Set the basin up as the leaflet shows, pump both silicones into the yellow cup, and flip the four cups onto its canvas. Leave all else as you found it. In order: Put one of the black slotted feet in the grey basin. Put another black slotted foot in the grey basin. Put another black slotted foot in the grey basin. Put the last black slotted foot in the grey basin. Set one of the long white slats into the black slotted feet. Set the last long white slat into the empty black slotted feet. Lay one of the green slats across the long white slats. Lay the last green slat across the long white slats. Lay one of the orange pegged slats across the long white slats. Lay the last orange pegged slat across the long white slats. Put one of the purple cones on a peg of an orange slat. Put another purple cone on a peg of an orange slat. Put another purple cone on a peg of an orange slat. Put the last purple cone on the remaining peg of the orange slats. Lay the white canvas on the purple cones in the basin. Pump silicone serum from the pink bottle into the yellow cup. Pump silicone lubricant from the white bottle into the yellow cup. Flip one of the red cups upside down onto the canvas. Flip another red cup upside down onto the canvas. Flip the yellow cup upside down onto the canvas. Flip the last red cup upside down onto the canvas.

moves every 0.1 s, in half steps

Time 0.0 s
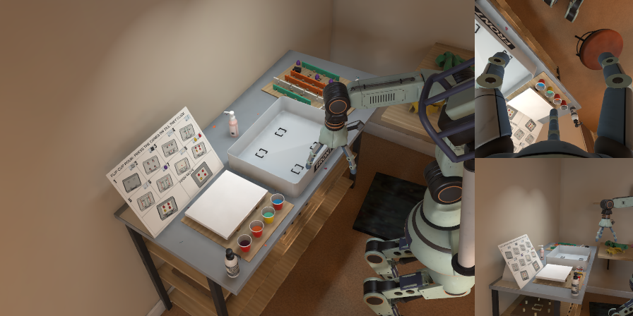C545 R550771506501600500477501403142t500418647i571541647m429541647e637707503

hold
R500496500
R500488500e500488500
R500476500e502474500
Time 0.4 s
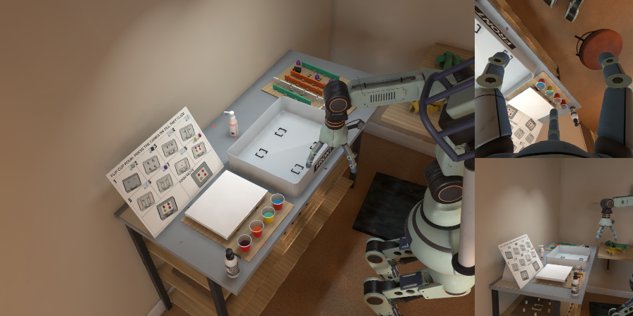C545 R550769506501600500477501403142t500418647i571541647m429541647e637707503

R500464500e501462498
R500454500e500460498
R498444500e500460498
R498450500e500460500
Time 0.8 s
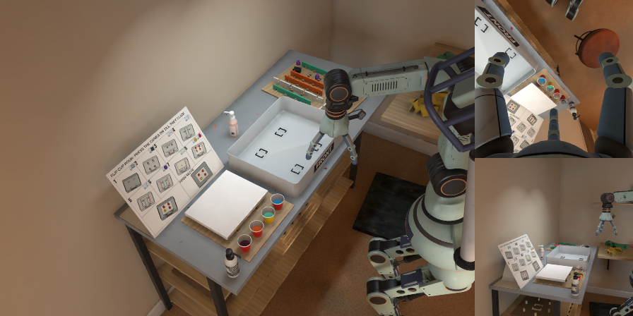C545 R550759506500600500477501403142t500418647i571541647m429541647e637698503

R500458500e502460500
R500462500e502460500
R500458500e500460500
R500456500e500458500
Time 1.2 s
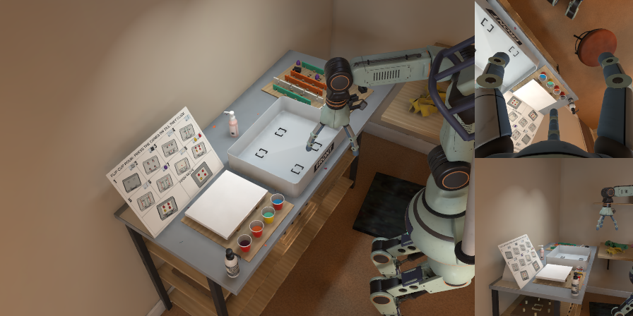C545 R550749506501600500477501403142t500418647i571541647m429541647e636690503

R498458500e500458500
R498458500e502458500
R498458500500500502500e502456500
R500460500e502456500
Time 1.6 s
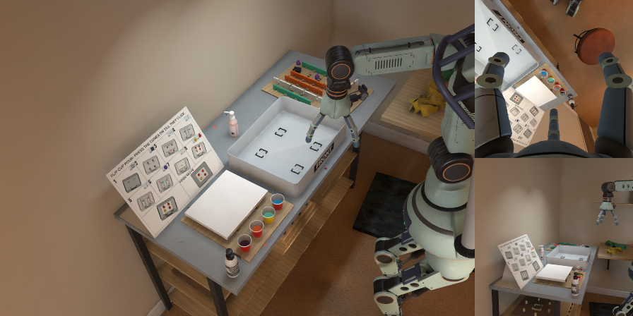C545 R549740506500600501477501403142t500418647i571541647m429541647e637680503

R500458500e500454500
R500460500e500454498
R498462500e500454498
R500466500e498454499
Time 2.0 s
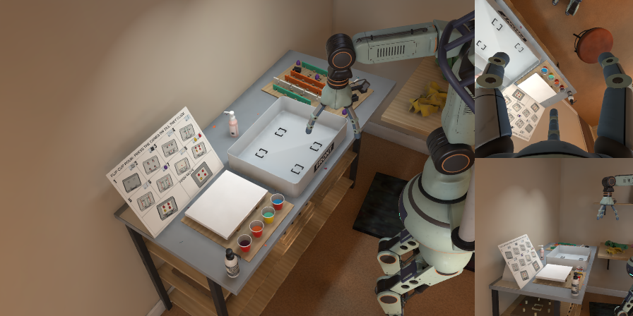C545 R549731506500600501477501403142t500418647i571541647m429541647e637670503

R500476500e500456498
R500490500500500498500e498472499
hold
R504502499
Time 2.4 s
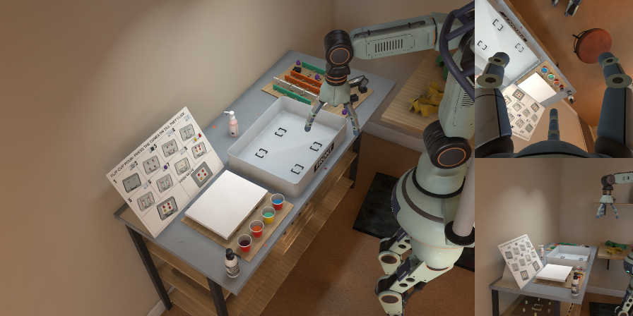C545 R549730506501600500477501403142t500418647i571541647m429541647e636664502

hold
hold
hold
R488508552500512500500t500509500i492495500m508495500
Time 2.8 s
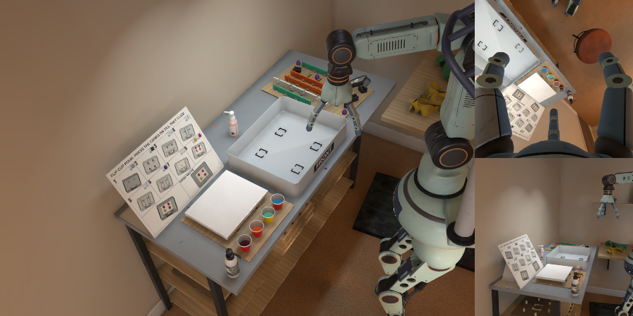C545 R549730507501600500476501403142t500418647i571541647m429541647e637664502

R486516602500524500500t500512500i490494500m510494500
R491518624500530500500t500511500i490495500m510495500
R499518624500530502500t500501501i497498501m503498501
R518520623500530502500t500512502i483490502m517490502
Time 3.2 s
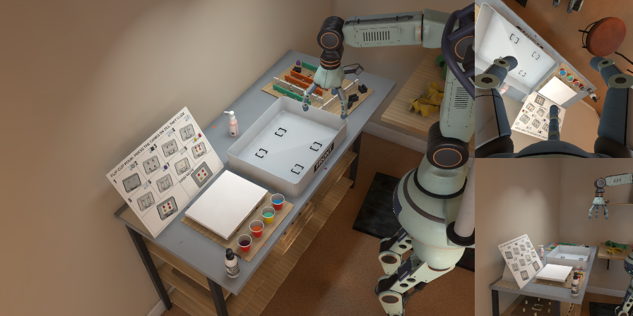C545 R548734533500600499456499410124t500429648i560535648m440535648e630665503

R537520617502530500500t500499499i499499499m501499499
R554520610504530499500t500500498
R564520604504528499500t500500499i499500499m501500499
R573520597502530500500t500500499i503502499m497502499
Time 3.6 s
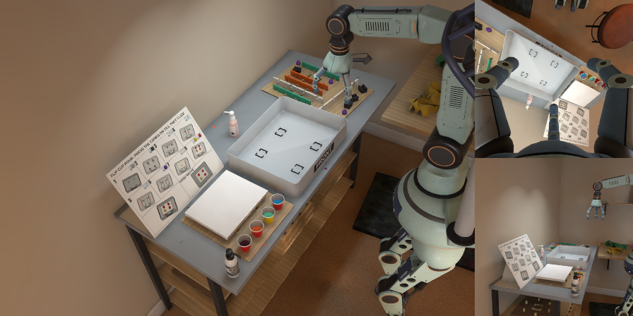C545 R561738557500600499437499422114t500433647i555532647m445532647e629665504

R581522596502532500500
R580522592502532500500
R580522594502534500500
R571522598504534499500
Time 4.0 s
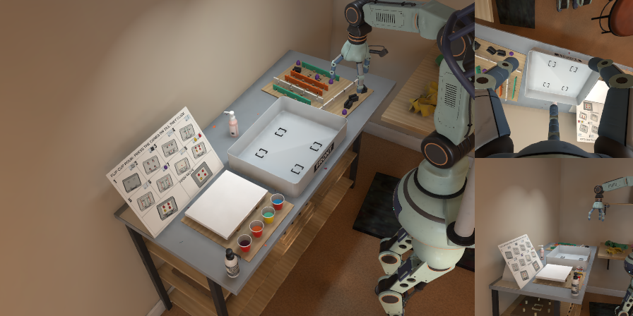C545 R578743577499600499420499440119t500432646i558534647m442534647e628665506

R565524606503534497500
R556522610501534498500
R546520604502532500500
R529514567502520500500
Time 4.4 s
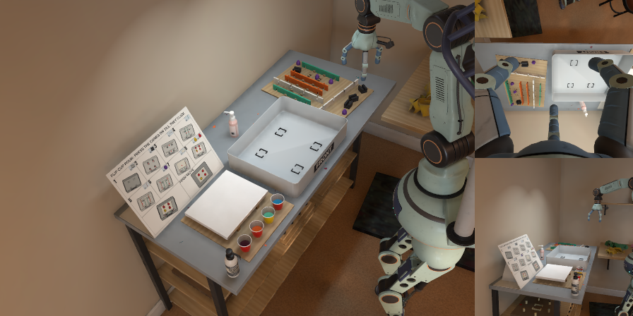C545 R589748599499600499408499460119t500432646i558534647m442534647e624667519

hold
R500500502
hold
hold
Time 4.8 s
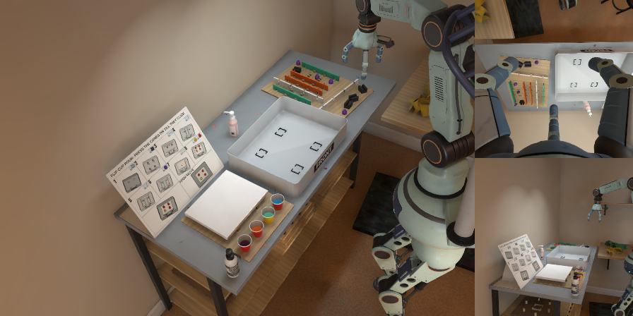C545 R590748600500600500408500461119t500432646i558534647m442534647e623668521

B502497500
B505492500
B508486500
B512481500
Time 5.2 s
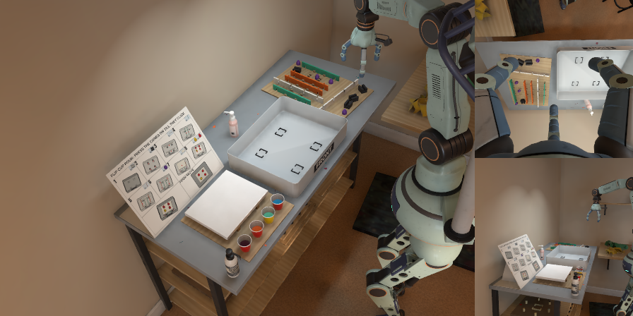C545 R588748604500600500408500461119t500432646i558534647m442534647e622668525

B515476501
B517473501
B519469501
B521467500
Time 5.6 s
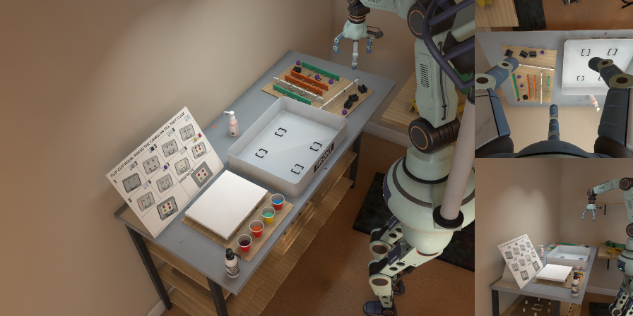C545 R583748618500600500408500461119t500432646i558534647m442534647e618668538

B522465500
B522464501
B522465501
B522465500
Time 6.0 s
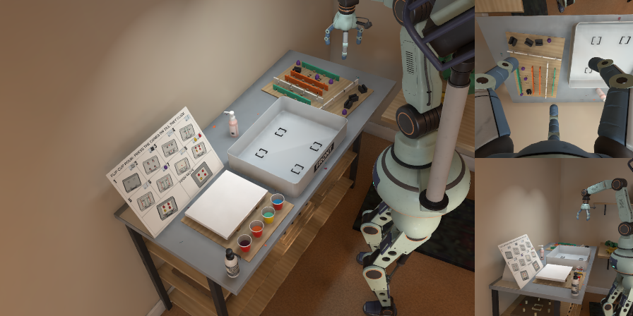C545 R577748636500600500408500461119t500432646i558534647m442534647e612668555

B521467500
B518470501
B516474501
B514477500
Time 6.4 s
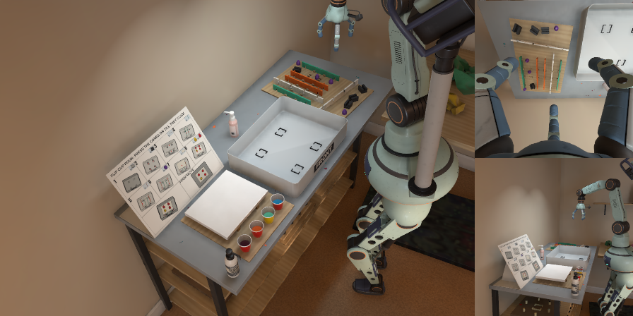C545 R572748650500600500408500461119t500432646i558534647m442534647e607668570

B511482500
B508488500
B504494500
hold
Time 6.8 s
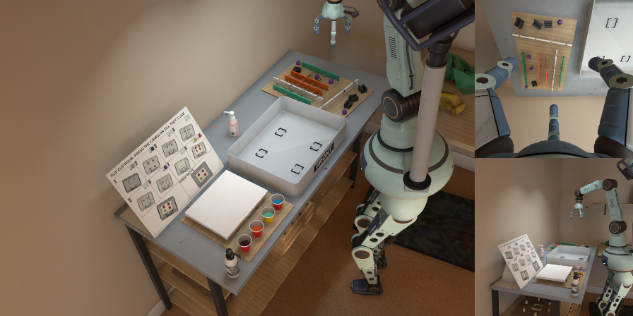C545 R570748655500600500408500461119t500432646i558534647m442534647e604668576

hold
hold
hold
hold
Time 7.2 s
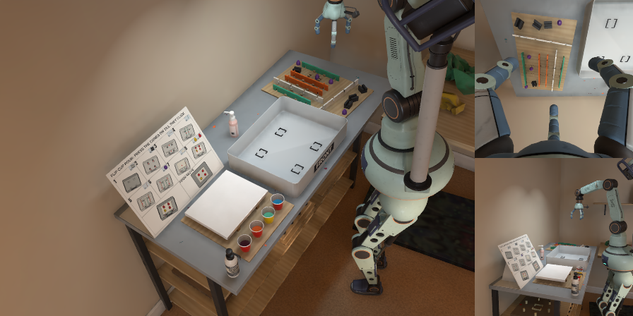C545 R571748655500600500408500461119t500432646i558534647m442534647e604668576

R525534510500526500500t500513500i490494500m510494500
R551570523500554500500t500514500i489494500m511494500
R560584528500564500500t500512500i489494500m511494500
R560580527500562500500i490494500m511494500
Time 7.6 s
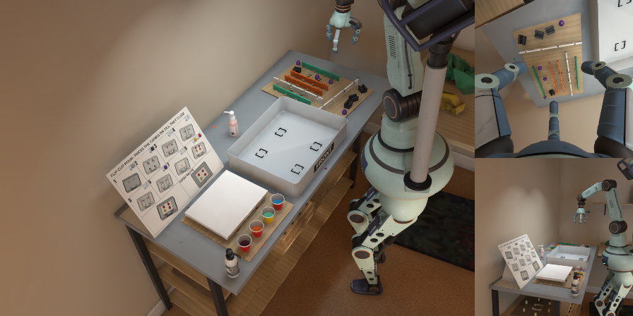C545 R581762659500600499400500497094t500445646i547528647m453528647e605669580

R560580525500562500500t500502500i490494500m510494500
R560582525500564500500t500503500i490494500m510494500
R558580527502562500500t500506500i490494500m510494500
R560580527501562498500t500509500i490494500m510494500
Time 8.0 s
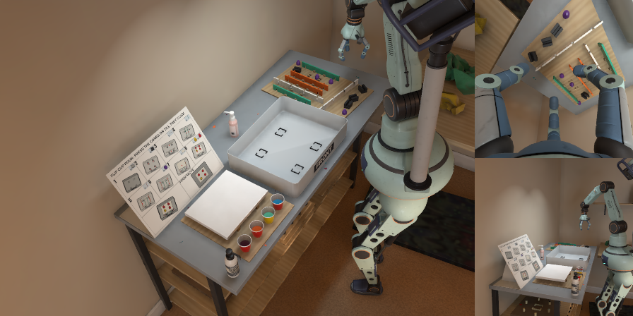C545 R594780665499600500410500544072t500450646i536521647m464521647e606672590

R560578527500562498500t500512500i490494500m510494500
R558580525500562500500t500512500i496498500m504497500
R558580525502562500500t500512500i496498500m504498500
R555580524502560500500t500502500i496498499m504498499
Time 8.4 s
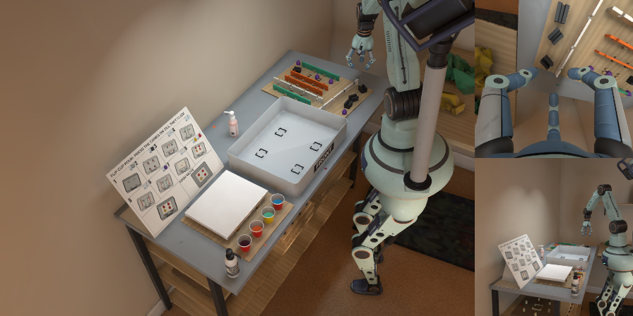C545 R607798670499600499441500581052t500465646i529517647m471516647e609677603

R544582518502546500500t500510497i482490494m518490494
R528582514501528498500t500503500i496498499m504498499
R514582507501514498500t500514497i487492495m514492495
R502578501t500500502i508504503m492505503
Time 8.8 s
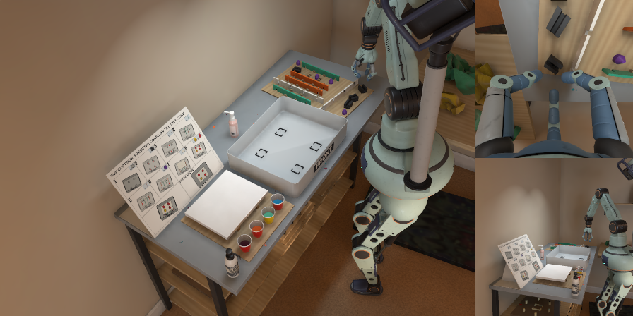C545 R612816673500600500458500591028t500473645i517510643m483510643e611686615

R500548498
R500516498
hold
R500500500
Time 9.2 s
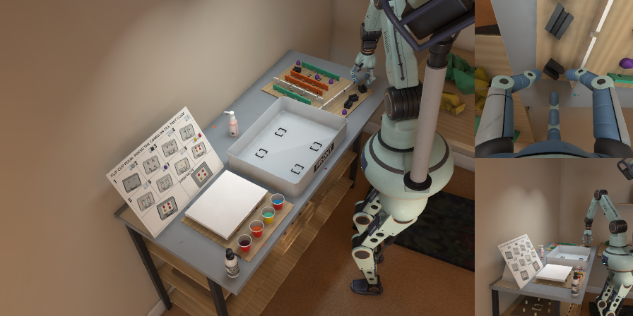C545 R612820672500600500457500590045t500469647i526515646m474515646e610689619

R500504500i501501500
R500524498
R497544497
R498548499
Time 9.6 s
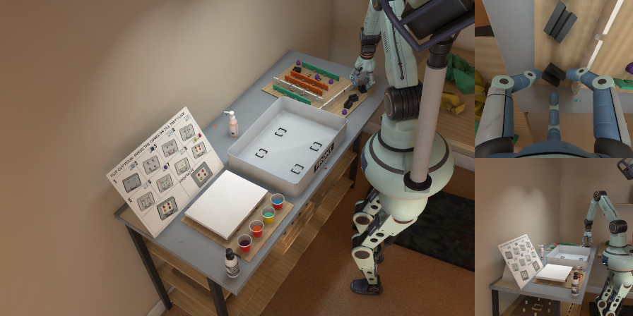C545 R612827672500600500457500590045t500469647i527516646m474515647e610691622

R500540500
R502522500
hold
hold
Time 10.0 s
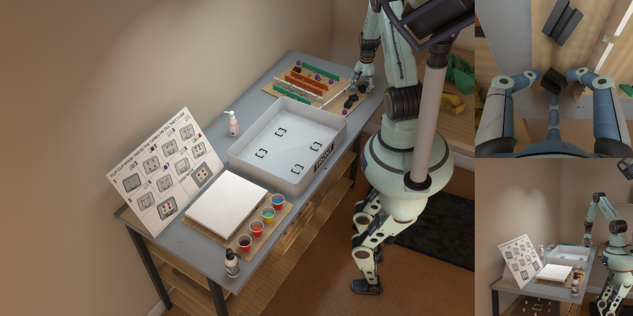C545 R612831672500600500457500590046t500469647i527516646m474515647e610695625

R500500500t500506500i496498500m504497500
hold
Rt500506500i496498500m504497500
Rt500506500i496497500m504498500
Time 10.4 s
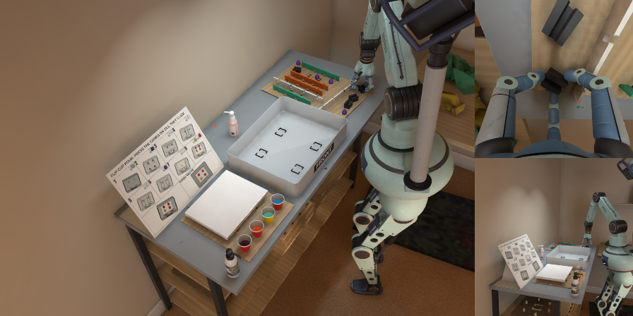C545 R612831672500600500457500590036t500475647i523514646m477513647e610695625

Rt500506500i496497500m504498500
Rt500506500i496497500m504498500
Rt500501500i499500500m502499500
Rt500504498i495498498m504498498
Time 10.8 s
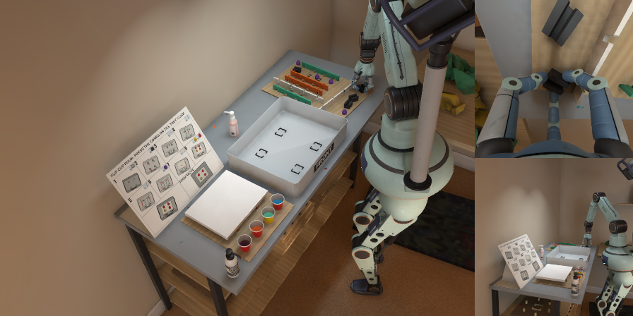C545 R612831672500600500457500590030t500479647i521512647m479512647e610695625

Rt500506497i492496496m508496496
hold
Ri493496497
hold
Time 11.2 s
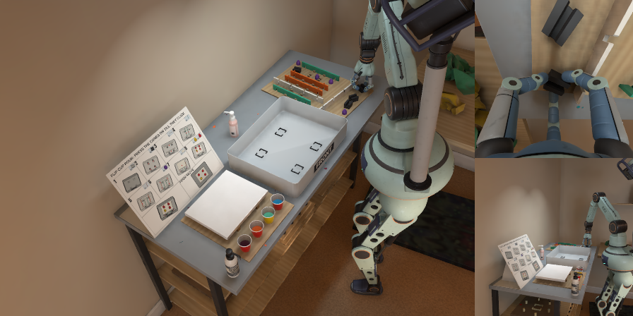C545 R612831672500600500457500590027t500481646i520511646m481510646e610695625

hold
R500460500m506498498
R498420500
R497402497
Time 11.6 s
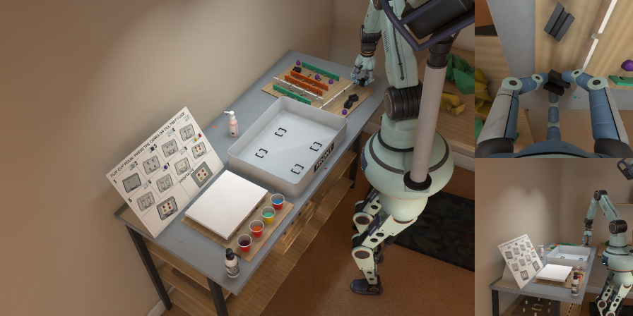C545 R612820672500600501457500590026t500482646i520511646m481510646e610690620

R489408490498496500500
R462426472498482500500
R437448454500466500500
R417470440500456500500
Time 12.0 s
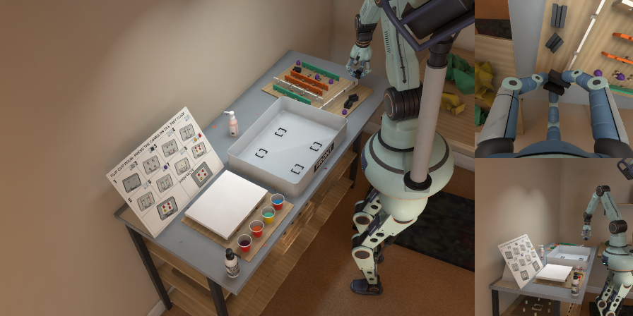C545 R602805665500600501442499581027t500482646i520511646m481511646e607680606

R410490434498452500500t500503499i492497498m507499498
R409500430498452500500
R407502430498452500500
R405502431498450500500
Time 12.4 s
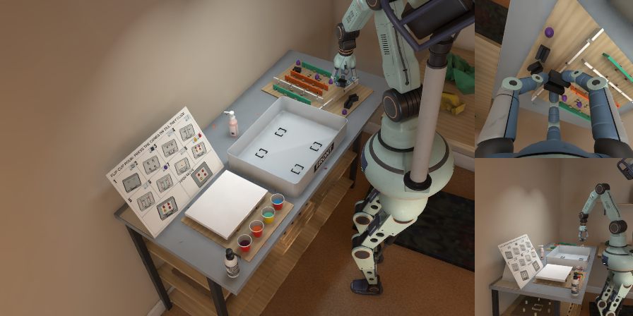C545 R582805650501600500417500555027t500482646i521511647m481511646e599676597

R407502430498452500500
R407500430499452502500
R407500430499452502500i491497496
R407502430500452502500
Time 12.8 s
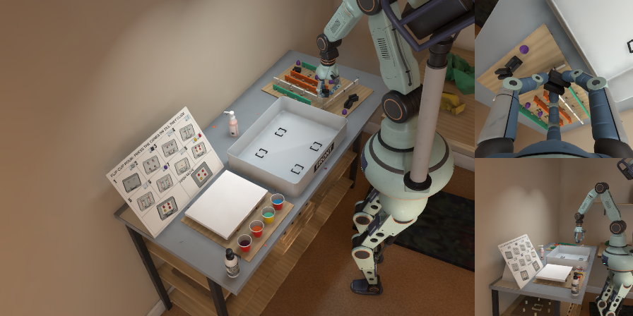C545 R562805634501600500402501522027t500482646i520512647m481511646e592674589

R404502429499450502500
R404500429498450500500t500502499i492498497m508498497
R404500429498452500500
R407502432499452502500
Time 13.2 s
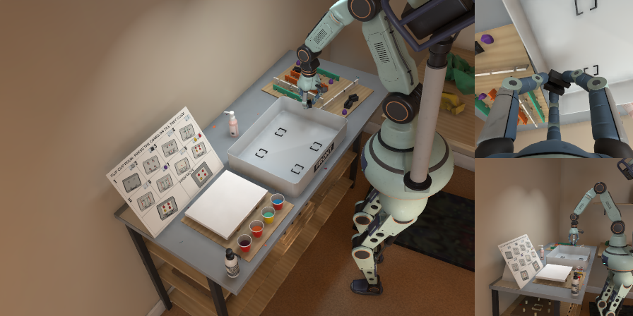C545 R541805619501600501401501485027t500482646i520512646m481511646e584675582

R407502430499452502500
R405500431499452502500
R404500429498450500500
R407500430498452500500
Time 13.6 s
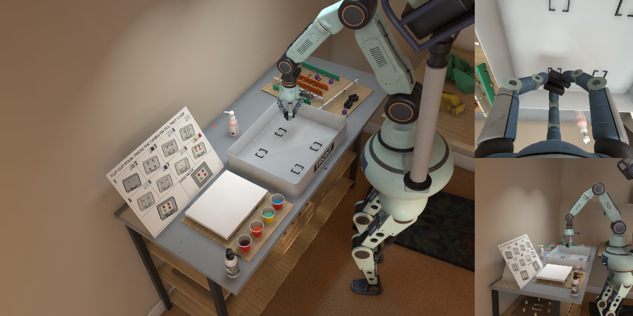C545 R521805604501600500413501450027t500482646i520512646m481511646e575678577

R407502430499452502500
R405502431499450502500m508499497
R405502431499450502500
R410514434498452500500
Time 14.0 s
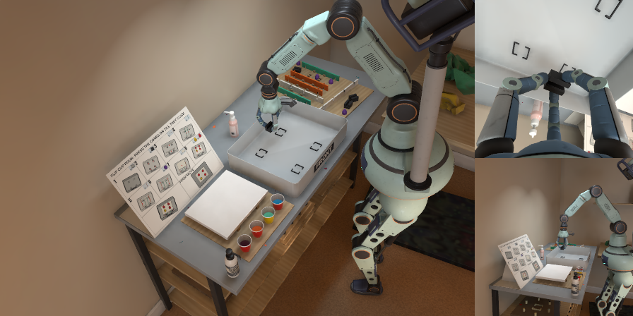C545 R501805589501600500437500422027t500482646i520512646m481511646e564683572

R422532441500454500500
R444556458500470502500
R472574480
R490584494
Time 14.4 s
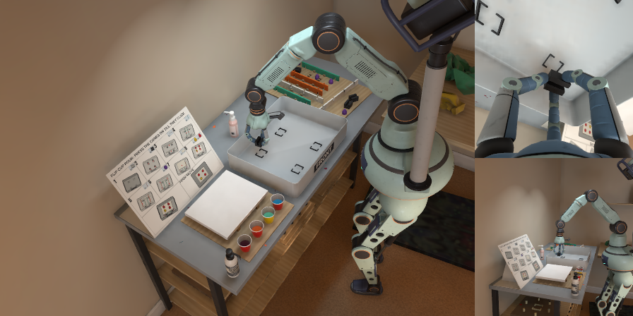C545 R491818581501600500452501412027t500482646i520512646m481511646e553693569

R498580499t500501500
R498548500
R500516502
Ri493498497m506499498
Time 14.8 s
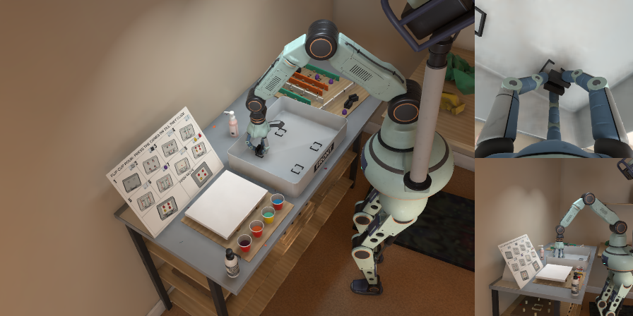C545 R490827581500600500452500413027t500481646i520512646m481511646e547699570

Rt500500499i494499498m505499499
R500500500499502502500
R505504503497508513500i493498497
R510508506494514524500t500501500m506499498
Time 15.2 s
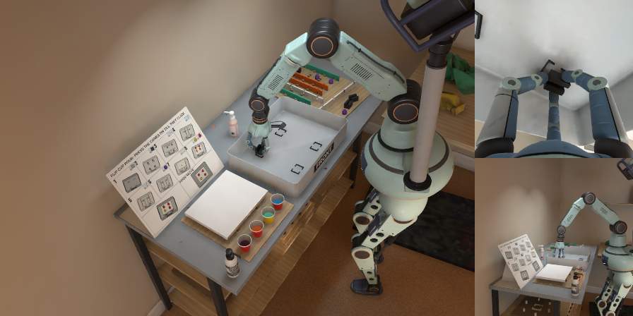C545 R491828581493600499448495415028t500481646i520512646m480511647e548698571

R515508509493518529500
R513508511493518529500
R508510506496512517500
R503512503
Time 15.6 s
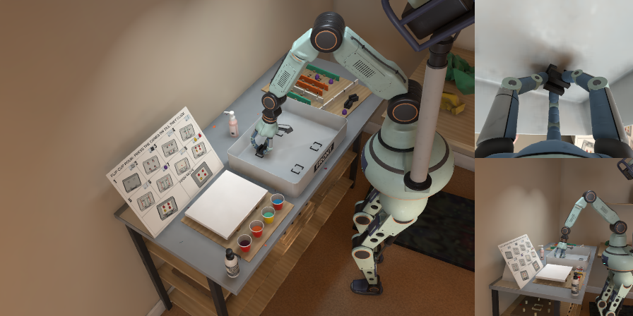C545 R493830583477597496441483421028t500481646i520512646m480511647e552695573

R502510500
R504506501
R504502499501500494500
R500502498501498487500i494498498
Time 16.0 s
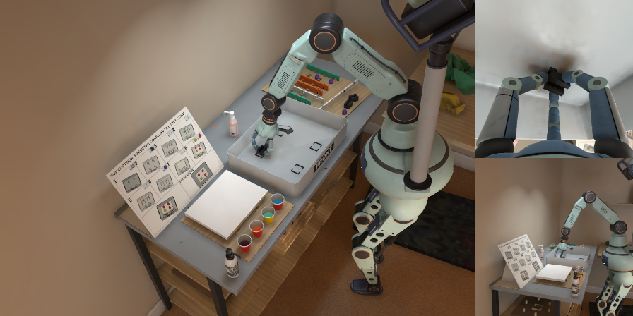C545 R493831583480598496441485421028t500481646i520512646m480512647e551696574

R496504499502498483500t500502499i497497499m505497498
R494506499503500479500t500503499i496497499
R494506499502500475500
R494504499503500477500i495499499m507497498
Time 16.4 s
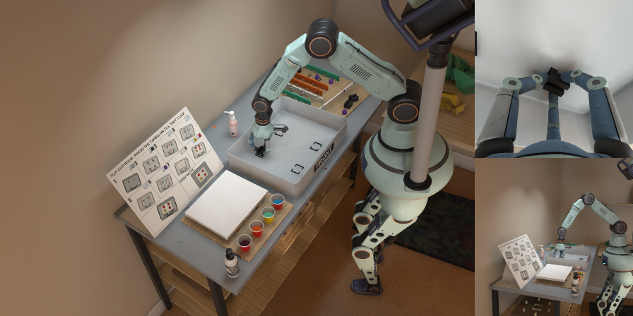C545 R492832583496600498440496420027t500481646i520510646m479511647e547699573

R496504499503500485500t500504498i495499498m508497497
Ri494499498
hold
hold
Rt500502499i497499499m504499498
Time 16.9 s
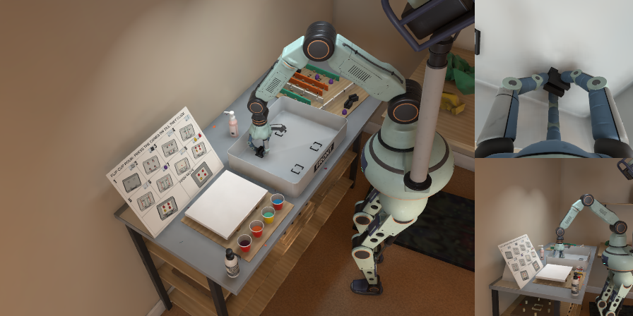C545 R492832583501600499440500420026t500482645i519511645m480511646e546702572

Rt500500501i500499500m500499500
Rt500498500i502501500m498501500
Rt500496500i504502500m497502500
Rt500490500i507505500m494504500
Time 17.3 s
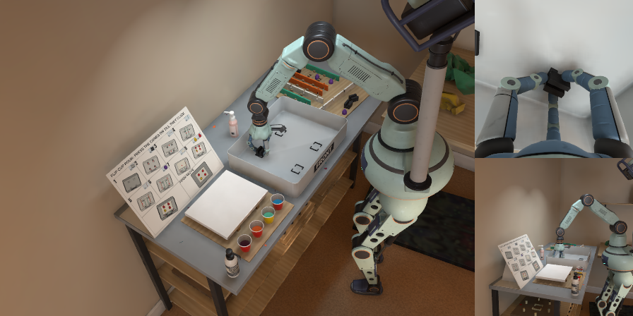C545 R492832583501600499440500420032t500479646i522511646m477512646e546702572

Ri505504501m495505500
Ri502503501m498503500
Rt500497500i500501501m500501500
R500496500
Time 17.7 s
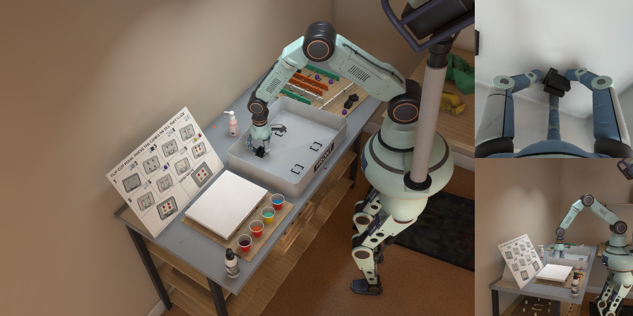C545 R492832583501600499440499420044t500471646i526515647m474515646e546702572

R500492500502500501500
R500492500
hold
hold
R500500500
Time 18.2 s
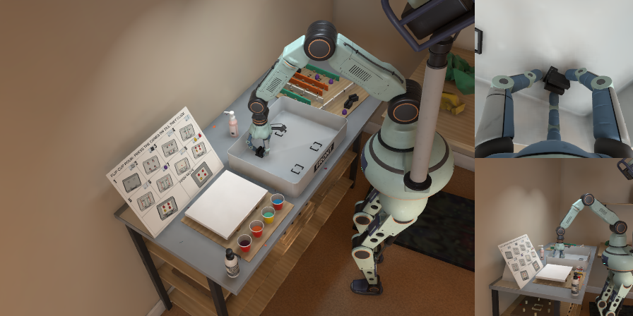C545 R492831583500600500440500420044t500470646i526515647m474515646e546701572

hold
R497500497
R490502494
R488504495t500504500i495497500m504498500
R493504496
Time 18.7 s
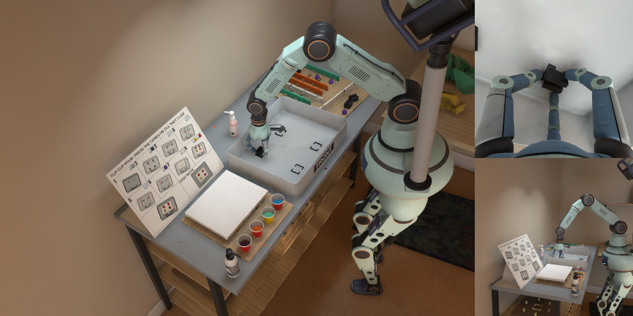C545 R491831582500600500440500420042t500471646i525514647m474515646e546702571

Rt500504500m504498500
Rt500504500i495497500m504497500
Rt500504500i500500499m504497500
Rt500501500m504497500
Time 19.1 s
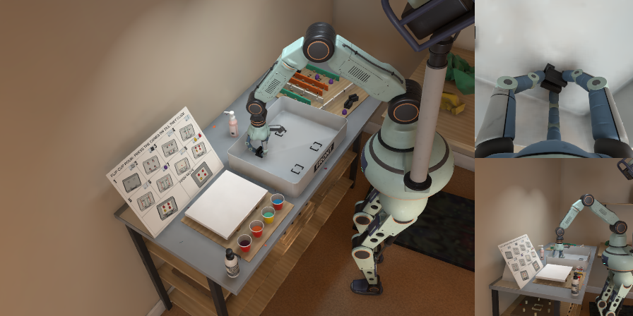C545 R490831582500600500440500420033t500476647i522512647m479512647e545702571

Ri497498499m501500500
Rt500504499i491495498m505498498
Rt500504499i492496498m504498498
hold
hold
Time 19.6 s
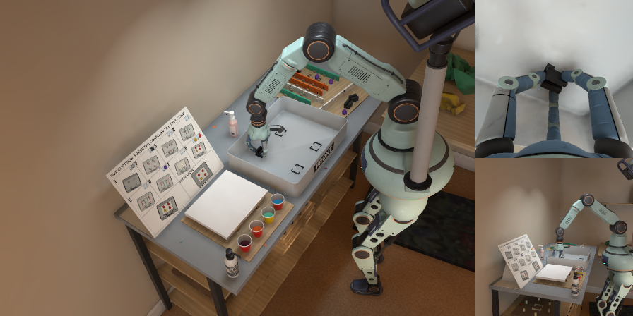C545 R490831582500600500440500420031t500476646i521511647m480511647e545702571

hold
R500480500
R500464500
R500472500
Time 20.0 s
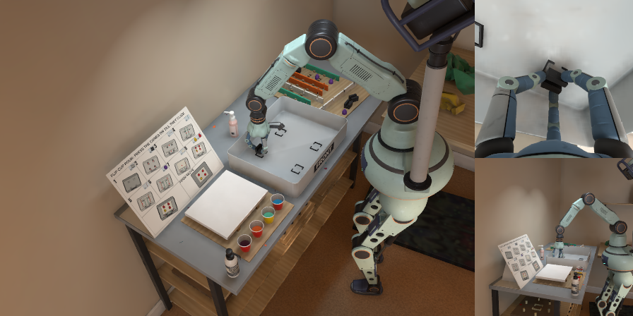C545 R490827582500600500440500420030t500477646i520511647m479511647e547699571

Rm506498498
R500500500
hold
R502500500500500502500
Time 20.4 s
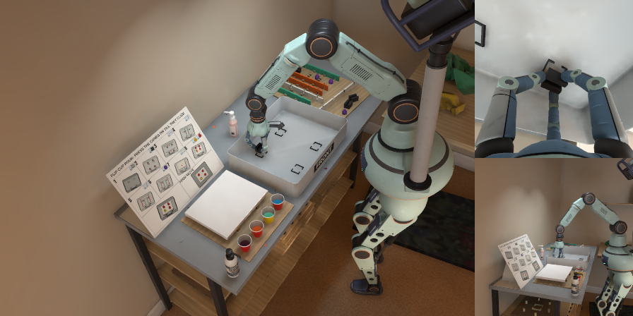C545 R490826582500600500440500420030t500477646i520511647m479511647e548699571

R506504501500500516500i494498498
R508508500499498531500
R510508500500498535500t500504498m507497497
R510508500500498533500i493498498
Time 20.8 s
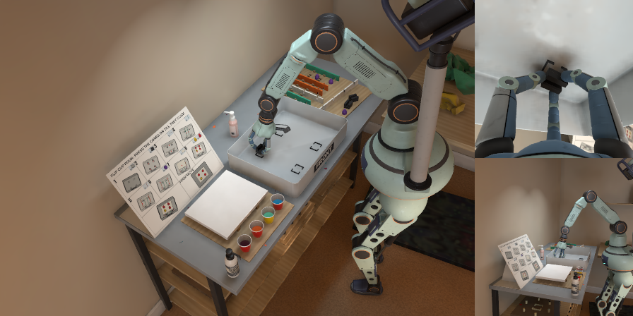C545 R491828582479598500442487420030t500477646i520511647m480511646e551695571

R509510502502498524500m508497497
R505514505
R502514501
R504508499i492497497
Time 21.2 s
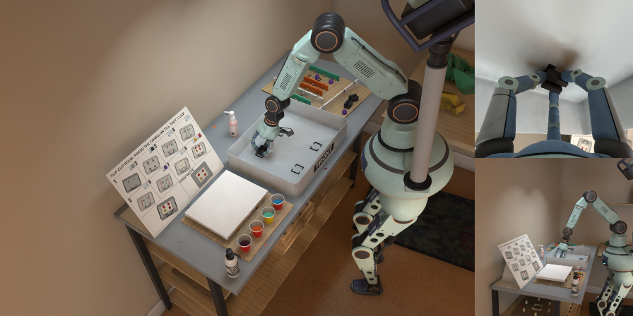C545 R492831582472596500444484419030t500477646i520511647m480512646e552694572

R504504499500500498500
R501502498501500494500
R500504498501500485500
R498504499501500479500m507496497
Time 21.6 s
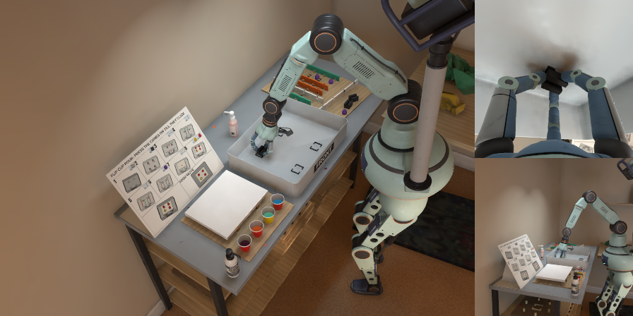C545 R492831582479598500443488419029t500478645i519511647m480512646e551695572

R496506499503500477500t500502499i493498497m506497497
R494506499504500474500t500503499m507496497
R494504499504500481500
R498502500502500491500m509496497
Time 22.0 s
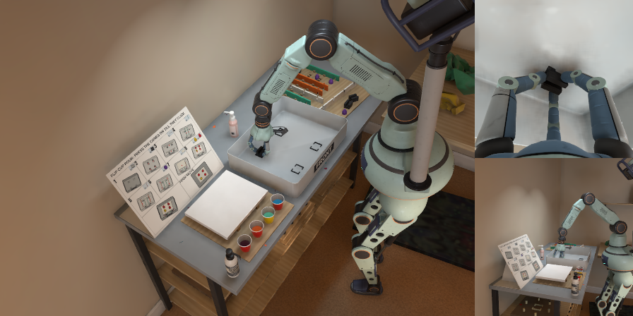C545 R492832582494600503442499419029t500478645i519511646m479511646e547699570

R500500500
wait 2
Rt500501500i497499499m504499499
Rt500501500i499500500m500500501
Rt500498500i502501500m498501500
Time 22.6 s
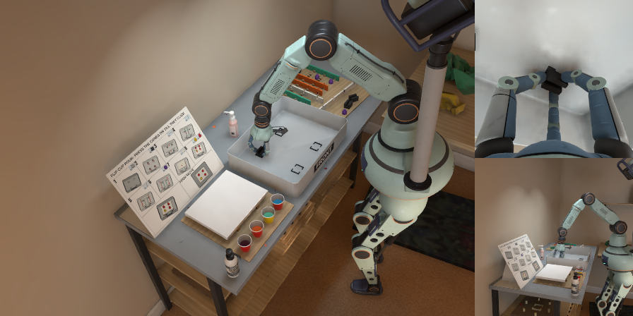C545 R492832582494600503442499419030t500477646i520511646m479512647e547699570

Rt500496500i504502500m497502500
Rt500493500i507504500m495503499
Rm495503499
Rm497502500
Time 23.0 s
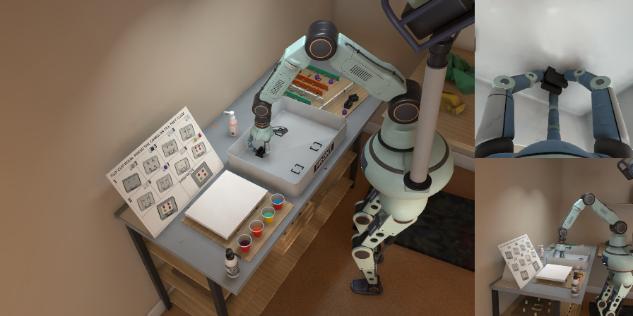C545 R492832582494600503442499419042t500471646i525515646m474514646e547700570

Rt500498500
Rt500499501
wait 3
R500494500
R500484500
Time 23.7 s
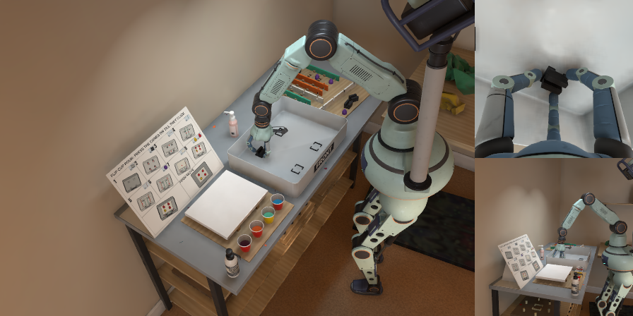C545 R492832582494600503442499419046t500469647i527515646m473515646e547699570

R500474500
R500464500
R500468500
R500484500500500498500
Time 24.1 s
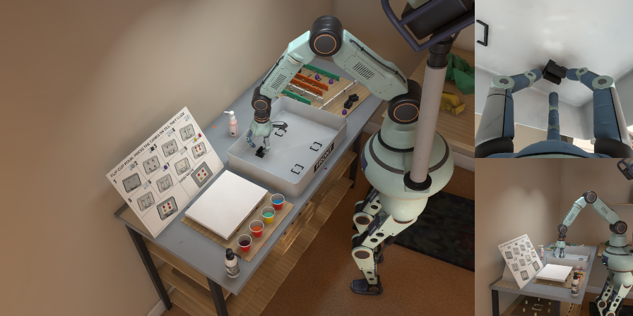C545 R492825582494600503442499419046t500469647i527515646m473515646e550695570

hold
hold
hold
R500460500
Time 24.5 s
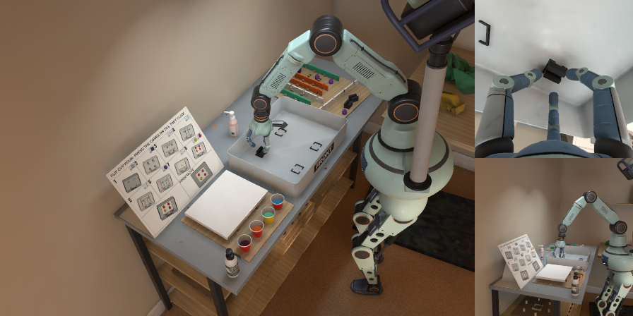C545 R492825582494600503442499419046t500469647i527515646m473515646e550695570

R504420501
R521410511500508500500
R542426527498518500500
R565454548498530499500
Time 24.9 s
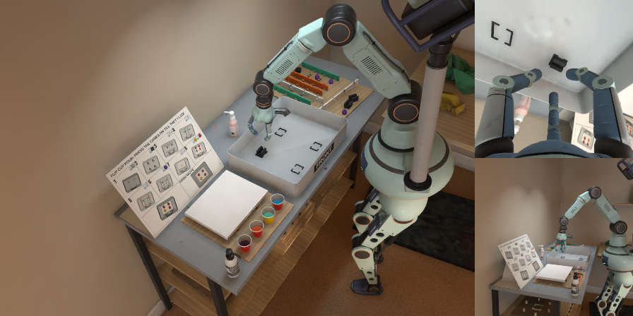C545 R496807585494600503437498423046t500469647i527516646m473515646e562685569

R585482564498542499500
R595498567498546499500
R597500567500546498500
R597500569500546498500
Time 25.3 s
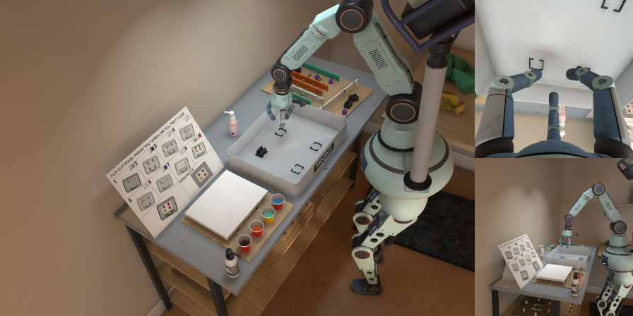C545 R516805599495600503415497447046t500469647i527516646m473515646e573678574

R595500569500546498500
R597502569497546497500
R597500569498546499500
R595500569500544498500
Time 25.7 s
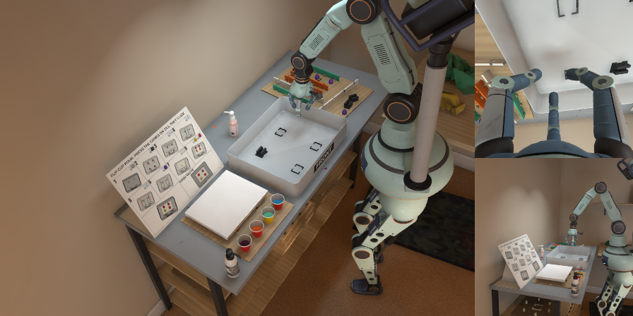C545 R537805614496600502402497480046t500469647i527516646m473515646e583674579

R597500569500544498500
R597502569500546498500
R597500569499546496500
R595500569499546496500
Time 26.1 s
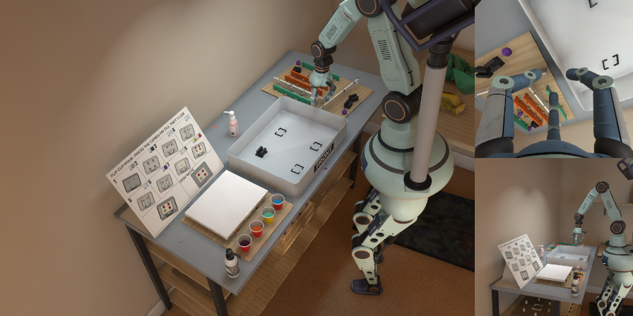C545 R558805628498600502401497514046t500469647i527516646m473515646e591673584

R598500571500546498500
R598502571500546498500
R595500569499544496500
R595500569499544496500
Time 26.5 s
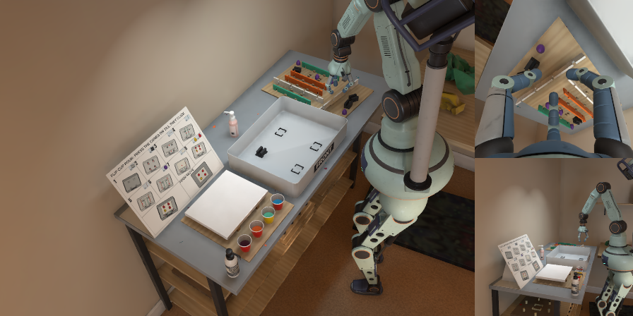C545 R579805643499600501412498547046t500469647i527516646m473515646e598674592

R595504567500544498500
R585522560500540498500
R565544548500532498500
R538568530500518498500
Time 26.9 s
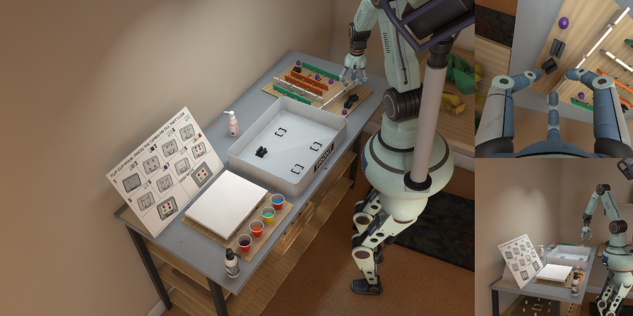C545 R597810655499600500429500571046t500469647i527516646m473515646e604678602

R514576513501506498500
R501552504
hold
R500502498
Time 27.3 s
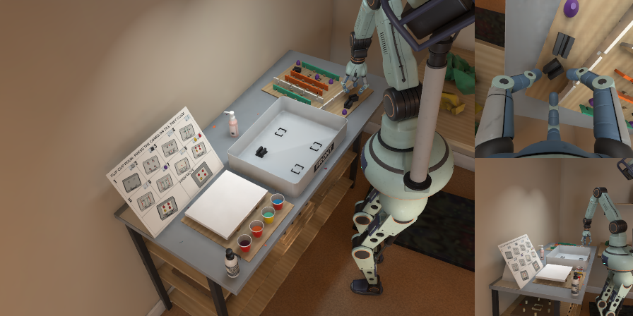C545 R599820657500600500431500572046t500469647i527516646m473515646e603683611

hold
R500504500
R500524498
R501546496
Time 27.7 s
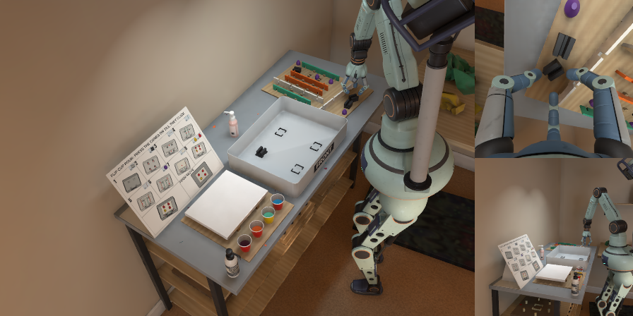C545 R599822657500600500431500572046t500469647i527516646m473515646e603685612

R501548498
R500540500
R500524500
hold
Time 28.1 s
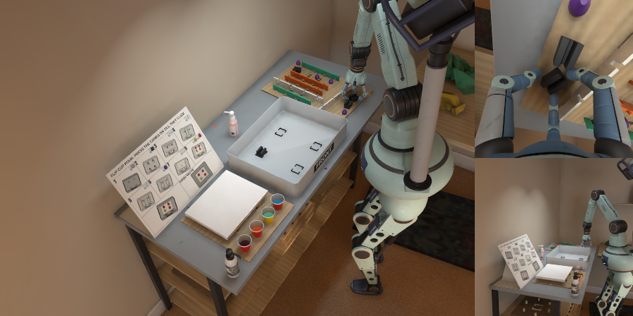C545 R599831656500600500431500572046t500469647i527516646m473515646e602690618

R500500498
Rt500506500i496498500m504498500
hold
Rt500506500i496498500m504498500
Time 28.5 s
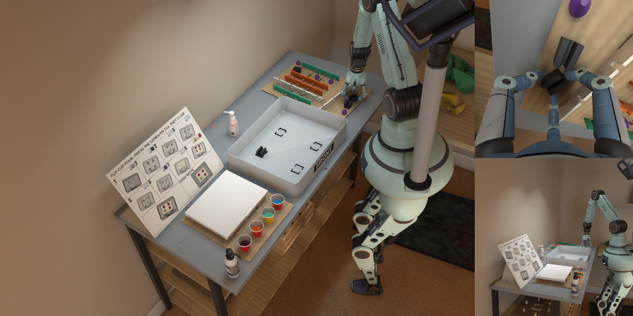C545 R599831656500600500431500572040t500474647i525514647m475514646e602690618

Rt500506500i496498500m504498500
Rt500506500i496498500m504498500
Rt500506500i496498500m504498500
Rt500502499i498499499m502499499
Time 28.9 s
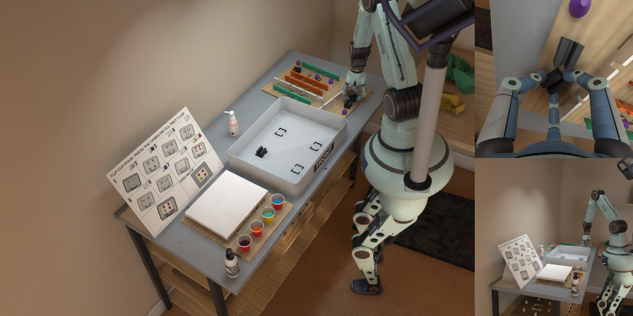C545 R599831656500600500431500572032t500479648i521513647m478513647e602690618

Rt500505497i494496497m506496497
Rt500506497i493495497m508495497
Rt500507497m508495497
hold
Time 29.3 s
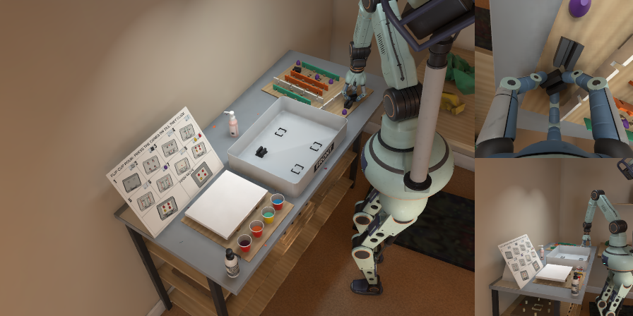C545 R599831656500600500431500572029t500479647i519512646m480513646e602690618

Rm505494497
hold
R500492500
R500458500
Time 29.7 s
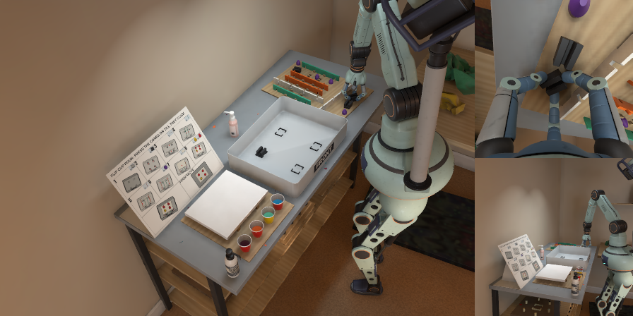C545 R599829656500600500431500572029t500479647i519512646m480513646e602689618

R500420498
R497402495
R490406484500498500500
R469430456498492500500
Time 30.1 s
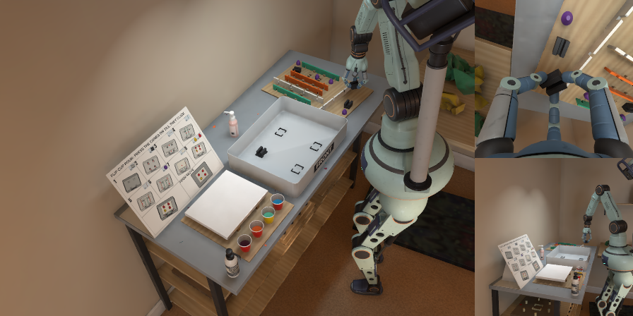C545 R597809654500600501430499571029t500479647i519512646m480513646e604678603

R445452427498486500500m505493498
R433476409498484499500
R427494403500484500500
R424502401498484500500
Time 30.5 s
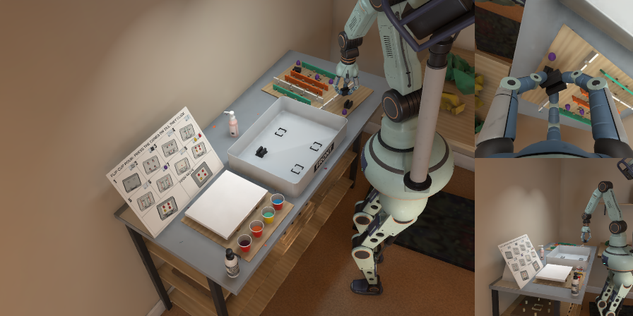C545 R583805634500600501422500563029t500479647i519512646m479512646e600672587

R423502404498482500500i497497498
R421500402498482500500
R421500402499484502500
R422502402499484502500
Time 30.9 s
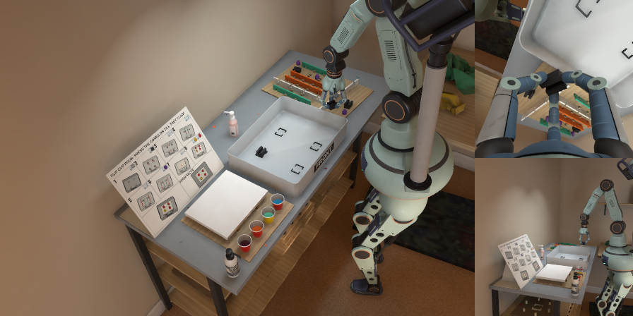C545 R566805613501600501415500552029t500479647i519512645m479512646e596669576

R424502401497482503500
R428500398497482503500
R431500395496484501500
R433502395496484501500i498497499m505493497
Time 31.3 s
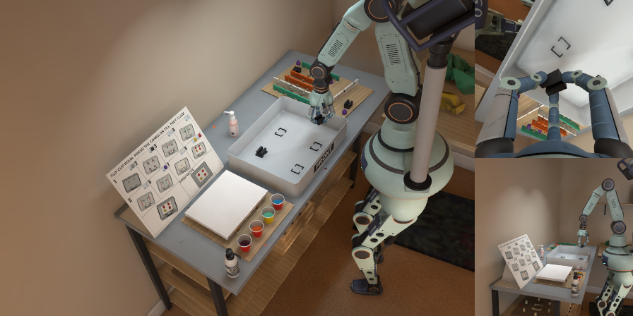C545 R550805591501600501409500541029t500479647i519512645m479512646e593669569

R431502395498484500500
R431500395499484502500
R429502396497482503500
R428512398496482501500
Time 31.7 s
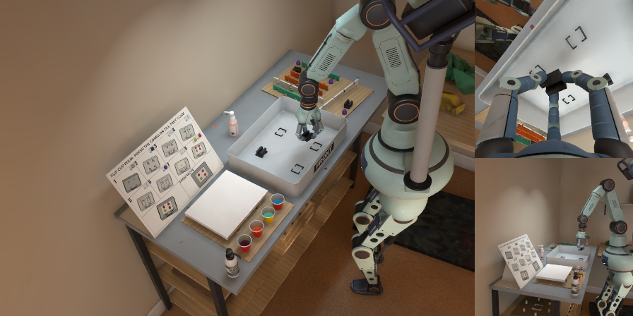C545 R536805569500600501404500529029t500479647i519512646m479512646e586670562

R432524406496482501500
R451550434496488501500
R473574463
R486590487
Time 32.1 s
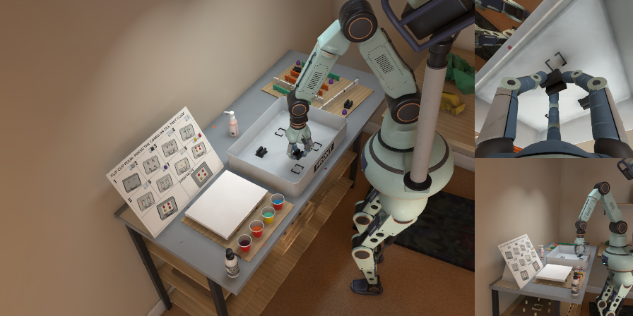C545 R527817557501600500403501522029t500479647i519512646m479512646e571677558

R495586497
R500554500i499496499
R502520500500500502500
hold
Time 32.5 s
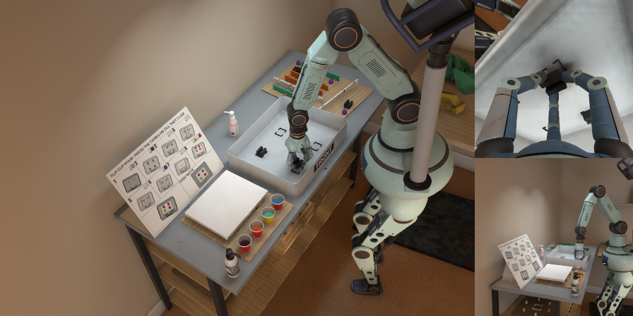C545 R527827557500600500403500522029t500478647i520511646m479512646e561684558

R500500500
hold
hold
R498504500489494497500
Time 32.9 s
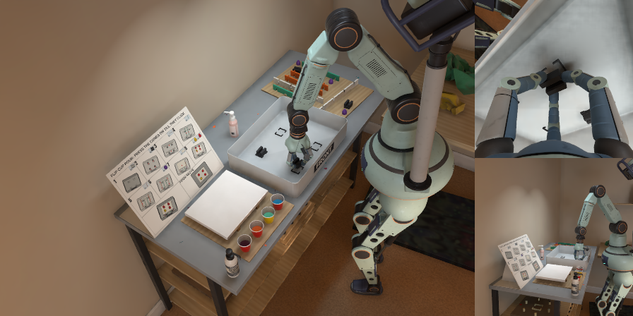C545 R527827557500600499402500522029t500478647i520511646m479512646e561684558

R498508500476488494500
R496508501469486493500
R494508501472486495500
R496512501483490496500
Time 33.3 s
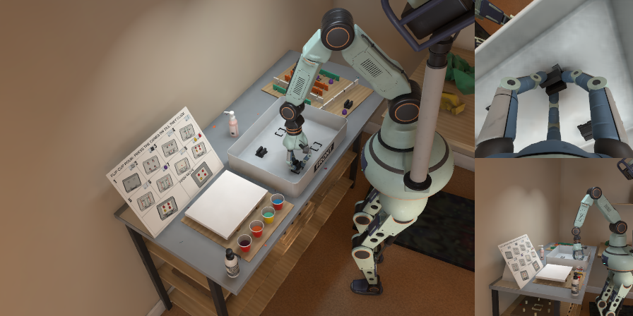C545 R526829556506598480401508511029t500478647i520511646m479512646e558687564

R498514500
R500510502
R499504504
R499502504504500501500i499498500
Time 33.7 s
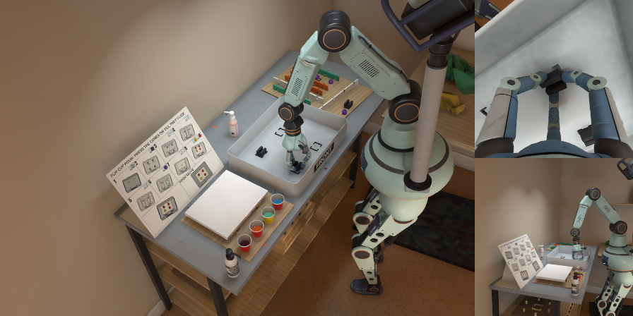C545 R526831557507598479401509511029t500478647i520511646m479512646e556689566

R500502500511500503500
R501504496517500504500
R501506494522500505500
R501506494524500506500
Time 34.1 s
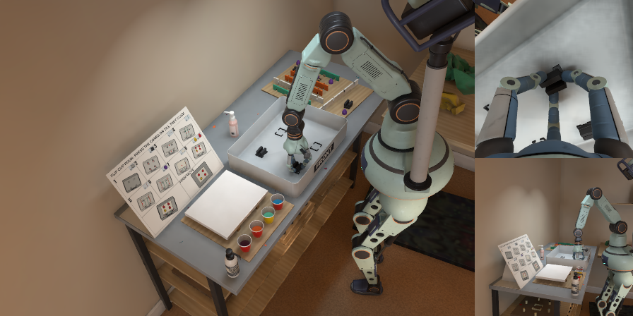C545 R526832556504600493401504511030t500478647i520511646m480512646e556688561

R501504494524500506500
R499502494
R499502496504500501500
Rt500506498i500499500m503496499
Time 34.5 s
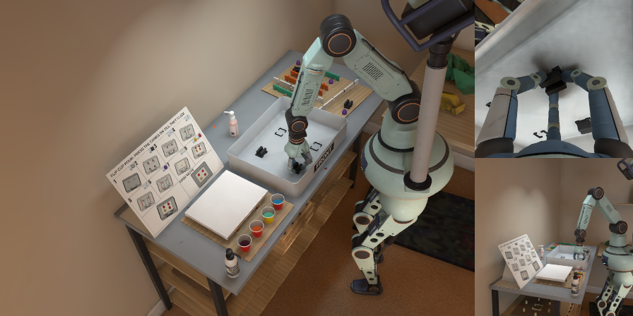C545 R526832556501600501401501512030t500478647i520511646m479512646e557688557

hold
Rt500505499m502497499
Rt500502500m501499500
Rt500499500i501500500m499500500
Rt500497500i503502500m497501500
Rt500495500i505503500m496502500
Rt500491499i506504500m493504500
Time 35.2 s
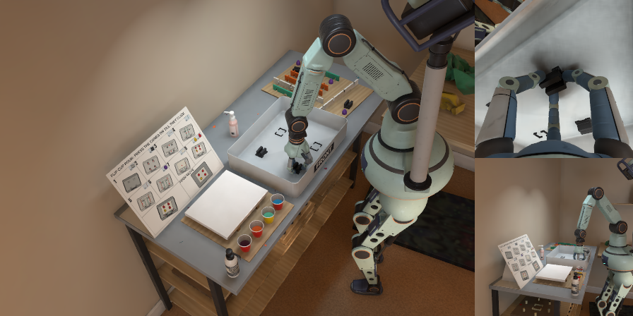C545 R526832556501600501401501512036t500475647i522512646m477513646e556688557

Rt500493499m496502500
Rt500497499m498501500
hold
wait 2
R500498500
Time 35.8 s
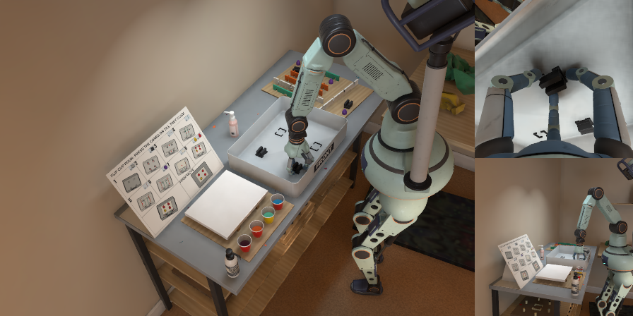C545 R526832556501600501401501512046t500469646i527515646m473515647e556688557

hold
R500490500
R500480500
R500468500
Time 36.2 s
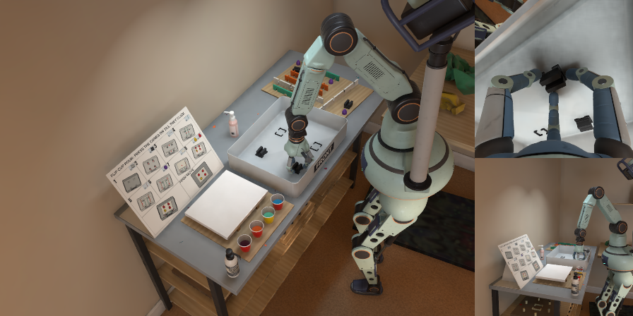C545 R526830556501600501401501512046t500469646i527515646m473515647e558686557

R500462500
R502476500
R500492500
hold
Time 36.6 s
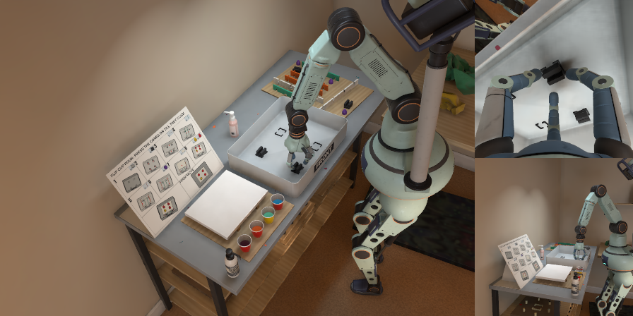C545 R526825556501600501401501511046t500469646i527515646m473515647e563683557

hold
R500458500
R503418503500502500500
R514410513500512500500
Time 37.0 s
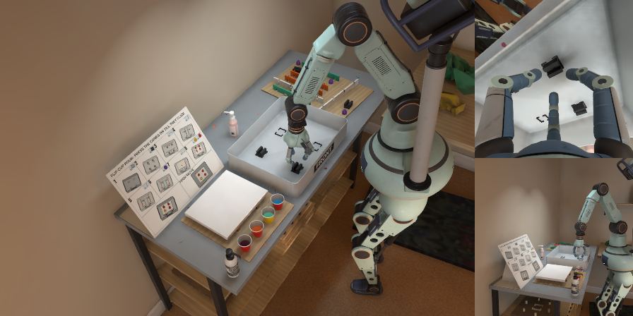C545 R526816556501600501401501512046t500469646i527515646m473515647e570678557

R523428527500524500500
R532456546500542500500
R539480558498560500500
R545496565498566500500
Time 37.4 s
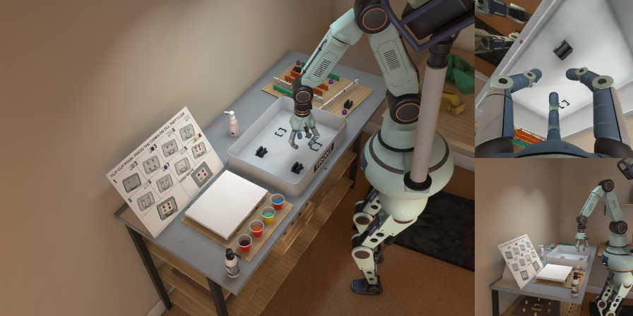C545 R533805565500600500409500541046t500469646i527515646m473515647e583672560

R548498571500568500500
R548500571500568500500
R546500571500568500500
R547500573502568500500
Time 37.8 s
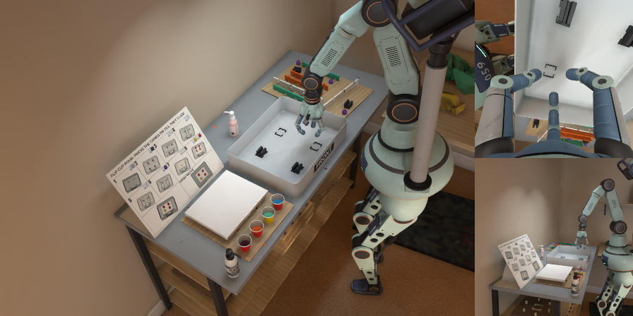C545 R543805580500600499442501581046t500469646i527515646m473515647e589670565

R545500574502568500500
R545500574502566500500
R545500574501568498500
R546502571501568498500
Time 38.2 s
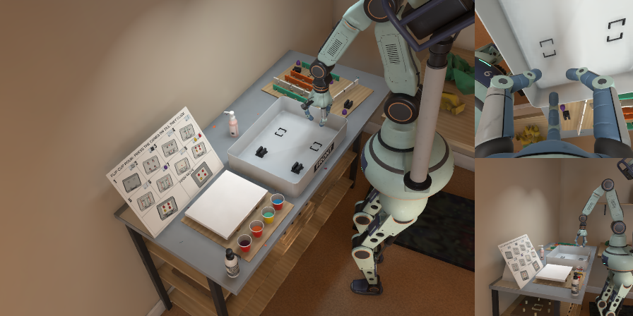C545 R553805596500600499489501599046t500469646i527515646m473515647e593669570

R551502572502568500500
R552500570502566500500
R551500566501566498500
R553500565501568498500
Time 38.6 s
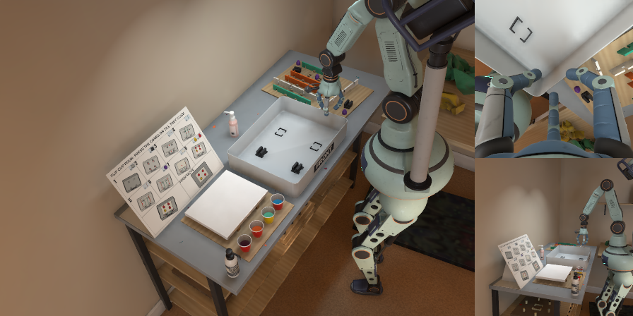C545 R564805611500600499540501592046t500469646i527515646m473515647e596669575

R555500567502568500500
R556500569502568500500
R552500568500568498500
R550500568500566498500
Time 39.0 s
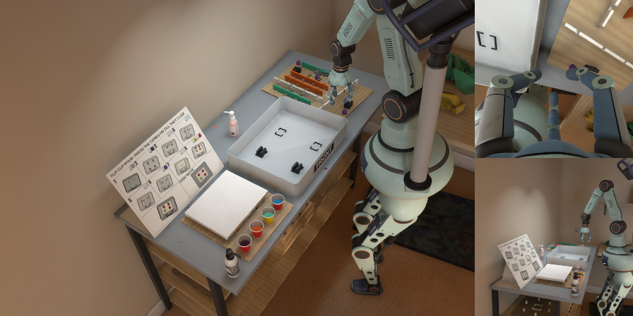C545 R576805625499600499580501560046t500469646i527515646m473515647e598670582

R552502570501566498500
R550502570501568498500
R550504570502568500500
R541520560502558500500
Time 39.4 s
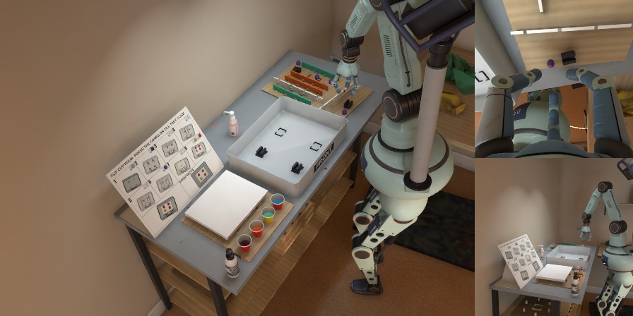C545 R587805640499600499599501512046t500469646i527515646m473515647e601673590

R531540544501544498500
R519564526501526498500
R507576511
R500554502
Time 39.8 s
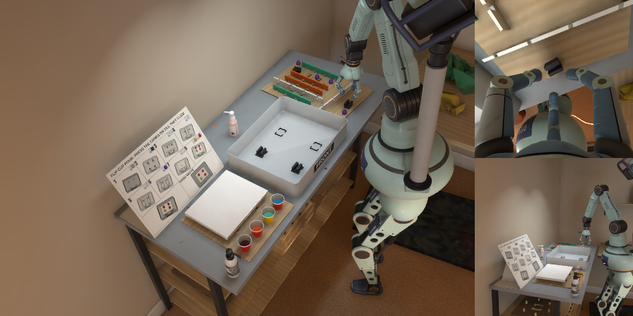C545 R592818647500600499600500491046t500469646i527515646m473515647e600680604

hold
R500500498
hold
R500504500
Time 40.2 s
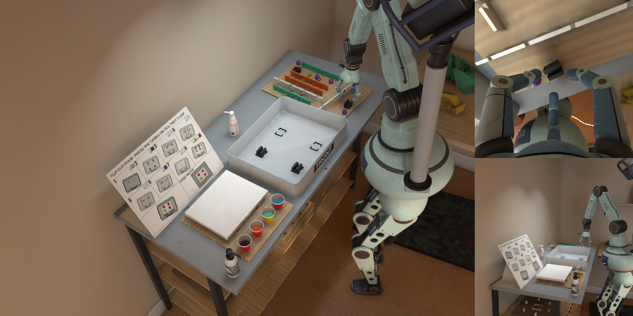C545 R591820646500600500600500492046t500469646i527515646m473515647e599681605

R500524500
R501546498
R501550498
R500540500
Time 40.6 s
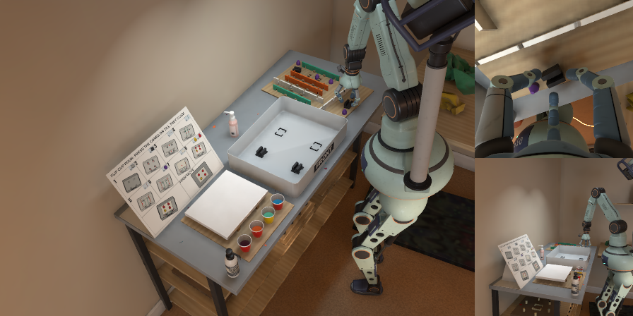C545 R592828646500600500600500492046t500469646i527515646m473515647e597685611

R500522500
hold
hold
R500500500t500504500i496498500m504498500
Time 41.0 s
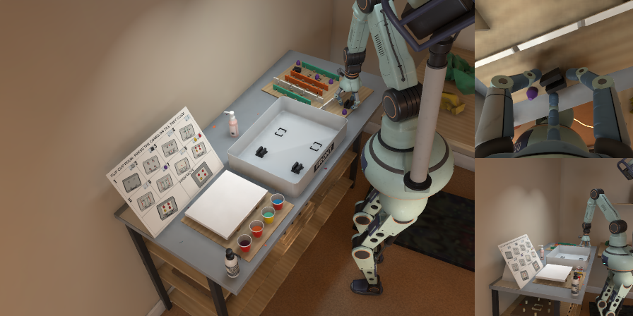C545 R592831646500600500600500492046t500469646i527515646m473515647e597687613

hold
Rt500504500i496498500m504498500
Rt500504500i496498500m504498500
Rt500504500i496498500m504498500
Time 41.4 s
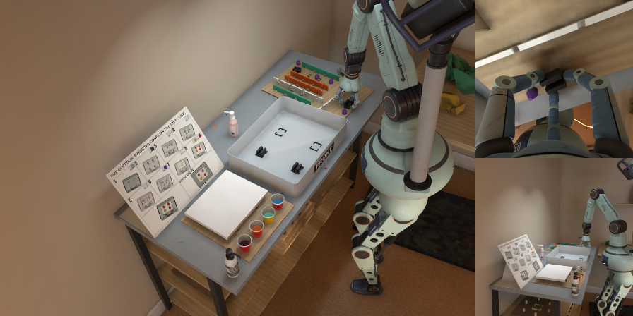C545 R592831646500600500600500492036t500474646i523513646m477513647e597687613

Rt500504500i496498500m504498500
Rt500504500i496498500m504497500
Rt500501500i498499499m503498499
Rt500504498i494496497m507496497
Rt500505497i493496496m507496496
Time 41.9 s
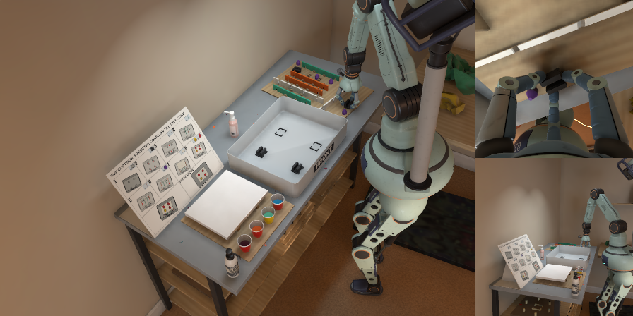C545 R592831646500600500600500492031t500476647i520512647m480512647e597687613

Rt500505498i494496497
Ri495498498
Rt500503500i498500500m503497499
Rt500503499
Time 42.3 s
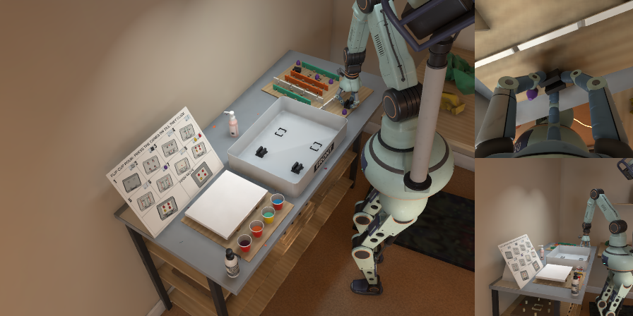C545 R592831646500600500600500492029t500477646i519511646m481512646e597687613

hold
R500494500i497499499
R500460500
R498424500
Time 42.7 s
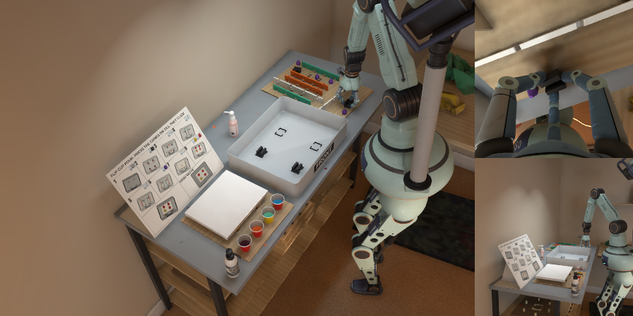C545 R592827646500600500600500492030t500477646i519511646m480512647e597685611

R497408497i498498499m504495498
R488412493i497498499m505495498
R461428483t500504498i496497498m506495497
R431448471
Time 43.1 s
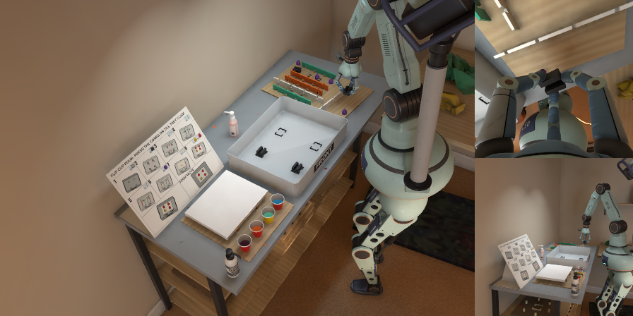C545 R588809644500600501600500492029t500477646i519511646m480512646e600675595

R410472462t500505498
R397490457
R395500456
R395500456499502502500
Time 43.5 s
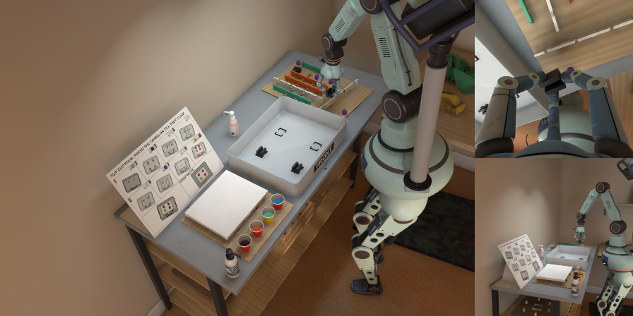C545 R567805636501600501600499492029t500477646i519510646m480511646e593674588

R396502455
R395502456
R395502456m505495497
R394502454
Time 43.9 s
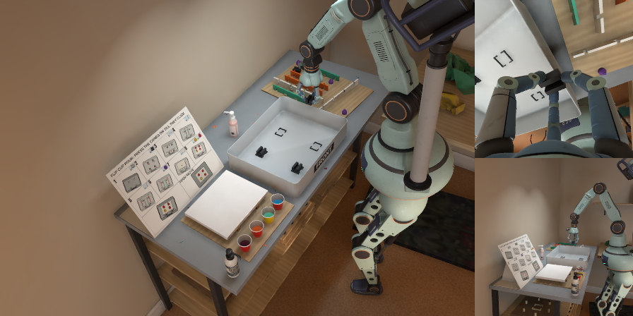C545 R544805626501600501600499491029t500477646i519510646m480511646e584676585

R394502454
R396502455
R399514457499502502500
R410532462i497499499m505494498
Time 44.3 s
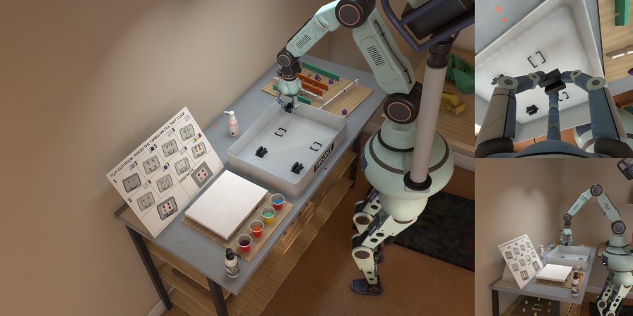C545 R522806616501600501600499490029t500477646i519510645m480511646e573681583

R436556474
R466574488
R489582497
R498578500
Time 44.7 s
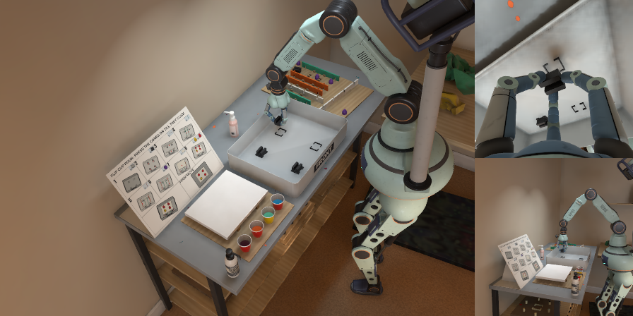C545 R512821613501600501599500490029t500477646i518511645m480511646e561690585

R502548500
R502518500
Ri499499500m505496498
Rt500504499i501499500m504496498
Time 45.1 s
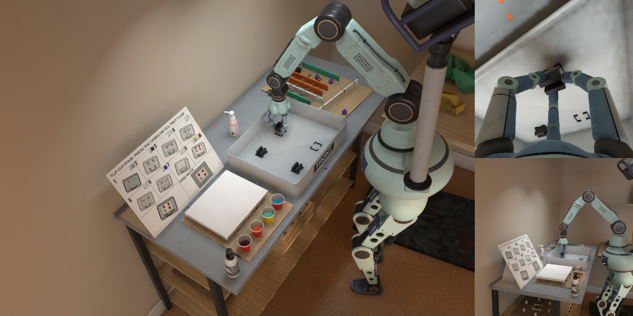C545 R513827613500600500600500490029t500477646i518511646m480511646e558694587

R500502500500500498500
R498504500499500488500
R498508499498498476500
R498510499499498471500
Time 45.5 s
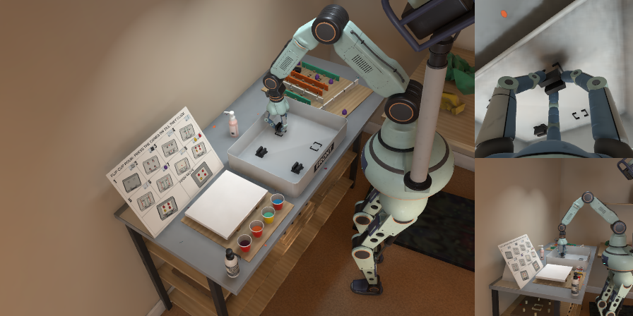C545 R513827613509600500599491491030t500476646i520511646m480511646e555697587

R498510500502498473500
R500512500502498481500
R500514500
R498510500
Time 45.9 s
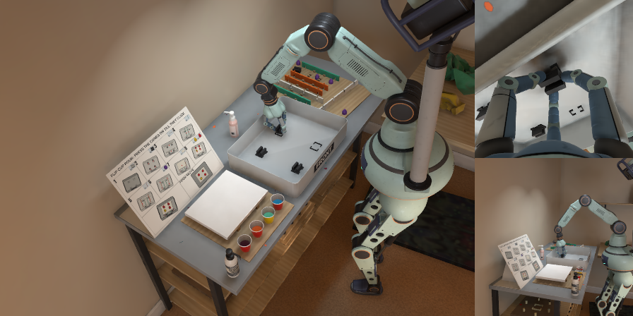C545 R513830613523597500597477492030t500476646i520511646m480511646e550703587

R496504499
R498502499499500506500
R500502500498502511500
R504504501498500517500
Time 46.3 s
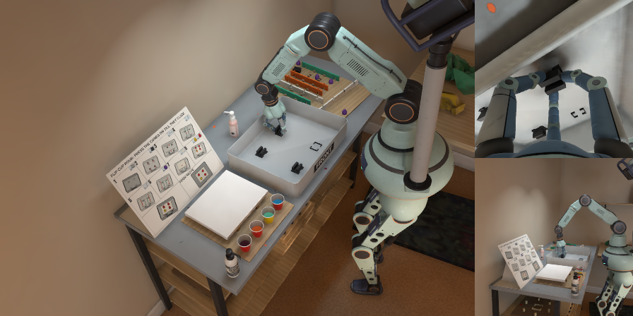C545 R512831612519598500598481491030t500476646i520511646m480511646e550702588

R506506501497500523500
R506506501496500526500
R507506502497500523500
R505504503499500515500
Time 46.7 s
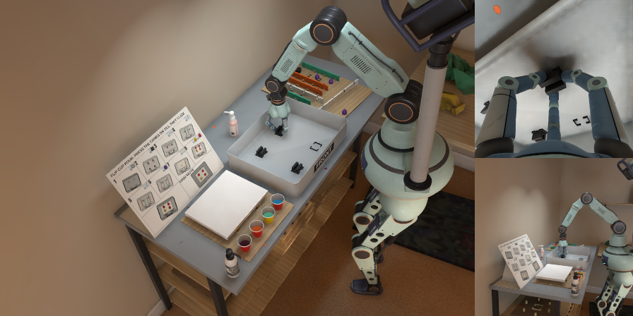C545 R513832612501600498600498492030t500477646i520511646m480512646e555698589

R502500501
Ri498500500m505495498
Rm504495498
Rt500503499i499500500m503497499
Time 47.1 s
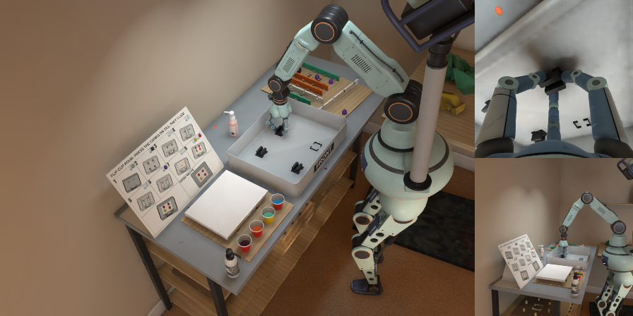C545 R513832613499600498600501492030t500477646i519511646m480511646e556697589

Rt500501500m501499500
Rt500499500i502500500m499501500
Rt500497500i504501500m497502500
Rt500495500i505503500m496502500
Rt500493500i506504500m494503500
Rt500495500m496502500
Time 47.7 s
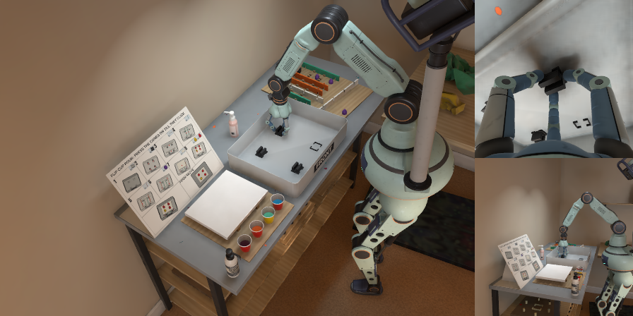C545 R513832613499600498600501492040t500471646i524513646m476514647e556697589

hold
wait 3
Ri500501501
R500498500
R500490500
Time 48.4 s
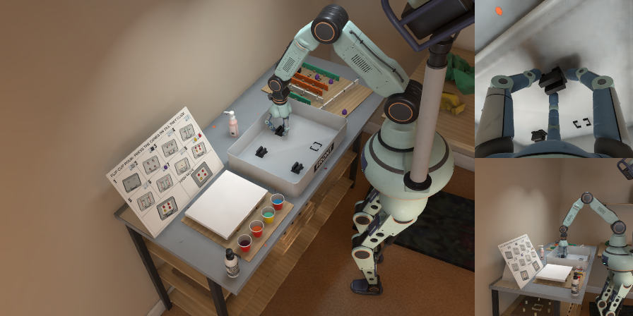C545 R513832613499600498600501492046t500469646i527516647m473515647e556697589

R500480500
R502468500
R502464500
R500474500
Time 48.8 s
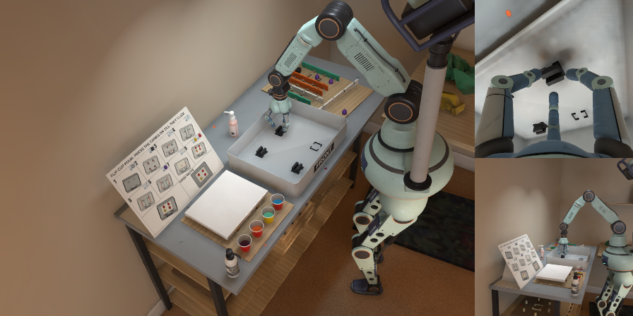C545 R514825613499600498600501492046t500469646i527516647m473515647e559693588

hold
hold
hold
R500458500
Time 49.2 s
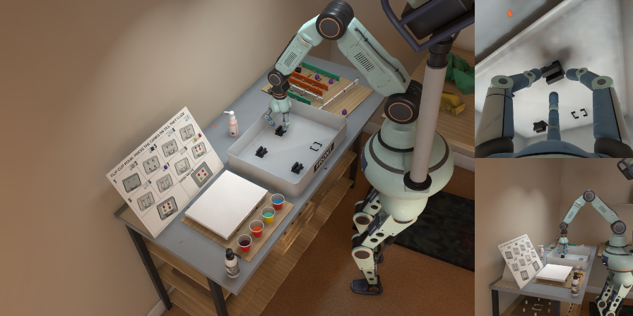C545 R514824613500600498600500492046t500469646i527516647m473515647e560692587

R501418504i499499499m501500500
R508406523500502500500t500504499i494496498m506497498
R512422551500504500500t500500501i499499500m501500500
R520454584500506500500t500503499i496497499m504498499
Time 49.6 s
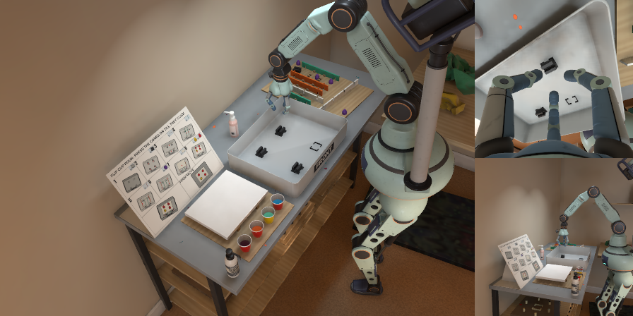C545 R515806620498600498599501490041t500470647i524514646m476514646e569684585

R526484607502508500500t500500501i502501501m498501501
R528500617501510498500
R529500620502510500500
R529500619502510500500
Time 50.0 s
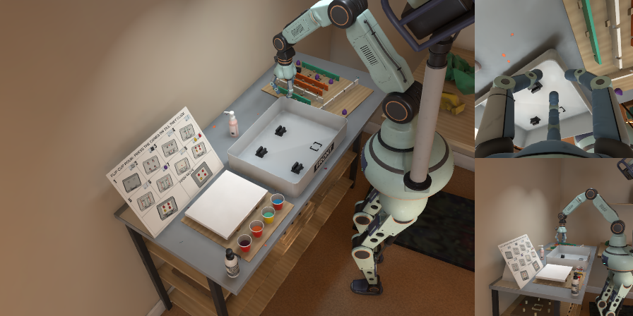C545 R522805646499600498598501482042t500471647i525514647m475515647e571688596

R529500619504510499500
R529500619504508501500
R529500619504508501500
R528500617504510499500
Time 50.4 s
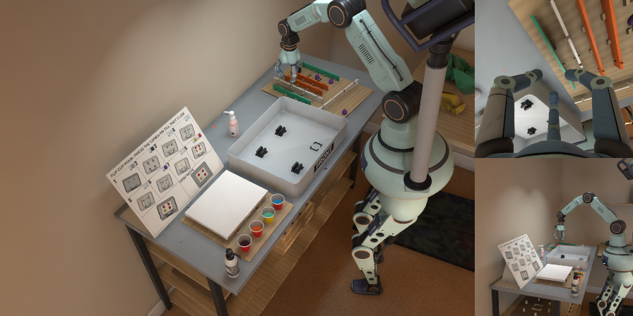C545 R528805672499600500597501476042t500471647i525514647m475515647e573696609

R528502617502510500500
R529502619502510501500
R529500619504510501500
R531500618504508501500
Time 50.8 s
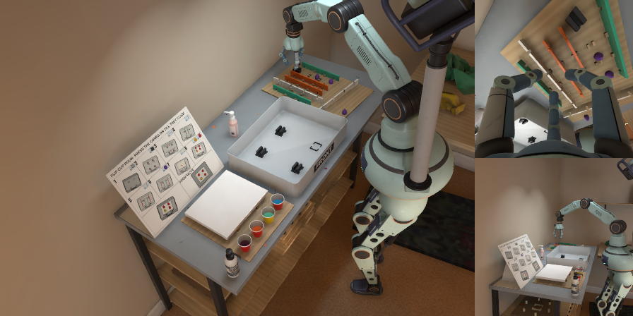C545 R535805698499600501595502468042t500471647i525514647m475515647e575709624

R528504615504508501500
R523518603502508501500
R519536588502508500500
R513562554
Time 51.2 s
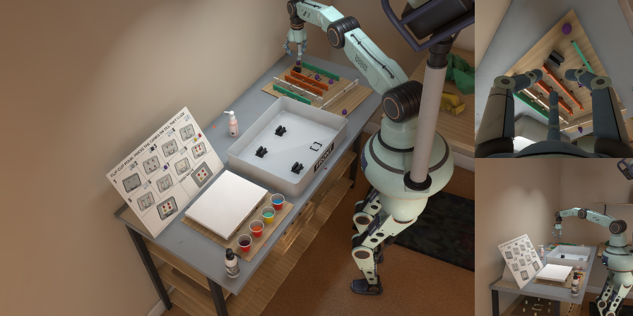C545 R540811718499600502593502463042t500471647i525514647m475515647e578735638

R503578520
R499554502
hold
R498502500
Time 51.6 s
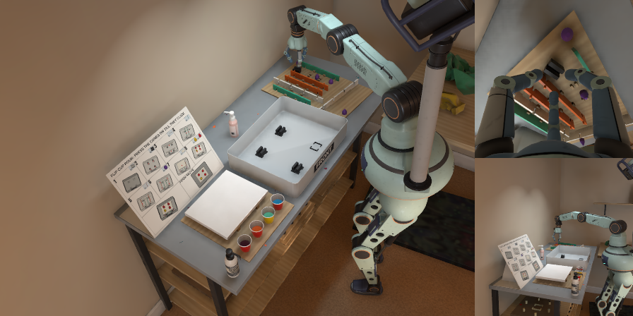C545 R540820719499600503593502463042t500471647i525514647m475515647e578744640

hold
hold
R500516502
R501536504500498500500
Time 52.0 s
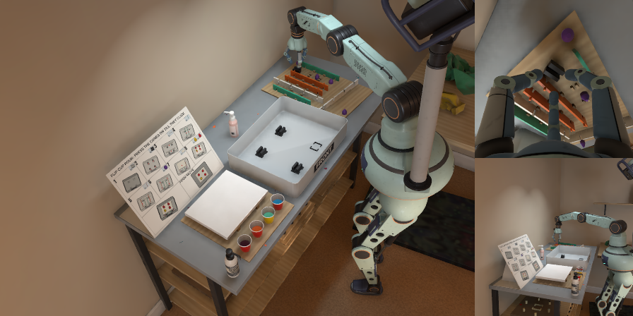C545 R540822719499600503593502463042t500471647i525514647m475515647e578745640

R501540504
R499532502
R498526500
R500526500
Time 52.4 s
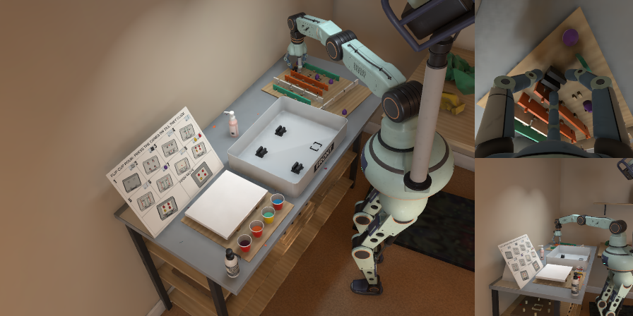C545 R540829720499600503593502464042t500471647i525514647m475515647e578751640

R500518500
hold
hold
Rt500506500i496498500m504497500
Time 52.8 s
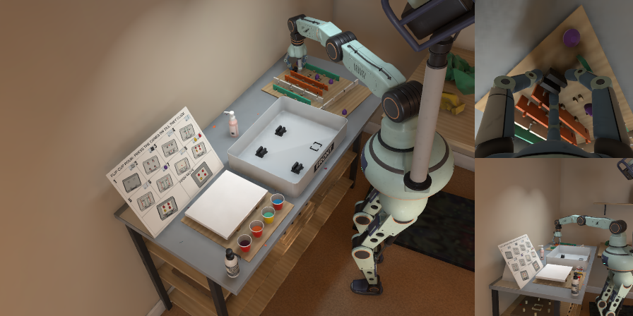C545 R540831720499600503593502464042t500471647i525514647m475515647e578753641

Ri495497500
Rt500506500m505497500
Rt500506500i495497500m505498500
Rt500506500i495497500m505498500
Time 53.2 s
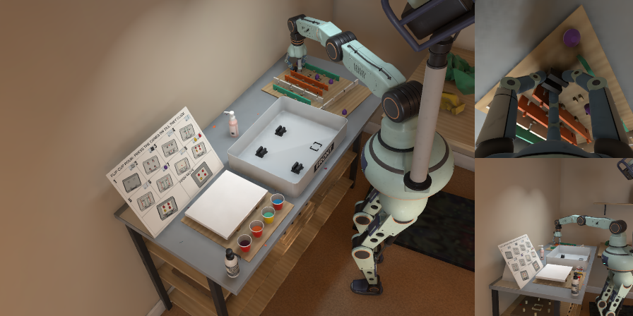C545 R540831720499600503593502464031t500478648i521512647m479512647e578752640

Rt500503499i497498499m503498499
Rt500505497i493496496m507496496
Rt500504497i494497497m506497497
hold
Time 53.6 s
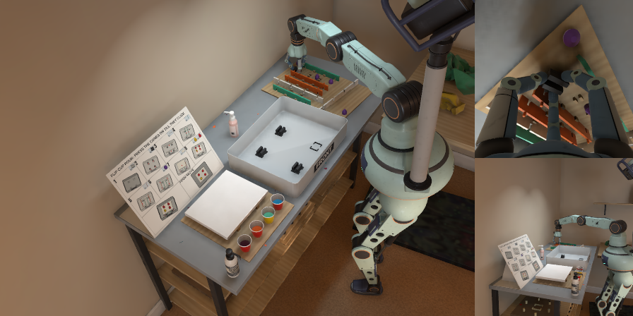C545 R540831720499600503593502464028t500480646i520511647m480511646e578752641

hold
R500458500
R500416500
R501396494i493497497
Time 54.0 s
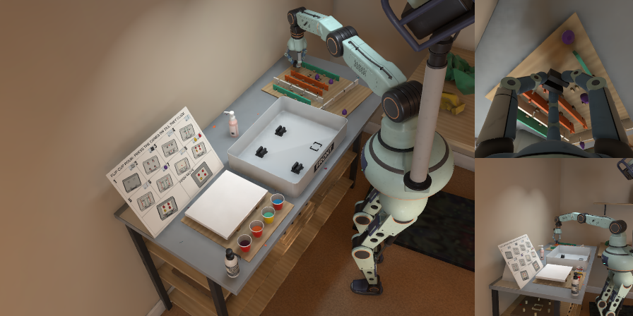C545 R540819720499600503593502464028t500480646i520511647m480511646e578747640

R502410483500498500500
R503432460500488500500m506498498
R505454435500478498500
R506470414500472498500t500504499i492497497m507498497
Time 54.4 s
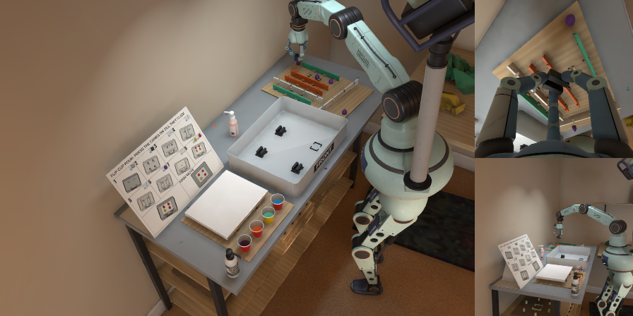C545 R541806709498600503597502475028t500480646i520511646m480511646e578723633

R505486396500466498500
R508498383498464499500
R509502376498462499500
R509502378498462499500
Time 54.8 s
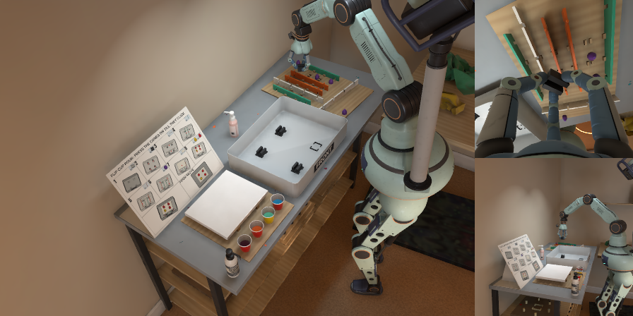C545 R542805684498600503600502502028t500480646i520511646m480511646e580700618

R510500380498464499500
R509500376497464497500
R507502379497464497500
R508502381498462499500
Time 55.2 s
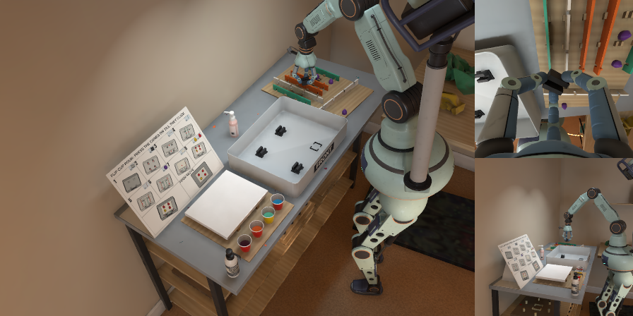C545 R544805658498600502596501529028t500480646i520511646m480511646e581686603

R508500381498462499500
R508500381498462499500m508499498
R508502381498464499500
R508502381498464499500
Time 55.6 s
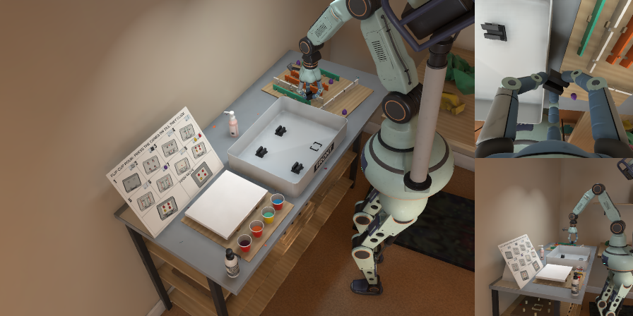C545 R546805631498600502583500555028t500480646i520511646m480512646e584677589

R506500381498464499500
R506500383498464499500
R507500379498462499500
R508504381498462499500
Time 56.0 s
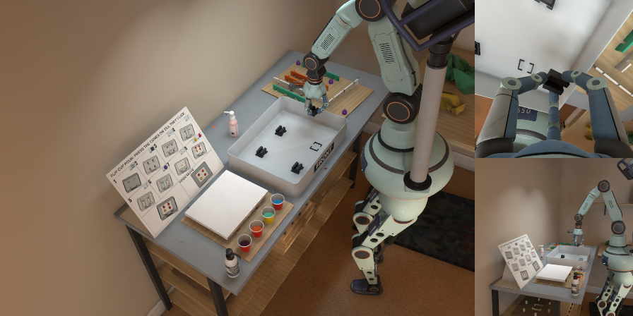C545 R548805605499600501564500577028t500480646i520511647m480512647e588672576

R507514385498462499500
R505532404498466499500
R501558438498482499500t500502499i491498497m508498497
R499578469
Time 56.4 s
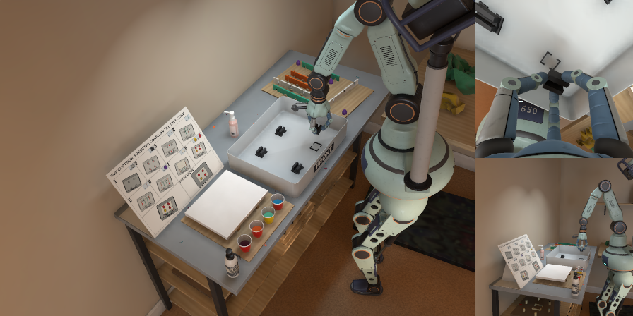C545 R549814587500600501548499588028t500480646i520512647m480512647e585672570

R498588490
R500572498498500500500
R500534500
hold
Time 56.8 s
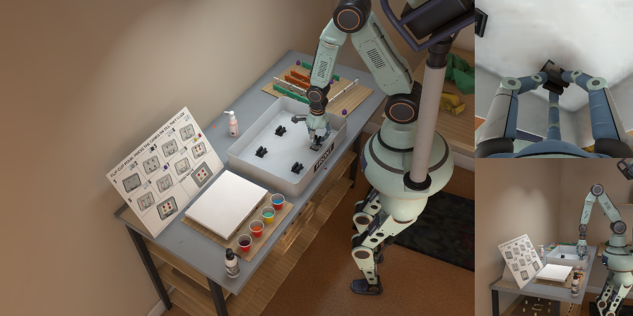C545 R549826587500600500548500588028t500480646i520512647m480512647e571680576

hold
R500500500
R498502499501502496500
R492506494502510483500
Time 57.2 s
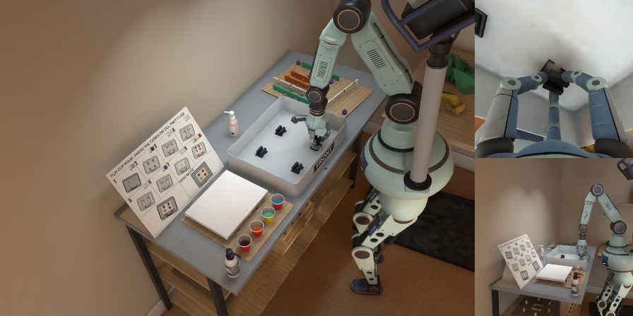C545 R549826586503600500550498587028t500480646i520512647m480512647e571680576

R490510492504516472500
R488510493505516468500
R491510496504514474500
R496514499
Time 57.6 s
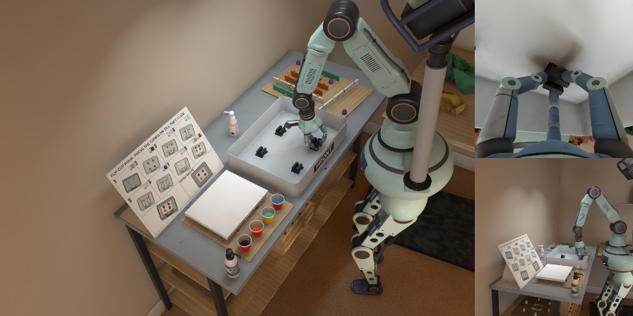C545 R547829585523597502557485580028t500480646i520512647m480512646e562685574

R498514499501502498500
R498508499
R496502499500500502500
R498500500500500508500
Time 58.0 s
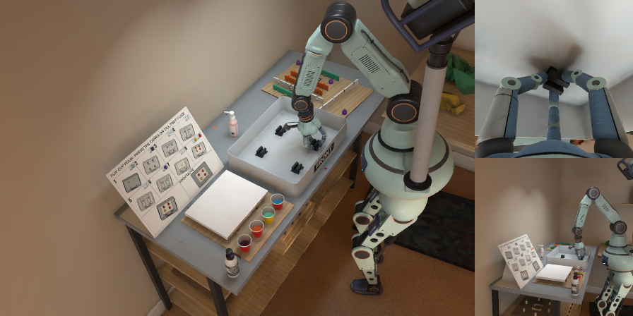C545 R546830585522598502558485580028t500480646i520512647m480512647e560687574

R502502501497500515500
R504504501496500519500
R506504501497498523500
R508504500498498525500t500501500
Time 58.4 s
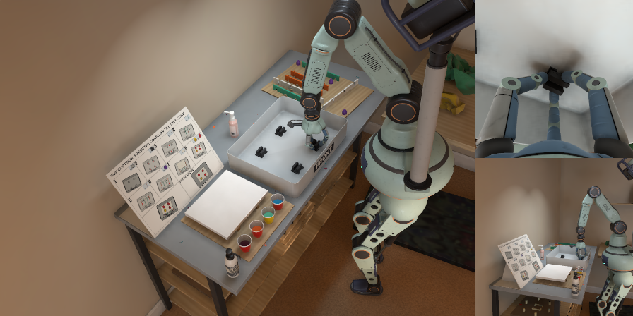C545 R547831585507600500559496581028t500480646i519512647m480512647e564685576

R506504501499500521500
hold
Ri491497496
R500500500
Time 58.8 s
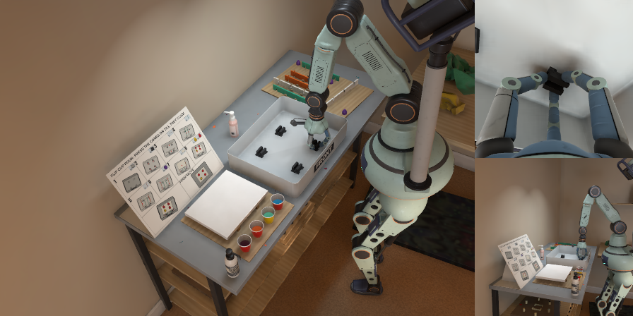C545 R547832585500600500559500581028t500480646i519512646m480512647e566684577

hold
Ri495499498m505499498
Rt500501500i499500500m501500500
Rt500498500i502501500m498501500
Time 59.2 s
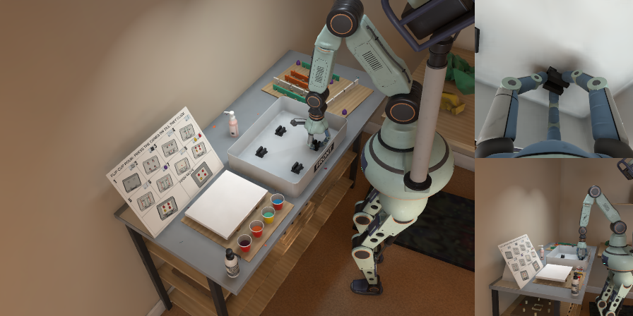C545 R548832585500600500559500581029t500480647i520512647m479512647e566684577

Rt500496500i503502500m497502500
Rt500489500i507504500m493505500
Ri507504500m493504500
Rt500494500i504502500m497502500
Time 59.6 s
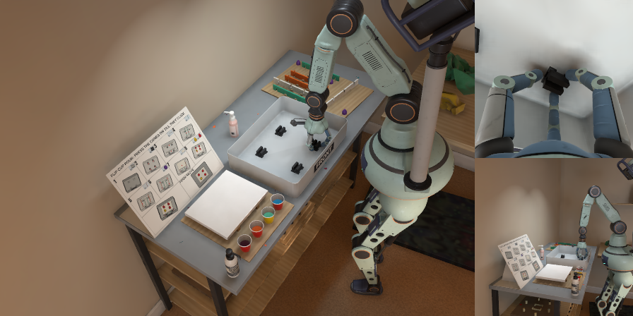C545 R548832585500600500559500581046t500470647i527516647m473516647e566684577

hold
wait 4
R500494500
R500486500
R502476500
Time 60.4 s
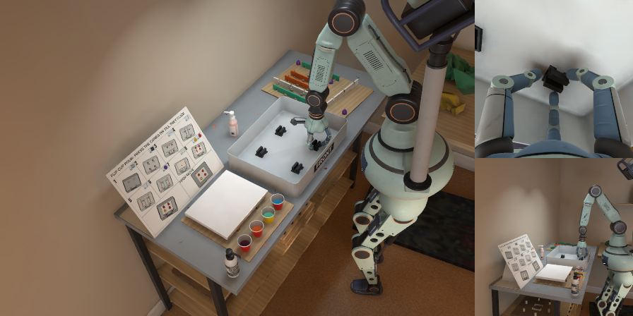C545 R548829585500600500559500581046t500469647i527516647m473516647e567683576

R500464500
R500466500
R500482500
hold
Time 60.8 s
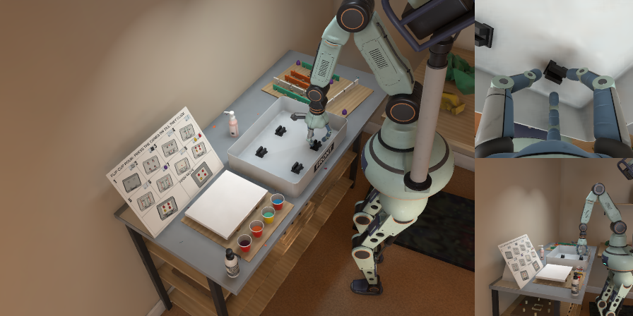C545 R548824585500600500559500581046t500469647i527516647m473516647e573678574

hold
hold
R500458500
R499418504t500505500i495497500m504497500
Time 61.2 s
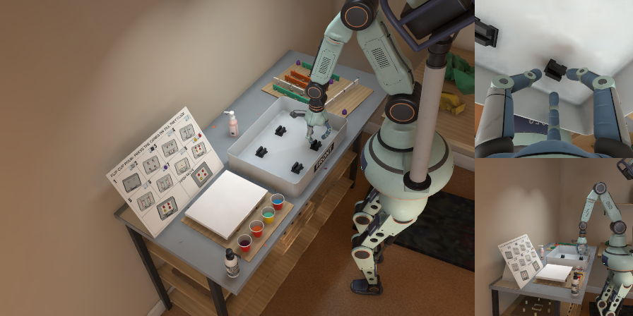C545 R547818586500600500559500581046t500469647i527516647m473516647e576676573

R500410525i491494500
R496426552498502500500t500505500i496497500m504497500
R490458585t500505500i496497500m505498500
R488484610500504498500t500505500i497498500m505498500
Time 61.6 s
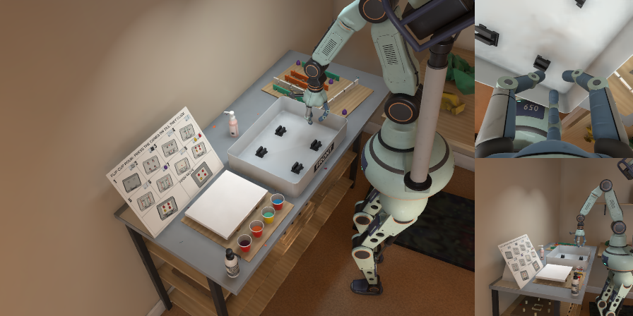C545 R546805599499600499560501580032t500476647i521512647m479512647e589670571

R489498622501504498500t500501499i498499499m502499499
R488502620502504500500t500504498i493496497m506496497
R489502622502504500500t500502499i497499499m502498499
R488500618t500505499i494497498m506497498
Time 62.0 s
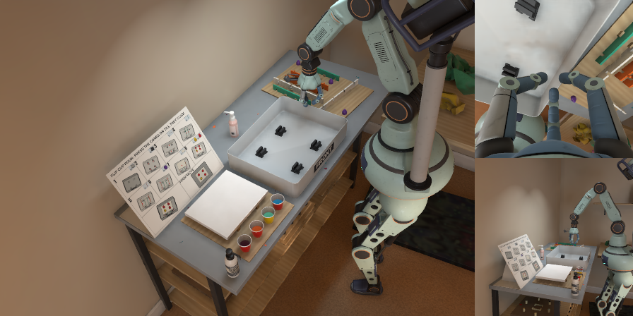C545 R544805625500600499563501578023t500480645i516509645m483510645e584675584

R489500622504504499500m505498499
R488502620m504498499
R488502618502504500500t500497502i505503502m496502502
R488500618
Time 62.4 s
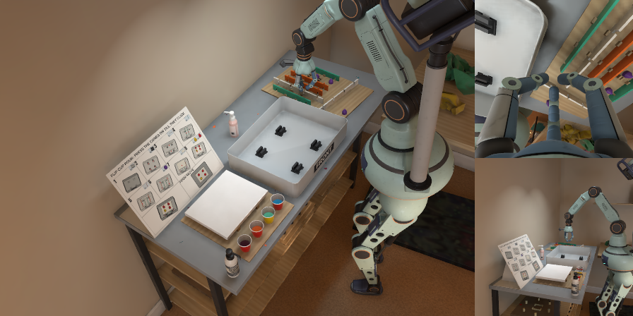C545 R541805651500600499565501576020t500481646i515509645m485509645e580683598

R488500620502504501500
R488504618502504501500i502501501
R489520608502504500500
R492540586
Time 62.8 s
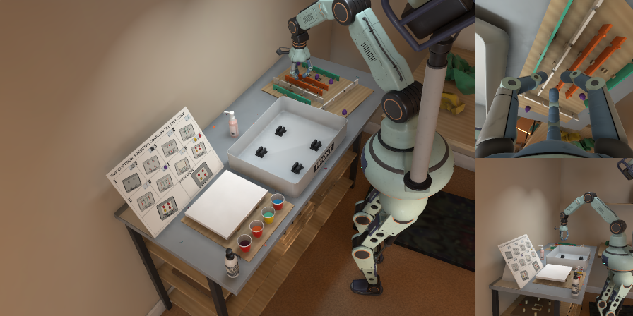C545 R539808676500600499567500574026t500479647i518511646m482510646e577696612

R494562551
R496574517
R499550502
R500516498
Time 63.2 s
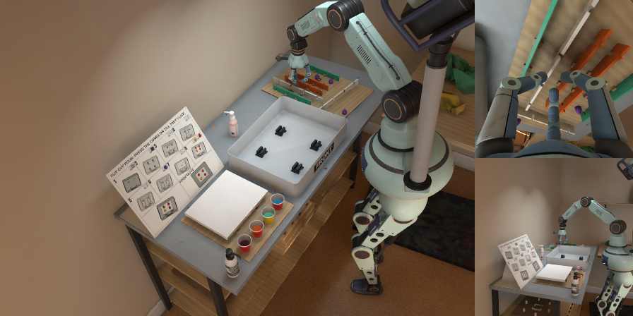C545 R538819680500600499567500574026t500479647i518511646m482511646e574706620

R501502498
hold
R500504500
R497524497
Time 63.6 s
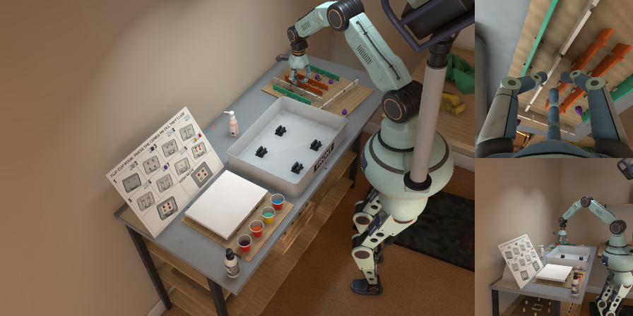C545 R538820680500600500567500574026t500479647i518511646m482511646e574705620

R497546495
R499552496
R500542498
R500522498
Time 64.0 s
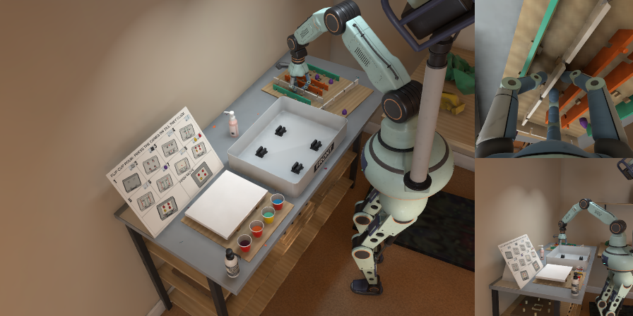C545 R538830679500600500567500574026t500479647i518511646m482511646e572710622

R500506500
hold
Rt500506500i496498500m504498500
hold
Rt500506500i496498500m504498500
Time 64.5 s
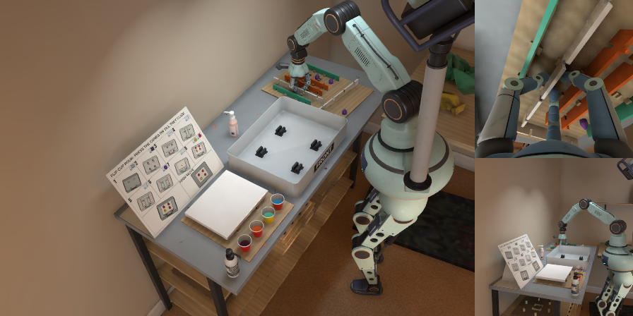C545 R538830679500600500567500574020t500483647i516509647m484509646e572711623

Rt500506500i496497500m504498500
Rt500505500i496497500m504498500
Rt500506500i496497500m504498500
Rt500500499i495497500m504497500
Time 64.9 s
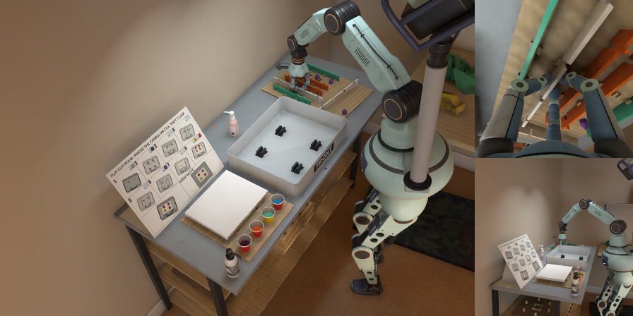C545 R538830679500600500567500574011t500488648i512507647m488508647e572711623

Ri495497500m500499500
Ri494496499
Ri494496499
Rt500503499i496497498m503498499
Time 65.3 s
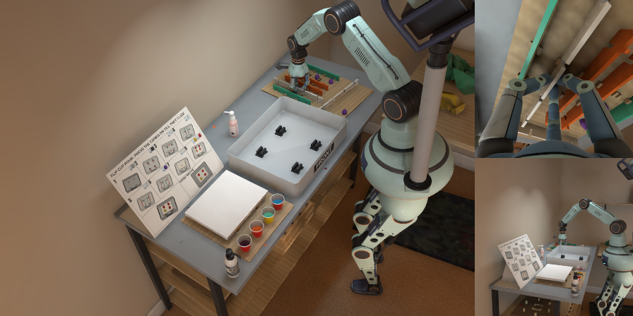C545 R538830679500600500567500574009t500486647i508506648m488507647e572711623

Rt500508496i491494494m510494495
Rt500513493i486491489m515491491
Rt500514493i485490489m515491491
Ri487490490m512492492
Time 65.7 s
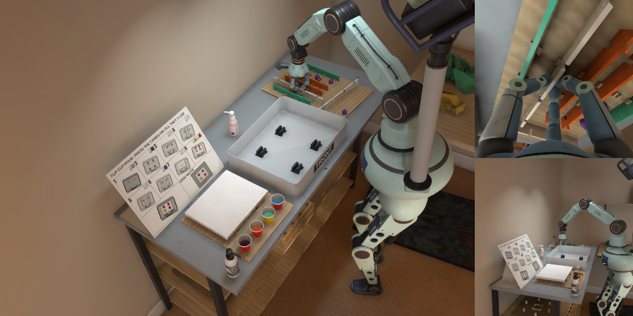C545 R538830679500600500567500574002t500488646i505505646m493505645e572711623

hold
hold
R500460500
R500420498
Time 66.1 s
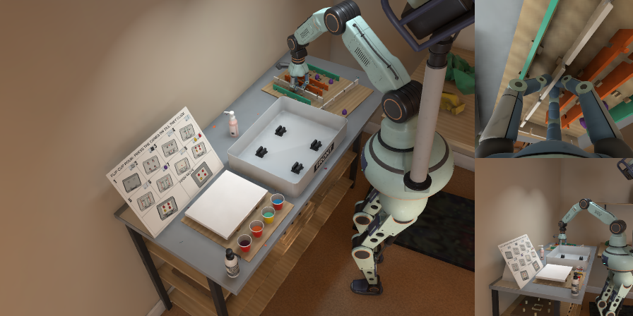C545 R538827679500600500567500574002t500488646i505505646m493505645e573709622

R499404494
R494410485500498500500
R483430463500480500500t500514493i488489491
R470450437500460500500
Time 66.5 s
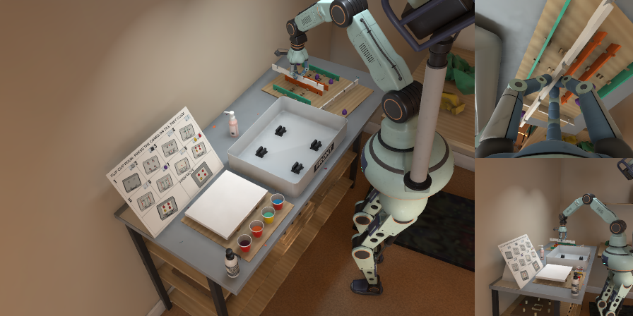C545 R536809675500600501562500578002t500488646i505505646m493505645e576698614

R460472413500446498500
R455490400500440498500
R451500393498436500500
R454502396498438500500
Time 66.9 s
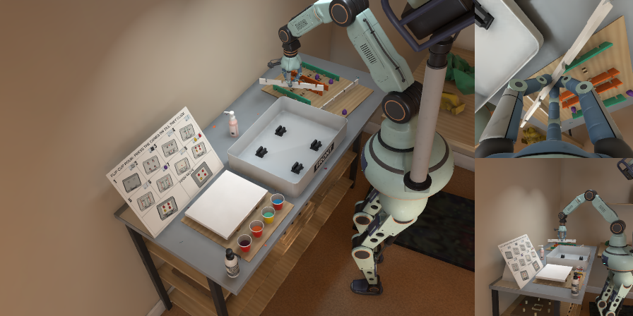C545 R527805655500600501523499597002t500488646i505505646m493505645e573690602

R454500394500436500500i489488491m511491493
R454500394500438500500
R454500394498438499500
R451500393498436499500
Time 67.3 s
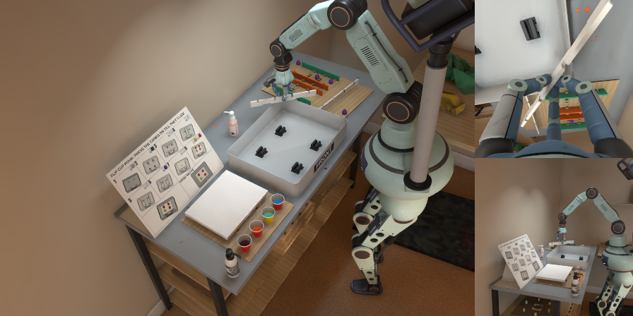C545 R517805631500600501475499597002t500488646i505504646m493504645e569686590

R452498394498438500500
R454500394498438500500
R454504396498436500500
R458512405498440500500
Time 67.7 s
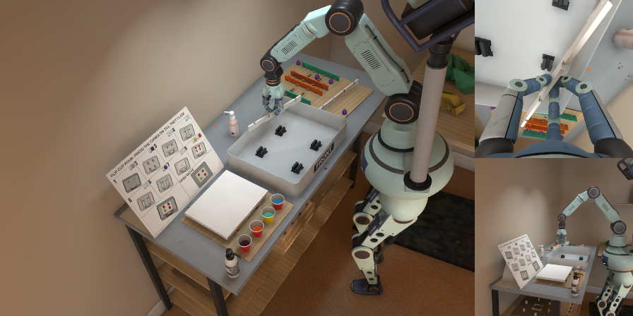C545 R506805608500600500433500574002t500488647i505504646m493504645e565685580

R468536429498458500500
R481562455500476500500
R491580482t500513493i486491490m513492491
R497578495
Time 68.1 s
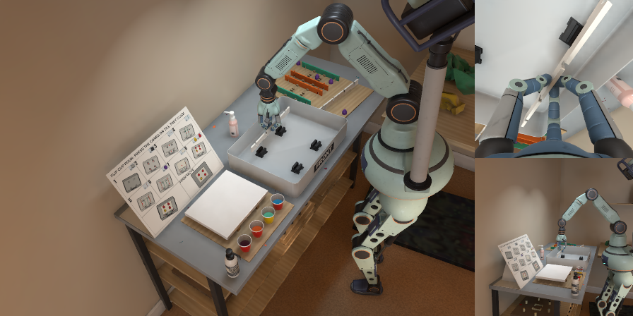C545 R501817598501600501419500558002t500488646i505504646m493504645e557691577

R500548500
hold
hold
hold
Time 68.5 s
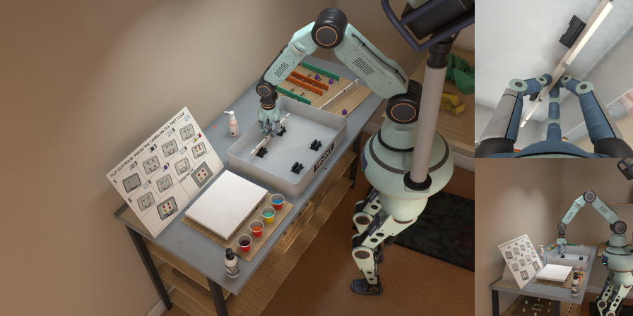C545 R501823597500600500419500558002t500488646i505505646m493505645e554694578

R499508502496498493500
R499516504492498485500
R499518504
R499516502497500497500
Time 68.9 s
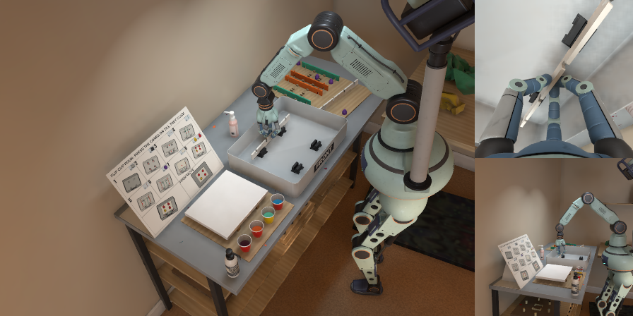C545 R501826598507600497419507558002t500488646i505505646m493505645e551698580

R500514500
R500514500
R500510500
R500508500
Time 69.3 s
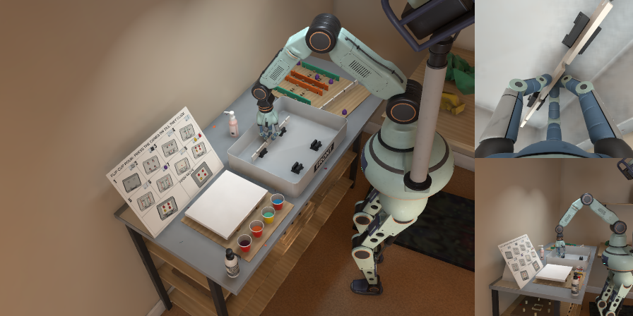C545 R502829598507600496419508557002t500488646i505505646m493505645e550700581

R500506498
hold
R497504497
hold
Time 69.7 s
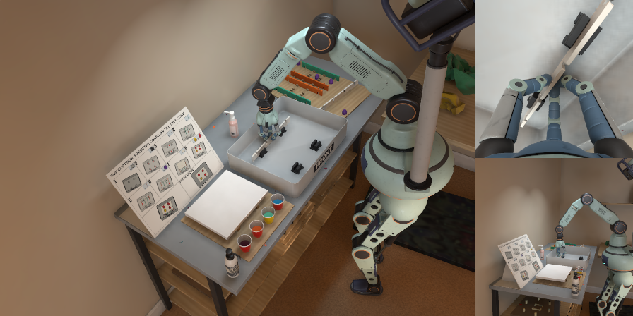C545 R501829598507600496419508557002t500488646i505505645m493505645e549700581

R497506497
hold
hold
R500502502
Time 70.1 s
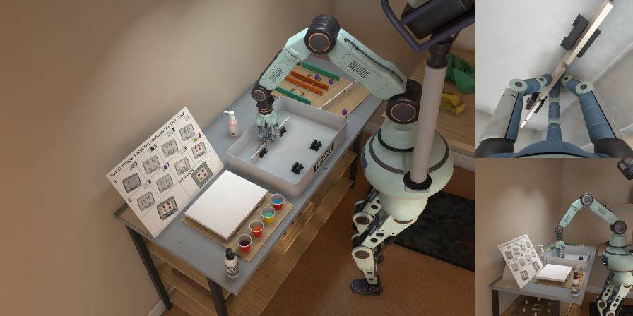C545 R501830597507600496419508557002t500488646i505505646m493505645e549700580

R502504501
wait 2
Rt500510495i490492493m509494494
Rt500503499i496497498m503498498
Rt500499500i501501500m499500500
Rt500497500i503501500m497501500
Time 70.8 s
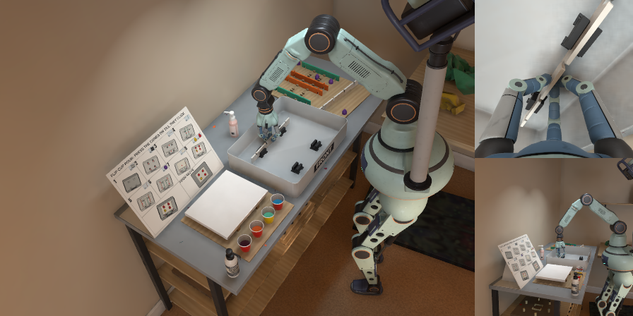C545 R501830597507600496419508557004t500487647i505506646m493505645e549701581

Rt500495500i504502500m496502500
Rt500492499i510504500m493504500
Rt500494500i511504501m492504501
Rt500498500i508503501
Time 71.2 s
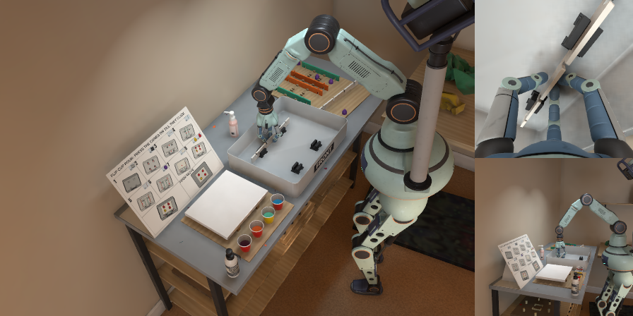C545 R501831598507600496419508557019t500479646i513509646m487509645e549701581

hold
hold
Rm499500501
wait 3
R500498500
R500490500
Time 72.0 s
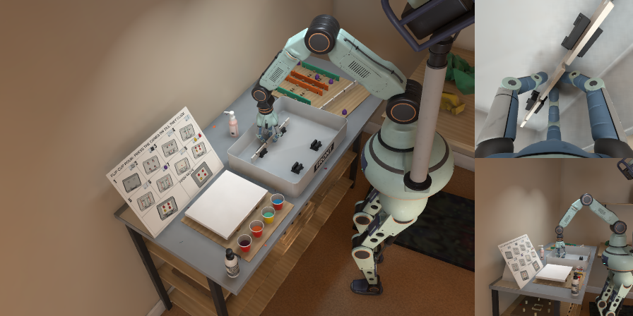C545 R501831598507600496419508557024t500480647i517510647m483510647e549701581

R500480500
R500470500
R500462500
R500474500
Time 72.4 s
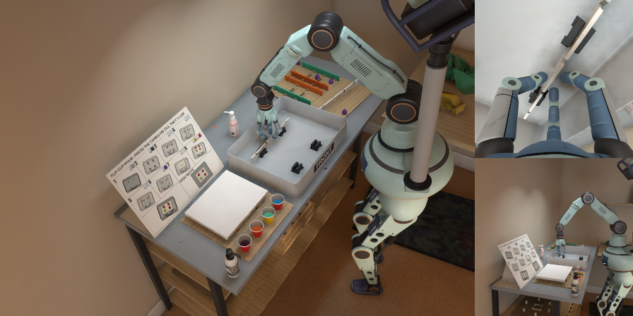C545 R501824597507600496419508557024t500480647i517510647m483510647e552697580

hold
hold
R500460500
R505422503t500499500i501500500m499500500
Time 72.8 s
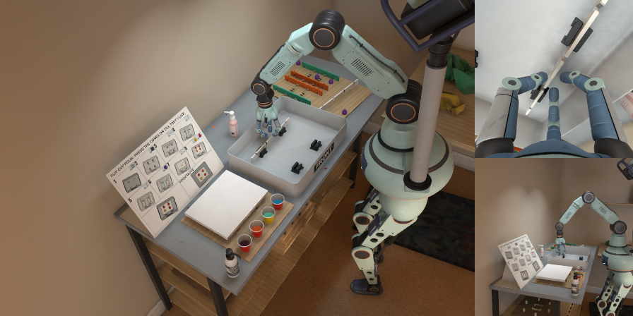C545 R501820598507600496419508557024t500480647i517510647m483510647e554695579

R520414516
R541430531500502500500
R564458552500504502500
R582486566502506501500
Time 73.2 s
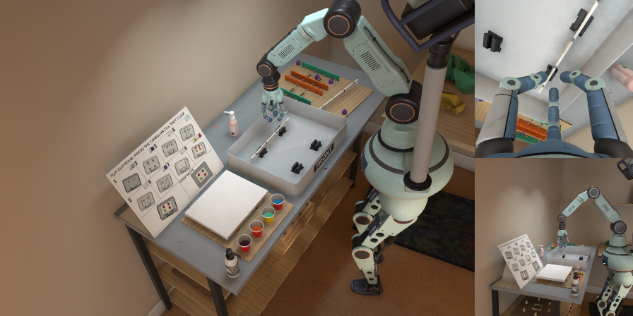C545 R510805604506600497419507559026t500479647i518510647m482510647e565685579

R587498571502506500500
R590500573502506500500
R590502575502506501500
R590500575502506501500
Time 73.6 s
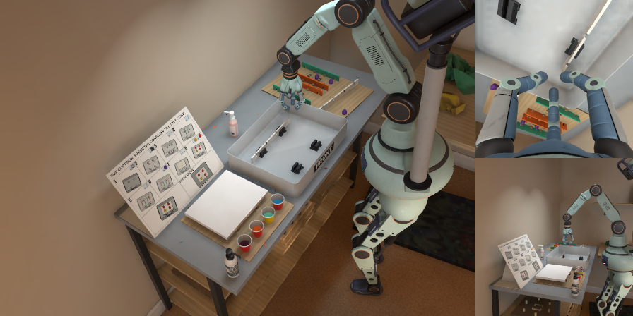C545 R529805620504600497422505563026t500479647i518510647m482510647e575680585

R589500571502506500500
R590500573502506501500
R589500571502506501500
R592500574502506500500
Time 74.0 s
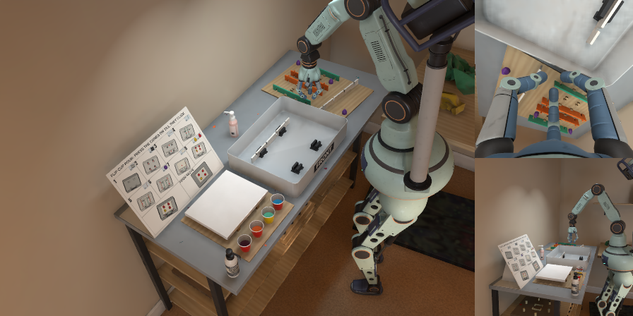C545 R549805635502600498425503566026t500479647i518510647m482510647e584678591

R590500575504506499500
R590502575504506501500
R590502573502506501500
R587504571502506500500
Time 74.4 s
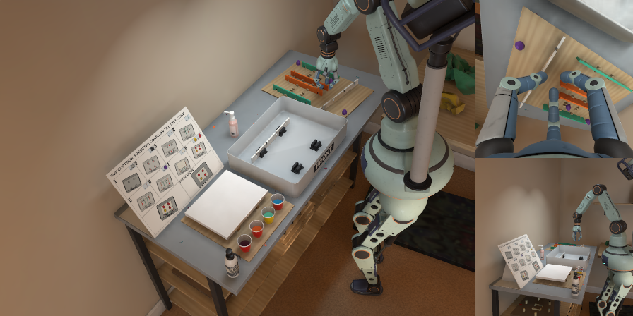C545 R568805651500600499428501569026t500479647i518510647m482510647e592678598

R580520565502506500500
R564540552502506500500
R537562532
R511572512
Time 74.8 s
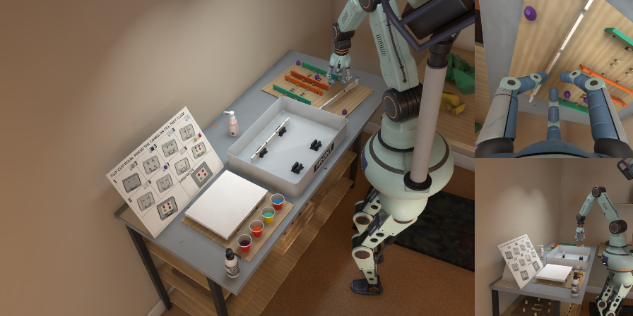C545 R582813662500600499431501572026t500479647i518510647m482510647e596684609

R500548502
R498516499
hold
hold
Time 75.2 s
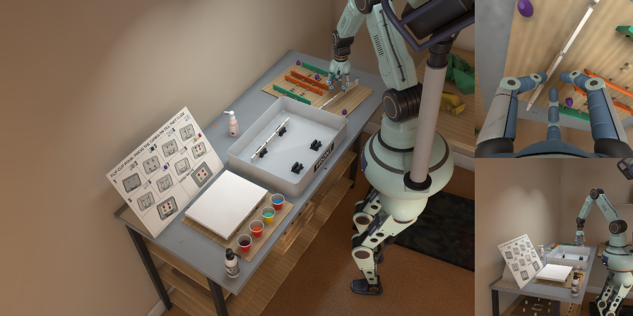C545 R582819662500600499431501572026t500479647i518510647m482510647e595687612

R499524496
R499548494
R499552494
R500542498
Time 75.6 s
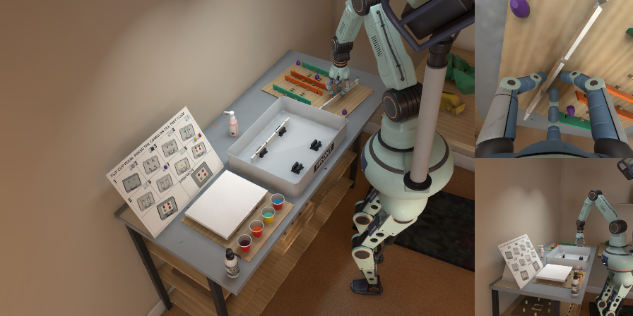C545 R582827662500600499431501572026t500479647i518510647m482510647e593691616

R502524500
hold
hold
Rt500505500i495497500m505497500
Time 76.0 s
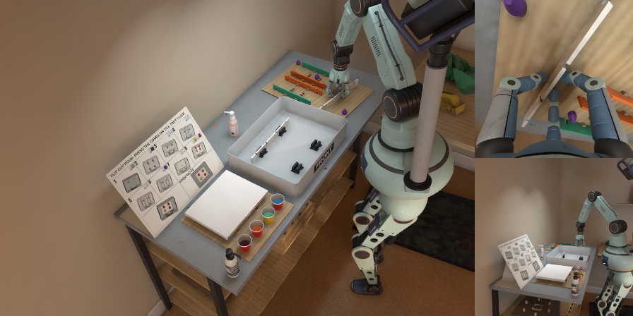C545 R582830661500600500431500572026t500479647i518510647m482510647e593693618

hold
Rt500505500m505497500
Rt500505500i495497500m506497500
Rt500505500i495497500m505497500
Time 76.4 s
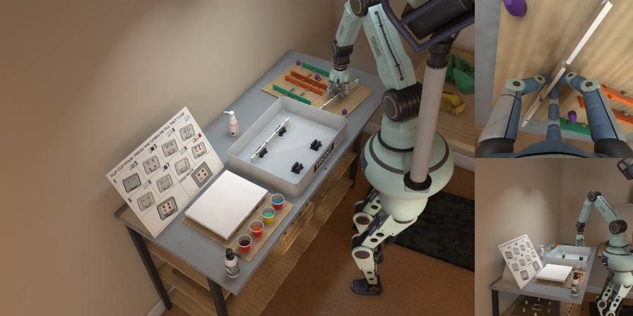C545 R582830661500600500431500572012t500486647i512507647m488507647e593693618

Rt500505500i495497500m506497500
Rt500500499i499499499m506497499
Rt500500499m506496499
Rt500505498i495497497m504496497
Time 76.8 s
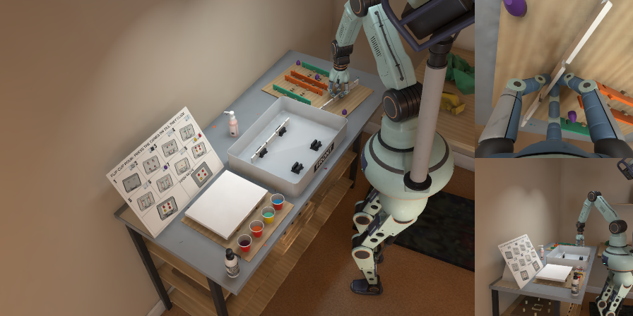C545 R582830661500600500431500572007t500486647i510506646m493505648e593693618

Rt500511496i489493495m508494494
Rt500516493i484491491m513491490
Rt500516492i486490491m514490490
Rt500515492m514489490
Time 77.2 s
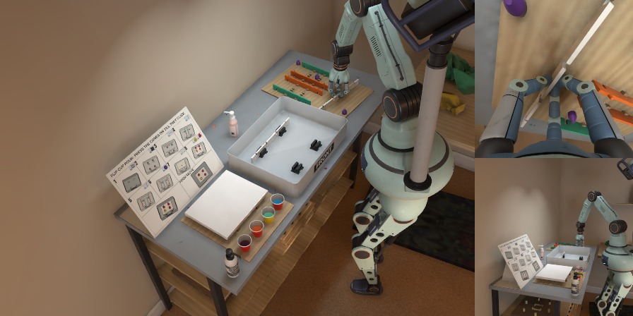C545 R582830661500600500431500572002t500488647i506505646m494505646e593693618

Rt500514493i488489491
Rm513489490
hold
hold
R500458498
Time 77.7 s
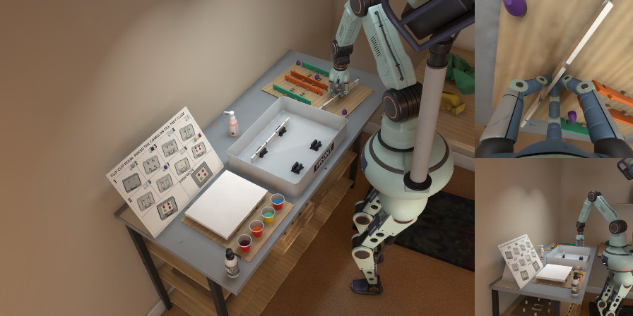C545 R582830661500600499431501572002t500488647i506505645m494505646e593693618

R498416499i489488491m512488490
R496398493
R491408480500498500500
R476430450500496500500
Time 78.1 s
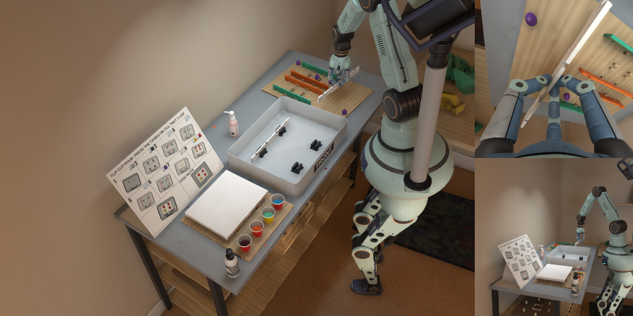C545 R580809658500600501430500571002t500488647i506505645m494504646e596682605

R460454419500494500500i489488491m511488491
R449478399500494500500
R445494392498494500500
R445500392498494500500
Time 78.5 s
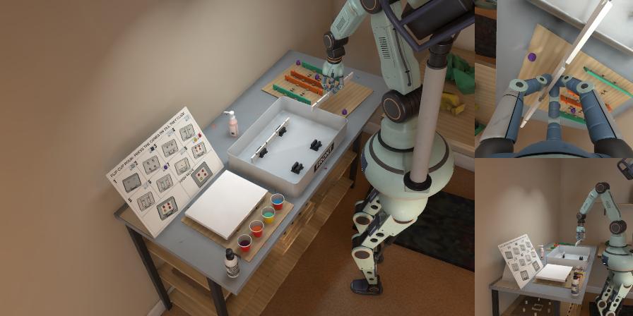C545 R569805636500600501427500568002t500488647i506504645m494504646e595674590

R444500390498494500500
R445500392498494500500
R444502388498494500500t500515492i490487492m510488492
R444502390496494501500
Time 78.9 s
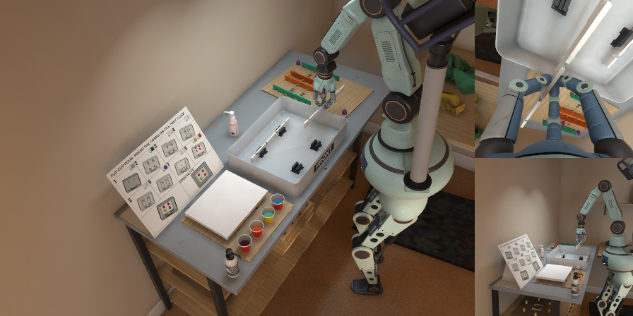C545 R557805613501600501424500565002t500488647i506504645m494504646e592671578

R445500392496494501500
R444500390499494502500
R444502388499494502500
R444502390496494501500
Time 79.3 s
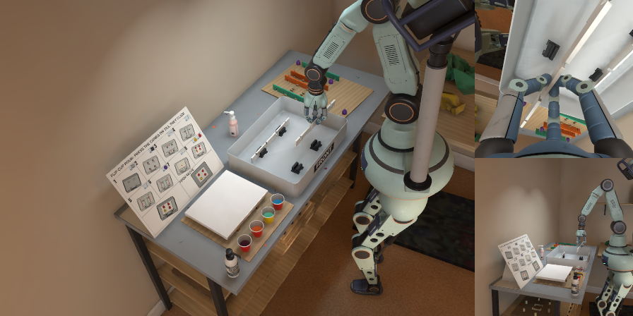C545 R546805589501600501421500561002t500488647i506504646m494504646e590670569

R445508394496494501500
R457534418496494501500
R470562444i491487491m509488492
R483580471
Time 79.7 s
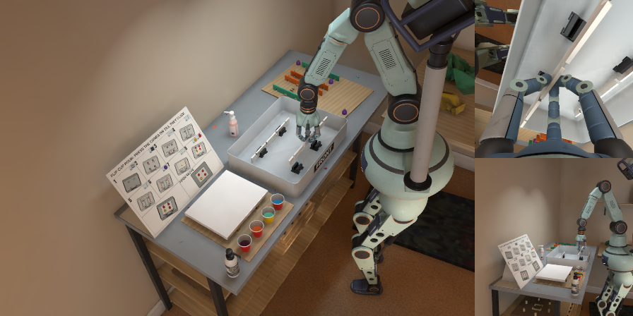C545 R538814573501600500419501559002t500487647i506504646m493504646e580673565

R494582491499500502500
R500556498t500516491i492487492m508489493
hold
hold
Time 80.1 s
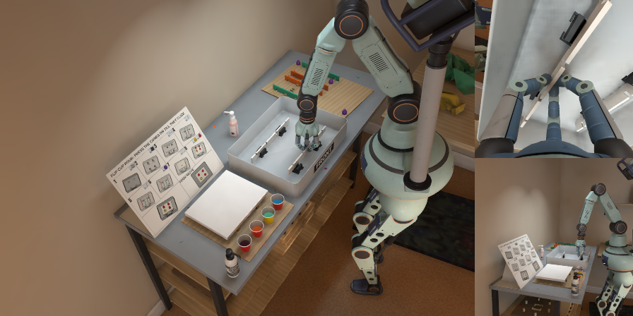C545 R537823573500600500419500559002t500487647i506504645m493504646e569679566

hold
R493508498496500493500
R488516495492500485500
R491518496493498489500
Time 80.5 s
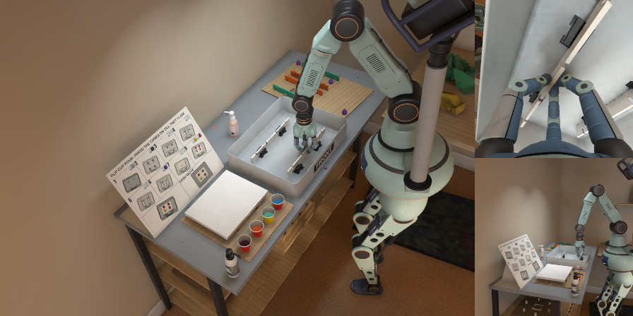C545 R536825572506600497419507558002t500487647i506504645m493504646e566682567

R496516499
R500514500
R500514500
R500512500
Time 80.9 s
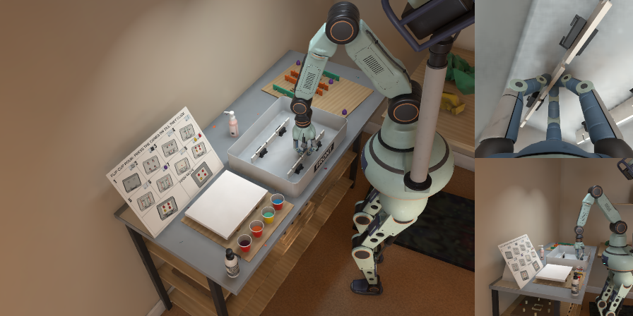C545 R536829572507600496419508558002t500487647i506504645m493504646e562684568

R500510500
hold
R502502501
R503500503i493487493
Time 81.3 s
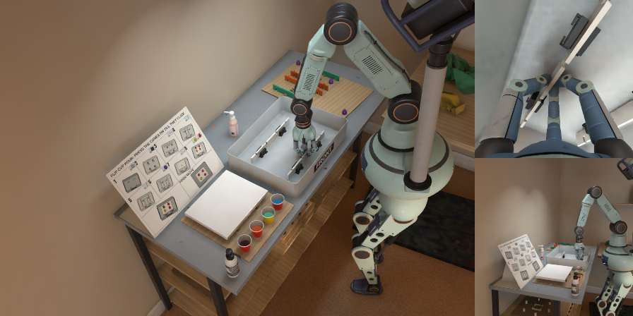C545 R536830572507600496419508558002t500487647i506504645m493504646e561685568

hold
R501500504
R503502503
R500502500
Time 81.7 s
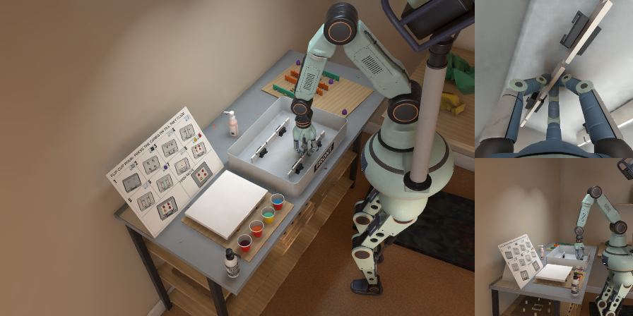C545 R536830572507600496419508558002t500487647i506504646m494504646e561685569

R500504500
R500504500
R500504498
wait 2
Rt499513493i495490494m506493495
Rt500505498i498497498m502497498
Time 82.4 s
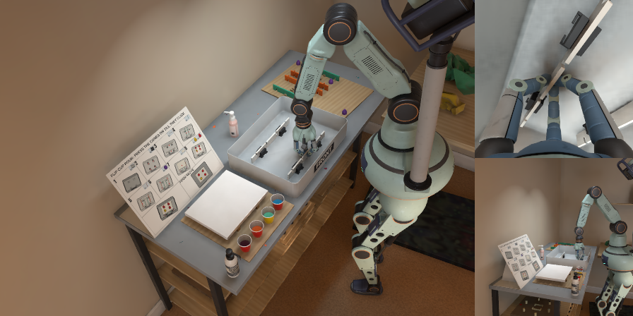C545 R536830572507600496419508558002t500487647i506504645m493504646e561686569

Rt500499500i501501500m499501500
Rt500497500i503502500m497501500
Rt500495500i505502500m495502500
Rt500492499i511505501m489506500
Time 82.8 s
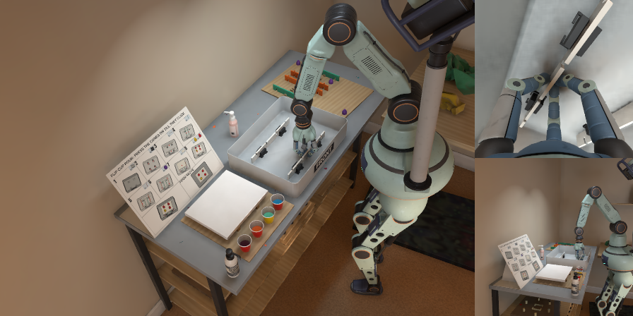C545 R536831572507600496419508558008t500484647i508506645m491505646e560686569

hold
Rt500498499i506503501m494504500
Rt500501500
hold
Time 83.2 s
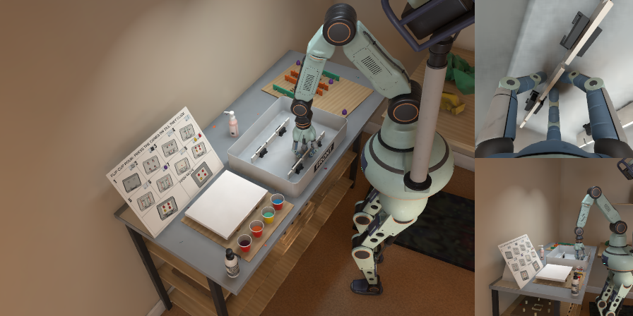C545 R536831572507600496419508558024t500479646i517510646m483510646e560686569

hold
Rt500501500
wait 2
R500498500
R500490500
R500480500
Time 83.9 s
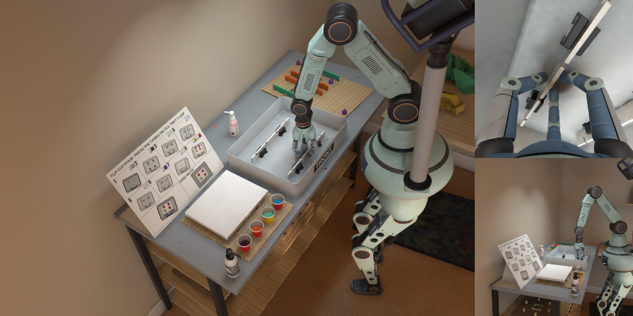C545 R536829572507600496419508558024t500480646i517510646m483510646e561685569

R500468500
R500462500
R502474500
hold
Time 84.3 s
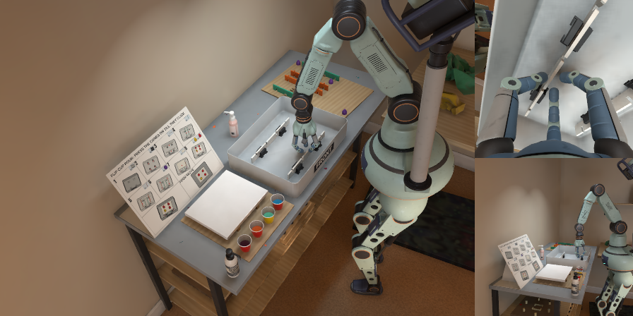C545 R536823572507600496419508558024t500480646i517509646m483510646e567681567

hold
hold
R500462500
R499424504500502500500t500499500i501501500m499500500
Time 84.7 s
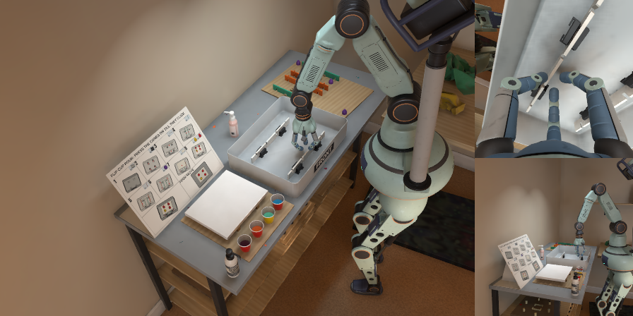C545 R536818572507600496419508558024t500480646i517509646m483510646e570679567

R501416520500510500500
R498428542500520500500
R493458574502536500500
R492486601504550499500
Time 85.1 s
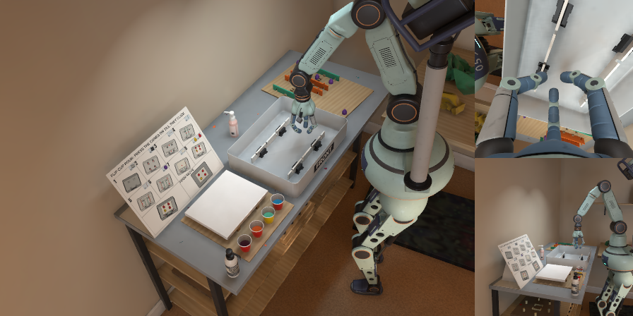C545 R535805584505600496433507574026t500479646i518510646m482510646e582673568

R491498613504556499500
R493500613504554499500
R493500615504556499500
R492502611504554501500
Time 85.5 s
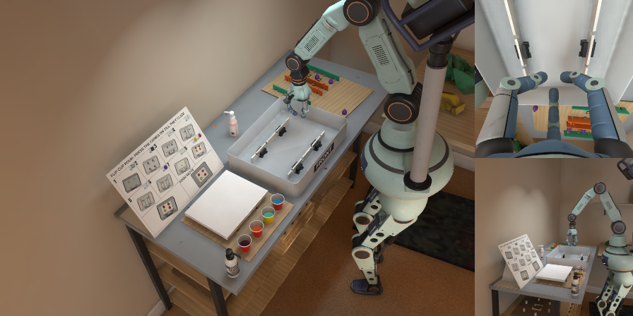C545 R534805609504600495469506595026t500479646i518510646m482510646e579676578

R493502615504556501500
R493502613504556501500
R493500613504556501500
R491500613504554501500
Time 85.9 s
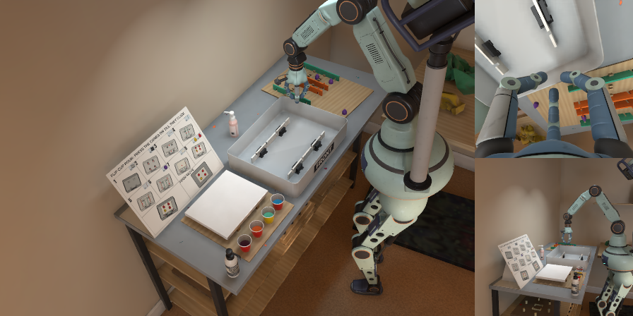C545 R532805633501600496510504599026t500479646i518510646m482510646e577681590

R492500611506554501500
R493502615506556501500
R493502613504554501500
R492504611504554501500
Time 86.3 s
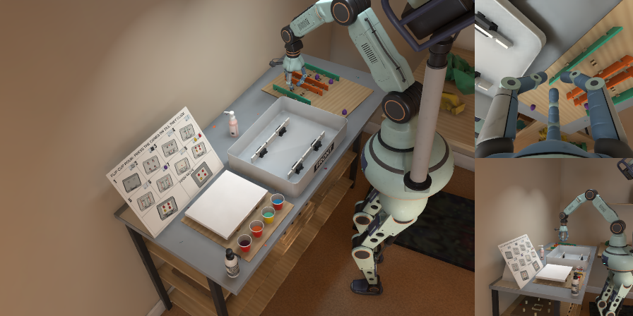C545 R531805658500600498549501587026t500479646i518510646m482510646e575690602

R492522595504548501500
R494544569504534501500
R497564538502518500500
R499572513
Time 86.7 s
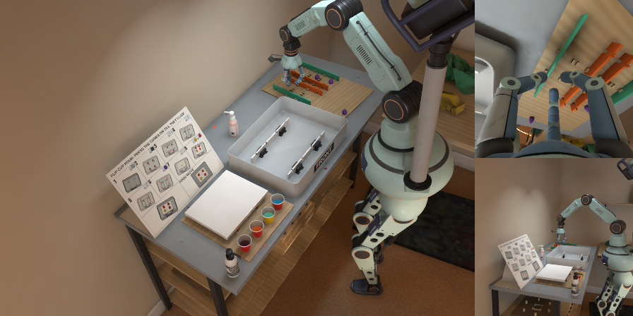C545 R530816671501600499567500574026t500479646i518510646m482510646e571701613

R498550500
R498516499502500501500
hold
hold
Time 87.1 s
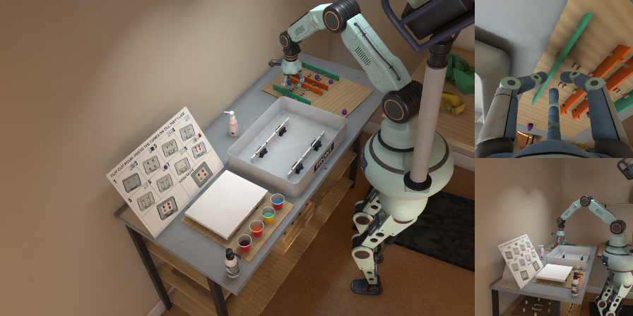C545 R530820671500600500567500574026t500479646i518510646m482510646e570704615

R502524500
R504548499
R504554499
R500542502
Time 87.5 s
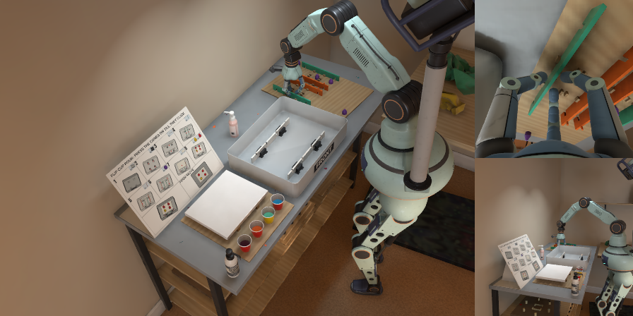C545 R530829671500600500567500574026t500479646i518510646m482510646e569708617

R500524500
hold
hold
Rt500505500i496498500m504498500
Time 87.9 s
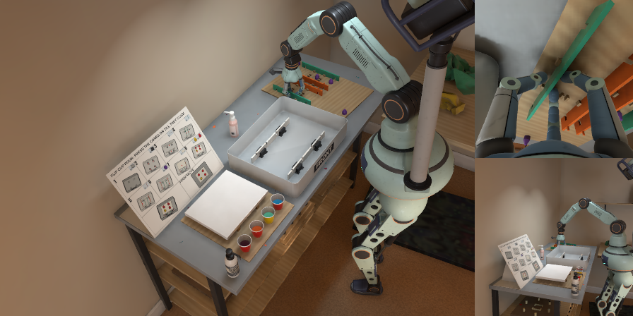C545 R530831671500600500567500574026t500479646i518510646m482510646e568709618

hold
Ri496498500
Rt500505500i496497500m504498500
Ri496497500m504498500
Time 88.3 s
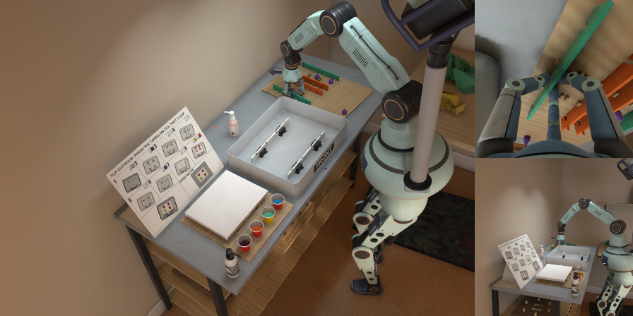C545 R530831671500600500567500574014t500486646i513508647m486508646e568709618

Rt500505500i496497500
Rt500503500i496497500m504498500
Rt500499500i495497500m504498500
Ri495497499m499500500
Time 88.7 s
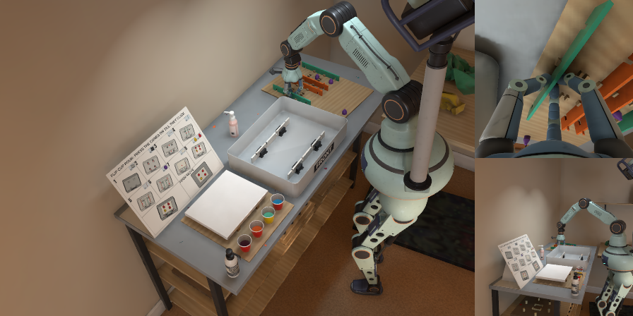C545 R530831671500600500567500574009t500486647i510506648m490507647e568709618

Rt500500499i494496499
Rt500504499i496497498m503498499
Rt500509496i491494494m510494495
Rt500513494i486491490m516491491
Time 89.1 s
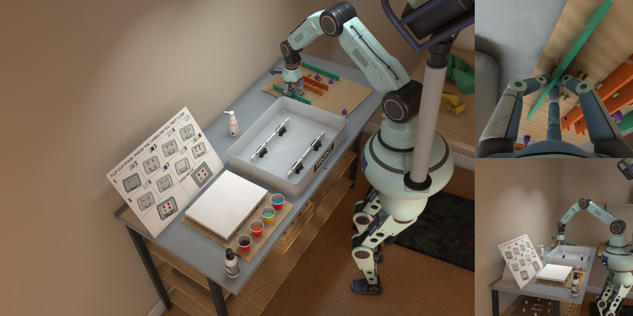C545 R530831671500600500567500574004t500487647i506505646m492505645e568709618

Rt500514493i485490489m515491491
hold
Rm513491491
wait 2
R500460500
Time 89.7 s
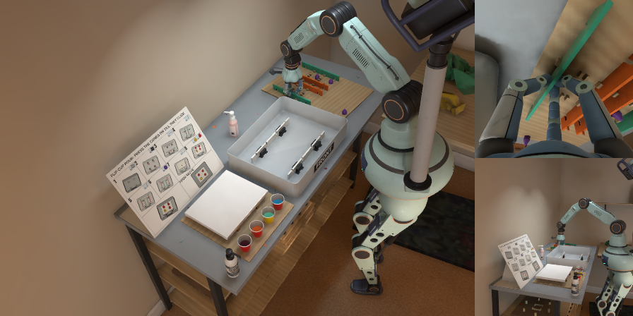C545 R530831671500600500567500574002t500488646i505505646m494505645e568709618

R500420500
R501404496
R498408484
R491428455
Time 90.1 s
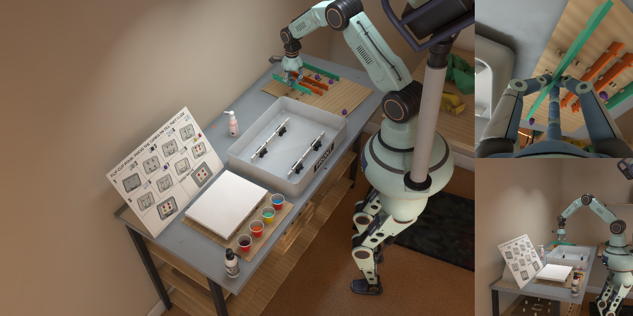C545 R530812670500600500567500574002t500488646i505505646m494505645e572699612

R487448423500498498500
R484472399500496498500
R481490387498494500500
R480500385
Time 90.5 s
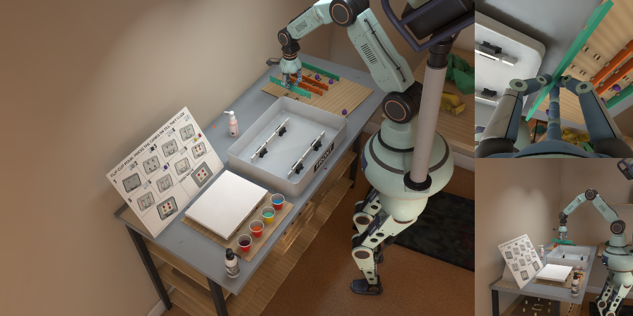C545 R526805649500600501565500576002t500488646i505505646m494505645e573688599

R482500385498496500500
R483500387
R481500387498496499500
R480500383498496499500
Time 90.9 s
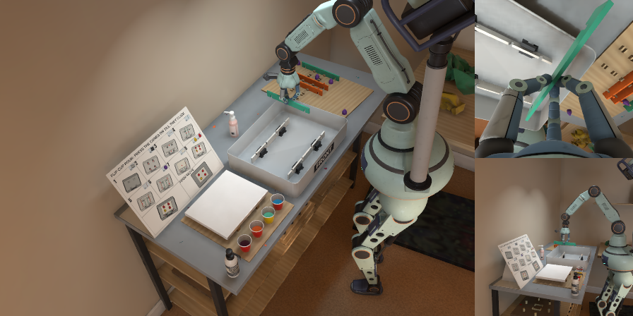C545 R522805624500600500563500578002t500488646i505505646m494505645e573682586

R480500385498496500500
R482500385498496500500
R483500387498496500500
R481500387498496500500
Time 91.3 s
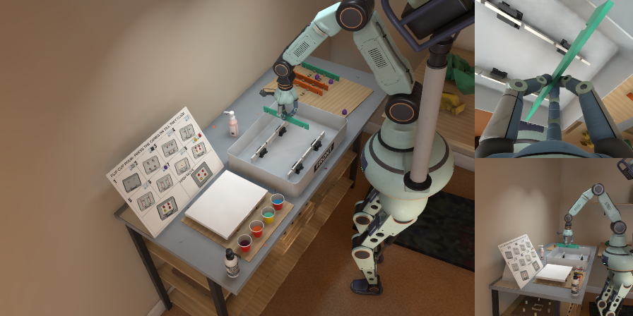C545 R518805599500600501561500579002t500488646i505505646m494505645e573679575

R481504389498496500500
R485524405
R487548431498498500500
R491570461
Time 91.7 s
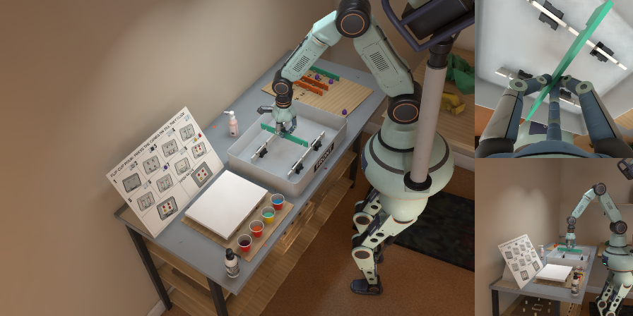C545 R515810579500600501559499581002t500488646i505505646m494505645e569680567

R497576486
R500552500
hold
hold
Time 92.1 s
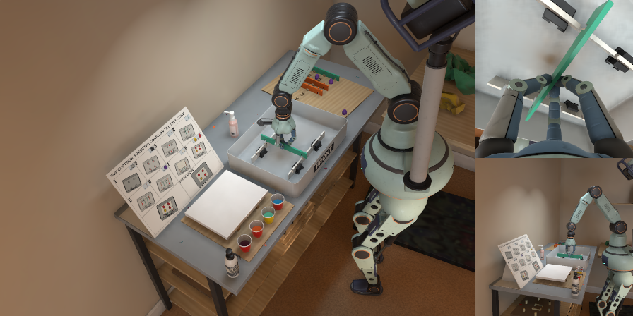C545 R515821577500600500559500581002t500488646i505505646m494505645e561685568

hold
R502508500493498506500
R504518501488498509500
R505522503
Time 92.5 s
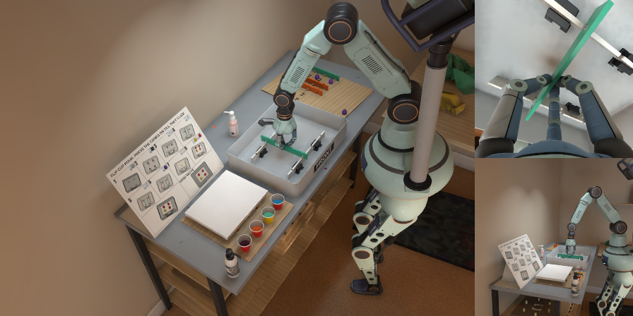C545 R515823577497600495558506581002t500488646i505505646m494505645e561685570

R502520501497500503500
R502518500
R500514500
R498508500
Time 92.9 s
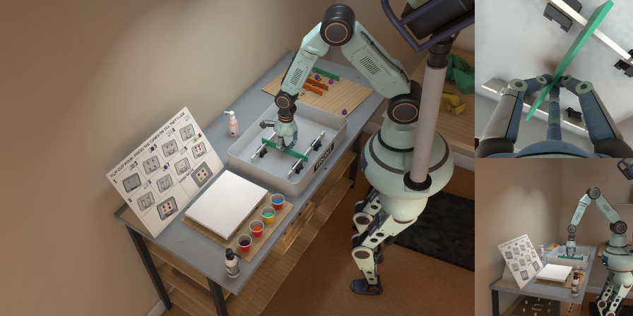C545 R515827577495600494558508581002t500488646i505505646m494505645e559687571

R498504500
R499504502
R497504503
R497504503
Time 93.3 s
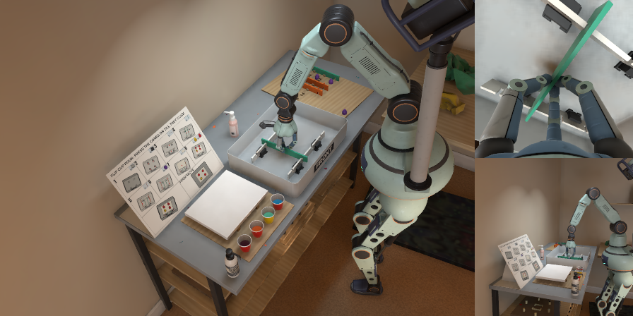C545 R515827577495600494558508581002t500488646i505505646m494505645e558688571

R497500503
R500504500
R501510498
R501514498
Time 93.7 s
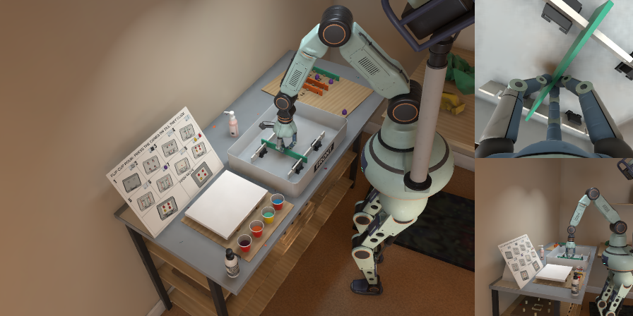C545 R515828578495600494558508581002t500488646i505505646m494505645e557689571

R502514500
R502510500
hold
R500500500
hold
Rt500510495i490493493m510494494
Rt500503498i496498498m503498498
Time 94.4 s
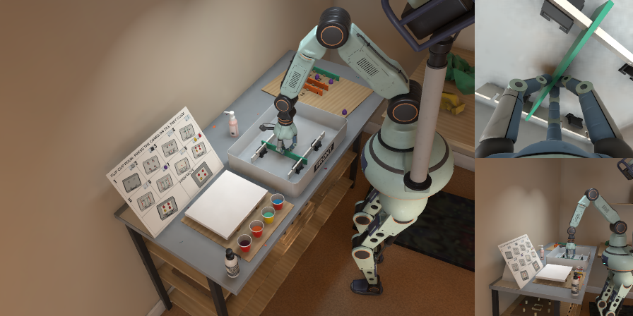C545 R515830577495600494558508581003t500487647i506505646m494505645e556690572

Rt500499500i501501500m499500500
Rt500497500i503501500m497501500
Rt500495500i504502500m496502500
Rt500492499i510504500m492504500
Rt500494500m492504501
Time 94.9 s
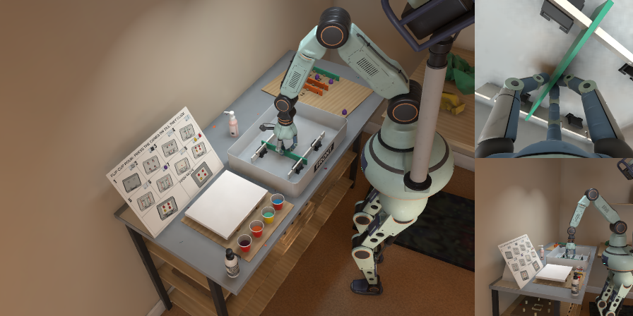C545 R515831577495600494558508581013t500482646i510507646m489507645e556690572

Rt500498500
hold
hold
Rm499500501
Ri501500500
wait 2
R500498500
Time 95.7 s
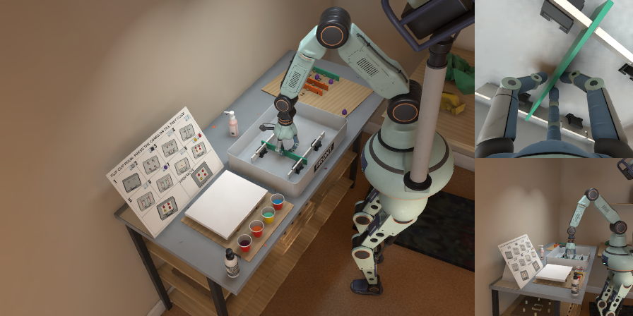C545 R515830577495600494558508581024t500480647i517510646m483510647e556690572

R500490500
R500480500
R500468500
R500462500
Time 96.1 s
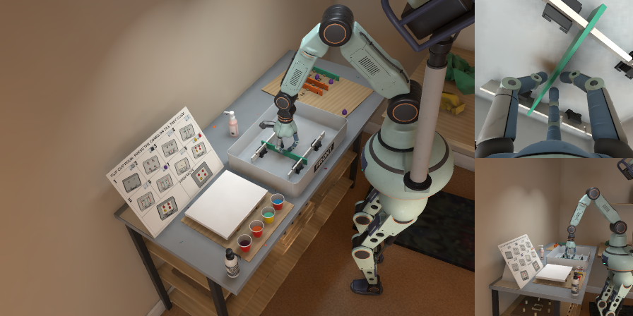C545 R515826577495600494558508581024t500480647i517510646m483510647e559687571

R502474500
R500492500
hold
hold
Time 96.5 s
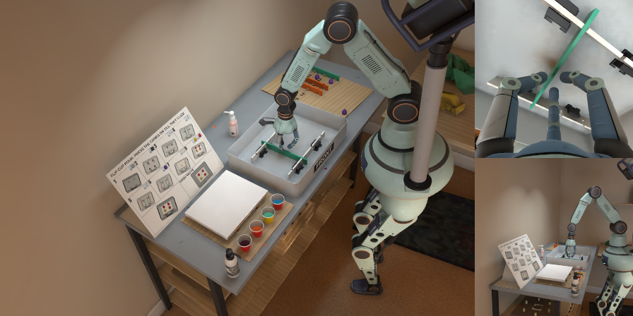C545 R515823577495600494558508581024t500480647i517510646m483510647e561685570

R500458500
R503418503t500499500i501501500m499501500
R512414526
R522434554501502498500
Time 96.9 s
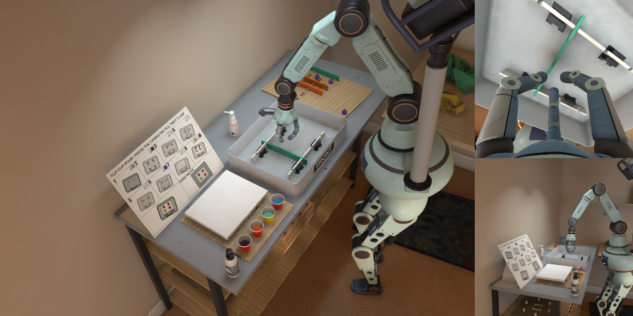C545 R516810580495600494558508581025t500479647i518510646m482510647e571678569

R531464583
R537490602501502498500
R542500611
R544500611504502499500
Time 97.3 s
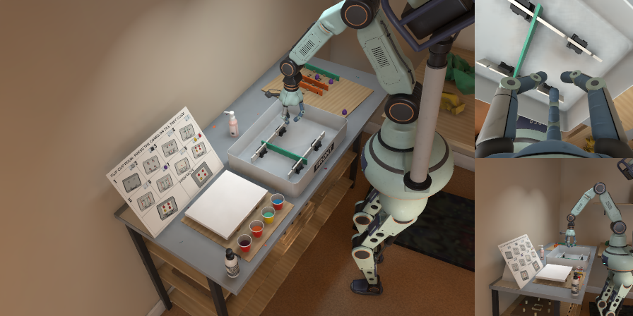C545 R524805601496600494559507580026t500479647i518511646m482511647e577677576

R544500611504504499500
R544502611503504497500
R544502611
R544502613503502497500
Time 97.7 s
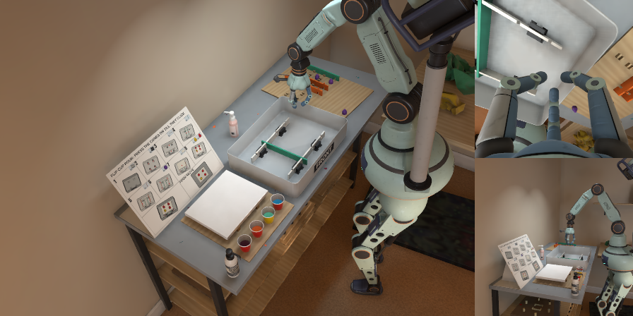C545 R534805625496600496561506579026t500479647i518511646m482511647e580679587

R544502613
R542502613503504497500
R544502613
R544500611504502499500
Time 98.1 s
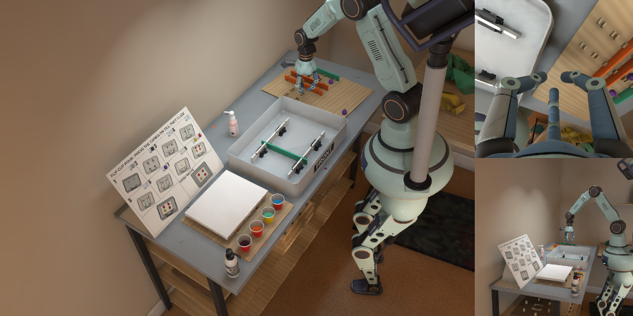C545 R543805649498600496563504578026t500479647i518511646m482511647e582683599

R544500613504502499500
R544500613503504497500
R541502609
R542500613
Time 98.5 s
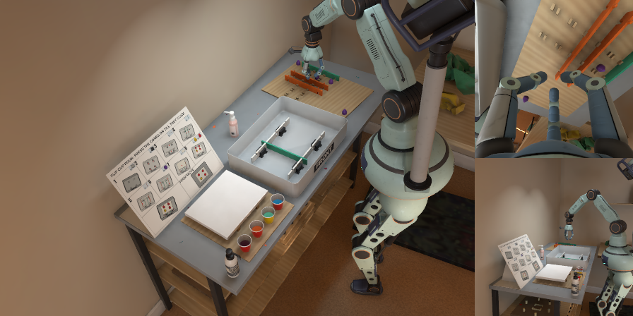C545 R553805673499600498565503576026t500479647i518511646m482511647e585691612

R544500613504502499500
R544500613504504499500
R544502611
R543504609501502498500
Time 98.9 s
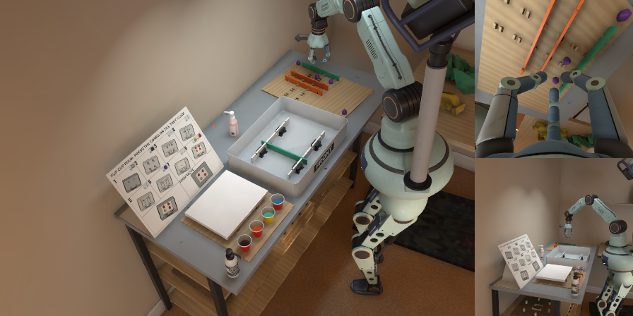C545 R562805698499600499566502575026t500479647i518511646m482511647e589702625

R538522598503502497500
R529544577504502499500
R517566543
R506576515
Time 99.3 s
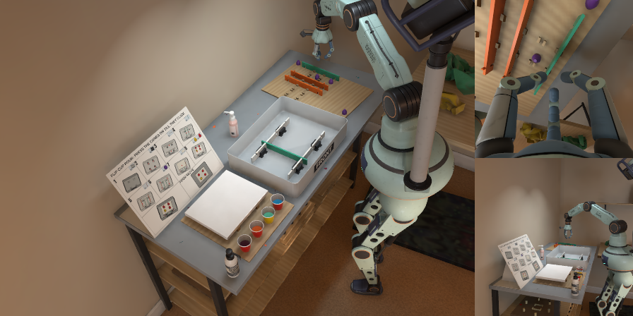C545 R569814714500600499567501574026t500479647i518511646m482511647e591718637

R499552502
hold
hold
R500500498
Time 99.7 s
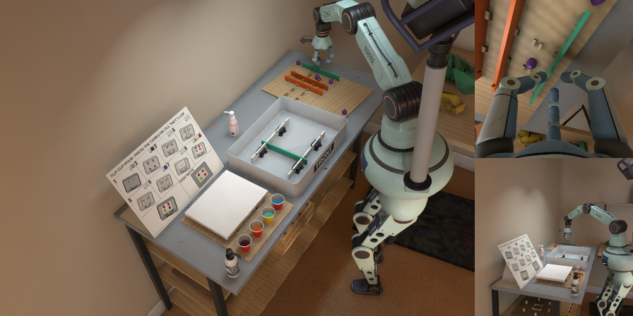C545 R569820714500600500567500574026t500479647i518511646m482511647e591722638

hold
R500504500
R499524496
R499544494
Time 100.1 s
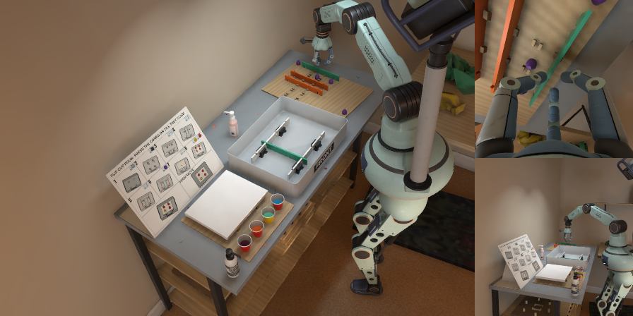C545 R569822714500600500567500574026t500479647i518511646m482511647e591722638

R497550497
R500544498
R500522500
hold
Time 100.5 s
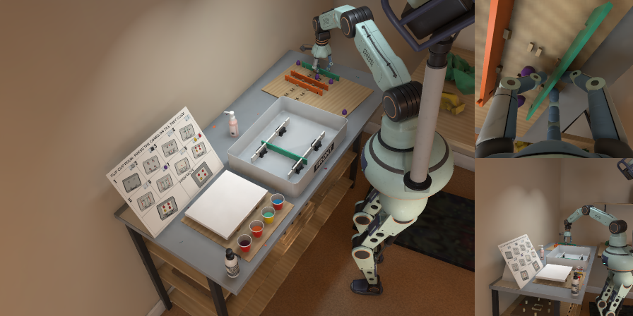C545 R569831714500600500567500574026t500479647i518511646m482511647e590727640

hold
Rt500505500i497498500m505497500
hold
Rt500505500i497498500m505497500
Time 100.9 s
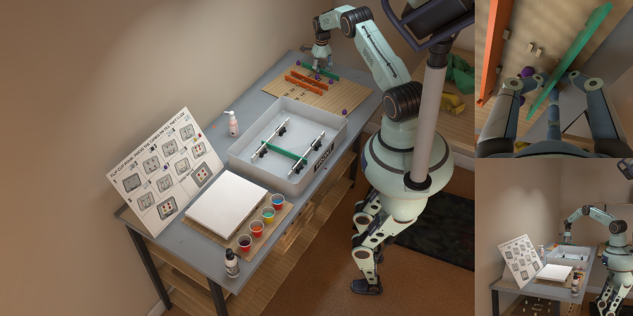C545 R569831714500600500567500574019t500483647i516509646m486509647e590727640

Rt500505500i496498500m505497499
Rt500505500i496498500m505497499
Rt500505500i496498500m505497500
Rt500501500i496498500m504497500
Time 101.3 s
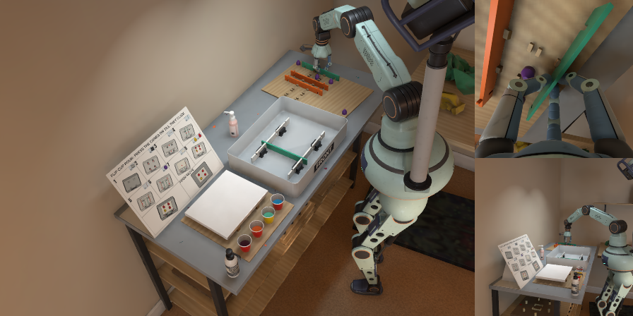C545 R569831714500600500567500574010t500487647i512508646m490507647e590727640

R500502500t500499500i496497500m499500500
Ri496497500
Ri496497500
Ri495497500
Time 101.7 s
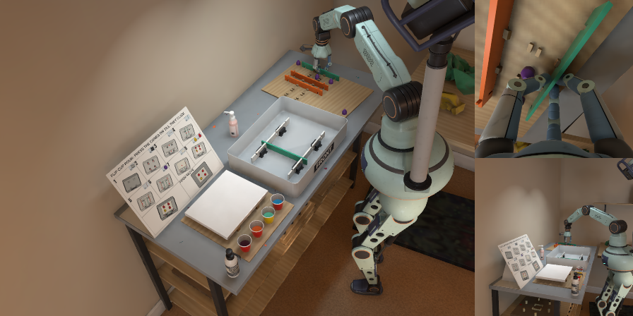C545 R569831714500600500567500574009t500485647i508506647m489507647e590727640

Ri495496500
Rt500504498i496497497m504497498
Rt500509496i491494493m510494495
Rt500514493i486491489m515491491
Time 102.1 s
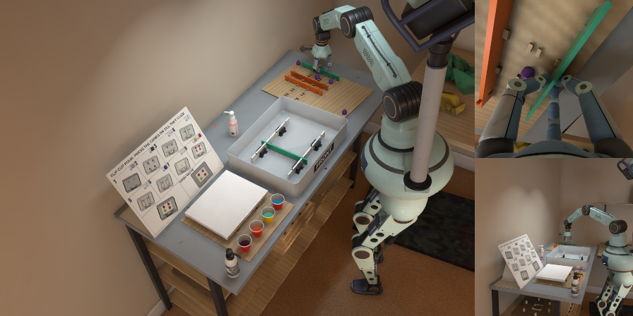C545 R569831714500600500567500574004t500487647i505505646m492505645e590727640

Rt500514493i486490489m514492491
Rm514492491
Rm513492491
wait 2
R500458500
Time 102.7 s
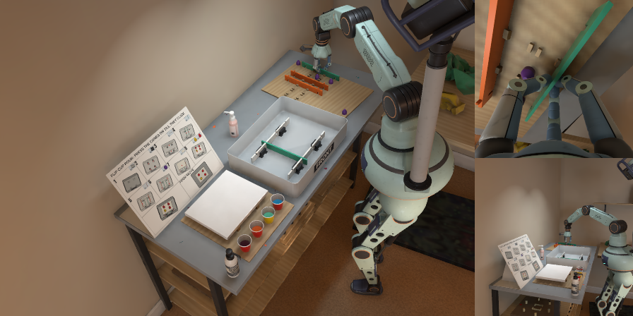C545 R569830713500600500567500574002t500488646i505504646m493505645e590727640

R500416498
R498400492
R496406483
R482428451
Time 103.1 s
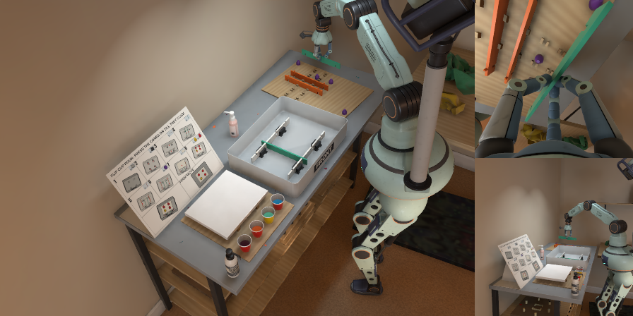C545 R568810711500600501567500574002t500488646i505504646m493505645e591715635

R469450417
R462476396500498500500
R460492388498496500500
R460500386498496499500
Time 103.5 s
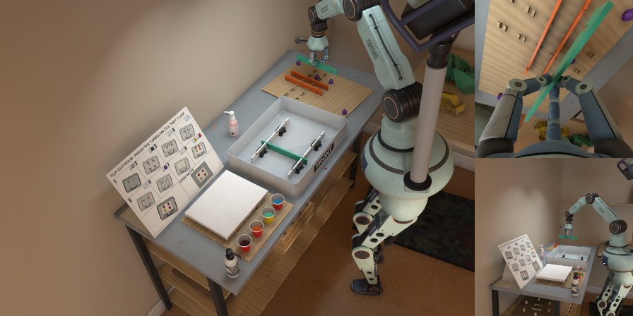C545 R559805688500600501565500576002t500488646i505504646m493505645e588697621

R460500386
R459500384498496500500i487491491
R459500384
R457500385498498500500
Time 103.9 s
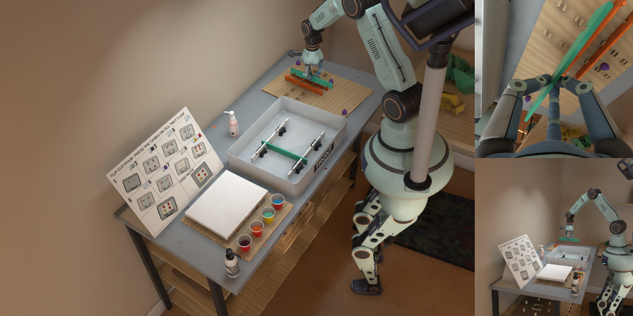C545 R551805663500600501564499577002t500488646i505505646m493505645e584687606

R457500385498496500500
R459500384
R460500386498498500500
R459500384498496500500
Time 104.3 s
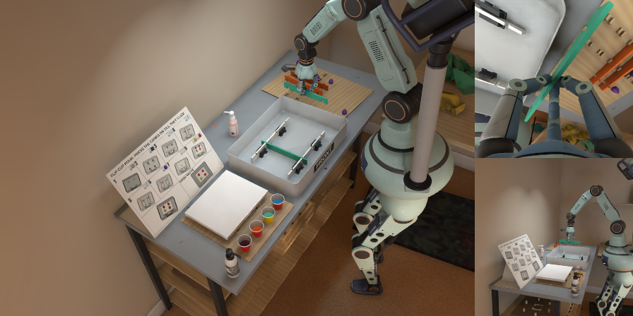C545 R541805637500600501562499579002t500488646i505505646m493505645e582680593

R460498386
R458498389498498500500
R457500385498496500500
R459502384
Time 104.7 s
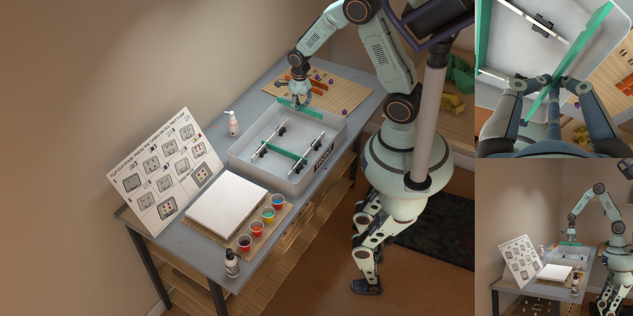C545 R533805613500600501559499580002t500488646i505505646m493505645e580677581

R460504388498498500500
R464522402498498500500
R471548425
R484572459
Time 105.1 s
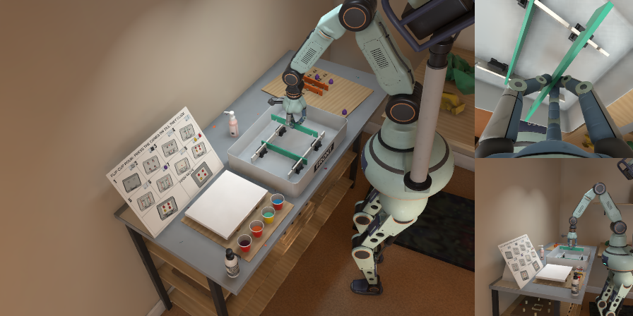C545 R526812594500600501558499581002t500488646i505505646m493505645e574677574

R493578487
R498552499498498500500
R500516500
hold
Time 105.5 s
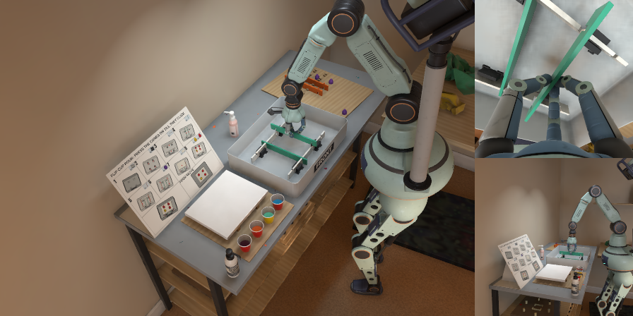C545 R526821593500600500558500582002t500488646i505505646m493505645e566683576

hold
R502510501491500506500
R505520503484500510500
R503522503489500507500t500514493i488491492
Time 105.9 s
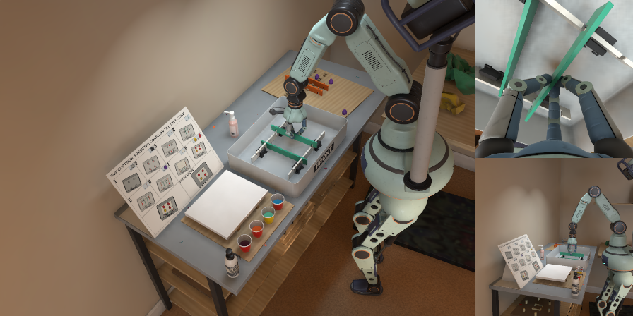C545 R526824593496600493558508581002t500488646i505505646m493505645e566684579

R500520502
R502518500
R502514500
R500508500
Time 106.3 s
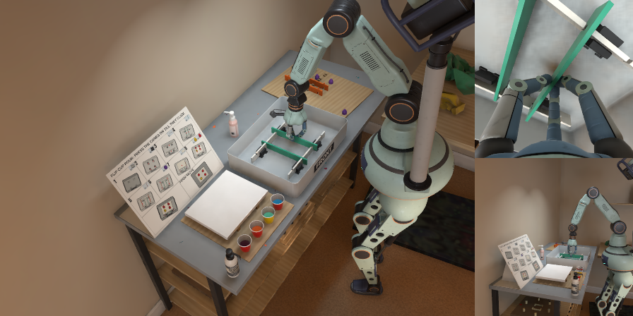C545 R526827593495600493558508581002t500488646i505505646m493505645e564686580

R498504500
R497502503t500513494i486490490
R497500503
R497500503
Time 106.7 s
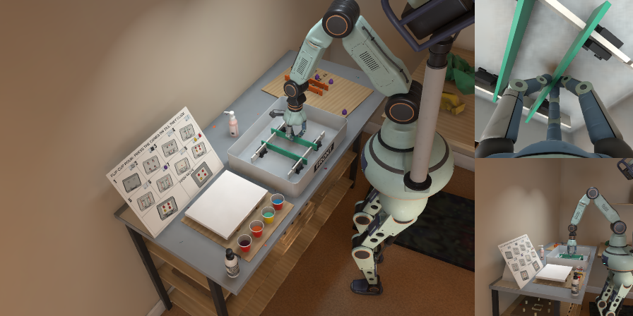C545 R526828593495600493558508581002t500488647i505505646m493505645e563687581

hold
R500506500
R500510500
R502514500
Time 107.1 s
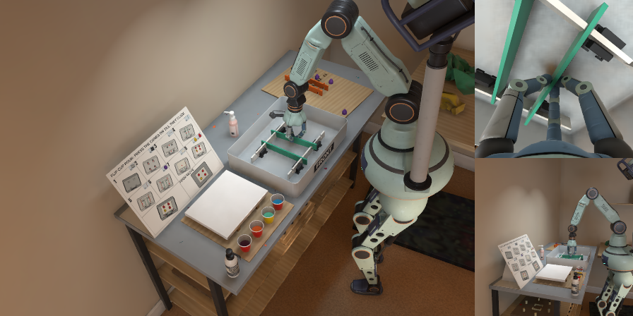C545 R526829593495600493557508581002t500488647i505505646m493505645e562687581

R502516500
Rt500513493
Rm512492492
R501510498
hold
Rt500510495i490492493m509494494
Rt500503499i496497498m503498499
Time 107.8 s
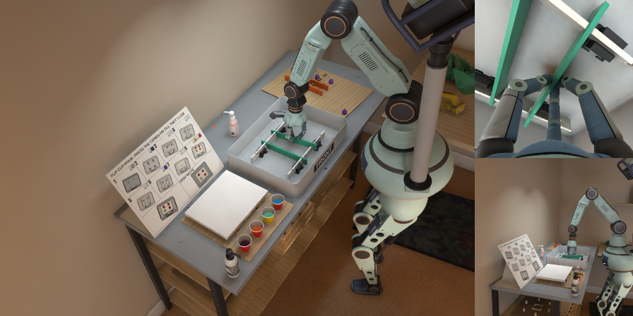C545 R526830593495600493558509581002t500488646i505505646m494505644e562688581

Rt500499500i501500500m499500500
Rt500497500i503501500m497501500
R500506500t500495500i504502500m496502500
Rt500491500i512506500m492504501
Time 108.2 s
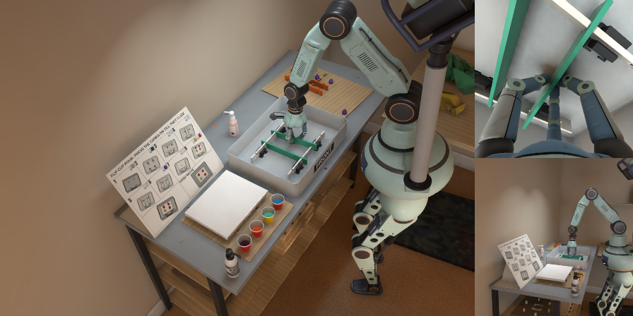C545 R526831593495600493558509581008t500484647i507506646m491506645e561689582

Ri513506501m492504502
Rt500497500i509504501
Ri504501501m496502501
hold
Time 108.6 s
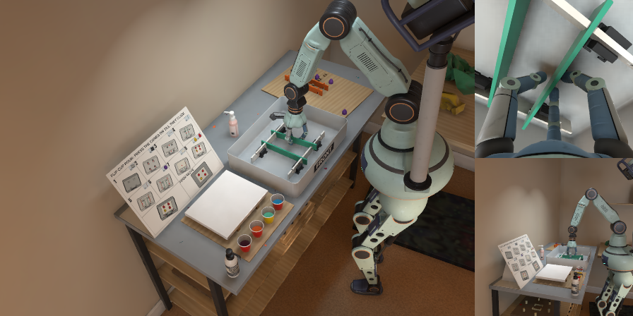C545 R526831593495600493558508581026t500478647i518511647m483510647e561689582

R500498500
R500490498507500494500
R500484498514500490500
R498488499511500493500
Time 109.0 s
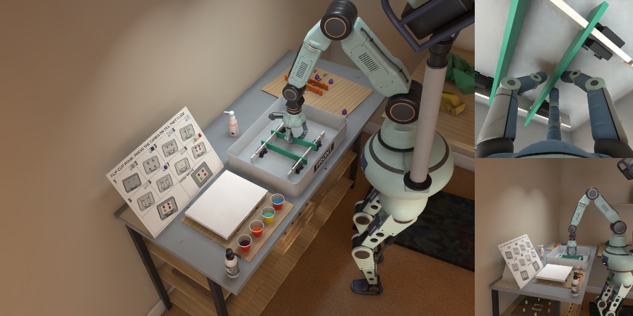C545 R526829593499600499558501582026t500479647i519511647m482511647e561688579

hold
hold
hold
hold
R501498498t500506500i495497500m504497500
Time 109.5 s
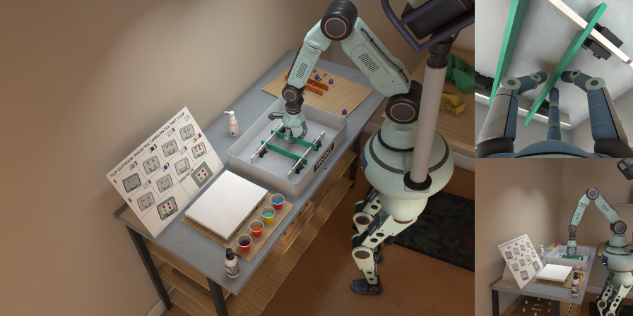C545 R526828593500600500558500582026t500479647i519511647m482511647e561687579

hold
Rt500506500i495497500m504497500
Rt500506500i495497500m505497500
Rt500505500i495497500m505497500
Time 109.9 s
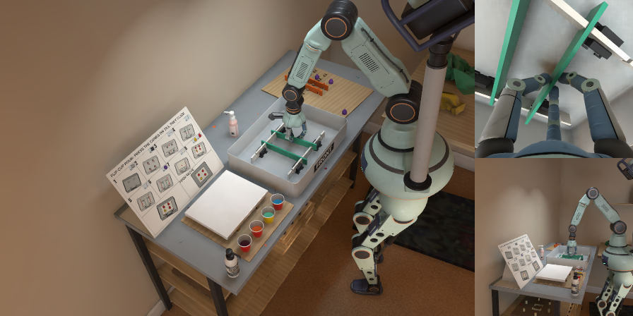C545 R526828593500600499558500582014t500486647i513508647m487508647e562687578

Rt500506500i495497500m505497500
Rt500500499i499499499m505497499
Rm506496499
Rm506496499
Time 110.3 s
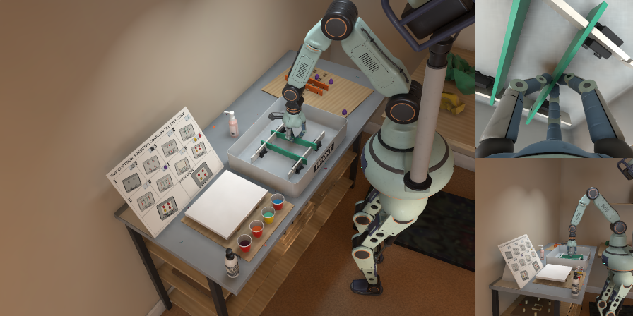C545 R526828593500600499558500582009t500486647i511507647m491506647e562687578

Rm505496499
Rt500506497i494496497m505496496
Rt500512494i488493493m510493492
Rt500516492i484491490m514490489
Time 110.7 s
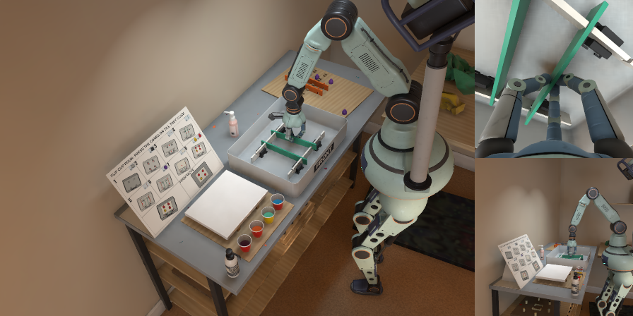C545 R526828593500600499558500582004t500487646i508505645m495505646e562687578

Ri487492492
Rt500514493
Rt500513494i489491493
hold
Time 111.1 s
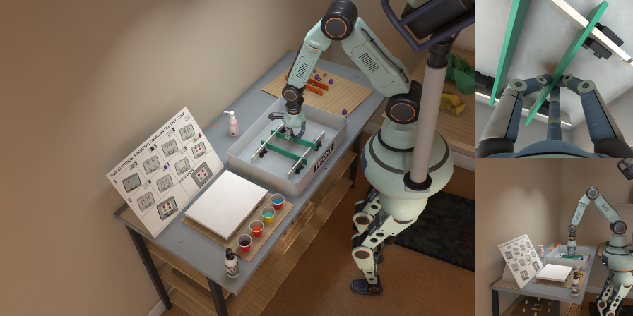C545 R526828593500600499558500582002t500488646i507505645m495505646e562687578

R500498500
R500488500t500513493m512489490
R500476500
R500472500
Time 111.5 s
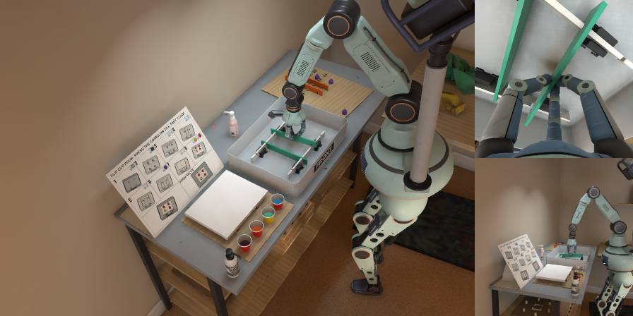C545 R526825593500600500558500582002t500488646i507505645m495504646e563686578

R500474500
R500484500
R500494500
Ri487492491m514491490
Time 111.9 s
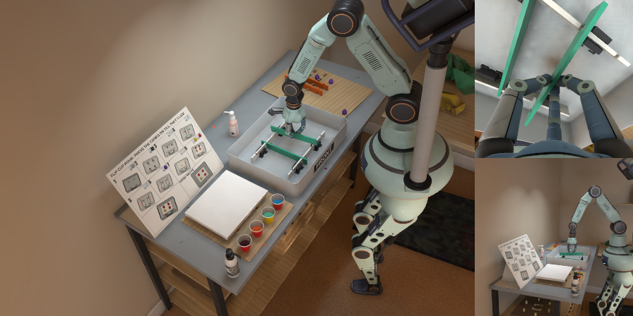C545 R526822593500600500558500582002t500488646i507505645m495504646e566683577

hold
R500500500500502502500
R505506497503502512500
R509510494505502521500
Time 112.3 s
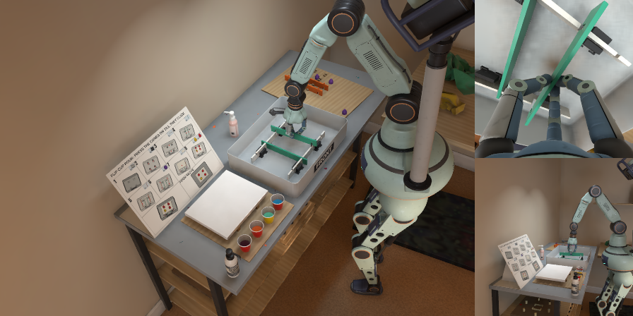C545 R526823593494600501558503581002t500488646i506505645m495505646e566683576

R507514496504502516500
R504518499
R500518500
R500514500
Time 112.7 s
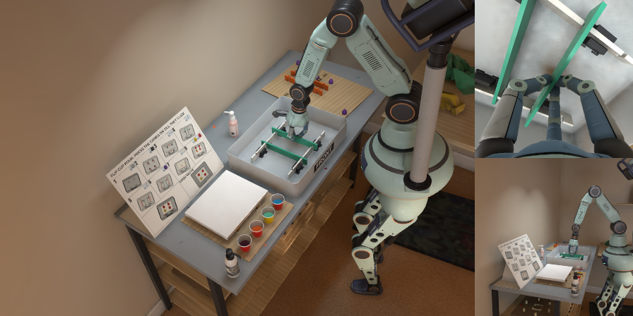C545 R527826592490599502559505581002t500488646i506505645m495505646e566684577

R500508500500500502500
R500504500
R499504502
hold
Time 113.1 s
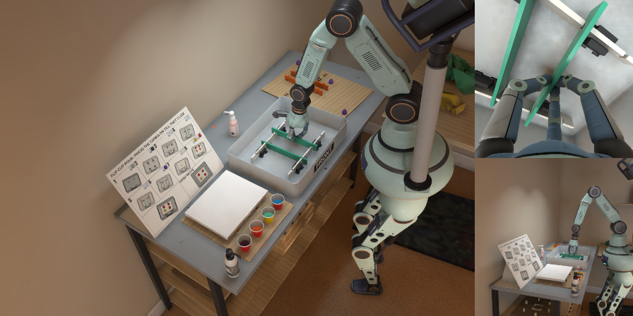C545 R527827592489599502559505581002t500488646i506505645m495505646e565684577

R497502503
R495502503
R495504503
R497500503
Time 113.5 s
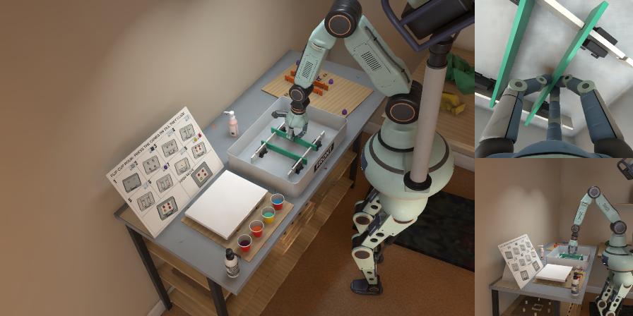C545 R526827593489599502559505581002t500488646i506505645m495505646e564685578

R497500503
R495502505
R497502503
R498504500i488492492
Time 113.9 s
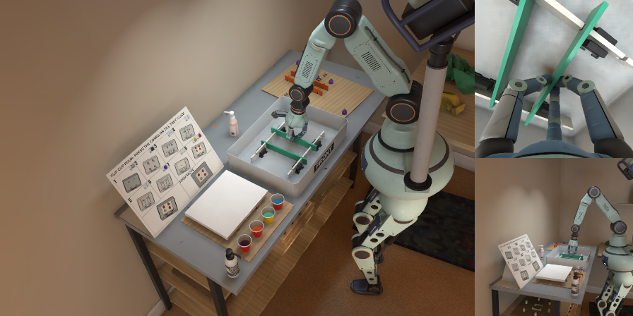C545 R526828593489599502559505581002t500488646i506505644m495505646e564685578

R500508500
R502510500
R502512500
R500514500
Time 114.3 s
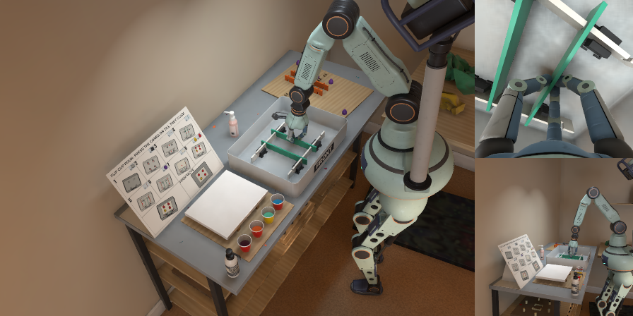C545 R526830593489599502559505581002t500488646i506505645m495505646e563686578

hold
Rm514490490
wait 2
Rt500507497i494496496m507495495
Rt500499500i499500500m501500500
Rt500498500i502501500m498501500
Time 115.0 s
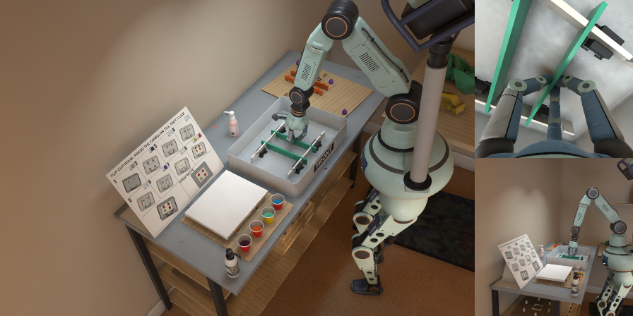C545 R526830593489599502559505581004t500486647i507506645m494506646e562687579

Rt500496500i503502500m496502500
Rt500493500i507503500m490505500
Rt500493500i508503501
Rt500497500m492503501
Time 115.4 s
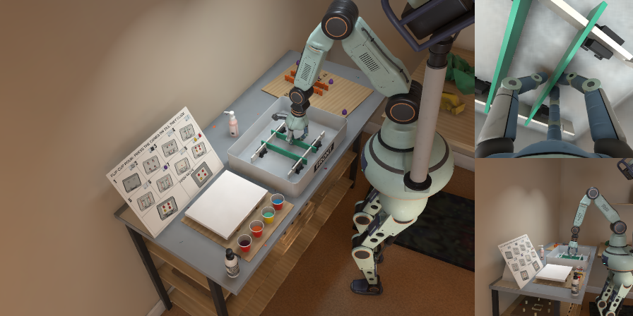C545 R526831593489599502559505581020t500479647i514508645m486510646e562687579

Ri504502501
Ri502501501
Ri502501501m499500500
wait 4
R500494500
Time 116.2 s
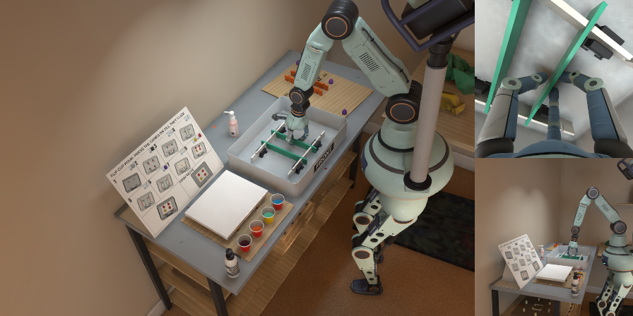C545 R526830593489599502559505581024t500480647i517510647m483510647e562687579

R502486500
R502474500
R500464500
R500468500
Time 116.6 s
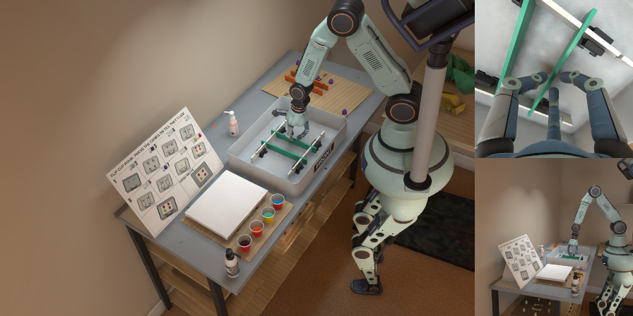C545 R526824593489599502559505581024t500480647i517510647m483510647e566683577

R500482500
hold
hold
hold
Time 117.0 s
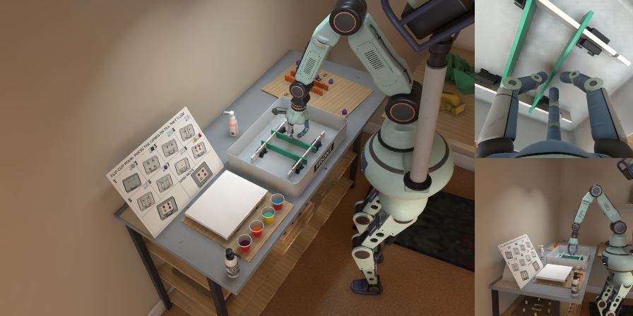C545 R526823593489599502559505581024t500480647i517510647m483510647e568682576

R500460500
R501420504t500499500i501500500m499500500
R509414527500500498500
R516432556499502496500
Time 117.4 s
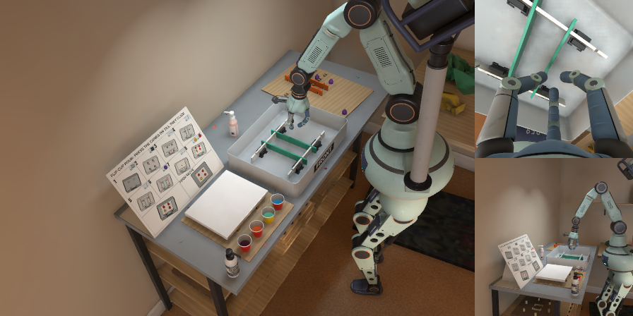C545 R527808597489599502559505581025t500479647i518510647m482510647e578675573

R521460587
R526488607499504496500
R528500615
R528502617501504496500
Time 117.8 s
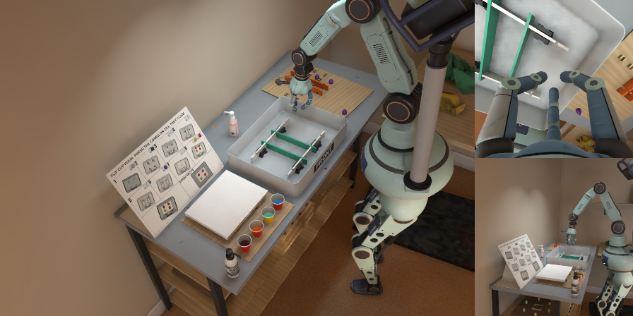C545 R533805619491600501561505579026t500479647i518510647m482510647e582676581

R530502616501504496500
R530502616501504496500
R530500614501504496500
R530500614501502496500
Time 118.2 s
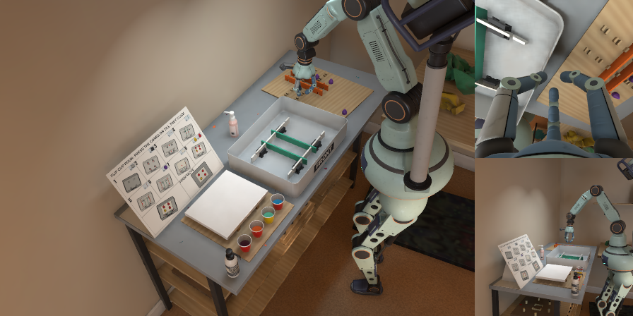C545 R540805644494600501563503577026t500479647i518510647m482510647e582680593

R531502618501502496500
R530502614501504496500
R528500615501504496500
R528500617501504496500
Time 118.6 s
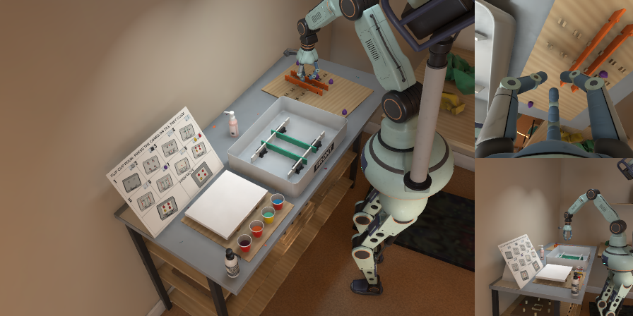C545 R546805670497600500565502576026t500479647i518510647m482510647e582688607

R530500614501504496500
R529504612
R525520601501502498500
R519540580501504498500
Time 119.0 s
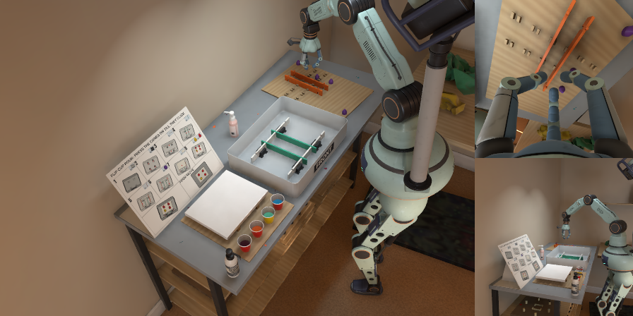C545 R552808693499600499567501574026t500479647i518510647m482510647e583701622

R511562547
R504574516502500500500
R500552500
hold
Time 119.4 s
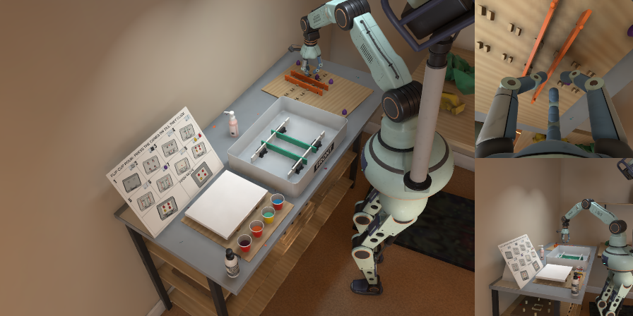C545 R554820697500600500567500574026t500479647i518510647m482510647e582711629

hold
hold
hold
hold
R498526500
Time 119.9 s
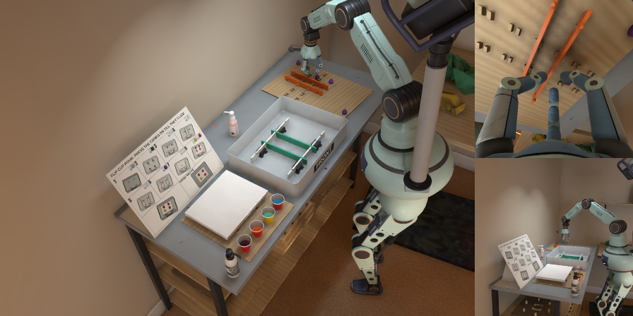C545 R554820697500600500567500574026t500479647i518510647m482510647e582710628

R496550501
R498552500
R500540500
R500524500
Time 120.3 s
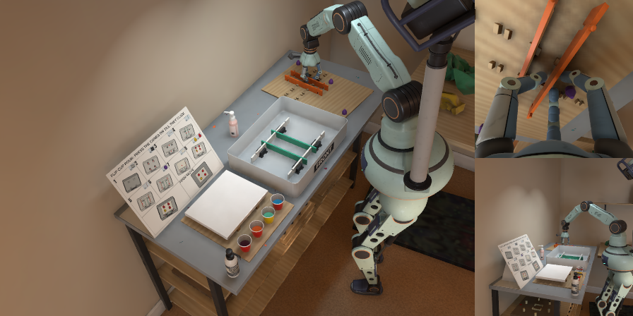C545 R553830697500600500567500574026t500479647i518510647m482510647e581716631

hold
hold
Rt500505500i495497500m505498500
hold
Rt500505500i495497500m505497500
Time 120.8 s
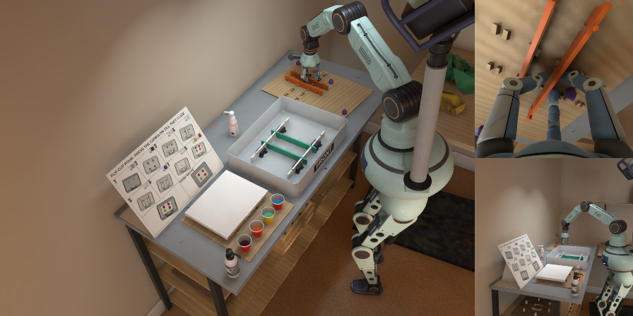C545 R553831697500600500567500574019t500482647i515508647m485509647e581717631

Rt500505500i495497500m505497500
Rt500505500i495497500m505497500
Rt500505500i495497500m505497500
Rt500500499i499499499m505497499
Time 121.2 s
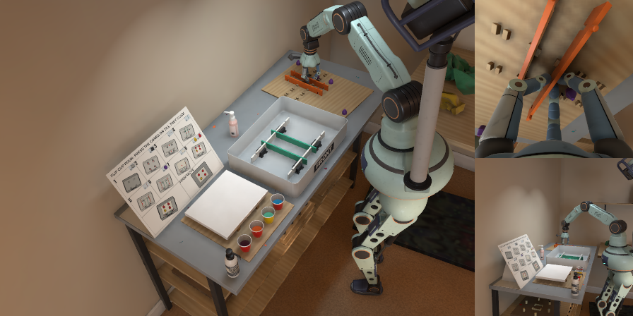C545 R553831697500600500567500574009t500487647i511506648m490506647e581717631

Rt500500499m505496499
Rm506496499
Rt500506498i494497498m504497498
Rt500511495i488493494m508494494
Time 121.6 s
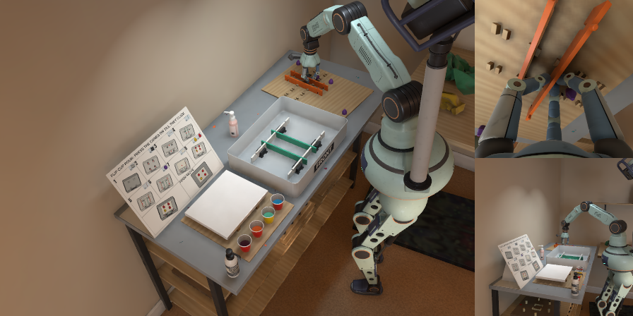C545 R553831697500600500567500574006t500486647i510505646m494505647e581717631

Rt500516492i483490490m513491489
Rm514490489
Ri488491491
Rt500514493i488490491m513490490
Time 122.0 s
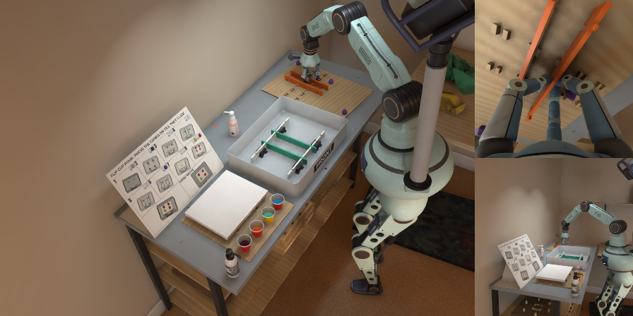C545 R553831697500600500567500574002t500488646i506505645m494505646e581717631

Rt500513493
hold
R500492500
R500458500
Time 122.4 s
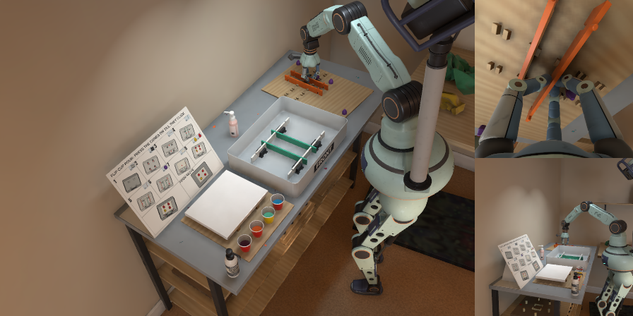C545 R553830697500600500567500574002t500488646i506504645m494504646e581716631

R500420498i489490492m512489491
R498402492
R495406479
R481428447498498500500
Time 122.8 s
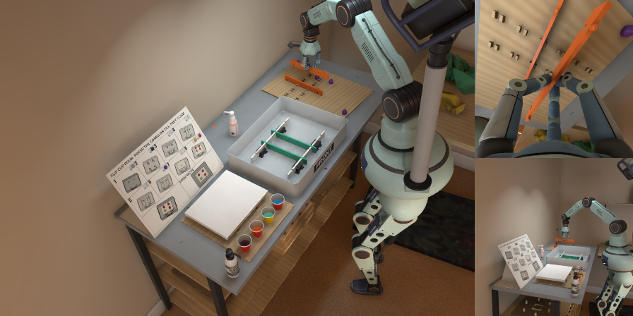C545 R553811695500600501567500574002t500487646i506504645m494504646e583705625

R469456415498496499500
R460476395i489489492
R456492385500498500500
R457500383500498500500
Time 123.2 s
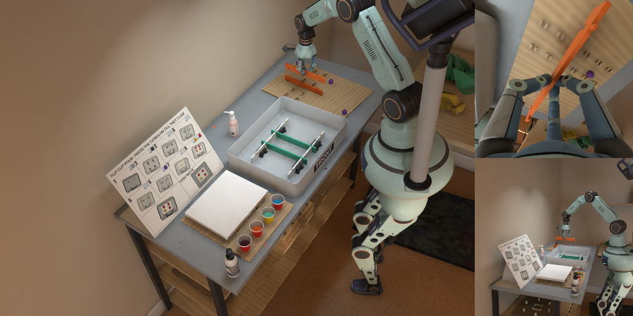C545 R544805673500600501566500575002t500487646i506504645m494504646e581692611

R458500387498498500500t500514493i486492490m514491490
R457500383498496500500
R457500385
R457500383498498500500
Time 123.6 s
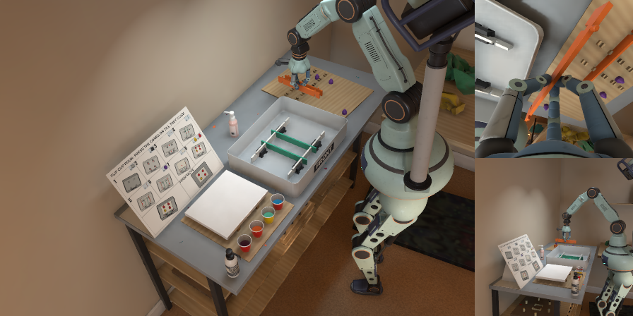C545 R535805648500600501564499577002t500488646i506504645m494504646e578685597

R458500387498498500500
R457502385
R458500387498498500500
R458500387498496500500
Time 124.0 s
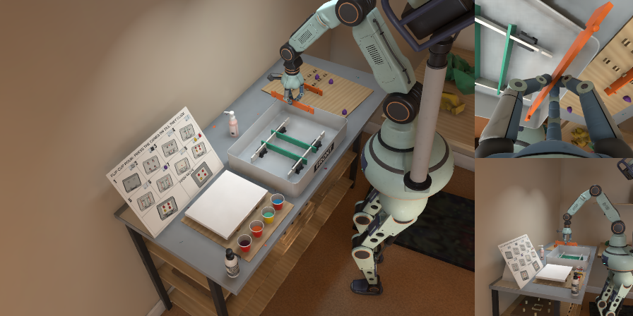C545 R526805624500600501563499578002t500488646i506505645m494504646e575681585

R457500383
R459500384498498500500
R458500387498496500500
R458500389
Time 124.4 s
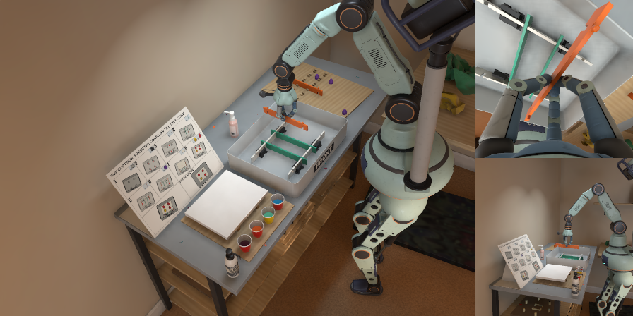C545 R517805598500600501561499579002t500488646i506505645m494504646e572679574

R458500387496498501500
R455500383496498501500
R456504387498498500500
R464524404498498500500
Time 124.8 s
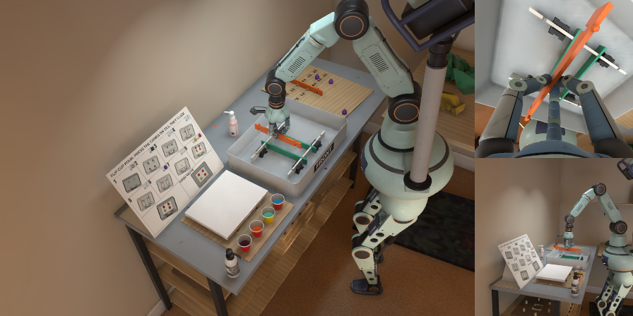C545 R508805573500600501560499580002t500488646i506505645m494504646e568680564

R471548425498498500500
R484572459
R493578487
R498552500
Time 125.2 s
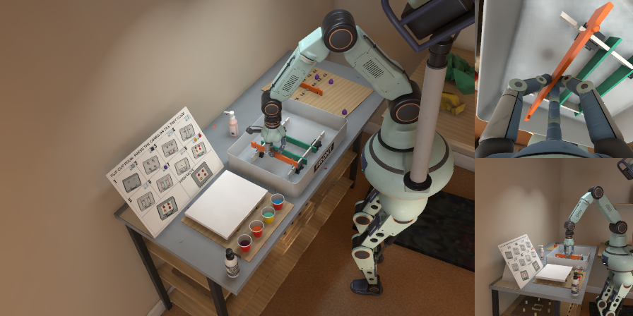C545 R504819563500600500559499581002t500488646i506505645m494504646e557687560

R500516502
hold
hold
R500510500493498504500
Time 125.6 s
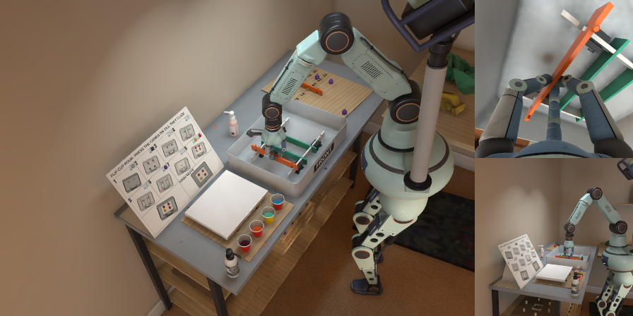C545 R504821563500600500559500581002t500488646i506505645m494504646e556688561

R500518500489496507500
R500520500493496506500
R500520500i487491491
R502518500
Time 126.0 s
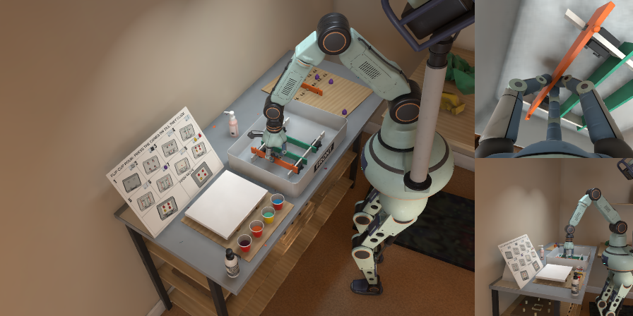C545 R504825563496600495557506582002t500488646i505504645m494504646e554690562

R500514500
R499508502
R499504502
R497506503
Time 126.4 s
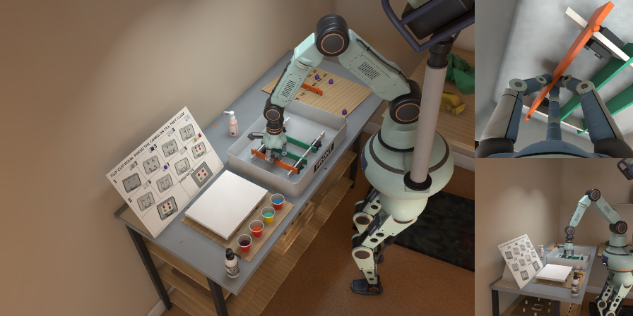C545 R504827563496600495557506582002t500487646i506504645m494504646e553691563

hold
R499500502
R499500502
R499504502
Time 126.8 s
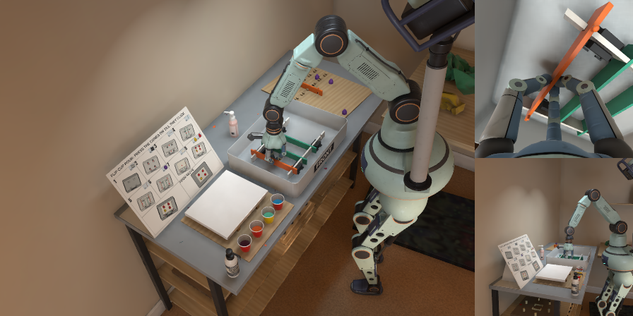C545 R503828563496600495557506582002t500487646i505504645m494504646e553692563

R500510500
R502514500
R502516500
R500510500
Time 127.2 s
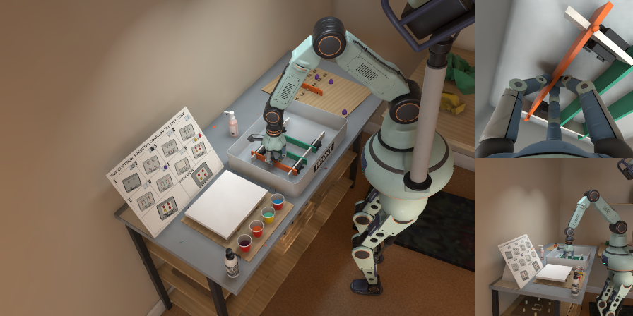C545 R504830563496600495557506582002t500487646i506504645m494504646e551693563

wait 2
Rt500510495i490493493m511493492
Rt500504499i496498498m504498498
Rt500499500i501501500m499500500
Rt500497500i503501500m497501500
Rt500495500i504502500m496502500
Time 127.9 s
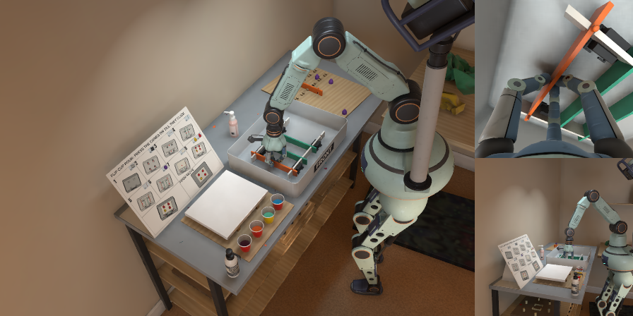C545 R504831563496600495557506582007t500485647i507506645m492505646e551693563

R500502500t500492499i509504500m491505500
Ri509504501m491505500
Rt500498500
hold
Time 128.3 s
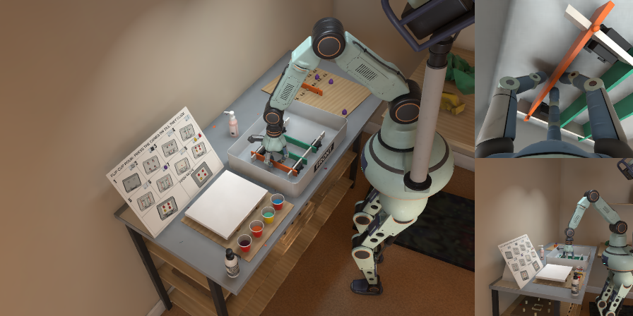C545 R504831563496600495557506582024t500479646i516510646m484510646e551694563

Rm499500501
Rt500501500
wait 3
R500498500
R500490500
R500480500
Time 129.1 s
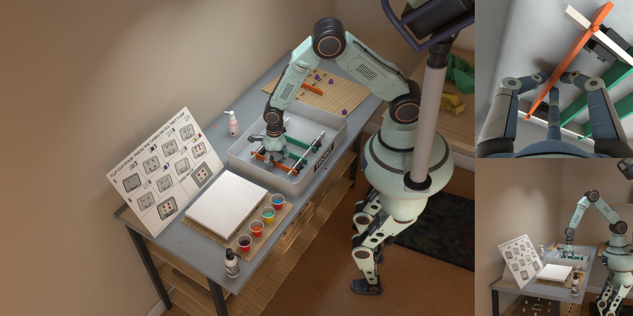C545 R504830563496600495557506582023t500480647i517510646m483510647e552693563

R500468500
R500462500
R502474500
hold
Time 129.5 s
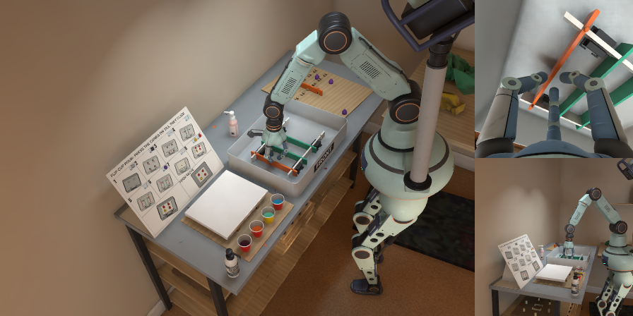C545 R504823563496600495557506582023t500480647i517510646m483510647e556689563

hold
R498500500
R500492500
R500458500
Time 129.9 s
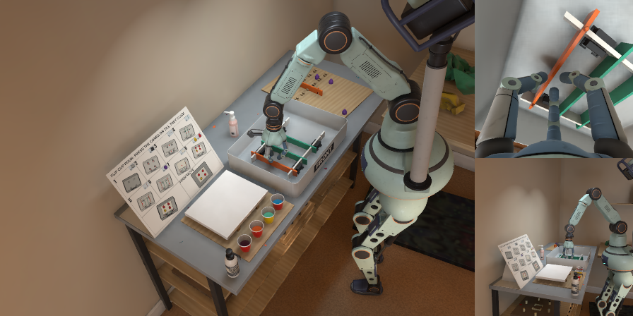C545 R504823563496600495557506582023t500480647i517510646m483510647e556689562

R501424504t500499500i502501501m499500500
R510416524
R519432551500502498500
R526460582
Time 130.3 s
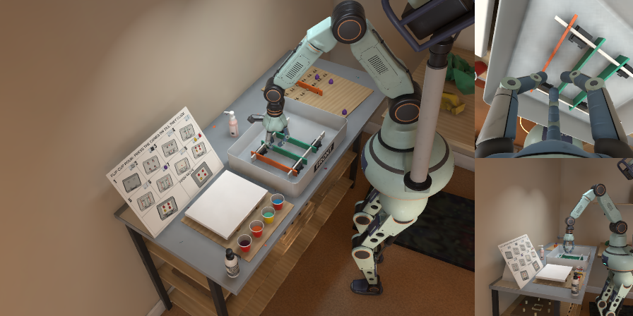C545 R506807568496600495558506582026t500479647i518511647m482510647e567680564

R534486605501504498500
R538500614
R538502614503502497500
R538502612503502497500
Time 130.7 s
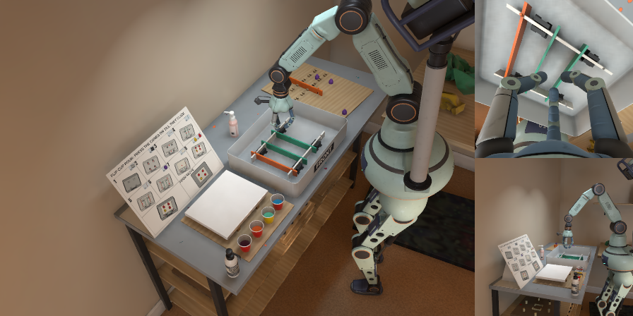C545 R513805592497600495559506580026t500479647i518511647m482510647e571679573

R535500611504504499500
R538500614
R538500612504502499500
R538502612503504497500
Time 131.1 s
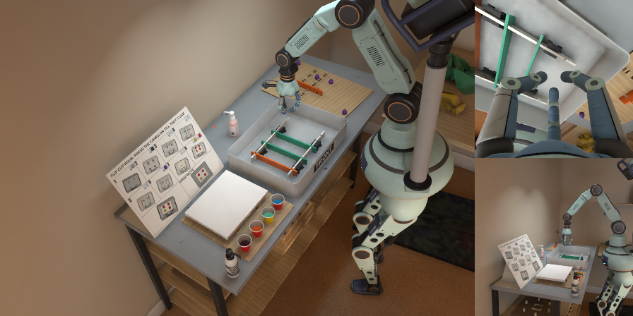C545 R522805616497600496561505579026t500479647i518511647m482510647e574680583

R536502613
R536500613504504499500
R538500614504504499500
R537500610
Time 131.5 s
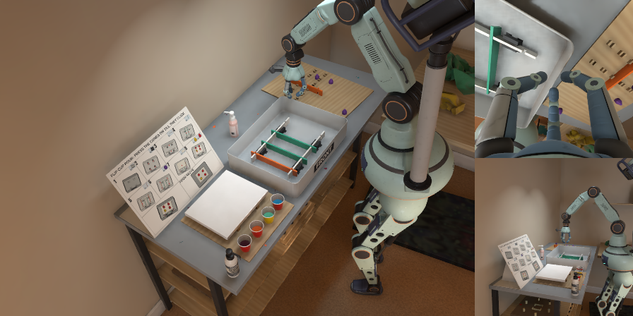C545 R530805641498600497564503577026t500479647i518511647m482510647e576684595

R537502610503502497500
R537502610503504497500
R537500610
R537500610502504500500
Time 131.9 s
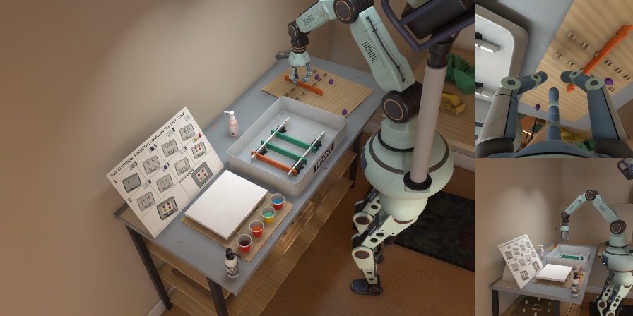C545 R538805665499600498565502576026t500479647i518511647m482510647e578691608

R537504610504504499500
R531522595
R525542578502502500500
R513564546
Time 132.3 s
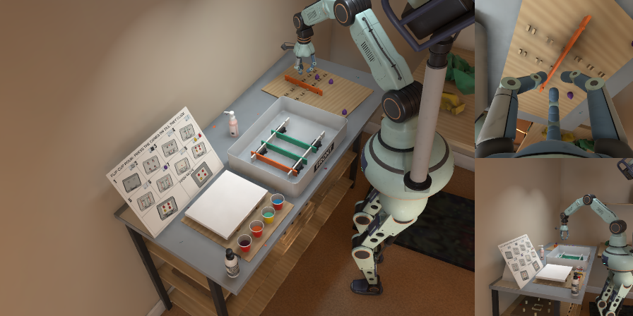C545 R545810686500600499567501574026t500479647i518511647m482510647e580702620

R504574516
R500552500
R500518498502500500500
hold
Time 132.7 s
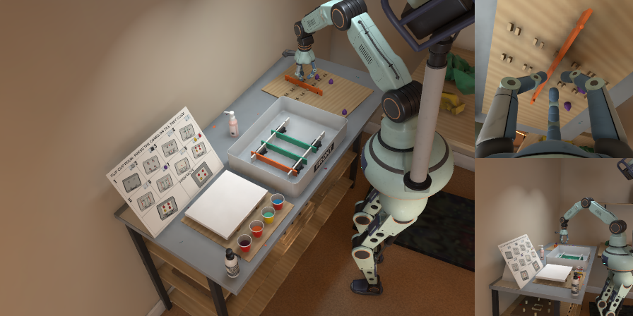C545 R546820688500600499567501574026t500479647i518511647m482510647e578708625

hold
R498524499
R495546497
R498550499
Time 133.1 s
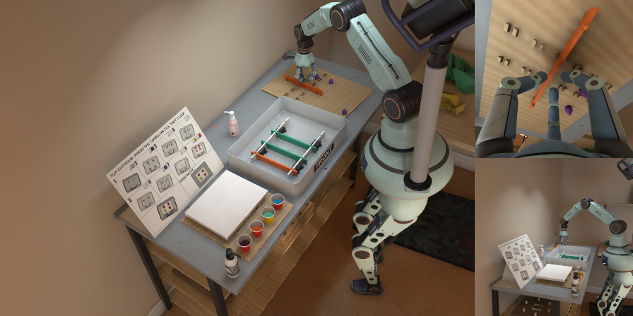C545 R546825688500600499567500574026t500479647i518511647m482510647e577711626

R500540500
R500524500
hold
hold
Rt500505500i495497500m505497500
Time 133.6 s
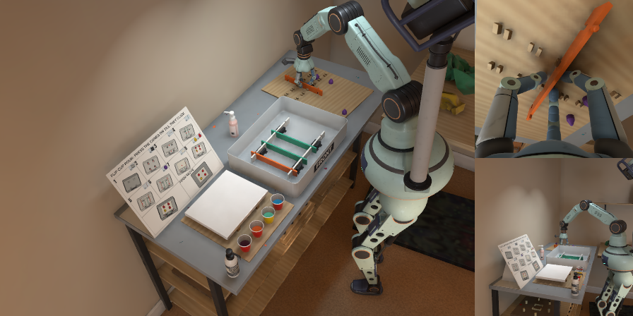C545 R545831688500600500567500574026t500479647i518511647m482510647e576714627

hold
Rt500505500i495497500m505497500
Rt500505500i494497499m505497499
Rt500505500i495497500m505497500
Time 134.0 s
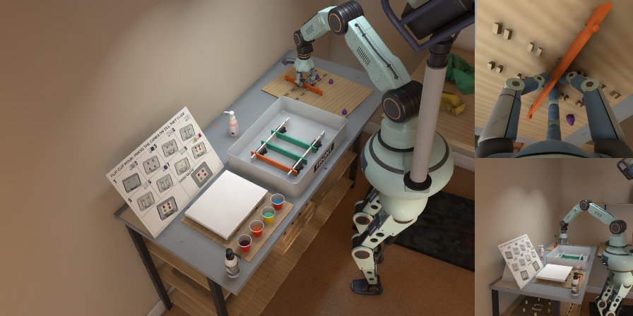C545 R545830688500600500567500574014t500485647i513508647m488507647e576714627

Rt500505500i495497500m505497500
Rt500500499i495497500m500500499
Rt500500499i494496499m499500499
Rt500502499i496497499m502499499
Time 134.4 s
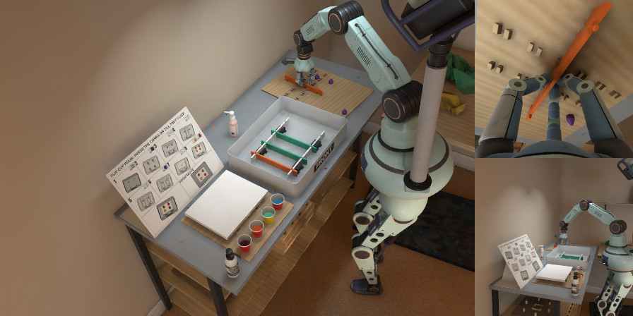C545 R545830688500600500567500574008t500486647i508506648m490506647e576714627

Rt500508497i493495495m508495496
Rt500512495i488492491m514491493
Rt500515493i484490488m517490490
Rm515490490
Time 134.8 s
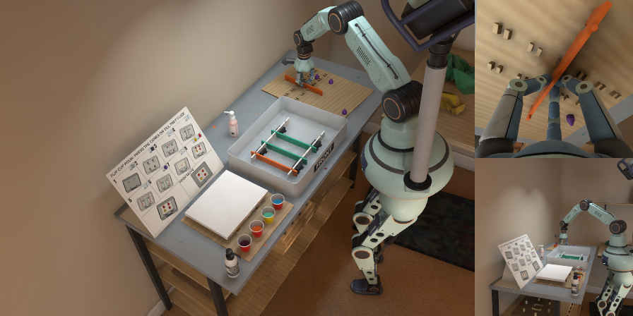C545 R545831688500600500567500574002t500488647i505505646m494505646e576714627

hold
hold
R500460500
R500422498
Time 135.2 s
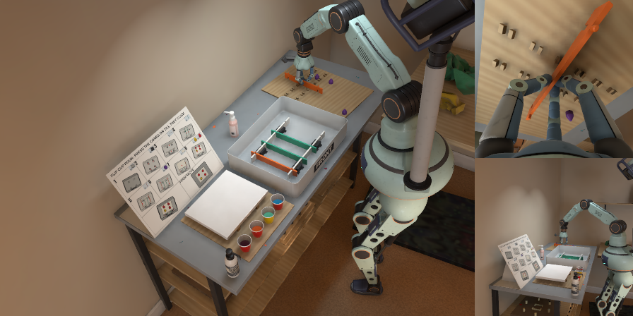C545 R545825688500600500567500574002t500488647i505505646m494505646e577712626

R501406494
R501410485
R496426458500498500500
R492448426
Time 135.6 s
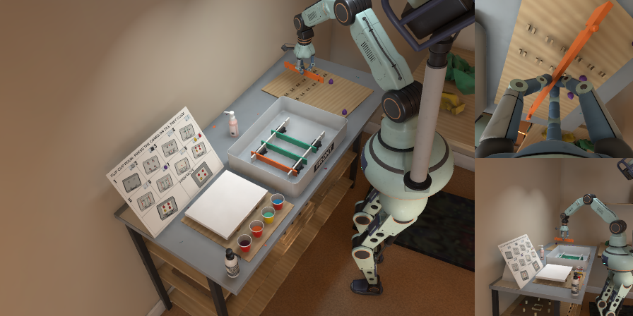C545 R545807682499600500566500575002t500488647i505505646m494505646e580699618

R488472400500496498500
R488490390498496499500
R487498388498496500500
R487500386498496500500
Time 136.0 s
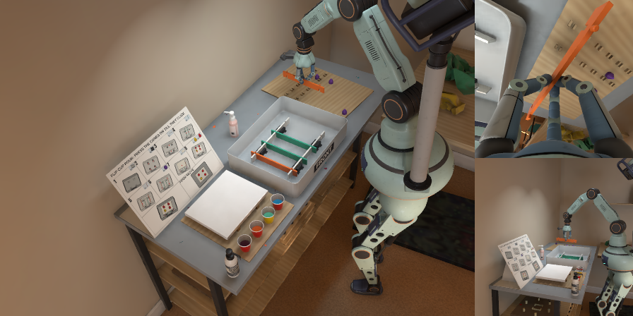C545 R542805658500600501564500577002t500488647i505505646m494505646e580687604

R487500388498494499500
R487500386
R487500388498496500500
R489502389498496500500
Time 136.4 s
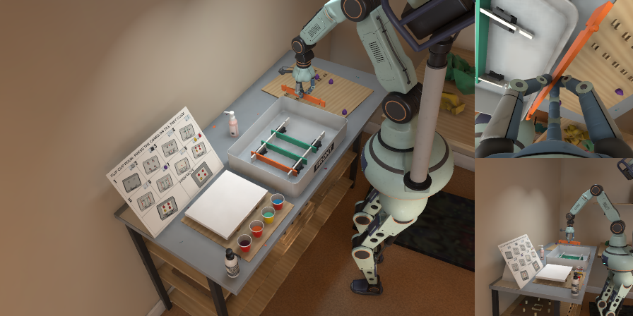C545 R539805633500600501561500579002t500488647i505505646m494505646e581680591

R489502387498496500500
R488504390498496500500
R488524408498496500500
R491548430
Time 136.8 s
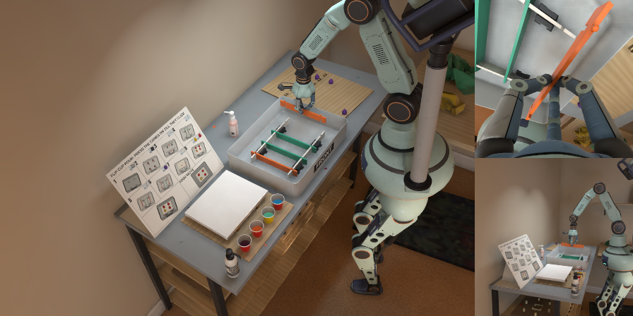C545 R537809611500600501559500581002t500488647i505505646m494505646e580676580

R495568464
R498574490500498500500
R500548500
hold
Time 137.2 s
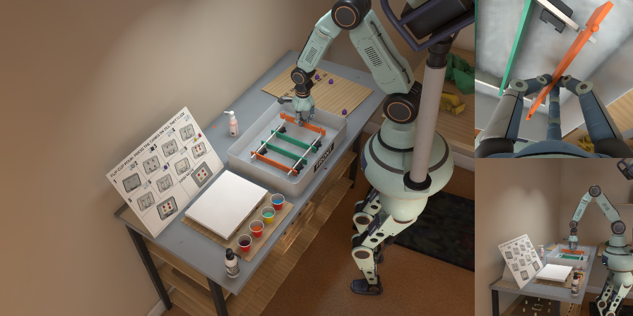C545 R536821609500600500558500581002t500488647i505505646m494505646e572682584

R502500500
hold
R500502500498500500500
R502508500490500502500
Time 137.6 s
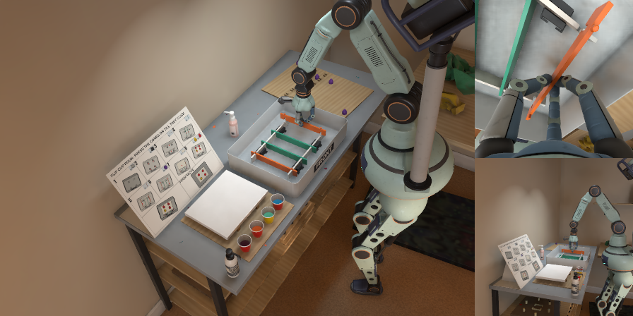C545 R537821608500600499558501581002t500488647i505505646m494505646e572682584

R503516497484502504500
R502520500
R500520500497500503500
R501518498
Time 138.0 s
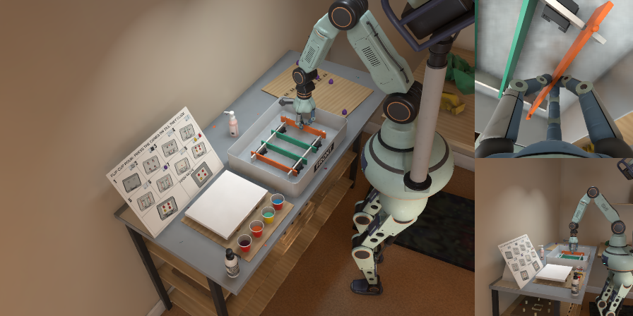C545 R537825608498600492559508581002t500488647i505505646m494505646e570685588

R502514500
R499508502
hold
R498502500i486490490
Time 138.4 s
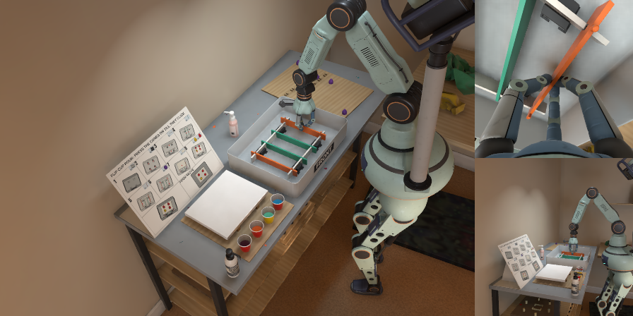C545 R537827608497600493559508581002t500488647i505505646m494505646e569686589

R497502503
hold
R497500503
R498504500
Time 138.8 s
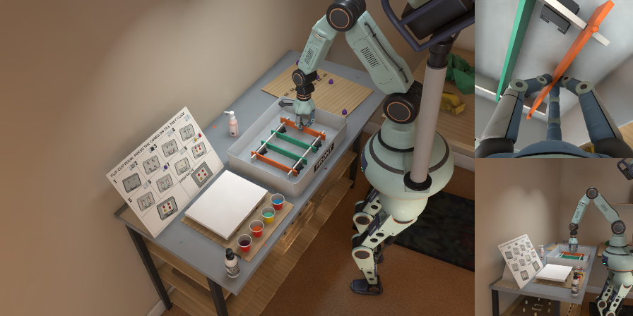C545 R537827608498600492559508581002t500488647i505505646m494505646e568686589

R500510500
R500516500
R502516500
R502510500
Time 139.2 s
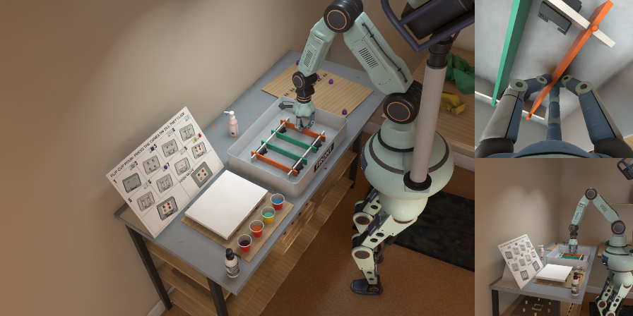C545 R537830608497600493559508581002t500488647i505505646m494505645e567688590

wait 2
Rt500512494i488492491m512492492
Rt500504497i497497496m503497497
Rt500495499i508503500m493503500
Rt500493500i511505501m489505501
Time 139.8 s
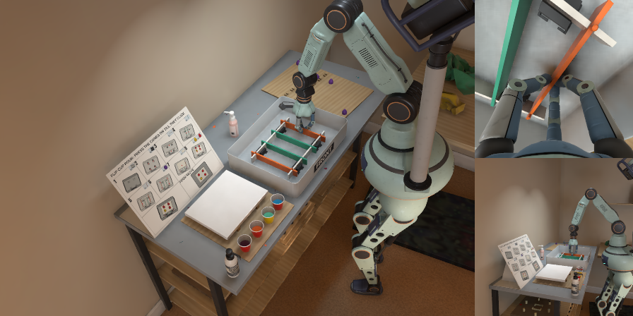C545 R537830608497600493559508581005t500486646i507505645m493505645e567688591

Rt500493500i511505501m488505501
Rm492504501
Rm497502501
Rt500500501
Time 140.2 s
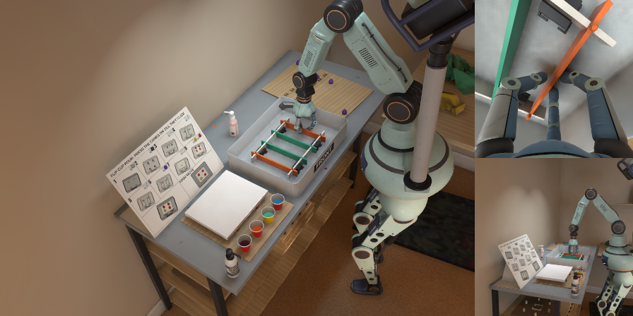C545 R537830608497600493559508581025t500479647i517510646m482510647e567688591

Rt500501500
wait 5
R500494500
R500486500
R500474500
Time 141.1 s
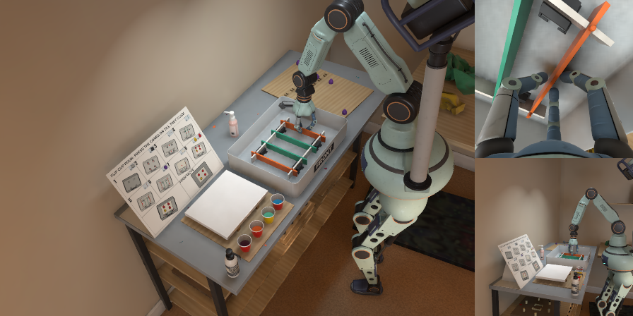C545 R537829608497600493559508581024t500481646i518510646m482510647e568687590

R500464500
R500468500
R500484500
hold
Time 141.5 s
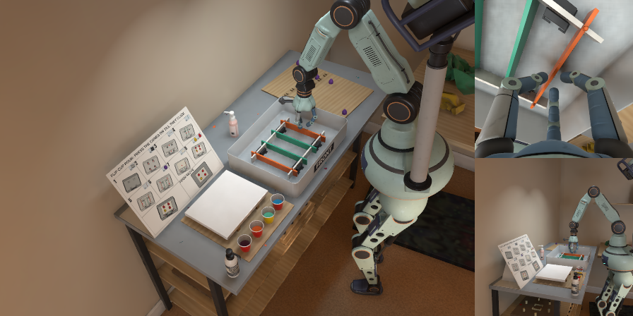C545 R537823608497600493559508581024t500481646i518510646m482510647e571684587

hold
hold
R500460500
R501422504t500494500i504502500m496502500
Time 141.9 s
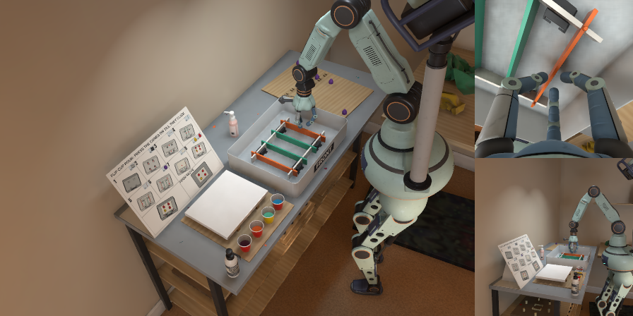C545 R537820608497600493559508581024t500481646i518510646m482510647e573682586

R504416526502500500500
R505432552504500499500
R502462584506500501500t500499500
R503488606509500502500
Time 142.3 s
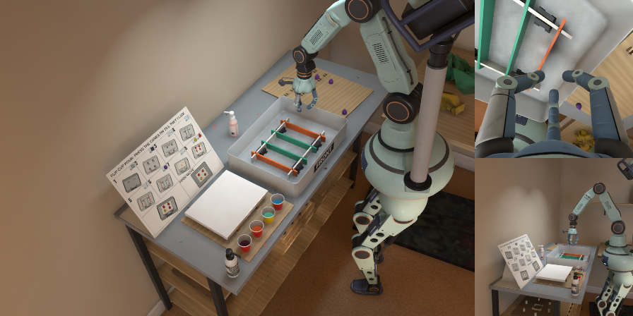C545 R537805619497600496559506581034t500475646i521512646m479512647e582677584

R506500616509502502500
R507500614509502502500
R508500615511500502500
R506500616511500502500
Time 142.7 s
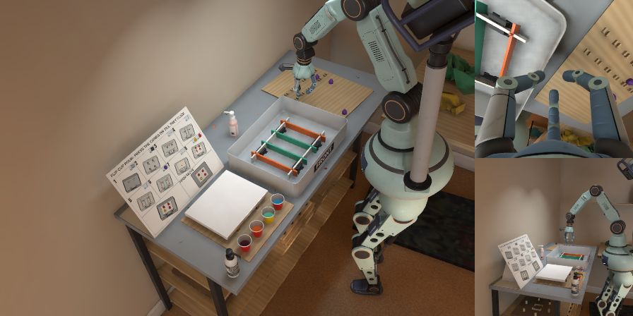C545 R539805644495600501559502581034t500475646i522512646m478512647e581681595

R506502616511502502500
R506502616511502503500
R506500618511500503500
R506500616511500502500
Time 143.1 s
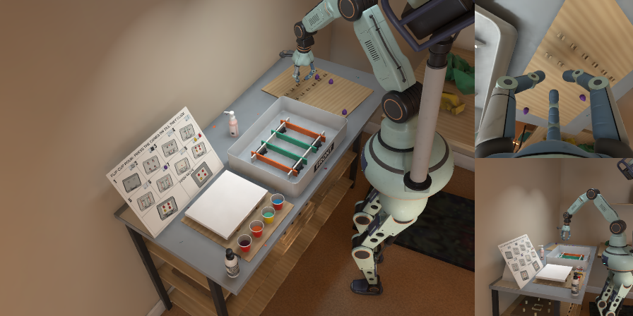C545 R540805670493599508560498580034t500475646i522512646m478512647e581689607

R505500614511500502500
R505500614511502503500
R504502616511502503500
R505502614511500502500
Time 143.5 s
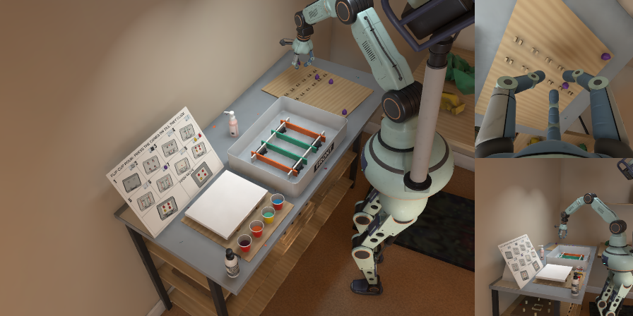C545 R541805695492599514561493579034t500475646i522512646m478512647e581699619

R506500616511500502500
R504500616511500503500
R503502614511500503500
R505506612509502504500
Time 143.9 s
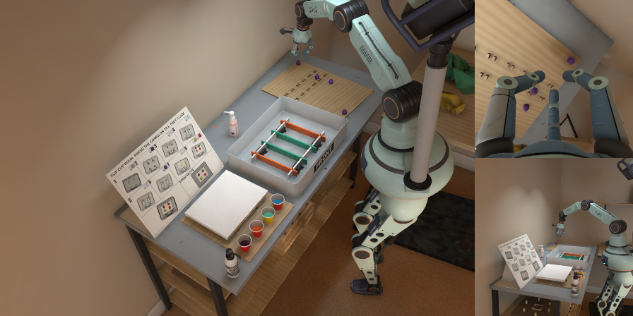C545 R543805720491597521561489579034t500475646i522512646m478512647e582716632

R505528596509500504500
R503552571509500502500
R499572539
R497576513
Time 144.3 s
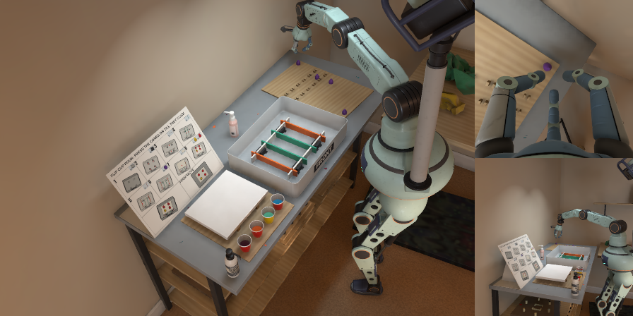C545 R544815736490596525561487578034t500475646i522512646m478512647e583740641

R497552503
hold
hold
hold
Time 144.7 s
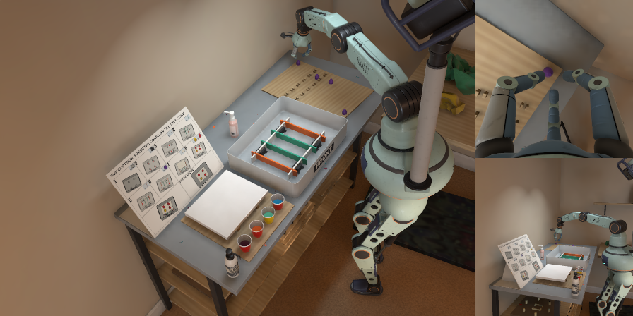C545 R544821737490596525561486578034t500475646i522512646m478512647e582743642

R498520499
R498538500
R498540500
R498532500
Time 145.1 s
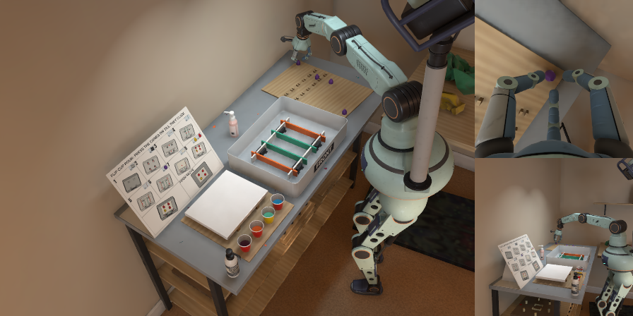C545 R543827737490596525561486578034t500475646i522512646m478512647e582747642

R500530500
R500524500
R500516500
hold
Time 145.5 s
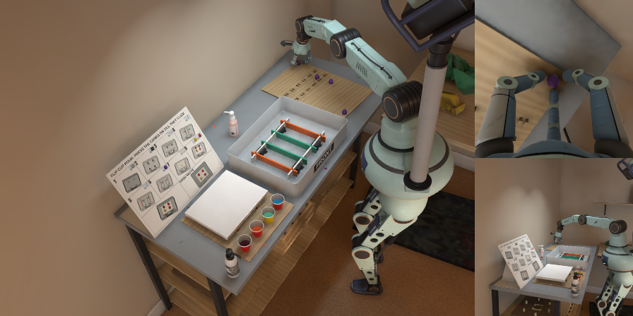C545 R543832736490596525561486578034t500475646i522512646m478512647e582751642

hold
Rt500505500i496498500m505497500
hold
hold
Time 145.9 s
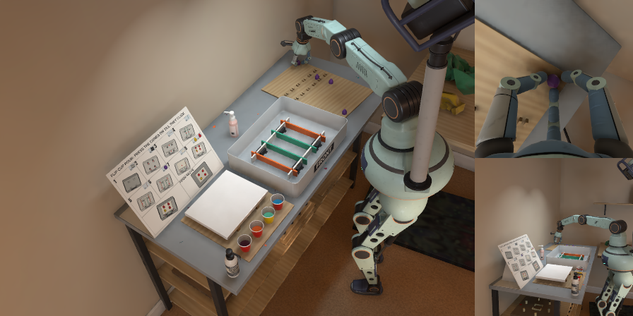C545 R543832736490596525561486578026t500479646i519511646m482510647e582751642

Rt500505500i496498500m505497500
Ri496498500m505497500
Rt500505500i496498500m505497500
Rt500505500i496498500m505497499
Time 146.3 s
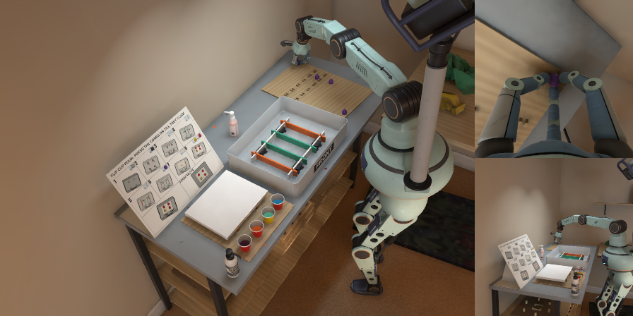C545 R543832736490596525561486578018t500483647i516509647m486508647e582751642

Rt500501499i498499499m503498498
Rt500504498i494496497m507496496
Rt500504497i494496496
hold
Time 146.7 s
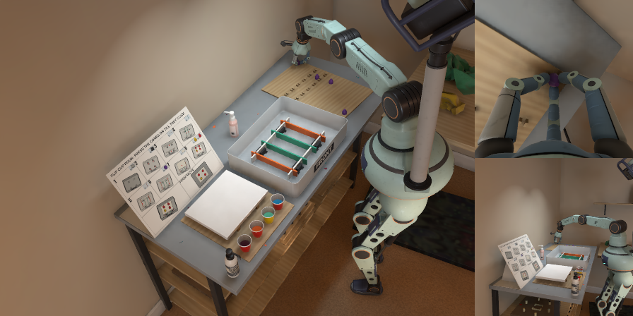C545 R543832736490596525561486578017t500484646i515508646m487508647e582751642

hold
R500458500i495497498
R500416500
R499396494
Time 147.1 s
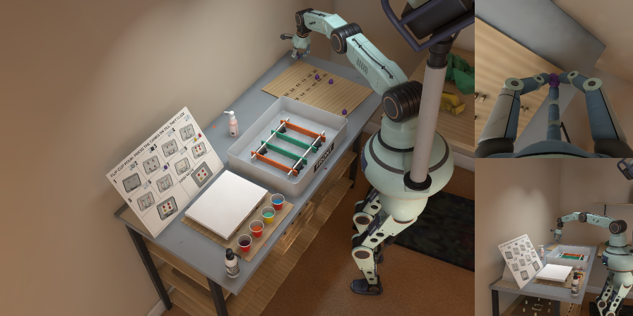C545 R543820737489596526561486578017t500484646i515509646m487508647e582745642

R496406484
R483422457500494500500
R473446424498488500500
R467468397498486500500
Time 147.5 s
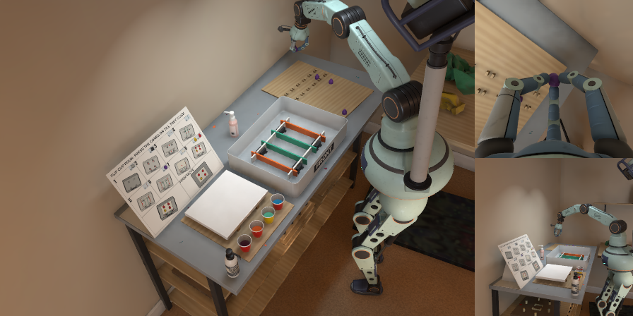C545 R539806725487596525557486581017t500484646i515508646m487508647e581723635

R462490386500486498500
R459500382500484498500
R459502384498484499500
R462502386498484500500
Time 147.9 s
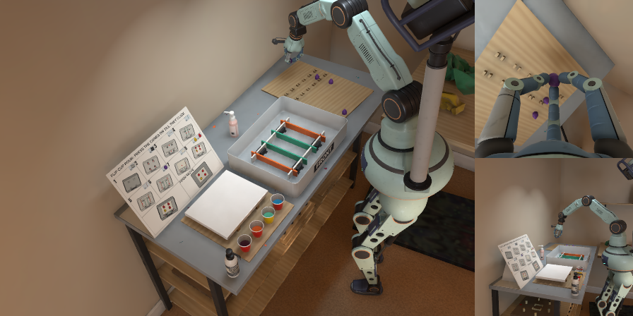C545 R530805699485596524547485587017t500484646i515508646m487508647e578703620

R462502386498484500500
R460500386498484499500
R459500382498484499500
R460500386498484500500i494497497m505496497
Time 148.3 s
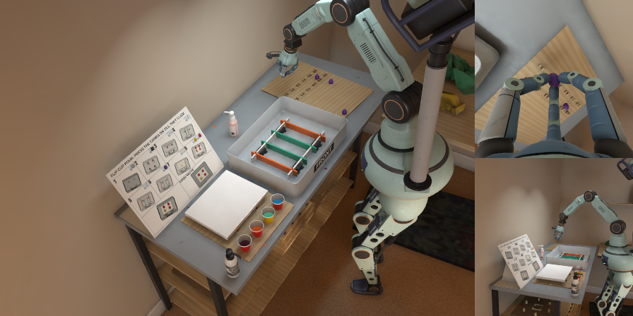C545 R521805674482596522536485592017t500484646i515508646m487508647e575693607

R459500384498484500500
R459500384498484500500
R460500386498484500500
R460500386498484499500
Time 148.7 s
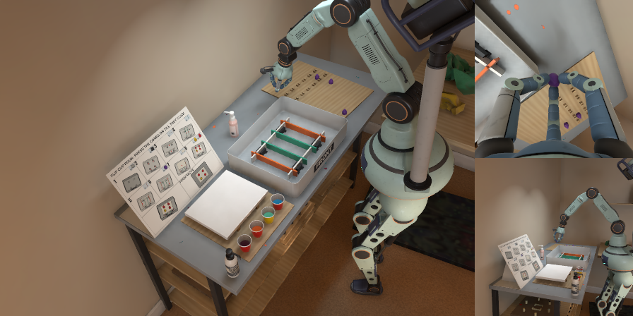C545 R512805649480596520525486596016t500484646i515509646m487507646e573686595

R460500386498484499500
R459502382498484500500
R459500384500484500500
R459500384500484500500
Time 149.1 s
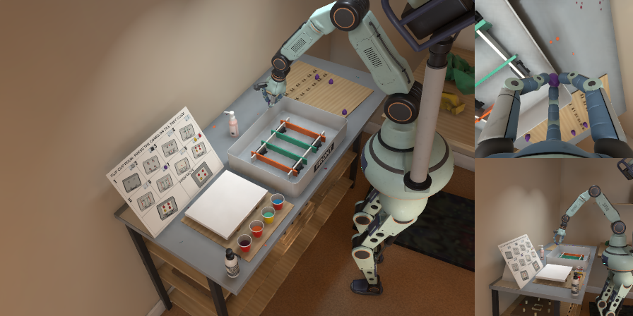C545 R504805624478596517513485598017t500484646i515509646m487507646e570683583

R457500383498484500500
R459502384498484500500
R459500384498484500500
R459500384498484500500
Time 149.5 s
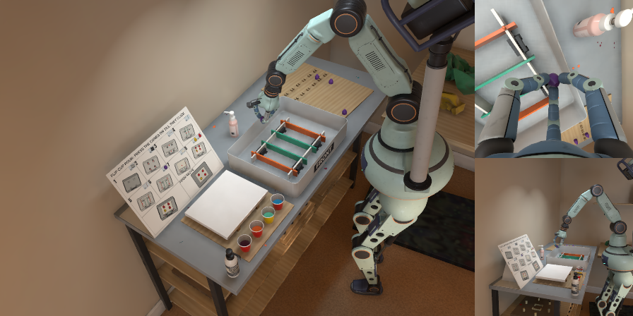C545 R494805598476596514501485599017t500484646i515509646m487507646e567682573

R459502382498484500500
R461510390498484500500
R466524401498486500500
R479552439498492500500
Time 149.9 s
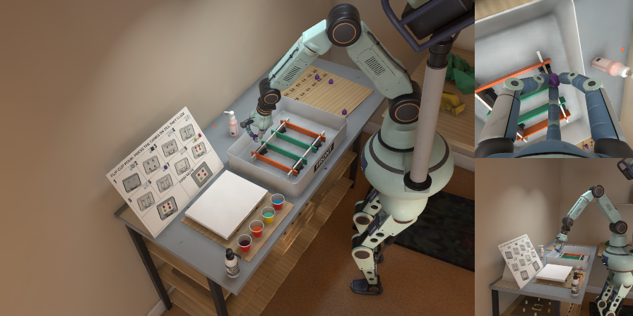C545 R487809576475596512491486599017t500484646i515509646m487507646e562684564

R490570476
R497550497
R500518500
hold
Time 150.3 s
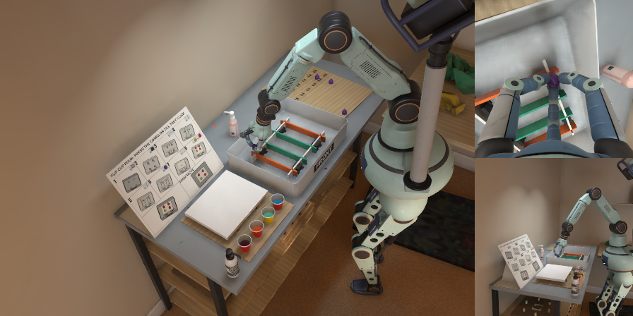C545 R486818574475596511490486599017t500484646i515509646m487507646e556689563

hold
R502510500504500501500
R504518499508500500500
R501518498506500501500
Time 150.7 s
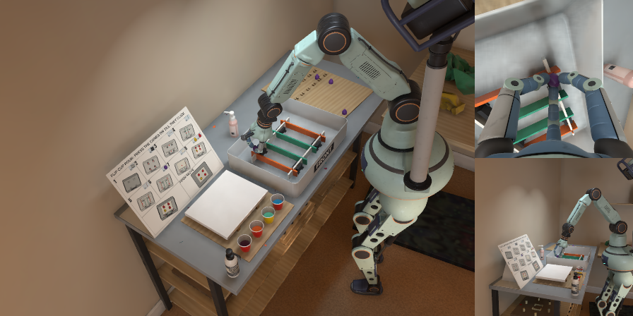C545 R486820574474596514490483598016t500484646i515509646m487507646e555690562

R500514500
R500508500
R500506500
R502506500
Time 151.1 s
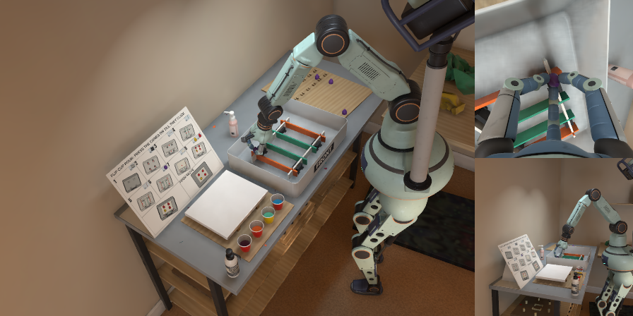C545 R486822574474595515490482598016t500484646i515509646m487507646e554691562

R500508500
R500508500
R500506500m506498497
hold
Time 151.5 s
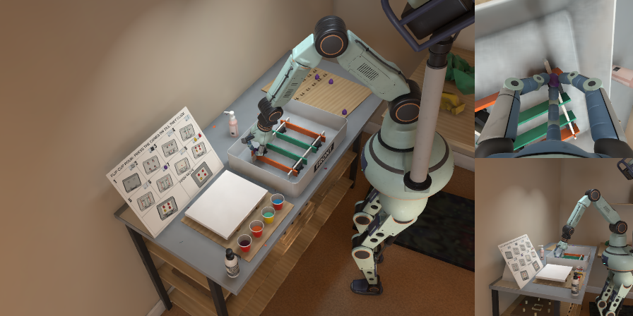C545 R487823574474595515490482598016t500484646i515509646m487507646e553692562

hold
hold
Rt500502499i497498499m503498499
Rt500499500i499500500m500499500
R500502500t500498500i502501500m498501500
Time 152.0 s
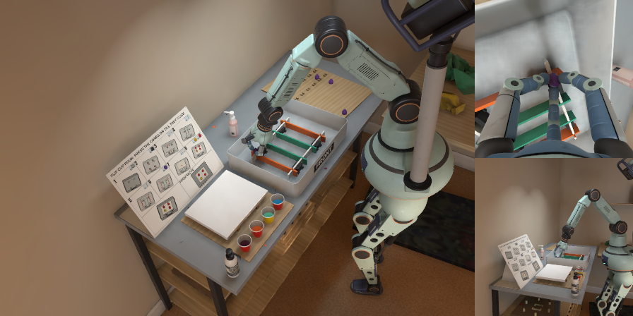C545 R487823574474595515490482598018t500483646i515509646m486508647e553692562

Rt500496500i504502500m496502500
R500500500t500493500i507504500m493505500
Ri505503500
hold
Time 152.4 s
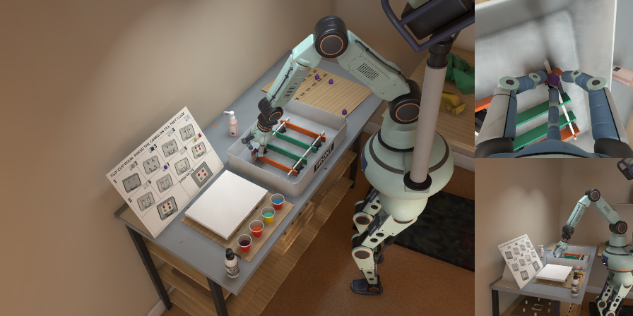C545 R487823574474595515490482598031t500477646i521512646m481511647e553692562

hold
hold
hold
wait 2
R499498502498500492500
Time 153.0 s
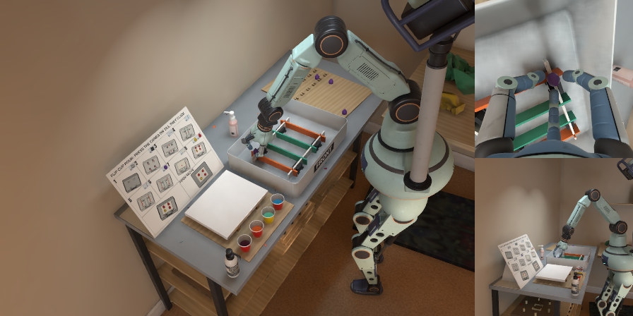C545 R487823574475596515490482598034t500475646i522512646m479513647e553692562

R495496505491502482500
R493496504483502473500
R492494502480502468500
R492494500480502470500t500504500i496498500m504497500
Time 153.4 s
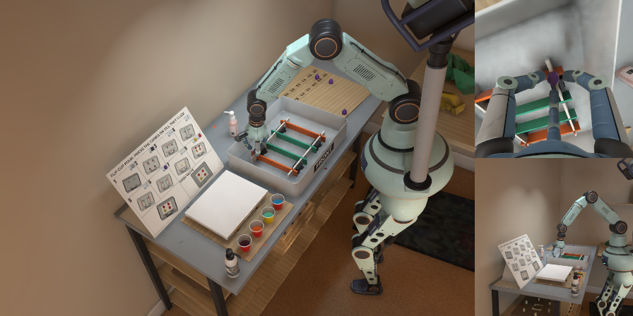C545 R486822575495600503490496599034t500475646i522512646m479513647e549696565

R496496499487502482500
Rt500504500m504497500
Rt500504500i496498500m505497500
Rt500504500i496498500m505497500
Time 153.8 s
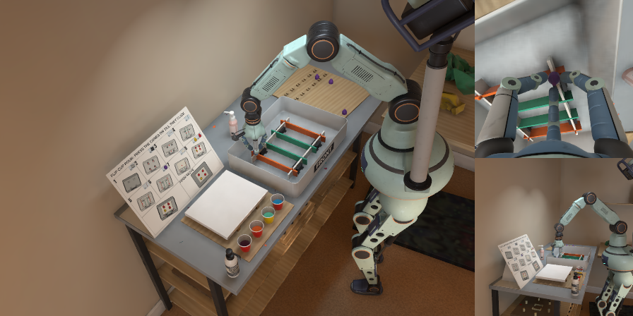C545 R486822574500600500490500600022t500481646i517510646m484509647e547698566

Rt500504500i496498500m505497500
Rt500504500i496498500m505497499
Rt500504500i496498500m505497499
Rt500504500i496497500m505498500
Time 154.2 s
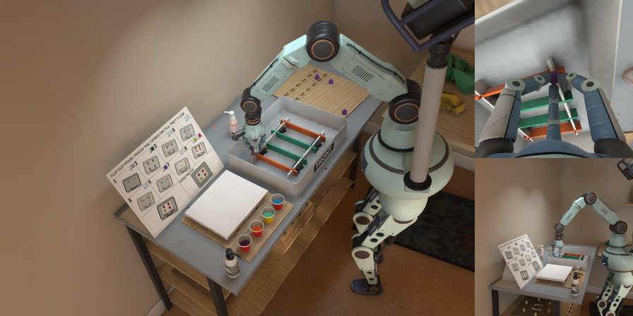C545 R486822574500600500490500600012t500485646i513508647m489506647e547698566

Rt500504500i498499500m504498500
Rt500505497i493496496m507496496
hold
hold
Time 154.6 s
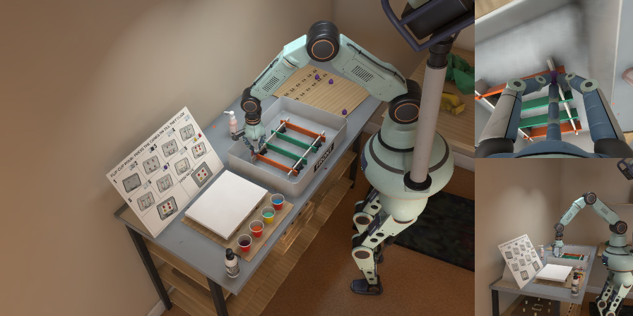C545 R486822574500600500490500600008t500487646i511507646m491505646e547698566

hold
hold
Rt500503499
hold
hold
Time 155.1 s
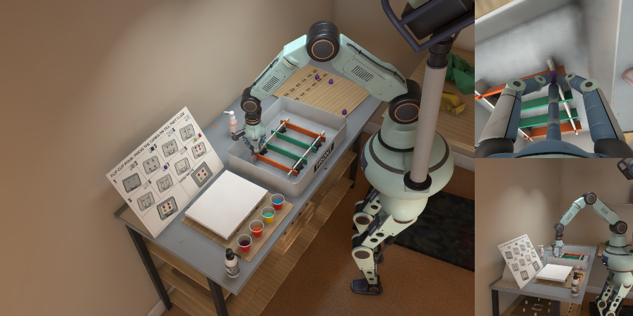C545 R486822575500600500490500600009t500487646i511507646m491505646e547698566

R500504500
R500506502
R501510504
R503514503m505498497
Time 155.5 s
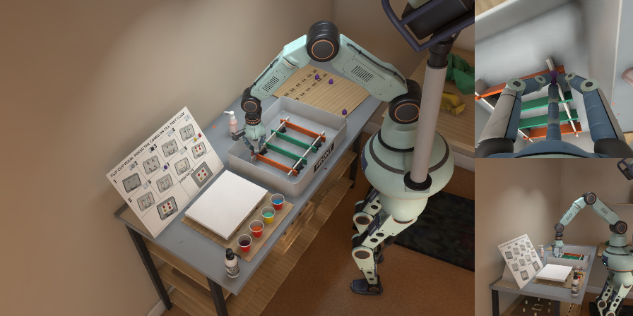C545 R486822575500600500490500600009t500486646i511507646m491504646e547698567

R503514503i495497498
R503514503
hold
R500506500
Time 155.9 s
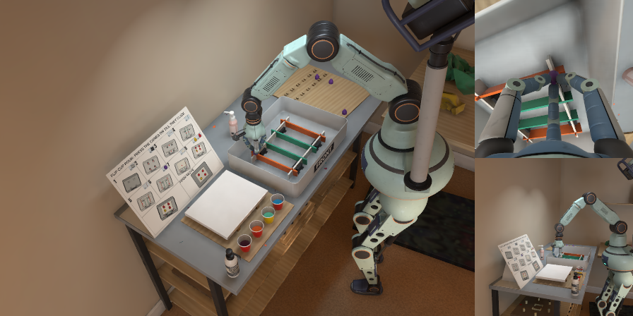C545 R486823575500600500490500600009t500486646i512507646m491505645e547698567

R500502498
R498502499
hold
R500502500t500504498
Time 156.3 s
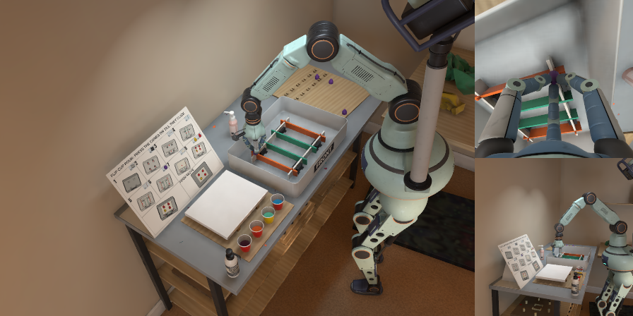C545 R486822575500600500490500600009t500487646i511507646m491505645e547698567

hold
Ri495496497
Rt500502499i497497498m503498499
R500496498t500501500i499499500m501500500
R498492499t500498500i501501500m499501500
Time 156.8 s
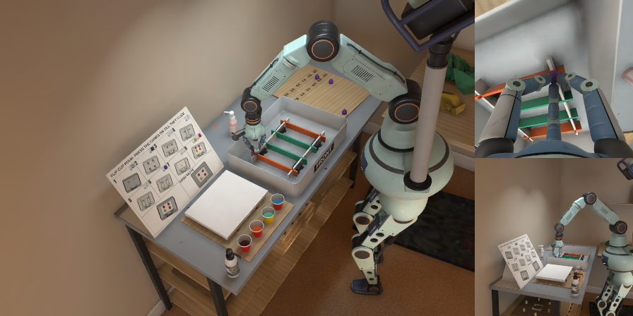C545 R486822575500600500490500600009t500487646i512507646m491505646e548698567

R498486499t500496500i503502500m497502500
R500482500t500493500i506504500m492504500
R500478500t500491501i509505501m489506501
R500478500t500493501
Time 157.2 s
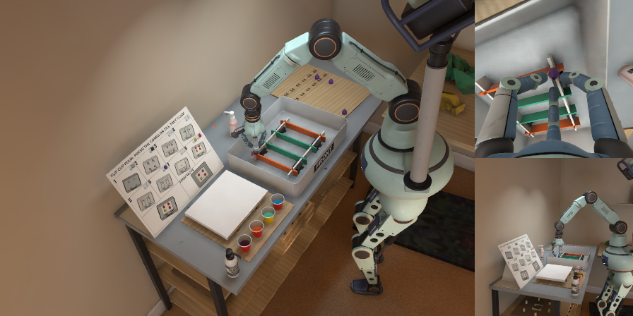C545 R486818575500600500490500600025t500479646i518511646m483510646e549696566

Rt500495501m494504501
hold
R500500500
Ri501500500
R500488500
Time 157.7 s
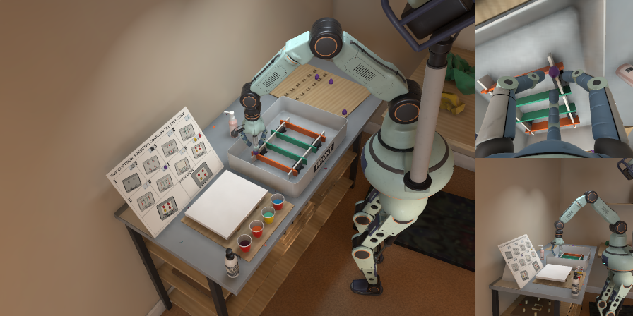C545 R486817575500600500490500600033t500475647i521512647m479512647e550695566

R502454501
R515432509500504500500
R548450529500516500500
R578476549500526500500
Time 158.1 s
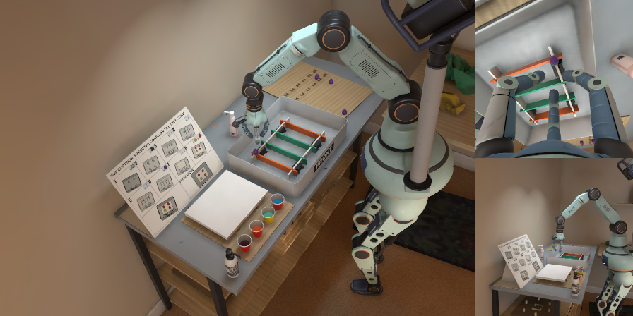C545 R490806577500600500495500600033t500475647i522512647m479512647e557688567

R593492560500532500500
R595498559500534498500
R597500559500534498500
R595502559501532498500
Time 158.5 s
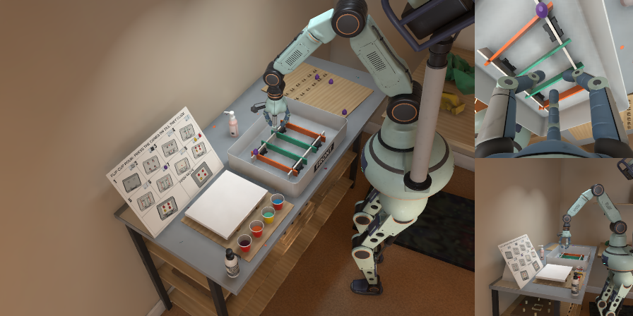C545 R511805590499600499520501598033t500475647i522512647m479512647e569680572

R595502561501532498500
R597500561500534498500
R599500560500534500500
R597500561502534500500
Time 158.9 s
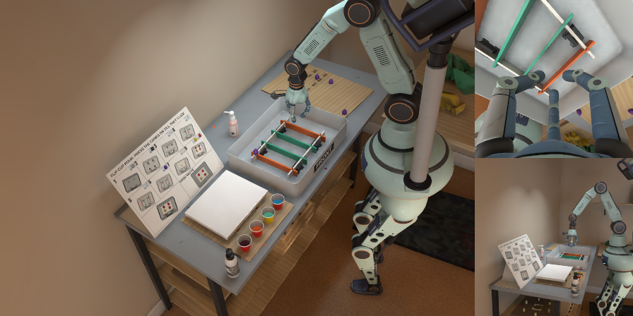C545 R532805603499600499544501590033t500475647i522512647m479512647e580675576

R595500561501534498500
R595500561501532498500
R595500561501532498500
R595500559501534498500
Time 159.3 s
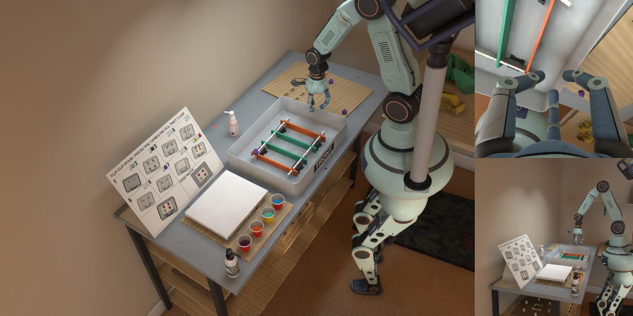C545 R553805616499600500565501576033t500475647i522512647m479512647e590672579

R597500561501534498500
R598502563501532498500
R596502563501532498500
R593510560501532498500
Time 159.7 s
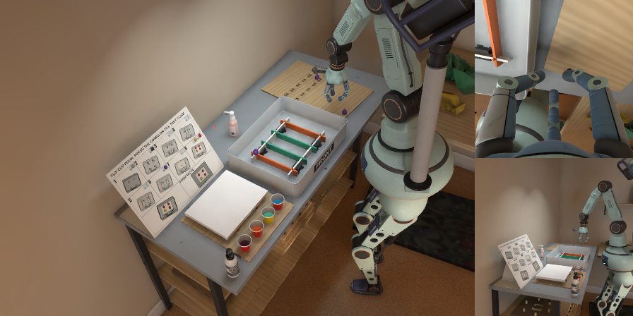C545 R574805629499600500582501557034t500475647i522512647m479512647e597671584

R573532546501526498500
R549558533501518498500
R523576519
R506572507
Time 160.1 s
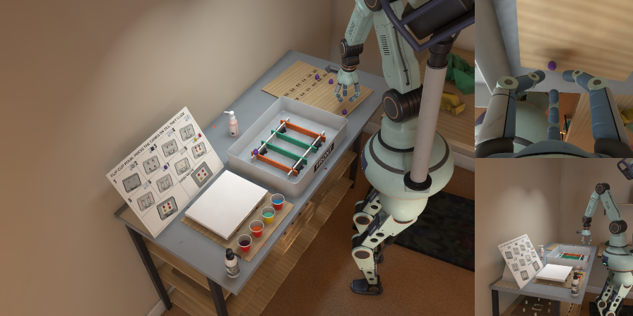C545 R586816636500600500589501545034t500475647i522512647m479512647e597676597

R500542500
hold
R500500498500500500500
R500500500
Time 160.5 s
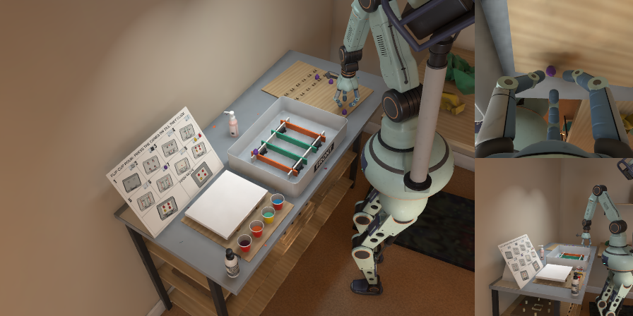C545 R586821636500600500589500545034t500475647i522512647m479512647e595679601

hold
R500504500500504500500
R499514494500516500500
R500526492500526500500
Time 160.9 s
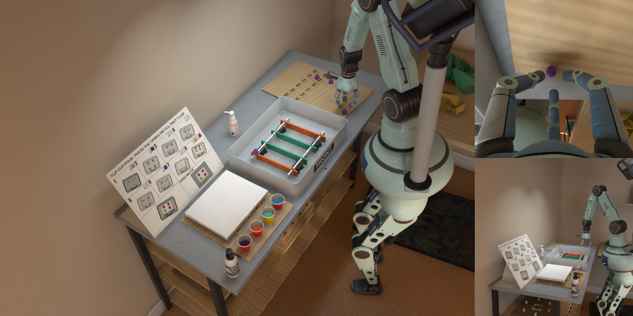C545 R586823636500600500592500540034t500475647i522512647m479512647e595680602

R500532492500522500500
R501532494500514500500
R500534498
R500530500500502500500
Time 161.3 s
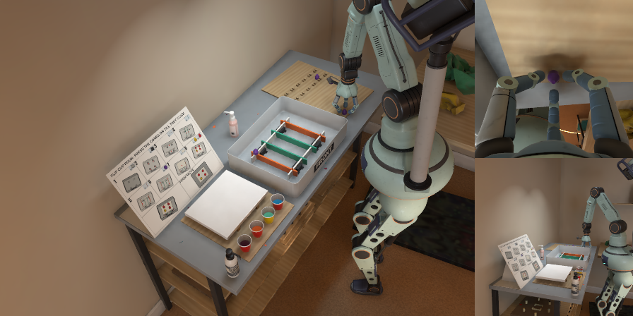C545 R586830635500600500596500529034t500475647i522512647m479512647e592684608

R500516500
hold
hold
R500500500t500506500i495497500m504497500
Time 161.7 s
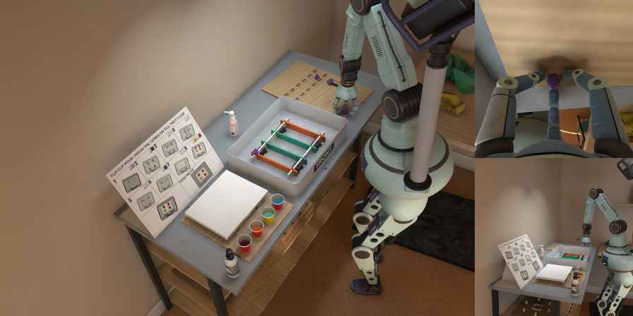C545 R586832634500600500596500529034t500475647i522512647m479512647e591686609

hold
Rt500506500i495497500m504497500
Rt500506500i495497500m505498500
Rt500506500i495497500m505498500
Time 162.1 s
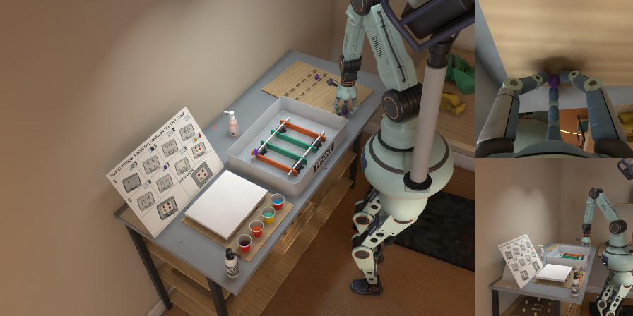C545 R586832635500600500596500529021t500482647i516509647m483509647e591686609

Rt500506500i495497500m505498500
Rt500503498i496498498m503498498
Rt500506497i492496496m507496496
Ri492496495
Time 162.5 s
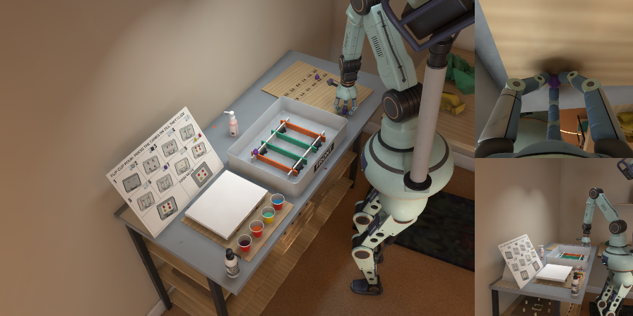C545 R586832635500600500596500529018t500484647i515509647m485509647e591686609

Ri493496496
Rt500505497
hold
hold
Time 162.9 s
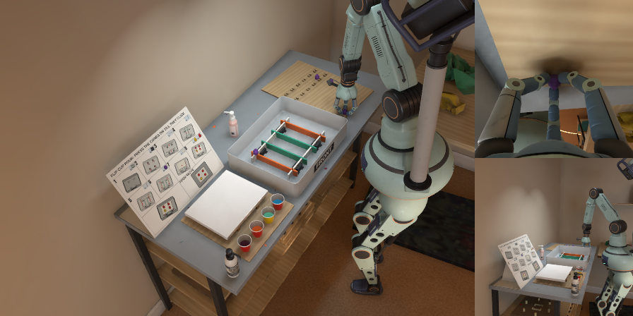C545 R586832635500600500596500529018t500484646i515509647m485509647e591686609

R500460500
R500422500
R499406496
R494408491500498500500
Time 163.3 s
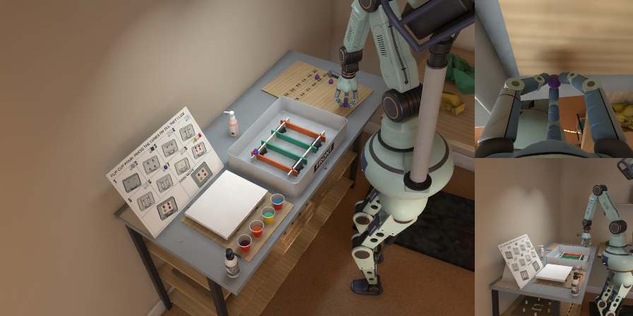C545 R585819634500600500596500529017t500484646i515508647m485509647e596677598

R477422475500486500500
R458440455500470500500
R439464435498456499500
R427488419498448499500
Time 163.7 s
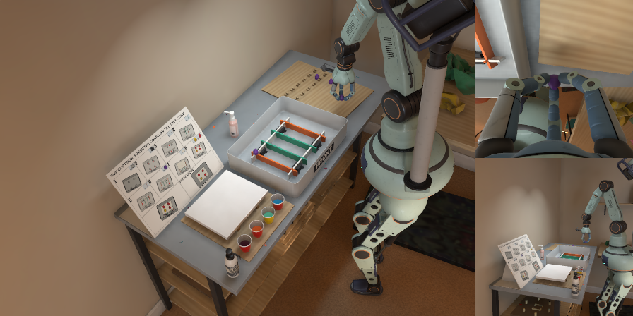C545 R577805625500600501588499547017t500484646i515508647m485509647e599670581

R421500412498444500500
R425500411499446502500
R426500409499446502500
R428502406498446500500
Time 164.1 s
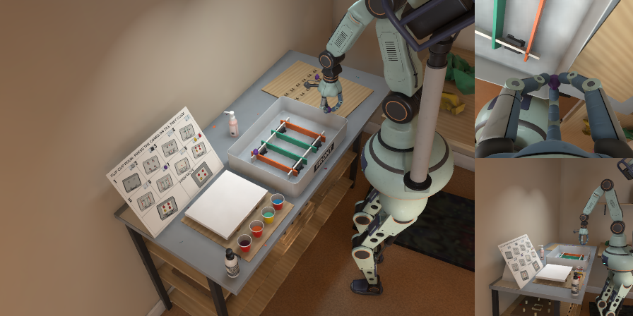C545 R561805606500600501562499579017t500484646i515508647m485509647e595669573

R432502406498448500500
R434502405496448501500
R436500405496446501500
R437500402497446503500
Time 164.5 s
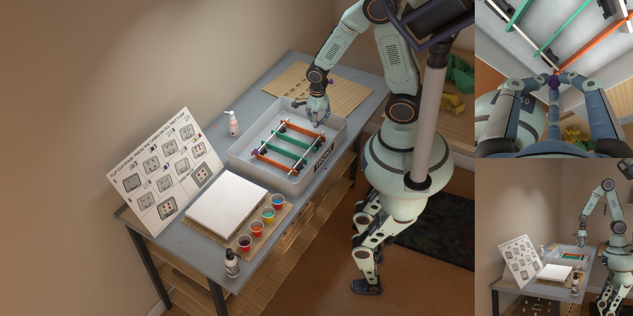C545 R547805586501600501526499596017t500484646i515508647m485509647e590669567

R434500399499444502500
R435502401498444500500
R434502405496446501500
R432504407496448501500
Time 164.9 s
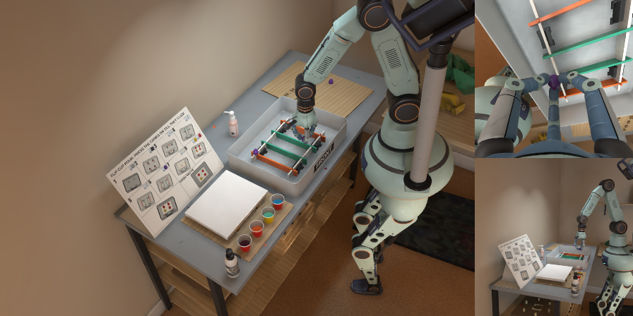C545 R533805565500600501485499599017t500484646i515508647m485509647e583671560

R435514413498448500500
R444528423498454500500
R464554453496472501500
R483570481
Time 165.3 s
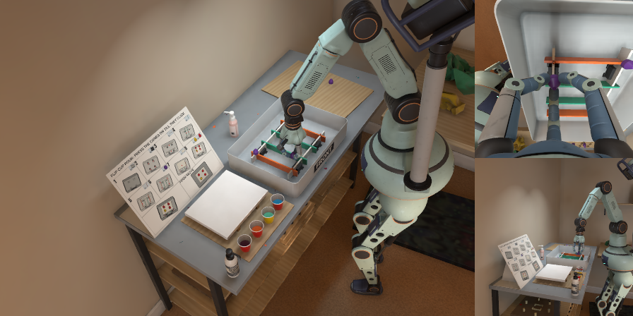C545 R521811550501600501456500590017t500484646i515508647m485509647e571677555

R495550497
R500516500
R502502500500500502500
hold
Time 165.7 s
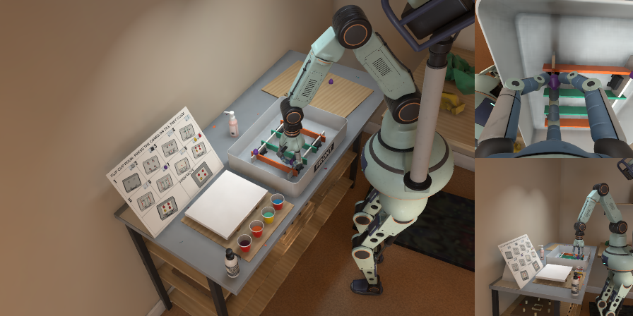C545 R521817550500600500455500589017t500484646i515508647m485509647e566680554

hold
R499514496503500497500
R498524492505500497500t500504499m507495497
R498522492503500497500
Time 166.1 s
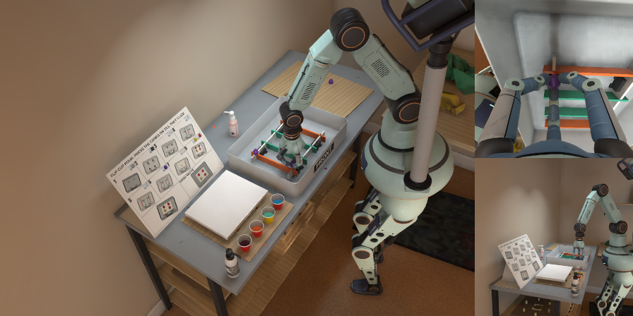C545 R521820549501600502455499589017t500484646i515508647m485509647e564682553

R500514498
R500508502
R500506500
R500508500
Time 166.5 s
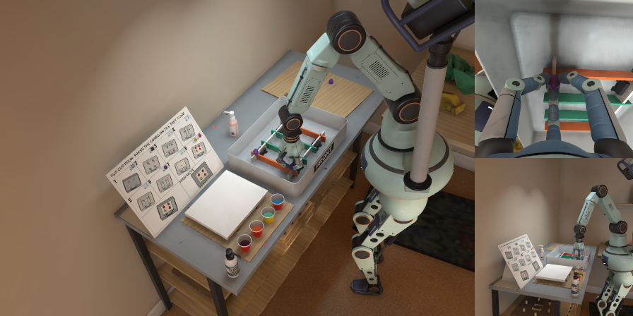C545 R521822549502600503455499589018t500484647i515508647m485508647e562684553

R500508500
R500508500
R500506500
hold
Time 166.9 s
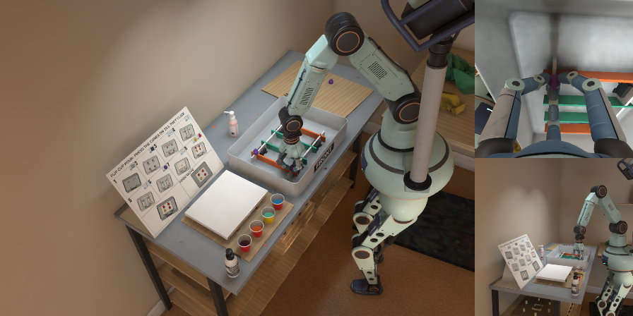C545 R521824549502600503455499589018t500484647i515508647m485508647e561685553

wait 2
Rt500503499i497498499m504498498
Rt500499500i499500500m501500500
Rt500498500i502501500m498501500
Rt500496500i504502500m496502500
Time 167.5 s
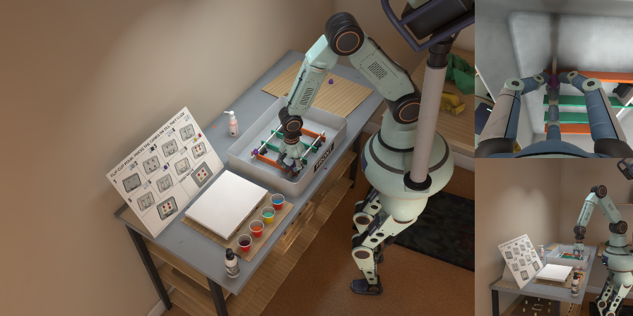C545 R521824549502600503455499589020t500482647i516509647m484509647e561685553

Rt500491499i507504499m493504499
Rt500493500m495504500
Rt500496500i504502500m497502500
hold
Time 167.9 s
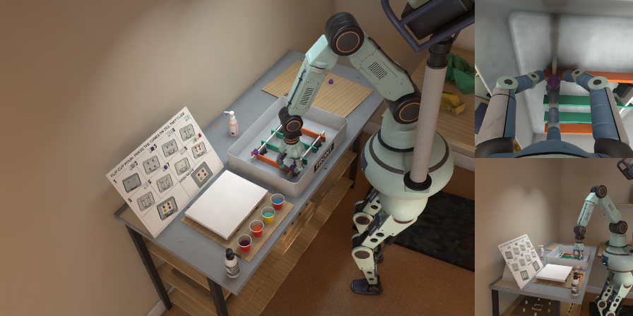C545 R521824549502600503455499589034t500475647i522512647m478512647e561685553

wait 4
R500494500
R500486502497500503500
R500486502495500505500t500506500i495498500m505498500
R500492502
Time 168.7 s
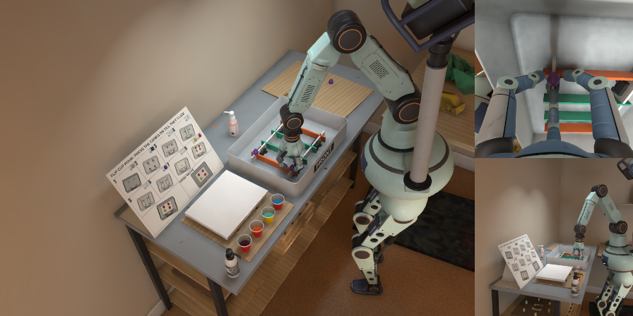C545 R521822549500600501455499589033t500476647i522512647m479512647e563683553

R500498500498500500500t500506500i495498500m505498500
Rt500506500i495497500m505497500
R500500500t500506500i496497500m504497500
Rt500506500i495497500m505497500
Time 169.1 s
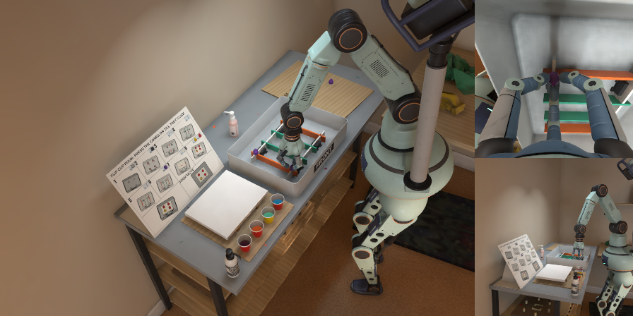C545 R521822549500600500455500589018t500484647i515509647m485509647e563683554

Rt500506500i495497500m505497500
Rt500506500i495497500m505497500
Rt500501500i495497500m501499500
Rt500507496i493496496m508495495
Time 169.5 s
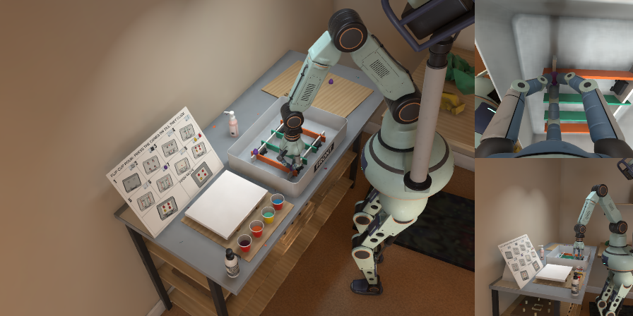C545 R521821549500600500455500589010t500488648i512506648m488507648e563683554

Rt500508496i492496495m509495495
Ri493496495
Rt500507497
hold
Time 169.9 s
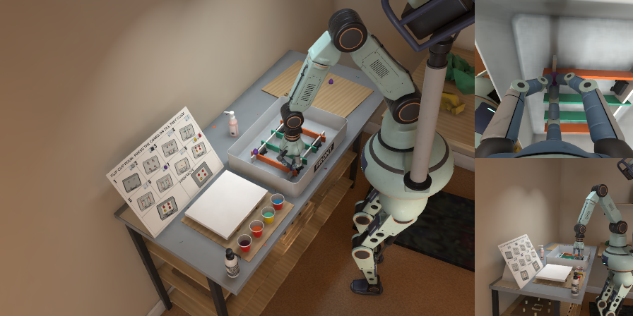C545 R521822549500600500455500589008t500489647i511506646m489507647e563683554

Rt500506497
hold
R500504502
R500508502
R503510503
R503514505i493497497
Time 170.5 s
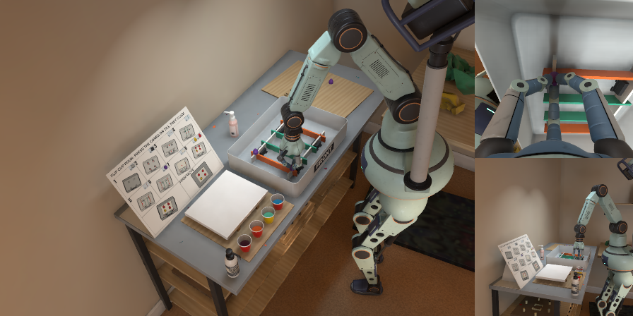C545 R521822549499600500455500589008t500489647i511506646m489507647e563683554

R503516505m507495496
R503516505
R503512503i492497497
R502504500
R500500500
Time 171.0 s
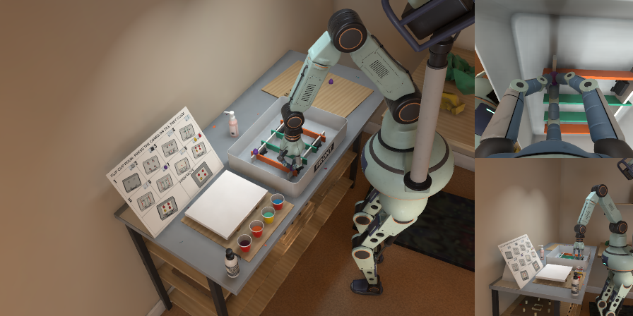C545 R521822549499600500455500589008t500489647i512506646m489506646e563683554

R500502500
hold
hold
R500498500t500505498i495497497m506497497
R500492500t500502499i498499499m502499499
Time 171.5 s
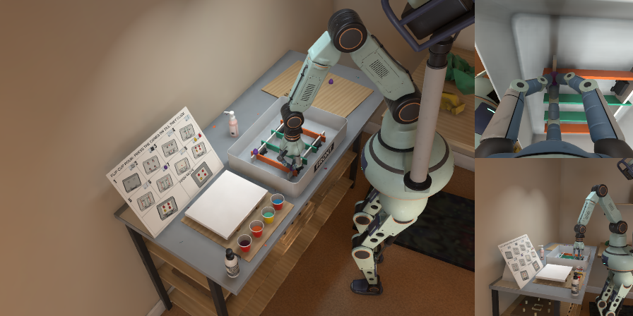C545 R521822549500600500455500589008t500489647i511506647m489506646e563683554

R500486500t500499500i501501500m499501500
R500482500t500496500i503502500m497502500
R500480500t500493500i505503500m495503500
R500478500t500487500i510506500m490506500
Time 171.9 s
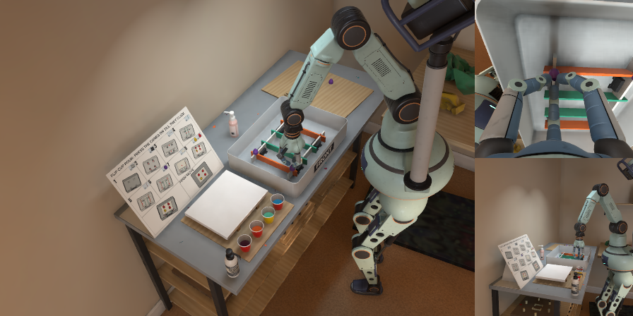C545 R521818549500600500455500589014t500485647i513507646m487508646e566681554

R500486500
hold
hold
hold
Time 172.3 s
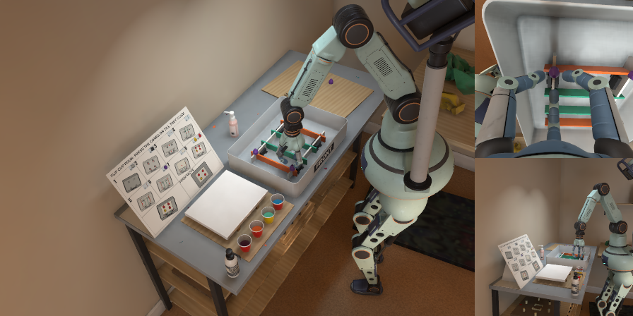C545 R521816549500600500455500589033t500475647i521512646m479512646e567680554

R501460504
R505424513500502500500
R523438552500510500500
R539480591500516498500
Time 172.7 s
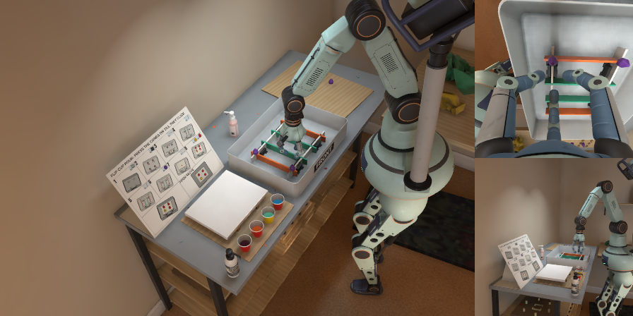C545 R523805554499600500458500591034t500475647i522512646m479513646e577674557

R544498613500520498500
R545500617502520500500
R546500614502520500500
R546500612502520500500
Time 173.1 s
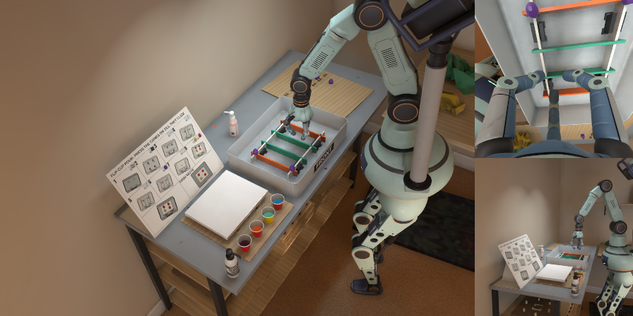C545 R532805578499600499471501596034t500475647i522512646m479513646e583672565

R546502614502520500500
R544502615502520500500
R544502615503520497500
R544502615503520497500
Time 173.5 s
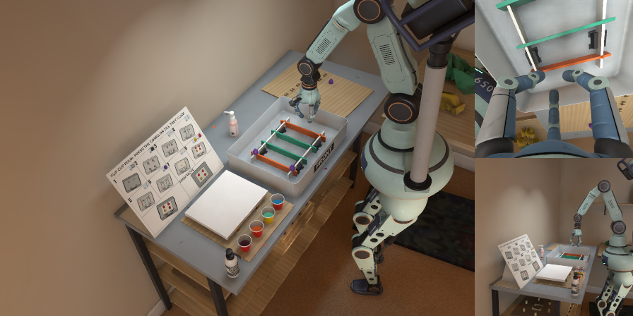C545 R542805602499600499486501599034t500475647i522512646m479513646e586672574

R547502616502520500500
R546500614502520500500
R546500614501520498500
R547502616501520498500
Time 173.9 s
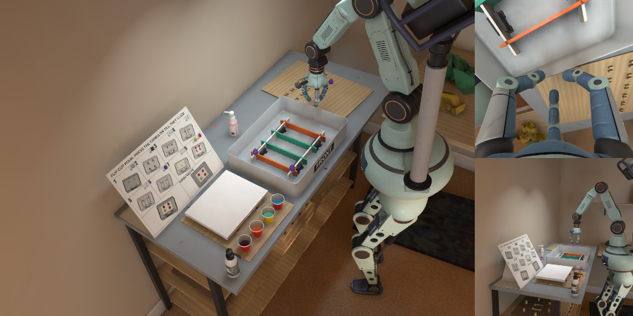C545 R552805627499600499501501600034t500475647i522512646m479513646e588674585

R547502616504520499500
R546502614504520499500
R547500616502520500500
R544502613501518498500
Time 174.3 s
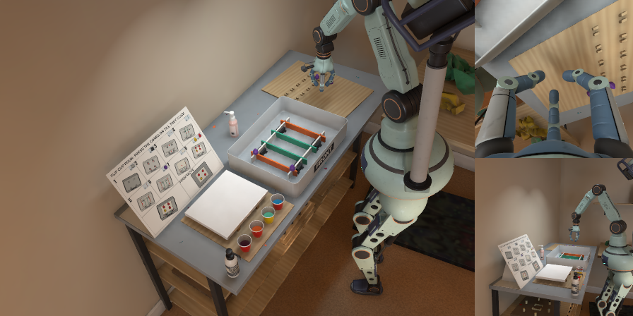C545 R562805651499600499516501599034t500475647i522512646m479513646e590679598

R547502616501520498500
R546500612502520500500
R546500614502520500500
R544506611502518500500
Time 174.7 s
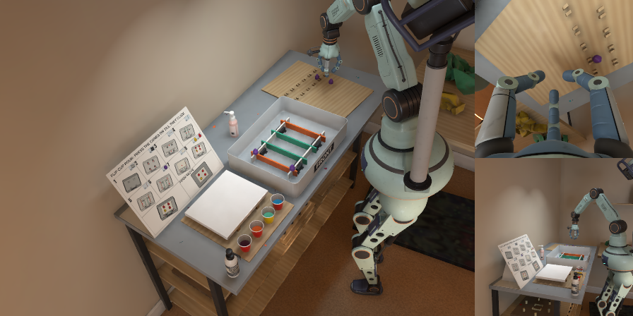C545 R572805677500600499531501595034t500475647i522512646m479513646e593687612

R537526592502516500500
R528550573502514500500
R514572542
R505578513
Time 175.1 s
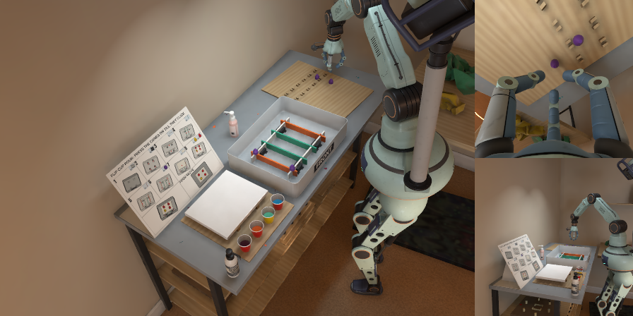C545 R579814692500600499539501592034t500475647i522512646m479513646e595699625

R500554500
hold
R500502498
hold
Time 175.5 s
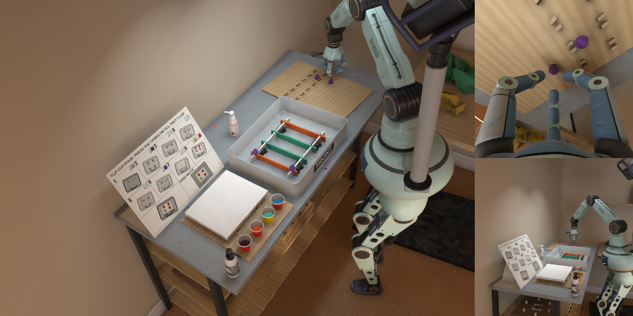C545 R579821692500600500539500592034t500475647i522512646m479513646e594702627

R500504500
R500526500
R500548500
R500552500
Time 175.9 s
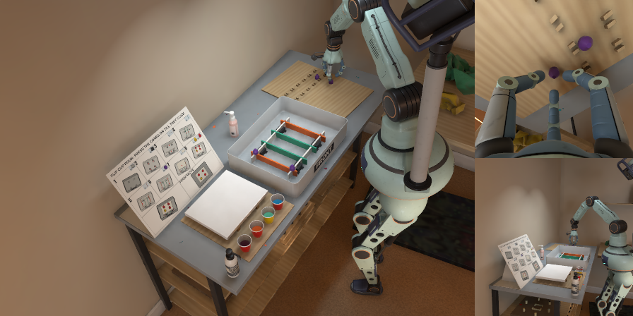C545 R579827692500600500539500592034t500475647i522512646m479513646e594705629

R500542500
R500522500
hold
R500500500
Rt500506500i496498500m504498500
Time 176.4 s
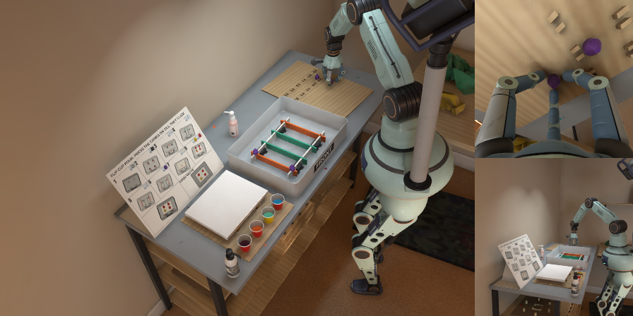C545 R579832692500600500539500592034t500475647i522512646m479513646e593709632

hold
Rt500506500i496498500m504498500
Rt500506500i496498500m504497500
Rt500506500i496498500m504497500
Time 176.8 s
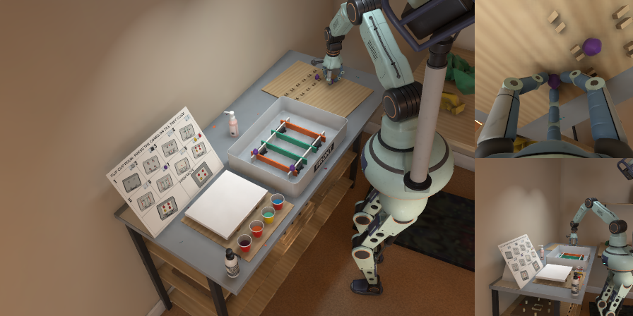C545 R579832692500600500539500592023t500482647i518510646m483510646e593709632

Rt500506500i496498500m504497500
Rt500501499i499500500m501500500
Rt500504498i495497498m504497498
Rt500506496i493496496m506496496
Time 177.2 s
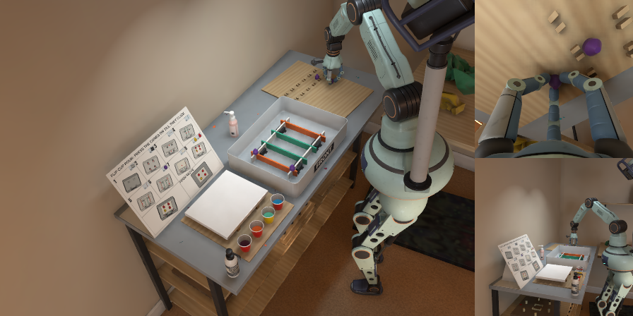C545 R579832692500600500539500592019t500485647i516510647m484509647e593708632

Rt500506497i493495496m507496496
Rm507496497
Rt500505498i494496497
hold
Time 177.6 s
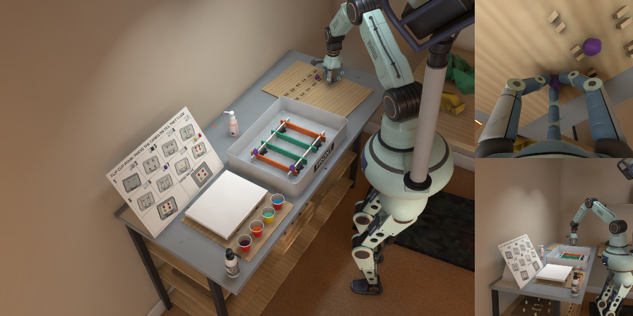C545 R579832692500600500539500592017t500486646i516509646m485509646e593708632

R500494500
R500460500
R500426500
R500410498
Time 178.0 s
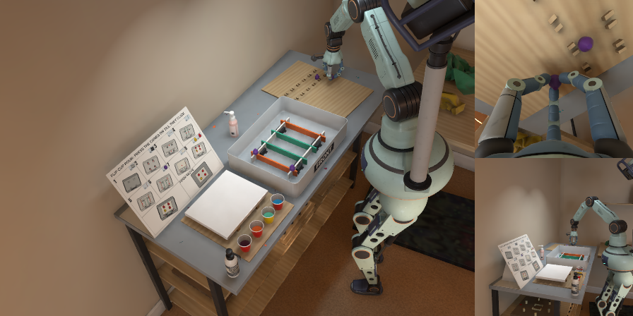C545 R579824692500600500539500592017t500485646i516509646m485509646e594704628

R494408493
R477418475500492500500
R460436452500482500500
R442464432498476499500
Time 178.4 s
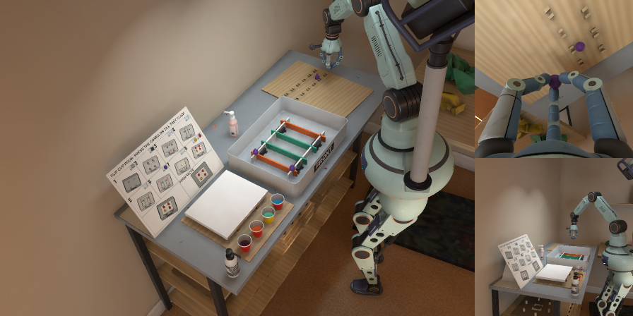C545 R574807687500600501533499594017t500485646i516509646m485509646e594693618

R431488420498472499500
R428500415500470500500
R427500411500470500500
R425500411498468500500
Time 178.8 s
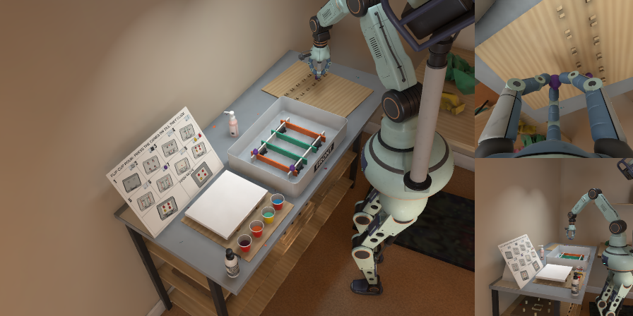C545 R559805669500600501512499599017t500485646i516509646m485509646e587686608

R425500413498468500500
R427500413498470500500
R427500413498472500500
R425500413498470500500
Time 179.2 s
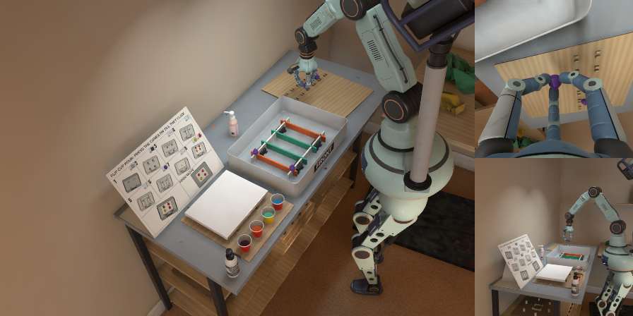C545 R542805649501600501489500599017t500485646i516509646m485509646e581683598

R428500415498470500500
R427500413499470502500
R428502415499470502500
R431512420498470500500
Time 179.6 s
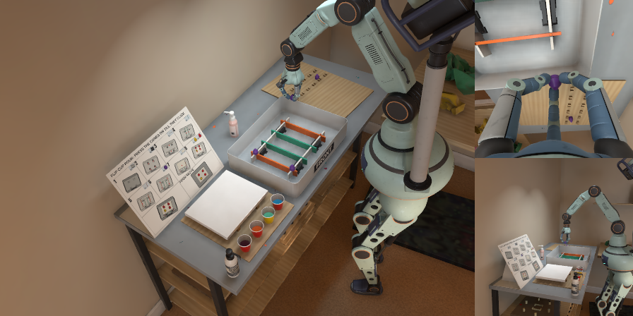C545 R526805631500600500466500594017t500485646i516509646m485509646e574682589

R440528432498474500500
R463552460500486502500
R488566484
R499548496498500500500
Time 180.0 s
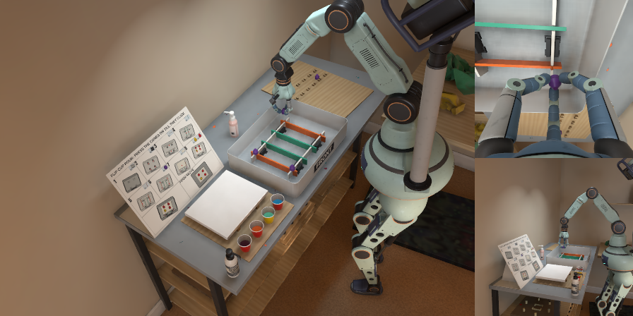C545 R518815621500600501455500589017t500485646i516509646m485509646e566687588

R500516500
hold
hold
R503510495505500503500
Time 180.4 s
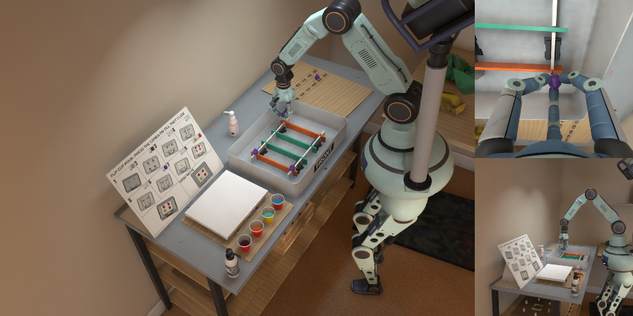C545 R518817621500600500455500589017t500485646i516509646m485509646e565689589

R506522490509500504500
R506522490
R501514498504500499500m507497497
R500508500
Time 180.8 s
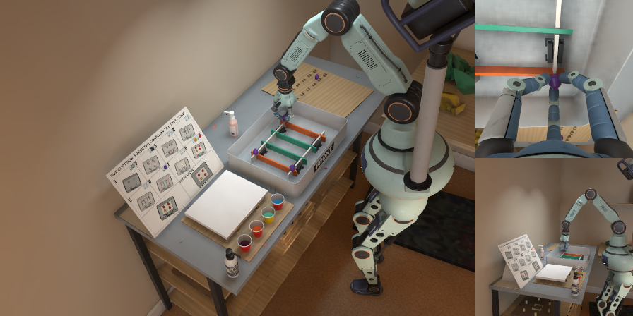C545 R519821619499600505455495589017t500485646i516509646m485509646e564689588

R500506500
R500506500
R500508500
R500508500
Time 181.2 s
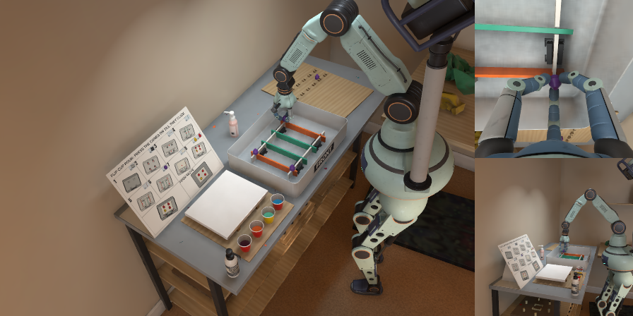C545 R519823619499600505455495589017t500486646i516509646m485509646e563690588

R500506500
R500504500
hold
hold
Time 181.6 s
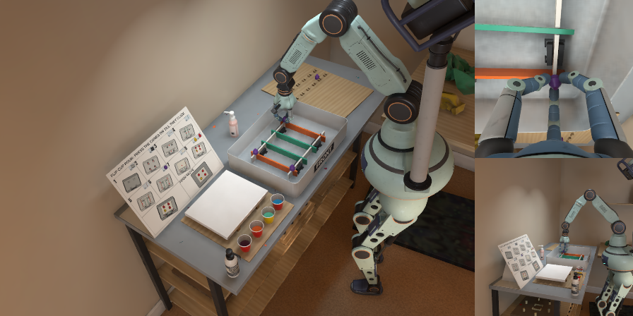C545 R519824619499600505455495589017t500485646i516509646m485509646e562690588

hold
Rt500502499i497498498m504498498
Rt500499500i499500500m501500500
Rt500498500i502501500m498501500
Rt500496500i503502500m496502500
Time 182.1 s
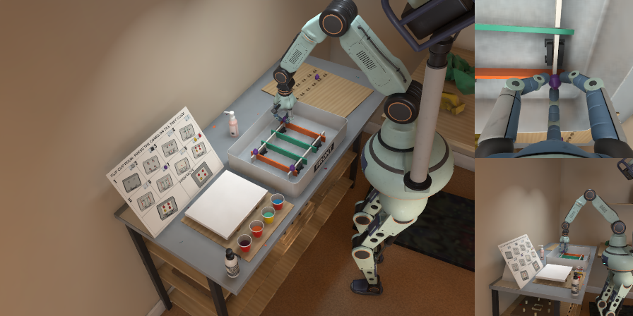C545 R519824619499600505455495589021t500484647i517510647m484510647e562690589

Rt500491500i507504500m493504500
Ri506503500m494503500
Ri503502500m497502500
Rm499500500
Ri499500500
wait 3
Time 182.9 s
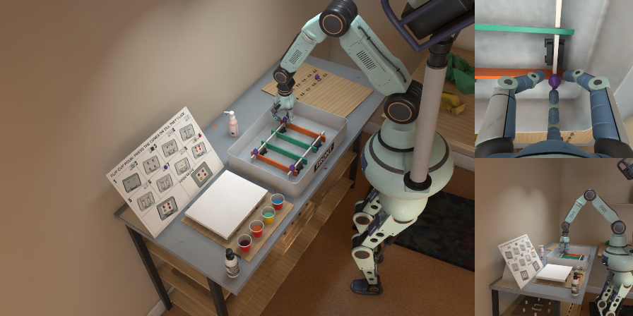C545 R519824619499600505455495589034t500475647i522513646m478513647e563690588

R500494502498500499500
R499488504491500498500
R499488504491500498500t500505500i496498500m504498500
R500494502
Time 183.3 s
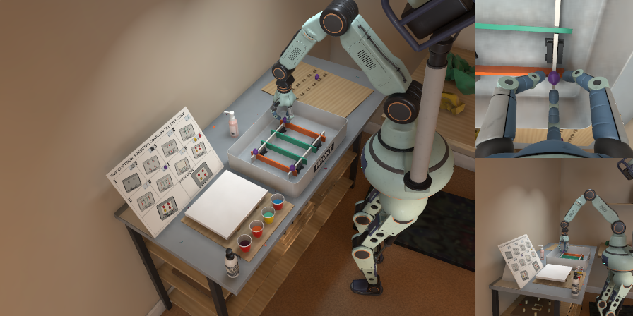C545 R519822620500600500455500589031t500477647i520512647m479512647e563690589

R500496500498500500500t500505500i496497500m504498500
Rt500505500i496497500m504497500
Rt500505500i496497500m504497500
Rt500505500i496498500m504497500
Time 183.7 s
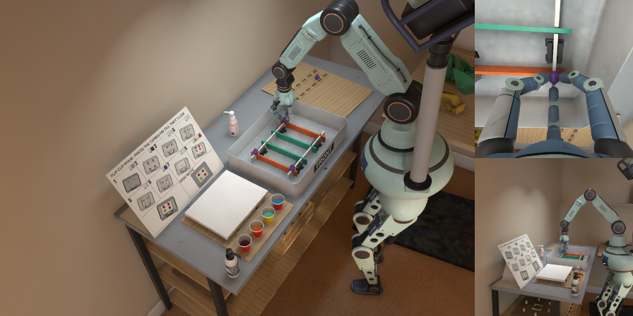C545 R519821620500600500455500589019t500484647i516509647m484509647e564690590

Rt500505500i496498500m505498500
Rt500505500i496498500m505498500
Rt500505500i496497500m505498500
Rt500505500i495497500m505497500
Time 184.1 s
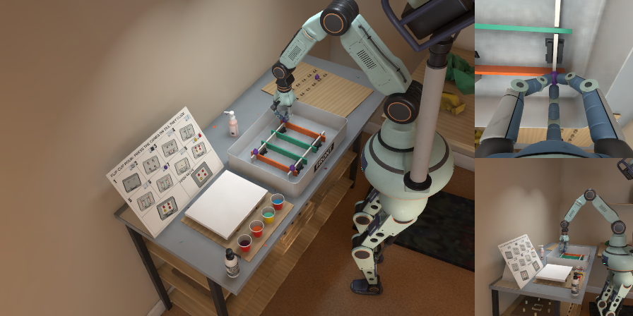C545 R519821620500600500455500589009t500489647i512507647m489507647e563690590

Rt500501500i498499500m501499500
Rt500506496i492496495m508495495
R500502500
Rt500508496i491495495m509495495
hold
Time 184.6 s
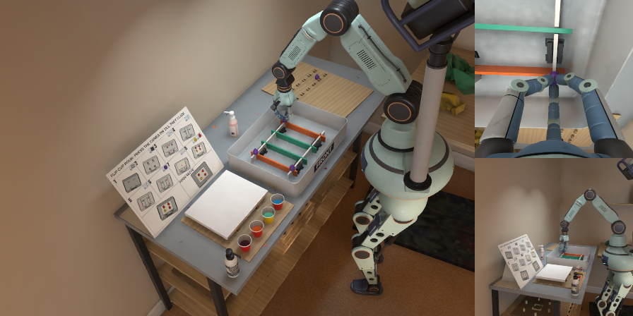C545 R519821620500600500455500589006t500490646i510506646m490506646e563690590

hold
R500502500i492495496
Rt500507497
R500504500
R498508499
R497512497
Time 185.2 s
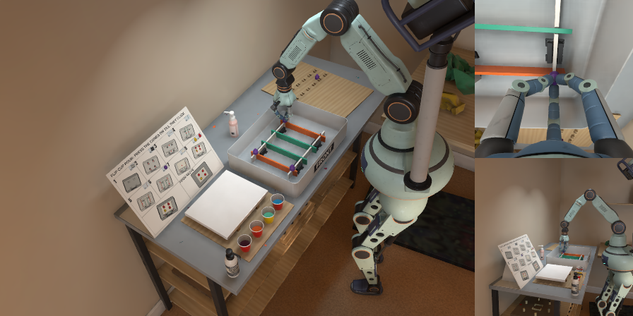C545 R519822620500600500455500589006t500490647i510506647m490506647e563690590

R497514497
R497516497
R497518495
R497512497
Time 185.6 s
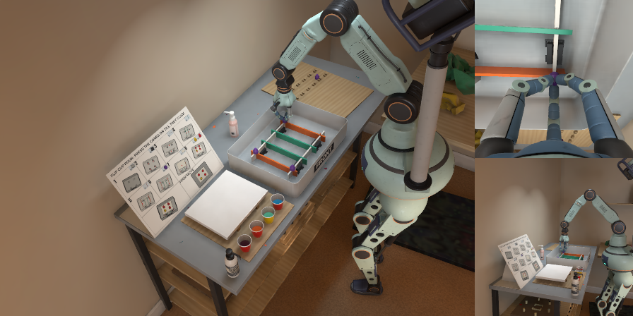C545 R518822620500600500455500589007t500491646i510506646m489507647e563691590

R500504500
R500502502
hold
hold
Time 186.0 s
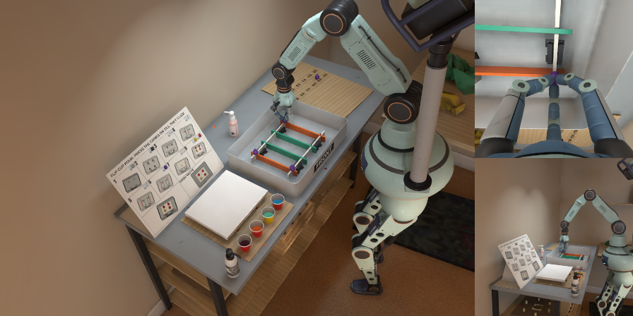C545 R519822620500600500455500589006t500491646i510506647m490506647e563690589

R500498502t500503499i496498498m504497498
R500492502t500501500i499500500m499500500
R500488502t500498500i502501500m498501500
R500482502t500496500i504502500m496503500
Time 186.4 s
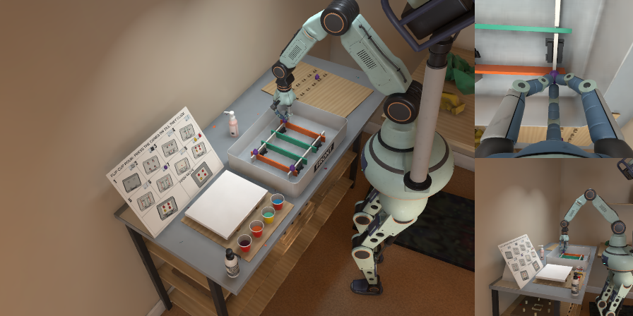C545 R519820620500600500455500589006t500491647i510506646m489506646e564690589

R500478500t500488500i510505500m491506500
R500478500t500486500i510506500m490506500
R500486500
hold
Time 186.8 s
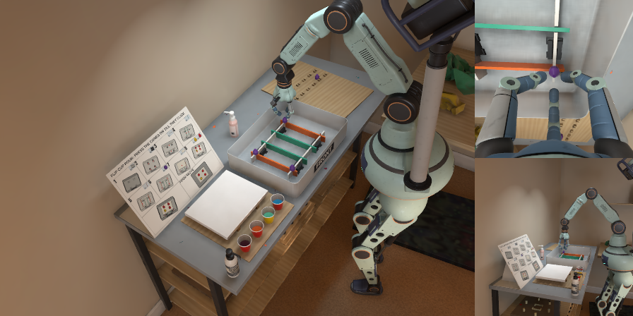C545 R519816620500600500455500589030t500477647i520511646m480512646e566687588

hold
hold
R502462501
R507428511500502500500
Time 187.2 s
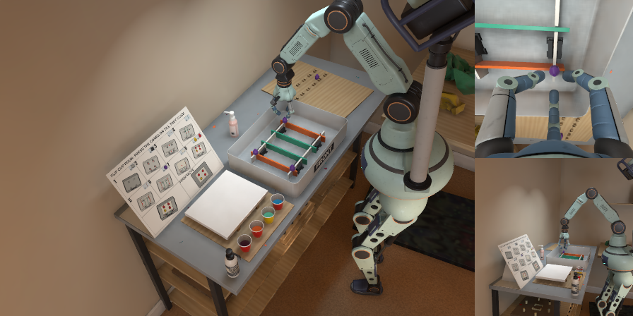C545 R519813620500600500455500589034t500475647i521513646m478513647e568686587

R525442543500516500500
R543474582500530500500
R551494601500536500500
R554500602500536500500
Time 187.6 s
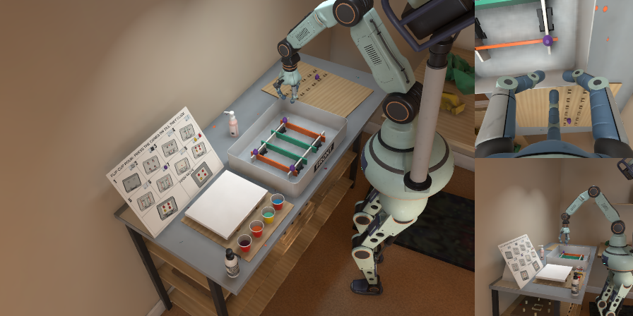C545 R527805635500600500472500596034t500475647i521513646m478513647e574683591

R554500602500536500500
R554502602501536498500
R556502604501538498500
R553500600502536500500
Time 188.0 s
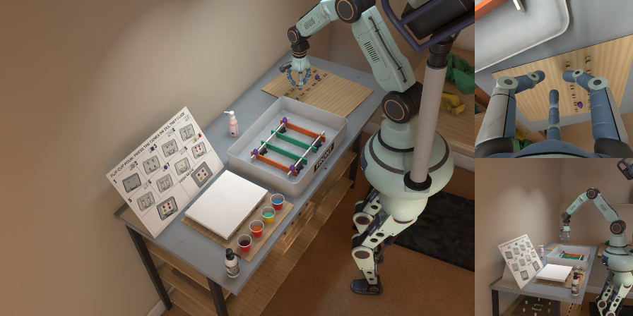C545 R538805657500600499500501600034t500475647i521513646m478513647e578687603

R556500602502536500500
R554500602502536500500
R554500602500536500500
R554500604500536500500
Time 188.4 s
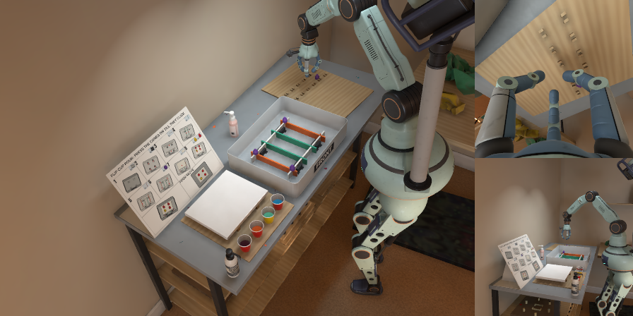C545 R550805679500600499527501596034t500475647i521513646m478513647e583694615

R556502604502538500500
R552506596502536500500
R542528580502528500500
R531554560502520500500
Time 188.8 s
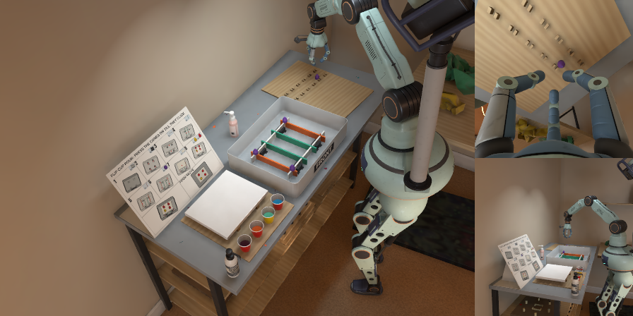C545 R562808700500600499551501586034t500475647i521513646m478513647e588705627

R516572531502510500500
R502576510502504500500
R500550498
R500518498
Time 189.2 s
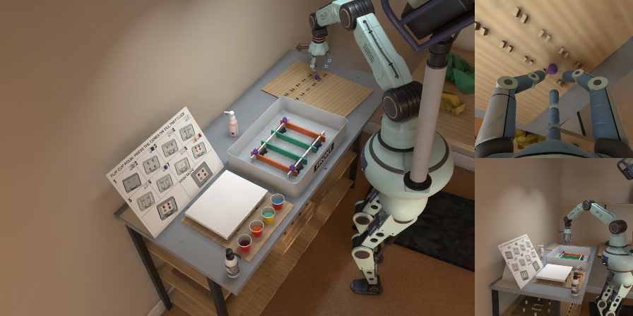C545 R564822704500600500555500583034t500475647i521513646m478513647e587714633

hold
hold
R498524499
R499548496
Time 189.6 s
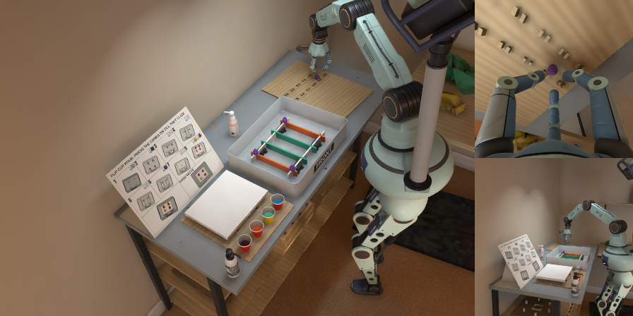C545 R564824704500600500555500583034t500475647i521513646m478513647e587715633

R500550498
R500542500
R500524500
hold
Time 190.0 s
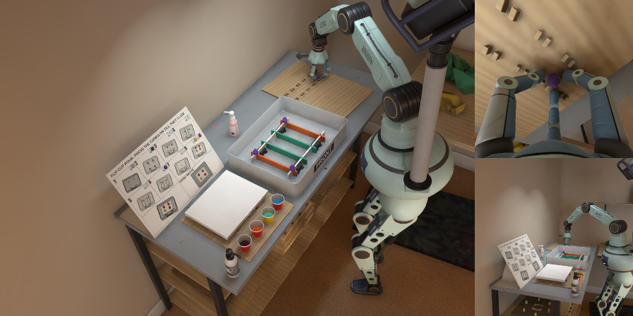C545 R564832703500600500555500583034t500475647i521513646m478513647e586720635

hold
Rt500505500i496497500m504497500
hold
Rt500505500m504497500
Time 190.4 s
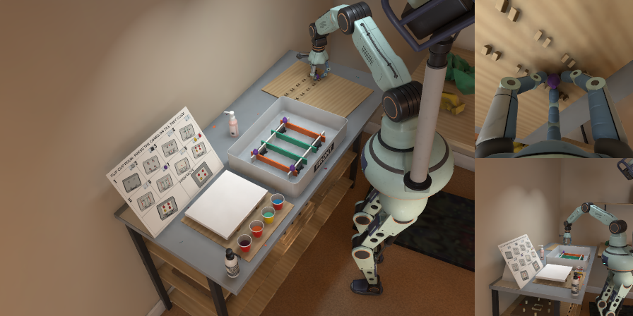C545 R564832703500600500555500583026t500479647i518510647m481511647e586720635

Rt500505500i496498500m504497500
Rt500505500i496498500m504498500
Rt500505500i496498500m505498500
Rt500501500i499500500m505498500
Rt500503498i496498498m504498498
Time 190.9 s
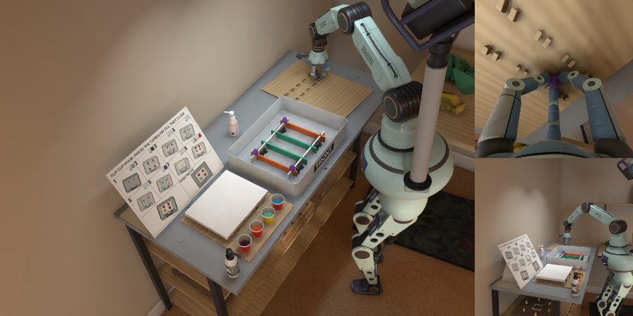C545 R564832703500600500555500584019t500483647i516509647m485509647e586720635

Rt500505497i493496496m506496496
Rt500504498i495497497m504498497
hold
Rm504498498
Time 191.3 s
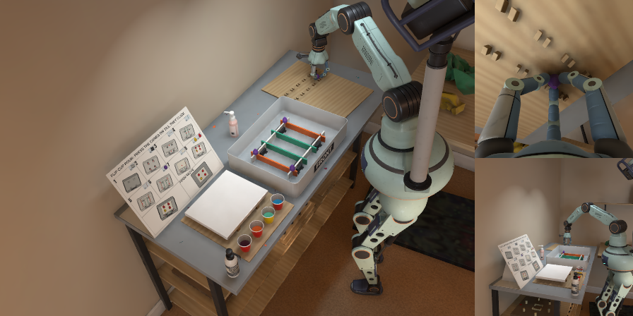C545 R564832703500600500555500584018t500484646i515509646m485509646e586720635

hold
R500494500
R500460500m505497498
R500424498i495497498
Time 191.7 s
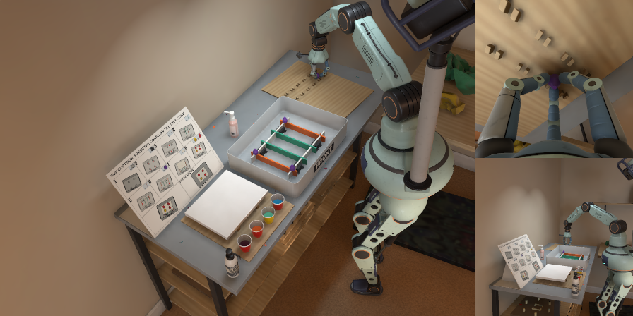C545 R563829704500600500555500584018t500484646i515509646m485509646e587718634

R499408496
R500410490500498500500
R498420466500492500500t500505498i494496497m506497497
R494436434498484499500
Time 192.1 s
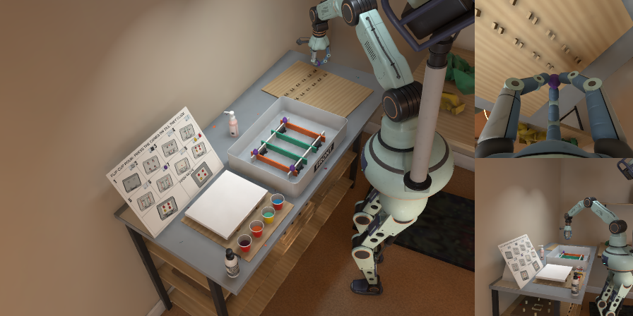C545 R563810700500600501553499585018t500484646i515509646m485508646e588705627

R491464405498478499500
R489488389500474500500
R491500387500474500500
R491500387498474499500
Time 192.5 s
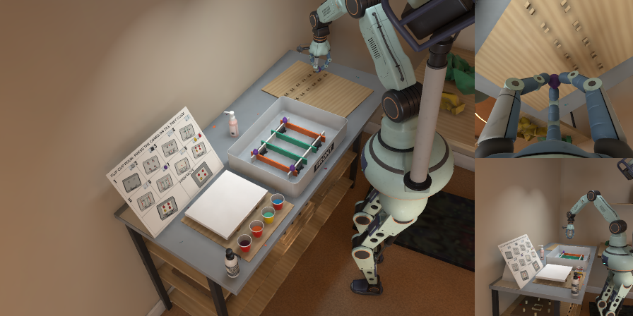C545 R561805678500600501537499593018t500484646i515509646m485508646e588690613

R490500385498474499500
R490500385498474500500
R490500385498474500500
R489500387498474499500
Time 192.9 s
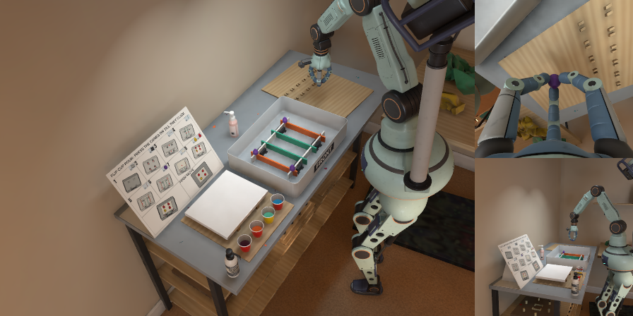C545 R559805652500600501517499598018t500484646i515509646m485508646e588680598

R489500387498474499500
R490500385498474500500
R490500385498472500500
R490500385498472500500
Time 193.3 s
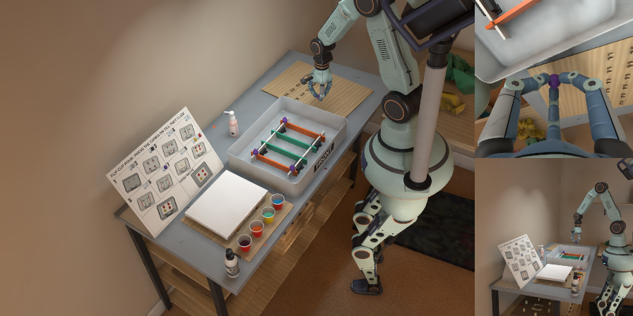C545 R557805628500600501497499600018t500484646i515509646m485508646e590674584

R489502385498474500500
R489502385498474500500
R489510389498474499500
R490524401498478500500
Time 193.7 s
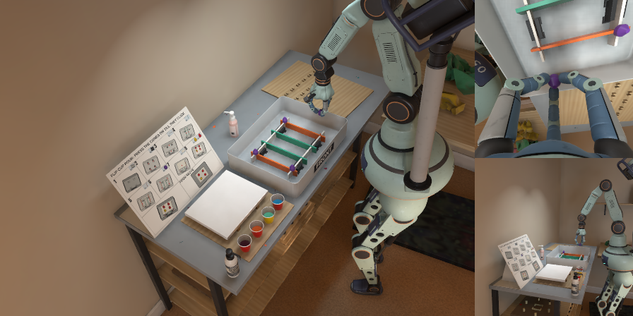C545 R555806603500600501477499597018t500484646i515509646m485508646e592670573

R494550440498486500500
R497568478
R497550497
hold
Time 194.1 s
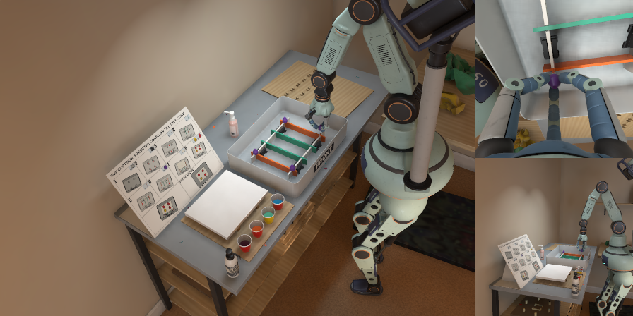C545 R554817595501600500471500596018t500484646i515509646m485508646e582674576

hold
hold
R499512496499500502500
R501524494497500505500
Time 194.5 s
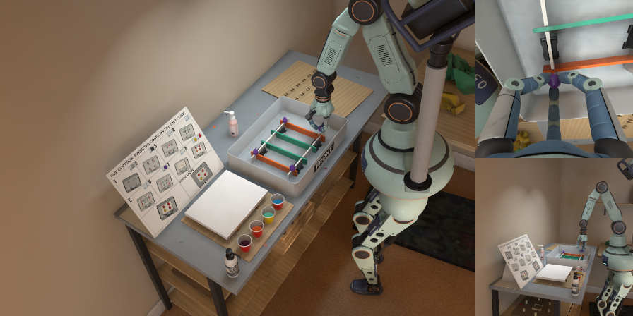C545 R554818594499600500471500596018t500484646i515509646m485508646e582674576

R501522496i493497497m505496497
R500514498
R500508500
R500506500
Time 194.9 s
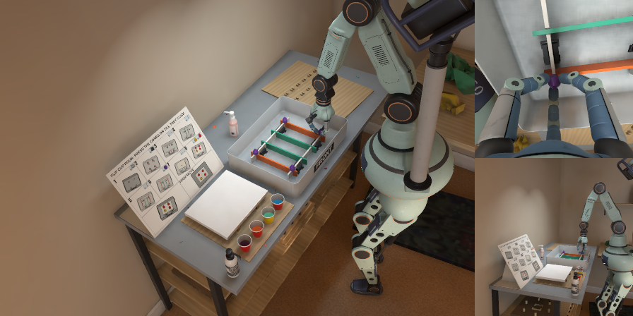C545 R554821594498600499471500596018t500484646i515509646m485508646e579676578

R500506500
R500508500
R500508500
R500506500
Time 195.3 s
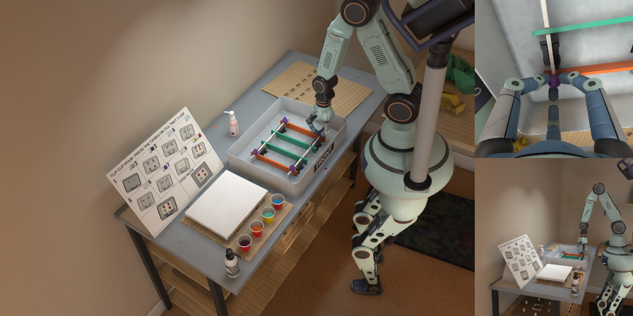C545 R554823594498600499471500596018t500484646i515509646m485508646e577677579

hold
hold
Ri495496498
hold
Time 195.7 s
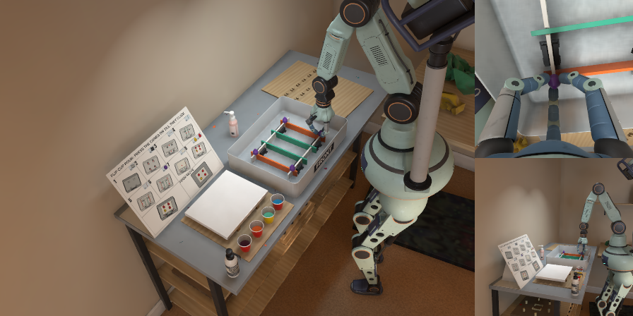C545 R554823594498600499471500596018t500484646i515509646m485508646e577678579

Rt500503498i496497498m505498498
Rt500501499i498499499m501499499
Rt500499500i501501500m499500500
Rt500497500i502502500m497501500
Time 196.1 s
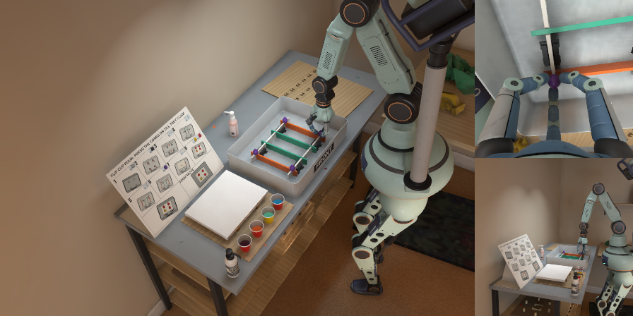C545 R554823594498600499471500596020t500483646i516510647m484508646e577677579

Rt500495500i504503500m496503500
Rt500492500i506503500m494504500
Rt500494500i504502500m496503500
hold
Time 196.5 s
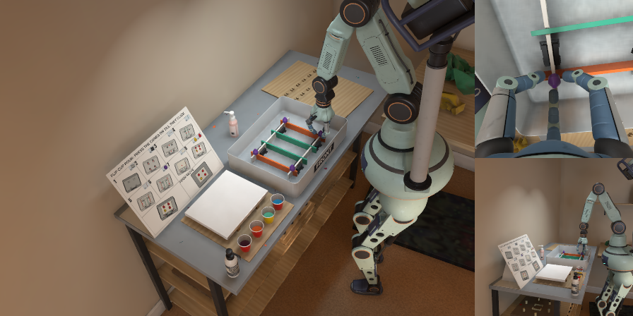C545 R554823594498600499471500596033t500475646i521513647m479512646e577677579

Ri501500500
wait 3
R500498500
R498492500501500498500
R498488500501500496500
R498492500501500498500
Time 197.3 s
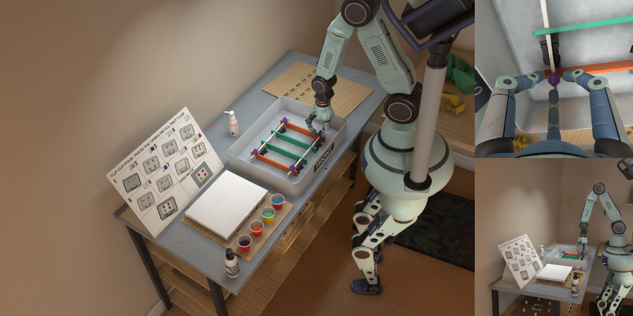C545 R554822594500600500471500596034t500475646i521512647m478512646e578677578

hold
hold
Rt500504500i496498500m504498500
R500498500
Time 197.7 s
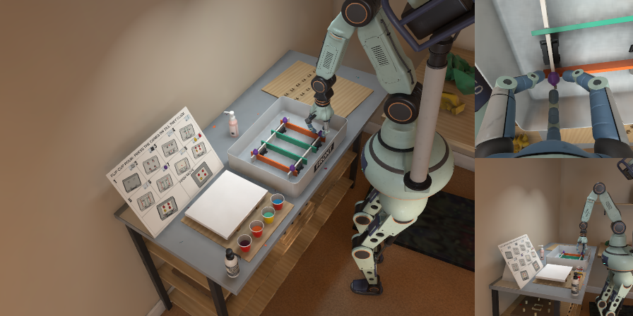C545 R554822594500600500471500596033t500475646i521512647m479512646e578677578

Rt500504500i496498500
Rt500504500i496497500m504498500
Rt500504500i496497500
Rt500504500i496497500m504498500
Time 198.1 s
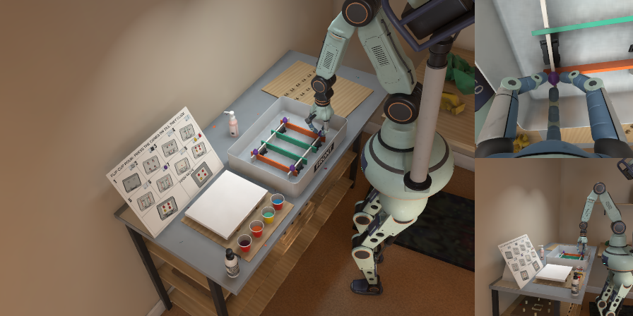C545 R554821594500600500471500596022t500481646i516509647m484509646e578676578

Rt500504500i495498500m504498500
Rt500504500i495498500m504498500
Rt500504500i495498500m504498500
Rt500504500i495497499m504498500
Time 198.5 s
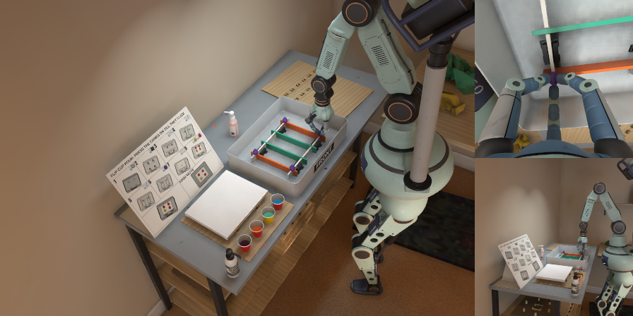C545 R554821594500600500471500596012t500486646i511507647m488507646e578676578

Rt500504500i499499499m504498500
Rt500504498i493496496m506497497
Rt500505497i492495495m507496495
Rt500506497i491495496m508495495
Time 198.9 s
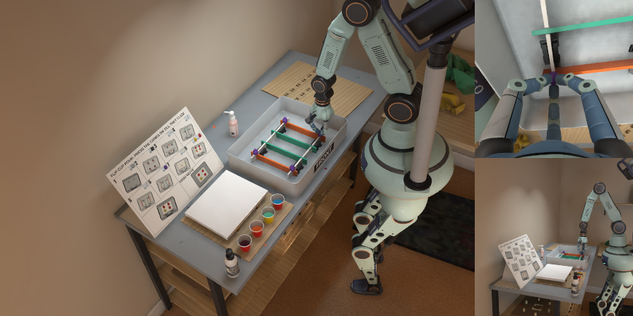C545 R554821594500600500471500596008t500488646i510505646m490506646e578676578

hold
Rm507496497
hold
R500502500
hold
R500506498
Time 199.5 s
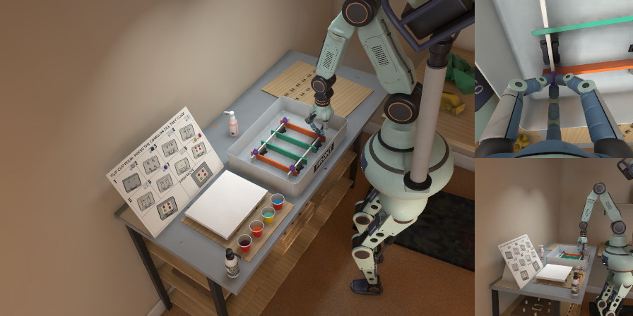C545 R554821594500600500471500596007t500488646i509505647m489506646e578676578

R497510497
R497512497
R497516497
R497516495i493495497
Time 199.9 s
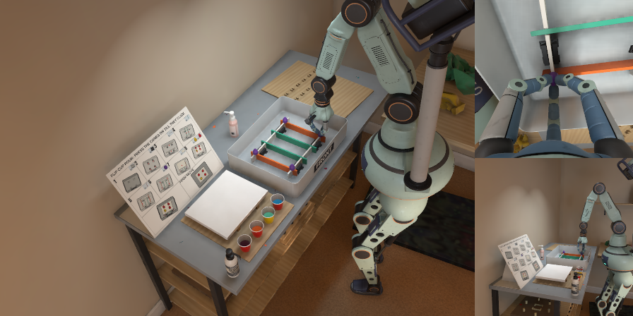C545 R554822594500600500471500596008t500488646i508506646m488507646e577677578

hold
R500508498
R502502500
R502502500
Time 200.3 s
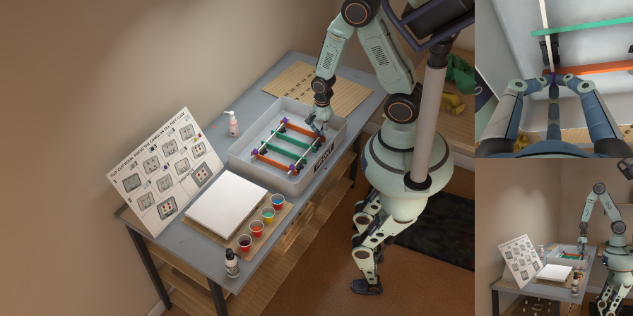C545 R554822594500600500471500596007t500488646i509506647m489506646e578677578

Ri492495496m507496497
hold
R500504500
hold
R500502500t500504498i494497496m505497497
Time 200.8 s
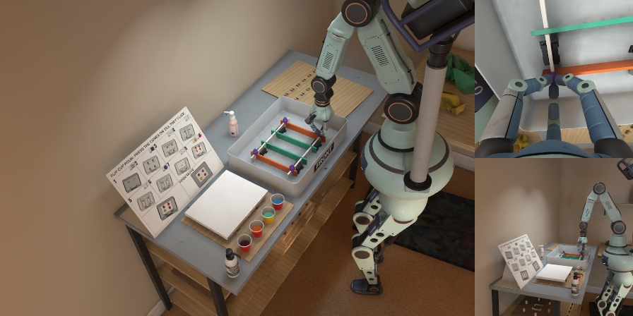C545 R554822594500600500471500596007t500488646i509505647m489506647e578677578

R500498500t500501499i498499499m502499499
R502494501t500499500i501501500m499501500
R502488501t500497500i503502500m497502500
R500482500t500495500i505503500m495503500
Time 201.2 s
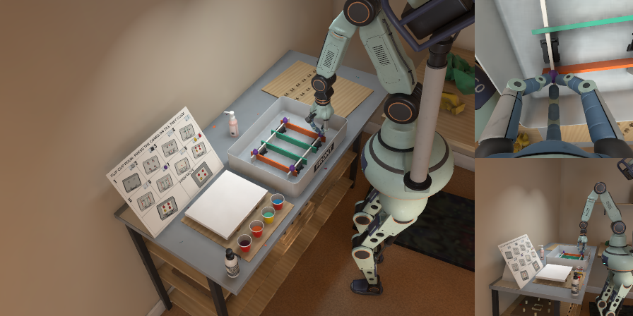C545 R554820594500600500471500596011t500486646i510506647m487507646e579676577

R500478500t500489500i513507500m490506500
R500478500t500490500i511506500
R500486500
hold
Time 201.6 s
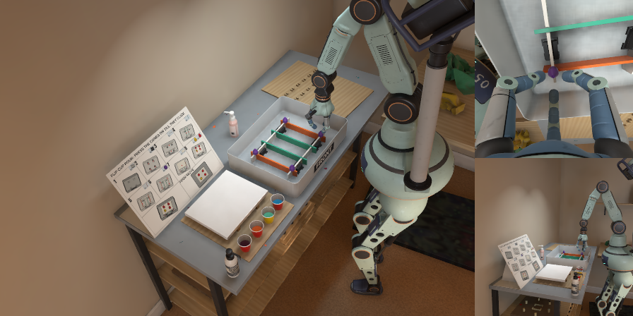C545 R554816594500600500471500596033t500476646i521512647m479512646e583673575

hold
hold
R500462500
R499424496500498500500t500493500i506503500m495503500
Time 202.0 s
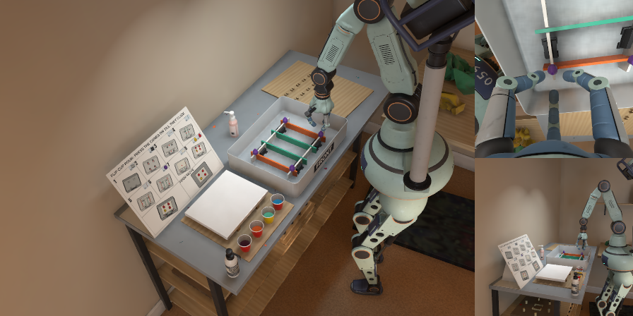C545 R553810594500600500471500596034t500475646i522513647m478513646e586672573

R488418476500488500500t500487500i511506500m489506500
R473430455500476498500
R453448433500462498500m493504500
R443468417500452500500
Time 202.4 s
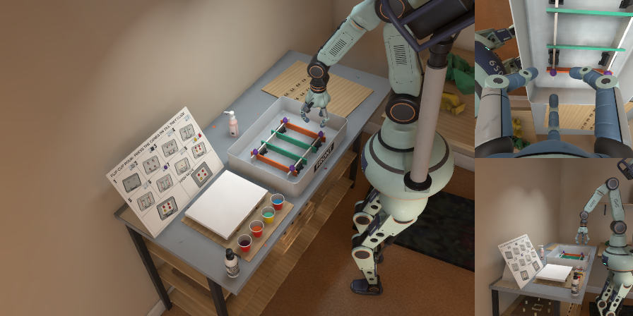C545 R546797583500600501451499587058t500463646i532519647m468518647e598667563

R438474408498446500500
R438474406498446499500
R438476406498448500500
R436476407498448500500
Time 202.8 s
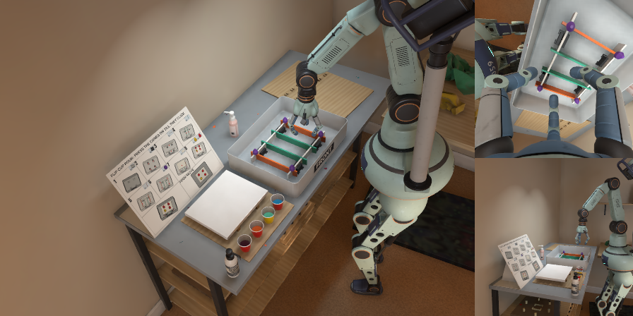C545 R533791563500600501421499561059t500462646i532519647m467519647e596667559

R436476405498446500500
R438476406498446500500
R438474406496446499500
R438474408496448499500
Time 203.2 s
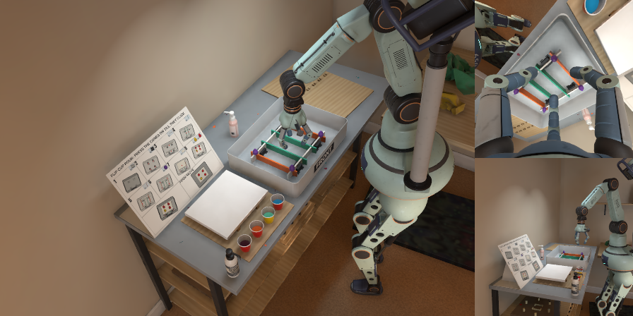C545 R519785543500600501403500526059t500462646i532519647m467519647e589669555

R438476406498446500500
R438478408498448500500
R438476408498448500500
R438474408498446500500
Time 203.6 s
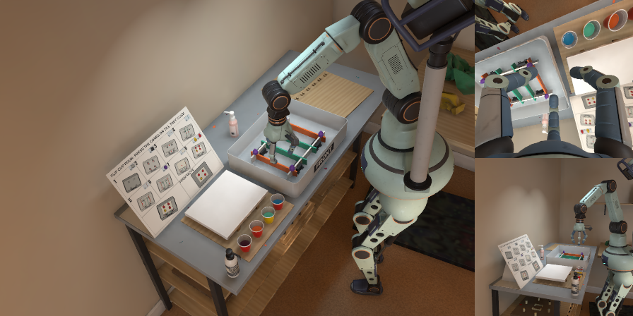C545 R506780523501600501401501486059t500462646i532519647m467519647e579674548

R439474410499448502500
R445478417499452502500
R464486447498470500500
R487496482498490500500
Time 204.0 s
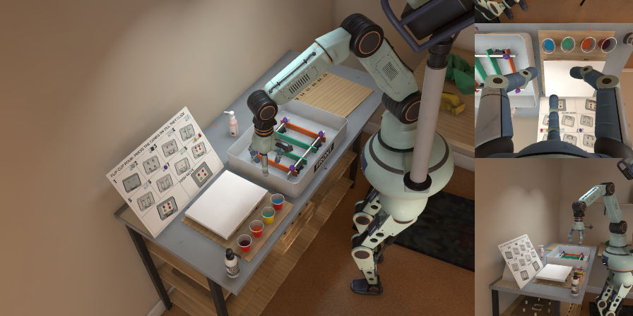C545 R496776509501600500409501459059t500462646i533519647m467519647e570679540

hold
hold
hold
hold
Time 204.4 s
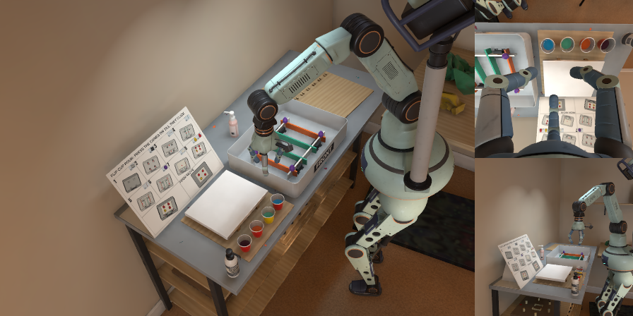C545 R496776509500600500409500459059t500462646i533519647m467519647e570679540

B501503500
B504508500
B507514500
B509520500
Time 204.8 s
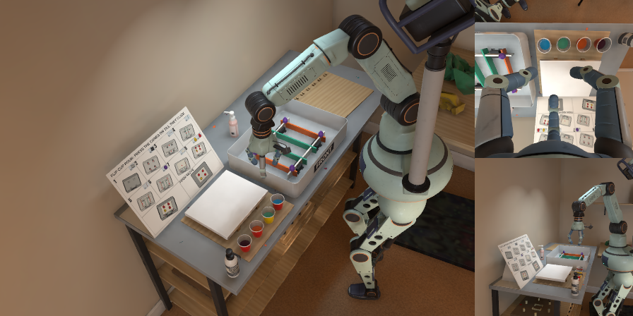C545 R493776506500600499409500459059t500462646i533519647m467519647e568679538

B511524500
B513528500
B515531500
B516534500
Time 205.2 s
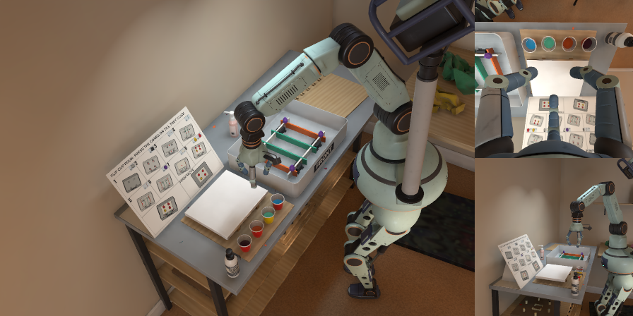C545 R485776495500600499409500459059t500462646i533519647m467519647e560679527

B517535500
B517537500
B517536500
B516534500
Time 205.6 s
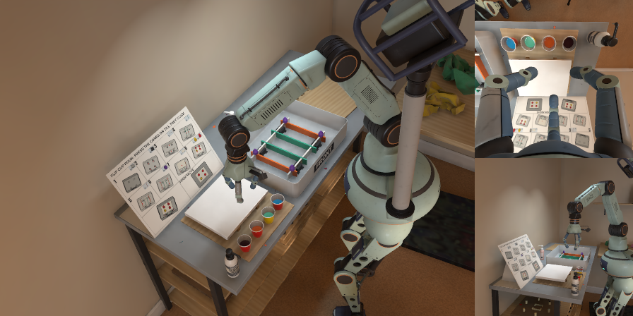C545 R474776481500600500409500459059t500462646i533519647m467519647e550679514

B515532500
B513528500
B512524500
B510520500
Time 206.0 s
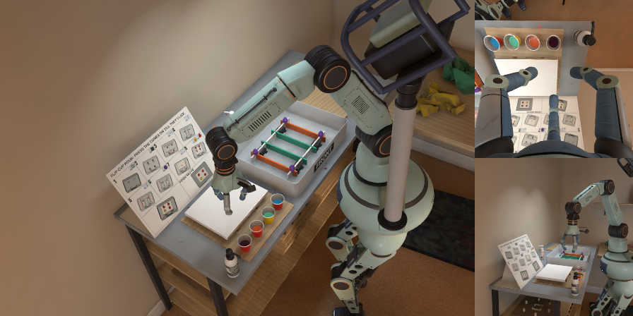C545 R466776470500600500409500459059t500462646i533519647m467519647e541679503

B507515500
B504509500
hold
hold
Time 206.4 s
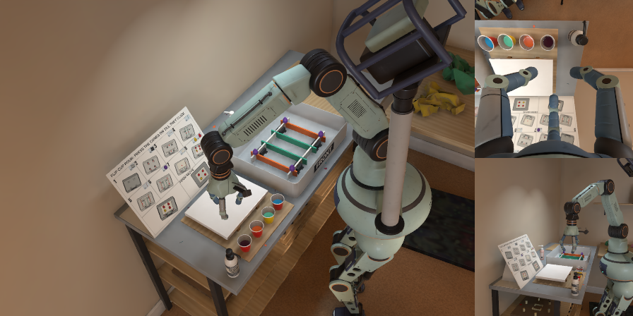C545 R464776467500600500409500459059t500462646i533519647m467519647e538679499

hold
hold
hold
hold
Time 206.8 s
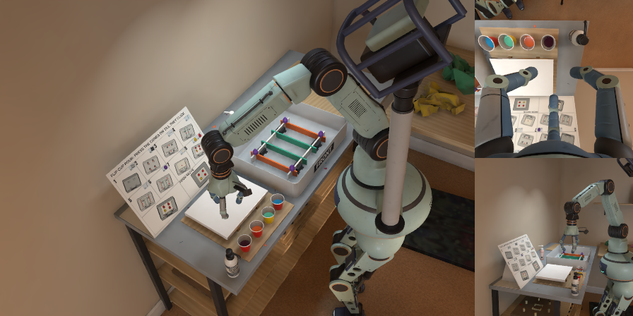C545 R464776468500600500409500459059t500462646i533519647m467519647e538679499

hold
R481518505522478488500t500504500i496497500m504498500
R461538508544458477500
R450550506554450475500t500504500i496497500m504498500
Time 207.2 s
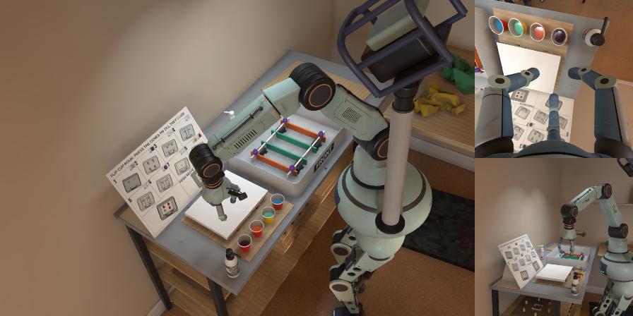C545 R459781470509598520420519444052t500466646i529517647m470517646e530687494

R452548506554448475500i496498499m503498499
R457548508555448474500t500509498i488493496m512493496
R457548510555450474500t500503500i496498499m504498499
R455550509555448474500t500508498i490495497m510494497
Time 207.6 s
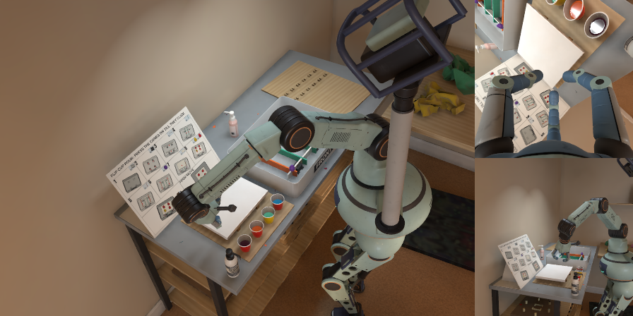C545 R449790473511579560452557434037t500471645i522512645m478513644e515709479

R455550509555448474500t500496501i506504502m495503502
R459548510554450477500t500496501
R462552511555448474500
R467552508554448475500
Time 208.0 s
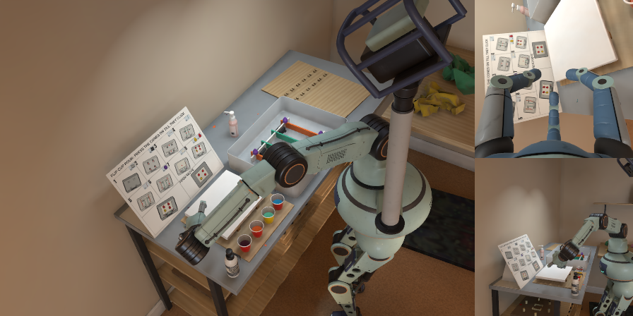C545 R440800476496549587489586451046t500468646i527516646m474515646e509733467

R471558507552450477500
R477562506534466486500
R481568505515484494500
R487568505506494499500
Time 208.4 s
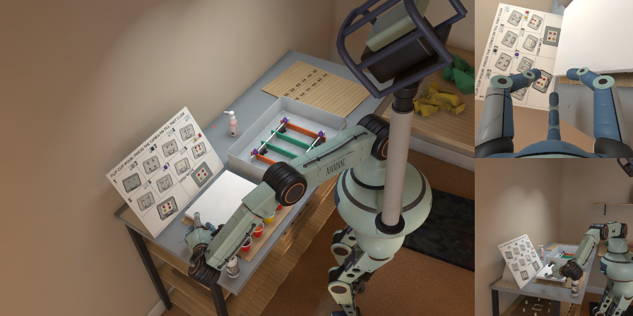C545 R435813477482531593506595469047t500468646i527516646m473516646e508749463

R494572501
R498572499
R500570500
R500540500
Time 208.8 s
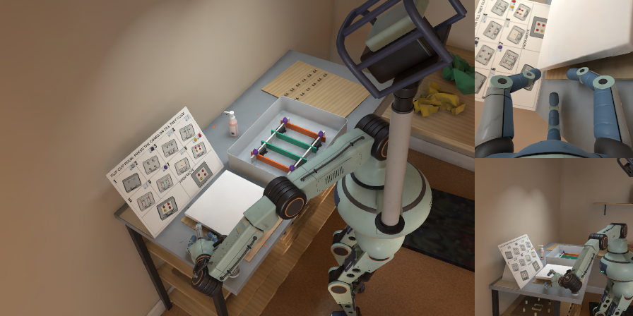C545 R434827478482531593506595470047t500468646i527516646m473516646e508765463

R500514500
hold
hold
R506506507
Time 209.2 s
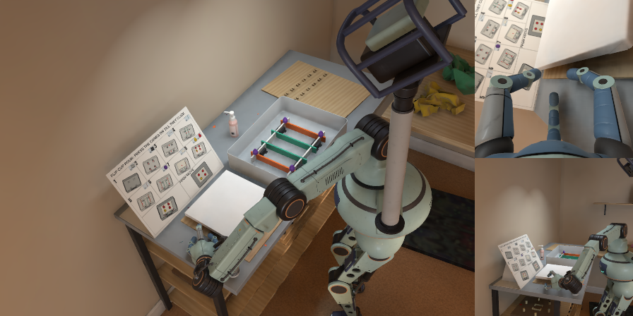C545 R434828478481531593506595470047t500468646i527516646m473516646e508766463

R512510516
R515506527500506500500
R515500535500512500500
R514500540500516500500
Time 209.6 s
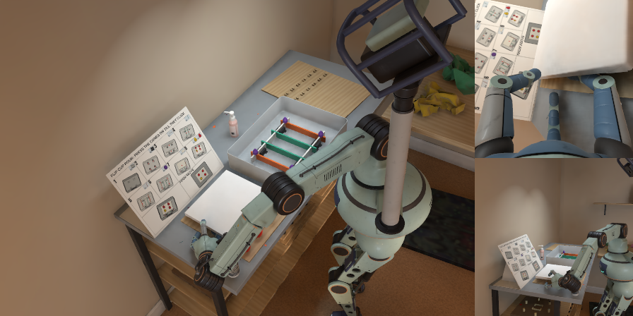C545 R438829484486531594504595469047t500468646i528516646m473516646e507762465

R513500538500516500500
R512500532500514498500
R509500527500510498500
R504500517500506500500
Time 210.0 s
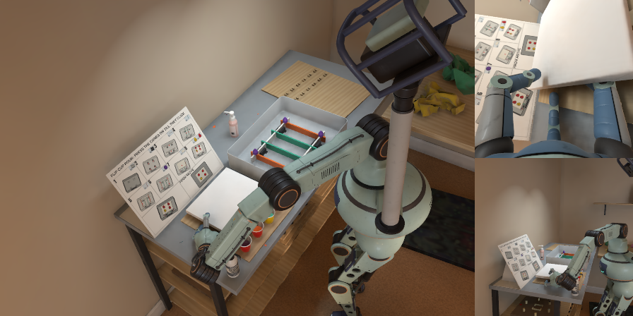C545 R440829491495531595502595469047t500468646i528516646m473516646e505760468

R501500506
hold
Rt500505500i496497500m504497500
Rt500511500i490494500m510494500
Rt500511500
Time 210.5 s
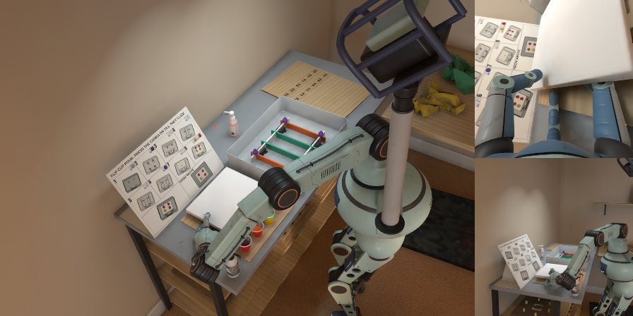C545 R440829491496531595501595469039t500473646i524514647m476514646e504760469

Rt500512500i490494500m510494500
Rt500502499i497498499m503498499
Rt500512493i485491491m515492491
Rt500522486i473484480m526485480
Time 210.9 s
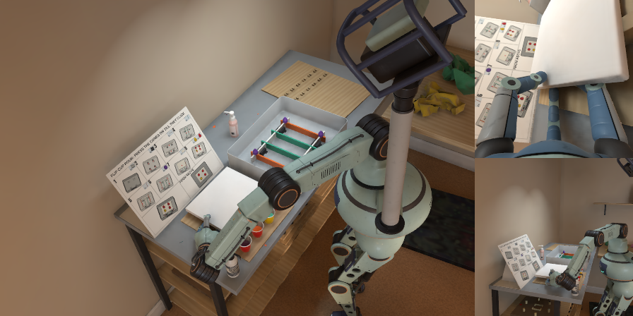C545 R440829491496531595501595469022t500479646i516510645m485509645e504761469

Rt500528483i469481475m530482475
Ri477482481m526482479
Rt500523487i482484484m520484483
Rt500517492i488488491m513488490
Rt500516492i489488491
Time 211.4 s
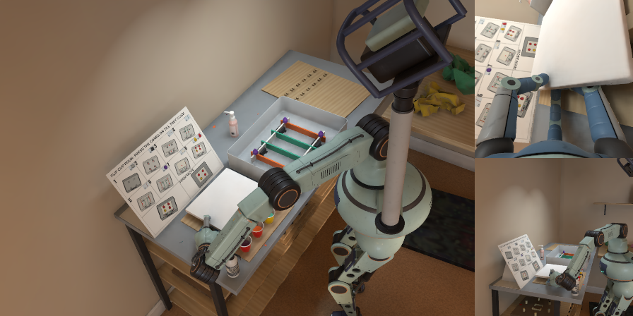C545 R440829491496530595501595470010t500483644i506509641m493508642e504761469

hold
R500498500t500517492
R500488500501500498500
R500476500503500497500
R500462500507500494500
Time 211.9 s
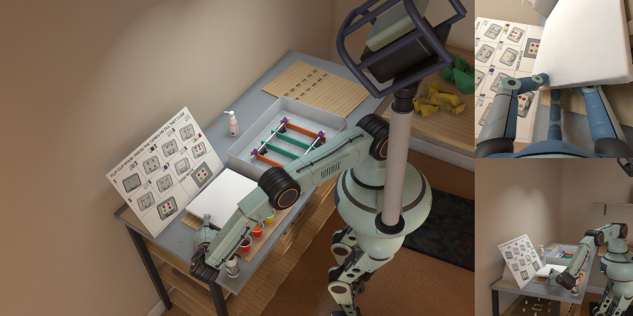C545 R440827491496529596502596471010t500482644i506509641m493508642e504759469

R500448500512500489500t500520489i485486488m517487487
R500430500514500488500t500523487i484485486m520487484
R500414500512500491500t500526484i483484484m523487481
R500404500511500493500t500527483m523486481
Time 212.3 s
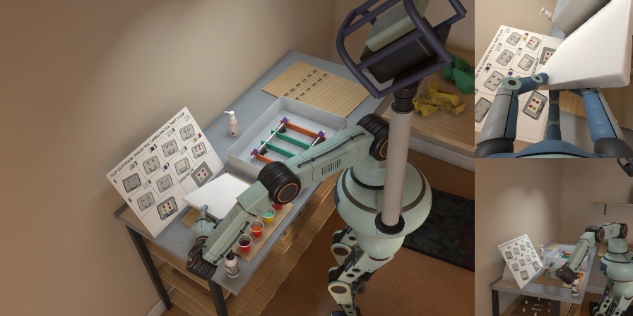C545 R440811491498521598509597480008t500482645i502507639m492505641e505752468

R500398500507500496500t500528483i483484484m524486480
R502394500m525486480
R502402500
R502440500
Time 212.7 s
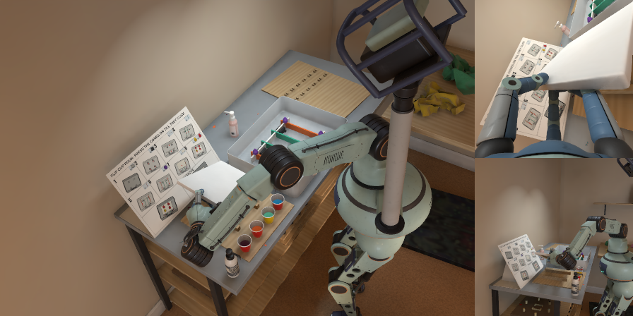C545 R440790491498519598511598482008t500482645i501507639m491505641e507736470

R500478500
hold
hold
B499500500
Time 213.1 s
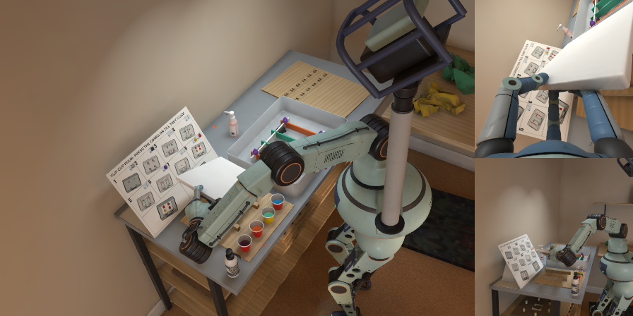C545 R440787491498518598511598482008t500482645i501507639m491505641e507734470

R500500500501500498500 B490499500
B475498500
B462496500
R512494499502500501500 B455496500
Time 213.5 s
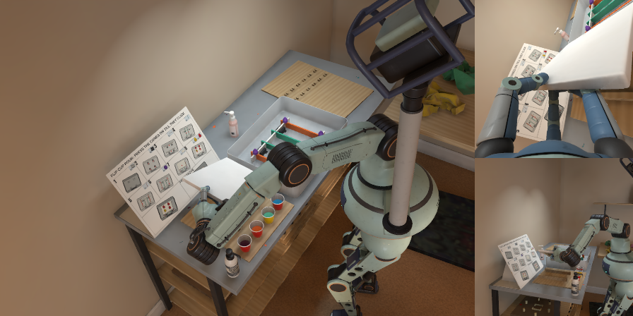C545 R449787490498518598512598482008t500482645i501507639m491505641e516735469

B459496500
B473498500
hold
hold
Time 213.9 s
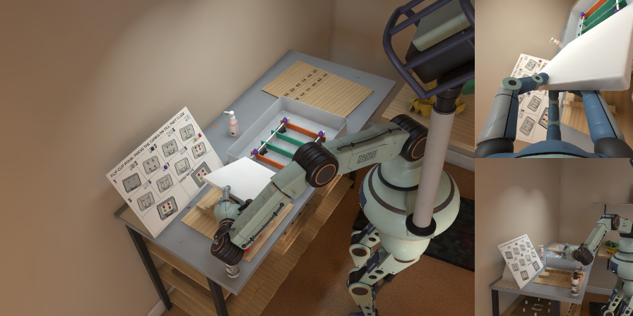C545 R463786488498518598511598483008t500482645i501507639m491505641e529735467

hold
hold
hold
hold
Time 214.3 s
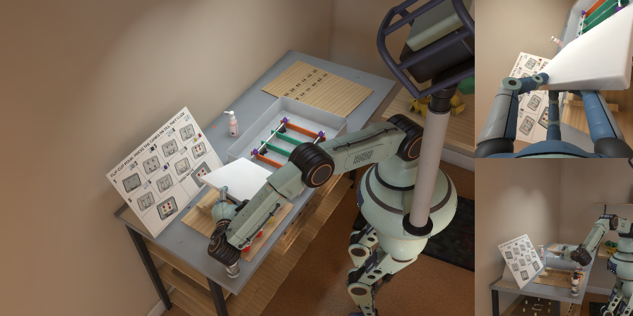C545 R462787488498518598511598483008t500482645i501507639m491505641e528735467

Rt500529482i485484485m525487480
hold
hold
hold
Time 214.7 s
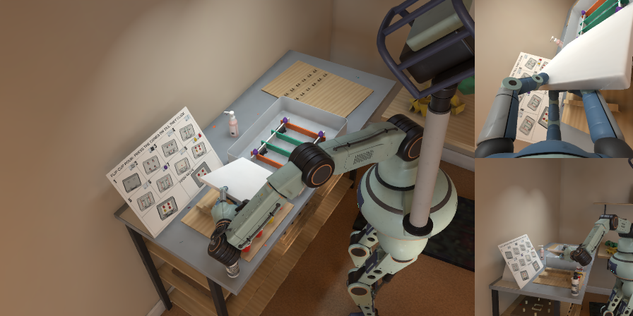C545 R461787488498518598511598483008t500482645i501508639m491505641e528735467

R521492536
R544486572
R560486593
R560496594
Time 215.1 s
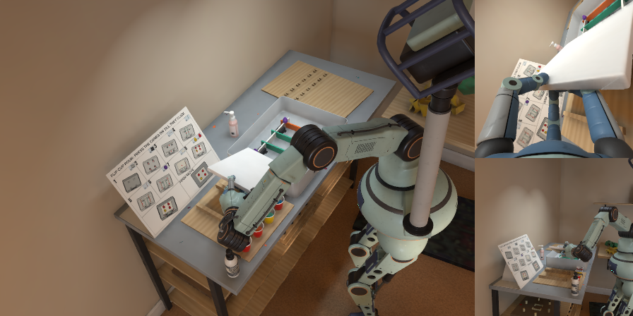C545 R469785501498517598511598483008t500482645i501508639m491505641e530720473

R560500594501500498500
R561500598
R563498600500500500500
R563498598500500500500
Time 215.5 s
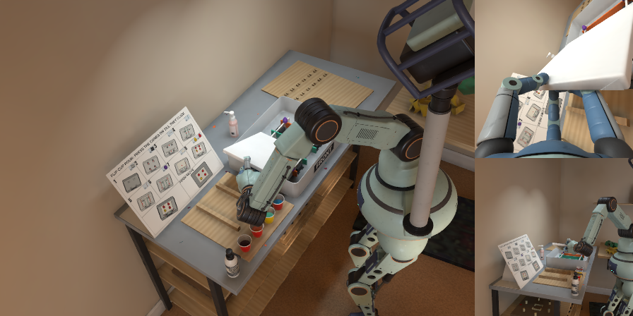C545 R482785522496517598512598483008t500482645i501508639m491505641e534706484

R563500598
R563500600501500498500
R561498596
R561500598
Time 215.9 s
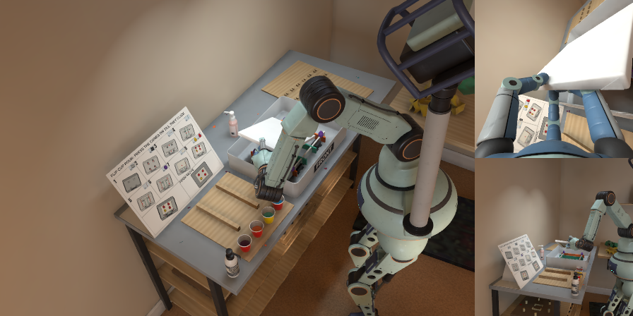C545 R496785544496517598512598483008t500482645i501508639m491505641e538697495

R561502596500500500500
R557506591
R540528562502500500500
R519548528t500529481i485484486m525487481
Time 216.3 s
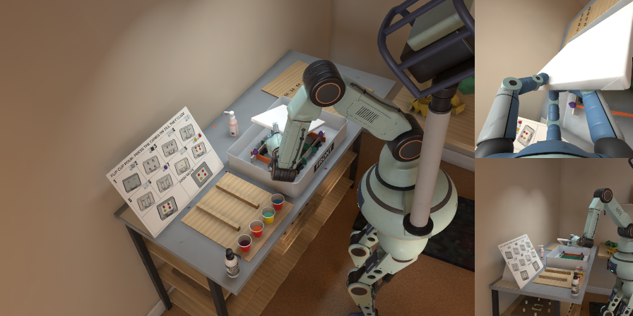C545 R508788562495518598512598483008t500482645i501508639m491505641e539694505

R504536507
R500512500
hold
hold
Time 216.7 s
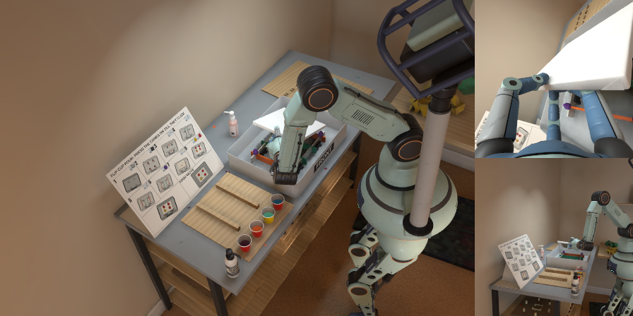C545 R508793563495518598512598483008t500483645i501508639m491505642e536698506

R500508500500502500500
R500518500500506500500
R500526498
R497532497496502501500
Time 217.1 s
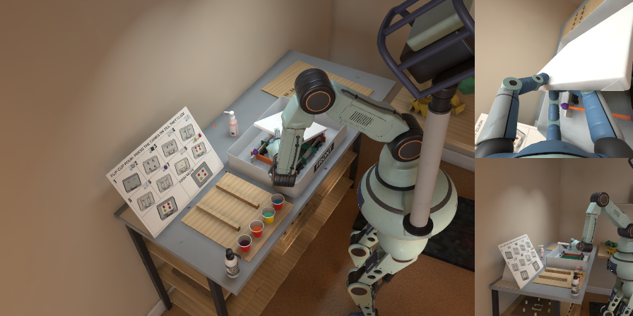C545 R508796563498518598511598482008t500483645i501508639m491505642e533701506

R494538493489500507500m525485479
R491542490483500514500i484483483
R488548486480498519500i483483483
R488550486479498522500
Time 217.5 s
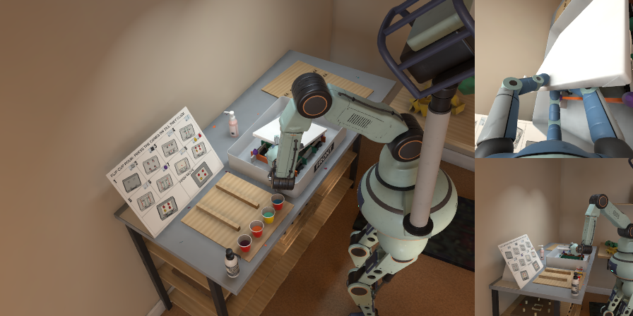C545 R506806561496529596502596471007t500484644i502509640m493507642e531703505

R489550490478500526500
R492546492479500526500
R497530495485500516500t500524486i480481481
R500510498491500506500
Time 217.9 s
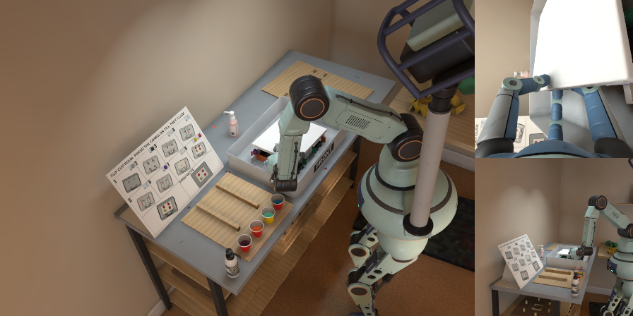C545 R505815559490539591487591460009t500486643i506510642m496510643e530706505

hold
hold
R495510497489500513500t500521488i480482482m519480480
R491520496481498525500t500517492i485485488m514483486
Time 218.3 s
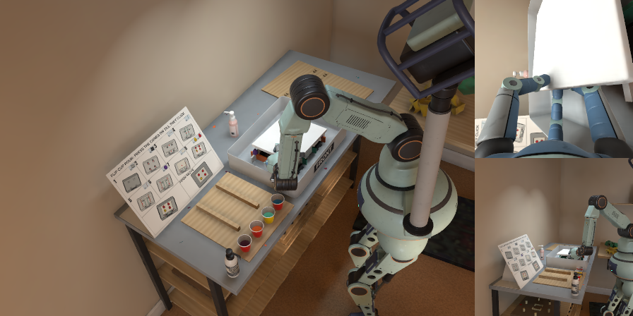C545 R504816558488542590484589456009t500486643i506510642m496511643e530705506

R491522498480498528500t500514494i488487491m510484489
R493520498484500527500t500511496i489489492m507486491
R495518497487502522500t500509497i490491493m504486492
R497516497490502517500t500509497i490492493m502486493
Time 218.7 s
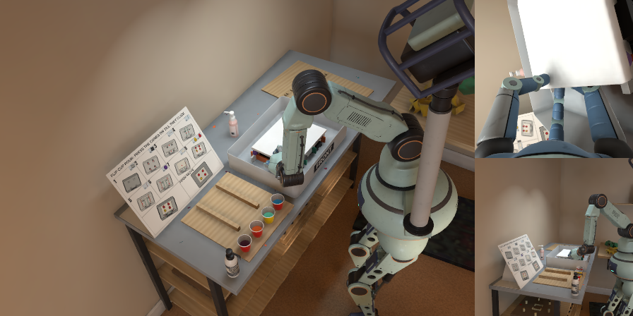C545 R503820558479551584470578445012t500484644i510509644m497513643e532702508

R498512499t500509496i489494493m500487495
Rt500509496m499489497
Rt500509496i487496492m498491499
Rm498492499
R498506499502502501500t500507498i490497495m498494500
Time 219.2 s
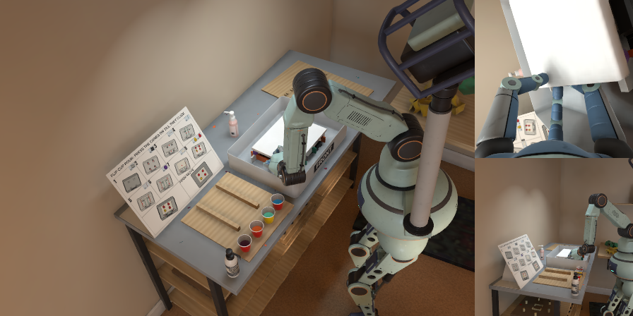C545 R503821558477552582467575443012t500482645i511509645m496510642e532702509

R498504499501504504500t500502499i497499498m500498500
R497502497498504507500t500499500i501500500m499501500
R497500495496506509500t500497500i503501500m497502500
R495500495497506511500t500496500i504502500m495503500
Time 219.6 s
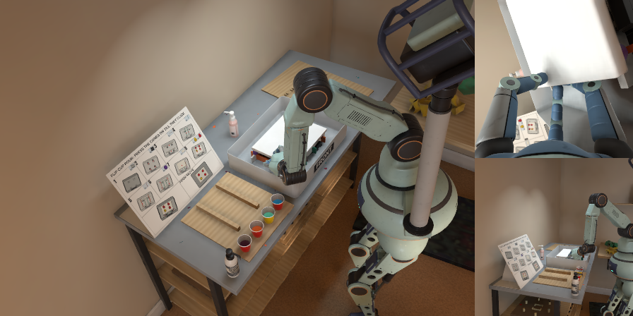C545 R503820558476553581462572442016t500480645i513510646m495511642e533701509

R494500493497506511500t500484501i516508500m481507503
R496498493495506512500t500481501i517508501m480506504
R494496493491506513500t500484501i513506501m482504504
R494494493489504513500t500497501i505502501
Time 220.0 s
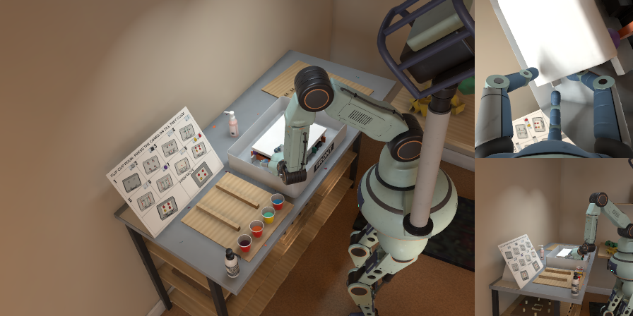C545 R502820556474555579454565440051t500462646i528517646m476517645e534700509

R494492493488502509500t500504500m494500501
R494492491490498502500t500505500
R494490491493494498500
R494488491492494494500
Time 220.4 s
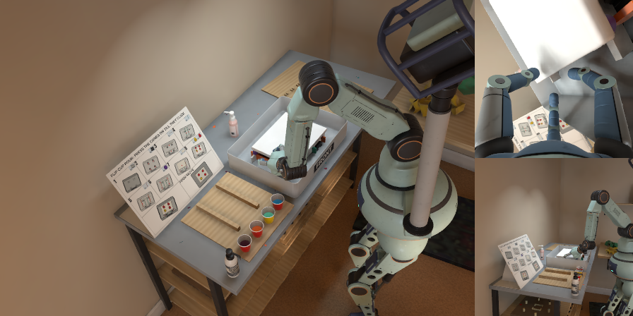C545 R500818554471560575453559435052t500465646i529517647m471517646e537696510

R494488491492492492500
R494488491494490491500
R494488493493490489500
R495484495493492487500
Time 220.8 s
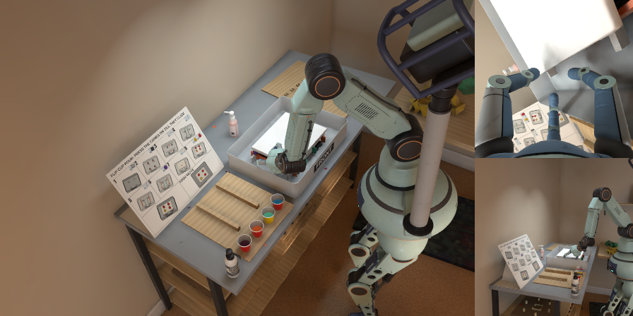C545 R499816552471566570462559429052t500466646i529517647m471517646e542691511

R500466502493492487500
R504446507495494489500
R506442507500498492500
R503448503503500495500
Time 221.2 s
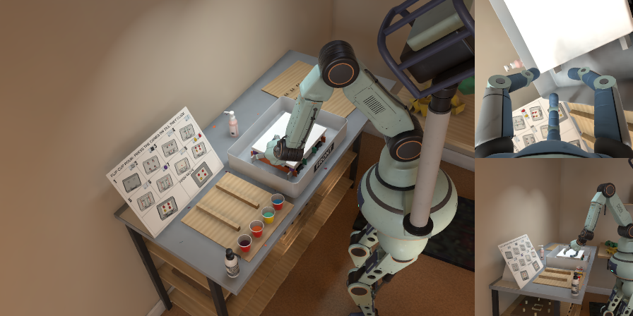C545 R500806553474570567469559426052t500466646i529517647m471517646e552683513

R500470502
hold
hold
R500500500
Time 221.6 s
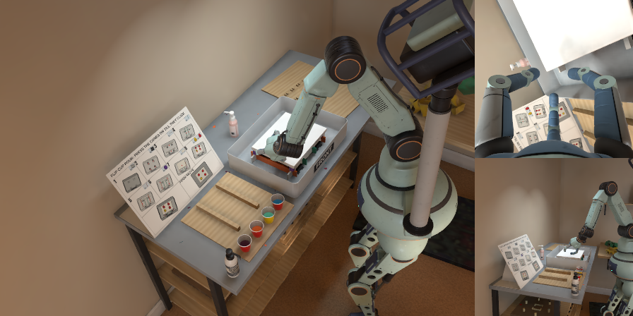C545 R500802553474569567470560426052t500466646i529517647m471517646e555680513

B501500500
B510500500
B524499500
B536499500
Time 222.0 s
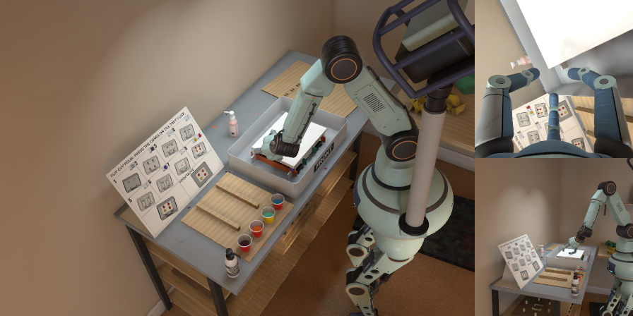C545 R494801554474569567469560426052t500466646i529517647m471517646e551680514

B538499500
B527500500
hold
hold
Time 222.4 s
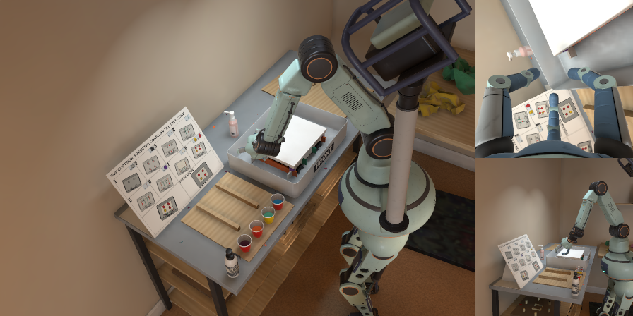C545 R483803557475569567470560426052t500466646i529517647m471517646e538680517

hold
hold
hold
hold
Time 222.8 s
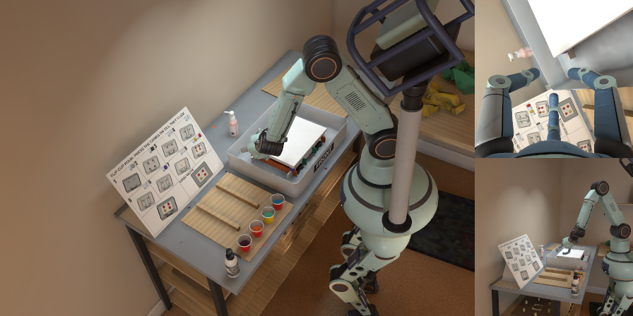C545 R484802557474569567470560426052t500466646i529517647m471517646e540680516

hold
R501462504500502502500t500502500i498498500m502499500
R496432509499510504500t500504500i496497500m504498500
R492446518496532517500t500504500i495497500
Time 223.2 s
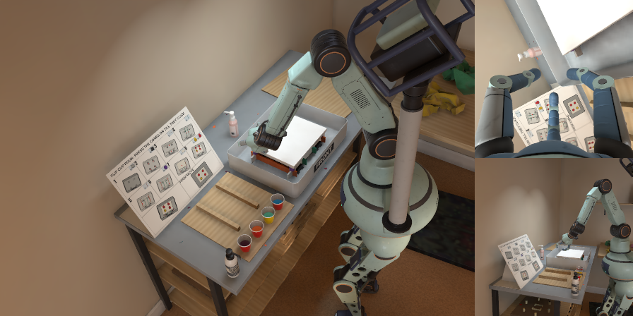C545 R484793558476569568463559428047t500468646i527515647m473516646e545677517

R486480528493554531500t500504500m504498500
R480496536493566537500i496498499m503498499
R480500538493570539500t500506498i492495497m508495497
R483500539493568539500t500502500i497498499m502498500
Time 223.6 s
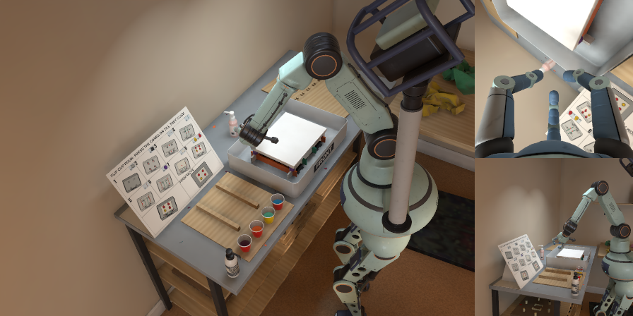C545 R481792566492569572419538456034t500474645i521512645m479512645e540680519

R483500539493566537500t500505499i494497498m506497499
R483500539491566537500t500498502i504503502m497502502
R481498540491568539500t500498501m497502501
R481498542493568537500
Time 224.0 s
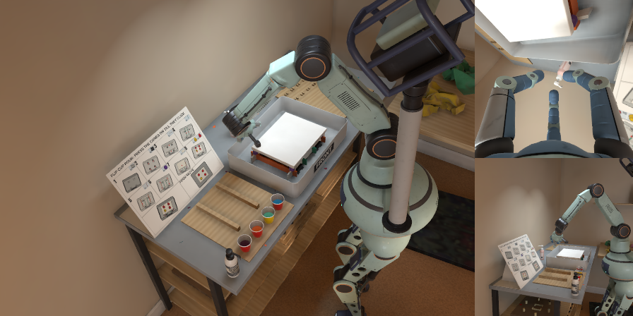C545 R477792575509573567400510502037t500473647i522513647m477513646e535684523

R483500541493566537500
R483498541493566537500
R483498541493566539500i501500500
R483498541493568537500
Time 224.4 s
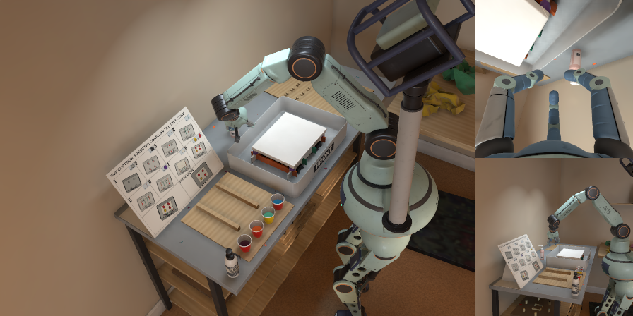C545 R474792583519581556415484551039t500472647i524514647m476514646e531689530

R482498544492568535500
R482500545491570531500
R482500545491570529500
R482498545490572527500
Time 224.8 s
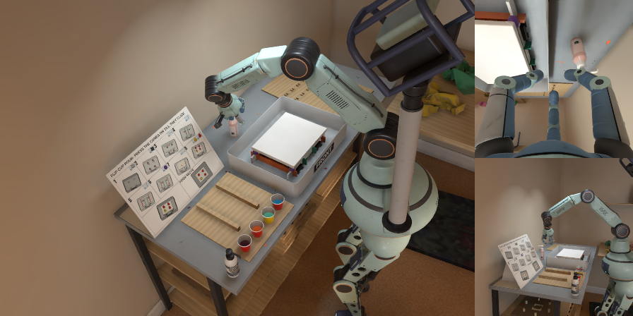C545 R470792593525589538459474587039t500472647i524514647m476514646e527694539

R482498545490572527500
R483500547490572527500
R483500547490572527500
R483498547490572527500
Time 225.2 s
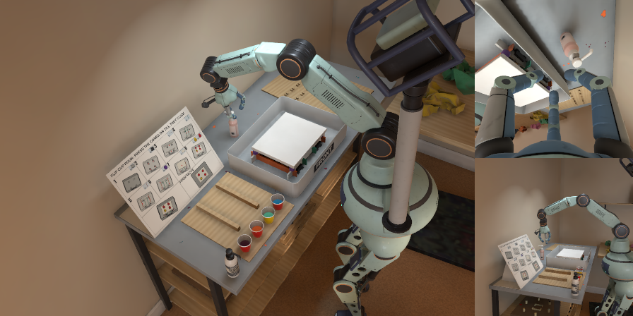C545 R466792602522596518517478596039t500472647i524514647m476514646e525702550

R485498547490572527500
R486500545490572527500
R486502545490572527500
R487508540492564525500
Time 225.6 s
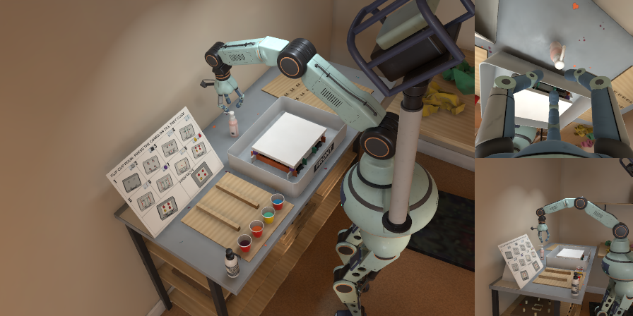C545 R463792611508600503567493574039t500472647i524514647m476514646e526707559

R490516535493554522500
R493512522497532513500
R498504507499510504500
hold
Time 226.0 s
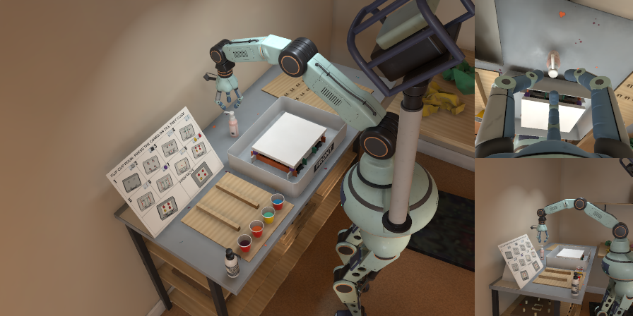C545 R461794615500600500581500559039t500472647i524514647m476514646e528709563

hold
R505518497
R511534493500496500500
R509538494
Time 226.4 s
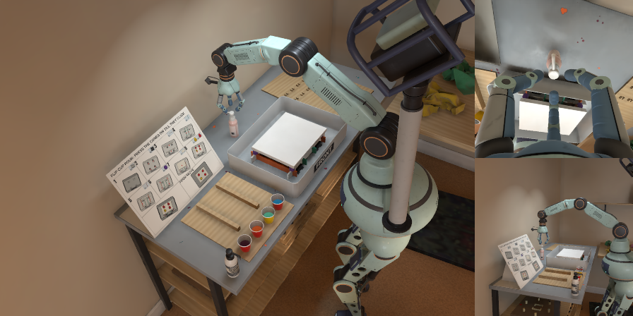C545 R463799614500600500580500560039t500472647i524514647m476514646e528709563

R502534500
R500532500
R500530500
R500518500
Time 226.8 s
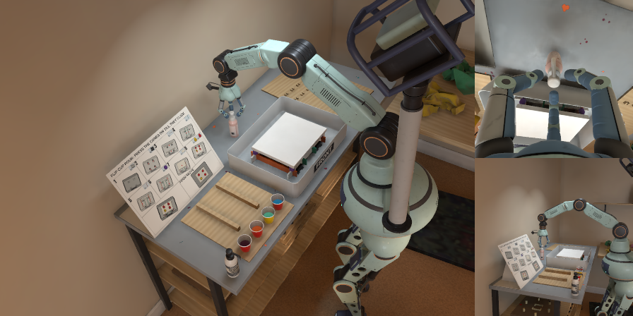C545 R463806614500600499580500561039t500472647i524514647m476514646e527711564

hold
hold
R500500500t500505500i495497500m504498500
hold
Rt500505500i495497500m504498500
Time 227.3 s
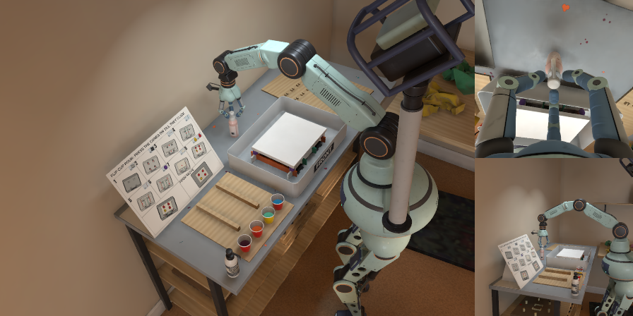C545 R463806614500600500580500561032t500477647i521512647m479512646e527711564

Rt500505500i495497500m504498500
Rt500505500i495497500m504498500
Rt500505500i495497500m504498500
Rt500505500i495497500m504497500
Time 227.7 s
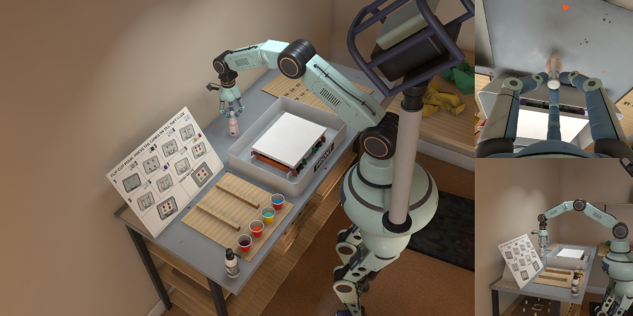C545 R463806614500600500580500561021t500482647i516509647m483510647e527711564

Rt500501500i499499499m504497500
Rm504497500
Rt500499499m504498500
Rm505498500
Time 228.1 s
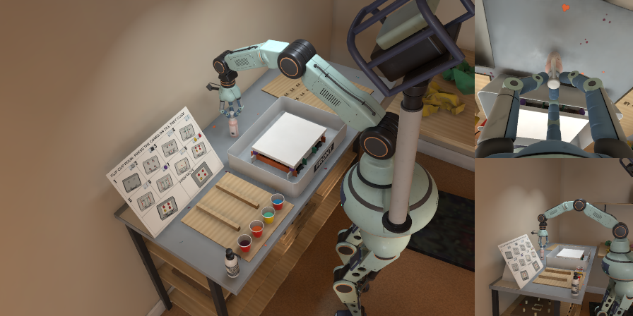C545 R463806614500600500580500561019t500481647i516509647m487507647e527711564

Rt500508497i491495496m507496496
Rt500518491i478488487m519489487
Rt500523489i473485482m524486482
Rt500521489
Ri474484482m524486482
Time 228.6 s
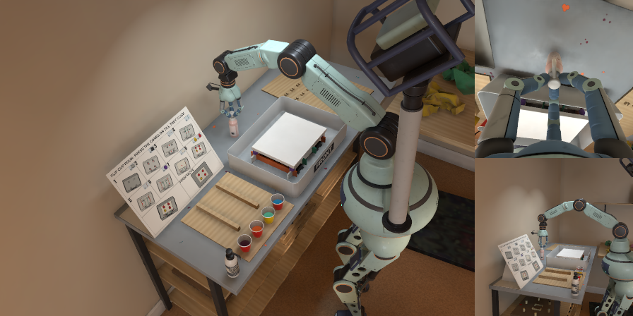C545 R463806614500600500580500561014t500485646i514509646m489507646e527711564

Rt500520489i473484481m524486481
Rt500521488i473483480m525485480
Ri472483480
R500492500t500522487i471482478m526485479
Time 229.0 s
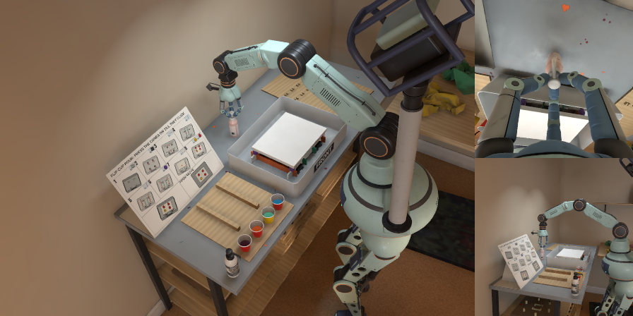C545 R463806614500600500580500561014t500485646i514509646m489506646e527711564

R500458500t500523487m527485479
R500422500i470482477m527484478
R501404498t500525485i468481475m529483476
R502406493500498500500t500527483i466480472m531482473
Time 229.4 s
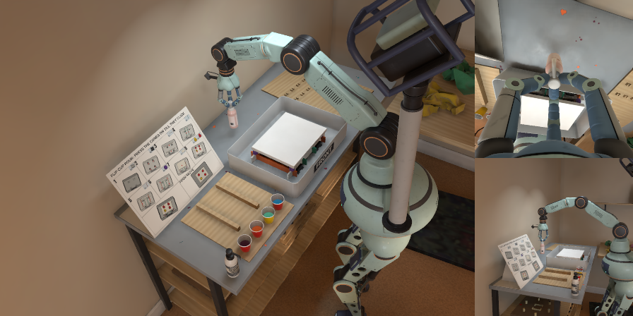C545 R463789614500600500580500561014t500485646i514509646m489506646e529706562

R505422478500486500500
R507442459500472500500
R509466444500456498500
R509482436500444498500
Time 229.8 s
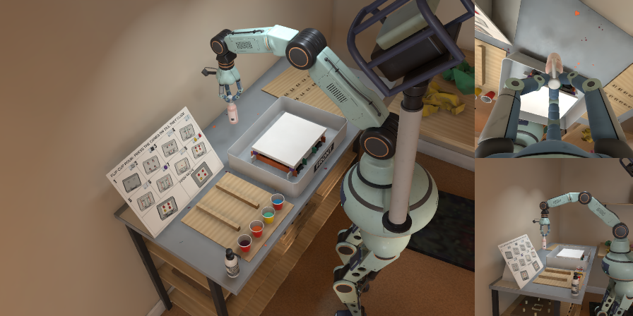C545 R464779604500600500561500579014t500485646i514509646m489506646e533697556

R510492430500438500500
R511498427500440500500
R514500422500440500500
R512500423500440500500
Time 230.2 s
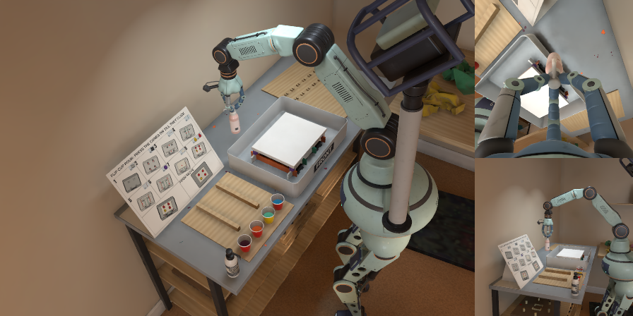C545 R467778588500600500520500598014t500485646i514509646m489506646e538688547

R513498425500440498500
R513498425500438498500
R513500425500440500500
R513500425500440500500
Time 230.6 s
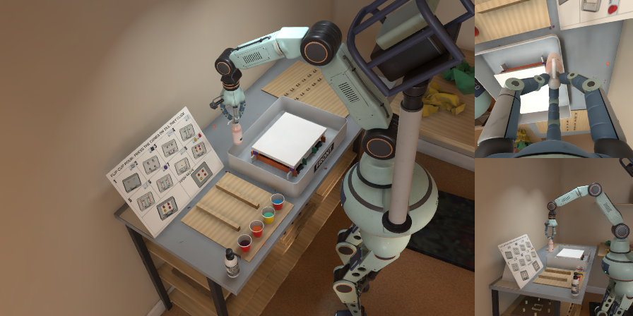C545 R470778572500600501474499597014t500485646i514509646m489506646e542682538

R513498425498440499500
R513498425498438499500i467479472
R513500425500438500500
R513500425500442500500
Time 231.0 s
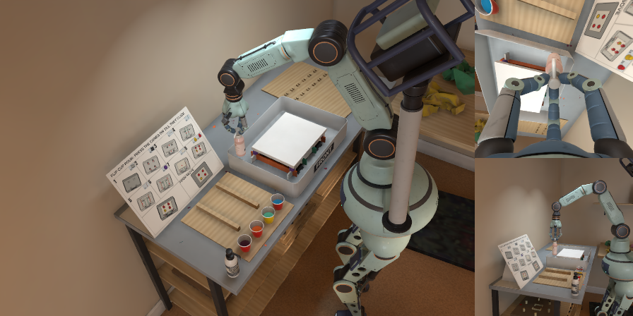C545 R472778555500600501433499575014t500485646i514508646m489506646e546678531

R512498423500440500500
R513498425500440498500
R511500425498440499500
R511500425498438500500
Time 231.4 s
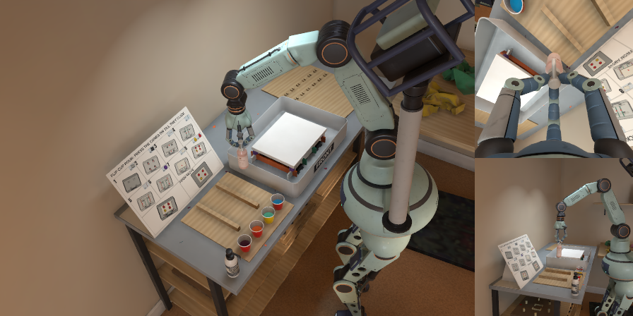C545 R475778539500600500407500537014t500485646i514508646m489506646e550675525

R513500425500440500500
R514500424500440500500
R513498425500438500500
R511498427500440498500
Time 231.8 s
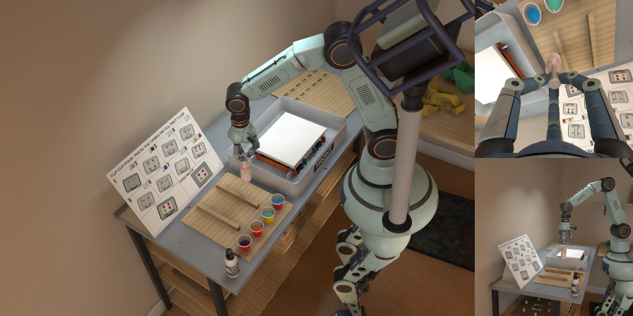C545 R477778522500600501400500491014t500485646i514508646m489506646e553673519

R511500427498442499500
R511500425498440500500
R512506429500438500500
R510516440500444500500
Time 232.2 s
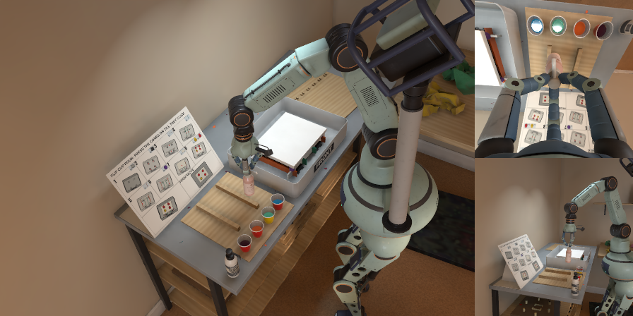C545 R480779507500600501415500448014t500485646i514508646m489506646e555672515

R508538455498462499500t501526484i466479471m531483473
R505560470498482499500
R503576485500494500500
R501578494
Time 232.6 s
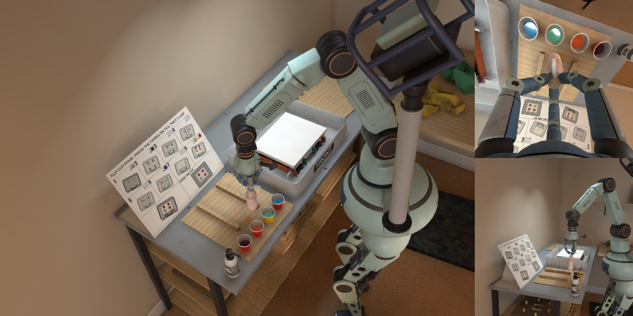C545 R481793501500600501423501437014t500485646i514508646m489506645e549675512

R500548500
R500516500
hold
hold
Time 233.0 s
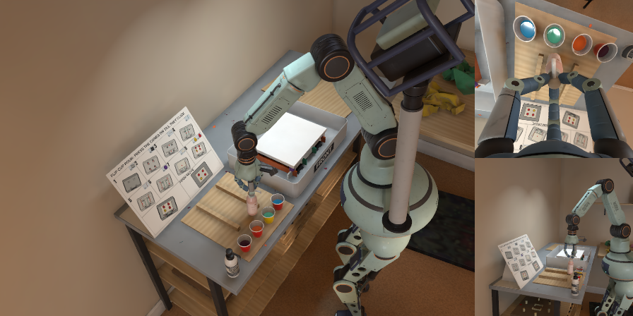C545 R481797501500600500422500437014t500485646i514508646m489506645e545677511

R506516499
R511532495500502500500
R511530495
R509518496
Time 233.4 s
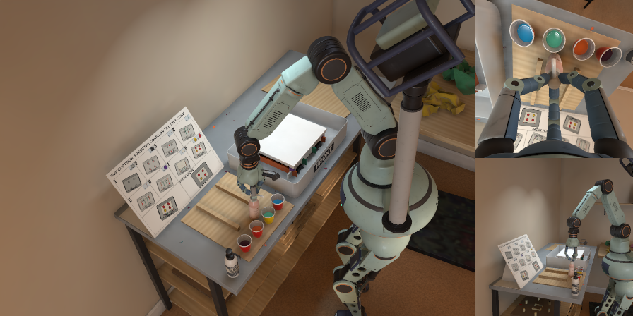C545 R483803500500600501422500438014t500485646i514508646m489506645e544678511

R508510498
R502506500
R500506500500502500500
R500510500
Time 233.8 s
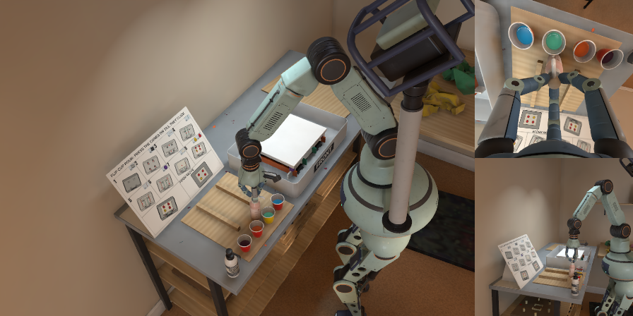C545 R483804500500600500421500438014t500485646i514508646m489507645e543678510

R500514500
R500516500
hold
hold
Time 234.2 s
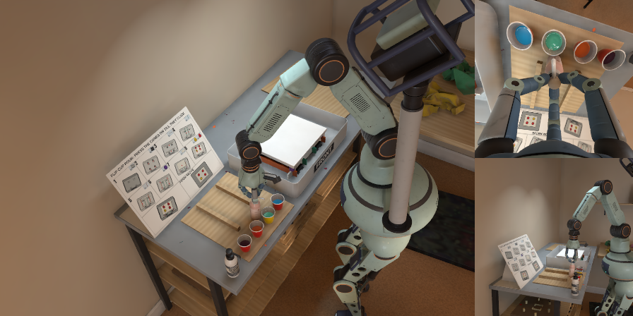C545 R483806500500600500421500438014t500485646i515508646m489507645e542679510

R500502500
R500496500
R500492500
R502492500
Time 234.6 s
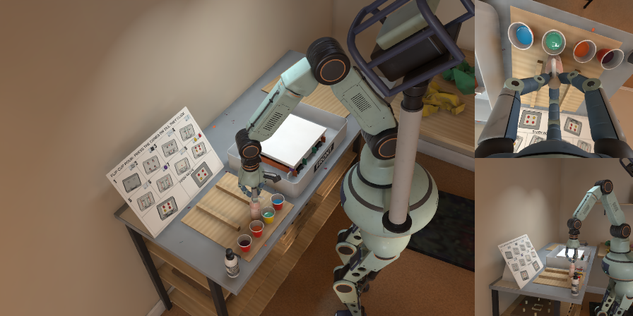C545 R483804500500600500421500438014t500485646i515508646m489507645e543679510

R500500500
R500510500t501526484i465479470m530483474
R500514500t501526484
R500514500t501526484i466479470
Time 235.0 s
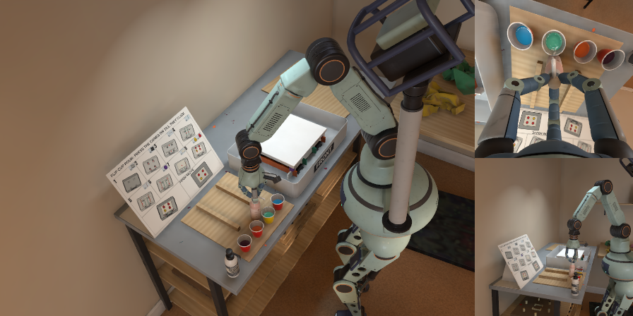C545 R483805500500600500421500438014t500485646i514508646m489507645e542679510

R500512500t501526484
Rt501526484
R500502500t501526484i466479471
R500496500t501526484
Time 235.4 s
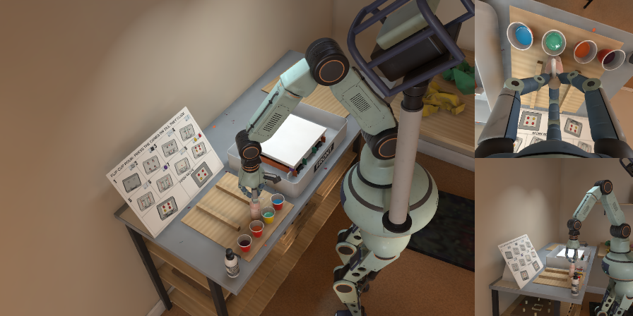C545 R483805500500600500421500438014t500485646i514508646m489506645e542679510

R500492500t501526484
R502492500t501526484
R500500500t501526484
R500508500t501526484
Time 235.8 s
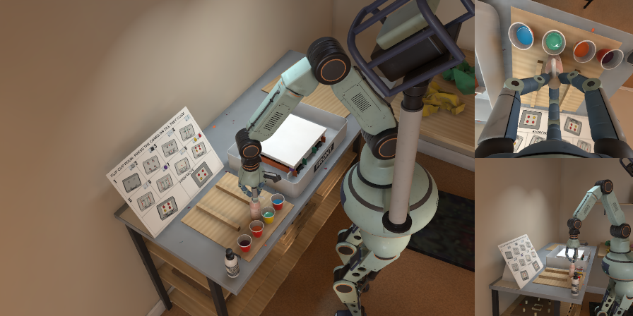C545 R483804500500600501421500438014t500485646i514508646m489506645e543678510

R500514500t501526484
R500516500t502526484
R500512500t502526484m530483475
Rt502526484
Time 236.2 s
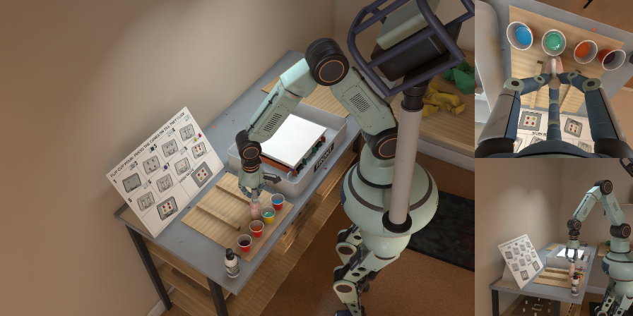C545 R483806500500600500421500438014t500485646i514508646m489506645e542679510

R502502500t502526484
R500496500t502526484
R500492500t502526484
R500492500t502526484
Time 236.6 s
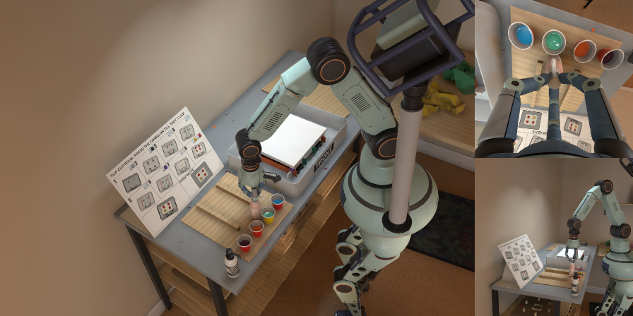C545 R483804500500600501421500438014t500485646i514508646m489506645e543679510

R500494500t502526484
Rt502526484
Rt502526484i465479470
R500500500t502526484
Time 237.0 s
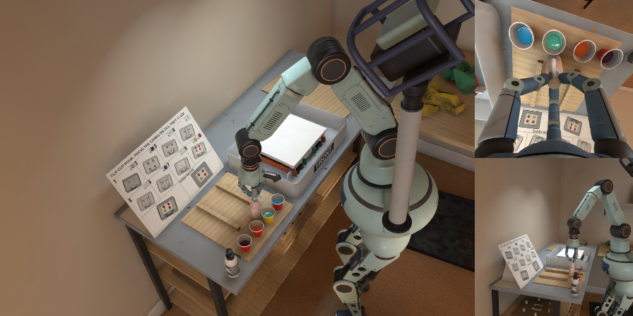C545 R483804500500600501421500438014t500485646i514508646m489506645e543678510

Rt502526484
Rt502526484i466480470
Rt502526484
Rt502526484
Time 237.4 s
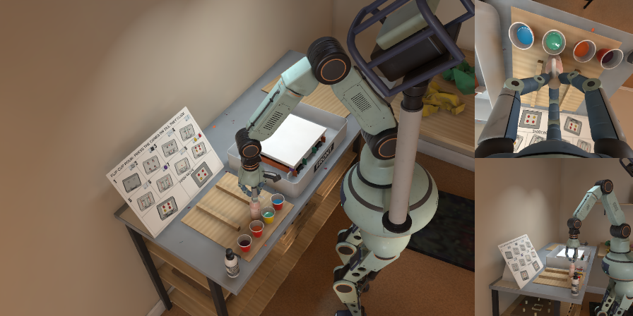C545 R483804500500600501421500438014t500485646i514508646m489506645e543678510

Rt502526484
Rt502526484
Rt502526484
Rt502526484
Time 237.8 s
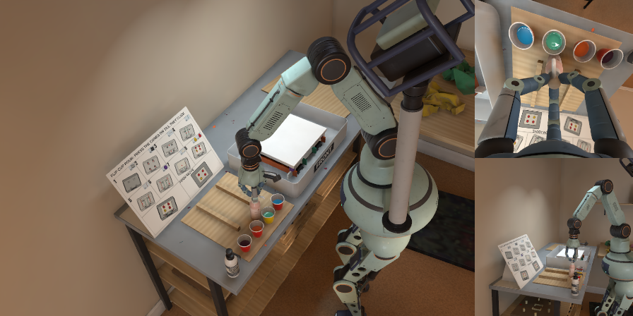C545 R483804500500600501421500438014t500485646i514508646m489506645e543678510

Rt502526484i465479469
Rt502526484
Rt502526485i466479470m530483476
Rt502526484
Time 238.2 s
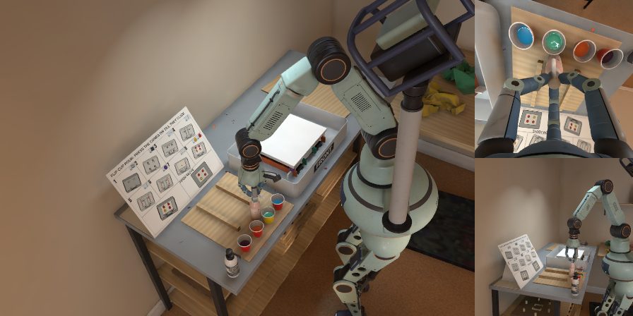C545 R483804500500600501421500438014t500485646i514508646m489506645e543678510

R500482500t502526484
R500442500t502526484i465479468
R500412502t502526484
R502404508t502526484
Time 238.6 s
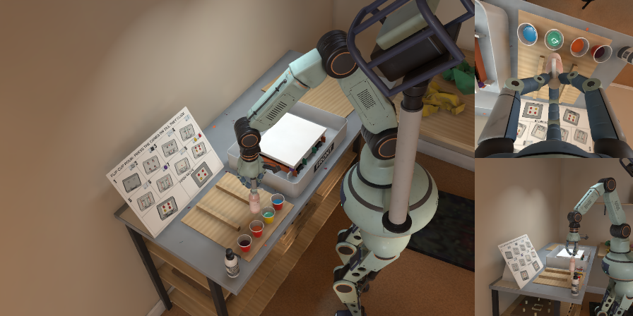C545 R483790500500600501421500438014t500485646i514508646m489506646e550675511

R496416519500508500500t502526484i465479469
R494440534500528500500t502526484
R490462550500546498500t502526485
R487482563500556498500t502526484
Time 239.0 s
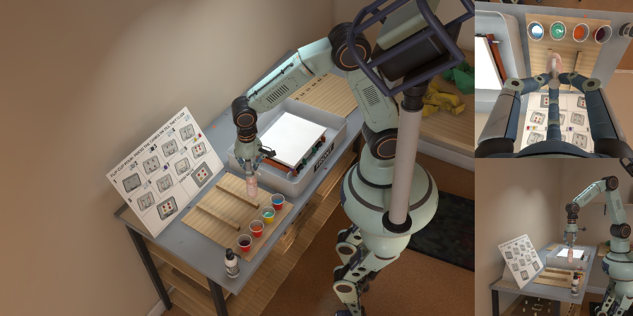C545 R482778509500600500409500459014t500485646i514508646m489506646e557671514

R485494572500560500500t502526484
R487498575500562500500t502526484i465479468
R486498579500562500500t502526484
R486500578500562500500t502526484
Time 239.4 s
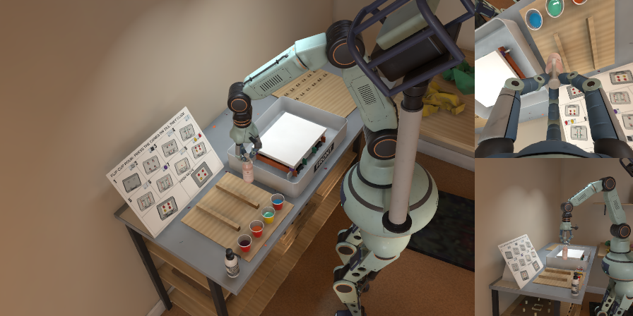C545 R479778525500600499400500505014t500485646i514508646m489506646e555672519

R486502578502562500500t502526484
R486500578502562500500t502526484
R487498575500560500500t502526484i465479469m530484476
R487500575500560500500t502526484
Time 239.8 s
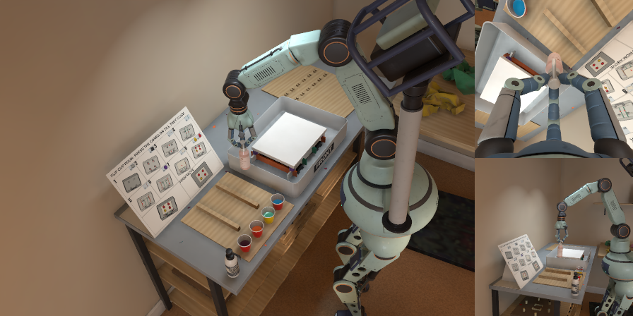C545 R476778542501600499413501550014t500485646i514508646m489506646e551674524

R486500578502562501500t502526485
R486500576502560501500t502526485
R486498576500562500500t502526484
R487500575500562500500t502526484i465478468
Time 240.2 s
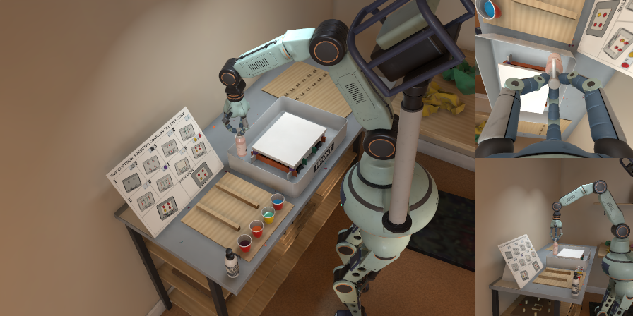C545 R473778559500600499446501584014t500485646i514508646m489506646e547677531

R486500578502560500500t502526484
R486498578502562500500t502526484
R486500578500562500500t502526484i465479469
R486500578500562502500t502526484
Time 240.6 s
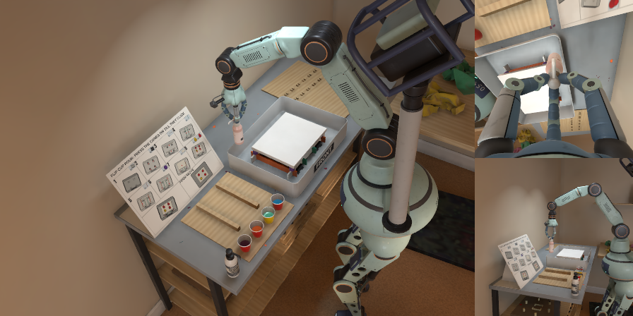C545 R470778576500600499490501599014t500485646i514508646m489506646e542682539

R486500576500560502500t502526484
R487498575500560500500t502526484
R486498578502562500500t502526484
R487500575502560500500t502526484
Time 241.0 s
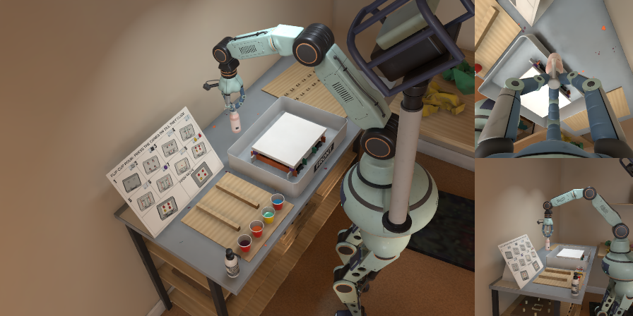C545 R467778593500600500535500593014t500485646i514508646m489506646e538689547

R487502575500560502500t502526484
R487502575500562502500t502526484m529484476
R487510567500558500500t502526484
R489526558500552500500t502526484
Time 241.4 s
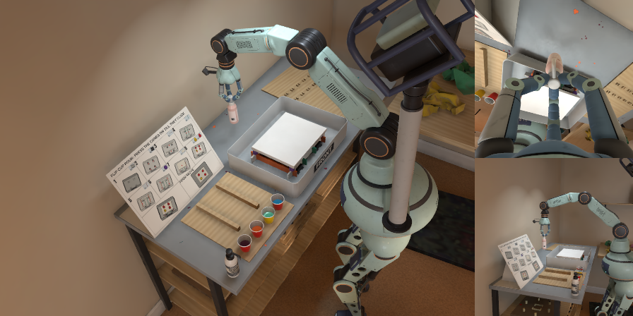C545 R464780608500600499573501569014t500485646i514508646m489506645e533698556

R492546545502538500500t502526484i465478468
R494568526502518501500t502526484
R497580513t502526484
R499586504t502526484
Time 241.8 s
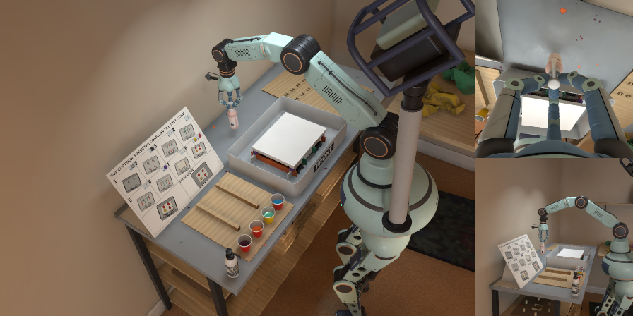C545 R463795614500600500581500559014t500485646i514508646m489506645e529706562

R500574500t502526484
R500550500t502526484i465479469
R500524500500500500500t502526484
R500514500t502526484
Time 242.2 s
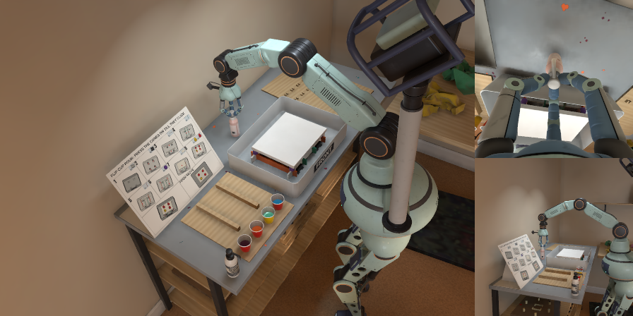C545 R463805613500600500581500559014t500485646i514508646m489506645e527710564

R500510500t502526484i465478468
Rt502526484
Rt502526484
Rt502526484
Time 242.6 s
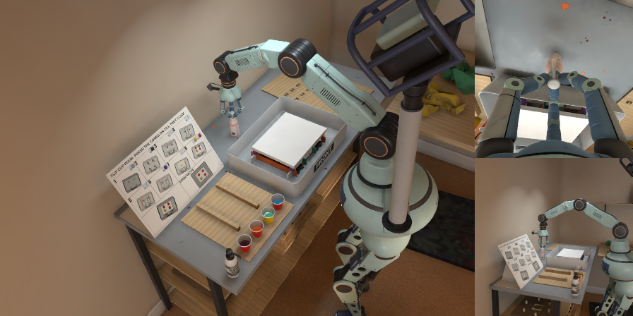C545 R463806613500600500581500559014t500485646i514508646m489506645e527710564

R500500500t502526484m529485477
Rt501515492i478486485m518491489
Rt500501499i498498499m502499499
Rt500498500i501501500m498501500
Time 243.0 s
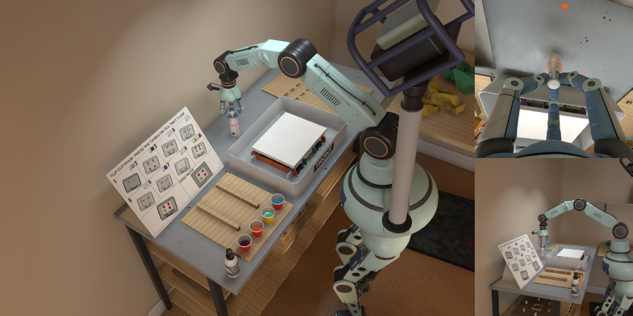C545 R463806613500600500581500559016t500483646i515509646m488507646e527710564

Rt500496500i503502500m497502500
Rt500491500i507504500m490506500
Rt500488500i510506500m487508500
Rt500493500i507504500m490506500
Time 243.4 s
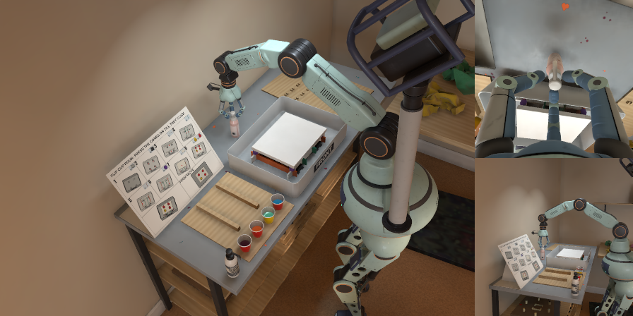C545 R463806613500600500581500559037t500473646i523513646m478513646e527710564

Rm495503500
hold
hold
hold
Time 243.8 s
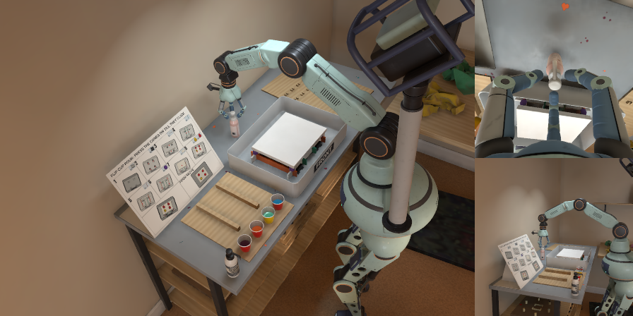C545 R463806613500600500581500559041t500472646i524514646m475514646e527710564

hold
hold
hold
R500498500
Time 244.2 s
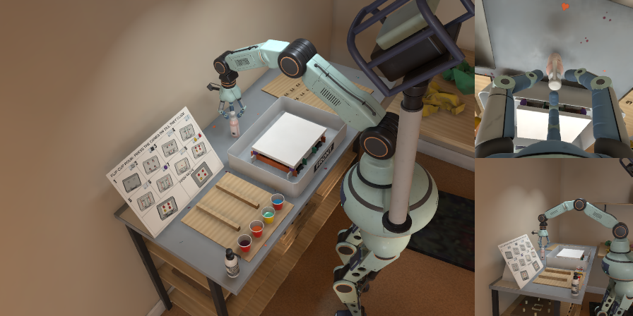C545 R463806613500600500581500559041t500472646i524514646m475514646e527710564

hold
R500494500
R500482500
R500468500
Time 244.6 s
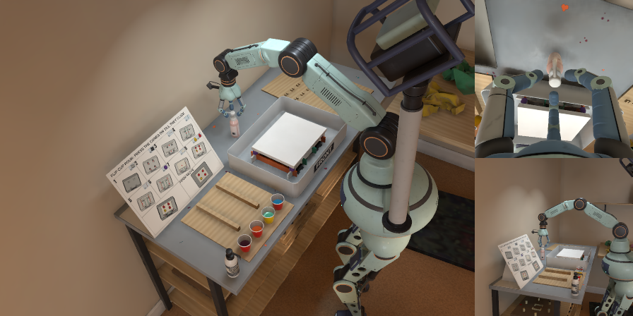C545 R463803614500600500581500559041t500472646i524514646m475514646e527710563

R502452500
R502454500
R500476500
hold
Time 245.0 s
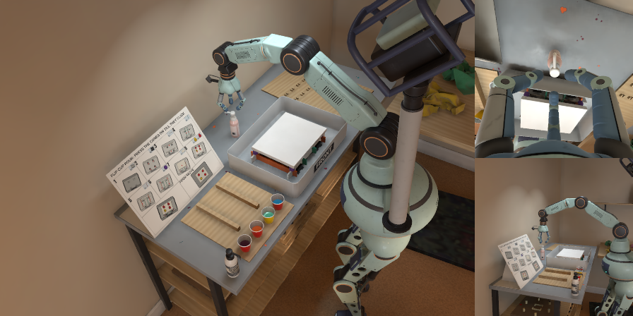C545 R463796613500600500581500559041t500472646i524514646m475514646e529707562

hold
hold
R501484463500482500500
R500470426500462500500
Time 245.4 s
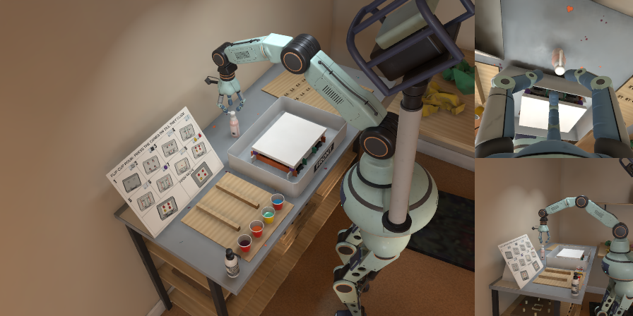C545 R463794608500600500575501567041t500472646i524514646m475514646e529705561

R500476397502450500500
R501494385500444500500
R500500381500440500500
R499500379500438498500
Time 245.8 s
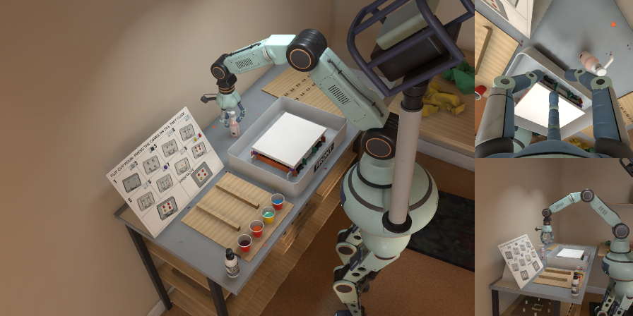C545 R463792583499600501540500592041t500472646i524514646m475514646e533693547

R501500376500438498500
R499500379498440499500
R500500381498440499500
R500500381500440500500
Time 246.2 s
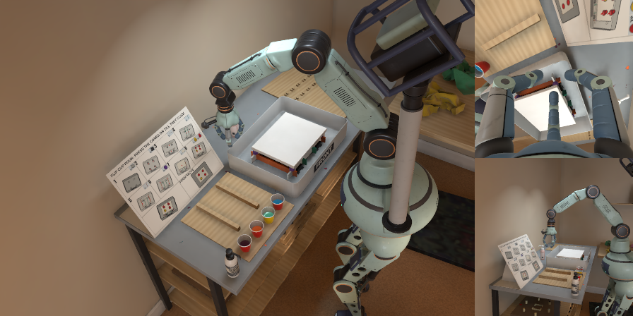C545 R463792557500600501494499600041t500472646i524514646m475514646e535686535

R499500379500438500500
R499500379498438499500
R499500379498438499500
R502500380498440500500
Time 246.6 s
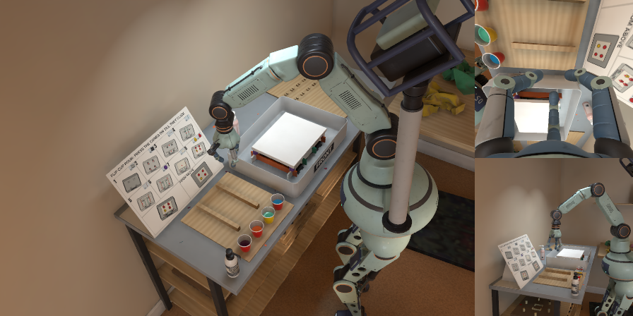C545 R463792530500600501449500586041t500472646i524514646m475514646e536683524

R501500378498440500500
R499500379500440500500
R499500377500438500500
R499500377498438499500
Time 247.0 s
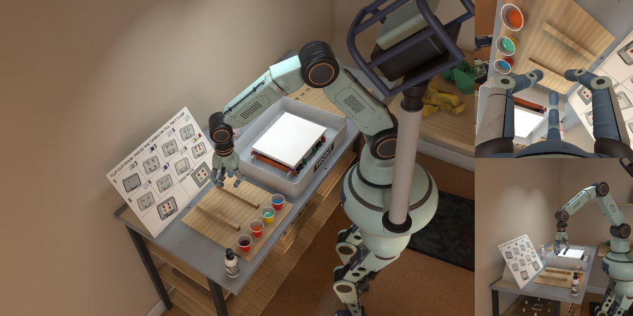C545 R463792504500600501416499554041t500472646i524514646m475514646e537683513

R499500379498438499500
R501500378498438500500
R501500376498438500500
R499500379500438500500
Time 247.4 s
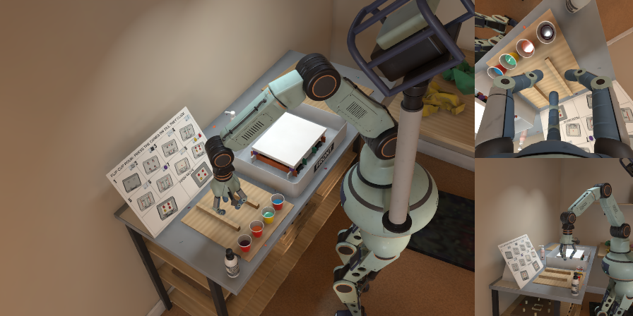C545 R463792477500600501401500510041t500472646i524514646m475514646e535685502

R500500381500440500500
R499502379498440500500
R501508386498444500500
R500512399498448500500
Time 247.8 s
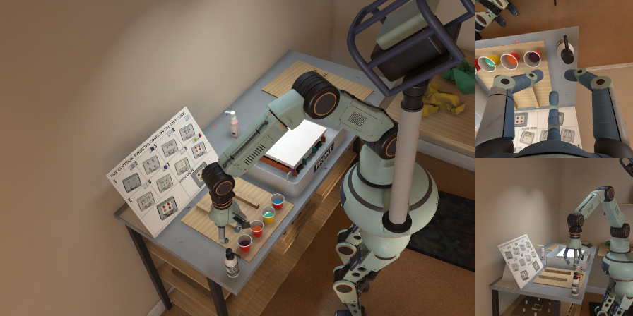C545 R463793451500600501406500466041t500472646i525514646m475514646e532691490

R500510442498470500500
R500504482498490500500
hold
hold
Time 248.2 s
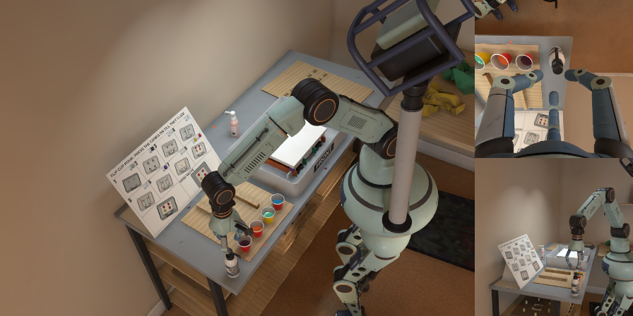C545 R463794447500600500409500458041t500472646i525514646m475514646e531693486

hold
hold
R498520490500490500500
R496540484500482500500
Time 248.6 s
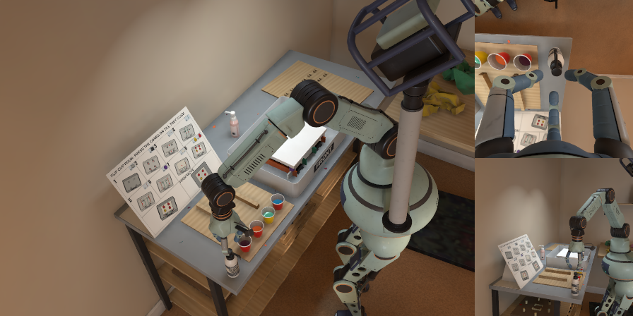C545 R463797445500600500411500454041t500472646i525514646m475514646e530694485

R497550486500486500500
R497544495
R500524500500500500500
R500508502
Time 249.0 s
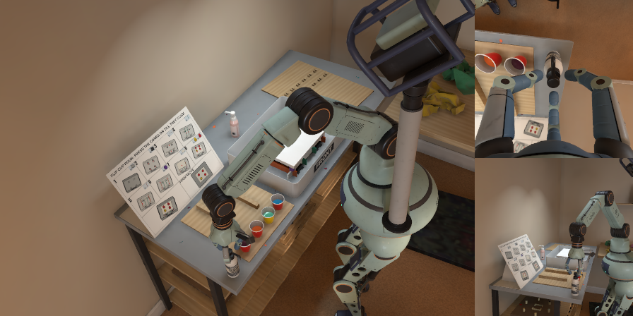C545 R462804444500600500413500450041t500472646i525514646m475514646e527698483

hold
Rt500504500i496498500m503498500
hold
Rt500504500
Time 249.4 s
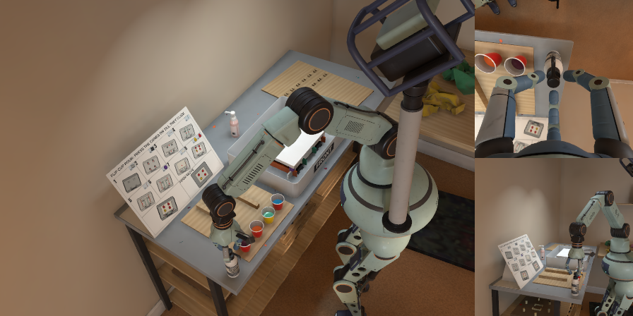C545 R462804444500600500413500450034t500475646i522513646m478513646e527698483

Rt500504500i496498500m503498500
Rt500504500i497498500m503498500
Rt500504500i496498500
Rt500504500i496498500m503498500
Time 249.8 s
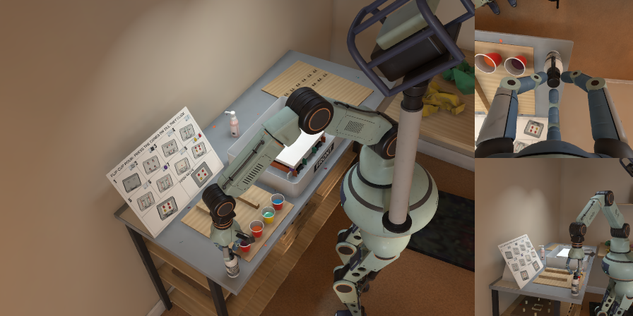C545 R462804444500600500413500450026t500480646i518511646m480511646e527698483

Rt500504500i496498500m503498500
Rt500504500i496497500
Rt500504500i496497500m503498500
Rt500499500i496497500m503499500
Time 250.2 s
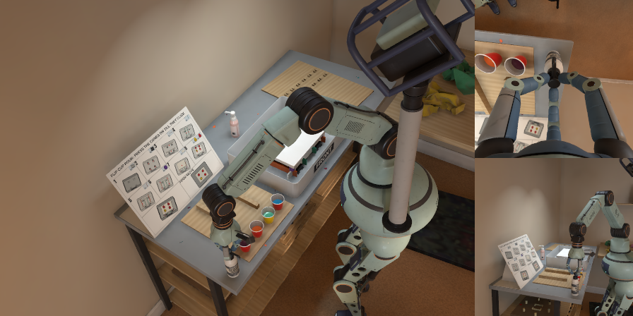C545 R462804444500600500413500450019t500484647i514509647m484509646e528698483

Ri501500500m503499501
Rt500499500m504498501
Rm504498500
Rt500505498i493496497m506497497
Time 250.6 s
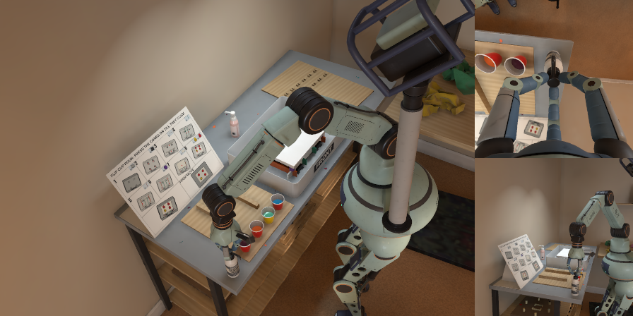C545 R462804444500600500413500450019t500482647i516509647m486508647e528698483

Rt500514493i481489489m516491489
Rt500518490i476486485m521488485
Rt500520489i475485483m523486483
hold
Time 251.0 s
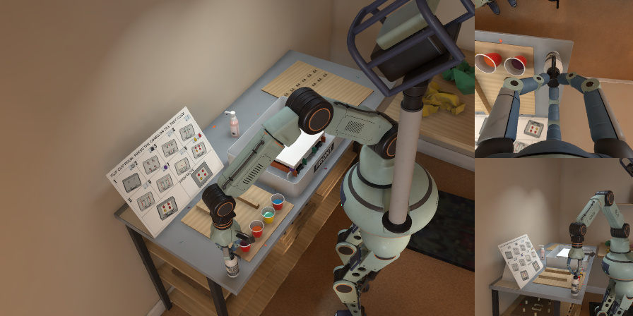C545 R462804444500600500413500450014t500484646i513507646m488507646e527698483

hold
R500460500
R501420504
R509408518500498500500t500521489i475485482m524486483
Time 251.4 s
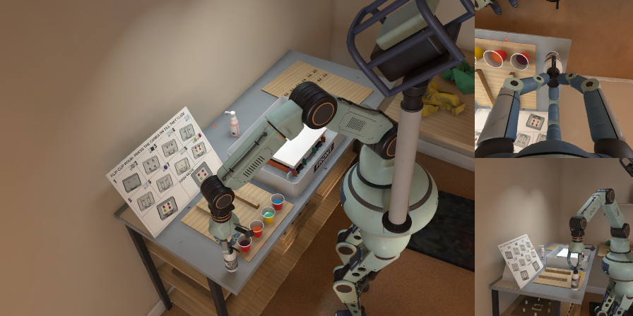C545 R462793445500600500413500450014t500484646i513507646m488507645e530695485

R516418541500496500500t500523486i472483478m527484479
R525448578500494500500t500526484i469481475m530483476
R534478607502492500500t500527483i468480473m531482474
R540494622501490498500
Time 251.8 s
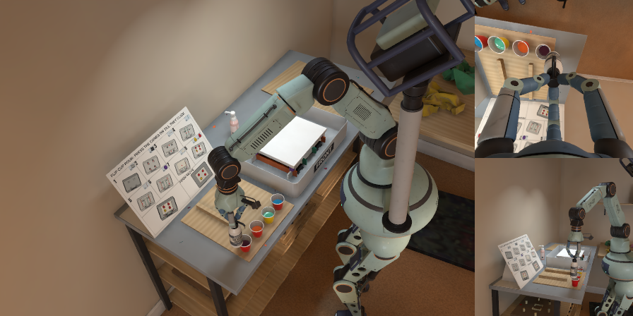C545 R468784463499600500416499446013t500484645i512507646m488507645e539684495

R541500624501488498500
R541500624502490500500
R542502620502490500500
R540512614502490500500
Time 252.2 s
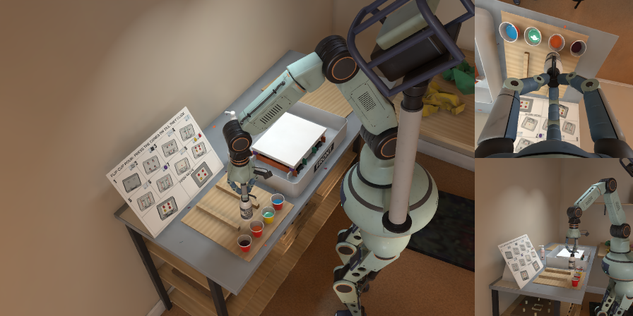C545 R478784490500600500421499439013t500484645i512507646m488507645e548676507

R532530599502492500500
R518554557
R505570521
R500550502
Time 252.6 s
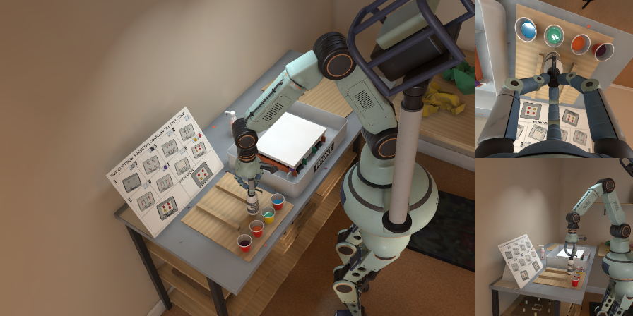C545 R481796501500600500422500437013t500484645i512507646m488507645e547676511

hold
R502500500500498500500
hold
R498500500500500500500
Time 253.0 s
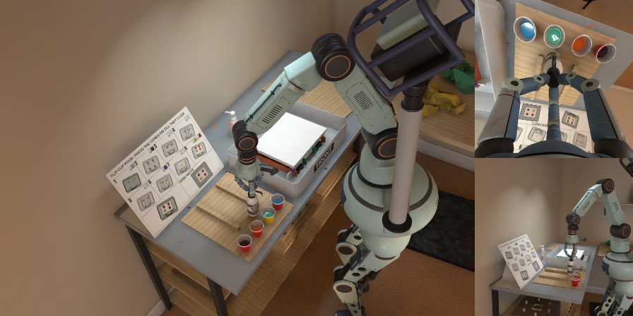C545 R481797501500600500423500436013t500484645i512507646m488507645e546677511

Ri469479473m530481475
R500498500
R502504500500498498500
R503516495499494496500
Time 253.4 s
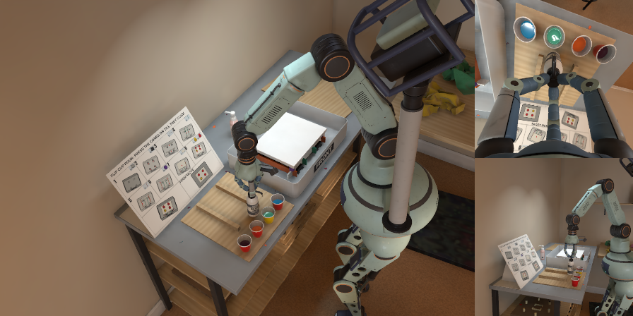C545 R481798500501600500423501436013t500484645i512507646m488506645e546677511

R503524495497494497500
R507520494
R507514496500498500500
R506508499
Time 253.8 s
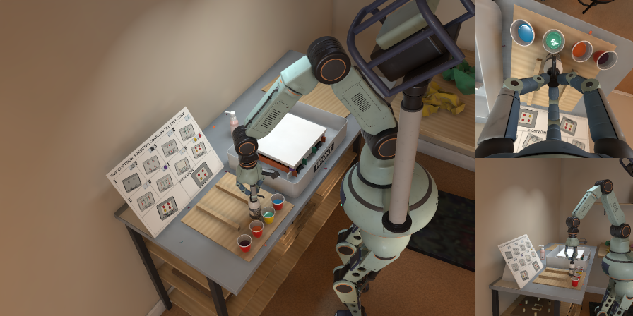C545 R483802499502600499425501434013t500484645i512507646m488506645e543678511

R502506500
R500506500
R500508500
R498510500
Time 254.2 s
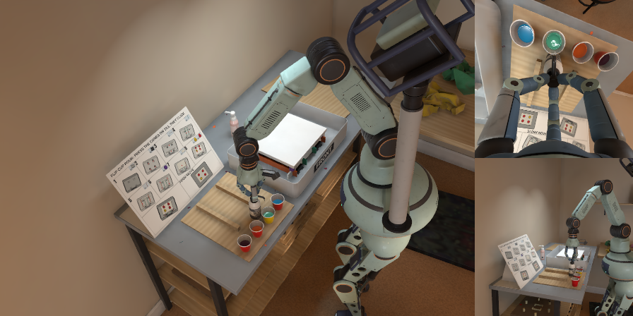C545 R483803499502600499425501434013t500484645i512507646m488506645e543679511

R498510500
R500508500
R500504500
R500500500
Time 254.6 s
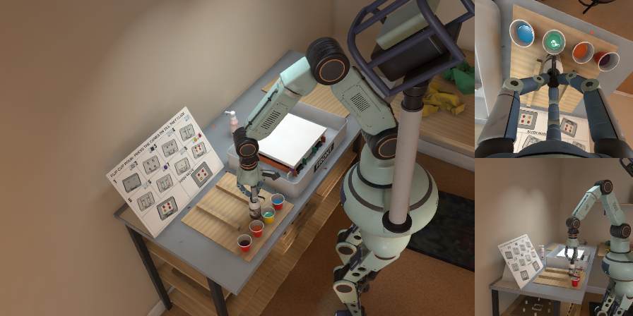C545 R483803499502600499425501434013t500484645i512507646m488506645e542679511

R500496500i469478473m529481476
R500494500
hold
R498504500
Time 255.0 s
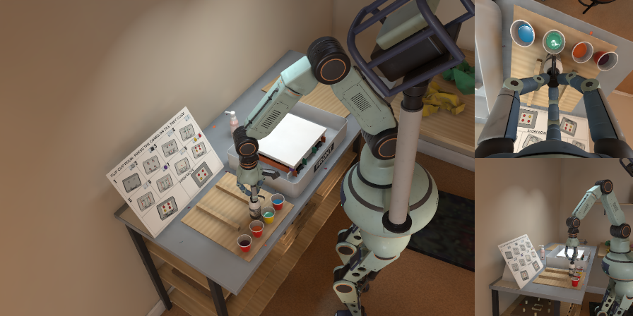C545 R483802499502600499425501434013t500484646i512507646m488506645e543678511

R500508500
R500512500
R500510500
R500508500
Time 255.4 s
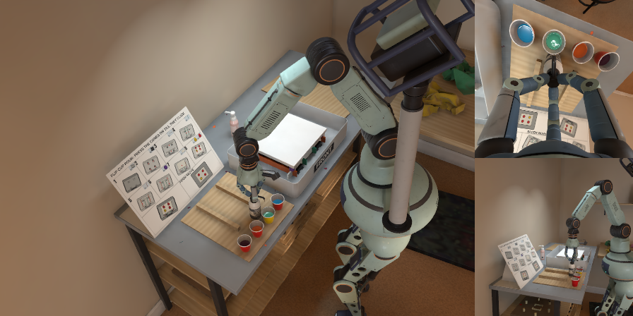C545 R483803499502600499425501434013t500484645i512507646m488506645e542679510

R500504500
R500500500
R500496500
R500494500
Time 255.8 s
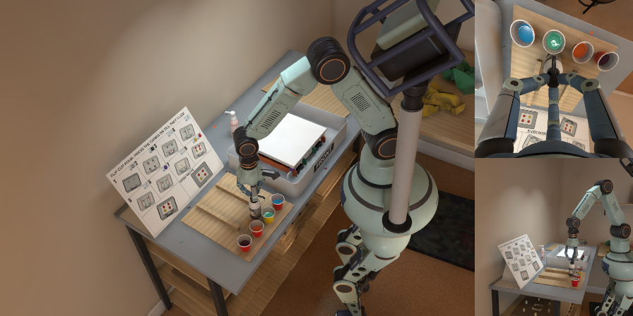C545 R483802499502600499425501434013t500484645i512507646m488506645e543678511

hold
R498504500
R500508500t499527483i470478472
R500512500
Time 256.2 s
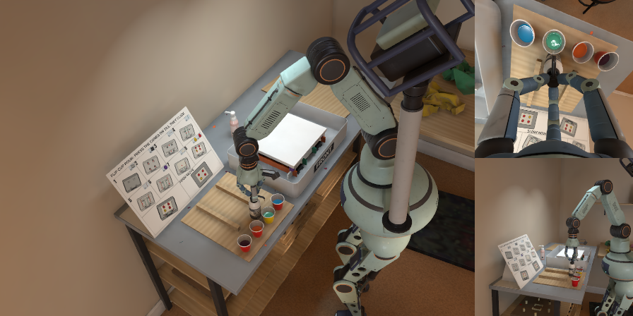C545 R483803499502600499425501434013t500484645i512507646m488506645e543679511

R500510500
hold
R500504500
R500500500
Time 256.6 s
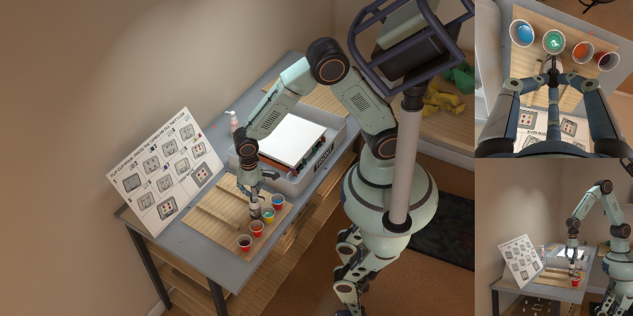C545 R483803499502600499425501434013t500484646i512507646m488506645e542679511

R500496500
R500494500
R500496500
hold
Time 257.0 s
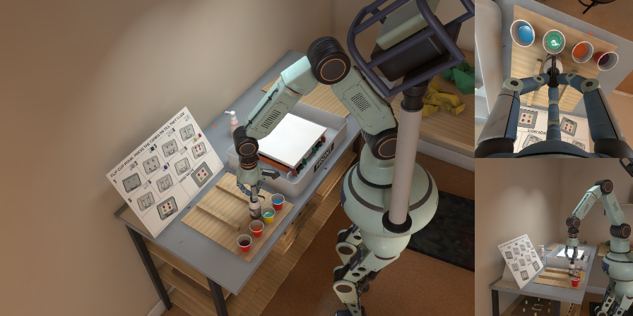C545 R483802499502600499425501434013t500484646i512507646m488506645e543678511

hold
R500458500
R499418494
R491414471500502500500
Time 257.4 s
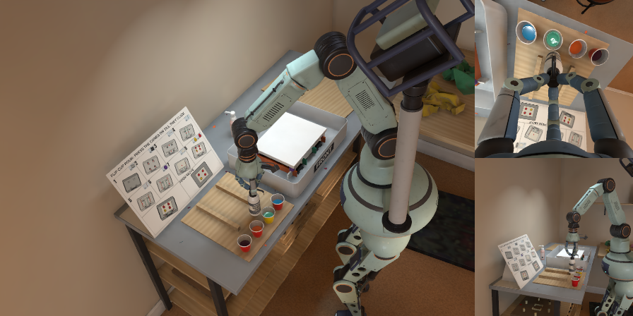C545 R482791498502600499425501434013t500484646i512507646m488506645e548675511

R480430443500506498500
R464462412500508498500
R454486386500508500500
R453500376500510500500
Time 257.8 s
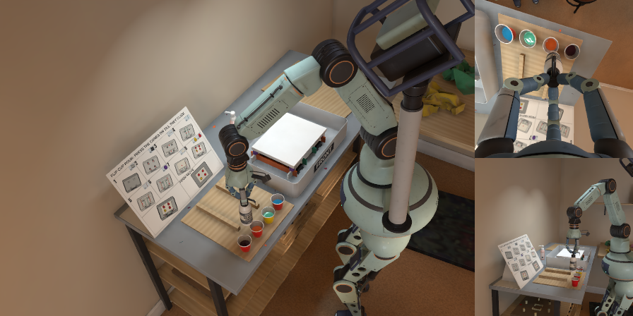C545 R474784478502600500421502438013t500484646i512507646m488506645e546677505

R455500373498510500500t499527482i471477473m529482477
R454500377498510500500
R455504381498510500500
R461528400498508500500
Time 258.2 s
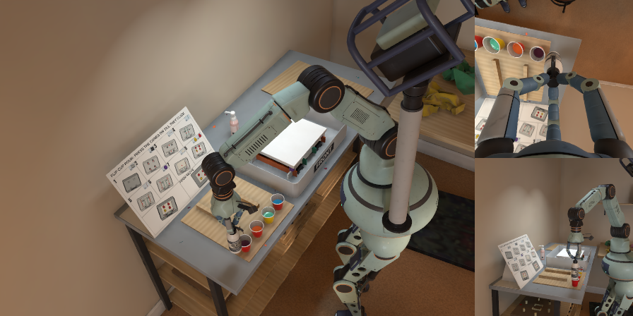C545 R464784452502600500417502444013t500484645i513506646m488506645e535687492

R471554425498506500500
R484574459498504500500
R495578489
R500558502
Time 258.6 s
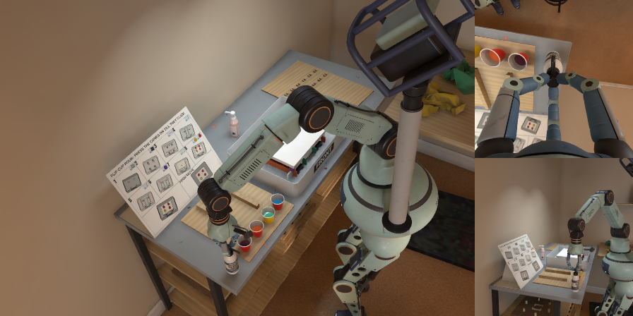C545 R462800444503600500416502446013t500484645i513506646m488506645e528697484

R500536502
R498520500
R500514500
hold
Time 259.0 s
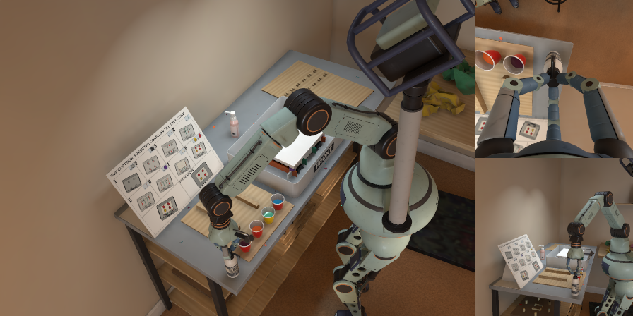C545 R461804444502600499416501446013t500484645i513506646m488506645e526699483

hold
R500500502t499528482m527482477
hold
hold
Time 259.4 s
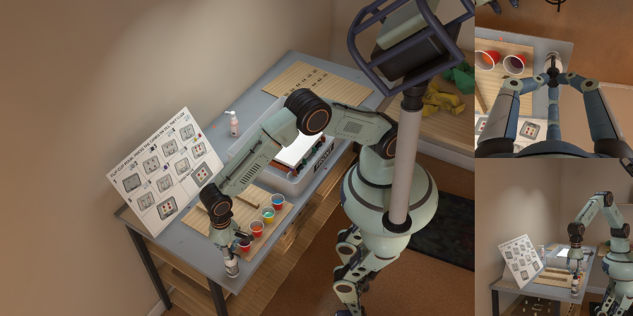C545 R461804444502600499416501446013t500484645i513506646m488506645e526699483

hold
Rt499515493i484488489m515490491
Rt500500499i499500500m501500500
Rt500498500i502501500m498501500
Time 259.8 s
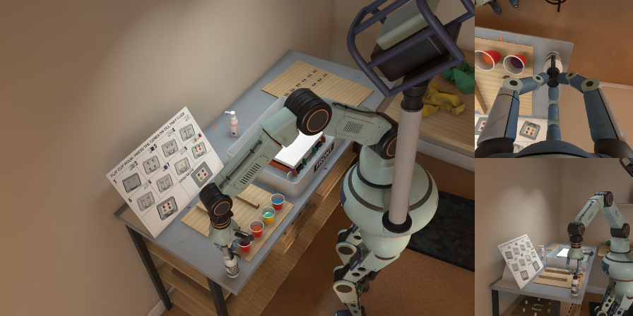C545 R462804444502600499416501446016t500482646i514507646m487507646e526699483

Rt500496500i503502500m497502500
Rt500491500i510506500m490506500
Rt500489500i511507500m489507500
Rt500494500i508505500m492506500
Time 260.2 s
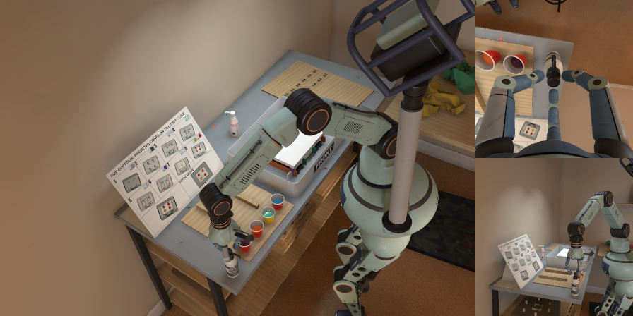C545 R462804444502600499416501446037t500472646i523513646m478512646e526699483

Rm496503501
Rt500501501
hold
hold
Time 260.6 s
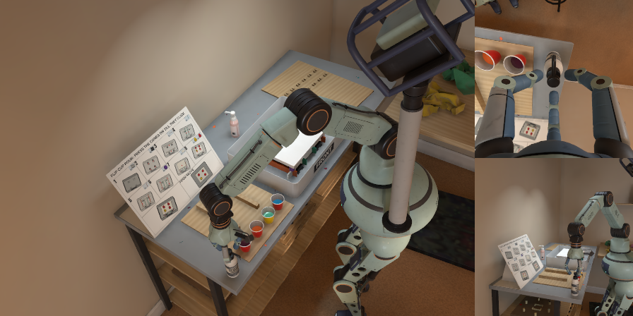C545 R462804444502600499416501446040t500472647i525514646m476514647e526699483

hold
hold
hold
R500498500
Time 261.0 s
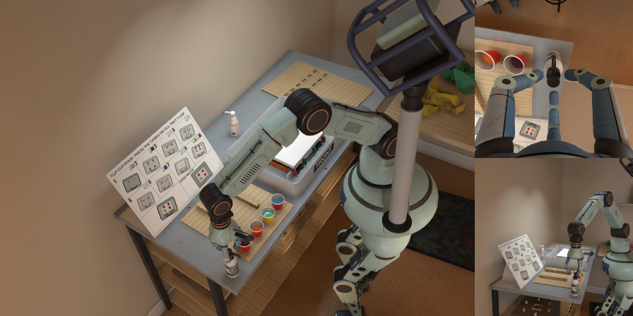C545 R462804444502600499416501446040t500472647i525514646m476514647e526699483

hold
R500492500
R500482500
R500466500
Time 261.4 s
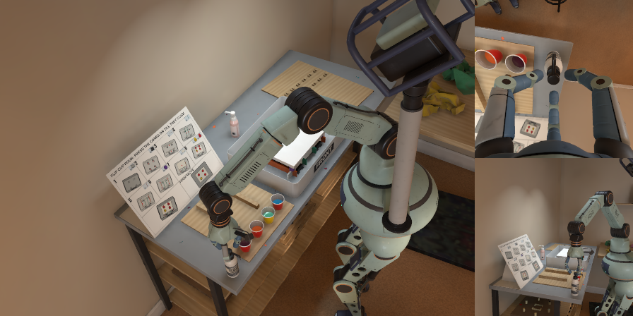C545 R462801444502600499416501446040t500472647i525514646m476514647e527699484

R498450500
R498456500
R500478500
hold
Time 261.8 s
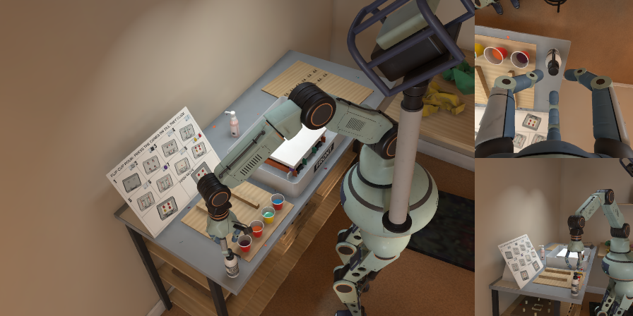C545 R461794444502600499416501446040t500472647i525514646m476514647e529696485

hold
hold
R527508535513496501500t500489500i509506501m491505500
R553514567524492505500
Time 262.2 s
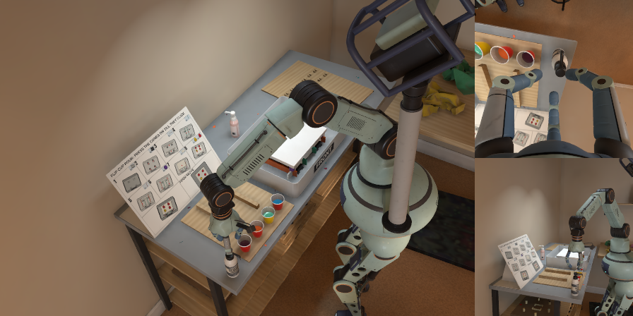C545 R465795449502600505417504445049t500467647i528516647m472516647e530694485

R565516581526492506500
R564516583528492504500
R561518582530490503500
R561522580528490504500
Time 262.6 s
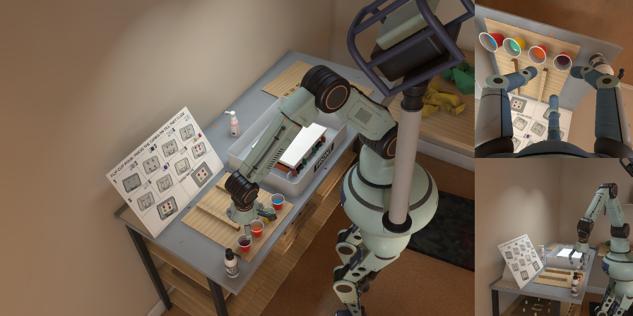C545 R479799468497597524421512440061t500461647i533519647m467519647e539686489

R551538564523492503500
R536558545517496502500
R518572522
R504570507
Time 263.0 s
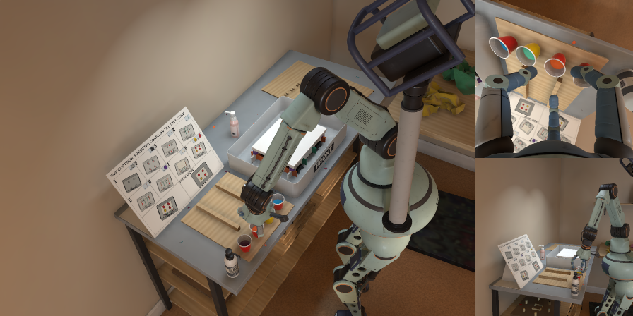C545 R485812476495594533422517440061t500461647i533519647m467519647e538687488

R500546502502500500500
hold
hold
hold
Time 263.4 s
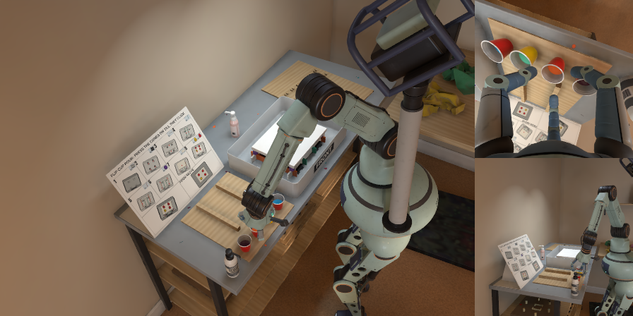C545 R485815476495594534422517440061t500461647i533519647m467519647e535690486

R499520496
R497540495
R497544497
R500540500
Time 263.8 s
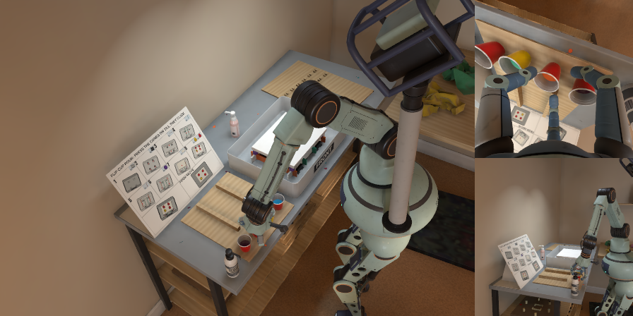C545 R485823476495594534422518440061t500461647i533519647m467519647e532694484

R500538500
R500534500
R500520500
hold
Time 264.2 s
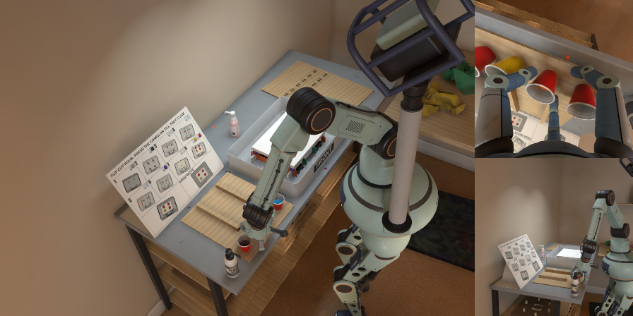C545 R485829476495594534422518440061t500461647i533519647m467519647e529698482

hold
Rt500507500i494496500m506497500
Rt500502499i497498499m503498499
Rt500504499i494497499m505497499
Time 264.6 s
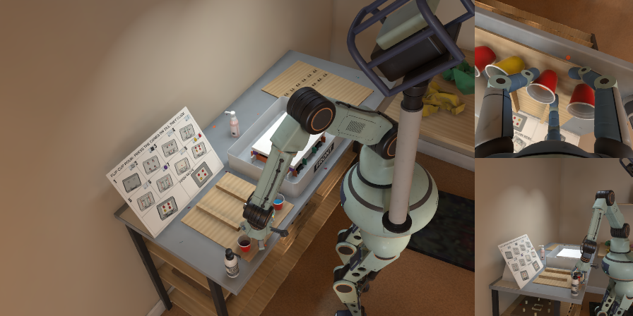C545 R485829476495594534422517440053t500465646i530517647m470517646e529698482

Rt500505500i495497500m505497500
Rt500504500m504498500
Rt500504500i496498500m504498500
Rt500501499i498499499m502498499
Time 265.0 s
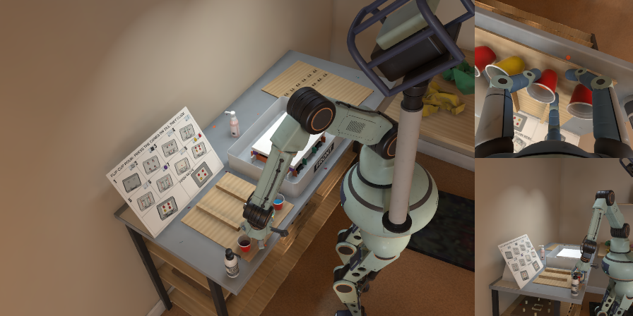C545 R485829476495594534422517440045t500468647i525515647m473516647e529697482

Rt500503499i497498499m503497499
Rt500504499i497498499m504497499
hold
hold
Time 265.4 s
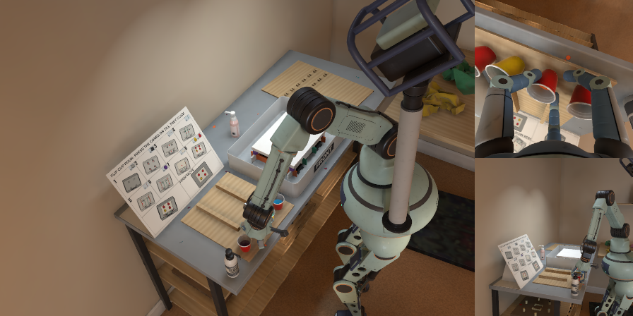C545 R485829476495594534422517440042t500469646i522513646m474516646e529698482

Rm503496499
hold
R500494500
R500462500
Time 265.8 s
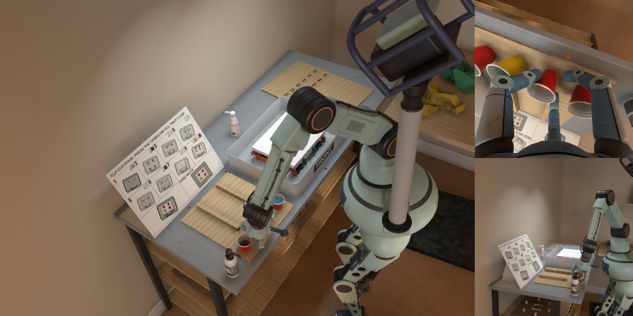C545 R485827476495594534422518440042t500469646i522513646m474516646e529697482

R500428500
R500410502
R502410510
R509426537500508500500
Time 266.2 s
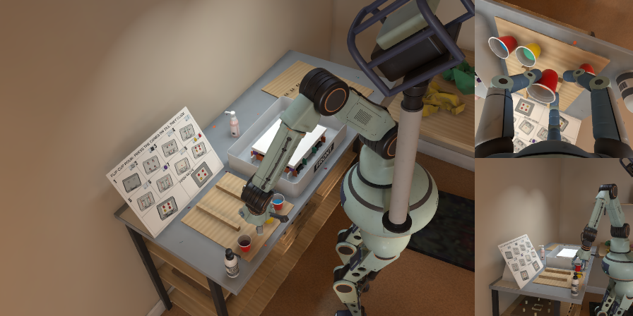C545 R485808477494594534422517440042t500469646i522513646m474516646e538687488

R514448567500516500500
R518472592500522500500
R520490608500526500500
R521500610500526500500
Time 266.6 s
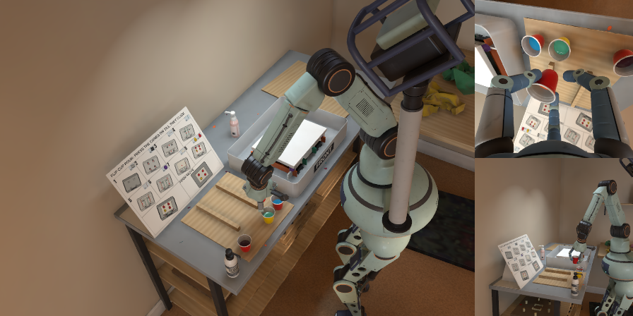C545 R490803498500594533413516454042t500469646i522513646m474516646e543680499

R521500610500526500500
R523500610500526500500
R524500614500528500500
R523498610500526500500
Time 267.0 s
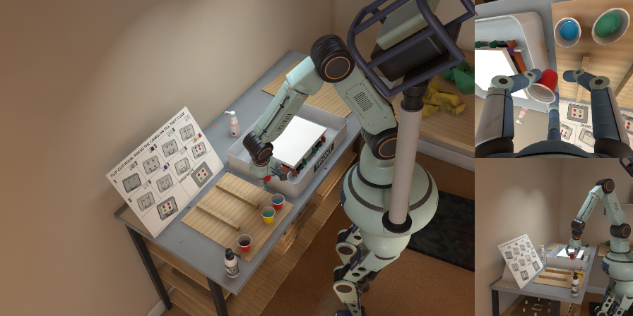C545 R495803522506595531405515473042t500469646i522513646m474516646e545677510

R523500612500526500500
R523500612500526500500
R521500610500526500500
R521500610500526500500
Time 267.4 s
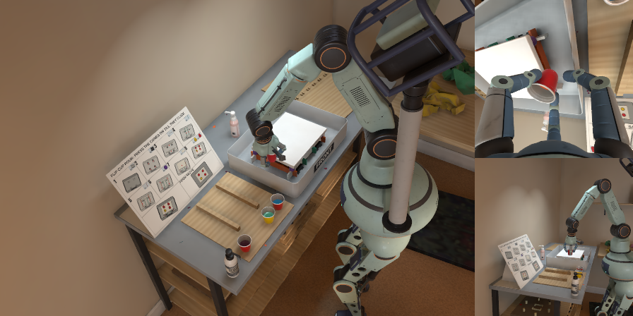C545 R500803546512595528402515491042t500469646i522513646m474516646e547676521

R521500612500526500500
R522498614502526500500
R522498614502526500500
R521500612500526502500
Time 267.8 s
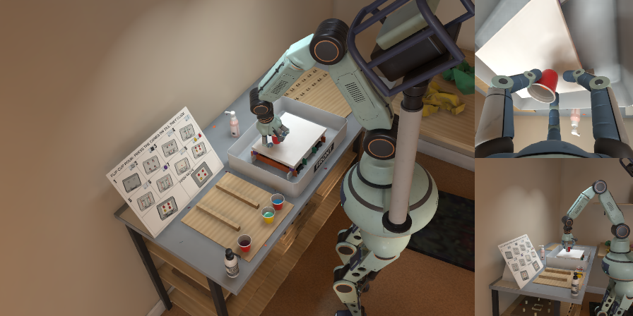C545 R505803571517596524402515511042t500469646i522513646m474516646e547677532

R523500612500526502500
R523502610502524500500
R518504599502522500500m503495499
R510504559502514500500
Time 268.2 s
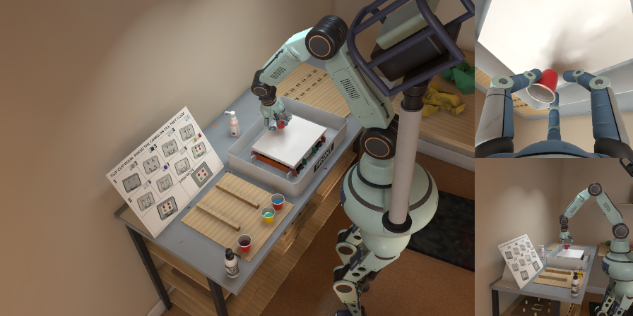C545 R510804592521596520405515528042t500469646i522513646m474516647e547681543

R503502520
hold
hold
hold
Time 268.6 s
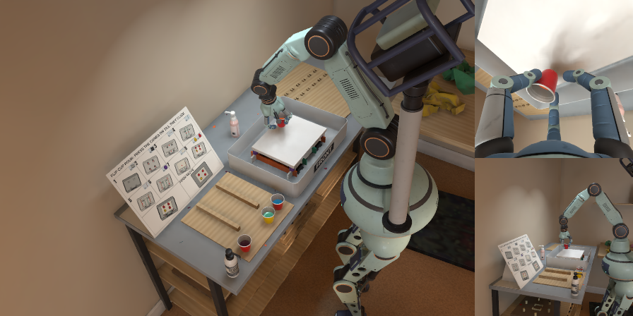C545 R510804593521596521405515529042t500469646i522513646m474515647e546681544

hold
R504502501475500525500
R511502503450500549500
R515502513442500559500
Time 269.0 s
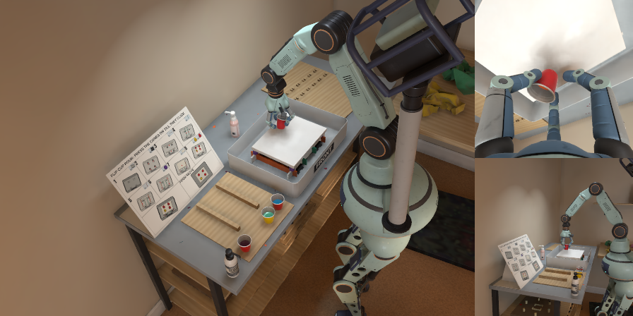C545 R511805593499600498404500527042t500469646i522513646m474515647e552680548

R514506515442500559500
R511508518446500558500
R512510522457500550500
R513514521473500531500
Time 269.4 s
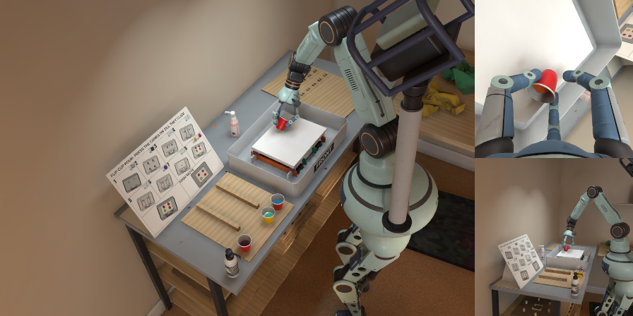C545 R513806595464586464409475532042t500469646i522513646m474515647e559685564

R514516517490500511500
R510518508513500486500
R504514499538500462500
R497506495544500454500
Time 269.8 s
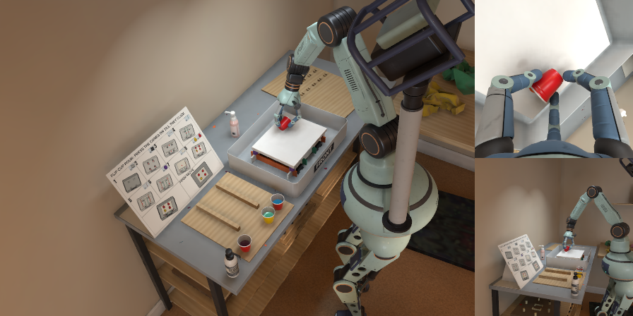C545 R515810597478595478405485529041t500470646i522513646m475515646e558685564

R495502495533500467500
R498494500510500491500
R506478507484500518500
R511470510460500541500
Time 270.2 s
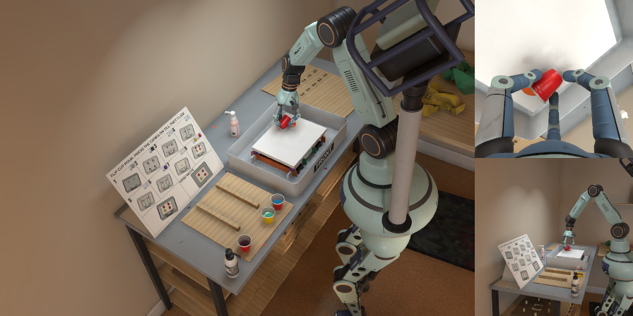C545 R515807597477595478406484529041t500470646i522513646m474515647e558682559

R514476513443500555500
R515486519436500565500
R519498526435500569500
R523510527433500572500
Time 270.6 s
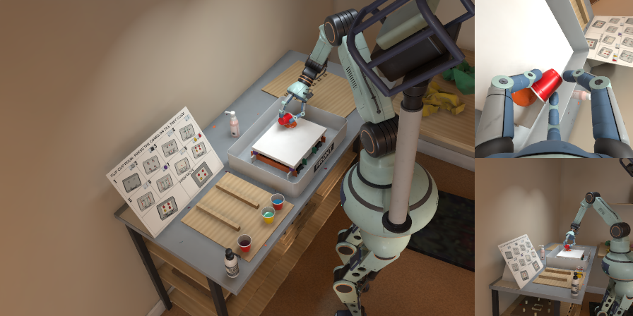C545 R518804600441555441419459543041t500470646i522513646m474515647e566696581

R523522525435500569500
R522528521446500556500
R518528514469502534500
R510524508491502513500
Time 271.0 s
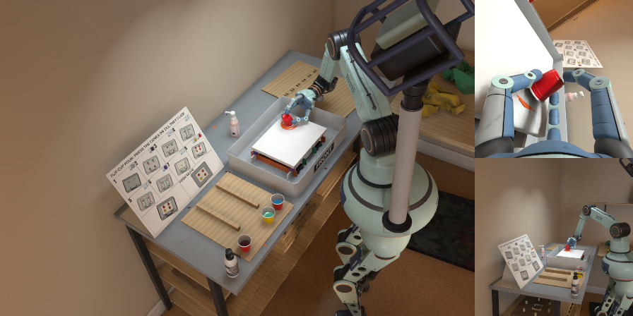C545 R522808604429514431435451557040t500470646i522513646m475515647e571724601

R505514505503500497500
R505508503504500493500t500502500m502498499
R502504501t500501500m501500500
R500502502502500500500t500498500i502501500m498501500
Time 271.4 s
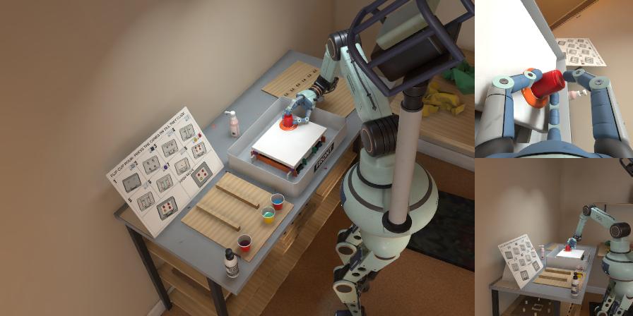C545 R522809605430517431433451556040t500470646i522513646m475516647e572725601

Rt500495500i504502500m496502500
R500500500t500492500i509505501m492504500
Rt500493500i509505501
Rt500497500m495502500
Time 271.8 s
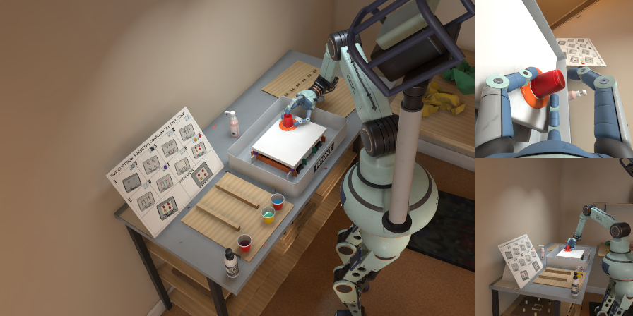C545 R522809605430517431433451556057t500462646i530517646m468519647e572725601

hold
Ri502501500
hold
hold
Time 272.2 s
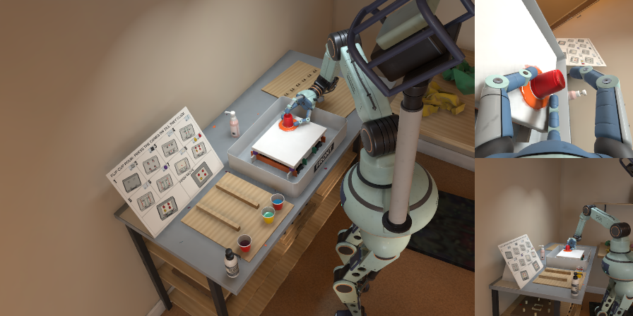C545 R522809605430517431433451556060t500462646i532519646m467519647e572725601

hold
R500486500
R500470498
R500454498
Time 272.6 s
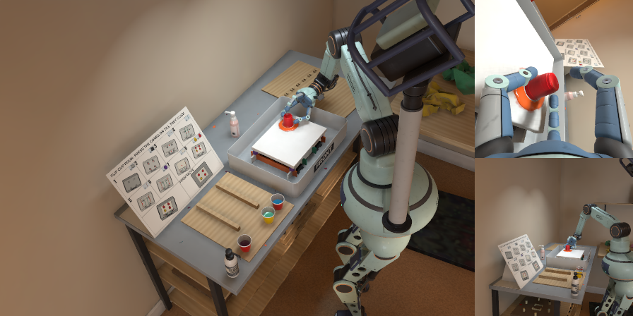C545 R522805604430517431433451556060t500462646i533519646m467519647e572722600

R500444500
R500440500
R500450500
R500470500
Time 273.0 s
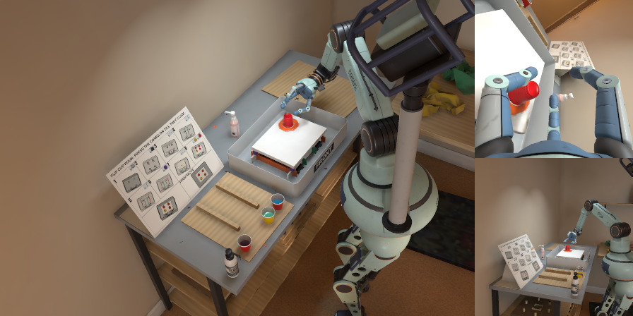C545 R522793605430518431433451556060t500462646i533519646m467519647e573713596

hold
hold
hold
R483500455512482481500t500499500i501501500
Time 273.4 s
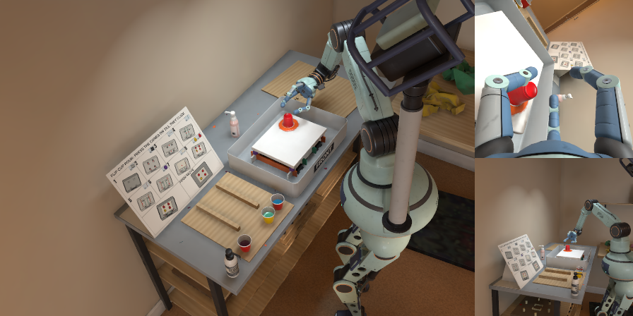C545 R522793603431520430431452554060t500462646i533519646m467519647e573712595

R465500408524466463500
R456500387529460458500
R456502385529456458500
R458502389530456456500
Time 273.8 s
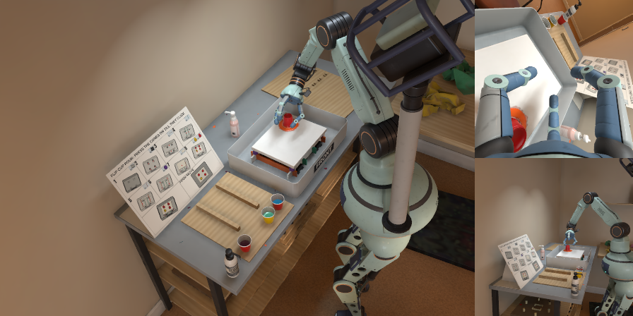C545 R514795579466552421407469520061t500461646i533519646m467519647e559697579

R458500389530456456500
R458500387529458458500
R456502385529458458500
R456504385529458458500
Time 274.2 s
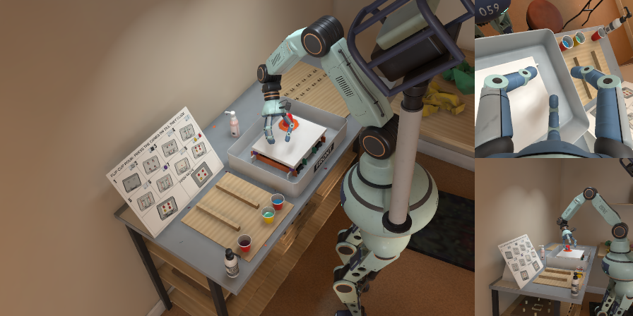C545 R506796555511573432401501485061t500461646i534519646m467519647e545688558

R457504383529458458500
R459504384528460462500
R459504384528462473500
R461504384530466497500
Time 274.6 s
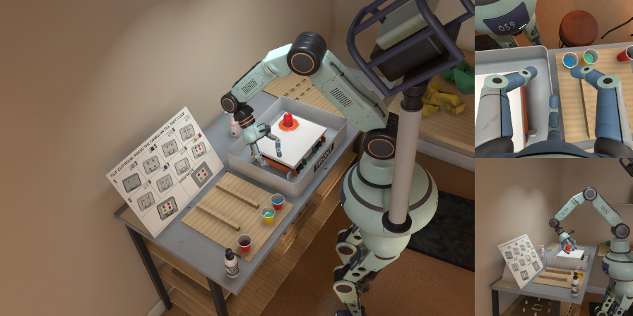C545 R498797530546578459413530460061t500461646i533519646m467519647e532690538

R465504381529468520500
R467502382528468532500
R468502384529468534500
R468502384528470532500
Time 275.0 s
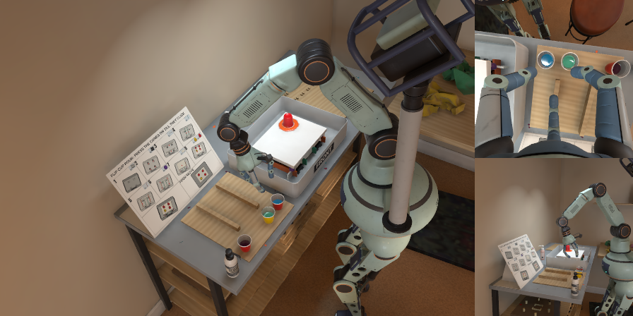C545 R490798506533594489419522445061t500461646i533520646m467519647e535684518

R468504384526470533500
R466504387526470533500
R468504384529468534500
R468506384528468532500
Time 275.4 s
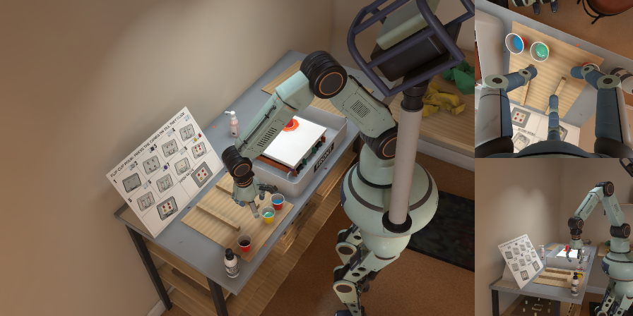C545 R482799481509598515430517431061t500461646i533520646m467519647e539683501

R468510386526470533500
R472528404524474529500
R480548425518478522500
R488568460509488512500
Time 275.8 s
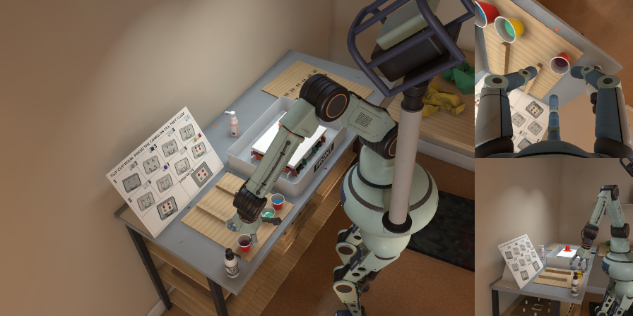C545 R476807462487594531440517422061t500461646i533520646m467519647e537689484

R495576487503496505500
R499550502
R501518504
hold
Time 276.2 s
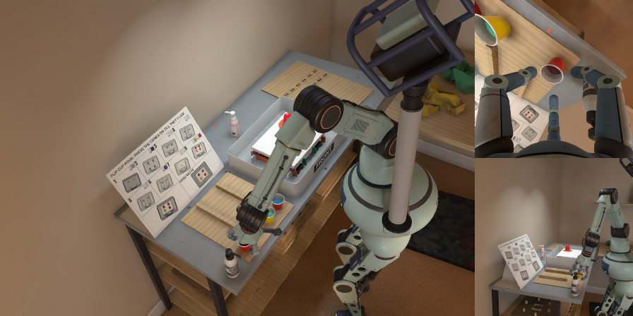C545 R476816462486594531441517421061t500461646i533520646m467519647e533694480

hold
R500520500
R498540499
R498546499
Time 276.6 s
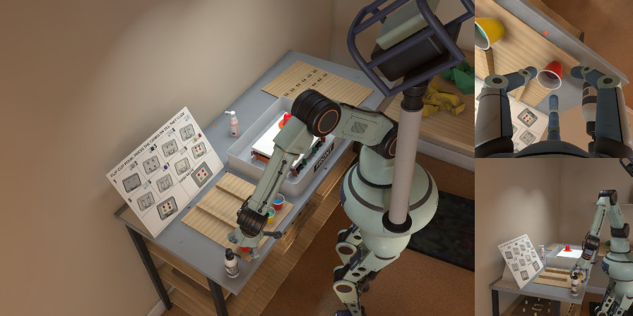C545 R475821462486594531441517421061t500461646i533520646m467519647e531697478

R500538500
R500536502
R500536500
R500520500
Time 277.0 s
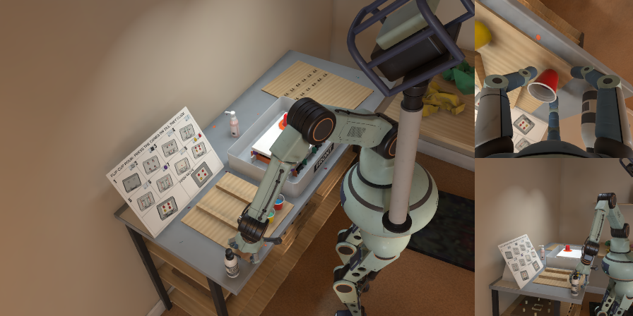C545 R475829462486594531440517422061t500461646i533520646m467519647e528702476

hold
R500500500
Rt500506500i495497500m505497500
Rt500501500i498499500m502499500
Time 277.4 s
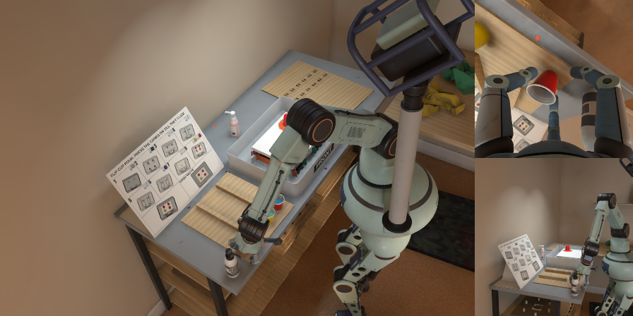C545 R475829462486594531441517421057t500464646i532518646m468518647e528702476

Rt500503499i495497499m505497499
Rt500505500i496497500m504498500
Rt500504500m504498500
Rt500504501i497498501m504498501
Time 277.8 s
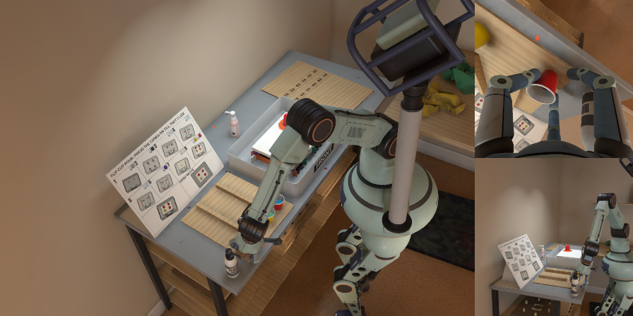C545 R475829462486594531441517421048t500468646i528516646m472516647e528702476

Rt500504500i496498500m504498500
Rt500501500i499500500m501499500
Rt500503499i496498499m504497498
hold
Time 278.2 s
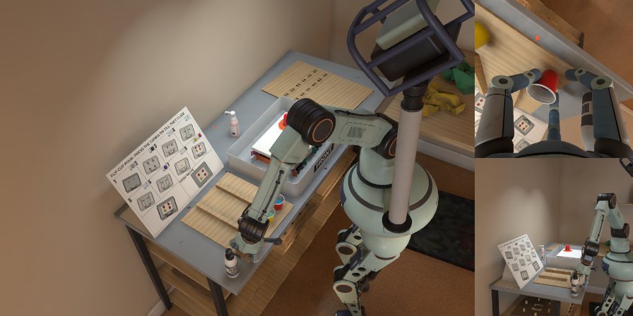C545 R475829462486594531441517421044t500469647i524514646m474516647e528702476

Rt500504499i496498499m505496498
hold
Rt500504499
hold
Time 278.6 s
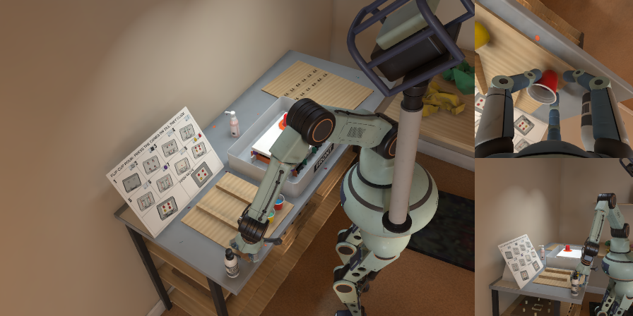C545 R475829462486594531441517421041t500469647i522513646m475516646e528702476

hold
R500462500
R502424500
R502408501
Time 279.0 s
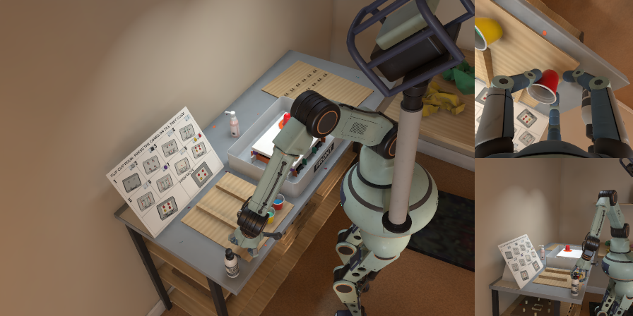C545 R476818462485594531441517421041t500469646i522513646m475516646e531697478

R504412507500502500500
R513424530500510500500m503495499
R524444558500518498500
R534468582500526498500
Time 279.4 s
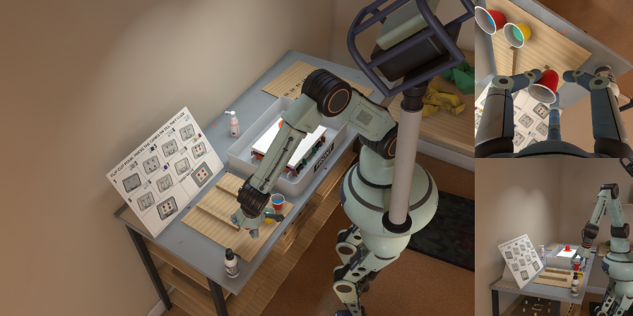C545 R479804470488594531434516427041t500469646i522513646m475516646e539687486

R542490595500528500500
R546498602500530500500
R546500602500530500500
R544500605500532500500
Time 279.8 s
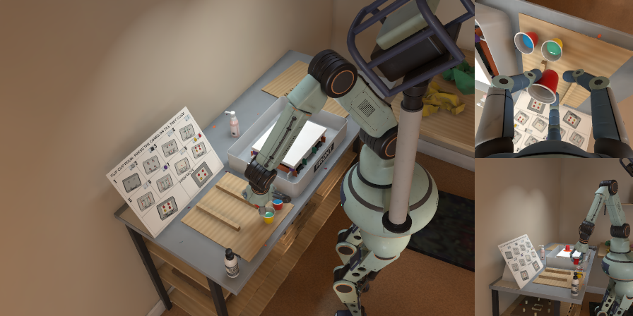C545 R490803493495594532419515444041t500469646i521513646m475516646e544680497

R544500603500532498500
R545500600500530498500
R546500602500530500500
R546500604500532500500
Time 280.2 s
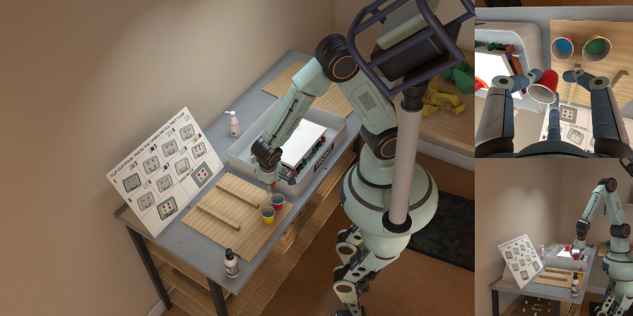C545 R500803515503595531408515463041t500469646i521513646m475516646e549675508

R544500605500532500500
R544500603500530500500
R544500603500530500500
R546498602502530500500
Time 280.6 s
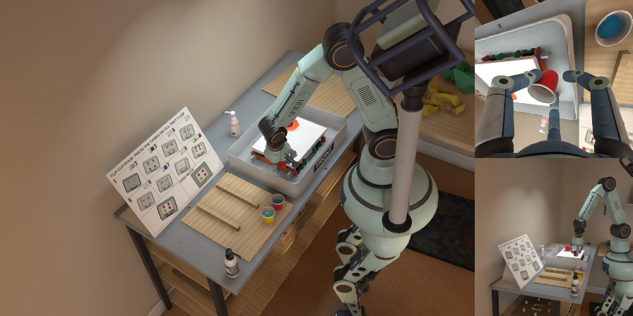C545 R510803537510595529402514486041t500469646i521513646m475516646e554673517

R546498604502530500500
R544500603500530498500
R544500603500530498500
R544498603502530500500
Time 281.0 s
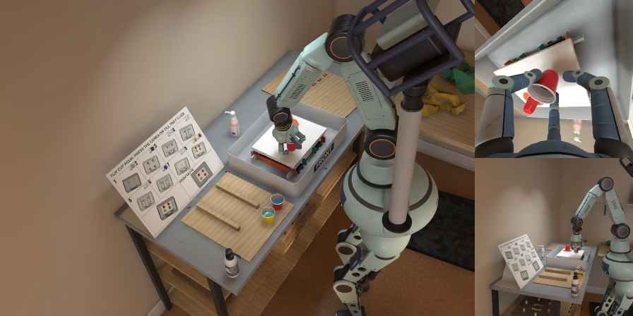C545 R520803559516596524401515508041t500469646i521513646m475516646e557672526

R544500605502530500500
R543504601500530500500
R539506591500526500500
R522502556502516500500
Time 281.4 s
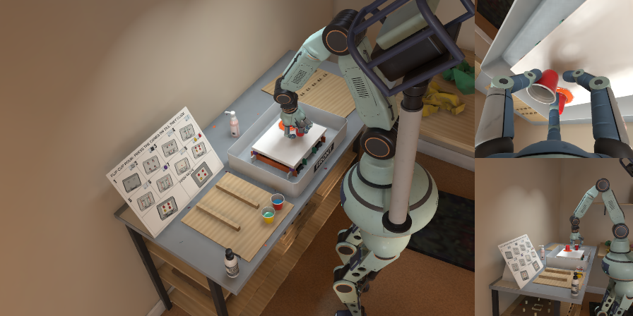C545 R529804579520596520405514528041t500469646i521513646m475516646e558673535

R507500519
hold
hold
hold
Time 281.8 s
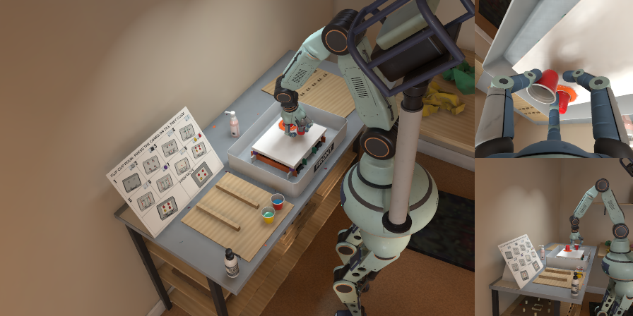C545 R529804580521596520405514529041t500469646i521513646m475516646e558673536

R500502502481500517500
R501502504462500538500
R505502511456500546500
R508504515456500548500
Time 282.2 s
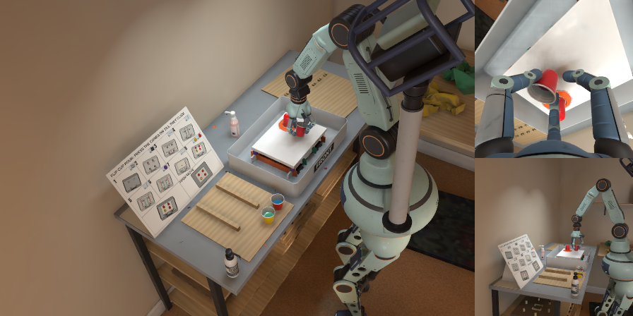C545 R529805580496600494404498527041t500469646i521513646m474516646e563672541

R508508515454500548500
R508510515456500548500
R511512518463500542500
R517514519471500534500
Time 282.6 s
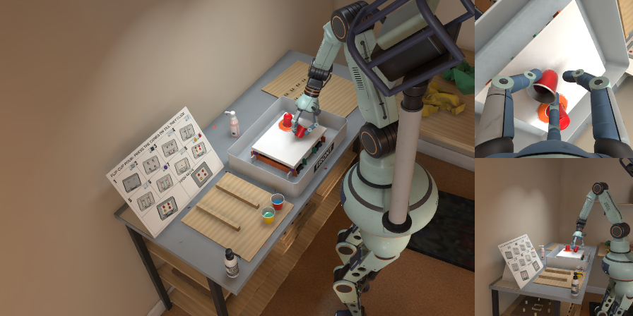C545 R531807582465587465409476532041t500469646i521513646m474516647e567678557

R516516517489498513500
R513518511508500492500
R504516499533500465500
R496508493544500452500
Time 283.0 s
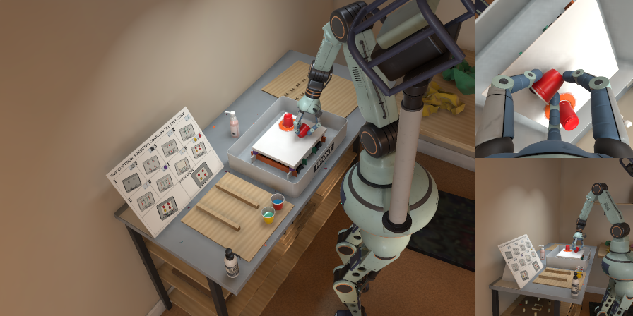C545 R533810584476594476406484529040t500470646i521513646m475516646e567679558

R495502495537500464500
R499494502
R506480507487500514500
R508472508463500536500
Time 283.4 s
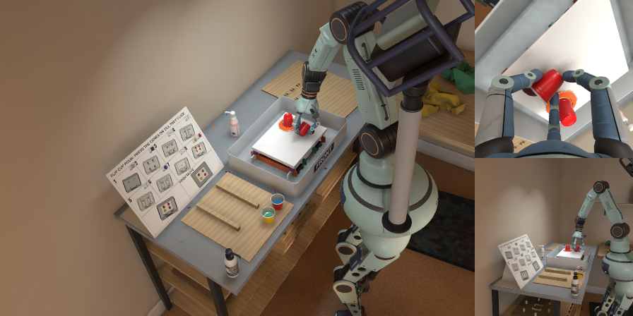C545 R534808584479595479405486529040t500470646i521513646m475516646e566676552

R511474512447500552500
R515482519439500564500
R518494524437500569500
R521506526435500569500
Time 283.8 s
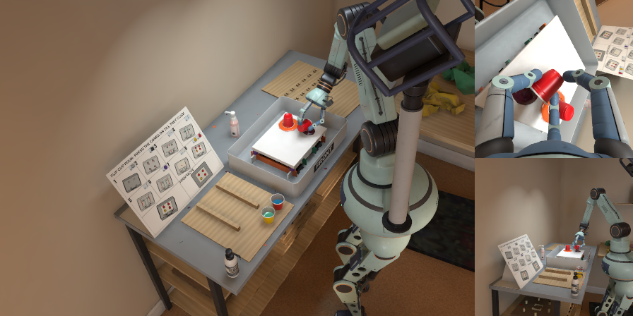C545 R536804587442559443418460542040t500470646i521513646m475515646e574688575

R524520523435500569500
R524528521441500562500
R516528517465500535500
R510524508487500514500
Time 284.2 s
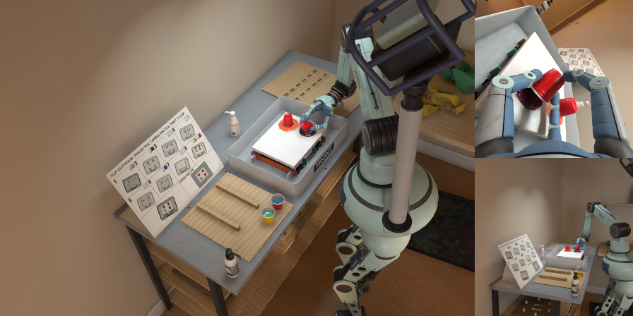C545 R540807591429514430434451557040t500470646i522513646m476516646e581717600

R504518501502500500500m501494499
R502512501507500494500t500502500m501497500
Rt500501500m501500500
Rt500498500i502501500m499501500
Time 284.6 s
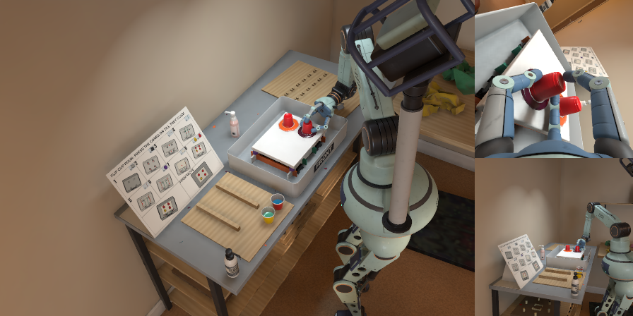C545 R540809591430517431433451556041t500470647i521513646m475517647e582718600

Rt500496500i504502500m497502500
Rt500493500i509505501m494503500
Rt500492500i509505501m492502500
Rt500496500i507504501m494501500
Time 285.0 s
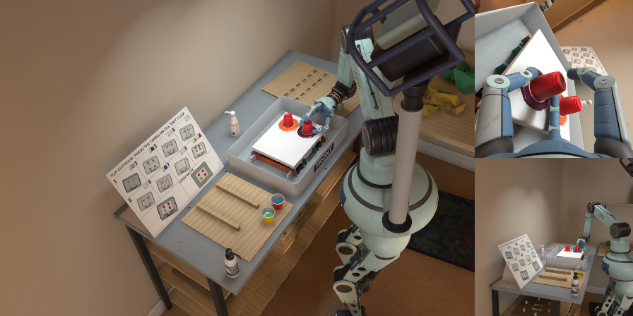C545 R540810591430517431433451556057t500462647i530517646m469519647e582719600

Ri504502500
hold
hold
hold
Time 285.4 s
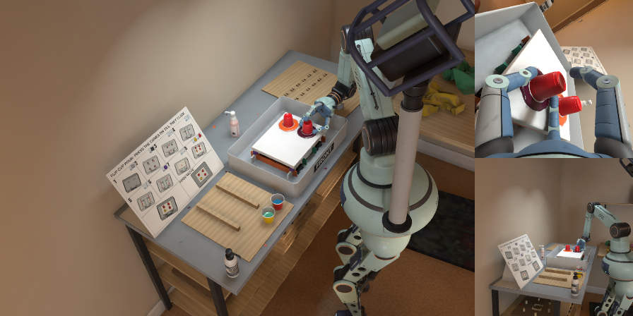C545 R540810591430517431433451556060t500462647i532519646m467519647e582718600

hold
Ri501500500
R500496500
R500484500
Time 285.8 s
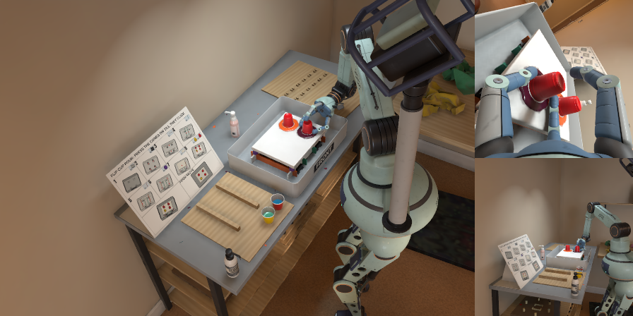C545 R540809591430517431433451556060t500462647i533519646m467519647e582718600

R500468500
R500452500
R500442500
R500442500
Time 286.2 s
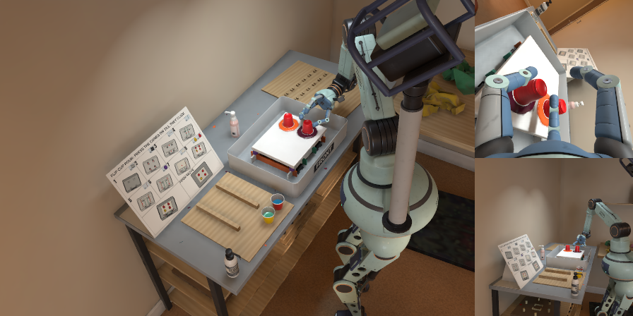C545 R540798591430518431433451556060t500462647i533519646m467519647e582710596

R500452498
R500474500
hold
hold
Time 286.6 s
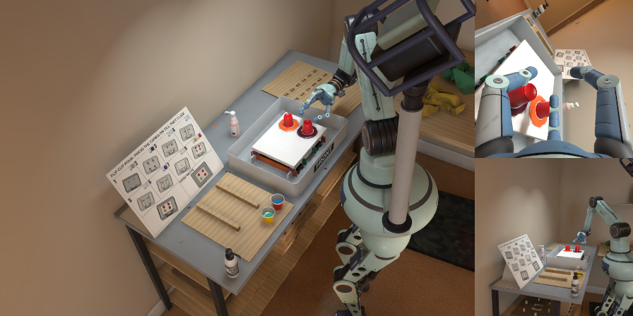C545 R540793591430517431433451556060t500462647i533519646m467519647e582706593

hold
R475504455518478508500t500499500i501501500m499500500
R449506409537456516500
R439506391544448518500
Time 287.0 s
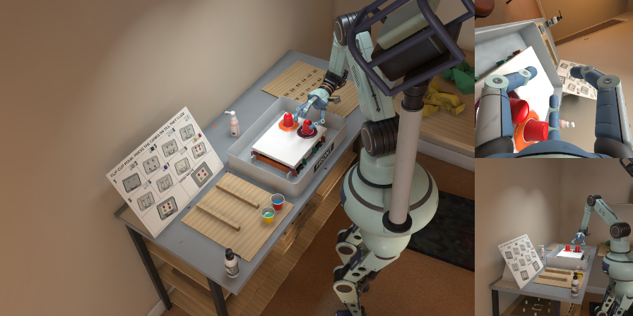C545 R533794579443525422428438532062t500461647i534519646m466519647e575702589

R441506393544450518500
R442504391545448518500
R442504391545446518500
R442504391544448518500
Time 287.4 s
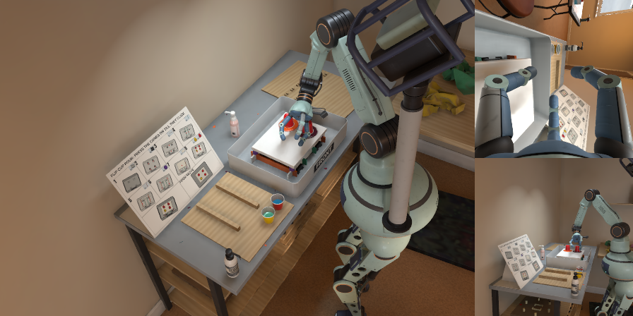C545 R522796555471547416436426480062t500461647i534519646m466519647e558691572

R440504387544448520500
R442504391544448518500
R442504391545448518500
R441504387546448520500
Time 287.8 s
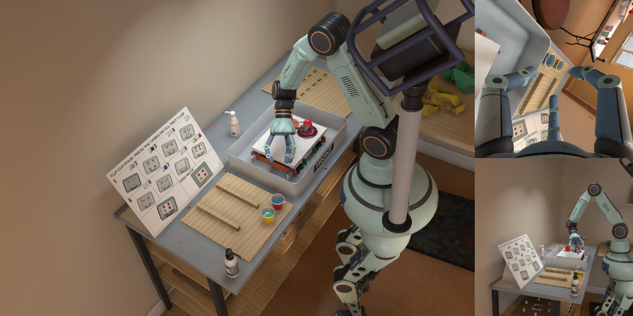C545 R509798531495571430464433435062t500461647i534519646m466519647e550681548

R443504386544450520500
R444504388542450521500
R447506392542452519500
R452524405537458516500
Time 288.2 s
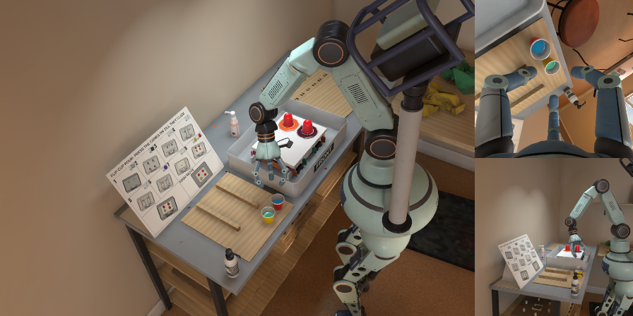C545 R498801508506590456502456410062t500461647i534519646m466519647e548676527

R460546421530466513500
R478568460515482509500
R491576488
R500552502
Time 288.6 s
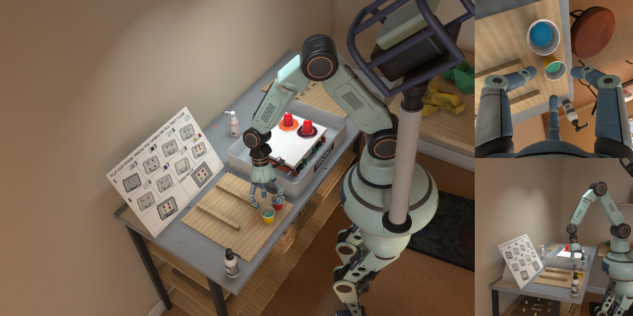C545 R494815500506594466516465407062t500461647i534519646m466519647e538682520

R501518504
R502502501
hold
R500502500502500500500
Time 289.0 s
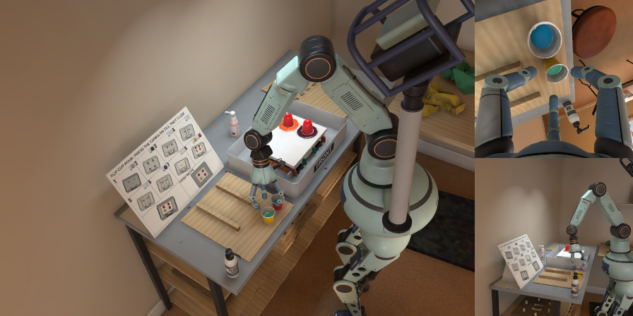C545 R494816500506594466515465407062t500461647i534519646m466519647e537683520

R502520500
R504538499
R502542500
R500538500
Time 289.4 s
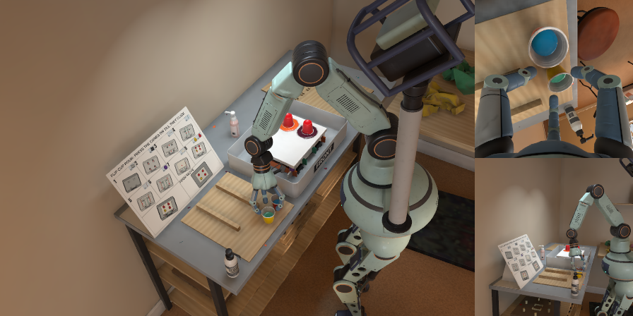C545 R494823500506594466515466407062t500461647i534519646m466519647e532686520

R500536500
R500534500
R500520500
hold
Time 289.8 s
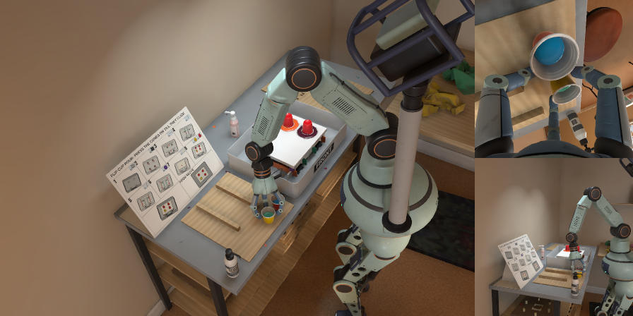C545 R494829500506594466515466407062t500461647i534519646m466519647e527690520

R500500500
Rt500506500i495497500m506497500
Rt500502500i499499500m502499500
Rt500504499i496497499m505497498
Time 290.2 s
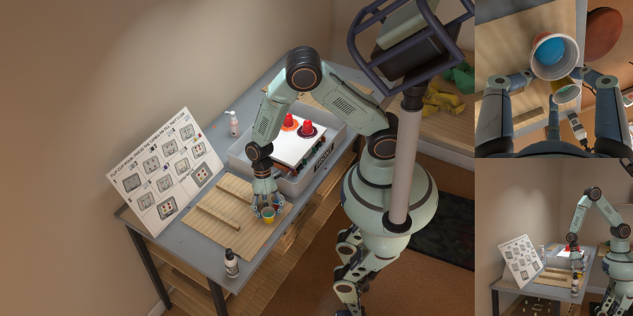C545 R495829500506594466515466407056t500464647i531518646m469518647e527690520

Rt500505500i496498500m505497500
Rt500505500
hold
Rt500504500i496498500m501500500
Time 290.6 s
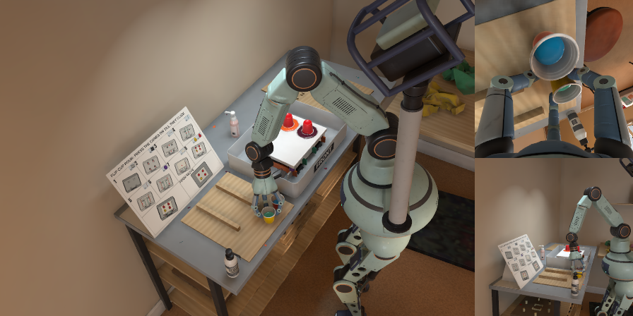C545 R495829500506594466515466407047t500469646i528516646m473515647e527690520

Rt500501500i499499500m502499499
Rt500503499i496498499m505497498
hold
Rt500503499i495498499m506497499
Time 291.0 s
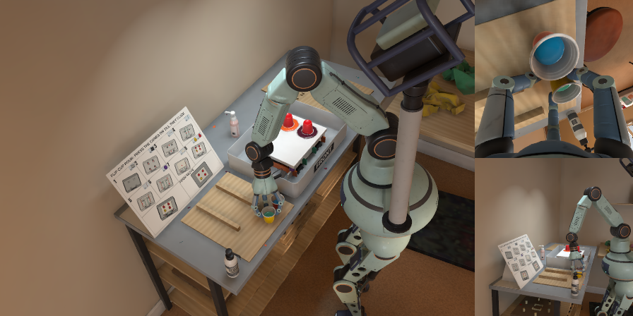C545 R495829500506594466515466407043t500472646i528515646m474514646e527690520

Ri496498499
Rt500501500m505499499
hold
hold
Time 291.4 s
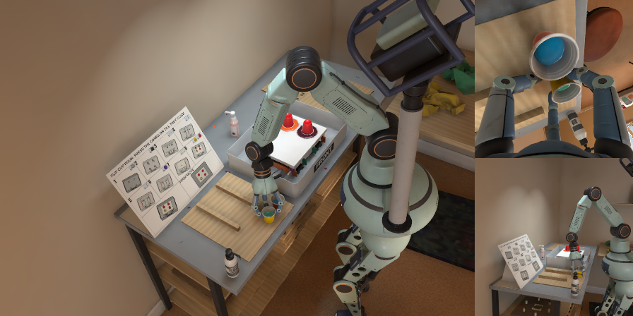C545 R495829500506594466515466407042t500473646i528514646m474513646e527690520

hold
hold
hold
hold
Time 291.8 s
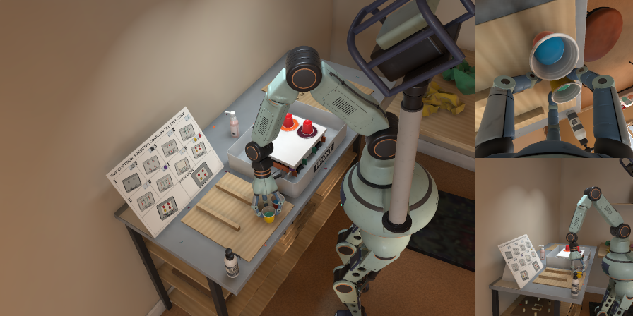C545 R495829500506594466515466407042t500473646i528514646m474513646e527690520

hold
hold
hold
hold
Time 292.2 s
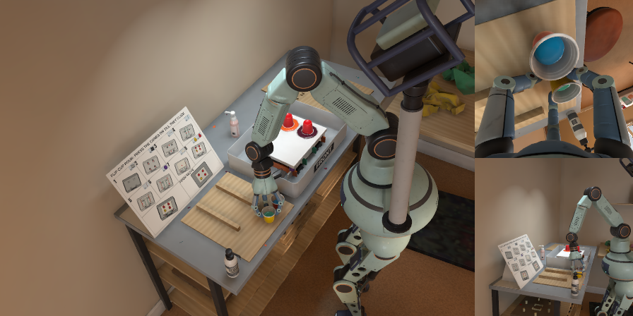C545 R495829500506594466515466407042t500473646i528514646m474513646e527690520

hold
hold
hold
hold
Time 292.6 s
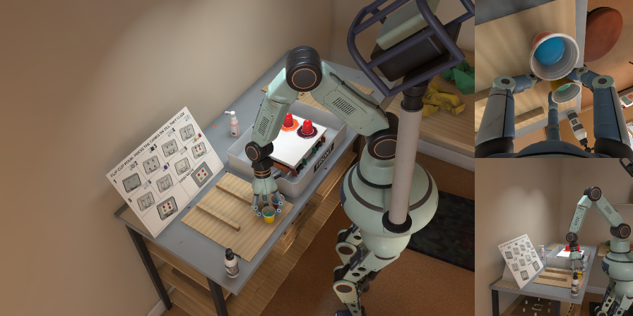C545 R495829500506594466515466407042t500473646i528514646m474513646e527690520

hold
hold
hold
hold
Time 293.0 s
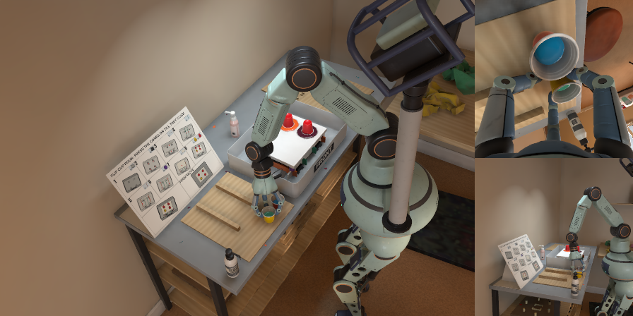C545 R495829500506594466515466407042t500473646i528514646m474513646e527690520

hold
hold
hold
hold
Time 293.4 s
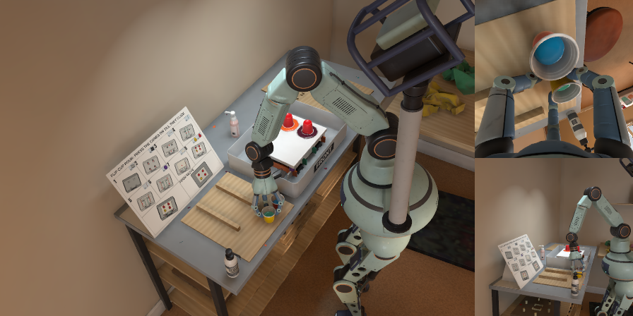C545 R495829500506594466515466407042t500473646i528514646m474513646e527690520

hold
hold
hold
hold
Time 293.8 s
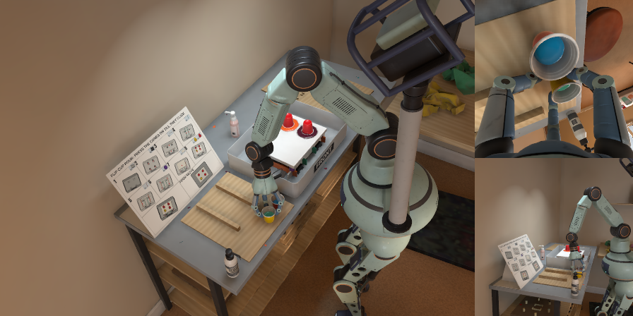C545 R495829500506594466515466407042t500473646i528514646m474513646e527690520

hold
hold
hold
hold
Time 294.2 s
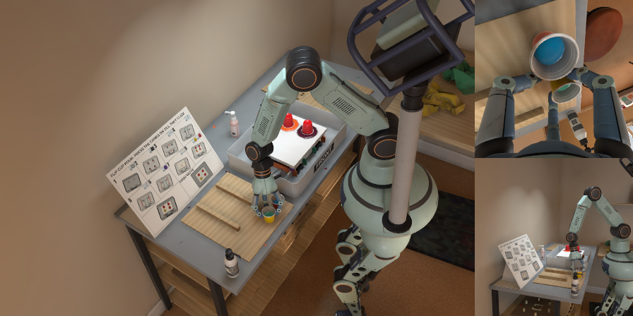C545 R495829500506594466515466407042t500473646i528514646m474513646e527690520

hold
hold
hold
hold
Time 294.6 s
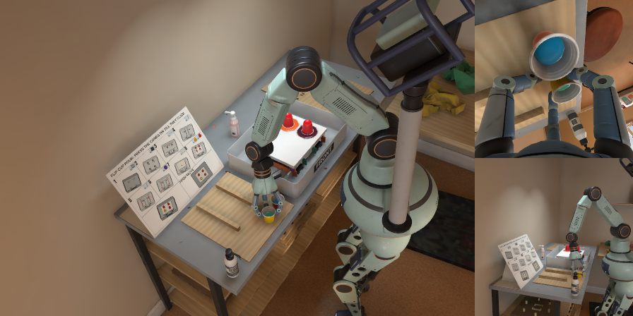C545 R495829500506594466515466407042t500473646i528514646m474513646e527690520

hold
hold
hold
hold
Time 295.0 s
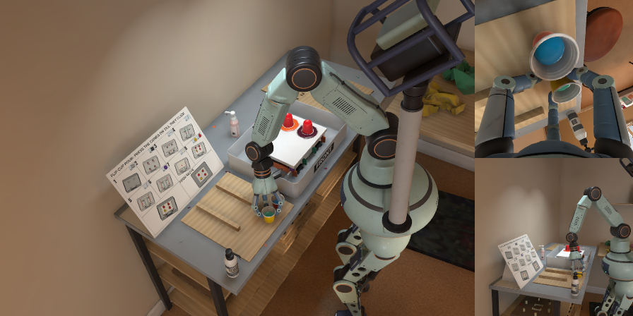C545 R495829500506594466515466407042t500473646i528514646m474513646e527690520

hold
R500466500
R500430500
R502416500
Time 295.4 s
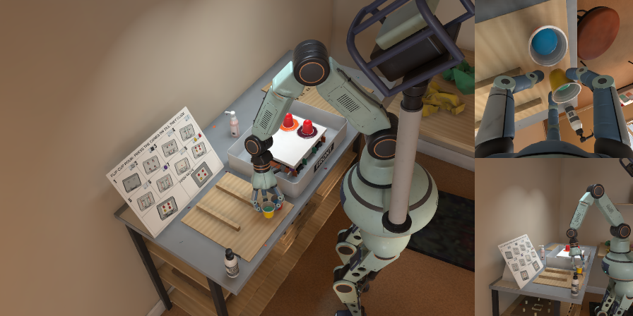C545 R494819500505594467515466407042t500473646i528514646m475513646e533686520

R503418503500502500500
R511426520500508500500
R523438542500516498500
R536464565500528498500
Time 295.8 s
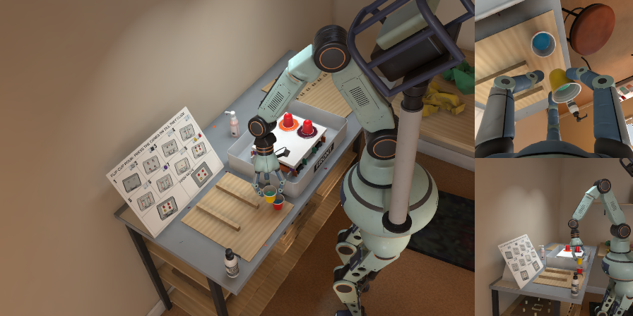C545 R498804507502594466506466406042t500473646i528514646m475513646e547676521

R545486584502536500500
R547498590502540500500
R549500591501540498500
R549500593503540497500
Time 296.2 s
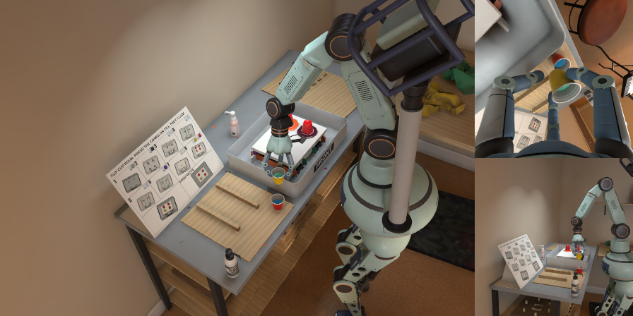C545 R508803526493594467478467408042t500473646i528514646m475513646e557672527

R549502591503540497500
R549502591503540497500
R549502591503540497500
R549502593504540499500
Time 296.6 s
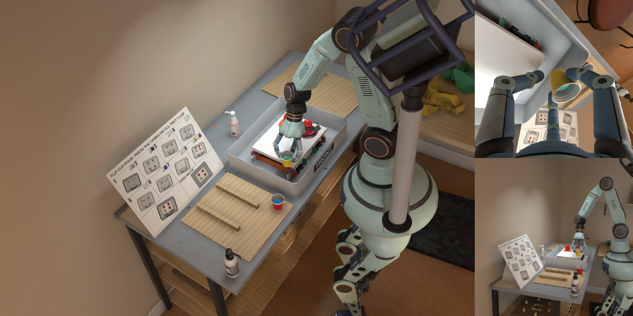C545 R519803546484595472451468419042t500473646i528514646m475513646e564670533

R549502591504540499500
R547500591503540497500
R547500593503540497500
R547504590503538497500
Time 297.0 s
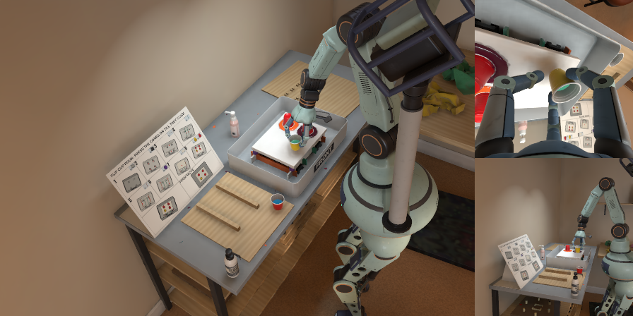C545 R529803566477595479429469437042t500473646i528514646m475513646e569670538

R541508576503534497500
R526506547504520499500
R509502518502508500500
hold
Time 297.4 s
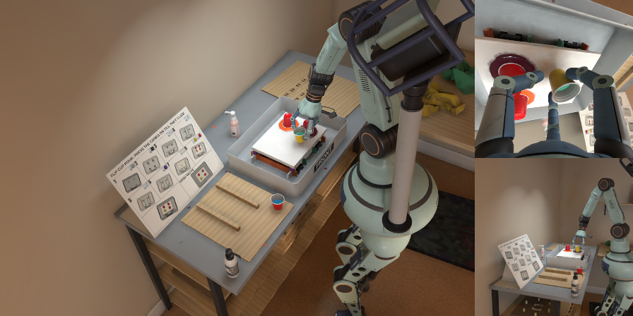C545 R534804574475595483421470446042t500473646i528514646m475513646e571671542

hold
hold
R496502493514500480500
R490504486525500461500
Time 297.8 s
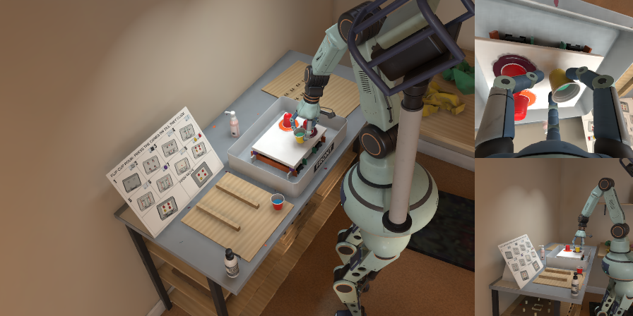C545 R534804574485598490419482445042t500473646i528514646m475513646e570670540

R484502483530500456500
R483504488532500453500
R487506491533500449500
R488506493535500448500
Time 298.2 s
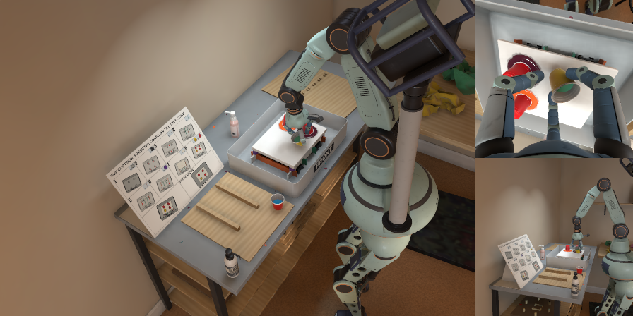C545 R531805572522597513421525445041t500474646i528514646m475513646e560672535

R484510492534502455500
R479514491530502464500
R481518488514500482500
R485518489497500505500
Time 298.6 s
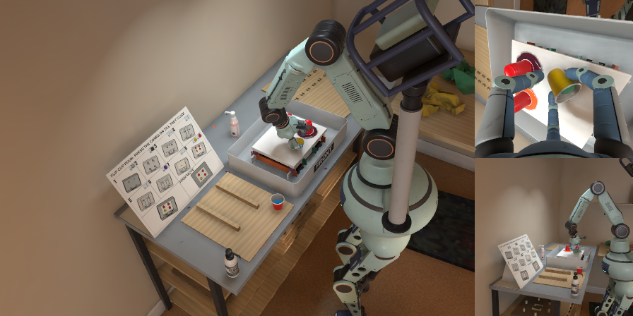C545 R528808570540587528428549451041t500474646i528514646m475513646e545679534

R497514495478500530500
R504508501468500545500
R503502505473500540500
R501498504487500522500
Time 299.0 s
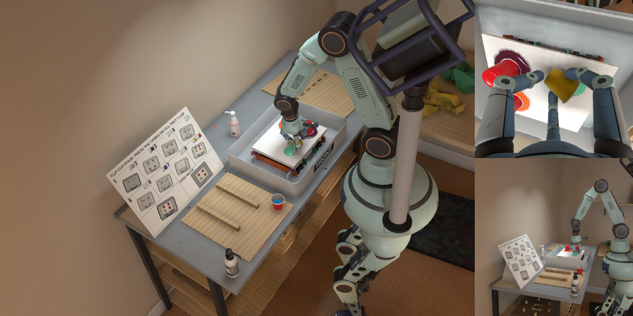C545 R527810569516598511419519445040t500474646i527514646m475512646e554675536

R495486497506500490500
R492474492525500461500
R485474489541500441500
R481482488550500428500
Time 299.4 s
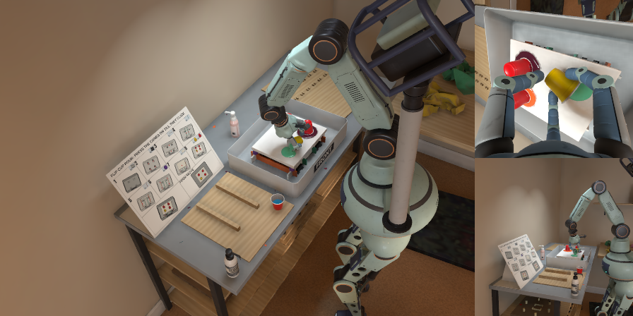C545 R526805568545584530431554452040t500474646i527514646m475513646e547678533

R476496487554500425500
R473508484555500423500
R473522482555500421500
R475530481550500426500
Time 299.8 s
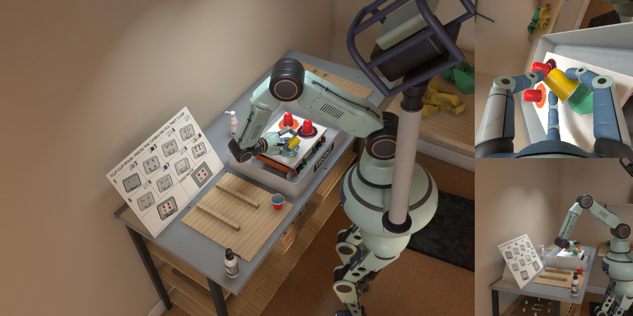C545 R521806565579531553475595483040t500474646i527514646m475513646e516704528

R482530486533500451500
R489526490514498480500
R495518495502498500500
R493510496496500507500
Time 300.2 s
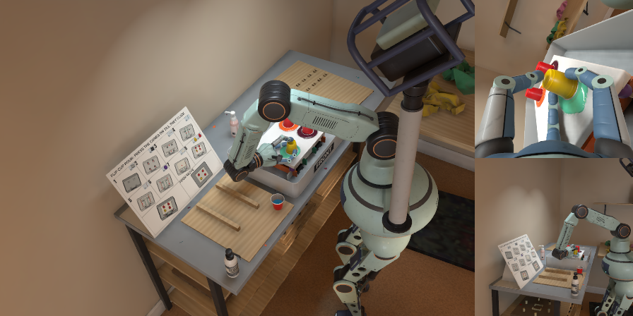C545 R519810564581515556488599492040t500473646i527513646m476512646e506722525

R493504496496500507500t500497501i499502500m500502500
R498502499t500492501i503504501m495505501
Rt500489501i505506501m492507501
Ri506505500m492506500
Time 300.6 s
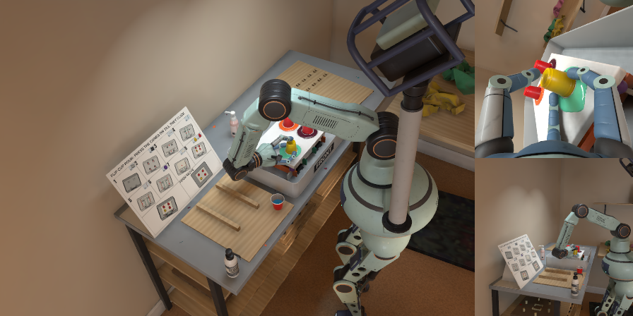C545 R518810563581518556485598490053t500465647i530517647m471517647e506721525

Ri504503500m495503500
hold
hold
hold
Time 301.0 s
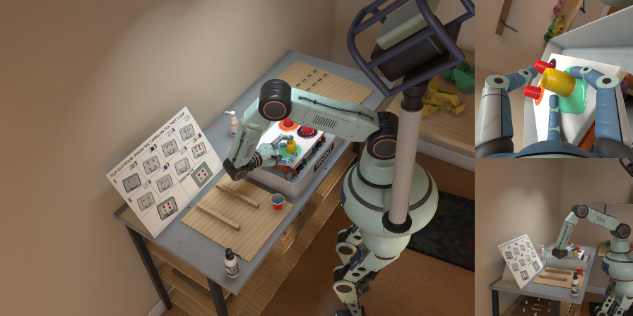C545 R518810563581518556485598490059t500462647i533519647m467519646e506721525

hold
hold
hold
R500486500
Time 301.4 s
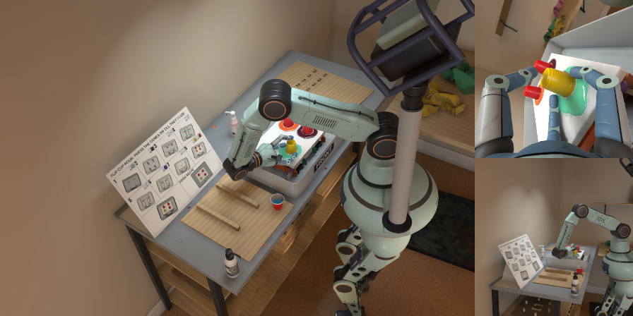C545 R518810563581518556485598490059t500462647i533519647m467519646e506721525

R500470500
R500454500
R500444500
R500442500
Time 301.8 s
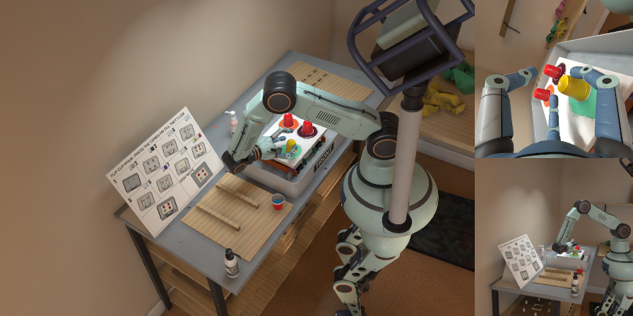C545 R518799563581518556485598490060t500462647i533519647m467519646e510713525

R502448500
R500468500
hold
hold
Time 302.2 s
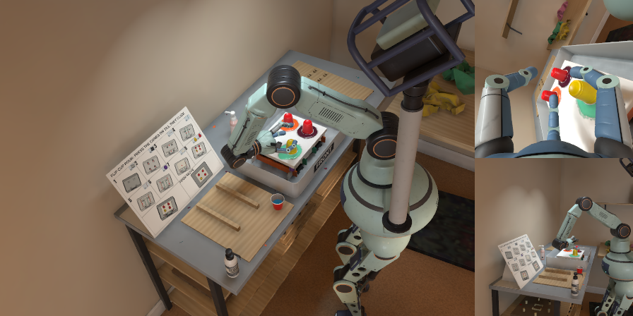C545 R518794563581518556485598490060t500462647i533519647m467519646e513708524

hold
R492500477467496502500t500499500i501501500m499501500
R485502454434492506500
R483500447420490509500
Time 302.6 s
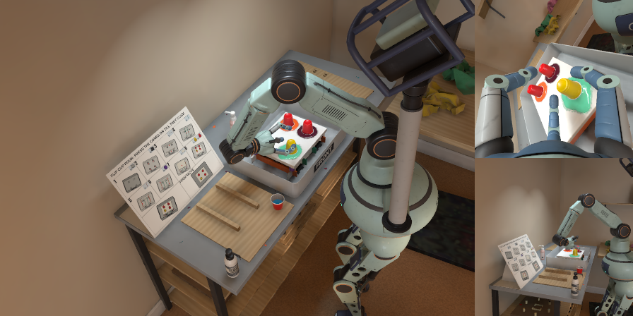C545 R516795557578537550484590459061t500461647i534519647m467519646e517702522

R483502448420492509500
R482504451422492509500
R479504449420492509500
R481504449420492509500
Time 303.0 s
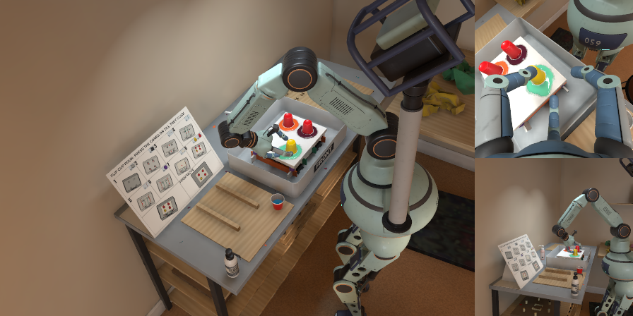C545 R512796545573564524484550415062t500461647i534520647m467520646e525693523

R482504451422490511500
R481504447430478523500
R481504441440470541500
R485504438448466550500
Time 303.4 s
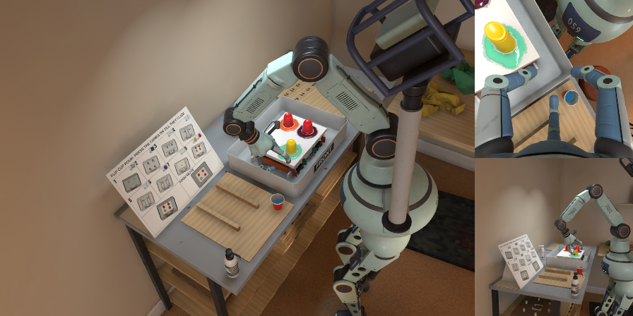C545 R508798532554584500497501400062t500461647i534520647m466520646e533685524

R485506438451464551500
R484508442451466553500
R482512445451466553500
R487526454461472542500
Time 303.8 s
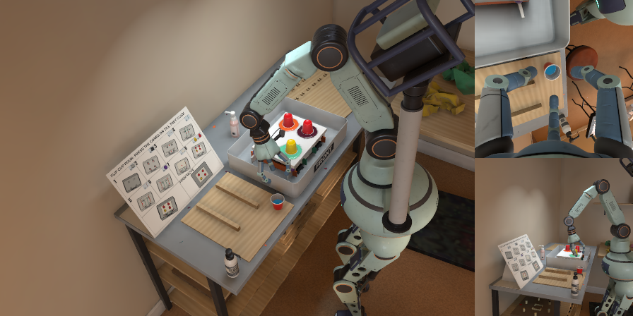C545 R503801518523595478529471409062t500461647i534520647m466520646e546677523

R490546465471480532500
R493568481482488519500
R497578495
R500552500
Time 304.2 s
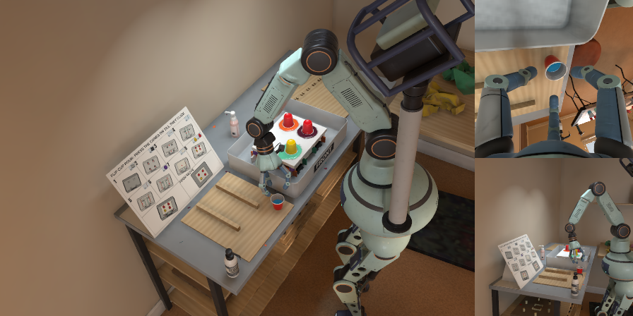C545 R502815515515594469539465415062t500461647i534520647m466520646e539681526

R502520500
R502502500
hold
R500502500
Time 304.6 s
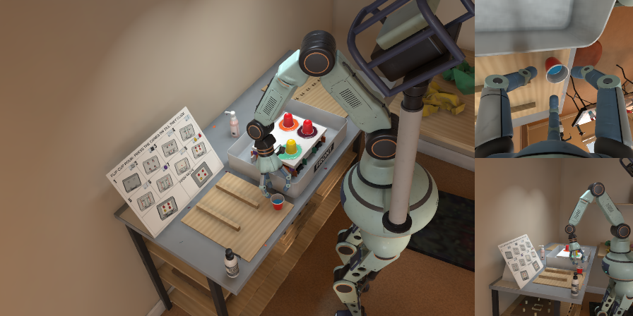C545 R502816514514594469539466415062t500461647i534520647m466520646e538682526

R502520500
R505538497
R503542497
R500538500
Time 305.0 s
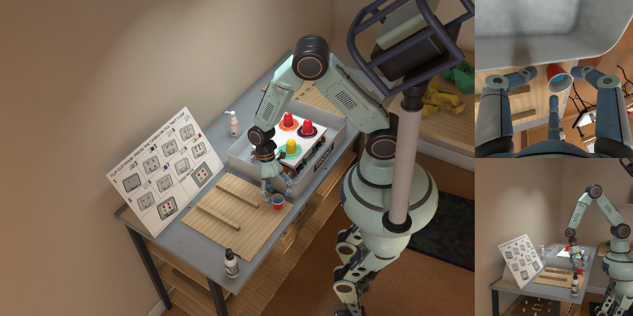C545 R502823514514594469539465415062t500461647i534520647m466520646e533686527

R500536500
R500534500
R500522500
hold
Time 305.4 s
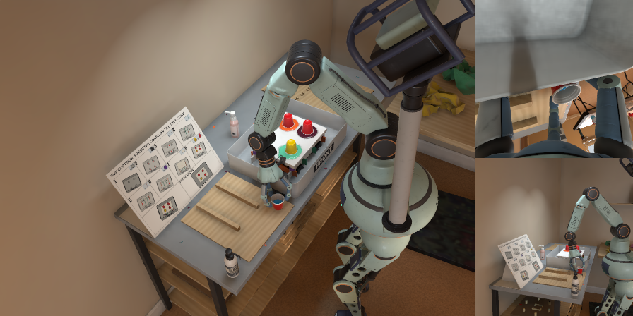C545 R502829514514594469539465415062t500461647i534520647m466520646e529690528

hold
Rt500506500i495497500m505497500
Rt500502500i498499500m501499500
Rt500504499i495497499m504497499
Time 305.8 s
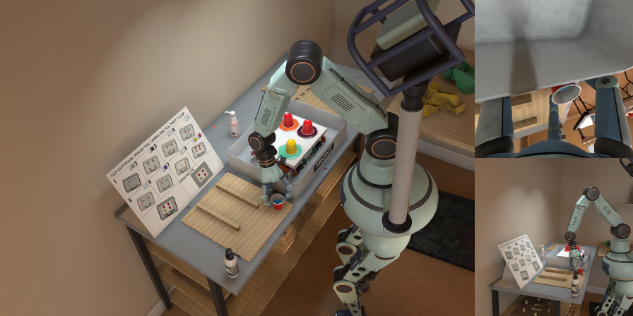C545 R502829514514594469539466415056t500465647i531518647m469518646e529690528

Rt500505500i496497500m504498500
hold
Rt500504500i496498500m503498500
Rt500504500i496498500m504498500
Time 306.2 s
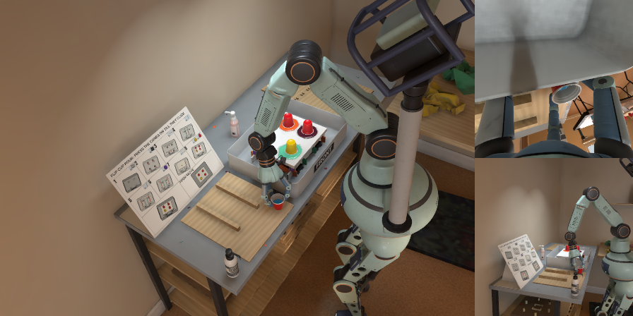C545 R502829514514594469539466415047t500470647i527515647m472516646e529690528

Rt500501500i498499500m501499500
Rt500503499i496498499m504498499
hold
Rt500503499i495498498m505498498
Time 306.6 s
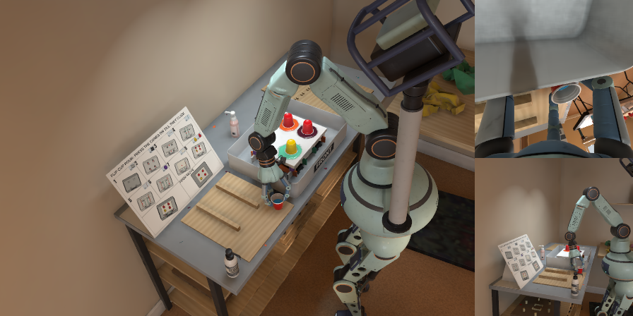C545 R502829514514594469539466415043t500473646i526515646m473515646e529690528

Ri495498499m505498499
hold
hold
hold
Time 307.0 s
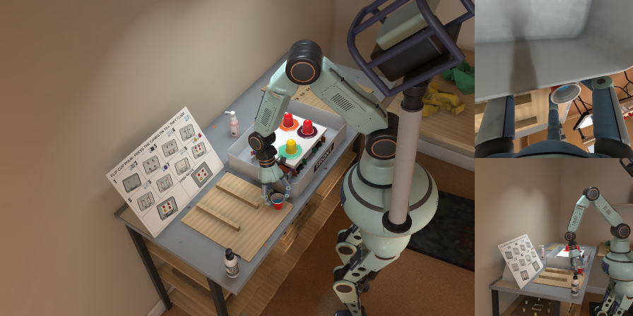C545 R502829514514594469539466415042t500474645i526514646m473515646e529690528

hold
hold
hold
hold
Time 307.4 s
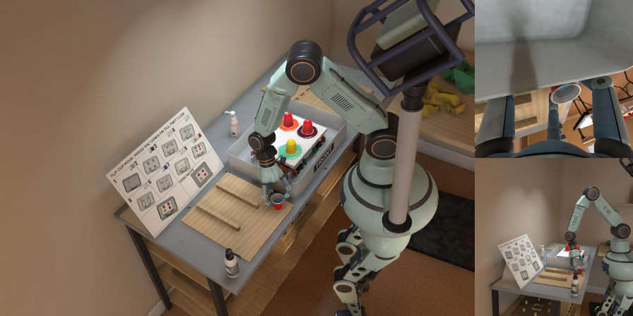C545 R502829514514594469539466415042t500474645i526514647m473515646e529690528

hold
hold
hold
hold
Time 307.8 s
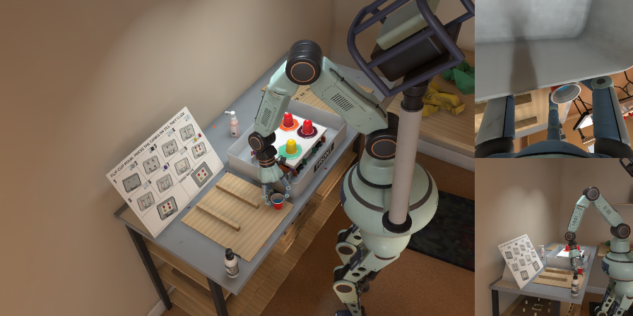C545 R502829514514594469539466415041t500474645i526514647m473515646e529690528

hold
hold
hold
hold
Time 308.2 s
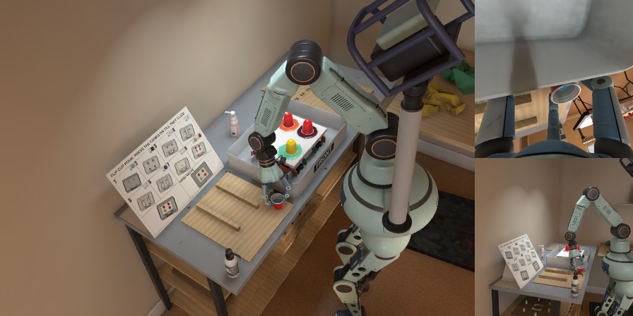C545 R502829514514594469539466415041t500474645i526514647m473515646e529690528

hold
hold
hold
hold
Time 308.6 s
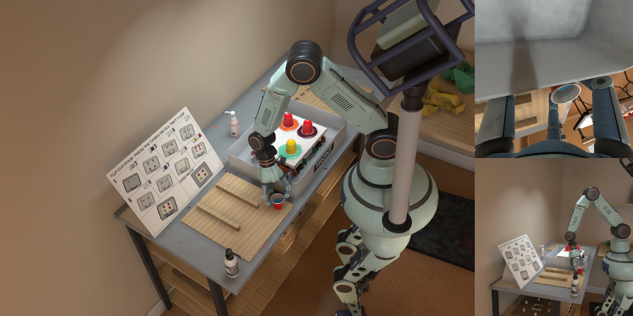C545 R502829514514594469539466415041t500474645i526514647m473515646e529690528

hold
hold
hold
hold
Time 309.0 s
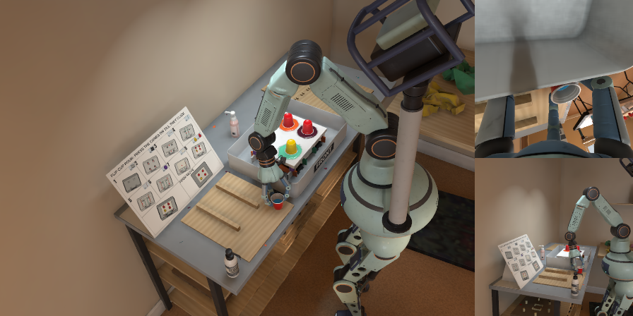C545 R502829514514594469539466415041t500474645i526514647m473515646e529690528

hold
hold
hold
hold
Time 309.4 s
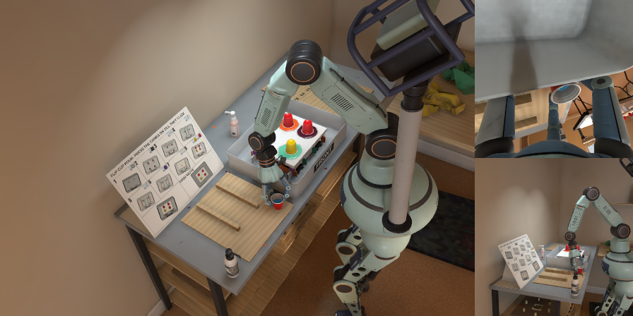C545 R502829514514594469539466415041t500474645i526514647m473515646e529690528

hold
hold
hold
hold
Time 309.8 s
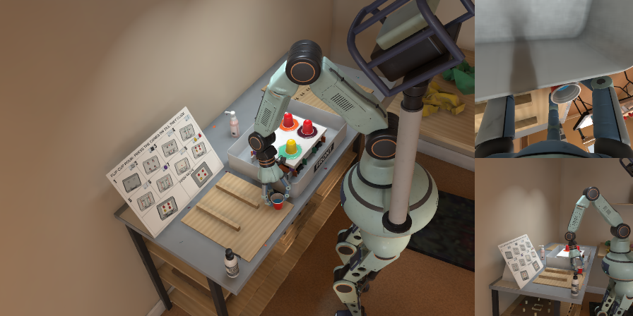C545 R502829514514594469539466415041t500474645i526514647m473515646e529690528

hold
hold
hold
hold
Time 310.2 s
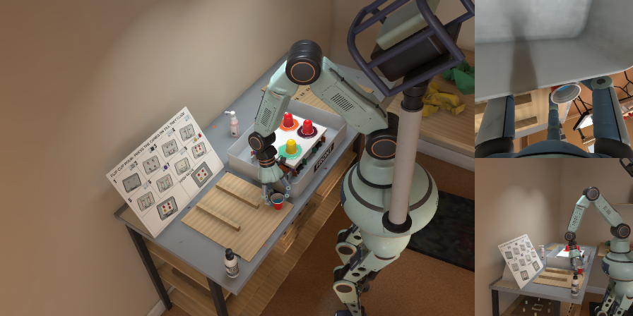C545 R502829514514594469539466415041t500474645i526514647m473515646e529690528

hold
hold
hold
hold
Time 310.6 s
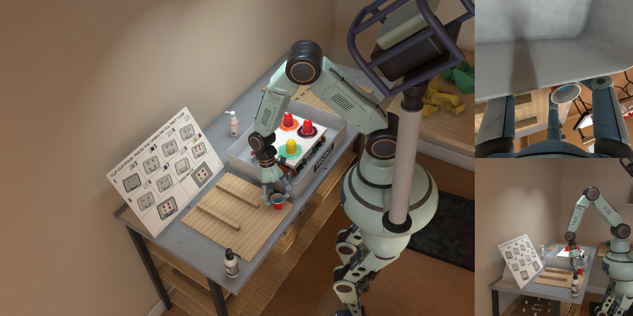C545 R502829514514594469539466415041t500474645i526514647m473515646e529690528

hold
Rt500499500i497499499m503499499
Rt500494501i501502500m499501500
Rt500489501i506504500m495504500
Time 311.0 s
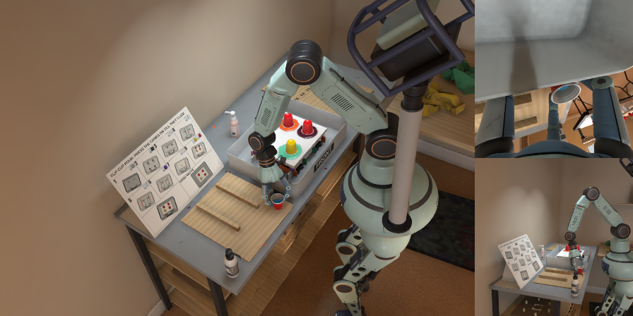C545 R502829514514594469539466415045t500471646i527515647m472515646e529690528

Rt500488501i507505500m494505500
Ri507504500m494504500
Ri504502500m497502500
Rt500499500i501501500
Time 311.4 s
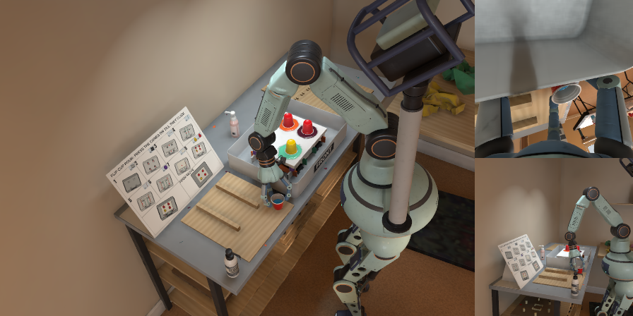C545 R502829514514594469539466415062t500461647i534519647m466519646e529690528

hold
hold
hold
hold
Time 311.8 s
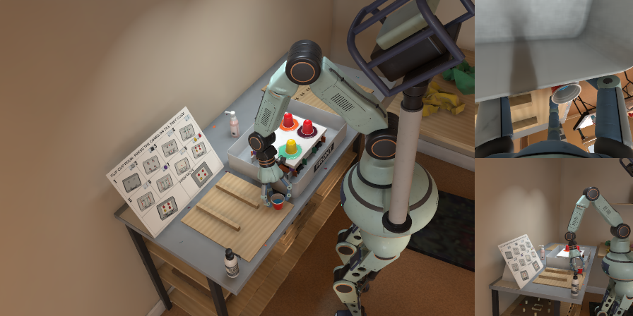C545 R502829514514594469539466415062t500461647i534519647m466519646e529690528

hold
R500498500
hold
R500490500
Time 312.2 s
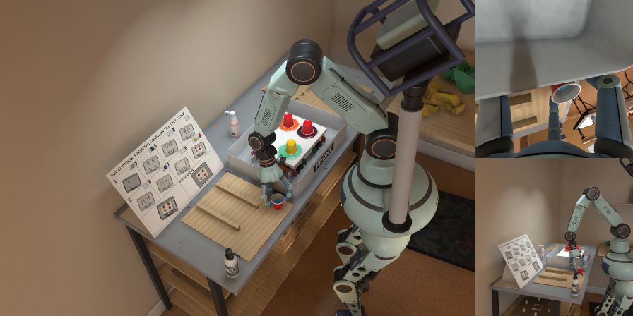C545 R502828514514594469539466415062t500461647i534519647m466519646e529690528

R500476500
R502456500
R502436500
R500442500
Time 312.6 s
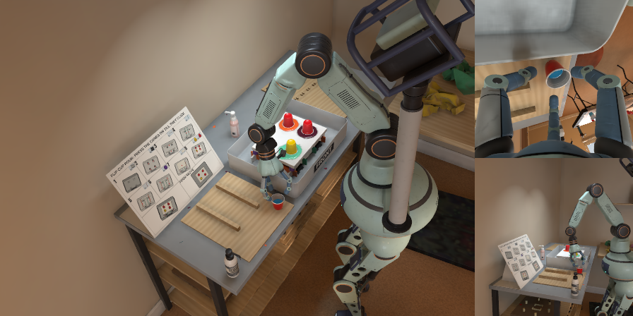C545 R503818514514594469539466414062t500461647i534519647m466519646e535684526

R500470500
hold
hold
R499520502
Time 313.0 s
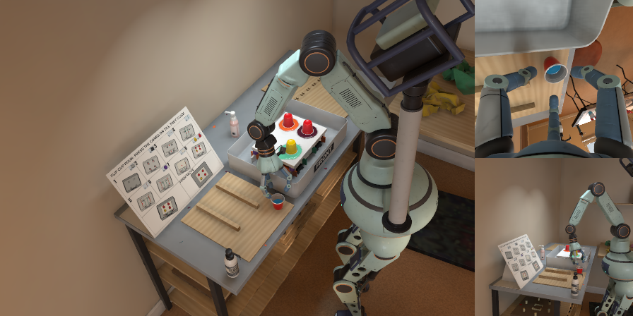C545 R502816514514594469539466414062t500461647i534519647m466519646e538682526

R499540504
R499544502
R498538500
R500536500
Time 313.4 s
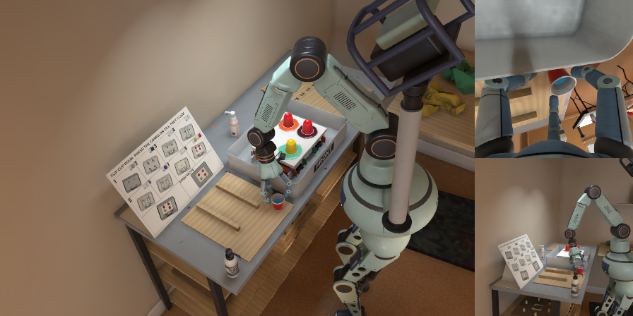C545 R502825514514594469539465415062t500461647i534519647m466519646e532687527

R500534500
R500522500
R500506500
hold
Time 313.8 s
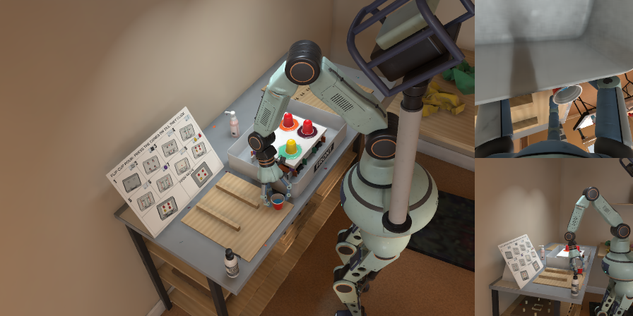C545 R502829514514594469539466415062t500461647i534519647m466519646e528690528

Rt500506500i495497500m505497500
Rt500501500i498499500m501499500
Rt500504499i495497499m504497499
Rt500505500i496497500m504498500
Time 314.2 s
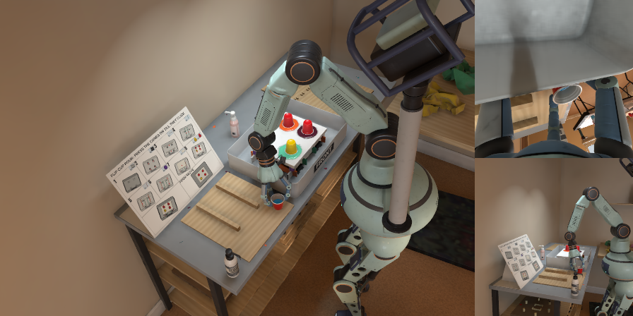C545 R502829514514594469539466415054t500465646i530517646m469517646e528690528

Rt500505500
Rt500504501i496498501
Rt500504500i496498500m503498500
Rt500501500i498499500m501499500
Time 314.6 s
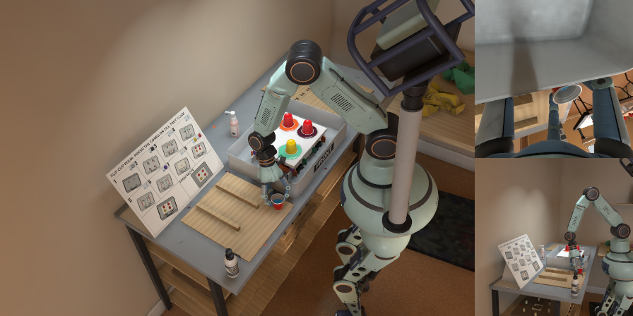C545 R502829514514594469539466415045t500471647i527515647m472516646e528690528

Rt500502499i496498498m504498499
hold
Rt500503499i495498498m506497499
Ri495498499
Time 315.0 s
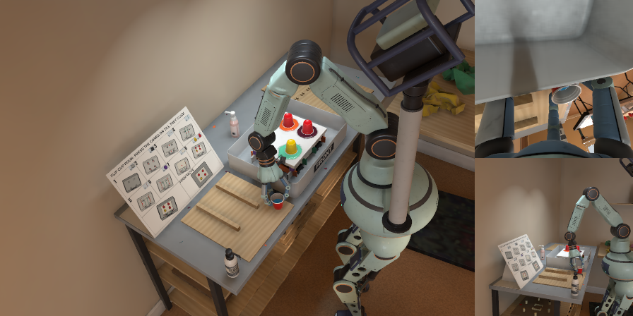C545 R502829514514594469539466415043t500472646i526514646m473515646e529690528

Rm505498499
hold
hold
hold
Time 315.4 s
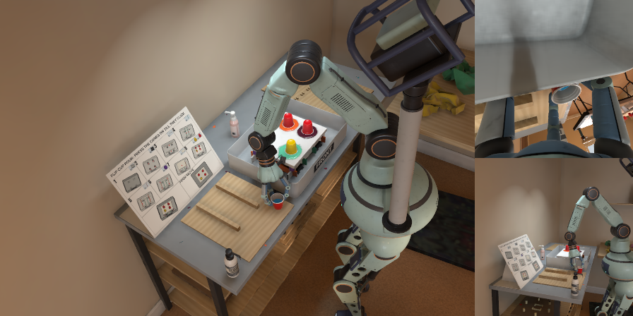C545 R502829514514594469539466415042t500473646i526513646m473515646e529690528

hold
hold
hold
hold
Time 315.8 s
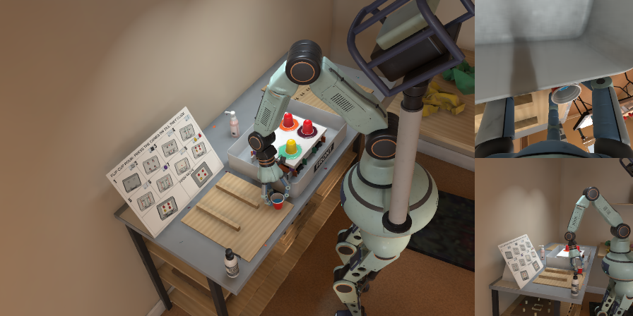C545 R502829514514594469539466415042t500473646i526513646m473515646e529690528

hold
hold
hold
hold
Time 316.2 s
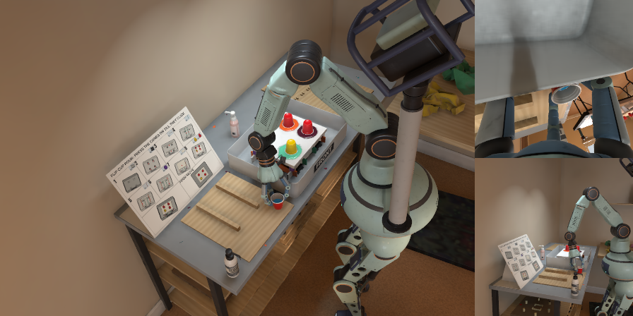C545 R502829514514594469539466415042t500473646i526513646m473515646e529690528

hold
hold
hold
hold
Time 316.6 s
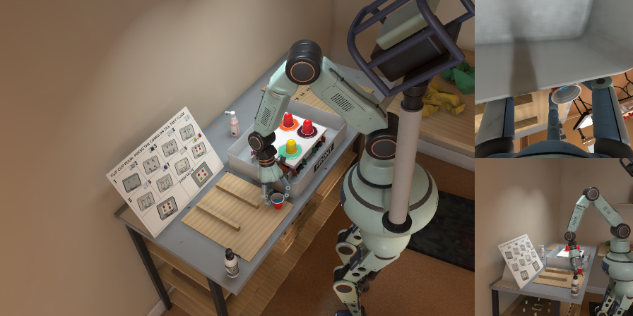C545 R502829514514594469539466415042t500473646i526513646m473515646e529690528

hold
hold
hold
hold
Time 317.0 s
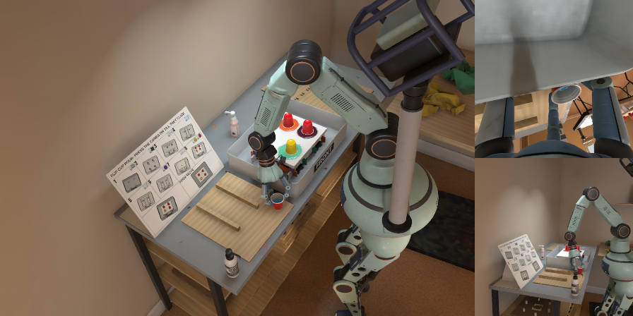C545 R502829514514594469539466415042t500473646i526513646m473515646e529690528

hold
hold
hold
hold
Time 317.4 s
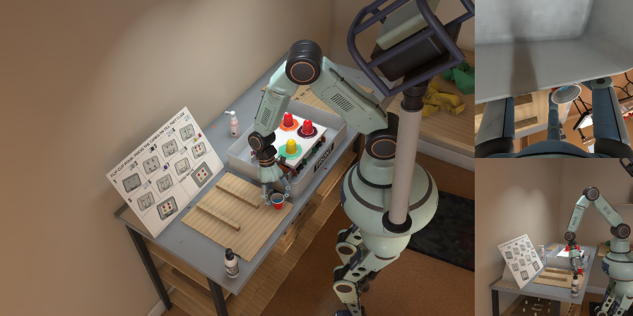C545 R502829514514594469539466415042t500473646i526513646m473515646e529690528

hold
hold
hold
hold
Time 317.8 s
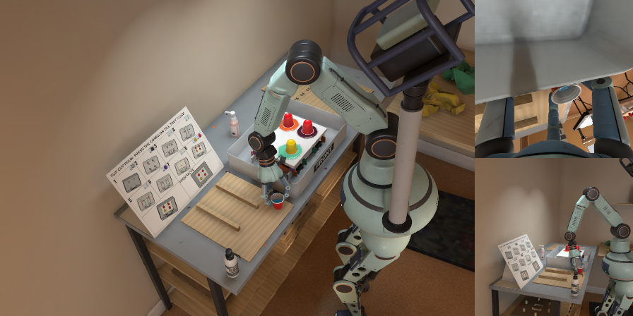C545 R502829514514594469539466415042t500473646i526513646m473515646e529690528

hold
hold
hold
hold
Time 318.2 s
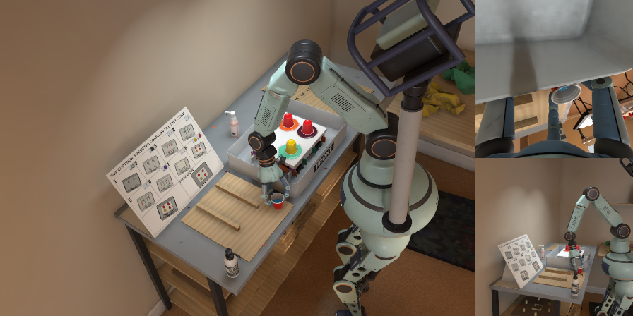C545 R502829514514594469539466415042t500473646i526513646m473515646e529690528

hold
hold
hold
hold
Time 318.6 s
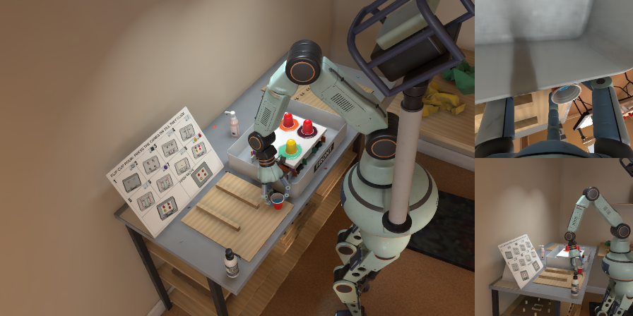C545 R502829514514594469539466415042t500473646i526513646m473515646e529690528

hold
hold
hold
hold
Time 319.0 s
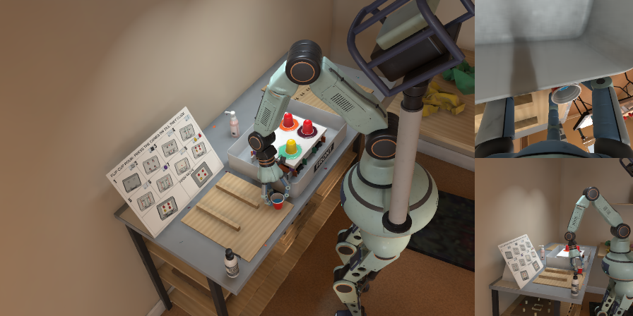C545 R502829514514594469539466415042t500473646i526513646m473515646e529690528

R500466500
R500430500
R502414500
R502416500
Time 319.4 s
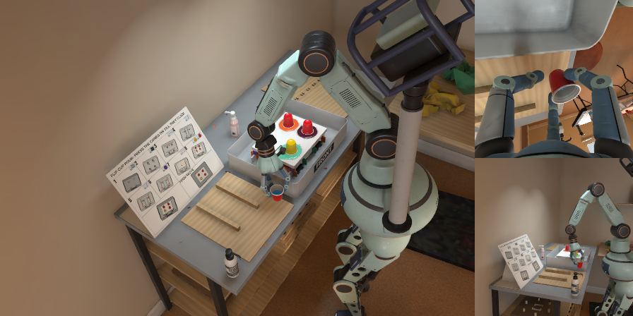C545 R502814514514594469539466414041t500473646i526513646m473514646e538682526

R500416500
R501418504500502498500
R504426524500512498500
R509442547500526500500
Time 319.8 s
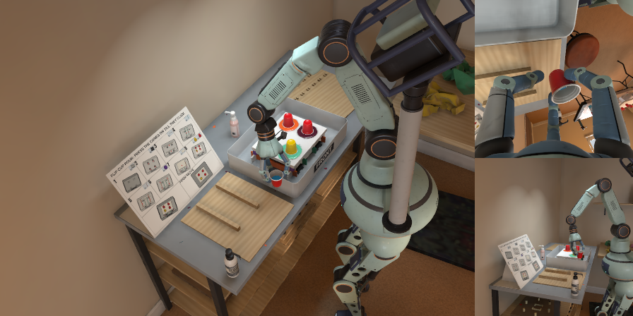C545 R503797518512594468533466412041t500473645i526513646m473514646e551674525

R514468575502542500500
R517488597501554498500
R519498604501558498500
R519500604502558500500
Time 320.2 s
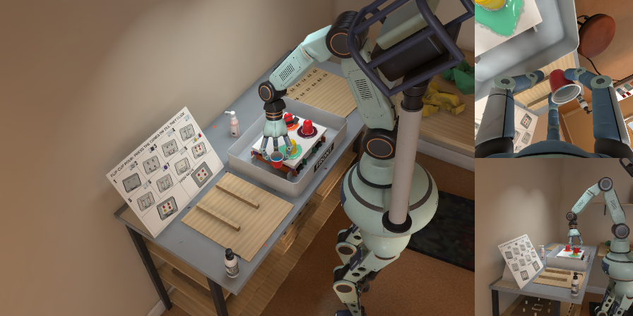C545 R506794538499594467496467406041t500473645i526513646m473514646e559672530

R520500606504558499500
R519502604503558497500
R519502602504558499500
R519500602504558499500
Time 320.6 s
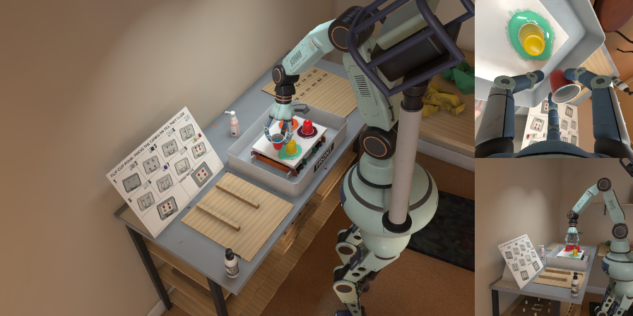C545 R510794561486595471456468416041t500473645i526513646m473514646e563672537

R519500602504558499500
R517502603504558499500
R516512593503554497500
R515524579503546497500
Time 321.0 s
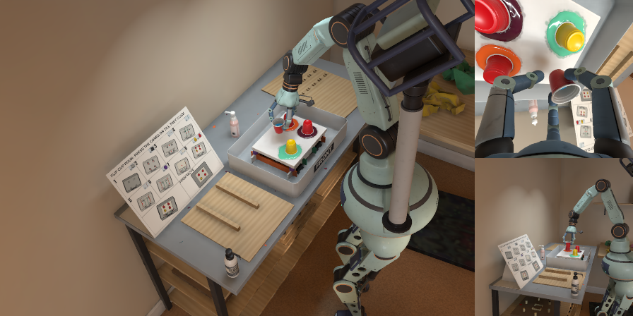C545 R514796582477595481425470441041t500473645i526513646m473514646e564673544

R509542545502526500500
R502552518
R499536502
hold
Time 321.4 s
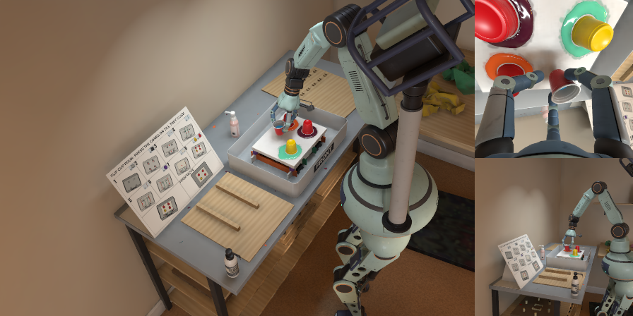C545 R515804586476596483421470446041t500473645i526513646m473514646e561677551

hold
hold
R500500500
R500500500503500495500
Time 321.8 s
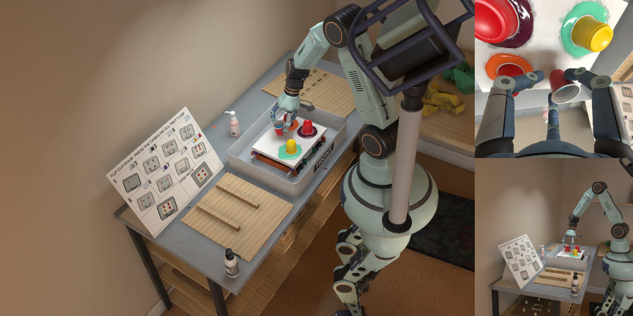C545 R515804586476596484421471446041t500473645i526513646m473514646e561677550

R499502494516500473500
R495504489531500451500
R489504488541500441500
R485504489546500435500
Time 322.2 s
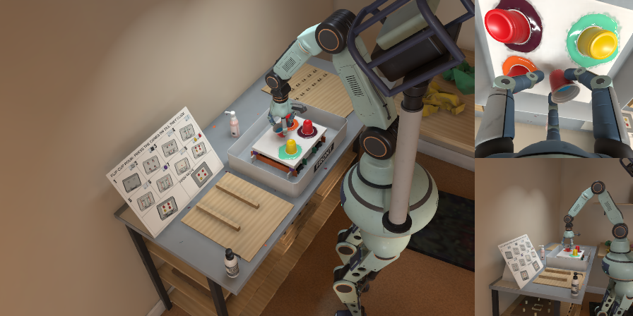C545 R515805585511599506418512444041t500474645i526513646m473514646e554677544

R484504492548500435500
R480508493542500443500
R477512491533500457500
R481516488
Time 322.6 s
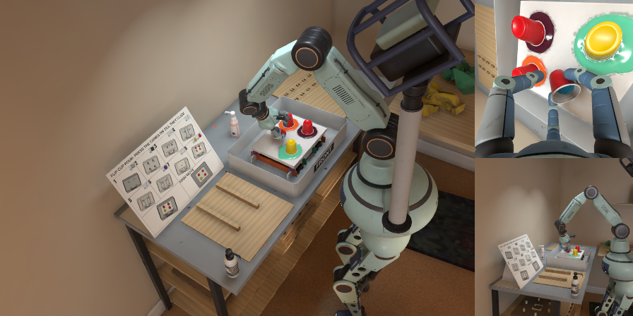C545 R511807584546583532431556453041t500474645i526513646m473514646e536687540

R485518489499500502500
R495514495475500533500
R504510501460500557500
R507502504467500551500
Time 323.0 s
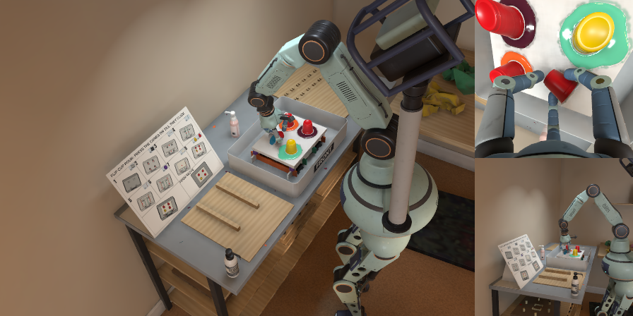C545 R510810582522596514420526446041t500474645i525512646m473514646e542684542

R501496506484500529500
R493486498503500495500
R492474492522500464500
R487474491539500441500
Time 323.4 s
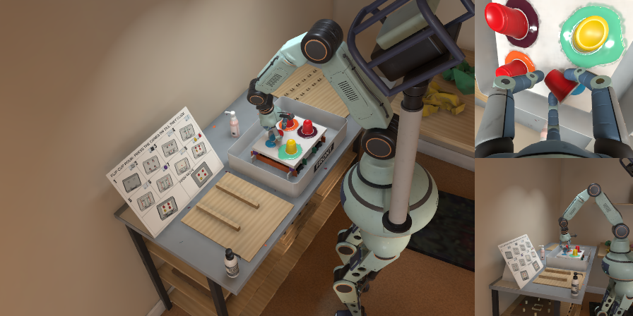C545 R509806581533592521424539448041t500474645i525512646m473514646e543682541

R483480490548500428500
R478494487554500425500
R476508485555498423500
R473520482555498421500
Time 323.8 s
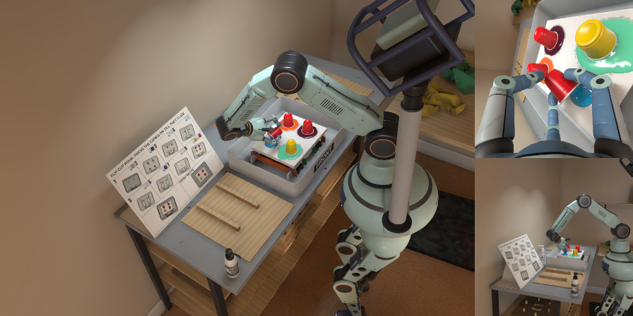C545 R506804580573547550461588473041t500474645i525512646m473514646e518704535

R473530482552500426500
R482532484535500450500
R489528490517500477500
R492518494501498498500
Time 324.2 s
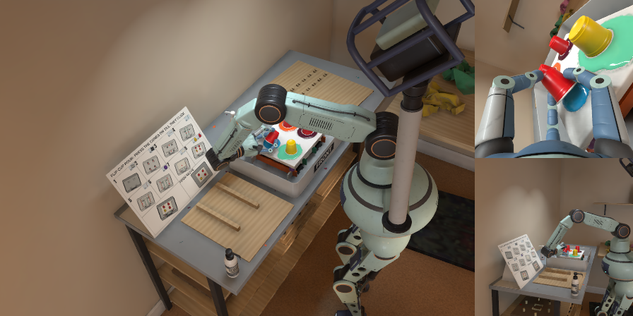C545 R502808577582513556489599493042t500471646i526511646m473512646e504731532

R492516494495498505500i496502500m504501500
R493510496496500507500i498501500m502501500
R496506499t500502499i500501500m500501500
Rt500501499i502501499m498502499
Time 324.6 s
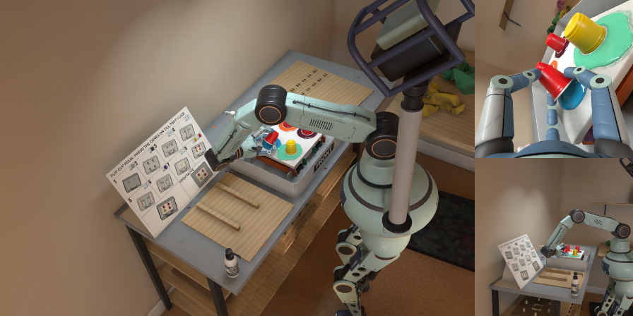C545 R501809576581517556486599491046t500468647i528511647m471512647e504731532

Rt500499499i503503499m497503499
Rt500496500i506507500m494506500
Rt500495499i506508500m495506500
Rt500496500i503505501m498505501
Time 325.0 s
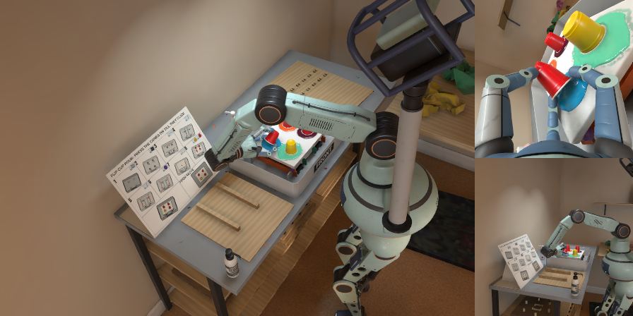C545 R501810576581517556486599491060t500462646i533518646m466518646e504731532

Ri501502500m500502500
Rt500500501
Rt500501500m501500500
hold
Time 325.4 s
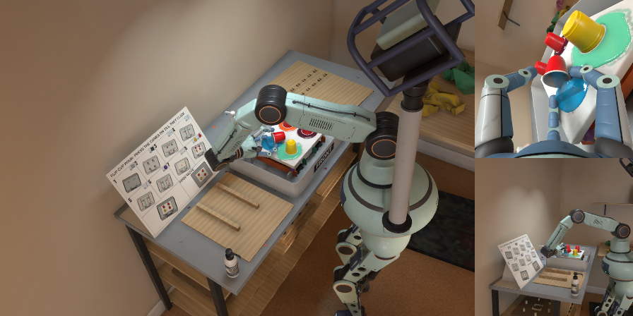C545 R501810576581517556486599491060t500462647i533518646m467519646e504731532

Ri500501500
hold
hold
hold
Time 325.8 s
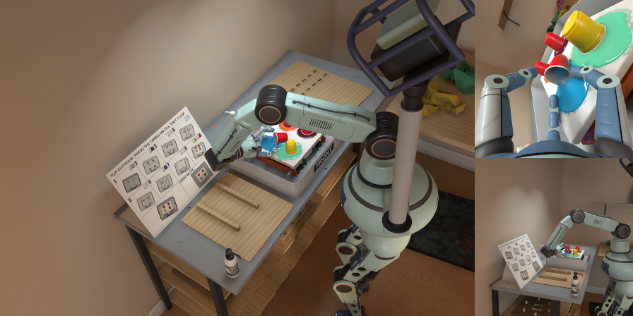C545 R501810576581517556486599491060t500462646i533519646m467519647e504731532

R500486500
R500470500
R500454500
R502444500
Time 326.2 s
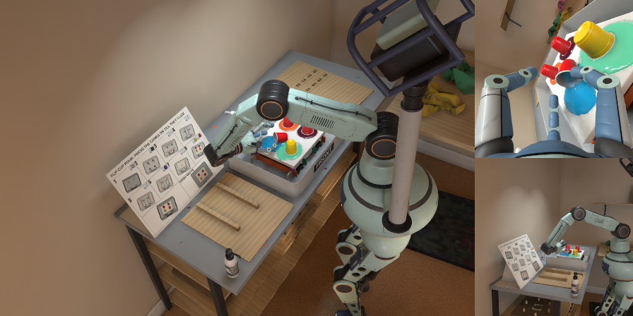C545 R501802576581517556485598490060t500462646i533519646m467519647e505726531

R502442500
R500450500
R500470500
hold
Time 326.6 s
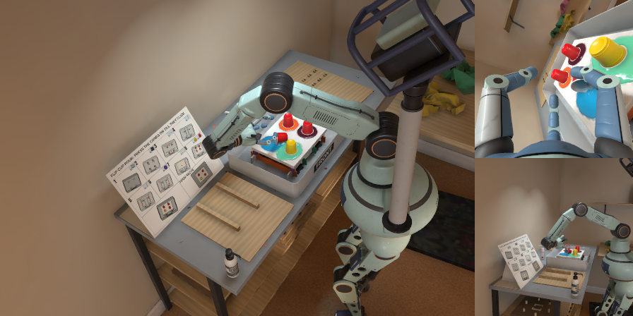C545 R501794576581518556485598490060t500462646i533519646m467519647e508718531

hold
hold
R510498506485504524500t500502500i497498500m503498500
R519498512469510549500t500503499i496497499m505497499
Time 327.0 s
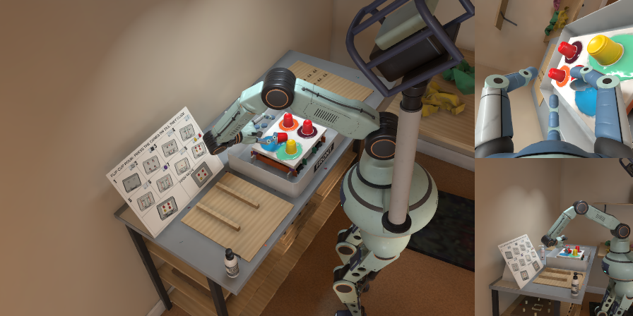C545 R502794577580531552474595484058t500463646i532518646m468518647e510715532

R526496514463514558500t500502500i498499500m503499500
R526500514465512558500t500503499i496498499m504498499
R524502513467512559500t500499501i501501501m498501501
R523504511467514559500
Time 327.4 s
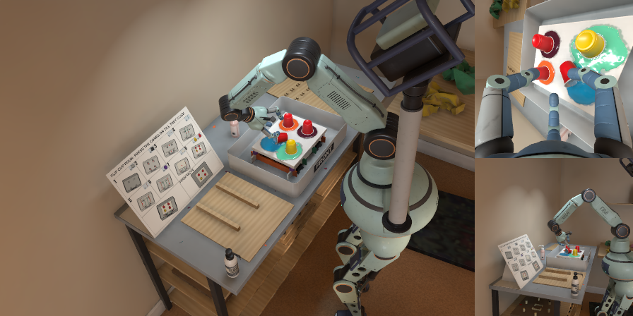C545 R507796579560573532435568467053t500465646i530517646m470517646e528693537

R525504510468514561500
R527506510470512563500
R527508510472512564500
R525510508474512564500
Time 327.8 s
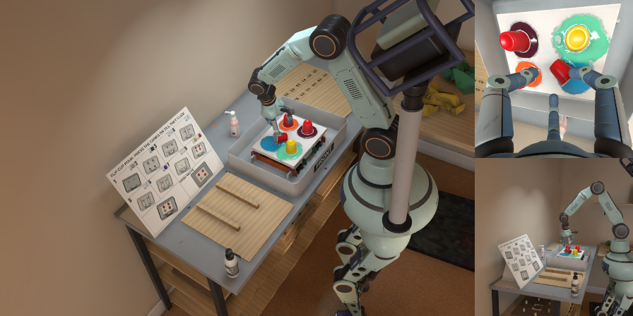C545 R512798580521597508409522464056t500464647i531518647m469518647e549678539

R523512509476512563500
R521510509479512559500
R515506509487508538500
hold
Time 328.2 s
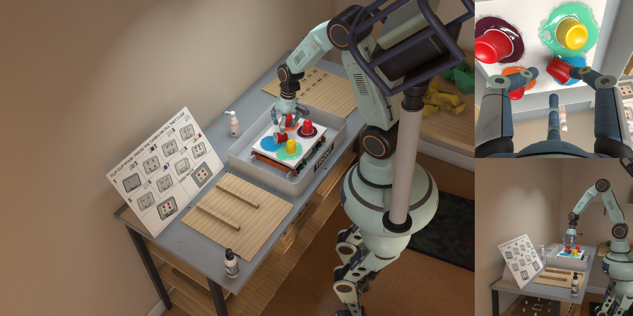C545 R515800581487599496406486470056t500464647i531518647m469518647e562673541

hold
R498500499500500500500
R500504498
R500516492500504500500
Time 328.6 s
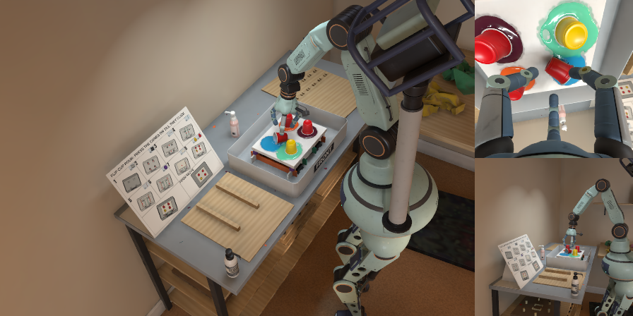C545 R515801581487599496406486470056t500464647i531518647m469518647e562673541

R499528486500508500500
R495536489500506500500
R495538495
R498536499
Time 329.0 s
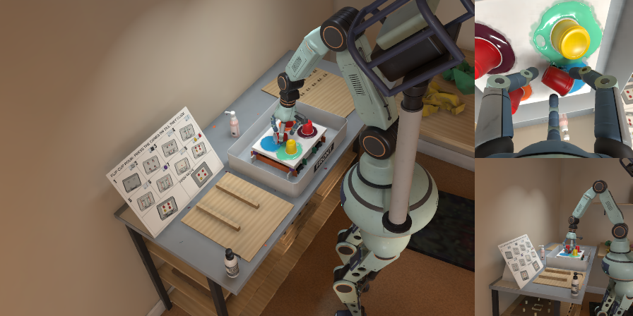C545 R514809579487599496405486474056t500464647i531518647m469518647e558675544

R500528500
R500516500
R500504500
hold
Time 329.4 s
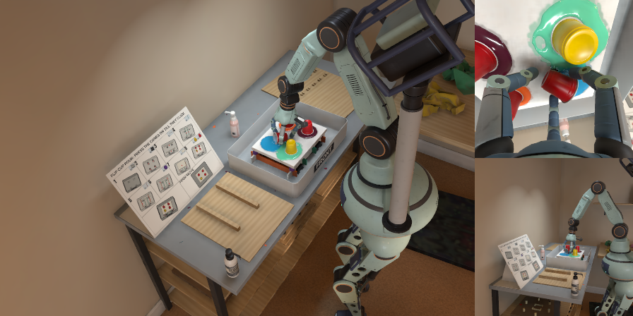C545 R514812579486599496405486474056t500464647i531518647m469518647e556677546

Rt500506500i495497500m505497500
hold
Rt500506500i495497500m505497500
Rt500501499i498499499m502499499
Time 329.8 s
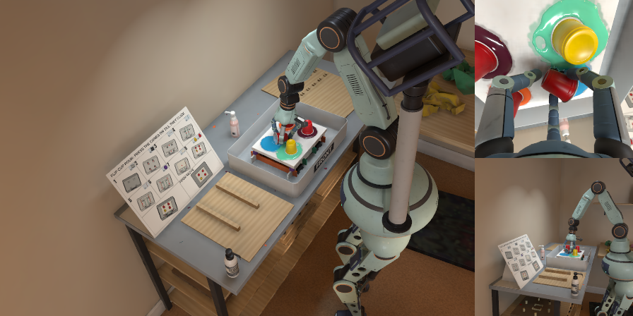C545 R514812579486599496405486474047t500470647i528516647m472516647e556677546

Rt500502499i495498498m505498498
Ri495498498m505498498
hold
hold
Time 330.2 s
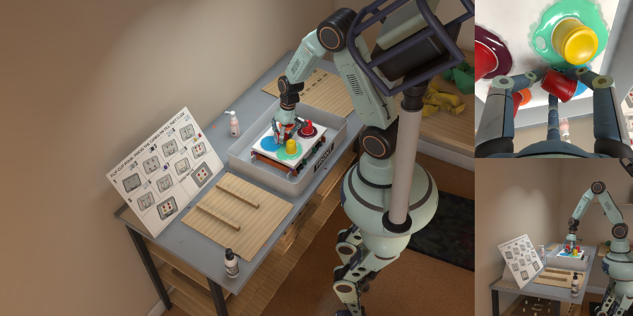C545 R514812579486599496405486474045t500471646i527515646m472515646e556677546

hold
Ri496499499
hold
hold
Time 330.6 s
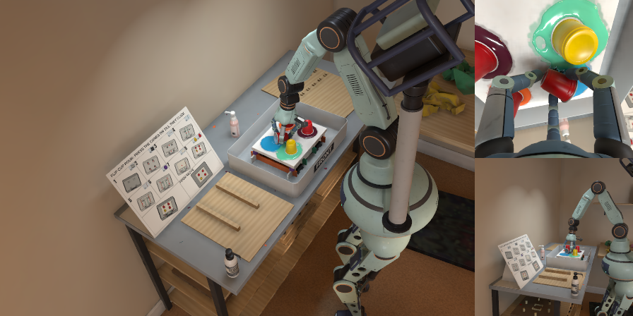C545 R514812579486599496405486474045t500471646i527514646m472514646e556677546

hold
hold
hold
hold
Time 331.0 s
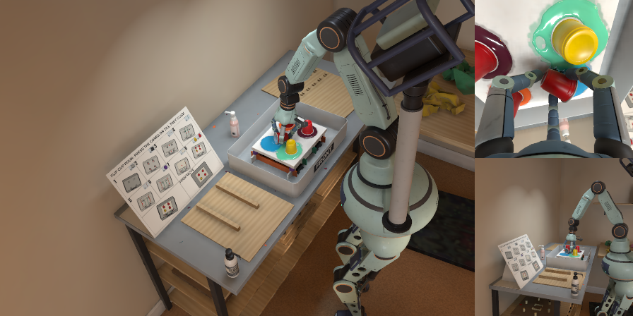C545 R514812579486599496405486474045t500471646i527514646m473514646e556677546

hold
hold
hold
hold
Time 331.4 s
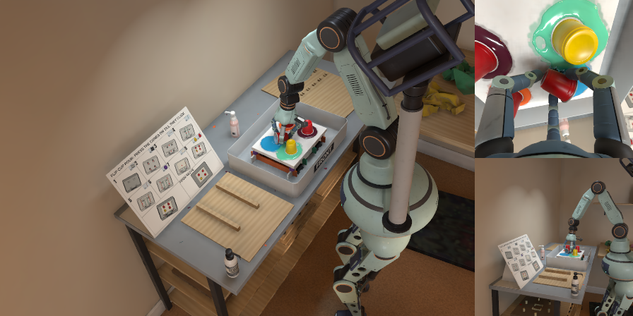C545 R514812579486599496405486474045t500471646i527514646m473514646e556677546

hold
hold
hold
hold
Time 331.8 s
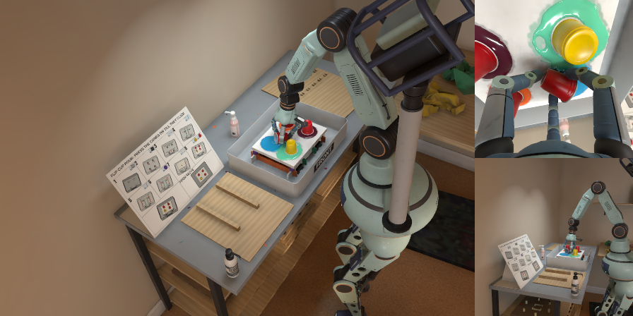C545 R514812579486599496405486474045t500471646i527514646m473514646e556677546

hold
hold
hold
hold
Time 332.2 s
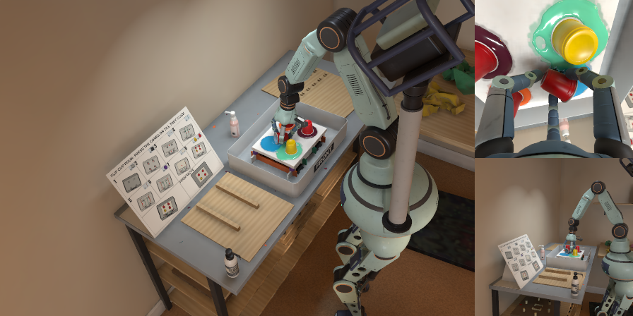C545 R514812579486599496405486474045t500471646i527514646m473514646e556677546

hold
hold
hold
hold
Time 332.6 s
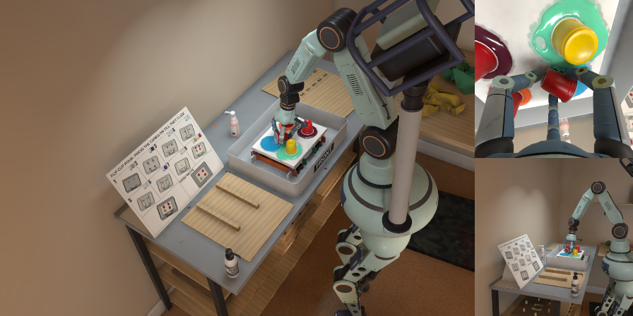C545 R514812579486599496405486473045t500471646i527514646m473514646e556677546

hold
hold
hold
hold
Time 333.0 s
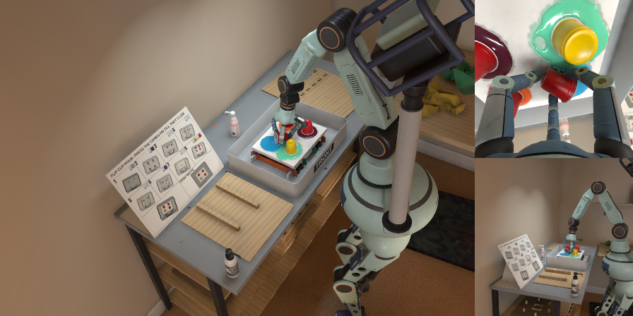C545 R514812579486599496405486473045t500471646i527514646m473514646e556677546

hold
hold
hold
hold
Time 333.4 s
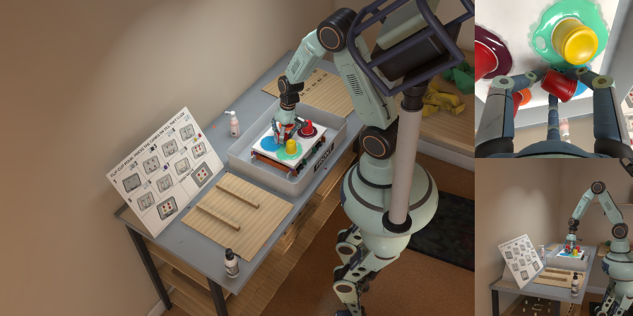C545 R514812579486599496405486473045t500471646i527514646m473514646e556677546

hold
hold
hold
hold
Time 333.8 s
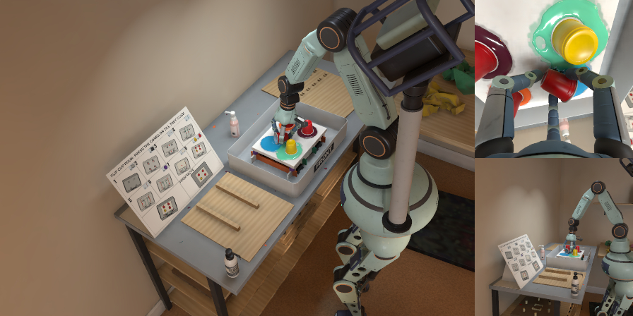C545 R514812579486599496405486473045t500471646i527514646m473514646e556677546

hold
hold
hold
hold
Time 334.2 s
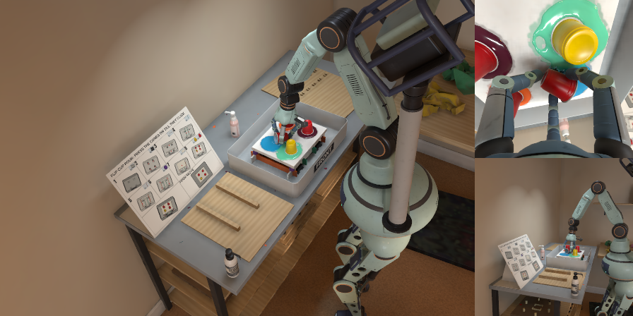C545 R514812579486599496405486473045t500471646i527514646m473514646e556677546

hold
hold
hold
hold
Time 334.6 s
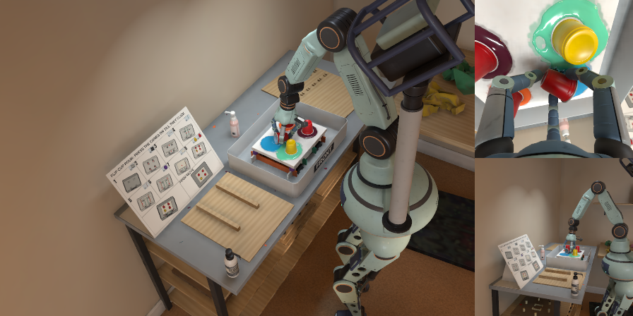C545 R514812579486599496405486473045t500471646i527514646m473514646e556677546

hold
hold
hold
hold
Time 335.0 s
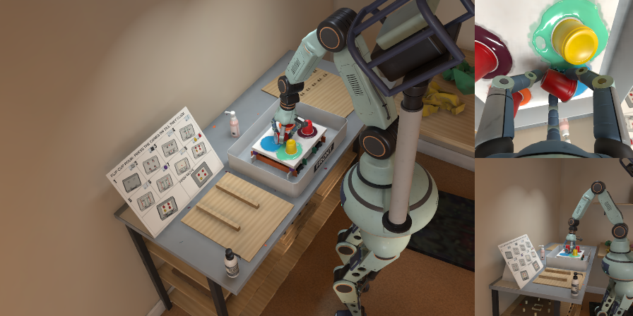C545 R514812579486599496405486473045t500471646i527514646m473514646e556677546

hold
hold
hold
hold
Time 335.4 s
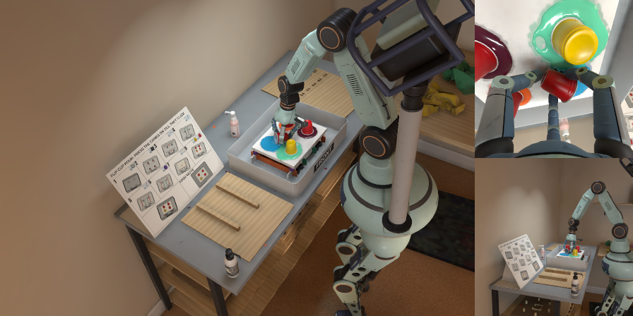C545 R514812579486599496405486473045t500471646i527514646m473514646e556677546

hold
hold
R491490506500482500500
R485480514500464500500
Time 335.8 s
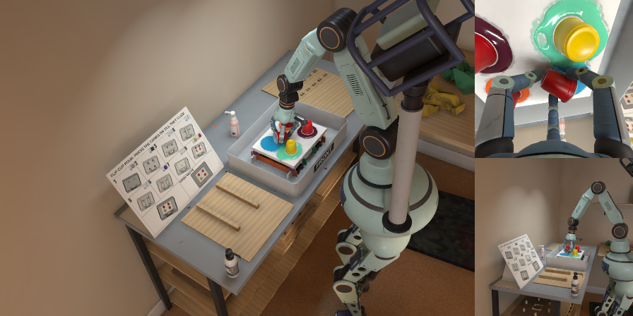C545 R513810580487599495407486465045t500471646i527514646m473514646e556677546

R481486517500458500500
R481494515503458495500
R485494506513474478500
R488488495525492459500
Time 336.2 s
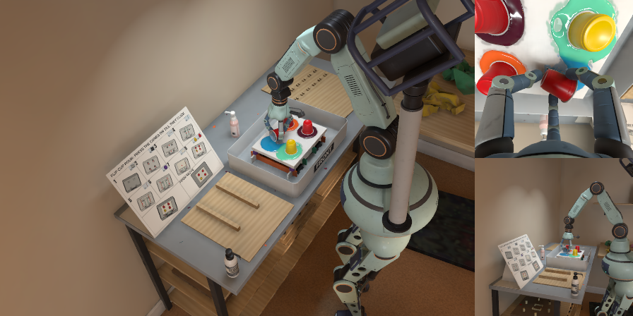C545 R510808582499600499418499443044t500471646i527514646m473514646e553678546

R489484488537500442500
R487482491547500431500
R484488492554500427500
R481498490556500427500
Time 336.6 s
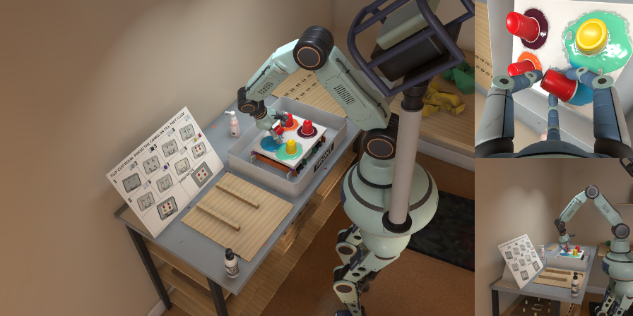C545 R508804581547582532432557453044t500471646i527514646m473514646e537686539

R478508487554500427500
R475514483552502426500
R475524481552502426500
R477534481548500428500
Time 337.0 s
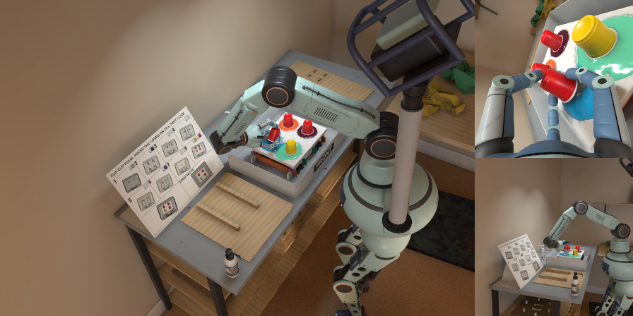C545 R504806579579530554476595483044t500471646i527514646m473514646e511715534

R482526484532498455500
R489514490514500482500
R497508495502500500500
R500510498495500505500
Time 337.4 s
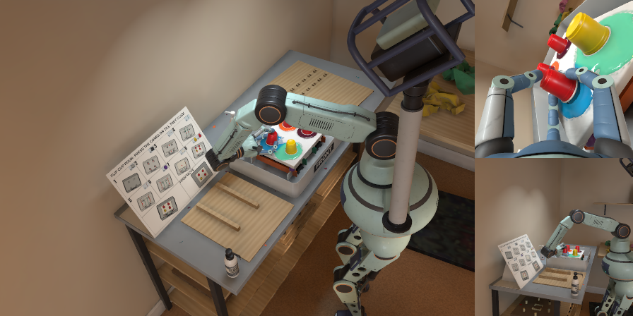C545 R502809577582515556487599492044t500471646i527514646m473514646e503731532

R500506498495500505500t500498500i498500499m502500499
R500502500t500494501i502503500m498503500
Rt500491500i505504500m495504500
Rt500493501i505505501m495504501
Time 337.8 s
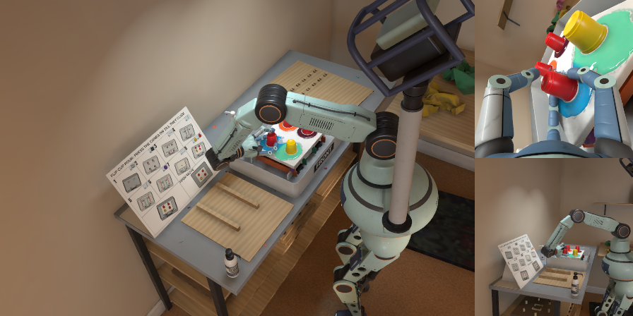C545 R502810577581517556486599490054t500464646i530517646m470517646e504731532

Rt500496500i504503500
hold
Rm499501500
hold
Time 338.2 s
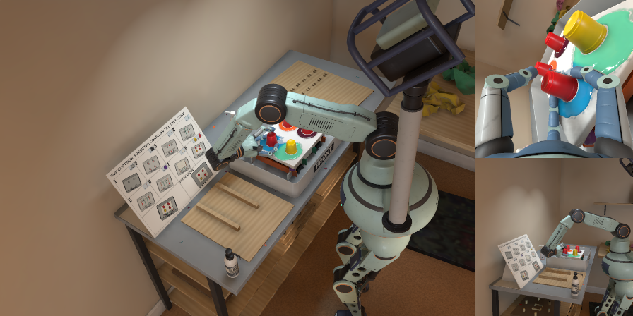C545 R502810577581517555486599490060t500462646i533519646m467519647e504730532

hold
hold
hold
R500498500
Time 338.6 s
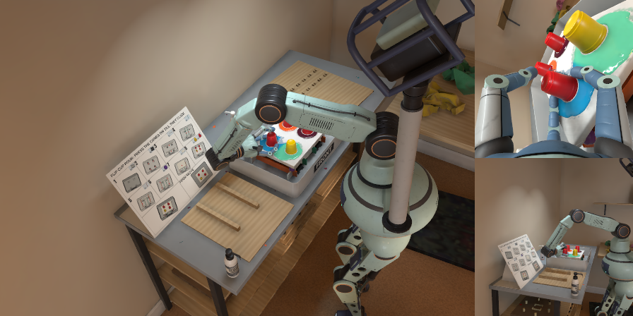C545 R502810577581517555486599490060t500462646i533519646m467519647e504730532

R500486500
R500472500
R500456500
R502444500
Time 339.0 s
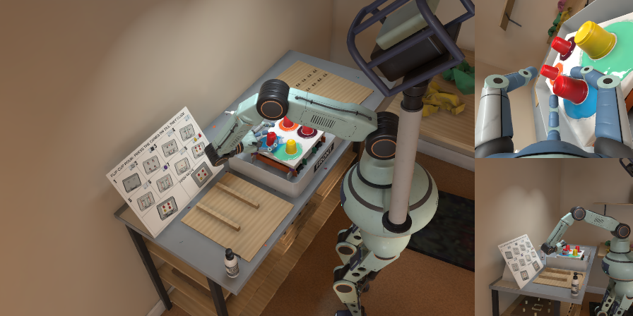C545 R501802577581517556486598490060t500462646i533519646m467519647e505726532

R502440500
R500448500
R498470500
hold
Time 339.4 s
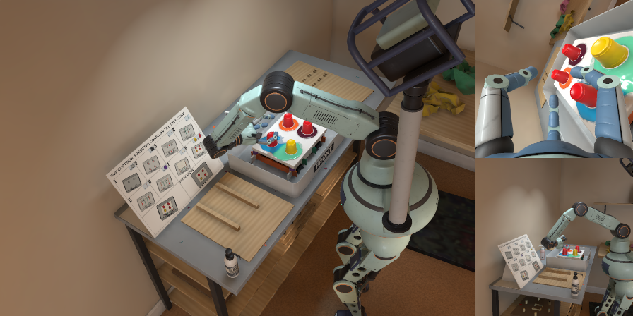C545 R502793577581518556485598490060t500462646i533519646m467519647e508718531

hold
hold
hold
hold
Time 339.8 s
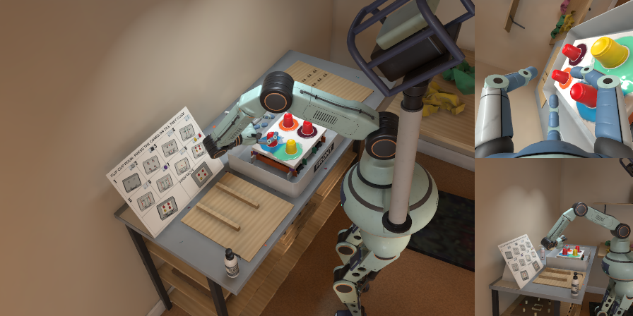C545 R501794577581517555486598490060t500462646i533519646m467519647e508718531

hold
hold
hold
hold
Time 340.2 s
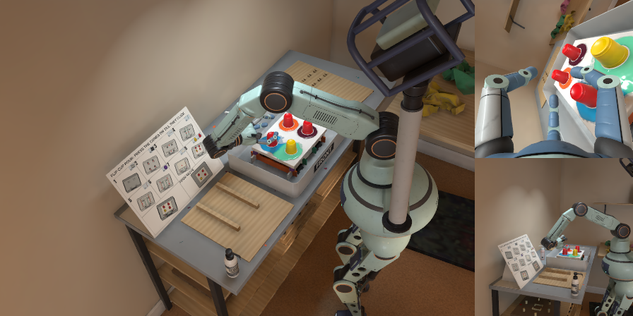C545 R501794577581517555486599490060t500462646i533519646m467519647e508718531

hold
hold
hold
hold
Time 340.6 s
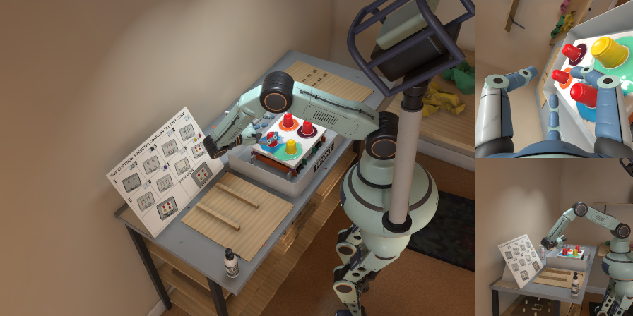C545 R501794577581517555486599490060t500462646i533519646m467519647e508718531

hold
hold
R500494500
R500462500
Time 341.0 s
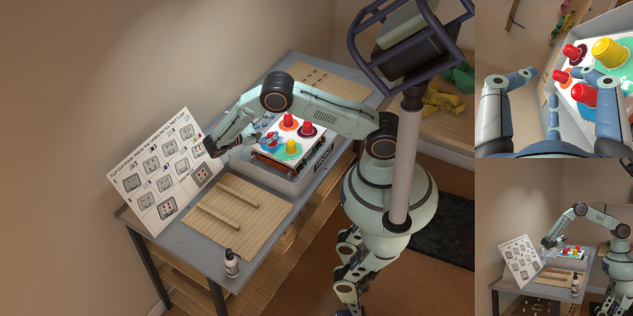C545 R501792577581517555486599490060t500462646i533519646m467519647e509718531

R502428500
R504412493
R508414484501502504500t500494500i505503500m495503499
R512438472499512521500t500485500i513507500m487507499
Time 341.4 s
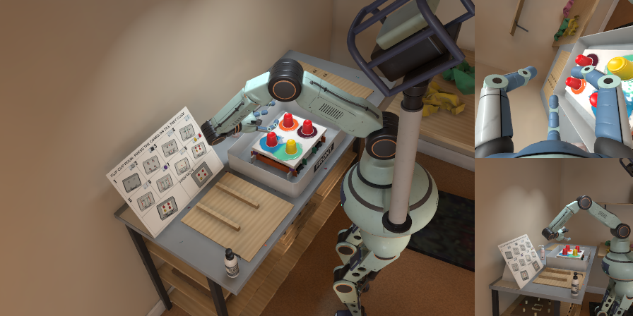C545 R503775574581520554482598491066t500459646i535521646m465520647e515706529

R516460465497524540500m488507500
R521476458498532550500
R523484451497536554500
R526492444495536555500
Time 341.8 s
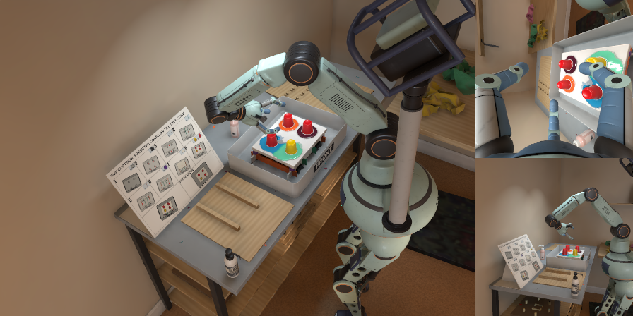C545 R507771564578552535446584497089t500447646i546526646m455526647e527691528

R527494442495536555500
R527496442495536557500
R527496444495536557500
R529496443495536555500
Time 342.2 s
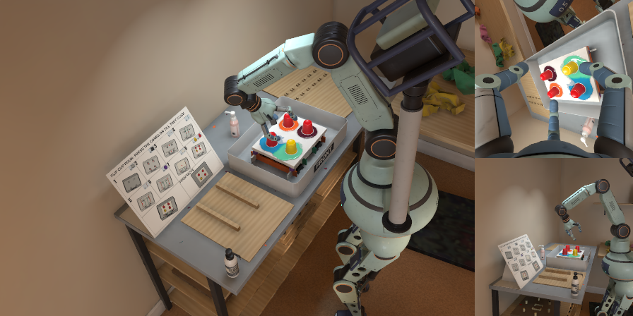C545 R513771551556581516417555514090t500447646i546526646m454526647e548676525

R529496443495536555500
R531496441496536559500
R533496441496536559500
R531498443495534555500
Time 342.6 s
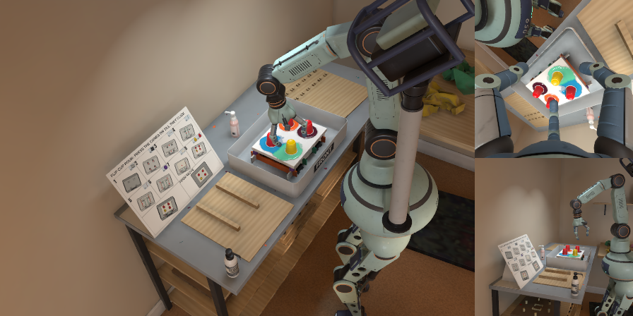C545 R519771537519598503409517537090t500447646i546526646m454526647e576666519

R530498445494532553500
R519498467495520532500
hold
R496502501498502500500
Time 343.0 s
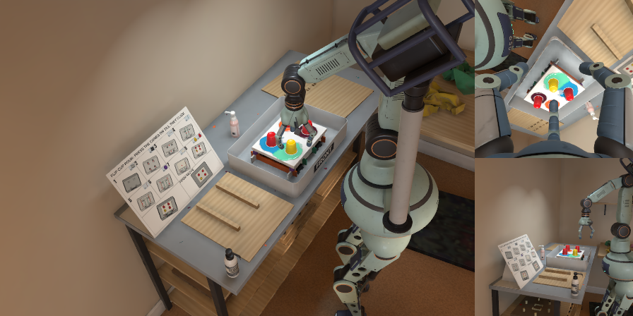C545 R521771531500600500412500547090t500447646i546526646m454526647e595664515

hold
R502500500
hold
hold
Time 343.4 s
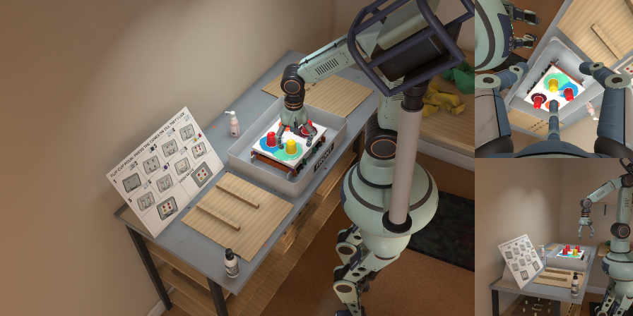C545 R521771531500600500412500548090t500447646i546526646m454526647e595664515

hold
hold
hold
hold
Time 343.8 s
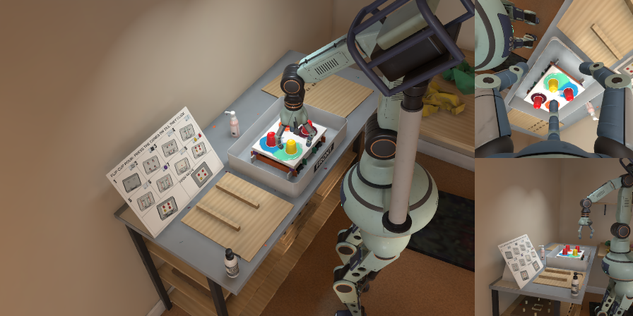C545 R521771532500600500412500548090t500447646i546526646m454526647e595664515

hold
hold
hold
hold
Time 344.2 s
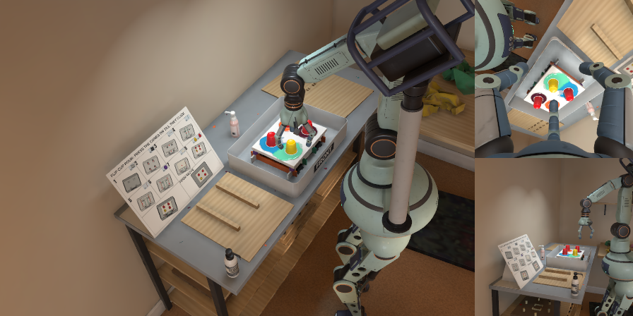C545 R521771532500600500412500548090t500447646i546526646m454526647e595664515

done
